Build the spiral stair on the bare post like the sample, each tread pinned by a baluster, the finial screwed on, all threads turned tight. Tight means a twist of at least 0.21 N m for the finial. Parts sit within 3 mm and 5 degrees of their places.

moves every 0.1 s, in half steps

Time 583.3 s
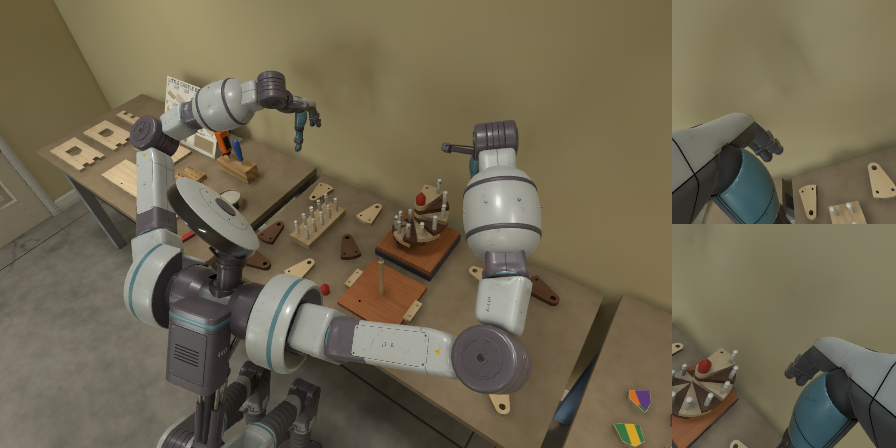C546 R574690467500600499538501592119t521486652i530630654m506630655e550682340 L454699555500600500462500407119t522514652i530370654m506370654e334680539

hold
R500496500 L500496500e502506504
R498486499e506498501 L498486499e512516512
R498474499e508490502 L498474499e517516515
R501466498e506476501 L501464498e519506511
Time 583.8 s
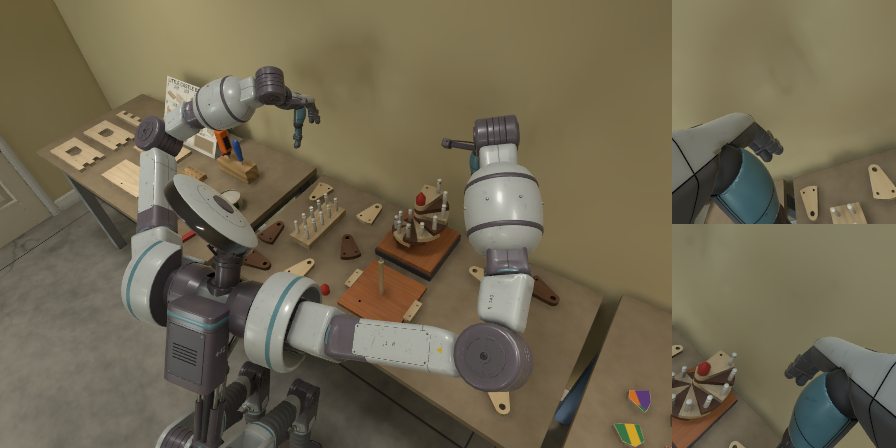C546 R574686467500600499538501592119t521486652i530630654m506630655e551681341 L453695554500600500462500407119t522514652i530370654m506370654e336682541

R499456497500500500500e502464501 L501456498e520496510
R499446497e499456502 L501446498e522490506
R500448500e497456501 L498450499502500501500e518486504
R500456500e498458499 L500456500e513482501
R500460500e499460497 L502460501500500500500e512480500
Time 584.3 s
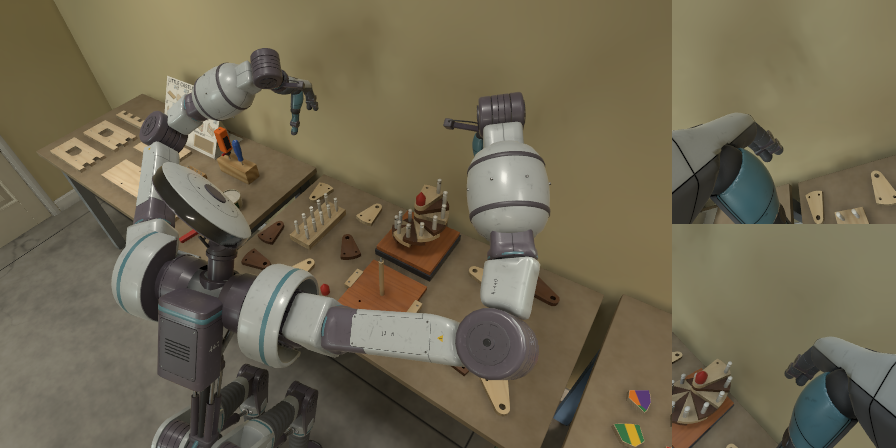C546 R574673467500600499538501592119t521486652i530630654m506630655e551669341 L453681554500600500462500407119t522514652i530370654m506370654e341679542

R500458500e499460497 L500458500e512478500
R500456500e498458499 L500458500e510476499
R500460500e499460497 L501460498e510476499
R500456500e498456496 L500456500e510474499
R500454500e498456496 L500454500e510472499
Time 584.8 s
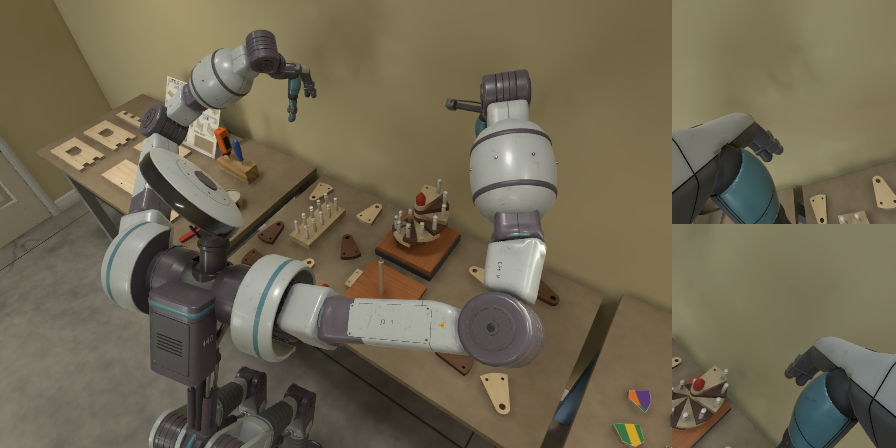C546 R574663467500600499538501592119t521486652i530630654m506630655e550658341 L453670554500600500462500407119t522514652i530370654m506370654e344673542

R500456500501500498500e498456496 L501456498e510472499
R500460500e498458496 L500458500e508472498
R500460500e498458496 L500460500e507474497
R500460500e498458496 L500462500e508476498
R500458500e498454496 L500458500e511476497
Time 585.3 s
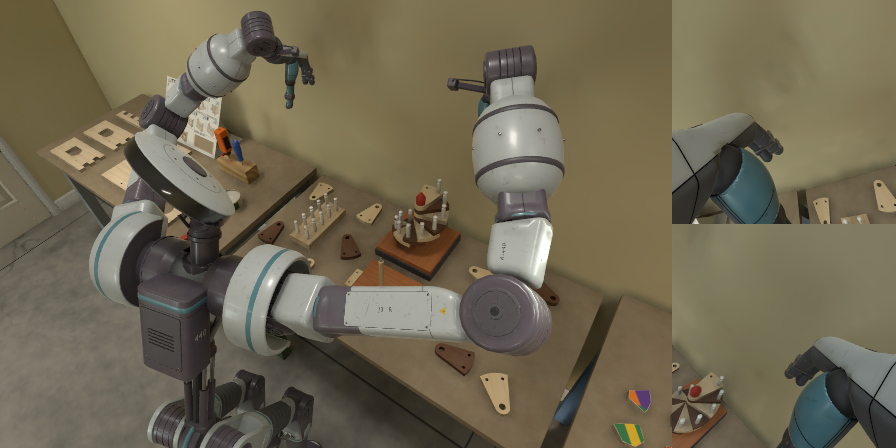C546 R574650467501600500538500592119t521486652i530630654m506630655e550645340 L453658554500600500462500407119t522514652i530370654m506370654e346665541

R500460500e498454496 L500460500e512476496
R500464500e499456497 L500464500e512480496
R501474503e500460496 L501476503e509488496
R502484504499500502500e502470497 L502486504e511498497
R502498504 L502500504e512512500
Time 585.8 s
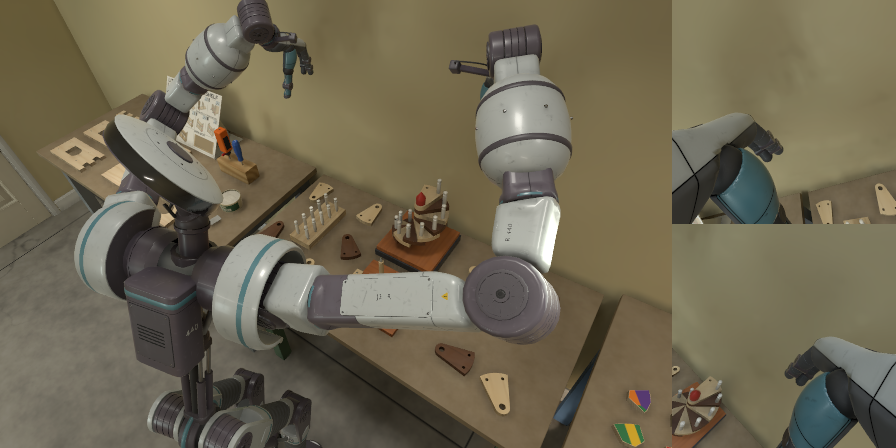C546 R574643467500600499538501592119t521486652i530630654m506630655e549634340 L453651554501600500462500407119t522514652i530370654m506370654e349661540

R502504504 Le511516502
L502502501
L501494498500500500500
hold
hold
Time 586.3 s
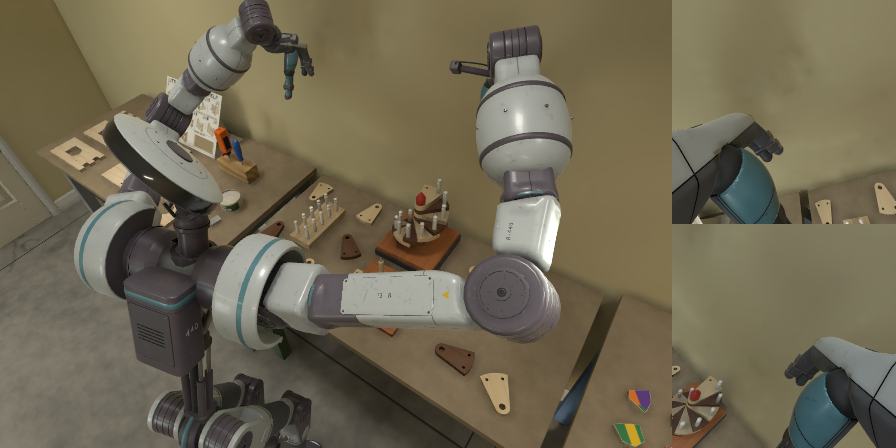C546 R574643467500600499538501592119t521486652i530630654m506630655e550634340 L454652554500600500462500407119t522514652i530370654m506370654e351663540

B498497500
B495492500
B491486500
B487480500
B483474500
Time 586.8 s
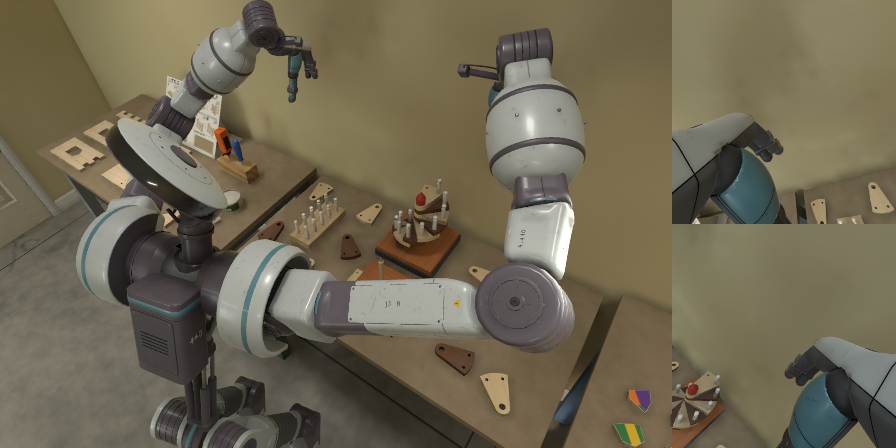C546 R578643463500600499538501592119t521486652i530630654m506630655e553633335 L457652550500600499462499407119t521514652i530370654m506370654e354663535

B480470501
B479467501
B478466501
B477465500
B477465500
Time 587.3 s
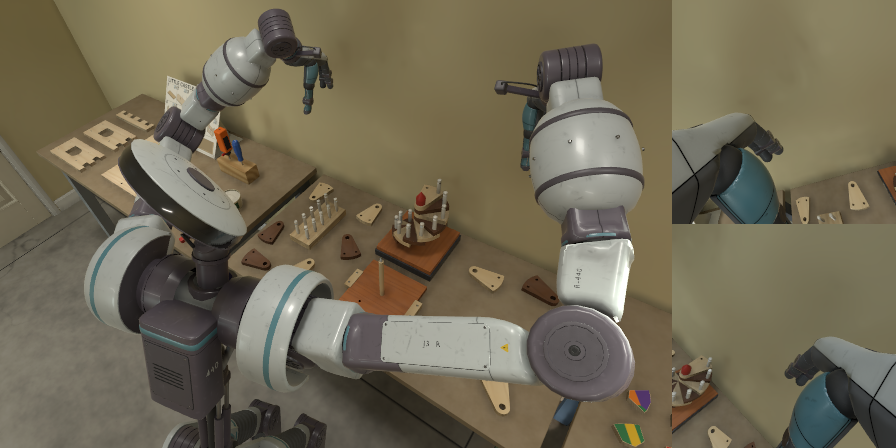C546 R591643443500600499538501592119t521486652i530630654m506630655e565633318 L470652530500600500462500407119t522514652i530370654m506370654e366663517

B478467500
B480469501
B483473501
B486478500
B489483500
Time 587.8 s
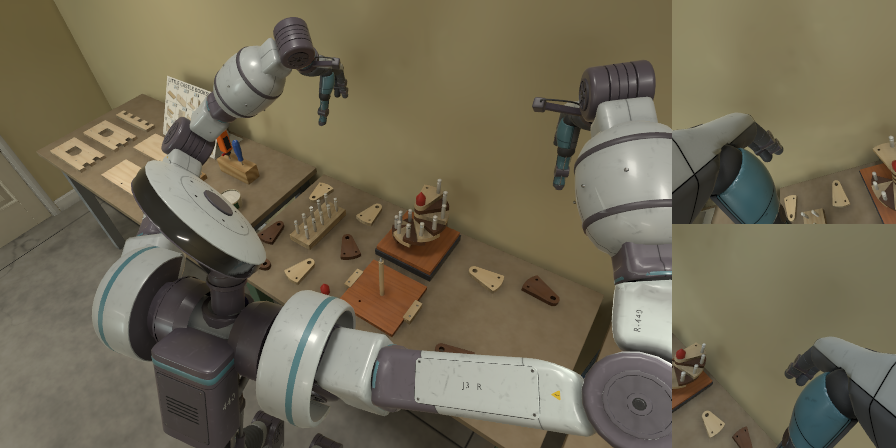C546 R602643428500600499538501593119t521486652i530630654m506630655e576634302 L481651515500600500463500407119t522514652i530370654m506370654e377663502

B492488500
hold
hold
hold
hold
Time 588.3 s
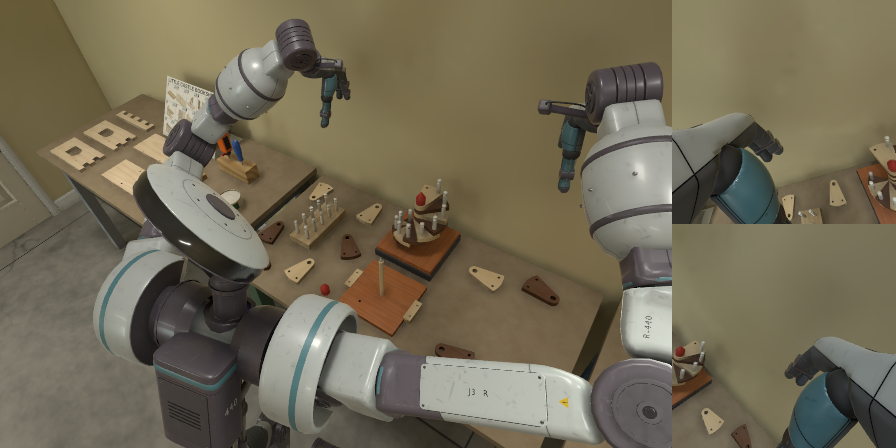C546 R602643427500600499538501593119t521486652i530630654m506630655e578634299 L481652514500600500463500407119t522514652i530370654m506370654e379663499

hold
hold
hold
hold
hold
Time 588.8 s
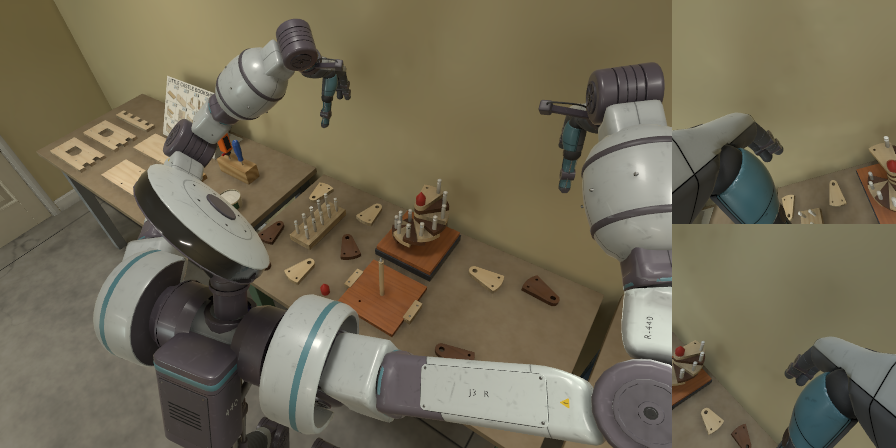C546 R603643427500600499538501593119t521486652i530630654m506630655e578633299 L482651513500600500463500407119t522514652i530370654m506370654e379663499

hold
hold
Li499500500m500504500
Li497500500m500529496
Li494500499m501561476
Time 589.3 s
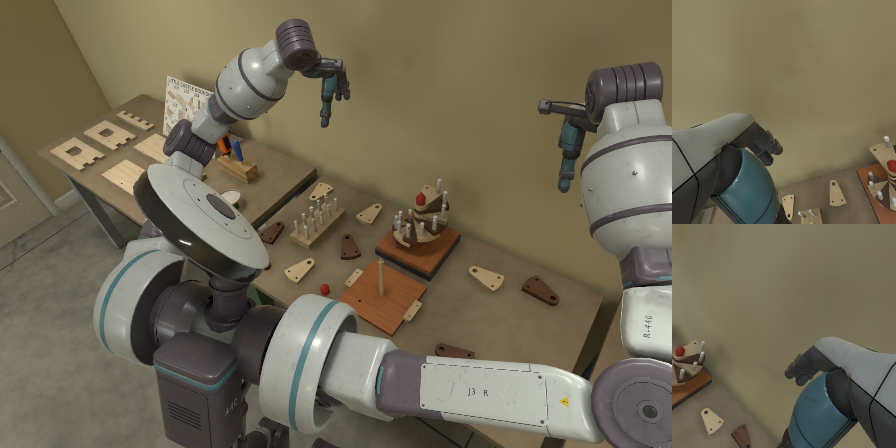C546 R603643427500600499538501593119t521486652i530630654m506630655e578633299 L482651513500600500463500407114t522514652i528371654m506388653e379663499

Li493500499m502564452
Lm502542448
Lm502517467
Lm501505488
Lm500502493
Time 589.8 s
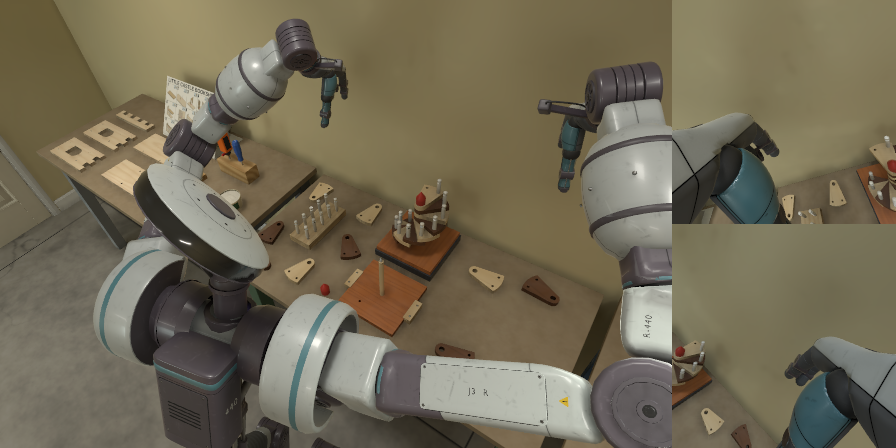C546 R603643427500600499538501593119t521486652i530630654m506630655e578633299 L481651514500600500463500407086t522514652i522371653m508445598e379663499

hold
Lm500500496
hold
Ri498500500m500488500
Ri495500500m500458491
Ri493500499m501433464
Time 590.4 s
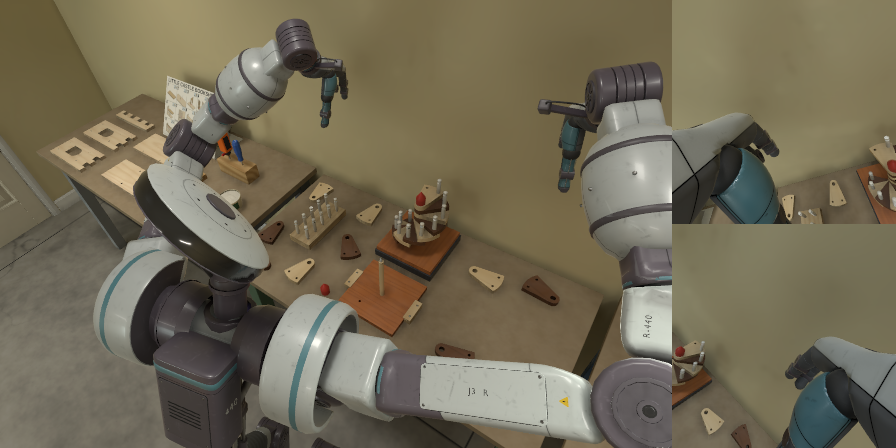C546 R603643427500600499538501593115t521486652i528629654m506614654e578633299 L481651514500600500463500407086t522514652i522371653m508446593e379663499

Ri494500499m503441445
Rm501468454
Rm500491478
Rm501497491
Rm501499494
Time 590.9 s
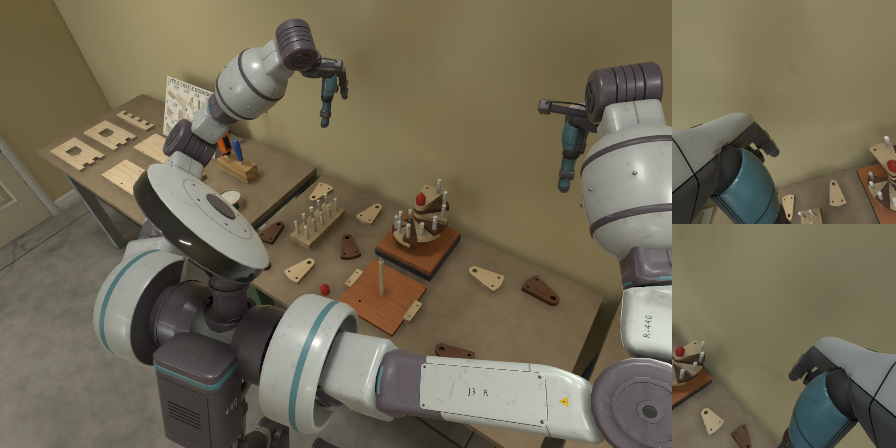C546 R603643427500600499538501593085t521486652i522629653m508555599e578633299 L482651514500600500463500407086t522514652i522371653m508446593e379663499

Rm501500495
hold
hold
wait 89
L490512505t500499500i500508502e475494499
L475526510t500496501i500512502e445488497
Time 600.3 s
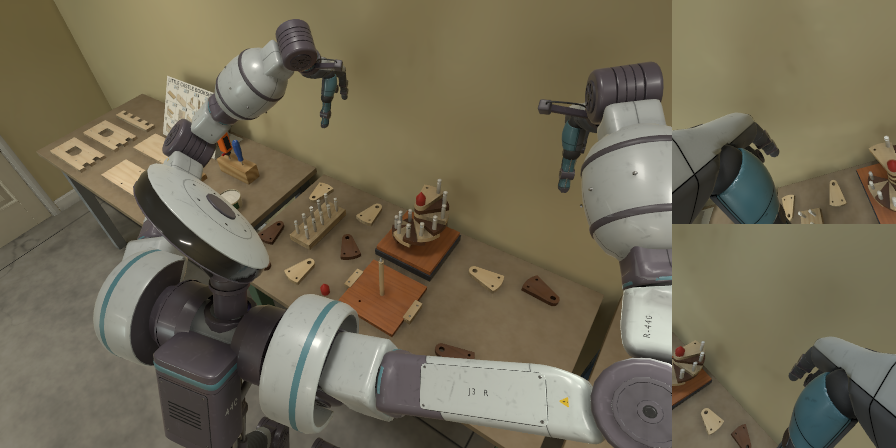C546 R603643427500600499538501593085t521486652i522629653m509555593e578633299 L481653514500600500463500407084t522514652i522372653m508446593e377663499

L457540516500498500500t500493501i500513501e420482493
L444554522498494499500t500490501i500511500e398476487
L432564527499486497500t499489501i499510500e388478481
L426572530499478497500t499489500i499506500e403502483
L426576532498474496500t500489500i500505500e421528487
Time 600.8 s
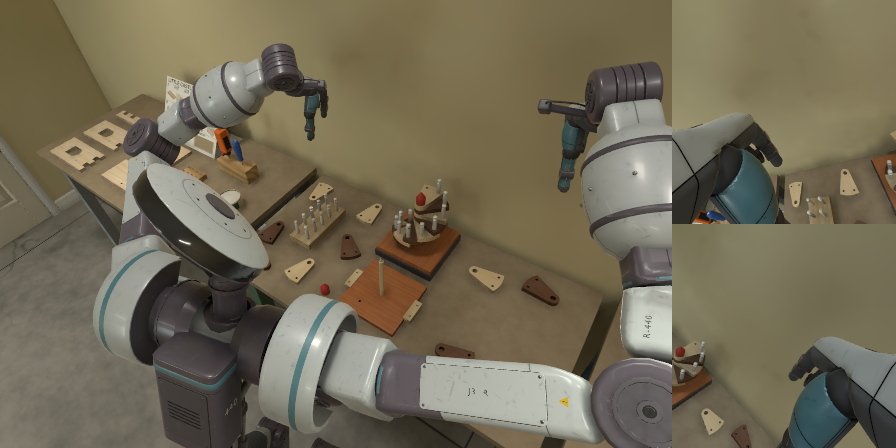C546 R602643427500600499538501593085t521486652i522629653m509555593e578633299 L468666519500600500470500405063t521501653i521390654m508446593e352659495

L428582533498472496500t500498500i500504500e432544489
L428576533499470497500t501488501i502516500m500500497e437544488
L427578531499468497500t500499500i500501500m500500499e441540485
L429582527499468497500t500498499m500500501e442540483
L429580527501470498500t500501499i499492500m500500502e448538482
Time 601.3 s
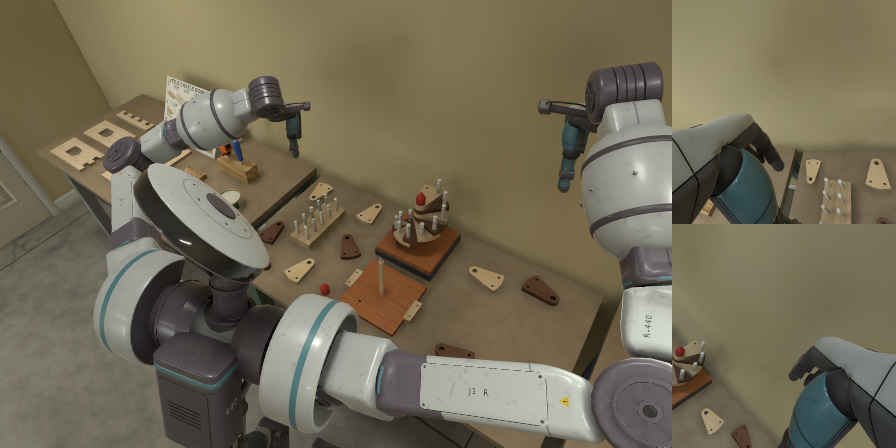C546 R603643427500600499538501593085t521486652i522629653m509555593e578634299 L446689528505600500500500400050t522491654i522397655m508446592e334670492

L431584528501470498500m500500501e450540481
L434586528499470497500e451538480
L437586527499468497500e456536480
L440588525501468498500
L443590524501470498500
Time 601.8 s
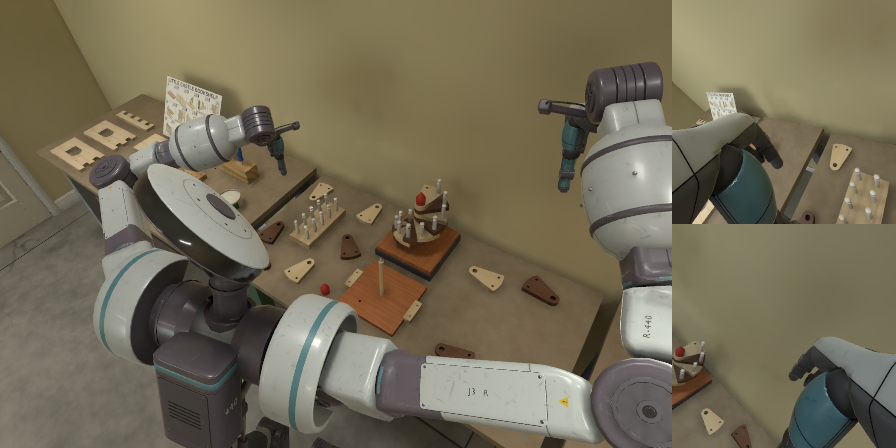C546 R602643427500600499538501593085t521486652i522629653m509555593e578634299 L429713536507600501529499404051t522491653i521394655m508446593e322681486

L446592523501470498500
L447596522501470498500e473534483
L451598519504470498500e479530485
L456600518504468498500
L462602517501468498500
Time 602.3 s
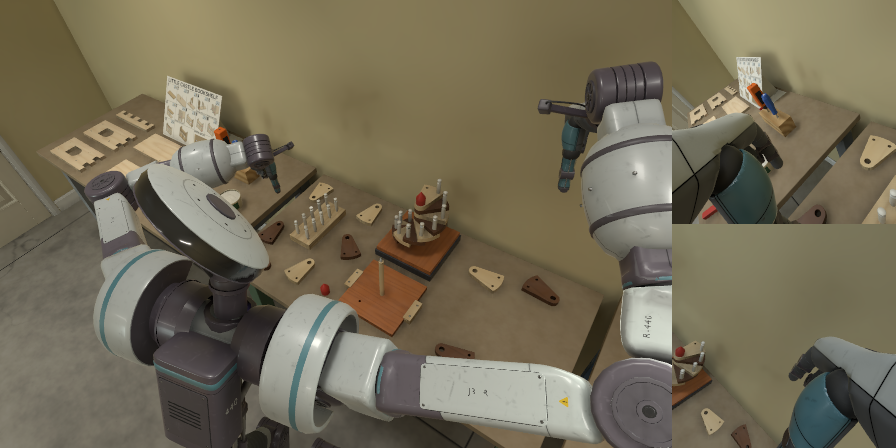C546 R602643427500600499538501593085t521486652i522629653m509555593e578634299 L416736541509599505552500415051t522491653i521394655m508446593e315691482

L467606512501470498500
L472604511503470499500e505540496
L476606509503470499500e512538500
L480606509504470498500e516542500
L485612505503476499500e519550500
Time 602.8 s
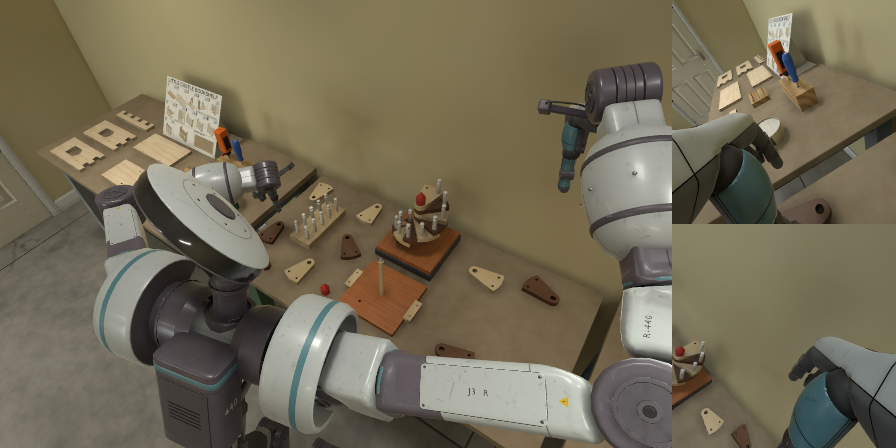C546 R603643427500600499538501593085t521486652i522629653m509555593e578634299 L407768545509599509576499435051t522491653i521394655m508446593e317703481

L491606504503482499500e519544500
L493598503e515538498
L496580502500496500500e511532497
L498558499500498500500e508524498
L499538497
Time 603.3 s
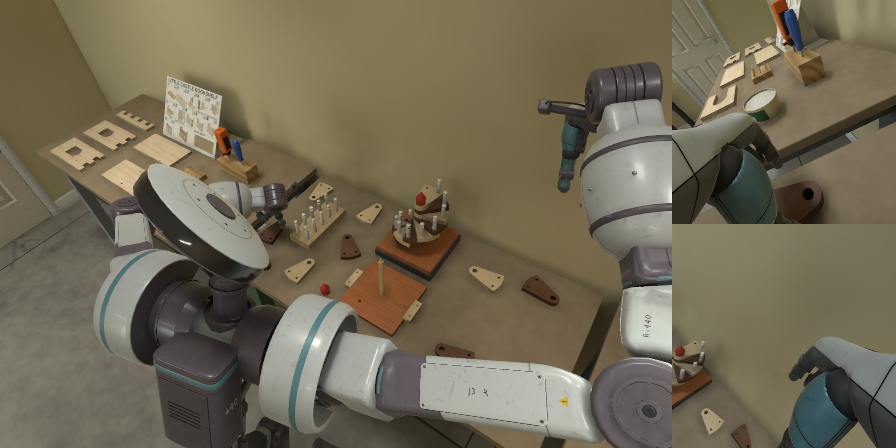C546 R602643427500600499538501593085t521486652i522629653m509555593e578634299 L406792545508599510582500443051t522491653i521394655m508446593e321713481

L500516500
hold
L500500500
hold
hold
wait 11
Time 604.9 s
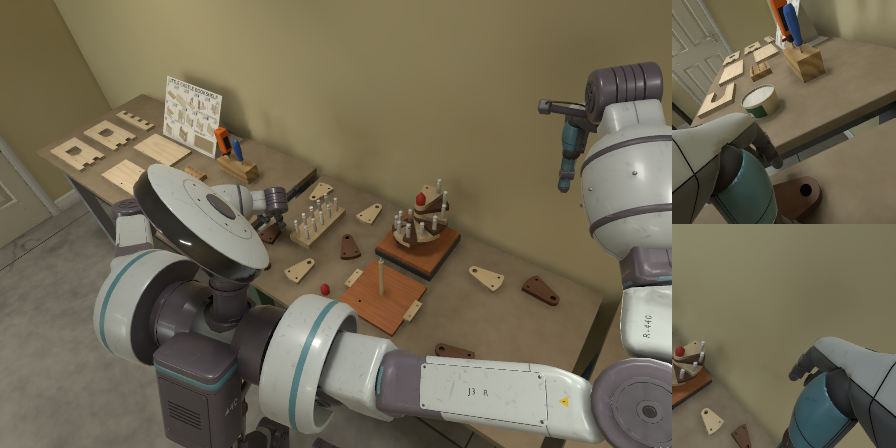C546 R603643427500600499538501593085t521486652i522629653m509555593e578634299 L405794545508599511582500443051t522491653i521394655m508446593e321714480

L500504500t500497500i500502500
L501508498t500494500i500505500
L501516498t500494500
L499520497t500495500i500505500
L499522497t500496500i500505500
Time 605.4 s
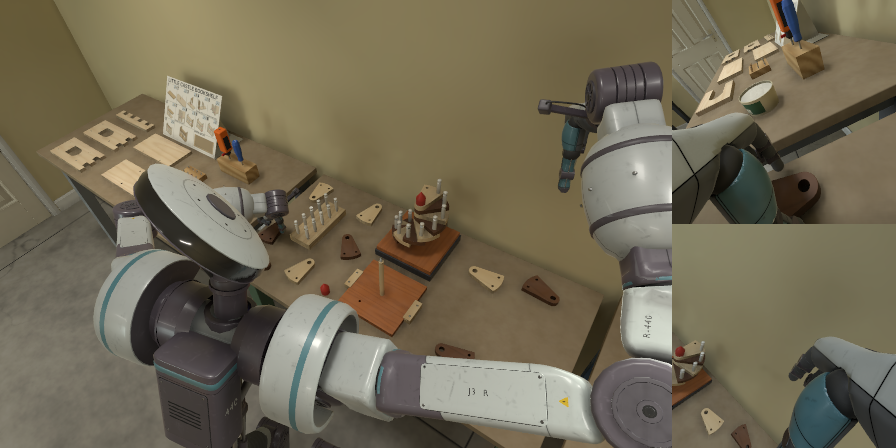C546 R603643427500600499538501593085t521486652i522629653m509555593e578634299 L406797545508599511582500443043t522485653i521399655m508446593e322715480

L500518500t500496500i500505500
L500512500t500496500i500505500
L500506500t500496500i500505500
Lt499496500i500505500
Lt500496500i501505500
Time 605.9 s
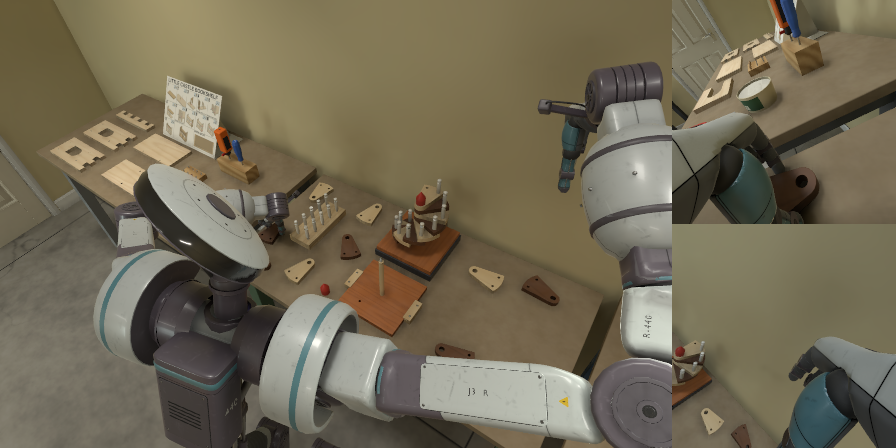C546 R603643427500600499538501593085t521486652i522629653m509555593e578634299 L405800545508599511582500443032t521479653i522407655m508446593e322717480

Lt500496500i501505500
Lt500501500i500501500
Lt501488498i501513498m500500498
Lt502474495i503526494m500501496
L500490500t503464490i505534489
L500478500t503465491m500500496
L504458498t503463490i506535489m500500496e495478504
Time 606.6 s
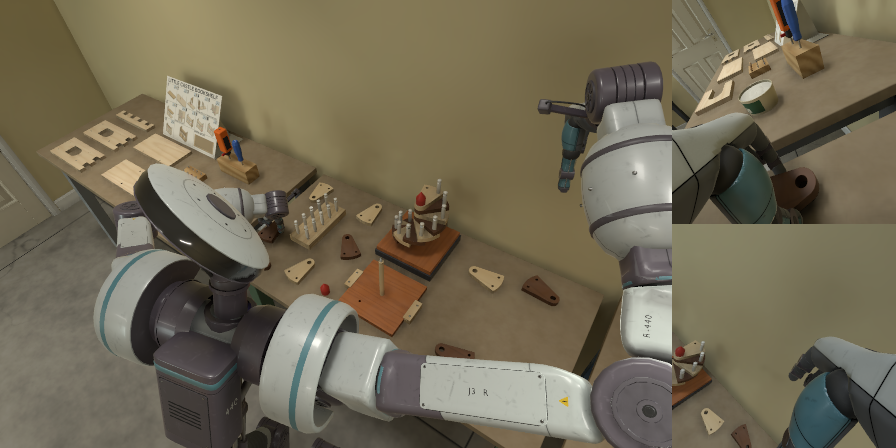C546 R603643427500600499538501593085t521486652i522629653m509555593e578634299 L406797545508599511582500443027t521476653i522411654m508446589e322716480

L508442491m500500496e494472506
L520426475m500500496e498474508
L535420458500502500500e505478510
L549422446497504501500m500500496
L557428437497506501500
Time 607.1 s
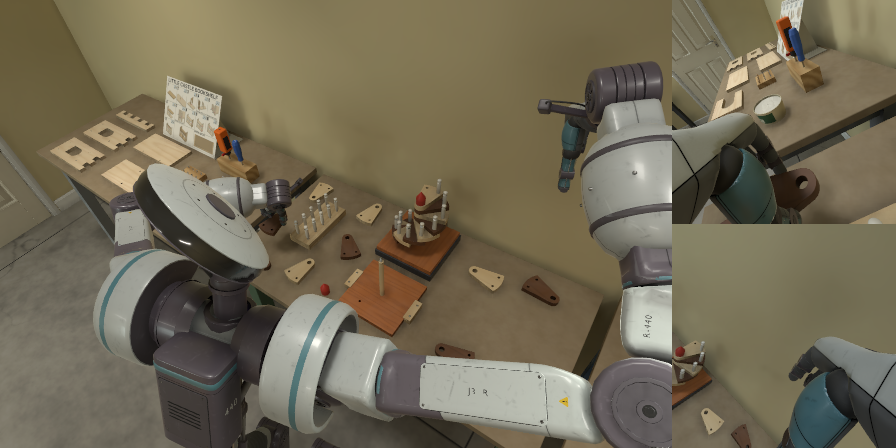C546 R602643427500600499538501593085t521486652i522629653m509555593e578633299 L413778537509599511581500441027t521476653i523411654m509446583e322710482

L564440429497510501500t505463490m500500497
L569446429499510502500m500499498e544488524
L573450430498510503500e555460536
L576452429496510502500m500498498e563434543
L577454428497510501500e570422543
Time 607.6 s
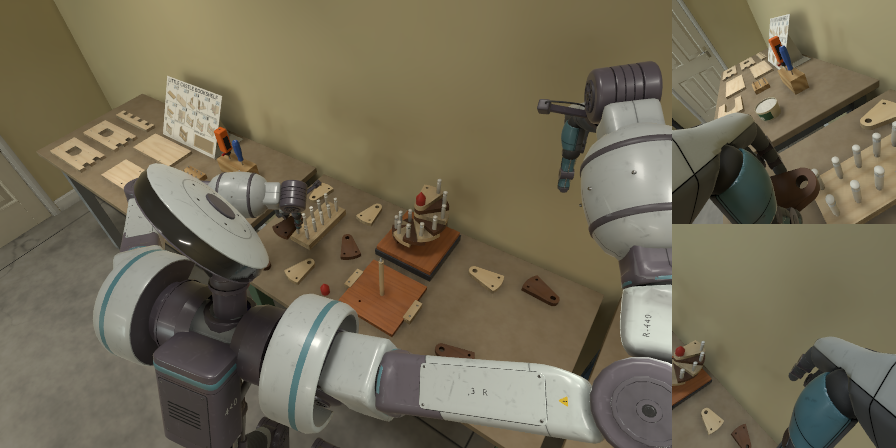C546 R602643427500600499538501593085t521486652i522629653m509555593e578633299 L431764518509599510575500434028t521476653i523411654m509445579e334702490

L577456428497510501500e577416540
L577458428496510502500e590406536
L577460428496510502500e596400531
L580462430496510502500e603396523
L581464428496510502500e611390514
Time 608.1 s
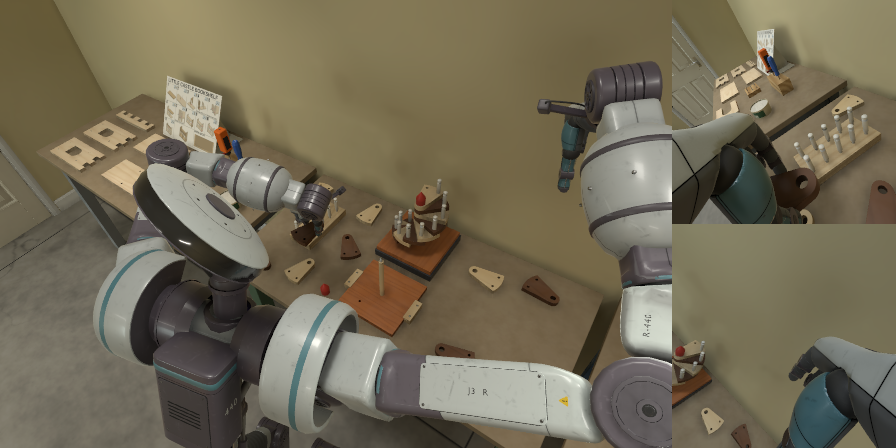C546 R602643427500600499538501593085t521486652i522629653m509555593e578633299 L454752497508599508568500427028t521476653i523411654m509444578e358677498

L583464429497510501500e616384503
L582464431497510501500e616386491
L582464431496510502500e616402482
L582468431496510502500e610424478
L582470431497512501500e604448475
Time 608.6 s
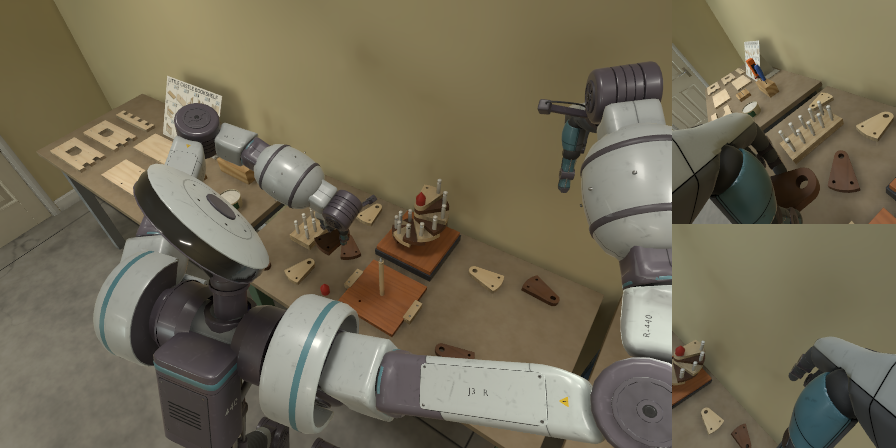C546 R603643427500600499538501593085t521486652i522629653m509555593e578633299 L474744479508600506562500421028t521476653i523411654m509444578e390650496

L584472432497512501500e606438464
Re501496498 L584476432499510502500e606448461
L584478432500508500500e596472465
L573498434497506501500e587506473
L565502448498506499500e570508477
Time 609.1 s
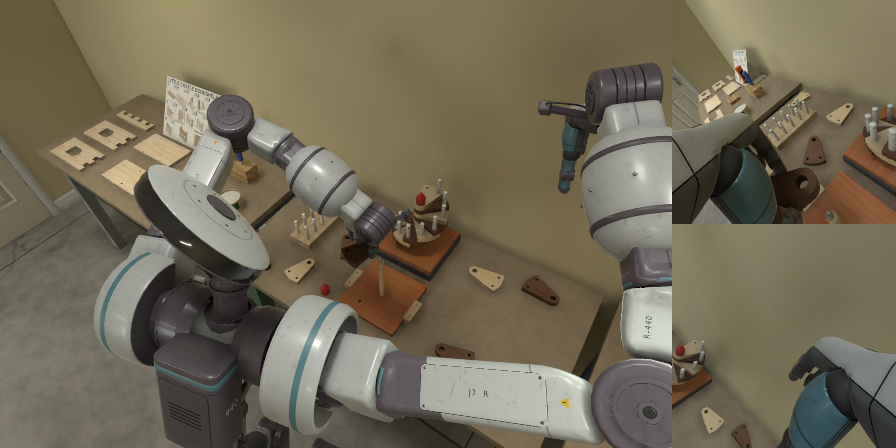C546 R603643427500600499538501593085t521486652i522629653m509555593e578634300 L497739459507600505555500416028t521476653i523411654m509444578e417641487

L541514467
L518524485
L503528495
L500520500
hold
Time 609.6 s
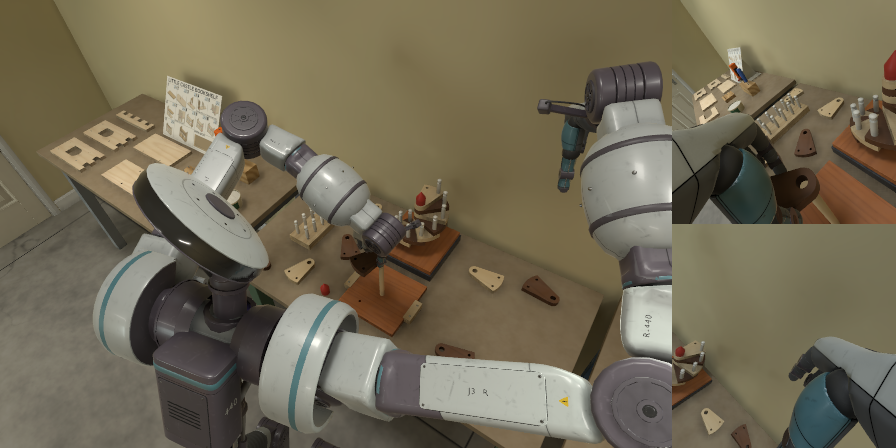C546 R602643427500600499538501593085t521486652i522629653m509555593e578633299 L501744456508600504554499416028t521476653i523411654m509444578e425645485

hold
L500500500
Lt505463489
hold
hold
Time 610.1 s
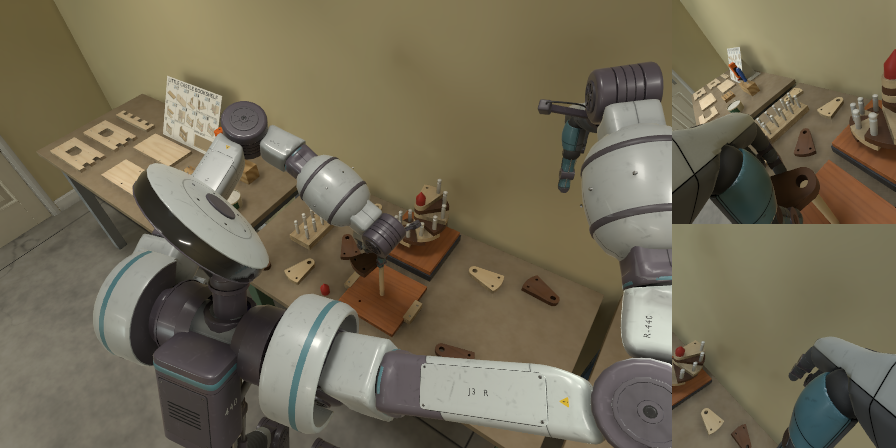C546 R603643427500600499538501593085t521486652i522629653m509555593e578633299 L502744456508600504554499416028t522476653i523411655m509444578e425646485

hold
hold
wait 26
L500502500501500498500
L500506500502500497500
L498510499
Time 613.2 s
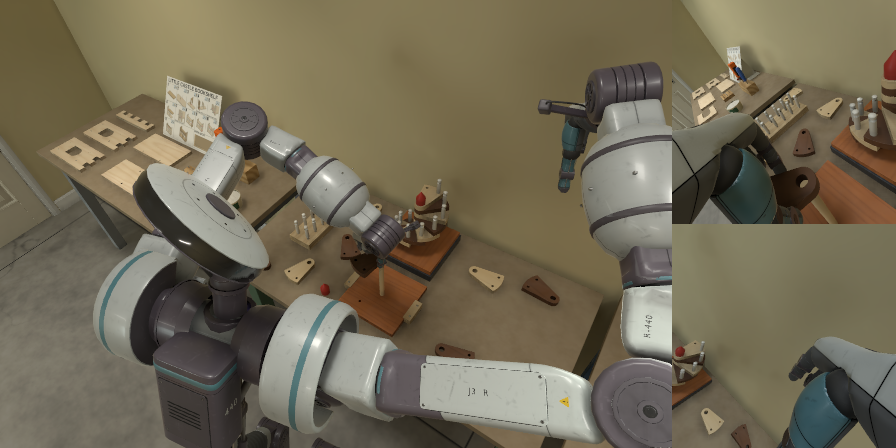C546 R603643427500600499538501593085t521486652i522629653m509555593e578633299 L502745456509599505554499416028t522476653i523410655m509444578e425646485

L500514500
L500516500
L500518500
L500518500
L501520498
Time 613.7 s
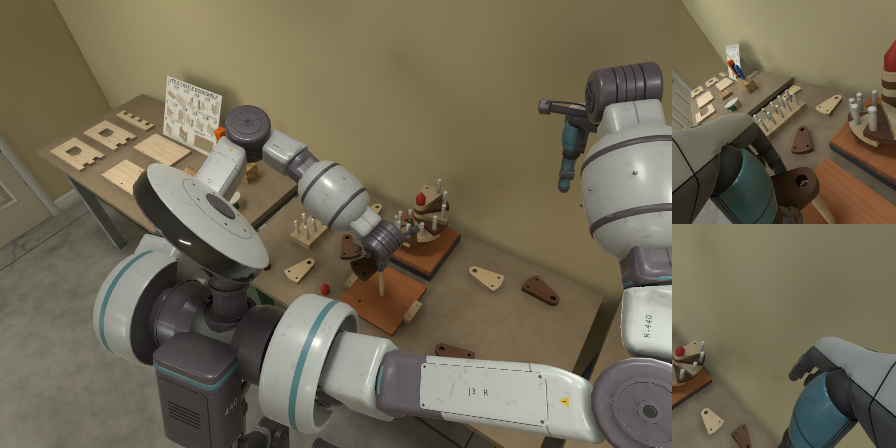C546 R603643427500600499538501593085t521486652i522629653m509555593e578633299 L502750456509599505554499416028t522476653i523410655m509444578e426649485

L501518498
L500514500
L499508502e504500498
Le501496498
L500500500
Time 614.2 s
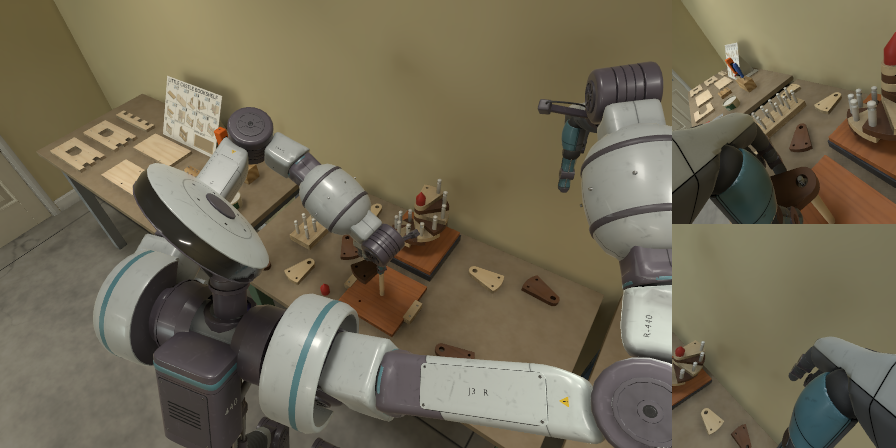C546 R603643427500600499538501593085t521486652i522629653m509555593e578633299 L502753456509599505554499416028t523476653i523410655m509444578e427651485

hold
hold
hold
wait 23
L500512500
L500526500
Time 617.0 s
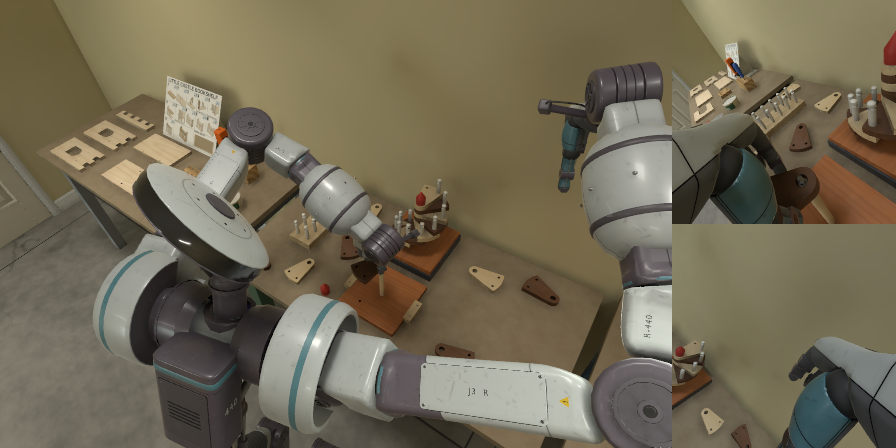C546 R602643427500600499538501593085t521486652i522629653m509555593e578633299 L502754456509599505554499416028t523476653i523410655m509444578e427651485

L500542500
L500552500e513530501
L500564500e520538498
L498572499e520542498
L500576500e515562502
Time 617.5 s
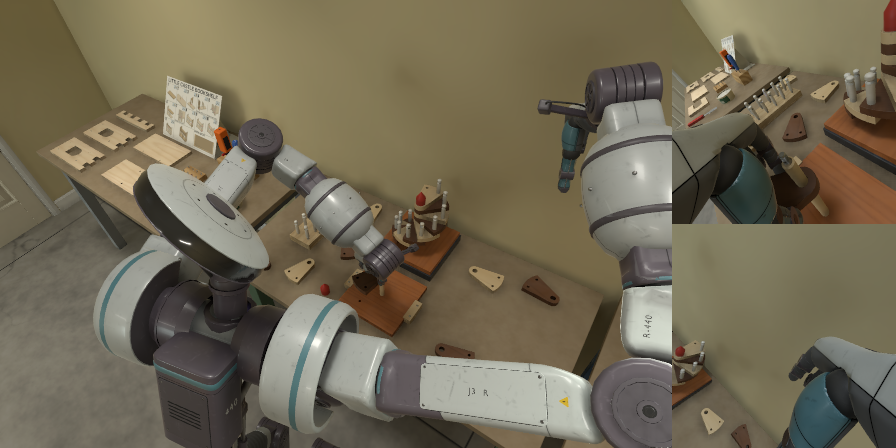C546 R603643427500600499538501593085t521486652i522629653m509555593e578633299 L501769456509599505554499416028t523476653i523410655m509444578e431661486

L500576500e500588512
L498576499e499588509
L499574502e497582505
L500564500e493582503
L498554499e495566501
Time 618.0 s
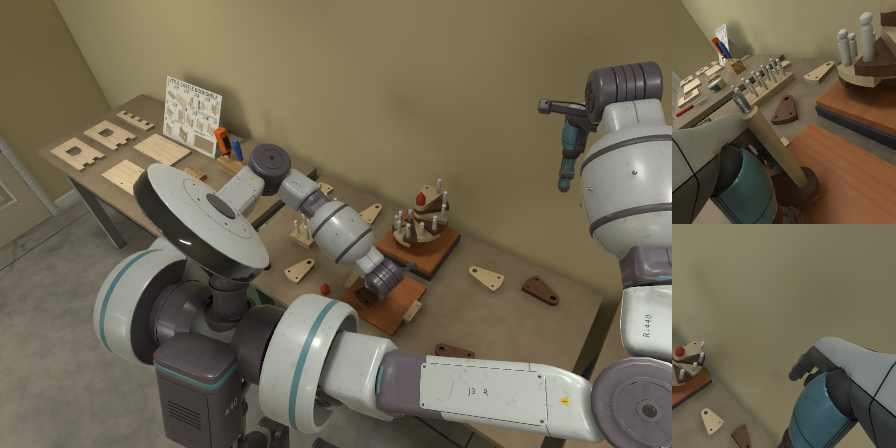C546 R603643427500600499538501593085t521486652i522629653m509555593e578633299 L501789456509599505554499416028t523476653i523410655m509444578e431683488

L500536500
L500522500
L500512500
L498508499
hold
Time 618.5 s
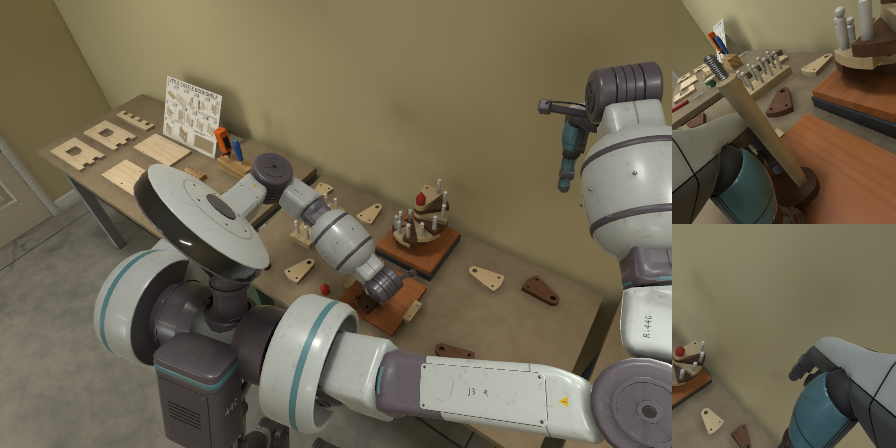C546 R603643427500600499538501593085t521486652i522629653m509555593e578633299 L501795456509599505554499416028t523476653i523410655m509444578e431689487

L500502500
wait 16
Lt503469492i504530491
L500502500499500502500t501487498i501513498
Lt500501500i500500501
Li500499500
hold
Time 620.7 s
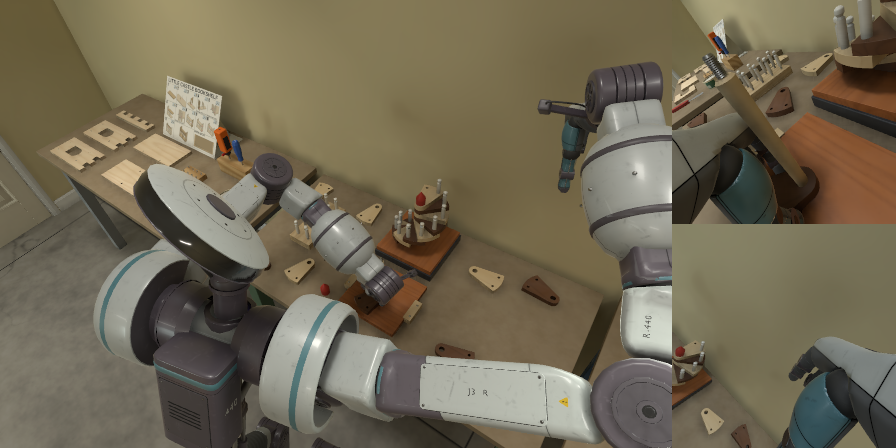C546 R602643427500600499538501593085t521486652i522629653m509555593e578634299 L501795456509600505554499416031t523478653i523408655m509444578e431689487

L499498502t500501500i500500499
L499486502t500502500i500499500
L497472501501500498500t500506500i500494500m500501503
L491456504t499508500i499490500m500502508e490468505
L479444511500498500500t499508500i499490500m500502509e477458511
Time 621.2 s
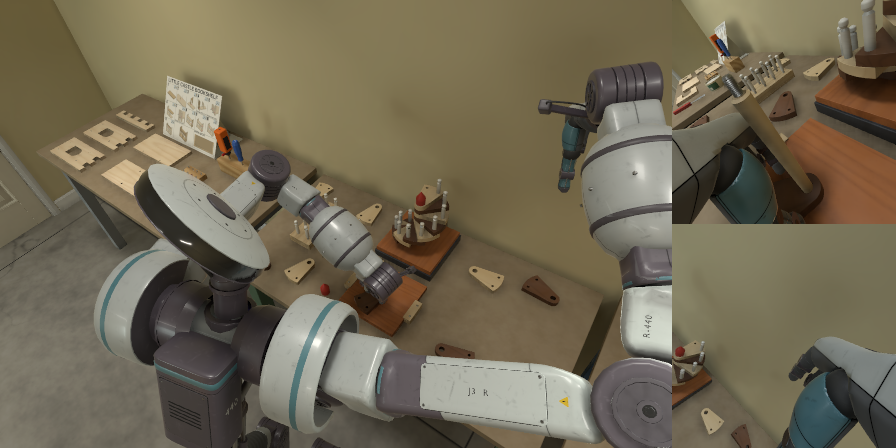C546 R603643427500600499538501593085t521486652i522629653m509555593e578633299 L500790456509599505554499416039t523483653i523403655m509445582e429685488

L462436528501494503500i499494500m500501509e454450521
L443438543501492503500t499502500m500500507e438452525
L448444550501494503500e436454524
L462458547498494503500e447464517
L477474538t500499500
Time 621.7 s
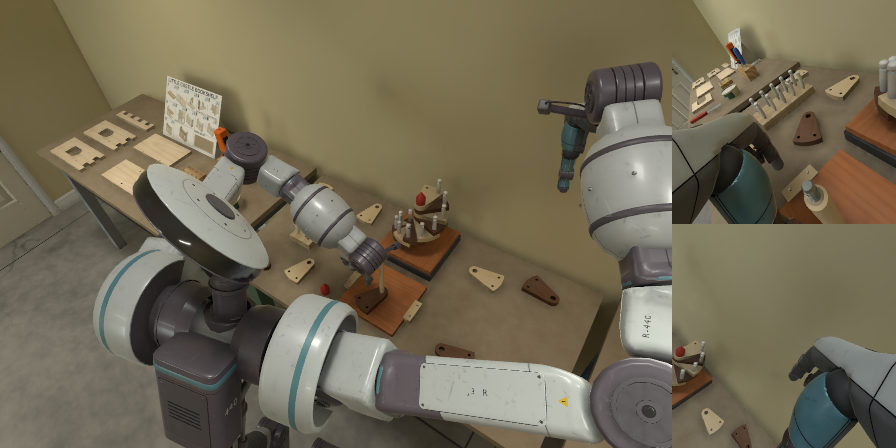C546 R602643427500600499538501593085t521486652i522629653m509555593e578634299 L490775466508600506558500418046t521488653i522397655m509446592e415673494

L489486526m500500501
L495498511
L498500503502500501500
hold
hold
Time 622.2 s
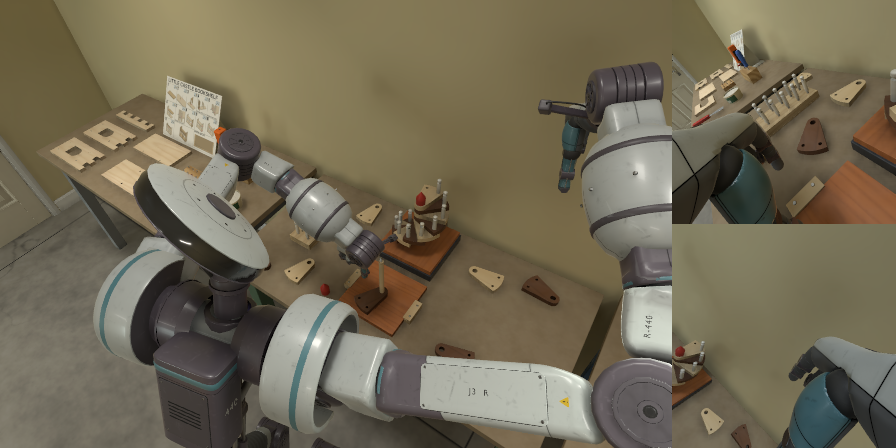C546 R603643427500600499538501593085t521486652i522629653m509555593e578633299 L487773470507600506559501419045t521487653i522397655m508446593e412671495

hold
hold
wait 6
Lt500505501i502494501m499499510
Lt500514501i506485501m498488535
Lt500521500i507478500m499455556
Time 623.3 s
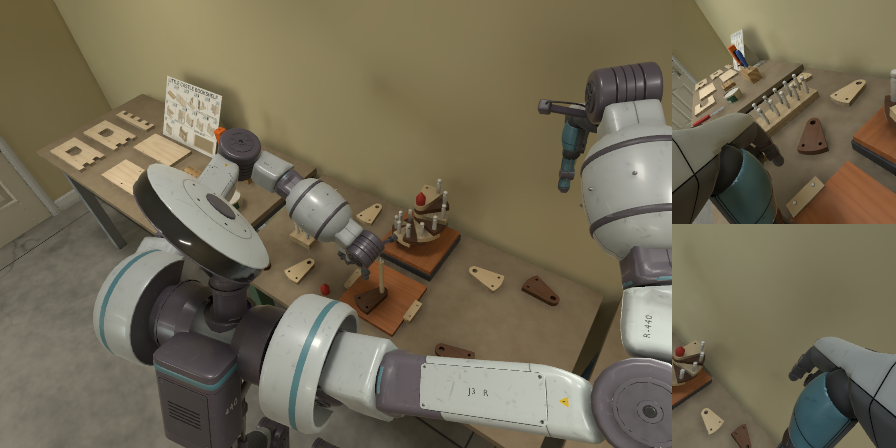C546 R603643427500600499538501593085t521486652i522629653m509555593e578633299 L487773470507600506559501419062t521496654i525386656m507442617e412671495

Lt500521498i507481498m501428548
Li507488498m502446526
Lm502468504
Lm501486499
hold
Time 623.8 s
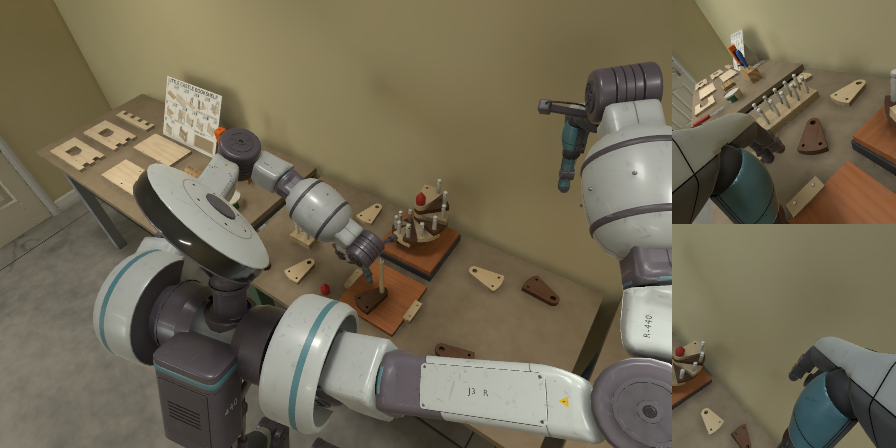C546 R603643427500600499538501593085t521486652i522629653m509555593e578633299 L487773470507600506559501419119t521513652i534370654m509375654e412671495

hold
hold
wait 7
L497498505t500494501i500502500m500503500
L491496511t500491501i500505501m500506500
L481492524500498500500t500489501i500508501m500509501
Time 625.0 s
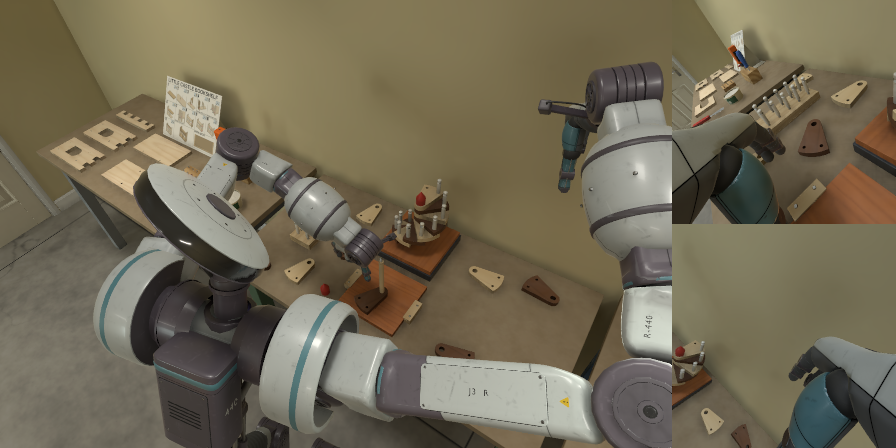C546 R603643427500600499538501593085t521486652i522629653m509555593e578633299 L486772472506600506559501419112t521506653i534374654m509374654e410671495

L469488535t500489500i500509500m500511500
L456484553501494503500t500489500i500510500m500511500e446478512
L445482567500490504500t500489500i500510500m500511500e437474511
L441482574500486504500t500489500i500510500m500511500e431478509
L437482576501486505500t500489500i500511500m500511500e432480508
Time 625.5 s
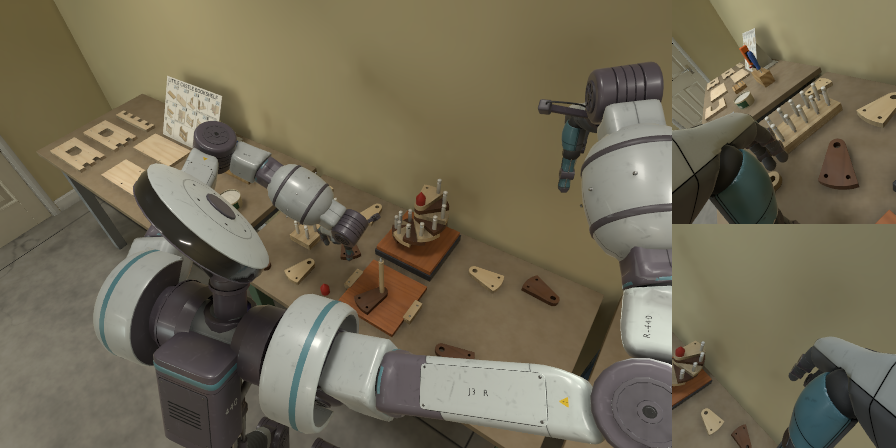C546 R602643427500600499538501593085t521486652i522629653m509555593e578634299 L472768488503600506565503424078t521490653i533390655m509391654e395666498

L437482576500486507500t500489500i500511500m500511500e433482506
L437484576499486506500t500490500i500511500m500511500e435482503
L438482579501486505500t500491500i500511500m500511500
L437488576501486505500t500492500i500511500m500511500
L435496575500486507500t500492500i500511500m500511500e446496500
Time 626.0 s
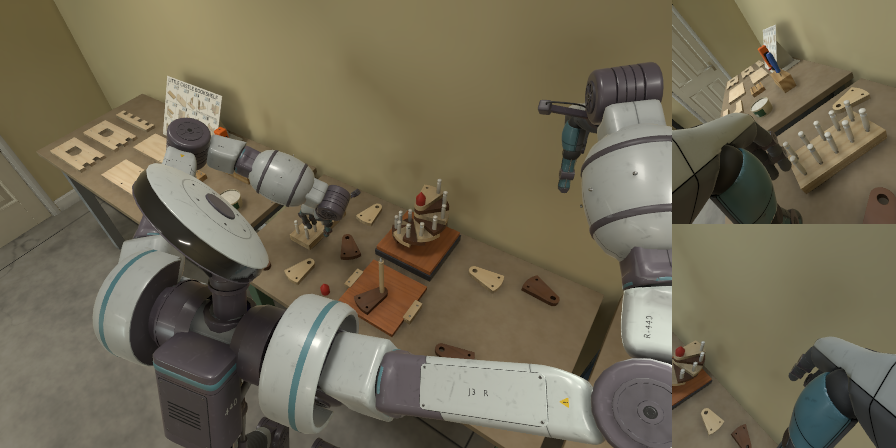C546 R602643427500600499538501593085t521486652i522629653m509555593e578633299 L455764509497600506574506434047t521475653i533408655m509409654e378662499

L437498576499488506500t500499500i500502500m500501500e454496498
L443510571500488504500t501488498i500507499m500506498e459500498
L452522560501490503500t500501500i500502500m500502500e472510499
L469532540t500498500i500504500m500504500
L485536521t500495499i500503500m500502500
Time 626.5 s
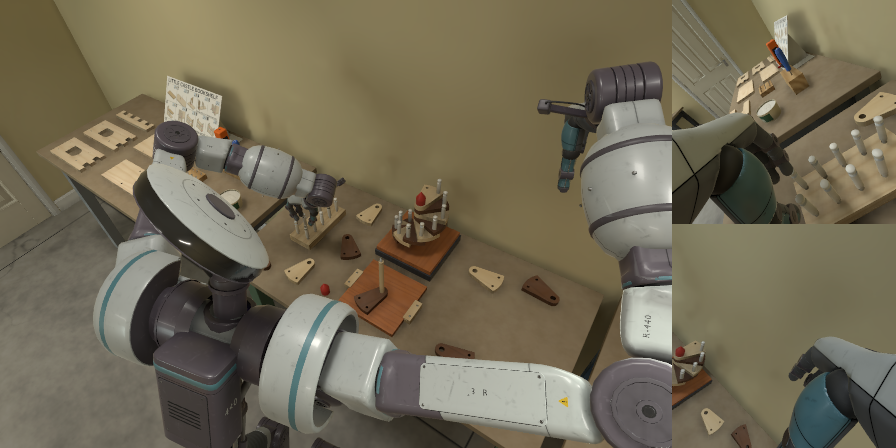C546 R602643427500600499538501593085t521486652i522629653m509555593e578633299 L442769525494600504579508440036t521470653i533414655m509414654e368664499

L496532507502500501500t502480496i499509498m500508498
L500524500t500500501i501500500m500500501
L501512498i500498501
Lt499511502
Li500498500
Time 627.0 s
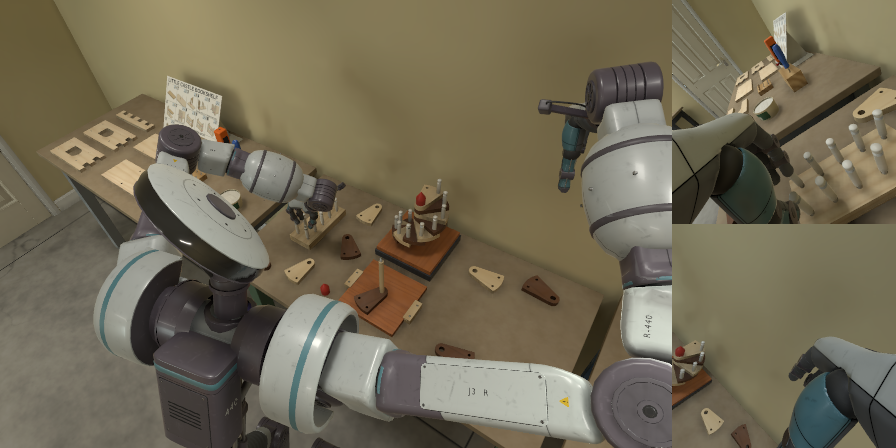C546 R603643427500600499538501593085t521486652i522629653m509555593e578633299 L442773525493600505579508440033t522468653i533415655m509415655e368667499

hold
hold
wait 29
L500506500t500496500i500503500m500504499
L500514500t500495500i500504500m500506499
L500526500t500495500e511510502
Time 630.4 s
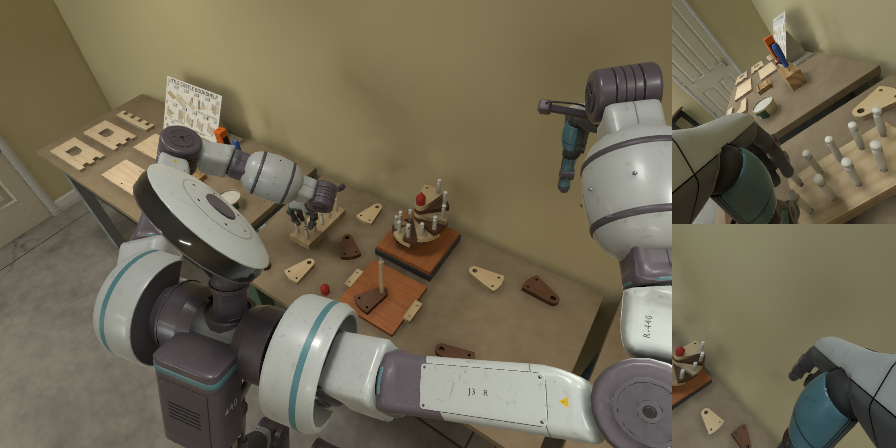C546 R602643427500600499538501593085t521486652i522629653m509555593e578633299 L442776525493600505579508440027t522466653i534418654m509419654e369668499

L502534501t500496500i500504500m500504500
L502534501t500497500i500504500m500504500
L499528502t500497500i500504500m500504500
L500518500t500496500i500504500m500504500
L500510500i500504500m500504500
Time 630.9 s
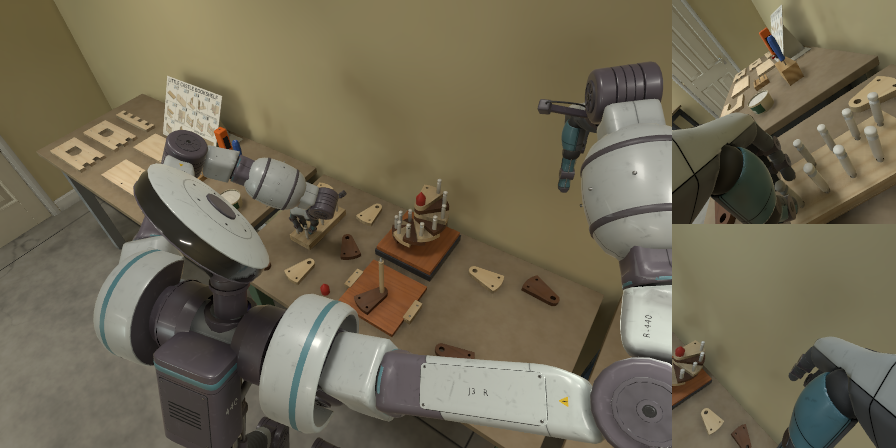C546 R602643427500600499538501593085t521486652i522629653m509555593e578633299 L442783525493600505579508440016t522460653i534423654m509425654e371672500

L500504500t500496500i500504500m500504500
Lt499496500i500504500m500504500
Lt499496500i500504500m500504500
Lt500496500i500505500m500504500
Lt500496500i500505500m500504500
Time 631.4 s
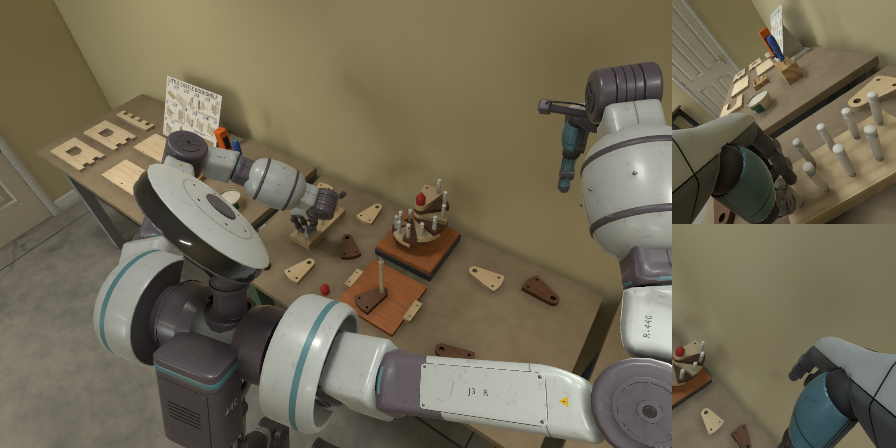C546 R603643427500600499538501593085t521486652i522629653m509555593e578633299 L442783525493600505579508440005t521456653i534429655m509431654e371673500

Lt500501500i500501500m500504500
L500494500t500497499i499501499m500500499
L500486500t501492498i499503499m500501499
L500476500t501488496i499504498m500502498
L501470498t501492498i499504499e497478498
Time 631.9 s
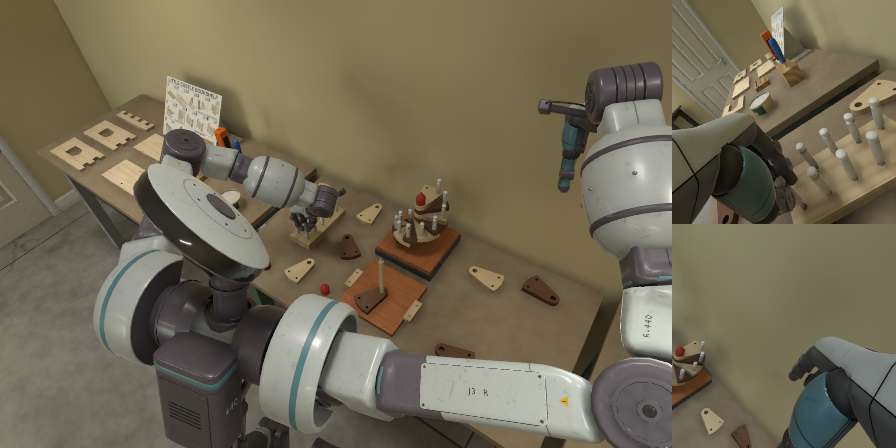C546 R603643427500600499538501593085t521486652i522629653m509555593e578633299 L442780525493600505579508440002t521453653i534429655m509432654e370671500

L502460497t501493498i499506498m500503499e499472497
L506450490e495472497
L517446473500506500500e502470497
L531450453500512500500e514468497
L543458433499520502500t501492498e523472497
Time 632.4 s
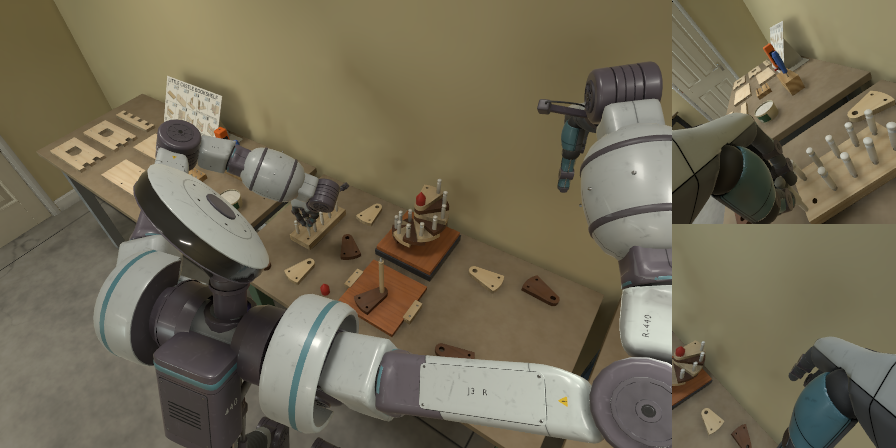C546 R602643427500600499538501593085t521486652i522629653m509555593e578634299 L447766518494600506575509435002t521453653i534430655m509433654e370663499

L552468419499526502500m500503499e534474498
L557478415500528500500t502491497i498506498e543480498
L555486414500530500500t502490497i498507498m500504498e548488499
L555490414499530502500e553488497
L558490413497530501500t502490497i499508497e556492497
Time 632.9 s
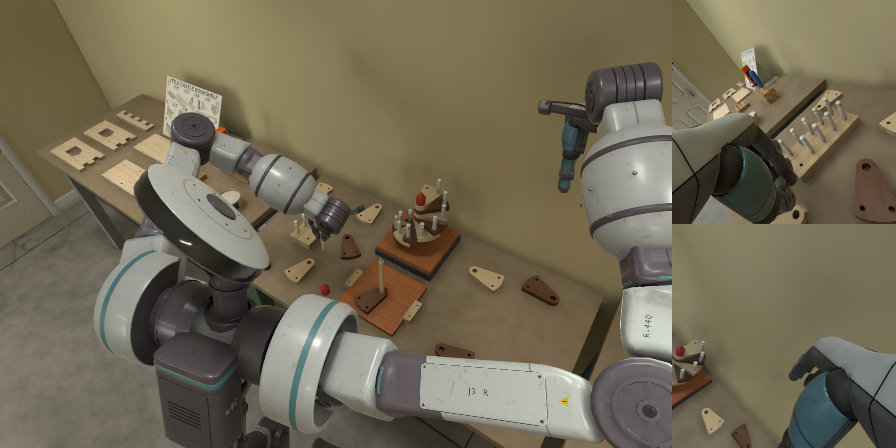C546 R603643427500600499538501593085t521486652i522629653m509555593e578633299 L460762497495600508557509418001t521453653i534430655m509433654e382658498

L558492413498528499500e562494494
L554502411498528499500e568502492
L558498413500530500500e569496491
L556506412499530502500e572502490
L557508415498530499500e575506485
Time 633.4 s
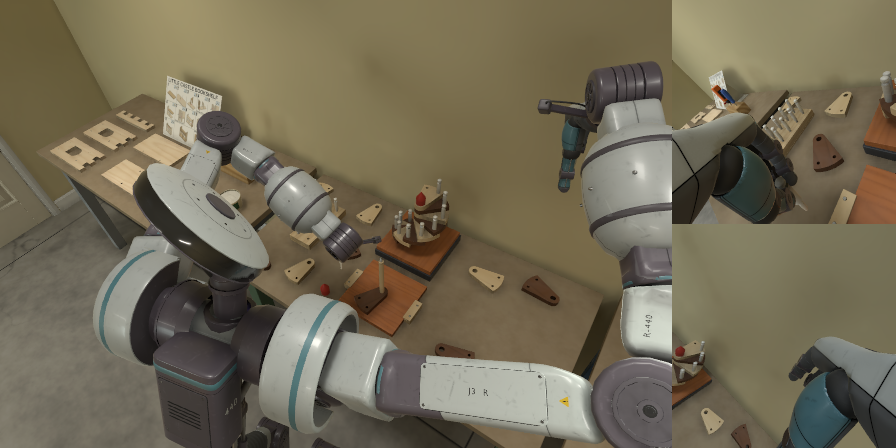C546 R603643427500600499538501593085t521486652i522629653m509555593e578633299 L477761471497600509530509405001t521453653i534430654m509434653e401657495

L557516415498528499500e575514485
L551524421498524499500e573522484
L543534433500518500500e571528483
L527542456500510500500e552534487
L514540481e530530493
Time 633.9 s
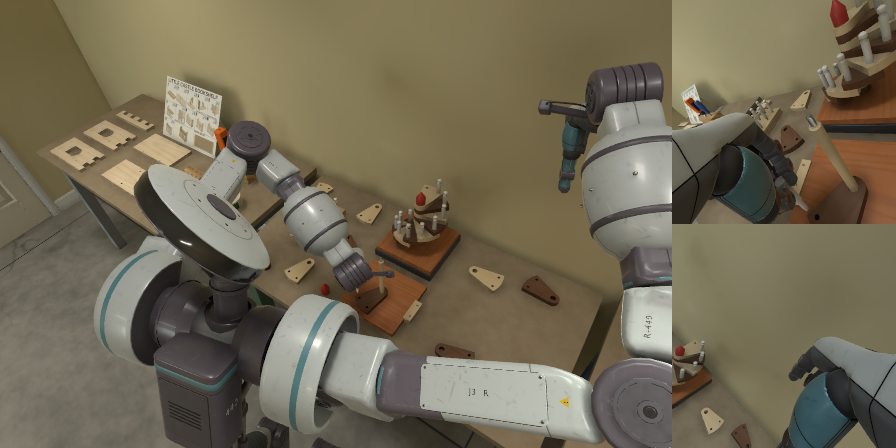C546 R603643427500600499538501593085t521486652i522629653m509555593e578633299 L488769453498600509513509401001t521453653i534431654m509434653e421664491

L505532496e514524497
L499526497e503520502
L500512500e503508499
L500504500
L500500500
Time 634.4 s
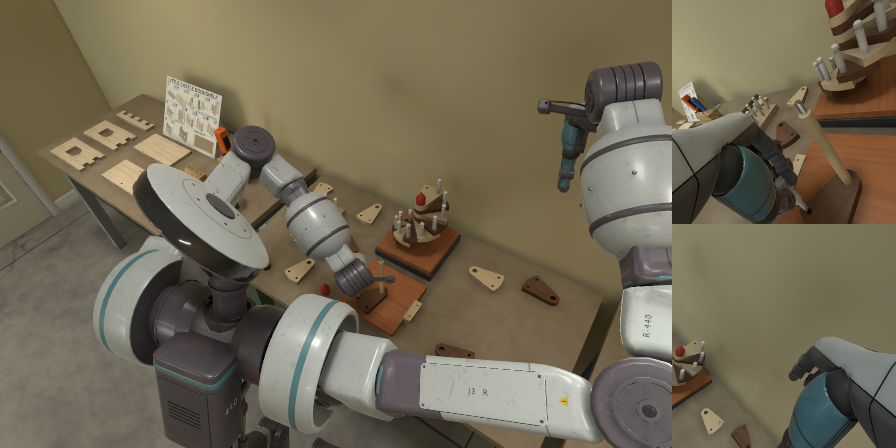C546 R602643427500600499538501593085t521486652i522629653m509555593e578633299 L488774453499600509514509401001t521453653i534430654m509434653e423667490

hold
hold
hold
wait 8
Lt503489497m499503499
hold
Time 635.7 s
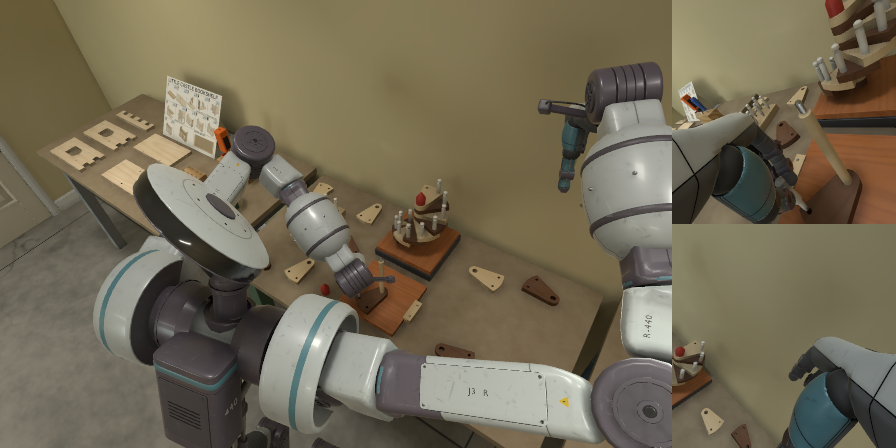C546 R603643427500600499538501593085t521486652i522629653m509555593e578633299 L488774453499600509514509401000t521453653i535430654m509434653e423667491

hold
hold
L498502499499500497500t502494498i498507498m500499500
L497504498501500494500
L495506497
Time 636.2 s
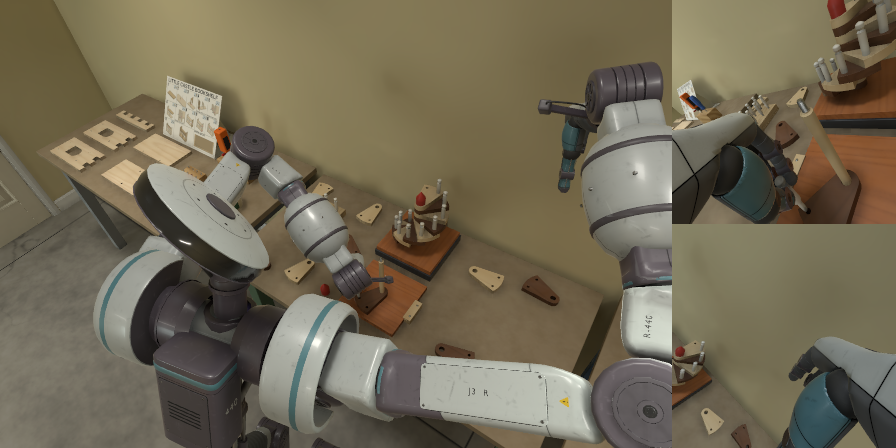C546 R603643427500600499538501593085t521486652i522629653m509555593e578633299 L488774453501600509514509401000t521452653i535430655m508434653e422668491

L495510497502500497500t501494498i498505498m500502499
L498512499
L500514500
L500512500
L500512500t501492498i499507498
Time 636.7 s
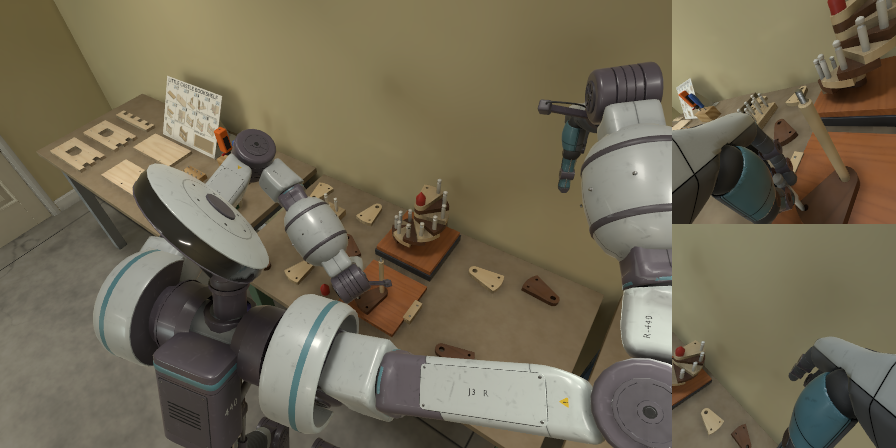C546 R603643427500600499538501593085t521486652i522629653m509555593e578633299 L488777452502599510514510401000t521451652i534430655m508437652e422670491

Lm500501500
hold
Lt501493498i498507498
hold
Lt501492498i498508498m500502500
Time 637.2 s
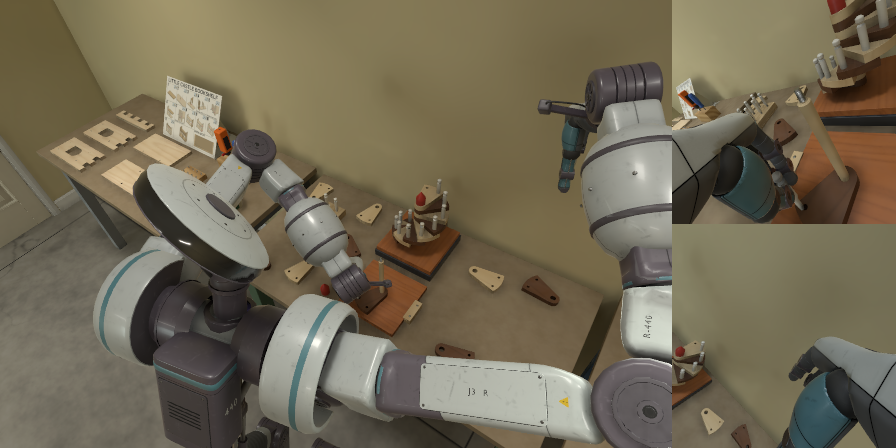C546 R602643427500600499538501593085t521486652i522629653m509555593e578633299 L488778452502599510514510401000t522449652i535430655m508437652e422671491

Lt501492497
hold
Lt501491497i497508497m500502499
hold
hold
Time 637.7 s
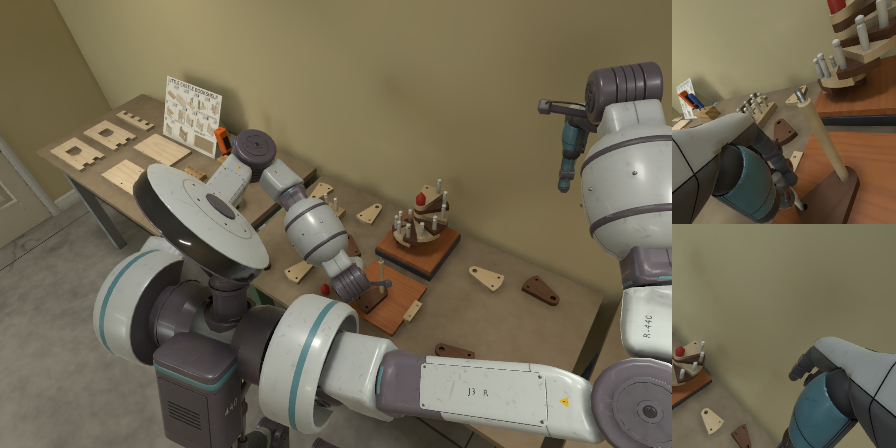C546 R603643427500600499538501593085t521486652i522629653m509555593e578633299 L488777453502599510514510401000t521450652i534430655m508437652e422671491

hold
hold
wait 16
L500498500
L500494500
L500490500
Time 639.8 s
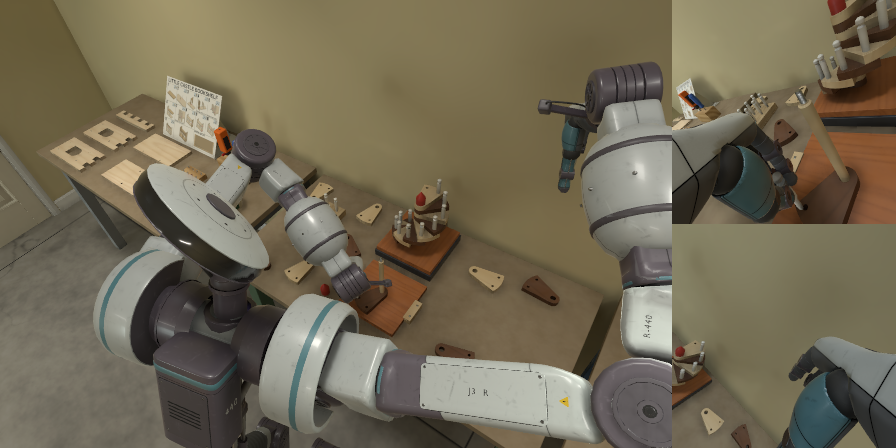C546 R603643427500600499538501593085t521486652i522629653m509555593e578633299 L488777453502599510514509401000t521450652i534430655m508437652e422670491

L500490500
hold
hold
hold
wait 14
L499502497503500495500
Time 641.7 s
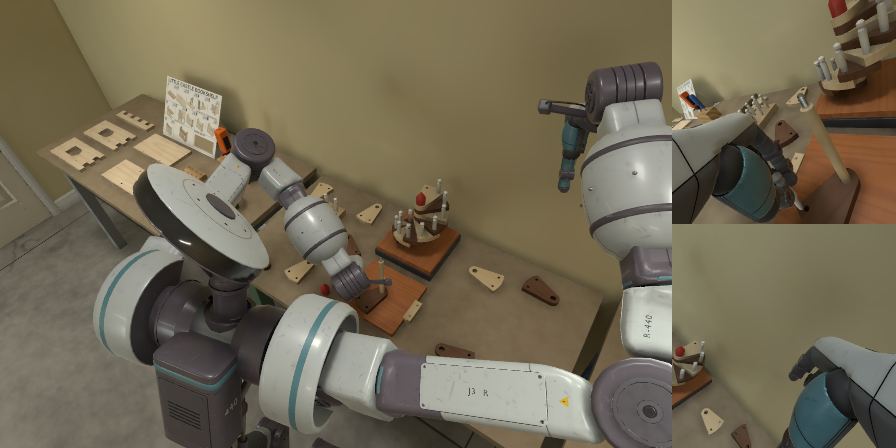C546 R603643427500600499538501593085t521486652i522629653m509555593e578633299 L488776453503599510514510401000t521450652i534430655m508437652e422670491

L499504495505500491500
L500506496505502491500
L501508498504500493500e495524504
L498512499e489536507
L498516499e489536507
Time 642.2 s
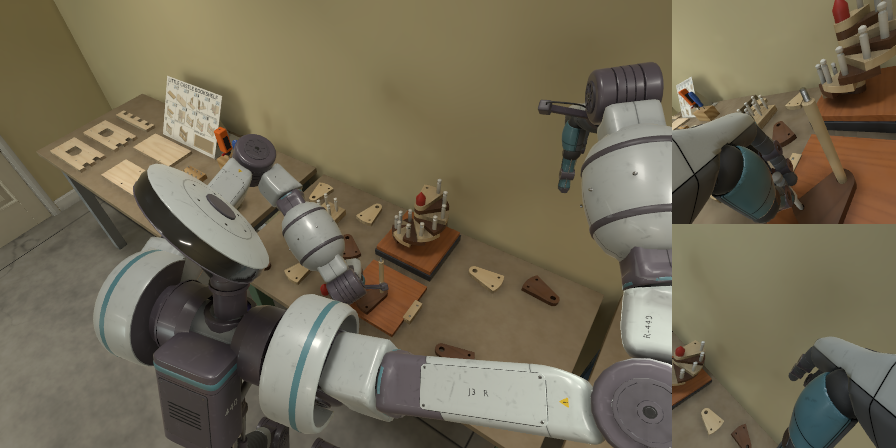C546 R603643427500600499538501593085t521486652i522629653m509555593e578633299 L488778452508599514515512402000t521450652i534430655m508437652e421675492

L499512502e493522503
L500508500
hold
L501502498
hold
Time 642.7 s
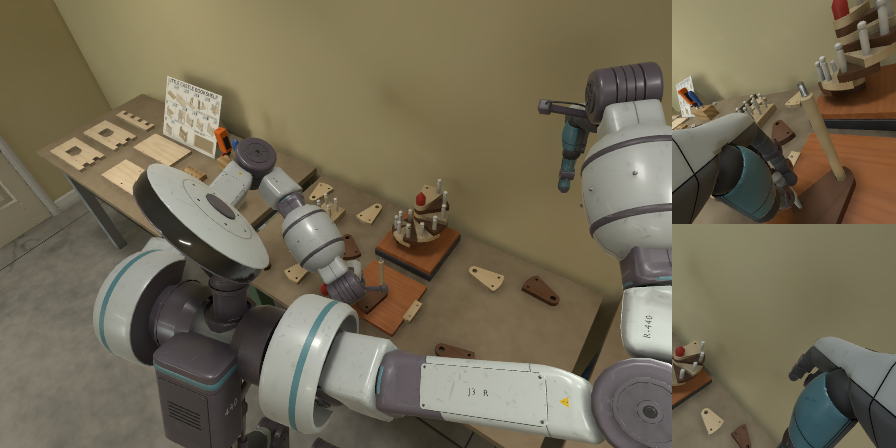C546 R603643427500600499538501593085t521486652i522629653m509555593e578633299 L488780452509599514515512402000t521450652i534430655m508437652e421678492

hold
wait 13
L500502500
L500504500
L500506500
L501506498
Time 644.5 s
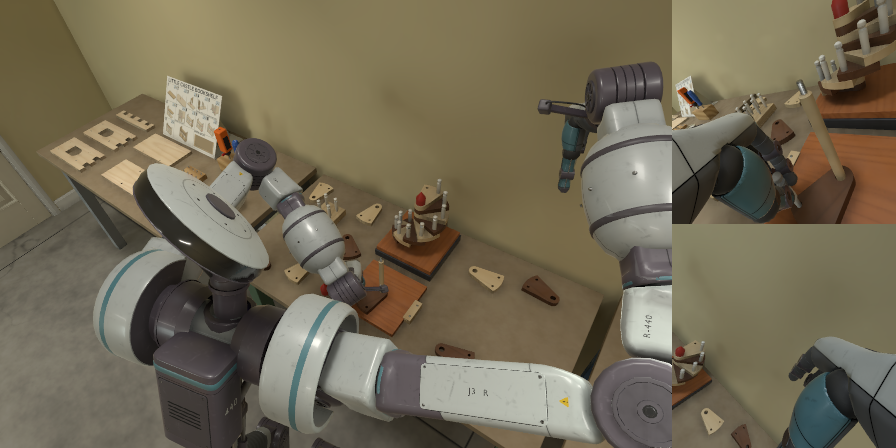C546 R603643427500600499538501593085t521486652i522629653m509555593e578633299 L488780452509599514515512402000t521450652i534430655m508437652e421679492

L501506498
L500508500
L500512500
L500514500
L501516498e496522502
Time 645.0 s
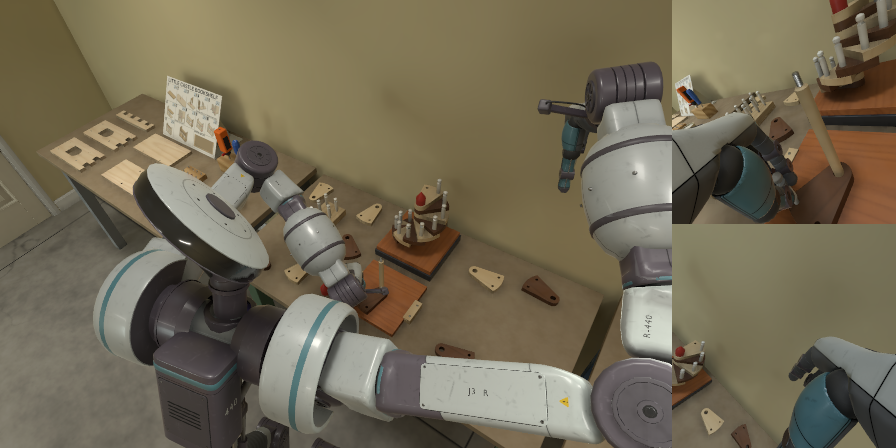C546 R603643427500600499538501593085t521486652i522629653m509555593e578633299 L488783452508599514515512402000t521450652i534430655m508437652e421681492

L501518498e495532501
L500516500e488534504
L500512500e485530505
Le492520502
hold
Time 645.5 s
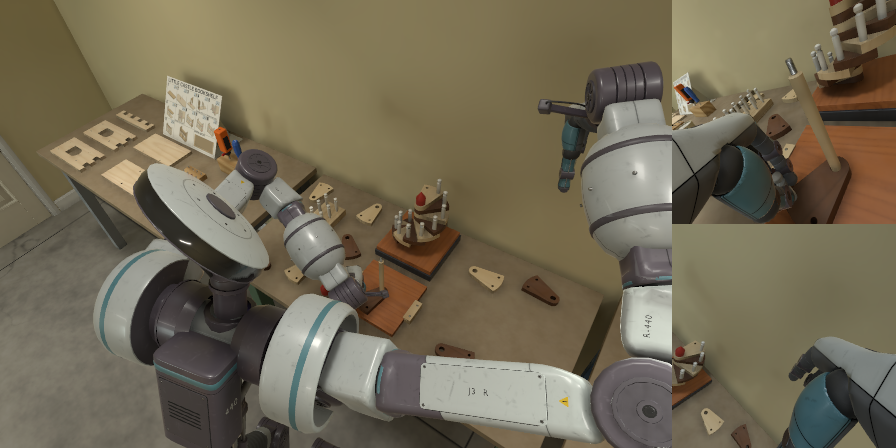C546 R602643427500600499538501593085t521486652i522629653m509555593e578633299 L488786452508599514515512402000t521450652i534430655m508437652e419688492

L500502500
hold
L500502500
hold
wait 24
Lt501495498i499505498m501498500
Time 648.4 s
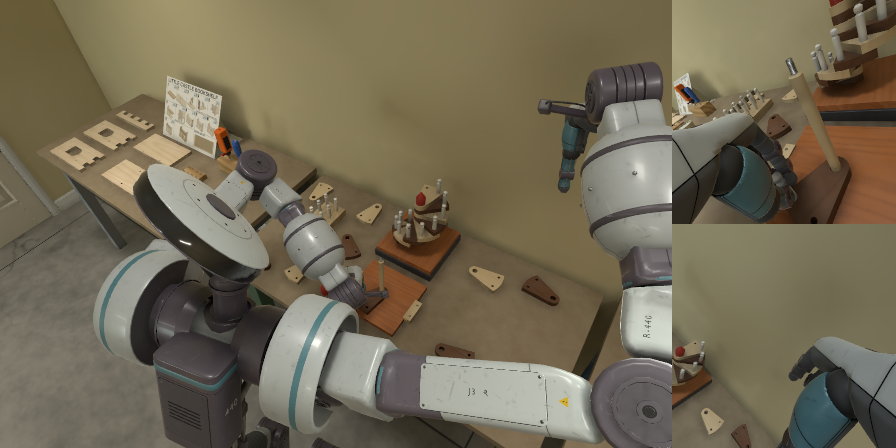C546 R602643427500600499538501593085t521486652i522629653m509555593e578633299 L488786452509599514515512402000t521450652i534430655m508437652e419689492

L500502500499500502500t500506500i499497499m501489502
Lt500515501i499490500m501486502
Lt500517501i499489499m501484502
Lt500512501i499492499m501483502
Li499496499m501485502
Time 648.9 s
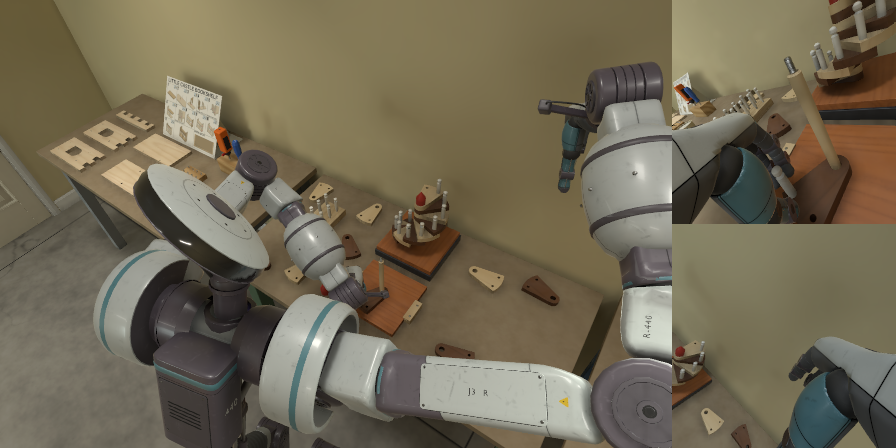C546 R603643427500600499538501593085t521486652i522629653m509555593e578633299 L488787451508599513515512402025t522465653i534417655m509422653e419689492

L502498501t500501500i499499499
L500486500501500498500i500501500m500500501
L500472500i500502500m500504500
L496454507499498497500e484468507
L493442515499496497500e475460510
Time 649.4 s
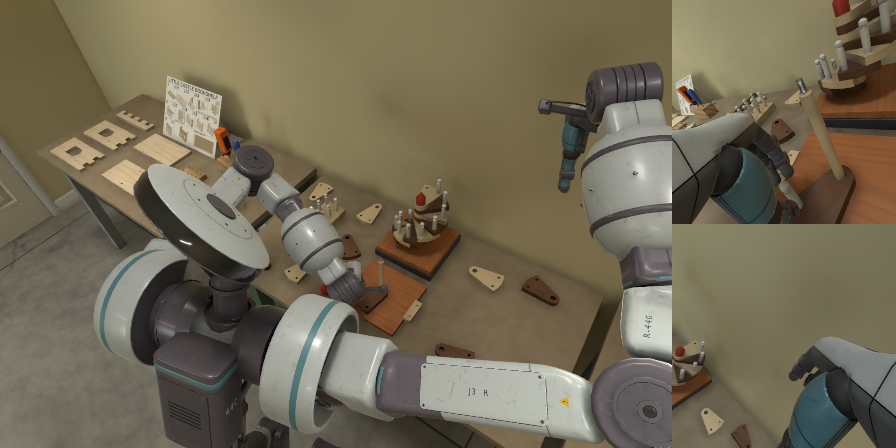C546 R603643427500600499538501593085t521486652i522629653m509555593e578633299 L488779453510599514516512402029t522466653i533418654m509417655e417685493

L488444530499494497500e465458511
L486456538498494499500
L486468538
L490482529500498500500
L496494518
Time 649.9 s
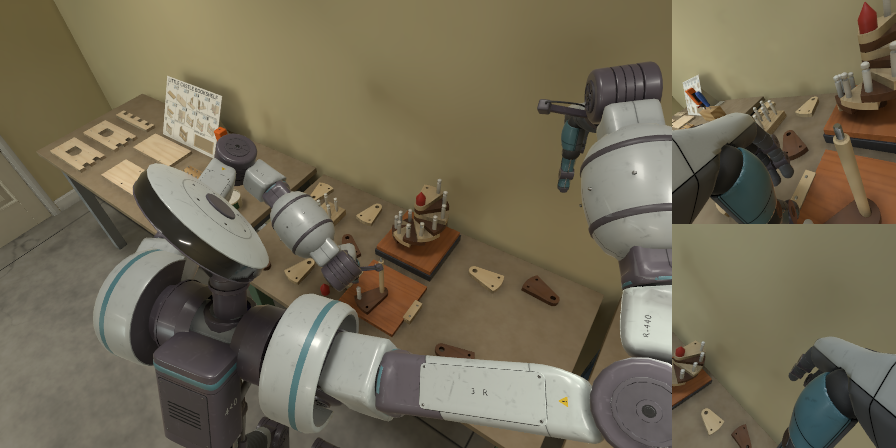C546 R602643427500600499538501593085t521486652i522629653m509555593e578633299 L485770461510599513519511403028t522466653i533418654m509417655e407677496

L499500509
hold
hold
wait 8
Lm500501500
Lt499507502i499491503m499507496
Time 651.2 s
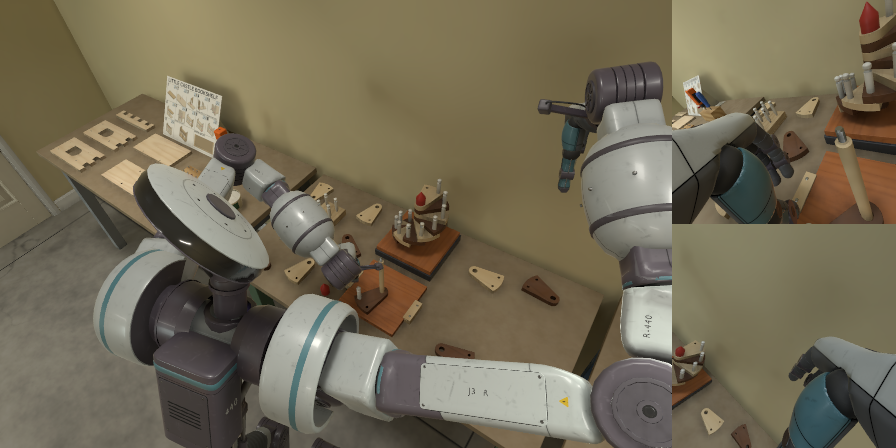C546 R603643427500600499538501593085t521486652i522629653m509555593e578633299 L485770462510599513519511403028t522466653i533418654m509417655e407676496

Lt499523503i496474504m498522479
Lt500538501i493462501m498524459
Lt501539497i490464495m499519449
Lt501527495m501507461
Li495490497m501501482
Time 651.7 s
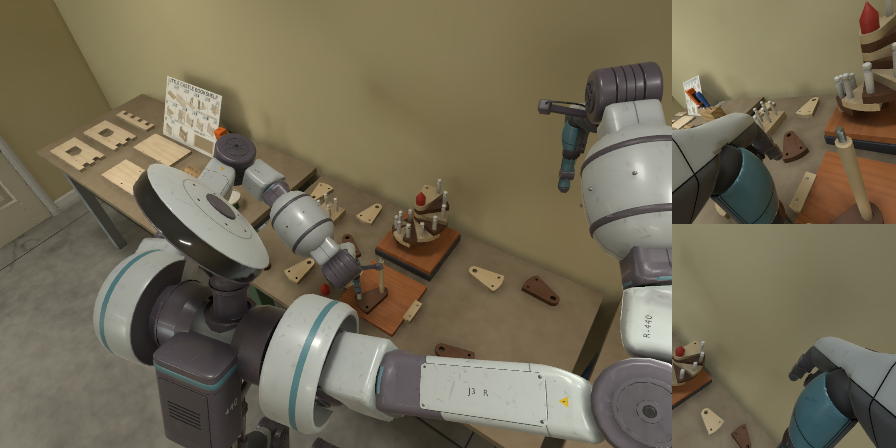C546 R603643427500600499538501593085t521486652i522629653m509555593e578633299 L485770462510599513519511403078t522509653i524377655m508445600e407676496

Lm501500493
hold
hold
hold
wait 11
L495500511t500492502i500509502
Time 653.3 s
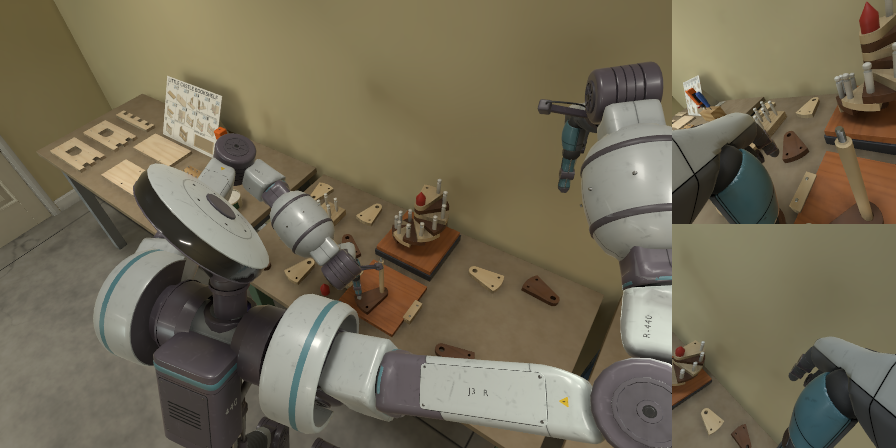C546 R603643427500600499538501593085t521486652i522629653m509555593e578633299 L485770462510599513519511403086t522514651i522371653m508445593e407676496

L489500526500498500500t500488502i500512502
L481500547500496500500t500486501i500514501e460486508
L475498564499494497500t500487500i500511500e445482509
L469496582498488496500t500489500i500510500e427484512
L463496595499482495500t500489500i500510500e421490510
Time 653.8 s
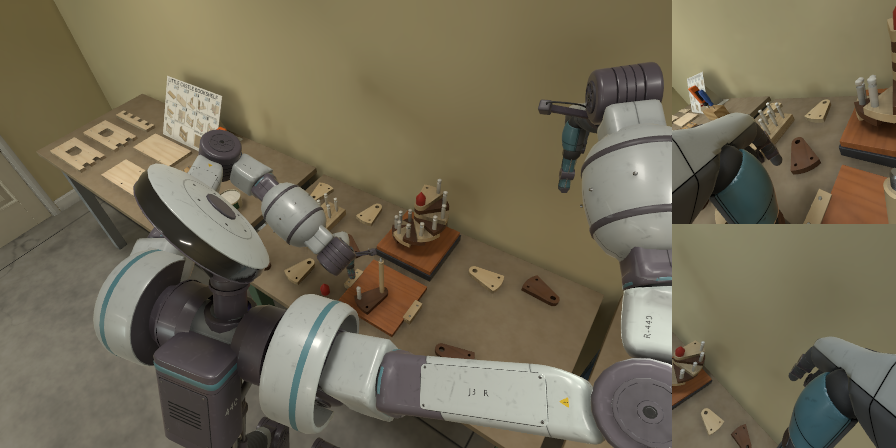C546 R603643427500600499538501593085t521486652i522629653m509555593e578634299 L479770476510599513525510404058t522496653i522389654m508445593e394673499

L462494601499480495500t500493500i500506500e424490505
L463494599499480495500t500495500i500506500e425492504
L464492597499480495500t500496500i500504500e431494502
L464494597500480493500t500496500e437496499
L466490599501480494500i500504500m500500499e440496499
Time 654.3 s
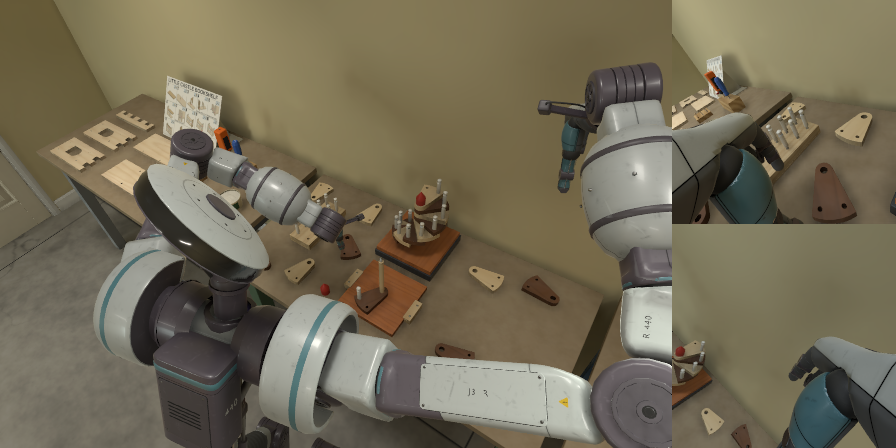C546 R602643427500600499538501593085t521486652i522629653m509555593e578634299 L471769500513598513541507409045t522487653i522398654m508445593e374672500

L465488600501480494500t499500500i499501500m500501500e448494497
L464496597500480496500t500499500i500502500m500501500e454500498
L466492599501480494500t500499500i500499500m500500501e460500497
L468492598501480494500i500499500e464500497
L467492600501480494500m500499500e476502497
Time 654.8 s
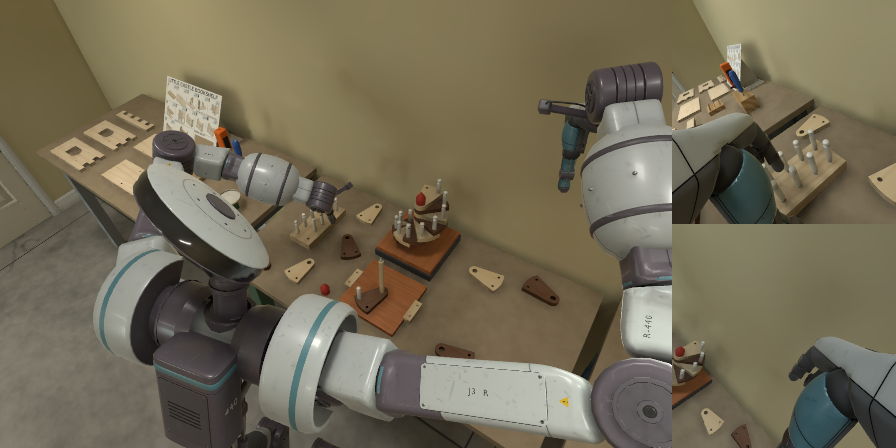C546 R603643427500600499538501593085t521486652i522629653m509555593e578633299 L460766530515597516559504420042t522485653i522400654m508446593e363671499

L467498600501480494500e480506497
L467498600503480495500e487508499
L468502598503482495500e491508499
L468508598503482495500e497516501
L470510599503480495500e506518501
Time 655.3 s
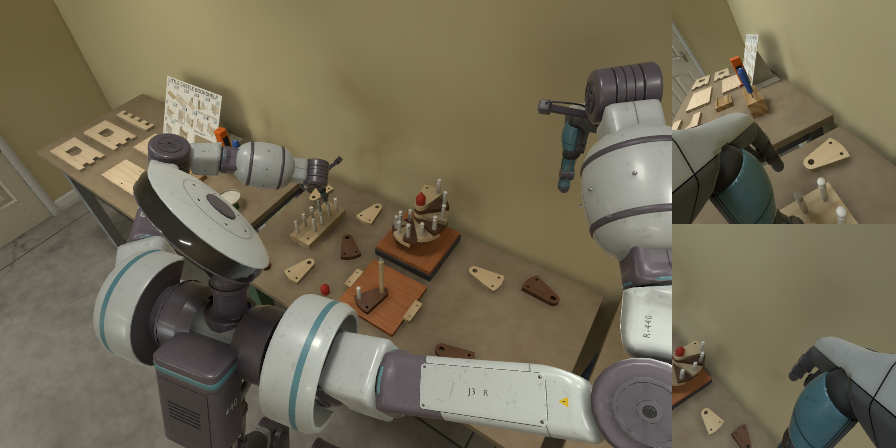C546 R603643427500600499538501593085t521486652i522629653m509555593e578633299 L452766557517596520573501432042t522485653i522400654m508445593e360673499

L472522595503482495500e512526503
L476532593503488495500e517526503
L476548589502492497500e526530504
L481564577
L487576560
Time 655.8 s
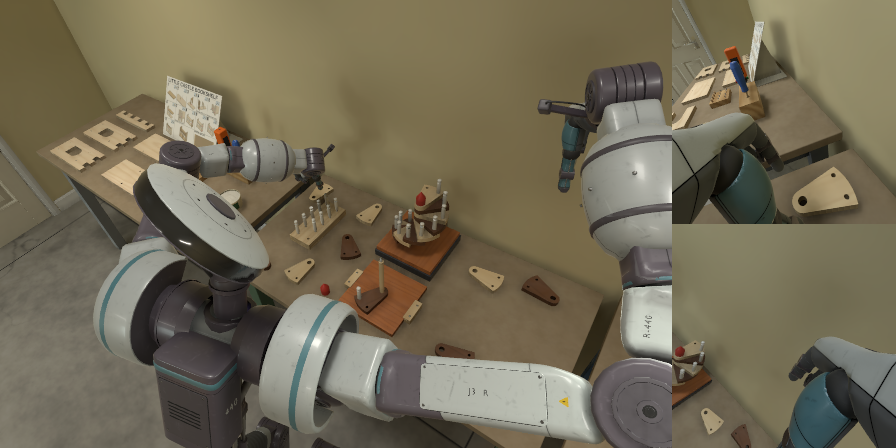C546 R603643427500600499538501593085t521486652i522629653m509555593e578633299 L445776582518596522580499440042t522485653i521400654m508445593e365682499

L493582535
L497574520e526542500
L501558505
L503538499
L502520497
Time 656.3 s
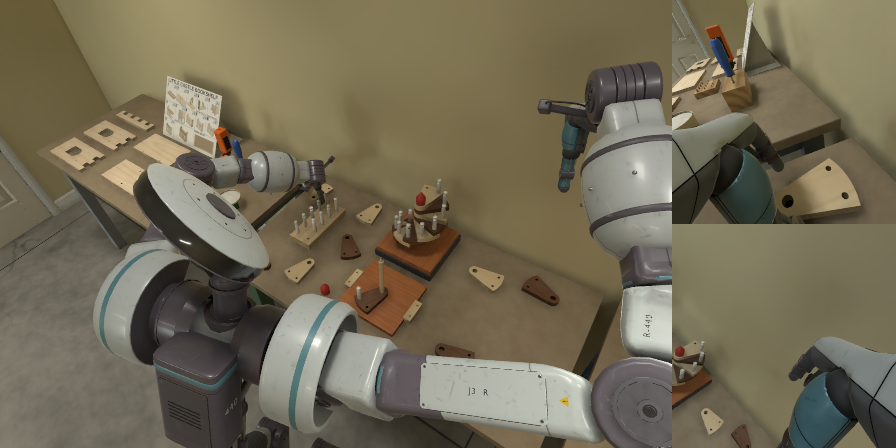C546 R603643427500600499538501593085t521486652i522629653m509555593e578633299 L443793588518596522580499440042t522485653i521400654m508445593e371692499

L501506498
hold
hold
hold
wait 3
L500504500t500497500i500503500
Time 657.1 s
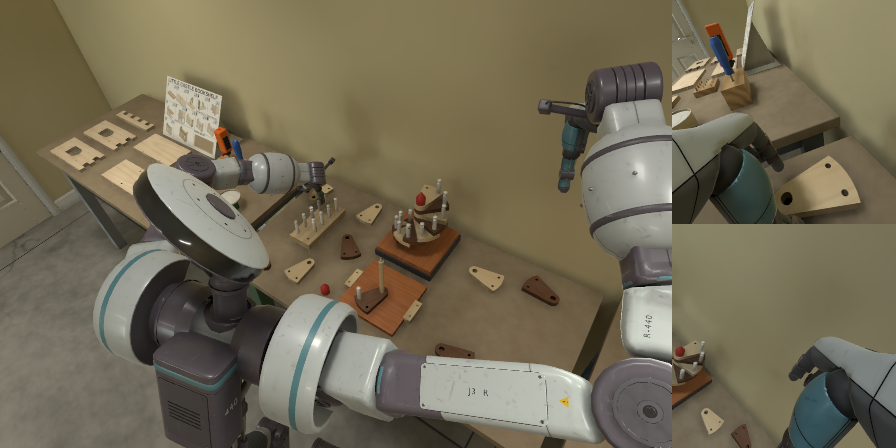C546 R603643427500600499538501593085t521486652i522629653m509555593e578633299 L443795587518596523580499440042t522485653i521400654m508445593e371693499

L502508501t500495500i500505500
L502514501
L501518498t500496500i500505500
L500520500t499496500i500505500
L500516500
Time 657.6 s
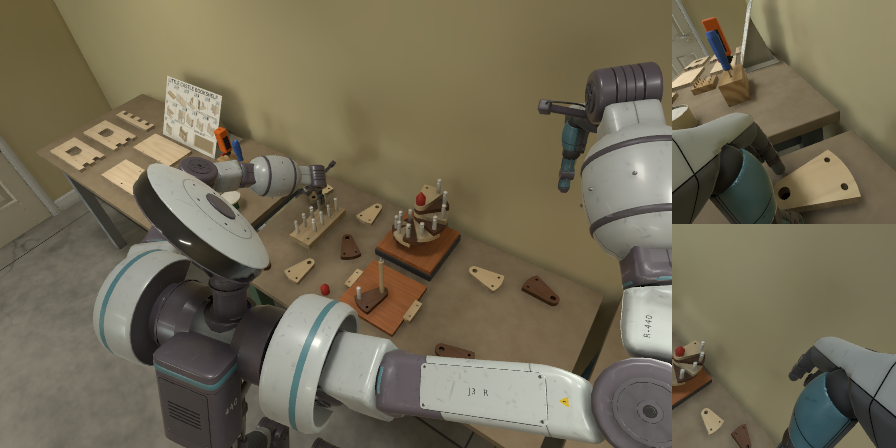C546 R603643427500600499538501593085t521486652i522629653m509555593e578633299 L444798587518596523580499440034t522480653i522405655m509445593e372695499

L500510500t500496500i500505500
L500506500t500496500i500504500
L500504500i501504500
Lt500496500i500505500
Lt500496500i500504500
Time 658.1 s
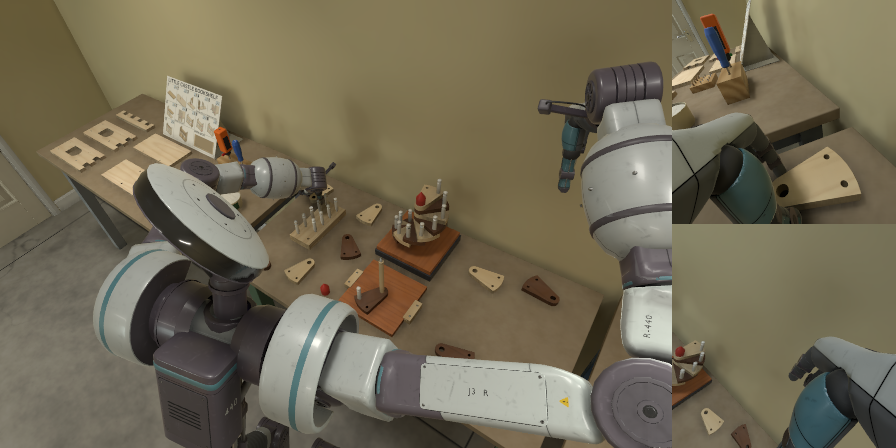C546 R603643427500600499538501593085t521486652i522629653m509555593e578633299 L444800587518596523580499440025t521474653i522412655m509445593e373697499

Lt500496500i500504500
Lt501494499i501506499m500500499
Lt502481496i503519495m500500496
Lt503469491i505531490
Lt504466489i506534488m500500496
Lt504465489i506535488m500500496
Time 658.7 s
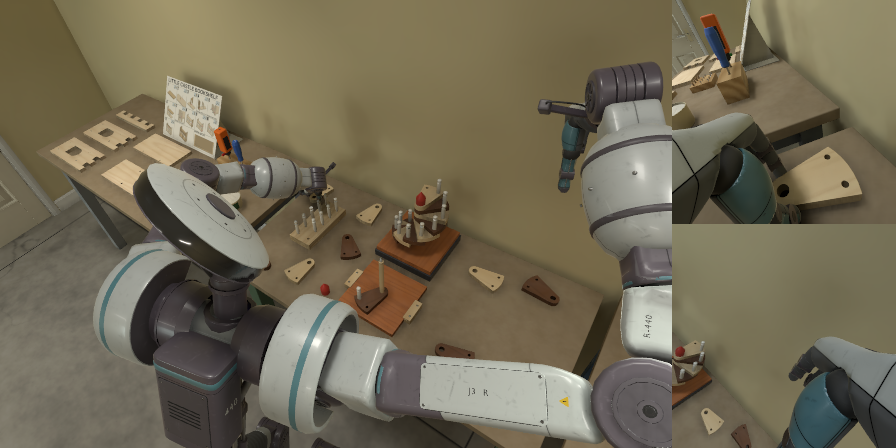C546 R603643427500600499538501593085t521486652i522629653m509555593e578633299 L444800587518596523580499440020t521471653i523415654m509445589e373697499

Lm500500496
Lm500500496
Lt504465489m500500496
hold
Lm500500496
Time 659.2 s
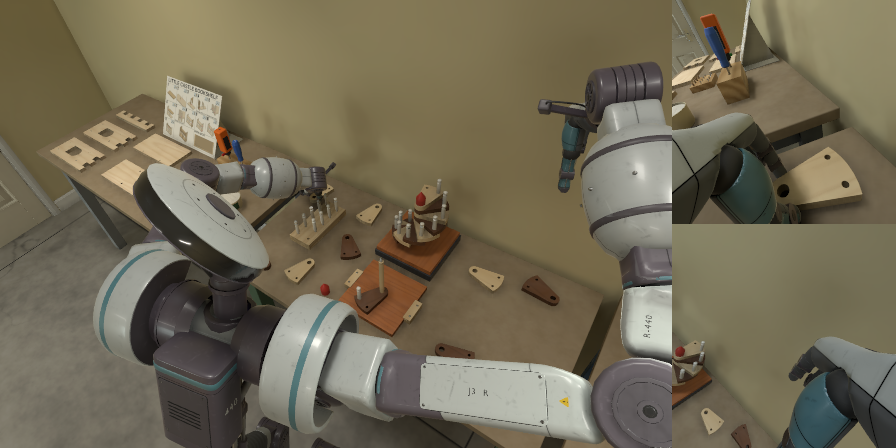C546 R603643427500600499538501593085t521486652i522629653m509555593e578633299 L444800587518596523580499440020t521471653i523415655m509445583e373697499

hold
hold
L500488500m500499498
L500476500e496480502
L501458498502502501500e489468503
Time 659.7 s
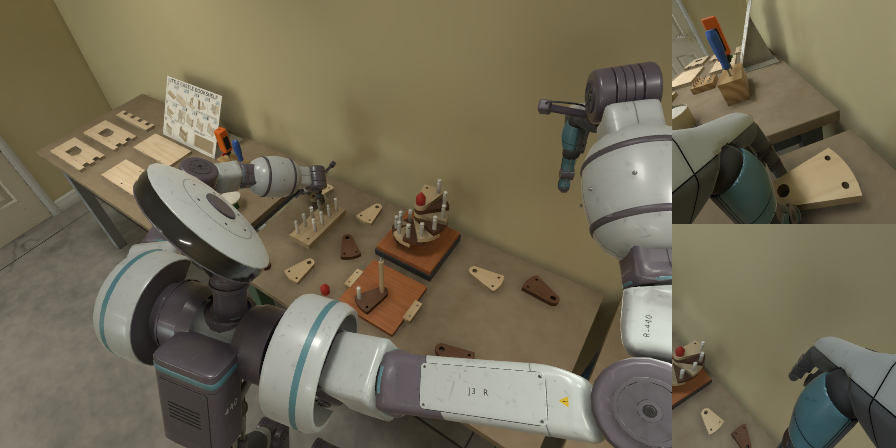C546 R603643427500600499538501593085t521486652i522629653m509555593e578633299 L444799587518596523580499440021t521471653i523415655m509444579e372695499

L502440492502506501500e477460503
L509422477500518500500e457448502
L516410463500532500500e440438499
L520416449500544500500e429440494
L525426440498550499500e427444488
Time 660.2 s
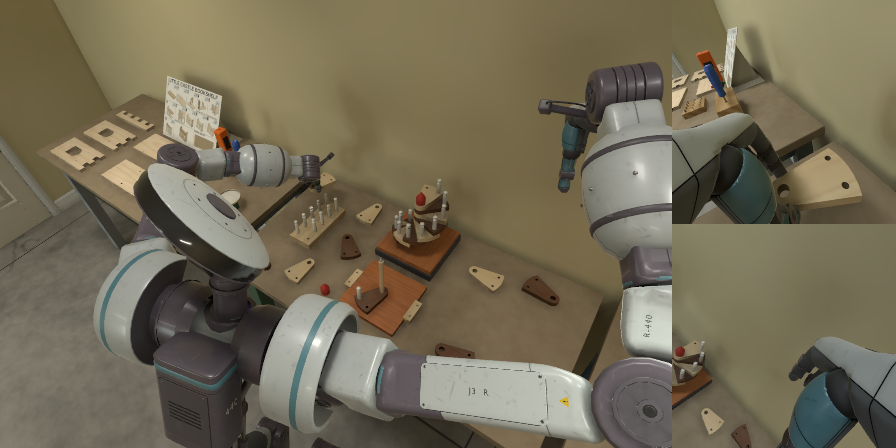C546 R603643427500600499538501593085t521486652i522629653m509555593e578633299 L447780581521595521568501427021t521471653i523415655m509444579e359681499

L529438433498554499500
L533442431498556499500
L533452426498556499500e436468482
L533454426499556497500e445468483
L534456425499556497500e454472484
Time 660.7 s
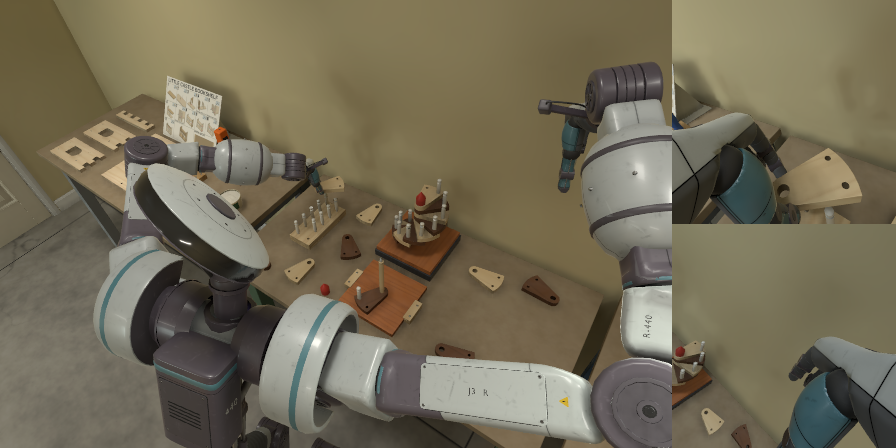C546 R603643427500600499538501593085t521486652i522629653m509555593e578634299 L455764562528596508525501403021t521471653i523415655m509444579e343670495

L538458422499556497500e458474484
L540460423498556496500e469472486
L538466422497556498500
L540462423498556499500
L541466422498556499500
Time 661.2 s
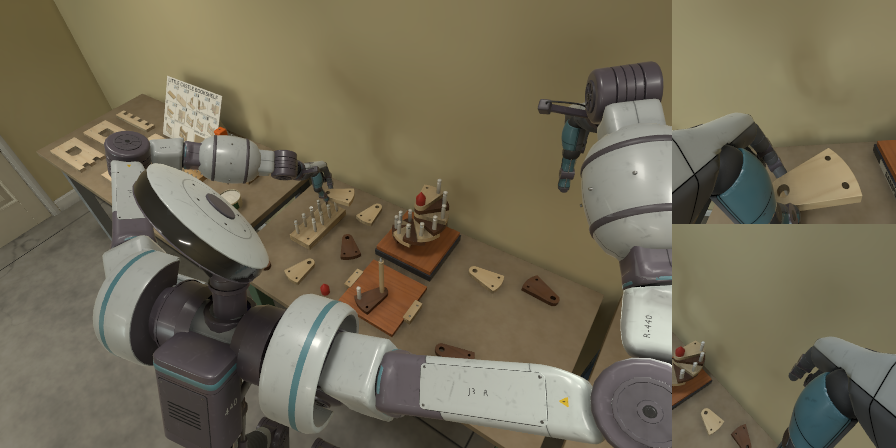C546 R602643427500600499538501593085t521486652i522629653m509555593e578633299 L466752539529595491469500405021t521471653i523415655m509444579e336663491

L542466420497556498500e499468495
L542468420498556496500e511466497
L543468421498556496500
L543470421497556498500
L546472420497556498500
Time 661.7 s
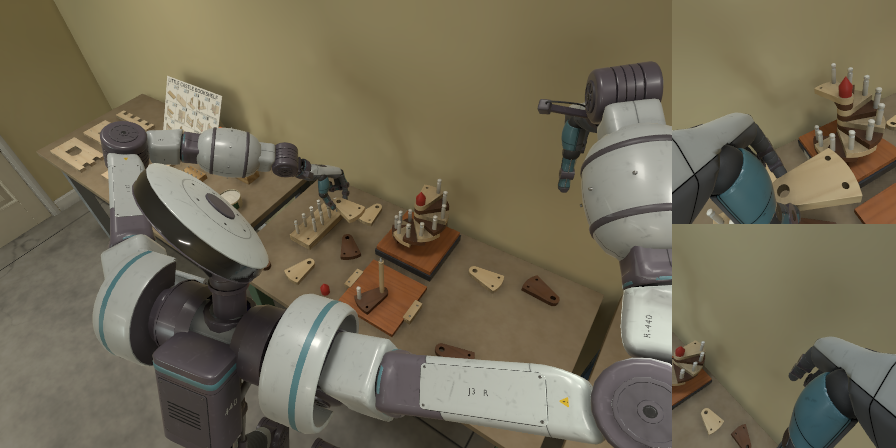C546 R602643427500600499538501593085t521486652i522629653m509555593e578633299 L477744517521595477426500432021t521471653i523415655m509444579e338655491

L548472421497556498500
L547474419497556501500
L548476417497556501500
L548478417497556498500e549540520
L550482418497556498500e562540521
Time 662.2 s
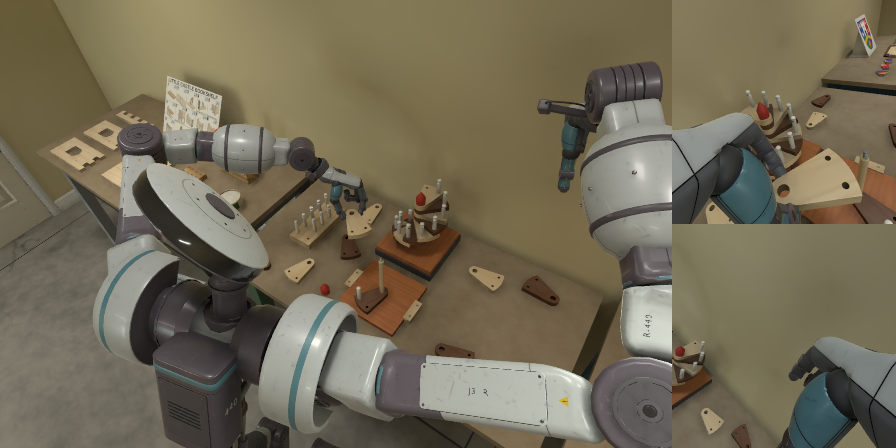C546 R602643427500600499538501593085t521486652i522629653m509555593e578633299 L488737494507595469403500478021t521471653i523415655m509444579e348662495

L551484416496556500500e572536520
L552486415496556500500e582538519
L553492413496556500500e588536516
L554502411497552501500e598534513
L551512416497542501500e589528508
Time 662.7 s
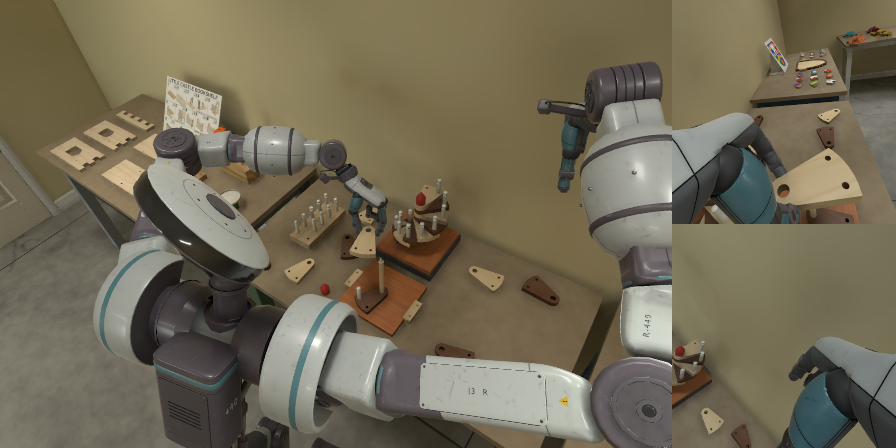C546 R602643427500600499538501593085t521486652i522629653m509555593e578633299 L501734471490594468404500528021t521471653i523415655m509444579e370670499

L546528425497530501500e580528504
L530538448497518501500e553526502
L515536476
L503532495
L498526499500500500500
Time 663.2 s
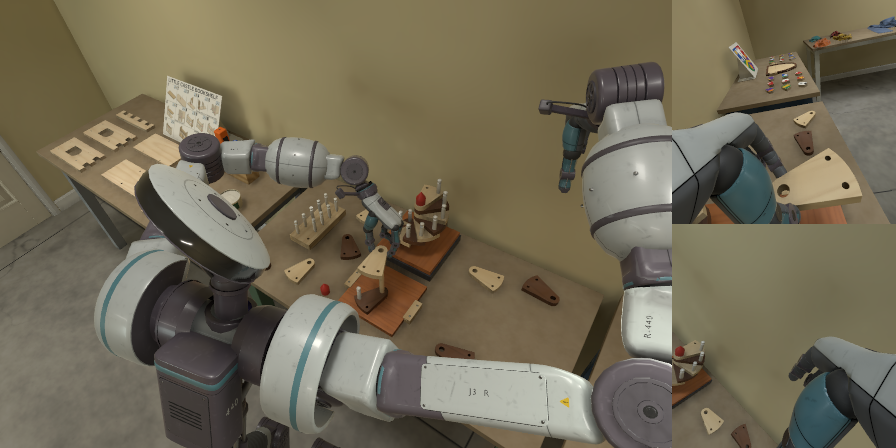C546 R603643427500600499538501593085t521486652i522629653m509555593e578634299 L508743459485594469410500543021t521471653i523415655m509444579e383676500

L500514500
hold
hold
hold
hold
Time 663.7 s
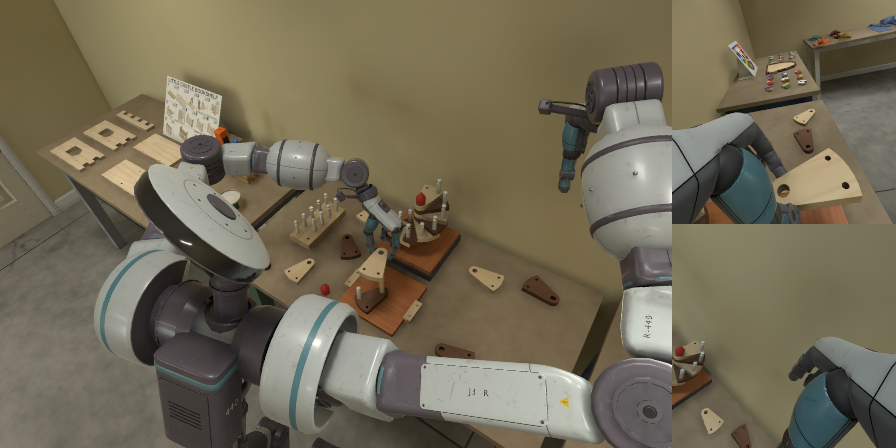C546 R603643427500600499538501593085t521486652i522629653m509555593e578634299 L508745459485594469410499543021t521471653i523415655m509444579e383678500

hold
hold
hold
hold
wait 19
L500502500
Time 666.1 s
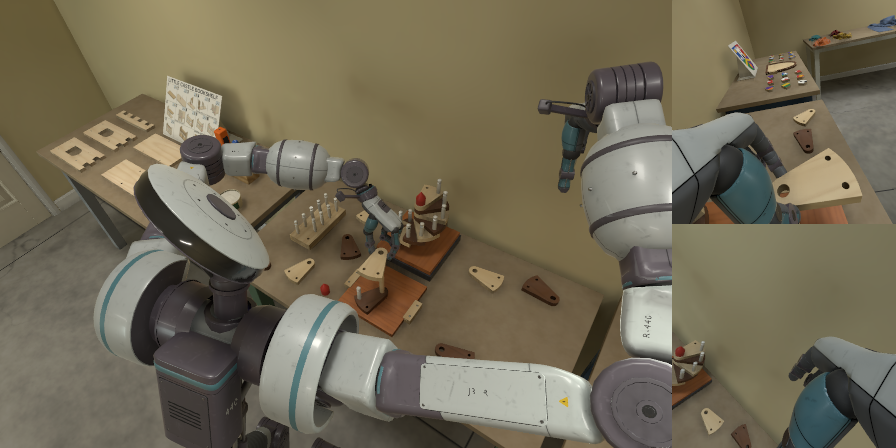C546 R603643427500600499538501593085t521486652i522629653m509555593e578634299 L508745460485594469410499543021t521471653i523415655m509444579e383678500

L500504500503500499500
L500506500
L498508499503498499500
L500514500
L500516500500500500500
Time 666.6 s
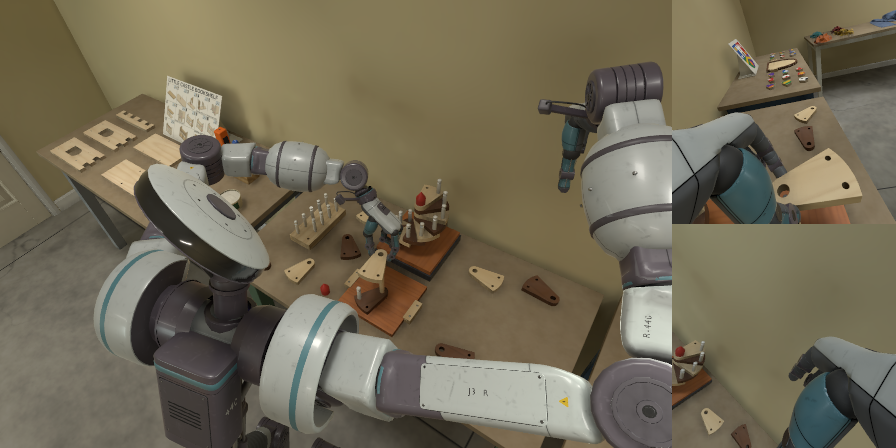C546 R603643427500600499538501593085t521486652i522629653m509555593e578634299 L508747459485594471409499542021t521471653i523415655m509444579e383678500

L500518500
L500518500e503504499
L502518501
L500516500
L498516499
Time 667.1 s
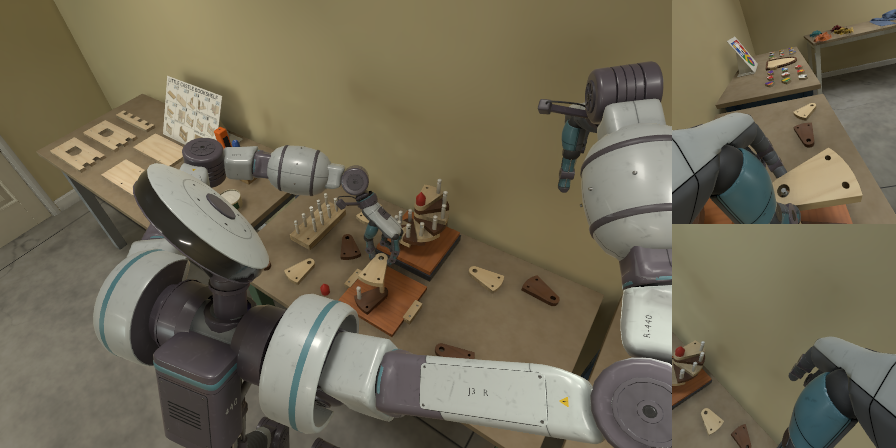C546 R603643427500600499538501593085t521486652i522629653m509555593e578633299 L508752459485594471409499542021t521471653i523415655m509444579e384680500

L500510500t505464489
hold
hold
hold
hold
hold
hold
hold
hold
L500500500
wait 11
L500510500
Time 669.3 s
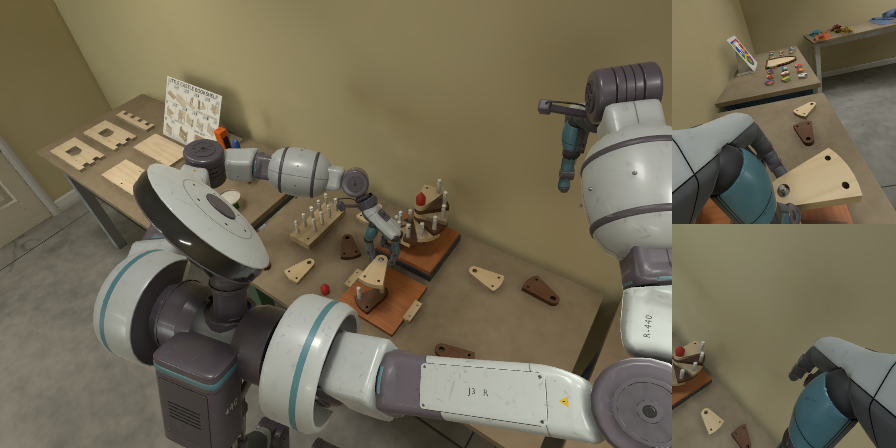C546 R603643427500600499538501593085t521486652i522629653m509555593e578633299 L508753460485594471409499542021t521471653i523415655m509444579e384681500

L500522500
L500538500e503518499
L500548500e505522499
L500558500e505530499
L500566500e507536497
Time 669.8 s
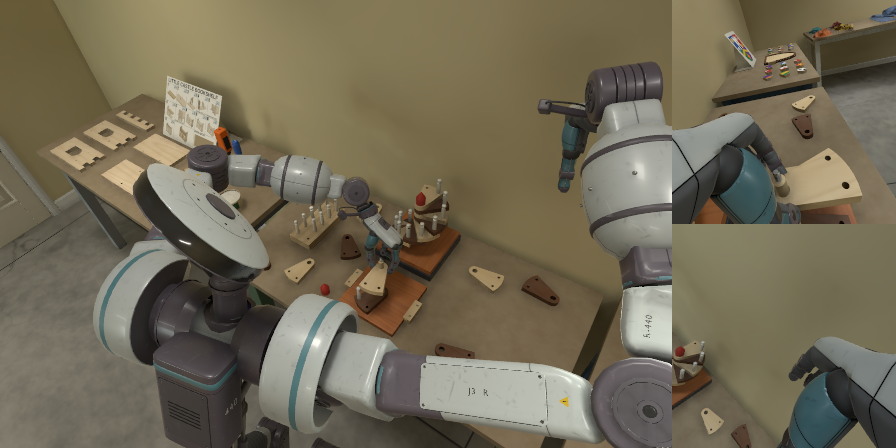C546 R603643427500600499538501593085t521486652i522629653m509555593e578633299 L508762459485594470409499542021t521471653i523415655m509444579e385687500

L500568500e507538497
L500566500e507536497
L500566500e508538495
L500564500e509538494
L500558500e506534494
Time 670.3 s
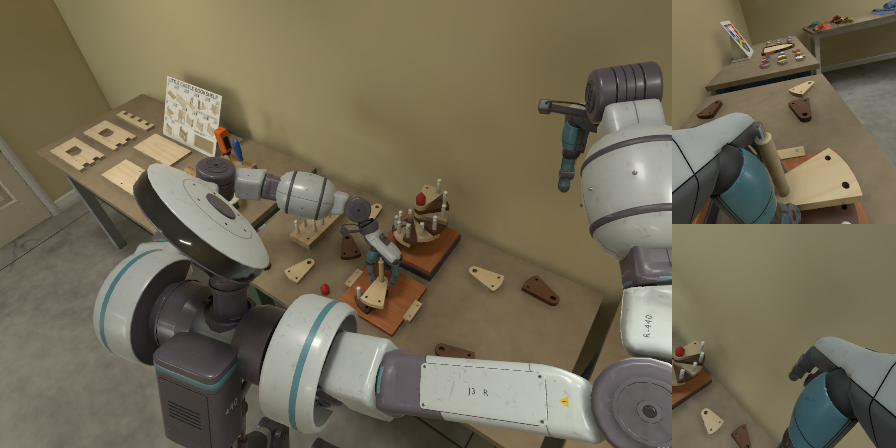C546 R603643427500600499538501593085t521486652i522629653m509555593e578633299 L508782459485594470409499542021t521471653i523415655m509444579e387697498

L498550499e508530495
L500532500
L500518500
L500510500
L500506500
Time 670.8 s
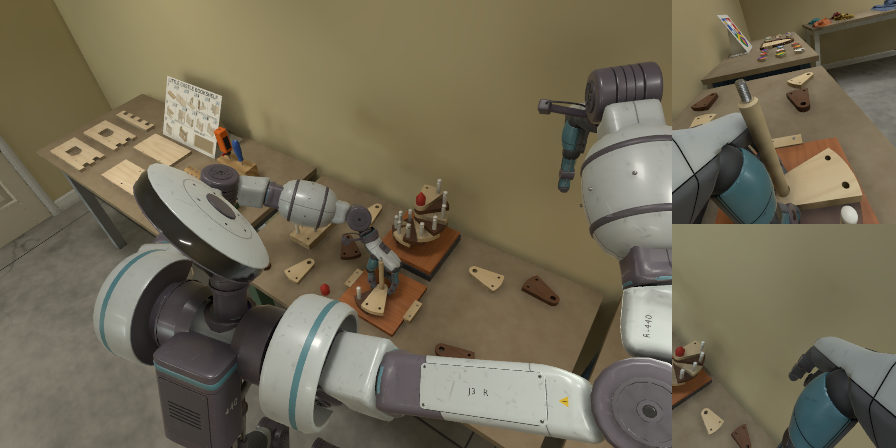C546 R603643427500600499538501593085t521486652i522629653m509555593e578633299 L508791459485594470409499542021t521471653i523415655m509444579e388702497

hold
L500502500
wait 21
Lt503482496i503518496
L500502500503500499500t499500500i500501500
Lt500501500i500499500
hold
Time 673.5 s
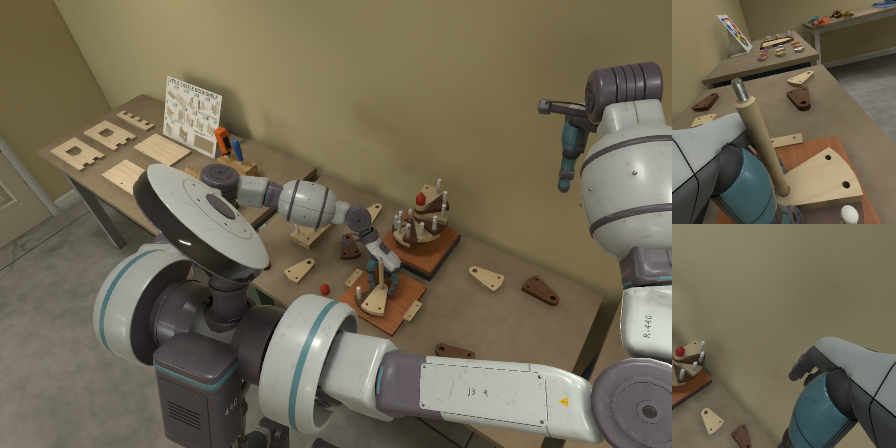C546 R602643427500600499538501593085t521486652i522629653m509555593e578633299 L508791459486595472409499542024t521473653i523413655m509444579e388702498

Lt500500499
L500500500i500499500
L500486500t500504500i499496500m500500501
L499472502497500501500t500508500i498491499m500501506
L501456510t500510500i499489499m500500507e495474504
L503448523501498498500t500506500i499493500m500500507
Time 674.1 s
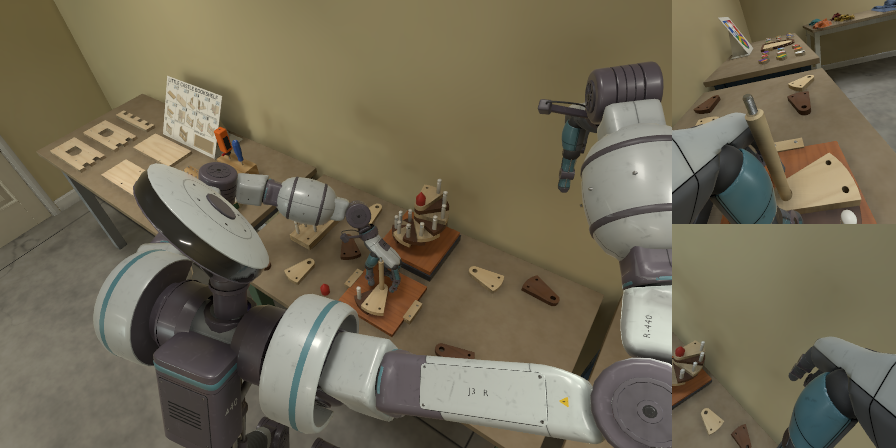C546 R602643427500600499538501593085t521486652i522629653m509555593e578633299 L508786460485594471409499542035t521480653i521405654m509445584e387699498

L491446546505494496500t500502500i500498500m500500507
L472456565505492496500m500501506
L460466569505494496500m500501505e443476505
L458480557505496496500
L467490539
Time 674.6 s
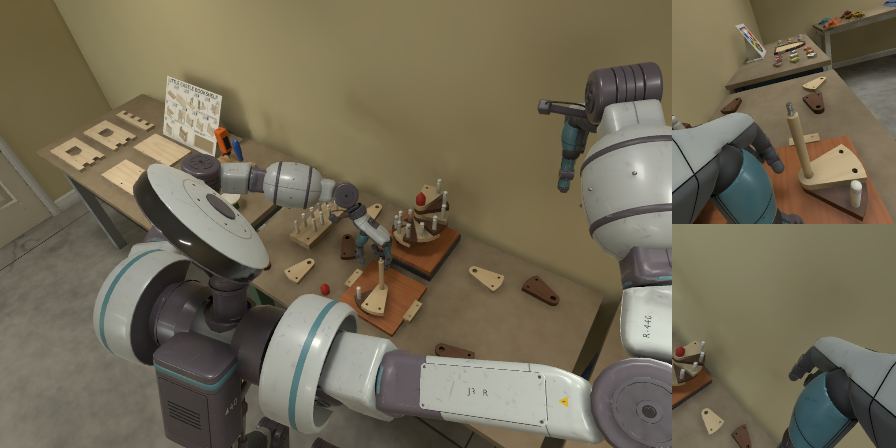C546 R602643427500600499538501593085t521486652i522629653m509555593e578634299 L501775475491596475407501538038t521482653i521403654m509446592e375693499

L478496524m500500501
L489502510
L496502502t500499500
hold
hold
hold
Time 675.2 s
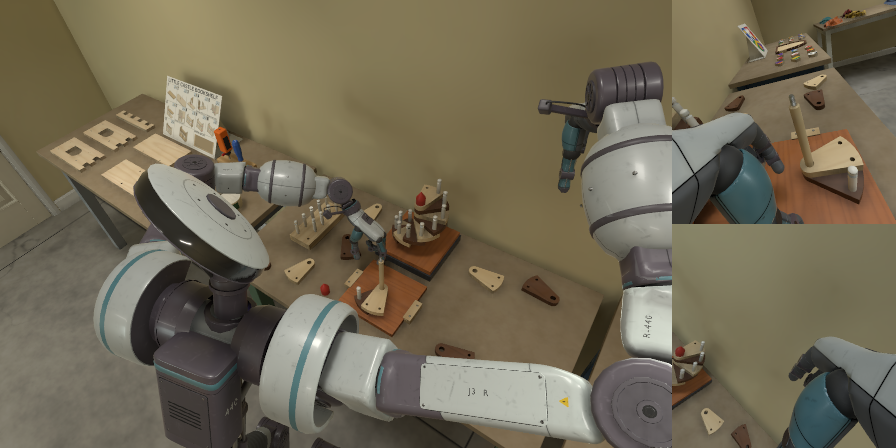C546 R602643427500600499538501593085t521486652i522629653m509555593e578633299 L498775478491596475407501537037t521482653i521403654m509446593e372693499

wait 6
Lt500501501i500498501
Lt500507502i502491502m499499511
Lt500518502i505484502m498491535
L500500500500498500500t500524499i508478500m499459555
Lt500524497i508481499m501434548
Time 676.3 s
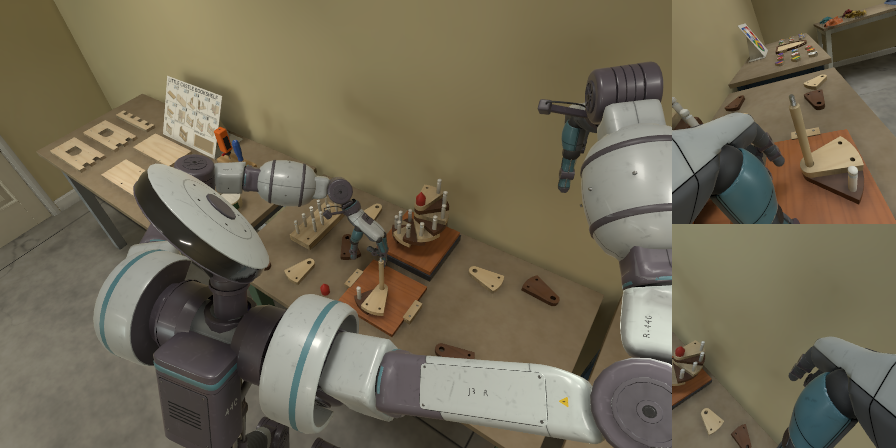C546 R603643427500600499538501593085t521486652i522629653m509555593e578633299 L498775478491596475407501537057t521494655i525390656m507443617e372693499

Lt500516497i507487498m502441525
Li505491498m502462505
Lm501483500
hold
hold
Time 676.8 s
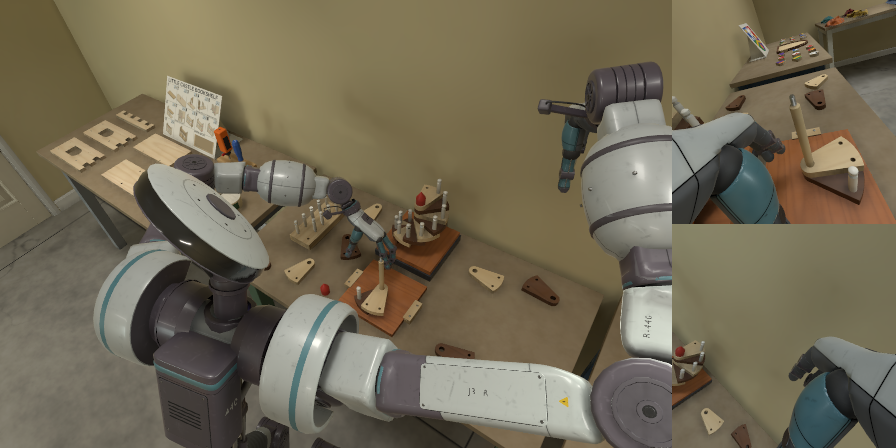C546 R603643427500600499538501593085t521486652i522629653m509555593e578633299 L498775478491596475407501537119t521514652i534371654m509371655e372693499

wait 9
L499500502i500501500
L497498505t500497501i500504501m500503500
L492494509t500493502i500507501m500507500
L480492521t500490501i500506499m500510499
L470488533501498498500t500489501i500505499m500511500e471490498
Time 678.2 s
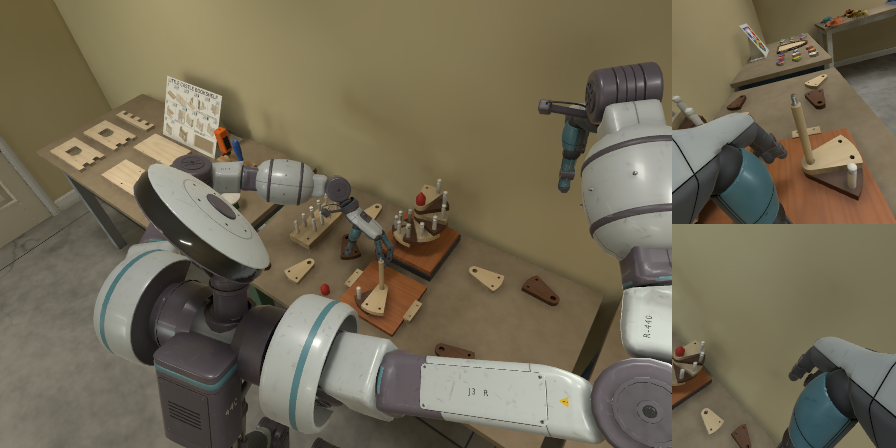C546 R603643427500600499538501593085t521486652i522629653m509555593e578633299 L496774481491596475407501537108t521507654i533380657m509377655e370693499

L453484551505494496500t500490500m500511500e448484497
L440478564508492495500t500490500i500505499m500511501e430482492
L430480572509490494500t500490499i500507499m500511500e420486489
L427478577511488493500t500490500i500509500m500511500e418486485
L425480576511488493500t500490500i501510500m500511500e422490483
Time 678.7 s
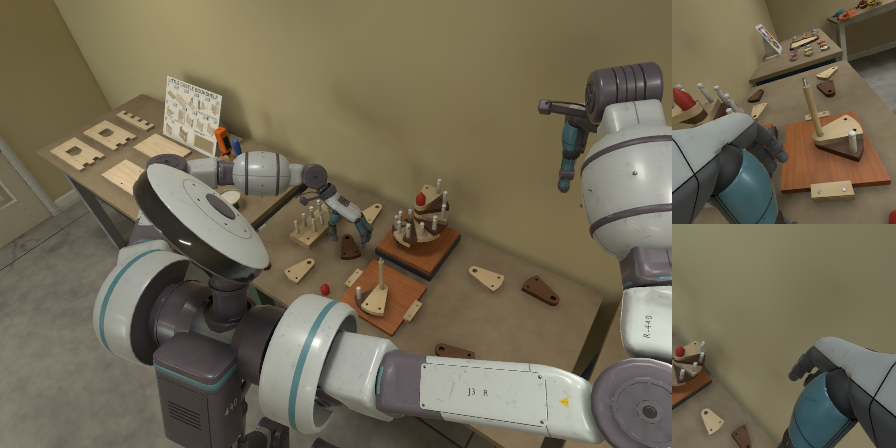C546 R602643427500600499538501593085t521486652i522629653m509555593e578634299 L480769498498598481404503529078t521491653i533390655m509394655e351689497

L427480577511488493500t500490500i501511500m500511500e425490480
L427484577510488495500t500491500i500511500m500511500e431492479
L427486577510488495500t500491500i500510500m500511500e434494478
L427490577510488495500t500491500i500510500m500506500e437496476
L427498577512488496500t500491500i500511500m500506500e440500475
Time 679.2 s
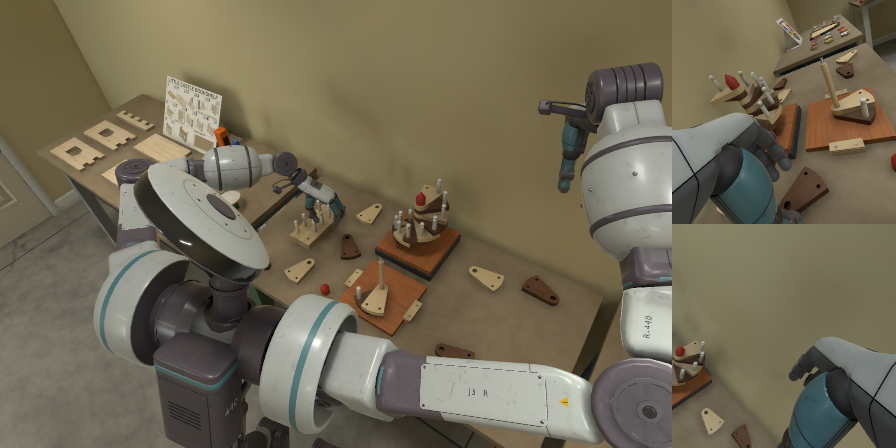C546 R603643427500600499538501593085t521486652i522629653m509555593e578634299 L460765520505599491402507519048t521477653i534407655m509411655e332687491

L432506573512488496500t500492500i500506500m500504500e452504478
L442522561508490498500t500497500i500505500e464512483
L462530543505494499500t500500499e483514490
L480540521t500496499i500504499m500503499e498520496
L494532510t500498500i500500499m500500499e503514499
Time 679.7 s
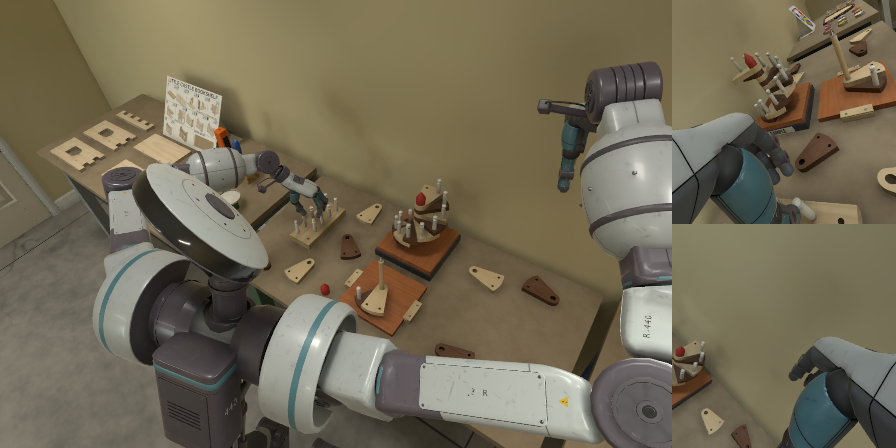C546 R602643427500600499538501593085t521486652i522629653m509555593e578633299 L447770534509600498401509512035t521471653i534416655m509415655e324690487

L499528502i500499500e503510502
Lm500499500
hold
L500498500
hold
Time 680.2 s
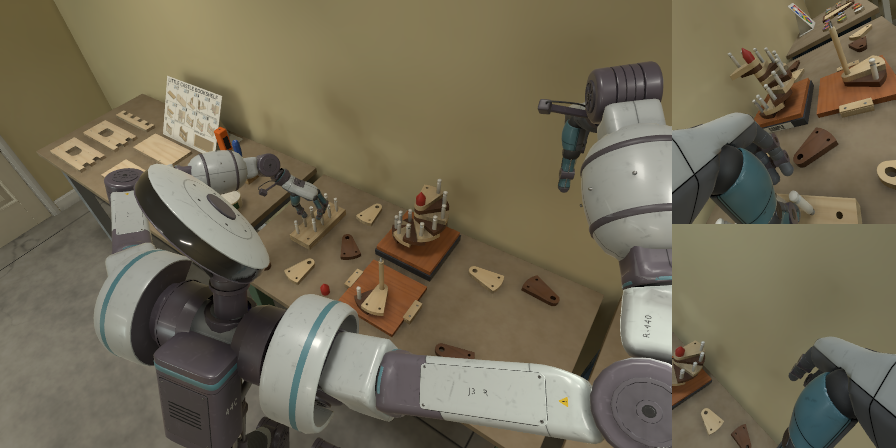C546 R603643427500600499538501593085t521486652i522629653m509555593e578633299 L447773535508600499401508512034t521469653i534414655m509415654e325692487

hold
hold
hold
hold
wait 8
L500506500t500497500i500503500m500502500
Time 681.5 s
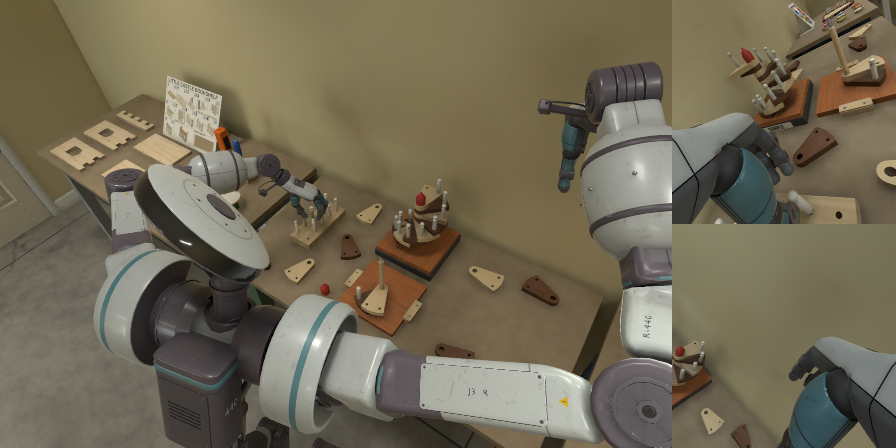C546 R603643427500600499538501593085t521486652i522629653m509555593e578634299 L447774534508600499401508512034t521469653i534414655m509415654e325692487

L500514500t500495500i500505500m500504500
L500526500t500495500i500505500
L502534501t500495500i500505500m500504500
L502534501t500496500i500505500m500504500
L500528500t500496500i500505500m500504500
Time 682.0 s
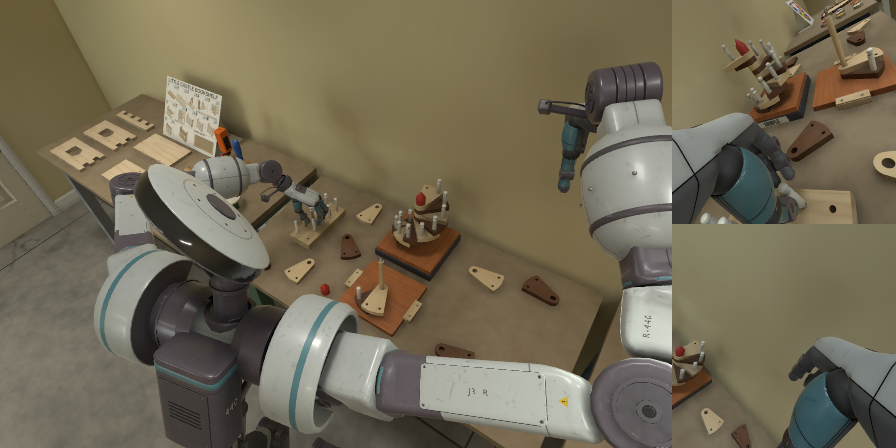C546 R603643427500600499538501593085t521486652i522629653m509555593e578634299 L448781534508600498401508512020t522462653i534422655m509421654e326695487

L500518500t500496500i500506500m500504500
L498510499t500496500i500506500m500504500
L500504500t500496500i500506500m500504500
Lt500496500i500506500m500504500
Lt500496500i500506500m500504500
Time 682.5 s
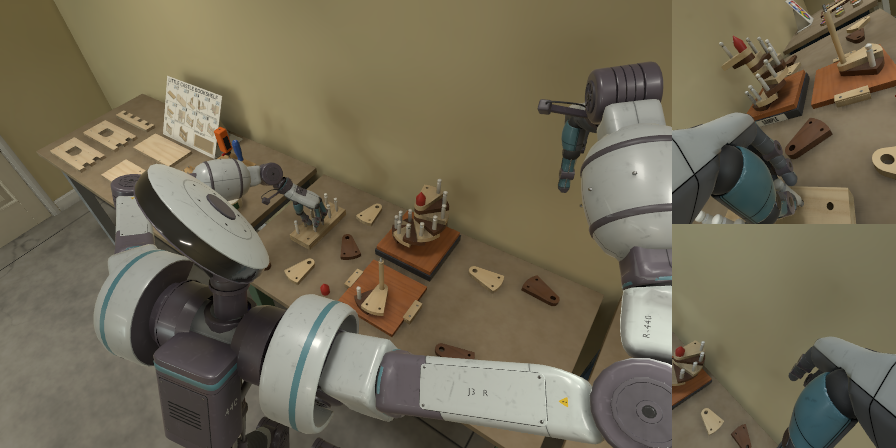C546 R603643427500600499538501593085t521486652i522629653m509555593e578634299 L448783534508600499401508512007t522456653i534431655m509427654e326697487

Lt499495500i500506500m500504501
Lt499500500m500504500
Lt500496499i499502499m500501499
L498494499t501492497i499503498m500503497e500492500
L500486500t501487496i499503498m500504497e497486501
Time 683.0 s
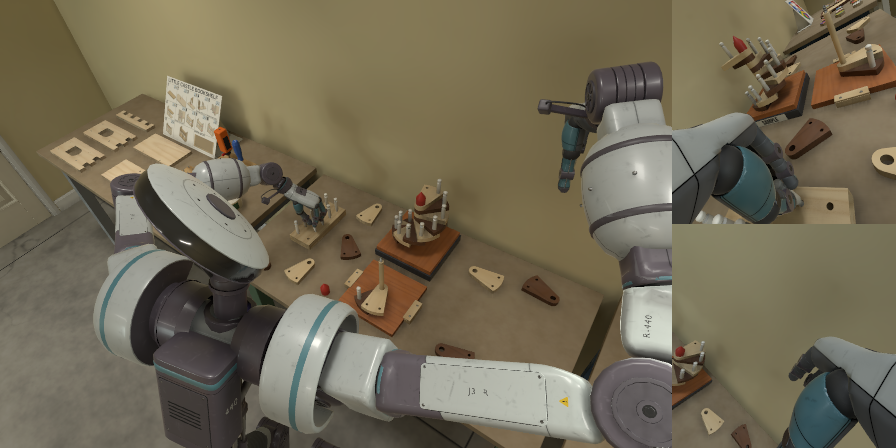C546 R602643427500600499538501593085t521486652i522629653m509555593e578633299 L447782534508600499401508512001t522454653i534435654m509428654e326696487

L500476500e496486500
L499472497i499504499m499506498e494488499
L505458496e494480499
L509458485e496480500
L524460465m500507497e497478501
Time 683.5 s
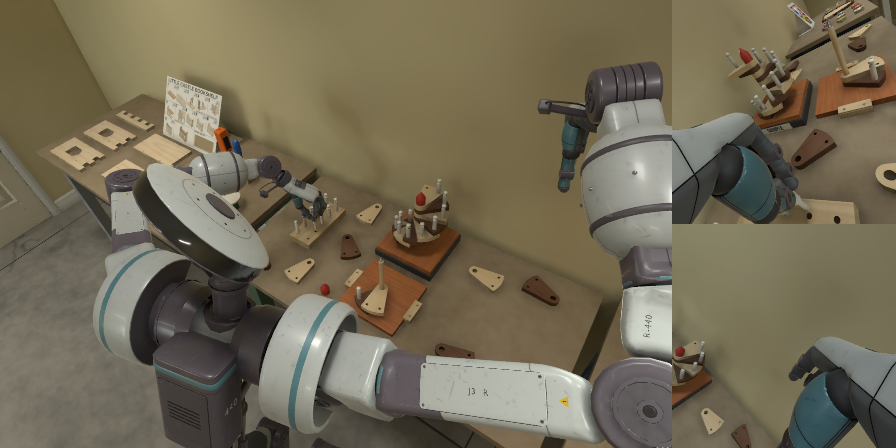C546 R602643427500600499538501593085t521486652i522629653m509555593e578633299 L449773532508600499401508512000t522452653i534437654m508428654e325692487

L537464443e502476504
L548468426e506472506
L551470416e507470507
L551472412e514472508
L551474409e520476510
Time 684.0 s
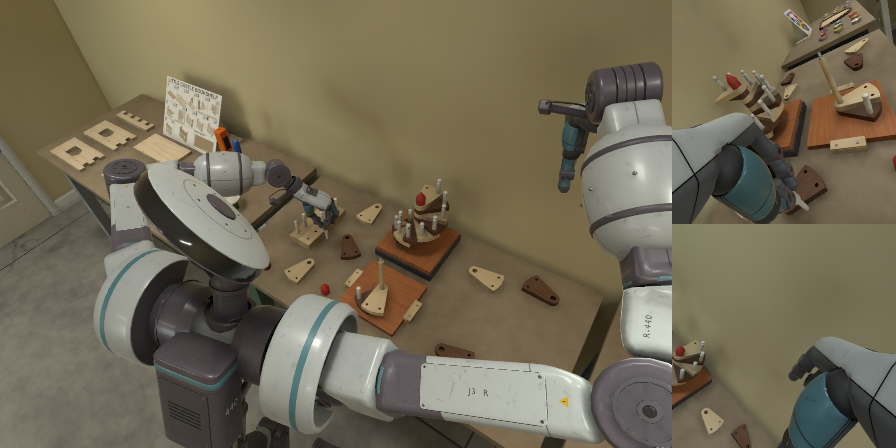C546 R603643427500600499538501593085t521486652i522629653m509555593e578633299 L462765511508600499401508512000t522452653i534437654m509428654e327684489

L551474409e522474511
L550480406498502499500e529474513
L550480406e529474513
L547480407e534474514
L546484406e540480515
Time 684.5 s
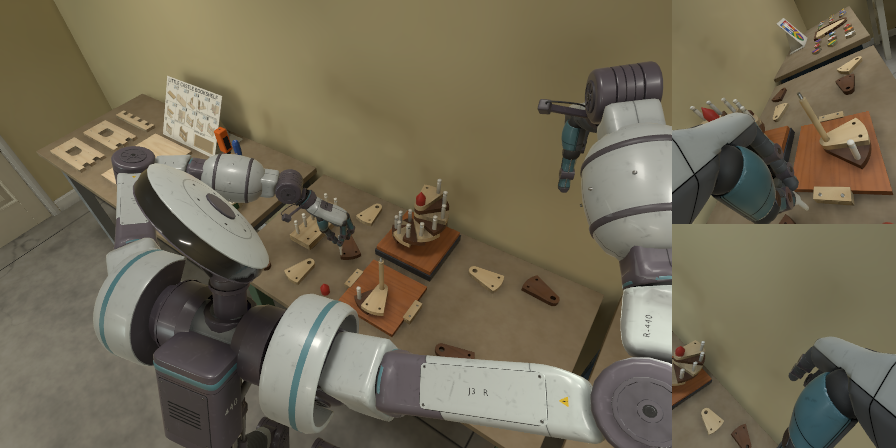C546 R603643427500600499538501593085t521486652i522629653m509555593e578633299 L475759486508600499401508513000t522452653i534437654m509428654e335677492

L546486406e546484516
L545490403
L545492403
L543498402
L542508404
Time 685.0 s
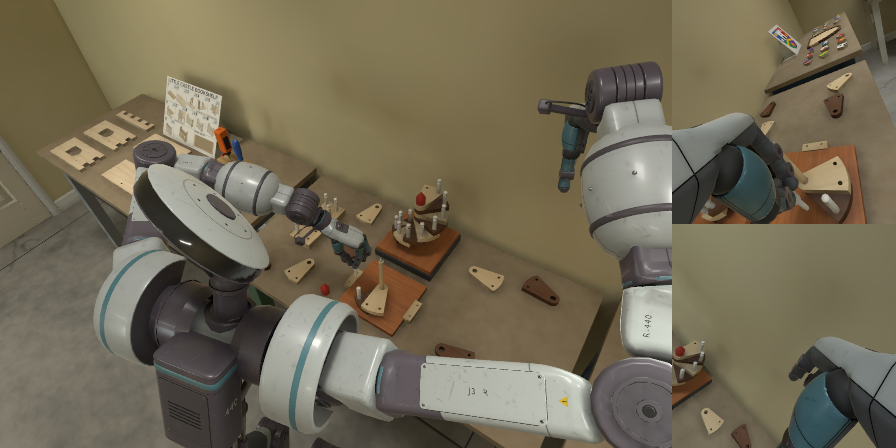C546 R603643427500600499538501593085t521486652i522629653m509555593e578633299 L487757459508600499401508513000t522452653i534437654m509428654e349676497

L539524409
L533536422e559548510
L522542448i499502499m500508496e542546504
L511540474e521540501
L503536490e507532500
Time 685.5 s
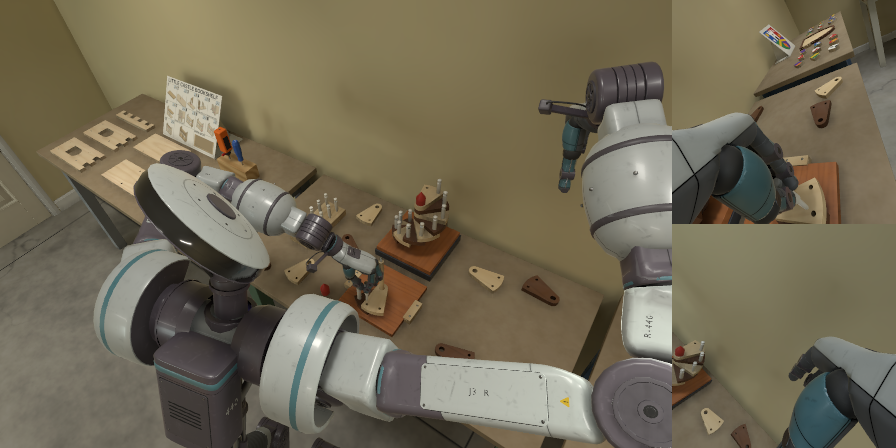C546 R603643427500600499538501593085t521486652i522629653m509555593e578633299 L494767444508600498401508513000t522452653i533437654m509429654e363688499

L498526499e501522498
L497514501e498510499
L500504500
hold
hold
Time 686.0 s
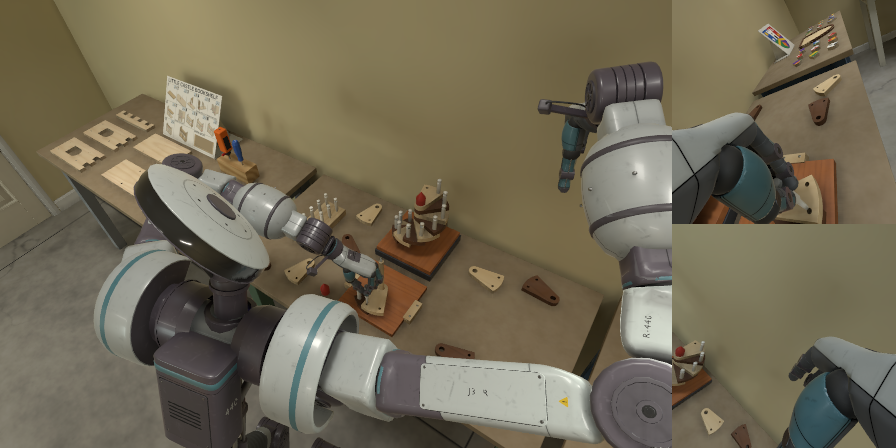C546 R603643427500600499538501593085t521486652i522629653m509555593e578634299 L494769444508600498401509513000t522452653i533437654m509429654e363691499

hold
hold
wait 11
Lt499490497i500501500
hold
hold
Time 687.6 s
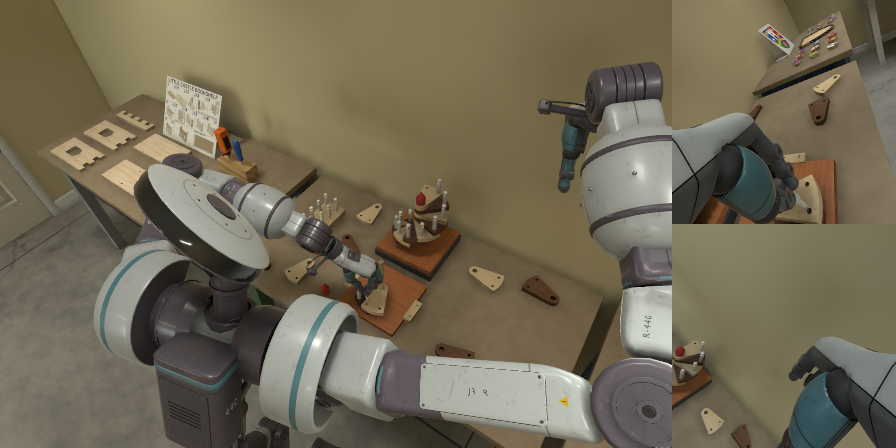C546 R603643427500600499538501593085t521486652i522629653m509555593e578634299 L494769444508600498401509513000t522452653i534437654m509429654e363691499

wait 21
L498502499
L497504498503500499500
L497508498
L497510498
L497516501
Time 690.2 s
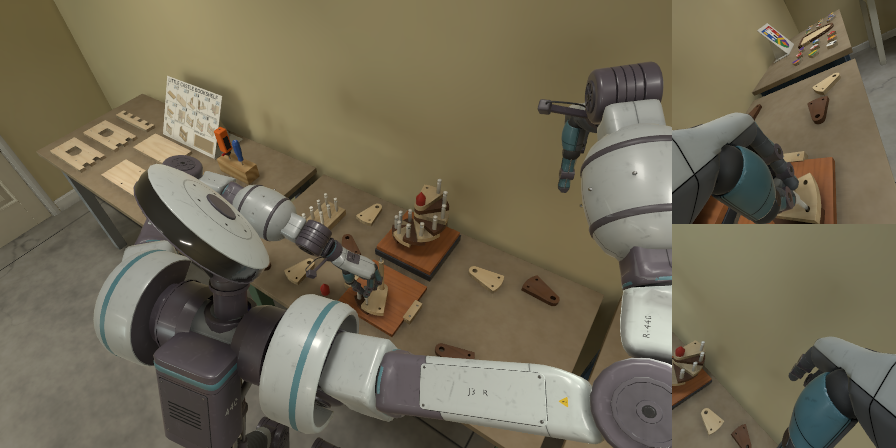C546 R603643427500600499538501593085t521486652i522629653m509555593e578634299 L493771444509600499401509513000t522452653i534437654m509428654e362692499

L499522502
L499526502
L499526502
L500526500
L504524498
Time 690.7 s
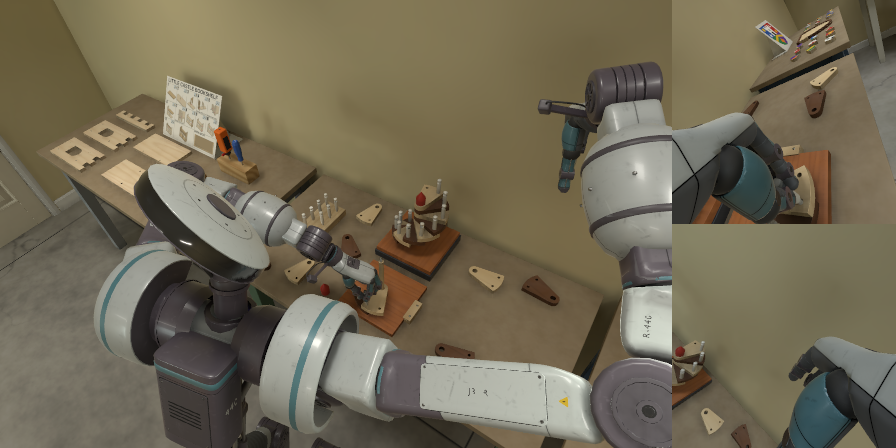C546 R603643427500600499538501593085t521486652i522629653m509555593e578634299 L493778444509600499401509513000t522452653i534437654m509428654e362698498

L504520498
L501514498
L501506498t498492497i500500499
Lt498494498m499507497
Lt498492497m499508497
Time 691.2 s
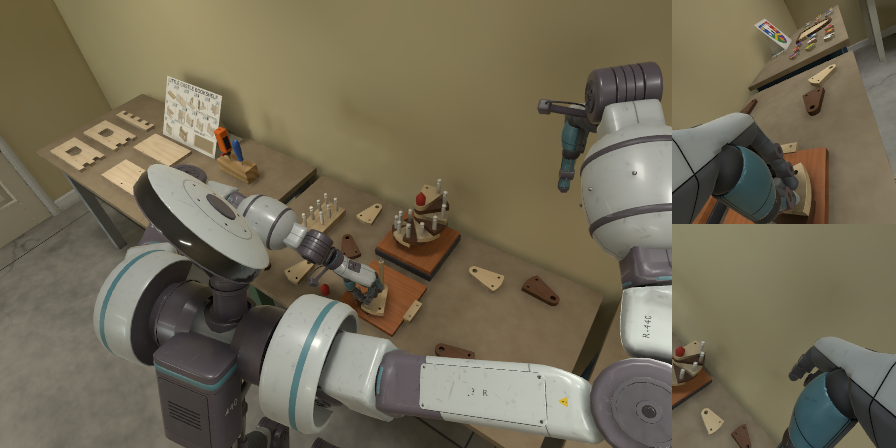C546 R602643427500600499538501593085t521486652i522629653m509555593e578634299 L493780444509600500401509513000t522452653i534437654m509429654e363700498

Lt499491497i499504499m499507497
Lm500508497
L500502500
hold
Lm499507497
hold
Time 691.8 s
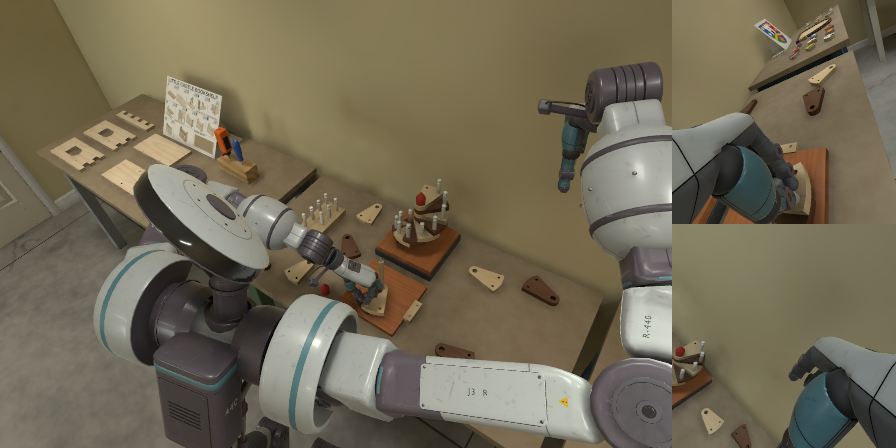C546 R602643427500600499538501593085t521486652i522629653m509555593e578634299 L493780444509600500401509513000t522452653i534438654m508429654e363700498

hold
hold
hold
hold
hold
hold
hold
hold
hold
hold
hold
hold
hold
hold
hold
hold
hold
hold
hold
Lt498492498m500508497
hold
hold
hold
hold
hold
hold
hold
hold
hold
hold
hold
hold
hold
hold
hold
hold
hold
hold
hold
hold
Lt498491497i499503499
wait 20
Lt498492497i498504498m500507497
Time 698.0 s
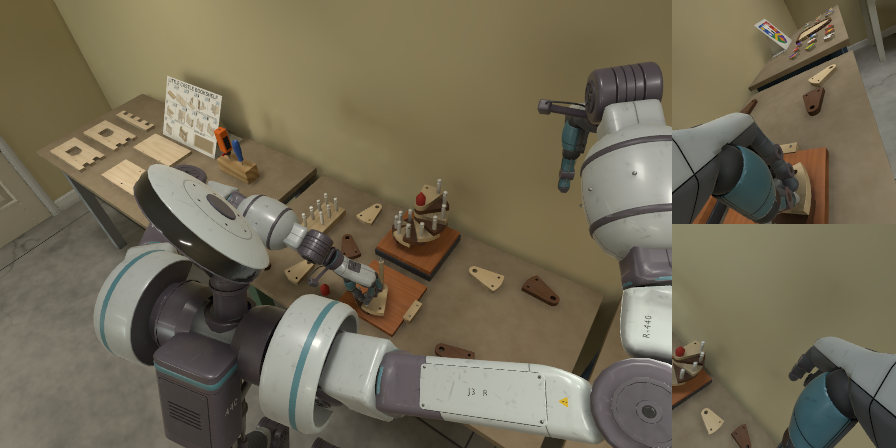C546 R602643427500600499538501593085t521486652i522629653m509555593e578634299 L493780444509600500401509513000t522452653i533438654m508429654e363700498

hold
hold
hold
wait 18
L500502500501500498500t498493498i500502499m500506497
Lt499497499i500501500m500503499
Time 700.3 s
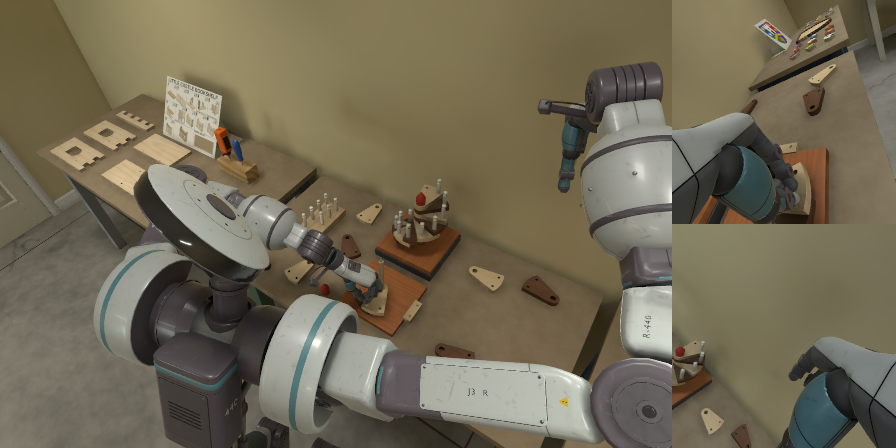C546 R603643427500600499538501593085t521486652i522629653m509555593e578634299 L493780444509600500401509513000t521452653i533439653m508429654e363701497

Lt500501500i500499500m500499500
L500502500502500501500
Lt500501500m500499500
Lt500501500i500499500
Lt500502500i500497500m500498500
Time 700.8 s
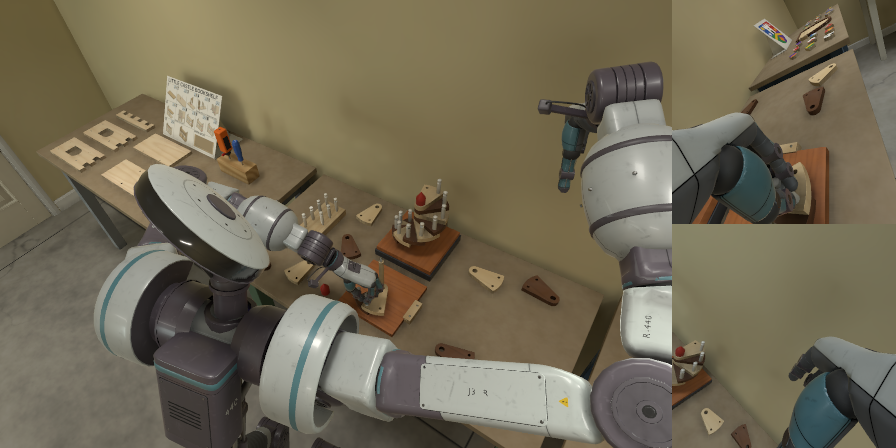C546 R603643427500600499538501593085t521486652i522629653m509555593e578634299 L493780444509600501401509513001t521454653i533438653m508427654e363701497

L500498500t500506500i501489501m500494500e502492501
L500488500498500499500t500509500i502481501m501489500e502484501
L499474502497500501500t500510500i501478501m501487499
L496462507497498501500i500485500m501492499
L492454516497498501500i499496500m500499500
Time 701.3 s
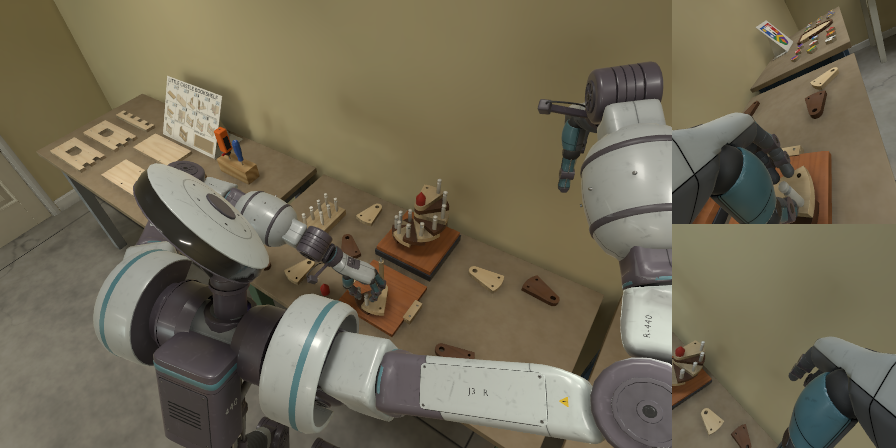C546 R603643427500600499538501593085t521486652i522629653m509555593e578633299 L493776444509600499401509512030t521465653i534416654m509413654e362696498

L482454541495496501500i500502500m500504500
L475460564492494505500i500503501m500505501
L474474585491492504500
L478486594491492504500e464448494
L481500596491494504500i500501500
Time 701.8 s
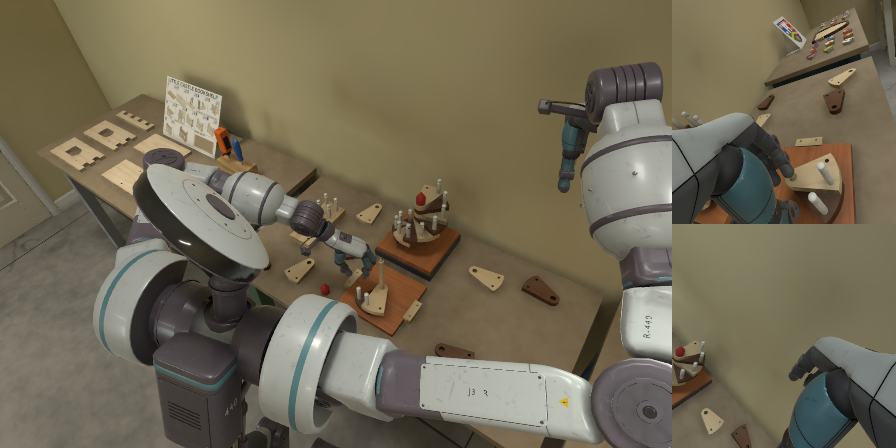C546 R602643427500600499538501593085t521486652i522629653m509555593e578634299 L488767459507600494401508507028t521466653i534417655m509418655e352682497

L485508589491494504500
L486518569493494503500
L488524547496496502500
L494522525
L498516511
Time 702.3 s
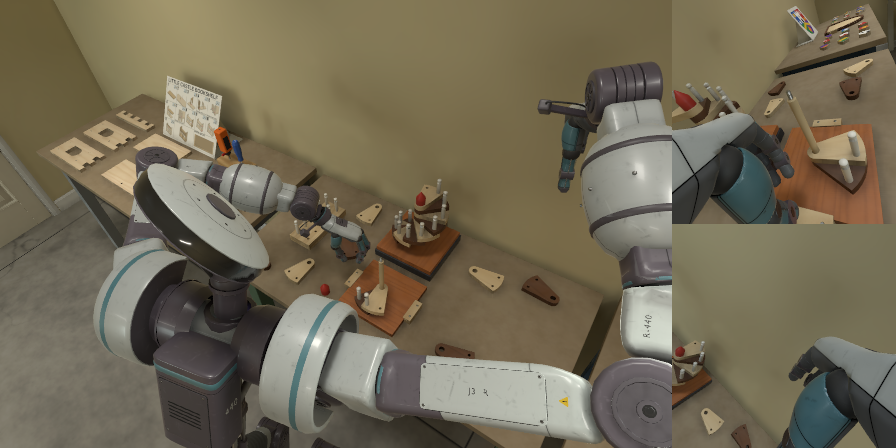C546 R602643427500600499538501593085t521486652i522629653m509555593e578633299 L484771478505599488400505502028t521466653i534418655m509418655e348682496

hold
L500504500
hold
hold
hold
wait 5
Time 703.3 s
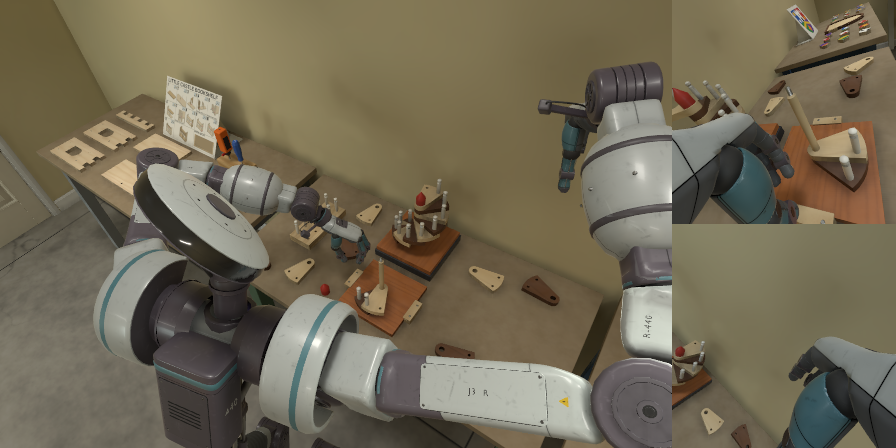C546 R603643427500600499538501593085t521486652i522629653m509555593e578633299 L484772478505599488400505502028t521466653i534418655m509418655e348682496

hold
Lt501501500i500498500
Lt500510502i498487503m499507496
Lt500526503i495471503m498523474
Lt500539500i491462499m499527454
Lt501533498i493468496m501515451
Lt501524496i493480495m501505465
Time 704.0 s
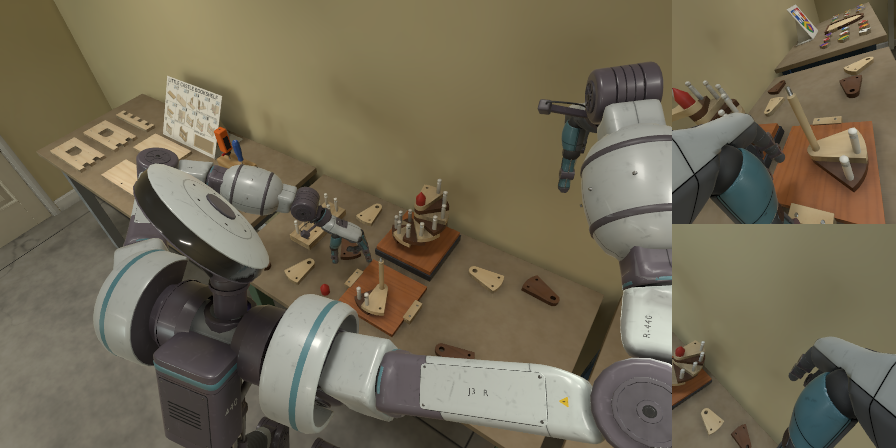C546 R603643427500600499538501593085t521486652i522629653m509555593e578633299 L484772478505599488400505502062t521496655i527384657m507444619e348682496

hold
Lm500501493
hold
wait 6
L499500502i500501500
L498500515t499497501i499504501e500494500
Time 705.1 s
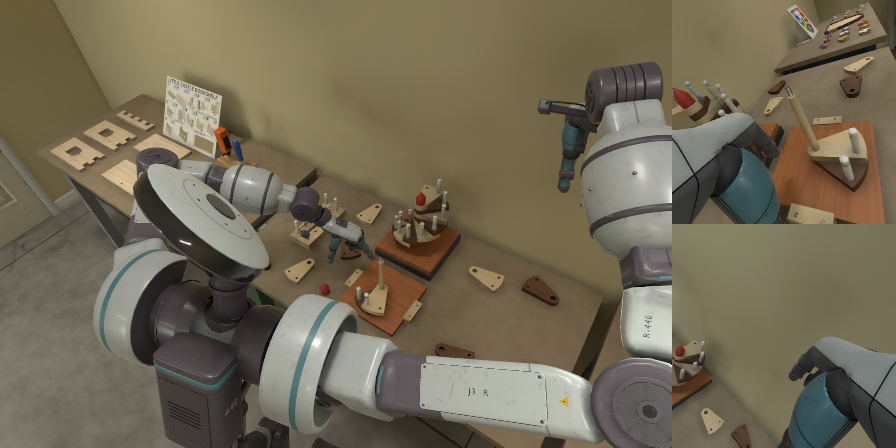C546 R603643427500600499538501593085t521486652i522629653m509555593e578633299 L484772478505599488400505502084t522513652i522373654m508445593e348682496

L497500536497498501500t499494501i499506501e500492500
L496500561495496501500t499490501i499506500
L492502579492494502500t500489500i500507499
L490506597492492502500t501490500i500505498
L488510608491492504500e503528499
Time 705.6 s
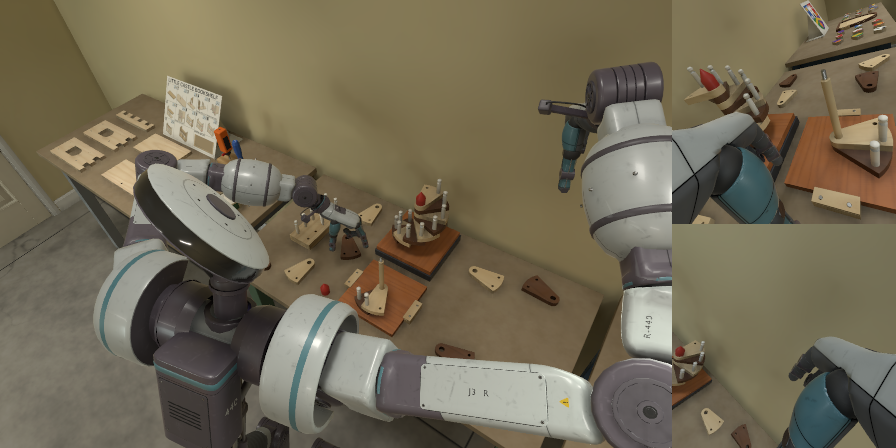C546 R603643427500600499538501593085t521486652i522629653m509555593e578633299 L482773495504598483400504498063t521499655i522388656m508445593e347685496

L489514610489490503500t500497499i500503499e509530501
L490522609489490503500t500494500i500506500e518536502
L492542598489490503500t500491500e525546501
L493556585489492503500t500489500i500505500e532550501
L494570555492494502500t500496500i500505500e531550500
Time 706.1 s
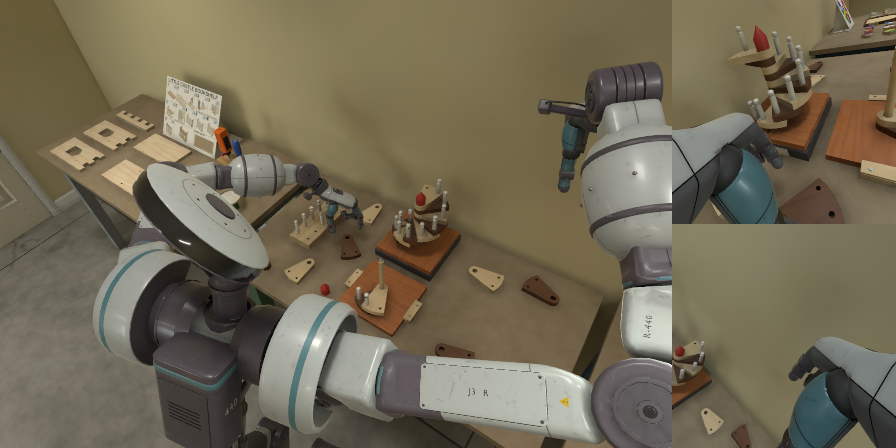C546 R603643427500600499538501593085t521486652i522629653m509555593e578633299 L480780520504596473401501490052t522492653i522394655m508445593e352696496

L498568529497496501500t500496500i500505500e520542498
L499556509t500501500i500501500e513530498
L499538502502498501500t500496500i500503500m500500499
L500516500t499500500i500501500m500501500
hold
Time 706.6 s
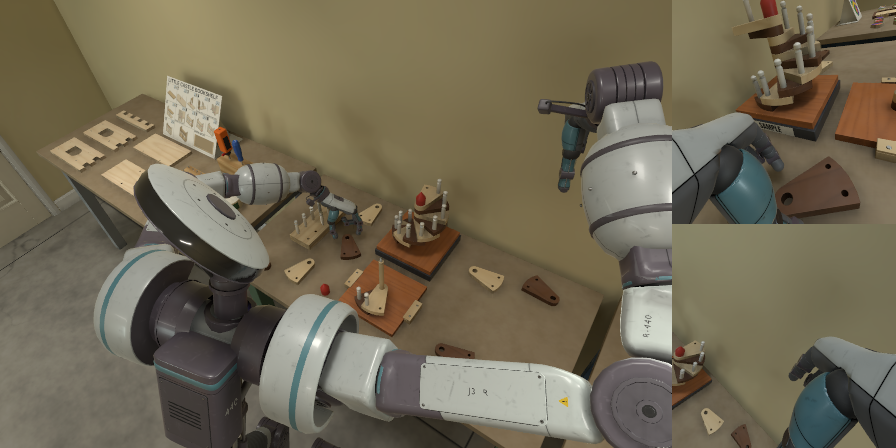C546 R602643427500600499538501593085t521486652i522629653m509555593e578633299 L479794526503595470401500487043t522486653i522399655m508445592e356704496

L500502500t500495500i500505500m500500499
Lt500499500i499500500m500499500
Lt500497500i500502500
Lt500501500i500497500m500500501
hold
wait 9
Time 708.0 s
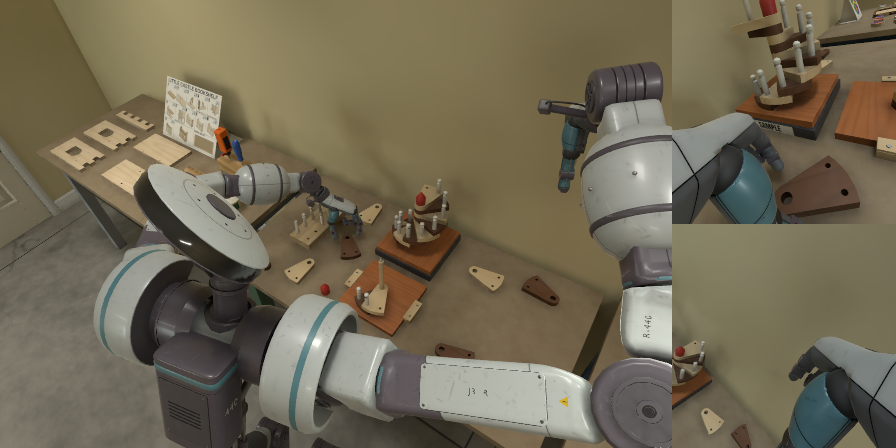C546 R603643427500600499538501593085t521486652i522629653m509555593e578634299 L479794526503596471401500487042t521485653i521399655m508446593e356704496

L500504500t500499500i500501500
L500508500t500496500i500504500
L501514498t500495500i500505500
L500518500t500495500i500505500
L500520500t500496500i500505500
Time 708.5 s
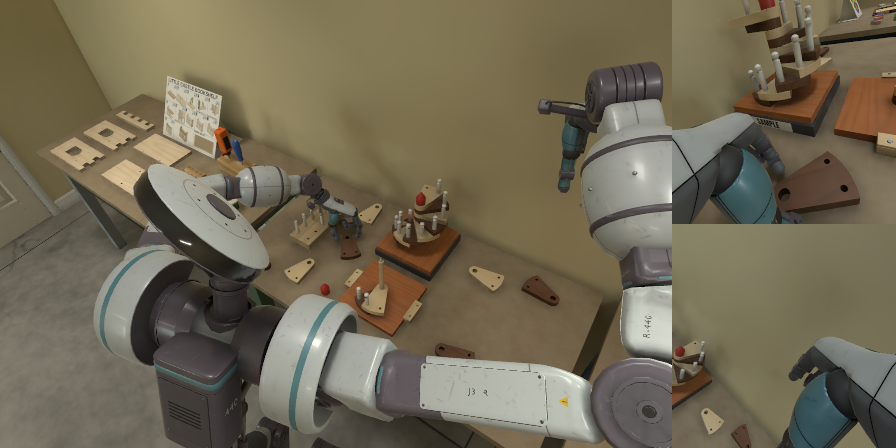C546 R603643427500600499538501593085t521486652i522629653m509555593e578634299 L479798526503596471401500487035t521480653i522404655m508446593e356706495

L500516500t500496500i500505500
L500512500t500496500i500505500
L500506500t500496500i500505500
Lt500496500i500505500
Lt500496500i500505500
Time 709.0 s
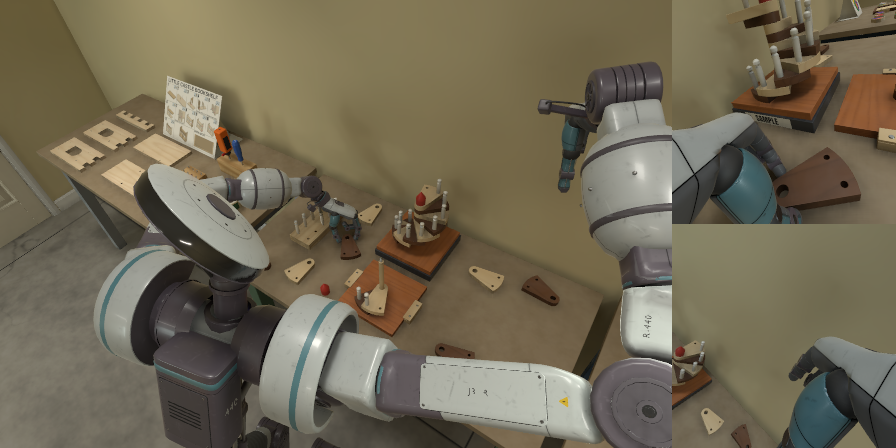C546 R603643427500600499538501593085t521486652i522629653m509555593e578633299 L479800526503596471401500487027t521475653i522411655m508446593e357708495

Lt501495500i501506500
Lt500495500i500502500
Lt501493499i501507499
Lt502480495i503520495m500500497
L500490500t503468490i505533489m500501496
L500478500t503465488i506536487
L503458499t503464488i506537486m500500496e492476502
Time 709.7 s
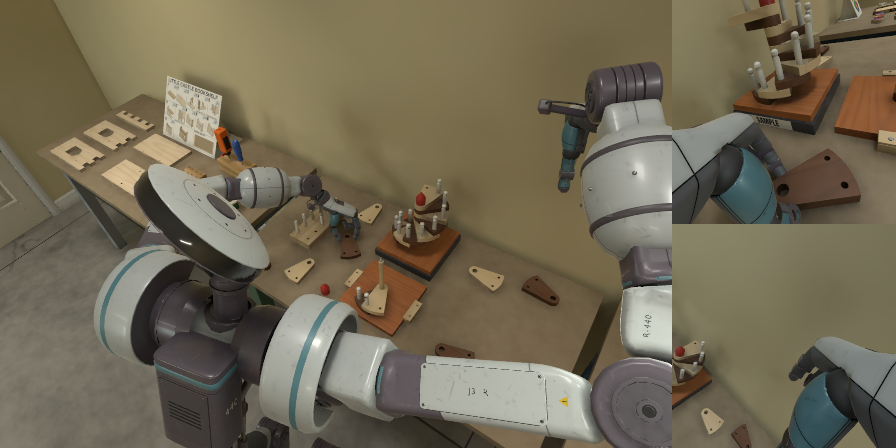C546 R603643427500600499538501593085t521486652i522629653m509555593e578634299 L479798526503596471401500487019t521470653i522414655m508446589e356706495

L503440495m500500496e490462505
L508416486498500499500m500500496e487450506
L515404476m500500496e487444506
L522400464e491442506
L527406451497502501500m500500496e494444506
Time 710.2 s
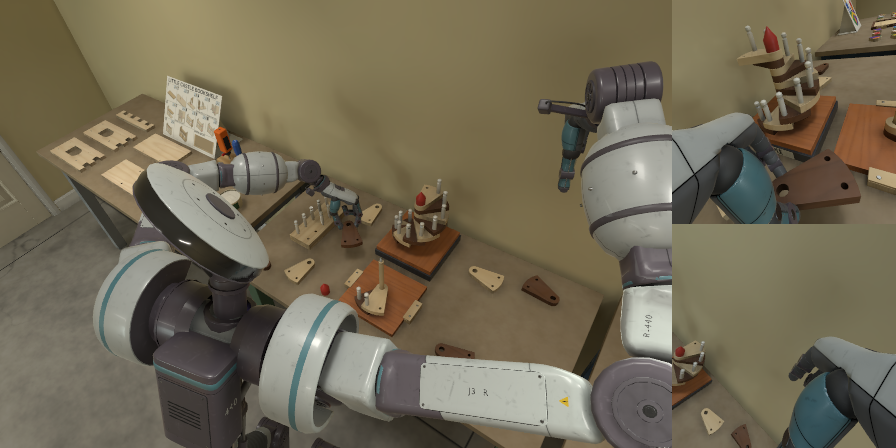C546 R602643427500600499538501593085t521486652i522629653m509555593e578633299 L482776521504595470401500487019t521470653i522414655m508446583e353693497

L534412441e501446505
L537416436496500500500m500499497e507448504
L539424428e510450503
L538432422e512452503
L538436418497502501500m500499499e515454502
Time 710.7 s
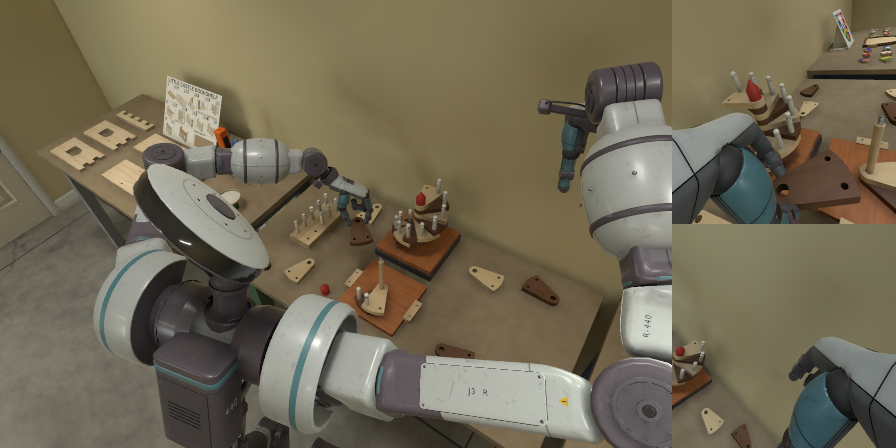C546 R603643427500600499538501593085t521486652i522629653m509555593e578633299 L492754503504595469401500487020t521470653i522414655m508445580e355679498

L538436418e522450502
L537446412496500500500e525450501
L537452408
L535458404
L534468401498502499500e538458500
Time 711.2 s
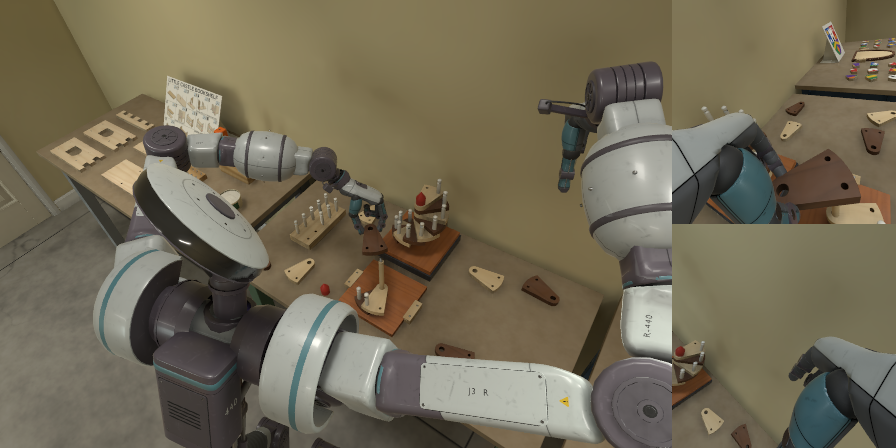C546 R603643427500600499538501593085t521486652i522629653m509555593e578633299 L502740478504594467401500488020t521470653i522414655m508444579e362665498

L532486405497502498500e542466500
L526504415e545474499
L517520442
L508528472
L502532489
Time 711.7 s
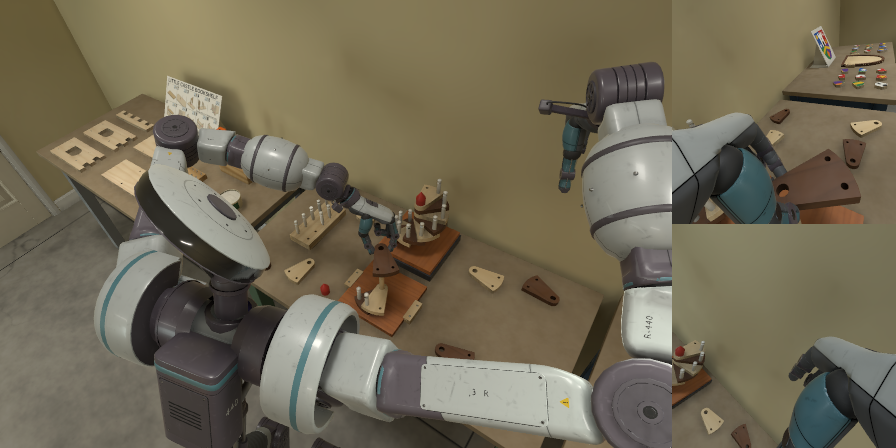C546 R603643427500600499538501593085t521486652i522629653m509555593e578633299 L508741460504594466401500488020t521470653i522414655m508444579e371659498

L499524497
L499512502
hold
hold
hold
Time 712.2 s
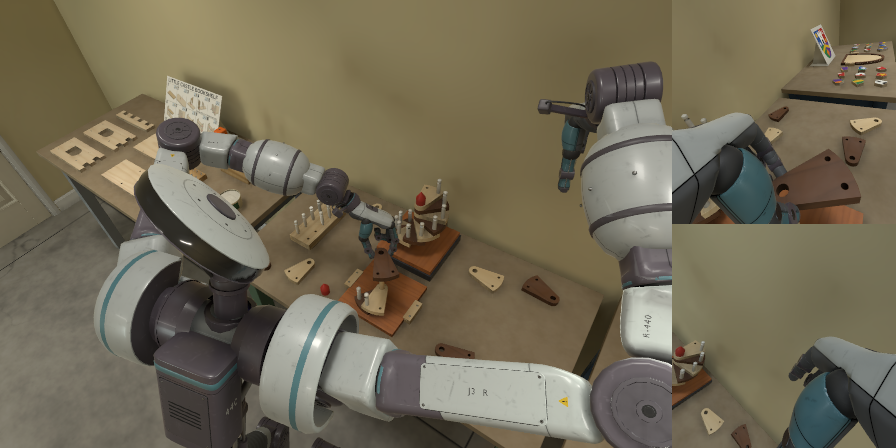C546 R603643427500600499538501593085t521486652i522629653m509555593e578634299 L508745460504594466401500488020t521470653i522414655m508444579e372662499

Lt505465489
hold
hold
hold
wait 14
L500502500499498502500
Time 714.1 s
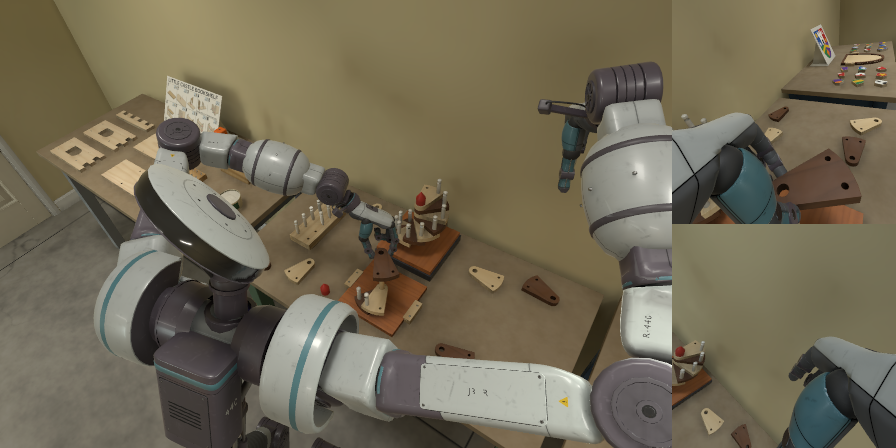C546 R603643427500600499538501593085t521486652i522629653m509555593e578634299 L508745460504594466401500488020t521470653i523414655m508444579e372662499

L498504499499496502500
L498506499502496501500
L500508500502496501500
L500512500
L499516502
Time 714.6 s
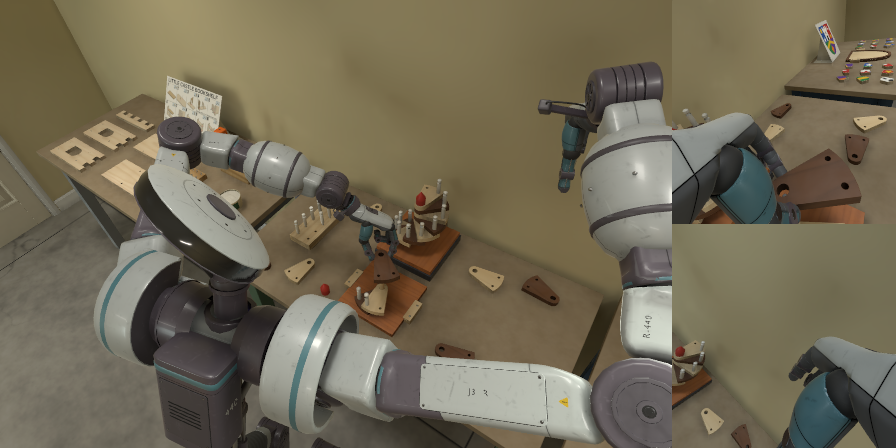C546 R603643427500600499538501593085t521486652i522629653m509555593e578634299 L507747459504594466401499485020t521470653i523414655m508444579e373661498

L499518502e504502500
L500518500
L501518498
L500518500
L500514500
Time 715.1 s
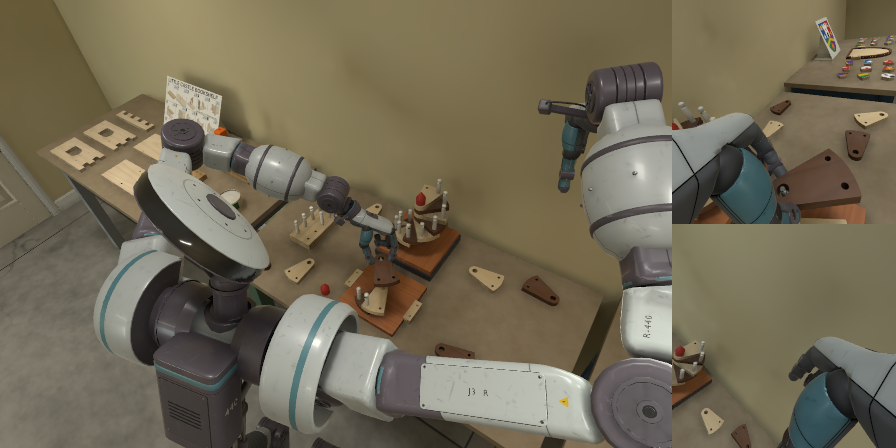C546 R603643427500600499538501593085t521486652i522629653m509555593e578633299 L508752460504594466401499485020t521470653i523414655m508444579e374663499

L500510500
hold
hold
hold
Lt506465488
hold
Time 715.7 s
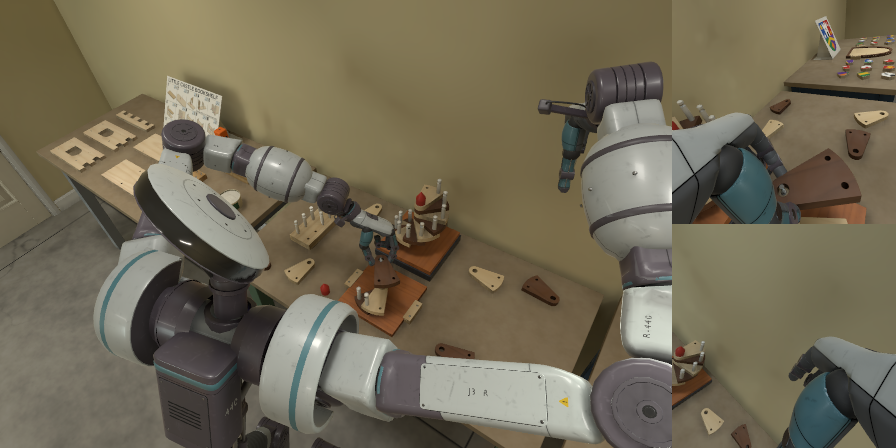C546 R603643427500600499538501593085t521486652i522629653m509555593e578633299 L508753460504594466401499485020t522470653i523414655m508444579e374663499

hold
hold
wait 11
Lt503465488
hold
hold
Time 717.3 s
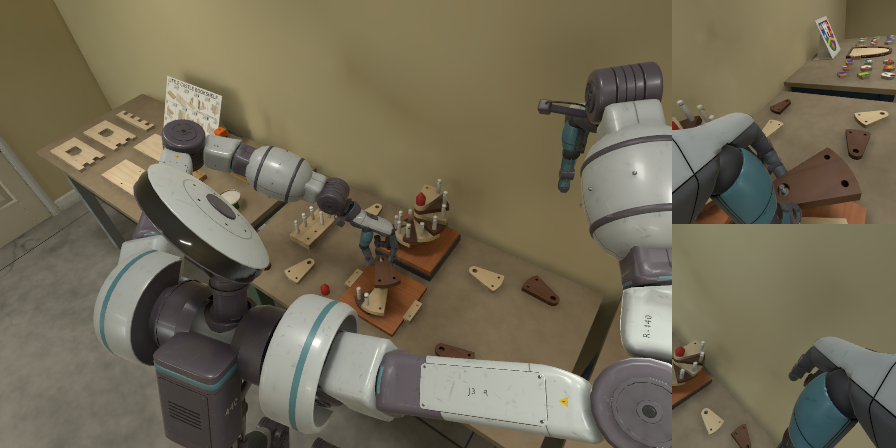C546 R603643427500600499538501593085t521486652i522629653m509555593e578633299 L508753460504594466401499485020t523470653i523414655m508444579e374663499

L500508500500502500500
L500520500501504498500
L499538502501504498500
L499552502e512528503
L500564500500502500500e517532503
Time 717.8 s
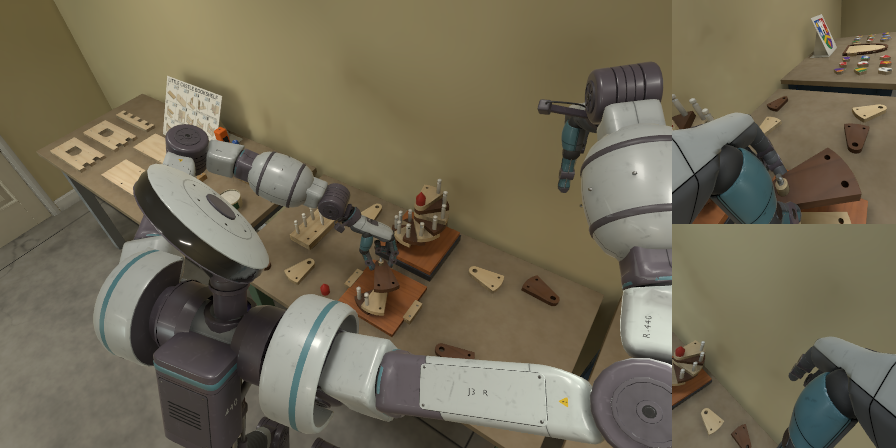C546 R602643427500600499538501593085t521486652i522629653m509555593e578634299 L507761460504594467401500488020t522470653i523414655m508444579e375668500

L500568500e512538503
L498574499e512542503
L500572500e513542501
L500566500e513540501
L500554500e509534501
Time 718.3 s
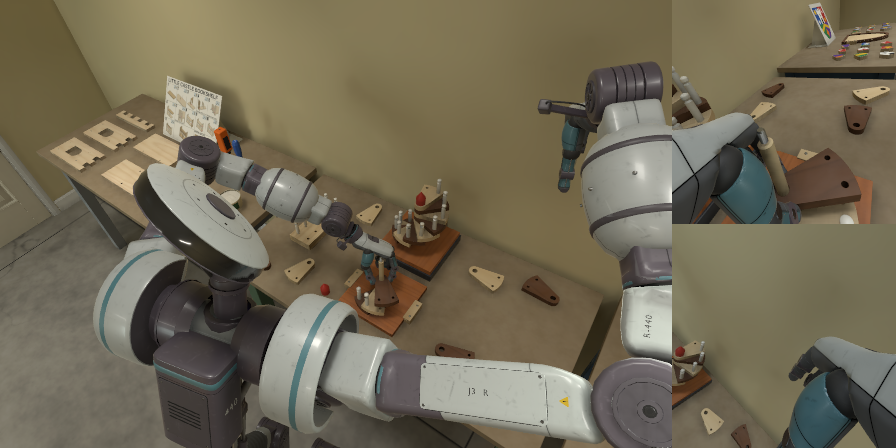C546 R603643427500600499538501593085t521486652i522629653m509555593e578633299 L507779460504594467401500488020t522470653i523414655m508444579e379679500

L500540500e507526500
L500522500
L500512500
L498510499
L499504502
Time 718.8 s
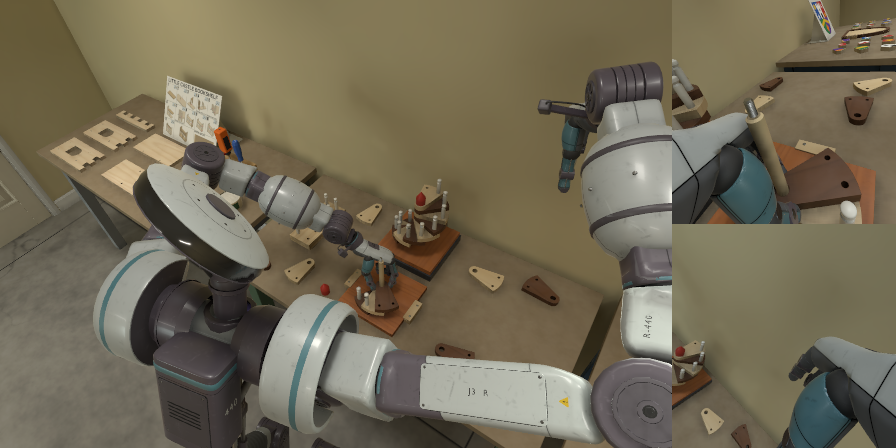C546 R602643427500600499538501593085t521486652i522629653m509555593e578633299 L507786459504594467401500488020t522470653i523414655m508444579e380683500

hold
hold
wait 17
Lt502473492i504529491
L500500500503500499500t500491498i501510498
Lt500501500i501500500
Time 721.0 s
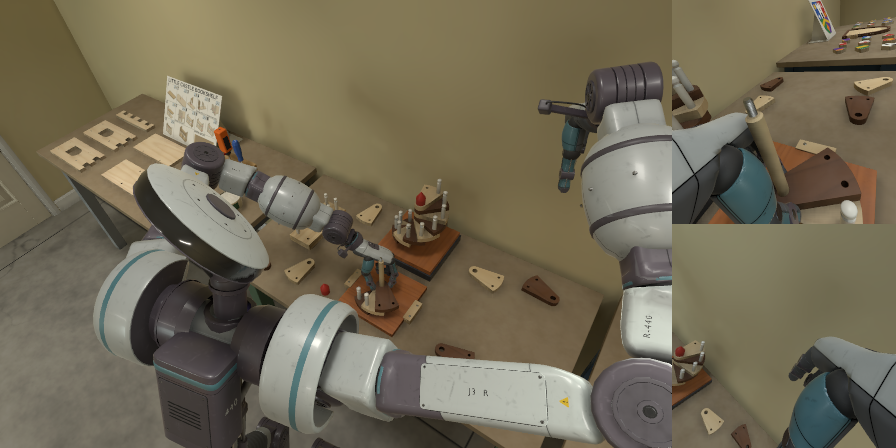C546 R603643427500600499538501593085t521486652i522629653m509555593e578633299 L507786460504595468401500488021t522470653i522414655m508444579e380684500

L500502500i500499500
hold
L500498500t500500499i500499500
L500486500497500501500t500502500i500498500
L499472502t500507500i499494500m500501504
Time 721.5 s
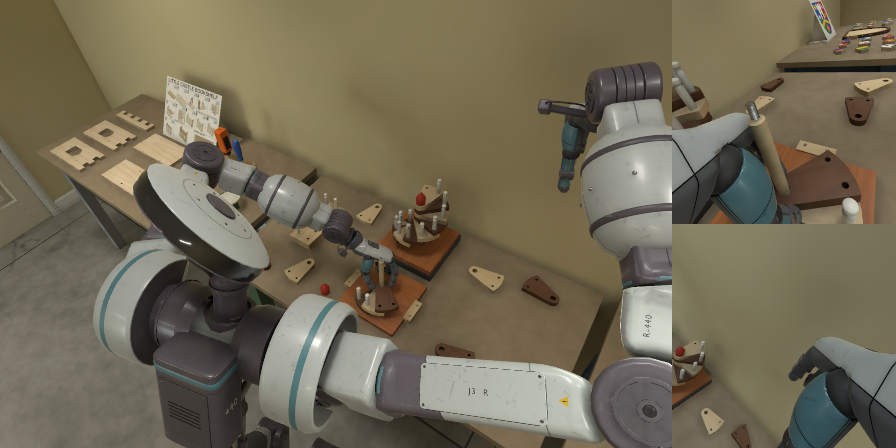C546 R603643427500600499538501593085t521486652i522629653m509555593e578633299 L507784460504594467401500488025t522473653i523410655m508444579e380683500

L495454509500502500500t500509500i499490499m500500507
L487442518503502499500t500508500i499492500m500500507e477456500
L478436540507504500500i500497500m500500508e463452499
L468438560508506498500m500501506e448462497
L464446563508506498500i500501500m500501506
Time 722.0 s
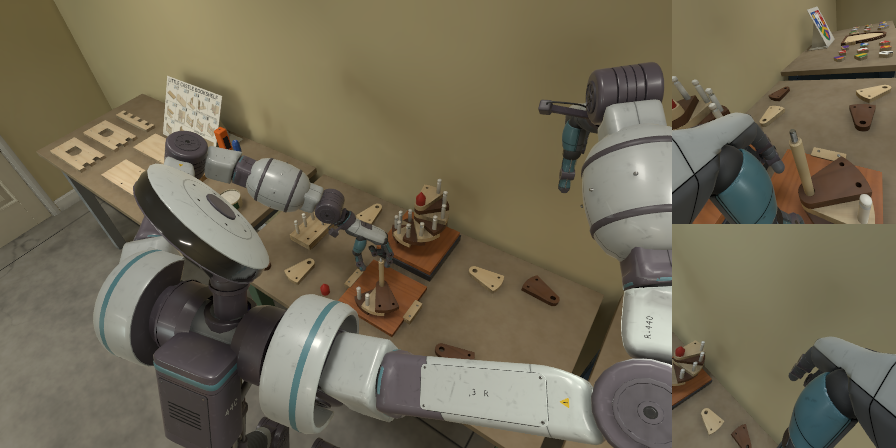C546 R603643427500600499538501593085t521486652i522629653m509555593e578633299 L503771468504596471400502491038t522482653i522402655m508445590e372673500

L465456554505504499500
L473470537502502501500
L481482524t499499500
L492492509
hold
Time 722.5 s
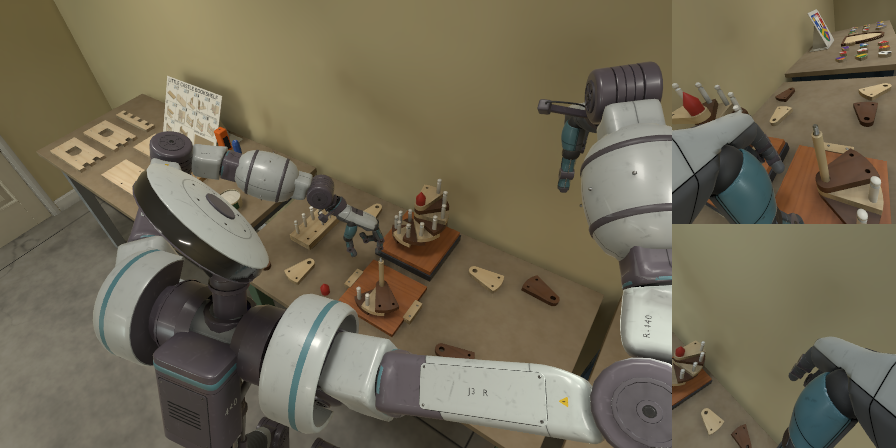C546 R602643427500600499538501593085t521486652i522629653m509555593e578633299 L496763477504596474400502493037t521482653i521403655m508446593e362672499

L500500500
hold
hold
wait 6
Lt500501500i500499500
Lt500506501i502492501m500499510
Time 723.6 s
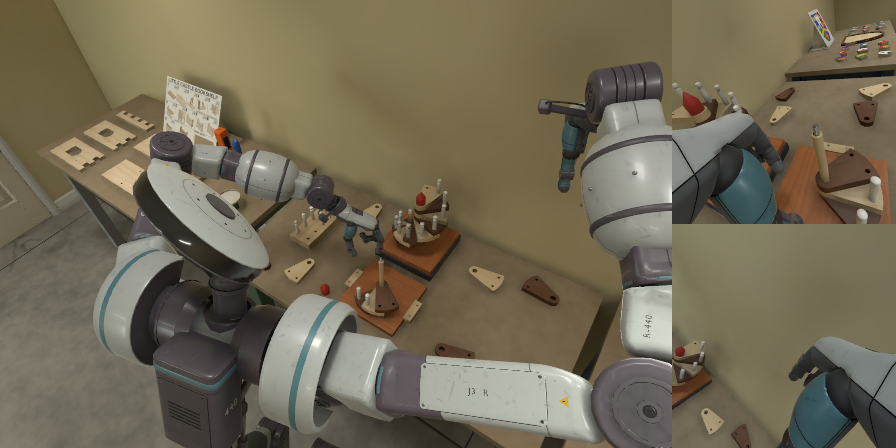C546 R602643427500600499538501593085t521486652i522629653m509555593e578633299 L496763477504596474400502493037t521482653i522402655m508446593e362672499

Lt500517501i505481501m498488535
Lt500526500i506474500m499455556
Lt501523499i507477498m500429548
Lt500517497i508487497m502446526
Lt500508498m502468504
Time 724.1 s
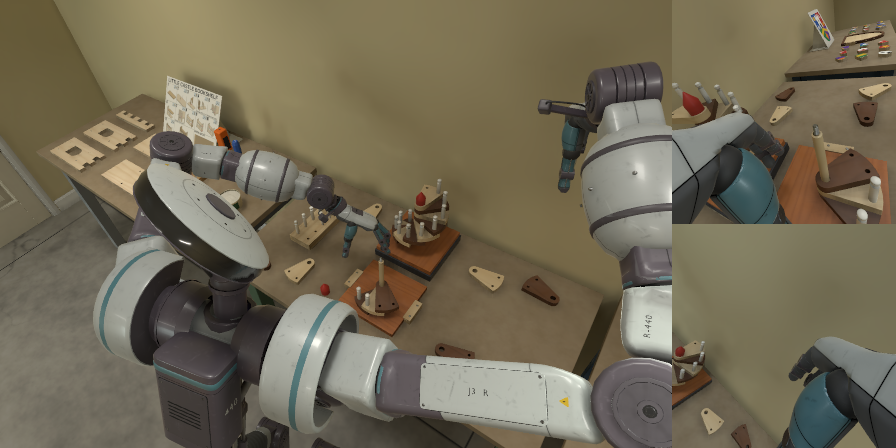C546 R603643427500600499538501593085t521486652i522629653m509555593e578633299 L496763477503596474400502493112t522510653i530373654m508384655e362672499

Lm501486500
hold
hold
hold
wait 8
L492498514t500498500i500498499m500501499
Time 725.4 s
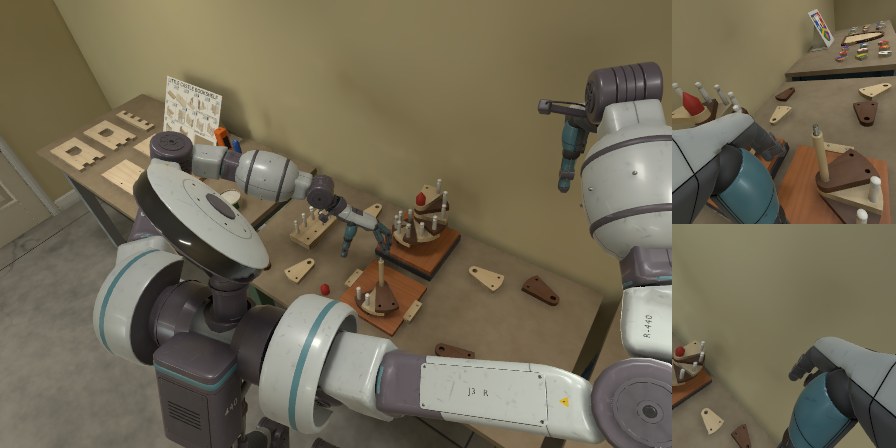C546 R603643427500600499538501593085t521486652i522629653m509555593e578633299 L496763477503596474400502493119t521514652i533376655m509370655e362672499

L482496529t500495501i500501499m500505499
L469494547503502499500t500492501i501504499m500508500e465508495
L459494559505504499500t500490501i501505498m500510500e458510493
L452492574508506498500t500489500m500511500e450516490
L448492581511508497500t500489500i500505499m500511500e448518489
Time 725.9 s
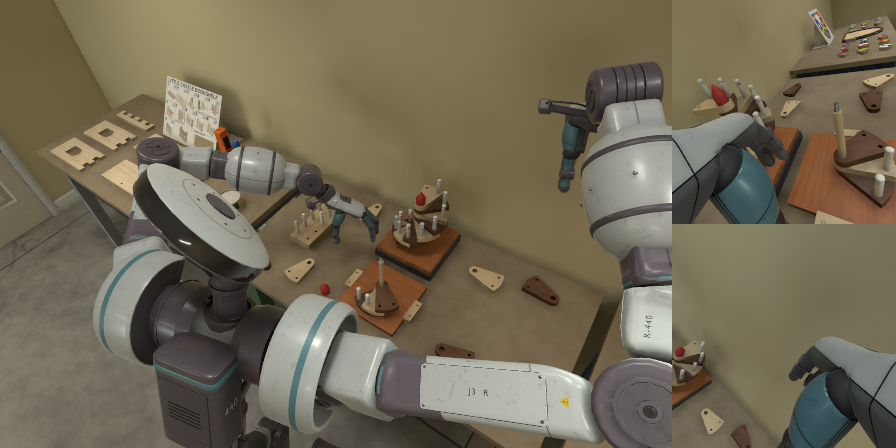C546 R602643427500600499538501593085t521486652i522629653m509555593e578633299 L486761493504598478400503497096t522500653i534384654m509383654e352675497

L446492582511508497500t500490500i500507500m500511500e451518489
L445492583511506497500t500490500i500510500m500511500e453516488
L445492586511506497500t500489500i500511500m501511500e461516488
L445496583510508499500t500488500i500511500m501511500e467518489
L446496584511508497500t500489500i500511500m500511500e467518489
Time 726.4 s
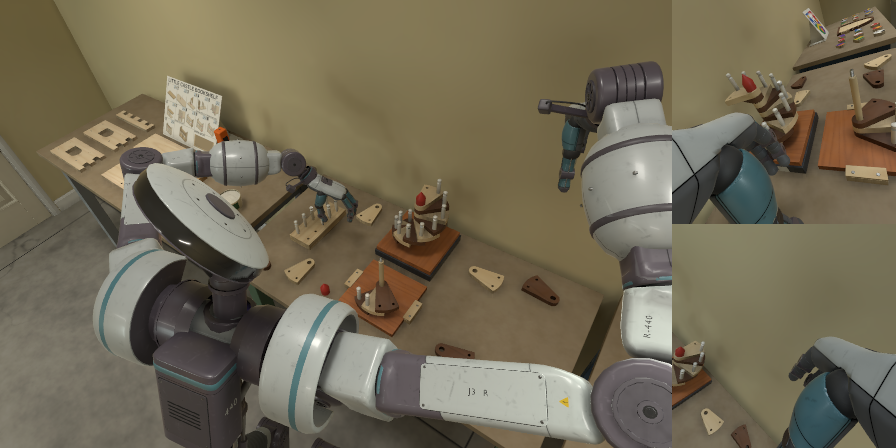C546 R602643427500600499538501593085t521486652i522629653m509555593e578633299 L471759516506599488400506504064t521484653i534399655m509401654e339679494

L445504583511508497500t500490500i500511500m500511500e473520491
L446506584511508497500t500491500i500511500m500511500e477520491
L447512583511506497500t500491500i500510500m500505500e482520491
L451528573511506497500t500493500i500505500m500505500e487528494
L458538566508504498500t500498500i500504500m500503500e495530497
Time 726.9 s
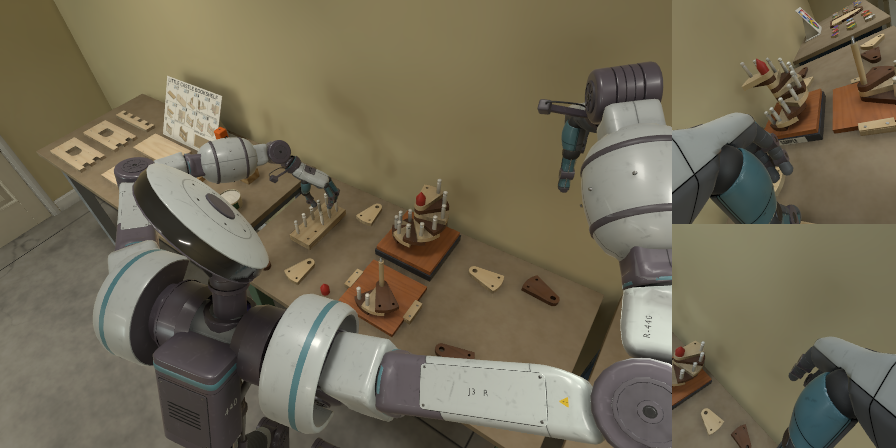C546 R602643427500600499538501593085t521486652i522629653m509555593e578633299 L457764538508600497401509512038t521471653i534413655m509413654e333686491

L471546543505502499500t500498500e500528500
L488544523t500495499i500504499m500503499
L496540507t499500500i500501500m500501500
L499526502t500499500i500501500m500501500
L500512500i500498501m500499501
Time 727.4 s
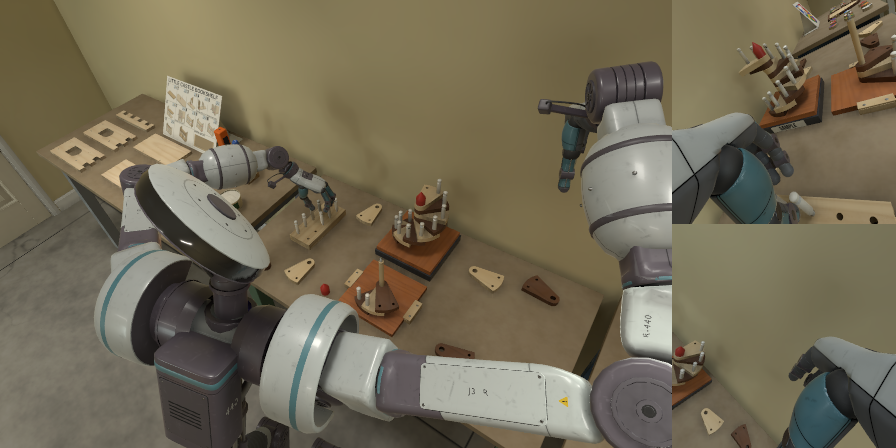C546 R603643427500600499538501593085t521486652i522629653m509555593e578634299 L454774543509600498401509512033t521469653i534416654m509415654e334692491

Li500499500
hold
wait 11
L500502500m500501500
L500506500t500497500i500503500m500504500
L502514501t500496500i500504500m500506500
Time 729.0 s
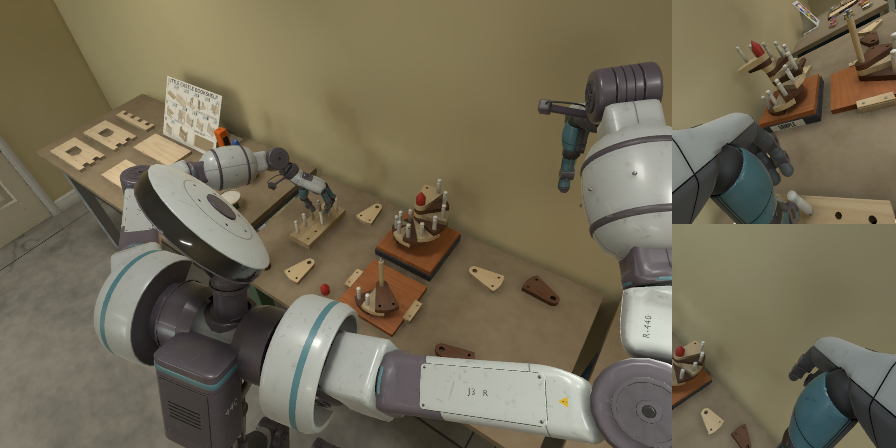C546 R603643427500600499538501593085t521486652i522629653m509555593e578634299 L454775543509600499401509512031t521468653i534416654m509417655e334693491

L502524501t500496500i500504500m500506500
L502532501t500496500i500504500m500506500
L500532500t500497500i500504500m500506500e509512501
L500530500t500497500i500504500m500506500e509508501
L500518500t500497500i500505500m500506499
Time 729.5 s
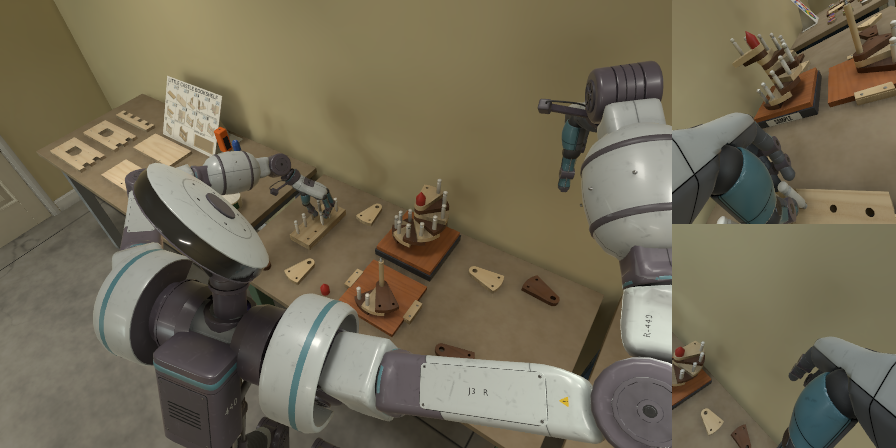C546 R602643427500600499538501593085t521486652i522629653m509555593e578633299 L455782543509600498401509512018t522462653i534423654m509427655e336696491

L498514499t500496500i500505500m500506499
L500504500t500496500i500505500m500505500
L500502500t500496500i500505500m500504500
Lt500496500i500505500m500505500
Lt500496500i500505500
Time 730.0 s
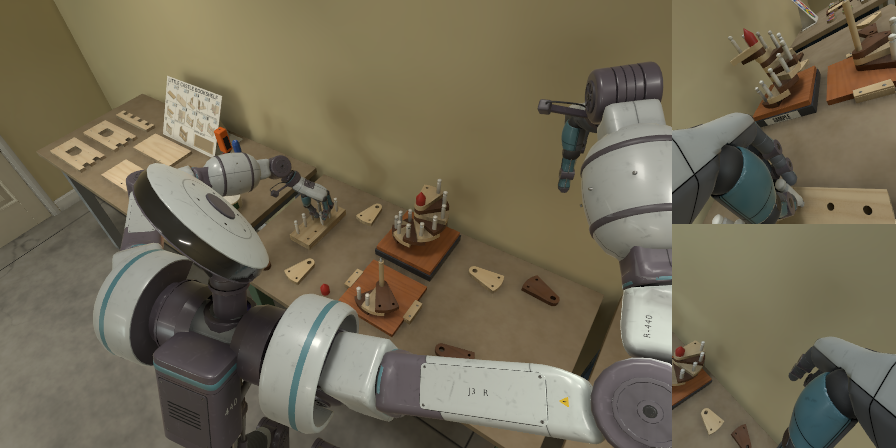C546 R603643427500600499538501593085t521486652i522629653m509555593e578633299 L455783543509600499401509512005t522457653i534430655m509434654e336697491

Lt500501500
Lt500496499i499502499m500500499
L500494500t500491497i499503498m499502498
L500486500t501487496i499504498m499503498
L500474500t501489497i499505498
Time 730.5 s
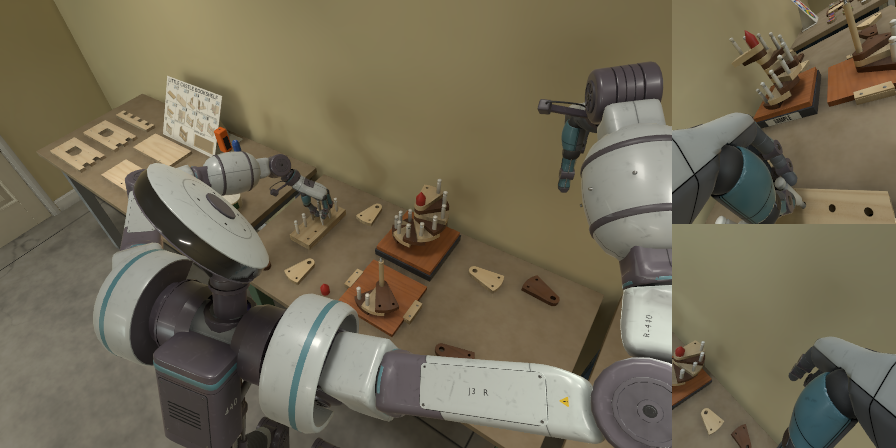C546 R603643427500600499538501593085t521486652i522629653m509555593e578633299 L455781543509600499401509512000t521454652i534430655m508436653e336696491

L500466500t501494499m500502500
L503456495
L508450484e490470501
L517448461t502494498i498507498e488464500
L524450437e485464498
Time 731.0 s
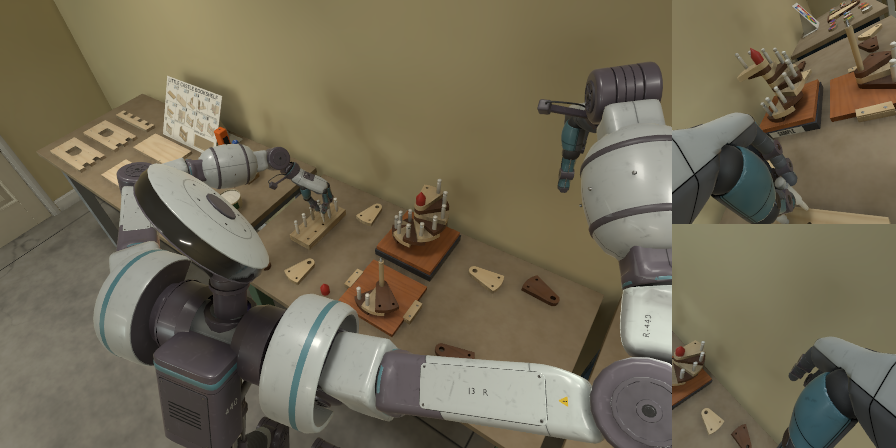C546 R603643427500600499538501593085t521486652i522629653m509555593e578633299 L457769537509600499401509512000t521454653i534430655m508437653e333690491

L533454419e488464497
L538464406t502492498i498508498m500502500e494466499
L540466403t502490497i498508497m500502499e502466501
L540472403i498509497e505468503
L542474404t502489497m500502499e513468506
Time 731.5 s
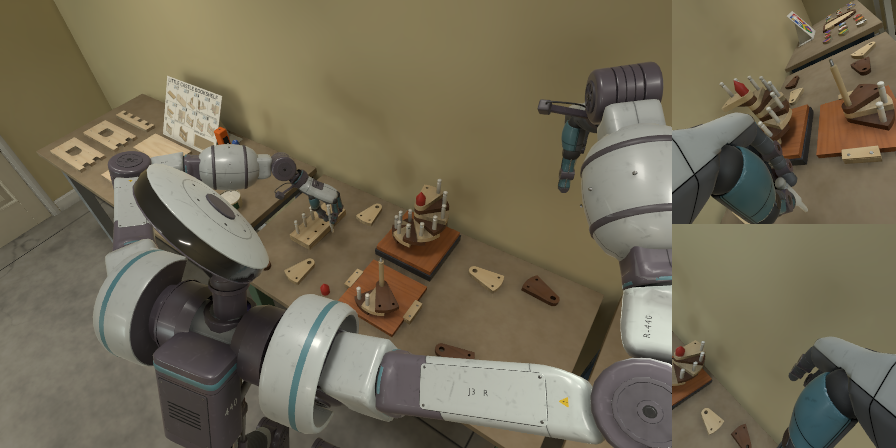C546 R603643427500600499538501593085t521486652i522629653m509555593e578633299 L467760512509600499401509512000t521454653i534431655m509438653e332680491

L543474402e519468507
L545474403e525466508
L543478402e531466510
L546478402e538466511
L548482403e548470513
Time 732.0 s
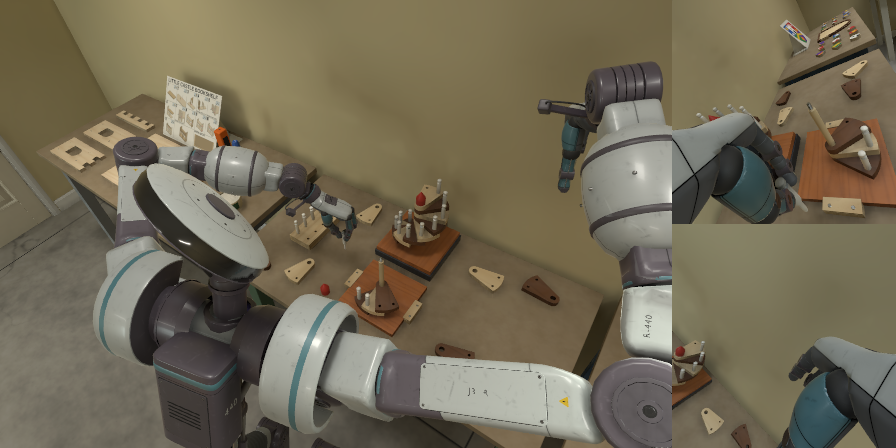C546 R602643427500600499538501593085t521486652i522629653m509555593e578633299 L478754488509600499401509512000t521454653i534431655m509438653e339670493

L548484403e553474513
L548486403e557482514
L548490403e562492514
L549496404e568504516
L551502405500502500500
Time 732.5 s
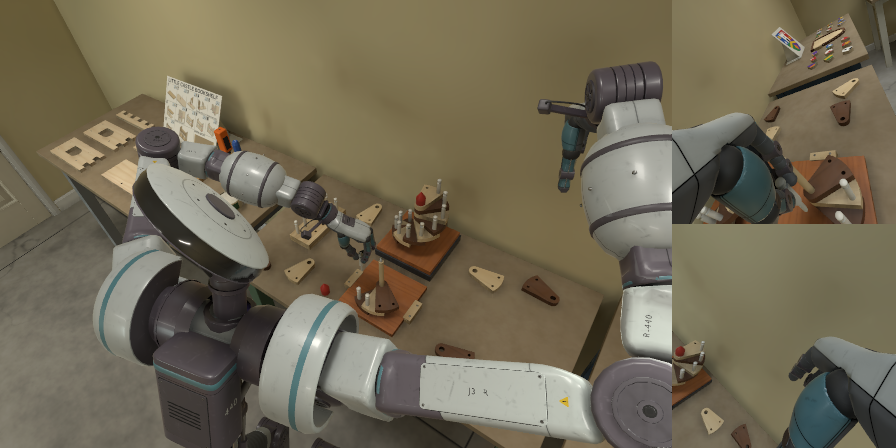C546 R602643427500600499538501593085t521486652i522629653m509555593e578633299 L493751459509600499401509512000t521454653i534431655m509438653e356666497

L550512406
L549524413
L541538424498500499500
L527546448t503490497i498510496m500501500e549550504
L513546475
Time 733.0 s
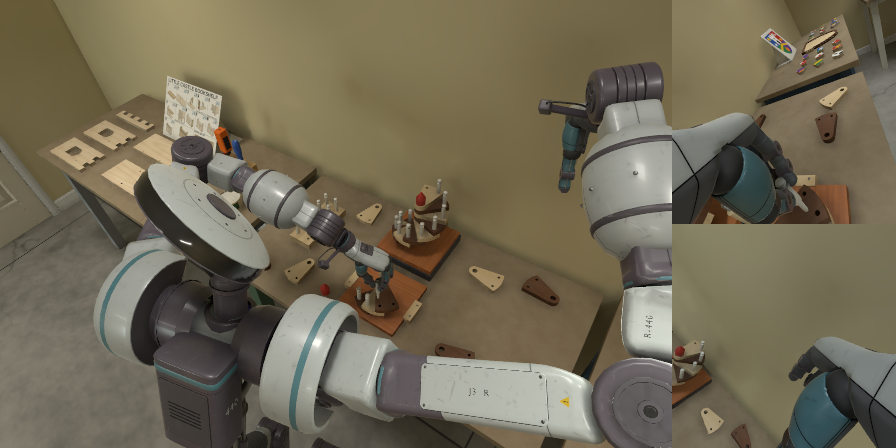C546 R603643427500600499538501593085t521486652i522629653m509555593e578633299 L503759440508600499401508513000t521454653i534431655m509438654e375678500

L502538492
L499528497t503493498i498508497m500499500
L499514502
hold
hold
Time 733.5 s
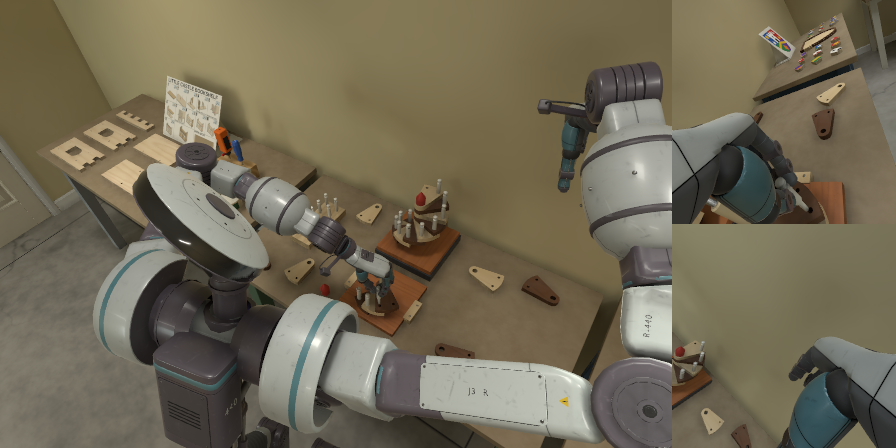C546 R603643427500600499538501593085t521486652i522629653m509555593e578633299 L503764440509600498401509513000t521454653i534431655m508438653e376683500

hold
hold
L500500500
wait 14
L502502501499500502500
L504504500496500502500
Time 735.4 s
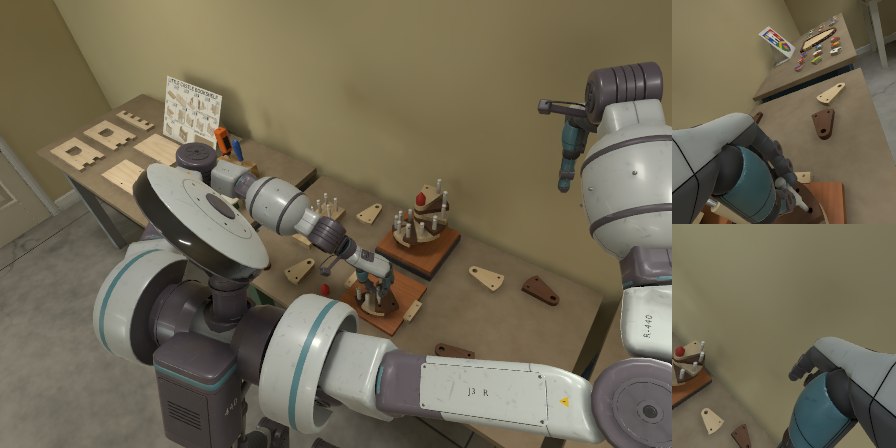C546 R603643427500600499538501593085t521486652i522629653m509555593e578633299 L503764440508600498401509513000t521454653i534431655m508438653e377683500

L504506500
L502510501499500502500
L500514500499500502500
L500518500
L500522500
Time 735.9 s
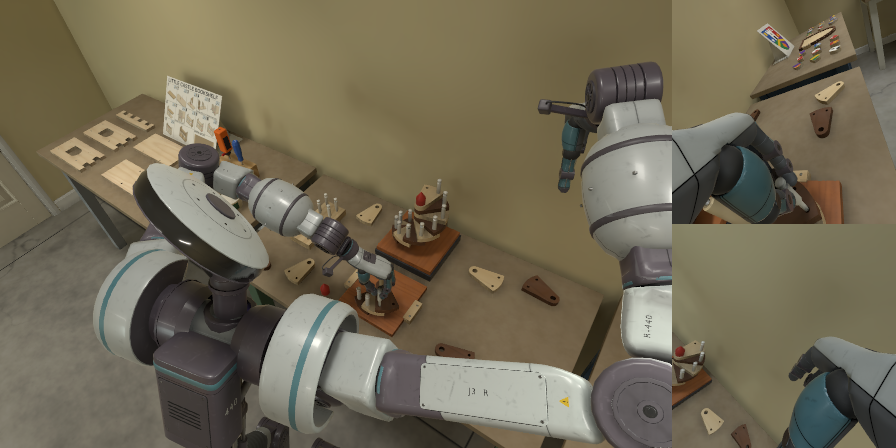C546 R603643427500600499538501593085t521486652i522629653m509555593e578633299 L504768440507600496401507513000t521454653i534431655m508438653e378685500

L500524500
L500522500e504512500
L502520501
L499520502
L499520502
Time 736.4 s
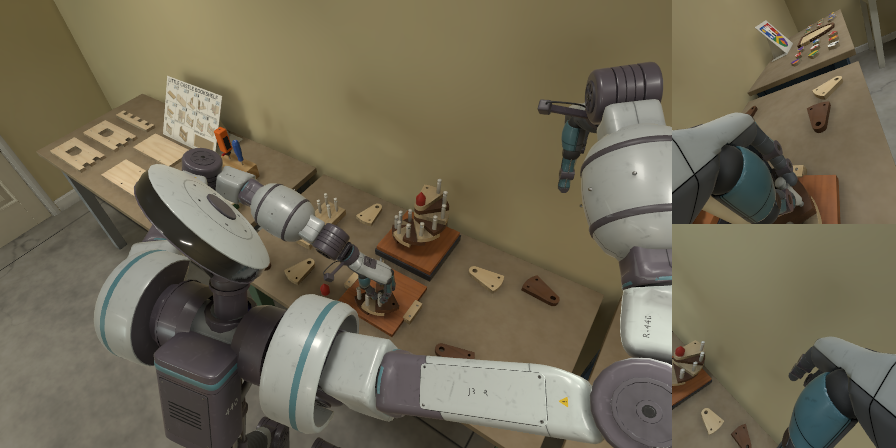C546 R603643427500600499538501593085t521486652i522629653m509555593e578634299 L504774440507600496401507513000t521454653i534431655m508438653e378689500

L497516501
L498512499
L500506500
hold
Lt503492498i498509497m501499501
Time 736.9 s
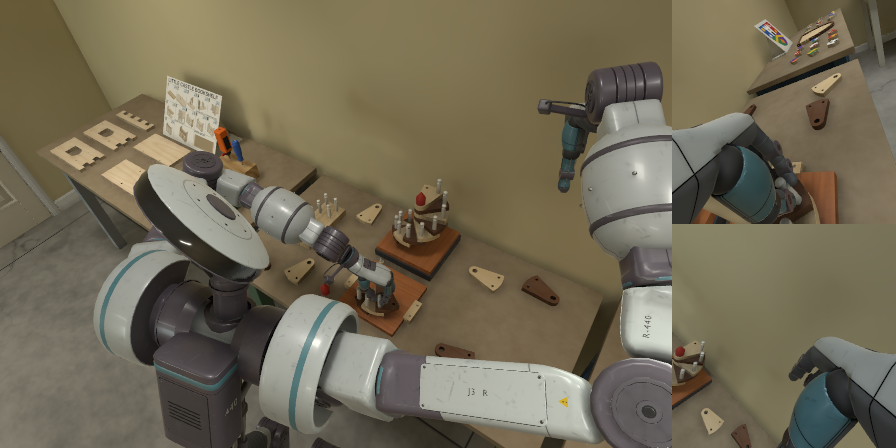C546 R602643427500600499538501593085t521486652i522629653m509555593e578634299 L504776440507600496401507513000t521454653i534431655m508438653e378691500

Lt503490498i498510497
Lt503489497m500500501
Li498511496
Lm500501500
Lt503490497
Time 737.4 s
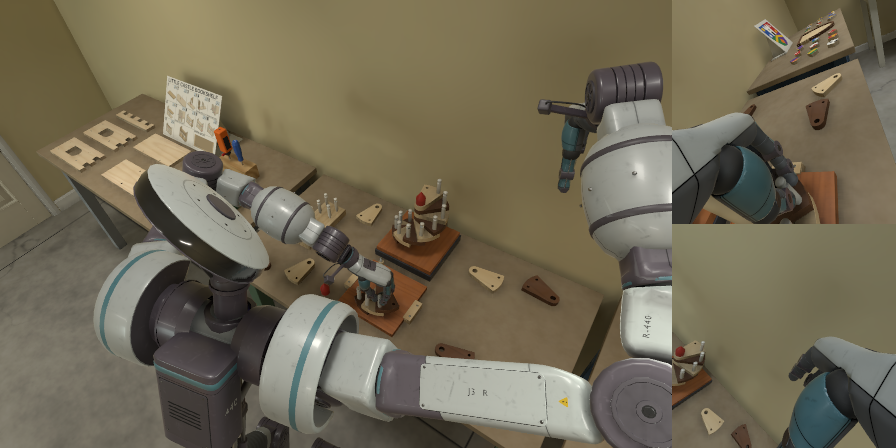C546 R602643427500600499538501593085t521486652i522629653m509555593e578634299 L504776440507600496401507513000t521453653i535431655m509438654e378691500

hold
hold
hold
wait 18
Lt504490497
hold
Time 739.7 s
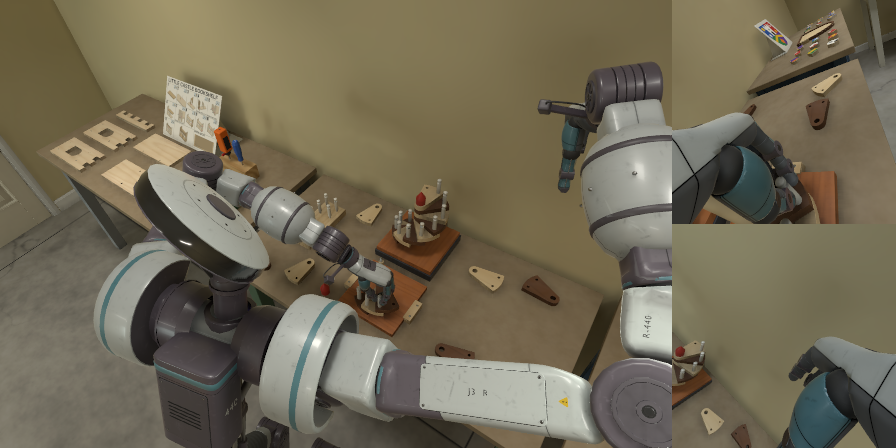C546 R602643427500600499538501593085t521486652i522629653m509555593e578634299 L504776440507600496401507513000t521453653i535431655m509438654e378691500

Lt502495498i498506498
Lt500499500i500501500
L500502500503500499500t500501500i500499500m500499500
hold
Lt500501500i500499500m500498500
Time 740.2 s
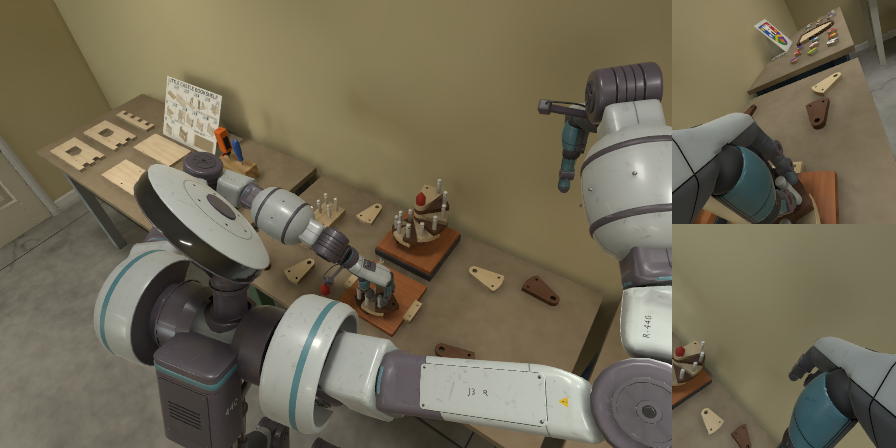C546 R603643427500600499538501593085t521486652i522629653m509555593e578634299 L504776440507600497401507513002t521455653i535429655m509437654e378691500

L500502500t500501500m500498501
Lt500505500i500496500m500494501
Lt500508500i500491499m500485500
L500494500t500510500i498489498m500481499
L500482500497500501500t500509500i498492499m500486500
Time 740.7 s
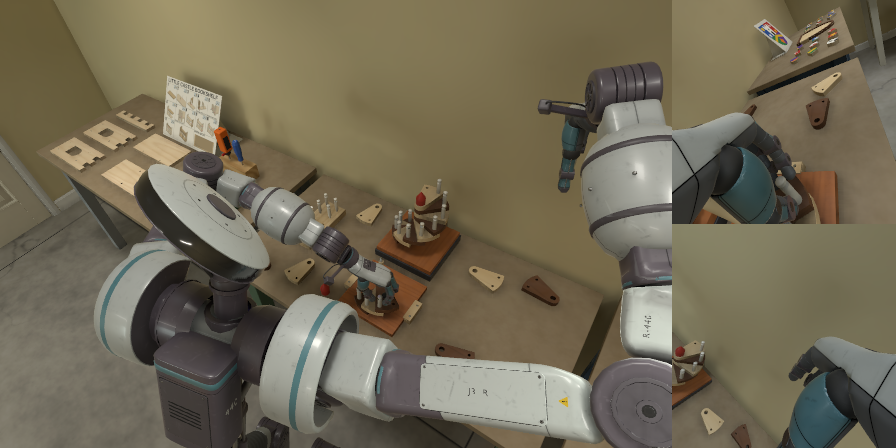C546 R603643427500600499538501593085t521486652i522629653m509555593e578634299 L504775440507600497401507513023t521464653i534420654m509421654e378691500

L499468502497498501500t500505500m500494500
L496458502497494501500t500501500i500500501m500499501e492470502
L492458502497490501500e488474500
L491466504499490502500
L491478504500492500500
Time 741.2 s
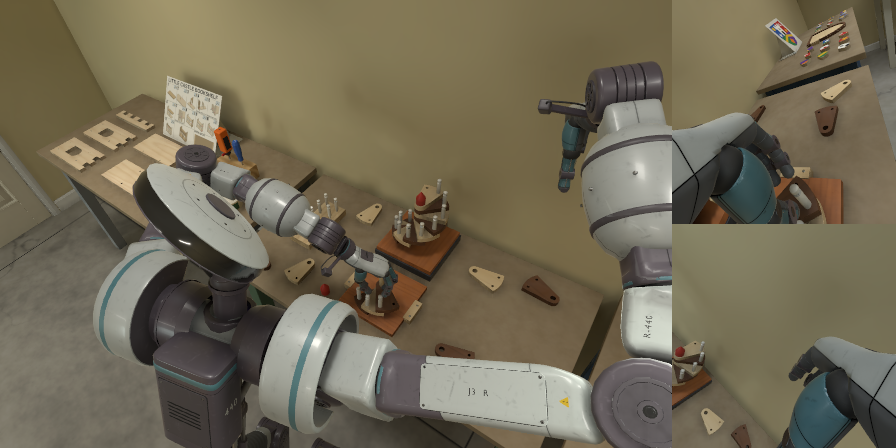C546 R603643427500600499538501593085t521486652i522629653m509555593e578633299 L502766441507600496400507507028t521466653i534418655m509418655e375685500

L493488503
L496494502
hold
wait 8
Lt500501500i500498500m500501499
Lt500509502i499487502m499508496
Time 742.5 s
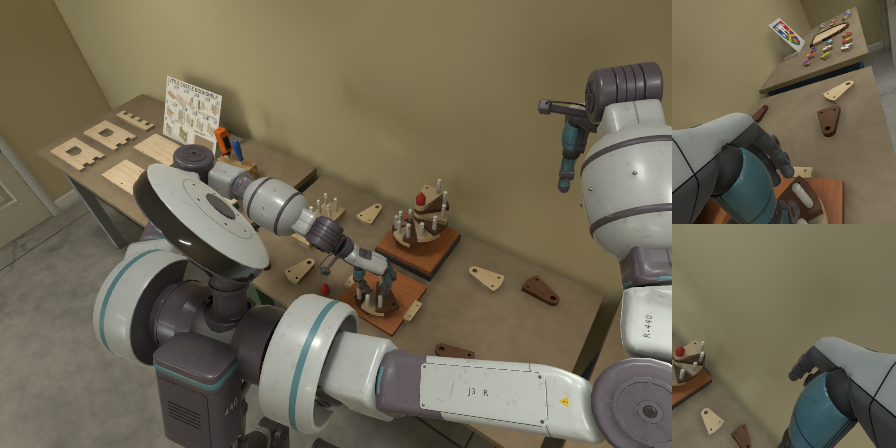C546 R603643427500600499538501593085t521486652i522629653m509555593e578633299 L502764441507600496400507505028t521466653i534418655m509418655e374685500

Lt500526503i495472503m498523475
Lt500539500i491462500m499525455
Lt501534498i493469497m501518452
Lt501524496i493480495m501505470
Li495491497m501502487
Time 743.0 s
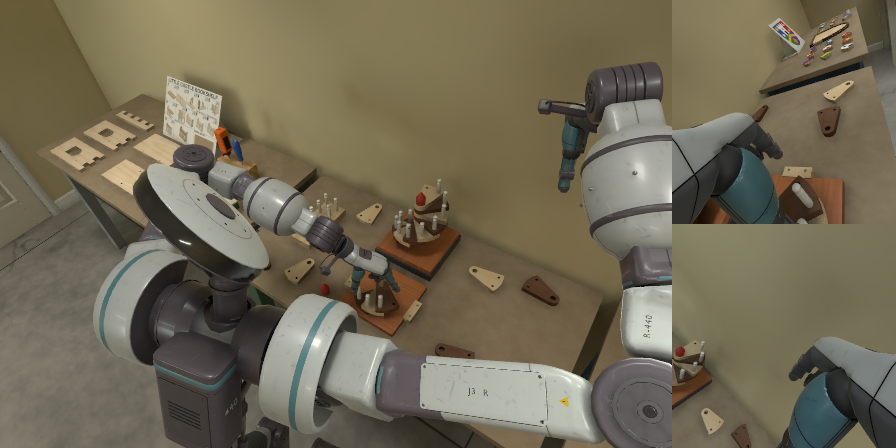C546 R603643427500600499538501593085t521486652i522629653m509555593e578633299 L502764441507600496400507505078t522509653i525375655m508446602e374685500

Lm500501493
Lm500500494
Lm500499495
hold
Lt499500500
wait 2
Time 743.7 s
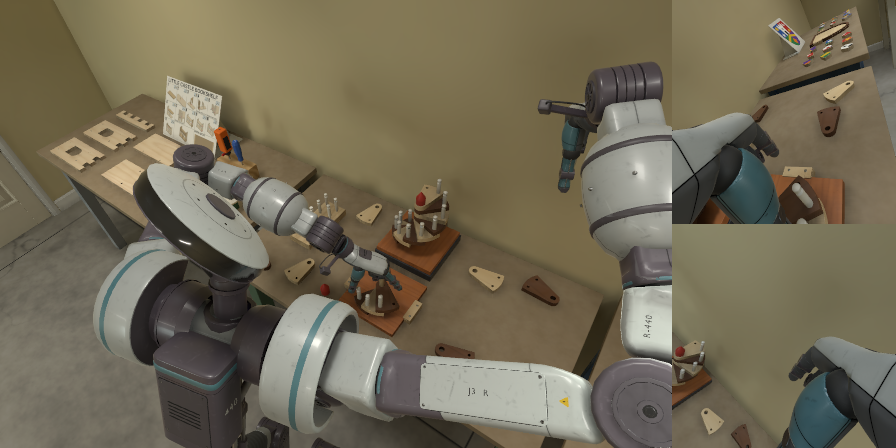C546 R603643427500600499538501593085t521486652i522629653m509555593e578633299 L501764441507600496400507505085t521514652i521371653m508445593e374685500

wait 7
L496492500t500499501i500508502
L490484501t500495501i500511502
L475478506499498502500t500492501i500513501
L459474513499492502500t500490501i500511500
L443474524497476501500t500490501i500510500e431496493
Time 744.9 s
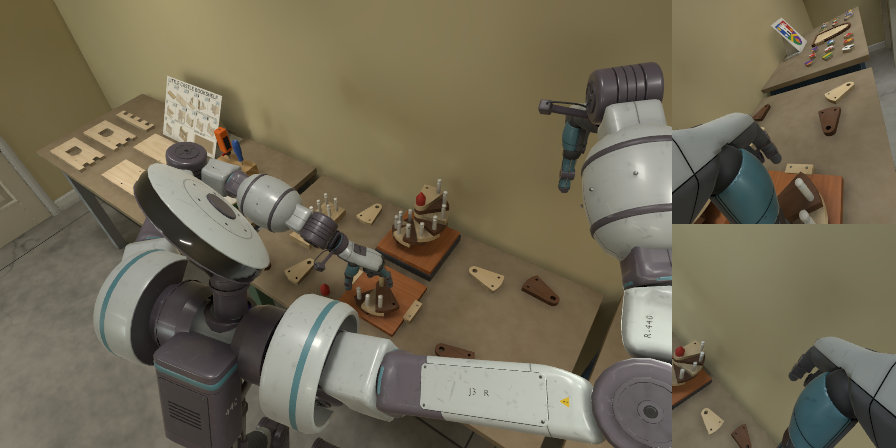C546 R603643427500600499538501593085t521486652i522629653m509555593e578633299 L498761442507600496400507504072t522507653i521384655m508445593e368682500

L435480533493458500500t500490500i500510500e417512489
L438488540493450500500t500489500i500505500e421524487
L443494543493446500500t500490500i500505500e434526485
L450502544493446500500t500499500i500501500
L453506546494446499500t500499500i500506500m500500499
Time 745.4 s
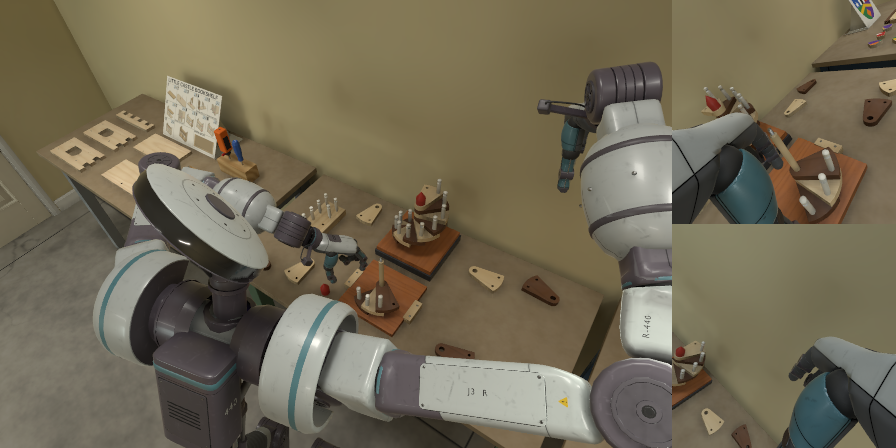C546 R602643427500600499538501593085t521486652i522629653m509555593e578634299 L480757453510599492409505458051t522492654i522395655m508445593e348687496

L454510549494446499500i500501500m500501500
L455512550494446499500t500496500i500501500m500500501e462526486
L457514551497446498500t500496500m500500501e472524488
L457516551497446498500t500496500e477524488
L458520549496446495500t500498500i500503500m500500499e477524488
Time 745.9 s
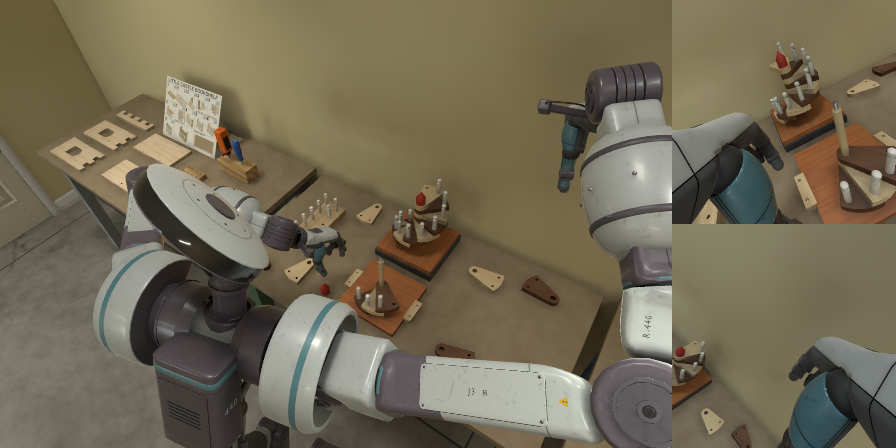C546 R602643427500600499538501593085t521486652i522629653m509555593e578634299 L468760467516598493441504419047t522489654i521397655m508446593e336695492

L458522549496444495500t500494500i501508500m500500497
L458524549498444496500t500501500i500501500m500500499
L459526548498446496500t500499500i500497500m500500501
L460528546499446495500e495528492
L460530546499446495500e500526493
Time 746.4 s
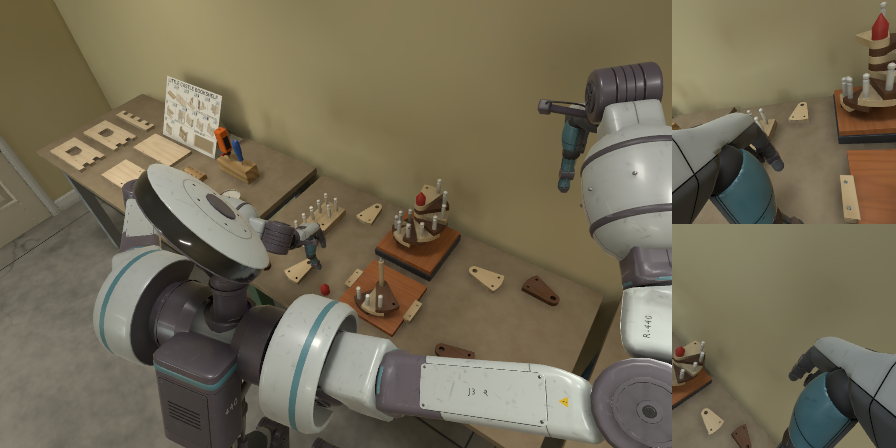C546 R602643427500600499538501593085t521486652i522629653m509555593e578633299 L458766479523597498483502401044t522487654i522399655m508446592e331703488

L461532544500446496500e503532495
L459536541500446496500e506536494
L461540537501444494500e509540494
L463544534501444494500e513542494
L464550528501446494500e519546493
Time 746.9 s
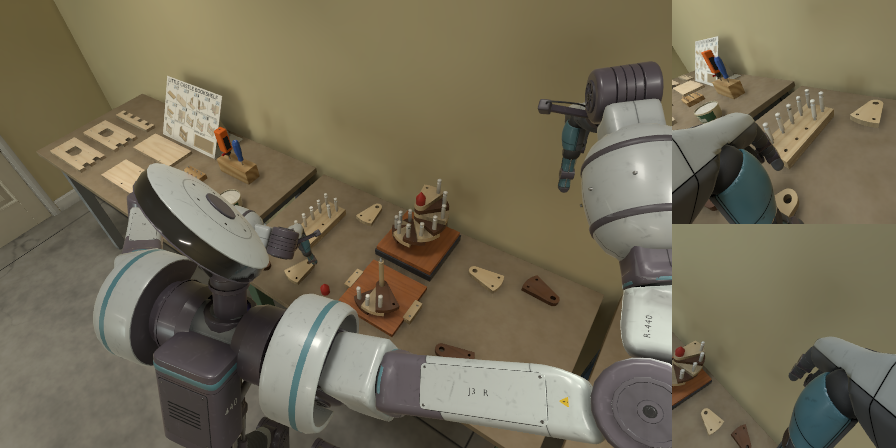C546 R602643427500600499538501593085t521486652i522629653m509555593e578633299 L446776491528595512539500408045t522486654i522398655m508446593e332712486

L468558525503448495500e521552492
L477564519502458497500e521550492
L484568511501470498500e518546490
L491556506503484499500e512532491
L499538502503494499500
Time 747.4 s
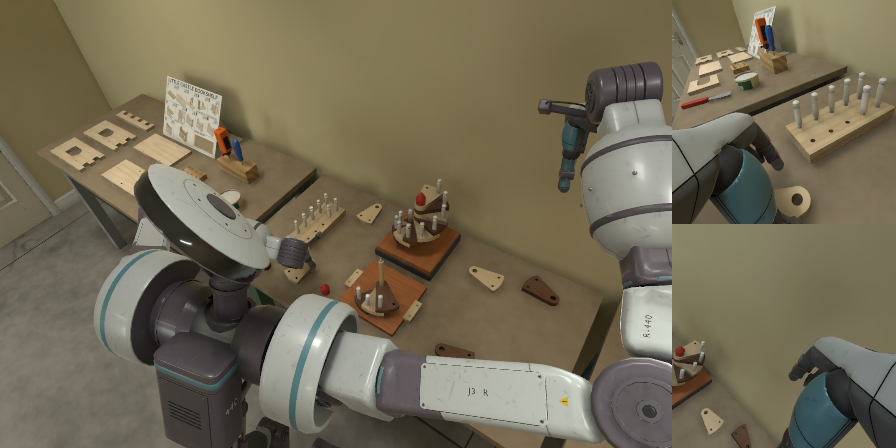C546 R603643427500600499538501593085t521486652i522629653m509555593e578633299 L440791496525594522567500426045t522486654i522398655m508446593e335724483

L501520498
hold
L500500500
hold
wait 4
L500504500t500498500i500502500
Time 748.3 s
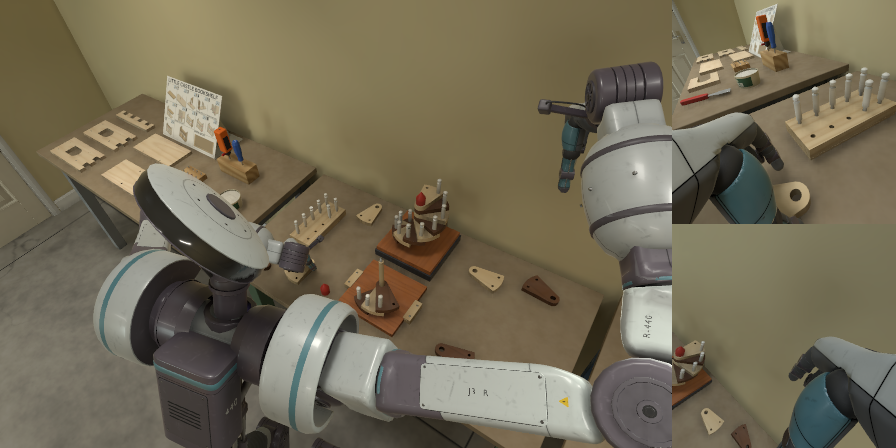C546 R603643427500600499538501593085t521486652i522629653m509555593e578633299 L440794496525594523567500426044t522486654i522398655m508446593e335725483

L500508500t500495500i500505500
L500516500
L500520500500498500500t500496500i500505500
L500520500t500496500i500505500
L499516502i500505500
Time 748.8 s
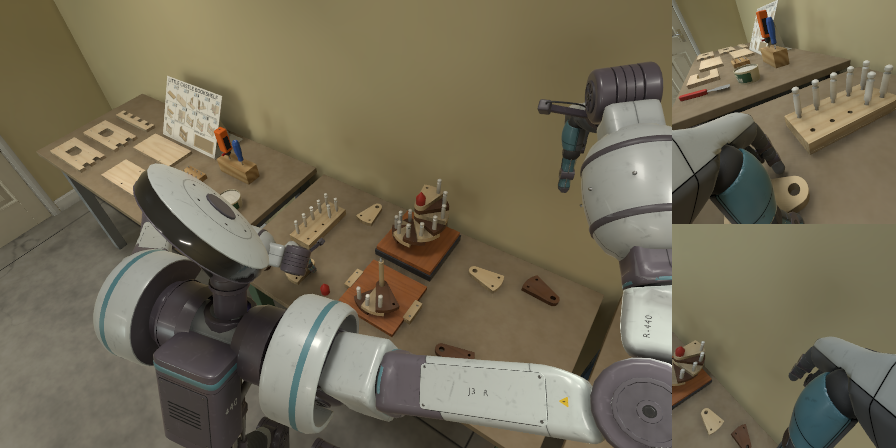C546 R603643427500600499538501593085t521486652i522629653m509555593e578633299 L440798496525594523568500426035t522480654i522405655m508446593e336727482

L500512500t499496500i500505500
L500506500t499496500i500505500
Lt500496500i500505500
L500500500t500495500i500505500
Lt500495500i500505500
Lt500499500i500501500
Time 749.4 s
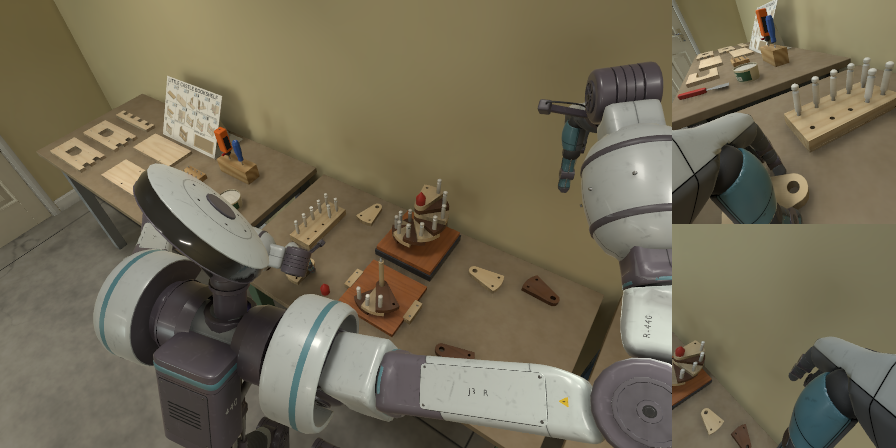C546 R603643427500600499538501593085t521486652i522629653m509555593e578633299 L440800496525594523568500426026t521475654i522411655m508446593e336728482

Lt501487497i502514497m500500498
Lt502473493i504526493m500501496
Lt503464489i506535488
Lm500500496
Lt504464489i506536488m500500496
Lm500500496
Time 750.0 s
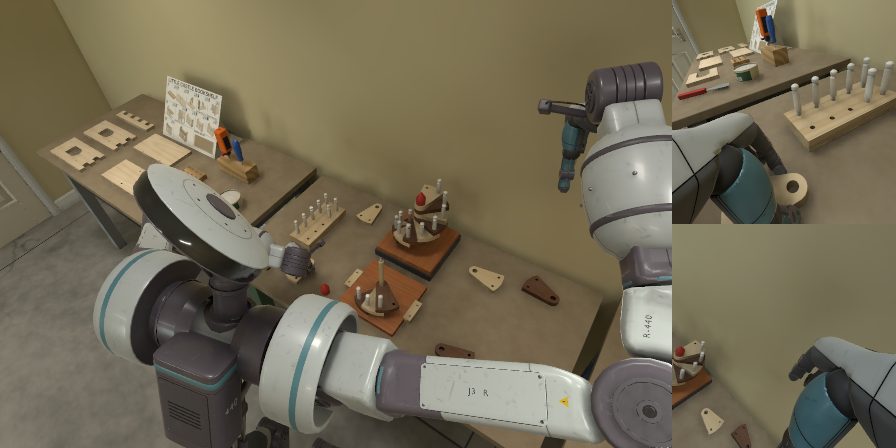C546 R603643427500600499538501593085t521486652i522629653m509555593e578633299 L440800496525594523568500426022t521472653i523413655m509446587e336728482

Lm500500496
hold
Lm500500496
hold
Lm500500497
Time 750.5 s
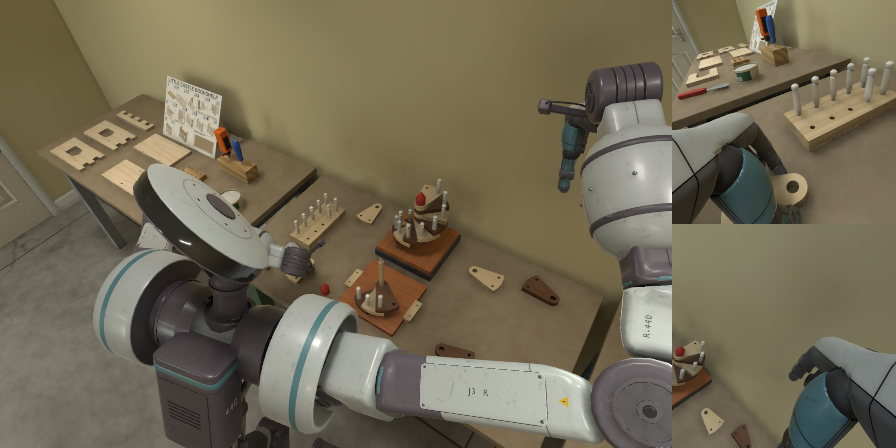C546 R603643427500600499538501593085t521486652i522629653m509555593e578633299 L440800496525594523568500426022t521472653i522413655m509446581e336728482

Lm500499498
hold
Lm500498498
hold
L500494500e501490505
L500484500
L500466500499504502500
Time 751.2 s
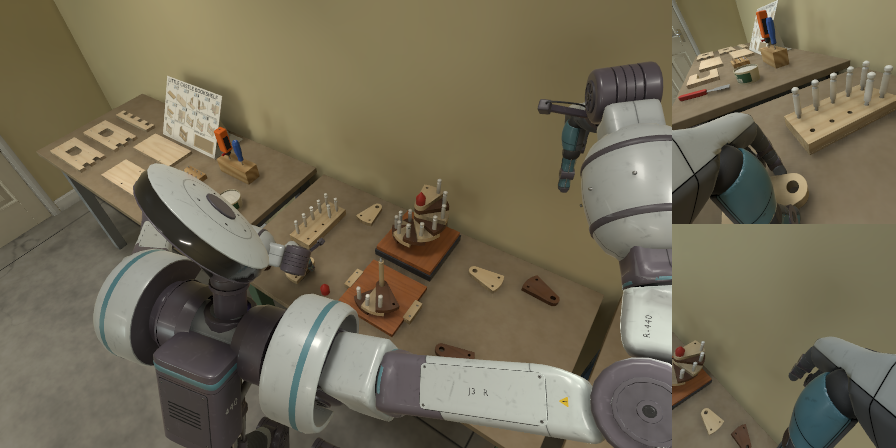C546 R603643427500600499538501593085t521486652i522629653m509555593e578633299 L440798496525594523568500426024t521472653i522413655m509444578e336727483

L501450498499508502500
L503436499500522500500e474456508
L508432495500540500500e455440505
L508438495500550500500e444436496
L510448495498554499500e441440490
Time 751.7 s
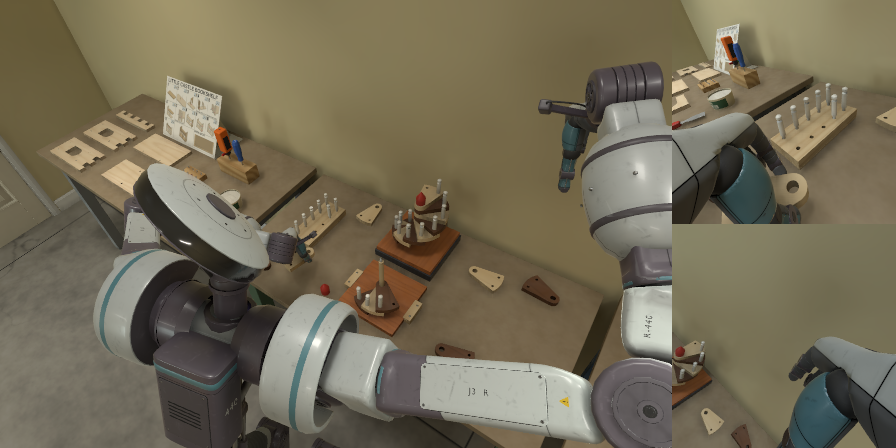C546 R603643427500600499538501593085t521486652i522629653m509555593e578633299 L442782495530594516546501411024t521472653i522413655m509444578e328715483

L510456495497554501500e440446487
L513460494499554502500e442450483
L516460493500554500500e443450482
L518460494499556497500e450452479
L517462492498556499500e454458479
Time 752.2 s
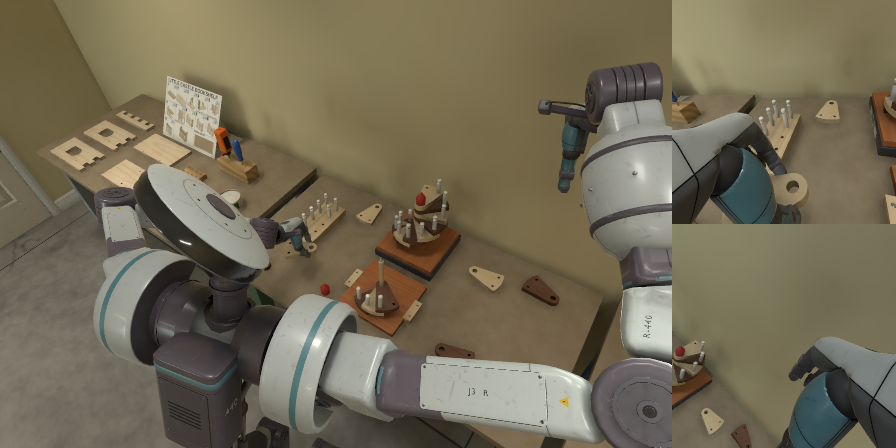C546 R603643427500600499538501593085t521486652i522629653m509555593e578634299 L446772493532595499497500400024t521472653i522413655m509444578e314701480

L519460493498554499500e464458483
L521464492498554499500e472460488
L523466489498554499500e481462493
L525466490498554499500e489462498
L527466491498554499500e500462504
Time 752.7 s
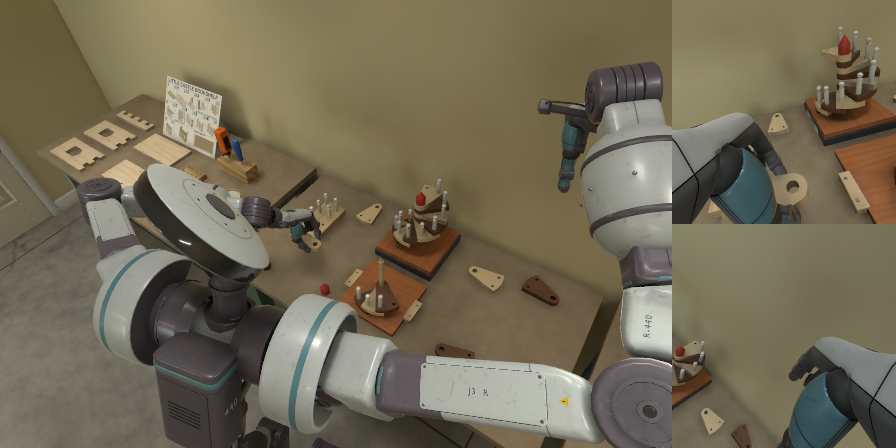C546 R603643427500600499538501593085t521486652i522629653m509555593e578633299 L452761489526595482445500417024t521472653i522413655m509444578e308691478

L527466491498554499500e506462509
L528468489498554499500e515462514
L531468488500554500500e525460520
L531470488500554500500
L533468488498554499500
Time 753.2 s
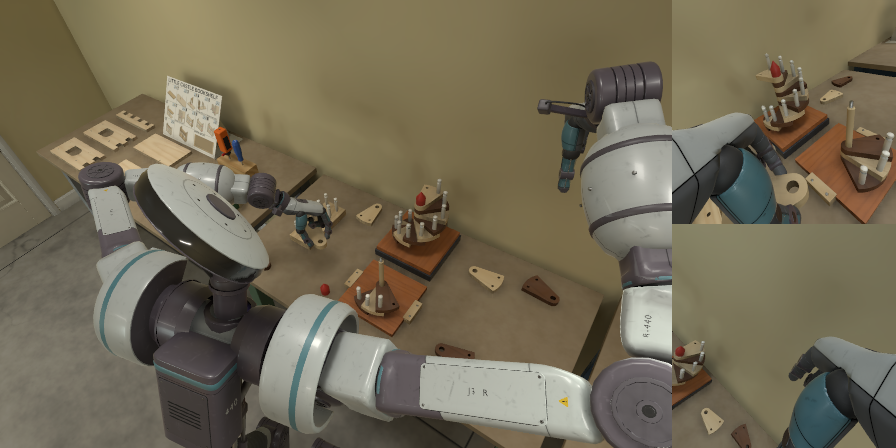C546 R603643427500600499538501593085t521486652i522629653m509555593e578633299 L459752485514595472411500454024t521472653i522413655m509444578e314681482

L533472488498554499500
L534472486500554500500
L534472486500554500500
L535472484498554499500e561506530
L536474482498554499500e570506531
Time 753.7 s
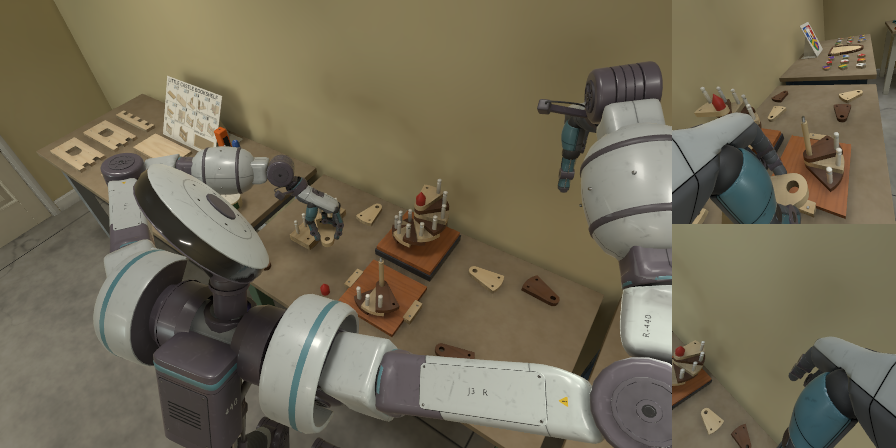C546 R602643427500600499538501593085t521486652i522629653m509555593e578633299 L467745481500595469400500502024t521472653i522413655m509444578e328680489

L535474481499554502500
L534474483499554502500t506464489
L535476484500552500500
L536476482500552500500e590502525
L536478480500554500500e594498522
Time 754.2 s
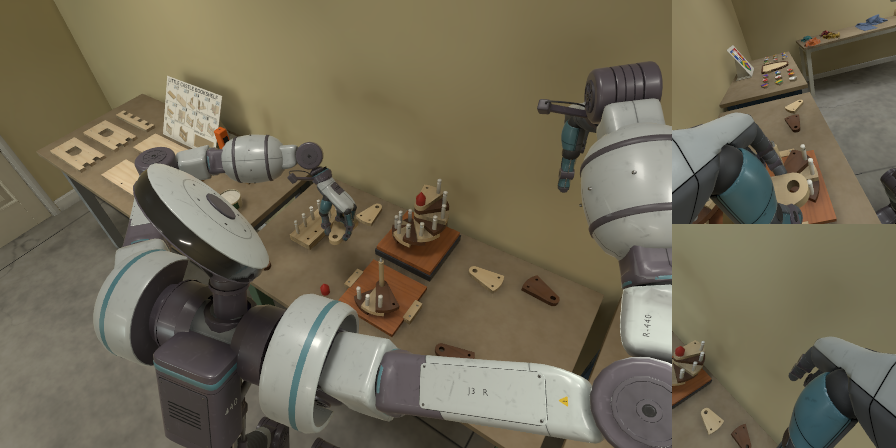C546 R602643427500600499538501593085t521486652i522629653m509555593e578633299 L476738476485595473414501550024t523473653i522413655m509444578e350682497

L536478480502554501500e595498518
L536478480502554501500e599498514
L536476480500554500500e600494509
L536480480499552502500e602494506
L536480480501552503500e602492501
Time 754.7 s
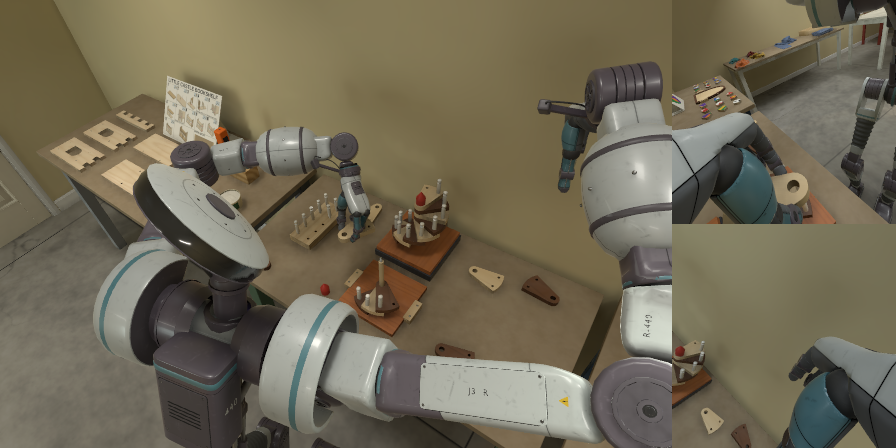C546 R603643427500600499538501593085t521486652i522629653m509555593e578633299 L484733471475595482445501583024t523473653i522413655m509444578e376682500

L536480480502554501500t503464489e598490497
L537480478502554501500e598488492
L535484477502552501500e599488488
L535484477502552501500e597486484
L537484478502554501500e592486479
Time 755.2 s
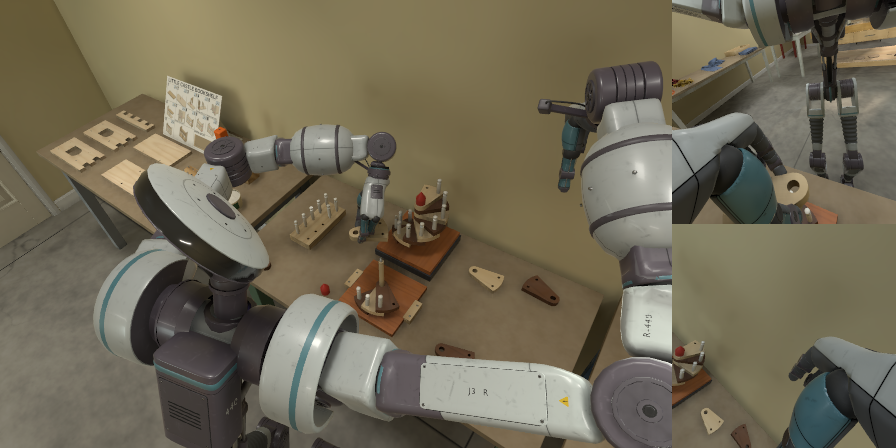C546 R603643427500600499538501593085t521486652i522629653m509555593e578633299 L493728466470595497491501600024t523473653i522414655m509444578e402679498

L538490476500554500500e592490476
L538492476500554500500e587472473
L536498475502552501500e583448468
L535502477503552499500e580434465
L532510478501554498500e575434461
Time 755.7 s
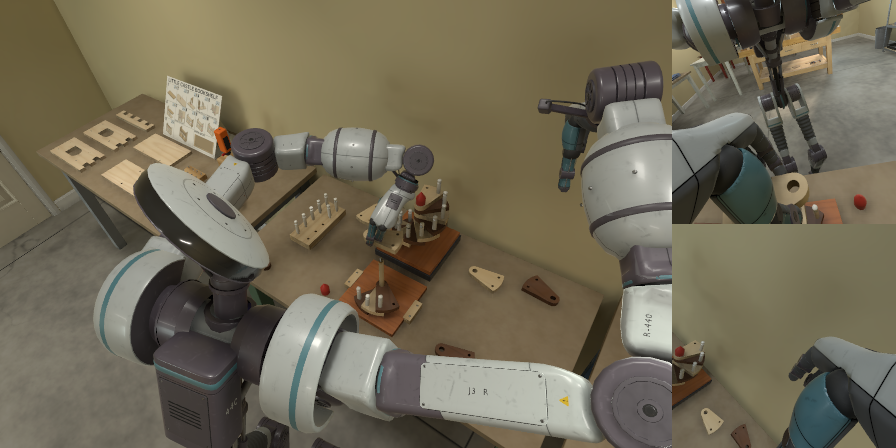C546 R603643427500600499538501593085t521486652i522629653m509555593e578633299 L504727460473596512545501589024t523473653i522414655m509444578e425669490

L522514483500540500500e554454470
Lt502464489e524472484
hold
L498500503501500498500
hold
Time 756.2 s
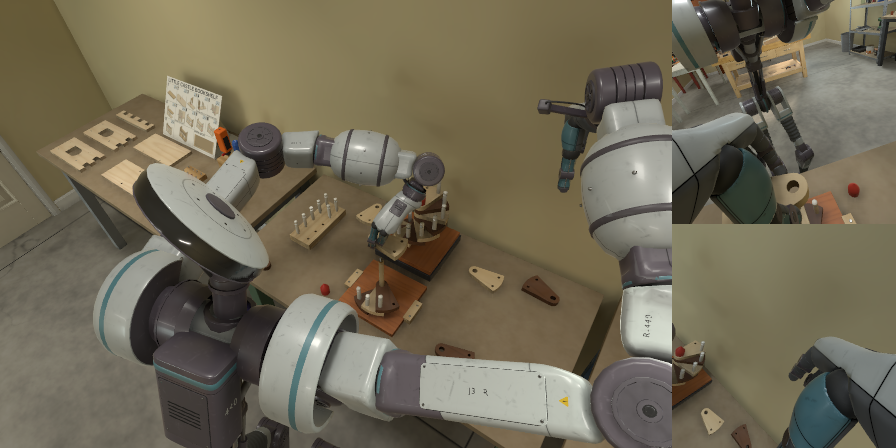C546 R602643427500600499538501593085t521486652i522629653m509555593e578633299 L506728459475596516556501583024t522473653i522413655m509444578e432663486

hold
hold
L510520492500522500500
L514542488500542500500
L514560488500542500500e538530483
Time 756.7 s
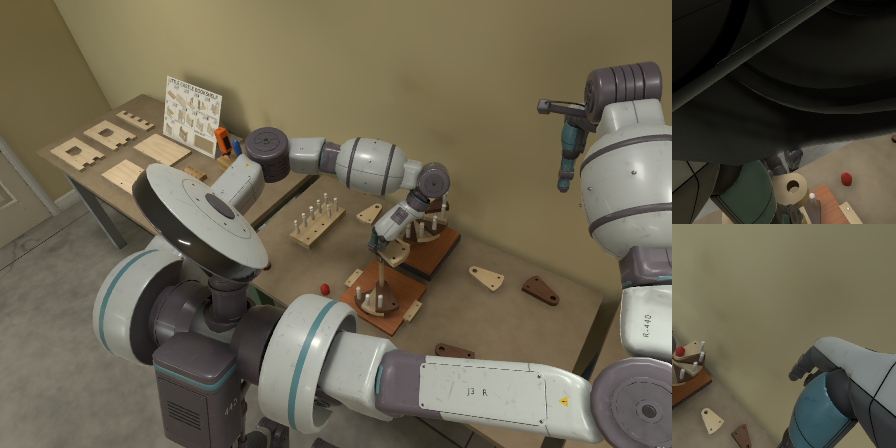C546 R602643427500600499538501593085t521486652i522629653m509555593e578633299 L508733458478596519568501573024t522473653i522413655m509444578e436666484

L510564492500530500500e524544491
L503554495500516500500e513558498
L500536500500506500500e504544500
L500518500e500520500
hold
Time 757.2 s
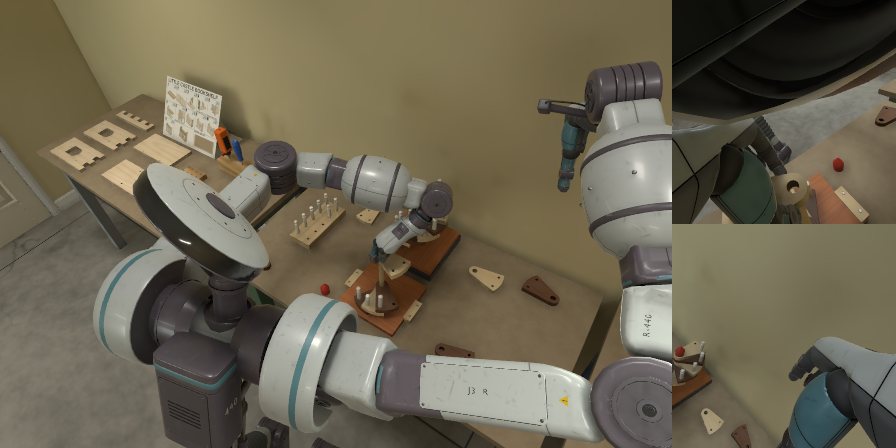C546 R602643427500600499538501593085t521486652i522629653m509555593e578633299 L509745457481596522578501562024t522473653i522413655m509444578e439676483

hold
L500500500
hold
hold
L500500500
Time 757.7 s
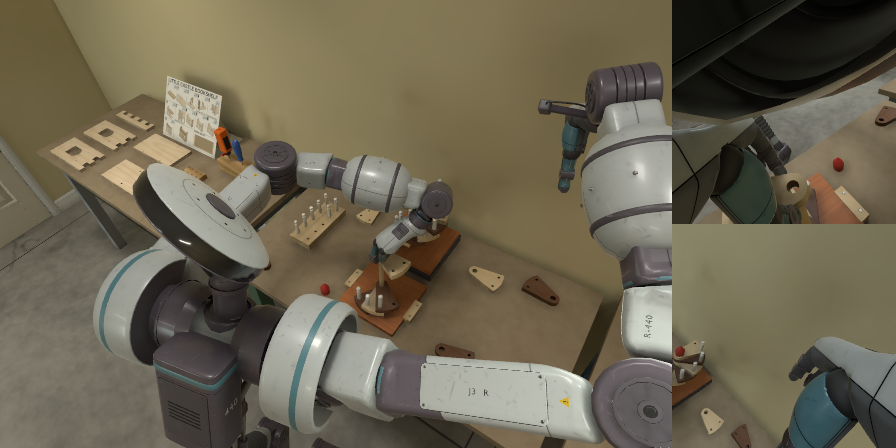C546 R603643427500600499538501593085t521486652i522629653m509555593e578633299 L510745457481596522578501562024t522473653i522413655m509444578e439676483

hold
hold
hold
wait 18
L500502500502498501500
L500504500
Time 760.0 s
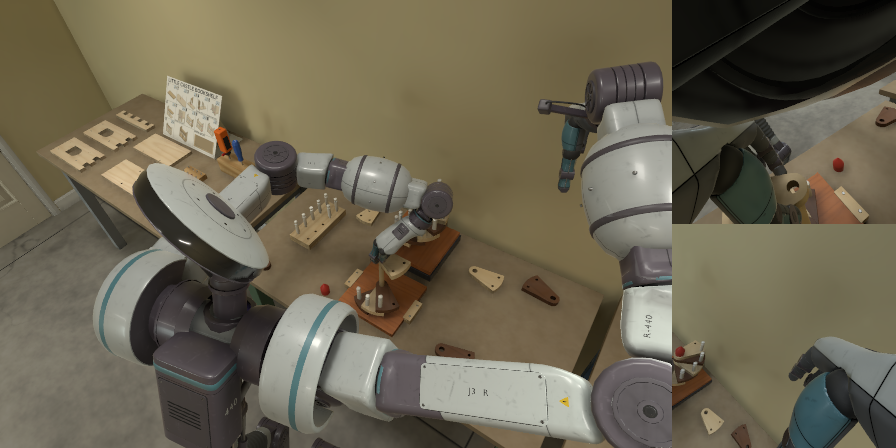C546 R603643427500600499538501593085t521486652i522629653m509555593e578633299 L510745457481596523578501563024t522473653i522413655m509444578e439676483

L500506500501498503500
L500508500501496503500
L500512500502498501500
L500516500
L501518498
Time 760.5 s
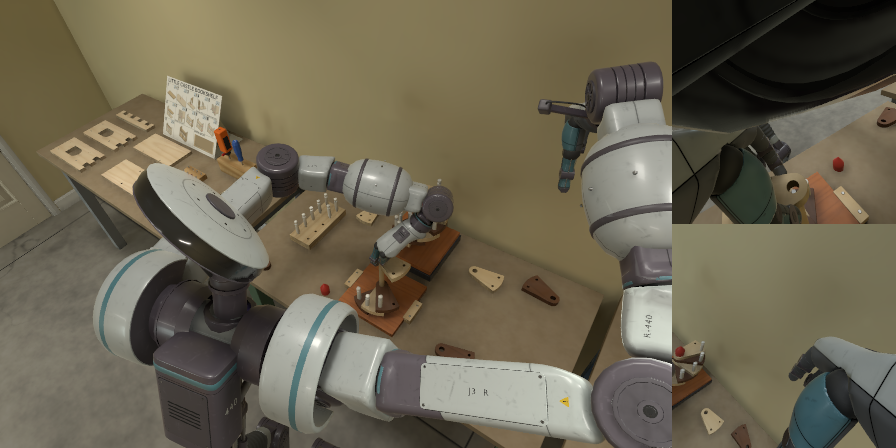C546 R603643427500600499538501593085t521486652i522629653m509555593e578633299 L509748457479595523577501564024t522473653i522413655m509444578e440678482

L501518498
L500516500
L500516500
L500514500
L500510500
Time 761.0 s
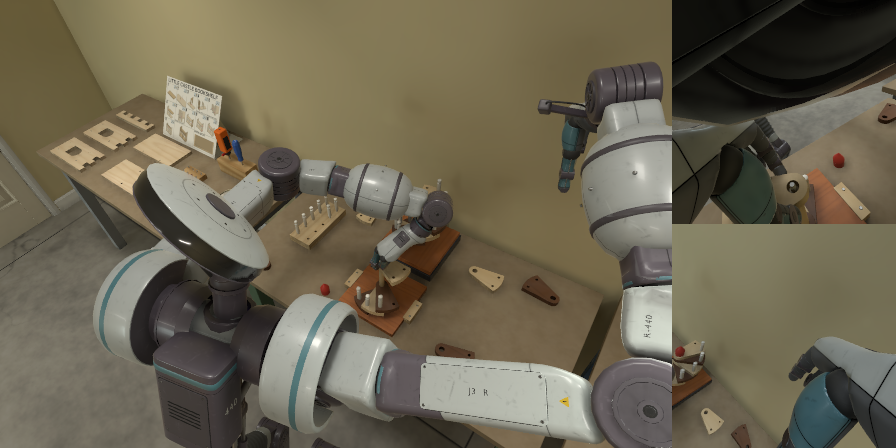C546 R603643427500600499538501593085t521486652i522629653m509555593e578633299 L510753457479595523577501564024t522473653i522413655m509444578e440681482

hold
hold
hold
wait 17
L500510500e503500499
L500522500
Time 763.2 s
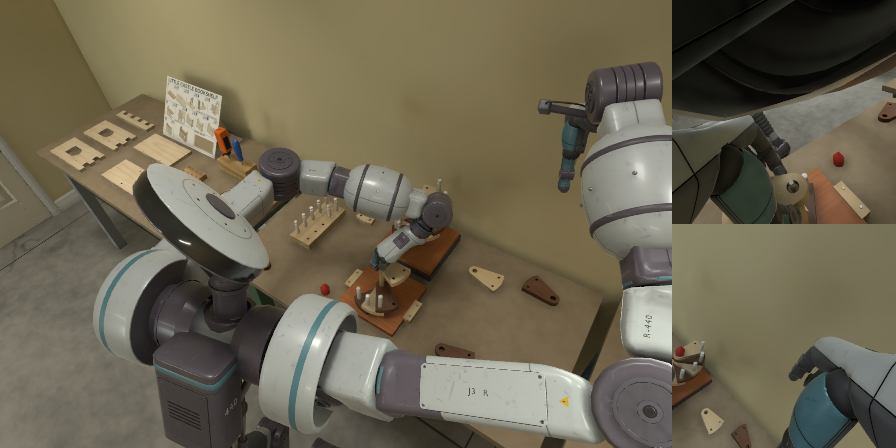C546 R602643427500600499538501593085t521486652i522629653m509555593e578633299 L510754457479595523577501564024t522473653i522413655m509444578e441681482

L500534500e501536498
L500544500e498558499
L500556500
L500562500
L502560501
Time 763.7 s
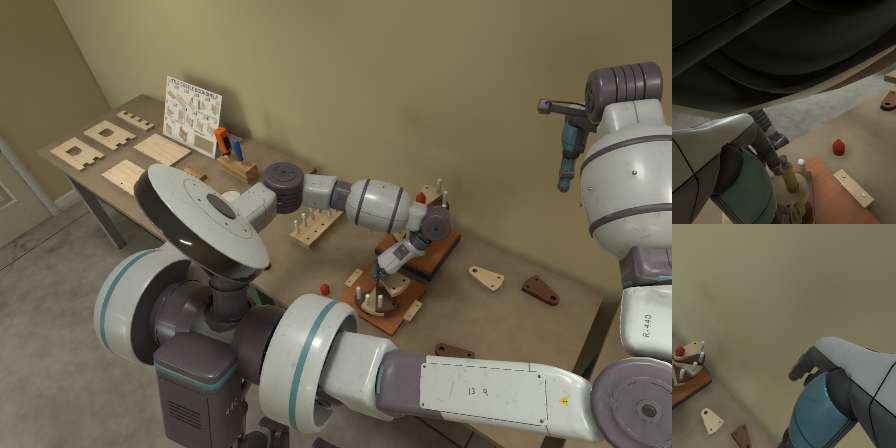C546 R603643427500600499538501593085t521486652i522629653m509555593e578634299 L510768457479595523577501564024t522472653i522413655m509444578e441693481

L500562500500500500500e497564489
L500556500e496562491
L498548499
L500530500
L500516500
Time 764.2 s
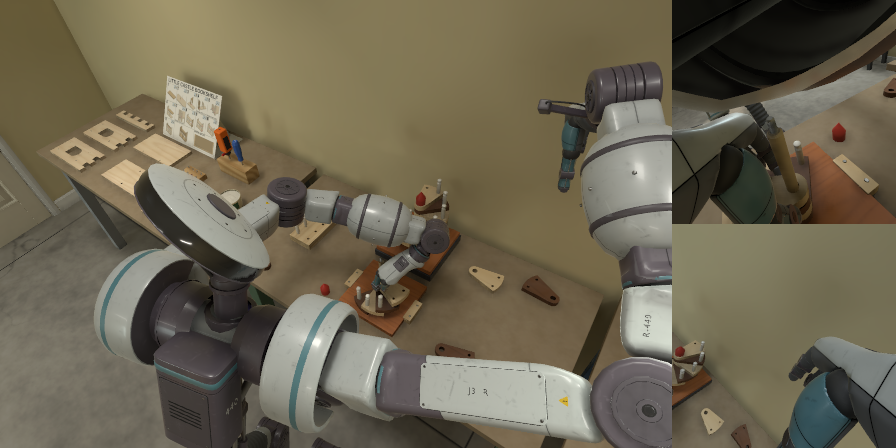C546 R603643427500600499538501593085t521486652i522629653m509555593e578634299 L510780457479595523577502564024t522472653i522413655m509444578e441705479

L500510500
L500508500
hold
hold
hold
hold
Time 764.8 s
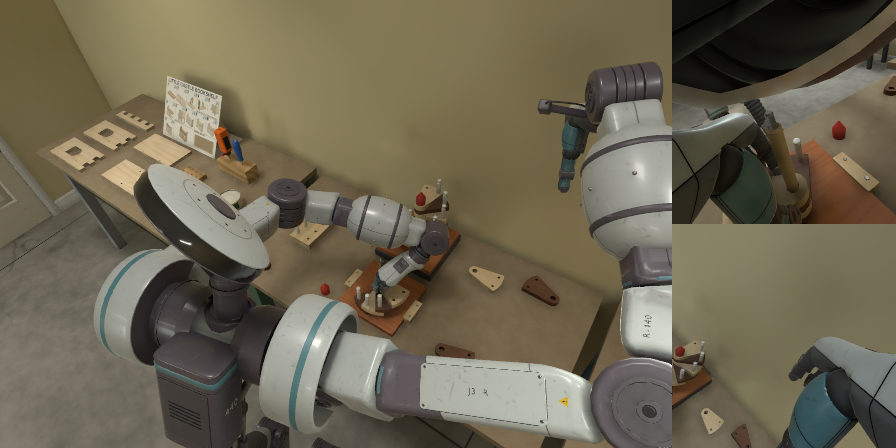C546 R603643427500600499538501593085t521486652i522629653m509555593e578633299 L510782457479595523577501564024t522473653i522413655m509444578e441706479

hold
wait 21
Lt501480496i503521495
L500500500498500499500t500498500i500502500
Lt500501500i500499500
hold
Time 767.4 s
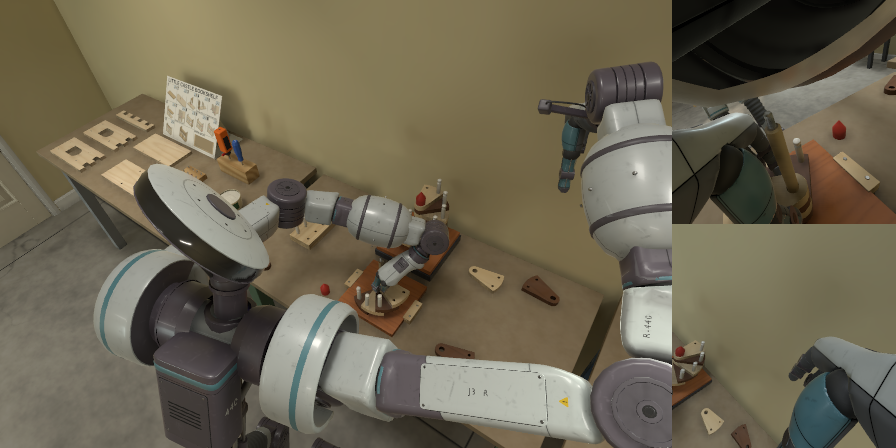C546 R603643427500600499538501593085t521486652i522629653m509555593e578633299 L510782457479595523577501564026t522474654i522412655m509444578e441706479

Lt500500499
L500498500t500501500i500500499
L500484500t500504500i499496500
L500464500502498501500t500507500i499492500m500501506
L500440504500486500500t500509500i499489500m500502509e490470513
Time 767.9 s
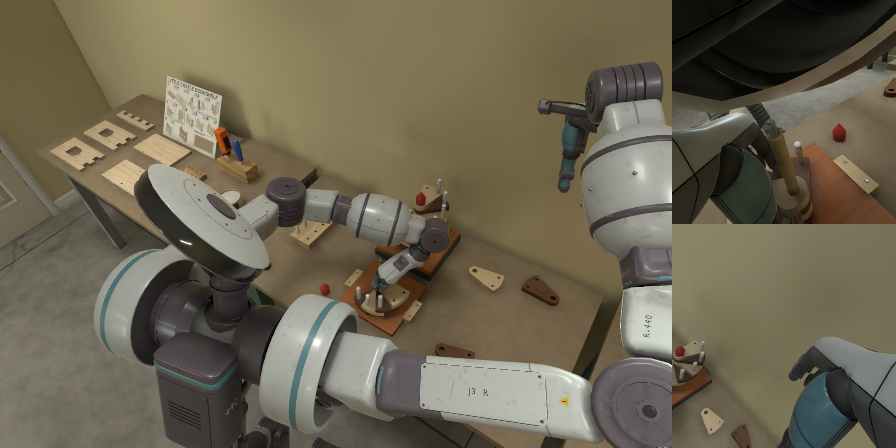C546 R603643427500600499538501593085t521486652i522629653m509555593e578634299 L510778457479595523576501565032t522478653i522407655m509444579e440704479

L499420506497472498500t500506500i500493500m500501510e479466520
L493406519495460497500i500497500m500501508e463458529
L487402532493452496500m500500506e451428538
L479408550493448496500t500499500e439404542
L472418561494450494500t500499500e428422541
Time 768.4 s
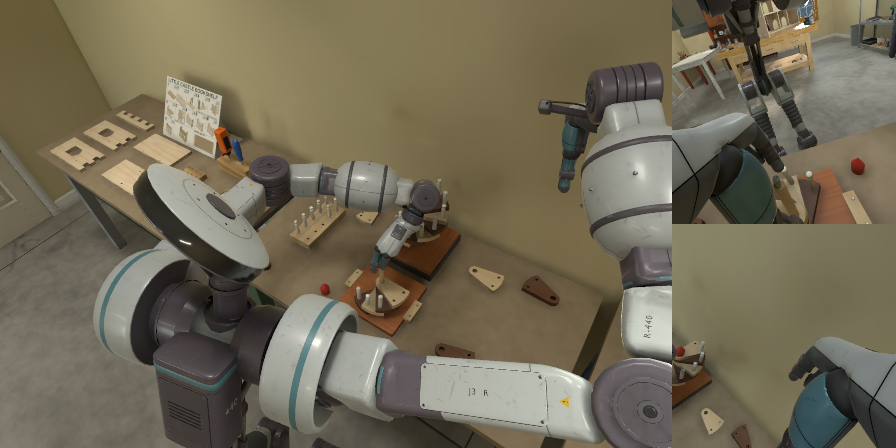C546 R603643427500600499538501593085t521486652i522629653m509555593e578633299 L507754463475596511548502588041t522484653i521400655m509446592e430687488

L471446559496460495500e434464532
L474474550497472498500e447490522
L485494533498484499500e469500512
L493502519e485500505
L498504508
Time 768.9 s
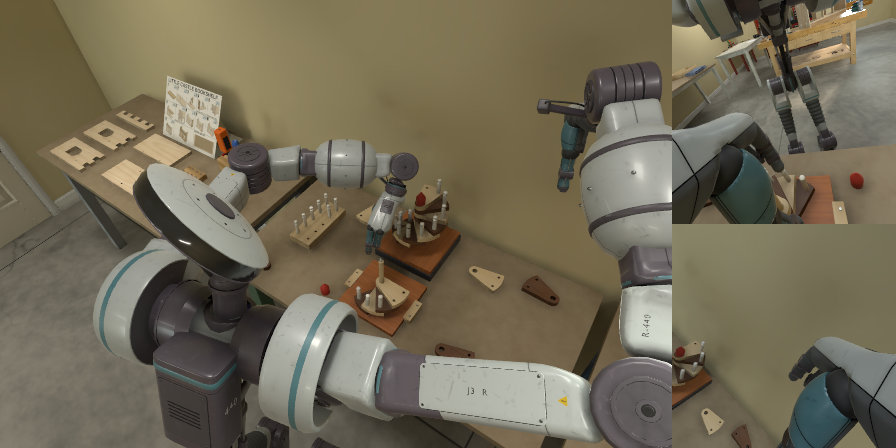C546 R602643427500600499538501593085t521486652i522629653m509555593e578633299 L501747474476597504527503596040t522483653i521400655m509446593e418683493

L499500502500500500500
L500500500
hold
hold
hold
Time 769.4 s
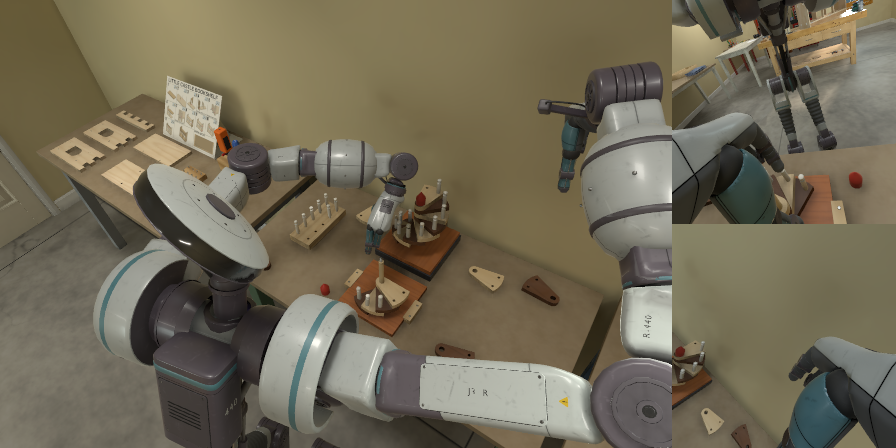C546 R602643427500600499538501593085t521486652i522629653m509555593e578633299 L501747474476597504527503596040t522483653i521400655m509446593e417683493

hold
hold
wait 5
Lt500503501i501496501m500500504
Lt500511501i504488501m499495524
Lt500522501i508478501m498469551
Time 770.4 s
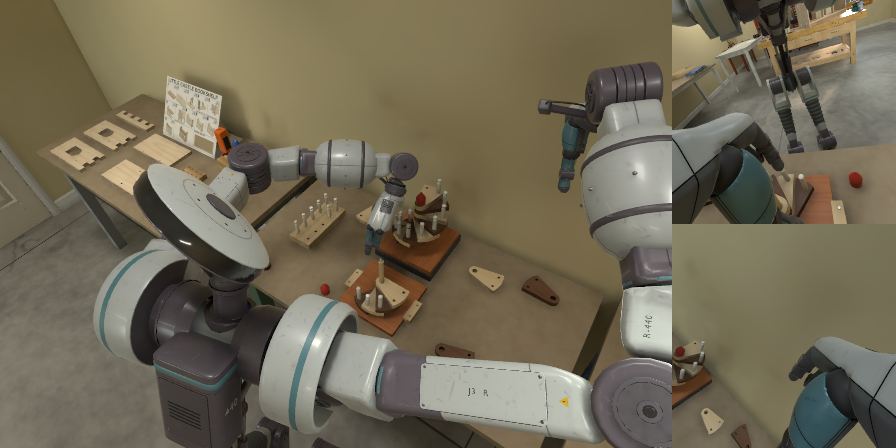C546 R603643427500600499538501593085t521486652i522629653m509555593e578633299 L501747474476597504527503596046t522487654i522396656m509446600e417683493

Lt500525498i508476498m499440554
Lt500519497i508484498m501431536
Li505493498m503461512
Lm502478501
Lm501491499
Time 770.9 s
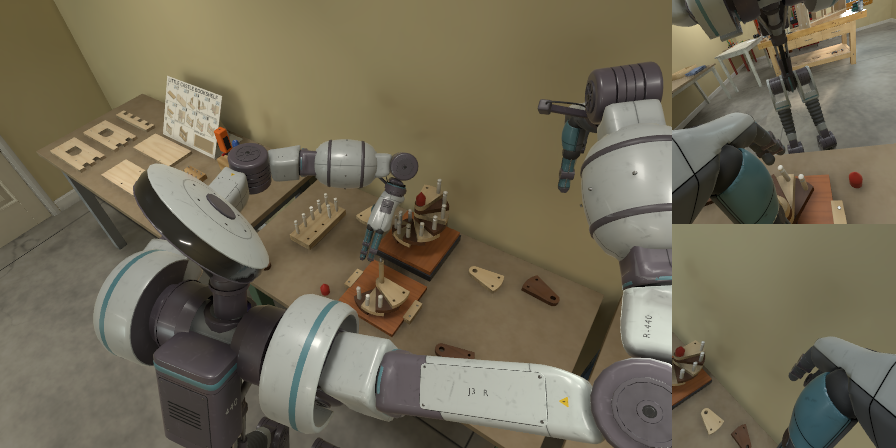C546 R603643427500600499538501593085t521486652i522629653m509555593e578633299 L501747474476597504527503596118t521513652i533373655m509377655e417683493

hold
hold
hold
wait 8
L493500515t500495501i501500500m500501500
L483500532500498500500t500492501i501504500m500505500
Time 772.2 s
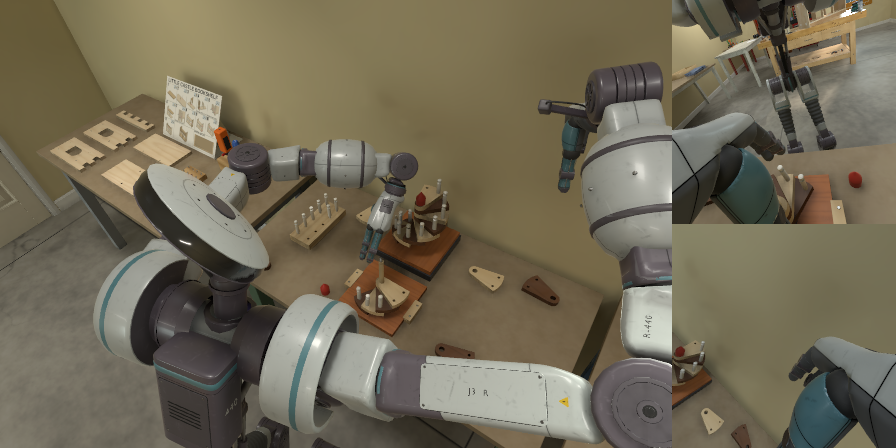C546 R603643427500600499538501593085t521486652i522629653m509555593e578633299 L501747475476597504527503596119t521512652i533373655m509370655e417683493

L472502553498488499500t500489501i500507500m500508500
L466504568498476496500t500489500i500508499m500510500e446502516
L459504578499462495500t500489500m500511500e427502519
L458502580499450495500t500489500i500506499m500511500e416506519
L458504580498446492500t500489500i500507500m500511500e408508516
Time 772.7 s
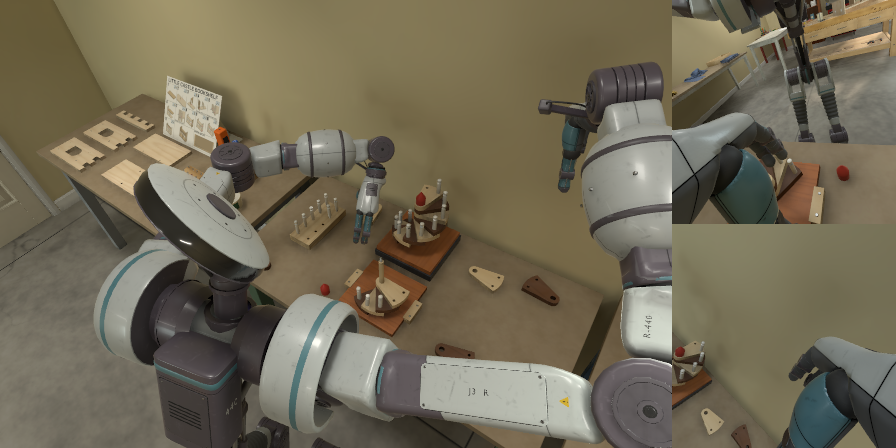C546 R603643427500600499538501593085t521486652i522629653m509555593e578634299 L492748493479598496500504600090t522495653i533384654m509384655e402684498

L457506579499448490500t500489500i500510500m500511500e407510514
L458502577501448491500t500489500i500511500m500511500e408508509
L458504577500446493500t500490500i500511500m500511500e412508505
L459506578502446492500t500491500i500511500m500511500e412506502
L458508577502448492500t500492500i500511500m500511500e414508499
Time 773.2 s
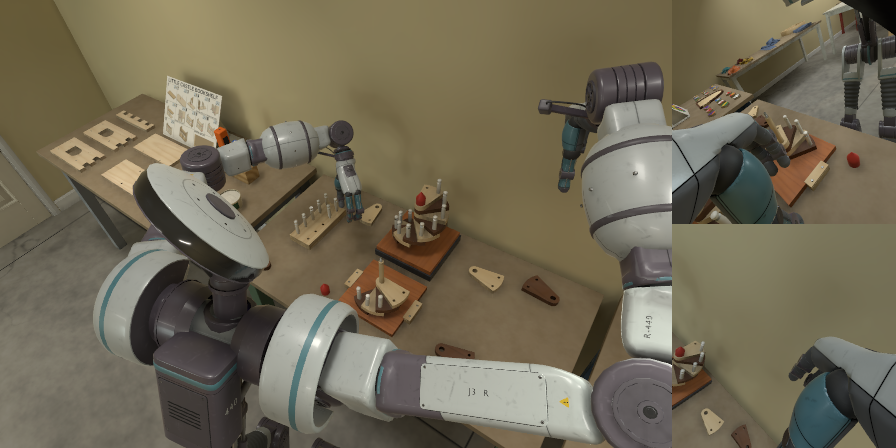C546 R603643427500600499538501593085t521486652i522629653m509555593e578633299 L481749514490599489452505587058t522479653i533401655m509402655e378686500

L459512576502448492500t500492500i500511500m500511500e416508496
L459512576505448491500t500492500i500511500m500505500e415506493
L457516574505448491500t500498500i500505500m500505500e419508490
L460518574507446493500t500498500i500504500m500504500e423508488
L461522572506446494500t500498499m500503499e428506487
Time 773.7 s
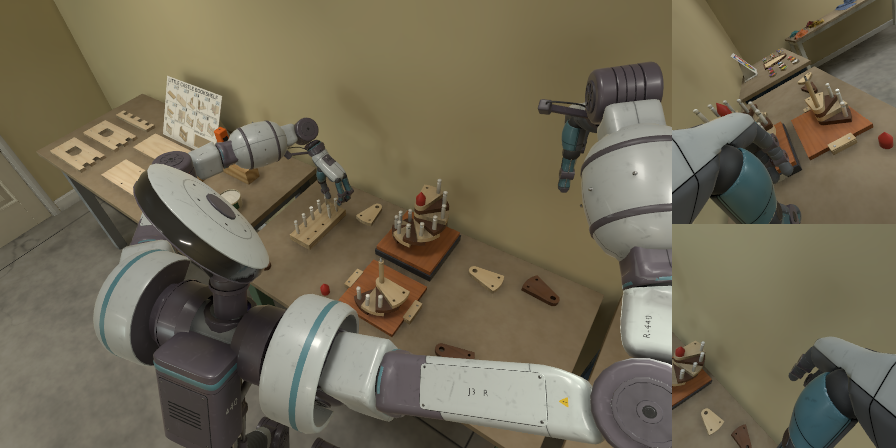C546 R602643427500600499538501593085t521486652i522629653m509555593e578634299 L470753535502600490416507554038t522471653i533414655m509413655e357688498

L461532568506448494500t501489498i500506499m500505498e434508485
L465544565508450495500t500499500i501500500m500501500e441512485
L469554558509454496500t500496500i500502500m500503500e453514485
L479566539507468497500t499504501i500497500m500498501e471522490
L489560522504484498500e490526494
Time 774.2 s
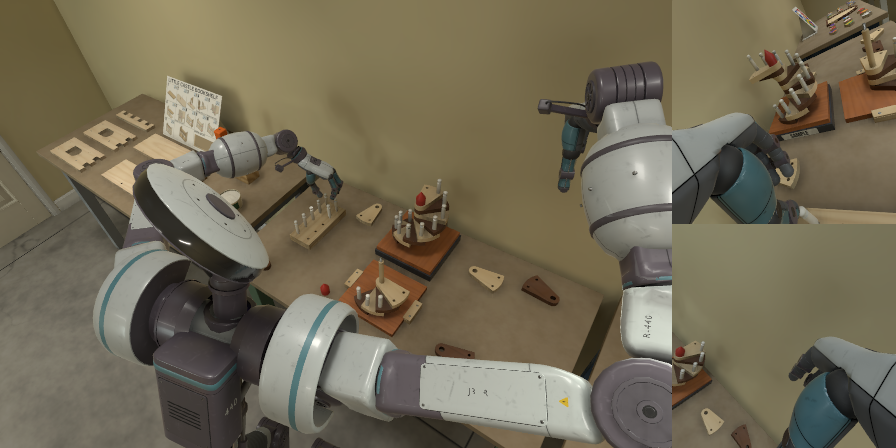C546 R602643427500600499538501593085t521486652i522629653m509555593e578633299 L462765551508600497401508515029t522466653i534417654m509417654e344691495

L498554508i500498500e502526497
L501538503e504518498
L503520499
hold
hold
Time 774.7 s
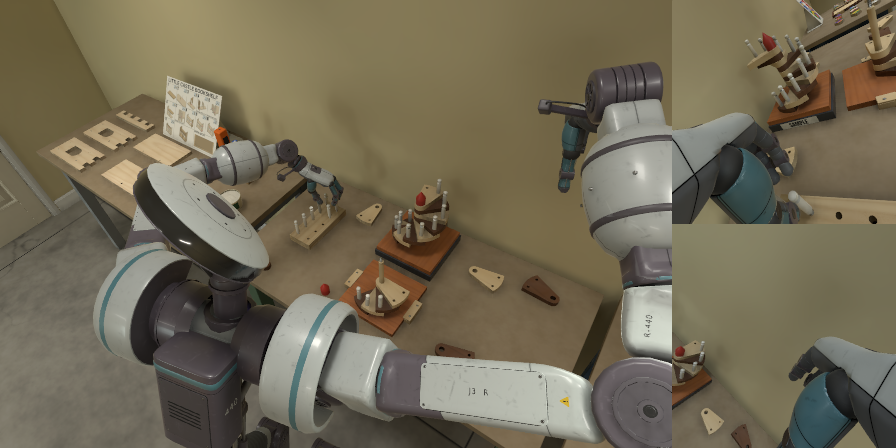C546 R603643427500600499538501593085t521486652i522629653m509555593e578633299 L461774552508600498401509513034t521469653i534414654m509415654e345696494

hold
hold
hold
hold
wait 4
L500506500t500497500i500502500m500503500
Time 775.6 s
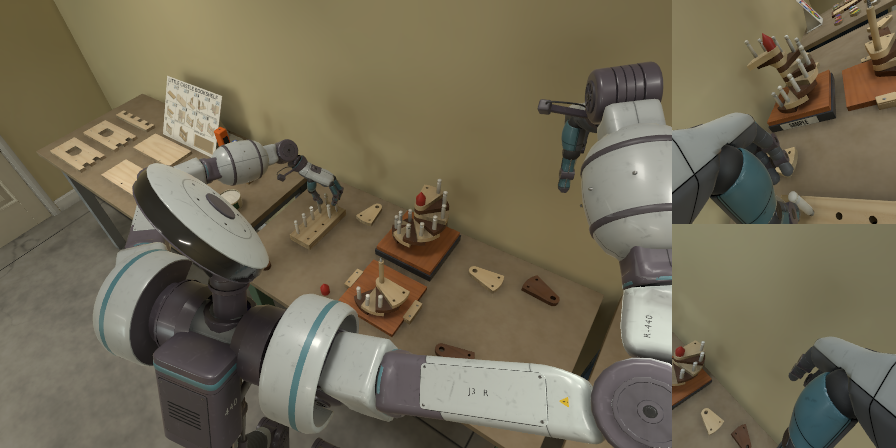C546 R603643427500600499538501593085t521486652i522629653m509555593e578633299 L461774552508600498401509513034t521469653i534415654m509415654e345696494

L500514500t500495500i500504500m500505500
L500526500t500495500i500504500
L500534500t500496500i500504500m500505500
L500534500t500496500i500504500m500505500
L502528501i500504500m500505500
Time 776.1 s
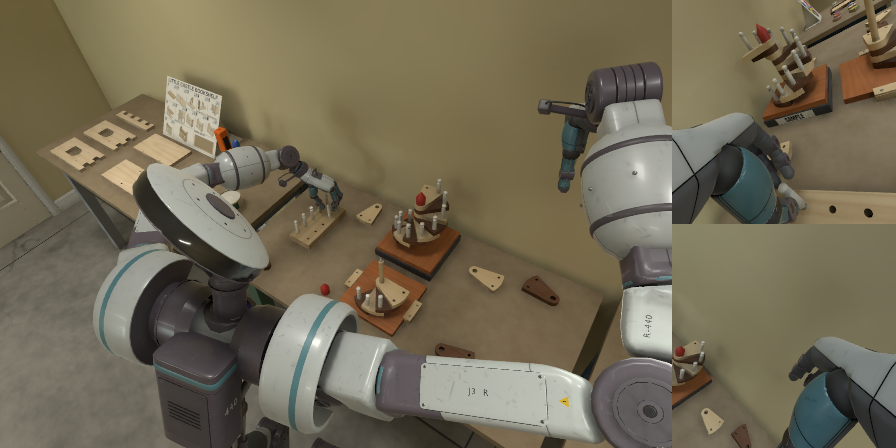C546 R603643427500600499538501593085t521486652i522629653m509555593e578633299 L461781552508600498401508513022t522463653i534420654m509422654e346700494

L502518501t500496500i500505500m500505500
L498512499t500496500i500505500m500505500
L497504501t500496500i500505500m500505500
L500502500t500496500i500505500m500505500e499494502
Lt500496500i500505500m500505500
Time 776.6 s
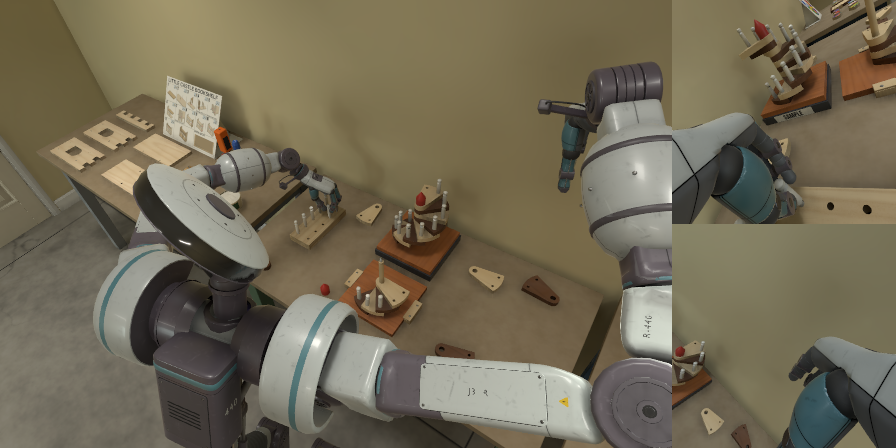C546 R602643427500600499538501593085t521486652i522629653m509555593e578633299 L461783552508600498401509513008t522457653i534427655m509429654e347701494

L500500500t499496500i500505500m500505500
Lt499501500i500505500m500505500
Lt500496499i499502499m500501499
Lt501491497i499502498m500501498
Lt502486496i499503498m500502498
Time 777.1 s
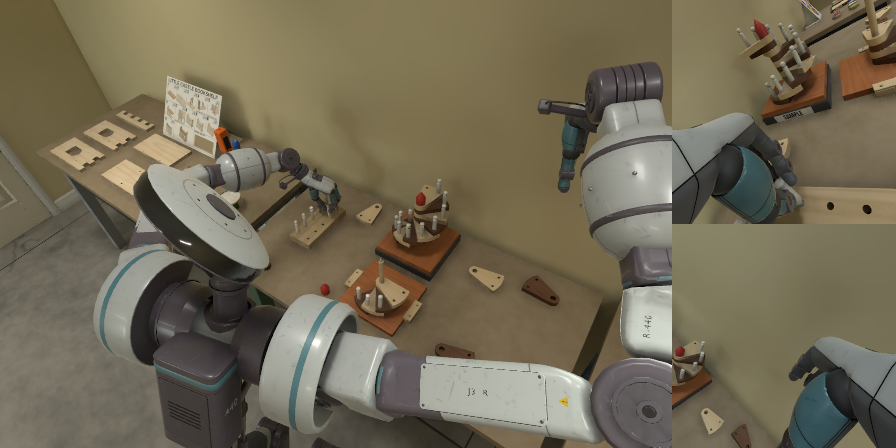C546 R602643427500600499538501593085t521486652i522629653m509555593e578633299 L461783552508600498401509513003t521454653i534430654m509433654e347701494

Lt502488496
Li499507498m500504498
Lm500505498
hold
hold
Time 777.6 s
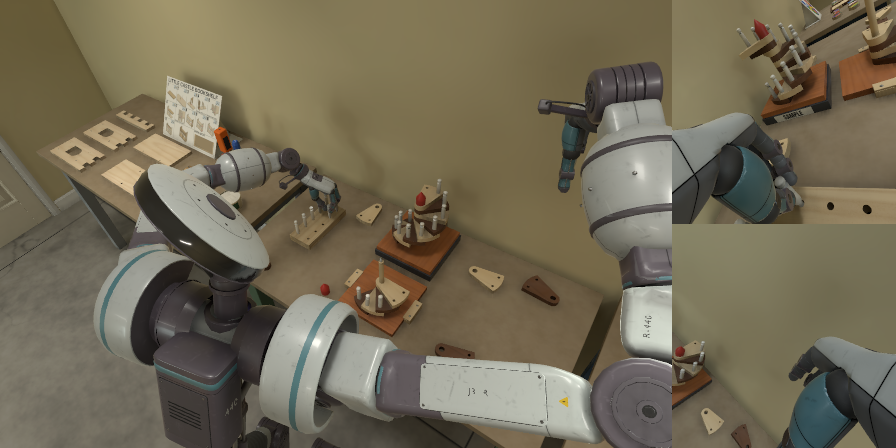C546 R603643427500600499538501593085t521486652i522629653m509555593e578633299 L461783552508600498401509513001t522453652i534430655m509434654e347701494

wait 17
Lm499503499
hold
hold
hold
Lt502492498m500502499
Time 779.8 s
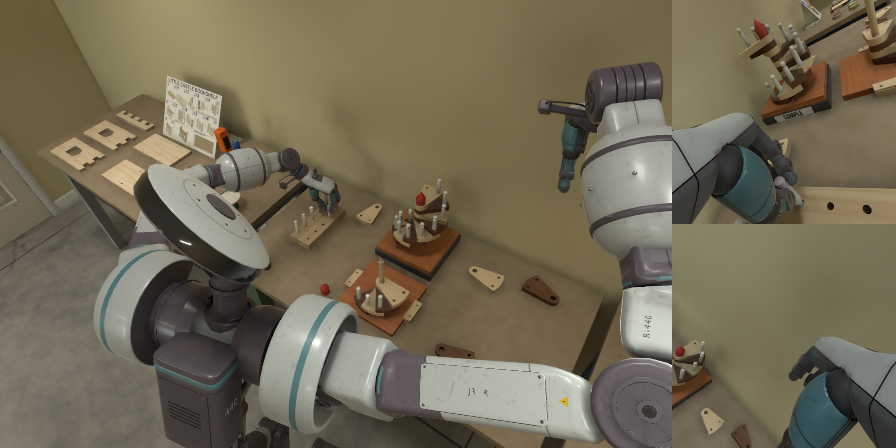C546 R603643427500600499538501593085t521486652i522629653m509555593e578633299 L461783552508600498401509513000t522453652i534430655m508435654e347701494

Lt502494499m500501500
L500498500
L500492500
L500486500m500500499
L500476500
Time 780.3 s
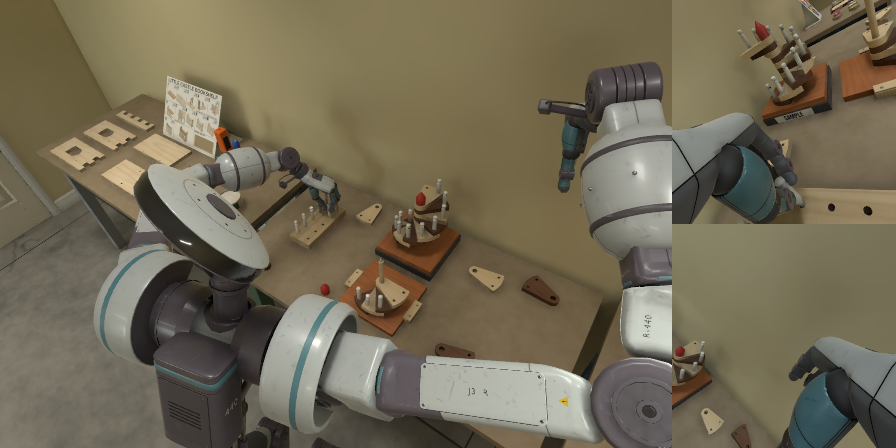C546 R603643427500600499538501593085t521486652i522629653m509555593e578633299 L461782552508600498401509513000t522453653i534430655m508435654e346700494

L500466500
L501452498
L504442493e488466500
L508428484e486454501
L512416470500498500500e479450499
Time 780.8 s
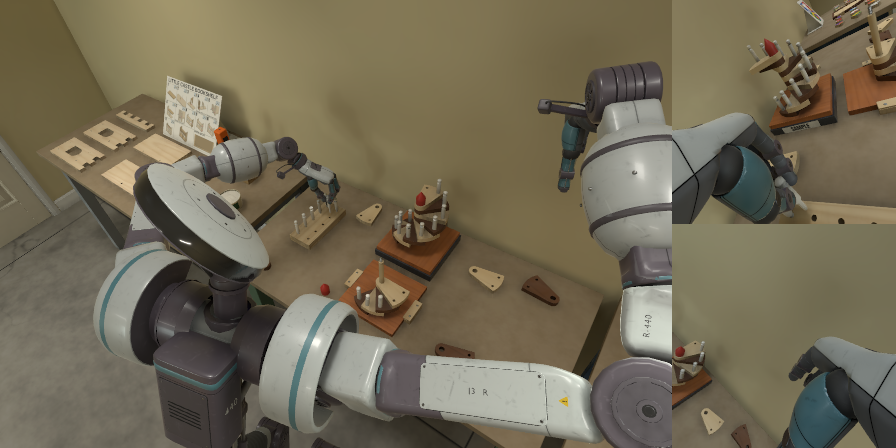C546 R602643427500600499538501593085t521486652i522629653m509555593e578633299 L462768551509600499401509513000t522453653i534430655m509434653e344692494

L519418450500494500500e474450496
L527420437500490500500e474446493
L530428427500486500500t503493497i498507497e474442493
L533436419498482499500t503491497i498508497m500502500e476440493
L535444416498480499500t503490497
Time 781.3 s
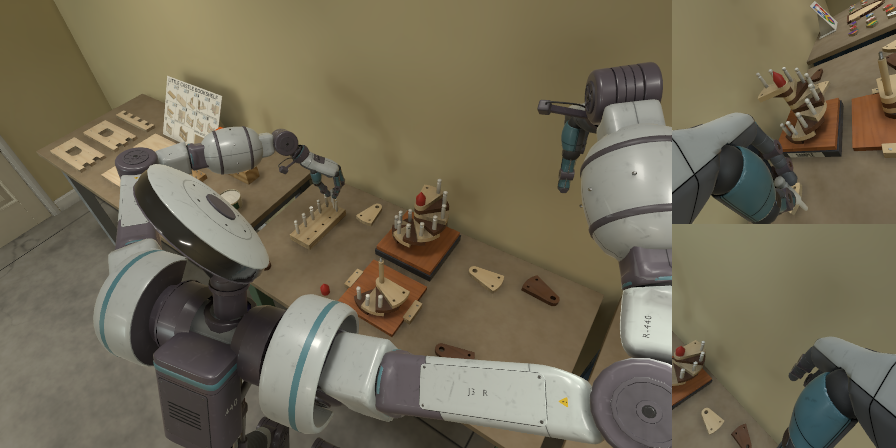C546 R602643427500600499538501593085t521486652i522629653m509555593e578634300 L469748533508600500400508502000t522453652i534430654m508434653e337677493

L537440417500480500500
L537450412498480499500
L540452412498480499500
L541456410498480499500e518436497
L541458410498480499500
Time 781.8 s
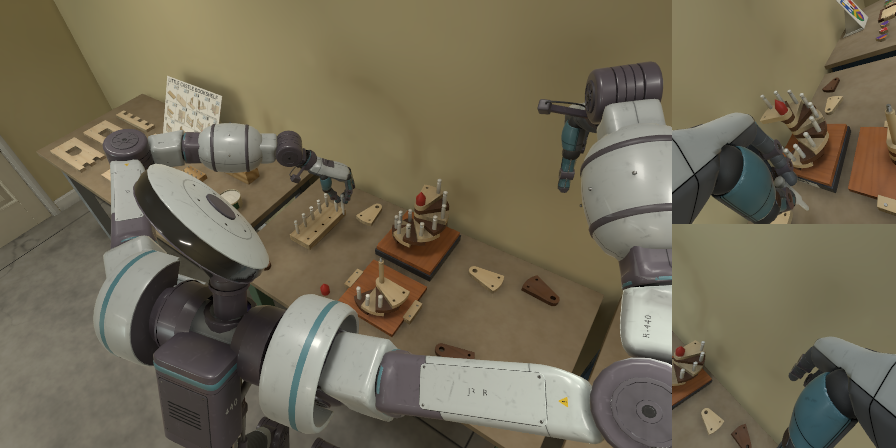C546 R602643427500600499538501593085t521486652i522629653m509555593e578633299 L479734510509600501402509483000t522452653i534430654m509434654e338661492

L542462408498480499500
L543468407499478502500
L546470406499478502500
L547476407500480500500e564474511
L548486405500480500500e573476512
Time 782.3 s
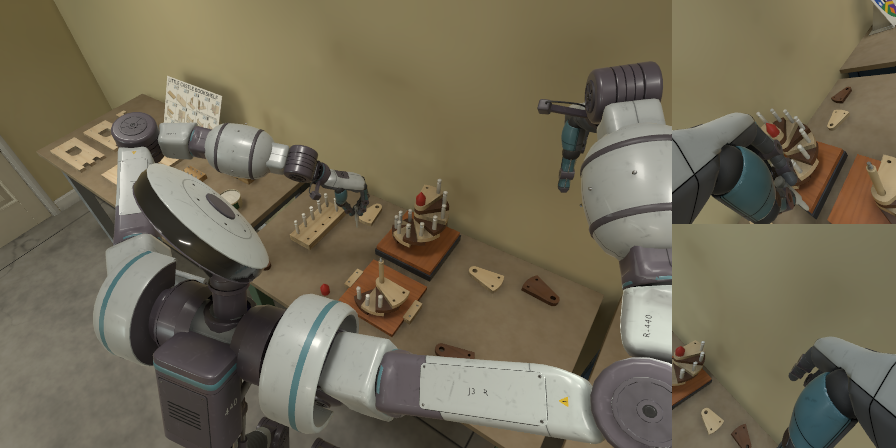C546 R602643427500600499538501593085t521486652i522629653m509555593e578633299 L491725485508600503407508464000t522452653i534430654m509434654e351651493

L548492403500480500500e584480512
L548502405500480500500e597486510
L550512406498478499500e607492509
L549530408498478499500e617504508
L548540414500480500500
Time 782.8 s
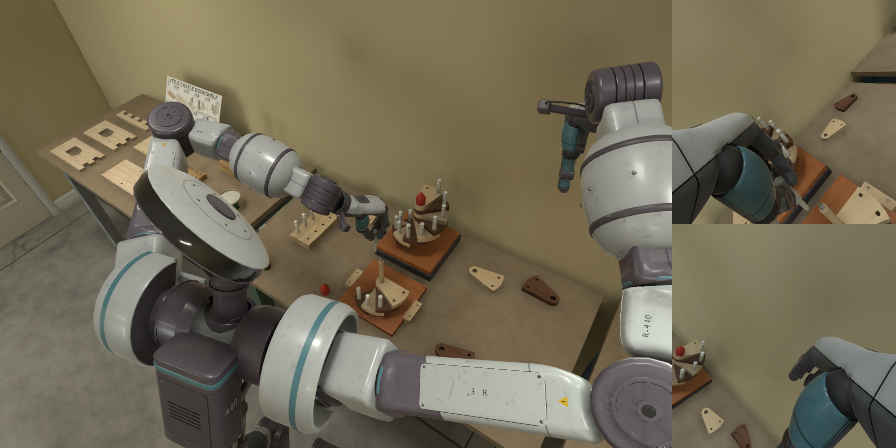C546 R602643427500600499538501593085t521486652i522629653m509555593e578633300 L503726462508600504415509448000t522452653i534430654m509434654e378648496

L543558421500486500500
L539568432500490500500e608538496
L531584446500494500500i497509497e592548495
L522590460e569560498
L513588475e547566500
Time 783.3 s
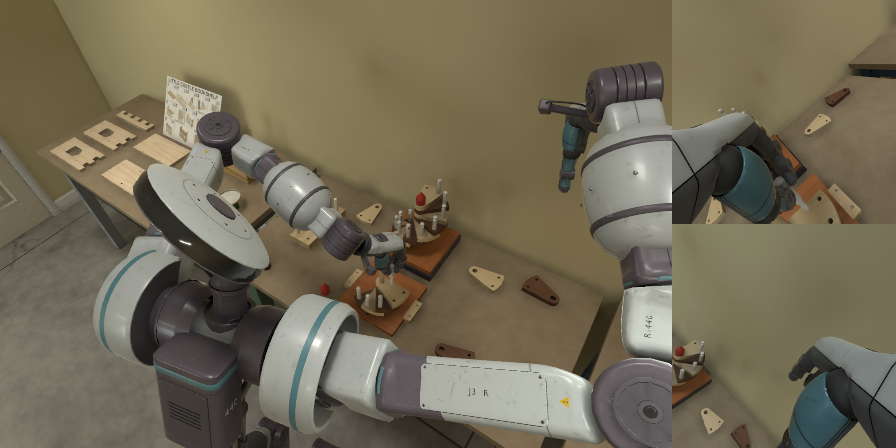C546 R603643427500600499538501593085t521486652i522629653m509555593e578633299 L514747442507600505421508439000t522453653i534430655m508435654e404660495

L507574488500500500500e531554500
L502554497t502492498i498509497m500500499
L498536499t502494498i499507497m500499500
L498516499
hold
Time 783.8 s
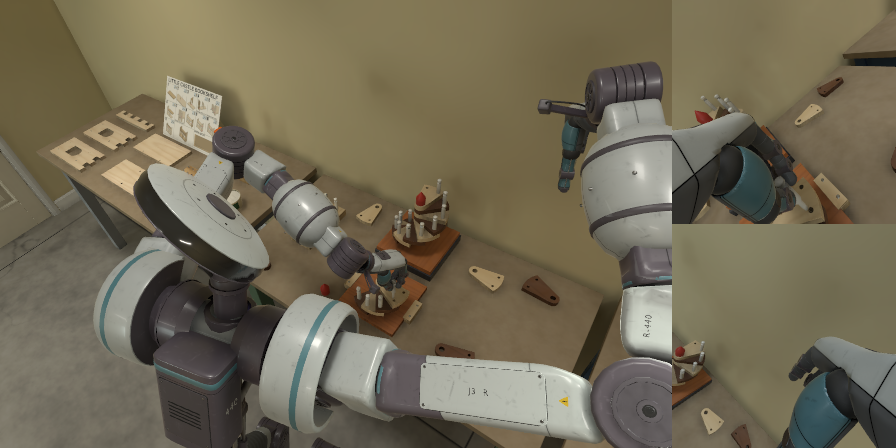C546 R602643427500600499538501593085t521486652i522629653m509555593e578633299 L515760441507600505421508439000t522453653i534430654m508434654e408670496

Li498507498
hold
hold
hold
L500500500
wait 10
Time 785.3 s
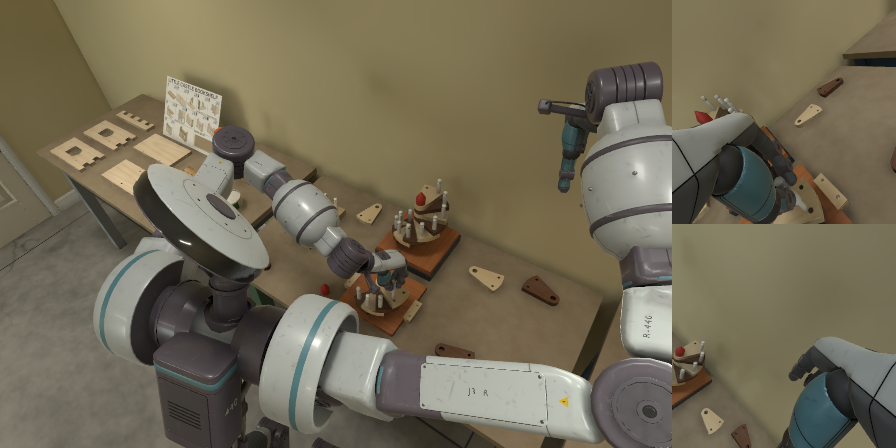C546 R603643427500600499538501593085t521486652i522629653m509555593e578633299 L515760440507600505421508439000t522453653i534430655m508434654e408670496

L501502498503500499500
L502504497504500498500
L502506497504500498500
L501510498
L500516500
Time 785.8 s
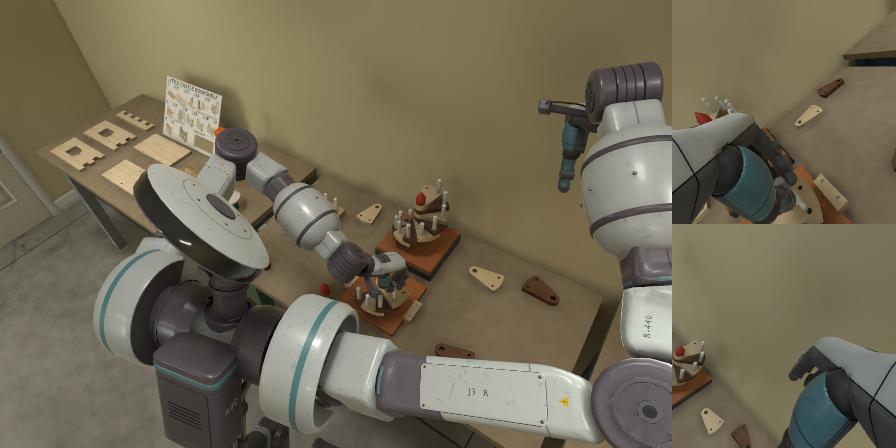C546 R603643427500600499538501593085t521486652i522629653m509555593e578633299 L515762440508599507421511439000t522453653i534430655m508434654e410671495

L500520500e505510499
L498522499
L497522501
L497524501
L500522500
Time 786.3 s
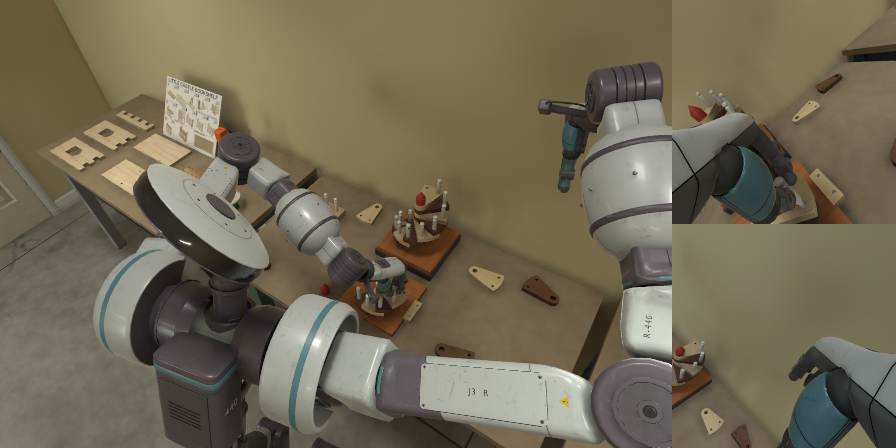C546 R603643427500600499538501593085t521486652i522629653m509555593e578633299 L515768440508599507421511439000t522453653i534430655m508434654e410675495

L500522500
L499522502t501495498e505510499
L499518502
L500512500
L500504500
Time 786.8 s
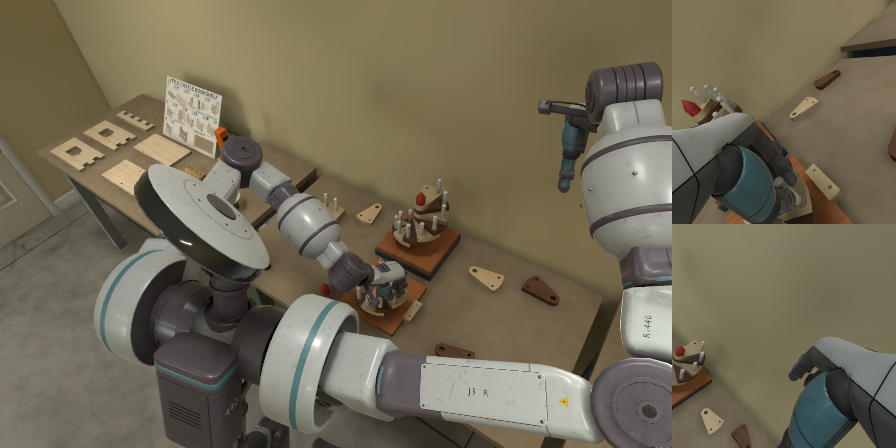C546 R603643427500600499538501593085t521486652i522629653m509555593e578634299 L515772440508599507421511439001t522453652i534430655m508434654e411678495

hold
Lt501493498
Lt501494499
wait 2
Lt501492498i498508497m501500500
Lt501491497m501501500
Li498509497
Li499508497m500501500
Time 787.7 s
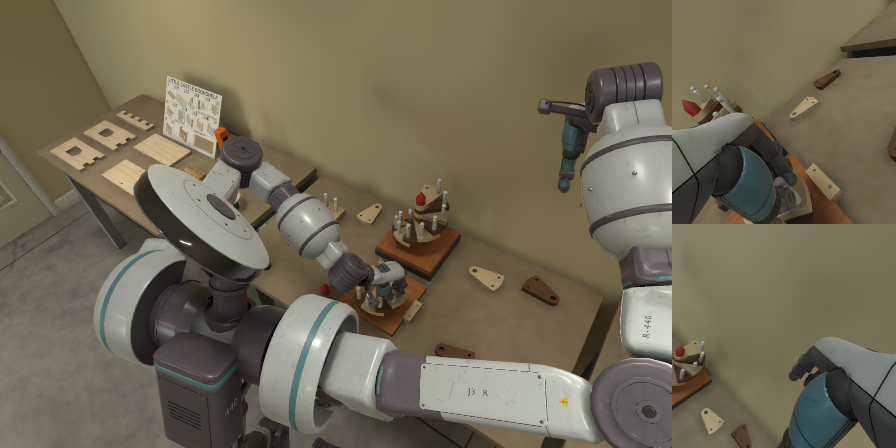C546 R602643427500600499538501593085t521486652i522629653m509555593e578634299 L515772440508599507421511439000t522453653i534430655m509434654e411679495

hold
hold
hold
L500502500
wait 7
L500502500502500501500t501494498i498506498
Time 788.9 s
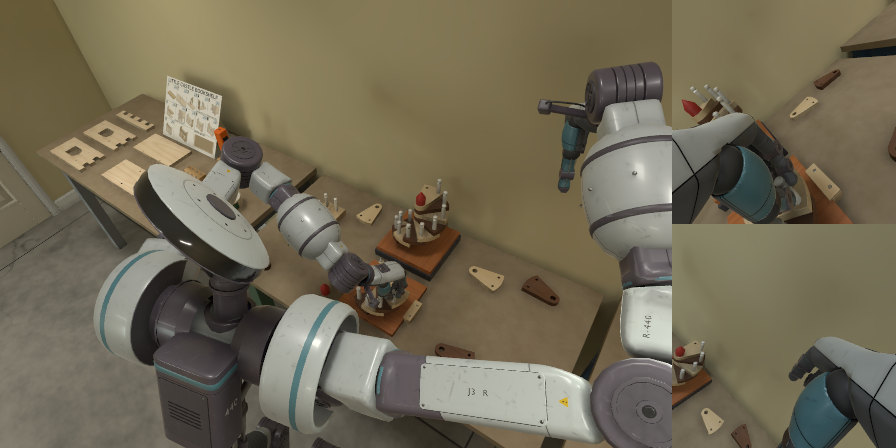C546 R602643427500600499538501593085t521486652i522629653m509555593e578634299 L515772440508599507421511439000t522452653i534431654m509434654e411679495

Lt500498500i499502500m500501500
L500502500502500501500t500501500i500499500m500499500
hold
Lt500501500i500499500m500498500
Lt500501500i500499500m500498500
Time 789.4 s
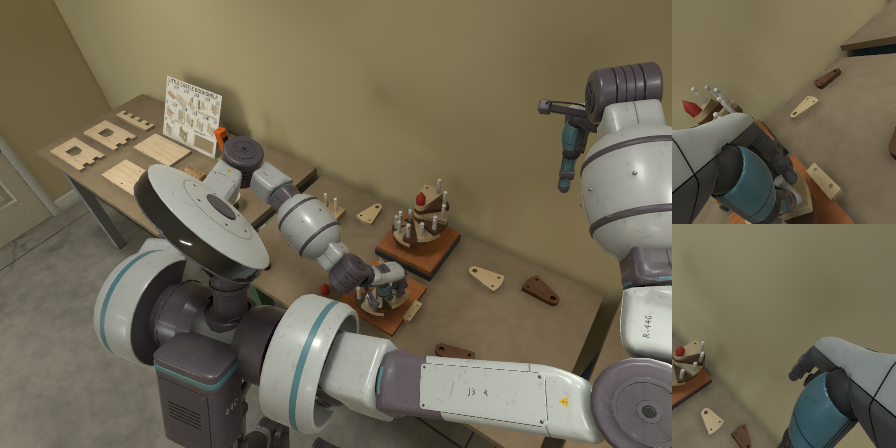C546 R603643427500600499538501593085t521486652i522629653m509555593e578634299 L514772440507599508421511439003t522454653i535428655m509433654e412678495

Lt500503499i500497499m500495500
L500498500t500508500i500493499m500488500
L500486500498500499500t500511500i500489499m500484500
L500470500i499492501m500489501
L497456501498500499500m500496501e491468499
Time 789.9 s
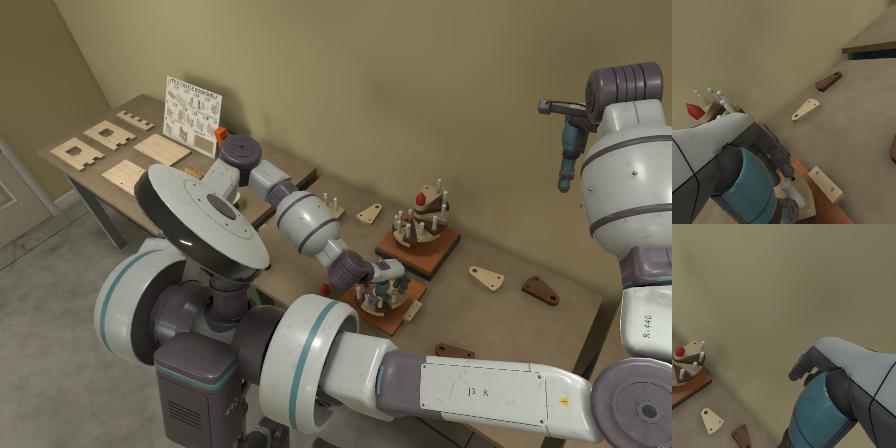C546 R603643427500600499538501593085t521486652i522629653m509555593e578634299 L514768440508599507421511439027t522465653i534418655m509417654e411677495

L495452501e487460502
L493458503e485468502
L493470503e487480502
L495482504e490486501
L496492502e495494501
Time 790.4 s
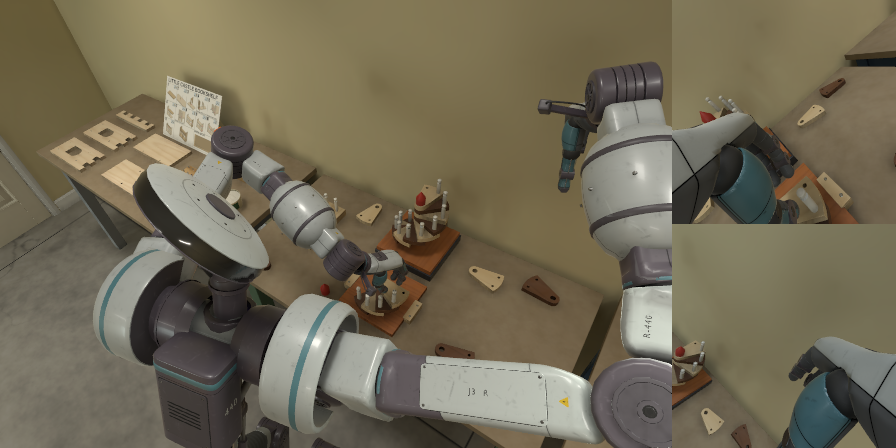C546 R602643427500600499538501593085t521486652i522629653m509555593e578633299 L513759441508599507421511439028t522466653i534418655m509418655e407669496

Le497498501
hold
hold
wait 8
Lt500501501i500499500
Lt499510502i498488502m499507496
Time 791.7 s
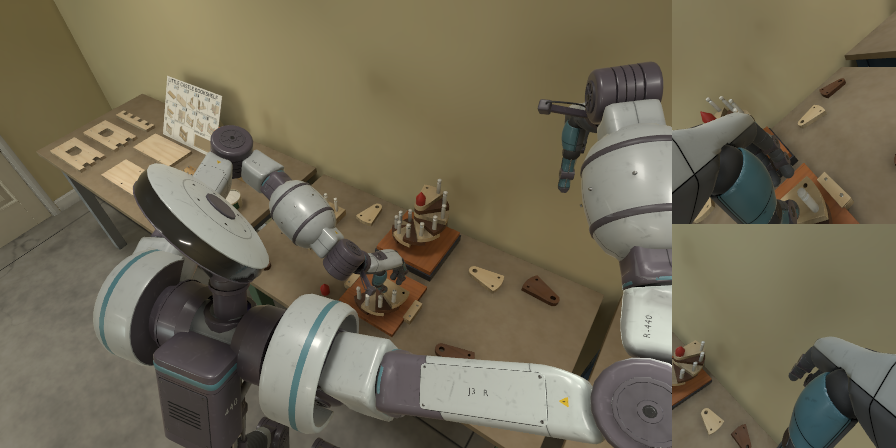C546 R603643427500600499538501593085t521486652i522629653m509555593e578633299 L513759441508599507421511439028t522466653i534418655m509418655e407669496

Lt499526503i495472502m498523474
Lt500539500i492462499m499527454
Lt501533498i494465496m502516451
Lt501524496i493479496m502505465
Li495492497
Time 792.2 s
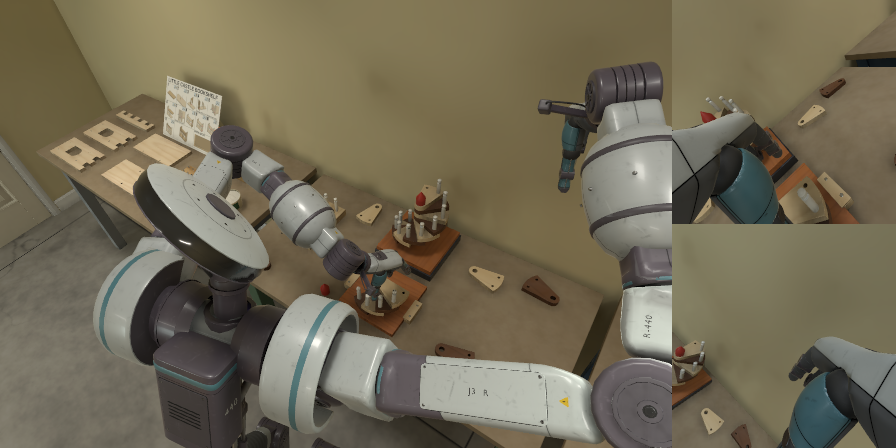C546 R603643427500600499538501593085t521486652i522629653m509555593e578633299 L513759441508599507421511439079t522508653i525372654m508445600e407669496

Lm500501493
hold
hold
hold
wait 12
R498514508t500503501i499490502 L499484502t500497501i500510502
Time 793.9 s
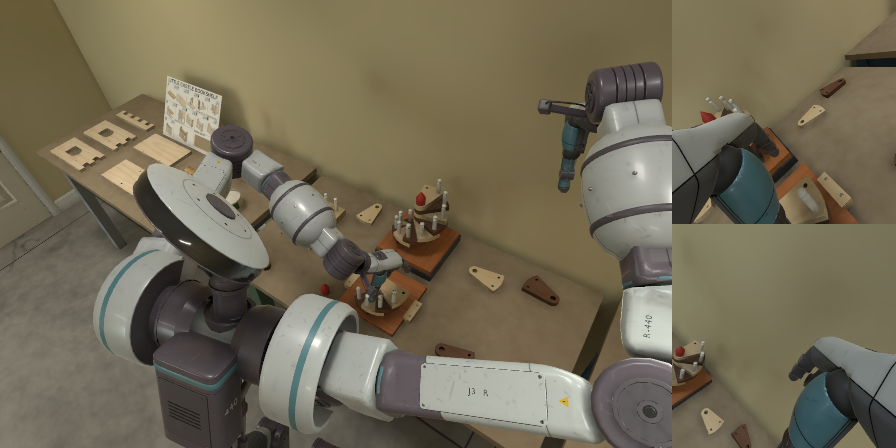C546 R602643427500600499538501593085t521486652i522629653m509555593e578633299 L513759441508599507421511439085t522514652i522371653m508446593e407669496

R496530518t500506501i499486502 L498468503t500494501i500514502
R494550529t500509501i500485501 L490454513t500491501i500515501e476462502
R492564540502502501500t500510500i500488500 L481450524t500490500i500512500e461456502
R490578548502504504500t500511500i500489500 L466452540498498499500t500490500i500511500e432458508
R488586551501506505500t500511500i500494500 L450462556t500489500i500507500e410472509
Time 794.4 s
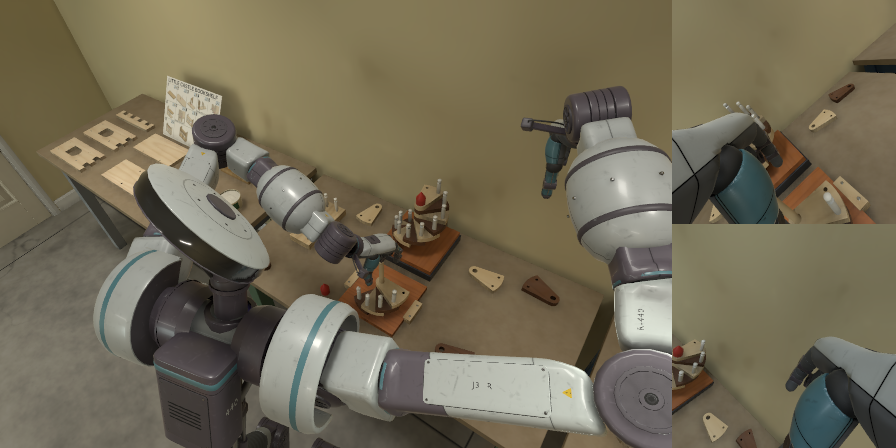C546 R601657435499600500539501592062t522499653i521609654m509555593e580635302 L509748446509599507422511439062t522501653i522391654m508446593e398660497

R487590553503506507500t500511500i500494500 L433480564496496500500t500489500i500506500e388490511
R487590553506506506500t500511500 L422494570492494498500t499489500e375498506
R489592549505508508500i501490500m500500498 L417506567492494498500t500498500i500505500e371508501
R490592548505508508500t499500500i500499500m500500499 L417512564492492498500t499500500i500501500e372518495
R490592548505508508500t500501500 L415520558490492497500t500498500e372522487
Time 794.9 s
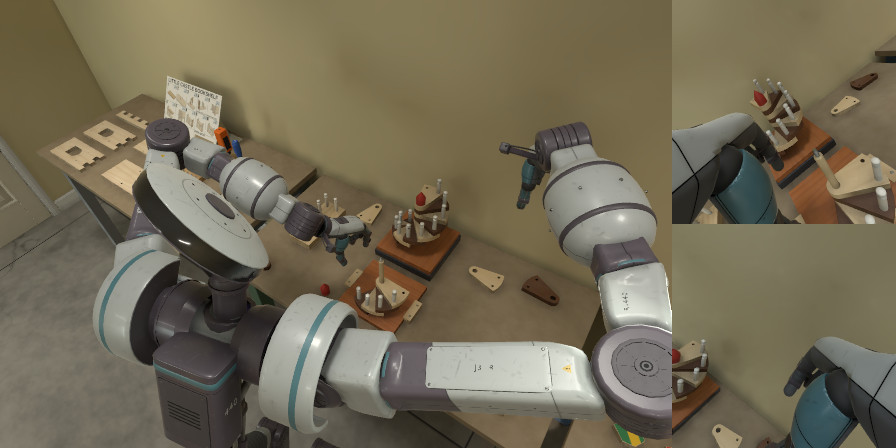C546 R597685451491600503546501589046t521511653i522600654m509555592e583637309 L486747465511599501426509434048t521491653i522398654m508446593e365661498

R491592546506508506500t500501500m500500501 L413522557491492495500i500502500e370522479
R492594544504508505500 L411526554493492496500t500492500i500507500m500500497e373526474
R490594543505508508500 L410526551492492498500t500498500i500499500m500500501e377524467
R491596541505508508500 L410528548490492497500m500500501e378524458
R493596538506508506500 L411528546491492495500e385522451
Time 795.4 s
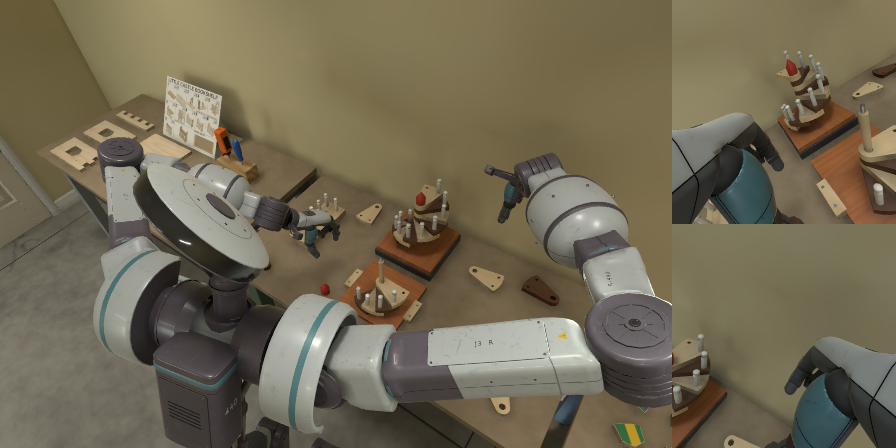C546 R594710463485599507552501585045t522513653i521603654m509555593e586637321 L462754479515599494431506428044t521486653i522398654m508446593e330667490

R494598534506508506500 L408532543493492496500e392524446
R495600532506508506500 L407532542493492496500e394524440
R496598530506508506500 L408532540493492496500e399520436
R495602527506508506500 L408534540490492497500
R495602523506508506500 L407536537491492495500
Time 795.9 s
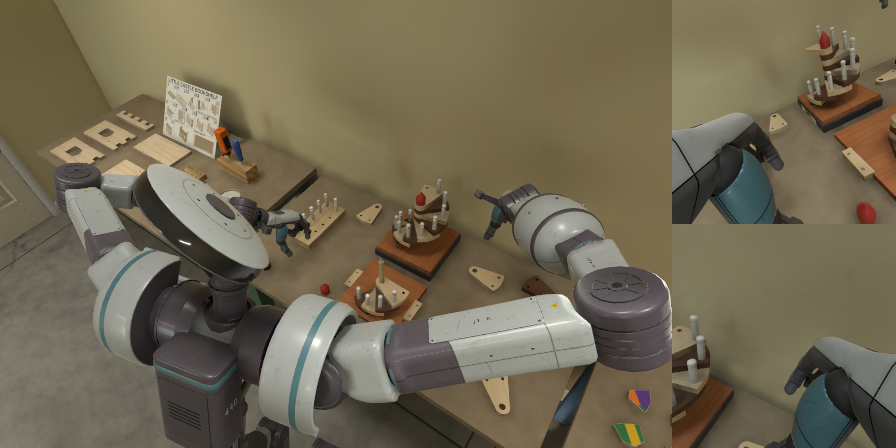C546 R592738471480597513558501581045t522513653i521603654m509555593e588639334 L437763490520597488437504423045t521486653i522397654m508446593e302673473

R497604520506508506500 L406538534493492496500
R498604518506508506500 L407540533493494496500
R498604515506508506500 L410542532491494495500
R500604512506508506500 L411546530493492496500
R502604508505508503500 L413552527493492496500e451530435
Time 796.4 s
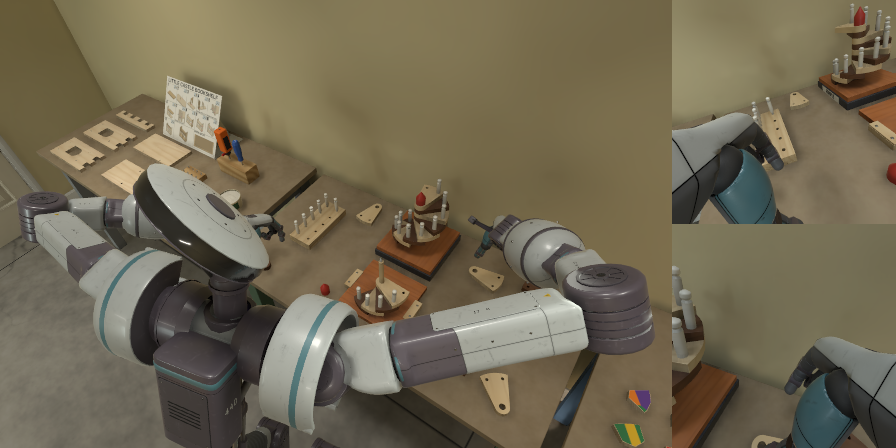C546 R591763475476595518563501577045t522513653i521603654m509555593e592652346 L415773497525596484442501419045t521486653i522397654m508446593e283680454

R501606505505506503500 L418560523494492494500
R501602505505506503500 L425568522494494494500
R502592504 L450566516497496498500
R505576503 L473560509
R504556500 L491546504500498500500
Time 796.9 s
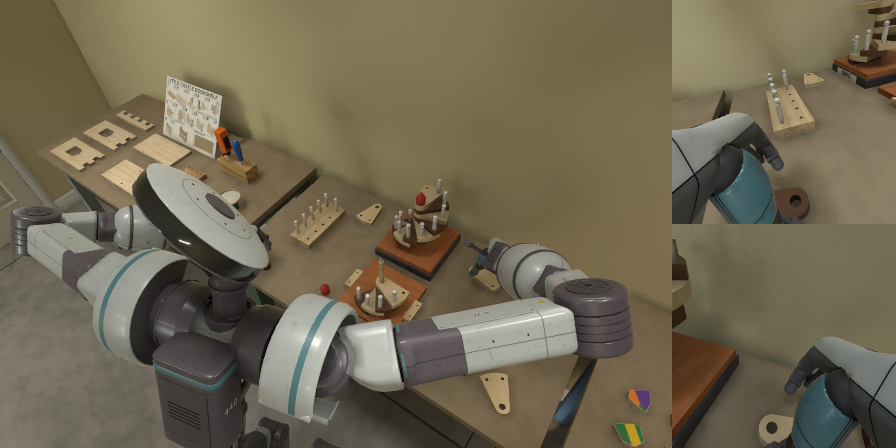C546 R591790477474594522566501575045t522513653i521603654m509555593e594669352 L399791502528594481445500416045t521486653i522397654m508446593e278685446

R503538499 L497532501
R500516500 L498514499500500500500
hold
R500498500
hold
hold
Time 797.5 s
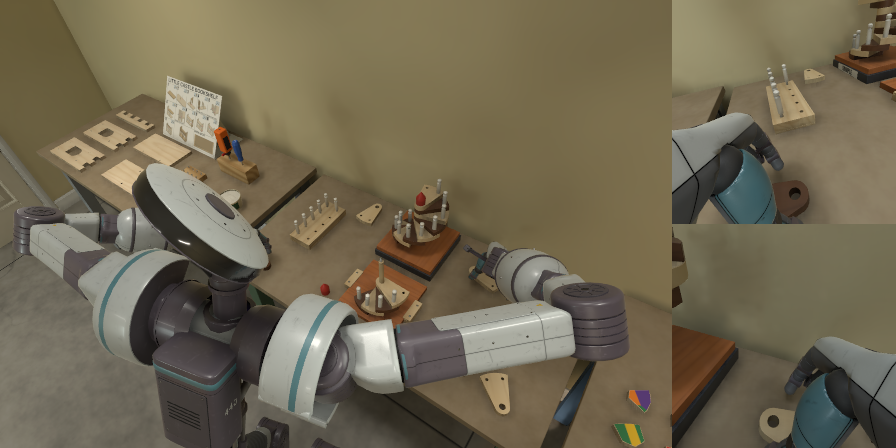C546 R591794477474594522566500575045t522513653i521603654m509555593e595673353 L398794502529594481446500416045t521486653i522397654m508446593e278686448

hold
L502500501
hold
hold
hold
L502504501t500496500i500504500
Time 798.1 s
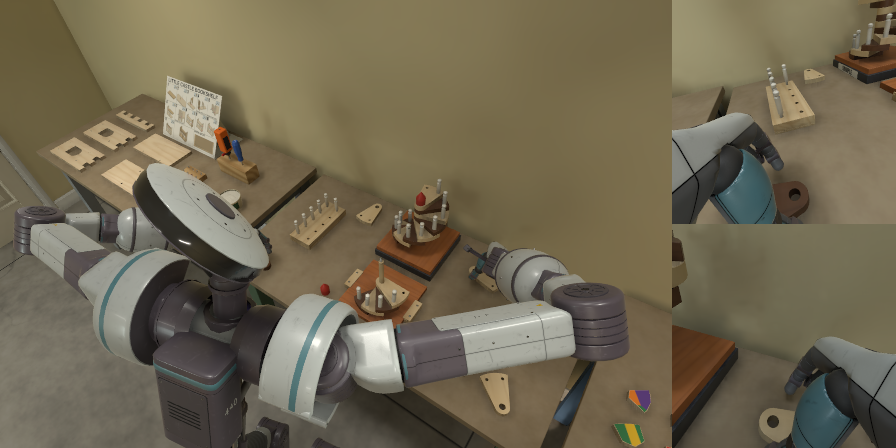C546 R591794477474594522566500575045t522513653i521603654m509555593e595673353 L399794502529594481446500416045t521486653i522397654m508446593e279686448

L502508501t500495500i500505500
L500514500t500495500i500505500
L498520499t500496500i500505500
L499520502t500496500i500505500
L499516502
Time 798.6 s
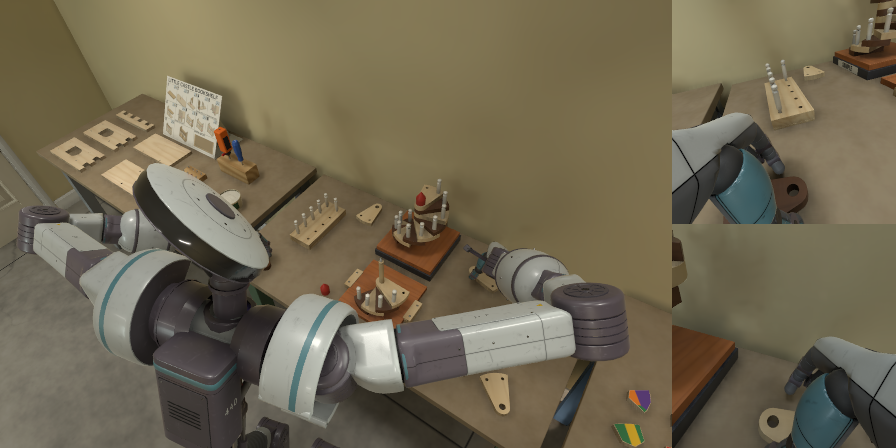C546 R591794477474594522566500575045t522513653i521603654m509555593e595673353 L399798502529594481446500416035t521480653i522405654m508446593e280687449

L500512500t500496500i500504500
Lt500496500i500504500
L500502500i500504500
Lt500496500i500504500
Lt500496500i500504500
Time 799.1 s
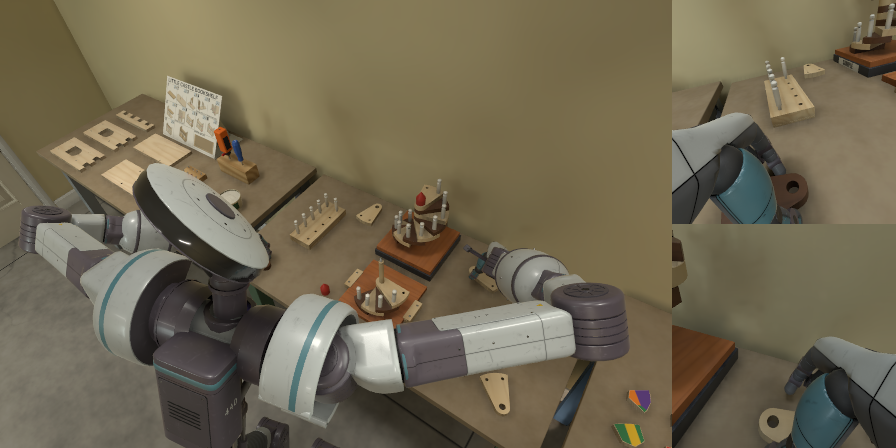C546 R591794477474594522566500575045t522513653i521603654m509555593e595673353 L399800502529594481446500416027t521475653i522410654m508446593e280688450

Lt500496500i500504500
Lt501494499i501505499m500500499
Lt502481496i503518496m500500497
Lt503468491i505530491m500501496
Lt503465489i505533489m500500496
Lt503465489i505535489m500500496
Lm500500496
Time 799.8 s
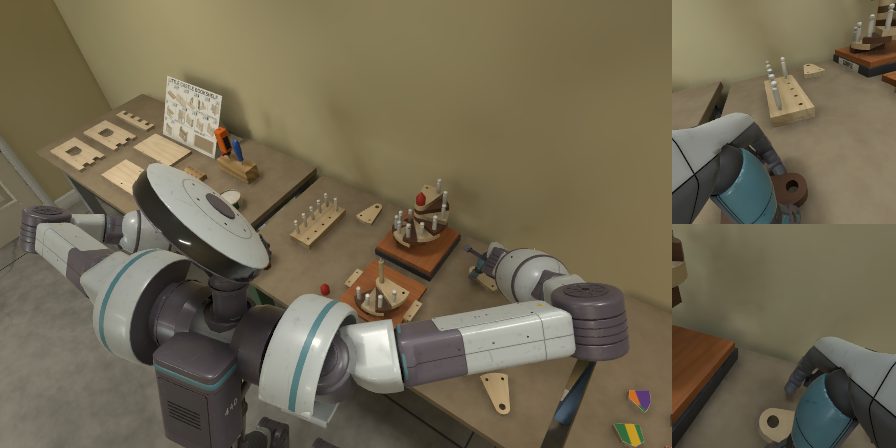C546 R591794477474594522566500575045t522513653i521603654m509555593e595673353 L399800502529594481446500416022t521471653i522412654m509446588e280688450

L500498500m500500496
L500490500i506535488m500500496
L500478500
L503458499m500500496
L507440497500502500500
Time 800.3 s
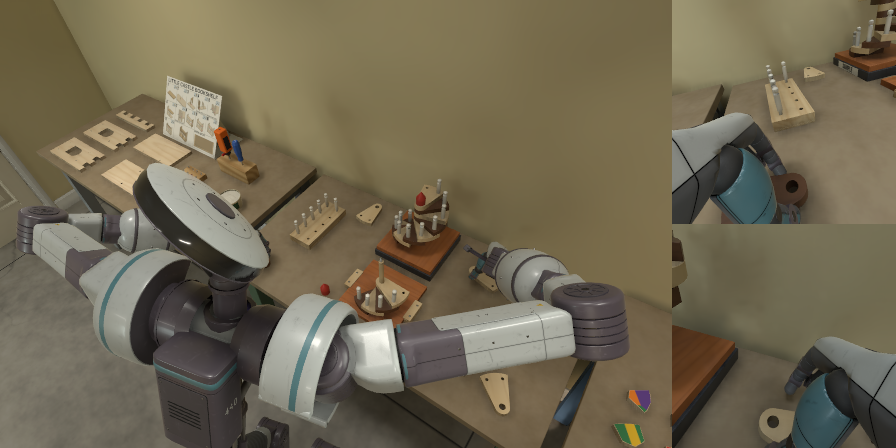C546 R591794477474594522566500575045t522513653i521603654m509555593e595673353 L399795502529594481446500416022t521472653i522413654m509446582e279687448

L520420494500514500500
L535408489502530501500m500499498
L546416486501542503500
L552434485499550502500
L557444483500554500500
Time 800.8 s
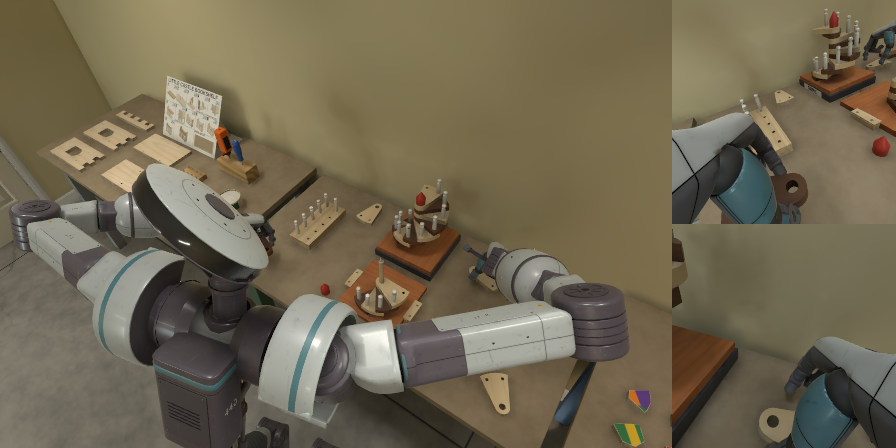C546 R591794476474594522566500575045t522513653i521603654m509555593e595673353 L408774499521594475424500435022t521472653i522413654m509445579e280682450

L561448481500556500500
L565452479500556500500
L568456476500556500500e564484572
L569460474500558500500e574484575
L571460475500556500500e577486573
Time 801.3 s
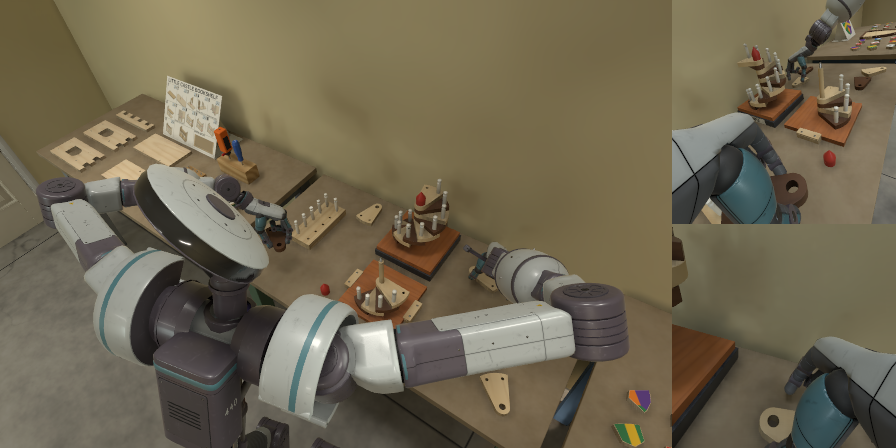C546 R591794476474594522566501575045t522513653i521603654m509555593e595673353 L424762492506595469402500482023t521472653i522413654m509445579e295678467

L573464477499556502500e586490574
L572468474499556502500e596494573
L572470474500556500500e601494569
L573472472500554500500e604494564
L573472472500554500500e607496558
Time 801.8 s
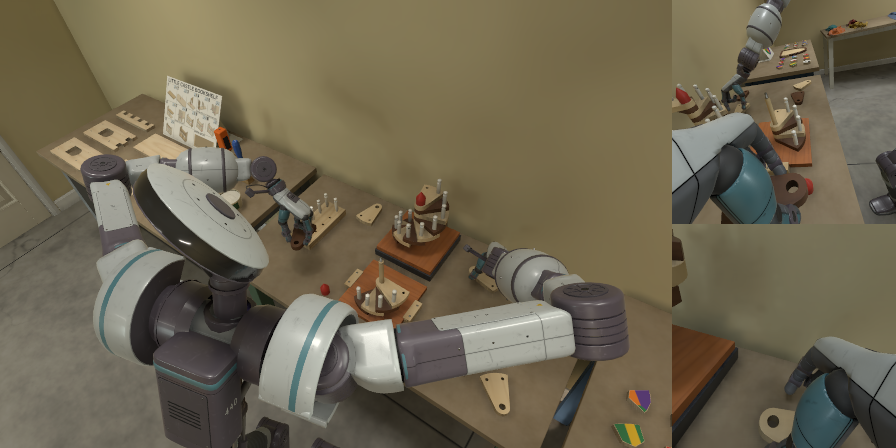C546 R591794476474594522566501575045t522513653i521603654m509555593e595673353 L443753485489595470406500533023t521472653i522413654m509445579e320676485

L575470473500556500500e615494554
L574474470500556500500e621494548
L574476470500554500500e625494541
L573478469500554500500e629494534
L574476468500554500500e627494526
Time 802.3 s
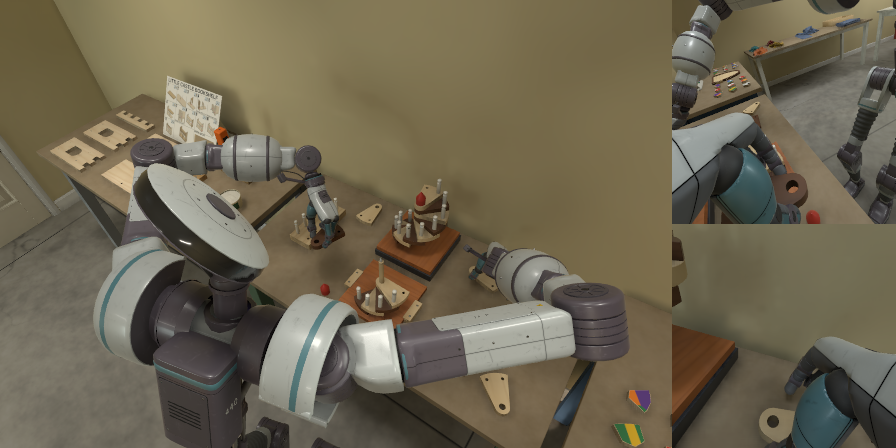C546 R591794477474594522566500575045t522513653i521603654m509555593e595673353 L460746478478595478431500572023t521472653i522413654m509445579e353674497

L574478468503556499500e631494519
L573480469501556498500e632492510
L573480469500554500500e632492503
L573480469502554501500e630492495
L574486468502554501500e632496487
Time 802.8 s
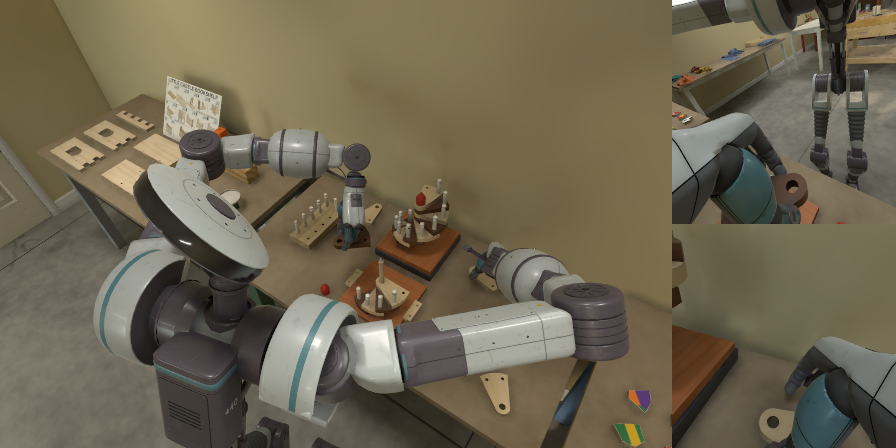C546 R591794476474594522566501575045t522513653i521603654m509555593e595673353 L481740470470595494482501598022t521472653i522413654m509445579e388673499

L575482469501556498500e627492479
L577486465501556498500e633488471
L581492463500552500500e632478461
L583500464502538501500e619484458
L578508468503524499500e599500460
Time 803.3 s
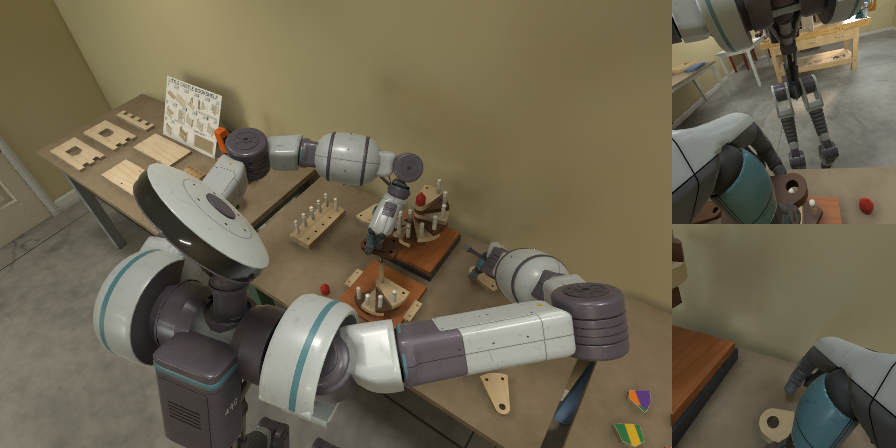C546 R591794477474594522566500575045t522513653i521603654m509555593e595673353 L501737462472596506526501597022t521472653i522413654m509445579e423670491

L553524478501512498500e563514473
L527528491
L507530500
L499522502
L499512502
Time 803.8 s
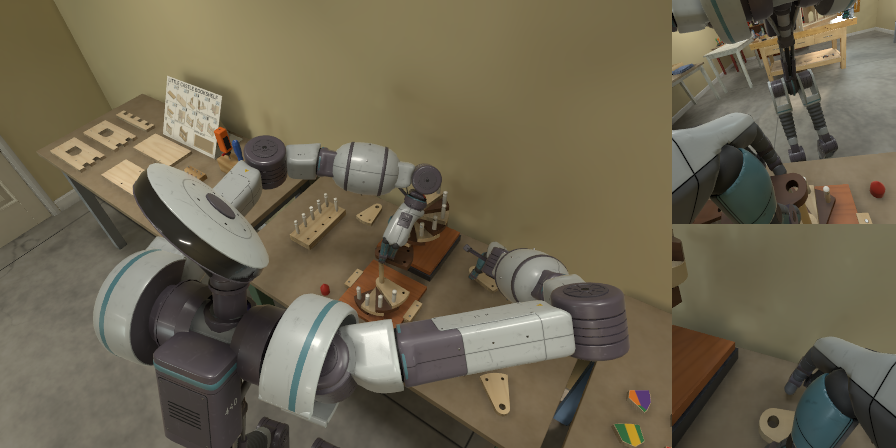C546 R591794477474594522566500575045t522513653i521603654m509555593e595673353 L511744458472596509533501594022t521472653i522413654m509445579e432674487

L500506500
hold
hold
hold
hold
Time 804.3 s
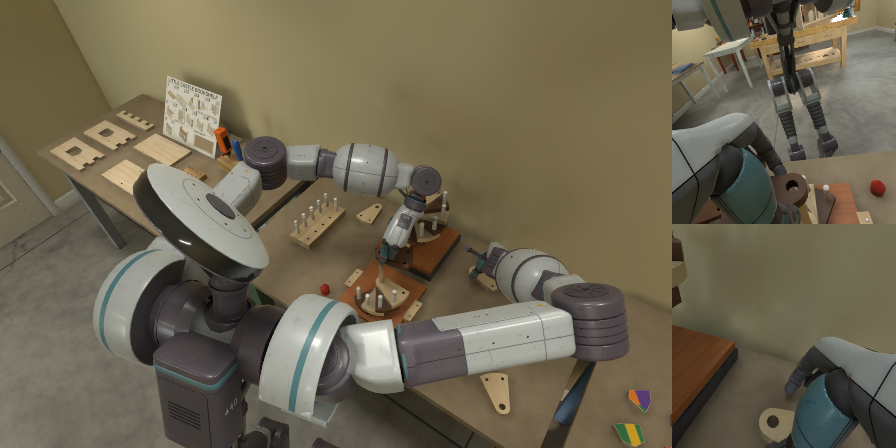C546 R591794477474594522566500575045t522513653i521603654m509555593e595673353 L511745458473596509533500594022t521472653i522413654m509445579e432675487

hold
L498498499
hold
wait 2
L500502500501498503500
L501504503501496505500
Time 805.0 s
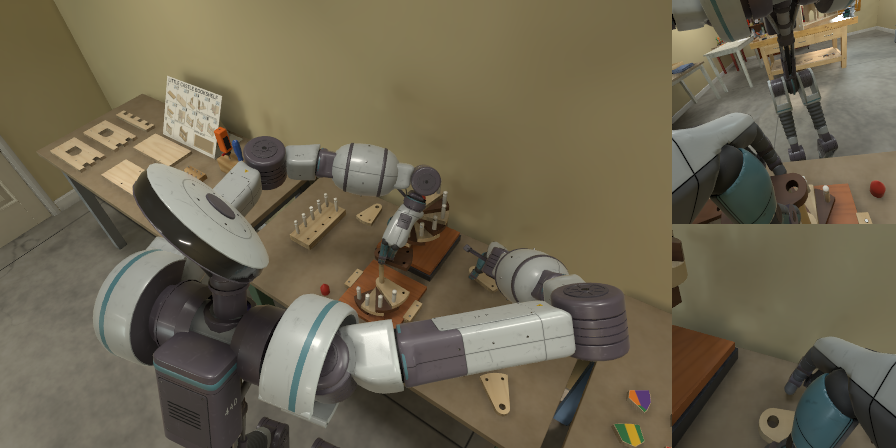C546 R591794477474594522566500575045t522513653i521603654m509555593e595673353 L511745458472596509533500595022t521472653i522413654m509445579e432674487

L501508503499494506500
L500508500500496504500
L500512500
L500514500
L500518500
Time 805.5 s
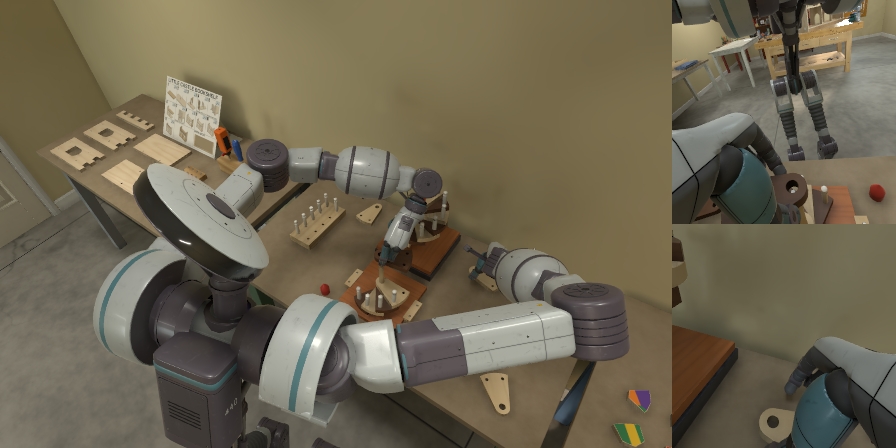C546 R591794477474594522566500575045t522513653i521603654m509555593e595673353 L510747459468594509530501595022t521472653i522413654m509445579e433677486

L500518500e503504499
L500518500
L500516500
L500512500t505465489m500499500
L500510500
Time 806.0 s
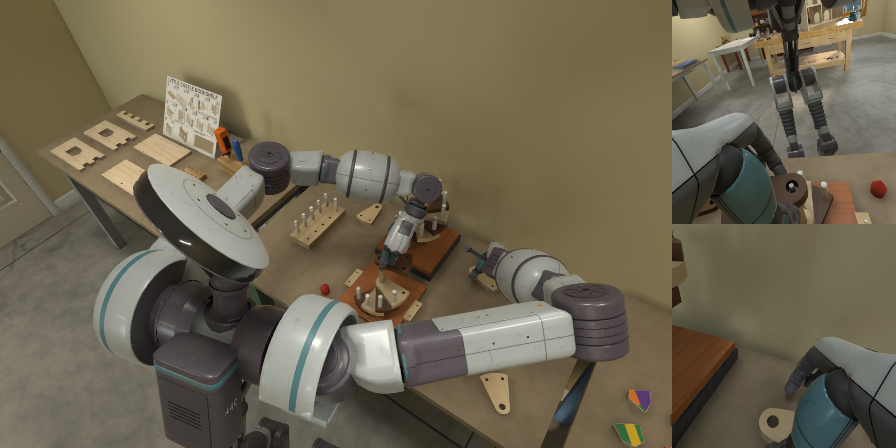C546 R591794477474594522566500575045t522513653i521603654m509555593e595673353 L510752459468594508530501595023t521471653i522413654m509445579e433679486

L500506500
hold
hold
L500510500
L500524500
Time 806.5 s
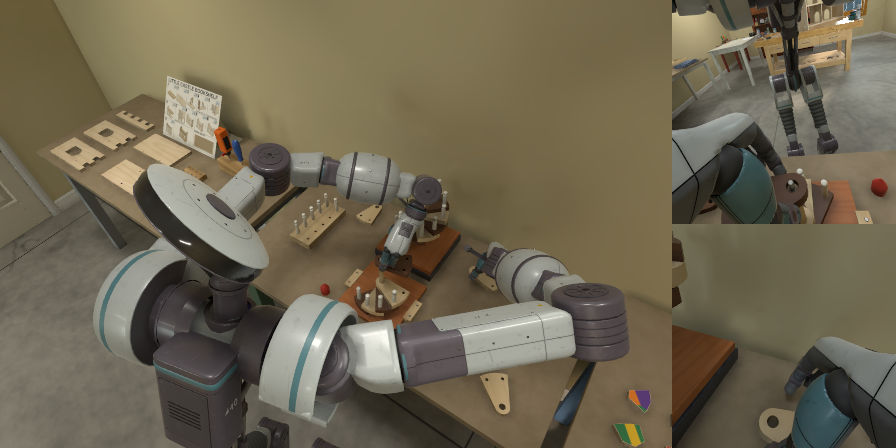C546 R591794477474594522566500575045t522513653i521603654m509555593e595673353 L511754458468595508530501595023t522472653i522413654m509444579e433680486

L500540500e505538499
L500552500499502502500e499560497
L500562500e499582495
L500566500e498578492
L499562502e496566491
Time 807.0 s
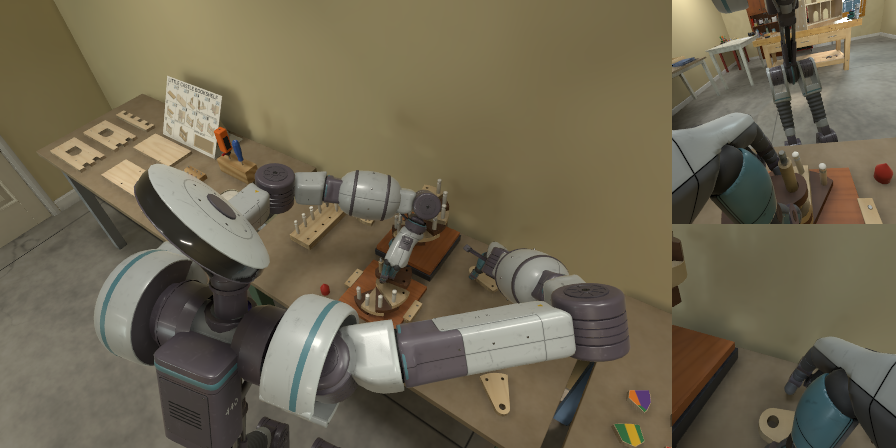C546 R591794477474594522566500575045t522513653i521603654m509555593e595673353 L511770459468594508531503595023t522471653i522413654m509444579e434696485

L500550500501500498500e496558491
L498536499
L500520500
L500510500
L500508500
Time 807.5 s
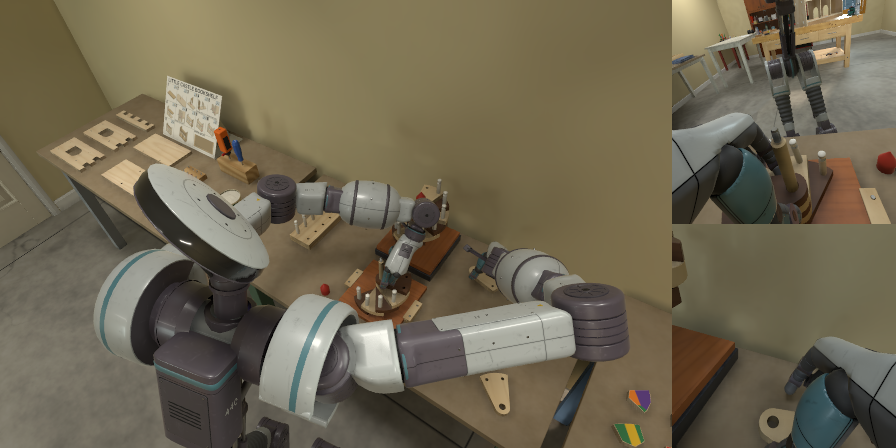C546 R591794477474594522566500575045t522513653i521603654m509555593e595673353 L511777458468594508530502595023t522472653i522413654m509444579e433705483

hold
hold
hold
L497502501498500499500t501482496i503518496
Lt500501500i500501500
Li500499500
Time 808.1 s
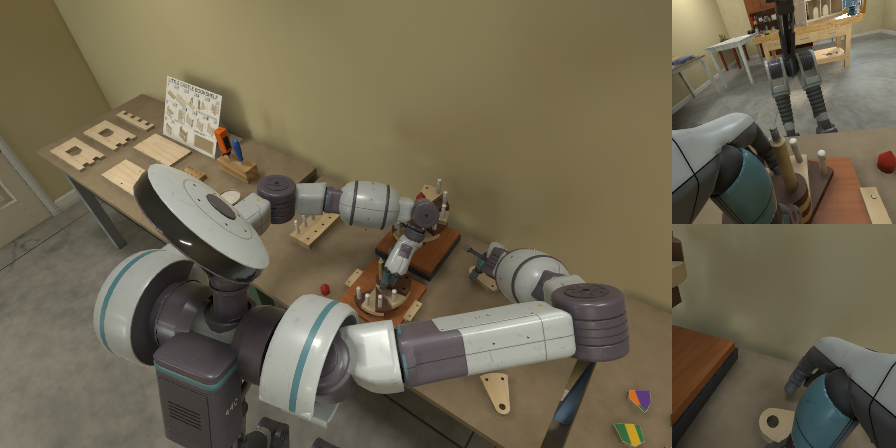C546 R591794477474594522566500575045t522513653i521603654m509555593e595673353 L511777458469595508530502595024t522472653i522412655m509444579e433705483

hold
Lt501500500i500499500
L500496500t500501500
L500484500t500505500i499496500m500500501
L500468500t499510500i499491500m500501506
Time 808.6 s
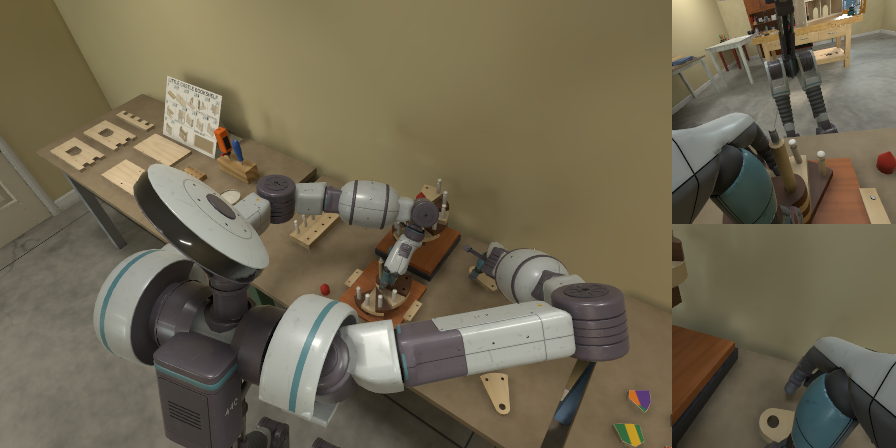C546 R591794477474594522566500575045t522513653i521603654m509555593e595673353 L510776459469595508531502595028t522475653i522409655m509444579e433705484

L499448502500494500500t499510500i499490500m500502509
L494430506499486497500t500506500i500494500m500502509e477466519
L482418515498480496500t500502500m500500507e455458528
L470416526498476496500m500500505e434460535
L454428540496472495500e418472539
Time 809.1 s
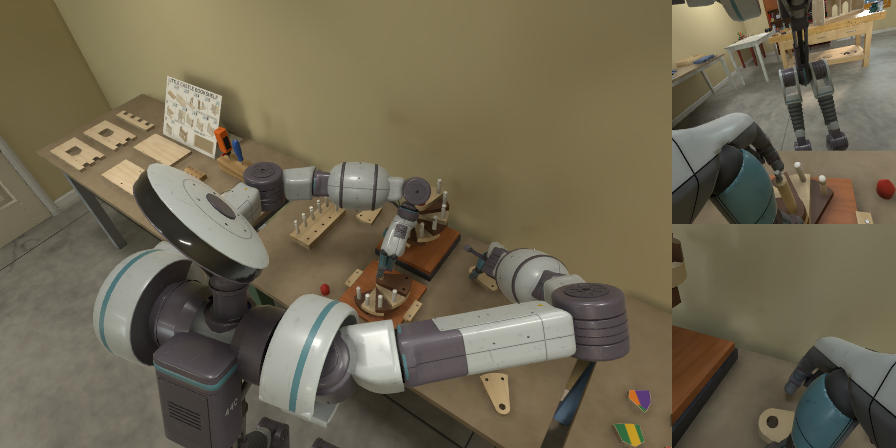C546 R591794477474594522566500575045t522513653i521603654m509555593e595673353 L507757461470595503518502598041t522484653i521400655m509446591e424696490

L443444552496474495500m500500502e407478537
L442466556498480496500e415488528
L451486550499486497500e433496518
L465500537498492499500e456500511
L477504526
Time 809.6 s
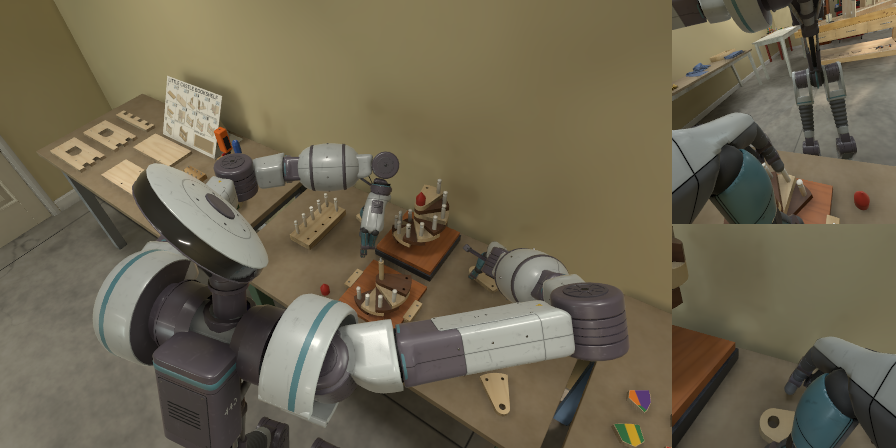C546 R591793477474594522566500575045t522513653i521603654m509555593e595673353 L494749474474597497501503600041t522484653i521400655m509446593e404693496

L490504513
L497500505
L500500500
hold
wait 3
L501502498
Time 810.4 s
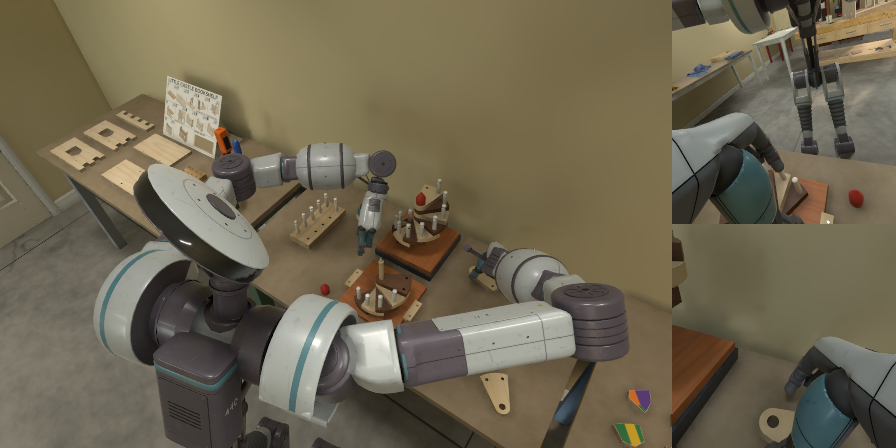C546 R591794477474594522566500575045t522513653i521603654m509555593e595673353 L492750476474596497501504600041t522484653i521400655m509446593e402693497

hold
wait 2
Li500499500m500500501
Lt500507501i502491501m499499514
Lt500517501i505480501m498488538
Lt500525499i508479500m499453555
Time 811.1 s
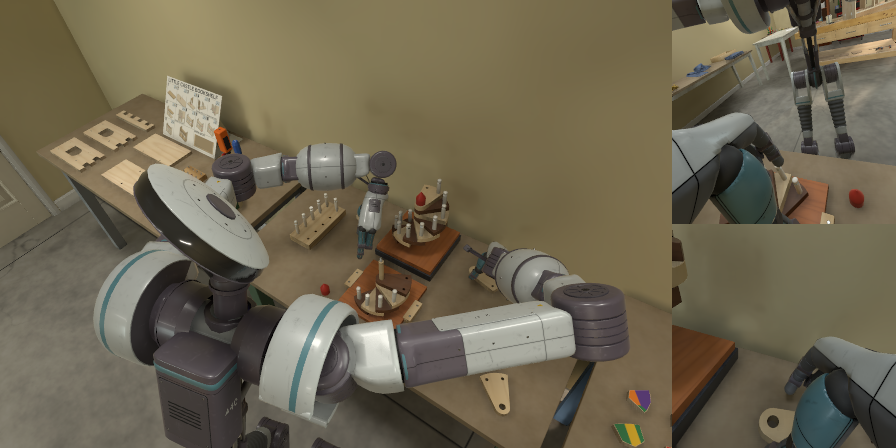C546 R591794477474594522566500575045t522513653i521603654m509555593e595673353 L492750475474596497501504600061t521495654i525386656m507441620e403693497

Lt500522498i508484499m501428545
Lt500514498i508489498m502447524
Li505493498m502469503
Lm501487500
Lm501491499
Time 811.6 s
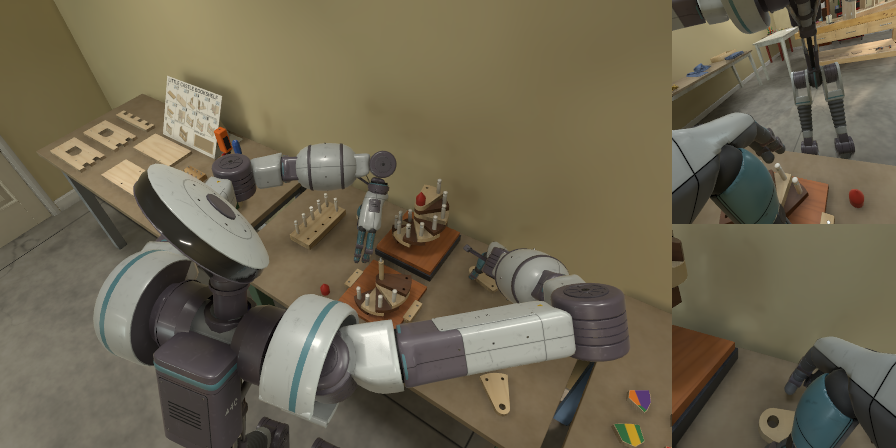C546 R591794477474594522566500575045t522513653i521603654m509555593e595673353 L492750475474596497501504600119t521513652i534371654m509373655e403693497

L494500506t500497501i500506501m500506500
L482500517t500494501i500509501m500511499
L466500533501494498500t500490501i500512501m500511500
L446500549499484497500t500489500i500511500m500509500e433498510
L431502563499472495500t500489500i500510500m500509500e404498512
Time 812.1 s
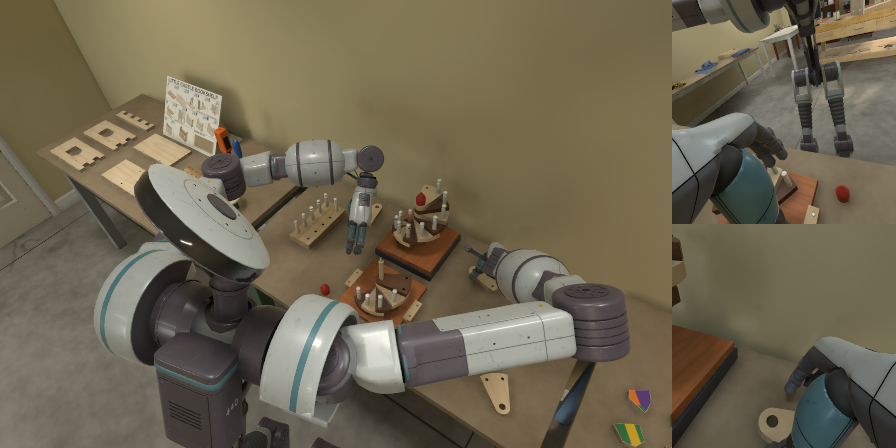C546 R592794477474594522566500575045t522513653i521603654m509555593e595673353 L484750484475597495493504600096t522501653i534386655m509385654e394693498

L423502572499460490500t500490500i500510500m500511500e380504509
L416504576500454488500t500490500i500511500m500511500e365508502
L415504577500450488500t500489500i500511500m500511500e363506494
L415504577502450489500t500489500i500511500m500511500e368506485
L416506576503452488500t500489500i500511500m500511500e373506478
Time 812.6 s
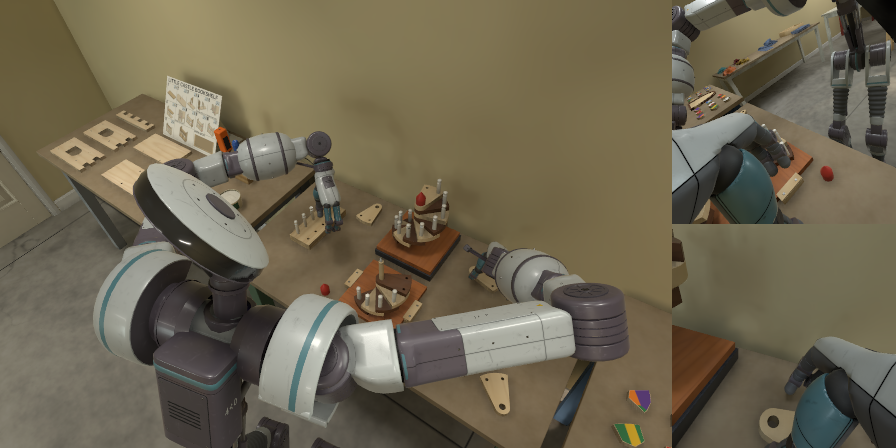C546 R591794477474594522566500575045t522513653i521603654m509555593e595673353 L462751504489599488451505587063t522485653i534402655m509402654e360694498

L417508574505452489500t500490500i500511500m500511500e378504473
L416512573503450490500t500490500i500511500m500510500e384504467
L417516574506450490500t500491500i500505500m500505500e389502463
L419526572508452491500t499500500i500501500m500501500e397506458
L422540567508454491500t500493499i500505499m500505499e409514456
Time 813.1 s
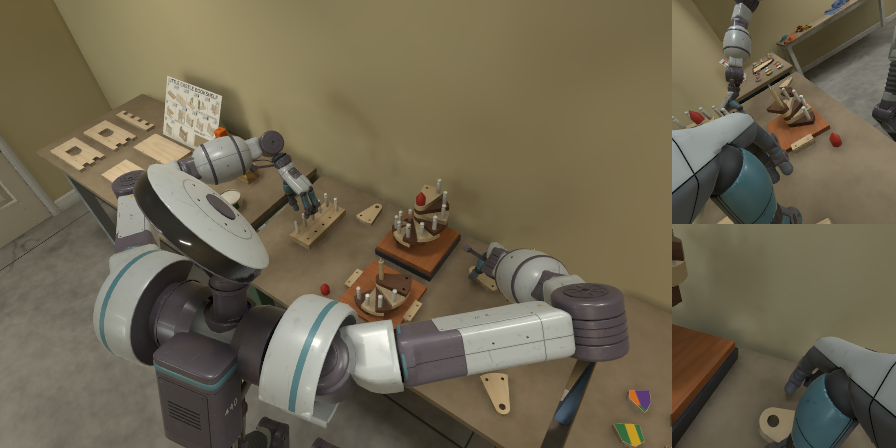C546 R591794476474594522566501575045t522513653i521603654m509555593e595673353 L443755522502600490420507560041t521474653i534413655m509413654e329696489

L430550561507454493500t500499500i500502500m500501500e419516456
L448562548508464495500t500496500m500501500e446516469
L469566528507482497500t501494499i500502499m500503499
L487556513503494499500t502482496i499509498m500509497
L499542506t500499500i500499500m500499500
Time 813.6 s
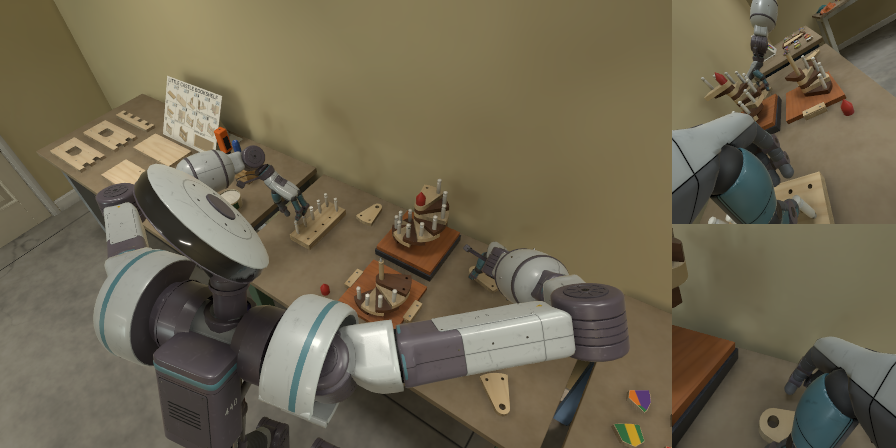C546 R591794477474594522566500575045t522513653i521603654m509555593e595673353 L430770533508600496408509538027t522465652i533419653m509418653e317701482

L502528501
hold
Lm500498501
hold
hold
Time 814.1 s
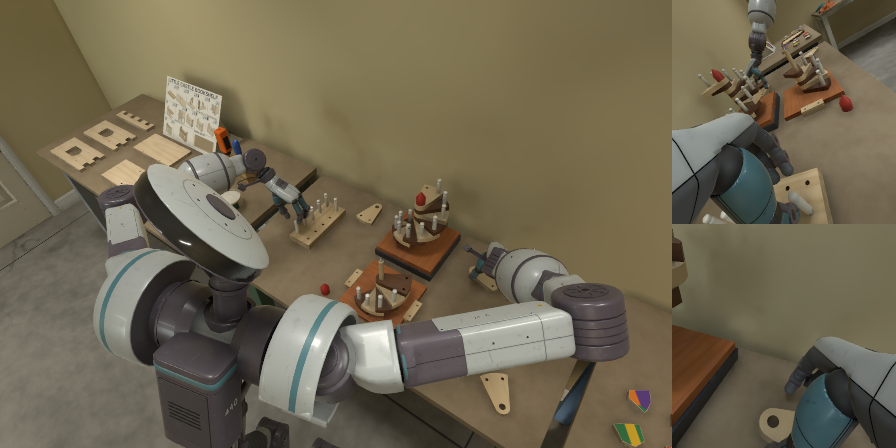C546 R591794477474594522566500575045t522513653i521603654m509555593e595673353 L430774533508600496408508538034t521469653i534415654m509414654e318702482

L500508500t500497500i500503500m500503500
L500516500t500495500i500504500m500505500
L502526501i500504500m500505500
L502532501501498498500t500496500i500504500m500505500
L500532500t500497500i500504500m500505500e503508499
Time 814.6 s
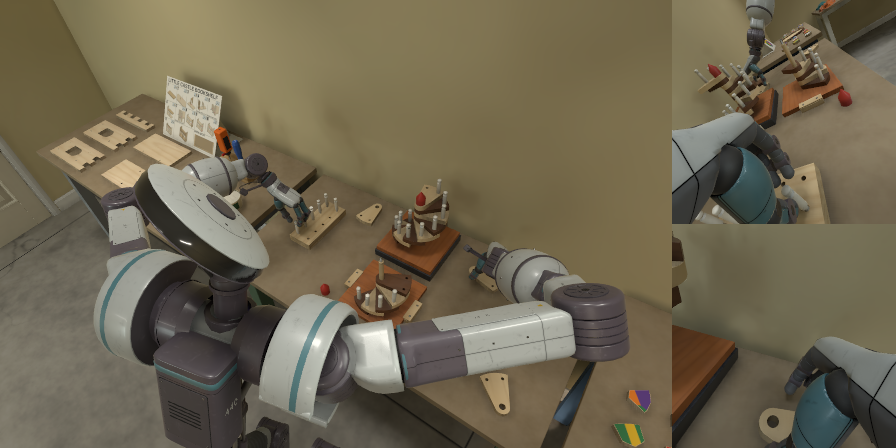C546 R591794477474594522566500575045t522513653i521603654m509555593e595673353 L431779533508600496408509538025t521464653i534419654m509420654e319705482

L500528500500500500500t500497500i500504500m500505500e504504500
L500518500t500497500i500504500m500505500
L501514498t500497500i500504500m500505500
L500504500t500496500i500504500m500505500
L500500500t500496500i500504500m500505500
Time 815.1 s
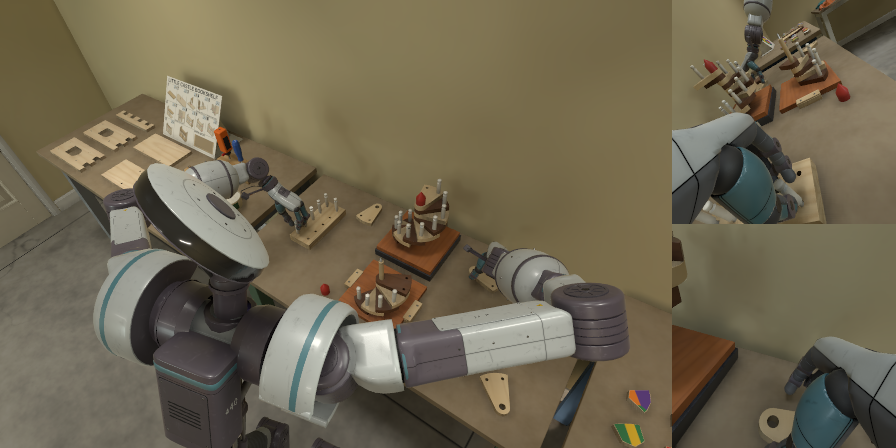C546 R591794477474594522566500575045t522513653i521603654m509555593e595673353 L431783533508600496408509538012t522459653i534426654m509428655e319706482

Lt500496500i500505500m500505500
Lt500496500i500505500m500505500
Lt500496500i500505500m500505500
Lt499500500i500501500m500501500
Lt500496499i499502499m500501499
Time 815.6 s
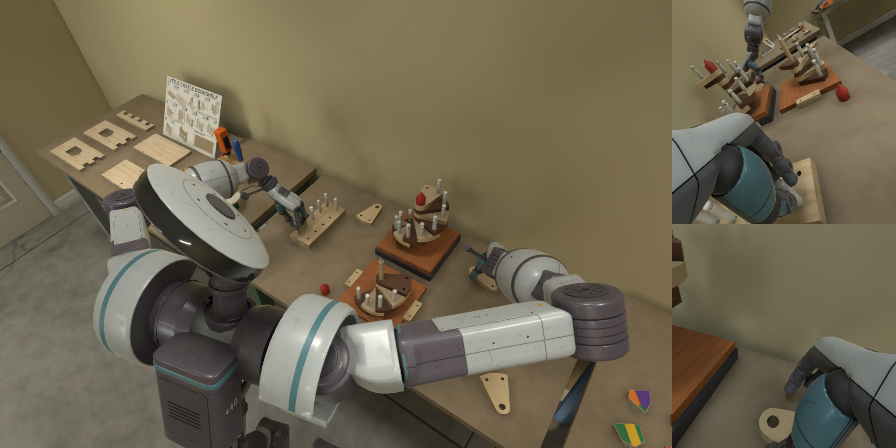C546 R591794477474594522566500575045t522513653i521603654m509555593e595673353 L431783533508600496408509538005t521457653i534431655m509433655e319706482

Lt501491497i499503498m500503497
Lt501488496i499505498m499505497
hold
Li499506498m500505498
hold
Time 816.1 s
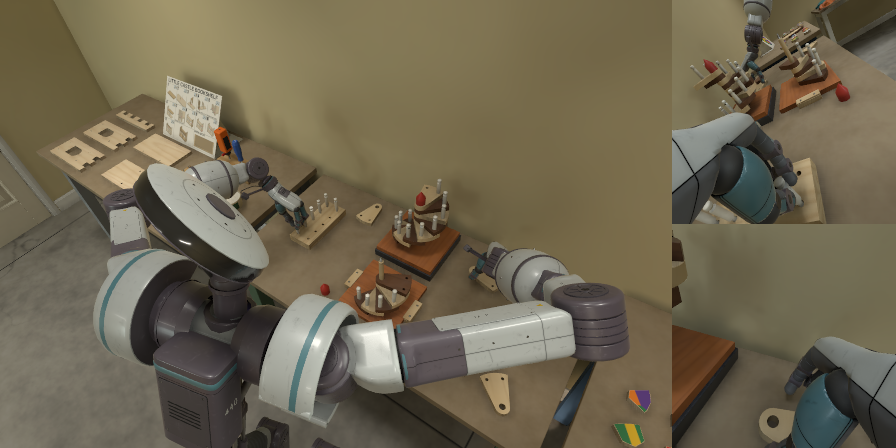C546 R591794477474594522566500575045t522513653i521603654m509555593e595673353 L431783533508600496408509538000t522453652i534431654m509435653e319706482

hold
L500494500
L500486500
L500476500
L500468500
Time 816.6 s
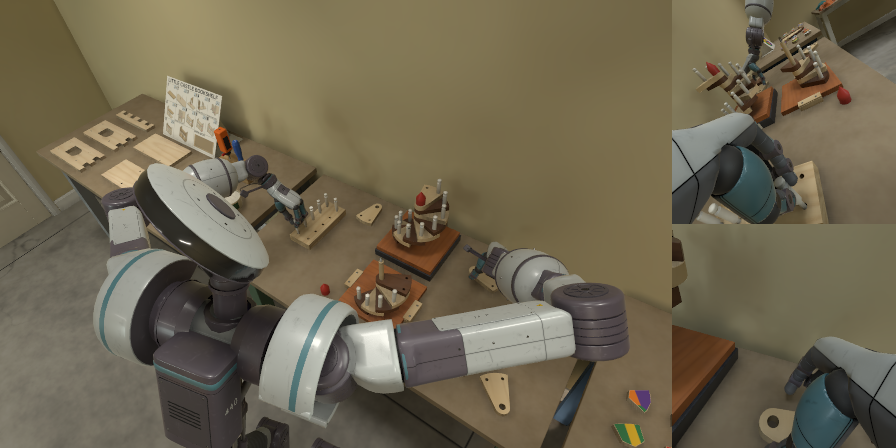C546 R591794477474594522566500575045t522513653i521603654m509555593e595673353 L431781533508600496408509538000t522453652i534431654m509435653e319705482

L501456498
L506448494e493478500
L522444483e500472507
L539446470
L559454457
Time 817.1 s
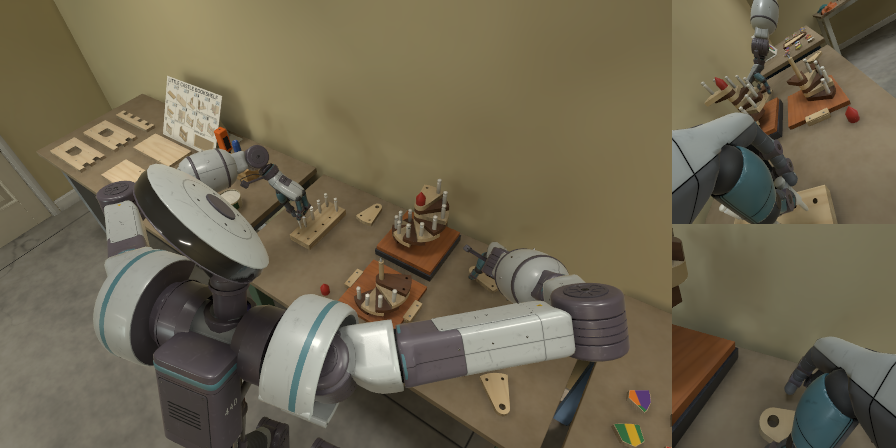C546 R591794477474594522566500575045t522513653i521603654m509555593e595673353 L437766529508600497408508538000t522453652i534431654m509435653e318699483

L573460449
L581468444e532488520
L584472443e539488521
L585472442e543492522
L585472442e545490523
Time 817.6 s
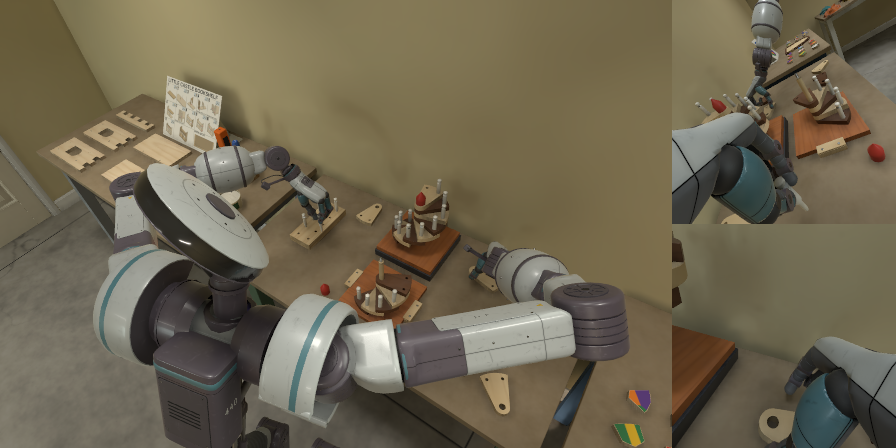C546 R591794477474594522566500575045t522513653i521603654m509555593e595673353 L459757513507600497408508538000t522453652i534431654m509435653e327696488

L582474442e549490523
L582470442e552490522
L581468440e555484522
L580470438e555482522
L580466438e556482520
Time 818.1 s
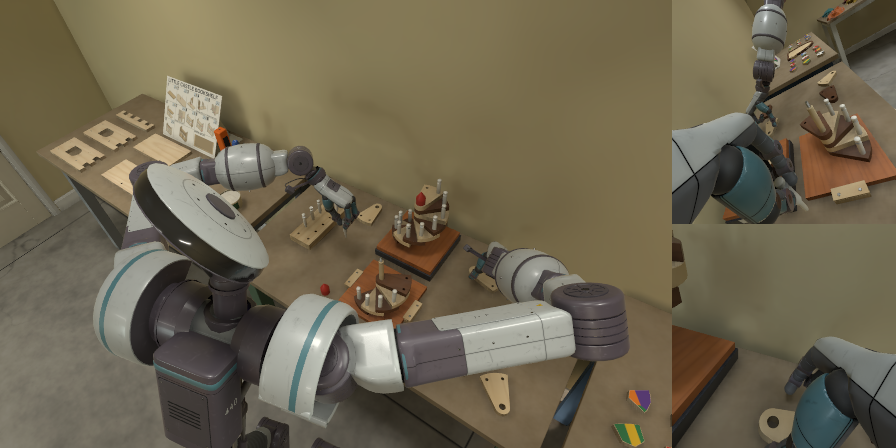C546 R591794477474594522566500575045t522513653i521603654m509555593e595673353 L479750499508600497408508538000t522453652i534431654m509435653e342692494

L578470437e561484519
L576468436e564480518
L574472433e565480516
L573472430e567480513
L573474427e571480510
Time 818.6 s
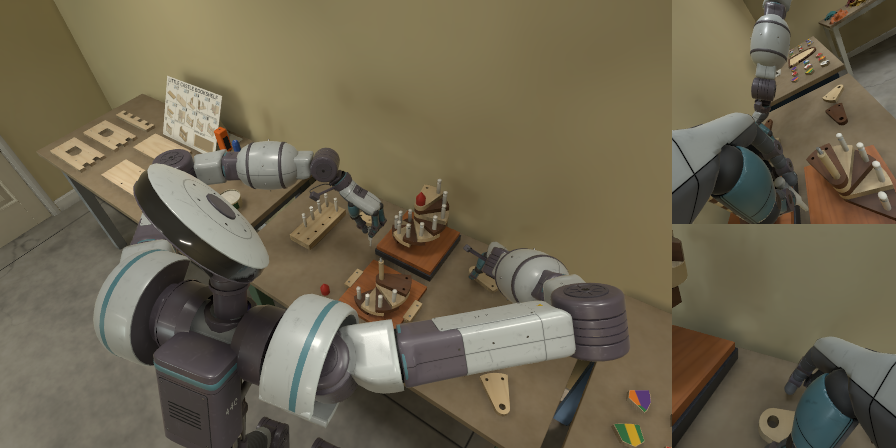C546 R591793477474594522566500575045t522513653i521603654m509555593e595673353 L502741479508600496408508538000t522453652i534431654m509435653e360687499

L567482424e570482508
L565492420e571486506
L564500417e572488504
L558514416e572496502
L548532421e562508498
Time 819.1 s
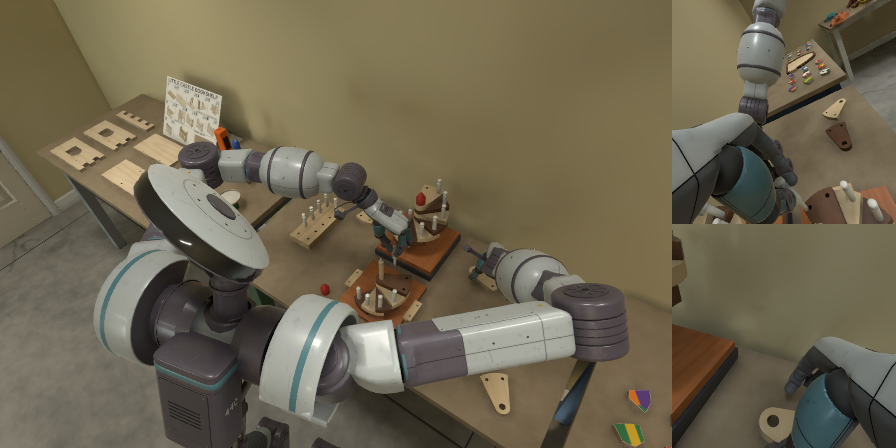C546 R591794476474594522566500575045t522513653i521603654m509555593e595673353 L519742457507600496408508538000t522453652i534431654m509435653e381683500

L537546431e554518496
L523554455e535528496
L509552477e518530497
L502540492e505524499
L499530497e501518498
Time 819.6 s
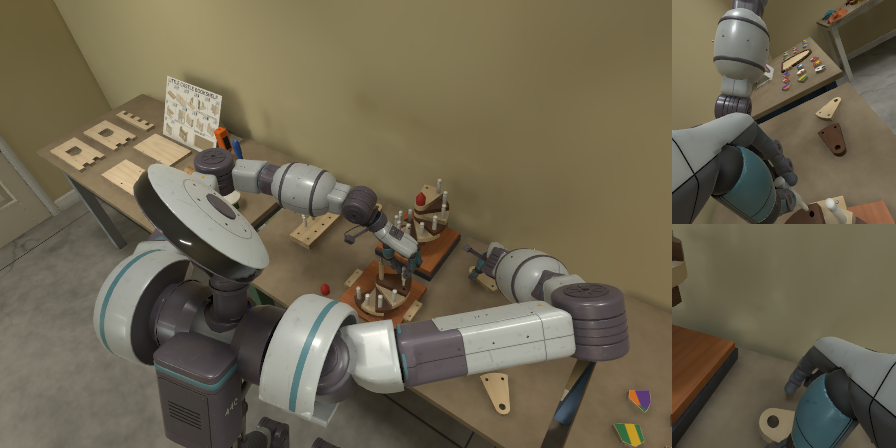C546 R591794477474594522566500575045t522513653i521603654m509555593e595673353 L523754448508600496408509538000t522453652i534431654m509435653e389689499

L500516500
hold
hold
hold
L502500504499500502500
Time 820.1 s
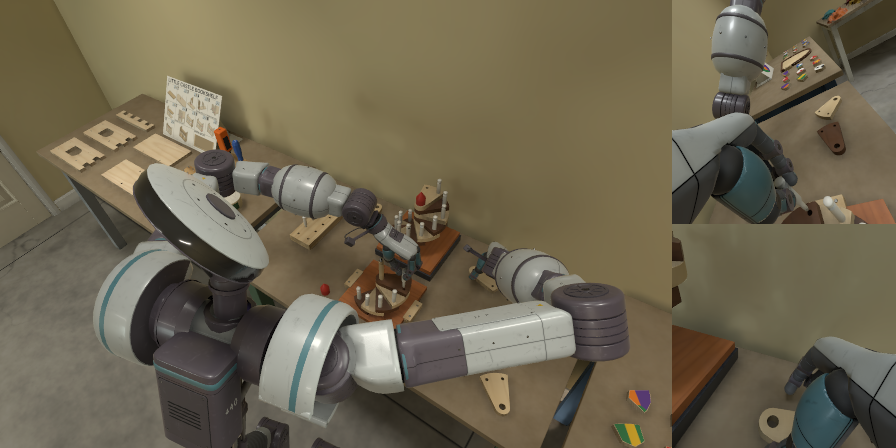C546 R591794477474594522566500575045t522513653i521603654m509555593e595673353 L523755448508600496408509538000t522453652i534431654m509435653e389690499

L504502505495500504500
L507506504
L505510503498500503500
L502516501
L500522500
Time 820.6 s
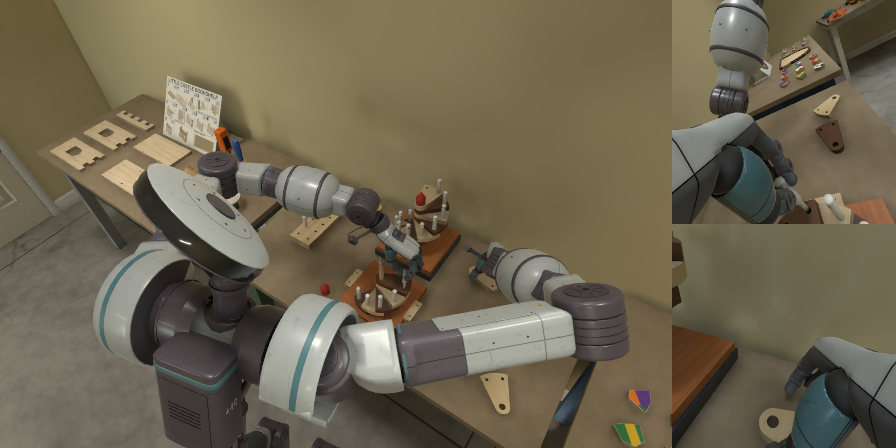C546 R591794477474594522566500575045t522513653i521603654m509555593e595673353 L524758449505600494408507537000t522453652i534431654m509435653e391691499

L500520500
L499512502
L500506500
hold
L500500500
hold
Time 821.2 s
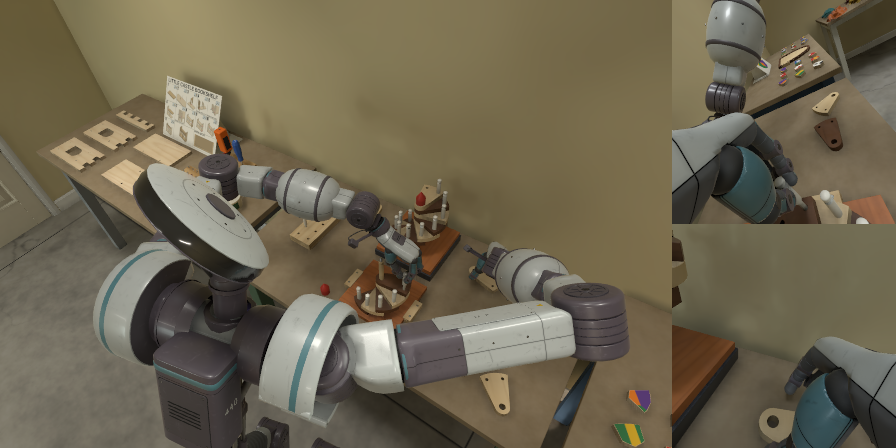C546 R591794477474594522566500575045t522513653i521603654m509555593e595673353 L524761449505600494408507537000t522453652i534431654m509435653e391694498

hold
L500502500
L498506499
L498508499
L498506499
L501506498
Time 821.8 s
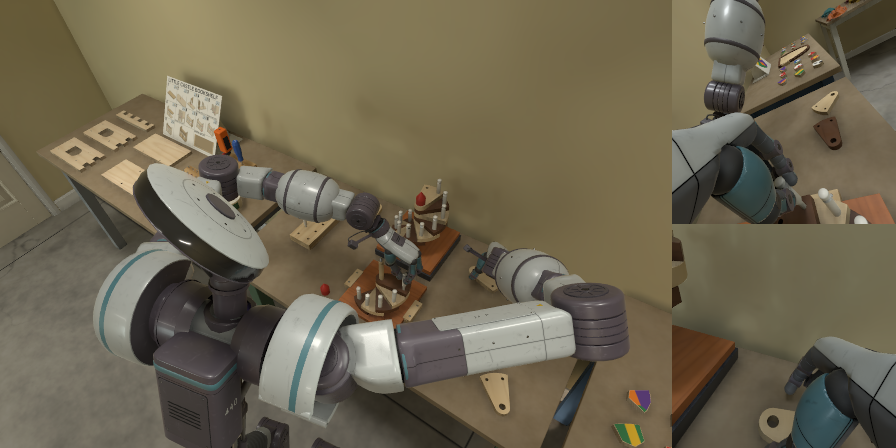C546 R591794477474594522566500575045t522513653i521603654m509555593e595673353 L524762449505600494408507537000t522453652i534431654m509435653e391694498

L501506498
L500510500
L497514501e500502500
L497518501e500504500
L500518500e500508500
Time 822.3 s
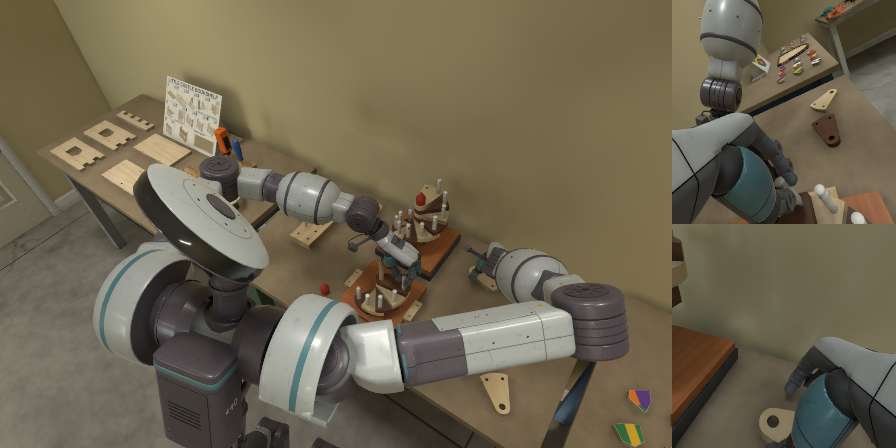C546 R591794477474594522566500575045t522513653i521603654m509555593e595673353 L524765449505600494407507537000t522453652i534431654m509435653e391695498

L500516500e501510498
L500512500e498506499
hold
L500504500
hold
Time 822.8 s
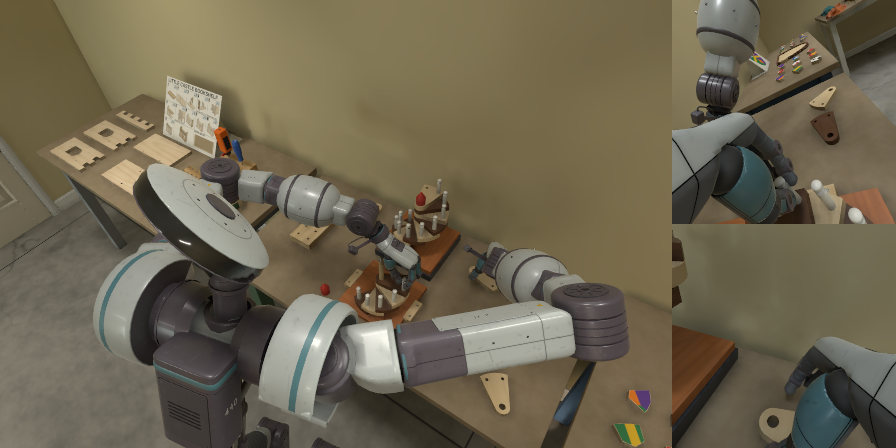C546 R591794477474594522566500575045t522513653i521603654m509555593e595673353 L524768449505600494407507537000t522453652i534431654m509435653e391697498

hold
R500504500t500502500i500498500 Li498505498
R500510500t500506500i500495500 Lt500497499i499500500m500498500
R500518500i500495500 Lt499508500i500491500m500487501
R500522500t500505500i500495500 Lt499515501i501488500m500487500
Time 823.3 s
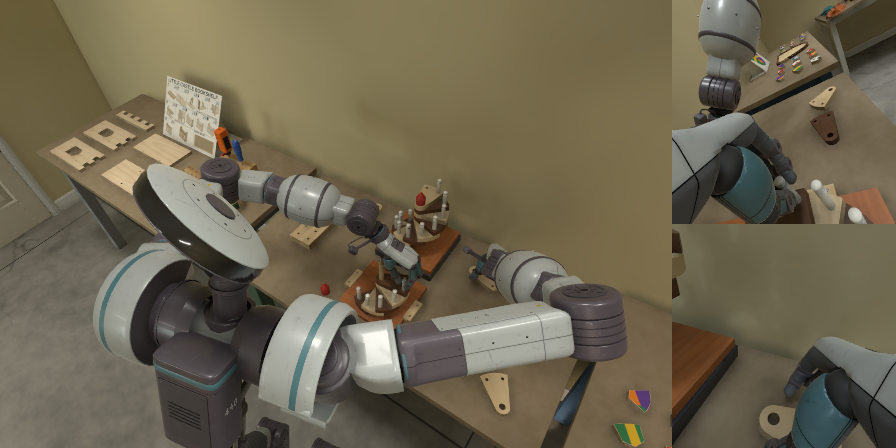C546 R591796476474594522566501575038t522518653i521598654m509555593e595675354 L524768449505600494407507537009t522456652i534426654m509428654e391697498

R500522500t500504500i500495500 Lt499516501i501487500m500485500
R500518500t500504500i500495500e499508509 Lt500510501i499491500m500489501
R498514499i501495500e498496515
R500506500t500503500i501496500 L500496500
R500502500t500503500i500496500 L500482500m500499500
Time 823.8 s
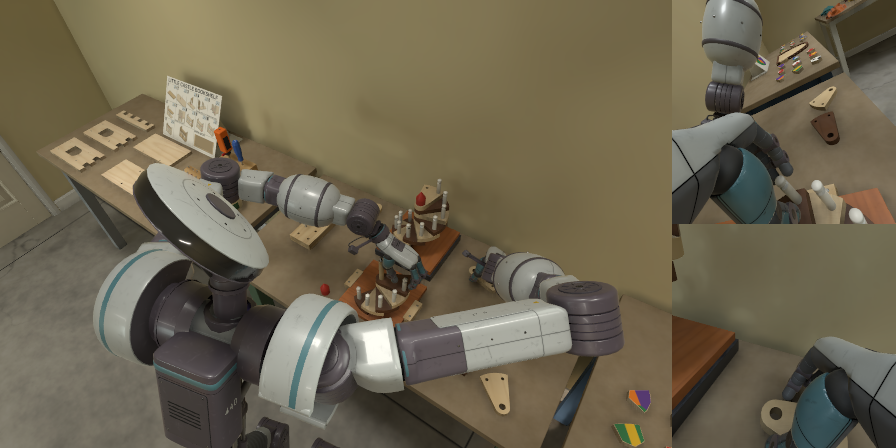C546 R591800477474594522566500575030t521523653i522591654m509555593e594676356 L524767449505600494407507537035t521470653i533415654m509415655e391697498

Rt500504500i500496500 L500466500
Rt500504500i500496500 L495440504
Rt500504500i500496500 L488424512e481456507
Rt500501500i500500501 L473418528e464452509
R500498500t501513498i502488498m500500498 L460422546500498500500e446458507
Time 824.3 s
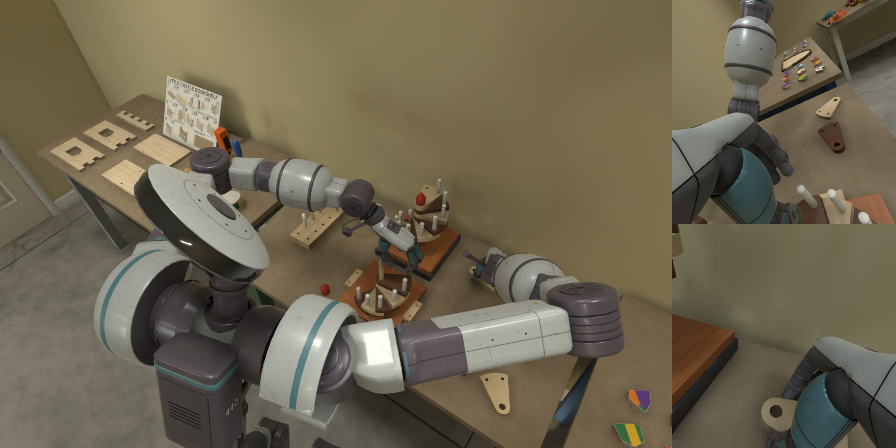C546 R591800476474594522566500575026t521525653i522589655m509555593e594676356 L520749453505600494407507537035t521470653i533415654m509415655e387688499

R500490500t502526494i504475493m500499496 L445438563500496500500e427470505
R499480502t503535489i506465488 L434456574500494500500e416482500
R496462500i505467489m500500496 L428476580500494500500e410494497
R489444498500496500500t503536489i505465488m500500496 L427486582500494500500e413500494
R470436488498486499500t504535489m500500496 L426498583500494500500e415506490
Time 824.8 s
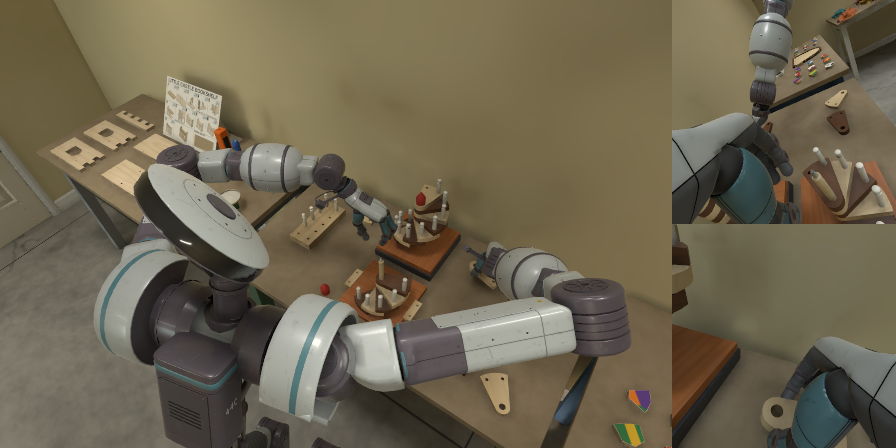C546 R590791476474594522565500576022t521528653i522586654m509554587e594671354 L502741474507600495406508532035t521470653i533415654m509415655e364684499

R449426483498476499500m500500496 L426502583500492500500e417506487
R433430480498470499500 L424508582500492500500e423508484
R422434478498466499500m500500496 L425512581500494500500e429510482
R416440477498464499500 L427516582502494501500e430512481
R415444478496464500500m500500497 L427522582502492501500e437514480
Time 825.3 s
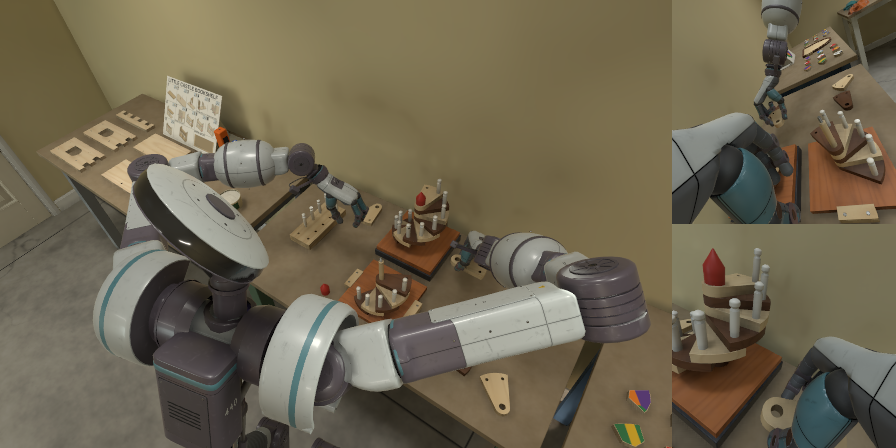C546 R570773469471595513540499592022t521528653i522587654m509554581e592652350 L481744496508600496404509526035t521470653i533415654m509415655e343687495

R414444480496464500500m500501498 L425522581502492501500e438510479
R413442482498464499500 L425524581500494500500e445512478
R410444483498464499500 L426526579500494500500e451514480
R410446483498464499500 L427530577502492501500e456514480
R411446485498464499500 L427534577502492501500e460516481
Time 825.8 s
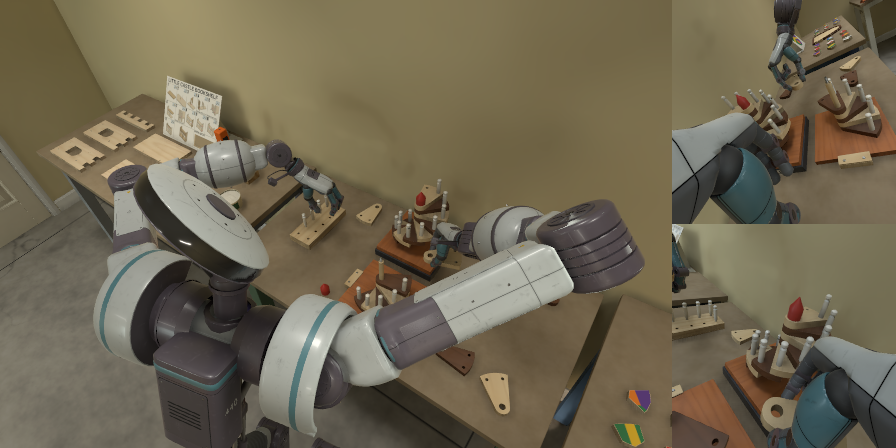C546 R547758464470595503509500600022t521528653i522587654m509555580e582627359 L461751518508600497402509519035t521470653i533415654m509415655e328691489

R408446489498464499500 L427536577502492501500e465516481
R406448489497464498500 L428540576502494501500e468514483
R406450489497466498500 L429546574503494499500e474518484
R406454492497474501500 L432552569503494499500e481524486
R411460492499482502500 L440556560502494501500e486522489
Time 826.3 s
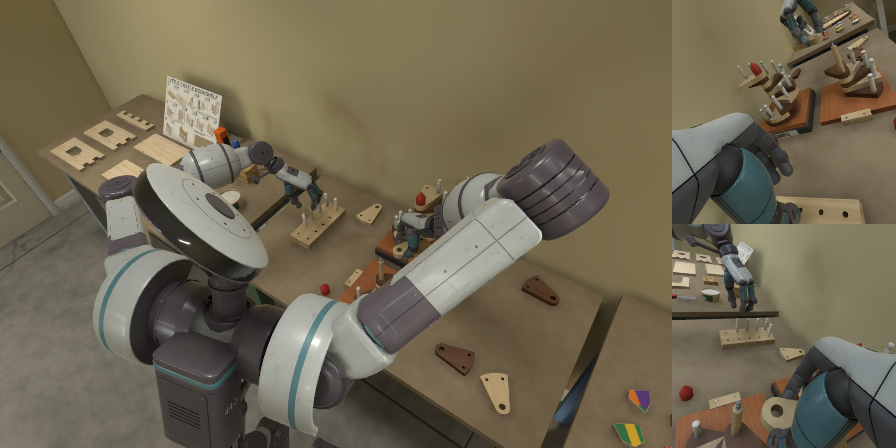C546 R525745462472596495483501598022t521528653i522587654m509555580e567607369 L444762536509600498401509514035t521470653i533415654m509415655e321696484

R424472494 L459556541e494520494
R442484495 L478546524e501516498
R464498497 L494536510
R483512497 L499528502
R496516500
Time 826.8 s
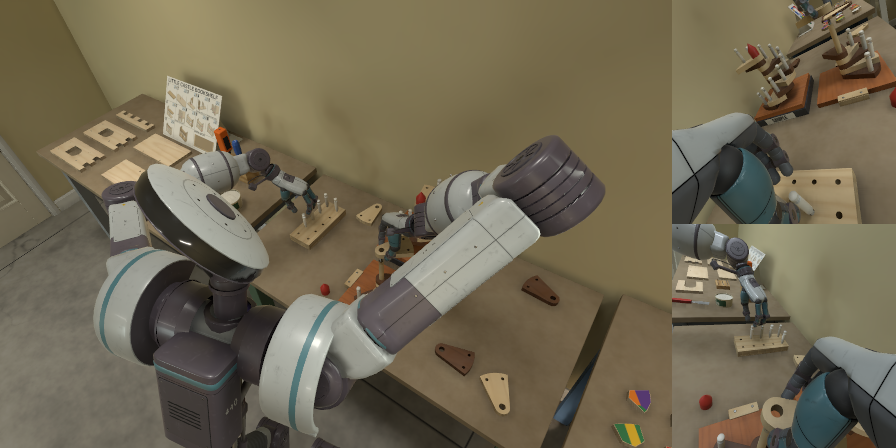C546 R511743460472596493479501598022t521528653i522587654m509555580e565606371 L437773542508600498401509513035t521470653i533415654m509415655e321700484

R499514502 L501504498
R502508501
hold
hold
hold
R498502499500498500500
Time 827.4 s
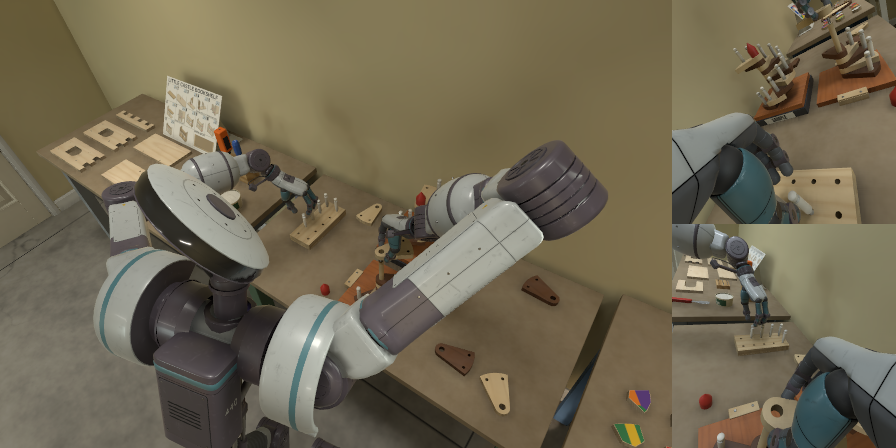C546 R511745460471596493479501598022t521528653i522587654m509555580e567609371 L437774542508600499401508513035t521470653i533415654m509415655e320701484

R497504498501496498500
R497506498499496497500
R497508498
R498512499
R500516500
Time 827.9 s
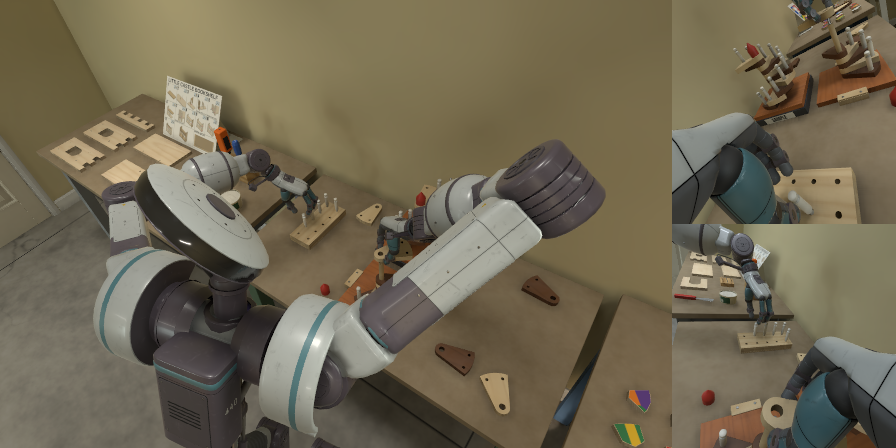C546 R510747460473596492477501597022t521528653i522587654m509555580e568610372 L437774542508600499401508513035t521470653i533415654m509415655e320701484

R502516501
R500518500
R500518500
R501518498
R500514500
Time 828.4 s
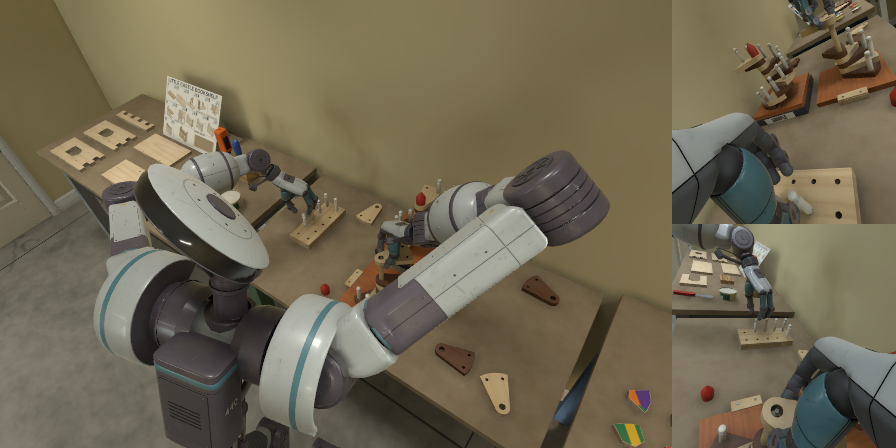C546 R510751460473596492477501597022t521528653i522587654m509555580e571616373 L437774542508600499401508513035t521470653i533415654m509415655e320701484

R500508500
R498504499
hold
R500500500
hold
R500502500
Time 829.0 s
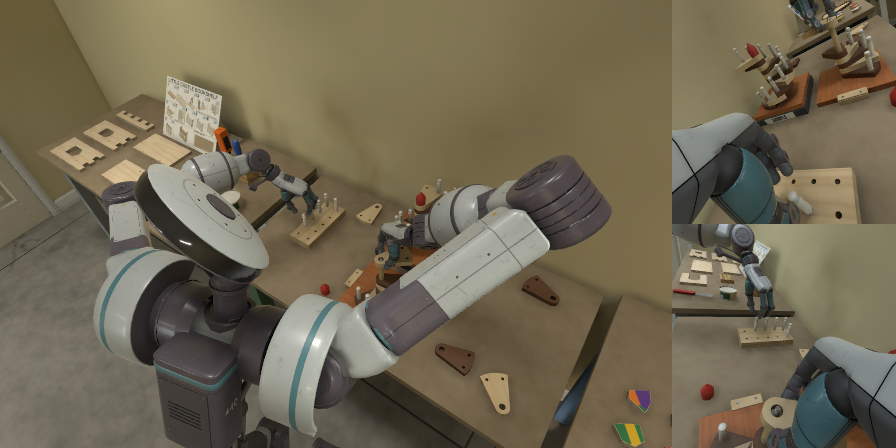C546 R510753460473596492477501597022t521528653i522587654m509555580e573618373 L437774542508600499401508513035t521470653i533415654m509415655e320701484

R500508500t505535489m500501499
R500518500
R500530500502500501500
R500542500
R502550501 L502500501
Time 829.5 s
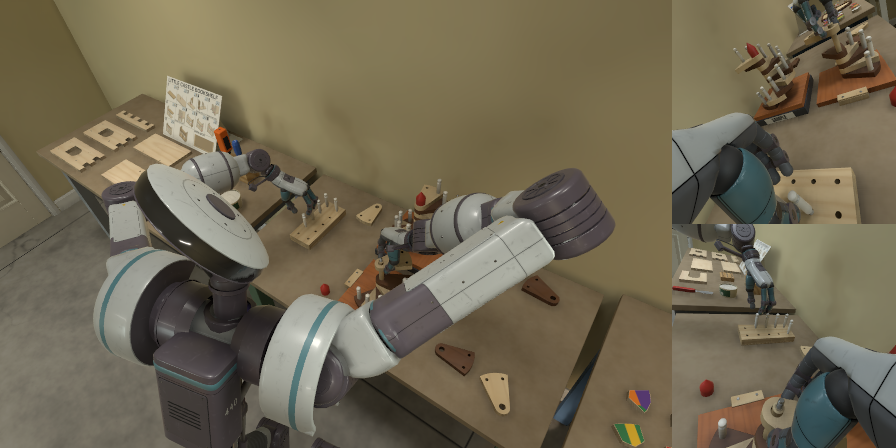C546 R510759460472596493476501597023t522528653i522587654m509556579e577626373 L437774542508600499401508513035t521470653i533415654m509415655e320701484

R500556500
R500550500
R500542500
R500528500
R500516500
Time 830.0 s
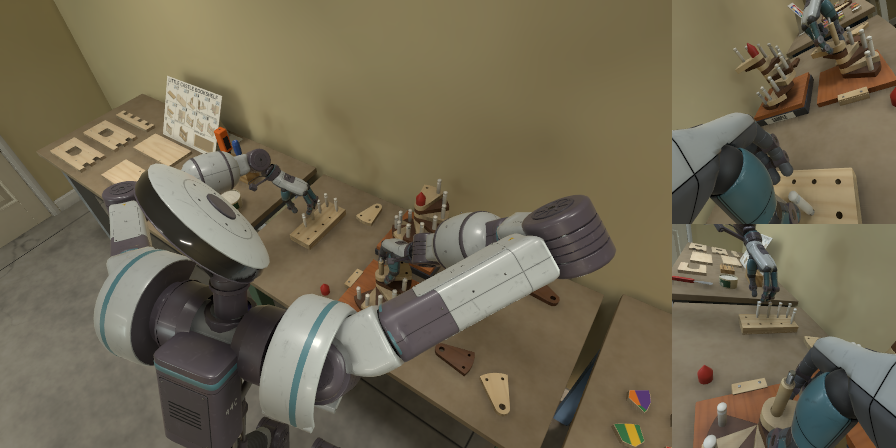C546 R510772460472596492476501597023t522528653i522586654m509556579e583641374 L438774542508600499401508513035t521470653i533415654m509415655e321701484

R500508500
R500506500
hold
L500500500
hold
hold
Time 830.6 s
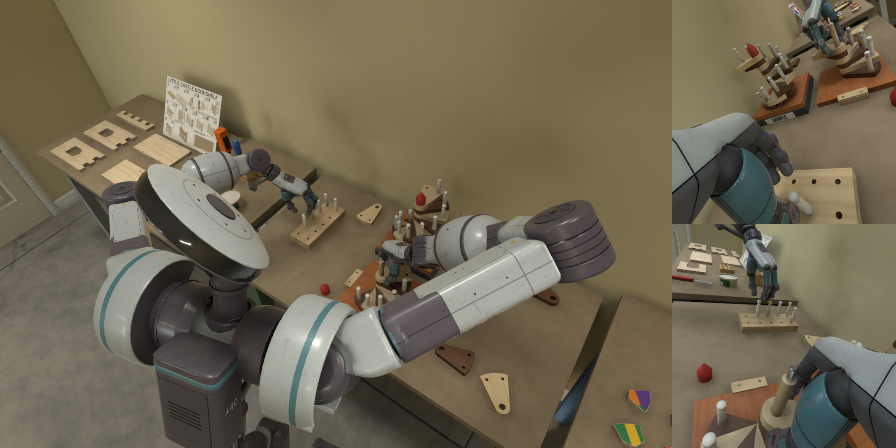C546 R510773460472596493476500597023t522528653i522586654m509556579e584642374 L438774542508600499401508513035t521470653i533415654m509415655e321701484

Rt502518496i503482496 L500506500t500496500i500503500m500504500
Rt501500500i500499500 L500514500t500494500i500504500m500505500
Rt500499500i500501500 L500526500m500505500
L502532501t500495500i500504500m500505500
Rt500500499i500501500 L502532501t500496500i500504500m500505500
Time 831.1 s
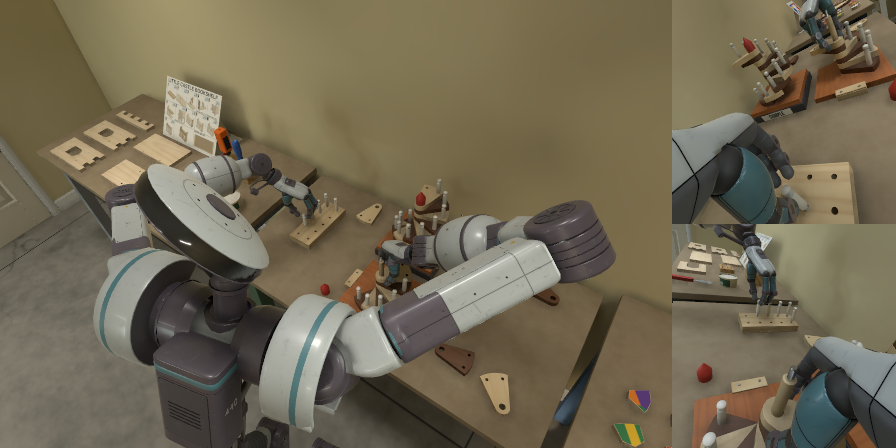C546 R510773460472596493476500597026t522526653i522589655m509556579e584643374 L438779542508600499401508513024t521464653i533419654m509420655e321703484

R500498500 L500528500t500496500i500504500m500505500
R500486500t500496500i499504500m500500501 L497520501t500495500i500504500m500505500
R501470498t500492501i499509500m500499506 L499510502501498498500t500495500i500504500m500505500
R504452493t499489501i499512500m500500507 Lt500495500i500504500m500505500
R512442484498504499500t500491500i500511500m500500507 L498502499500500500500t500495500i500504500m500506500
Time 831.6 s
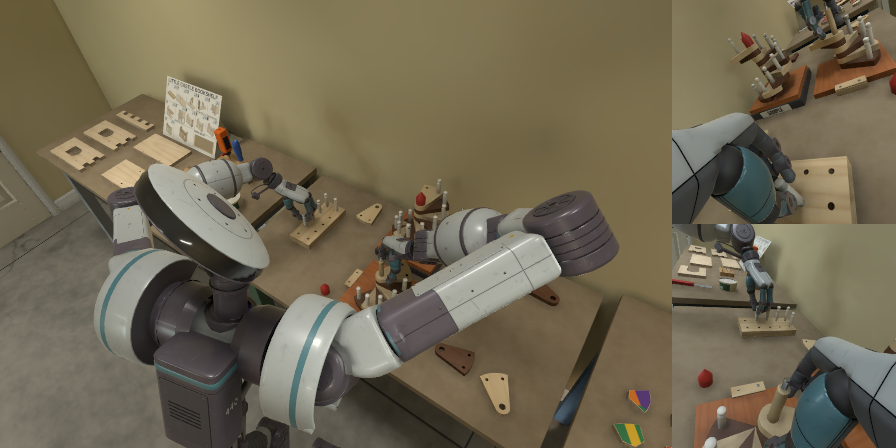C546 R511767459472596493477500597037t522519653i521597655m509555584e582636373 L438783542509600499401509512010t522457653i533425654m509428655e322706483

R528438466499512497500i500506500m500500507 Lt500495500i500504500m500506500
R547442446500522496500t500498500i500502500m500499506 Lt500495500i500505500m500506500
R562456433500526496500m500499505 Lt500497499i500501500m500501499
R572472429499528495500 Lt500493497i499503498m499501498
R573494427499530495500e508506379 Lt501489496i499504498m499503498
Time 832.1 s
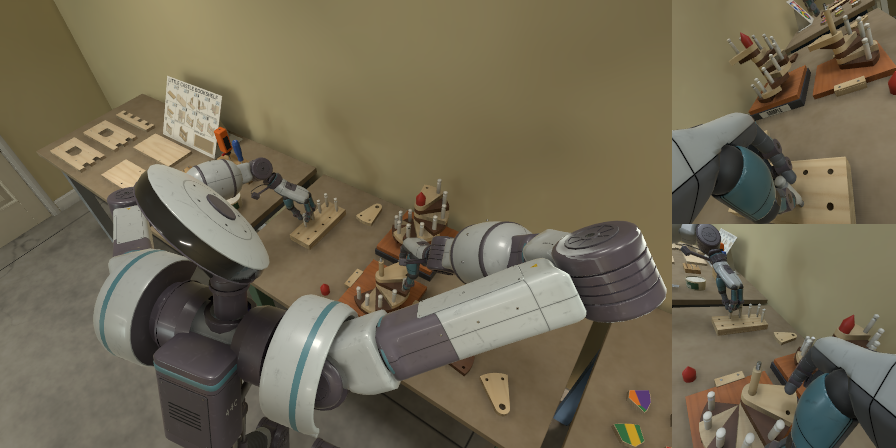C546 R526753443475597500499500600045t521513653i521603655m509554592e582626346 L438783542509600499401509513002t521453653i534427655m509433654e322706483

R573512427499530495500 Lt501489496i499506498m499504498e501492503
R570528428498530492500 L500494500t501492497m500503499
R565538427498530492500 L502482501t501495498i499506498m501500500
R559552426497530493500 L500476500
R551560428495530492500e504560420 L500468500m500499500
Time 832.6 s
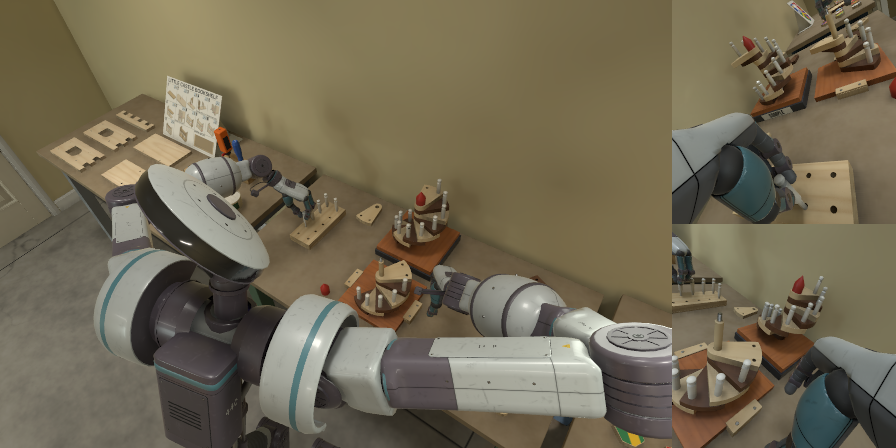C546 R544763424480598506527500596045t521513653i521603655m509554592e585641313 L438780542509600499401509513000t521452652i534427655m509435653e321704484

R543566430495530492500 L501456498
R534572432495530492500 L508444495
R526580434495530492500 L522434479
R520584440497528493500 L539426463e500466507
R513582456496520495500 L557432448e508464510
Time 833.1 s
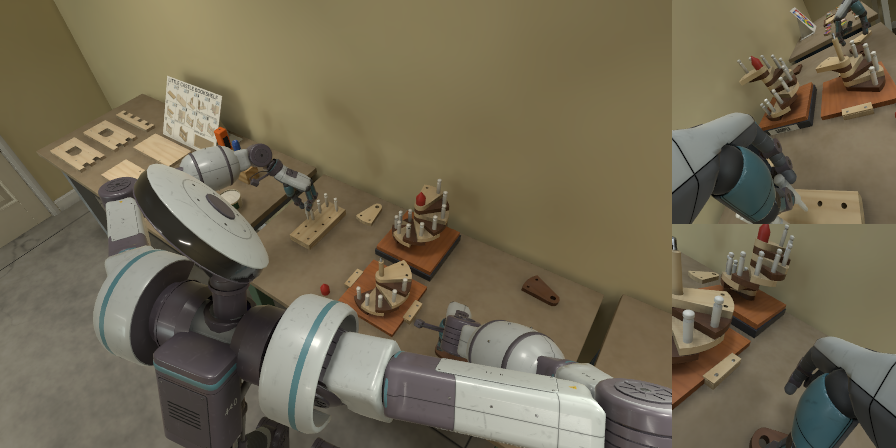C546 R551781409486599508549500587045t521513653i521603655m509554592e586656300 L442765538509600499401509513000t521452652i534427655m509435653e320697484

R507574474498512496500 L567442440t502493499i498507498e516472512
R503556488 L573454434t502495499i498506498m500499501e524480515
R500538496498502499500 L573462430t502493499i498507498m500500501e527482517
R499518497 L574464428t502492497i499508497e535482519
L575470426t502491497m500501500e537480520
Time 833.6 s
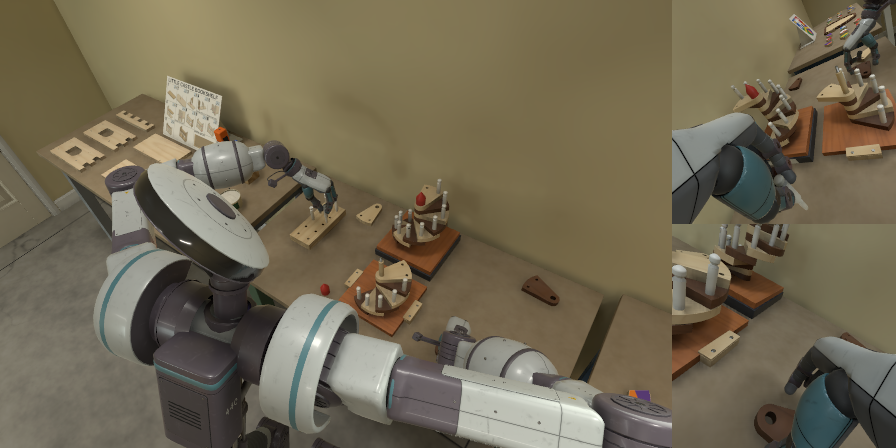C546 R552794405488599507554501584045t521513653i521603655m509554592e588668300 L464751518508600499401508513000t521451653i534427655m508435654e327690488

L577474428t502493498m501500500e541480521
L579476429t502492497m500500499e550486521
L580478427t502493498e555486522
L578482426t502495498i498506498m500499500e559486522
L578482426e566486522
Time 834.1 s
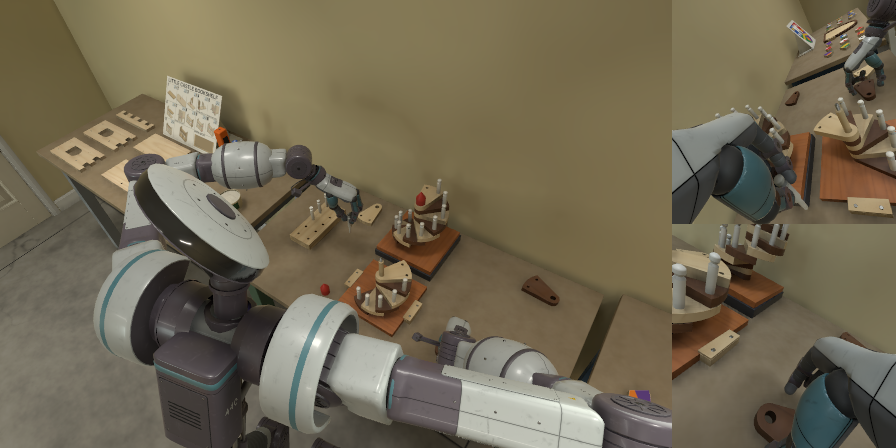C546 R552794405488599507554501584045t521513653i521603655m509554592e588668300 L485745498508600499401508512000t521451652i534428654m509435653e341686494

L578482426e567486520
L578486426m500499501e576486518
L581488425e577488516
L581490425e581488514
L578494426e584492512
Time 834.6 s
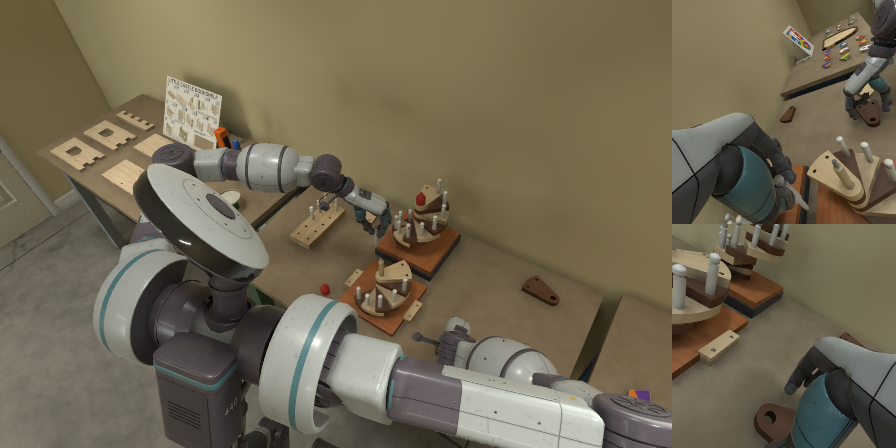C546 R552794405488599507554501584045t521513653i521603655m509554592e588668300 L506742478508600499401508512000t521452652i534428654m508435653e362682499

L578496426e589494508
L578502426e591500504
L574512433e586506501
L561524441t503493498i498508497e574514498
L539530463t503491498
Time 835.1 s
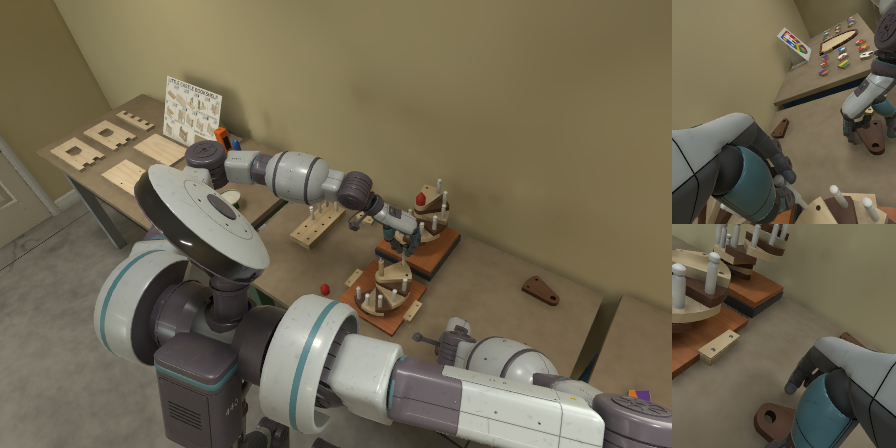C546 R552794405488599507554501584045t521513653i521603655m509554592e588668300 L524744461508600499401508512000t521452652i534428654m508435653e385682500

L518532483i498509497m501500500
L506530494
L500522500t502495499i499507498m500498501
L499512502i499506498m500498501
Lt502495498i499507498
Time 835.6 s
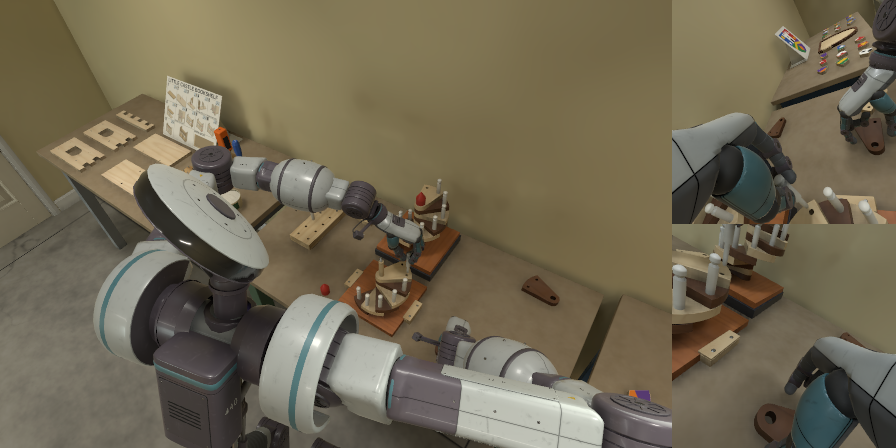C546 R552794405488599507554501584045t521513653i521603655m509554592e588668300 L527751459509600499401509512000t522451653i534427655m509435654e389687499

hold
hold
L499502502
L499504502499500502500
L499506502
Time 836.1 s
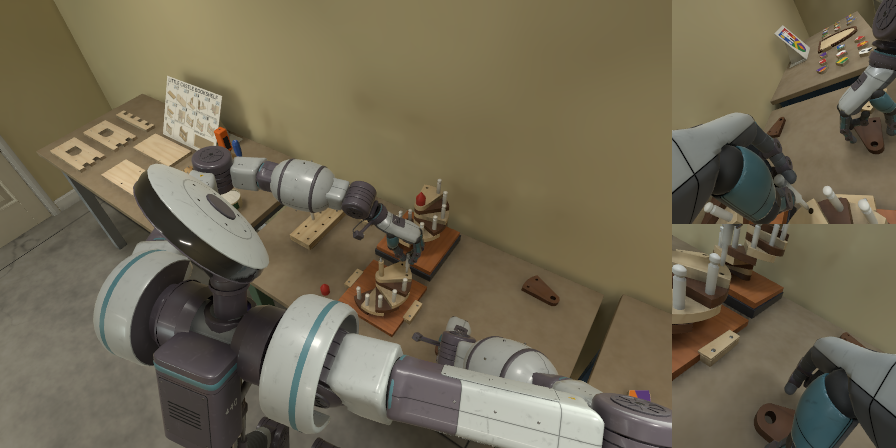C546 R552794405488599507554501584045t521513653i521603655m509554592e588668300 L527751459508600498401508513000t522451652i534427655m509435654e389687499

L500508500
L500514500
L500520500
L499524502
L499524502e503506499
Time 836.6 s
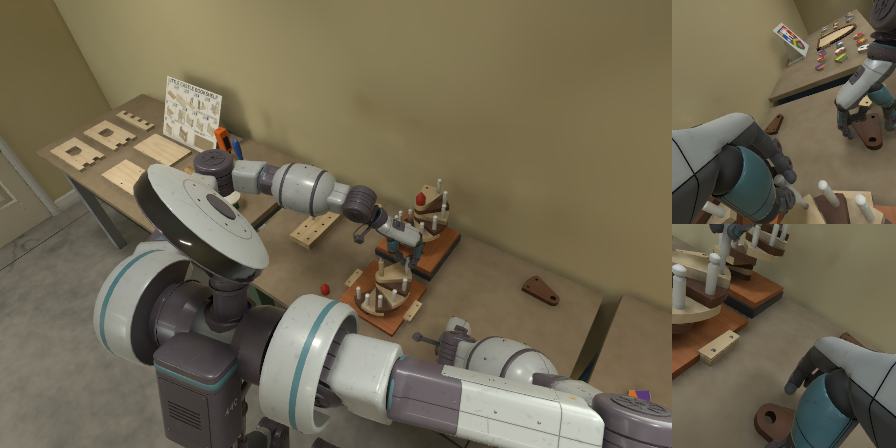C546 R552794405488599507554501584045t521513653i521603655m509554592e588668300 L526756459508600498401508512000t522451652i534427655m509435654e389690499

L499522502e503504499
L502522501e501510498
L500524500
L500524500
L499520502
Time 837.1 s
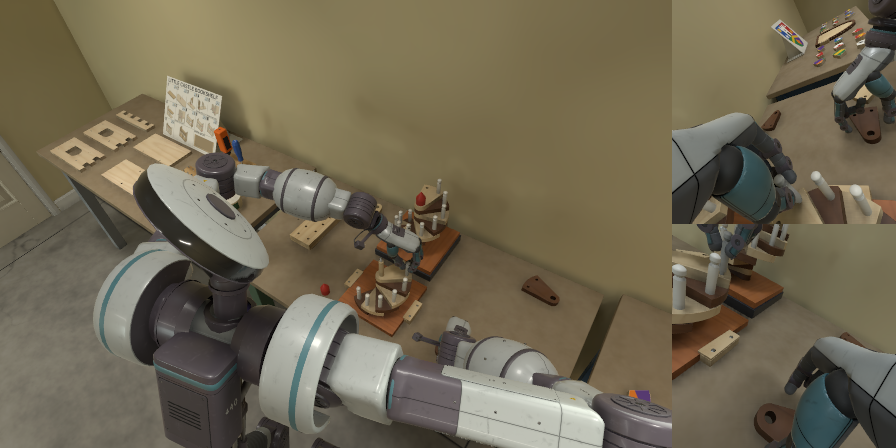C546 R552794405488599507554501584045t521513653i521603655m509554592e588668300 L527762459508600498401508512000t522451652i534427655m509435654e389693499

L499512502
hold
Lt502494498i498508497m500499500
Lt503493498i498509497m500501500
Lt503492498
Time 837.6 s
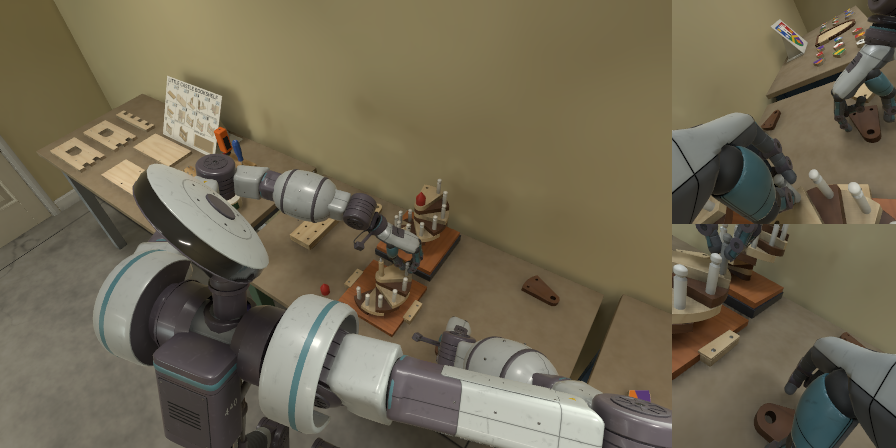C546 R552794405488599507554501584045t521513653i521603655m509554592e588668300 L526763459508600498401508512000t522451652i534428654m509435654e389693499

L500500500
hold
hold
hold
L500500500
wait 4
R500504500t500504500i500497500 Lt501496499i499504499
R500508500t500505500i500495500 Lt500501500i500499500
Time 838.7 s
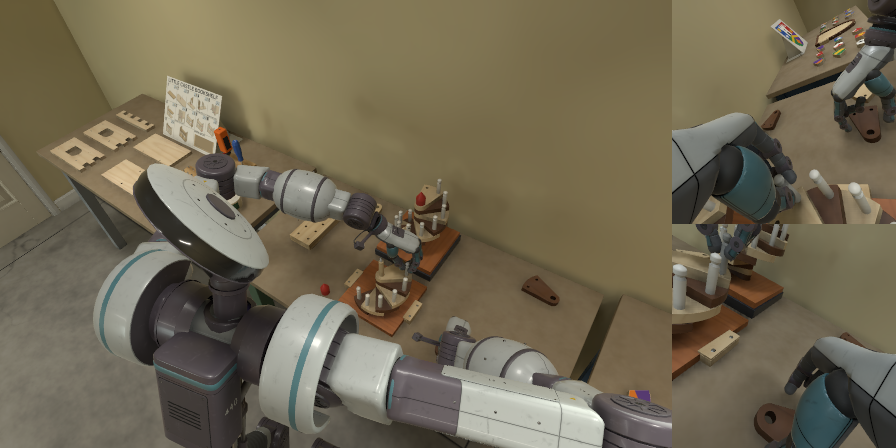C546 R552794405488599507554501584044t521514653i521602655m509554592e588668300 L526763459508600498401508512000t522451653i534427655m509435654e389693499

R500514500 Lm500499500
R500520500t500504500i500495500 Lt500501500
R500520500t500504500i500495500 Lt500501500i500499500m500498500
R500516500500502500500i501495500 Lt500502500m500497500
R500512500t500504500i501494500 Lt500505500i500495500m500492501
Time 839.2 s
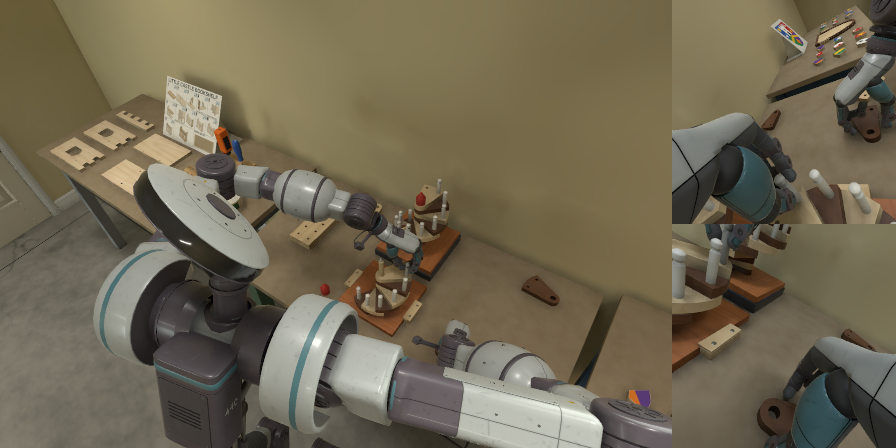C546 R552799405488599507555501584034t521521653i521594655m509554592e588673300 L526763459508600498401508512004t522453653i535425655m509433654e389693499

Rt500504500i501494500 L500498500t500509500i499491499m500484500
R500502500t500504500i500495500 L500488500t500512500i499489499m500485500
Rt500504500i500495500 L500478500t500512500i499491500m500488500
Rt500504500i500495500 L496466507i500496501
Rt501506499i501493499 L487458518502498501500
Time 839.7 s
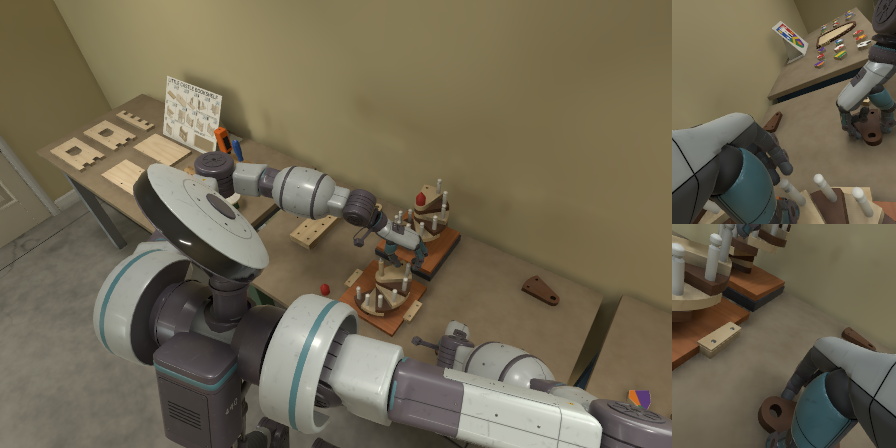C546 R552799405488599507555501584026t521525654i522588655m509554592e588674300 L526758460508600498401508512034t522468653i533413655m509415654e388691499

Rt502519496i503481495m500500497 L474460538500496500500i500502500
Rt503532491i505469490m500499496 L462470559500492500500e449476504
R499500502t503536489i506466488 L449484579500488500500e435480503
R499498502t503537489i506465488m500500496 L443494589500486500500e430490499
R500490500t503536489m500500496 L443504594499484502500e431500498
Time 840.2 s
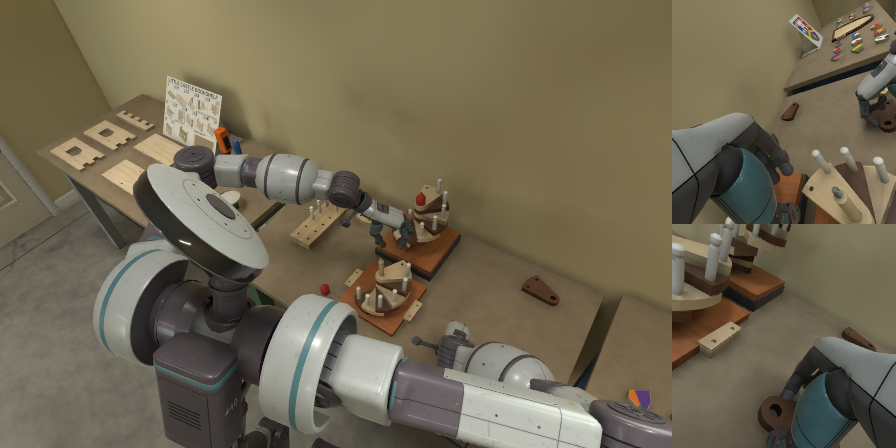C546 R552799405488599507555501584022t521527653i524586655m509554588e588674300 L515752477508600499400508504034t521469653i534414655m509414654e373686500

R500476500i504464487m500500496 L447506594500484500500e435500495
R499460502500498500500m500500496 L447510594500484500500e440502494
R497440505500496500500 L447512594500484500500e443502493
R492418509498484499500t505536489m500500496 L445514593500484500500e449504492
R484402518498472499500 L447514594500484500500e451504491
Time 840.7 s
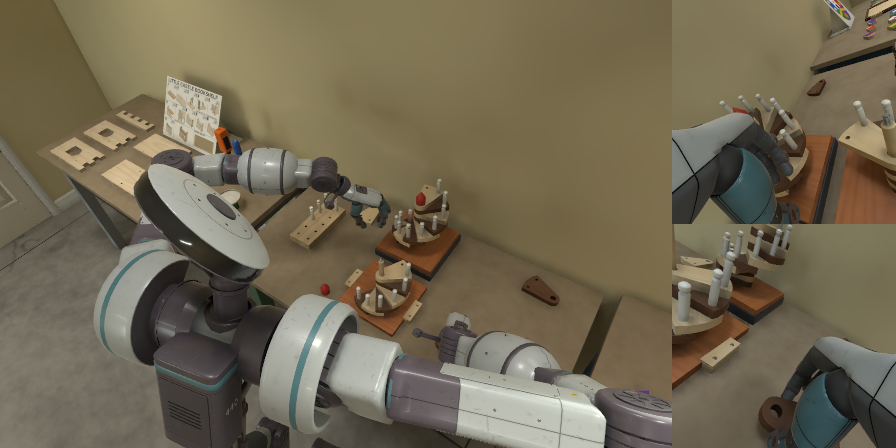C546 R551789405488599507553500585023t521527653i522586654m509554583e587660300 L502754500508600500401508490034t521469653i534414655m509414654e357687498

R477398533499460497500 L447512594500486500500e459504491
R470404542500452500500m500501498e481388542 L447516594502486501500e462506493
R463412553500448500500e480382572 L449514595502484501500e466506491
R457418563500448500500e476378600 L449516595500484500500e469506493
R450426570500448500500e468378621 L449518595501484498500e474508493
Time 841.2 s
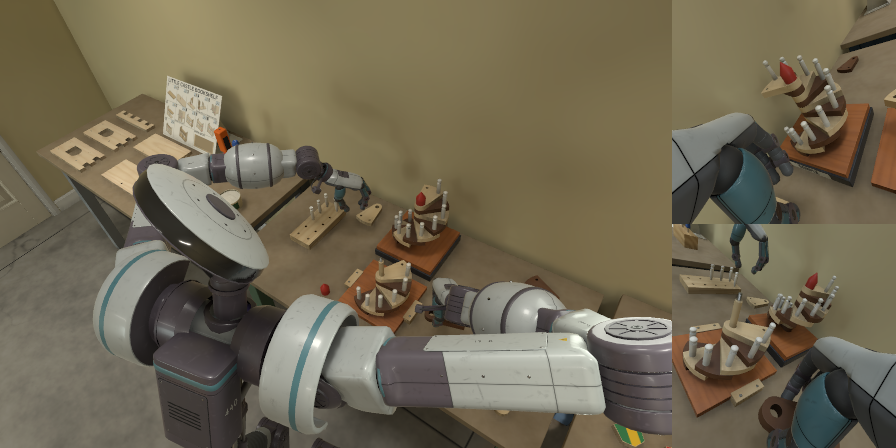C546 R542761418489599501510500600023t521527653i522586654m509555579e581630315 L487758528508600501403508475034t521469653i534415655m509414654e348688496

R445432574500448500500 L448520597503484499500e478508494
R441438577500448500500 L447522594502484501500e483510494
R442442579500448500500 L449522591500486500500e489512495
R442448579500448500500 L451530585501490498500e490518497
R439454580502450501500 L456536576503494499500
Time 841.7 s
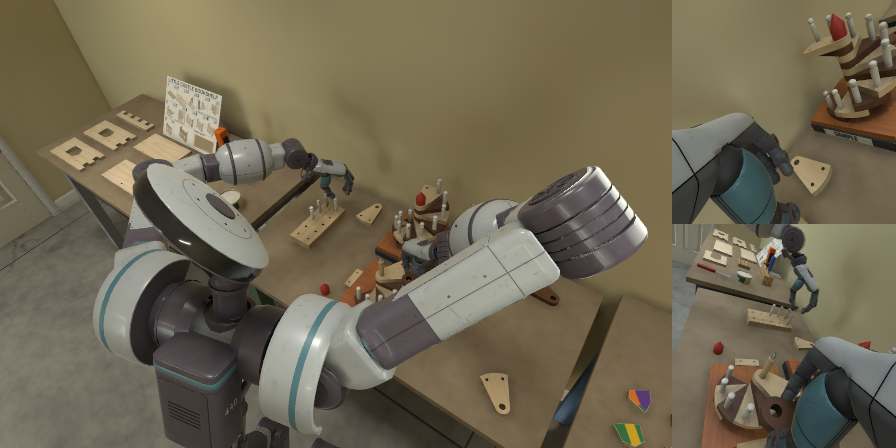C546 R527745438491599495462502593023t521527653i522586654m509555579e565601352 L473765553508600502408509463034t521469653i534415655m509414654e344692495

R443460575502454501500 L470536550502496501500
R447466571503458499500e470490576 L486530527
R452480567502464501500e502518555 L497526510
R457494563502474501500e517536548 L499524502
R467512550502484501500e524542541 L501518498
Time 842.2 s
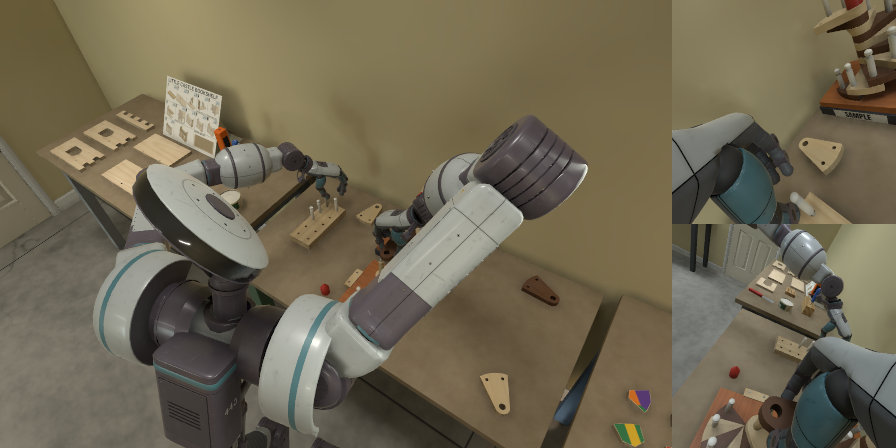C546 R514738455494600493433501574023t521527653i522586654m509555579e558599373 L468773561508600502408508461034t521469653i534415655m509414654e344697494

R479524531e530542528
R490532513e529540518
R498528503e523530509 L501498498
R503518499e514520504
R503508499e507508500
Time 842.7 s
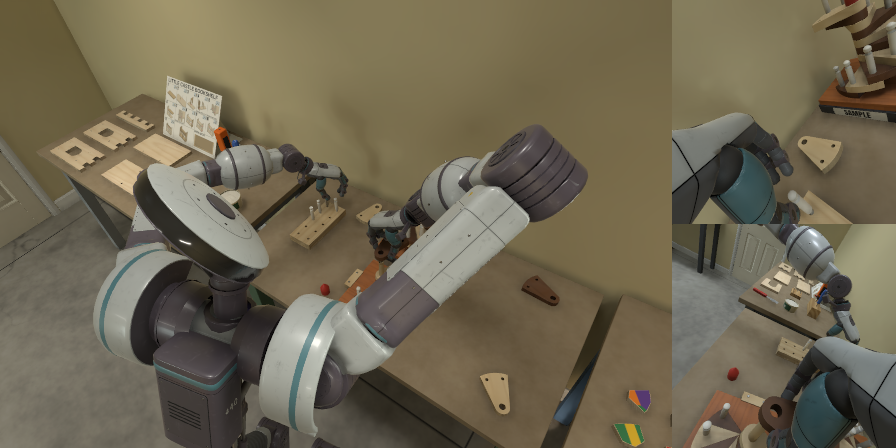C546 R510745461494600493430501571023t521527653i522586654m509555579e563607379 L468774561508600503408508461034t521469653i534415655m509414654e345697494

Re503502499
hold
hold
R500502500497500501500e502504501
R499504502496498502500e504510505
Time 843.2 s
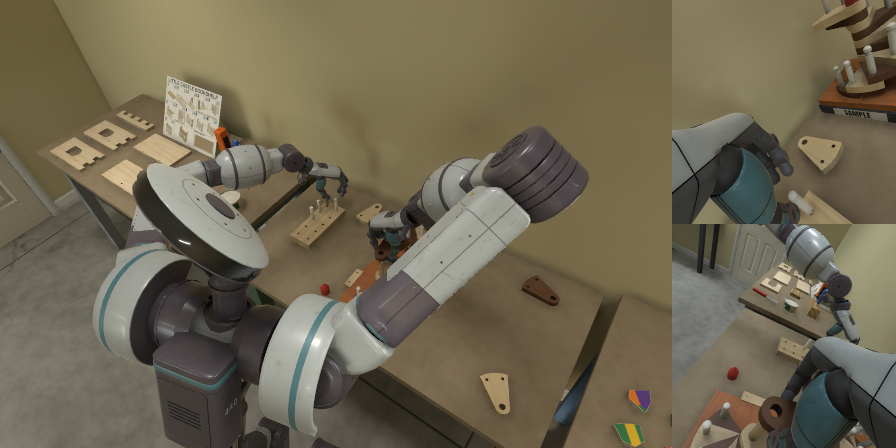C546 R510745461494599492430501571023t521527653i522586654m509555579e563608379 L468774561508600503408508461034t521469653i534415655m509414654e345697494

R498506503e506512506
R498506503497498501500e509512505
R500510500e509514505
R501516498e507514507
R500518500e506514509
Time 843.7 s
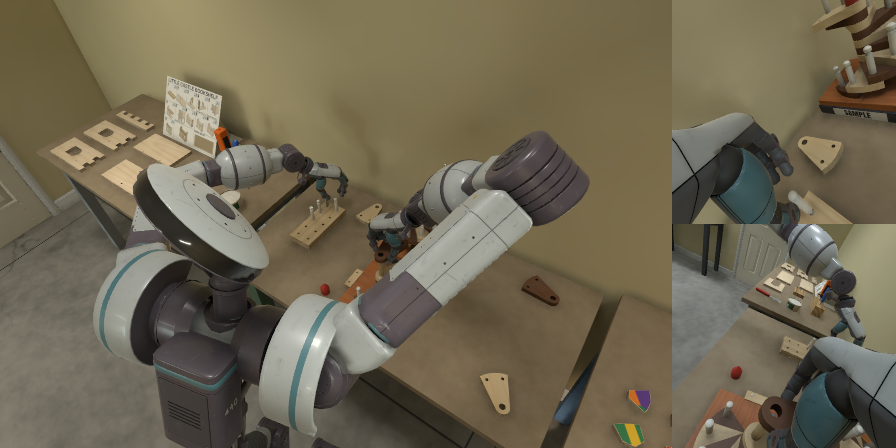C546 R509747462493599490429502570023t521527653i522586654m509555579e565611381 L468774561508600503408508461034t521469653i534415655m509414654e345697494

R500516500e505512508
R500518500e504512509
R500516500
R502512501
R500508500
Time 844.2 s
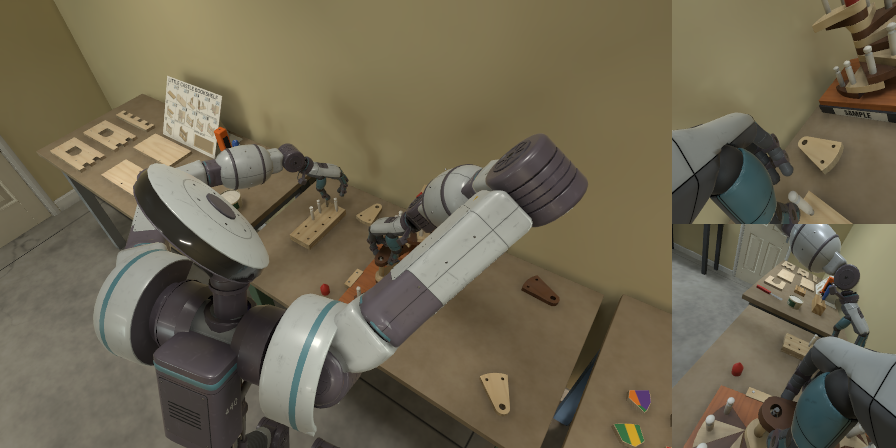C546 R509752462493599490429502570023t521527653i522586654m509555579e566614383 L468774561508600503408508461034t521469653i534415655m509414654e345697494

R500504500
hold
hold
hold
R500510500
R500522500
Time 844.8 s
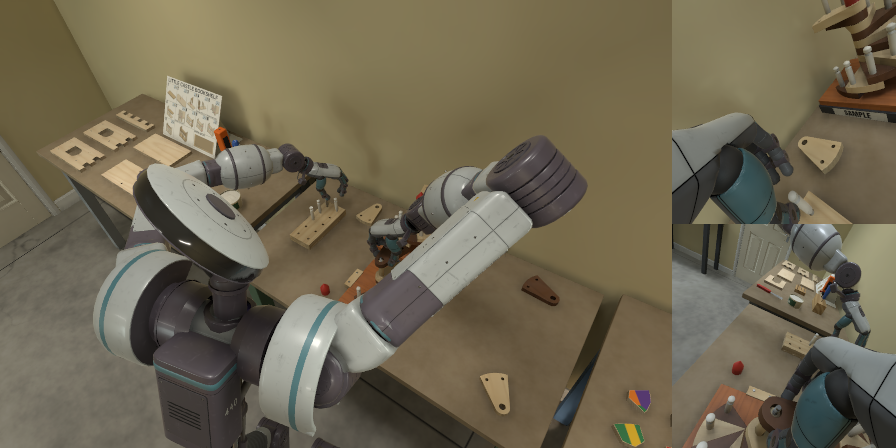C546 R509754462493599490429502570023t521527653i522586654m509555579e567615383 L468774560508600503408508461034t521469653i534415655m509414654e345697494

R500536500
R500546500
R500548500
R500544500
R500532500
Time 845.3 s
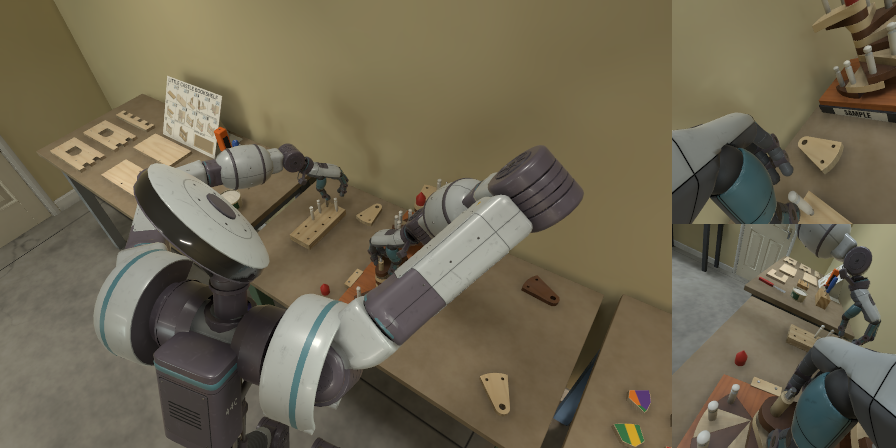C546 R509766462493599490429502570023t521527653i522586654m509555579e570624388 L468774561508600503408508461034t521469653i534415655m509414654e345697494

R500518500502500501500
R500508500
R500506500
hold
hold
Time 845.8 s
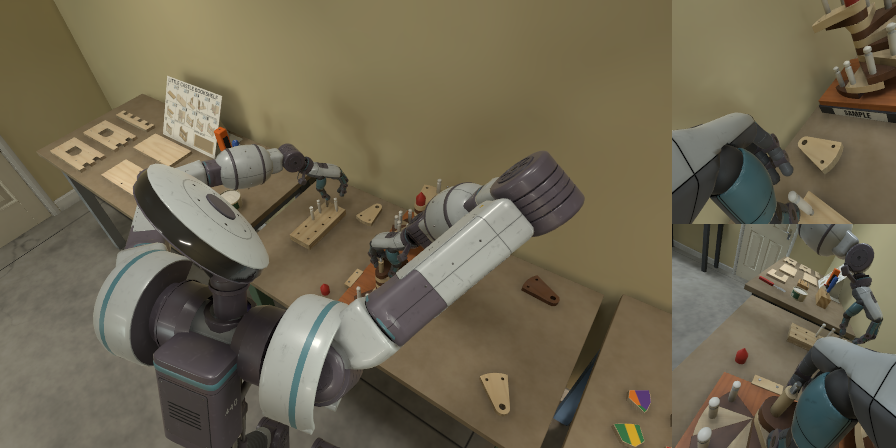C546 R509768462492599491429501570023t521527653i522586654m509555579e572627389 L468774560508600503408508461034t521469653i534415655m509414654e345697494

hold
Rt503519496i503482496 L500508500t500498500i500504500m500503500
Rt500501500i500499500 L500514500t500496500i500505500m500505500
R500502500t500499500i500501500 L500526500i500505500
L502532501i500505500m500505500
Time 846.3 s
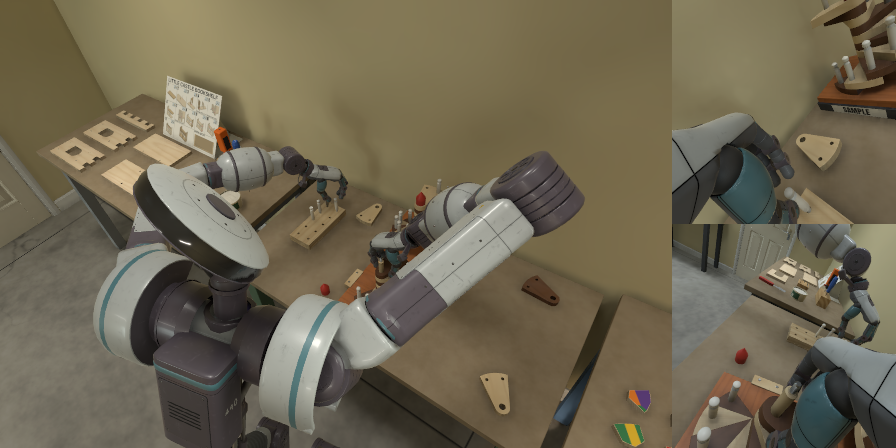C546 R509768462492599491429501570026t521525653i522588655m509555579e572627389 L468778560508600503408508461026t522466653i534420655m509419654e345698494

Rt500500499i500500499 L500534500t500497501i500505500m500505500
R500498500t500499500i500501500 L500526500i500505500m500505500
R500482500t500496500i499504500m500500501 L500520500t500497500i500505500m500505500
R501464498t500493500i499509500m500499507 L500512500t500495500i500505500m500505500
R503440495t500491500i499511500m500498509 L500504500t500494500i500505500m500505500
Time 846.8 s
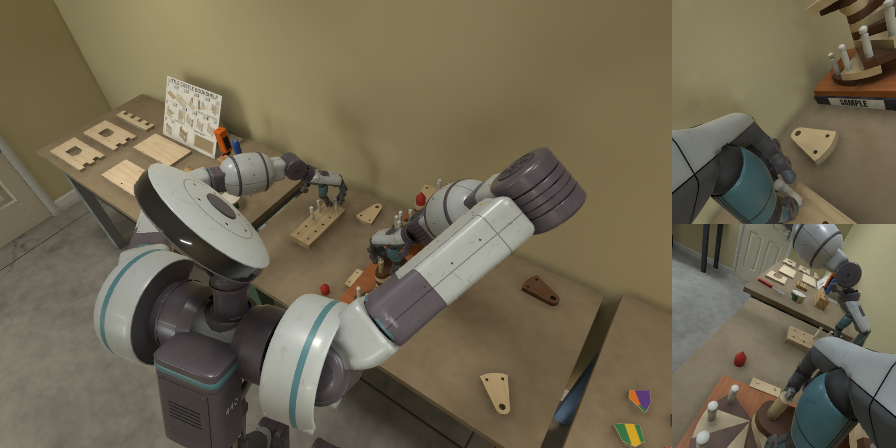C546 R510763462492599491429501570034t521520653i521595655m509554583e571624387 L468784561508600503408508461014t522461653i534427655m509427654e346702494

R507422488497498501500t500492500i500510500m500499509 Li500506500m500505500
R519414476497494501500m500501507e487442441 Lt500495500i500506500m500505500
R535420463496488502500m500501505e507462420 Lt499495500i500506500m500505500
R552444445495484504500e523488413 Lt499499500m500505500
R565468432495482504500e525500417 Lt500495499i499502499m500501499
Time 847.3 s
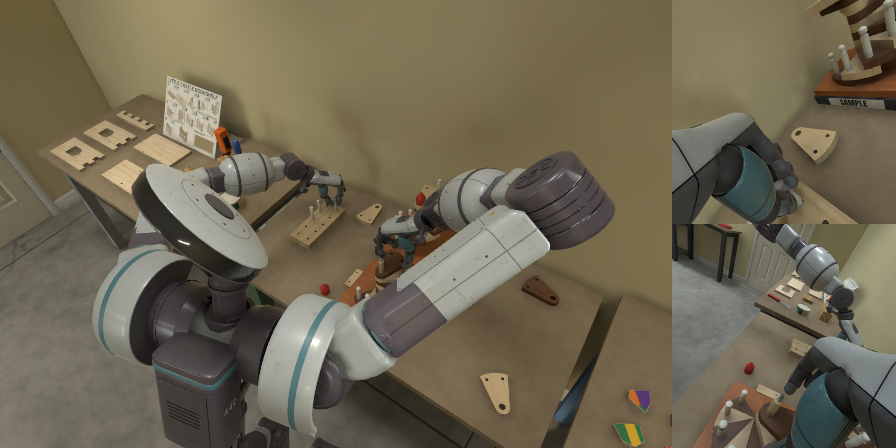C546 R518744451491599488423501563045t521513653i522602655m509554592e571613369 L468784561508600503408508461004t521458654i534434655m509432655e346702494

R571496422493480503500e527512425 Lt501490497i499503498m500503498
R572512417493478503500e527522432 Lt502486495i499504498m500504497
R568526415493478503500 L499494502i499505498e499490502
R567532417493478503500 L500484500t501488496i499507498m499507497
R565538416492476502500 L500472500t500489497
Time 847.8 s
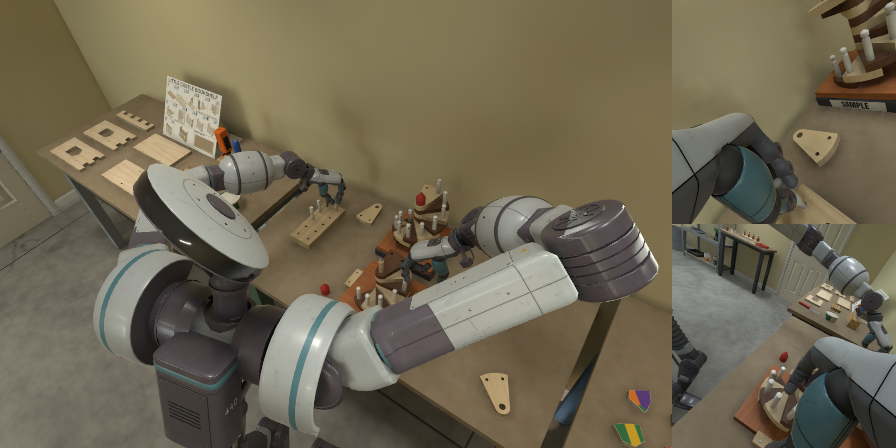C546 R536748429490598483412500547045t521513653i522602655m509554592e579619350 L468781561508600503408508461000t523454653i534435655m509432654e346700494

R564546417492476502500 L499470497
R563548419492478502500 L501454498
R562550418490478501500 L506442494
R562550418491478499500 L514430478e492460502
R560552417493478500500 L522422460e493452503
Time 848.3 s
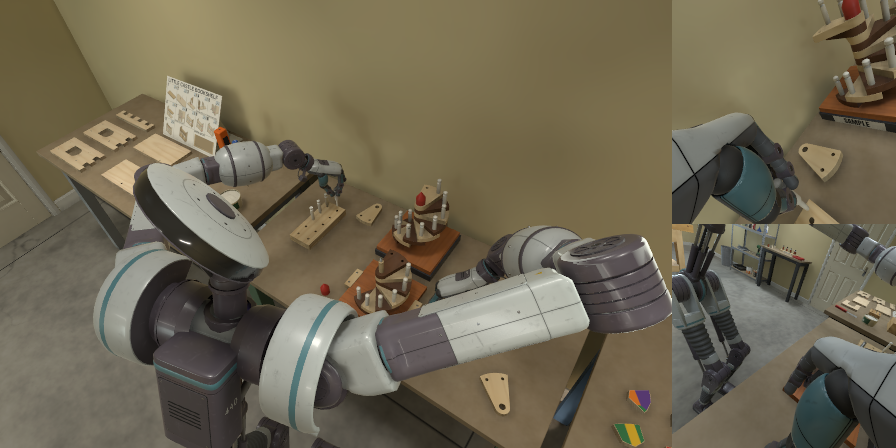C546 R553761407493597475404500528045t521513653i522602655m509554592e583628341 L470766557508600503408509461000t523454653i534436654m508432654e344694494

R560554417493478500500 L534422444e493454503
R558556416491478499500 L544434428e504464505
R559554419491478499500 L549446420e509468505
R560554422493478500500 L553450417e513470506
R557558418493478500500 L553466413e517480506
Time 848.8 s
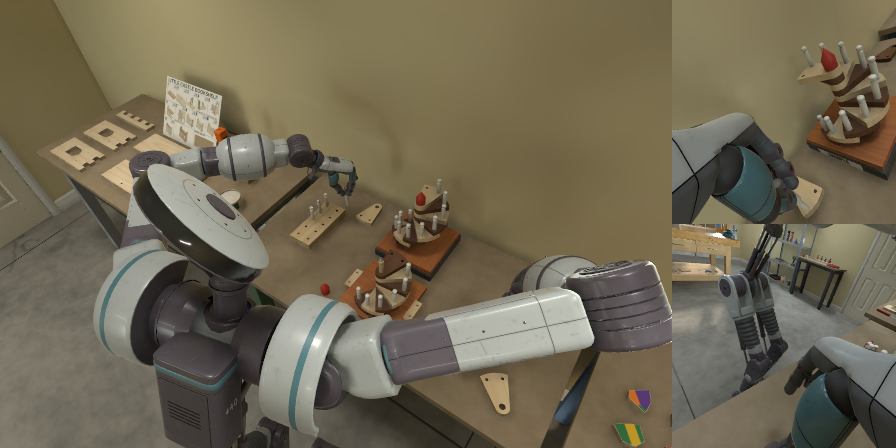C546 R567773387496595469401499511045t521513653i522602655m509554592e587636337 L481752539508600503408508461000t523454653i534436654m508432654e345684495

R558556421494480499500 L555464414e528480508
R554558423494484499500 L555468410e533482508
R550560430494490499500 L555472410e533486508
R538554448497494498500 L555474410e541488509
R522544471 L558476409e548488510
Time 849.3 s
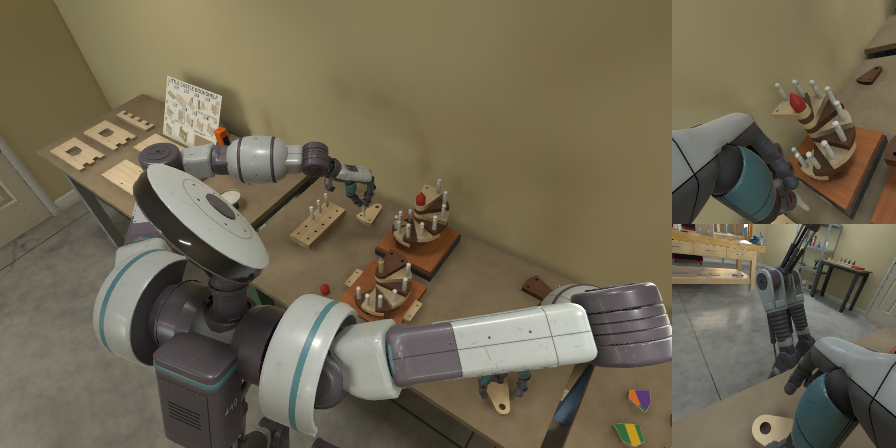C546 R581789367500594466400499498045t521513653i522602655m509554592e590645335 L498742513508600503408509461000t523454653i534436654m508432654e353679498

R507534488 L556480408t499490497m500507497e550490510
R502526497 L555482410e556492508
L555482410e561492507
L556488408e569496507
L557492406e574498505
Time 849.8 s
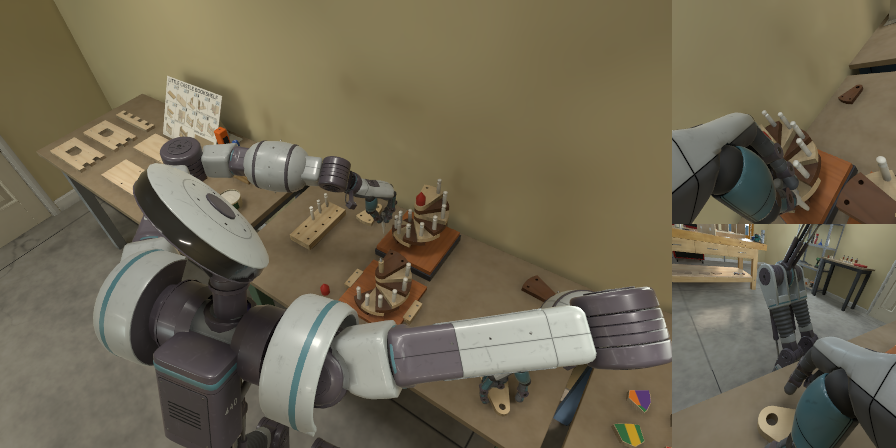C546 R582794367501594465400500498045t521513653i522602655m509554592e591650336 L513738488508600503408508461000t523454653i534436654m509432655e369677500

L556496408e576500502
R500500500 L552508415e573506500
L545520427e567514498
L529532452e546522498
L515532479e523522497
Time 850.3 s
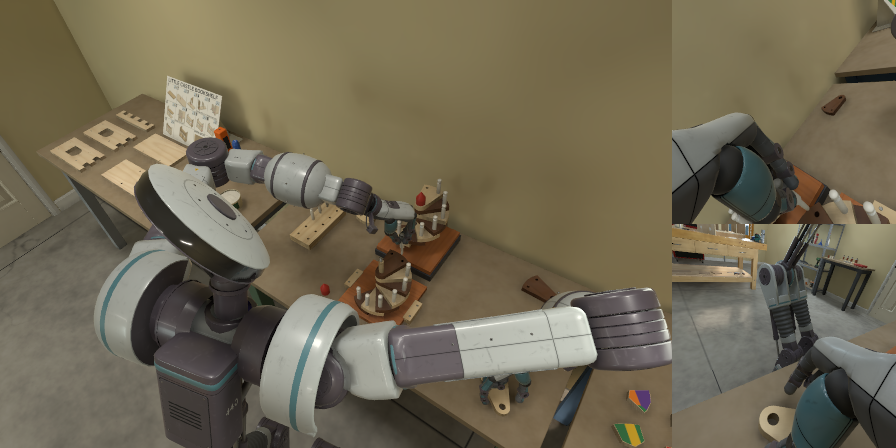C546 R582794366501594465400500498045t521513653i522602655m509554592e591650336 L524741470508600503408508461000t523454653i534436654m509432655e387680500

L504530493e508520498
L499526497e500518500
hold
L500504500
hold
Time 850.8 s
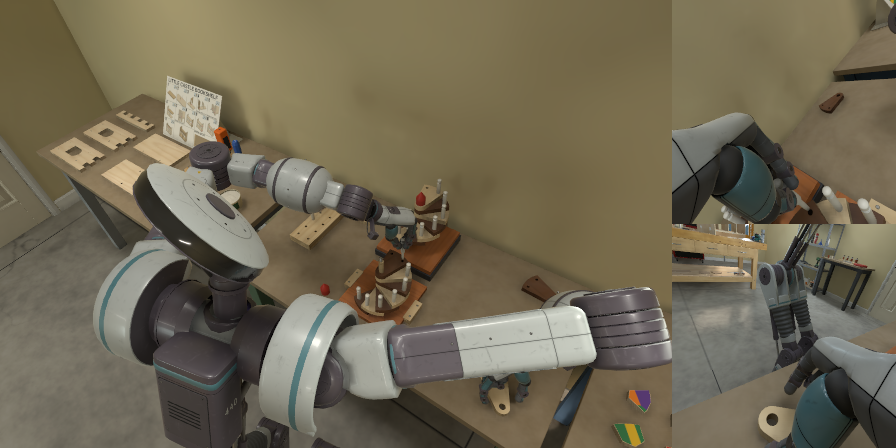C546 R582794367501594465400500498045t521513653i522602655m509554592e591649336 L524746469508600503408509461000t523454653i534436654m509432655e388683499

Lt498489496i498504498
hold
L502502501502500501500
L504504500504500505500
L505506499504500505500
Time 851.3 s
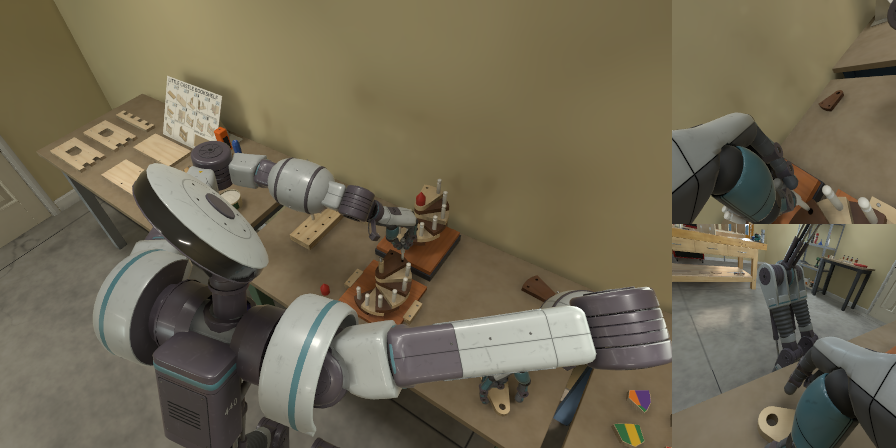C546 R581794367501594465400500498045t521513653i522602655m509554592e591650336 L525747469507600504408508461000t522454653i534435654m509432655e390683499

L504508498504500505500
L500514500
L500518500
L500520500
L500514500
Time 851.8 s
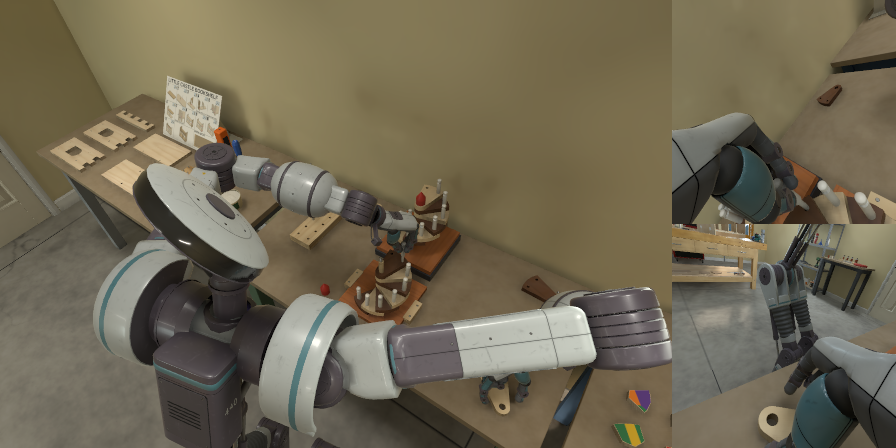C546 R582794367501594465400500498045t521513653i522602655m509554592e591650336 L525751469504600506408506462000t522454653i534435654m509432655e392684499

hold
L500502500
hold
hold
L500502500
L498506499501500498500t498490497
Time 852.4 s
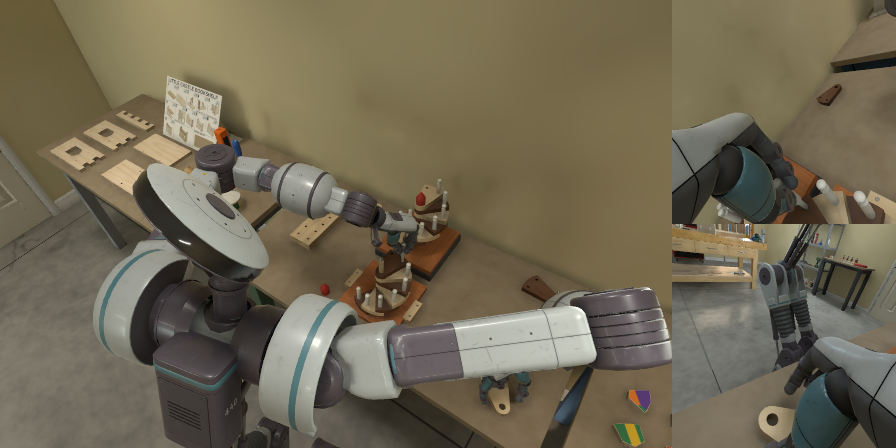C546 R582794367501594465400500498045t521513653i522602655m509554592e591649336 L525752469504600506408506462000t522454653i534435654m509432655e392685499

L498512499
L497516501503500499500
L499518502e503504499
L500520500
L500518500
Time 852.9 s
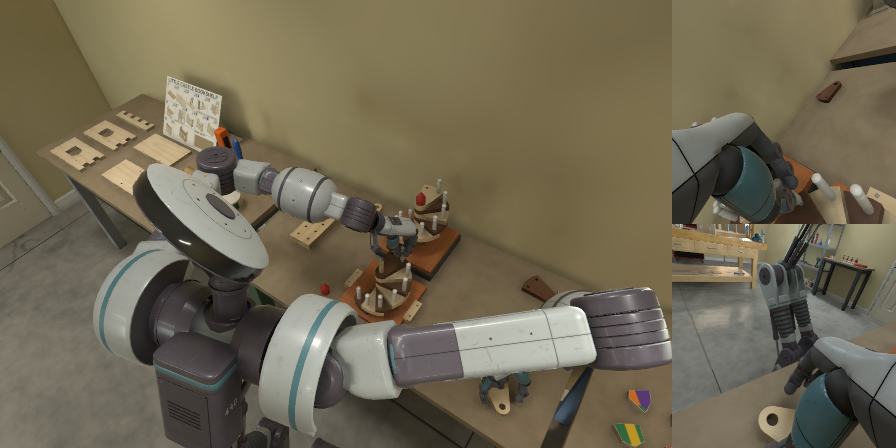C546 R582794366501594465400500498045t521513653i522602655m509554592e591650336 L525757469505600507408508462000t522454653i534436654m509432655e391687499

L500516500
L500510500
L500506500
L500504500
hold
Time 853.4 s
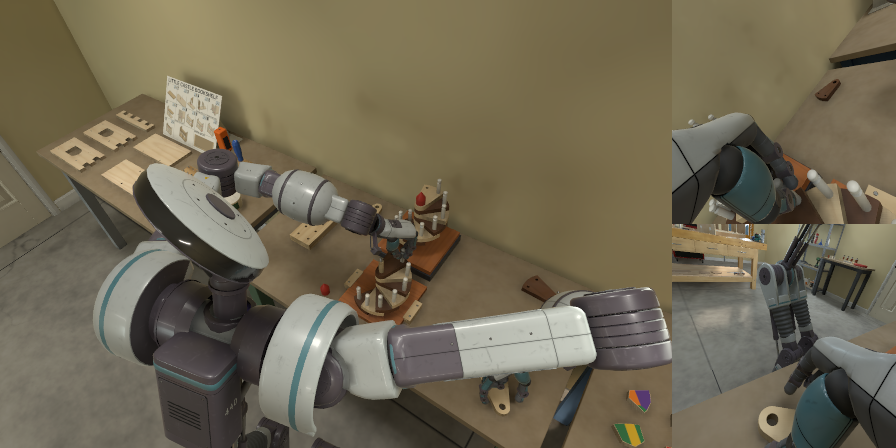C546 R582794366501594465400500498045t521513653i522602655m509554592e591649336 L525759469505600508408508462000t522454653i534436654m509432655e391689499

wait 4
Lt498490497i499503499m500508496
hold
hold
R500504500t500504500i500497500 Lt499494498i499502499m500505498
R500508500t500506500i500495500 Lt500499500i500501500m500501500
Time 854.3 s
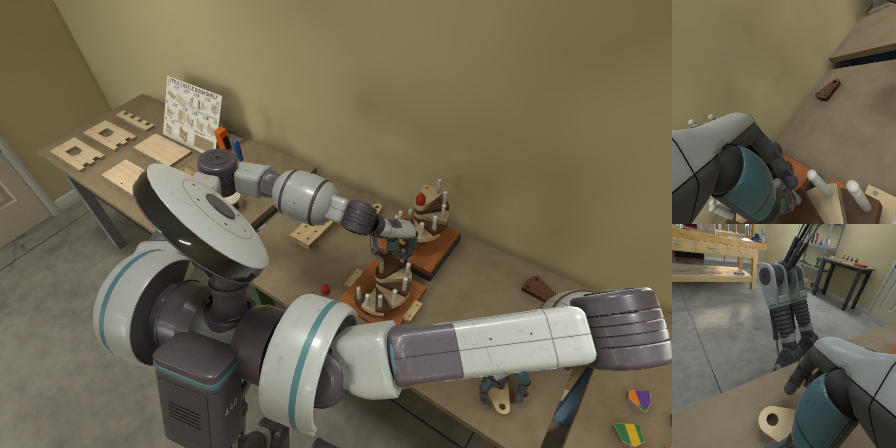C546 R582794367501594465400500498044t521514653i522602655m509554592e592650336 L525759469505600507408508462000t522454653i534435654m509432654e391689499

R500516500500502500500 Lt500501500i500499500m500499500
R501520498t500504500i500495500
R501520498t500504500i500495500 Lt500501500i500499500m500499500
R500516500i500495500 Lm500499500
R499510502t500504500i500495500 Lt500504500i500496500m500495500
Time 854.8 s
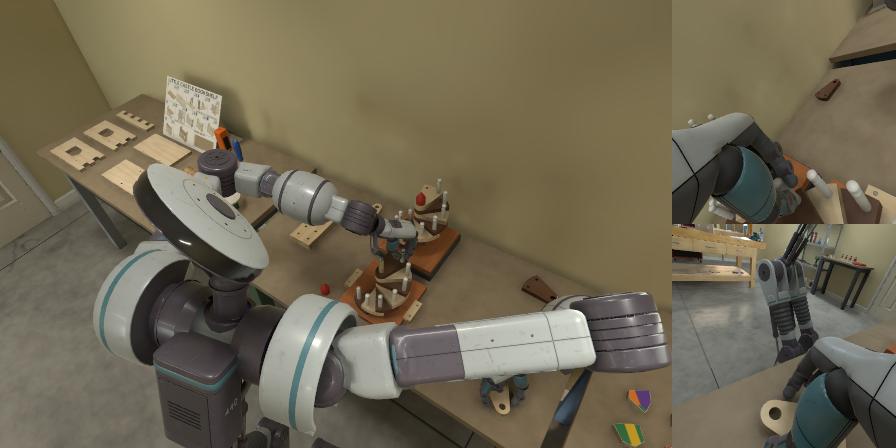C546 R582799366500594465400500499033t521521653i522594655m509554592e592654336 L525759469505600508408508462004t522456653i534433655m509431655e391689499

R499506502t500504500i500495500 L499498502t500508500i501486501m500490500
Rt500504500i501495500 L500486500t500511499i500488498m500486499
Rt500504500i501495500 L499472502t500511500i499486500m500488500
Rt500504500i501495500 L494460506e491470504
Rt500506499i500494499 L486456515500502500500t500503500e482464503
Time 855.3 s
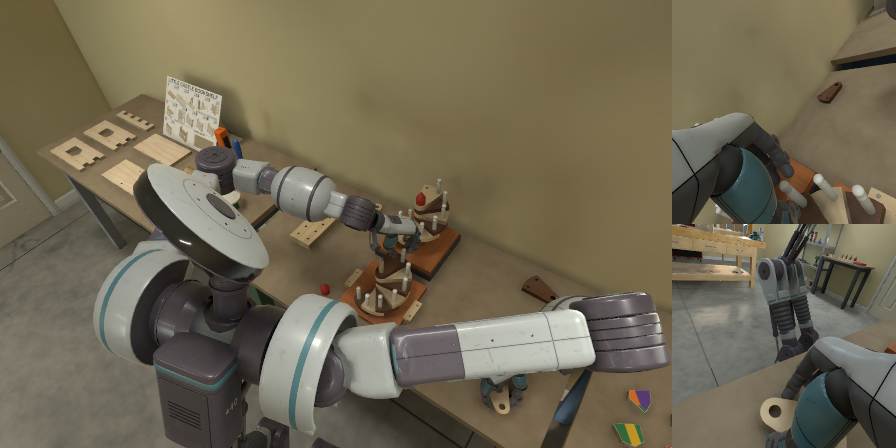C546 R581799366500594465400500499026t521525653i523588655m509554592e593654337 L524754469505600508408508462033t522469653i534416655m509415654e390686499

R500500500t501519496i502482496m500500497 L470462533500504500500e457468504
R500498500t503532491i505470490m500499496 L455472555498508499500e431476505
R500490500t504535489i506466488 L439488569497512501500e412486502
R499478502t504536489i506465488m500500496 L430494579498514499500e405488498
R497462505m500500496 L425502581498514499500e403490494
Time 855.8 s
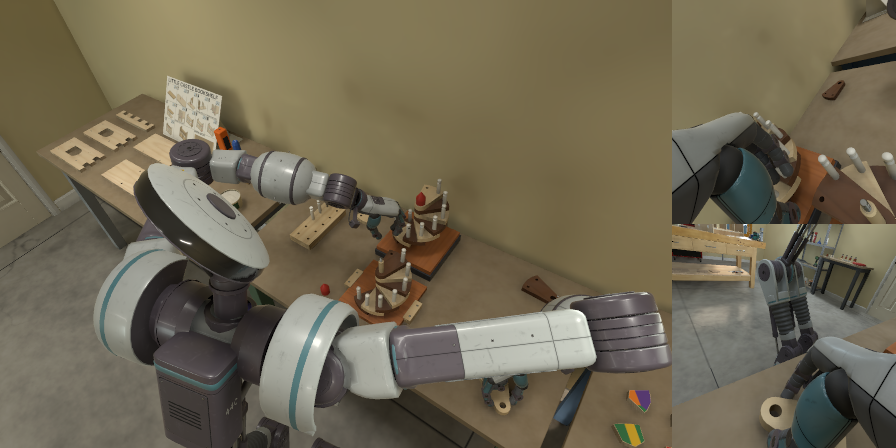C546 R582798367500594466400500499022t521528653i523587654m509553589e592652336 L514747482506600507405508468034t522469653i533415655m509414655e372680500

R491450506m500500496 L423512577497514501500e407494490
R480436525m500500496 L425508576498514499500e414492487
R465432542 L424512578498514499500e418496485
R451436557m500500496 L423516577497514501500e423502484
R447438568500502500500 L424512578498514499500e433502483
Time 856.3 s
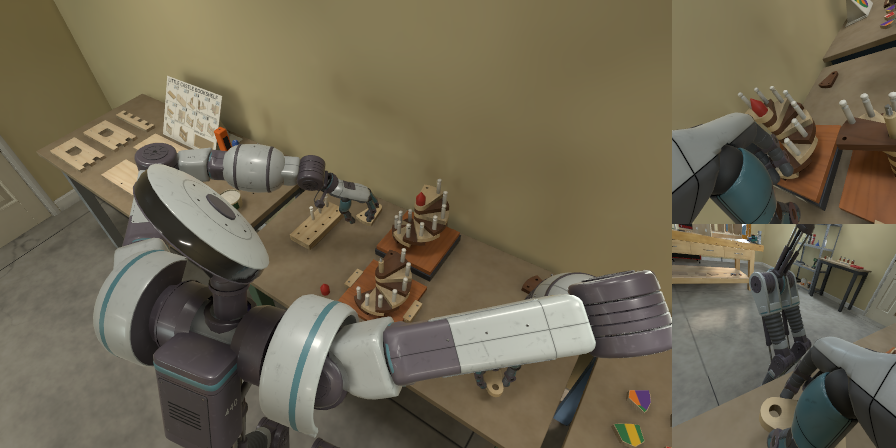C546 R575781375501594466400501499022t521528653i524587655m509554582e588639338 L491750505508600504402508483034t522469653i533415655m509414655e348679496

R444448569499506502500 L425518576497516501500e442510483
R445452572502506501500t505535489m500502498 L424516575497516501500e445518483
R442454572502506501500 L424516575498514499500e452524483
R441454574502508501500 L425520574500514500500e457530483
R441456577503508502500 L424522575500516500500e464532485
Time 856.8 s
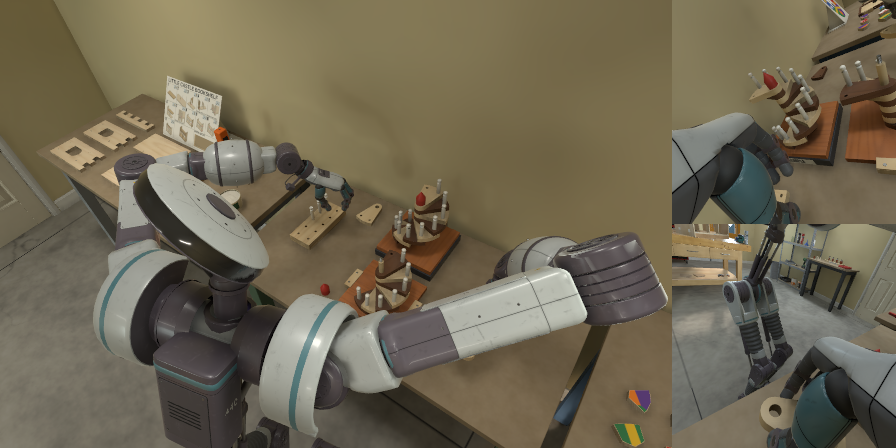C546 R559767394500594466400501504023t521528653i524587655m509556579e585631347 L470755525509600502400509496034t522469653i533415655m509414655e334684492

R441460577503508502500 L425526574497516501500e472532488
R443458575502508501500 L426526575499514502500e483532490
R443458575502508501500 L429530574499514502500e491530492
R441460577503508502500 L432542569500512500500e498530496
R441462577503508502500 L440550560500510500500e503530499
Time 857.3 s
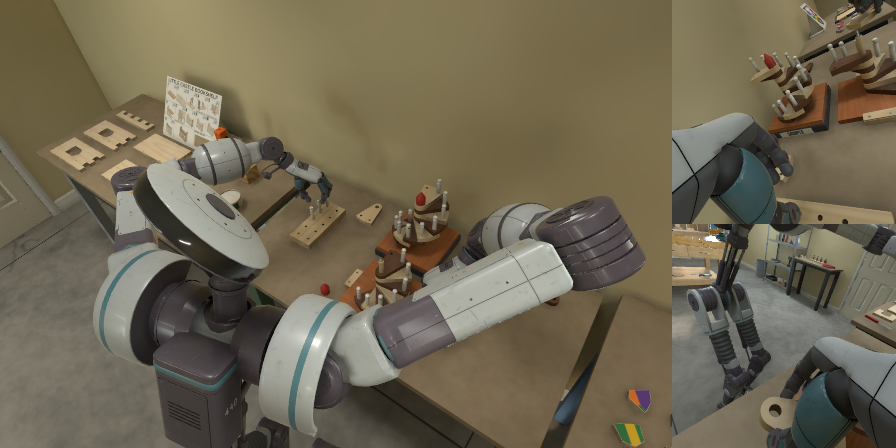C546 R543756415497594467401501511023t521528653i524587655m509556579e580625359 L451763545509600498401509510034t522469653i533415655m509414655e329693489

R442462579503508502500 L458546542
R442462579503508502500e485490544 L478542524
R445464579503508502500e496508533 L492536509
R445466579502508501500e506522525 L499524502
R445468579502508501500t506535489e504522528 L502516497
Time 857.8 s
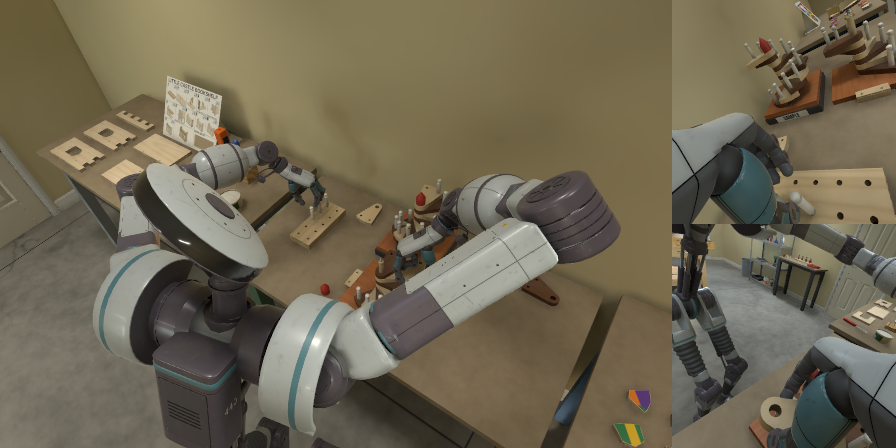C546 R527747436495595468402501517023t521528653i524587655m509556579e577624371 L444774551509600498401509512034t522469653i533415655m509414655e330698489

R443468582504508500500e499520537
R442472584504508500500e498524541 L500500500500502500500
R442478579e502534543
R452488571503504502500e507546539
R461500560503504502500e502540539
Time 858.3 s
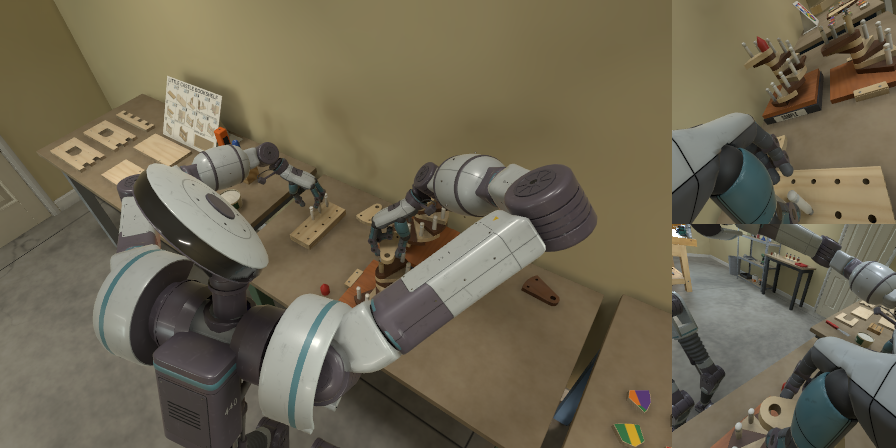C546 R511740458494595470402501522023t523528653i524587655m509556579e576631383 L444774551509600498401509513034t522469653i533415655m509414655e331699489

R477514538e501530529
R490520520e507530516
R499522506e512530503
R502518501e513528498
R503510499e508514495 L500500500
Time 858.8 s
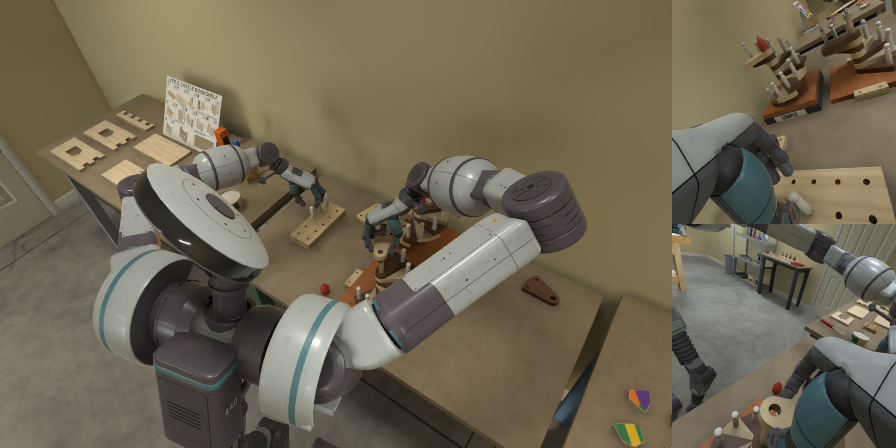C546 R508744463493595471403500523023t523528653i524587655m509556579e578638388 L445774551509600498401509513034t522469653i533415655m509414655e331699489

R500504500e504508498
hold
hold
hold
hold
hold
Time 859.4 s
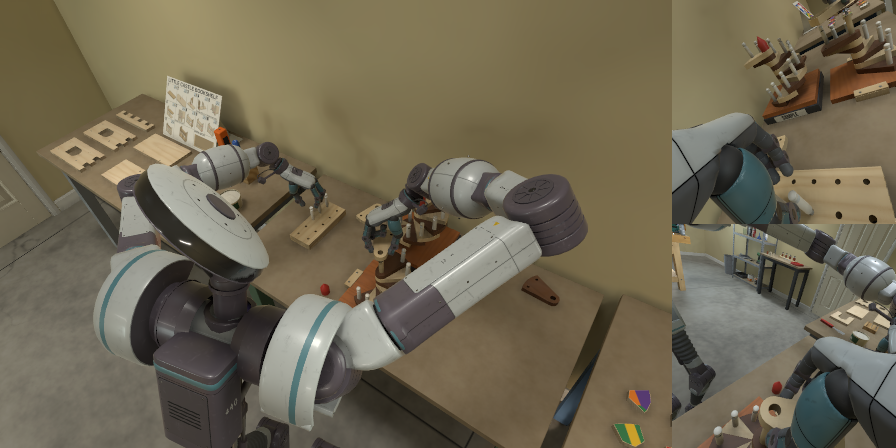C546 R508745463493595471403500523023t523528653i524587655m509556579e578639387 L444774551509600498401509513034t522469653i533415655m509414655e331699489

R500504500500498500500
R500506500500496500500
R500508500
R499512502
R500516500
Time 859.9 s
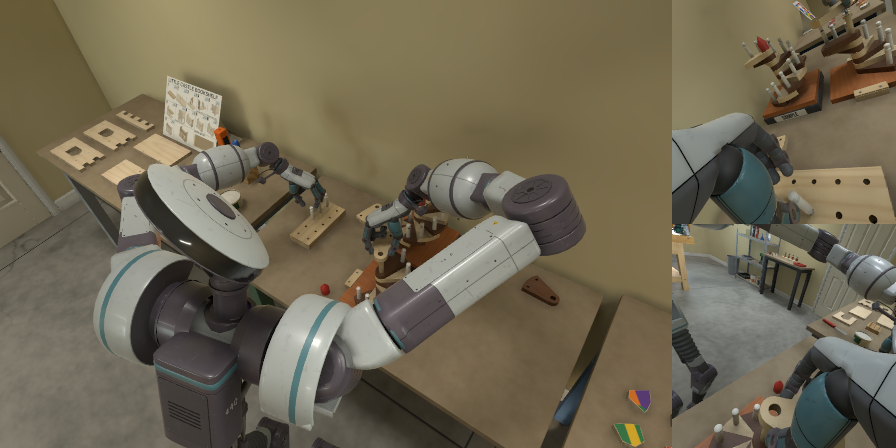C546 R508747463493595471402500522023t523528653i524587655m509556579e578640389 L444774551509600498401509513034t522469653i533415655m509414655e331699489

R500518500
R500516500
R500518500
R500516500
R500512500
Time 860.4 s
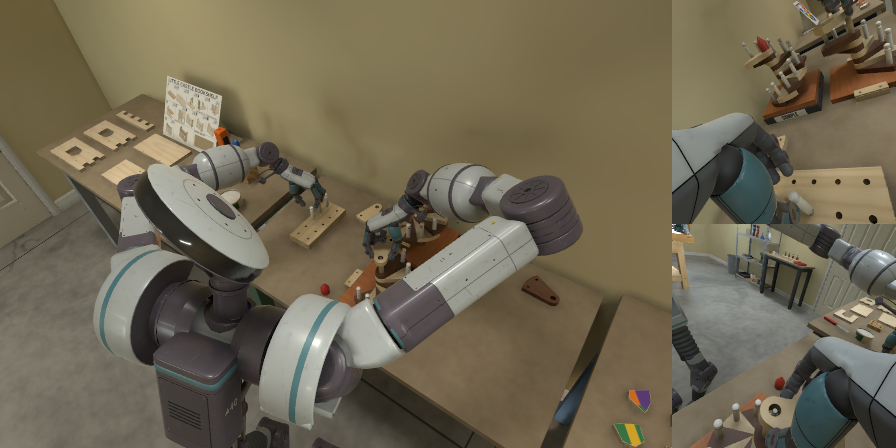C546 R508752463493595471402500522023t523528653i524586655m509556579e578642390 L444774551509600498401509513034t522469653i533415655m509414655e331699489

R500510500
hold
hold
hold
R500510500
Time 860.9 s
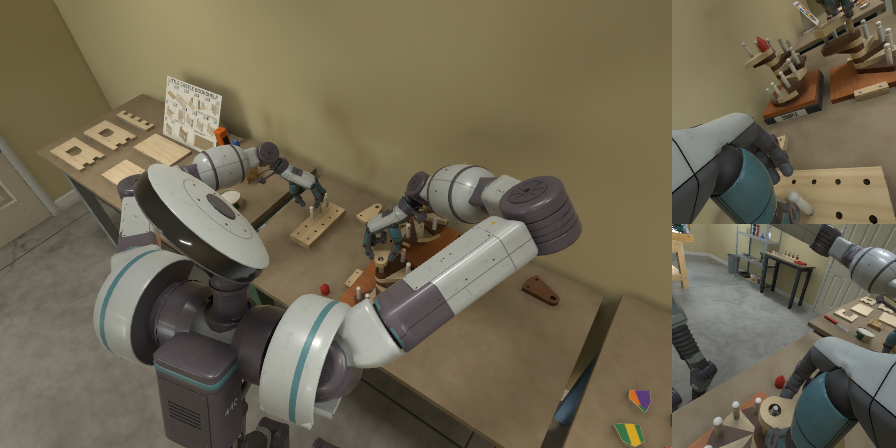C546 R508753463493595471402500522023t523528653i524586655m509556579e578643391 L444774551509600498401509513034t522469653i533415655m509414655e331699489

R500524500
R500540500501498498500
R500544500
R500534500e504526509
R500520500e505522503
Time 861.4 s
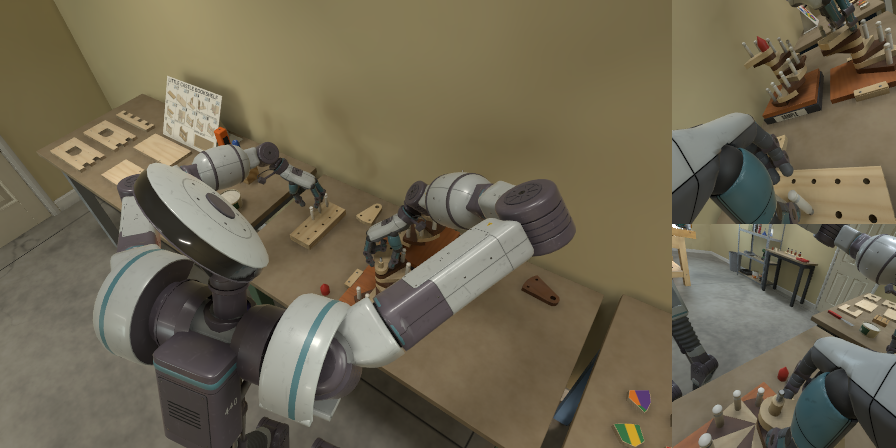C546 R508762463494596471402500521023t523528653i524586655m509556579e578648394 L444774551509600498401509513034t522469653i533415655m509414655e331699489

R500510500e502508501
R501510498e501506503
hold
R500502500
hold
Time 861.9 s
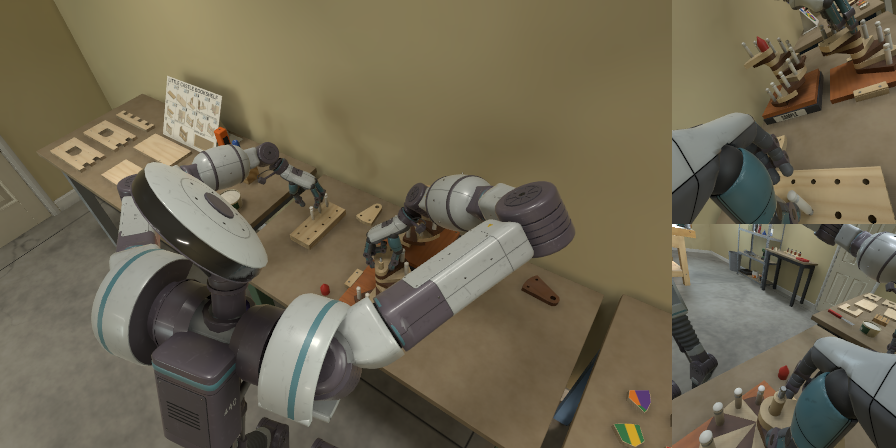C546 R508764463494596471402500521023t524528653i524586655m509556579e578649394 L444775551509600498401509513034t522469653i533415655m509414655e331698489

hold
hold
hold
hold
Rt502520496i501480495 L500506500t499497500i500504500m500503500
Rt500502500i500498500 L500514500t499495500i500506500m500505500
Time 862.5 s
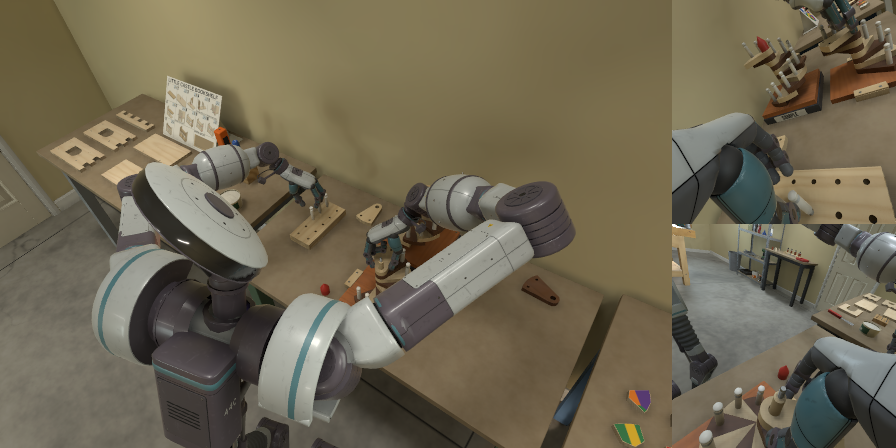C546 R508764463494596471402500521023t524528653i524587655m509556579e578649394 L444774551509600498401509513033t522469653i533415655m509415655e331698489

Rt500499500i500501500 L501526498i500506500m500505500
L501534498t500496501i500506500m500505500
Rt500500499 L498534499t500497501i500506500m500505500
R500498500i500501500 L500526500t500496500i500506500m500505500
R500484500t500496500i500504500 L500518500t500494500i500506500m500505500
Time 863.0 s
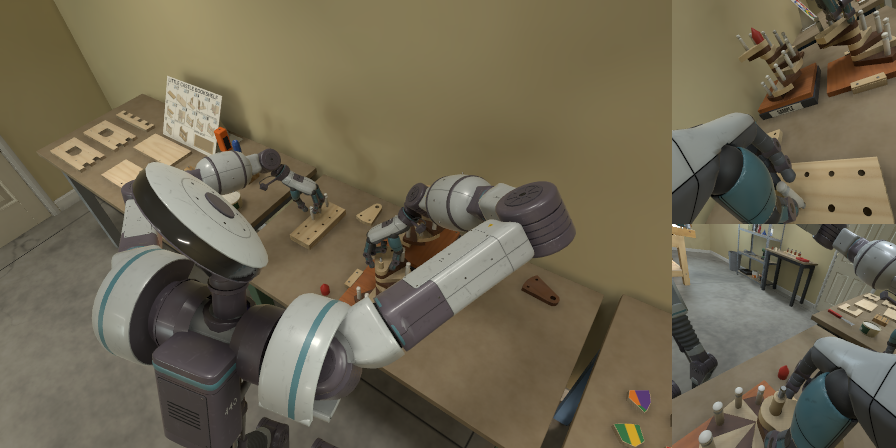C546 R508764463494596471402500521027t524525653i524589655m509556579e578649394 L444782551509600498401509513018t521463654i533425655m509423655e332703488

R502464501t499492500i499509500m500499506 L500512500t500494500i500506500m500505500
R507440500500494500500t498489500i498511500m500500507 Lt500495500i500507500m500505500
R515426498500484500500t498490500i498511500m500500507 Lt500494500i500507500m500505500
R534428498502470501500t499491500i499510500m500500507 Lt500494500m500505500
R550442498504456500500i499506500m500500506e497490498 Lt500498499i500503499m500501499
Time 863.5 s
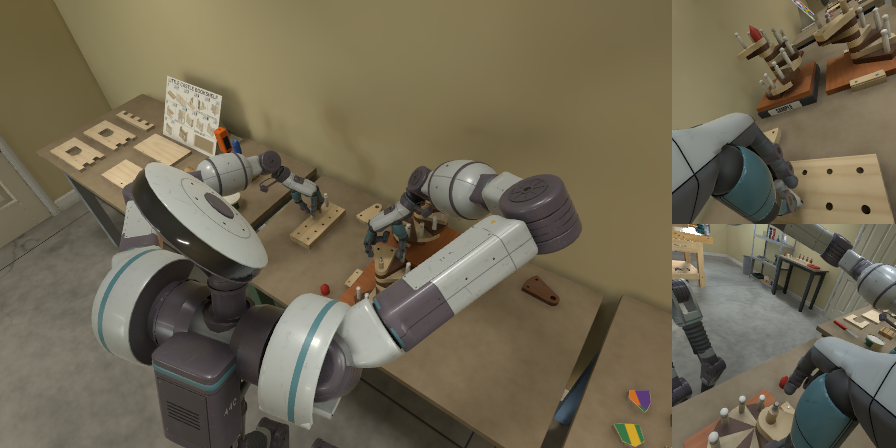C546 R512748463497596472400500509046t522513653i522603655m509555587e578642390 L444783551509600498401509513004t521456654i534434656m509429655e333703488

R558464498504448500500m500499505e495500509 Lt500494497i499503498m500503498
R561482495503444499500e490502520 Lt501490496i499504498m500505497
R562488498503444499500t499500500m500500502e488500523 L501492503t501488496i499504498m500506497
R561498495503444499500e490506524 L498488499
R562506494503444499500e492508521 L499478497i499504498m499506497
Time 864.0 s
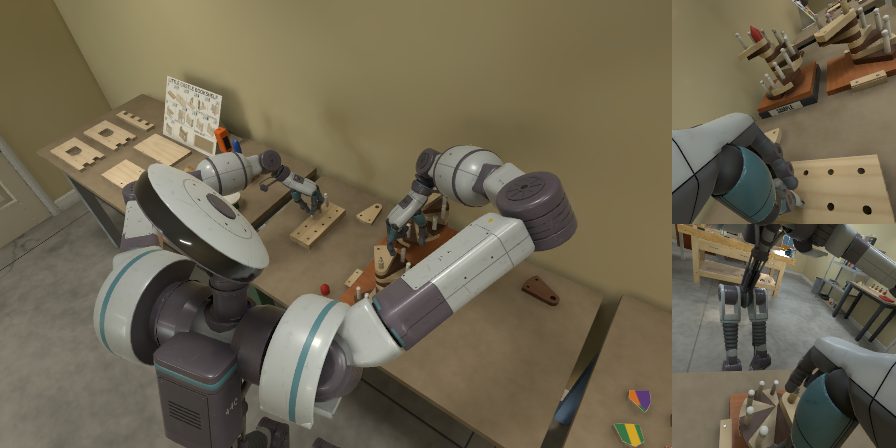C546 R529743462508597479408499460050t521510653i521606655m509554593e576642393 L444782551509600498401509513001t522454653i534436654m509430654e332703489

R564510492504444500500e496510514 L501468498i499504499
R564512492503442502500 L505460496499500502500
R564512495502442501500 L511452490e497468505
R562514494502444501500 L526450473
R562518491502444501500 L541452455
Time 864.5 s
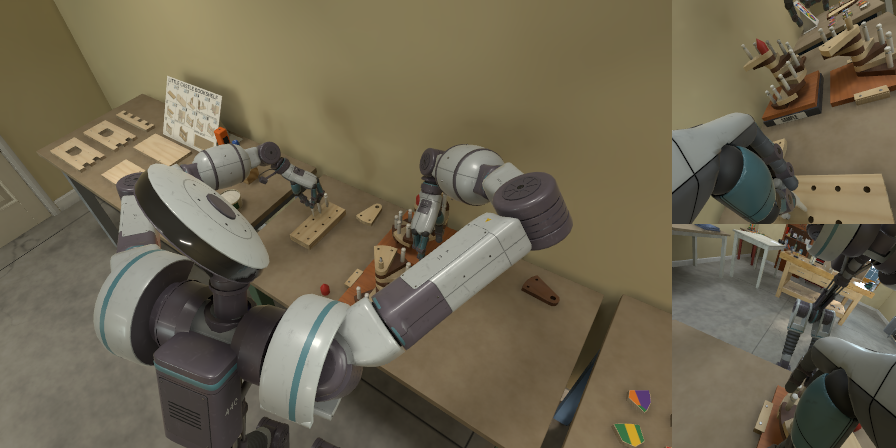C546 R546746460514598489440499420050t521510653i521606655m509555593e576644395 L447771548508600498401508513000t521454653i533437654m509430654e331697489

R562518491503444502500 L556452443
R564520492503444502500e507508493 L565452436e510474506
R564520492501444503500e509510489 L568458431e515470509
R564522492501442503500e508506486 L569460432e523472512
R562524494501442503500e510506483 L569462432e525476513
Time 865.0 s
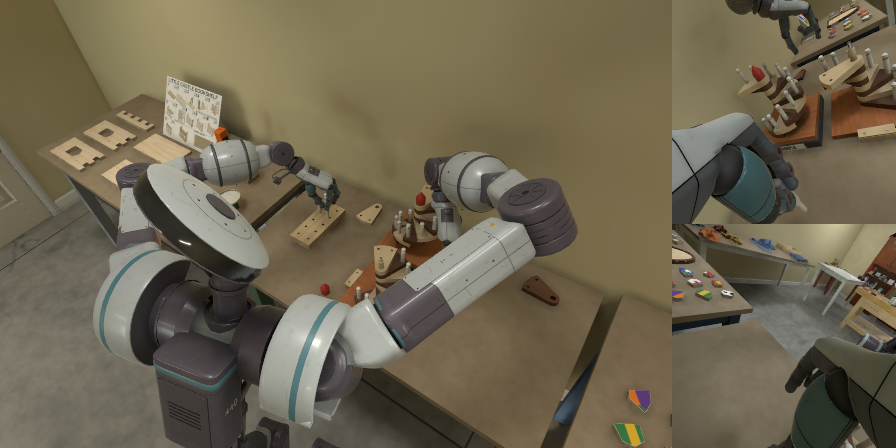C546 R561750459513599498483500401050t521510653i521606655m509555593e578646392 L462760533508600499401508513000t521454653i533437654m509430654e334690491

R562522494501444503500 L569458432e529474513
R562524491498444503500 L570462431e534474514
R564522492500444504500 L569460432e538472514
R564524492501444503500 L569464432e543472514
R562526494499444502500 L569464432e546472514
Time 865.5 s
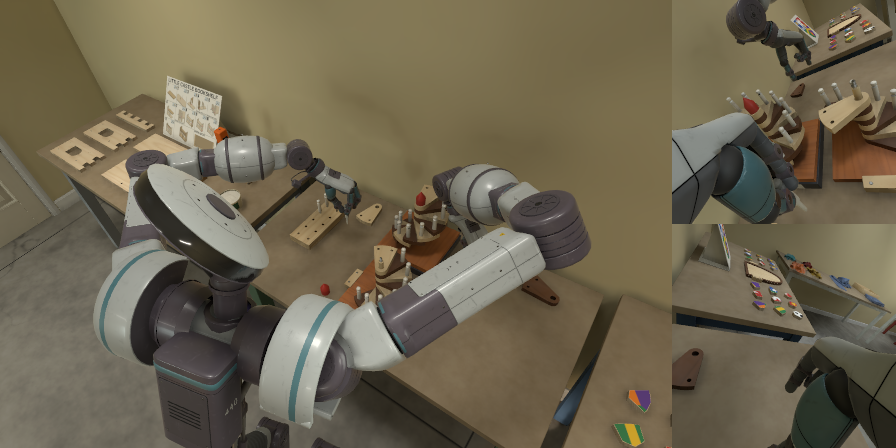C546 R580756457507600503539500408050t521510653i521606655m509555593e582648385 L483749512508600498401508513000t521454653i533437654m509430654e344682495

R561524495499444502500 L570464431e553470513
R562526494498444503500 L570466431e555470513
R562526494498442503500 L570468431e557472511
R562528494497442501500 L570470428e562472510
R561528495497444501500 L570474428e563472508
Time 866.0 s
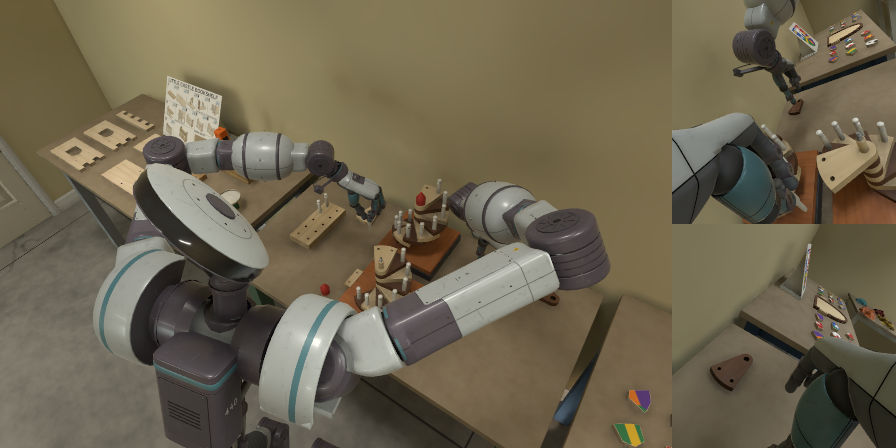C546 R596763455502600502580500440050t521510653i521606655m509555593e586649374 L502740493508600498401508513000t521454653i533437654m509430654e360674499

R560530494496444502500 L567480428e564474506
R560528494497444501500 L558490435e561482504
R559528496497444501500 L548500445e550488502
R557532495497444501500 L529516464
R559532496497442501500 L515522483
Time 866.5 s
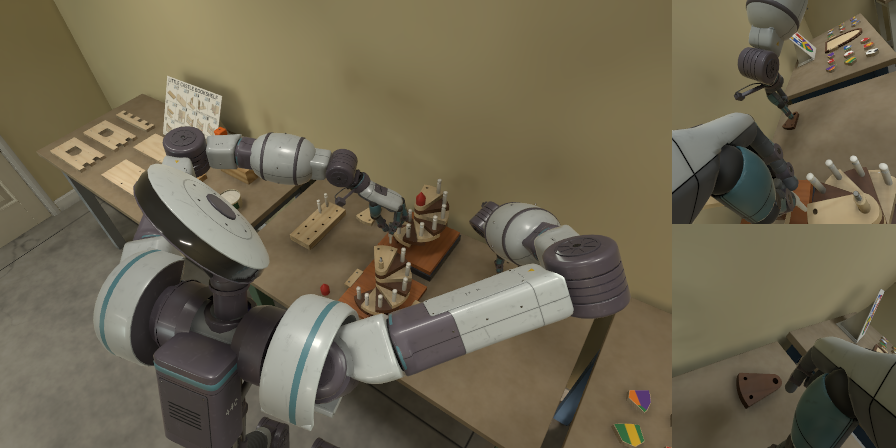C546 R611770454499600498598501482050t521510653i521606655m509555593e590653362 L516738478508600498401508513000t521454653i533437654m509430654e375669500

R556532497497442498500 L505522496
R556532497497444498500 L500518500
R556534497497444498500
R559540496497444498500e510530464 L500504500
R566550496498448499500
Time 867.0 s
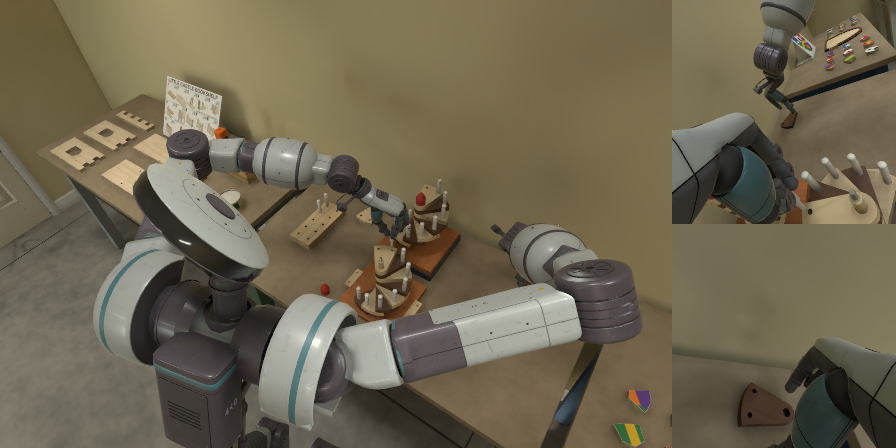C546 R626778453502600493594501534050t521510653i521606655m509555593e593658352 L517742477508600498401508513000t521454653i533437654m509430654e376672500

R568556497499454497500
R544540497499472497500
hold
R500500500503498499500
hold
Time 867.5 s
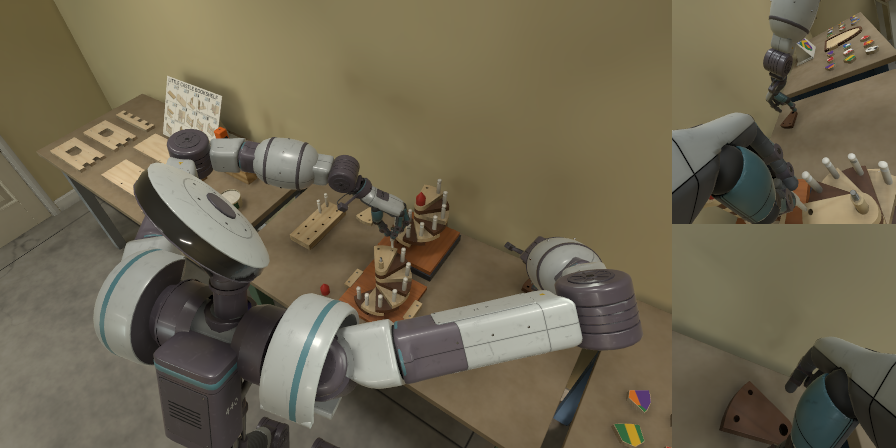C546 R637787453505600493582501558050t521510653i521606655m509555593e593661352 L517742477508600498401508513000t521454653i533437654m509430654e376672500

hold
hold
hold
R502502501 L500500500
hold
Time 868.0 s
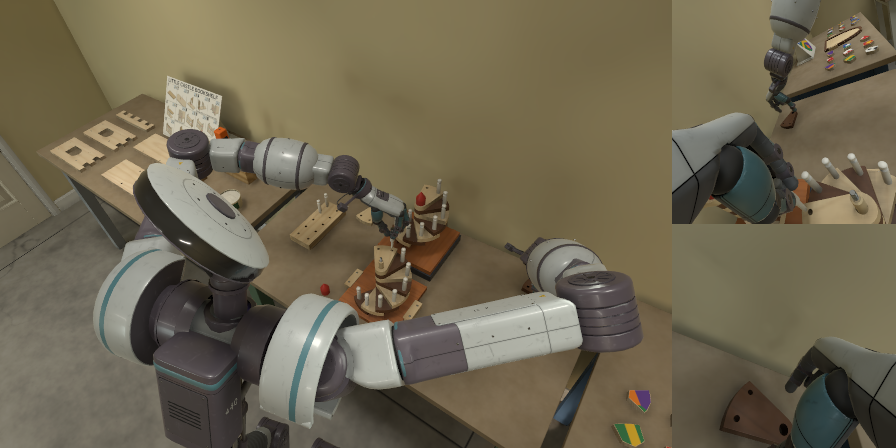C546 R637787453505600493582500558050t521510653i521606655m509555593e594662351 L517742477508600498401508513000t521454653i533437654m509430654e376672500

hold
R500500500
hold
hold
R511520502500498500500
R519538500500496500500
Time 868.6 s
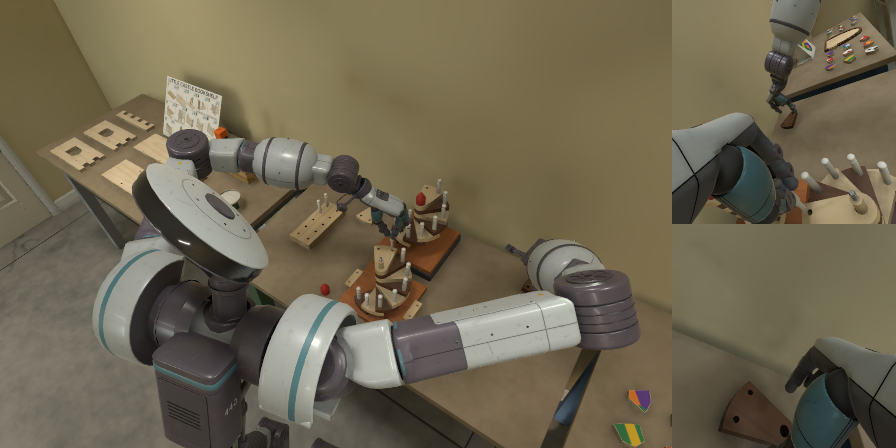C546 R638790453505600493581500558050t521510653i521606655m509555593e593662353 L517742477508600498401508513000t521454653i533437654m509430654e376672500

R514540499
R506526501
R500512500500500500500
hold
hold
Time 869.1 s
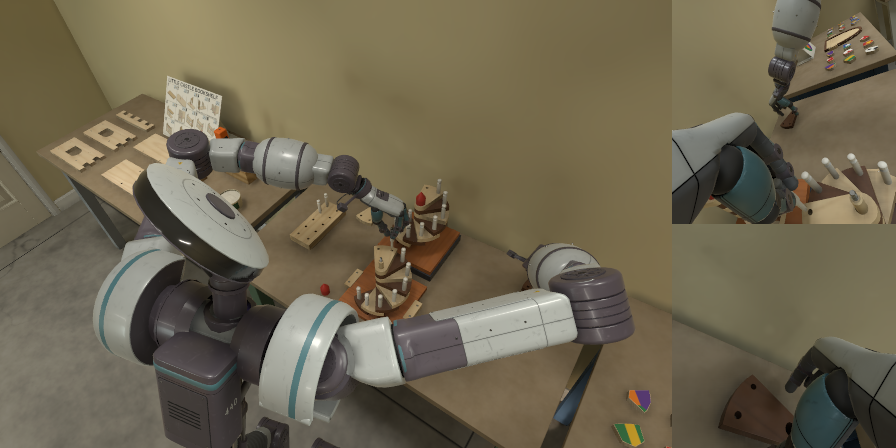C546 R640795453505600493581501559050t521510653i521606655m509555593e593665356 L517742477508600498401508513000t521454653i533437654m509430654e376672500

hold
hold
hold
R500498500 Lt500490497i499502499m500507497
hold
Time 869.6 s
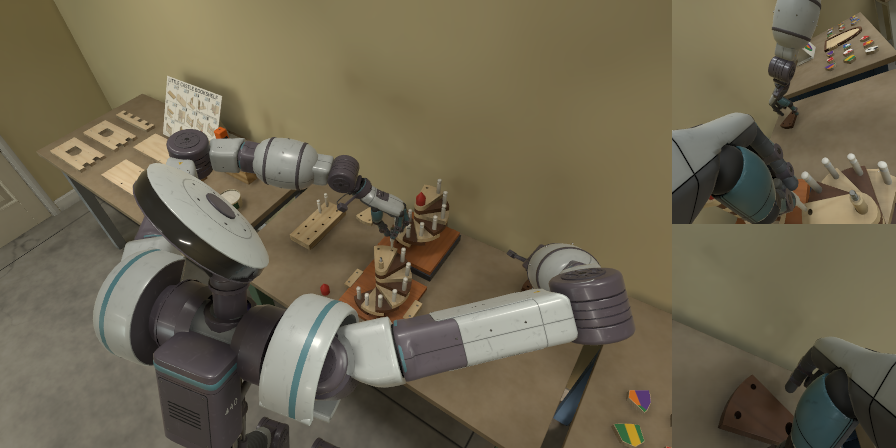C546 R640795453505600493581501559050t521510653i521606655m509555593e593665356 L517742477508600498401508513000t521454653i533437654m509430654e376672500

hold
hold
hold
L499502502498500499500
L498504503497498498500
L498506503494498499500
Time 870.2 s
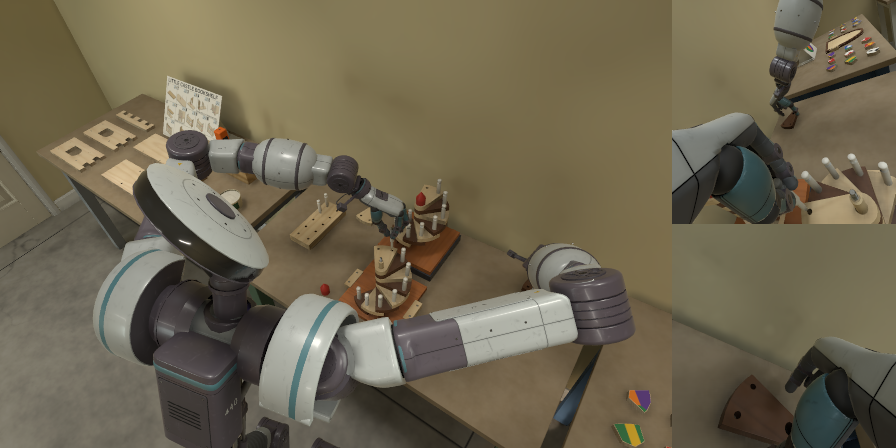C546 R640795453505600493581501559050t521510653i521606655m509555593e593665356 L517743477509600497401509512000t521454653i533436654m509430654e375673500

L499508502
L500516500
L500520500
R500500500 L498522499
L497522501
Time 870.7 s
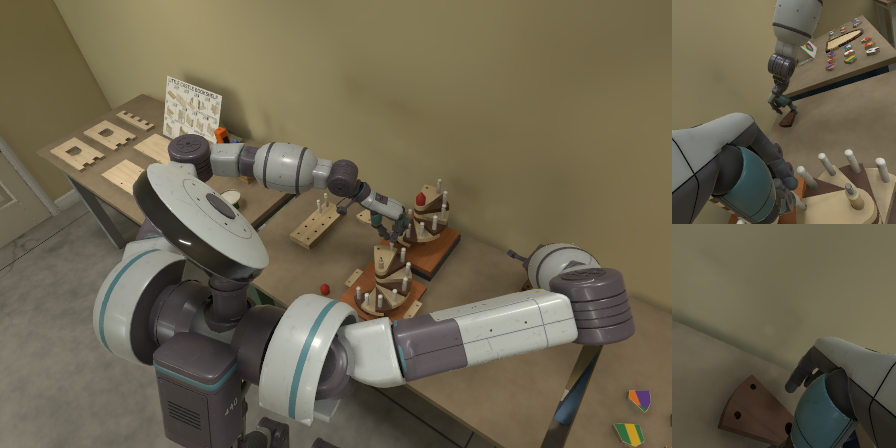C546 R640794453505600493581501559050t521510653i521606655m509555593e593665356 L516747477509599495401510512000t521454653i533436654m509430654e375676500

L497522501
L499522502
L499522502e502506501
L497522501e502506501
L498516499e500506500
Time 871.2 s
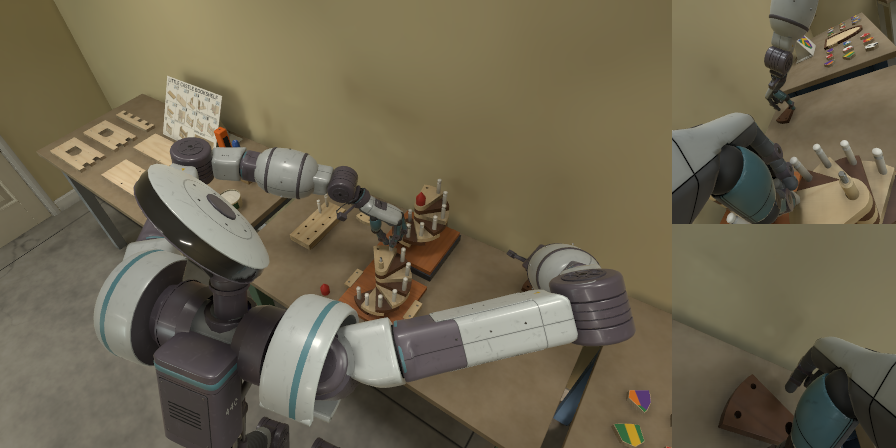C546 R640795453505600493581501559050t521510653i521606655m509555593e594665355 L516753477509599495401510512000t521454653i533436654m509430654e375679500

L500510500e500506500
Le500502500
L500506500
hold
hold
L500500500
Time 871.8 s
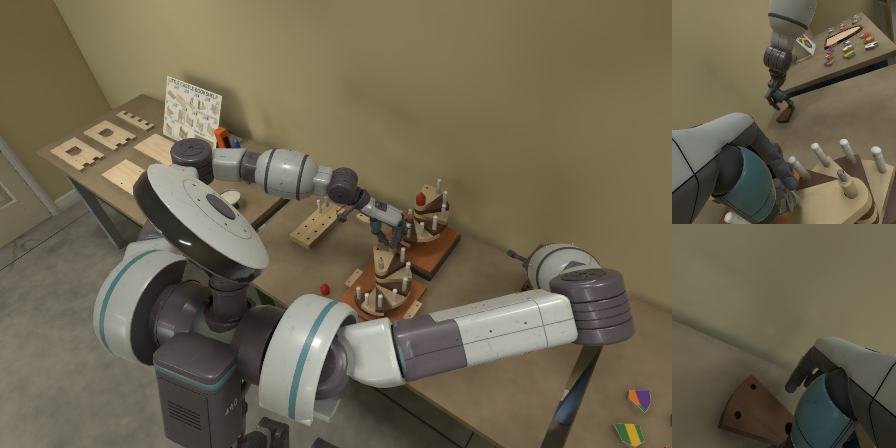C546 R639794453505600493581501559050t521510653i521606655m509555593e594665355 L516754477509599495401510512000t521454653i533436654m509430654e375679500

hold
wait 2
R500504500t500502500 Lt500491497i500501499m499506497
R500508500t500506500i500496500 Lt500496499i500501500m500503499
R500514500 Lt500501500i499500500m501500500
R500518500t500505500i500496500 Li500499500m500499500
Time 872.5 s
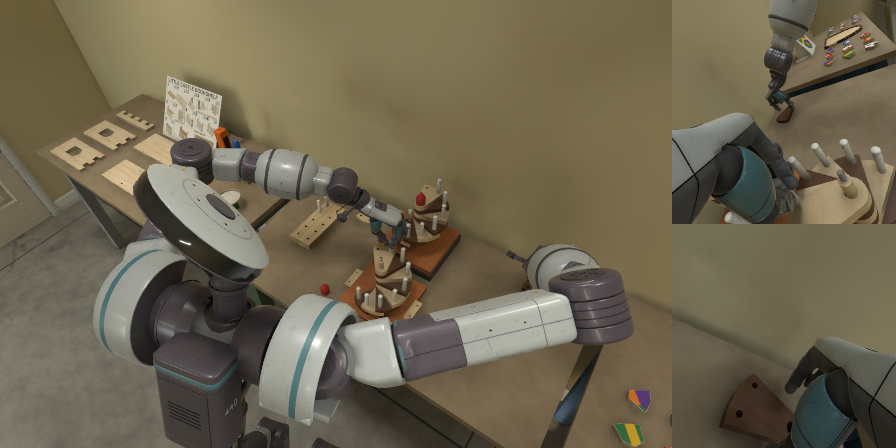C546 R639796453504600493581501559046t521513653i521604655m509555593e593666356 L516754477509599495401510512001t521454653i534436654m509429654e375679500

R503520499t500505500i500496500 Lt500501500
R502516501i500496500 Lt500501500i500498500m500499500
R500512500t500504500i500495500 Lt500502500i500497500m500498500
Rt500503500i500495500 L500498500t500506500i500491500m500493500
R500502500t500503500i500495500 L500488500t500509500i501481501m500489500
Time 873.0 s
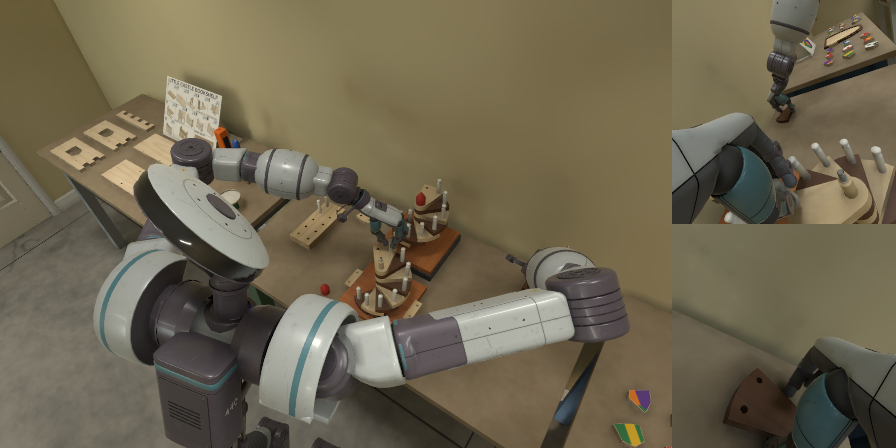C546 R640800453504600493581501559037t521519653i521598655m509555593e593667358 L516754477509599495401510512007t521457653i533433654m509427654e375679500

Rt500503500i500495500 L499476502t500511500i500483500m500488500
Rt501503500i501494500 L496466507t500509500
Rt501504500i501494500 L488462516t500505500m500497500
Rt500499500i500499500 L470466538i500499500e462486498
R500498500t501512499i502487498m500500498 L453474558e448492497
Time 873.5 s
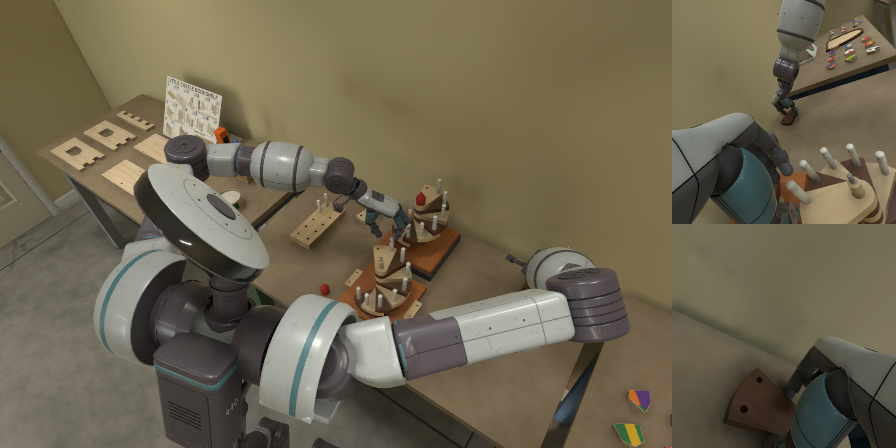C546 R640800453504600493581501559031t521522653i522592655m509555593e593667358 L513746482509599495401510512034t521469653i533415654m509414654e370676500

R497490501t502526495i504474494m500499496 L440482576e438504495
R497478501t503536490i506465489 L435492584e434514493
R497458501m500500496 L434500586e438516490
R493442500t503537490i505464488m500500496 L432506585502500501500e445518490
R480424502m500500496 L432510585e448520489
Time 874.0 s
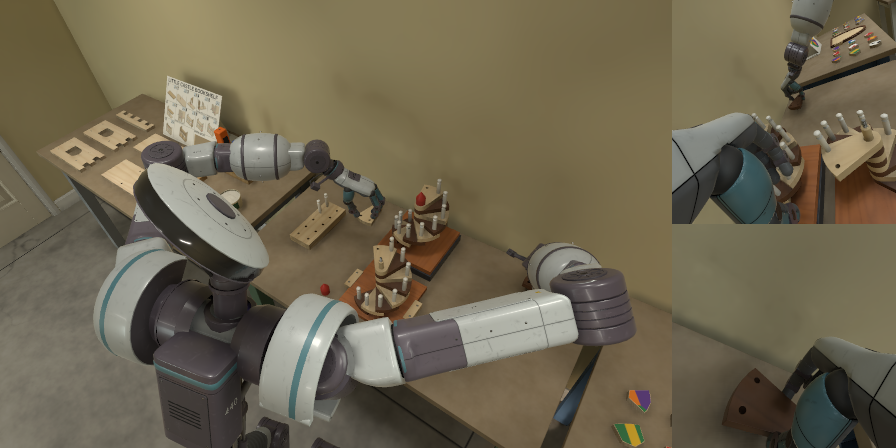C546 R639791453505600493581500559027t521525653i523589655m509554587e593663354 L496744504510599496401510512035t521469653i533415654m509414654e354679498

R461412502i505463488m500500496 L432512585502500501500e451522489
R443410505500504500500 L434512586e460520489
R428420507499506502500t504537489i506464488m500500496 L432518585502500501500e464520490
R418432508499508502500 L434518586e470520491
R412440510499508502500m500500496 L435522584e475520492
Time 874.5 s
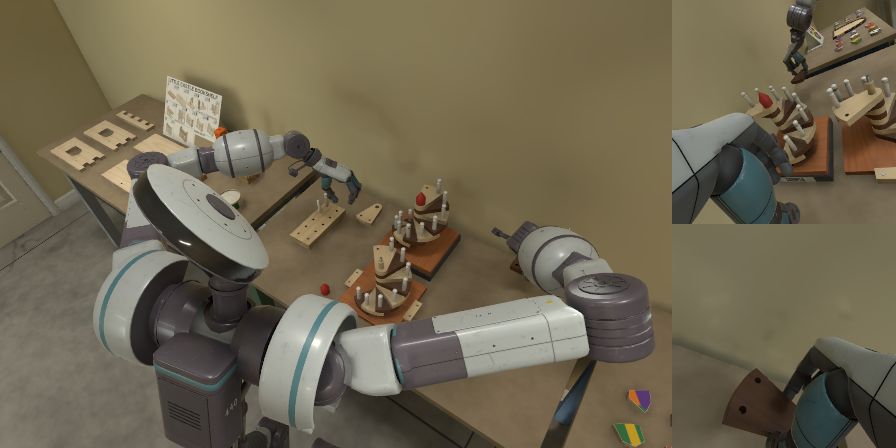C546 R625771454505600494582500557027t521524653i522589655m509554582e593654344 L479747524509599497401510512035t521469653i533415654m509414654e343685495

R407446511499508502500 L435524584502500501500e481520493
R402450511499508502500m500501498 L436528583e485520493
R399456509499506502500 L436536583e491522495
R399456511501506503500 L438540579503500502500e498524496
R398462510501508503500 L444552573e502530497
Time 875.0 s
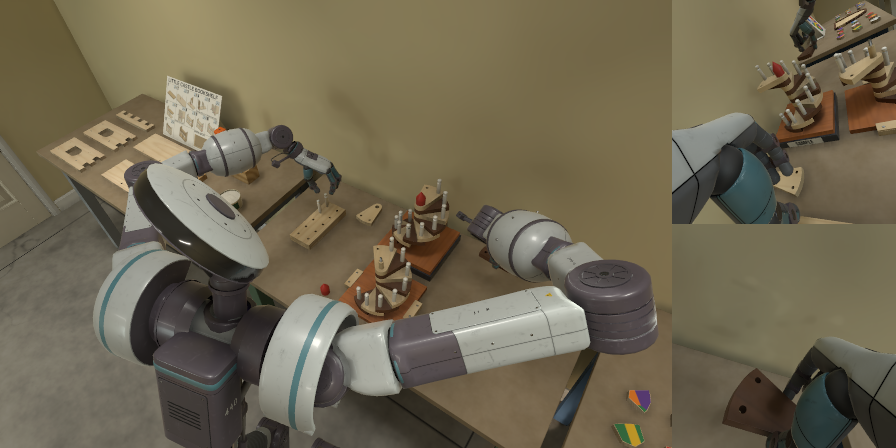C546 R597756457503600494586500550027t521525653i522589655m509555579e591647345 L459756549509600497401509513035t521469653i533415654m509414654e339691493

R398464510499508502500 L452564564e507532500
R397468512499508502500 L466568545e510532499
R394468513499508502500 L482560526e510528499
R395468511499508502500 L494544510e507520497
R394472508499506502500 L497536501e505514499
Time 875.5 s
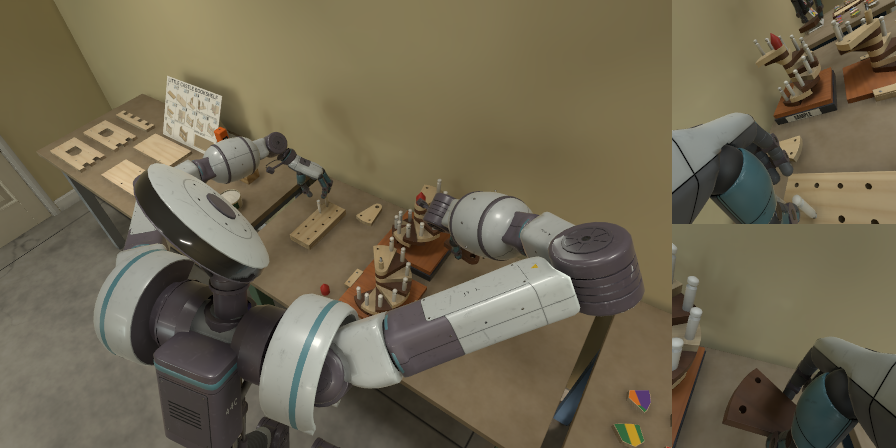C546 R569748459502600495590500543027t521525653i522589655m509555579e586637357 L451772560509600498401509513035t521469653i533415654m509414654e342700493

R393472510501506503500 L501516498
R393474510501508503500e467464569
R395476511500508500500e463468576 L500500500
R392478512500506500500e462474578
R392480512501506503500e471500574
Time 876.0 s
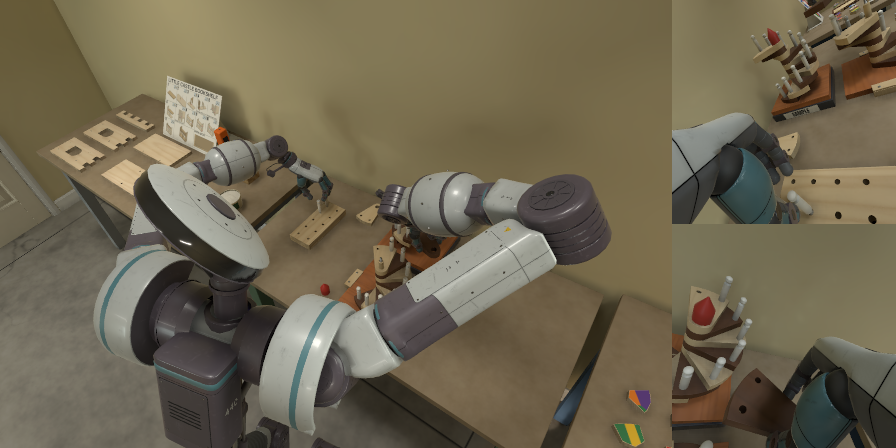C546 R541740462502600496593500538027t521525653i522589655m509555579e577628376 L451774560508600498401509512035t521469653i533415654m509414654e342701493

R392482512501508503500e484526572
R393488510499506502500e487548579
R398494510499506502500e478542583
R405504510e464522581
R417514510e471526571
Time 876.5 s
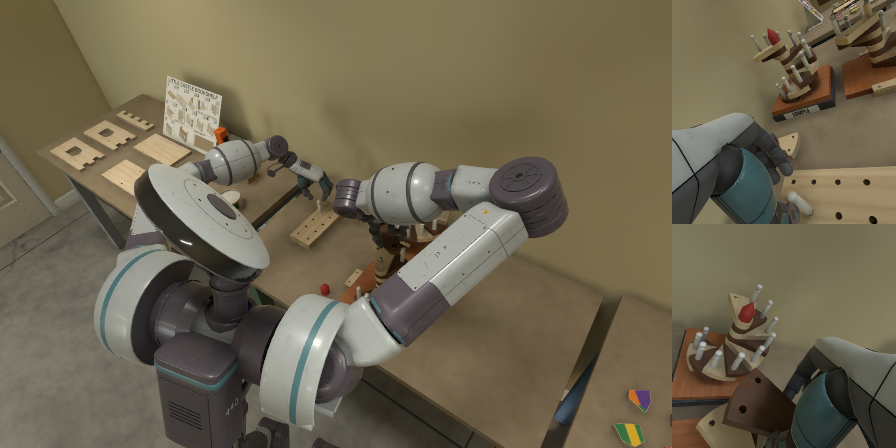C546 R513738464501600496595500532027t521525653i522589655m509555579e571636398 L452774560508600498401508512035t521469653i533415654m509414654e342701493

R446524507e488548551
R477530503e499542528
R496528500e502524513
R501522498
R498512499
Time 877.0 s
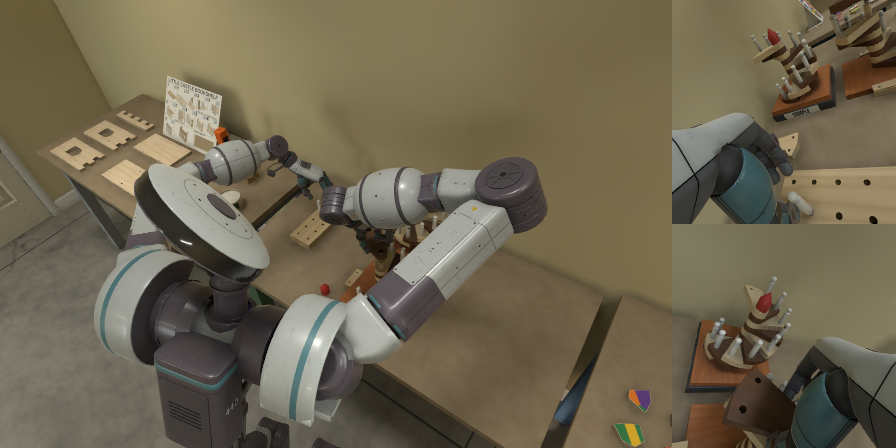C546 R506745465501600496595501532027t521525653i522589655m509555579e569644406 L452774560508600498401508512035t521469653i533415654m509414654e342701493

R497502501
hold
hold
hold
R501502498500498500500
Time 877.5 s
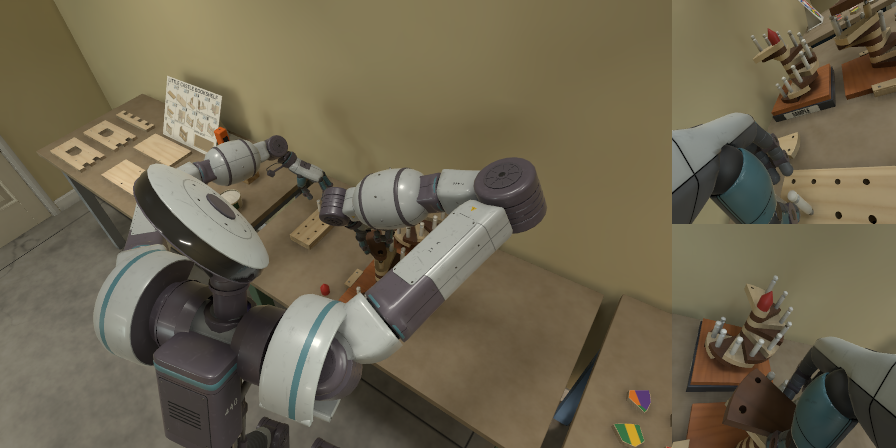C546 R505745465501600496595501532027t521525653i522589655m509555579e569644406 L451774560508600498401509512035t521469653i533415654m509414654e342701493

R498506499500496500500
R498508499
R500512500
R500514500
R500516500
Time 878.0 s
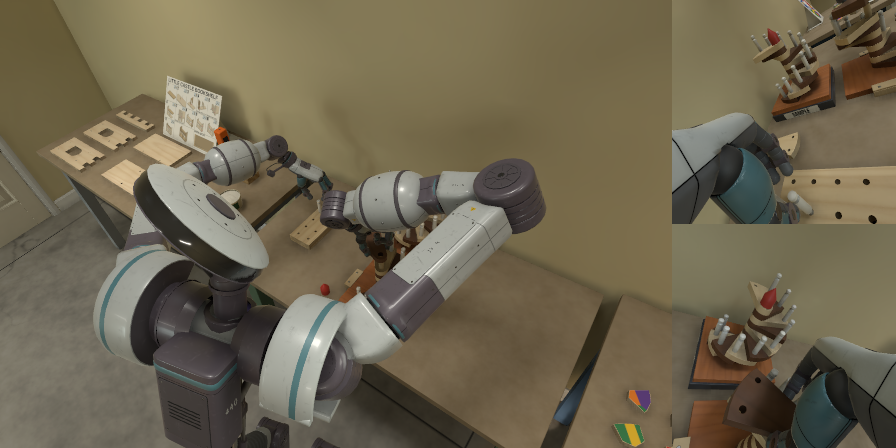C546 R505748465501600496594501534027t521525653i522589655m509555579e569645407 L451774560508600498401509512035t521469653i533415654m509414654e342701493

R500518500
R500518500
R500516500
R500512500e503512502
R500508500
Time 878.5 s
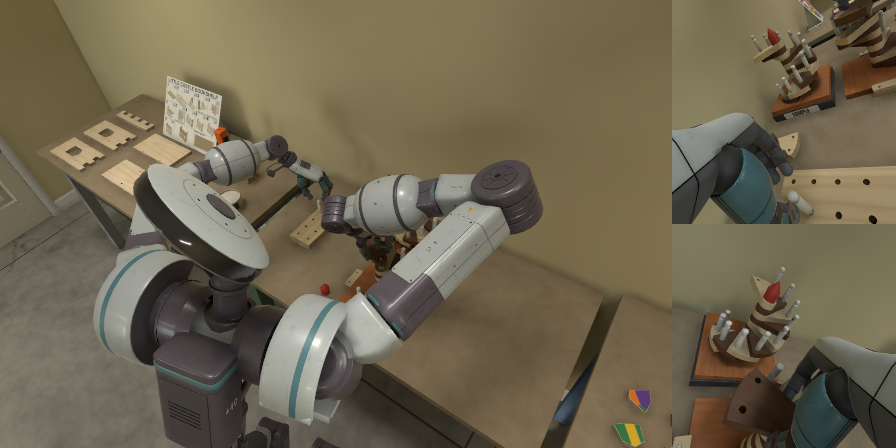C546 R505752465501600496594501534027t521525653i522589655m509555579e569648408 L451774560508600498401509512035t521469653i533415654m509414654e342701493

R500504500
R500500500500498500500
hold
R500500500
hold
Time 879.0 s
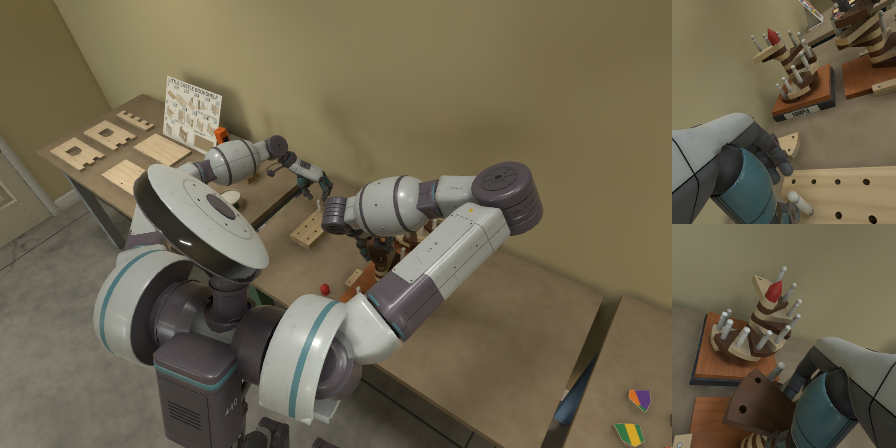C546 R505753465501600495594501535027t521525653i522589655m509555579e569648408 L451774560508600498401509512035t521469653i533415654m509414654e342701493

R500506500
R500514500
R500522500499500502500
R500524500
R500520500
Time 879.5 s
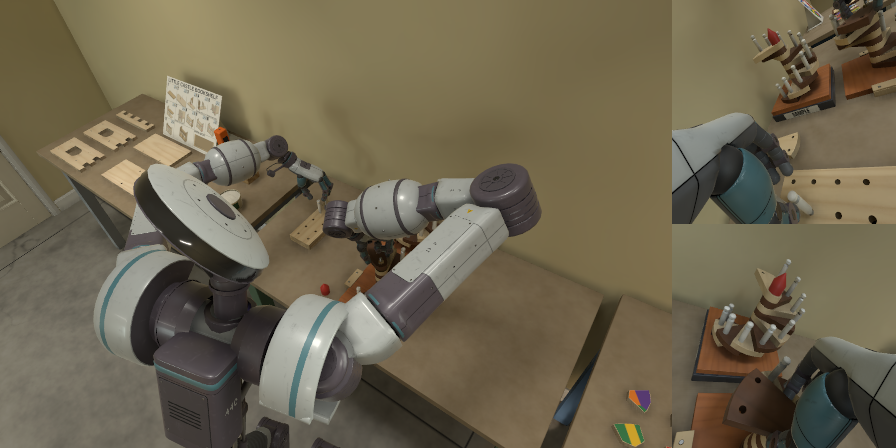C546 R505757465500600495594502535027t521525653i522589655m509555579e569650410 L451774560508600498401509512035t521469653i533415654m509414654e342701493

R500512500
R500506500
R500504500
Re503508499
hold
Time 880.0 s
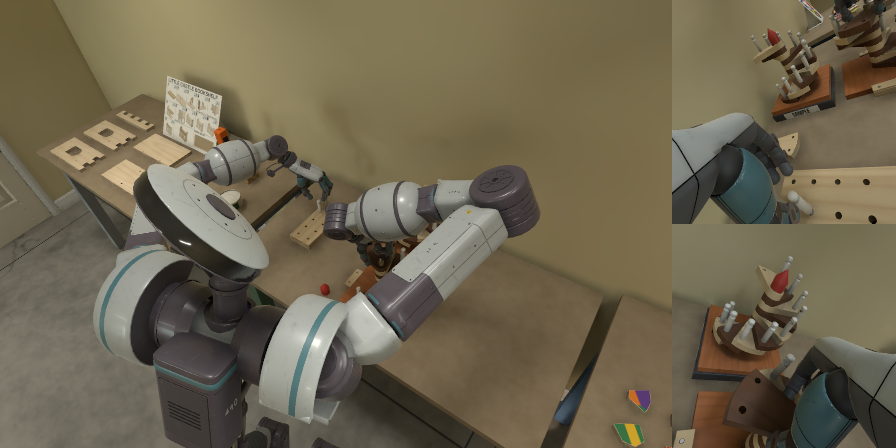C546 R505759465500600495594502535027t521525653i522589655m509555579e569652410 L451774560508600498401509512035t521469653i533415654m509414654e342701493

R500500500
hold
hold
Rt503528493i505472492 L500506500t500498500m500502500
Rt501510499i501490499 L500514500t500495500i500504500m500505500
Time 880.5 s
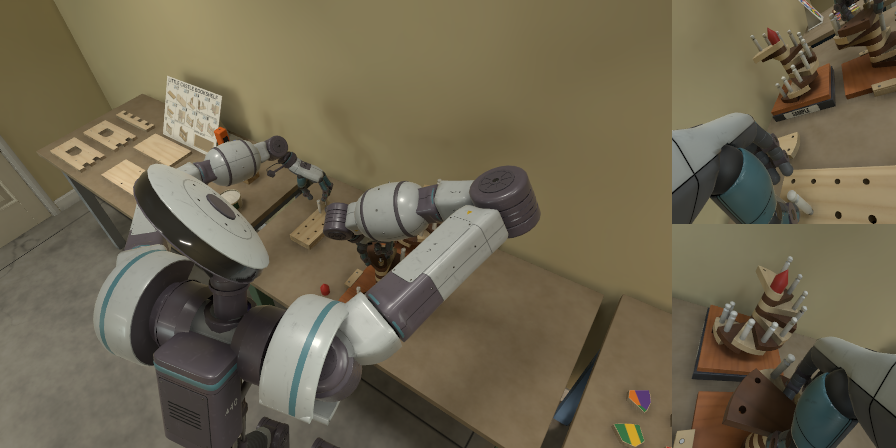C546 R505759465500600495594502535027t521525653i522590655m509555579e569652410 L451775560508600498401509512034t521469653i533415654m509415654e342701493

Rt500499500i500501500 L500526500
L500532500t500496500i500504500m500505500
L500534500t500497500i500504500m500505500
R500498500t500499500i500500499 L499528502t500497500i500504500m500505500
R500486500t500497500i499502500 L499518502t500497500i500504500m500505500
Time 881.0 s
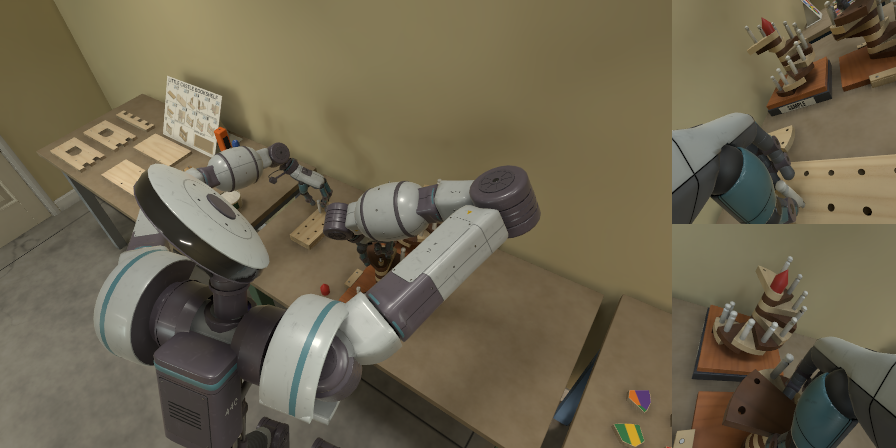C546 R505759465500600495594502535031t521522653i522592654m509555579e569652410 L451783560508600498401509512020t521463653i533422654m509424654e343705492

R501472498t500494500i499506500m500499504 L500510500t500496500i500504500m500505500
R506460494t500494500i499507500m500499508 Lt500496500i500504500m500505500
R516452486t500497500i500504500m500498509e516478465 Lt500496500i500504500m500505500
R538448472m500500508e533480438 Lt500496500i500504500m500505500
R560450459t500501500m500501506e547480412 Lt500496500i500504500m500505500
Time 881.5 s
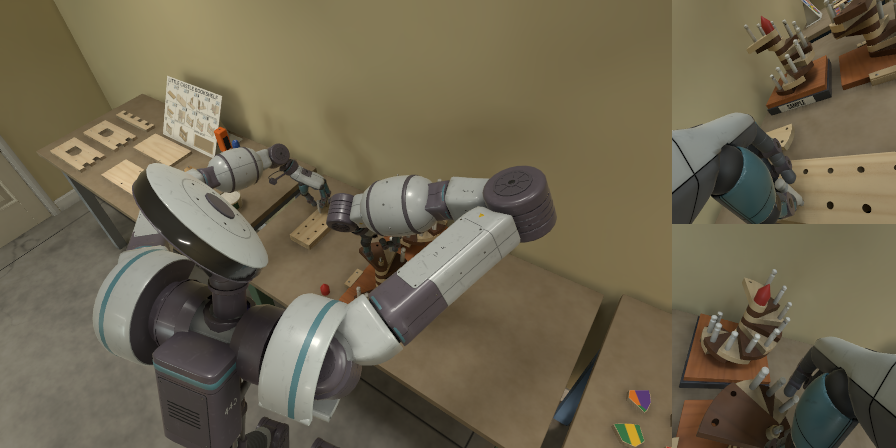C546 R509748462500600495594501535039t521517653i521598655m509553588e573646401 L451783560509600498401509512009t522457653i534427654m509430655e344706492

R576460445e555486391 Lt500496500i500504500m500505500
R580468441m499501503e557496380 Lt500501500i500505500
R584478439503500499500e552508372 Lt500497499i500501499m500501499
R586486440m500500501e548520368 Lt501492497i499502498m500502498
R586490440e543532364 L500494500t501487496i499503498m499503498
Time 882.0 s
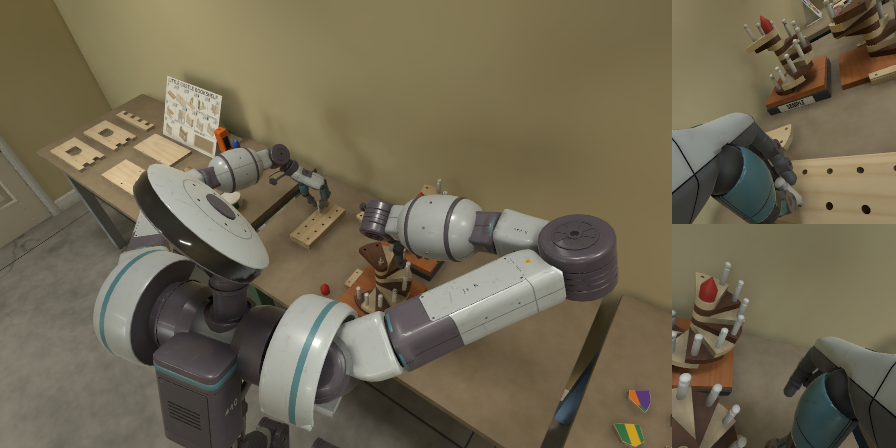C546 R533740445500600497594501535039t521517653i521598655m508555593e587647368 L451784560508600498401509512003t522455653i534429654m509435654e344706492

R588494441e535542362 L502484501
R587500438501502498500e528552358 L500476500i499506499e496484502
R587502438503502499500e519564354 L498470499t501496499i499506498m501500500e493480503
R586502440e508574353 L500452500e492474502
R585508437e497588355 L501448494500498500500m500499500e487474502
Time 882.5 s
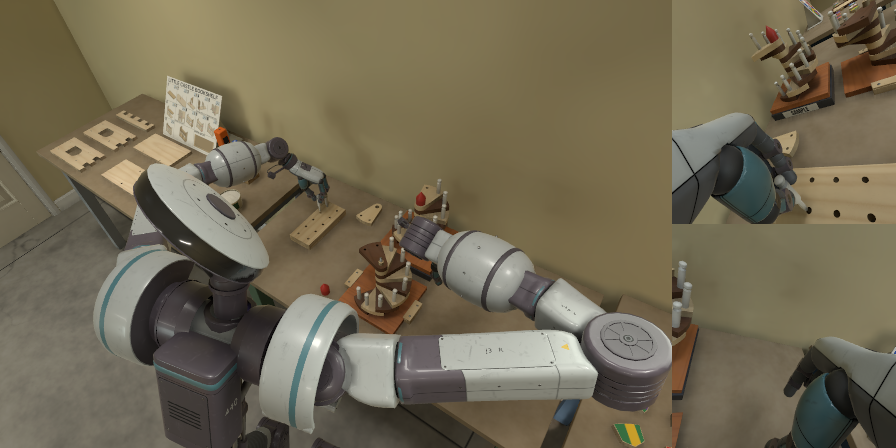C546 R557740429499600498594501535039t521517653i521598655m509555593e594662329 L451775560509600499401509512000t521453652i534429654m509436653e342702493

R586510435501500498500 L511430486500492500500e476462497
R583510436 L518420474498482499500e469452497
R583510433503500499500 L528414458498470499500e459440494
R581512432 L536422445500460500500t502494498i498506498
R574512437 L540434438500458500500t502493498i498507498m500501500
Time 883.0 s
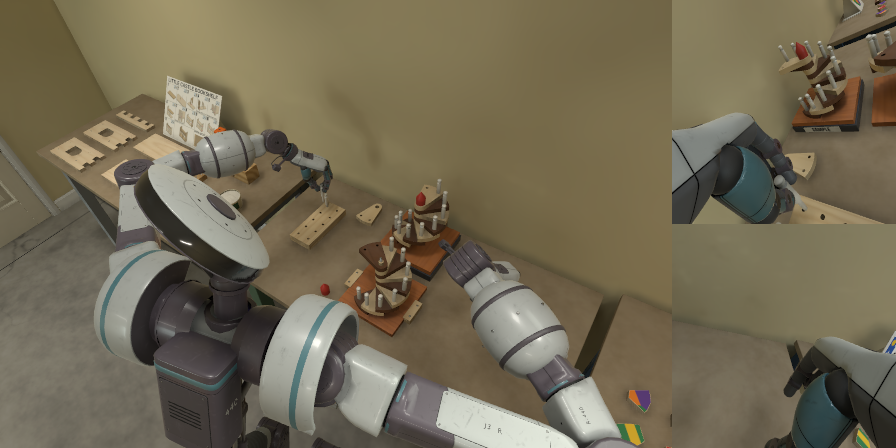C546 R579742411499600500594501535039t521517653i521598655m509555593e585691292 L459754549508600501401508487000t521452652i534429654m508436653e333688492

R566510442 L540446438498460499500t502492498
R557510448 L541460441498460499500i498508497
R548508456e459542444 L543464442498462499500
R540506461 L542464439500462500500t502492498i498509497e512466503
R529504471 L546466432500460500500
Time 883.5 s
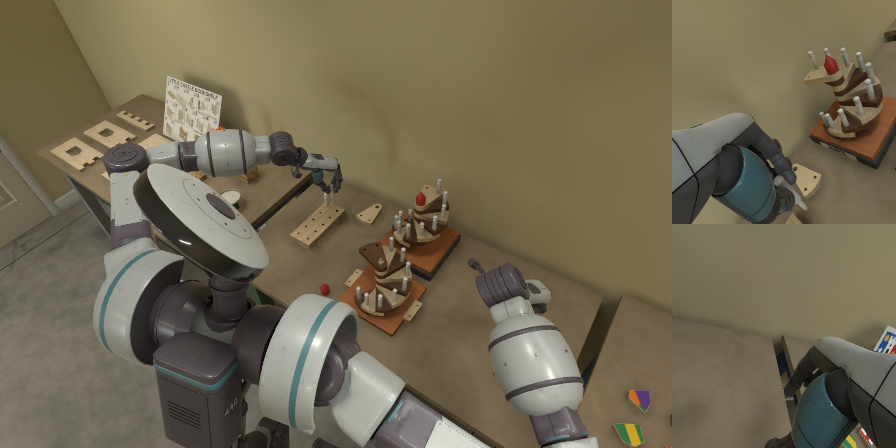C546 R593744399500600500594501535039t521517653i521598655m509555593e573706275 L470743533507600504412508452000t521452652i534429654m508437653e332674491

R520502479 L549468427500458500500
R512502488 L554468423500454500500
L558466421500452500500e571480522
L560470417500452500500e590476525
L561472415500452500500e605476524
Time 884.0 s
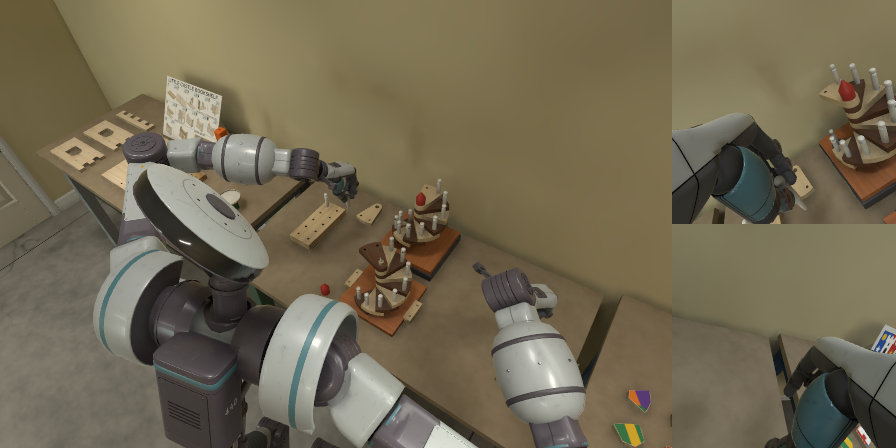C546 R595745397500600499594500535039t521517653i521598655m509555593e570709272 L484734511506600507440509420000t521452652i534429655m508437653e347669496

L560476413499450502500e627476522
L560476413499450502500e641476515
L562484414498452503500e647480508
L562488414501454503500e653484499
L557502418501464503500e638494493
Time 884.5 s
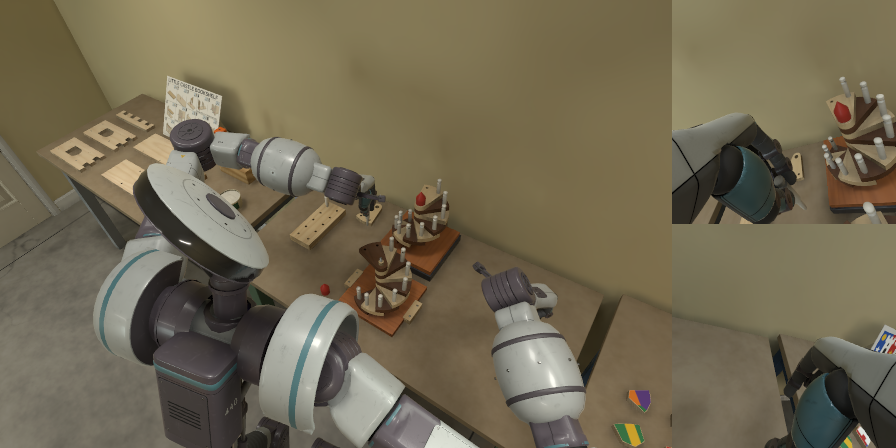C546 R595744397500600500594500535039t521517653i521598655m509555593e570708273 L499729491504600508477509403000t521452652i534429655m508437653e382664499

L549516427498476503500e611506491
L535522451499488502500
L516534474
L505532491499500502500m501499501
L501526498t503495498i499508497m501498501
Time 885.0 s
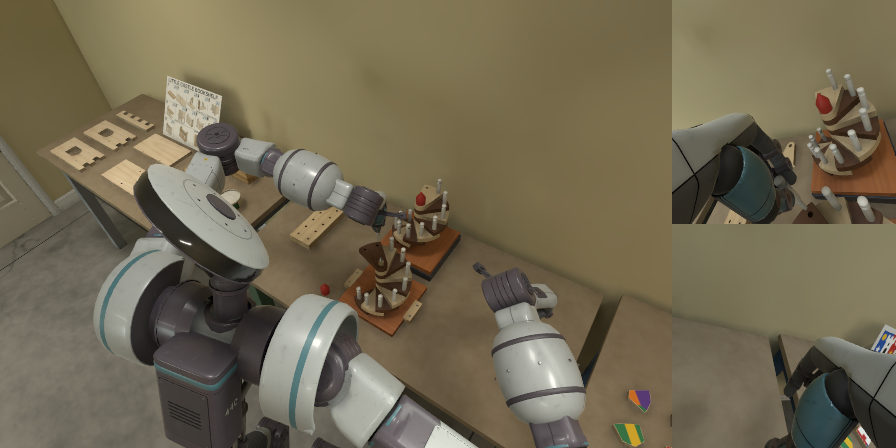C546 R594744397500600500594500535039t521517653i521598655m509555593e570709272 L507736479501600508487508401000t521452652i534429655m509436653e400668497

L500516500
L500506500
R501500498 Li498507498
hold
hold
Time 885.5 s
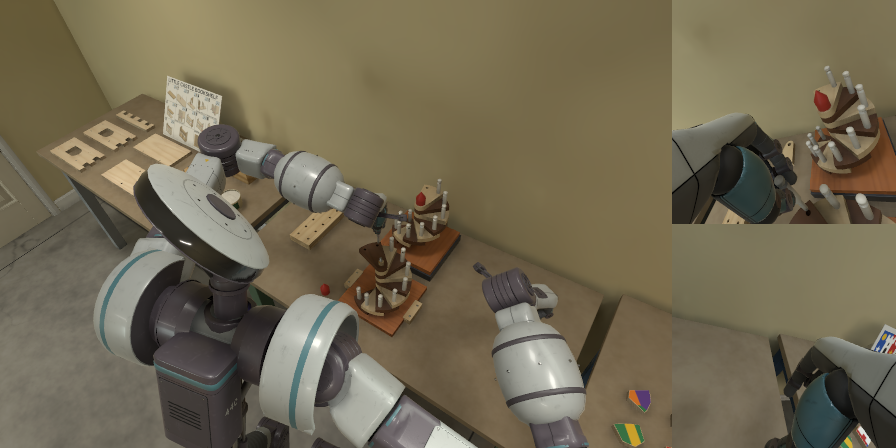C546 R595744396500600500594500535039t521517653i521598655m509555593e570709272 L507737479501600508487508401000t521453652i534429655m509436653e400669497

hold
L497502501501500498500
L493504500500500496500
L491506499500500496500
L493508500500500496500
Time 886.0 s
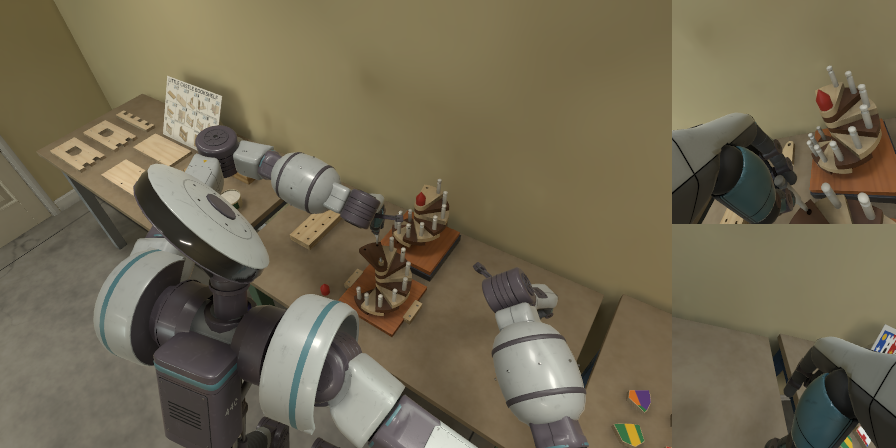C546 R595744396500600500594500535039t521517653i521598655m509555593e570709272 L505738479504600508488509401000t521453652i534429655m509436653e398670498

L498514499
L500520500e503506499
L503524499
L502522501
L502522501
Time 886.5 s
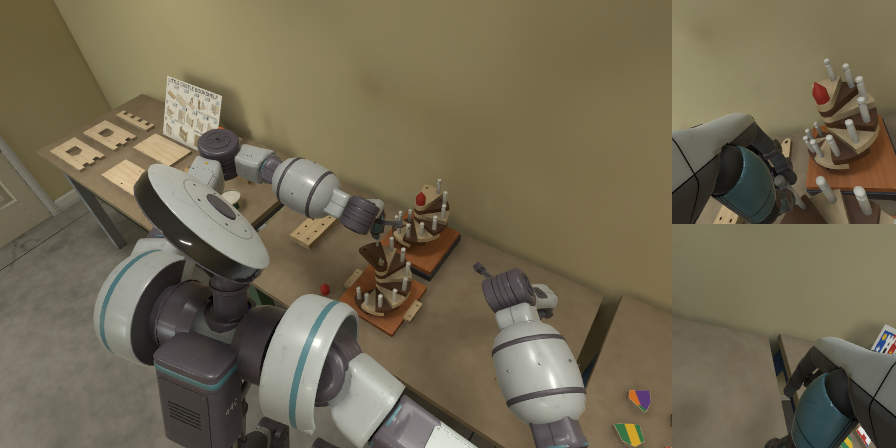C546 R595745396500600500594500535039t521517653i521598655m509555593e570709272 L506743479504600508488509401000t521453652i534429655m509436653e398672498

L500520500
L498522499
L498522499
L498518499
L498512499e503500499
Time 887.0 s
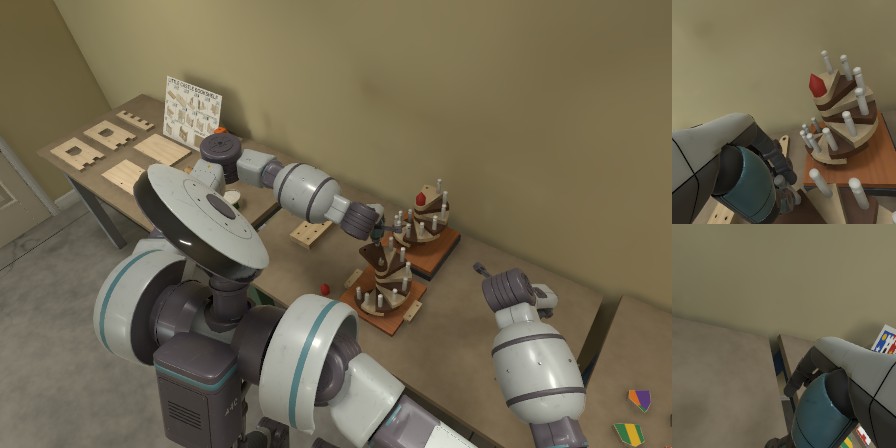C546 R595744396500600500594500535039t521517653i521598655m509555593e570709272 L505749479505600508488509401000t522453652i534429655m509436653e398676498

L498508499
Lt502495499
hold
hold
L500500500499500502500t501497500i499504499m500499501
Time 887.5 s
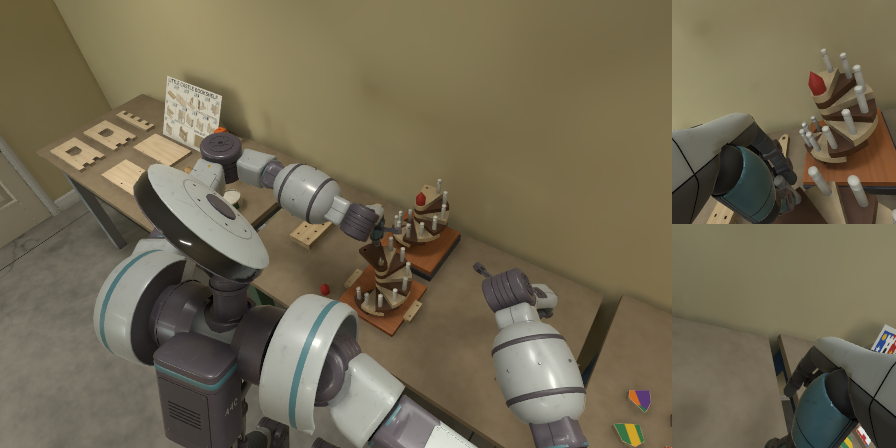C546 R595744396500600500594500535039t521517653i521598655m509555593e570709272 L505750479504600508488509401000t522453653i534429655m509435654e398676498

Lt499500500i500499500m500501500
L502500501501500503500t499500500m500500499
Lt499501499m500499499
Lt500501499i500499500m500498500
hold
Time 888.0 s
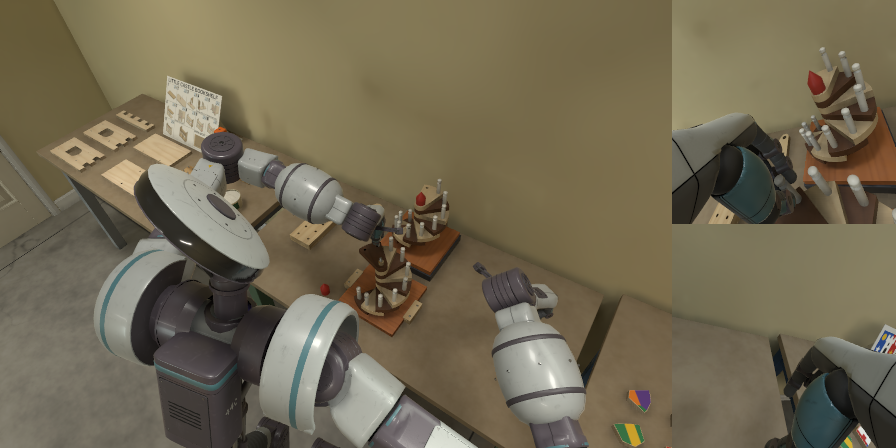C546 R595744396500600500594500535039t521517653i521598655m509555593e570709272 L505750479503600508487509401004t521455652i535427655m509435653e399675498

Lt500505500i500495500m500493501
L500498500t500509501i500491499m500484501
L500484500499500497500t500511501i499490499m500483500
L499468502499498497500i499495500m500489501
L501454510499492497500t500504500m500497500
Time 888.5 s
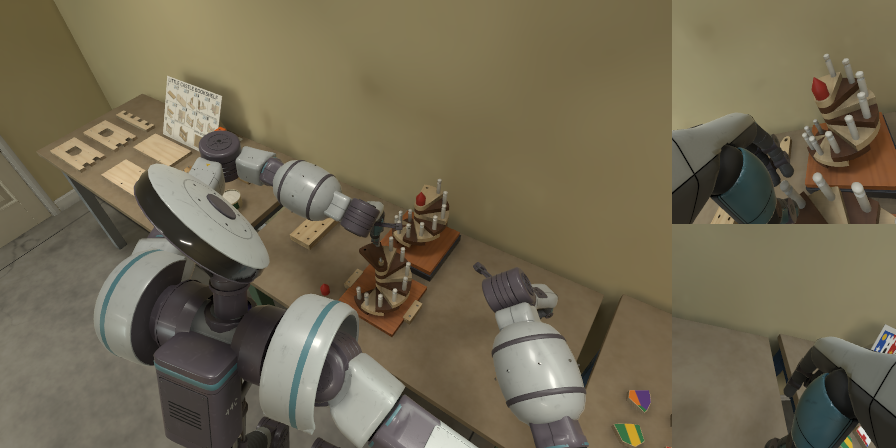C546 R595744397500600500594500535039t521517653i521598655m509555593e570709272 L505746479504600508488509401027t521465653i534417654m509418654e398674498

L507450523498488499500t500501500e501474498
L515464549498480499500i500501500m500501500e509480496
L520484575497472498500e511496497
L515510594498468496500e507514500
L506526602498468496500e504524500
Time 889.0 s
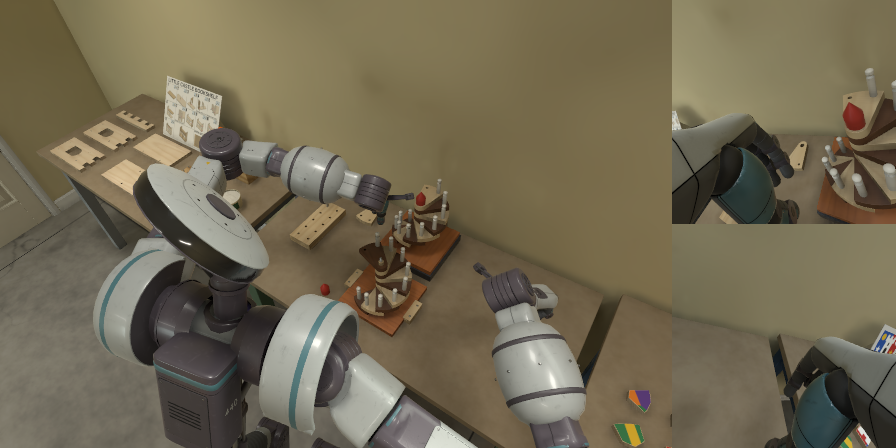C546 R595745396500600500594500535039t521517653i521598655m509555593e570709272 L509740497505600506512506401028t521466653i534418655m509418654e400672498

L498532592499472497500e499526502
L491530576500480496500e496522502
L491522553502488497500
L491514534
L496506514
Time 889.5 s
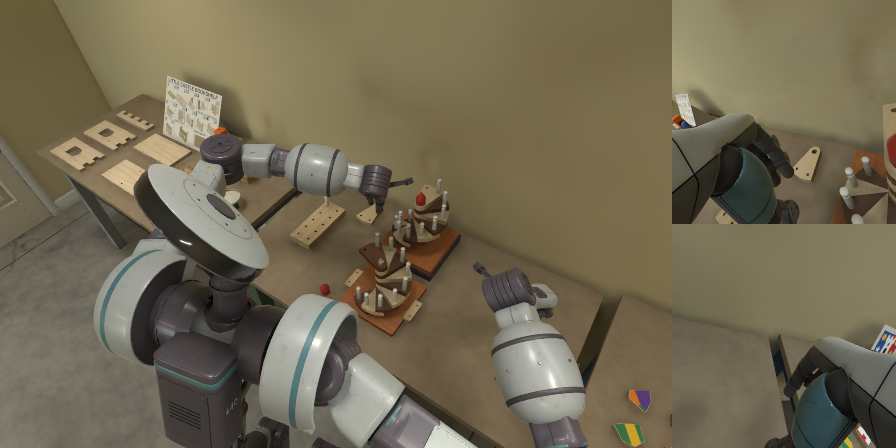C546 R595744397500600500594500535039t521517653i521598655m509555593e570709272 L507746512506600506525505403028t521466653i534418655m509418654e398677498

L500504504
hold
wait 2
Lt500505502i500493502m500504497
Lt500519503i497477503m498519483
Lt500534502i493464501m498528460
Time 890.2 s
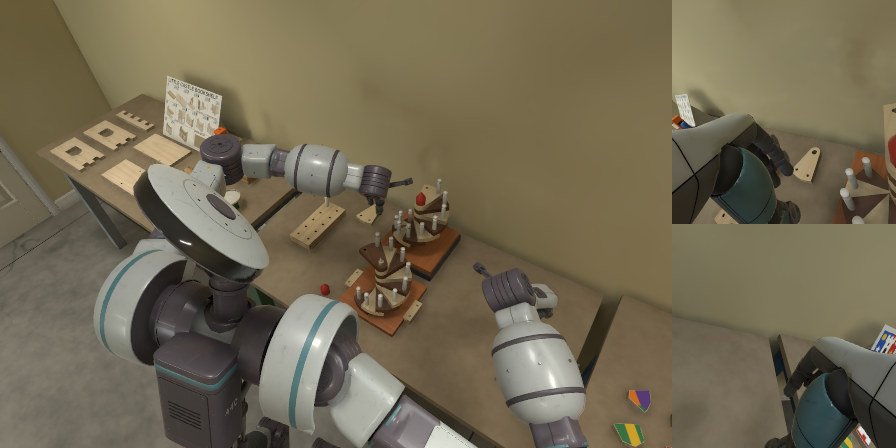C546 R595744396500600500594500535039t521517653i521598655m509555593e570709272 L507747513506600507525505403035t521472655i533409657m508425649e398677498

Lt500538498i489462496m500522448
Lt500530496i491475495m501509462
Lm501501482
Lm501500494
Lm500499495
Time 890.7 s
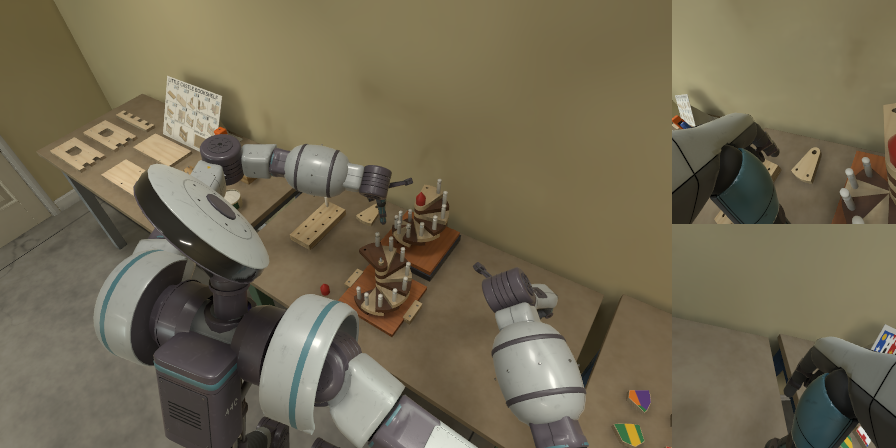C546 R595744396500600500594500535039t521517653i521598655m509555593e570709272 L507747513506600507525505403083t521512652i522371653m508447597e398677498

L499502502t500495501i499501500
L499504513t500491501i499505501m500499498
L500510531t500488501i499508502
L499518551500494500500t500489500i500509501
L499524567499486497500t500489500i500510501e505512499
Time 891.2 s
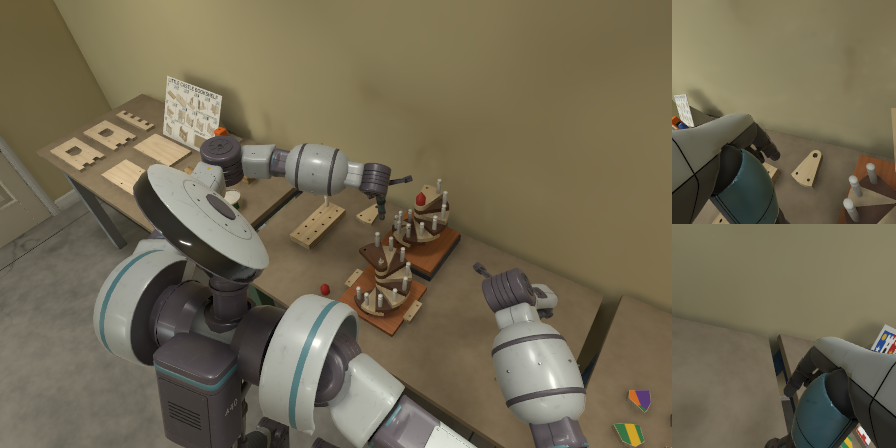C546 R595744396500600500594500535039t521517653i521598655m509555593e570709272 L507749519505600507527505404068t521501653i521379655m508446593e398679498

L500528580499480497500t500489500i500510500e514514497
L501532587499476497500t500493500i500510500e522522495
L501540590500472496500t500494500i500511500e529530494
L500542592500472496500t500495500i500504500e533530492
L499548586500472496500i500504500e537536490
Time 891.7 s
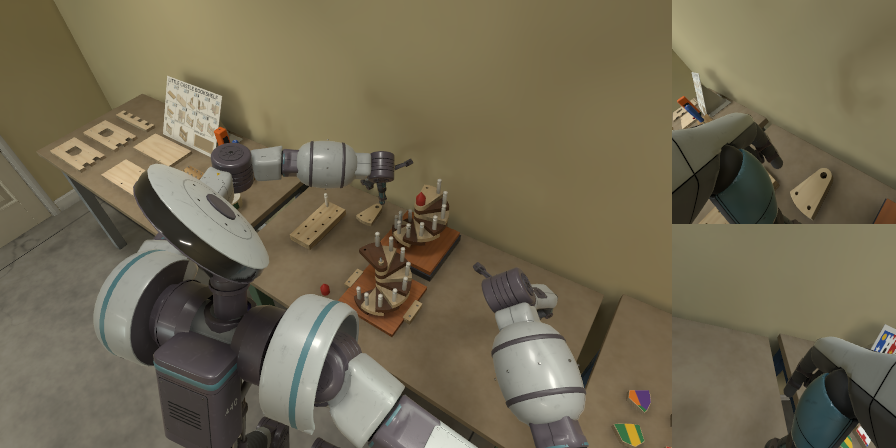C546 R595745396500600500594500535039t521517653i521598655m509555593e570709272 L507758542507600506548502412049t521489653i521394655m508446593e405685497

L499554582503472495500t500499500i500501500e543538487
L501566571503472495500t500496500i501506500m500500498e548544483
L500574561502472497500t500499500i500501500m500500499e554550477
L500584547502474497500t500498500i500502500e556554473
L500590535503476495500t500501500m500500501e554556472
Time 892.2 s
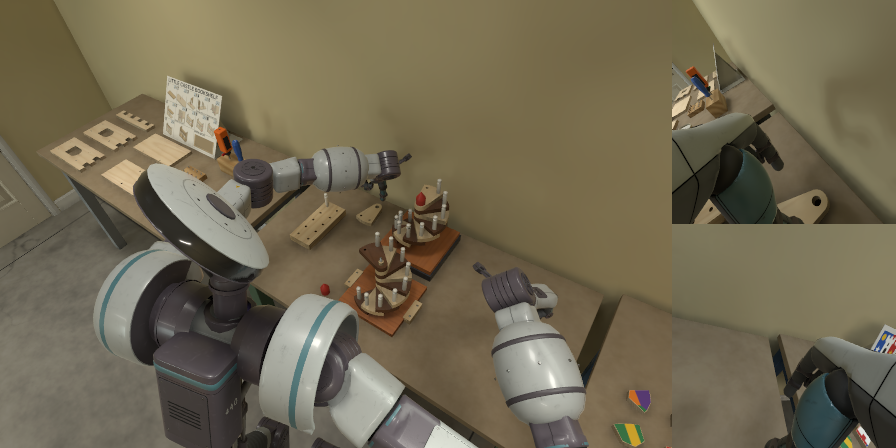C546 R595744396500600500594500535039t521517653i521598655m509555593e570709272 L507777560508599508569500427044t522486653i521397655m508446592e418698491

L501584522504482498500
L501572510503490499500
L502552501
L500536500
L500518500
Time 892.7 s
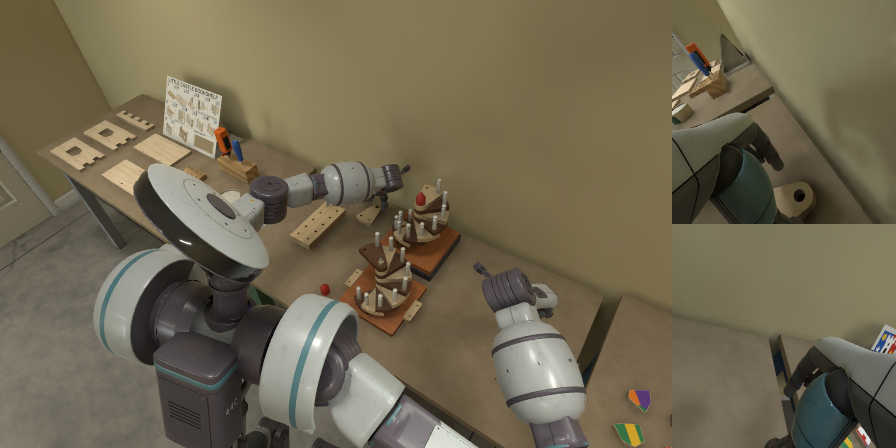C546 R595744396500600500594500535039t521517653i521598655m509555593e570709272 L507794564509599509575500434044t522486653i521398655m508446593e427708486

L500506500
hold
hold
L500504500t500498500i500501500
L500508500t500495500i500504500
L501516498
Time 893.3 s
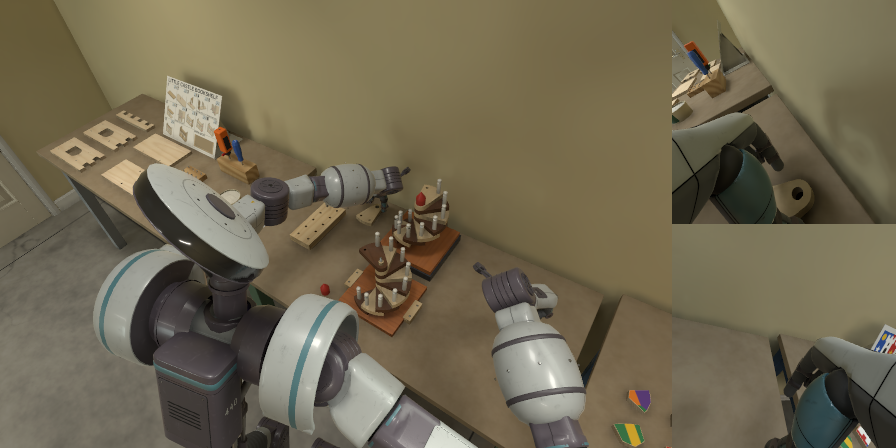C546 R595744396500600500594500535039t521517653i521598655m509555593e570709272 L507795564509599510575500434042t522485653i521399655m508446593e427709485

L501520498500498500500t500495500i500505500
L501520498t500496500i500505500
L500516500i500505500
L500510500t499497500i500505500
L500506500t500496500i501506500
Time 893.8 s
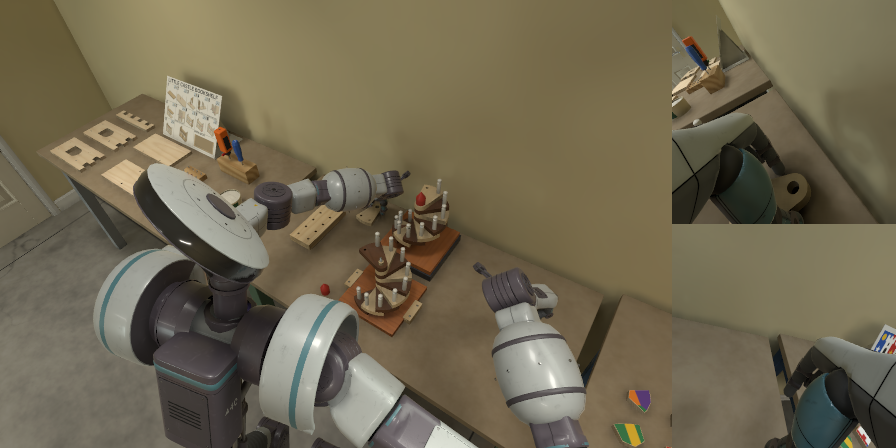C546 R595744396500600500594500535039t521517653i521598655m509555593e570709272 L507800563509599510576500435033t521479653i521406655m508446593e429712484

Lt500496500i501506500
Lt500496500i500506500
Lt500496500i500506500
L500500500t500495499i500506499
Lt502481496i503519495m500500497
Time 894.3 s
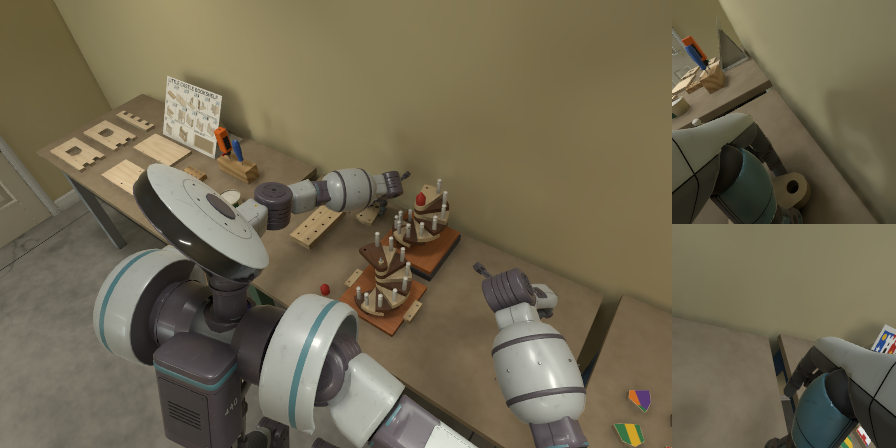C546 R595744396500600500594500535039t521517653i521598655m509555593e570709272 L507800563509599510576500434026t521475653i522413655m509446593e429712484

L500498500t503468491i505531490m500501496
L500490500t503464489i506534488
L500476500t503463489i506535488m500500496e488480509
L499458497m500500496e483470516
L498440492500502500500m500500496e472462523
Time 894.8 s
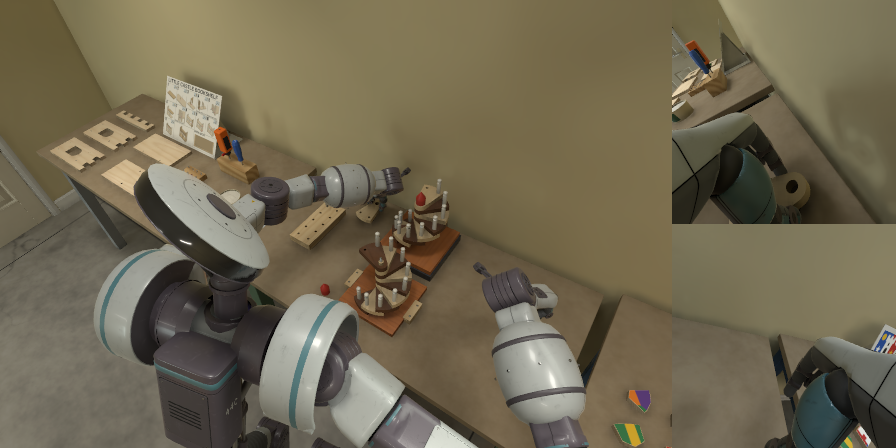C546 R595744396500600500594500535039t521517653i521598655m509555593e570709272 L507794563509599510575500434023t521473653i523414655m509446586e427709486

L497420475500510500500m500500496e447452533
L496408457497520501500e429444539
L494408440497532501500t504464489m500500496e418442539
L493418428497540501500e414444534
L493424419497544501500m500499497e420446528
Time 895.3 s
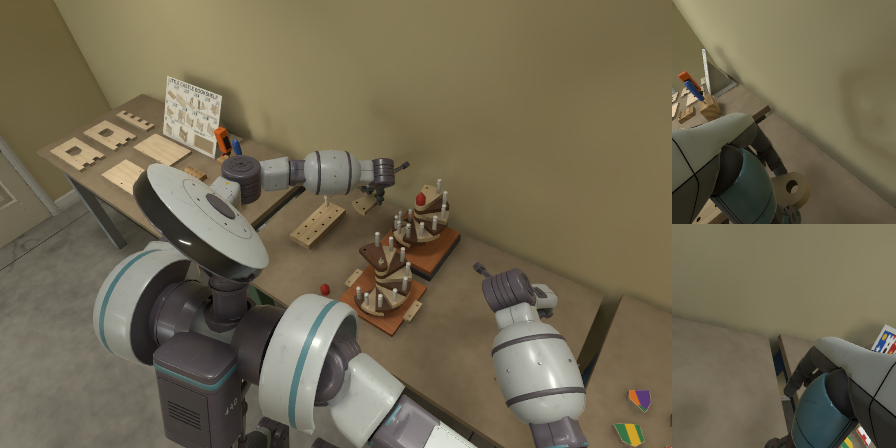C546 R595744396500600500594500535039t521517653i521598655m509555593e570709272 L506770548511599508556501417023t521473653i523414655m509446581e408694495

L495430412496546502500e426450521
L497434409496546502500e434454516
L497434409496544502500t505464489m500499499e442456511
L496438406496544502500e448460508
L499438406497546501500e452460506
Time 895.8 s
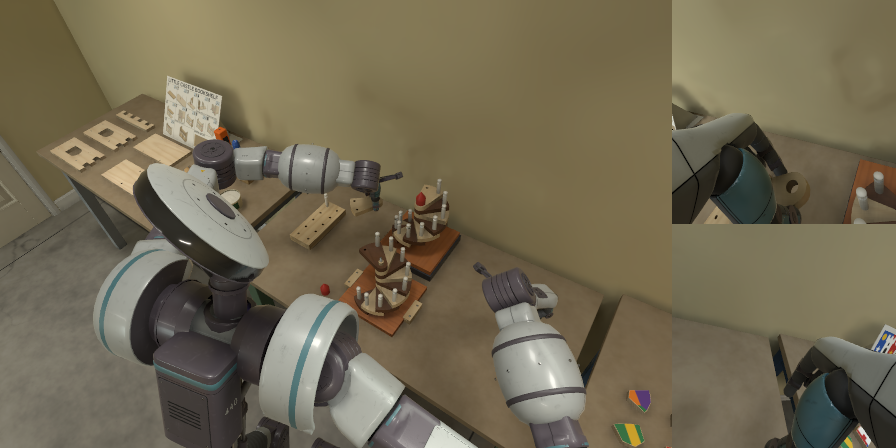C546 R595744396500600500594500535039t521517653i521598655m509555593e570709272 L505753524512599503517501402024t521473653i523414655m509444579e391682499

L498444403498546503500e460462504
L499444401498544503500e468464502
L502446401497544501500e469466500
L502450401497546501500e472470499
L502456396498546503500e479472499
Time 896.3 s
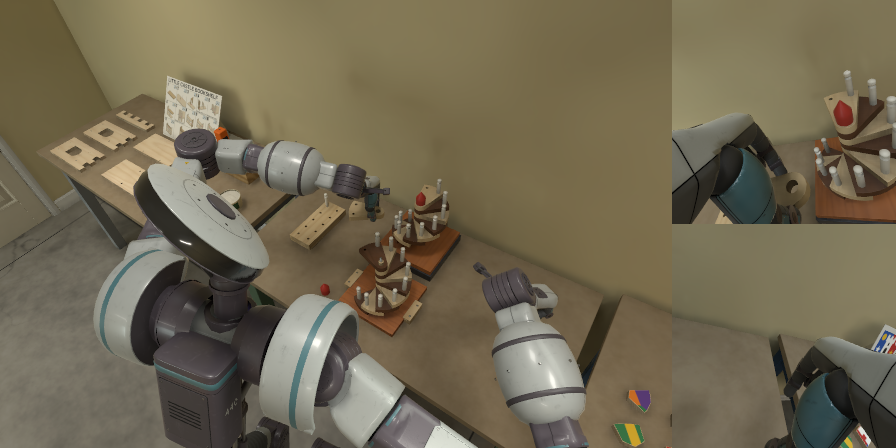C546 R595744396500600500594500535039t521517653i521598655m509555593e570709272 L505738497510599498476501403024t521473653i523414655m509444579e382672500

L502464393498546503500e487478499
L503474392499544502500e491482499
L502488389497544501500e498492499
L504506394497538501500e507502500
L502526408497530501500e516514500
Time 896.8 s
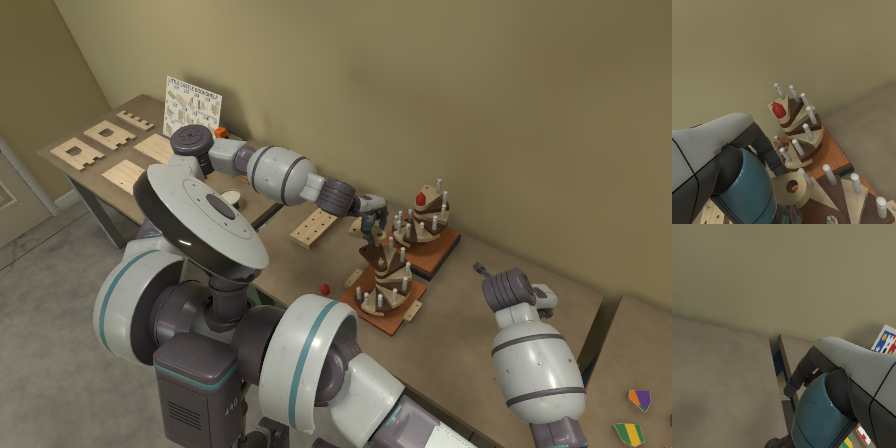C546 R595744396500600500594500535039t521517653i521598655m509555593e570709272 L505735468507600495442501419024t521473653i523414655m509444579e381668499

L503540438497520501500
L501544468
L502536489
L501528498
L500514500500502500500
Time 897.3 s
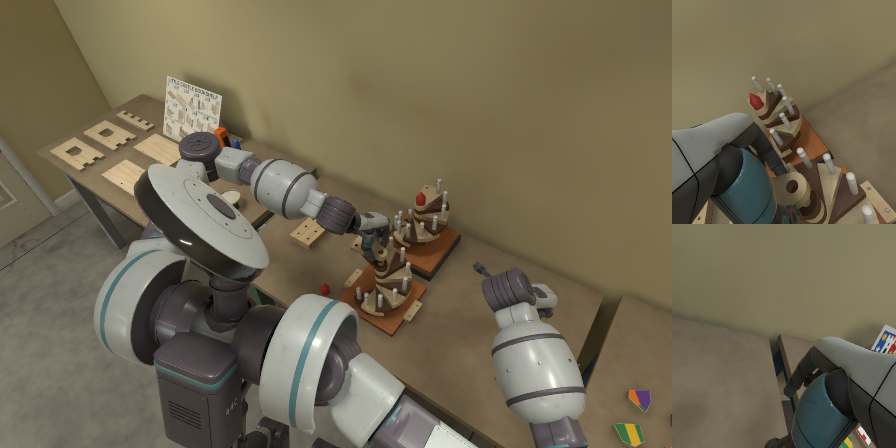C546 R595744397500600500594500535039t521517653i521598655m509555593e570709272 L505744462507600494437500422024t521473653i523414655m509444579e384675500

hold
L500498500500500500500
L500500500
L500500500500498500500
L500502500500494500500
L500502500499490497500
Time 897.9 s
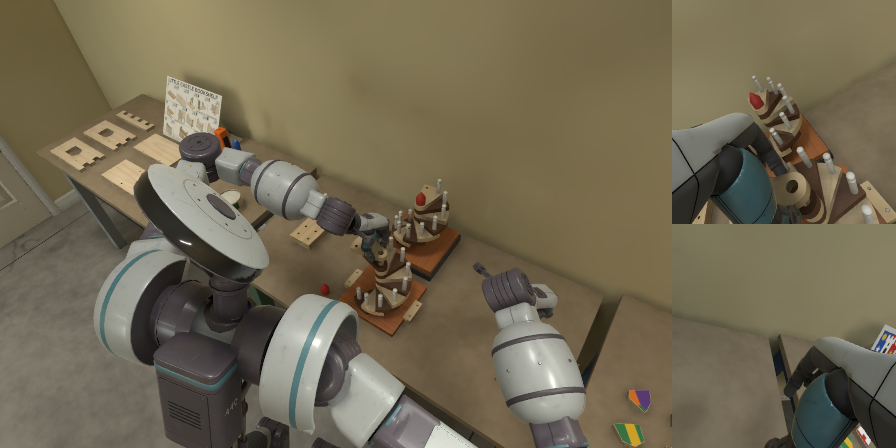C546 R595744396500600500594500535039t521517653i521598655m509555593e570709272 L505745462507600494438500422024t521473653i523414655m509444579e384675500

L500504500499490497500e504500500
L497506501500492500500
L498512499500496500500
L500520500
L500524500
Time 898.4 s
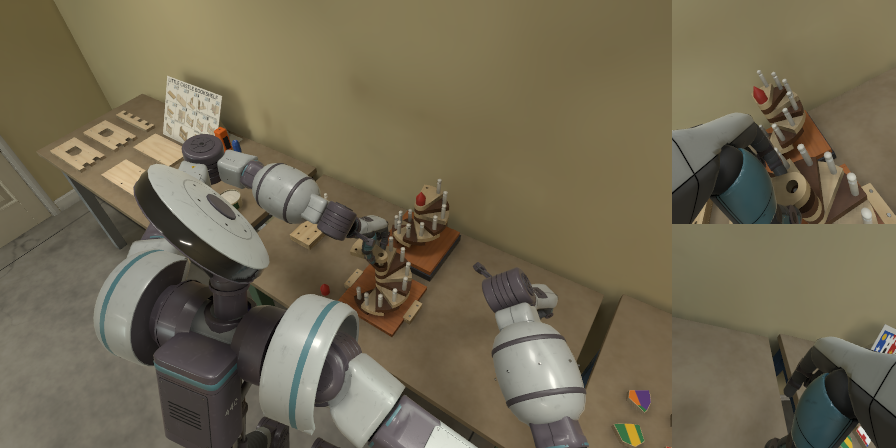C546 R595744396500600500594500535039t521517653i521598655m509555593e570709272 L505747461509599494442500418024t521473653i523414655m509444579e385677500

L500524500
L500522500
L500520500
L500516500t505464489
L500512500
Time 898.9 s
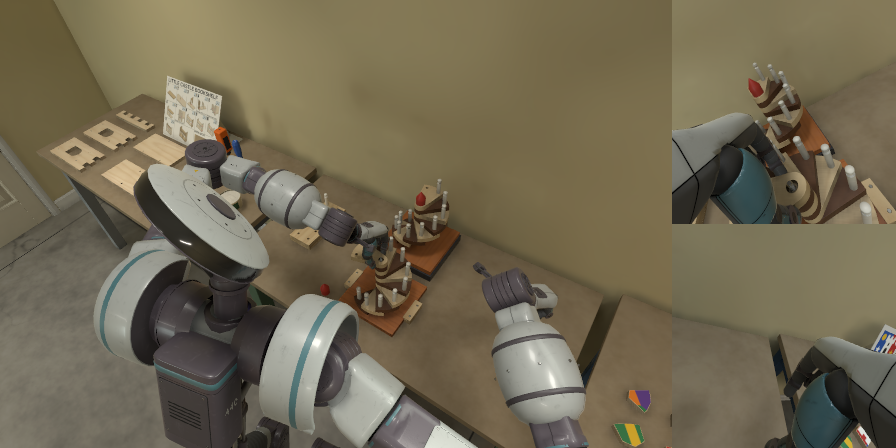C546 R595744396500600500594500535039t521517653i521598655m509555593e570709272 L505753462509599494442500418024t521473653i523414655m509444579e385682500

hold
L500502500
Le503492499
hold
hold
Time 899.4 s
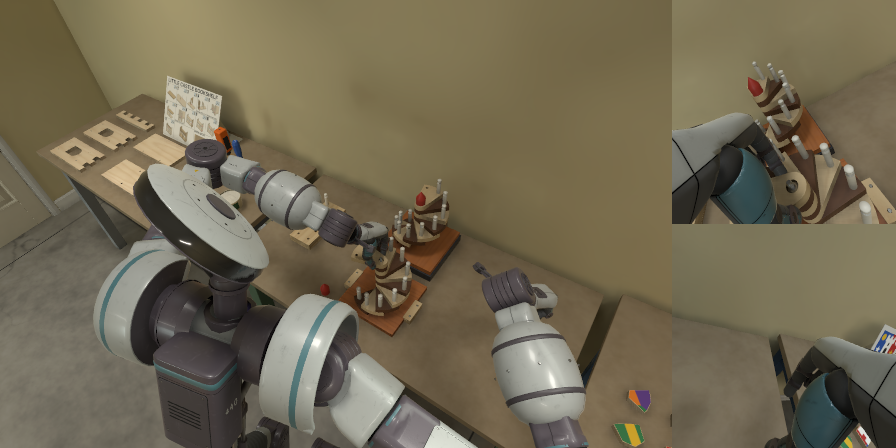C546 R595744396500600500594500535039t521517653i521598655m509555593e570709272 L505754462509599494443500418024t522473653i523414655m509444579e385681500

hold
hold
hold
L500502500502500501500t502481496i502518495
Lt499500500i500501500
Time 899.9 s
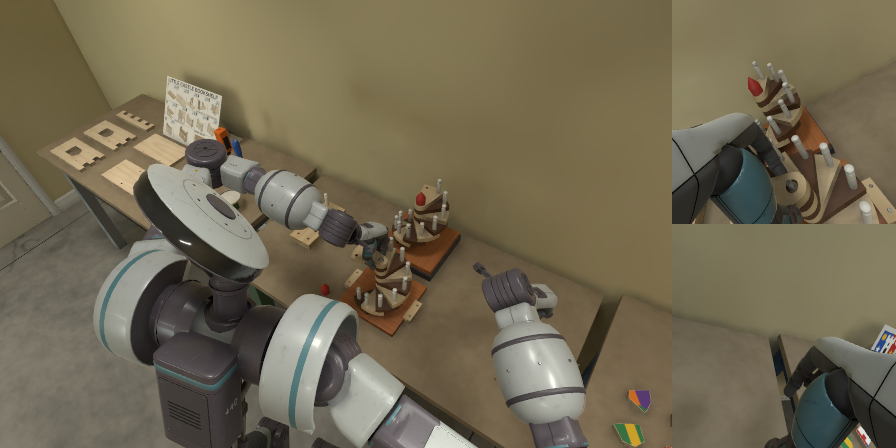C546 R595744396500600500594500535039t521517653i521598655m509555593e570709272 L505754462509599494443500418024t522473653i523414655m509444579e385681500

Lt500501500i500499500
hold
Lt501500500i500499500
L500498500t500501500
L500486500t500504500i500496500m500500501
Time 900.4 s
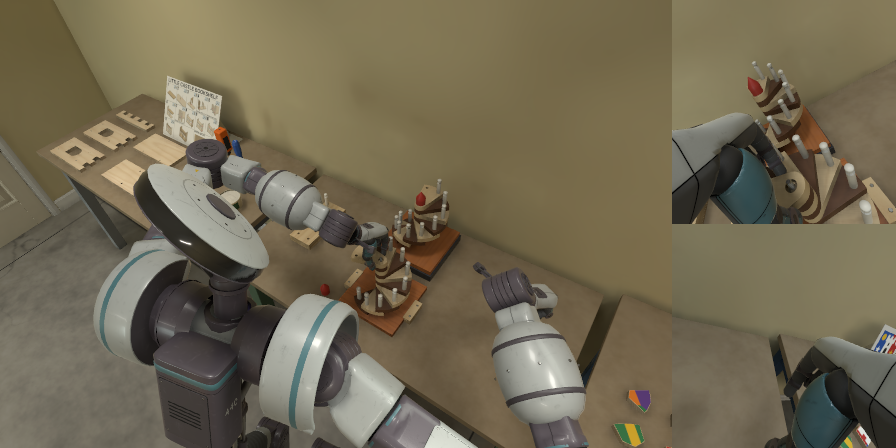C546 R595744396500600500594500535039t521517653i521598655m509555593e570709272 L505754462508600494443500418028t522476653i523411655m509444579e386681500

L500470500498500499500t500508500i499492500m500501506
L499452506t500508500i499490500m500502509
L492440516500500500500m500502509e478458501
L483438539502500501500t500502500m500500507e463454499
L475446557502500501500i500499500m500499505e444462499
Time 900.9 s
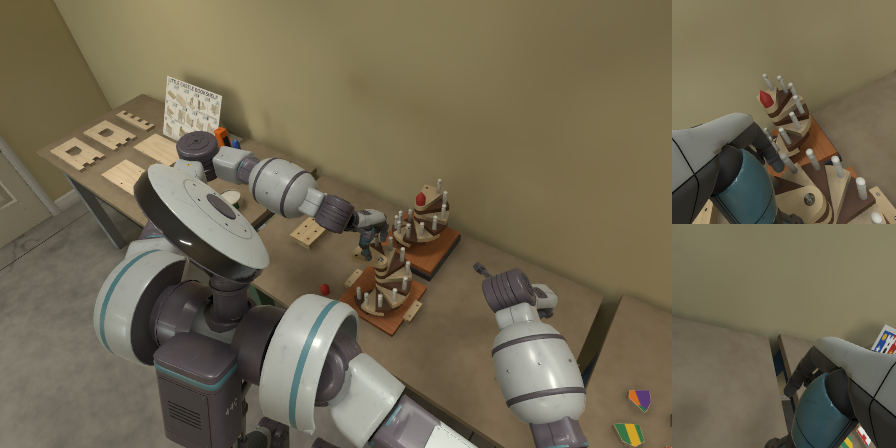C546 R595744396500600500594500535039t521517653i521598655m509555593e570709272 L503741466508599495443500418040t522484653i522401655m509446589e381673500

L469462570502500501500e438474497
L469476570502502501500m500500502
L476488555
L484498537503500499500
L492504521
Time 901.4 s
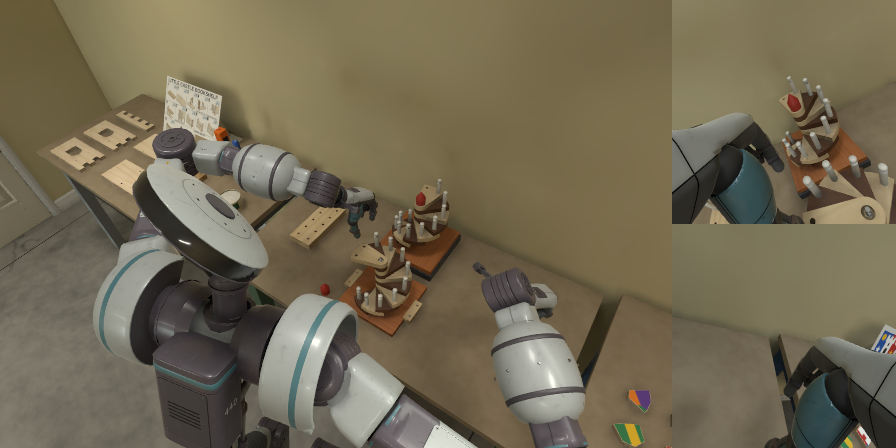C546 R594744397500600500594500535039t521517653i521598655m509555593e570709272 L497736481508600496442501419041t522484653i522400655m509446593e367670499

L497506510
L498506503
hold
hold
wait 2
Lt499503501i501495501m500500505
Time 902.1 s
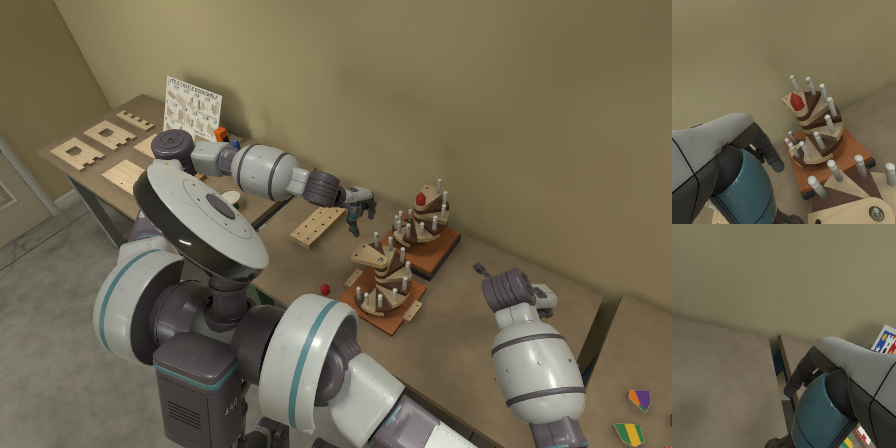C546 R595744396500600500594500535039t521517653i521598655m509555593e570709272 L496736483508600497442502419041t522484653i522400655m509446593e366671499

Lt499512501i504487501m499498524
Lt500522500i508477500m498472550
Lt500525498i507477498m500433554
Lt500519497i507487498m501435535
Li505492498m503452511
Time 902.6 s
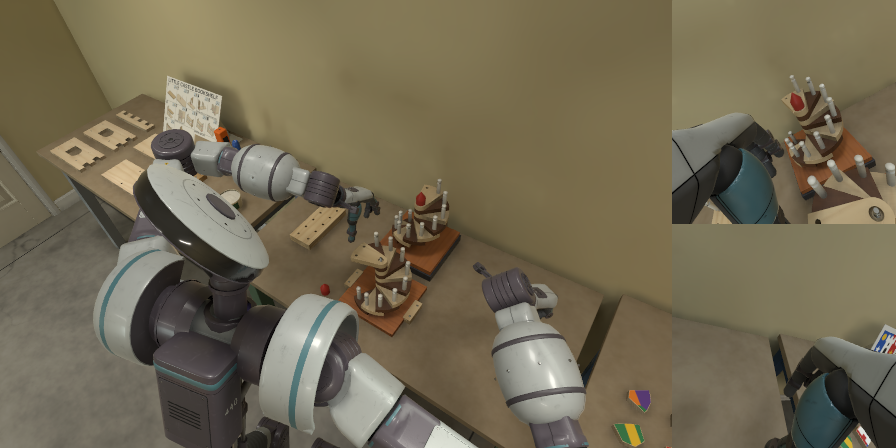C546 R595744396500600500594500535039t521517653i521598655m509555593e570709272 L496736483508600497442502419108t521511653i530374654m508391654e366671499

Lt500503499m502479500
hold
hold
Lm500499500
hold
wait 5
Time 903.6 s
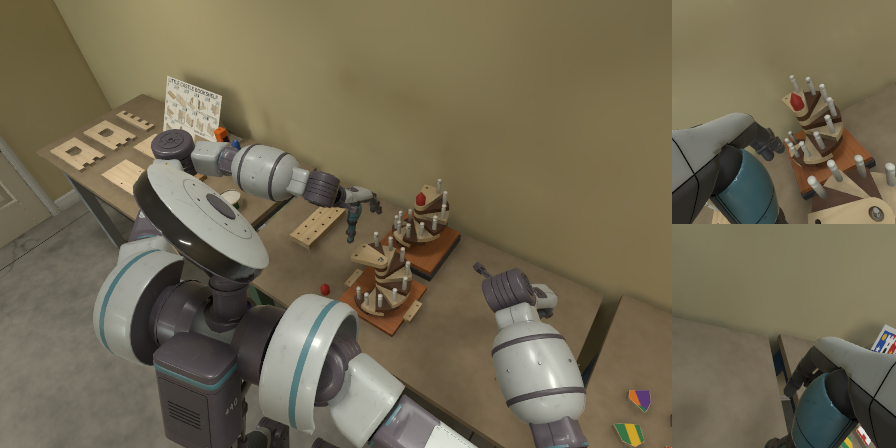C546 R595744396500600500594500535039t521517653i521598655m509555593e570709272 L496736483508600497442502419119t521514652i533370653m509370654e366671499

L493502515t500493502i500505501m500501500
L486504534t500490502i500508501m500505500
L476508555t500487501i500510501m500508500e461500495
L468510572t500488500i500510500m500510500e450500493
L461510586502500501500t500490500i500510500m500510500e444504492
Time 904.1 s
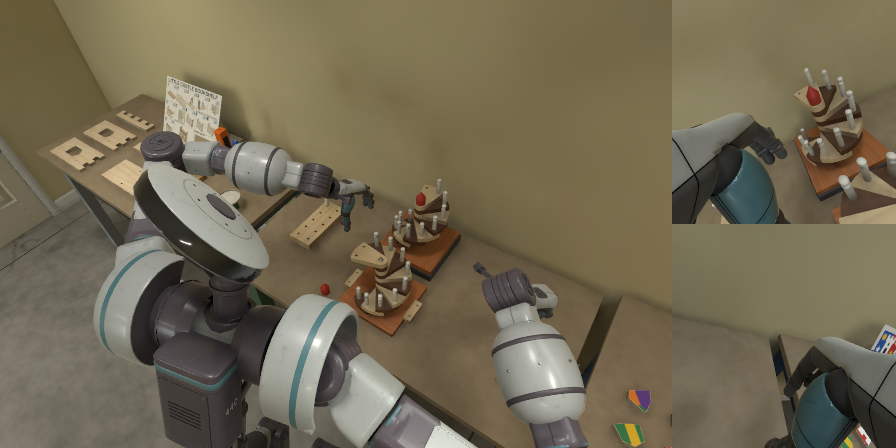C546 R595744396500600500594500535039t521517653i521598655m509555593e570709272 L490738496508600497442502419097t521498653i533384655m509379654e358671498

L457512593t500490500i500511500m500511500e441508490
L456512599504502500500t500490500i500511500m500511500e446508488
L456514599t500489500i500511500m500511500e453508488
L456516599504500500500t500489500i500511500m500511500e460510489
L457514601504500500500t500491500i500511500m500511500e464510490
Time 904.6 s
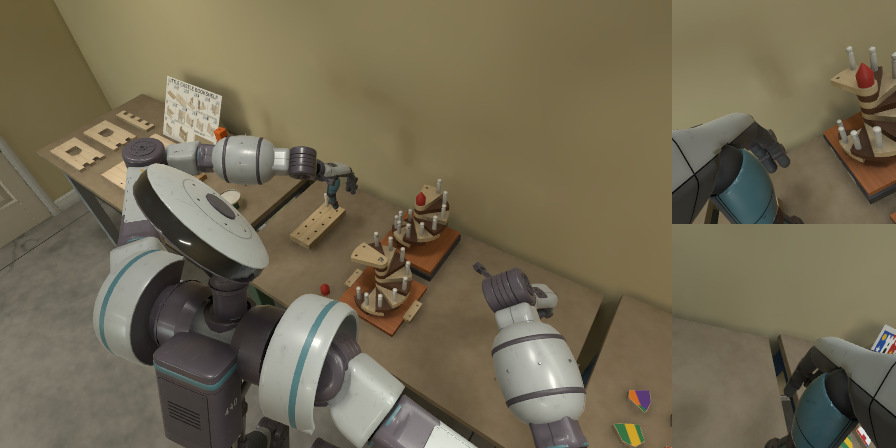C546 R595744396500600500594500535039t521517653i521598655m509555593e570709272 L478742523507600500441504419064t521483653i533401655m509396654e345673495

L457520598504500500500t500492500i500511500m500511500e470512491
L457520598506500501500t500492500i500511500m500511500e472510492
L458526596t500491500i500505500m500511500e480514495
L458530596504500500500t500492500i500505500m500505500e484516495
L459536594505500499500t500497500m500505500e490518497
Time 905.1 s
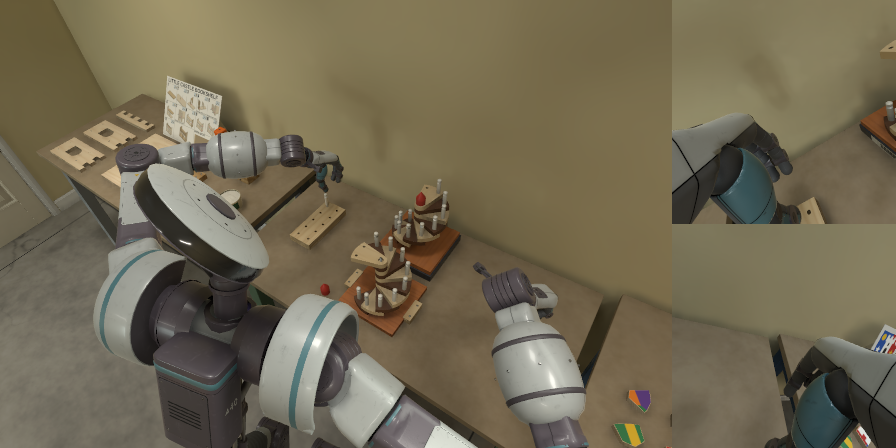C546 R595744396500600500594500535039t521517653i521598655m509555593e570709272 L468748547505600503441505420040t521472653i533412655m509411654e339676494

L460548588504502500500t500501500i500501500m500501500e494522499
L465562580504502500500t501494498i500504499m500505499e502530501
L471574567504500500500t500499500i500501500m500501500e508534502
L482576545504500500500t500496500i500502500m500502500e512536503
L490574524t500491498i500504499m500504499e511536502
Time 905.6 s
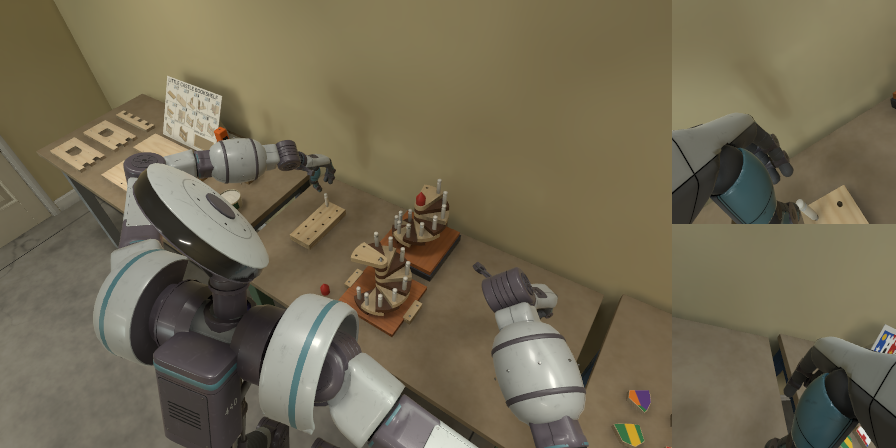C546 R595744397500600500594500535039t521517653i521598655m509555593e570709272 L459767567505600506440507421033t522468653i533416654m509414654e340684494

L497556510t500501500i500499500m500501500e506528501
L499538502e504520500
L500518500m500498501
hold
L501502498
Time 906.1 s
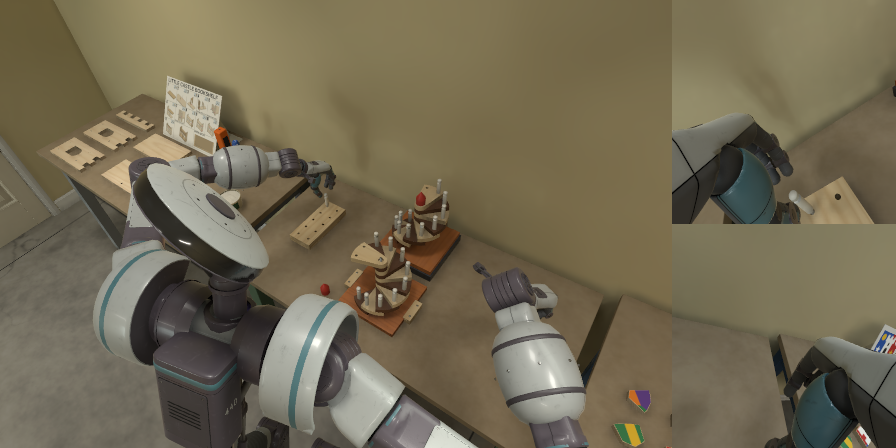C546 R595744396500600500594500535039t521517653i521598655m509555593e570709272 L458774568505600506440508421034t521469653i533415654m509415654e341688494

hold
L501500498t500498500i500501500m500502500
L500506500t500495500i500504500m500505500
L500514500t500495500m500505500
L500524500t500496500i500504500m500505500
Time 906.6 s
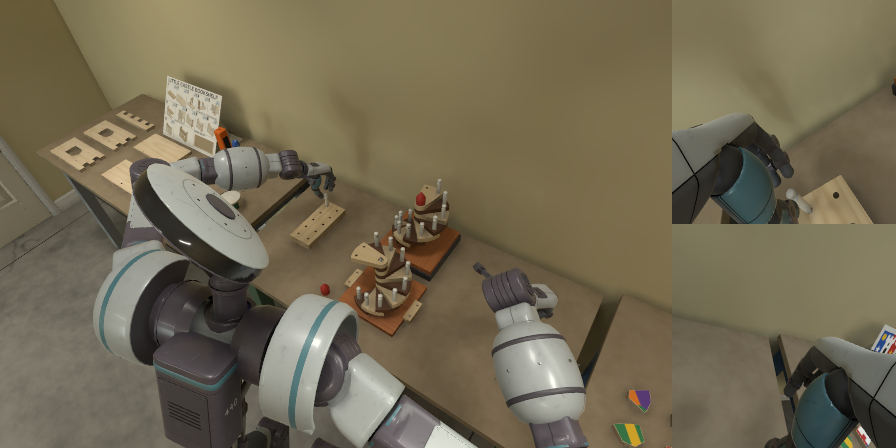C546 R595744396500600500594500535039t521517653i521598655m509555593e570709272 L459776568505600506440508421026t522465653i533418654m509419655e341689494

L500532500t500496500i500504500m500505500
L501534498i500504500m500505500
L501528498t500497500i500505500m500505500
L500518500t500496500i500505500m500505500
L500512500i500505500m500505500
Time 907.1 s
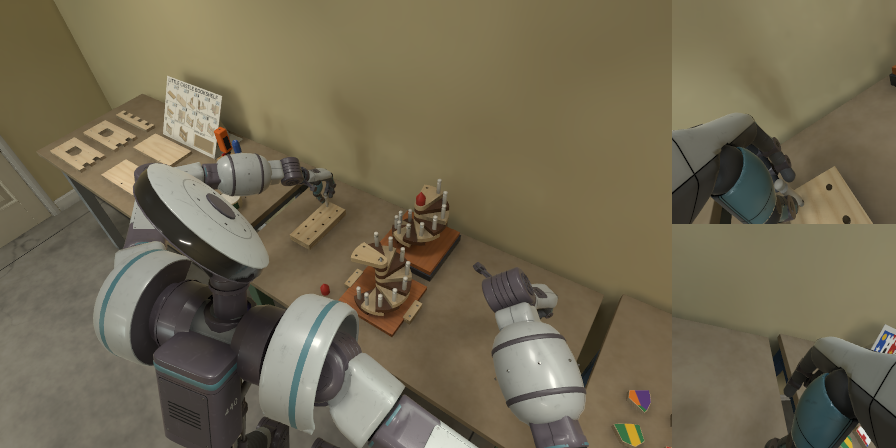C546 R595744396500600500594500535039t521517653i521598655m509555593e570709272 L459783568505600506440508421015t522461653i533424655m509426655e343694494

L500506500t500496500i500505500m500506500
Lt500496500i500505500m500506500e502494501
Lt499496500i500505500m500506500
Lt499496500i500505500
Lt500498499i500501499m500501499
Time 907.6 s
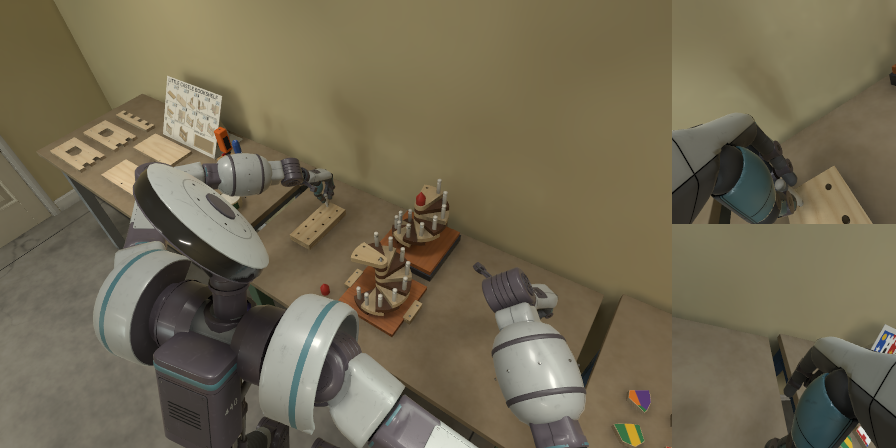C546 R595744396500600500594500535039t521517653i521598655m509555593e570709272 L459784568505600506440508421004t521457654i534431655m509434655e343693494

Lt501494498i499502499m499502498
Lt502489496i499504498m499504497
L500498500t501489497i499506498
L500494500t501492498m500503499
L500486500t501495499i499506498m500501500
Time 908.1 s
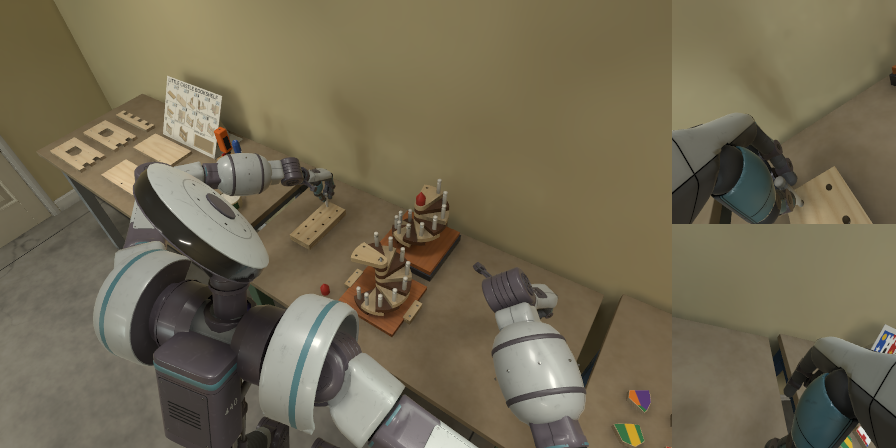C546 R595744396500600500594500535039t521517653i521598655m509555593e570709272 L459783568505600506440508421000t521454652i534430655m508436653e343693494

L500476500
L500468500
L502458497t501493498
L505450489
L513442468e485470498
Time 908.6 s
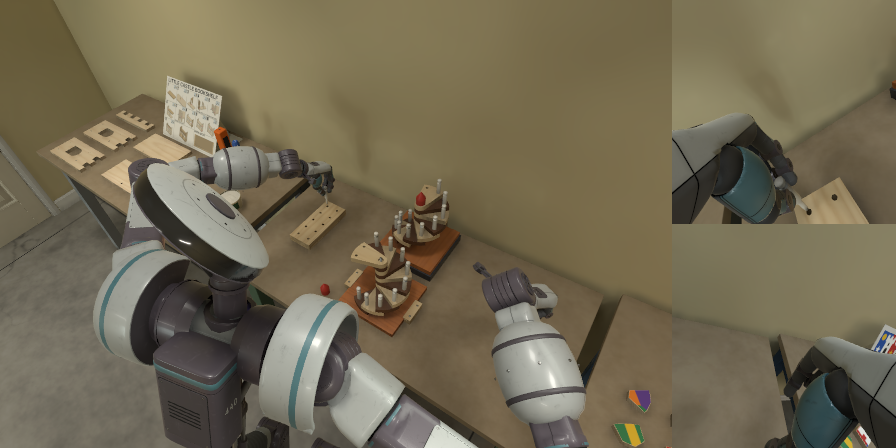C546 R595744397500600500594500535039t521517653i521598655m509555593e570709272 L459772566505600507440508421000t521454653i534430655m509436653e341689494

L519440446e485468498
L527440430e489470498
L533444419t502492498i498508498m500501500e494474499
L536450414t502491497i498508497m500502499e500478500
L536452414t502490497e508480502
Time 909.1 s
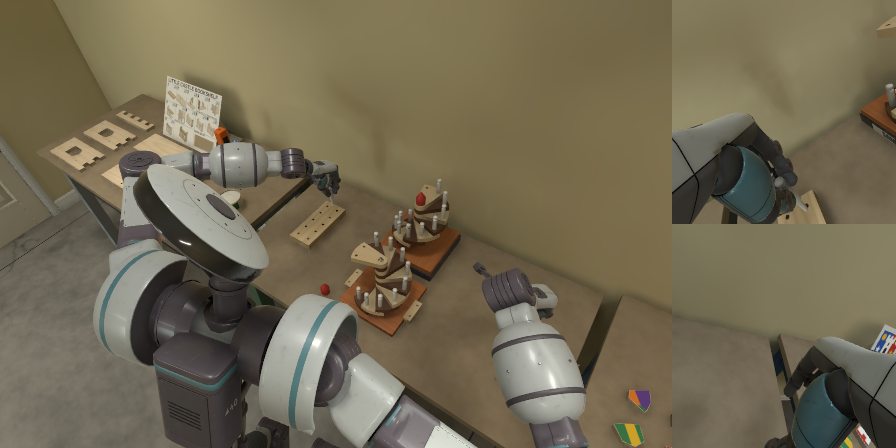C546 R595744396500600500594500535039t521517653i521598655m509555593e570709272 L467757546505600507440509421000t521454653i534431655m509437653e338682493

L538452415i498509497e510478503
L536454414m500502500e516480505
L536452414t502490497e522478506
L537454412e524478507
L537456412e530478509
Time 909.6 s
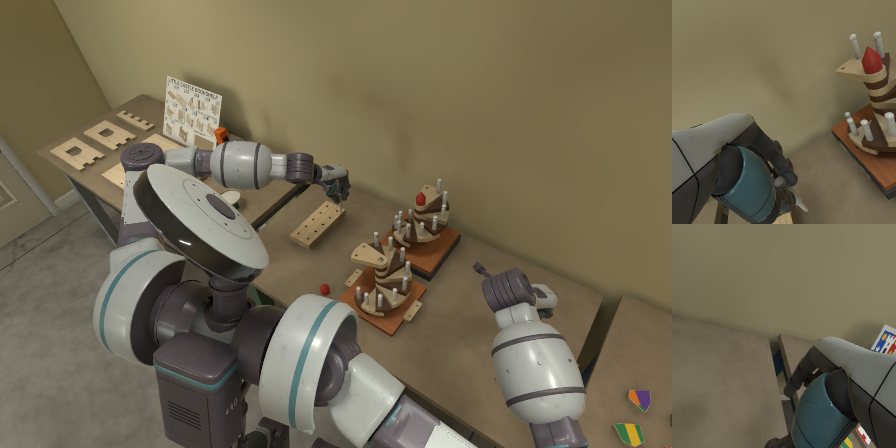C546 R595745396500600500594500535039t521517653i521598655m509555593e570709272 L476745524505600507440509421000t521454653i534431655m509437654e342676495

L539454414e534476509
L537456412e541476509
L537458412e546474509
L538462411e550474510
L539464409e558474509
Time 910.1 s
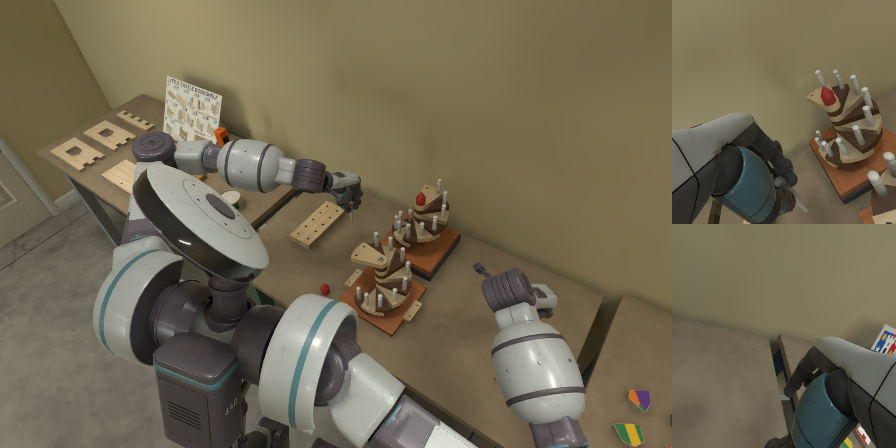C546 R595744396500600500594500535039t521517653i521598655m509555593e570709272 L486734500505600507440509421000t521454653i534431655m509438654e353670497

L537466408e560474509
L535474411e566480507
L532486421e562486505
L526498434t503490497i497510496m501500500e556494504
L516512458e538502502
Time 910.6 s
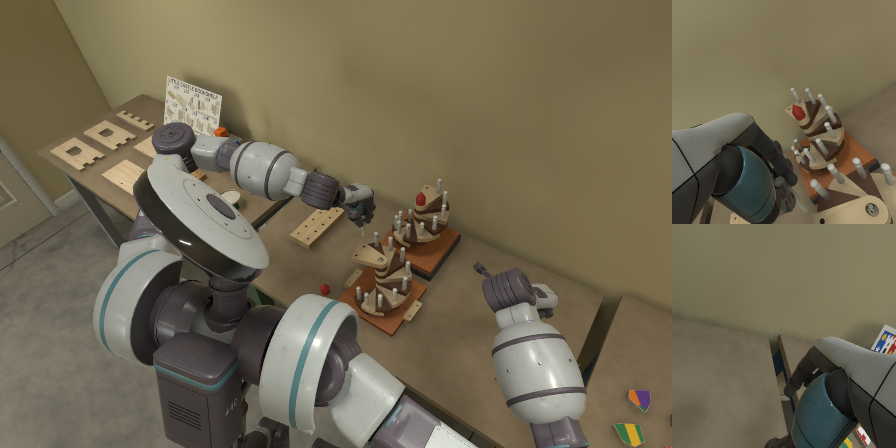C546 R595745396500600500594500535039t521517653i521598655m509555593e570708272 L495728477505600507440509421000t521454653i534431655m509438654e369665499

L506526478t503492498i498509497m500499501
L501522494t502493498i499507497m500498501
L500520500
Li498508497
hold
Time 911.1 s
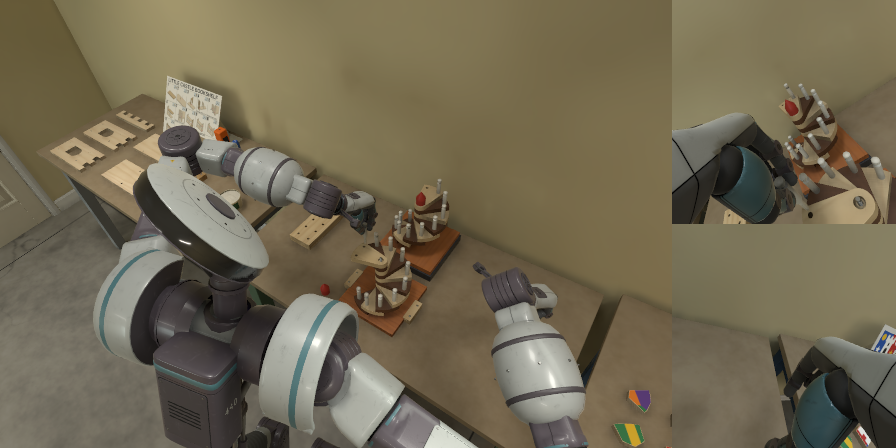C546 R595744397500600500594500535039t521517653i521598655m509555593e570709272 L496733476505600506440508421000t522454653i534430655m509437654e372668499

L500500500
hold
hold
hold
L496500500499500497500
L491500499499498495500
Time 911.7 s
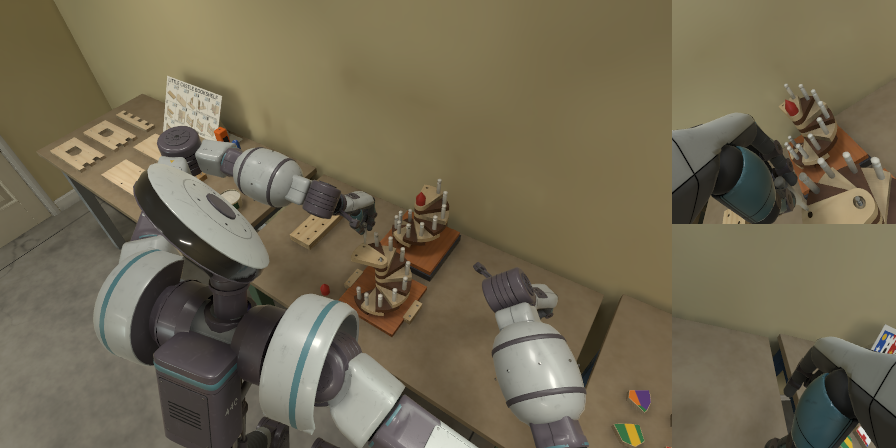C546 R595744396500600500594500535039t521517653i521598655m509555593e570709272 L496733475506600506440508421000t522454653i534430655m509437654e371669499

L488500500497498493500
L490500501497500493500
L495502501
hold
hold
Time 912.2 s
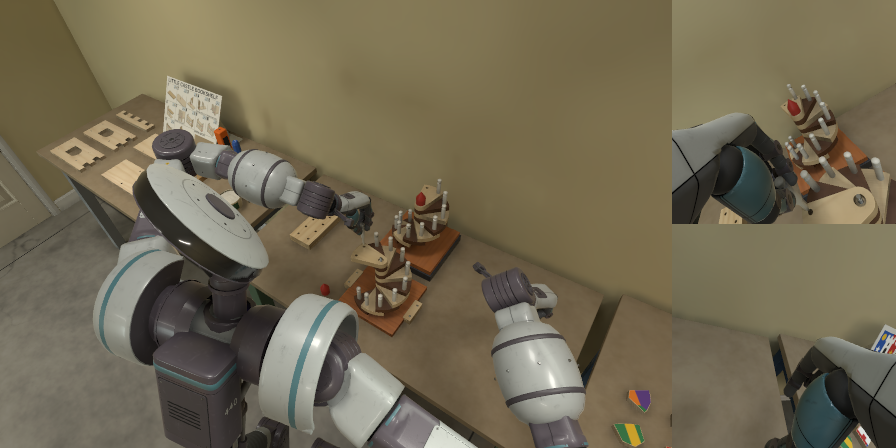C546 R595744396500600500594500535039t521517653i521598655m509555593e570709272 L494733476510599505440510420000t522454653i534430655m509437654e367671499

hold
L500502500
L500504500499498502500
L500506500
L500508500t503493498
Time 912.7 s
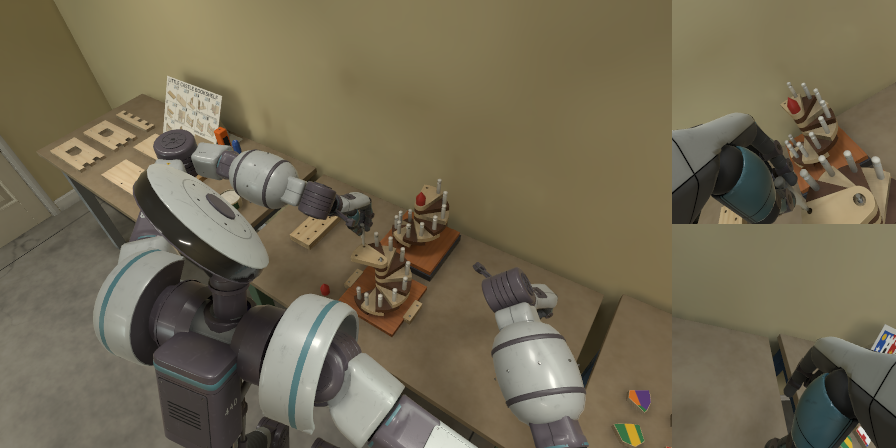C546 R595744396500600500594500535039t521517653i521598655m509555593e570709272 L494734476509600504441509420000t522454653i534430655m509437654e368671499

L501514498
L501520498
L500522500e502508501
L502522501e502506501
L502520501
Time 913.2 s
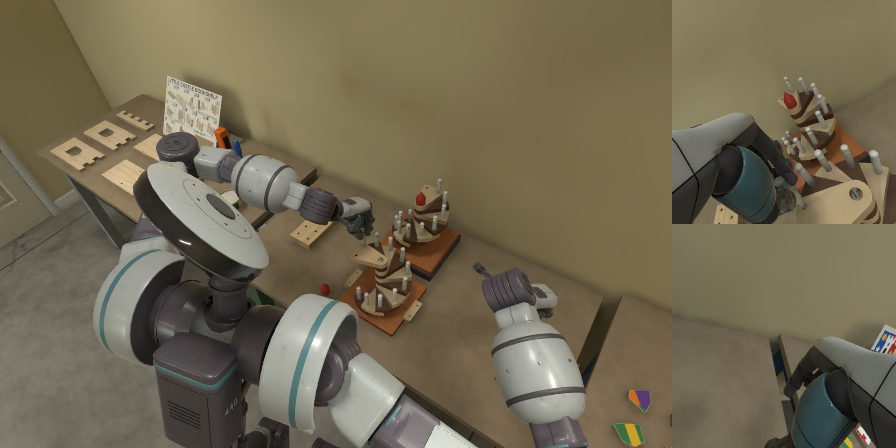C546 R595744396500600500594500535039t521517653i521598655m509555593e570709272 L494739476509600504441509420000t522454653i534430655m509437654e368673500

L500522500
L498522499
L498520499
L500516500
L501512498
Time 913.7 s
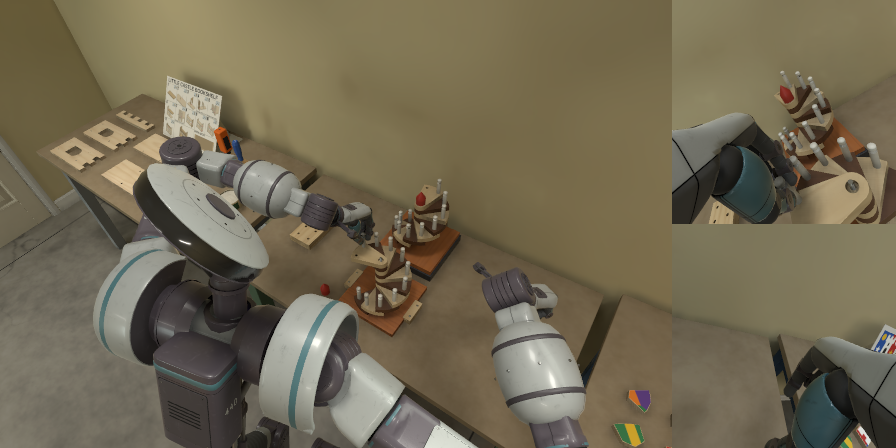C546 R595744396500600500594500535039t521517653i521598655m509555593e570709272 L494745475509600504441509420000t522454653i534430655m509437654e368677500

L501506498
hold
Li498509497m500499500
Lt503491498m500499500
Lt502493498i498507497m500501500
L500502500t501498499i499502499m500500501
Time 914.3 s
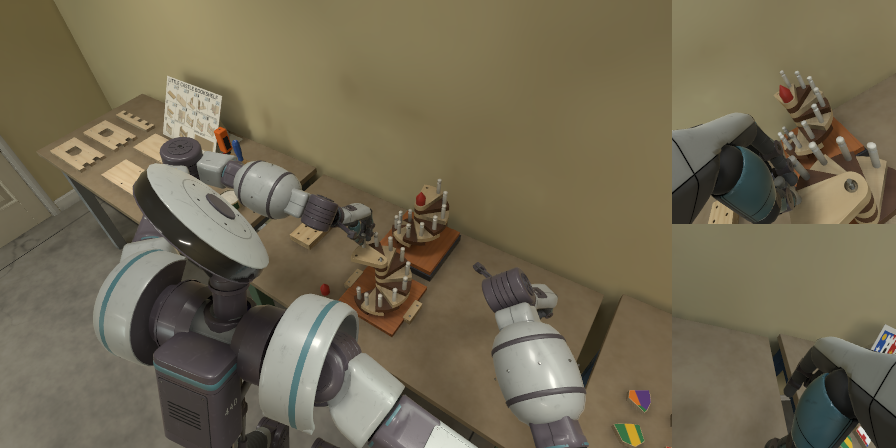C546 R595744396500600500594500535039t521517653i521598655m509555593e570709272 L494745475509599504441509420000t522453653i534431655m509437654e369678500

L500502500502500501500t500501500i500499500
Lt500501500m500499500
Lt500501500i500499500m500498500
Lt500501500m500497500
Lt500503500i500497500m500495500
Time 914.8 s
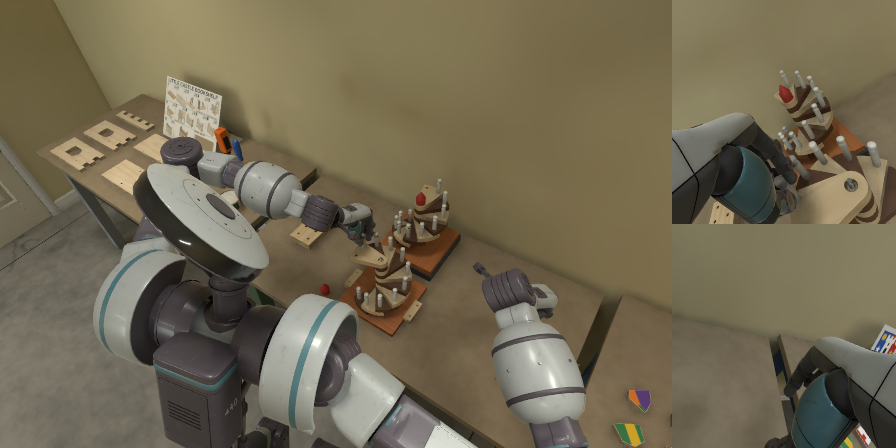C546 R595744396500600500594500535039t521517653i521598655m509555593e570709272 L494745475509600505441509420002t522455653i535428655m509437654e369678500

Lt500507500i499494499m500488500
L500498500t500511500i500490499m500482500
L500484500498500499500t500510500i499489498m500479500
L497468501t499506501i499494500m500490501e494476499
L489454498t499501501i499499501m500498501e485466498
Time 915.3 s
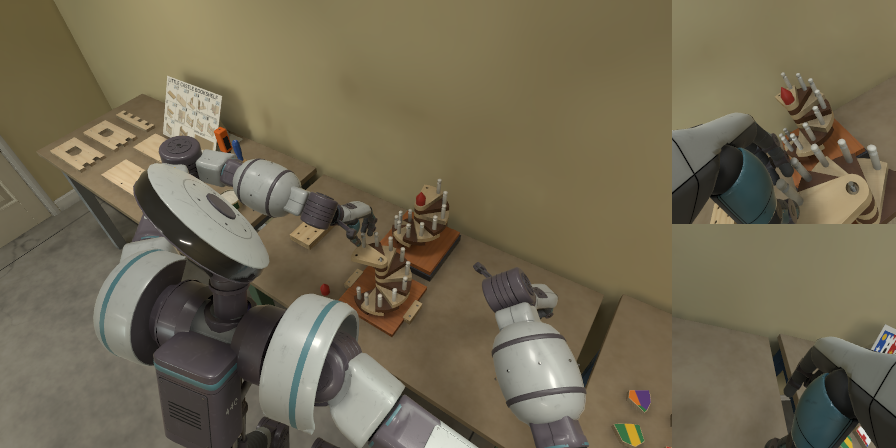C546 R595744397500600500594500535039t521517653i521598655m509555593e570709272 L494742475509599504441509420031t522467653i534416654m509415654e368675500

L475450494i500502501m500503501e474466496
L448466489499500502500t500499500e450476493
L426492483497500505500e432492492
L430518483e440508491
L448538485498500503500e459520494
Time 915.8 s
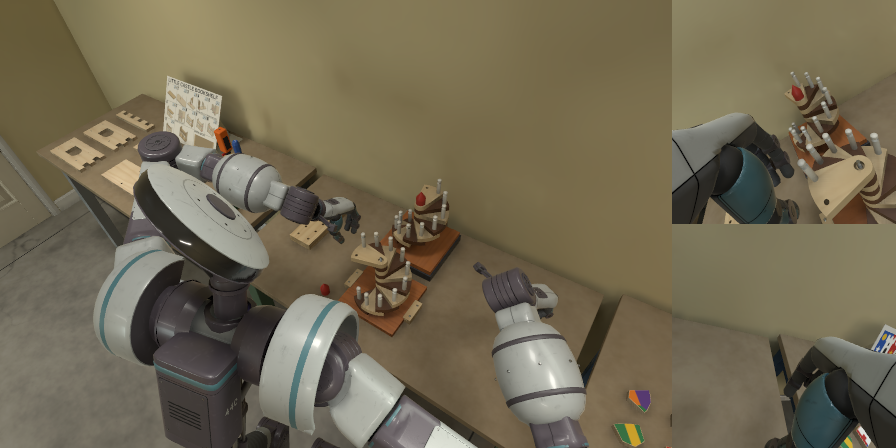C546 R595744396500600500594500535039t521517653i521598655m509555593e570709272 L482735472508600504441507420028t521466654i534418655m509417655e355671498

L473540491e480522497
L490526497
L499516497
hold
L500500500
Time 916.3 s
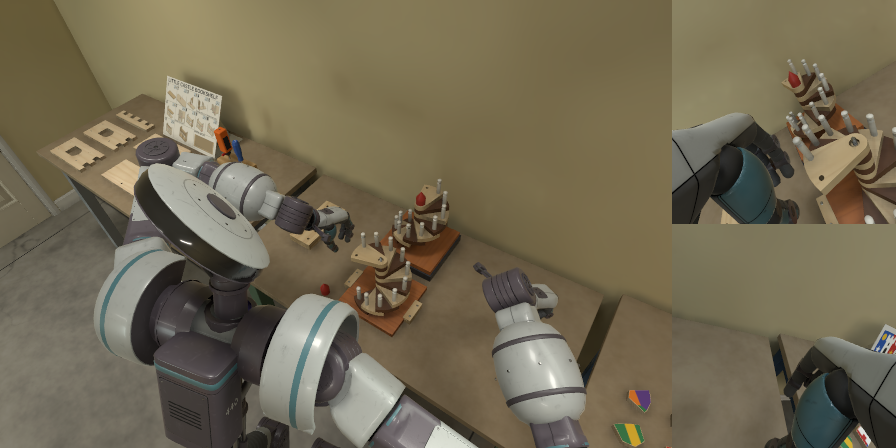C546 R595744396500600500594500535039t521517653i521598655m509555593e570709272 L476743471506600503441506420028t521466654i534418655m509418655e353675497

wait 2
L500500500
Lt500501500i500498501m500501499
Lt500511502i498486503m499510493
Lt500528502i497472503m499523473
Lt500538500i493462499m499525454
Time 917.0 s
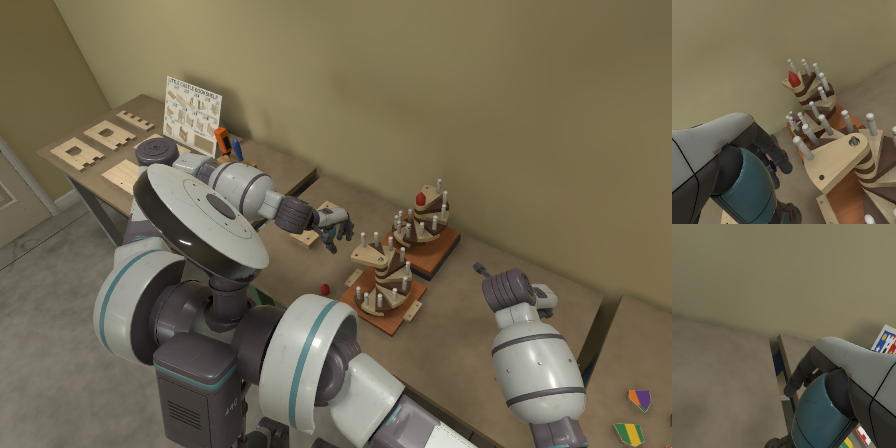C546 R595744396500600500594500535039t521517653i521598655m509555593e570709272 L476743471506600503441506420040t521477655i532403658m509430645e353675497

Lt500536496i490468495m499517454
Lt500523496i490479495m500504471
Lm502501485
Li498497499m501500492
hold
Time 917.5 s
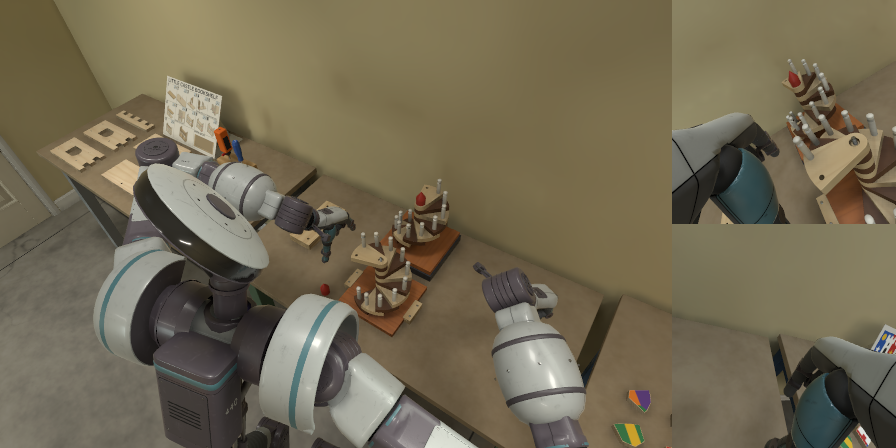C546 R595744396500600500594500535039t521517653i521598655m509555593e570709272 L476743471506600503441506420086t521514652i522370653m508445595e353675497

hold
L489512498t501497501i500503501
L479526496t500493502i499507502
L464542494499502502500t500490502i499510502
L454556495498502503500t500489501i500510501e460526489
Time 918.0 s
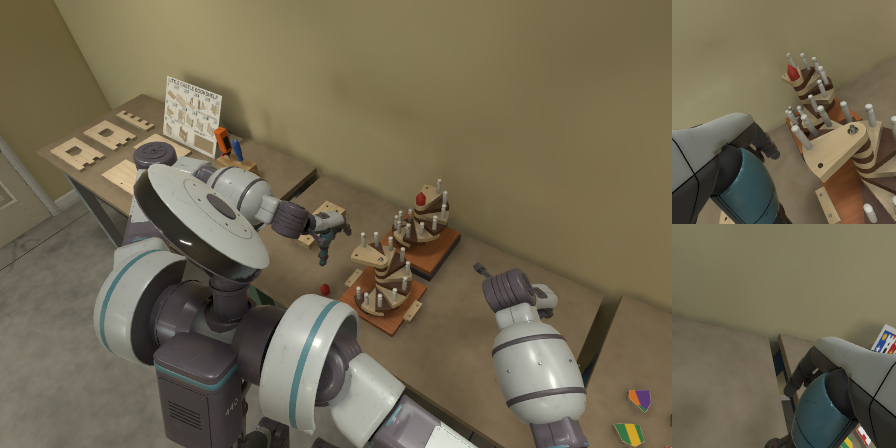C546 R595745396500600500594500535039t521517653i521598655m509555593e570709272 L472748470506600503440506420076t521508654i521377655m509446593e349679497

L448572494497500505500t500489500i500510500e458534488
L448582494497500505500t500491499i500509499e457544486
L458592493497500505500t500492500i500510500e468550487
L470594496497500505500t500491500i500510500e480550490
L482586498t500490500i500511500e493548493
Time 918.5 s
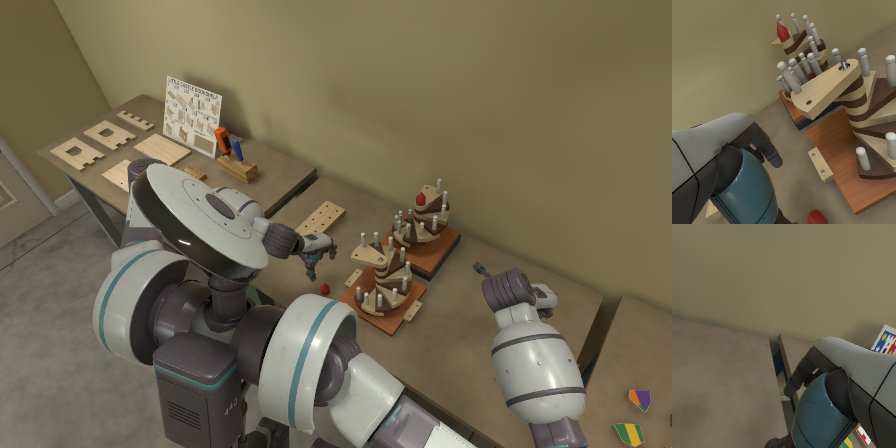C546 R595744396500600500594500535039t521517653i521598655m509555593e570709272 L460770468501600500440501420053t521493654i521393655m509446593e339690493

L491574499501502503500t500491500i500505500e500542496
L496554500t500498500i500504500e504530498
L498536499500500500500t500498500i500502500
L500518500t500498500
Li500503500m500500499
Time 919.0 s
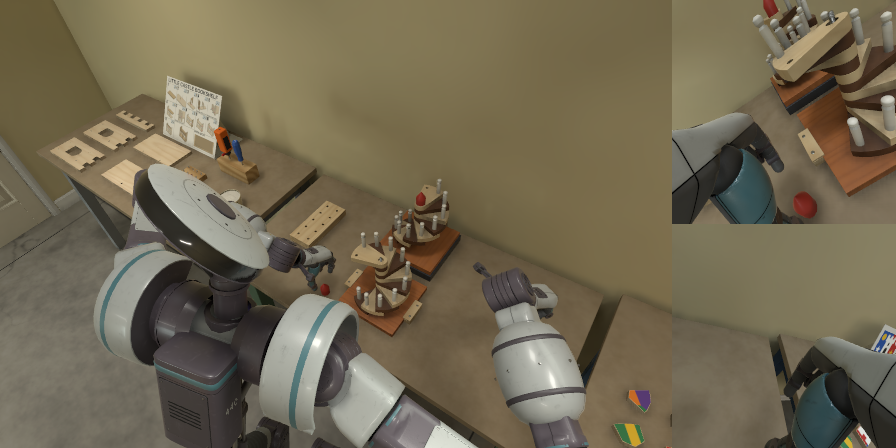C546 R595744396500600500594500535039t521517653i521598655m509555593e570709272 L458784468500600500439500420042t522485654i521401655m509446593e340698493

Lt500500499i500501500m499500500
Lt500500499i500501500m500500501
L500500500t500499500i500502500m500500501
L500506500t500495500i500505500
L500514500t500492500i501508500
L500526500t500490500i501510500
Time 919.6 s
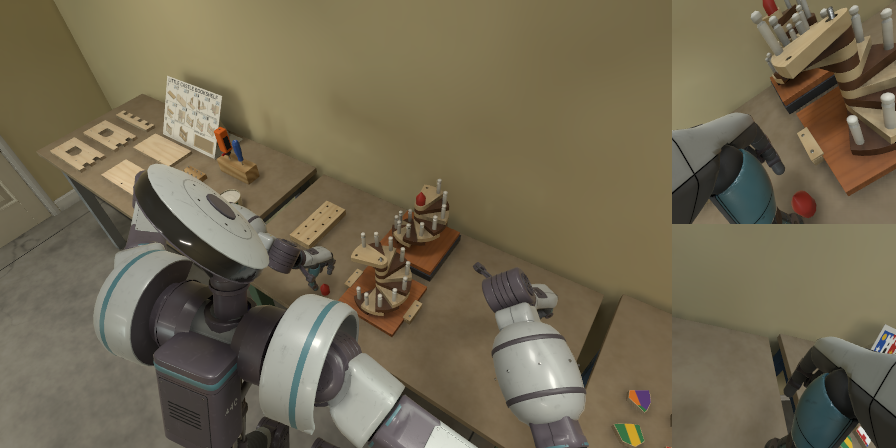C546 R595744396500600500594500535039t521517653i521598655m509555593e570709272 L458785468500600500440500420034t522480653i522406655m508446593e340699492

L499534502t500489500i501511500
L500542500t500490500i501512500e505520499
L500544500t500491500i501505500
L502538501t500492500i501505500
L501530498t500499499i500504499m500500499
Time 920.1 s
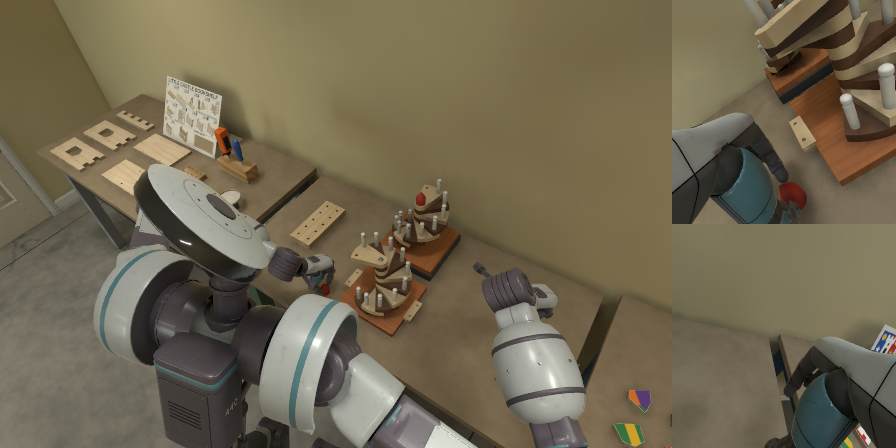C546 R595744396500600500594500535039t521517653i521598655m509555593e570709272 L458795468500600500440500420013t522466653i523419655m508446593e341705492

L500518500500500500500t500497499i500508499m500500497
L499514502t501495498i501509498m500501496
Lt501492499i501509498m500500496
Lt501490498i501509498m500500496
L498504499t501489498i501510498
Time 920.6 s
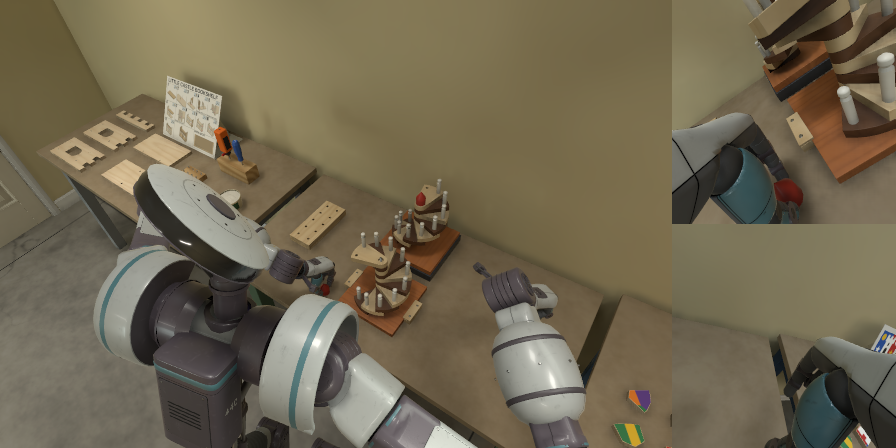C546 R595744396500600500594500535039t521517653i521598655m509555593e570709272 L458798468500600500440500420014t521468653i523421655m508446588e341707491

Lt501489498m500500497
Lt501488498i502512497m500500497
Lt501487497i502513496
hold
L498504499t501485497i502514496m500500498
L498494499t502484496i503515495
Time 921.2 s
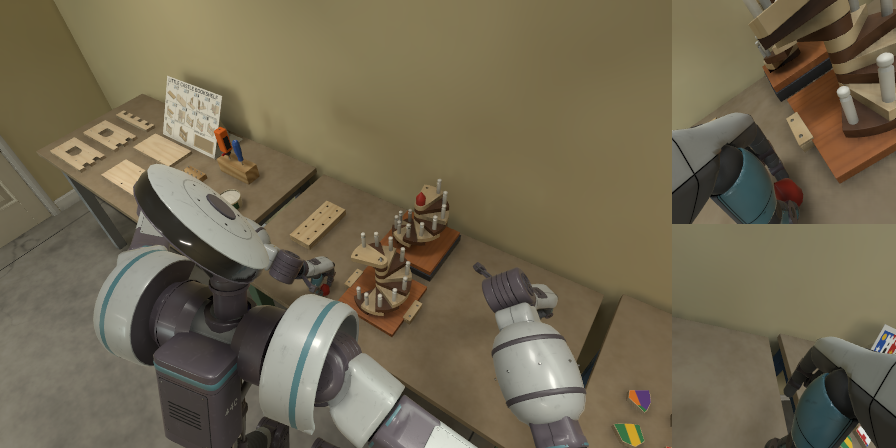C546 R595744396500600500594500535039t521517653i521598655m509555593e570709272 L458798468500600500440500420013t521467653i523421655m509446584e341707491

L498482499e502484504
L500460500t502483496i503517495m500499498e501470505
L504438500t502482495i502518494e500462507
L510414499500496500500e505454510
L515400498500492500500t503480495i503520494m500500498e518450513
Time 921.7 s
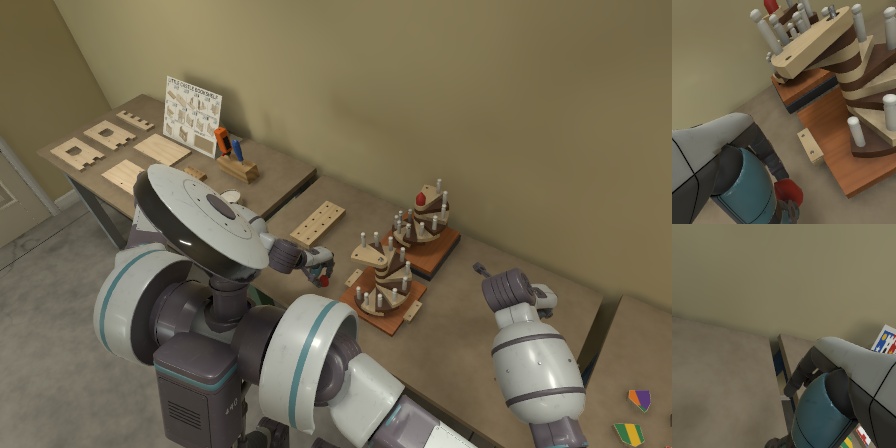C546 R595744396500600500594500535039t521517653i521598655m509555593e570709272 L459782468501600500441500419013t521467653i523421655m509445581e341699493

L525392494499484502500e538448518
L535394493499478502500t503479494i504522493m500500498e559450522
L545398492499476502500e577452524
L550402491501476503500e590454522
L558406489502476501500t502480494i502521493e601454519
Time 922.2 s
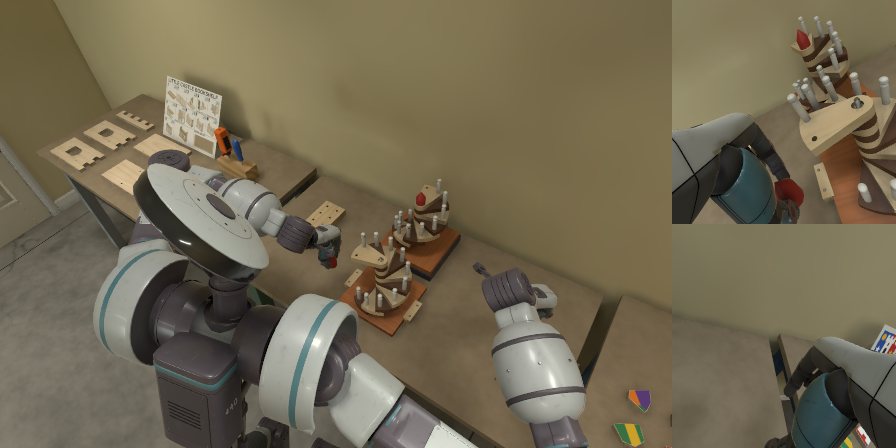C546 R595744396500600500594500535039t521517653i521598655m509555593e570709272 L470754466500600499458500409013t522466653i525422655m509445579e356686498

L567408487502474501500e613454515
L576418483499474502500e620460510
L585424484500476500500e627436500
L592438484502476501500e630398490
L597450484502476501500e633374474
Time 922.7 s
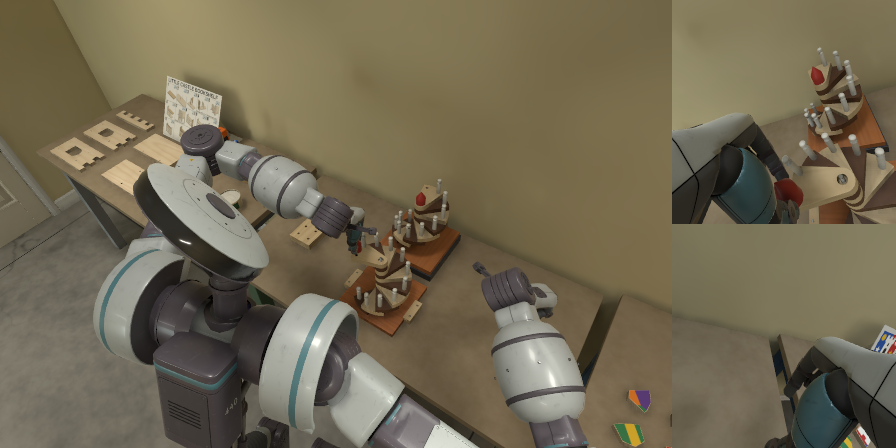C546 R595744397500600499594500535039t521517653i521598655m509555593e570708272 L492735462500600500481500402013t521467653i523422655m509445579e388669499

L592482484500482500500e618408469
L579510490500490500500e593464475
L551534496
L527544502
L508542502
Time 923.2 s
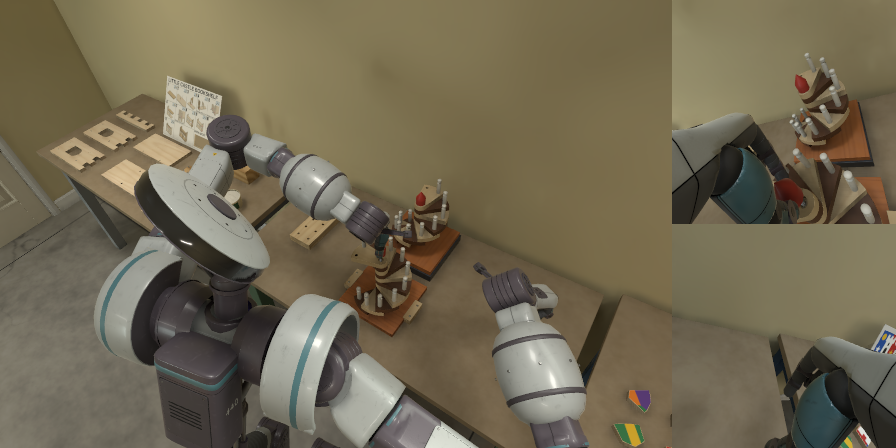C546 R595745397500600500594500535039t521517653i521598655m509555593e570709272 L507741460499600499488499401013t521467653i523422655m509445579e410660494

L500532500
L499516497
hold
L500500500
hold
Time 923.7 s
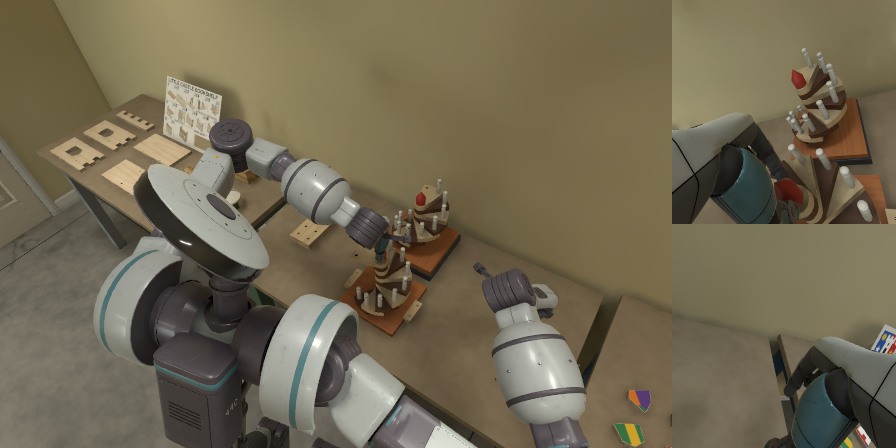C546 R595744396500600500594500535039t521517653i521598655m509555593e570709272 L507744460500600499487499401013t521467653i523422655m509445579e410663494

hold
hold
L500500500501500498500
L500502500
L499504502500500496500
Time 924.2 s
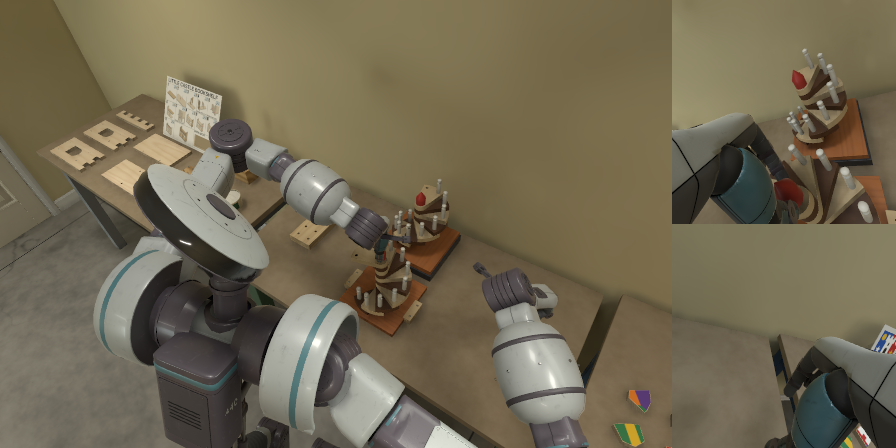C546 R595744396500600500594500535039t521517653i521598655m509555593e570709272 L507744460501600500487500401013t521467653i523422655m509445579e410663494

L499506502
L499508502
L500510500e503500499
L500510500e504496498
L500510500e503504499
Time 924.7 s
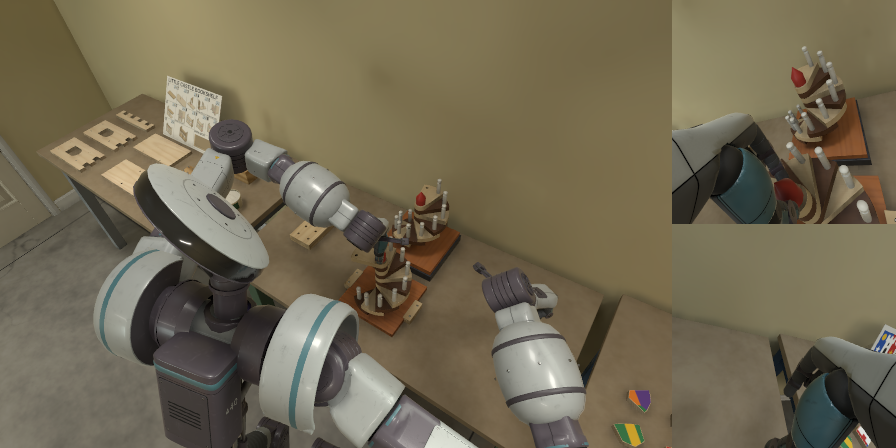C546 R595744396500600500594500535039t521517653i521598655m509555593e570709272 L507746460502600500487500401013t521467653i523422655m509445579e409664495

L500508500e503504499
L500506500e503504499
hold
Lt503479494
hold
L499502502
L499502502500504500500
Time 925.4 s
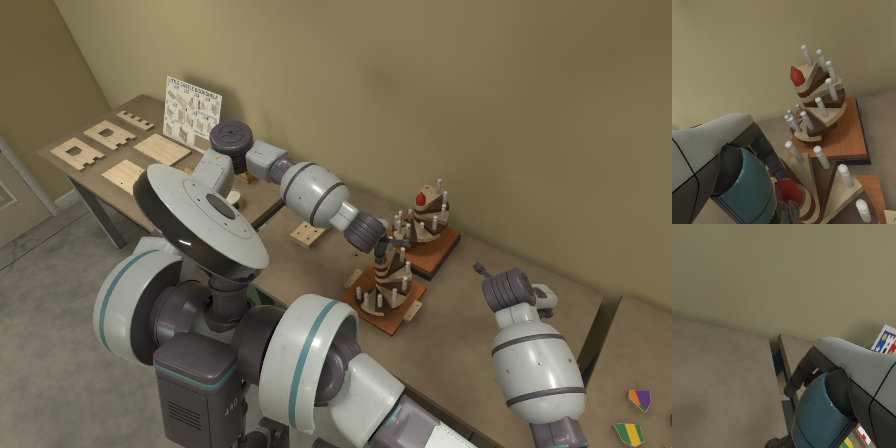C546 R595744396500600500594500535039t521517653i521598655m509555593e570709272 L507747460502600500487500401013t521467653i523422655m509445579e410665495

L499502502500526500500
L502502501498552499500e446490512
L502502501499580497500
L502502501499598497500e391492518
L502502501498600499500
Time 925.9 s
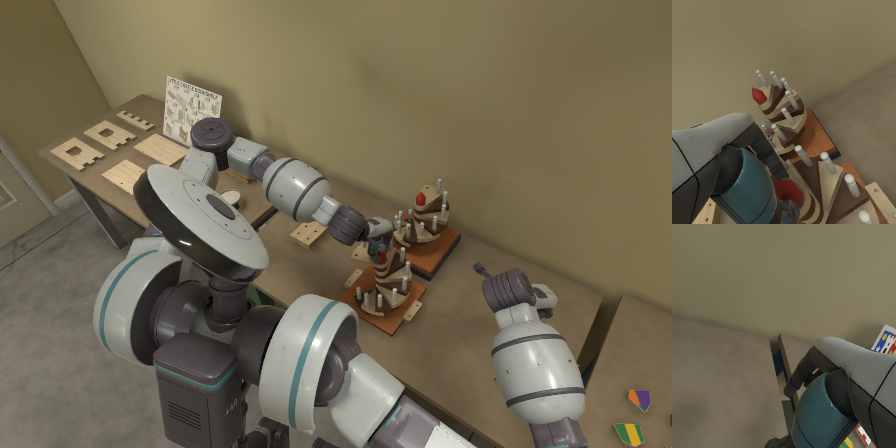C546 R594744396500600500594500535039t521517653i521598655m509555593e570709272 L508747460502600499438501422013t522467653i523422655m509445579e394662498

L502502501497596498500e410490506
L502502501497586498500
L500502500497572498500e461468495
L500502500498564499500e485454491
L501504498498560499500
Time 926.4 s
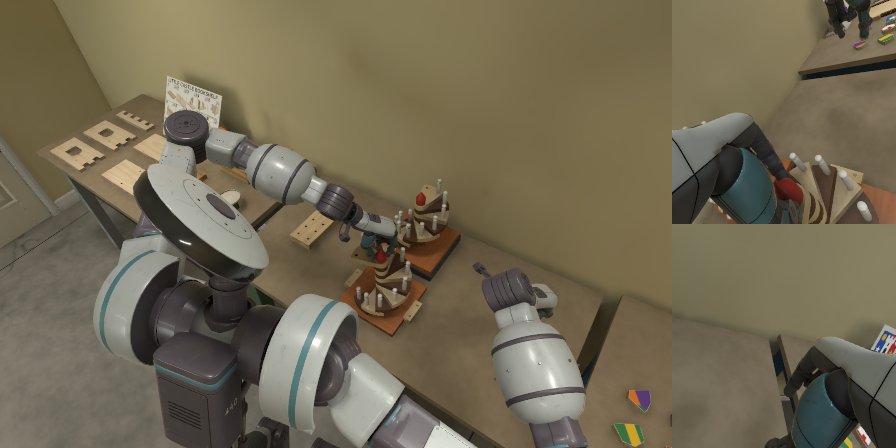C546 R595744396500600500594500535039t521517653i521598655m509555593e570709272 L508747460501600498401500485013t522467653i523422655m509445579e380655497

L500502500497554501500
L500502500497550501500e503496499
L500502500498548499500e506510501
L500502500498548499500
L502502501497552501500
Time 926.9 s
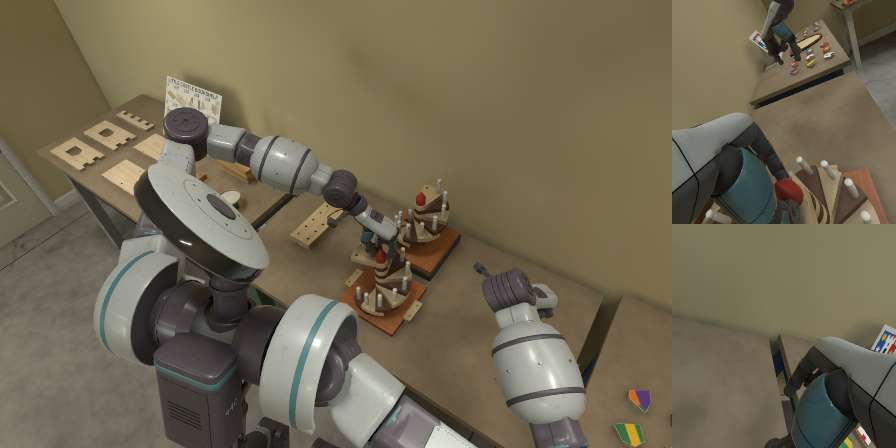C546 R595744396500600500594500535039t521517653i521598655m509555593e570709272 L508747460500600497405501532013t522467653i523422655m509445579e380655498

L500502500497558501500e511586513
L501502498499562502500
L501502498499568502500e542570504
L501502498499582502500
L499502497500594500500e581554493
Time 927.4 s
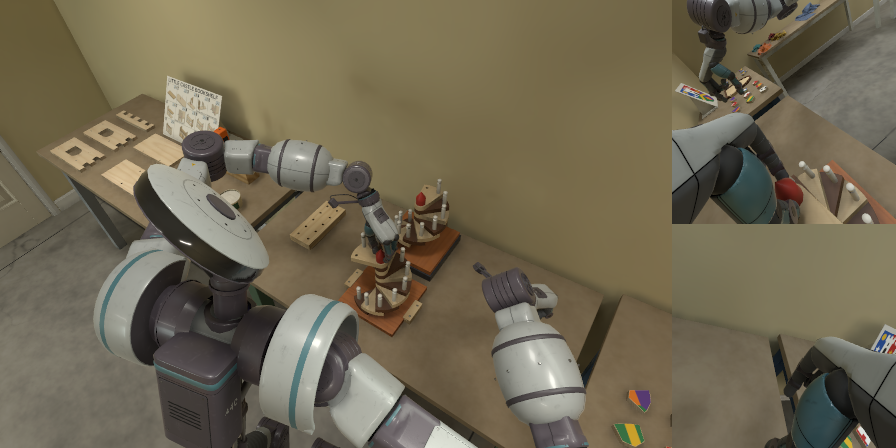C546 R595744396500600500594500535039t521517653i521598655m509555593e570709272 L508747459498600497441501581013t522467653i523422655m509445579e388676500

L499502497499602502500
L499502497501606503500e613518480
L499502497501608503500e612504474
L499502497502604504500
L498502499502588504500e587492473
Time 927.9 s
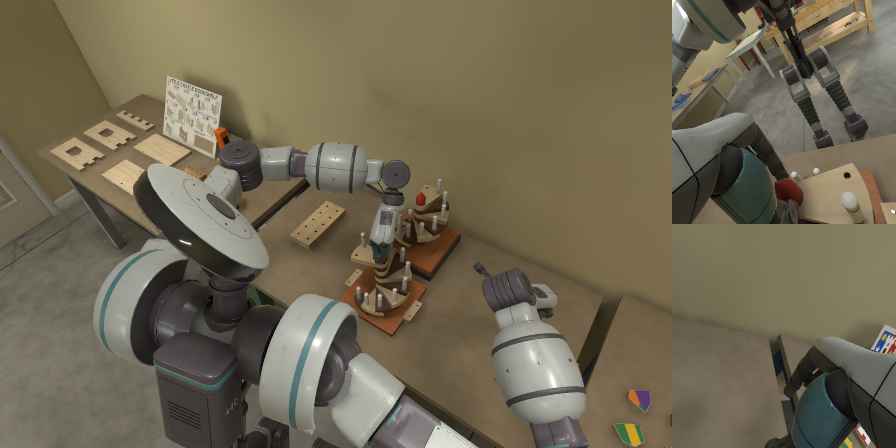C546 R595744396500600500594500535039t521517653i521598655m509555593e570708272 L508747459498600499533502594013t522467653i523422655m509445579e414682494

L498502499502568504500
L498502499503538502500
L500502500502512501500t501480495i504522493
hold
hold
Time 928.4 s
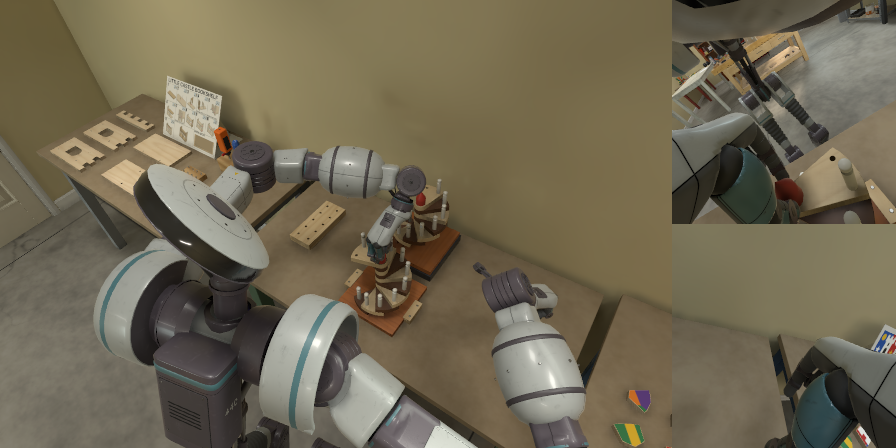C546 R595744396500600500594500535039t521517653i521598655m509555593e570709272 L507747459497600500560502580013t522467653i524422655m509445579e422681492

Lt501485496i502515495
L499502502500500500500t501496499i500504499
Lt501500500i499500500
L499502502499496497500t501501500i500499500
L501504503499474497500i500499500e473500509
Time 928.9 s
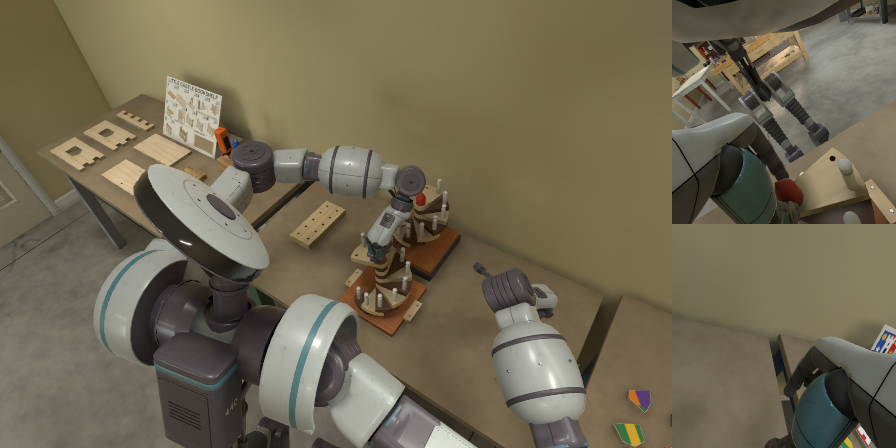C546 R595744396500600500594500535039t521517653i521598655m509555593e570709272 L507747459498600500560501580016t522469653i523420655m509445579e421681492

L501506503500448496500t500501500
L501504503500422496500t500503500i500497500e424506524
L498502503499404497500t500506500i499493499m500501505
L498498503499396497500i499492499m500500507e396494525
L499498502499394497500t500502500i499495499m500500507
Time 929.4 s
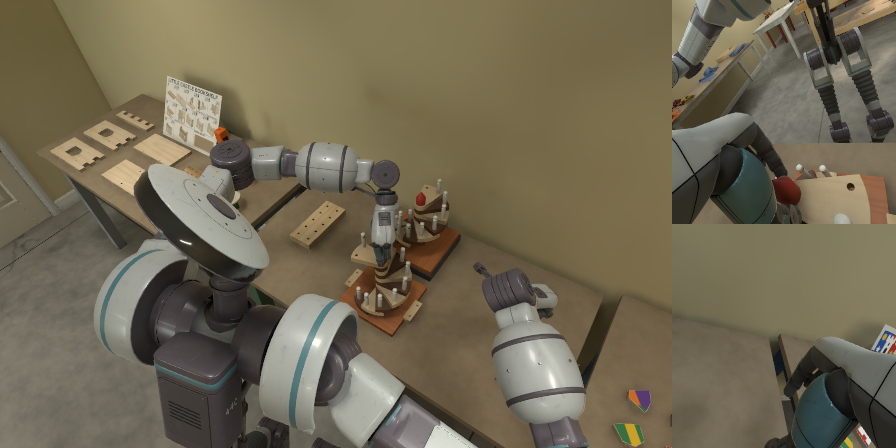C546 R595744397500600500594500535039t521517653i521598655m509555593e570709272 L508749460499600501491499600024t522473653i523413654m509445583e402681498

L500496500499398497500t499499500i499499500m500500507e400470514
L500498500498404496500m500500506e410456509
L500496500498416496500m500500503
L500500500498428496500t500499500i500501500m500500503e450436498
L500498500499434497500
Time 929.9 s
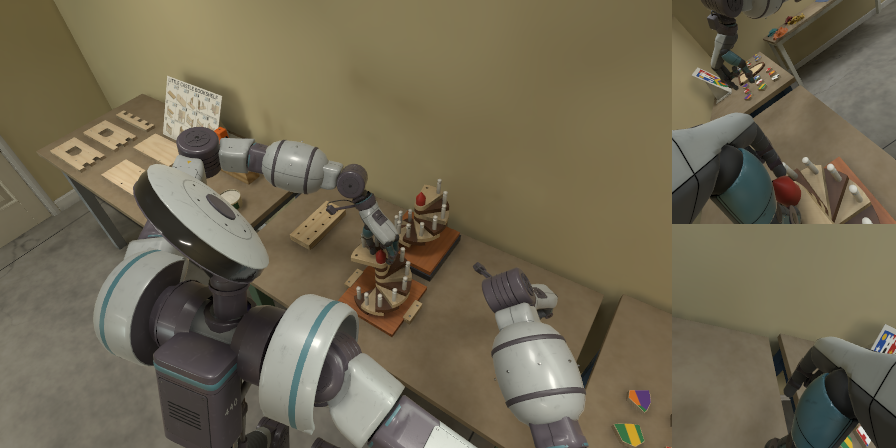C546 R595744396500600500594500535039t521517653i521598655m509555593e570709272 L508748460498600500425499566024t521473653i522411655m509445591e382668499

L500498500501440498500
L498500499501446498500
L498498499499450497500e502432485
L498498499501454498500e496480495
L498500499501452498500e486536508
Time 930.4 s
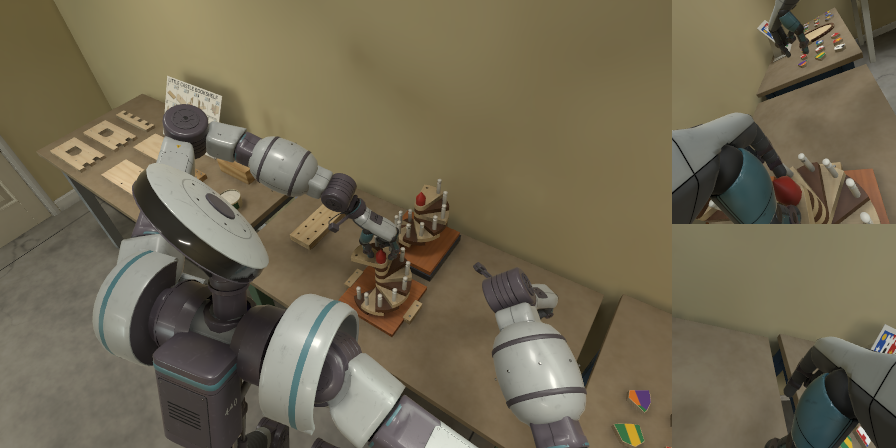C546 R595744396500600500594500535039t521517653i521598655m509555593e570708272 L508748460499600499401499515023t521472653i522412655m509446592e381651497

L498504499500444500500e483574516
L501498503501434498500
L501498503503428499500
L501498498503420499500
L502498497502414501500e567516498
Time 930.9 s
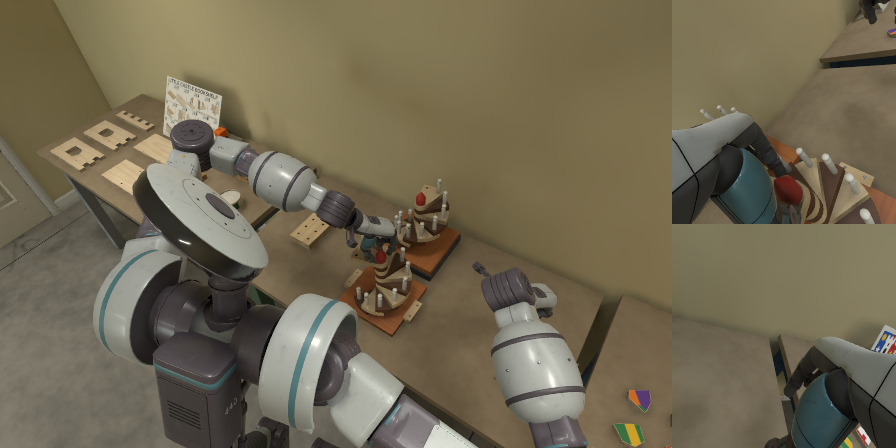C546 R594744397500600500594500535039t521517653i521598655m509555593e570709272 L507748460500600499411500454023t521472653i522412655m509446592e383665499

L501500498502406501500e591506492
L500502500503400502500
L498502499503410502500e601510484
L499500497502428504500
L499500497502456504500
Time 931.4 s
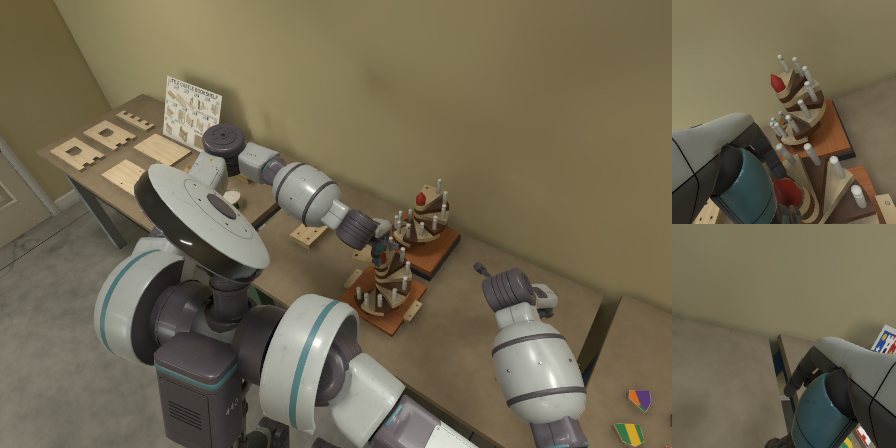C546 R595744396500600500594500535039t521517653i521598655m509555593e570709272 L507748460502600499467499406023t521472653i522412655m509446592e405668496

hold
hold
hold
hold
L500500500
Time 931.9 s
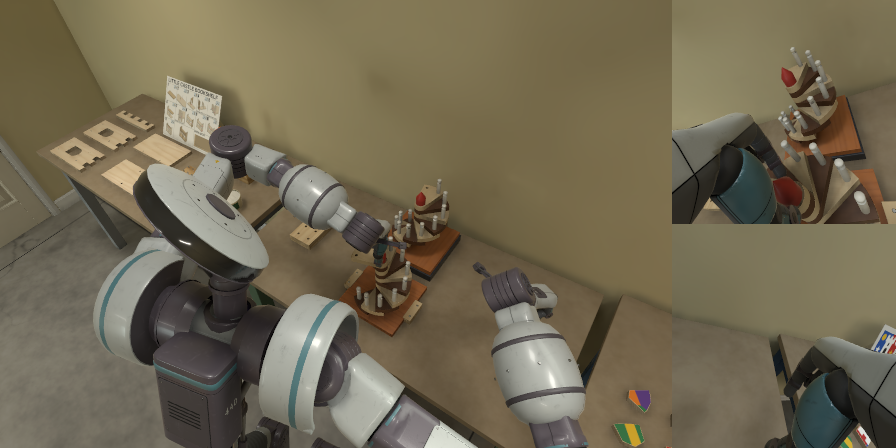C546 R595744396500600500594500535039t521517653i521598655m509555593e570709272 L507748460500600500479500402023t521472653i522412655m509446592e408669496

Lt500498500i500502500
L500500500499498502500t500495500i501505500
Lt500492500i501509500
L500500500501500503500t500499500i500501500
Lt501493499i501506499m500500498
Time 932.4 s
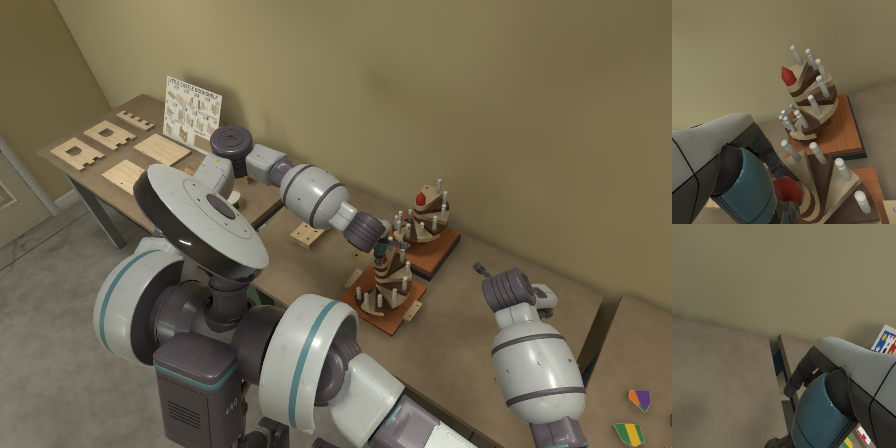C546 R595744396500600500594500535039t521517653i521598655m509555593e570709272 L507748460499600500480500402016t522468653i523417655m509446592e409669495

Lt501486496i502513496m500501496
L500500500498510499500t502479494i503519494e490492501
L502500501499534497500m500500496
L502500501499560497500t502480495i503519495m500500496e432488515
L501500503498584499500m500500496e408488516
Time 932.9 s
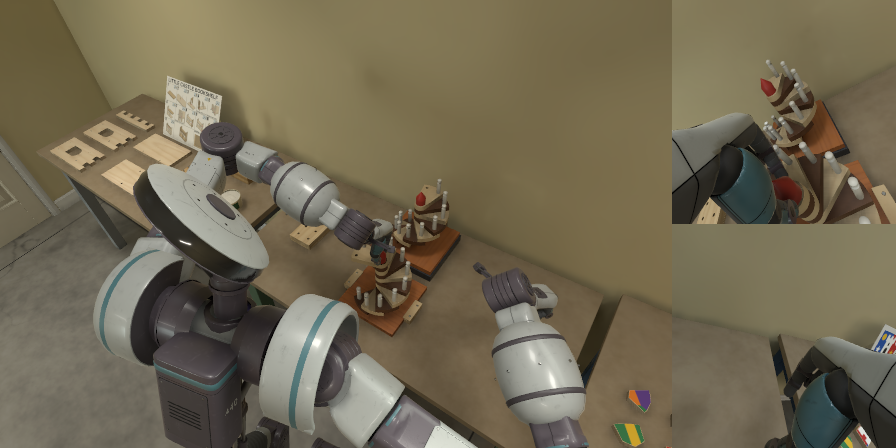C546 R595744396500600500594500535039t521517653i521598655m509555593e570709272 L507748460499600500457500410012t521465652i523420654m509446587e402667497

L501500503498596499500m500500496e395490515
L500500500498596499500t503479494m500500496
L500500500497592498500e421490503
L500500500497580498500m500500497e442478500
L500500500497570498500e468460495
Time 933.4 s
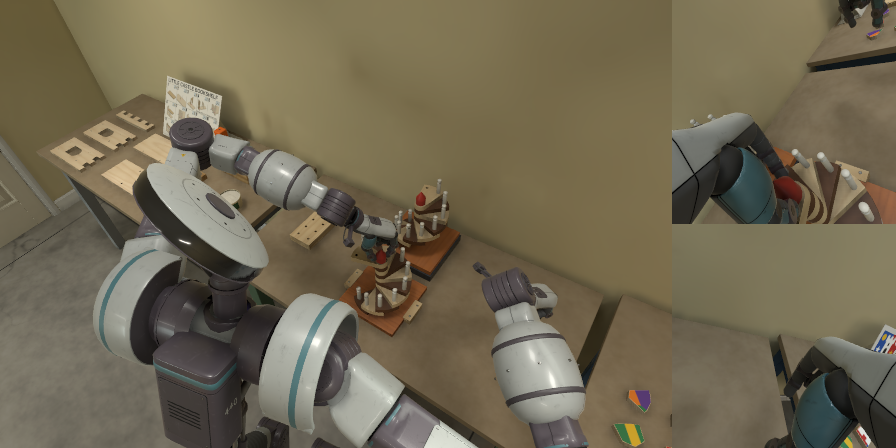C546 R595744397500600500594500535039t521517653i521598655m509555593e570709272 L507748460499600501403499478012t522465653i523420654m509446581e381662499

L500500500497564498500t502480494m500499498
L500500500498560499500
L500500500497556501500
L503500499497552501500
L503500499498552499500e497564510
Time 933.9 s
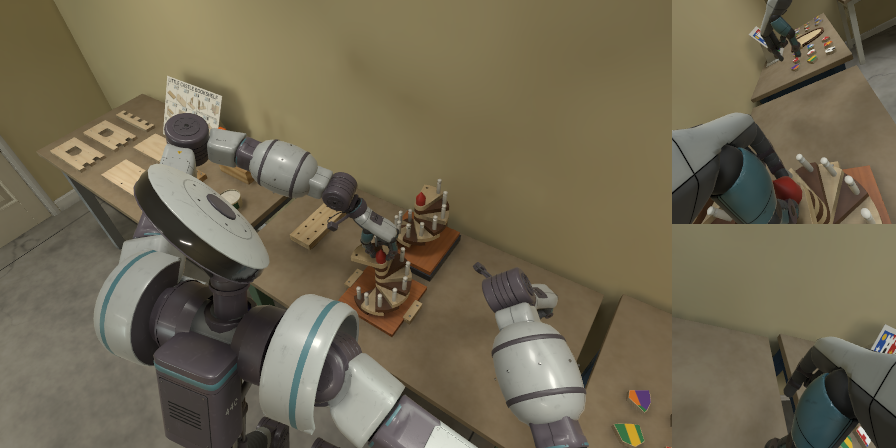C546 R595744396500600500594500535039t521517653i521598655m509555593e570709272 L508748460500600500405500530013t522465653i523420654m509445579e379658498

L501500498498558499500e497604512
L500500500497564501500
L500500500499568502500
L501500498501578503500
L501500498501588503500e573550495
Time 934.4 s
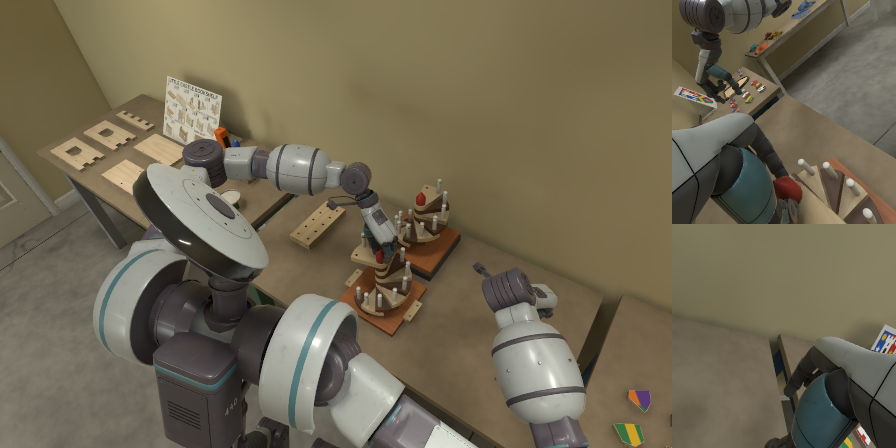C546 R595744396500600500594500535039t521517653i521598655m509555593e570708272 L508748460501600500443500582012t522465653i523420655m509445579e384681500

L501500498499596502500
L499500497501600503500e603520485
L499500497501604503500
L499500497502606504500e612490474
L498500499502596504500e600470474
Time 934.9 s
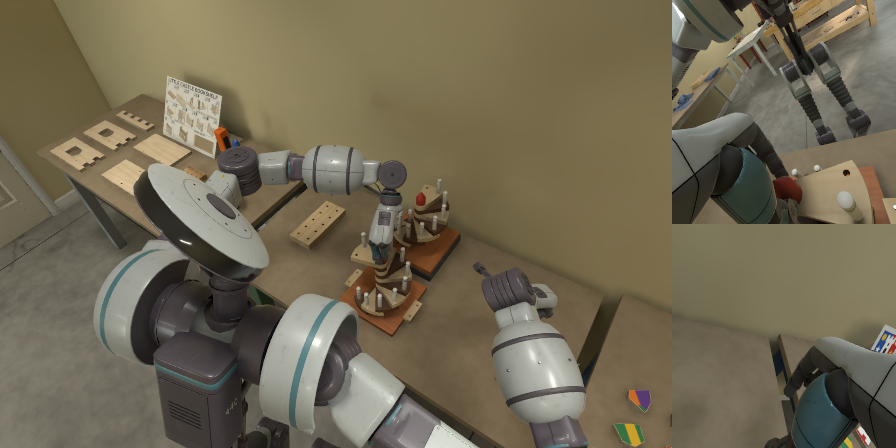C546 R595744397500600500594500535039t521517653i521598655m509555593e570709272 L508748459501600498532501595012t522465653i523420655m509445579e409687496

L498500499502578504500
L498500499502554504500e553484483
hold
L498500499503506502500
hold
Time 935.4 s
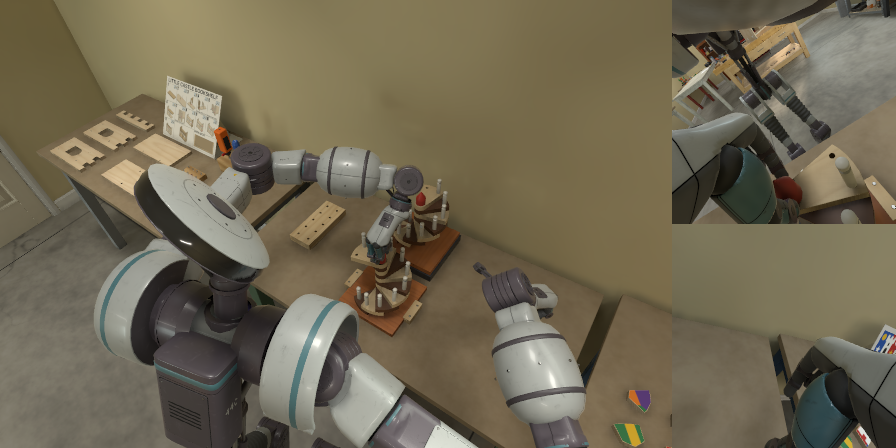C546 R595744396500600500594500535039t521517653i521598655m509555593e570709272 L508748459500600499560501580012t522465653i523420655m509445579e420683492

hold
Lt501490498i502510498
L497500501501500498500t501500500i500501500
Lt500501500i500499500
L499500502500496500500
L502500501502474501500t500500499i500499500
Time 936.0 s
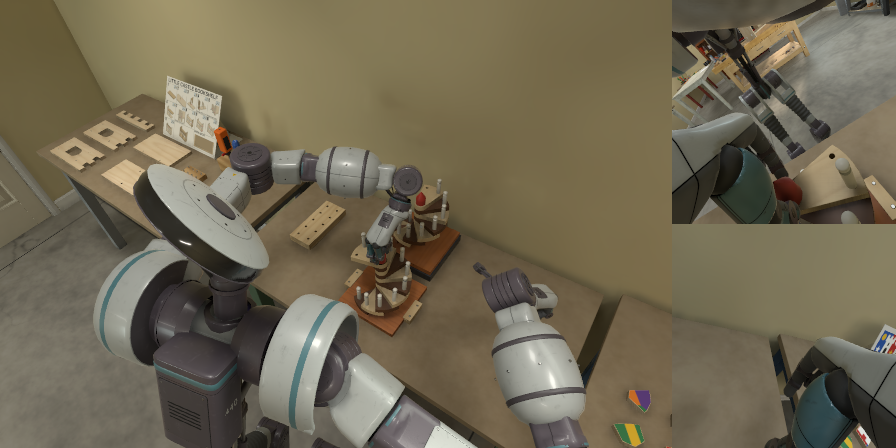C546 R595744396500600500594500535039t521517653i521598655m509555593e570709272 L508748459501600499559500581016t522468653i523418655m509445579e419683493

L502500501502448501500i500499500e461502514
L499500502500424500500t500504500i499495500m500500501
L499500502500406500500t500506501i499494500m500501506e410502525
L499500502499396497500m500500507
L499498502499396497500t500502501i500498500m500500508e391486520
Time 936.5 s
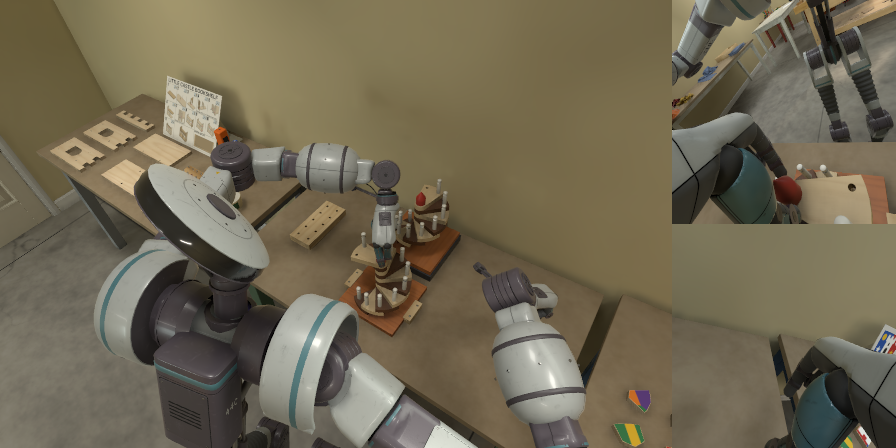C546 R595744397500600500594500535039t521517653i521598655m509555593e570709272 L508748459499600501501499600022t522472653i522413655m509446583e402683498

L499498502499398497500m500500507
L499496502499404497500t500499500m500500506e408458509
L498500499498414496500m500500503
L500498500499426495500m500500502e446440500
L500500500500434496500
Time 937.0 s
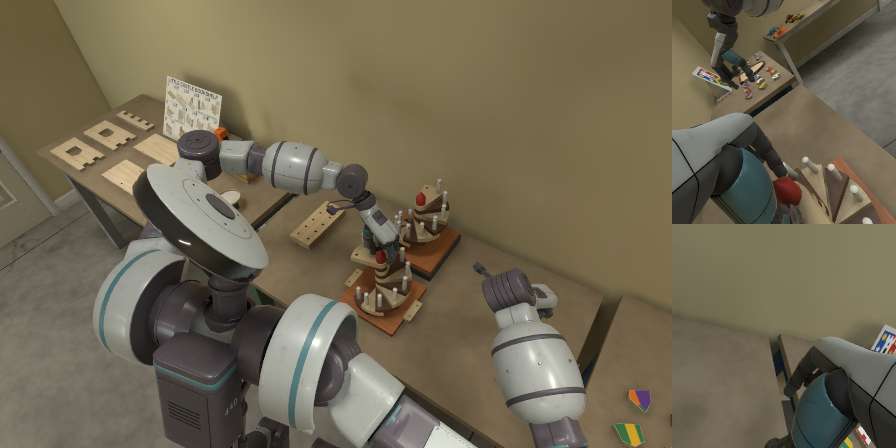C546 R595744396500600500594500535039t521517653i521598655m509555593e570709272 L508748460499600500420499560023t522472653i523412655m509446592e382671500

L499498502499440497500
L500498500499444497500e490424489
L498500499501446498500e495452492
L498500499501448498500e491500499
L497502501500446500500e490534505
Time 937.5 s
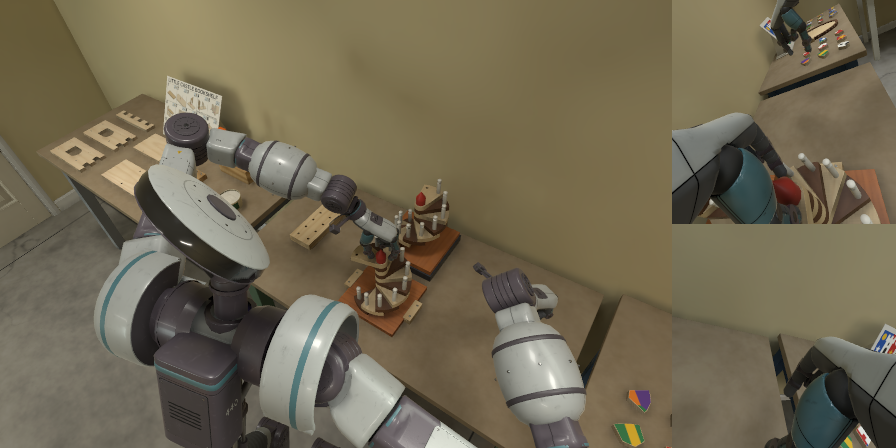C546 R595745396500600500594500535039t521517653i521598655m509555593e570709272 L508749459499600500401499512023t522472653i523412655m509446593e379659498

L501498503501442498500
L500502500501438498500
L501498498503432499500
L501500498502422501500e552516499
L500502500502414501500
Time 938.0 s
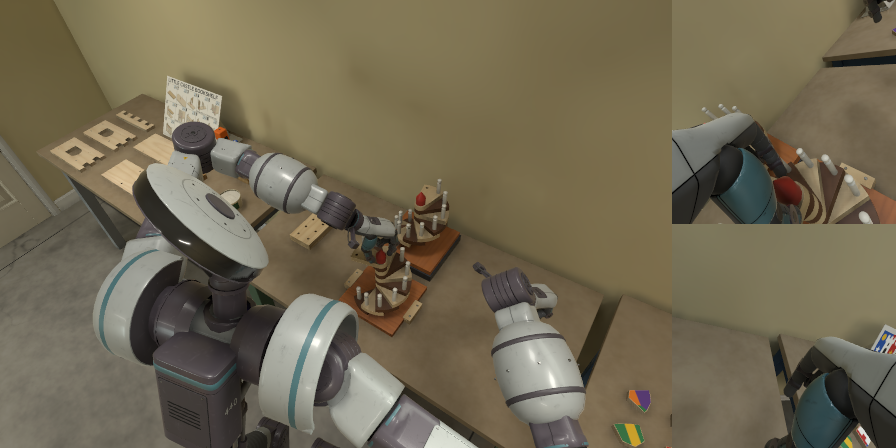C546 R595744396500600500594500535039t521517653i521598655m509555593e570708272 L507748460500600499409499459023t522472653i523412655m509446593e383666499

L500500500502406501500e589508493
L498502499503402502500
L501500498503412502500e601508484
L499500497503432502500
L498498499502462504500
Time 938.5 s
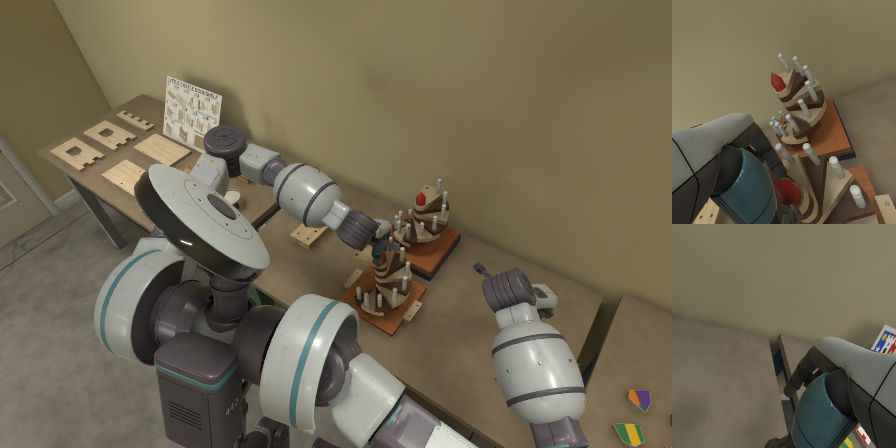C546 R595745396500600500594500535039t521517653i521598655m509555593e570709272 L508748460502600499473500404023t522472653i523412655m509446593e405670496

L498500499
hold
hold
L500500500502500501500
hold
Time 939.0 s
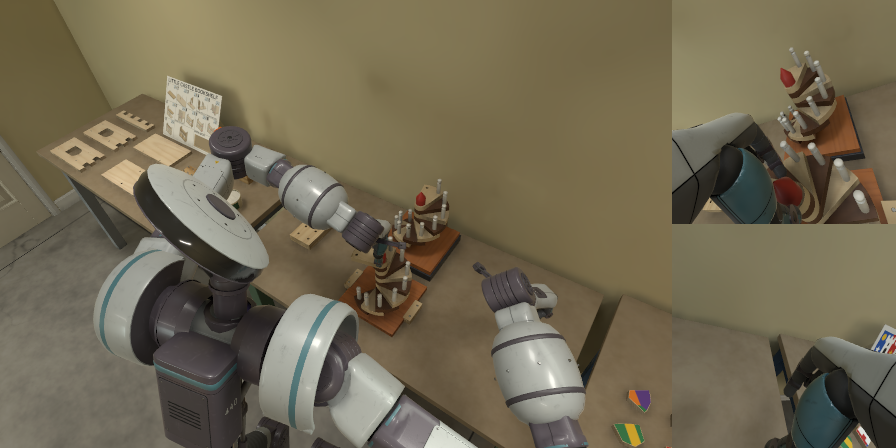C546 R595744396500600500594500535039t521517653i521598655m509555593e570709272 L507748460500600500478500402023t522472653i523412655m509446593e408670496

Lt500496500i500504500
L500500500501500503500t499495500i500506500
hold
Lt500495500i501506500
Lt500498499i500503499
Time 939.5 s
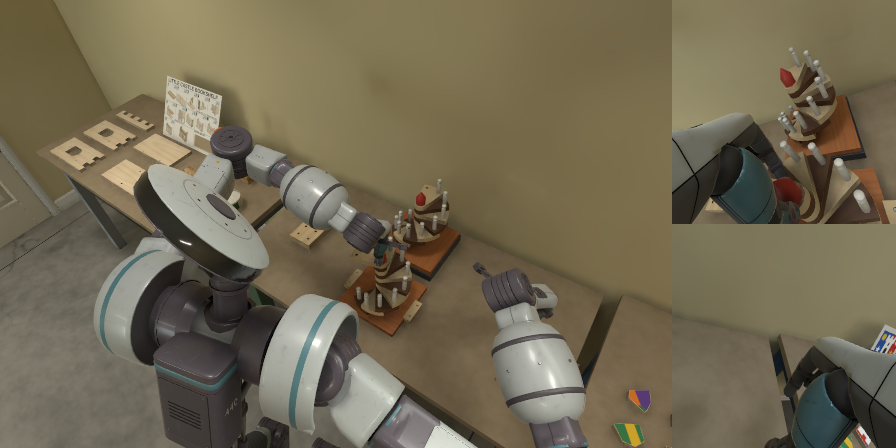C546 R595744396500600500594500535039t521517653i521598655m509555593e570709272 L507748460499600500478500402015t521468654i523418655m509446593e408670496

Lt501491498i501509498m500500498
L500502500500514500500t501483495i502516495m500501496
L500500500498538499500t502478494i503520494e457490509
L499500502498564499500m500500496
L499500502498588499500t503479494i504520494m500500496e403486516
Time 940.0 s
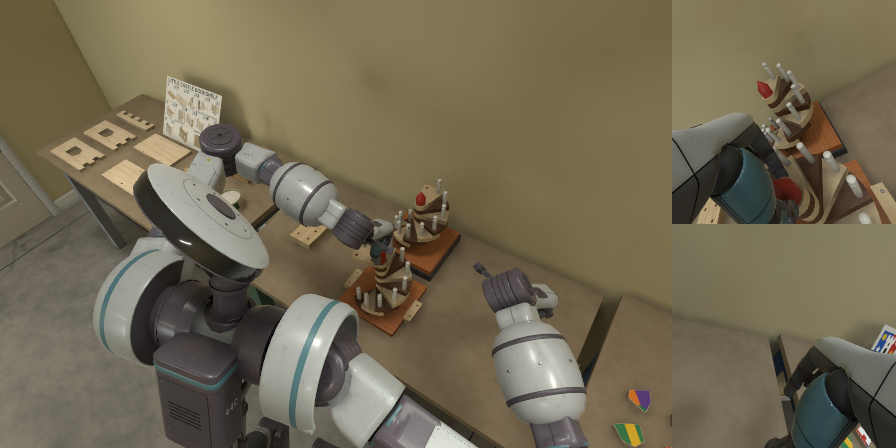C546 R595744396500600500594500535039t521517653i521598655m509555593e570709272 L507748460499600500446500416012t521466653i523420654m509446588e401668497

L499500502498598499500i503520494m500500496
L500500500497596498500m500500496e403490509
L502500501497588498500m500500496
L500500500497578498500e450472498
L500500500498568499500m500500496e474454493
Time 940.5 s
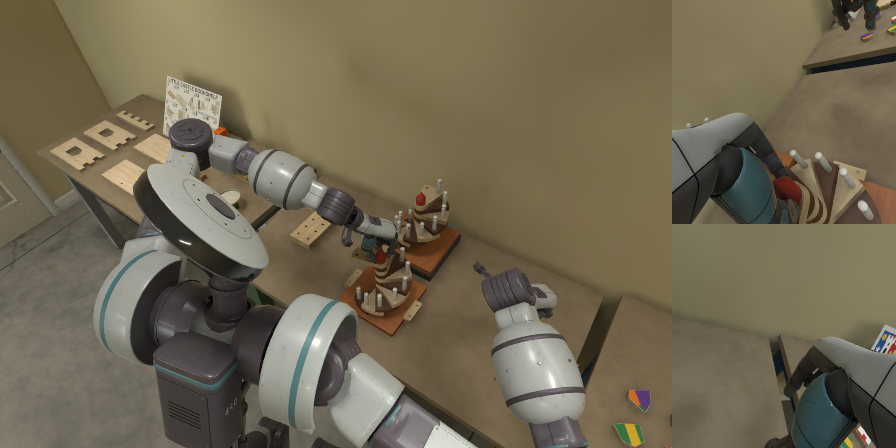C546 R595744397500600500594500535039t521517653i521598655m509555593e570709272 L508748460499600501402499481012t522465653i523420654m509446582e381663499

L500502500497564501500
L500500500497560501500
L500500500496554500500m500498499
L502500501498552499500
L502500501498552499500e495576511
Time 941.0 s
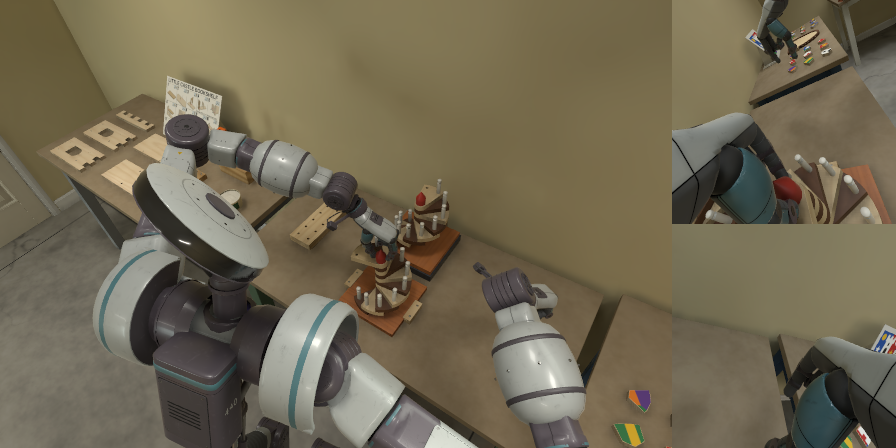C546 R595744396500600500594500535039t521517653i521598655m509555593e570708272 L508748460500600501406500533013t522466653i523420654m509444579e379659498

L500500500499558502500e499610513
L500500500499566502500
L500500500499570502500
L501500498499578502500e553552497
L501500498501588503500
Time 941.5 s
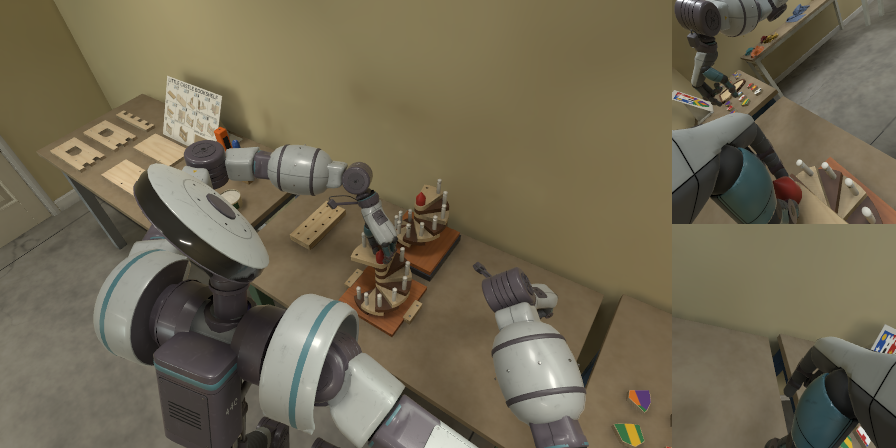C546 R595744396500600500594500535039t521517653i521598655m509555593e570709272 L508748460500600500445500584013t522465653i523420655m509444579e385682500

L501500498501598503500e593530489
L501500498501602503500
L501500498501604503500e607504478
L501500498502604504500e607476474
L499500497503592502500e595468476
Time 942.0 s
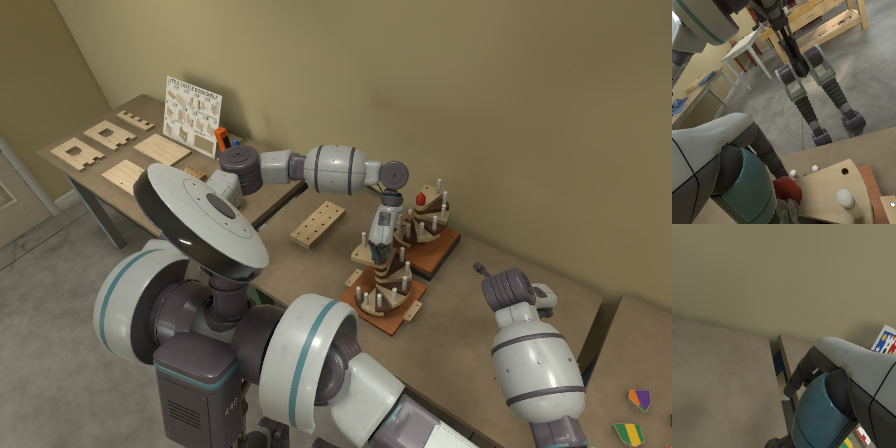C546 R595744397500600500594500535039t521517653i521598655m509555593e570708272 L508748459501600499527501596013t522465653i523420655m509444579e410686495

L500500500503574502500
L500500500502548504500
hold
L500500500503504502500
hold
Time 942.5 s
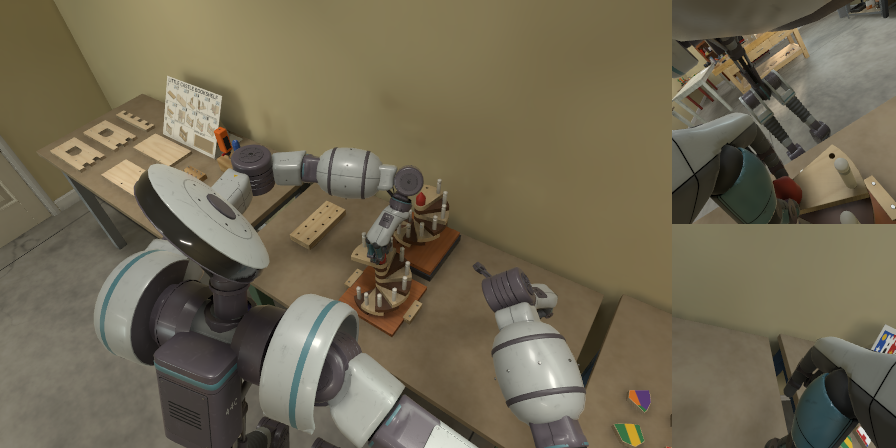C546 R595744397500600500594500535039t521517653i521598655m509555593e570709272 L508748459500600499560501580013t522466653i523420655m509444579e420684492

Lt501481495i503519494
Lt500491498i501508498
L500500500501500498500t500501500i500499500
hold
Lt500501500
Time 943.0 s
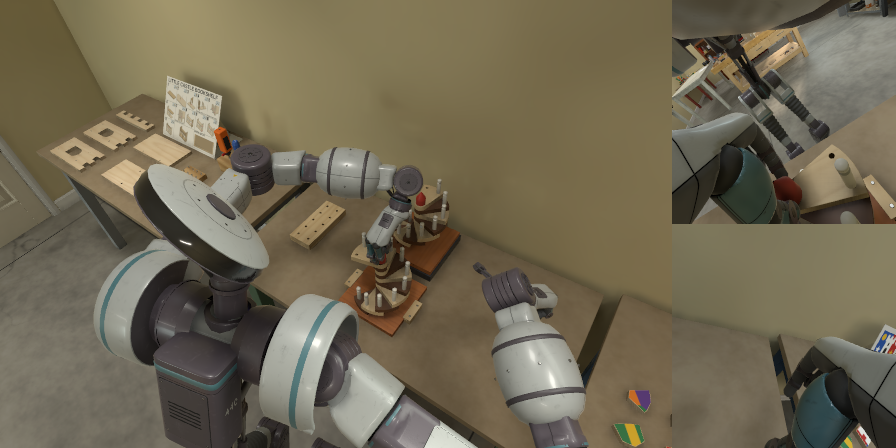C546 R595744396500600500594500535039t521517653i521598655m509555593e570709272 L508748459500600500560500580016t522467653i523418655m509444579e420684492

L500500500500482500500i500500499e488496504
L500500500502456501500t500502500i500499500
L499500502502430501500t500505500i499494500m500501502e439502519
L499502502500410500500m500501507e417502524
L498498503499398497500t500503500m500502509
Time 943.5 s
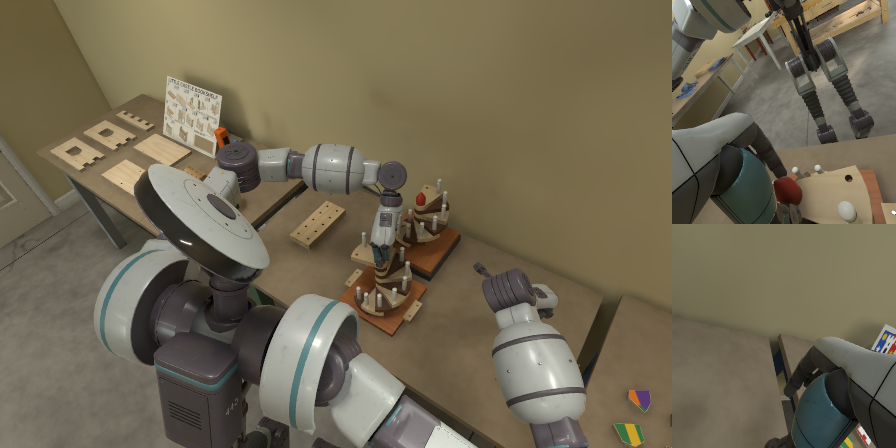C546 R595745396500600500594500535039t521517653i521598655m509555593e570709272 L508749459499600501517499599022t522472653i522413655m509445582e409683496

L498498503499396497500m500501509e390494522
L499498502498398496500m499500507e396478516
L501498503500402496500m499500503
L499500502500412496500m500499502e421456506
L500498500499424495500t500499500m500499502
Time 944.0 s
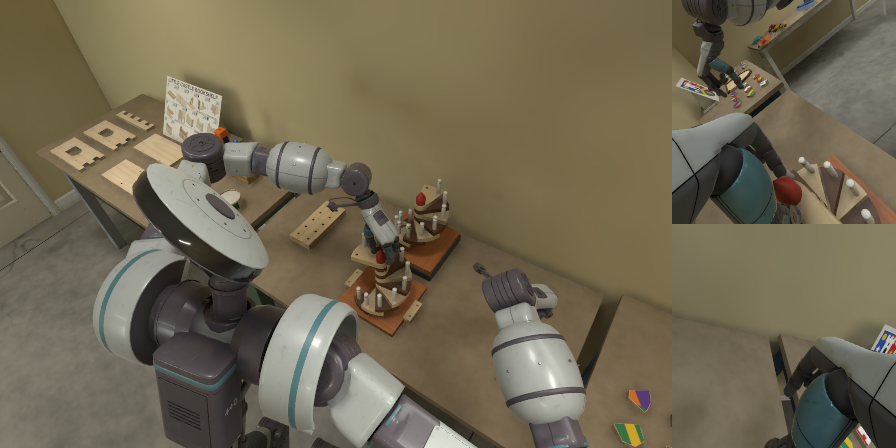C546 R595744396500600500594500535039t521517653i521598655m509555593e570709272 L508748460498600501428498569023t522472653i522412655m509446591e385676500

L500498500498432496500e459440498
L497500501499436497500m500500501
L499500502501442498500
L500498500501446498500
L498500499501448498500e489490498
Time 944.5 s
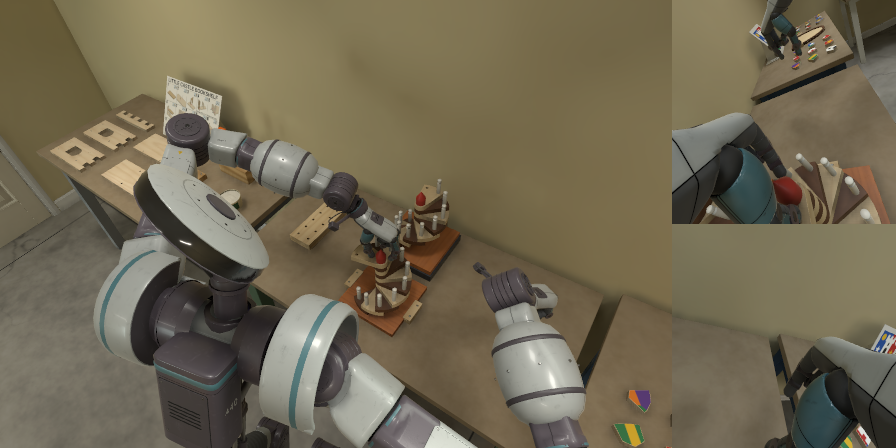C546 R595744396500600500594500535039t521517653i521598655m509555593e570709272 L508748460499600500402499520023t522472653i522412655m509446593e380659498

L498500499501446498500e485532505
L497502501501442498500
L499500502501438498500
L502498501503434499500
L503500499503424499500
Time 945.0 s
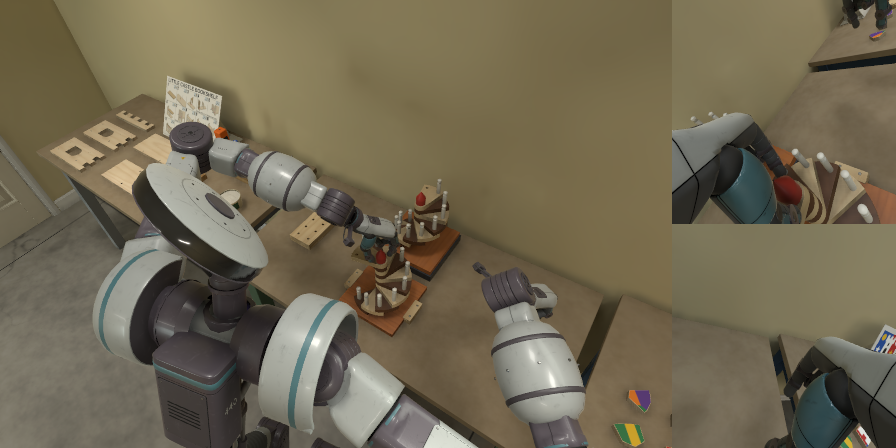C546 R595744396500600500594500535039t521517653i521598655m509555593e570708272 L507748460499600499407499463023t522472653i522412655m509446593e380666499

L501500498503416499500e561516500
L500502500503406499500
L499498502504400500500e606508487
L500498500503410502500
L501500498503428502500e585508484
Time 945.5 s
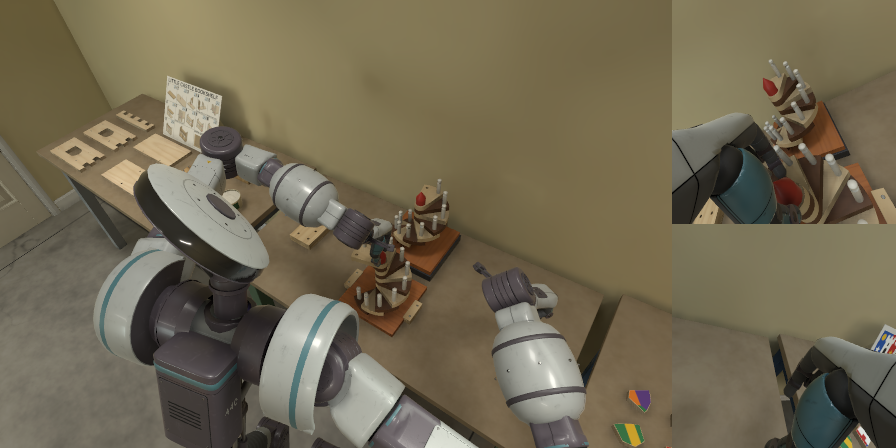C546 R595744396500600500594500535039t521517653i521598655m509555593e570709272 L507748460501600499465499406023t522472653i522412655m509446593e400671498

L498502499502456504500
hold
hold
L500500500502500501500
L500500500
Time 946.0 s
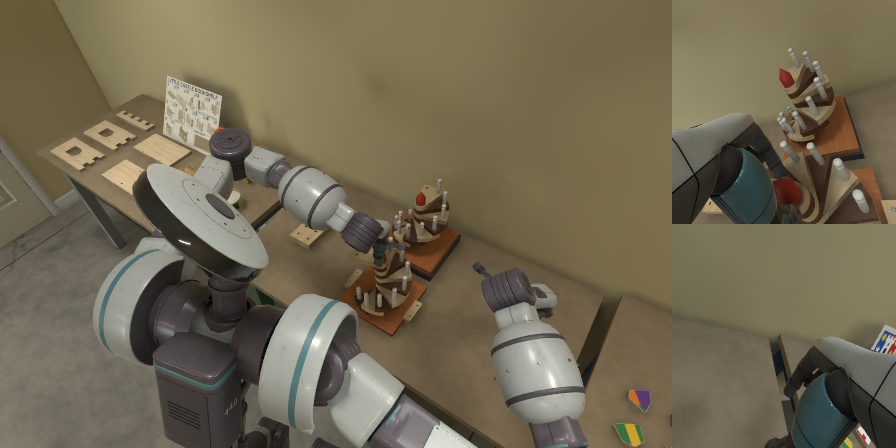C546 R594744397500600500594500535039t521517653i521598655m509555593e570709272 L507748460500600500477500403023t522472653i522412655m509446593e407671496

hold
Lt499496500i500504500
L500500500501500503500t500493500i501507500
Lt499500500i501504500
Lt501494499i501506499m500500499
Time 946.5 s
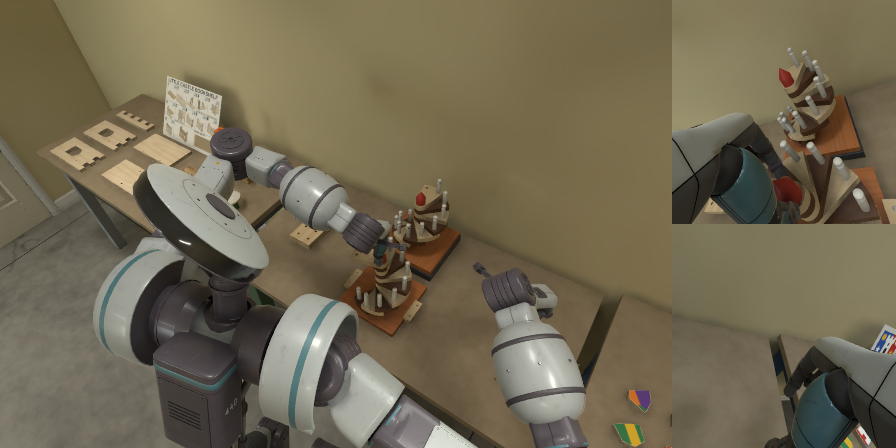C546 R595744396500600500594500535039t521517653i521598655m509555593e570709272 L507748460499600501477500403016t522468653i523417655m509446593e408671496

Lt501487497i502512497m500500496
L502500501500502500500t502477494i503521494
L502500501500520500500i503519494m500500496
L502500501498546499500t502478494i503519494m500500496
L499500502498574499500m500500496e418486516
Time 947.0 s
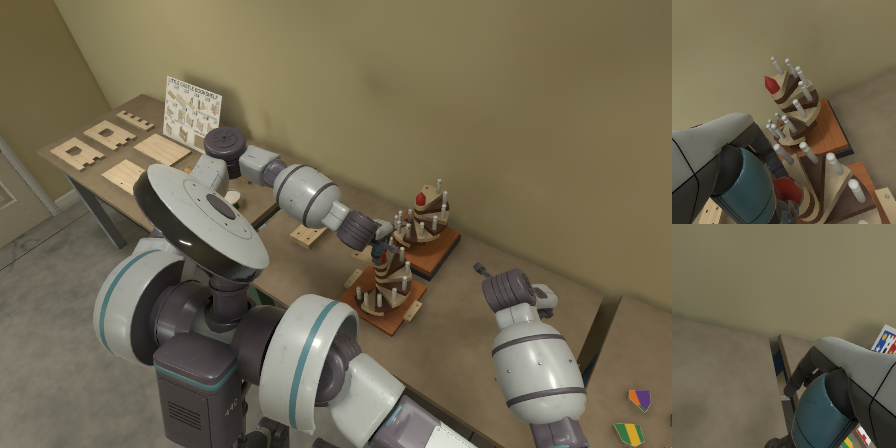C546 R595744396500600500594500535039t521517653i521598655m509555593e570709272 L507748460499600500455500410013t521466653i523420654m509446587e403671497

L499500502498592499500m500500496e399484516
L502500501498598499500m500500496e399488511
L502500501497594498500
L502500501497586498500m500500496e431488502
L500500500497574498500e454464498
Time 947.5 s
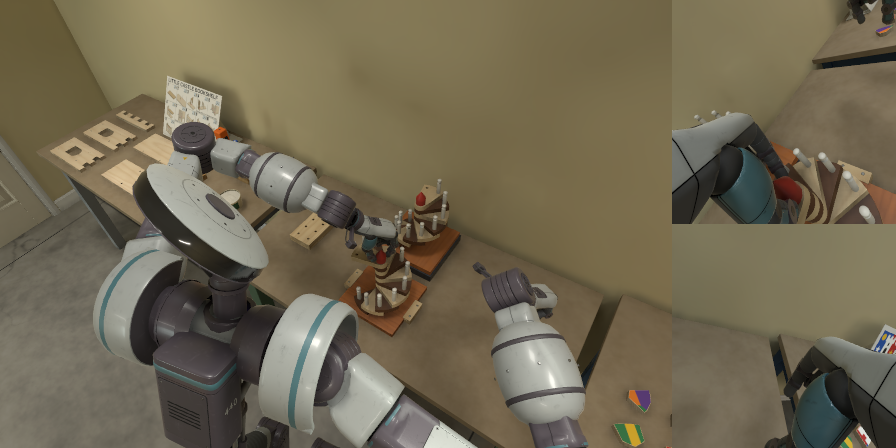C546 R594744396500600500594500535039t521517653i521598655m509555593e570709272 L507748460499600501404499473013t522466653i524419654m509445581e382666499

L500500500498566499500e478454494
L500500500497562501500m500499498
L500500500497558501500
L500500500498556499500
L503500499498554499500e498548508
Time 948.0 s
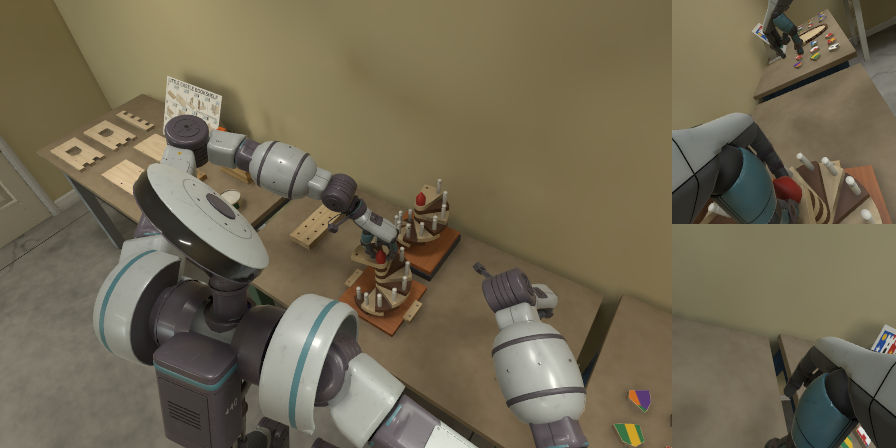C546 R595744396500600500594500535039t521517653i521598655m509555593e570708272 L508748460500600501404499528013t522465653i523419654m509444578e379660498

L503500499497556501500e497592512
L501500498497562501500
L501500498499566502500
L501500498499572502500
L501500498499584502500
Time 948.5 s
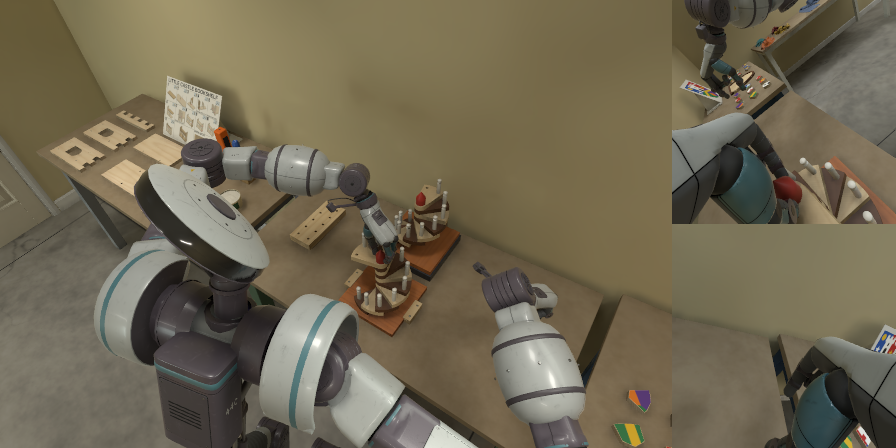C546 R595744396500600500594500535039t521517653i521598655m509555593e570709272 L508748460500600500438500578013t522465653i523419654m509444578e383680500

L501500498499592502500e582540492
L501500498501598503500
L499500497502602504500e606508480
L499500497502604504500e611494476
L499500497502602504500e603474474
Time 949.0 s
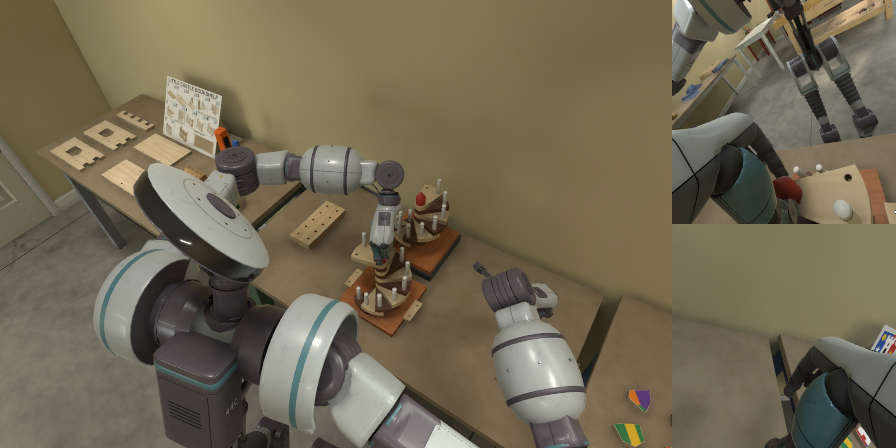C546 R595745397500600499594500535039t521517653i521598655m509555593e570708272 L508749459501600499525500597013t522465653i523419654m509444578e407687496

L499500497502586504500
L498500499502564504500e564482480
L498500499502536504500
hold
hold
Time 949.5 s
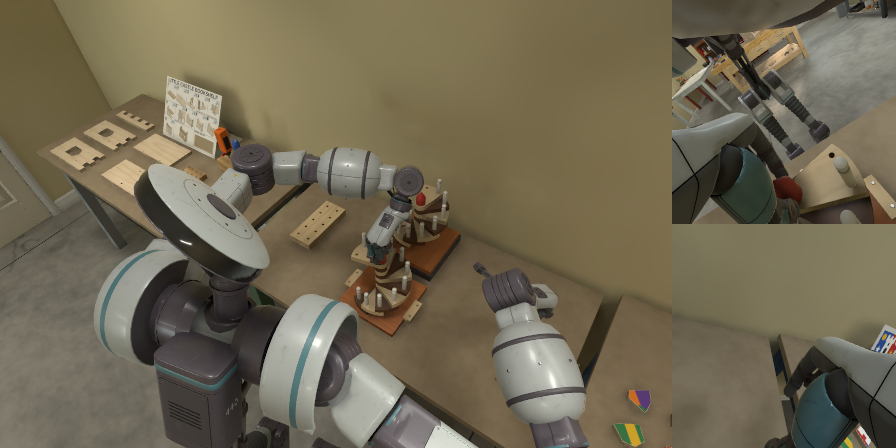C546 R595744396500600500594500535039t521517653i521598655m509555593e570709272 L508749459500600499561501579013t522465653i523419654m509444578e420683492

Lt501480495i503518495
L498500499501500498500t500490498i501509498
Lt501500500i499500500
Lt500501500i500499500
L500500500500496500500i500499500
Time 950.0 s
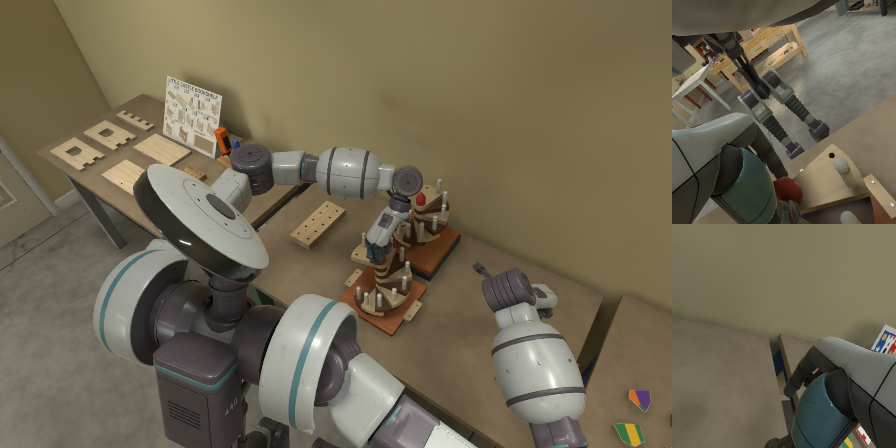C546 R595744396500600500594500535039t521517653i521598655m509555593e570709272 L508748459501600499561500580016t522468653i523418654m509444578e420683492

L500500500502474501500t500500499i500499500
L500500500501448503500t500501500i500499500e461502514
L499500502502422501500t500503500i500497500
L498500503500406500500i500498500e410502525
L498500503499398497500m500501503
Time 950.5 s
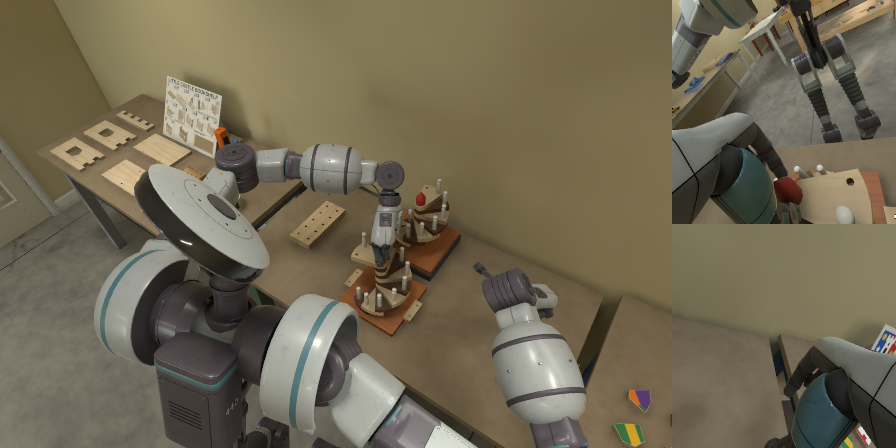C546 R595744397500600500594500535039t521517653i521598655m509555593e570709272 L508749459499600501502499600020t522470653i523415654m509445578e407684496

L498500503499396497500t500502500i500498500m500500507e391488520
L499500502499398497500i499498500m500500507
L501496503499402497500i499498500m500500508e407460511
L499498502498412496500m500500507
L499498502499424495500m500502505e446442500
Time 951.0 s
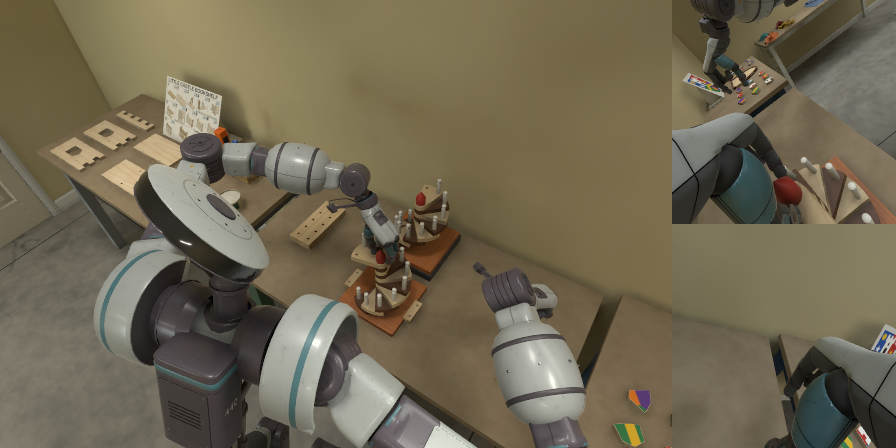C546 R595744396500600500594500535039t521517653i521598655m509555593e570709272 L508749460498600500424499565022t522472653i522413654m509445590e384676500

L499500502500432496500m500500503
L500498500502438497500m500500502
L498500499501444498500
L498500499501448498500e491466495
L498500499501448498500e487516502
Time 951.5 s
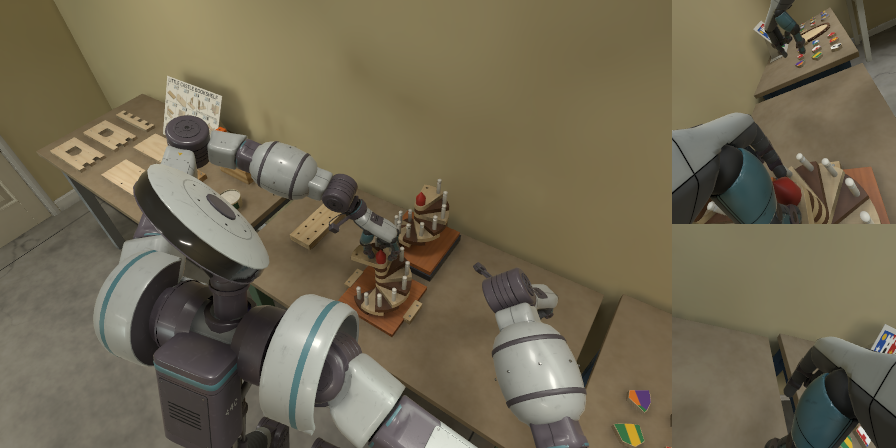C546 R595744396500600500594500535039t521517653i521598655m509555593e570709272 L508749459499600500402499521022t522472653i522413654m509446592e379660498

L499500502501444498500
L498500503501440498500
L502498501501438498500
L503500499503430499500
L500500500503420499500
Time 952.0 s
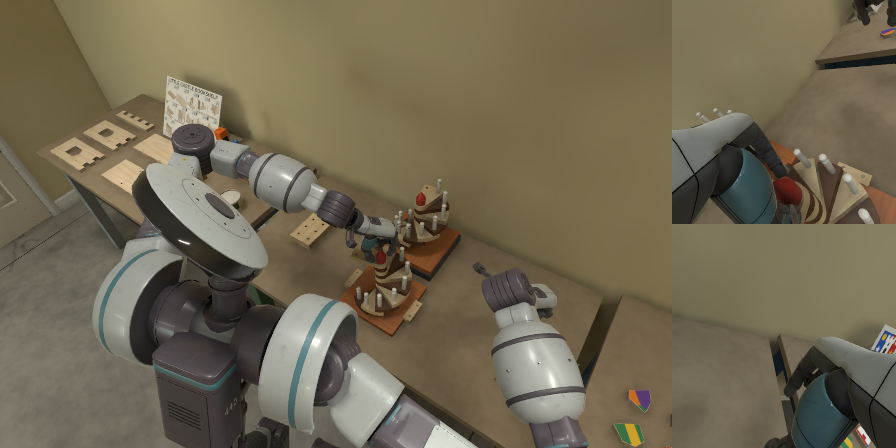C546 R595744396500600500594500535039t521517653i521598655m509555593e570708272 L508748460500600499409499458022t522472653i522413654m509446592e381668499

L500500500503410499500e571516499
L500500500502404501500e597506491
L500500500503406502500
L501500498503418502500e594510485
L499502497503440502500
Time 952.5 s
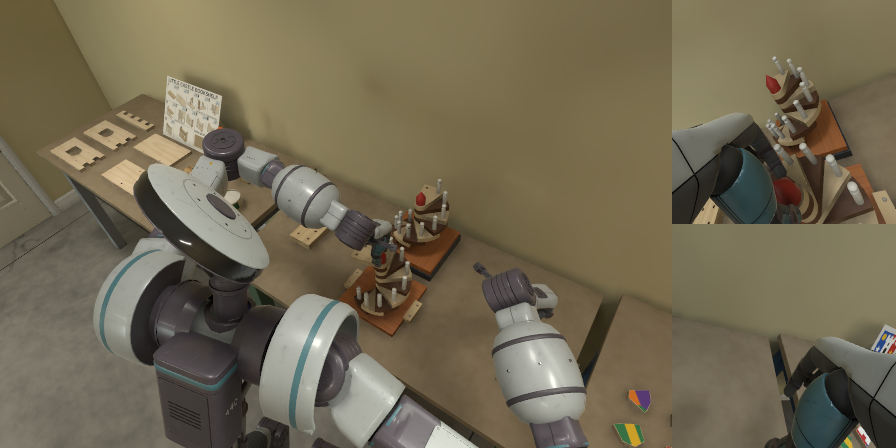C546 R595745396500600500594500535039t521517653i521598655m509555593e570708272 L508748460501600499468500405022t522472653i522413654m509446592e402672497

L498500499502470504500
hold
hold
hold
Lt499498500i500502500
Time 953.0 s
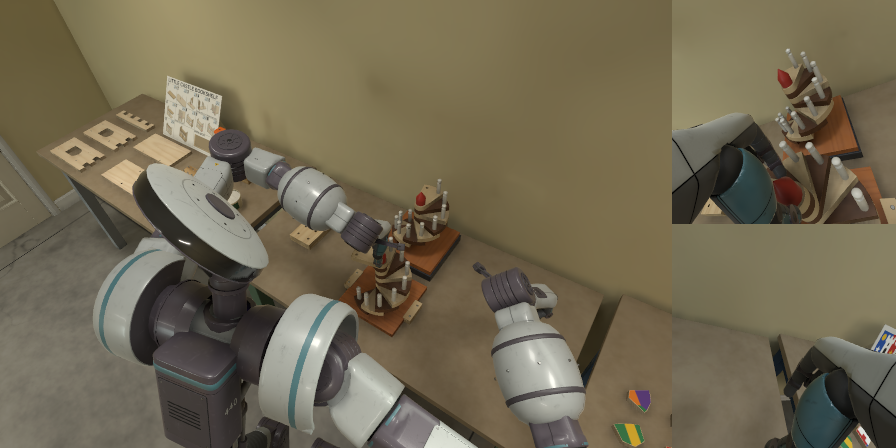C546 R594744396500600500594500535039t521517653i521598655m509555593e570709272 L507748460500600500475500403022t522472653i522413654m509446592e406673496

L502500501501500503500t500495500i501505500
Li501508500
L500500500t500496500i500504500
Lt499501500i500504500
L500500500500504500500t500497499
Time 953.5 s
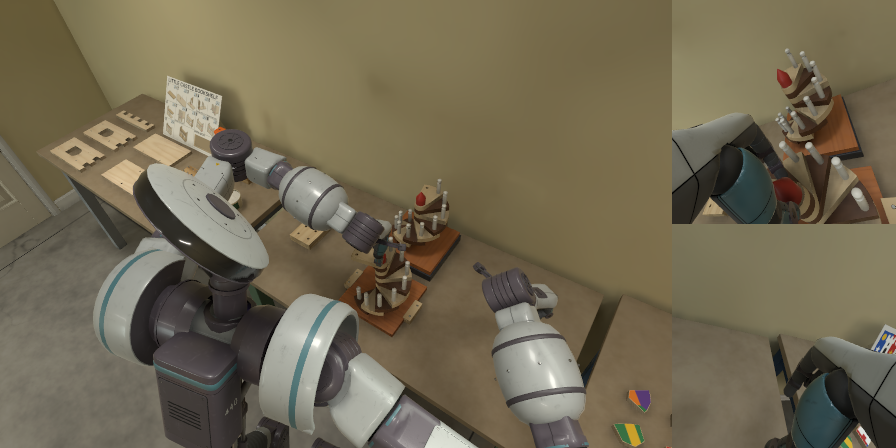C546 R595744396500600500594500535039t521517653i521598655m509555593e570709272 L507748460499600500475500403016t521468653i523418655m509446592e407673496

L500500500500526500500t501488497i502511497m500500497
L499502502499552497500t502480495i503518494m500501496e442488511
L499502502499576497500t501479494i503520493
L497500501498594499500t501479494i503520494m500500496e401488512
L499500502498598499500i503519494m500500496
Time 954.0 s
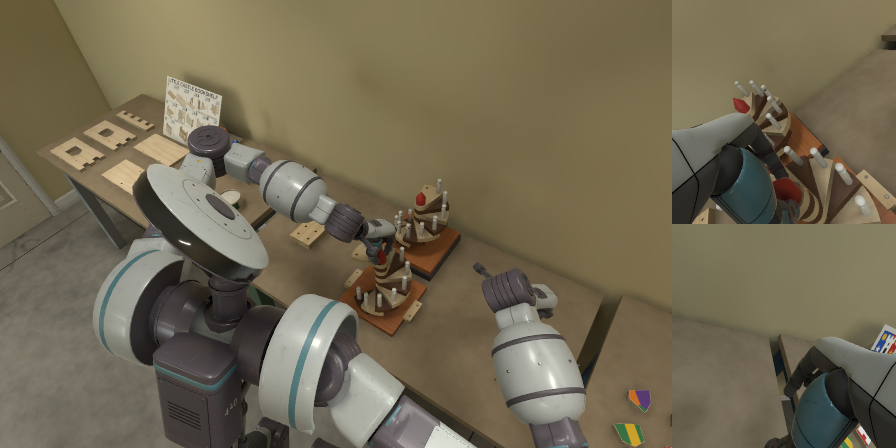C546 R595744396500600500594500535039t521517653i521598655m509555593e570709272 L508748460499600501423500436012t522466652i523420654m509446587e392670499

L499500502498594499500m500500496e415486505
L499500502498582499500m500500496
L499502502496570500500e464464497
L499502502496564500500m500500496e483454494
L499500502497562501500
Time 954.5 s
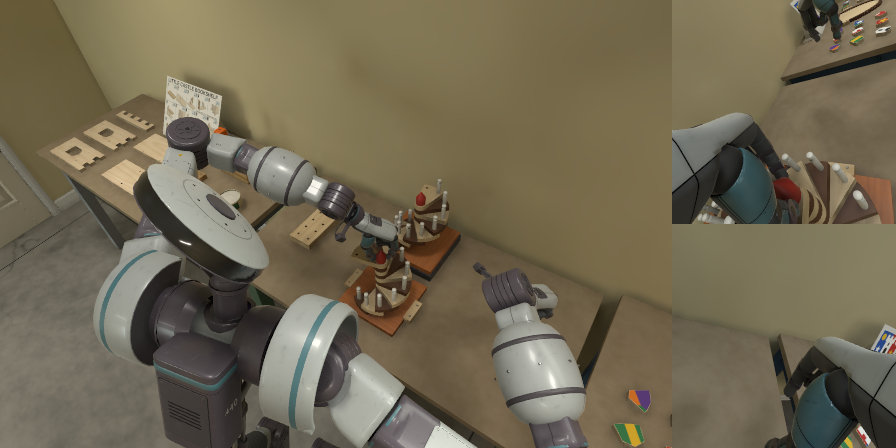C546 R595744396500600500594500535039t521517653i521598655m509555593e570709272 L508749459499600501400499495012t522466652i523420654m509446582e379662499

L501500503498558499500
L501500503498556499500m500499498
L501500503497554501500e498562508
L502500501499558502500e503604511
L501500503499566502500
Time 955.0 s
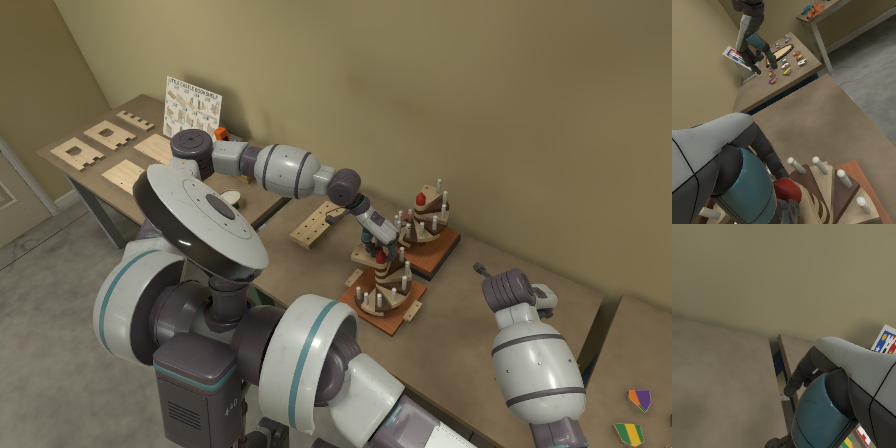C546 R595745396500600500594500535039t521517653i521598655m509555593e570709272 L508749459500600501414500551013t523465652i523420654m509445579e378672500

L501500503499572502500
L502500501499578502500
L502502501499588502500e572542493
L502502501499596502500
L503500499501600503500e604516484
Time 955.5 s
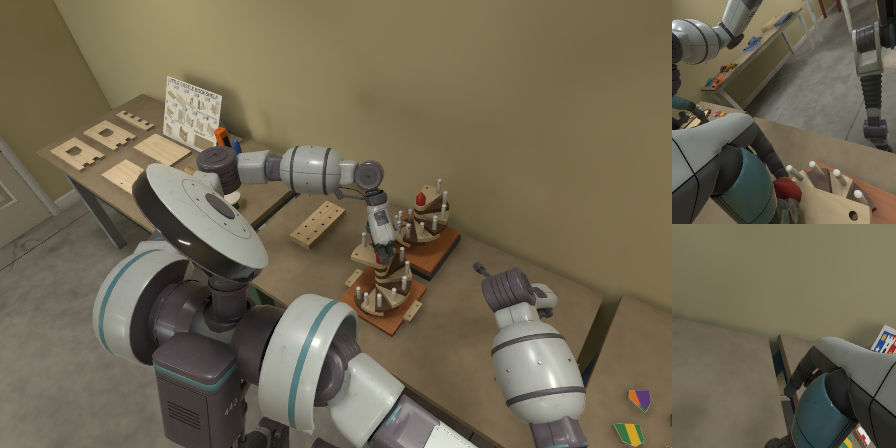C546 R595744396500600500594500535039t521517653i521598655m509555593e570708272 L507749459501600500468500595012t523465652i523420654m509445579e393687499

L503502499501602503500
L503502499502604504500e611482476
L503500499502596504500e600468474
L501500498502580504500
L501500498501554503500e553486483
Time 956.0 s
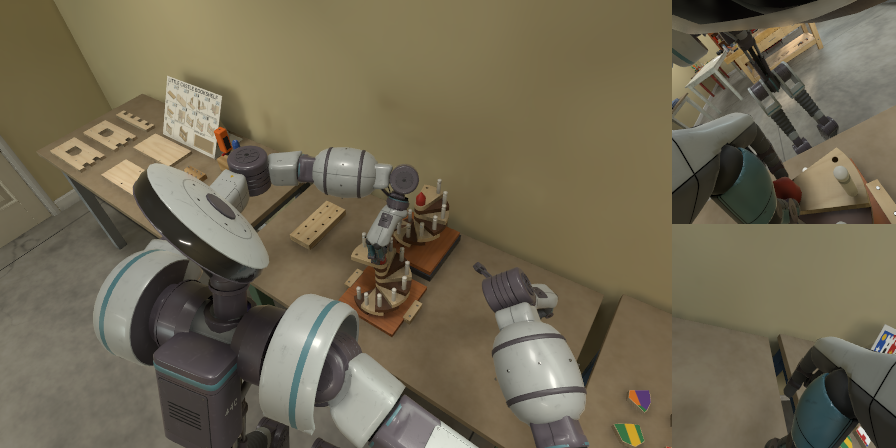C546 R595744396500600500594500535039t521517653i521598655m509555593e570708272 L507749459500600499556500583012t523465652i523420654m509445579e417685493

L501500498501524503500t499481495i504521494m500499500
hold
L501500498502502501500
Lt499483495i502517494
Lt500481495i502519494
Lt500490498i501510498
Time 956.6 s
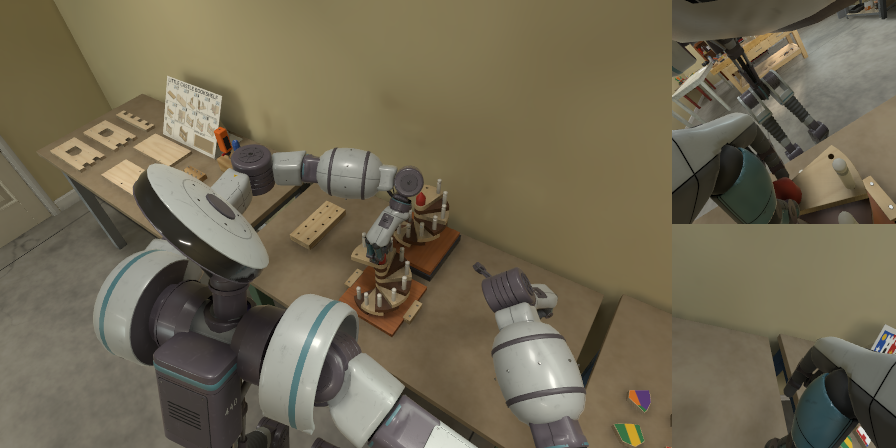C546 R595744396500600500594500535039t521517653i521598655m509555593e570709272 L507749459499600500561500579013t522466653i524421654m509444579e420684492

L503502499499500497500t501500500i501500500
Lt500501500
L500502500i500500499
L500502500500486500500t500501500i499500500
L502502501502462501500i500499500
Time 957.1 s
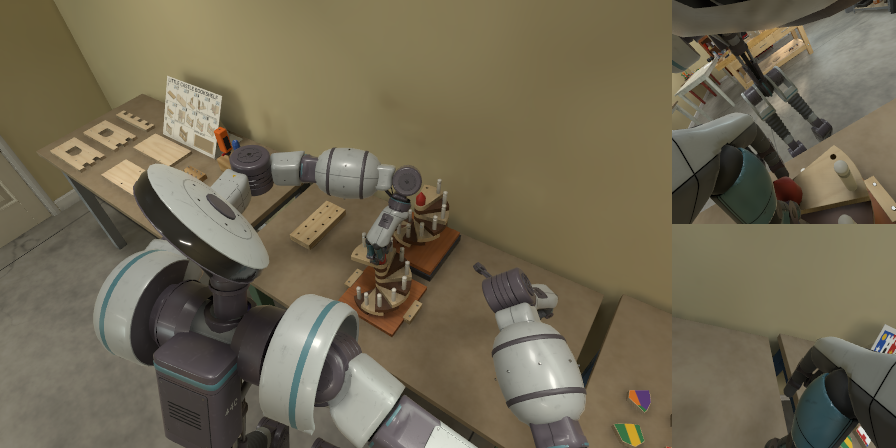C546 R595745396500600500594500535039t521517653i521598655m509555593e570709272 L508749459500600500554500584017t522468653i524418655m509444579e419684493

L502500501502436501500t499505500i499495500m500500501e450504516
L501500503500414500500t499506500i499494500m500501506e423500523
L498498503499402497500i498495500m500502509
L498500503499398497500t500501500m500502509e392496523
L499498502499398497500t500499500m499500507
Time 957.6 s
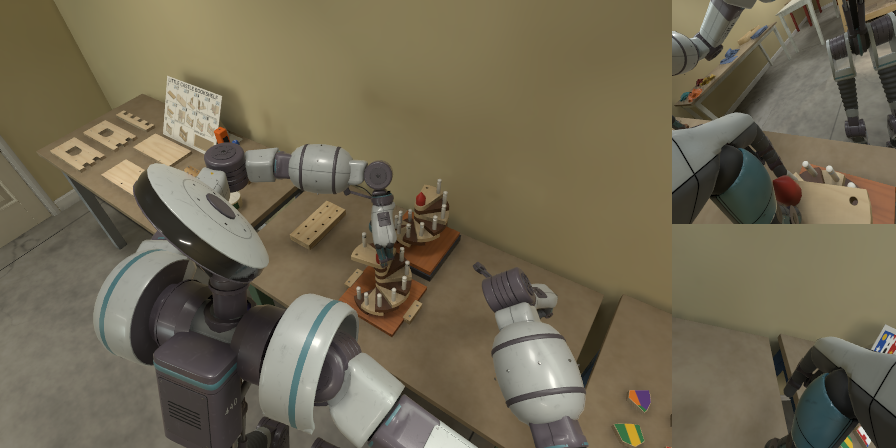C546 R595744397500600500594500535039t521517653i521598655m509555593e570709272 L508749460499600502474498597024t522473653i523412655m509447588e399684498

L499498502499400497500m499499505e400470514
L500500500498406496500m500500503
L499498502499420495500m500500502e432448503
L499498502500430496500
L500498500499436497500
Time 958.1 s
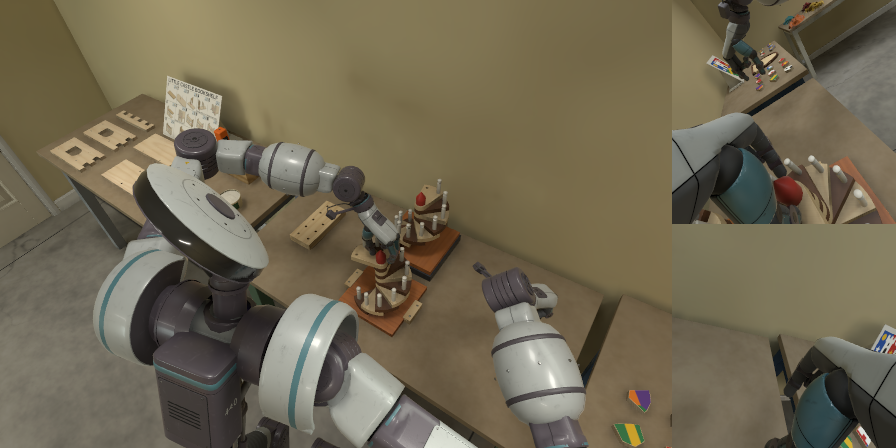C546 R595744396500600500594500535039t521517653i521598655m509555593e570709272 L508749460499600501414498551023t522472653i522412655m508446592e381672500

L498500499499440497500e481430493
L497498501499444497500e485446493
L498498499501448498500e486498501
L498502499503446499500e490532505
L499500502503442499500
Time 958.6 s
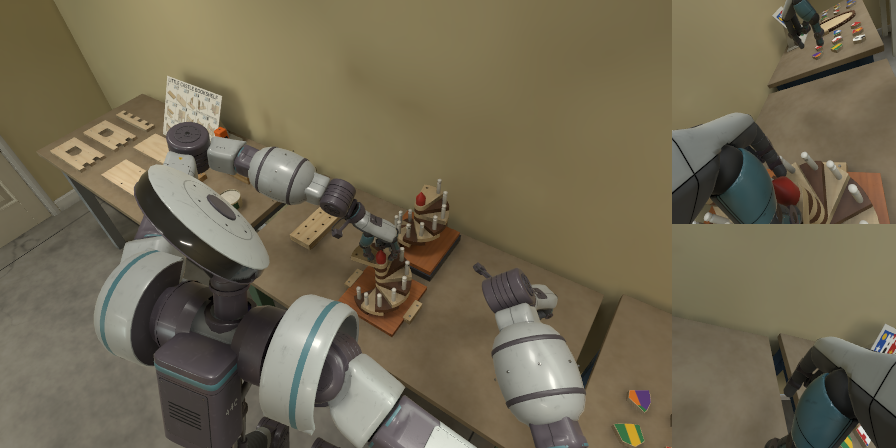C546 R595744396500600500594500535039t521517653i521598655m509555593e570709272 L508749460499600500400499501023t522472653i522412655m508446593e378666499

L501496503501438498500
L502500501501434498500
L500500500503424499500e539520501
L500500500503416499500
L500500500504408500500e586510494
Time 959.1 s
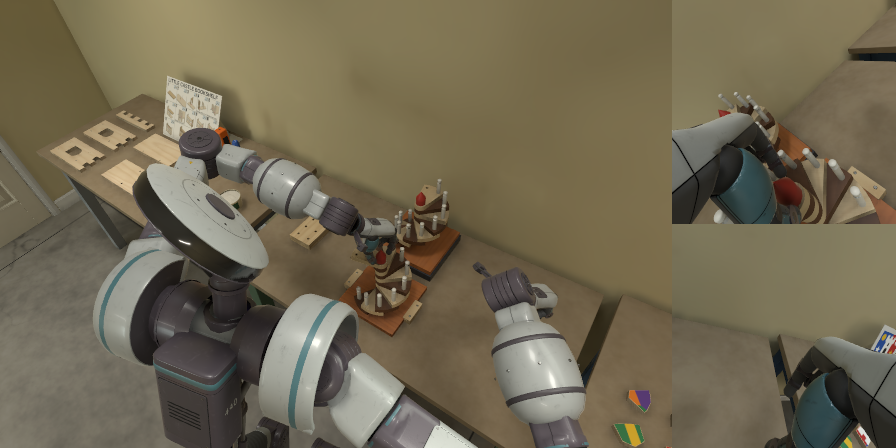C546 R595744396500600500594500535039t521517653i521598655m509555593e570708272 L508748460501600499417500444023t522472653i522412655m508446593e385671500

L500504500503402502500
L502498501503412502500e600508486
L500500500503432502500
L498498499503460502500
hold
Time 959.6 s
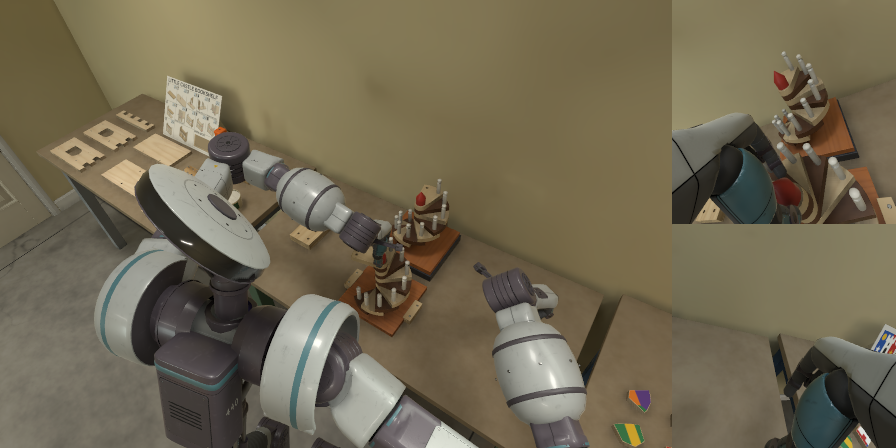C546 R595745396500600500594500535039t521517653i521598655m509555593e570709272 L508749460501600500473500404023t522472653i522412655m508446593e404675497

hold
L498500499501500503500
hold
Lt500499500i500501500
Lt500496500i500505500
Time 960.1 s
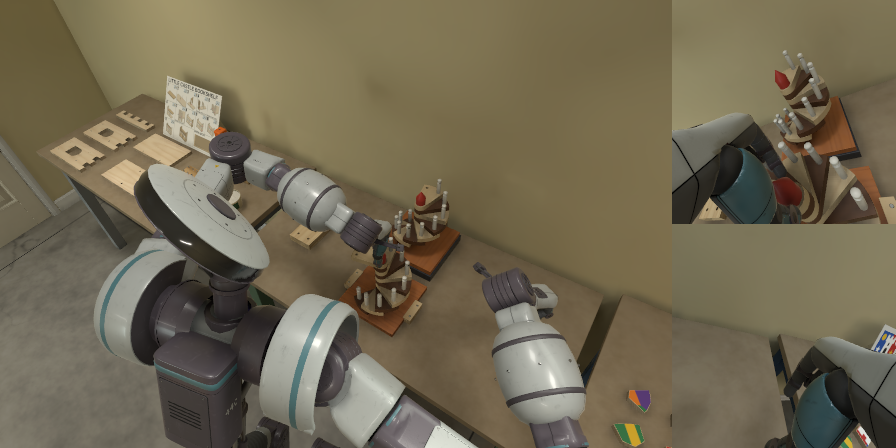C546 R595744396500600500594500535039t521517653i521598655m509555593e570709272 L507749460500600500473500404022t522472653i523412655m508446593e406675497

L500500500501500503500t500492500i501508500
Lt499495500i500505500
Lt499497500i500505500
Lt500498499i500503499
L500500500500502500500t501490497i502511497m500500497
L499502502498522499500t502481495i503518494m500501496e474490505
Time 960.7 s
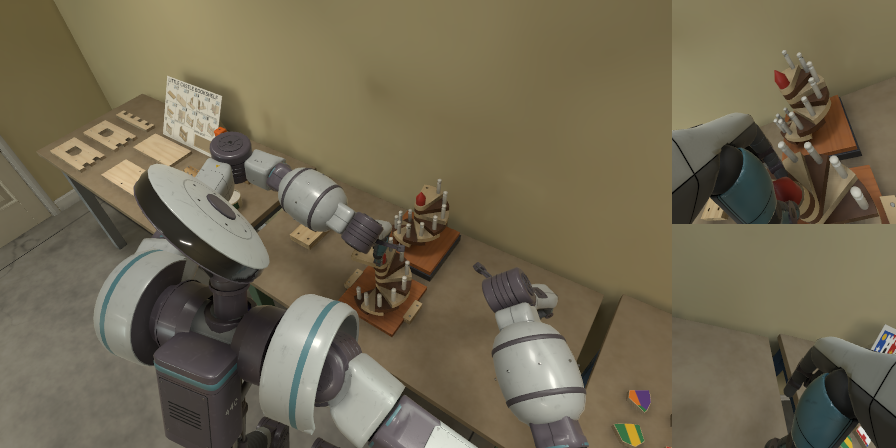C546 R595744396500600500594500535039t521517653i521598655m509555593e570709272 L507749460499600501472500404014t521467653i523419654m508446592e406675496

L500500500498548499500t502479495i503520494
L500500500498574499500t502479494m500500496e415488516
L501500503498592499500i503520494m500500496e400488514
L501500503498596499500m500500496
L502500501497594498500m500500496e415488505
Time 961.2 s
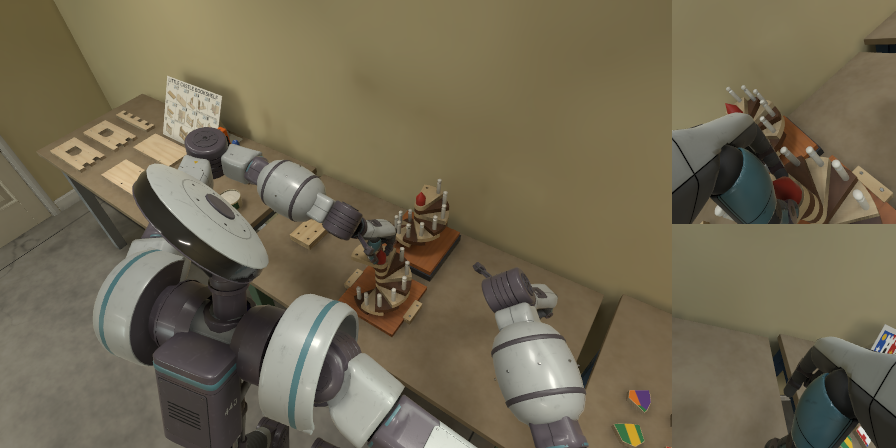C546 R594744396500600500594500535039t521517653i521598655m509555593e570709272 L508749460498600501418499443012t521465653i523420654m509447585e387671499

L502500501497584498500
L500500500497572498500m500500496e462464498
L500500500498564499500e482454496
L502500501497560501500m500499497
L502500501497558501500
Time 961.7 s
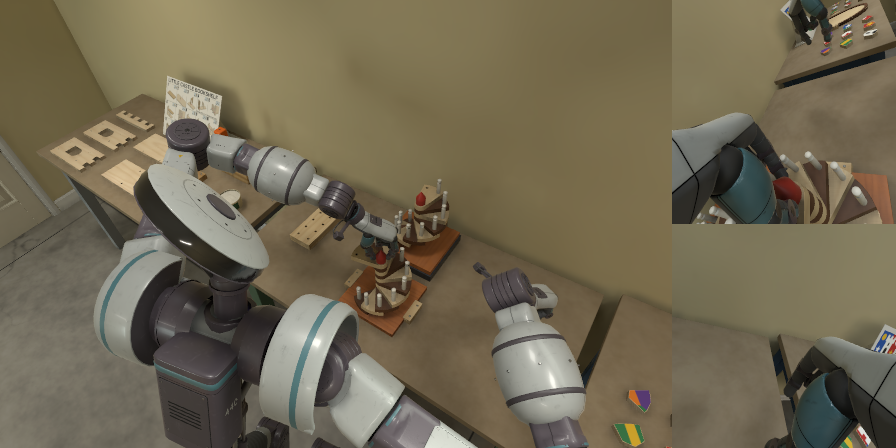C546 R595744396500600500594500535039t521517653i521598655m509555593e570709272 L508749460499600501400499506012t521466653i523420654m509446580e378662499

L502500501498556499500
L502500501498556499500m500499499e499560506
L502500501497560501500e502602508
L502500501497568501500
L502500501499572502500
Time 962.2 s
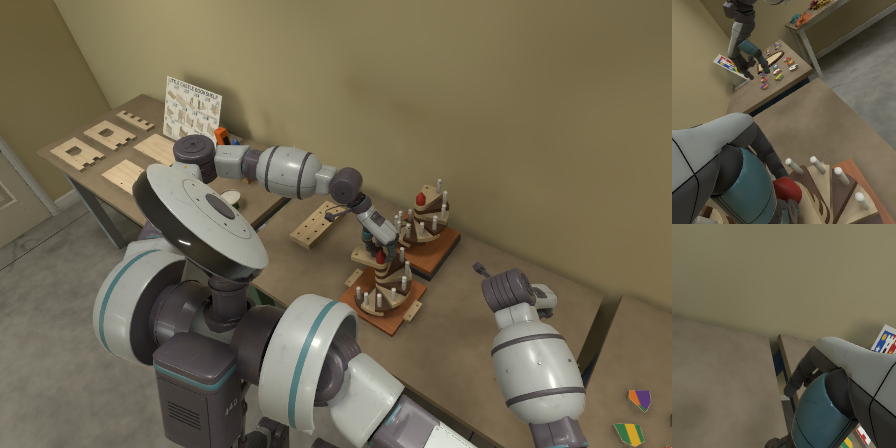C546 R594744396500600500594500535039t521517653i521598655m509555593e570709272 L508749460501600500419500559013t522465653i523420654m509445579e379679500

L503500499501582503500
L501500498500592504500e580542492
L501500498498598503500e596526488
L501500498499602502500
L501500498501604503500e610502478
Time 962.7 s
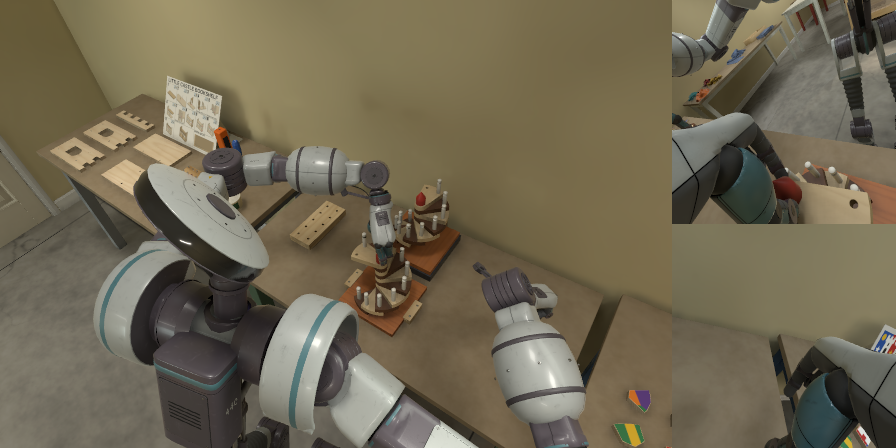C546 R595744397500600500594500535039t521517653i521598655m509555593e570709272 L508749459501600500481500598013t522465652i523420654m509445579e399689498

L501500498502602504500e609476475
L501500498502590504500e595468476
L501500498502574504500
L501500498502548504500
hold
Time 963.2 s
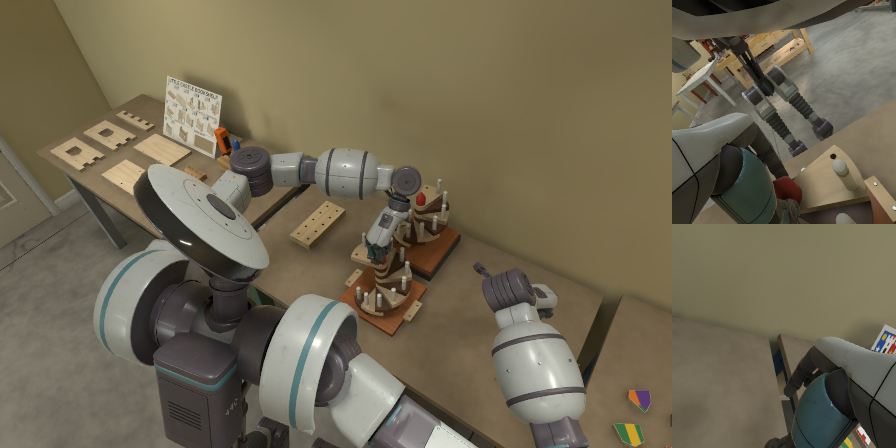C546 R595744396500600500594500535039t521517653i521598655m509555593e570709272 L508749459501600499557500582013t523466653i523420654m509445579e419686492

hold
L500500500500502500500t501482495i503518494
Lt500492498i501508498
L500500500500500500500t501500500i500499500
L500500500500496500500t500501500
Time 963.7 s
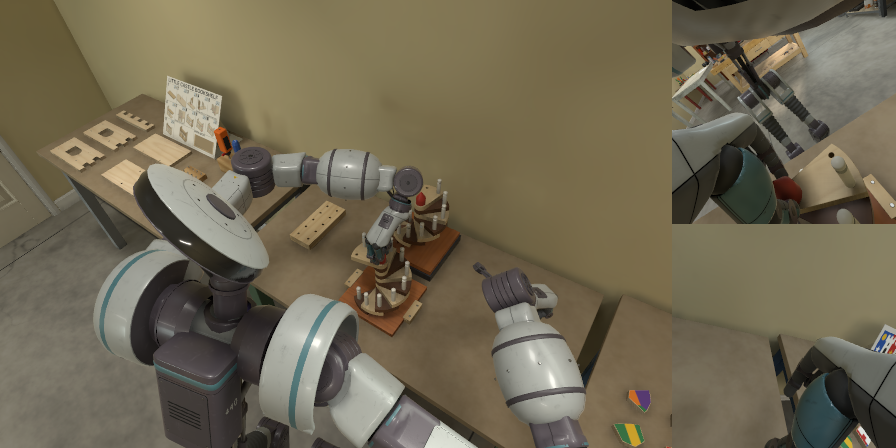C546 R595744396500600500594500535039t521517653i521598655m509555593e570709272 L508749459500600499561500579014t522466653i523419654m509445579e420686492

L502500501502474501500e482496506
L502500501502450501500t500501500i500499500
L499500502500426500500t500502500i500499500e436504520
L499502502500406500500t500504500i499497500
L498498503498398499500e400498526
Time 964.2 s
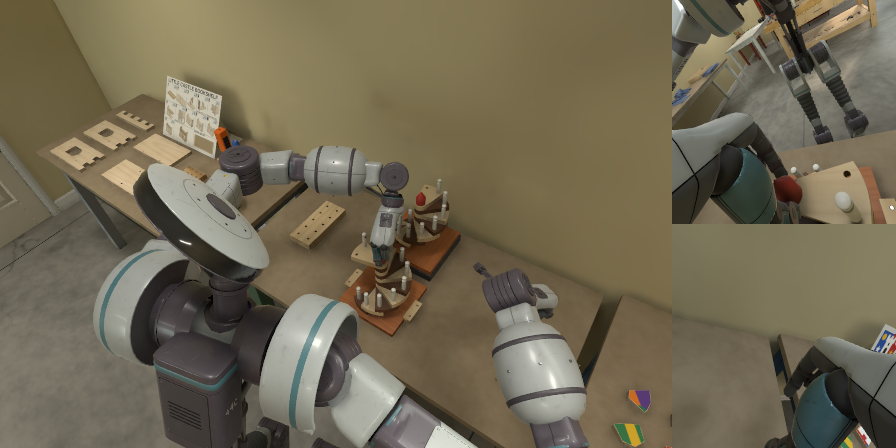C546 R595744396500600500594500535039t521517653i521598655m509555593e570708272 L508749459499600501513499599018t522469653i523416655m509445579e408686496

L499498502499398497500m500501503
L499498502499400497500t500501500i500498500m500500507e396480516
L500498500498404496500t499501500m500502509
L500498500499414495500m500501509e421458506
L499500502500424496500i500499500m500500503
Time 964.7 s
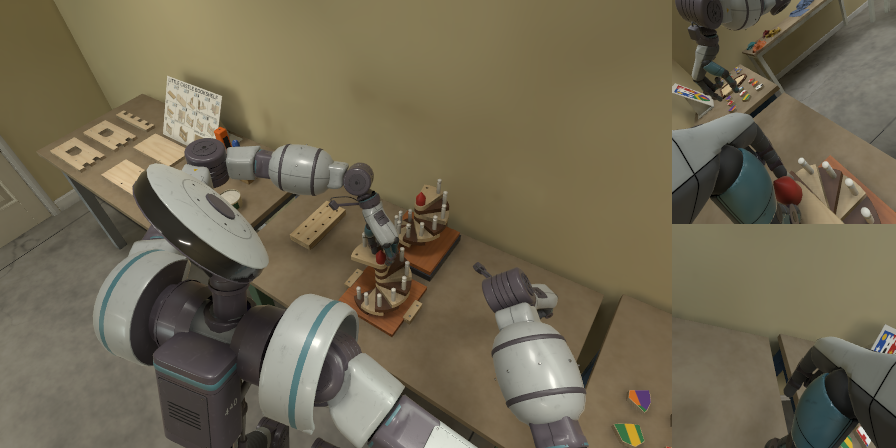C546 R595744396500600500594500535039t521517653i521598655m509555593e570709272 L508749460498600501431499572021t522471653i523413655m509447588e384679500

L499498502499430497500m500500503
L498500499499438497500m500500503e474434496
L498500499499442497500m500500503
L498500499499444497500m500499502e491460495
L498500499501446498500
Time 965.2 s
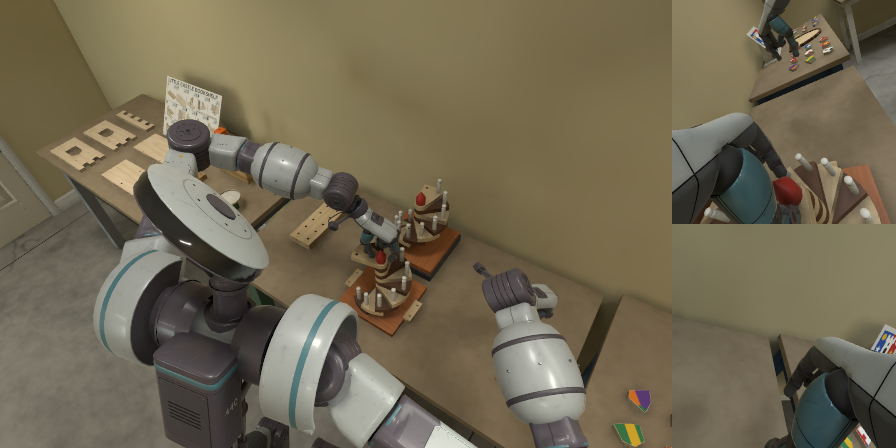C546 R595744396500600500594500535039t521517653i521598655m509555593e570709272 L508749460499600500402499522022t522472653i522412655m509446592e378663499

L500500500501444498500
L500498500501442498500
L500500500502440501500
L500500500502432501500
L500500500503422499500
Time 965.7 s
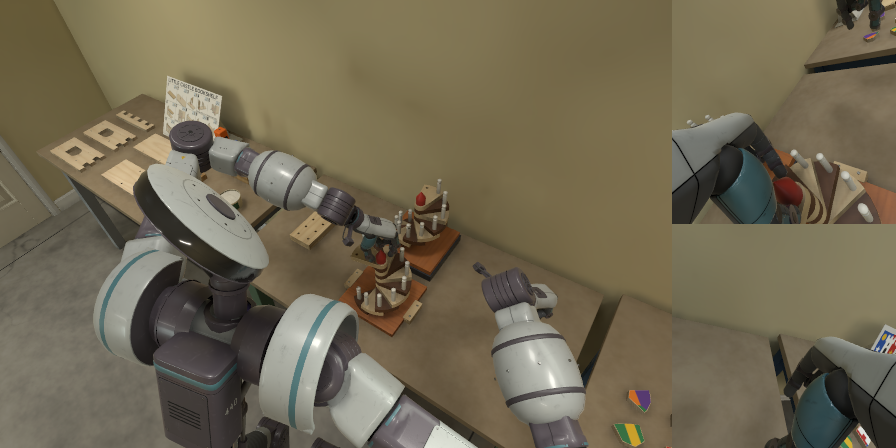C546 R595744396500600500594500535039t521517653i521598655m509555593e570709272 L508749460499600499406499466022t521472653i522412655m509446592e381666499

L500502500503414499500e564518499
L500500500502406501500
L501500498502408501500e599508488
L501502498503422502500
L498500499503446502500
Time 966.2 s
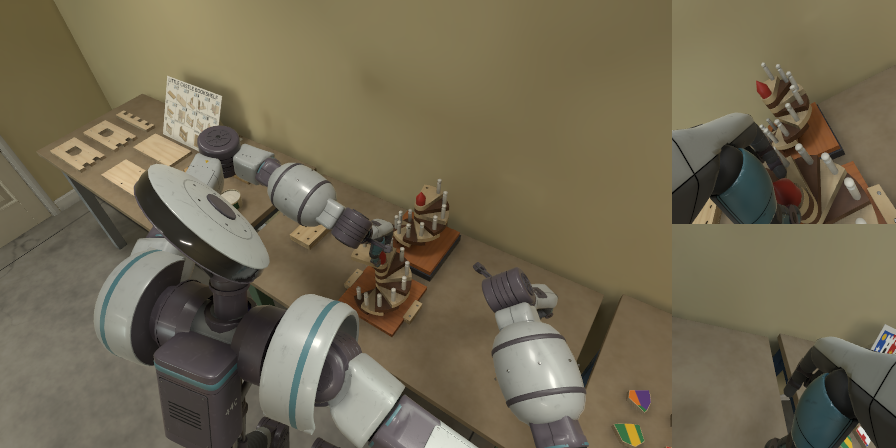C546 R595744396500600500594500535039t521517653i521598655m509555593e570709272 L508749460501600499453499412022t521472653i522412655m509446592e401670497

L497500498502474504500
L497500501502492504500
hold
hold
Lt500498500i500503500
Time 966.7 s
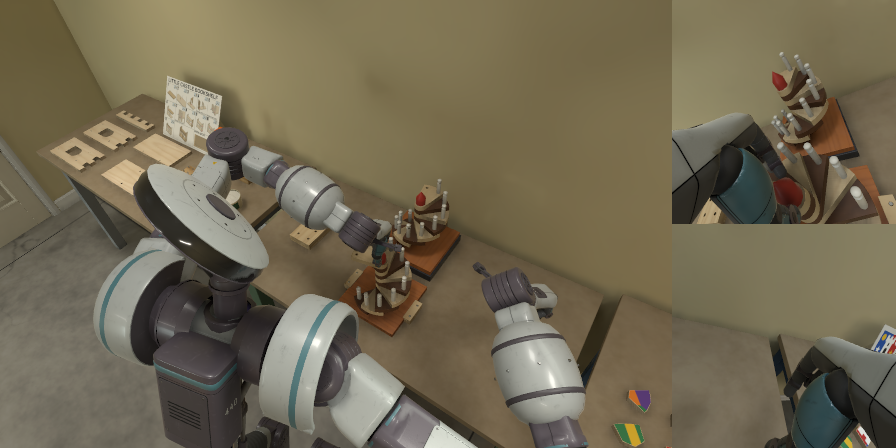C546 R595744396500600500594500535039t521517653i521598655m509555593e570709272 L507749460500600500470500405022t521472653i523412655m509446592e405671497

L501502498501500503500t500495500i500505500
Lt500491500
Lt500497500i501505500
Lt500503500i501505500
L499500502500504500500t500501500i500501500
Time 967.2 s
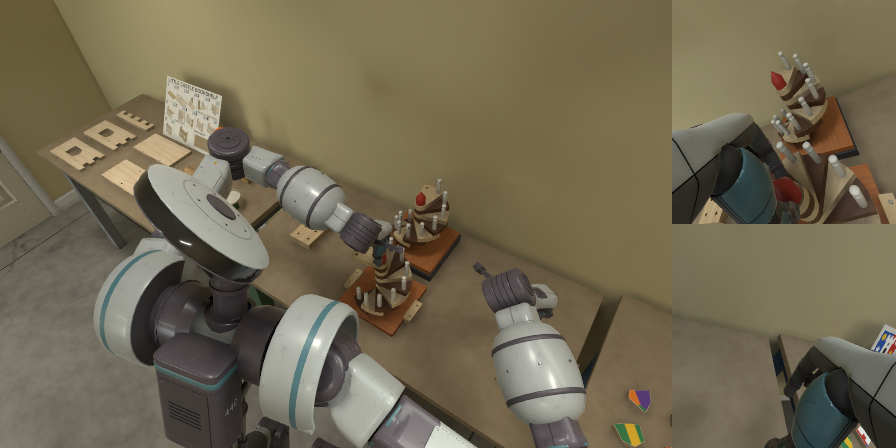C546 R595744396500600500594500535039t521517653i521598655m509555593e570709272 L507749460499600501470500405016t521468653i523418655m509446592e406671496

L500500500498526499500t501491498i501507498m500500499e471490506
L500500500498550499500t501482496i502514495m500501496
L499500502498574499500t502480495i503518494e417488513
L499500502498592499500t501479494i503519494m500500496
L499498502498596499500m500500496e406488508
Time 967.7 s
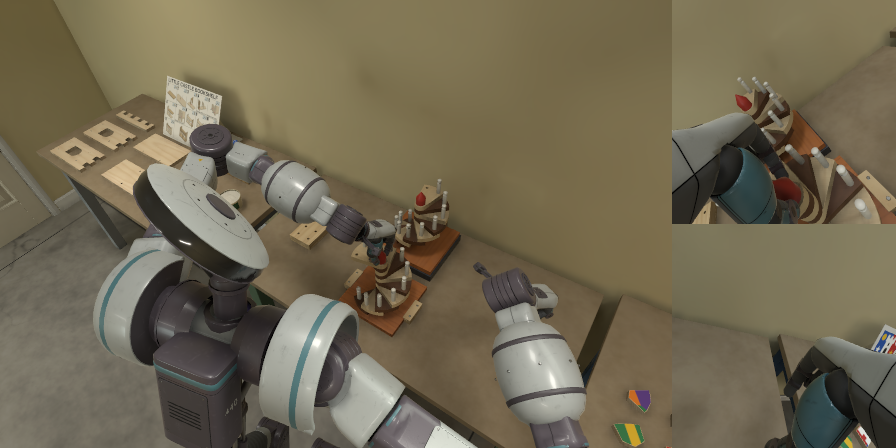C546 R595744396500600500594500535039t521517653i521598655m509555593e570708272 L508749460498600501426499433012t522466653i524421654m509446588e391668499

L499498502497592498500m500500496
L501498503497582498500m500500496e441482501
L499498502497570498500m500500496e468456495
L499498502497562498500
L501498503498558499500m500500496
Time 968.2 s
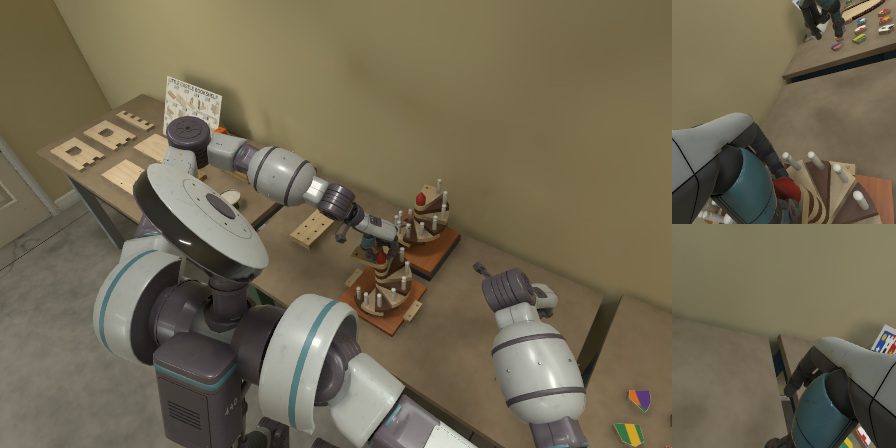C546 R595744396500600500594500535039t521517653i521598655m509555593e570708272 L508749459499600501400499498012t523465652i524420654m509446582e379660498

L501498503497554501500
L502498501497552501500e507498500
L502498501498552499500m500498499e508518502
L502498501498556499500
L502498501497562501500
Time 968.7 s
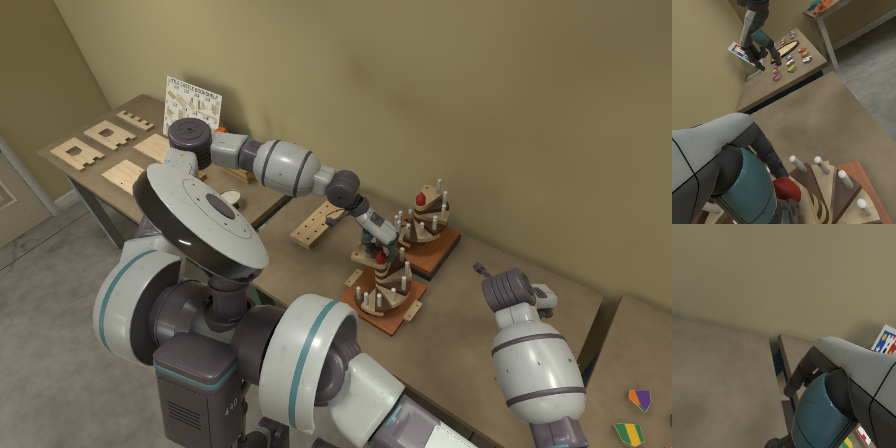C546 R595744396500600500594500535039t521517653i521598655m509555593e570708272 L508749459500600501412500547013t523466653i523420654m509445579e380665499

L502498501499566502500e529572506
L502500501499572502500
L503498499499584502500e565554497
L503498499499594502500e585540491
L503500499499600502500e600526486
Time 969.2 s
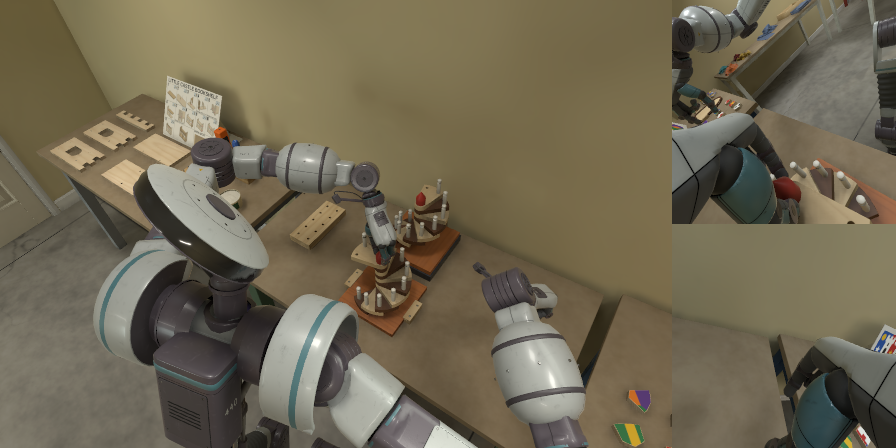C546 R595744396500600500594500535039t521517653i521598655m509555593e570709272 L508749459500600500465500594013t523465652i523420654m509444579e393681499

L503498499501602503500
L503498499501604503500e609502475
L503498499501596503500t499481495i503520494
L501498498501580503500e578488475
L501498498501558503500
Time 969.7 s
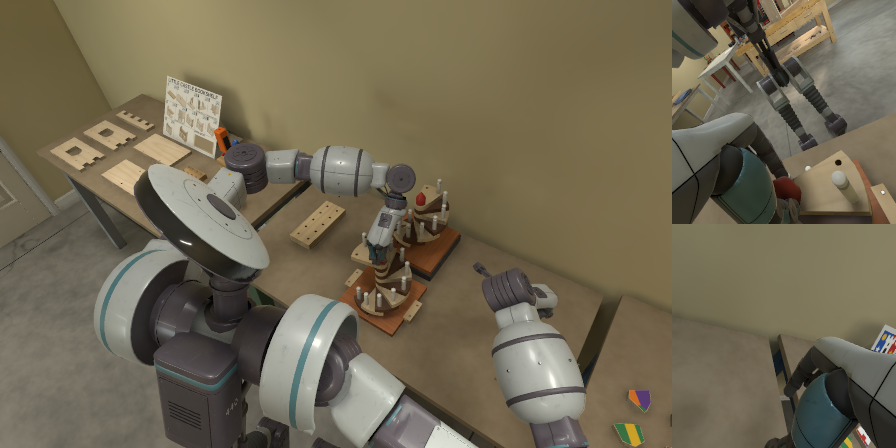C546 R595744396500600500594500535039t521517653i521598655m509555593e570709272 L507749459501600499550501587013t523465653i523420654m509444579e416683494

L501498498502530504500
hold
L501498498502502501500
hold
Lt499488497i502512497
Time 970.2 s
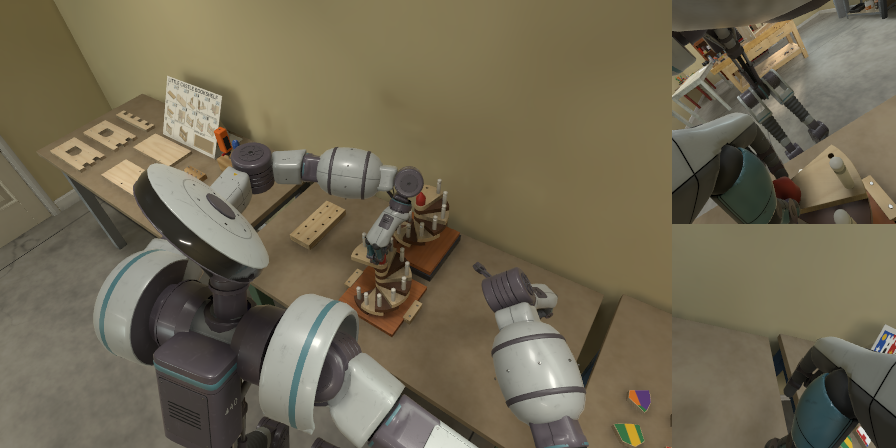C546 R595744397500600500594500535039t521517653i521598655m509555593e570709272 L507749459499600500561500580013t523465653i523420654m509444579e420682492

L501498498498500499500t500498500i500502500
Lt500501500i500499500
L501500498
L503500499501490498500t500500499i500499500
L503500499502464501500t500501500i500499500e473500509
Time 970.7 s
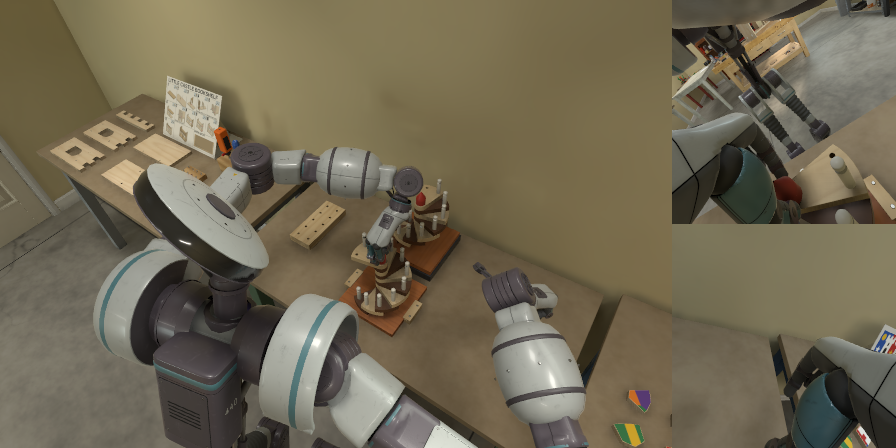C546 R595744396500600500594500535039t521517653i521598655m509555593e570709272 L508749459500600499558500581016t523467653i523418655m509444579e419682492

L500500500502436501500t500504500i500496500
L499500502500410500500t500504500i499496499e419502525
L498500503498394499500i499497500
L497498505499388497500m500501505e387490525
L498498503499392497500t499500500i500499500m500502509
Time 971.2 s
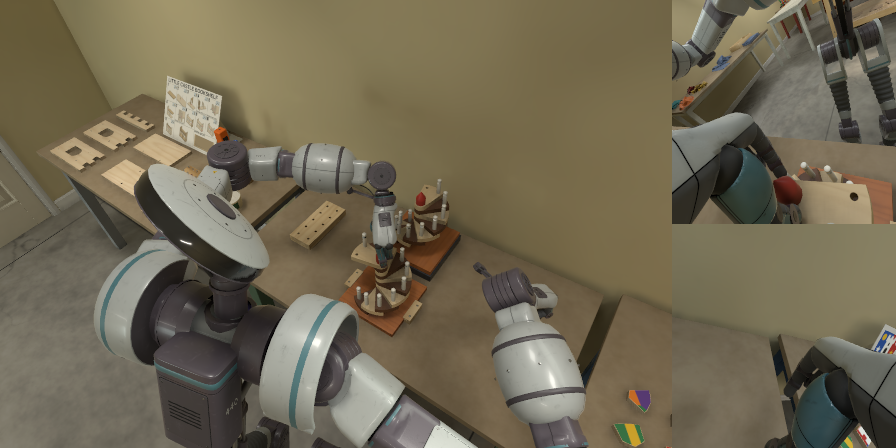C546 R595744397500600500594500535039t521517653i521598655m509555593e570709272 L508749459498600501480498598022t523472653i522413655m509444580e399682498

L499496502498400496500i500499500m500502509e404462512
L500500500498408496500m500500507
L500498500500422496500m500499505
L498500499500436496500m500500503e463434496
L499500502499442497500m500500502
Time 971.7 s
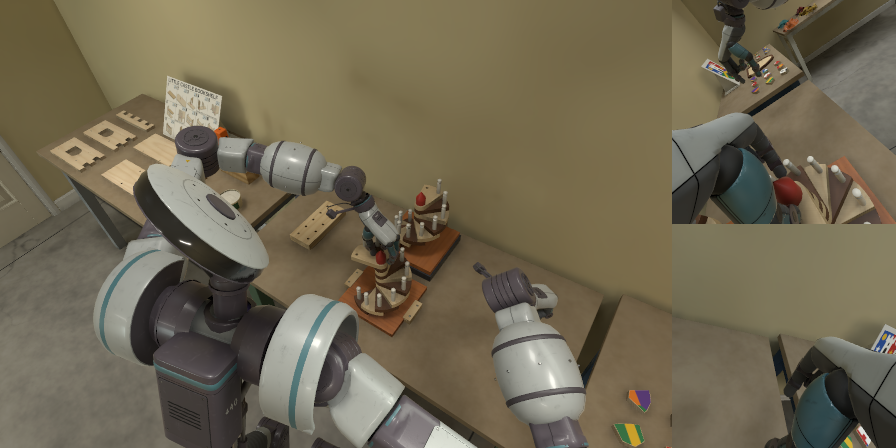C546 R595744396500600500594500535039t521517653i521598655m509555593e570709272 L508749460499600500417499555022t522471653i522412655m509446591e382667499

L499498502499446497500
L498500499501448498500m500500501
L498500499501448498500e498458492
L498500499501450498500e489514503
L498500499501450498500e484560511
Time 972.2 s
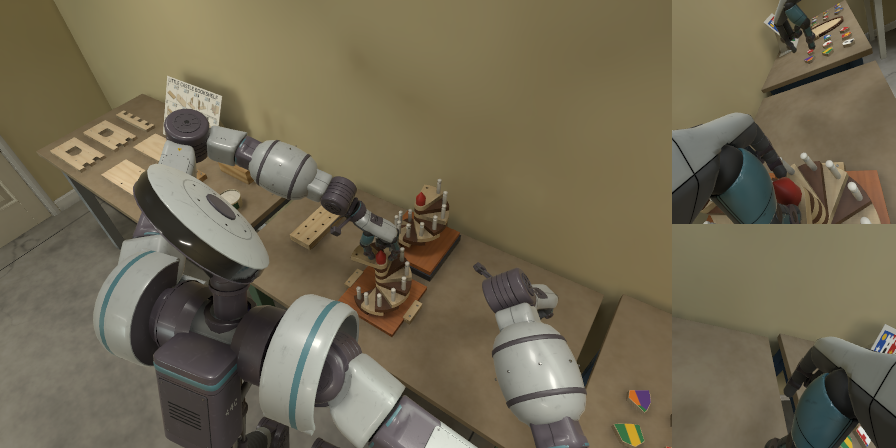C546 R595744396500600500594500535039t521517653i521598655m509555593e570709272 L508749459499600500401499514022t522471653i522412655m509446592e380656498

L499500502501444498500e487590513
L501500503501428498500e503610511
L501500503503416499500
L500500500502408501500
L501500498502402501500
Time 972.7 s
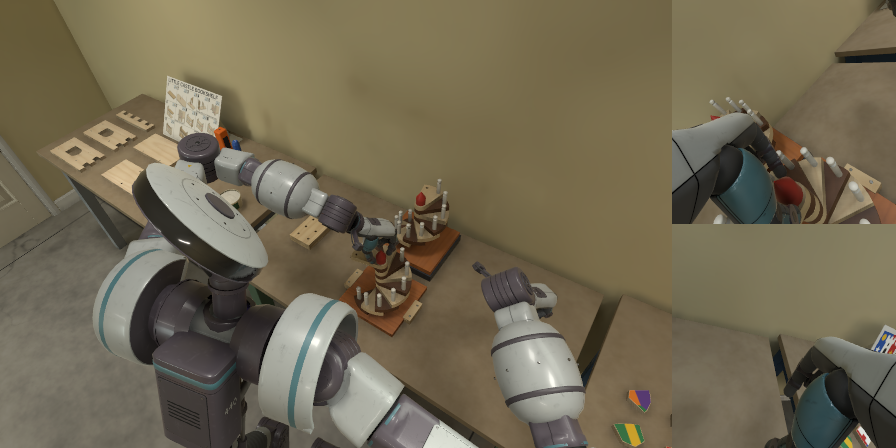C546 R594744397500600500594500535039t521517653i521598655m509555593e570708272 L507749460500600499417499444022t522471653i522412655m509446593e384676500

L501500498502408501500e598518489
L501500498503420502500e594492487
L498500499503446502500
Le535488493
L497502501502496504500
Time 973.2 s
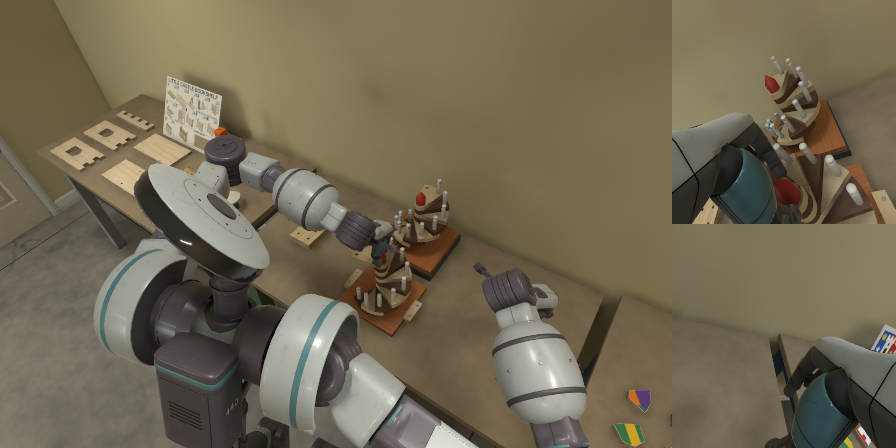C546 R595745396500600500594500535039t521517653i521598655m509555593e570709272 L508749460501600499463500407022t522471653i522412655m509446593e401678498

hold
Lt500501500
Lt499497500i500503500
L501500498501500503500t500494500i501506500
Lt499491500i500504500
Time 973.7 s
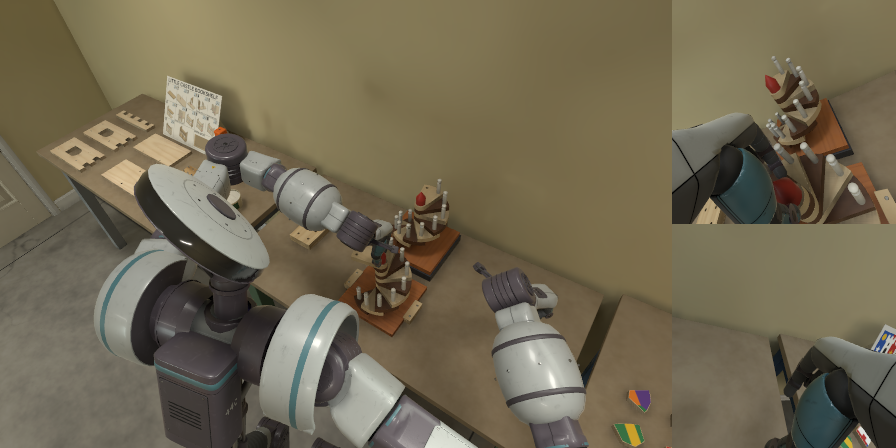C546 R595744396500600500594500535039t521517653i521598655m509555593e570709272 L508749460499600500463500407018t521469653i523415655m509446593e403677497

L500500500t500497500i500504500
Lt500503500i500504500
Lt500501500i500501500
L499502502500516500500t501490498i501507498m500500498
L500502500498540499500t501481496i502515496m500500496
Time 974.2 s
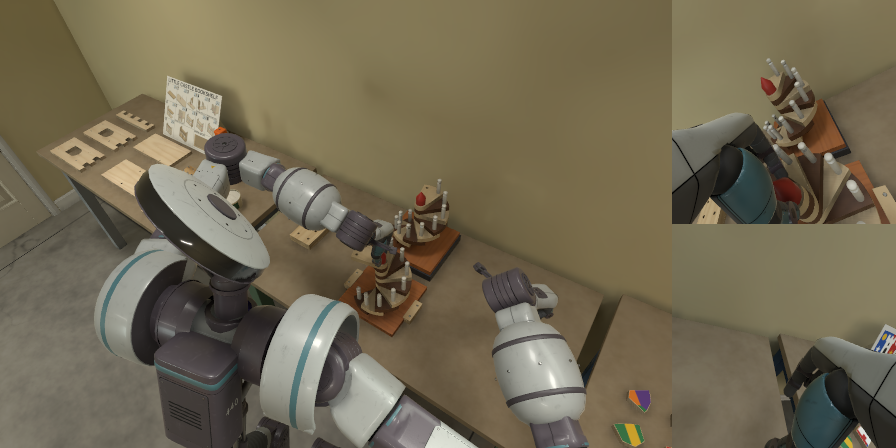C546 R595745396500600500594500535039t521517653i521598655m509555593e570709272 L508749460499600500455500411014t522467653i523419654m509446592e402676498

L497500501498568499500t502477494i503520494e423490511
L498500503498590499500m500500496e401484512
L498500503498596499500t501478494i503520494m500500496
L501500503497590498500m500500496e420486505
L501500503497582498500t499479494m500500496
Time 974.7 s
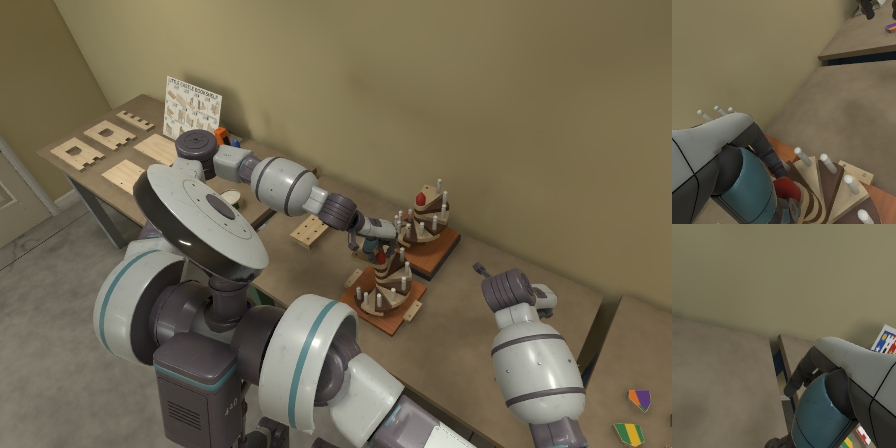C546 R594744396500600500594500535039t521517653i521598655m509555593e570709272 L508749460498600501405499469012t524465653i523420654m509446585e382673500

L501500503497574498500m500500496e461478499
L501500503497562498500
L501500503498538499500m500500496
hold
hold
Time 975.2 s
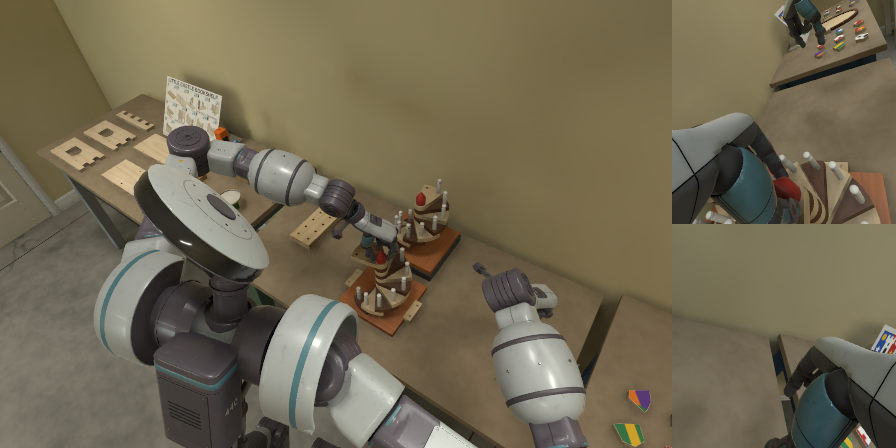C546 R595744396500600500594500535039t521517653i521598655m509555593e570709272 L508749459499600500400499506012t524465653i523420654m509446579e377669500

Lt498479494m500498499
Lt498475492i504524492
Lt500467488i506532487
L502500501500504500500t500466488i506533487
L502500501500516500500t500465487i505534486
L500500500498530499500i502533486e501494498
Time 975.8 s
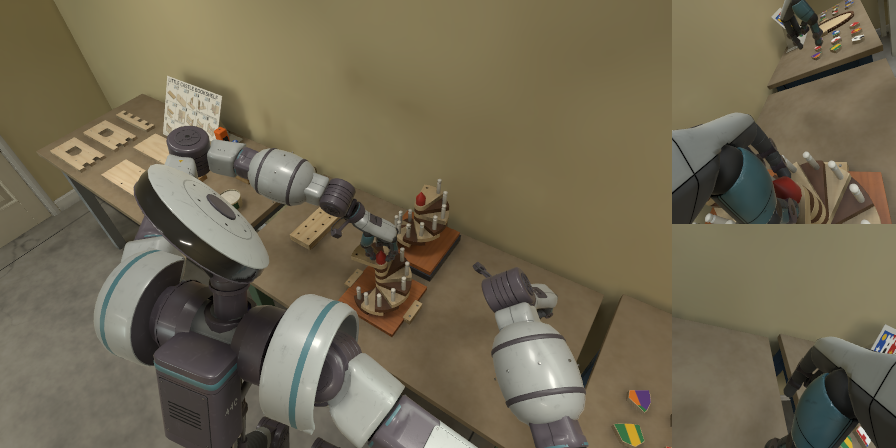C546 R595744396500600500594500535039t521517653i521598655m509555593e570709272 L508749460499600500401499510013t522465653i526421654m509444579e377669500

L502500501498536499500t502465487
L502500504500538500500
L501500503500538500500
L502500501500538500500
L502498501498538499500e511530502
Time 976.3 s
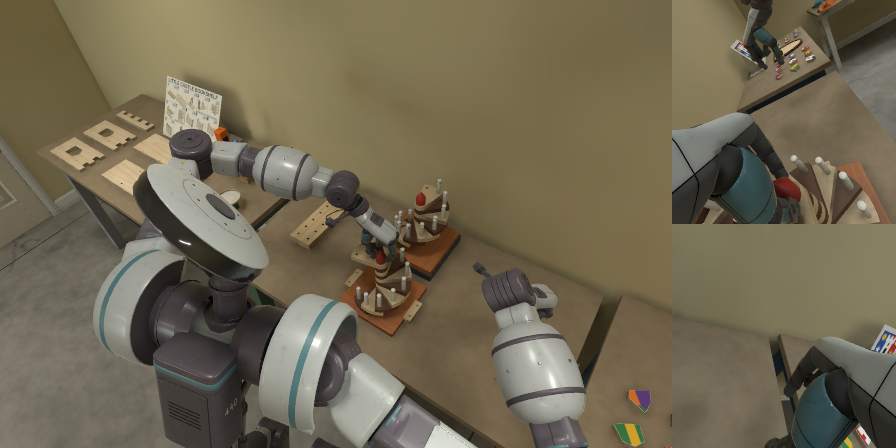C546 R595744396500600500594500535039t521517653i521598655m509555593e570709272 L508749459500600500410500543013t523465653i523420654m509444579e378673500

L502498501498538499500
L502500501500538500500
L502498501500540500500
L503498499499540502500
L503498499499538502500e532520498
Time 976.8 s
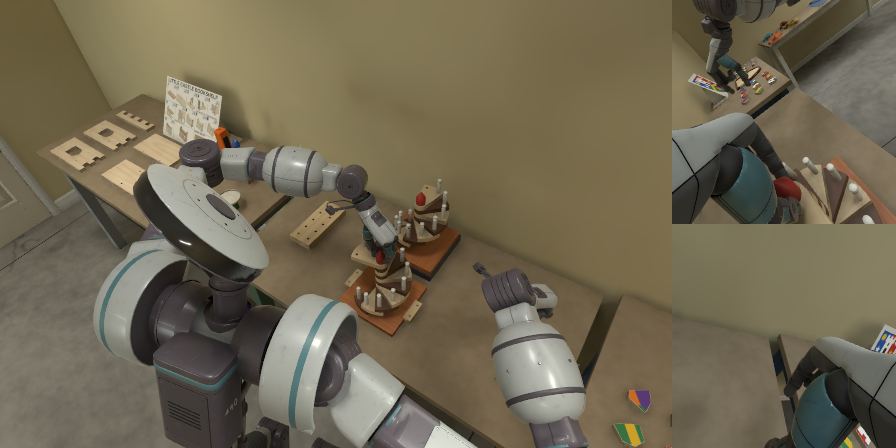C546 R595744396500600500594500535039t521517653i521598655m509555593e570709272 L508749460500600500430500571012t524465653i523420654m509444579e382681500

L503498499500538500500
L503498499500538500500t498465487
L500498500500540500500e537514497
L501498498499540502500
L501498498499538502500
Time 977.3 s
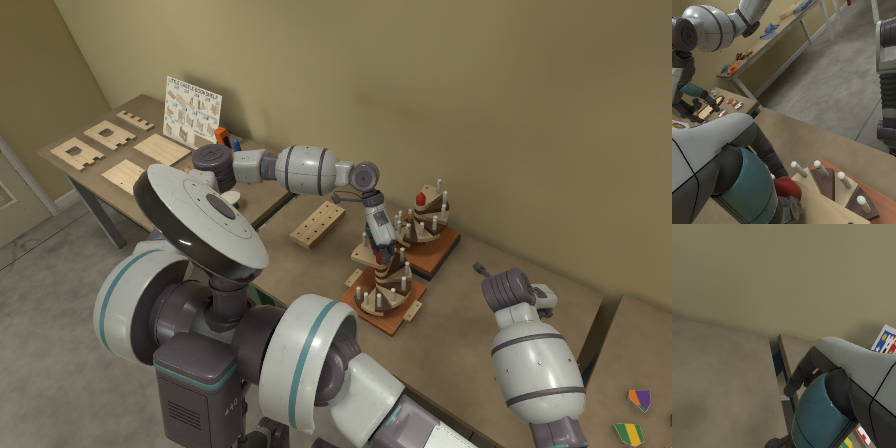C546 R595744396500600500594500535039t521517653i521598655m509555593e570709272 L508749460500600500455500590012t525464653i523420654m509444579e391686499

L501498498500538500500t496465487
L501498498500540500500e544502494
L501498498501538503500
L501498498501528503500
L501498498500520500500
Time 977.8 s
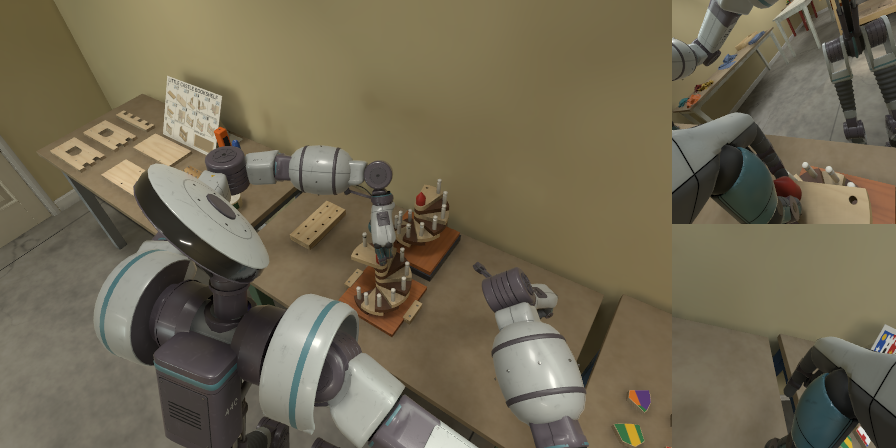C546 R595744396500600500594500535039t521517653i521598655m509555593e570709272 L508749460500600500488500599012t526464653i523420654m509444579e399687498

L501498498500516500500
L501498498500514500500t494466487i506534486
L501498498500514500500
L501498498501514503500
L501500498501514503500
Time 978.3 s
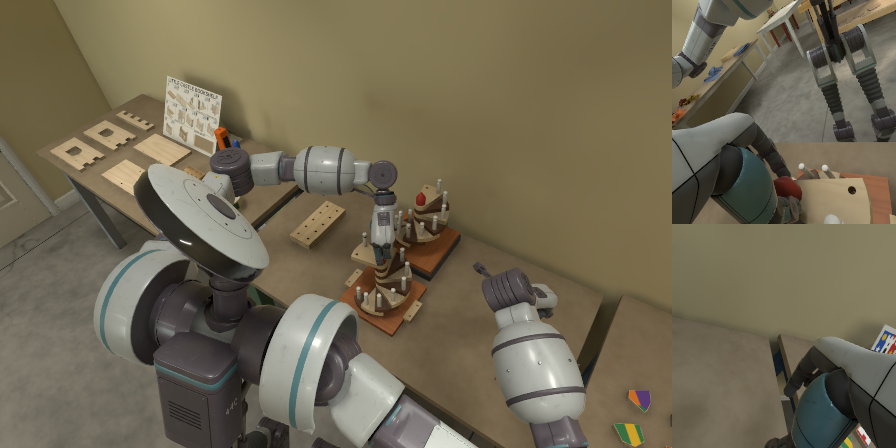C546 R595744397500600500594500535039t521517653i521598655m509555593e570709272 L508749460500600500500500600012t525464653i527420655m509444579e403688497

L499500497500516500500
L499498497500516500500e514492497
L501498498502514501500
L501500498502514501500
L499500497500516500500
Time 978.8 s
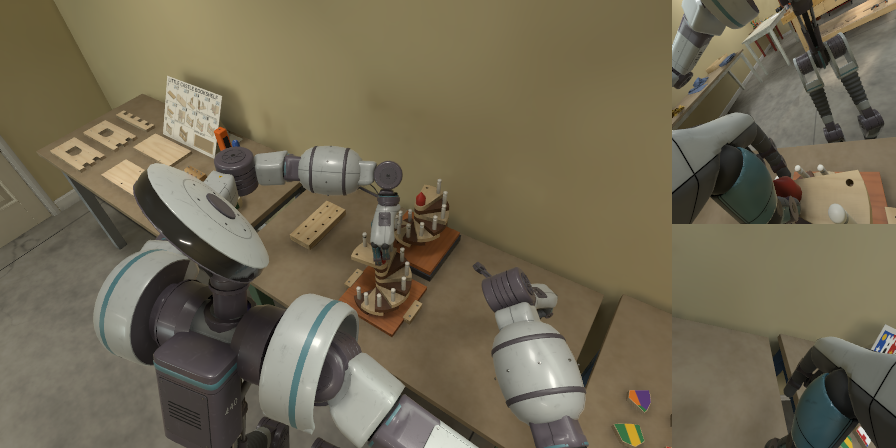C546 R595744397500600500594500535039t521517653i521598655m509555593e570709272 L508749459500600500510500599012t525464653i527420655m509444579e406687496

L501498498500516500500
L501500498502516501500
L500500500500496500500
hold
hold
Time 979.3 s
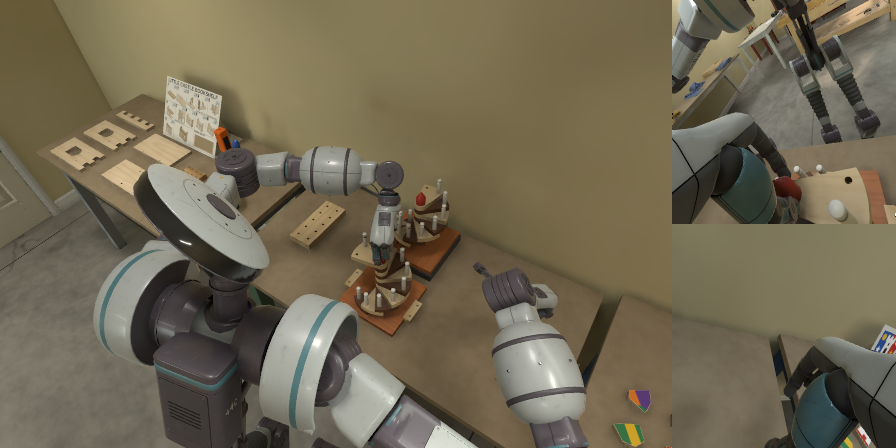C546 R595745396500600500594500535039t521517653i521598655m509555593e570709272 L508749460500600499514501599012t523464653i528420655m509444579e407688496

hold
hold
Lt498479494i500521493
L500500500501502498500t500496499i500504499
Lt500501500i501500500
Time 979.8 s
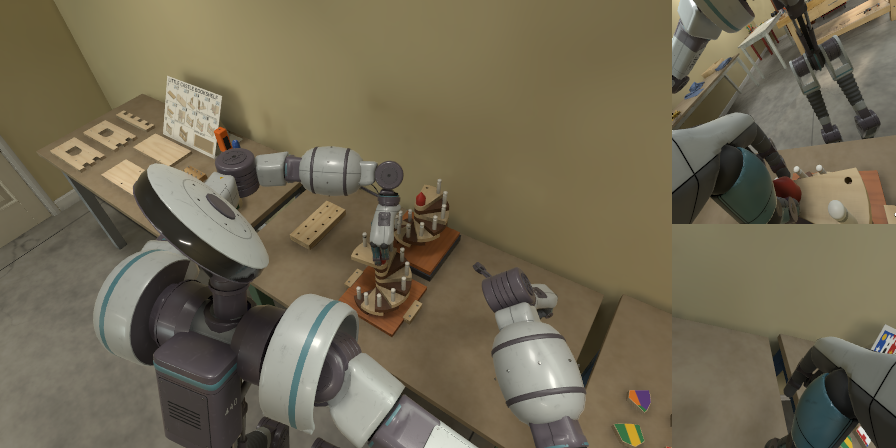C546 R595744396500600500594500535039t521517653i521598655m509555593e570709272 L507749460500600499514501599013t523465653i526420655m509444579e406688496

L501500498500502500500i501499500
hold
Lt499500500i500499500
Lt499503500i500496500
L500500500t498506500i498493500m500501506
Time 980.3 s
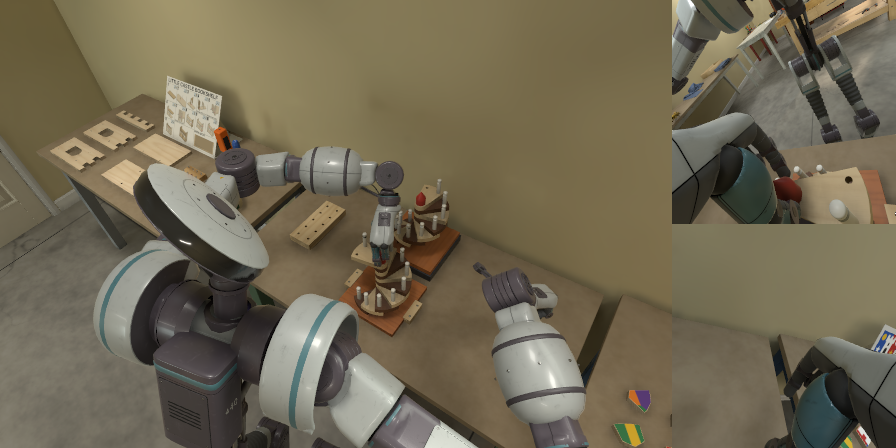C546 R595744396500600500594500535039t521517653i521598655m509555593e570709272 L508749459501600499515501599018t523469653i527416655m509444579e407688496

Lt498506500i496494500m500500507
Lt499503500i496498500m500500507
Lt499500500m499500507
Lm499501506
Li499500500m500501505
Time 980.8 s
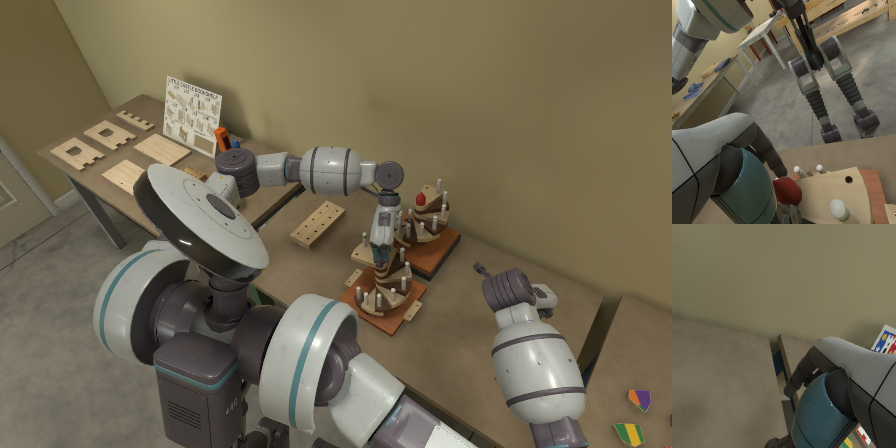C546 R595744396500600500594500535039t521517653i521598655m509555593e570709272 L508749459501600499515501599023t521472653i523412655m508445591e407688496

Lm500500502
Lm500500502
hold
L500494500
L500484500
L503474502e504480500
L509466505
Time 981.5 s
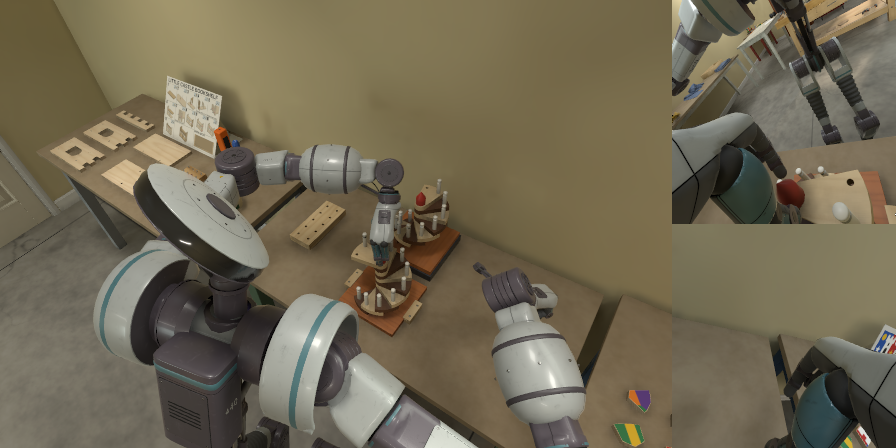C546 R595744396500600500594500535039t521517653i521598655m509555593e570709272 L508746460501600499515501599023t521472653i522412655m508446593e407686496

L525468513499500502500
L548478525496498502500
L564492534495498501500e561498481
L568506539e567502478
L556516532497500501500e557508479
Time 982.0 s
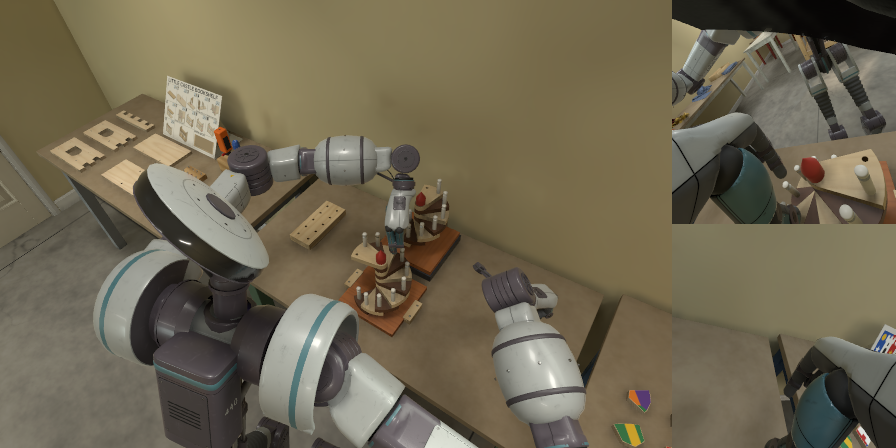C546 R595744397500600500594500535039t521517653i521598655m509555593e570709272 L520741467500600496514504599023t521472653i522412655m508446593e420685492

L533526518
L515528509
L504524505
L499516502
L500508500
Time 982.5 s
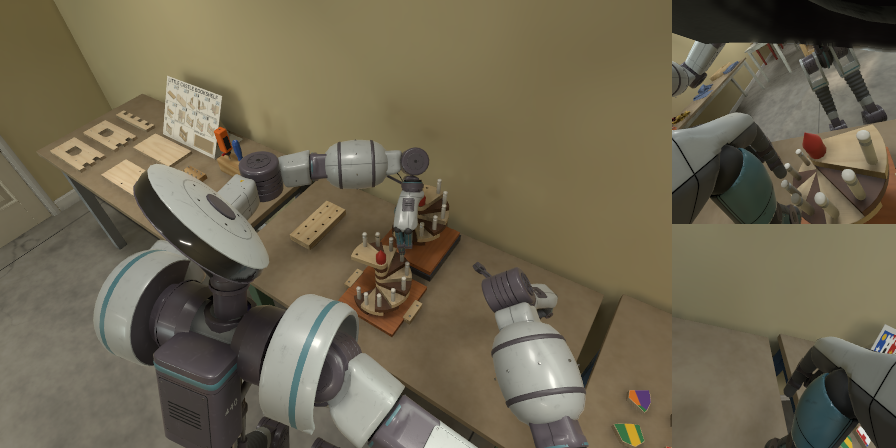C546 R595744396500600500594500535039t521517653i521598655m509555593e570709272 L525747469499600495514505599023t521472653i522412655m508446593e425688490

hold
hold
hold
L500504500500498500500t500496500i500505500
L500512500t500494500i500506500
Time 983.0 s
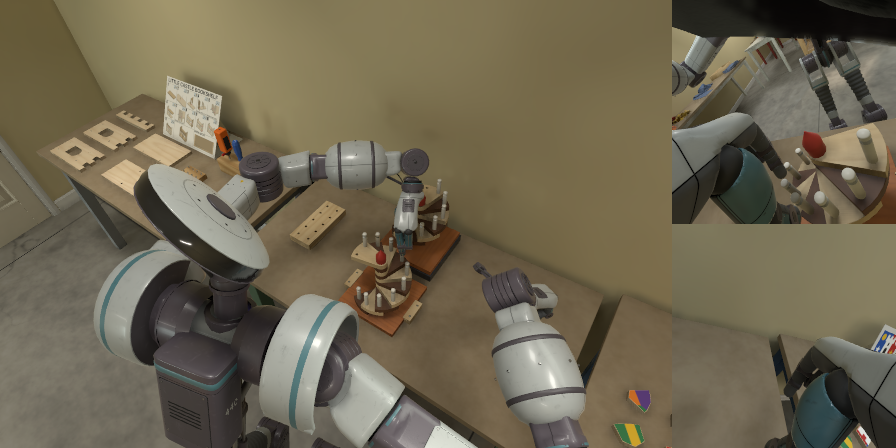C546 R595744396500600500594500535039t521517653i521598655m509555593e570709272 L525748469499600495513505599022t521471653i522413655m508446593e425689490

L500526500i501507500
L499532502t500495500i501507500e501512498
L500532500t500496500i501506500e501510498
L500526500t500496500i501506500
L498522499t500495500i501506500
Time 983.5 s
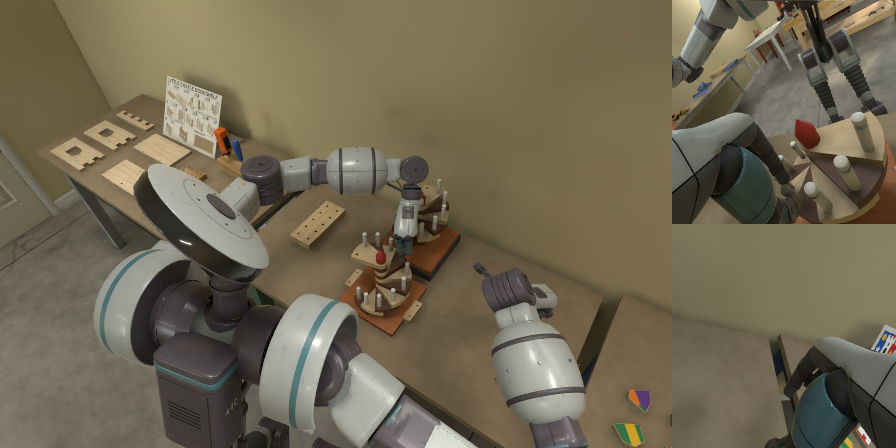C546 R595745396500600500594500535039t521517653i521598655m509555593e570709272 L525756469499600495513505599009t522464653i524423655m508445593e425692490

L499510502t500495500i501506500
L500504500t499495500i500506500
Lt499495500i500506500
Lt500498499i500503499
Lt501492498i501508497m500500498
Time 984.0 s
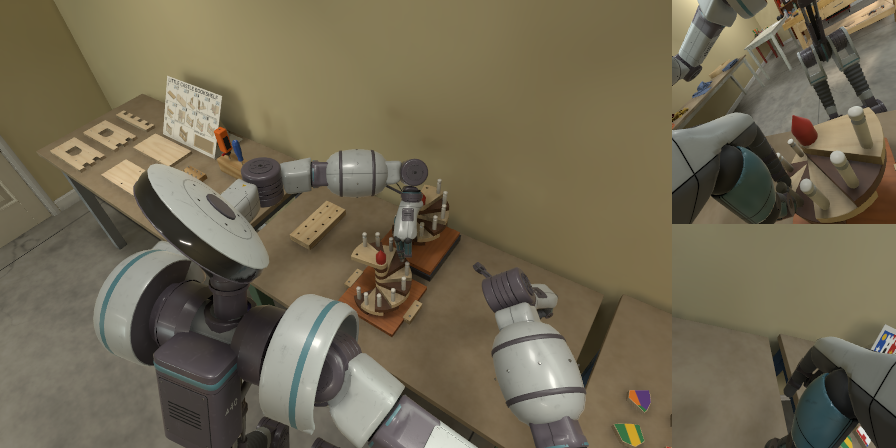C546 R595744396500600500594500535039t521517653i521598655m509555593e570709272 L525757469499600495513505599002t521459654i524429656m508445593e425693489

Lt502487496i502513495m500501496
Lt502485496i502514495
Lt502485495i502515495m500500496
Lm500500496
Lm500500496
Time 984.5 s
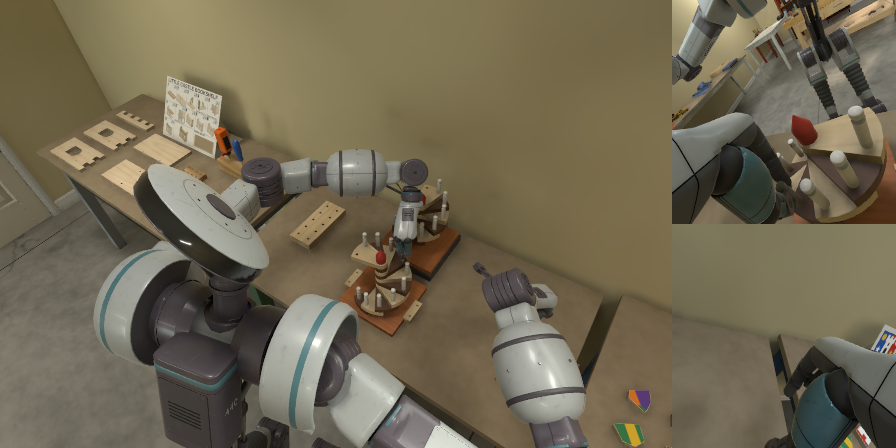C546 R595744396500600500594500535039t521517653i521598655m509555593e570709272 L525757469499600495513505599000t521457653i524430655m508446587e425693489

Lt502486496m500500496
hold
Lm500500496
hold
L502500497m500500496
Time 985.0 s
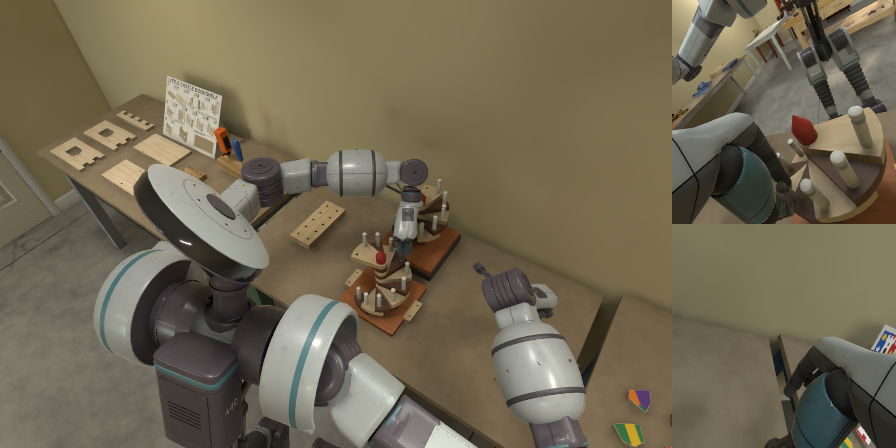C546 R595744396500600500594500535039t521517653i521598655m509555593e570709272 L525757469499600495513505599000t521458653i524430655m508446582e425693489

hold
L503500495m500499498
hold
L502500497
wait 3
L502500497
hold
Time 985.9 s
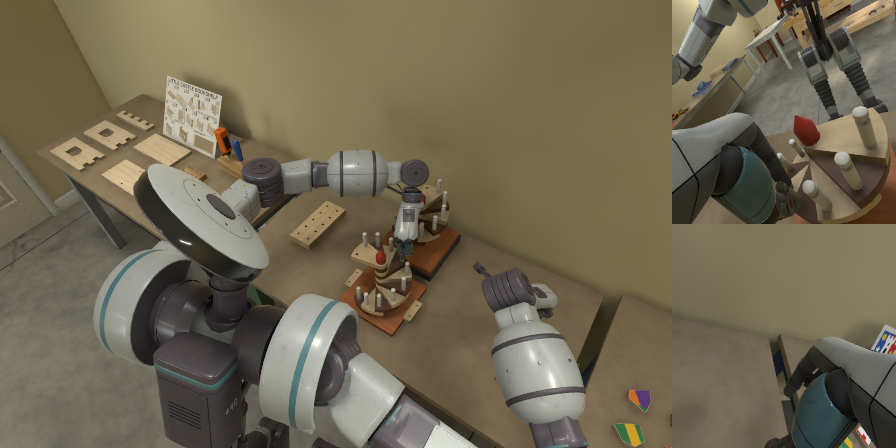C546 R595744397500600500594500535039t521517653i521598655m509555593e570709272 L526757468499600495513505599000t521458653i524431655m509445579e425693489

L503500495
L503500495
L503500495
L503500495
hold
L503500495
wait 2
L503500495
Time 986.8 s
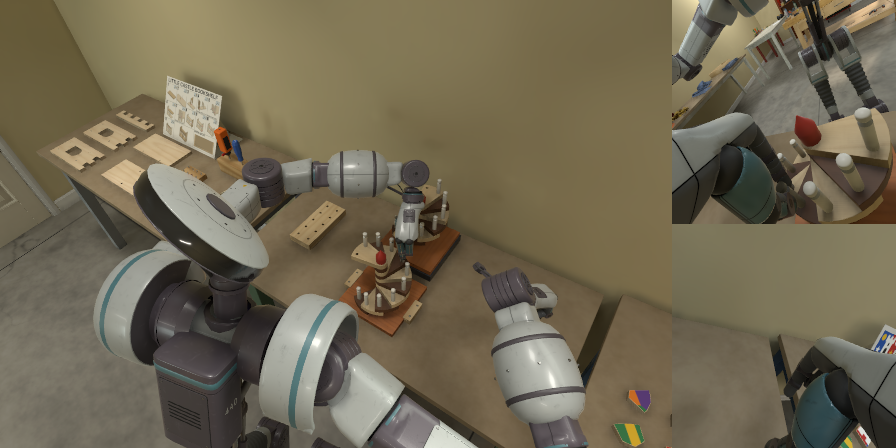C546 R595744397500600500594500535039t521517653i521598655m509555593e570709272 L526757468499600495513505599000t522459653i524431655m509445579e426693489

hold
L504500493
hold
L504500493
L504500493
hold
L504500493
hold
hold
L501500498500500500500
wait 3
L500500500
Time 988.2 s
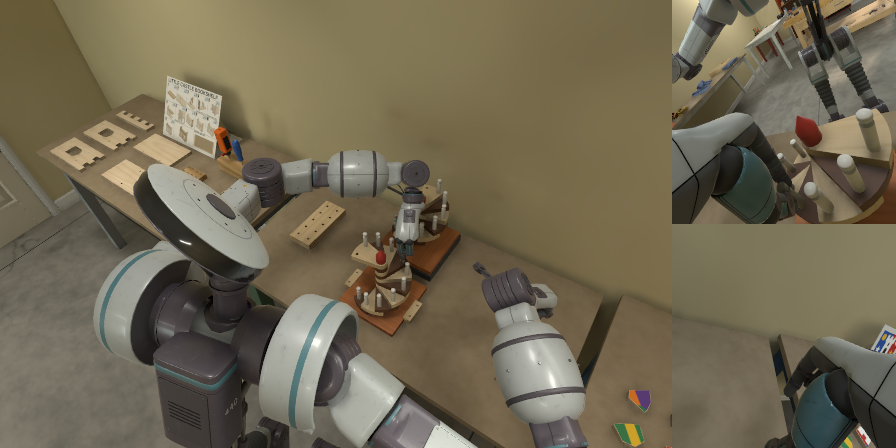C546 R595744397500600500594500535039t521517653i521598655m509555593e570709272 L526757468499600496513504599001t522459654i525432655m509445579e426693489

hold
L501500498
hold
L500500500
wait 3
L503500495t502487496i502510496
L504500493499500497500t501495499i501504499
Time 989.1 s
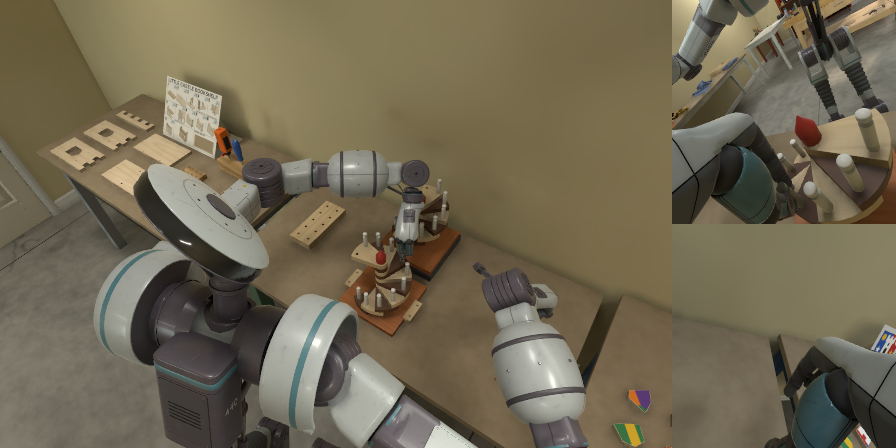C546 R595744396500600500594500535039t521517653i521598655m509555593e570709272 L526757468499600496513505599001t522459653i525431655m509445579e426694489

L504500493t499500500i500499500
Lt499500500
Lt499500500i499499500
L501498498t500501500i500499500
L500486500t500503500i499497500
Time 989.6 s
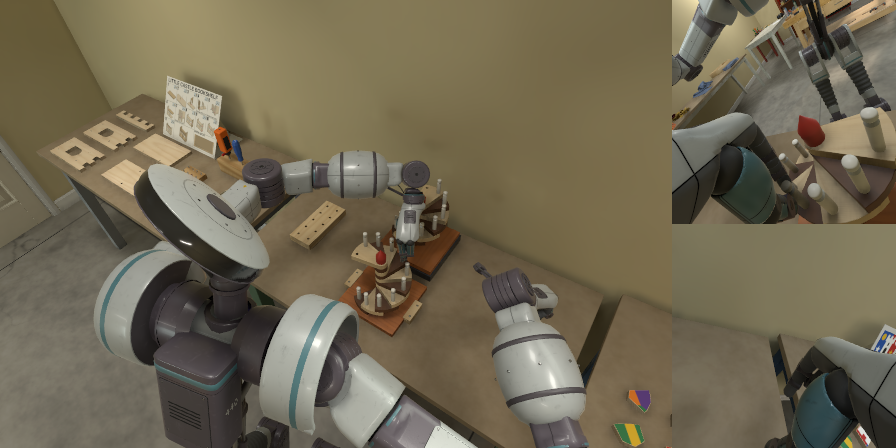C546 R595744396500600500594500535039t521517653i521598655m509555593e570709272 L527757467500600495513505599003t521461654i524430655m509445579e426694489

L497468501499500502500t500506499i499492500m500500502
L491448499499492502500t500508499i498488500m500503505e485470509
L480432497502484501500t500509500i498487500m500501508e462460519
L460424501502470501500t500510500i498488500m500500505e427460531
L440426503500458500500t500510500i498488500m500500503e395464537
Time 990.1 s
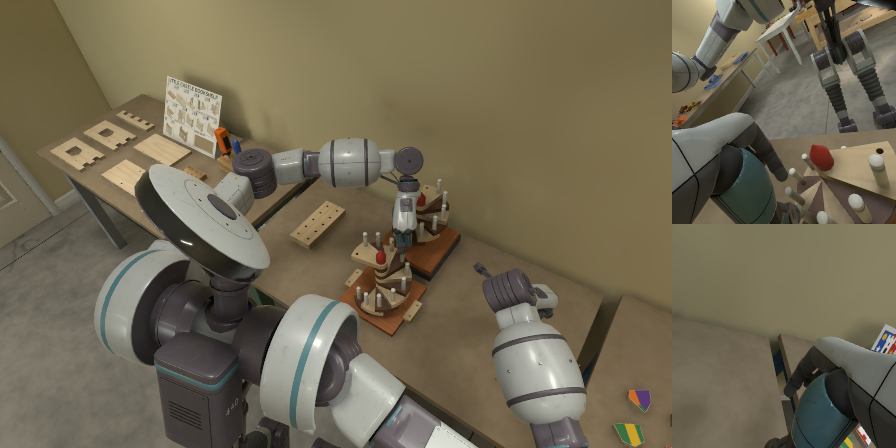C546 R595745396500600500594500535039t521517653i521598655m509555593e570709272 L522743466499600496501504600021t521472653i522415655m509446586e417686493

L422438509501452498500t500511500i499489500m500500503e372466537
L413450512501452498500t500509500i499490500e360470530
L406466515500452500500m500499506e356476520
L404478519500450500500t500501500e353480511
L402494522500450500500e349486502
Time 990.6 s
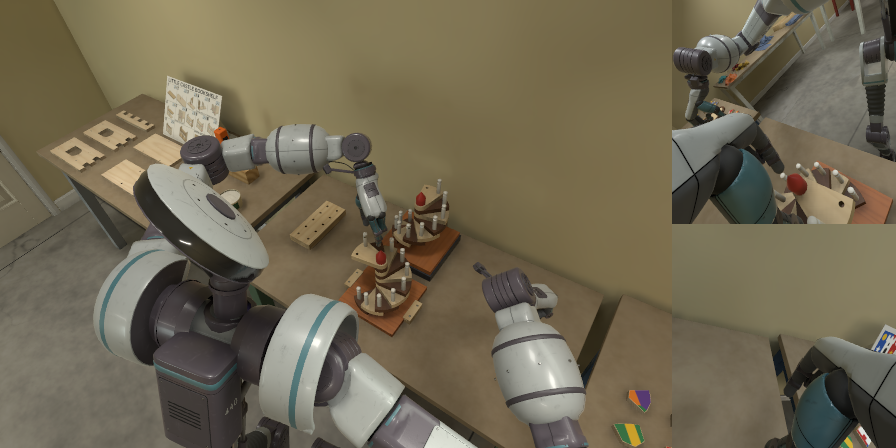C546 R595744396500600500594500535039t521517653i521598655m509555593e570709272 L499731470501600499457501590039t521483653i521402655m509446592e381677500

L401500524498452499500e355488491
L402508522499454502500e361490483
L403516521499454502500e367492475
L404522519499454502500e372496469
L405526517502460501500e376500462
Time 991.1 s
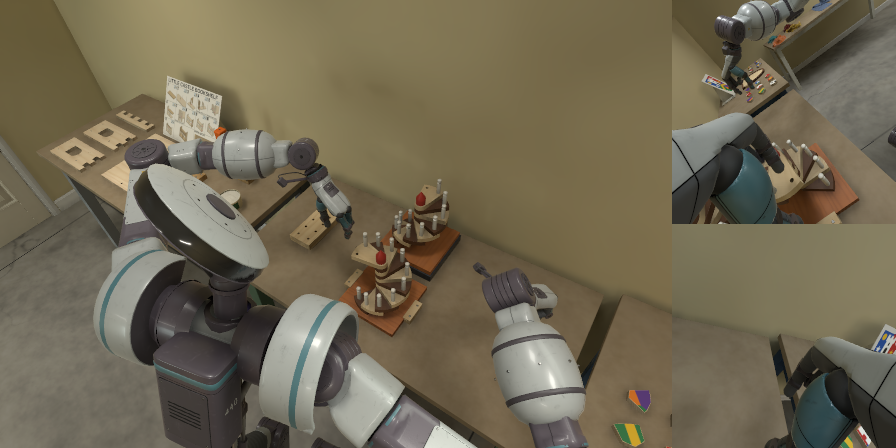C546 R595745396500600500594500535039t521517653i521598655m509555593e570709272 L473733476500600500422500562038t521482653i521402655m509446593e343675495

L409532515502474501500e395508462
L417538510500488500500e412516463
L436536508e438518471
L459528506
L480524502
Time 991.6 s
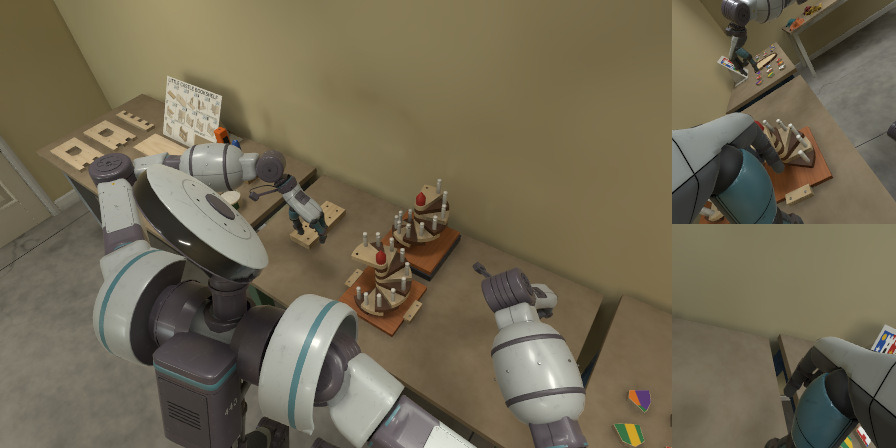C546 R594744396500600500594500535039t521517653i521598655m509555593e570709272 L454741479501600501415500552038t521482653i521402655m509446593e322678486

L493516500
hold
hold
hold
hold
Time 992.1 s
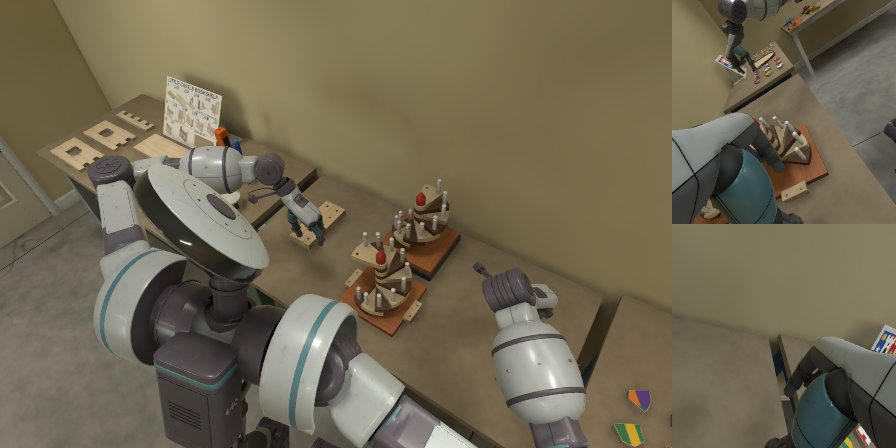C546 R595744396500600500594500535039t521517653i521598655m509555593e570709272 L452744479500600500415500552038t521482653i521402655m509446593e321679486

L500500500
hold
hold
hold
hold
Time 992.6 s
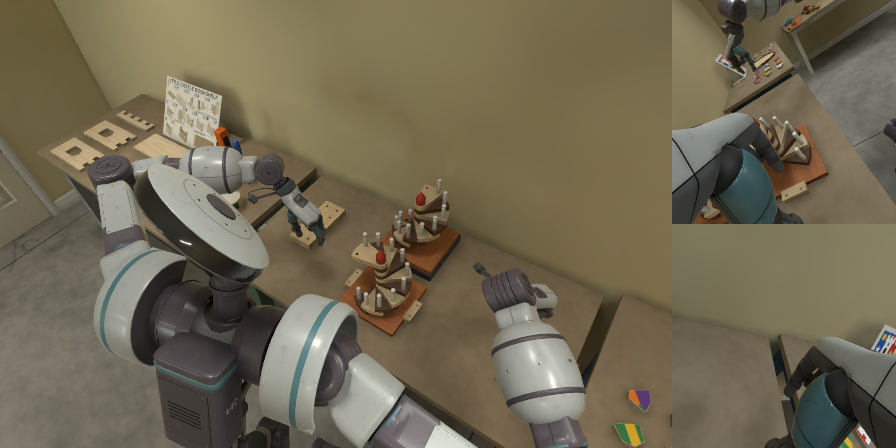C546 R595744396500600500594500535039t521517653i521598655m509555593e570709272 L452744479500600500415500552038t521482653i521402655m509446593e321679486

done
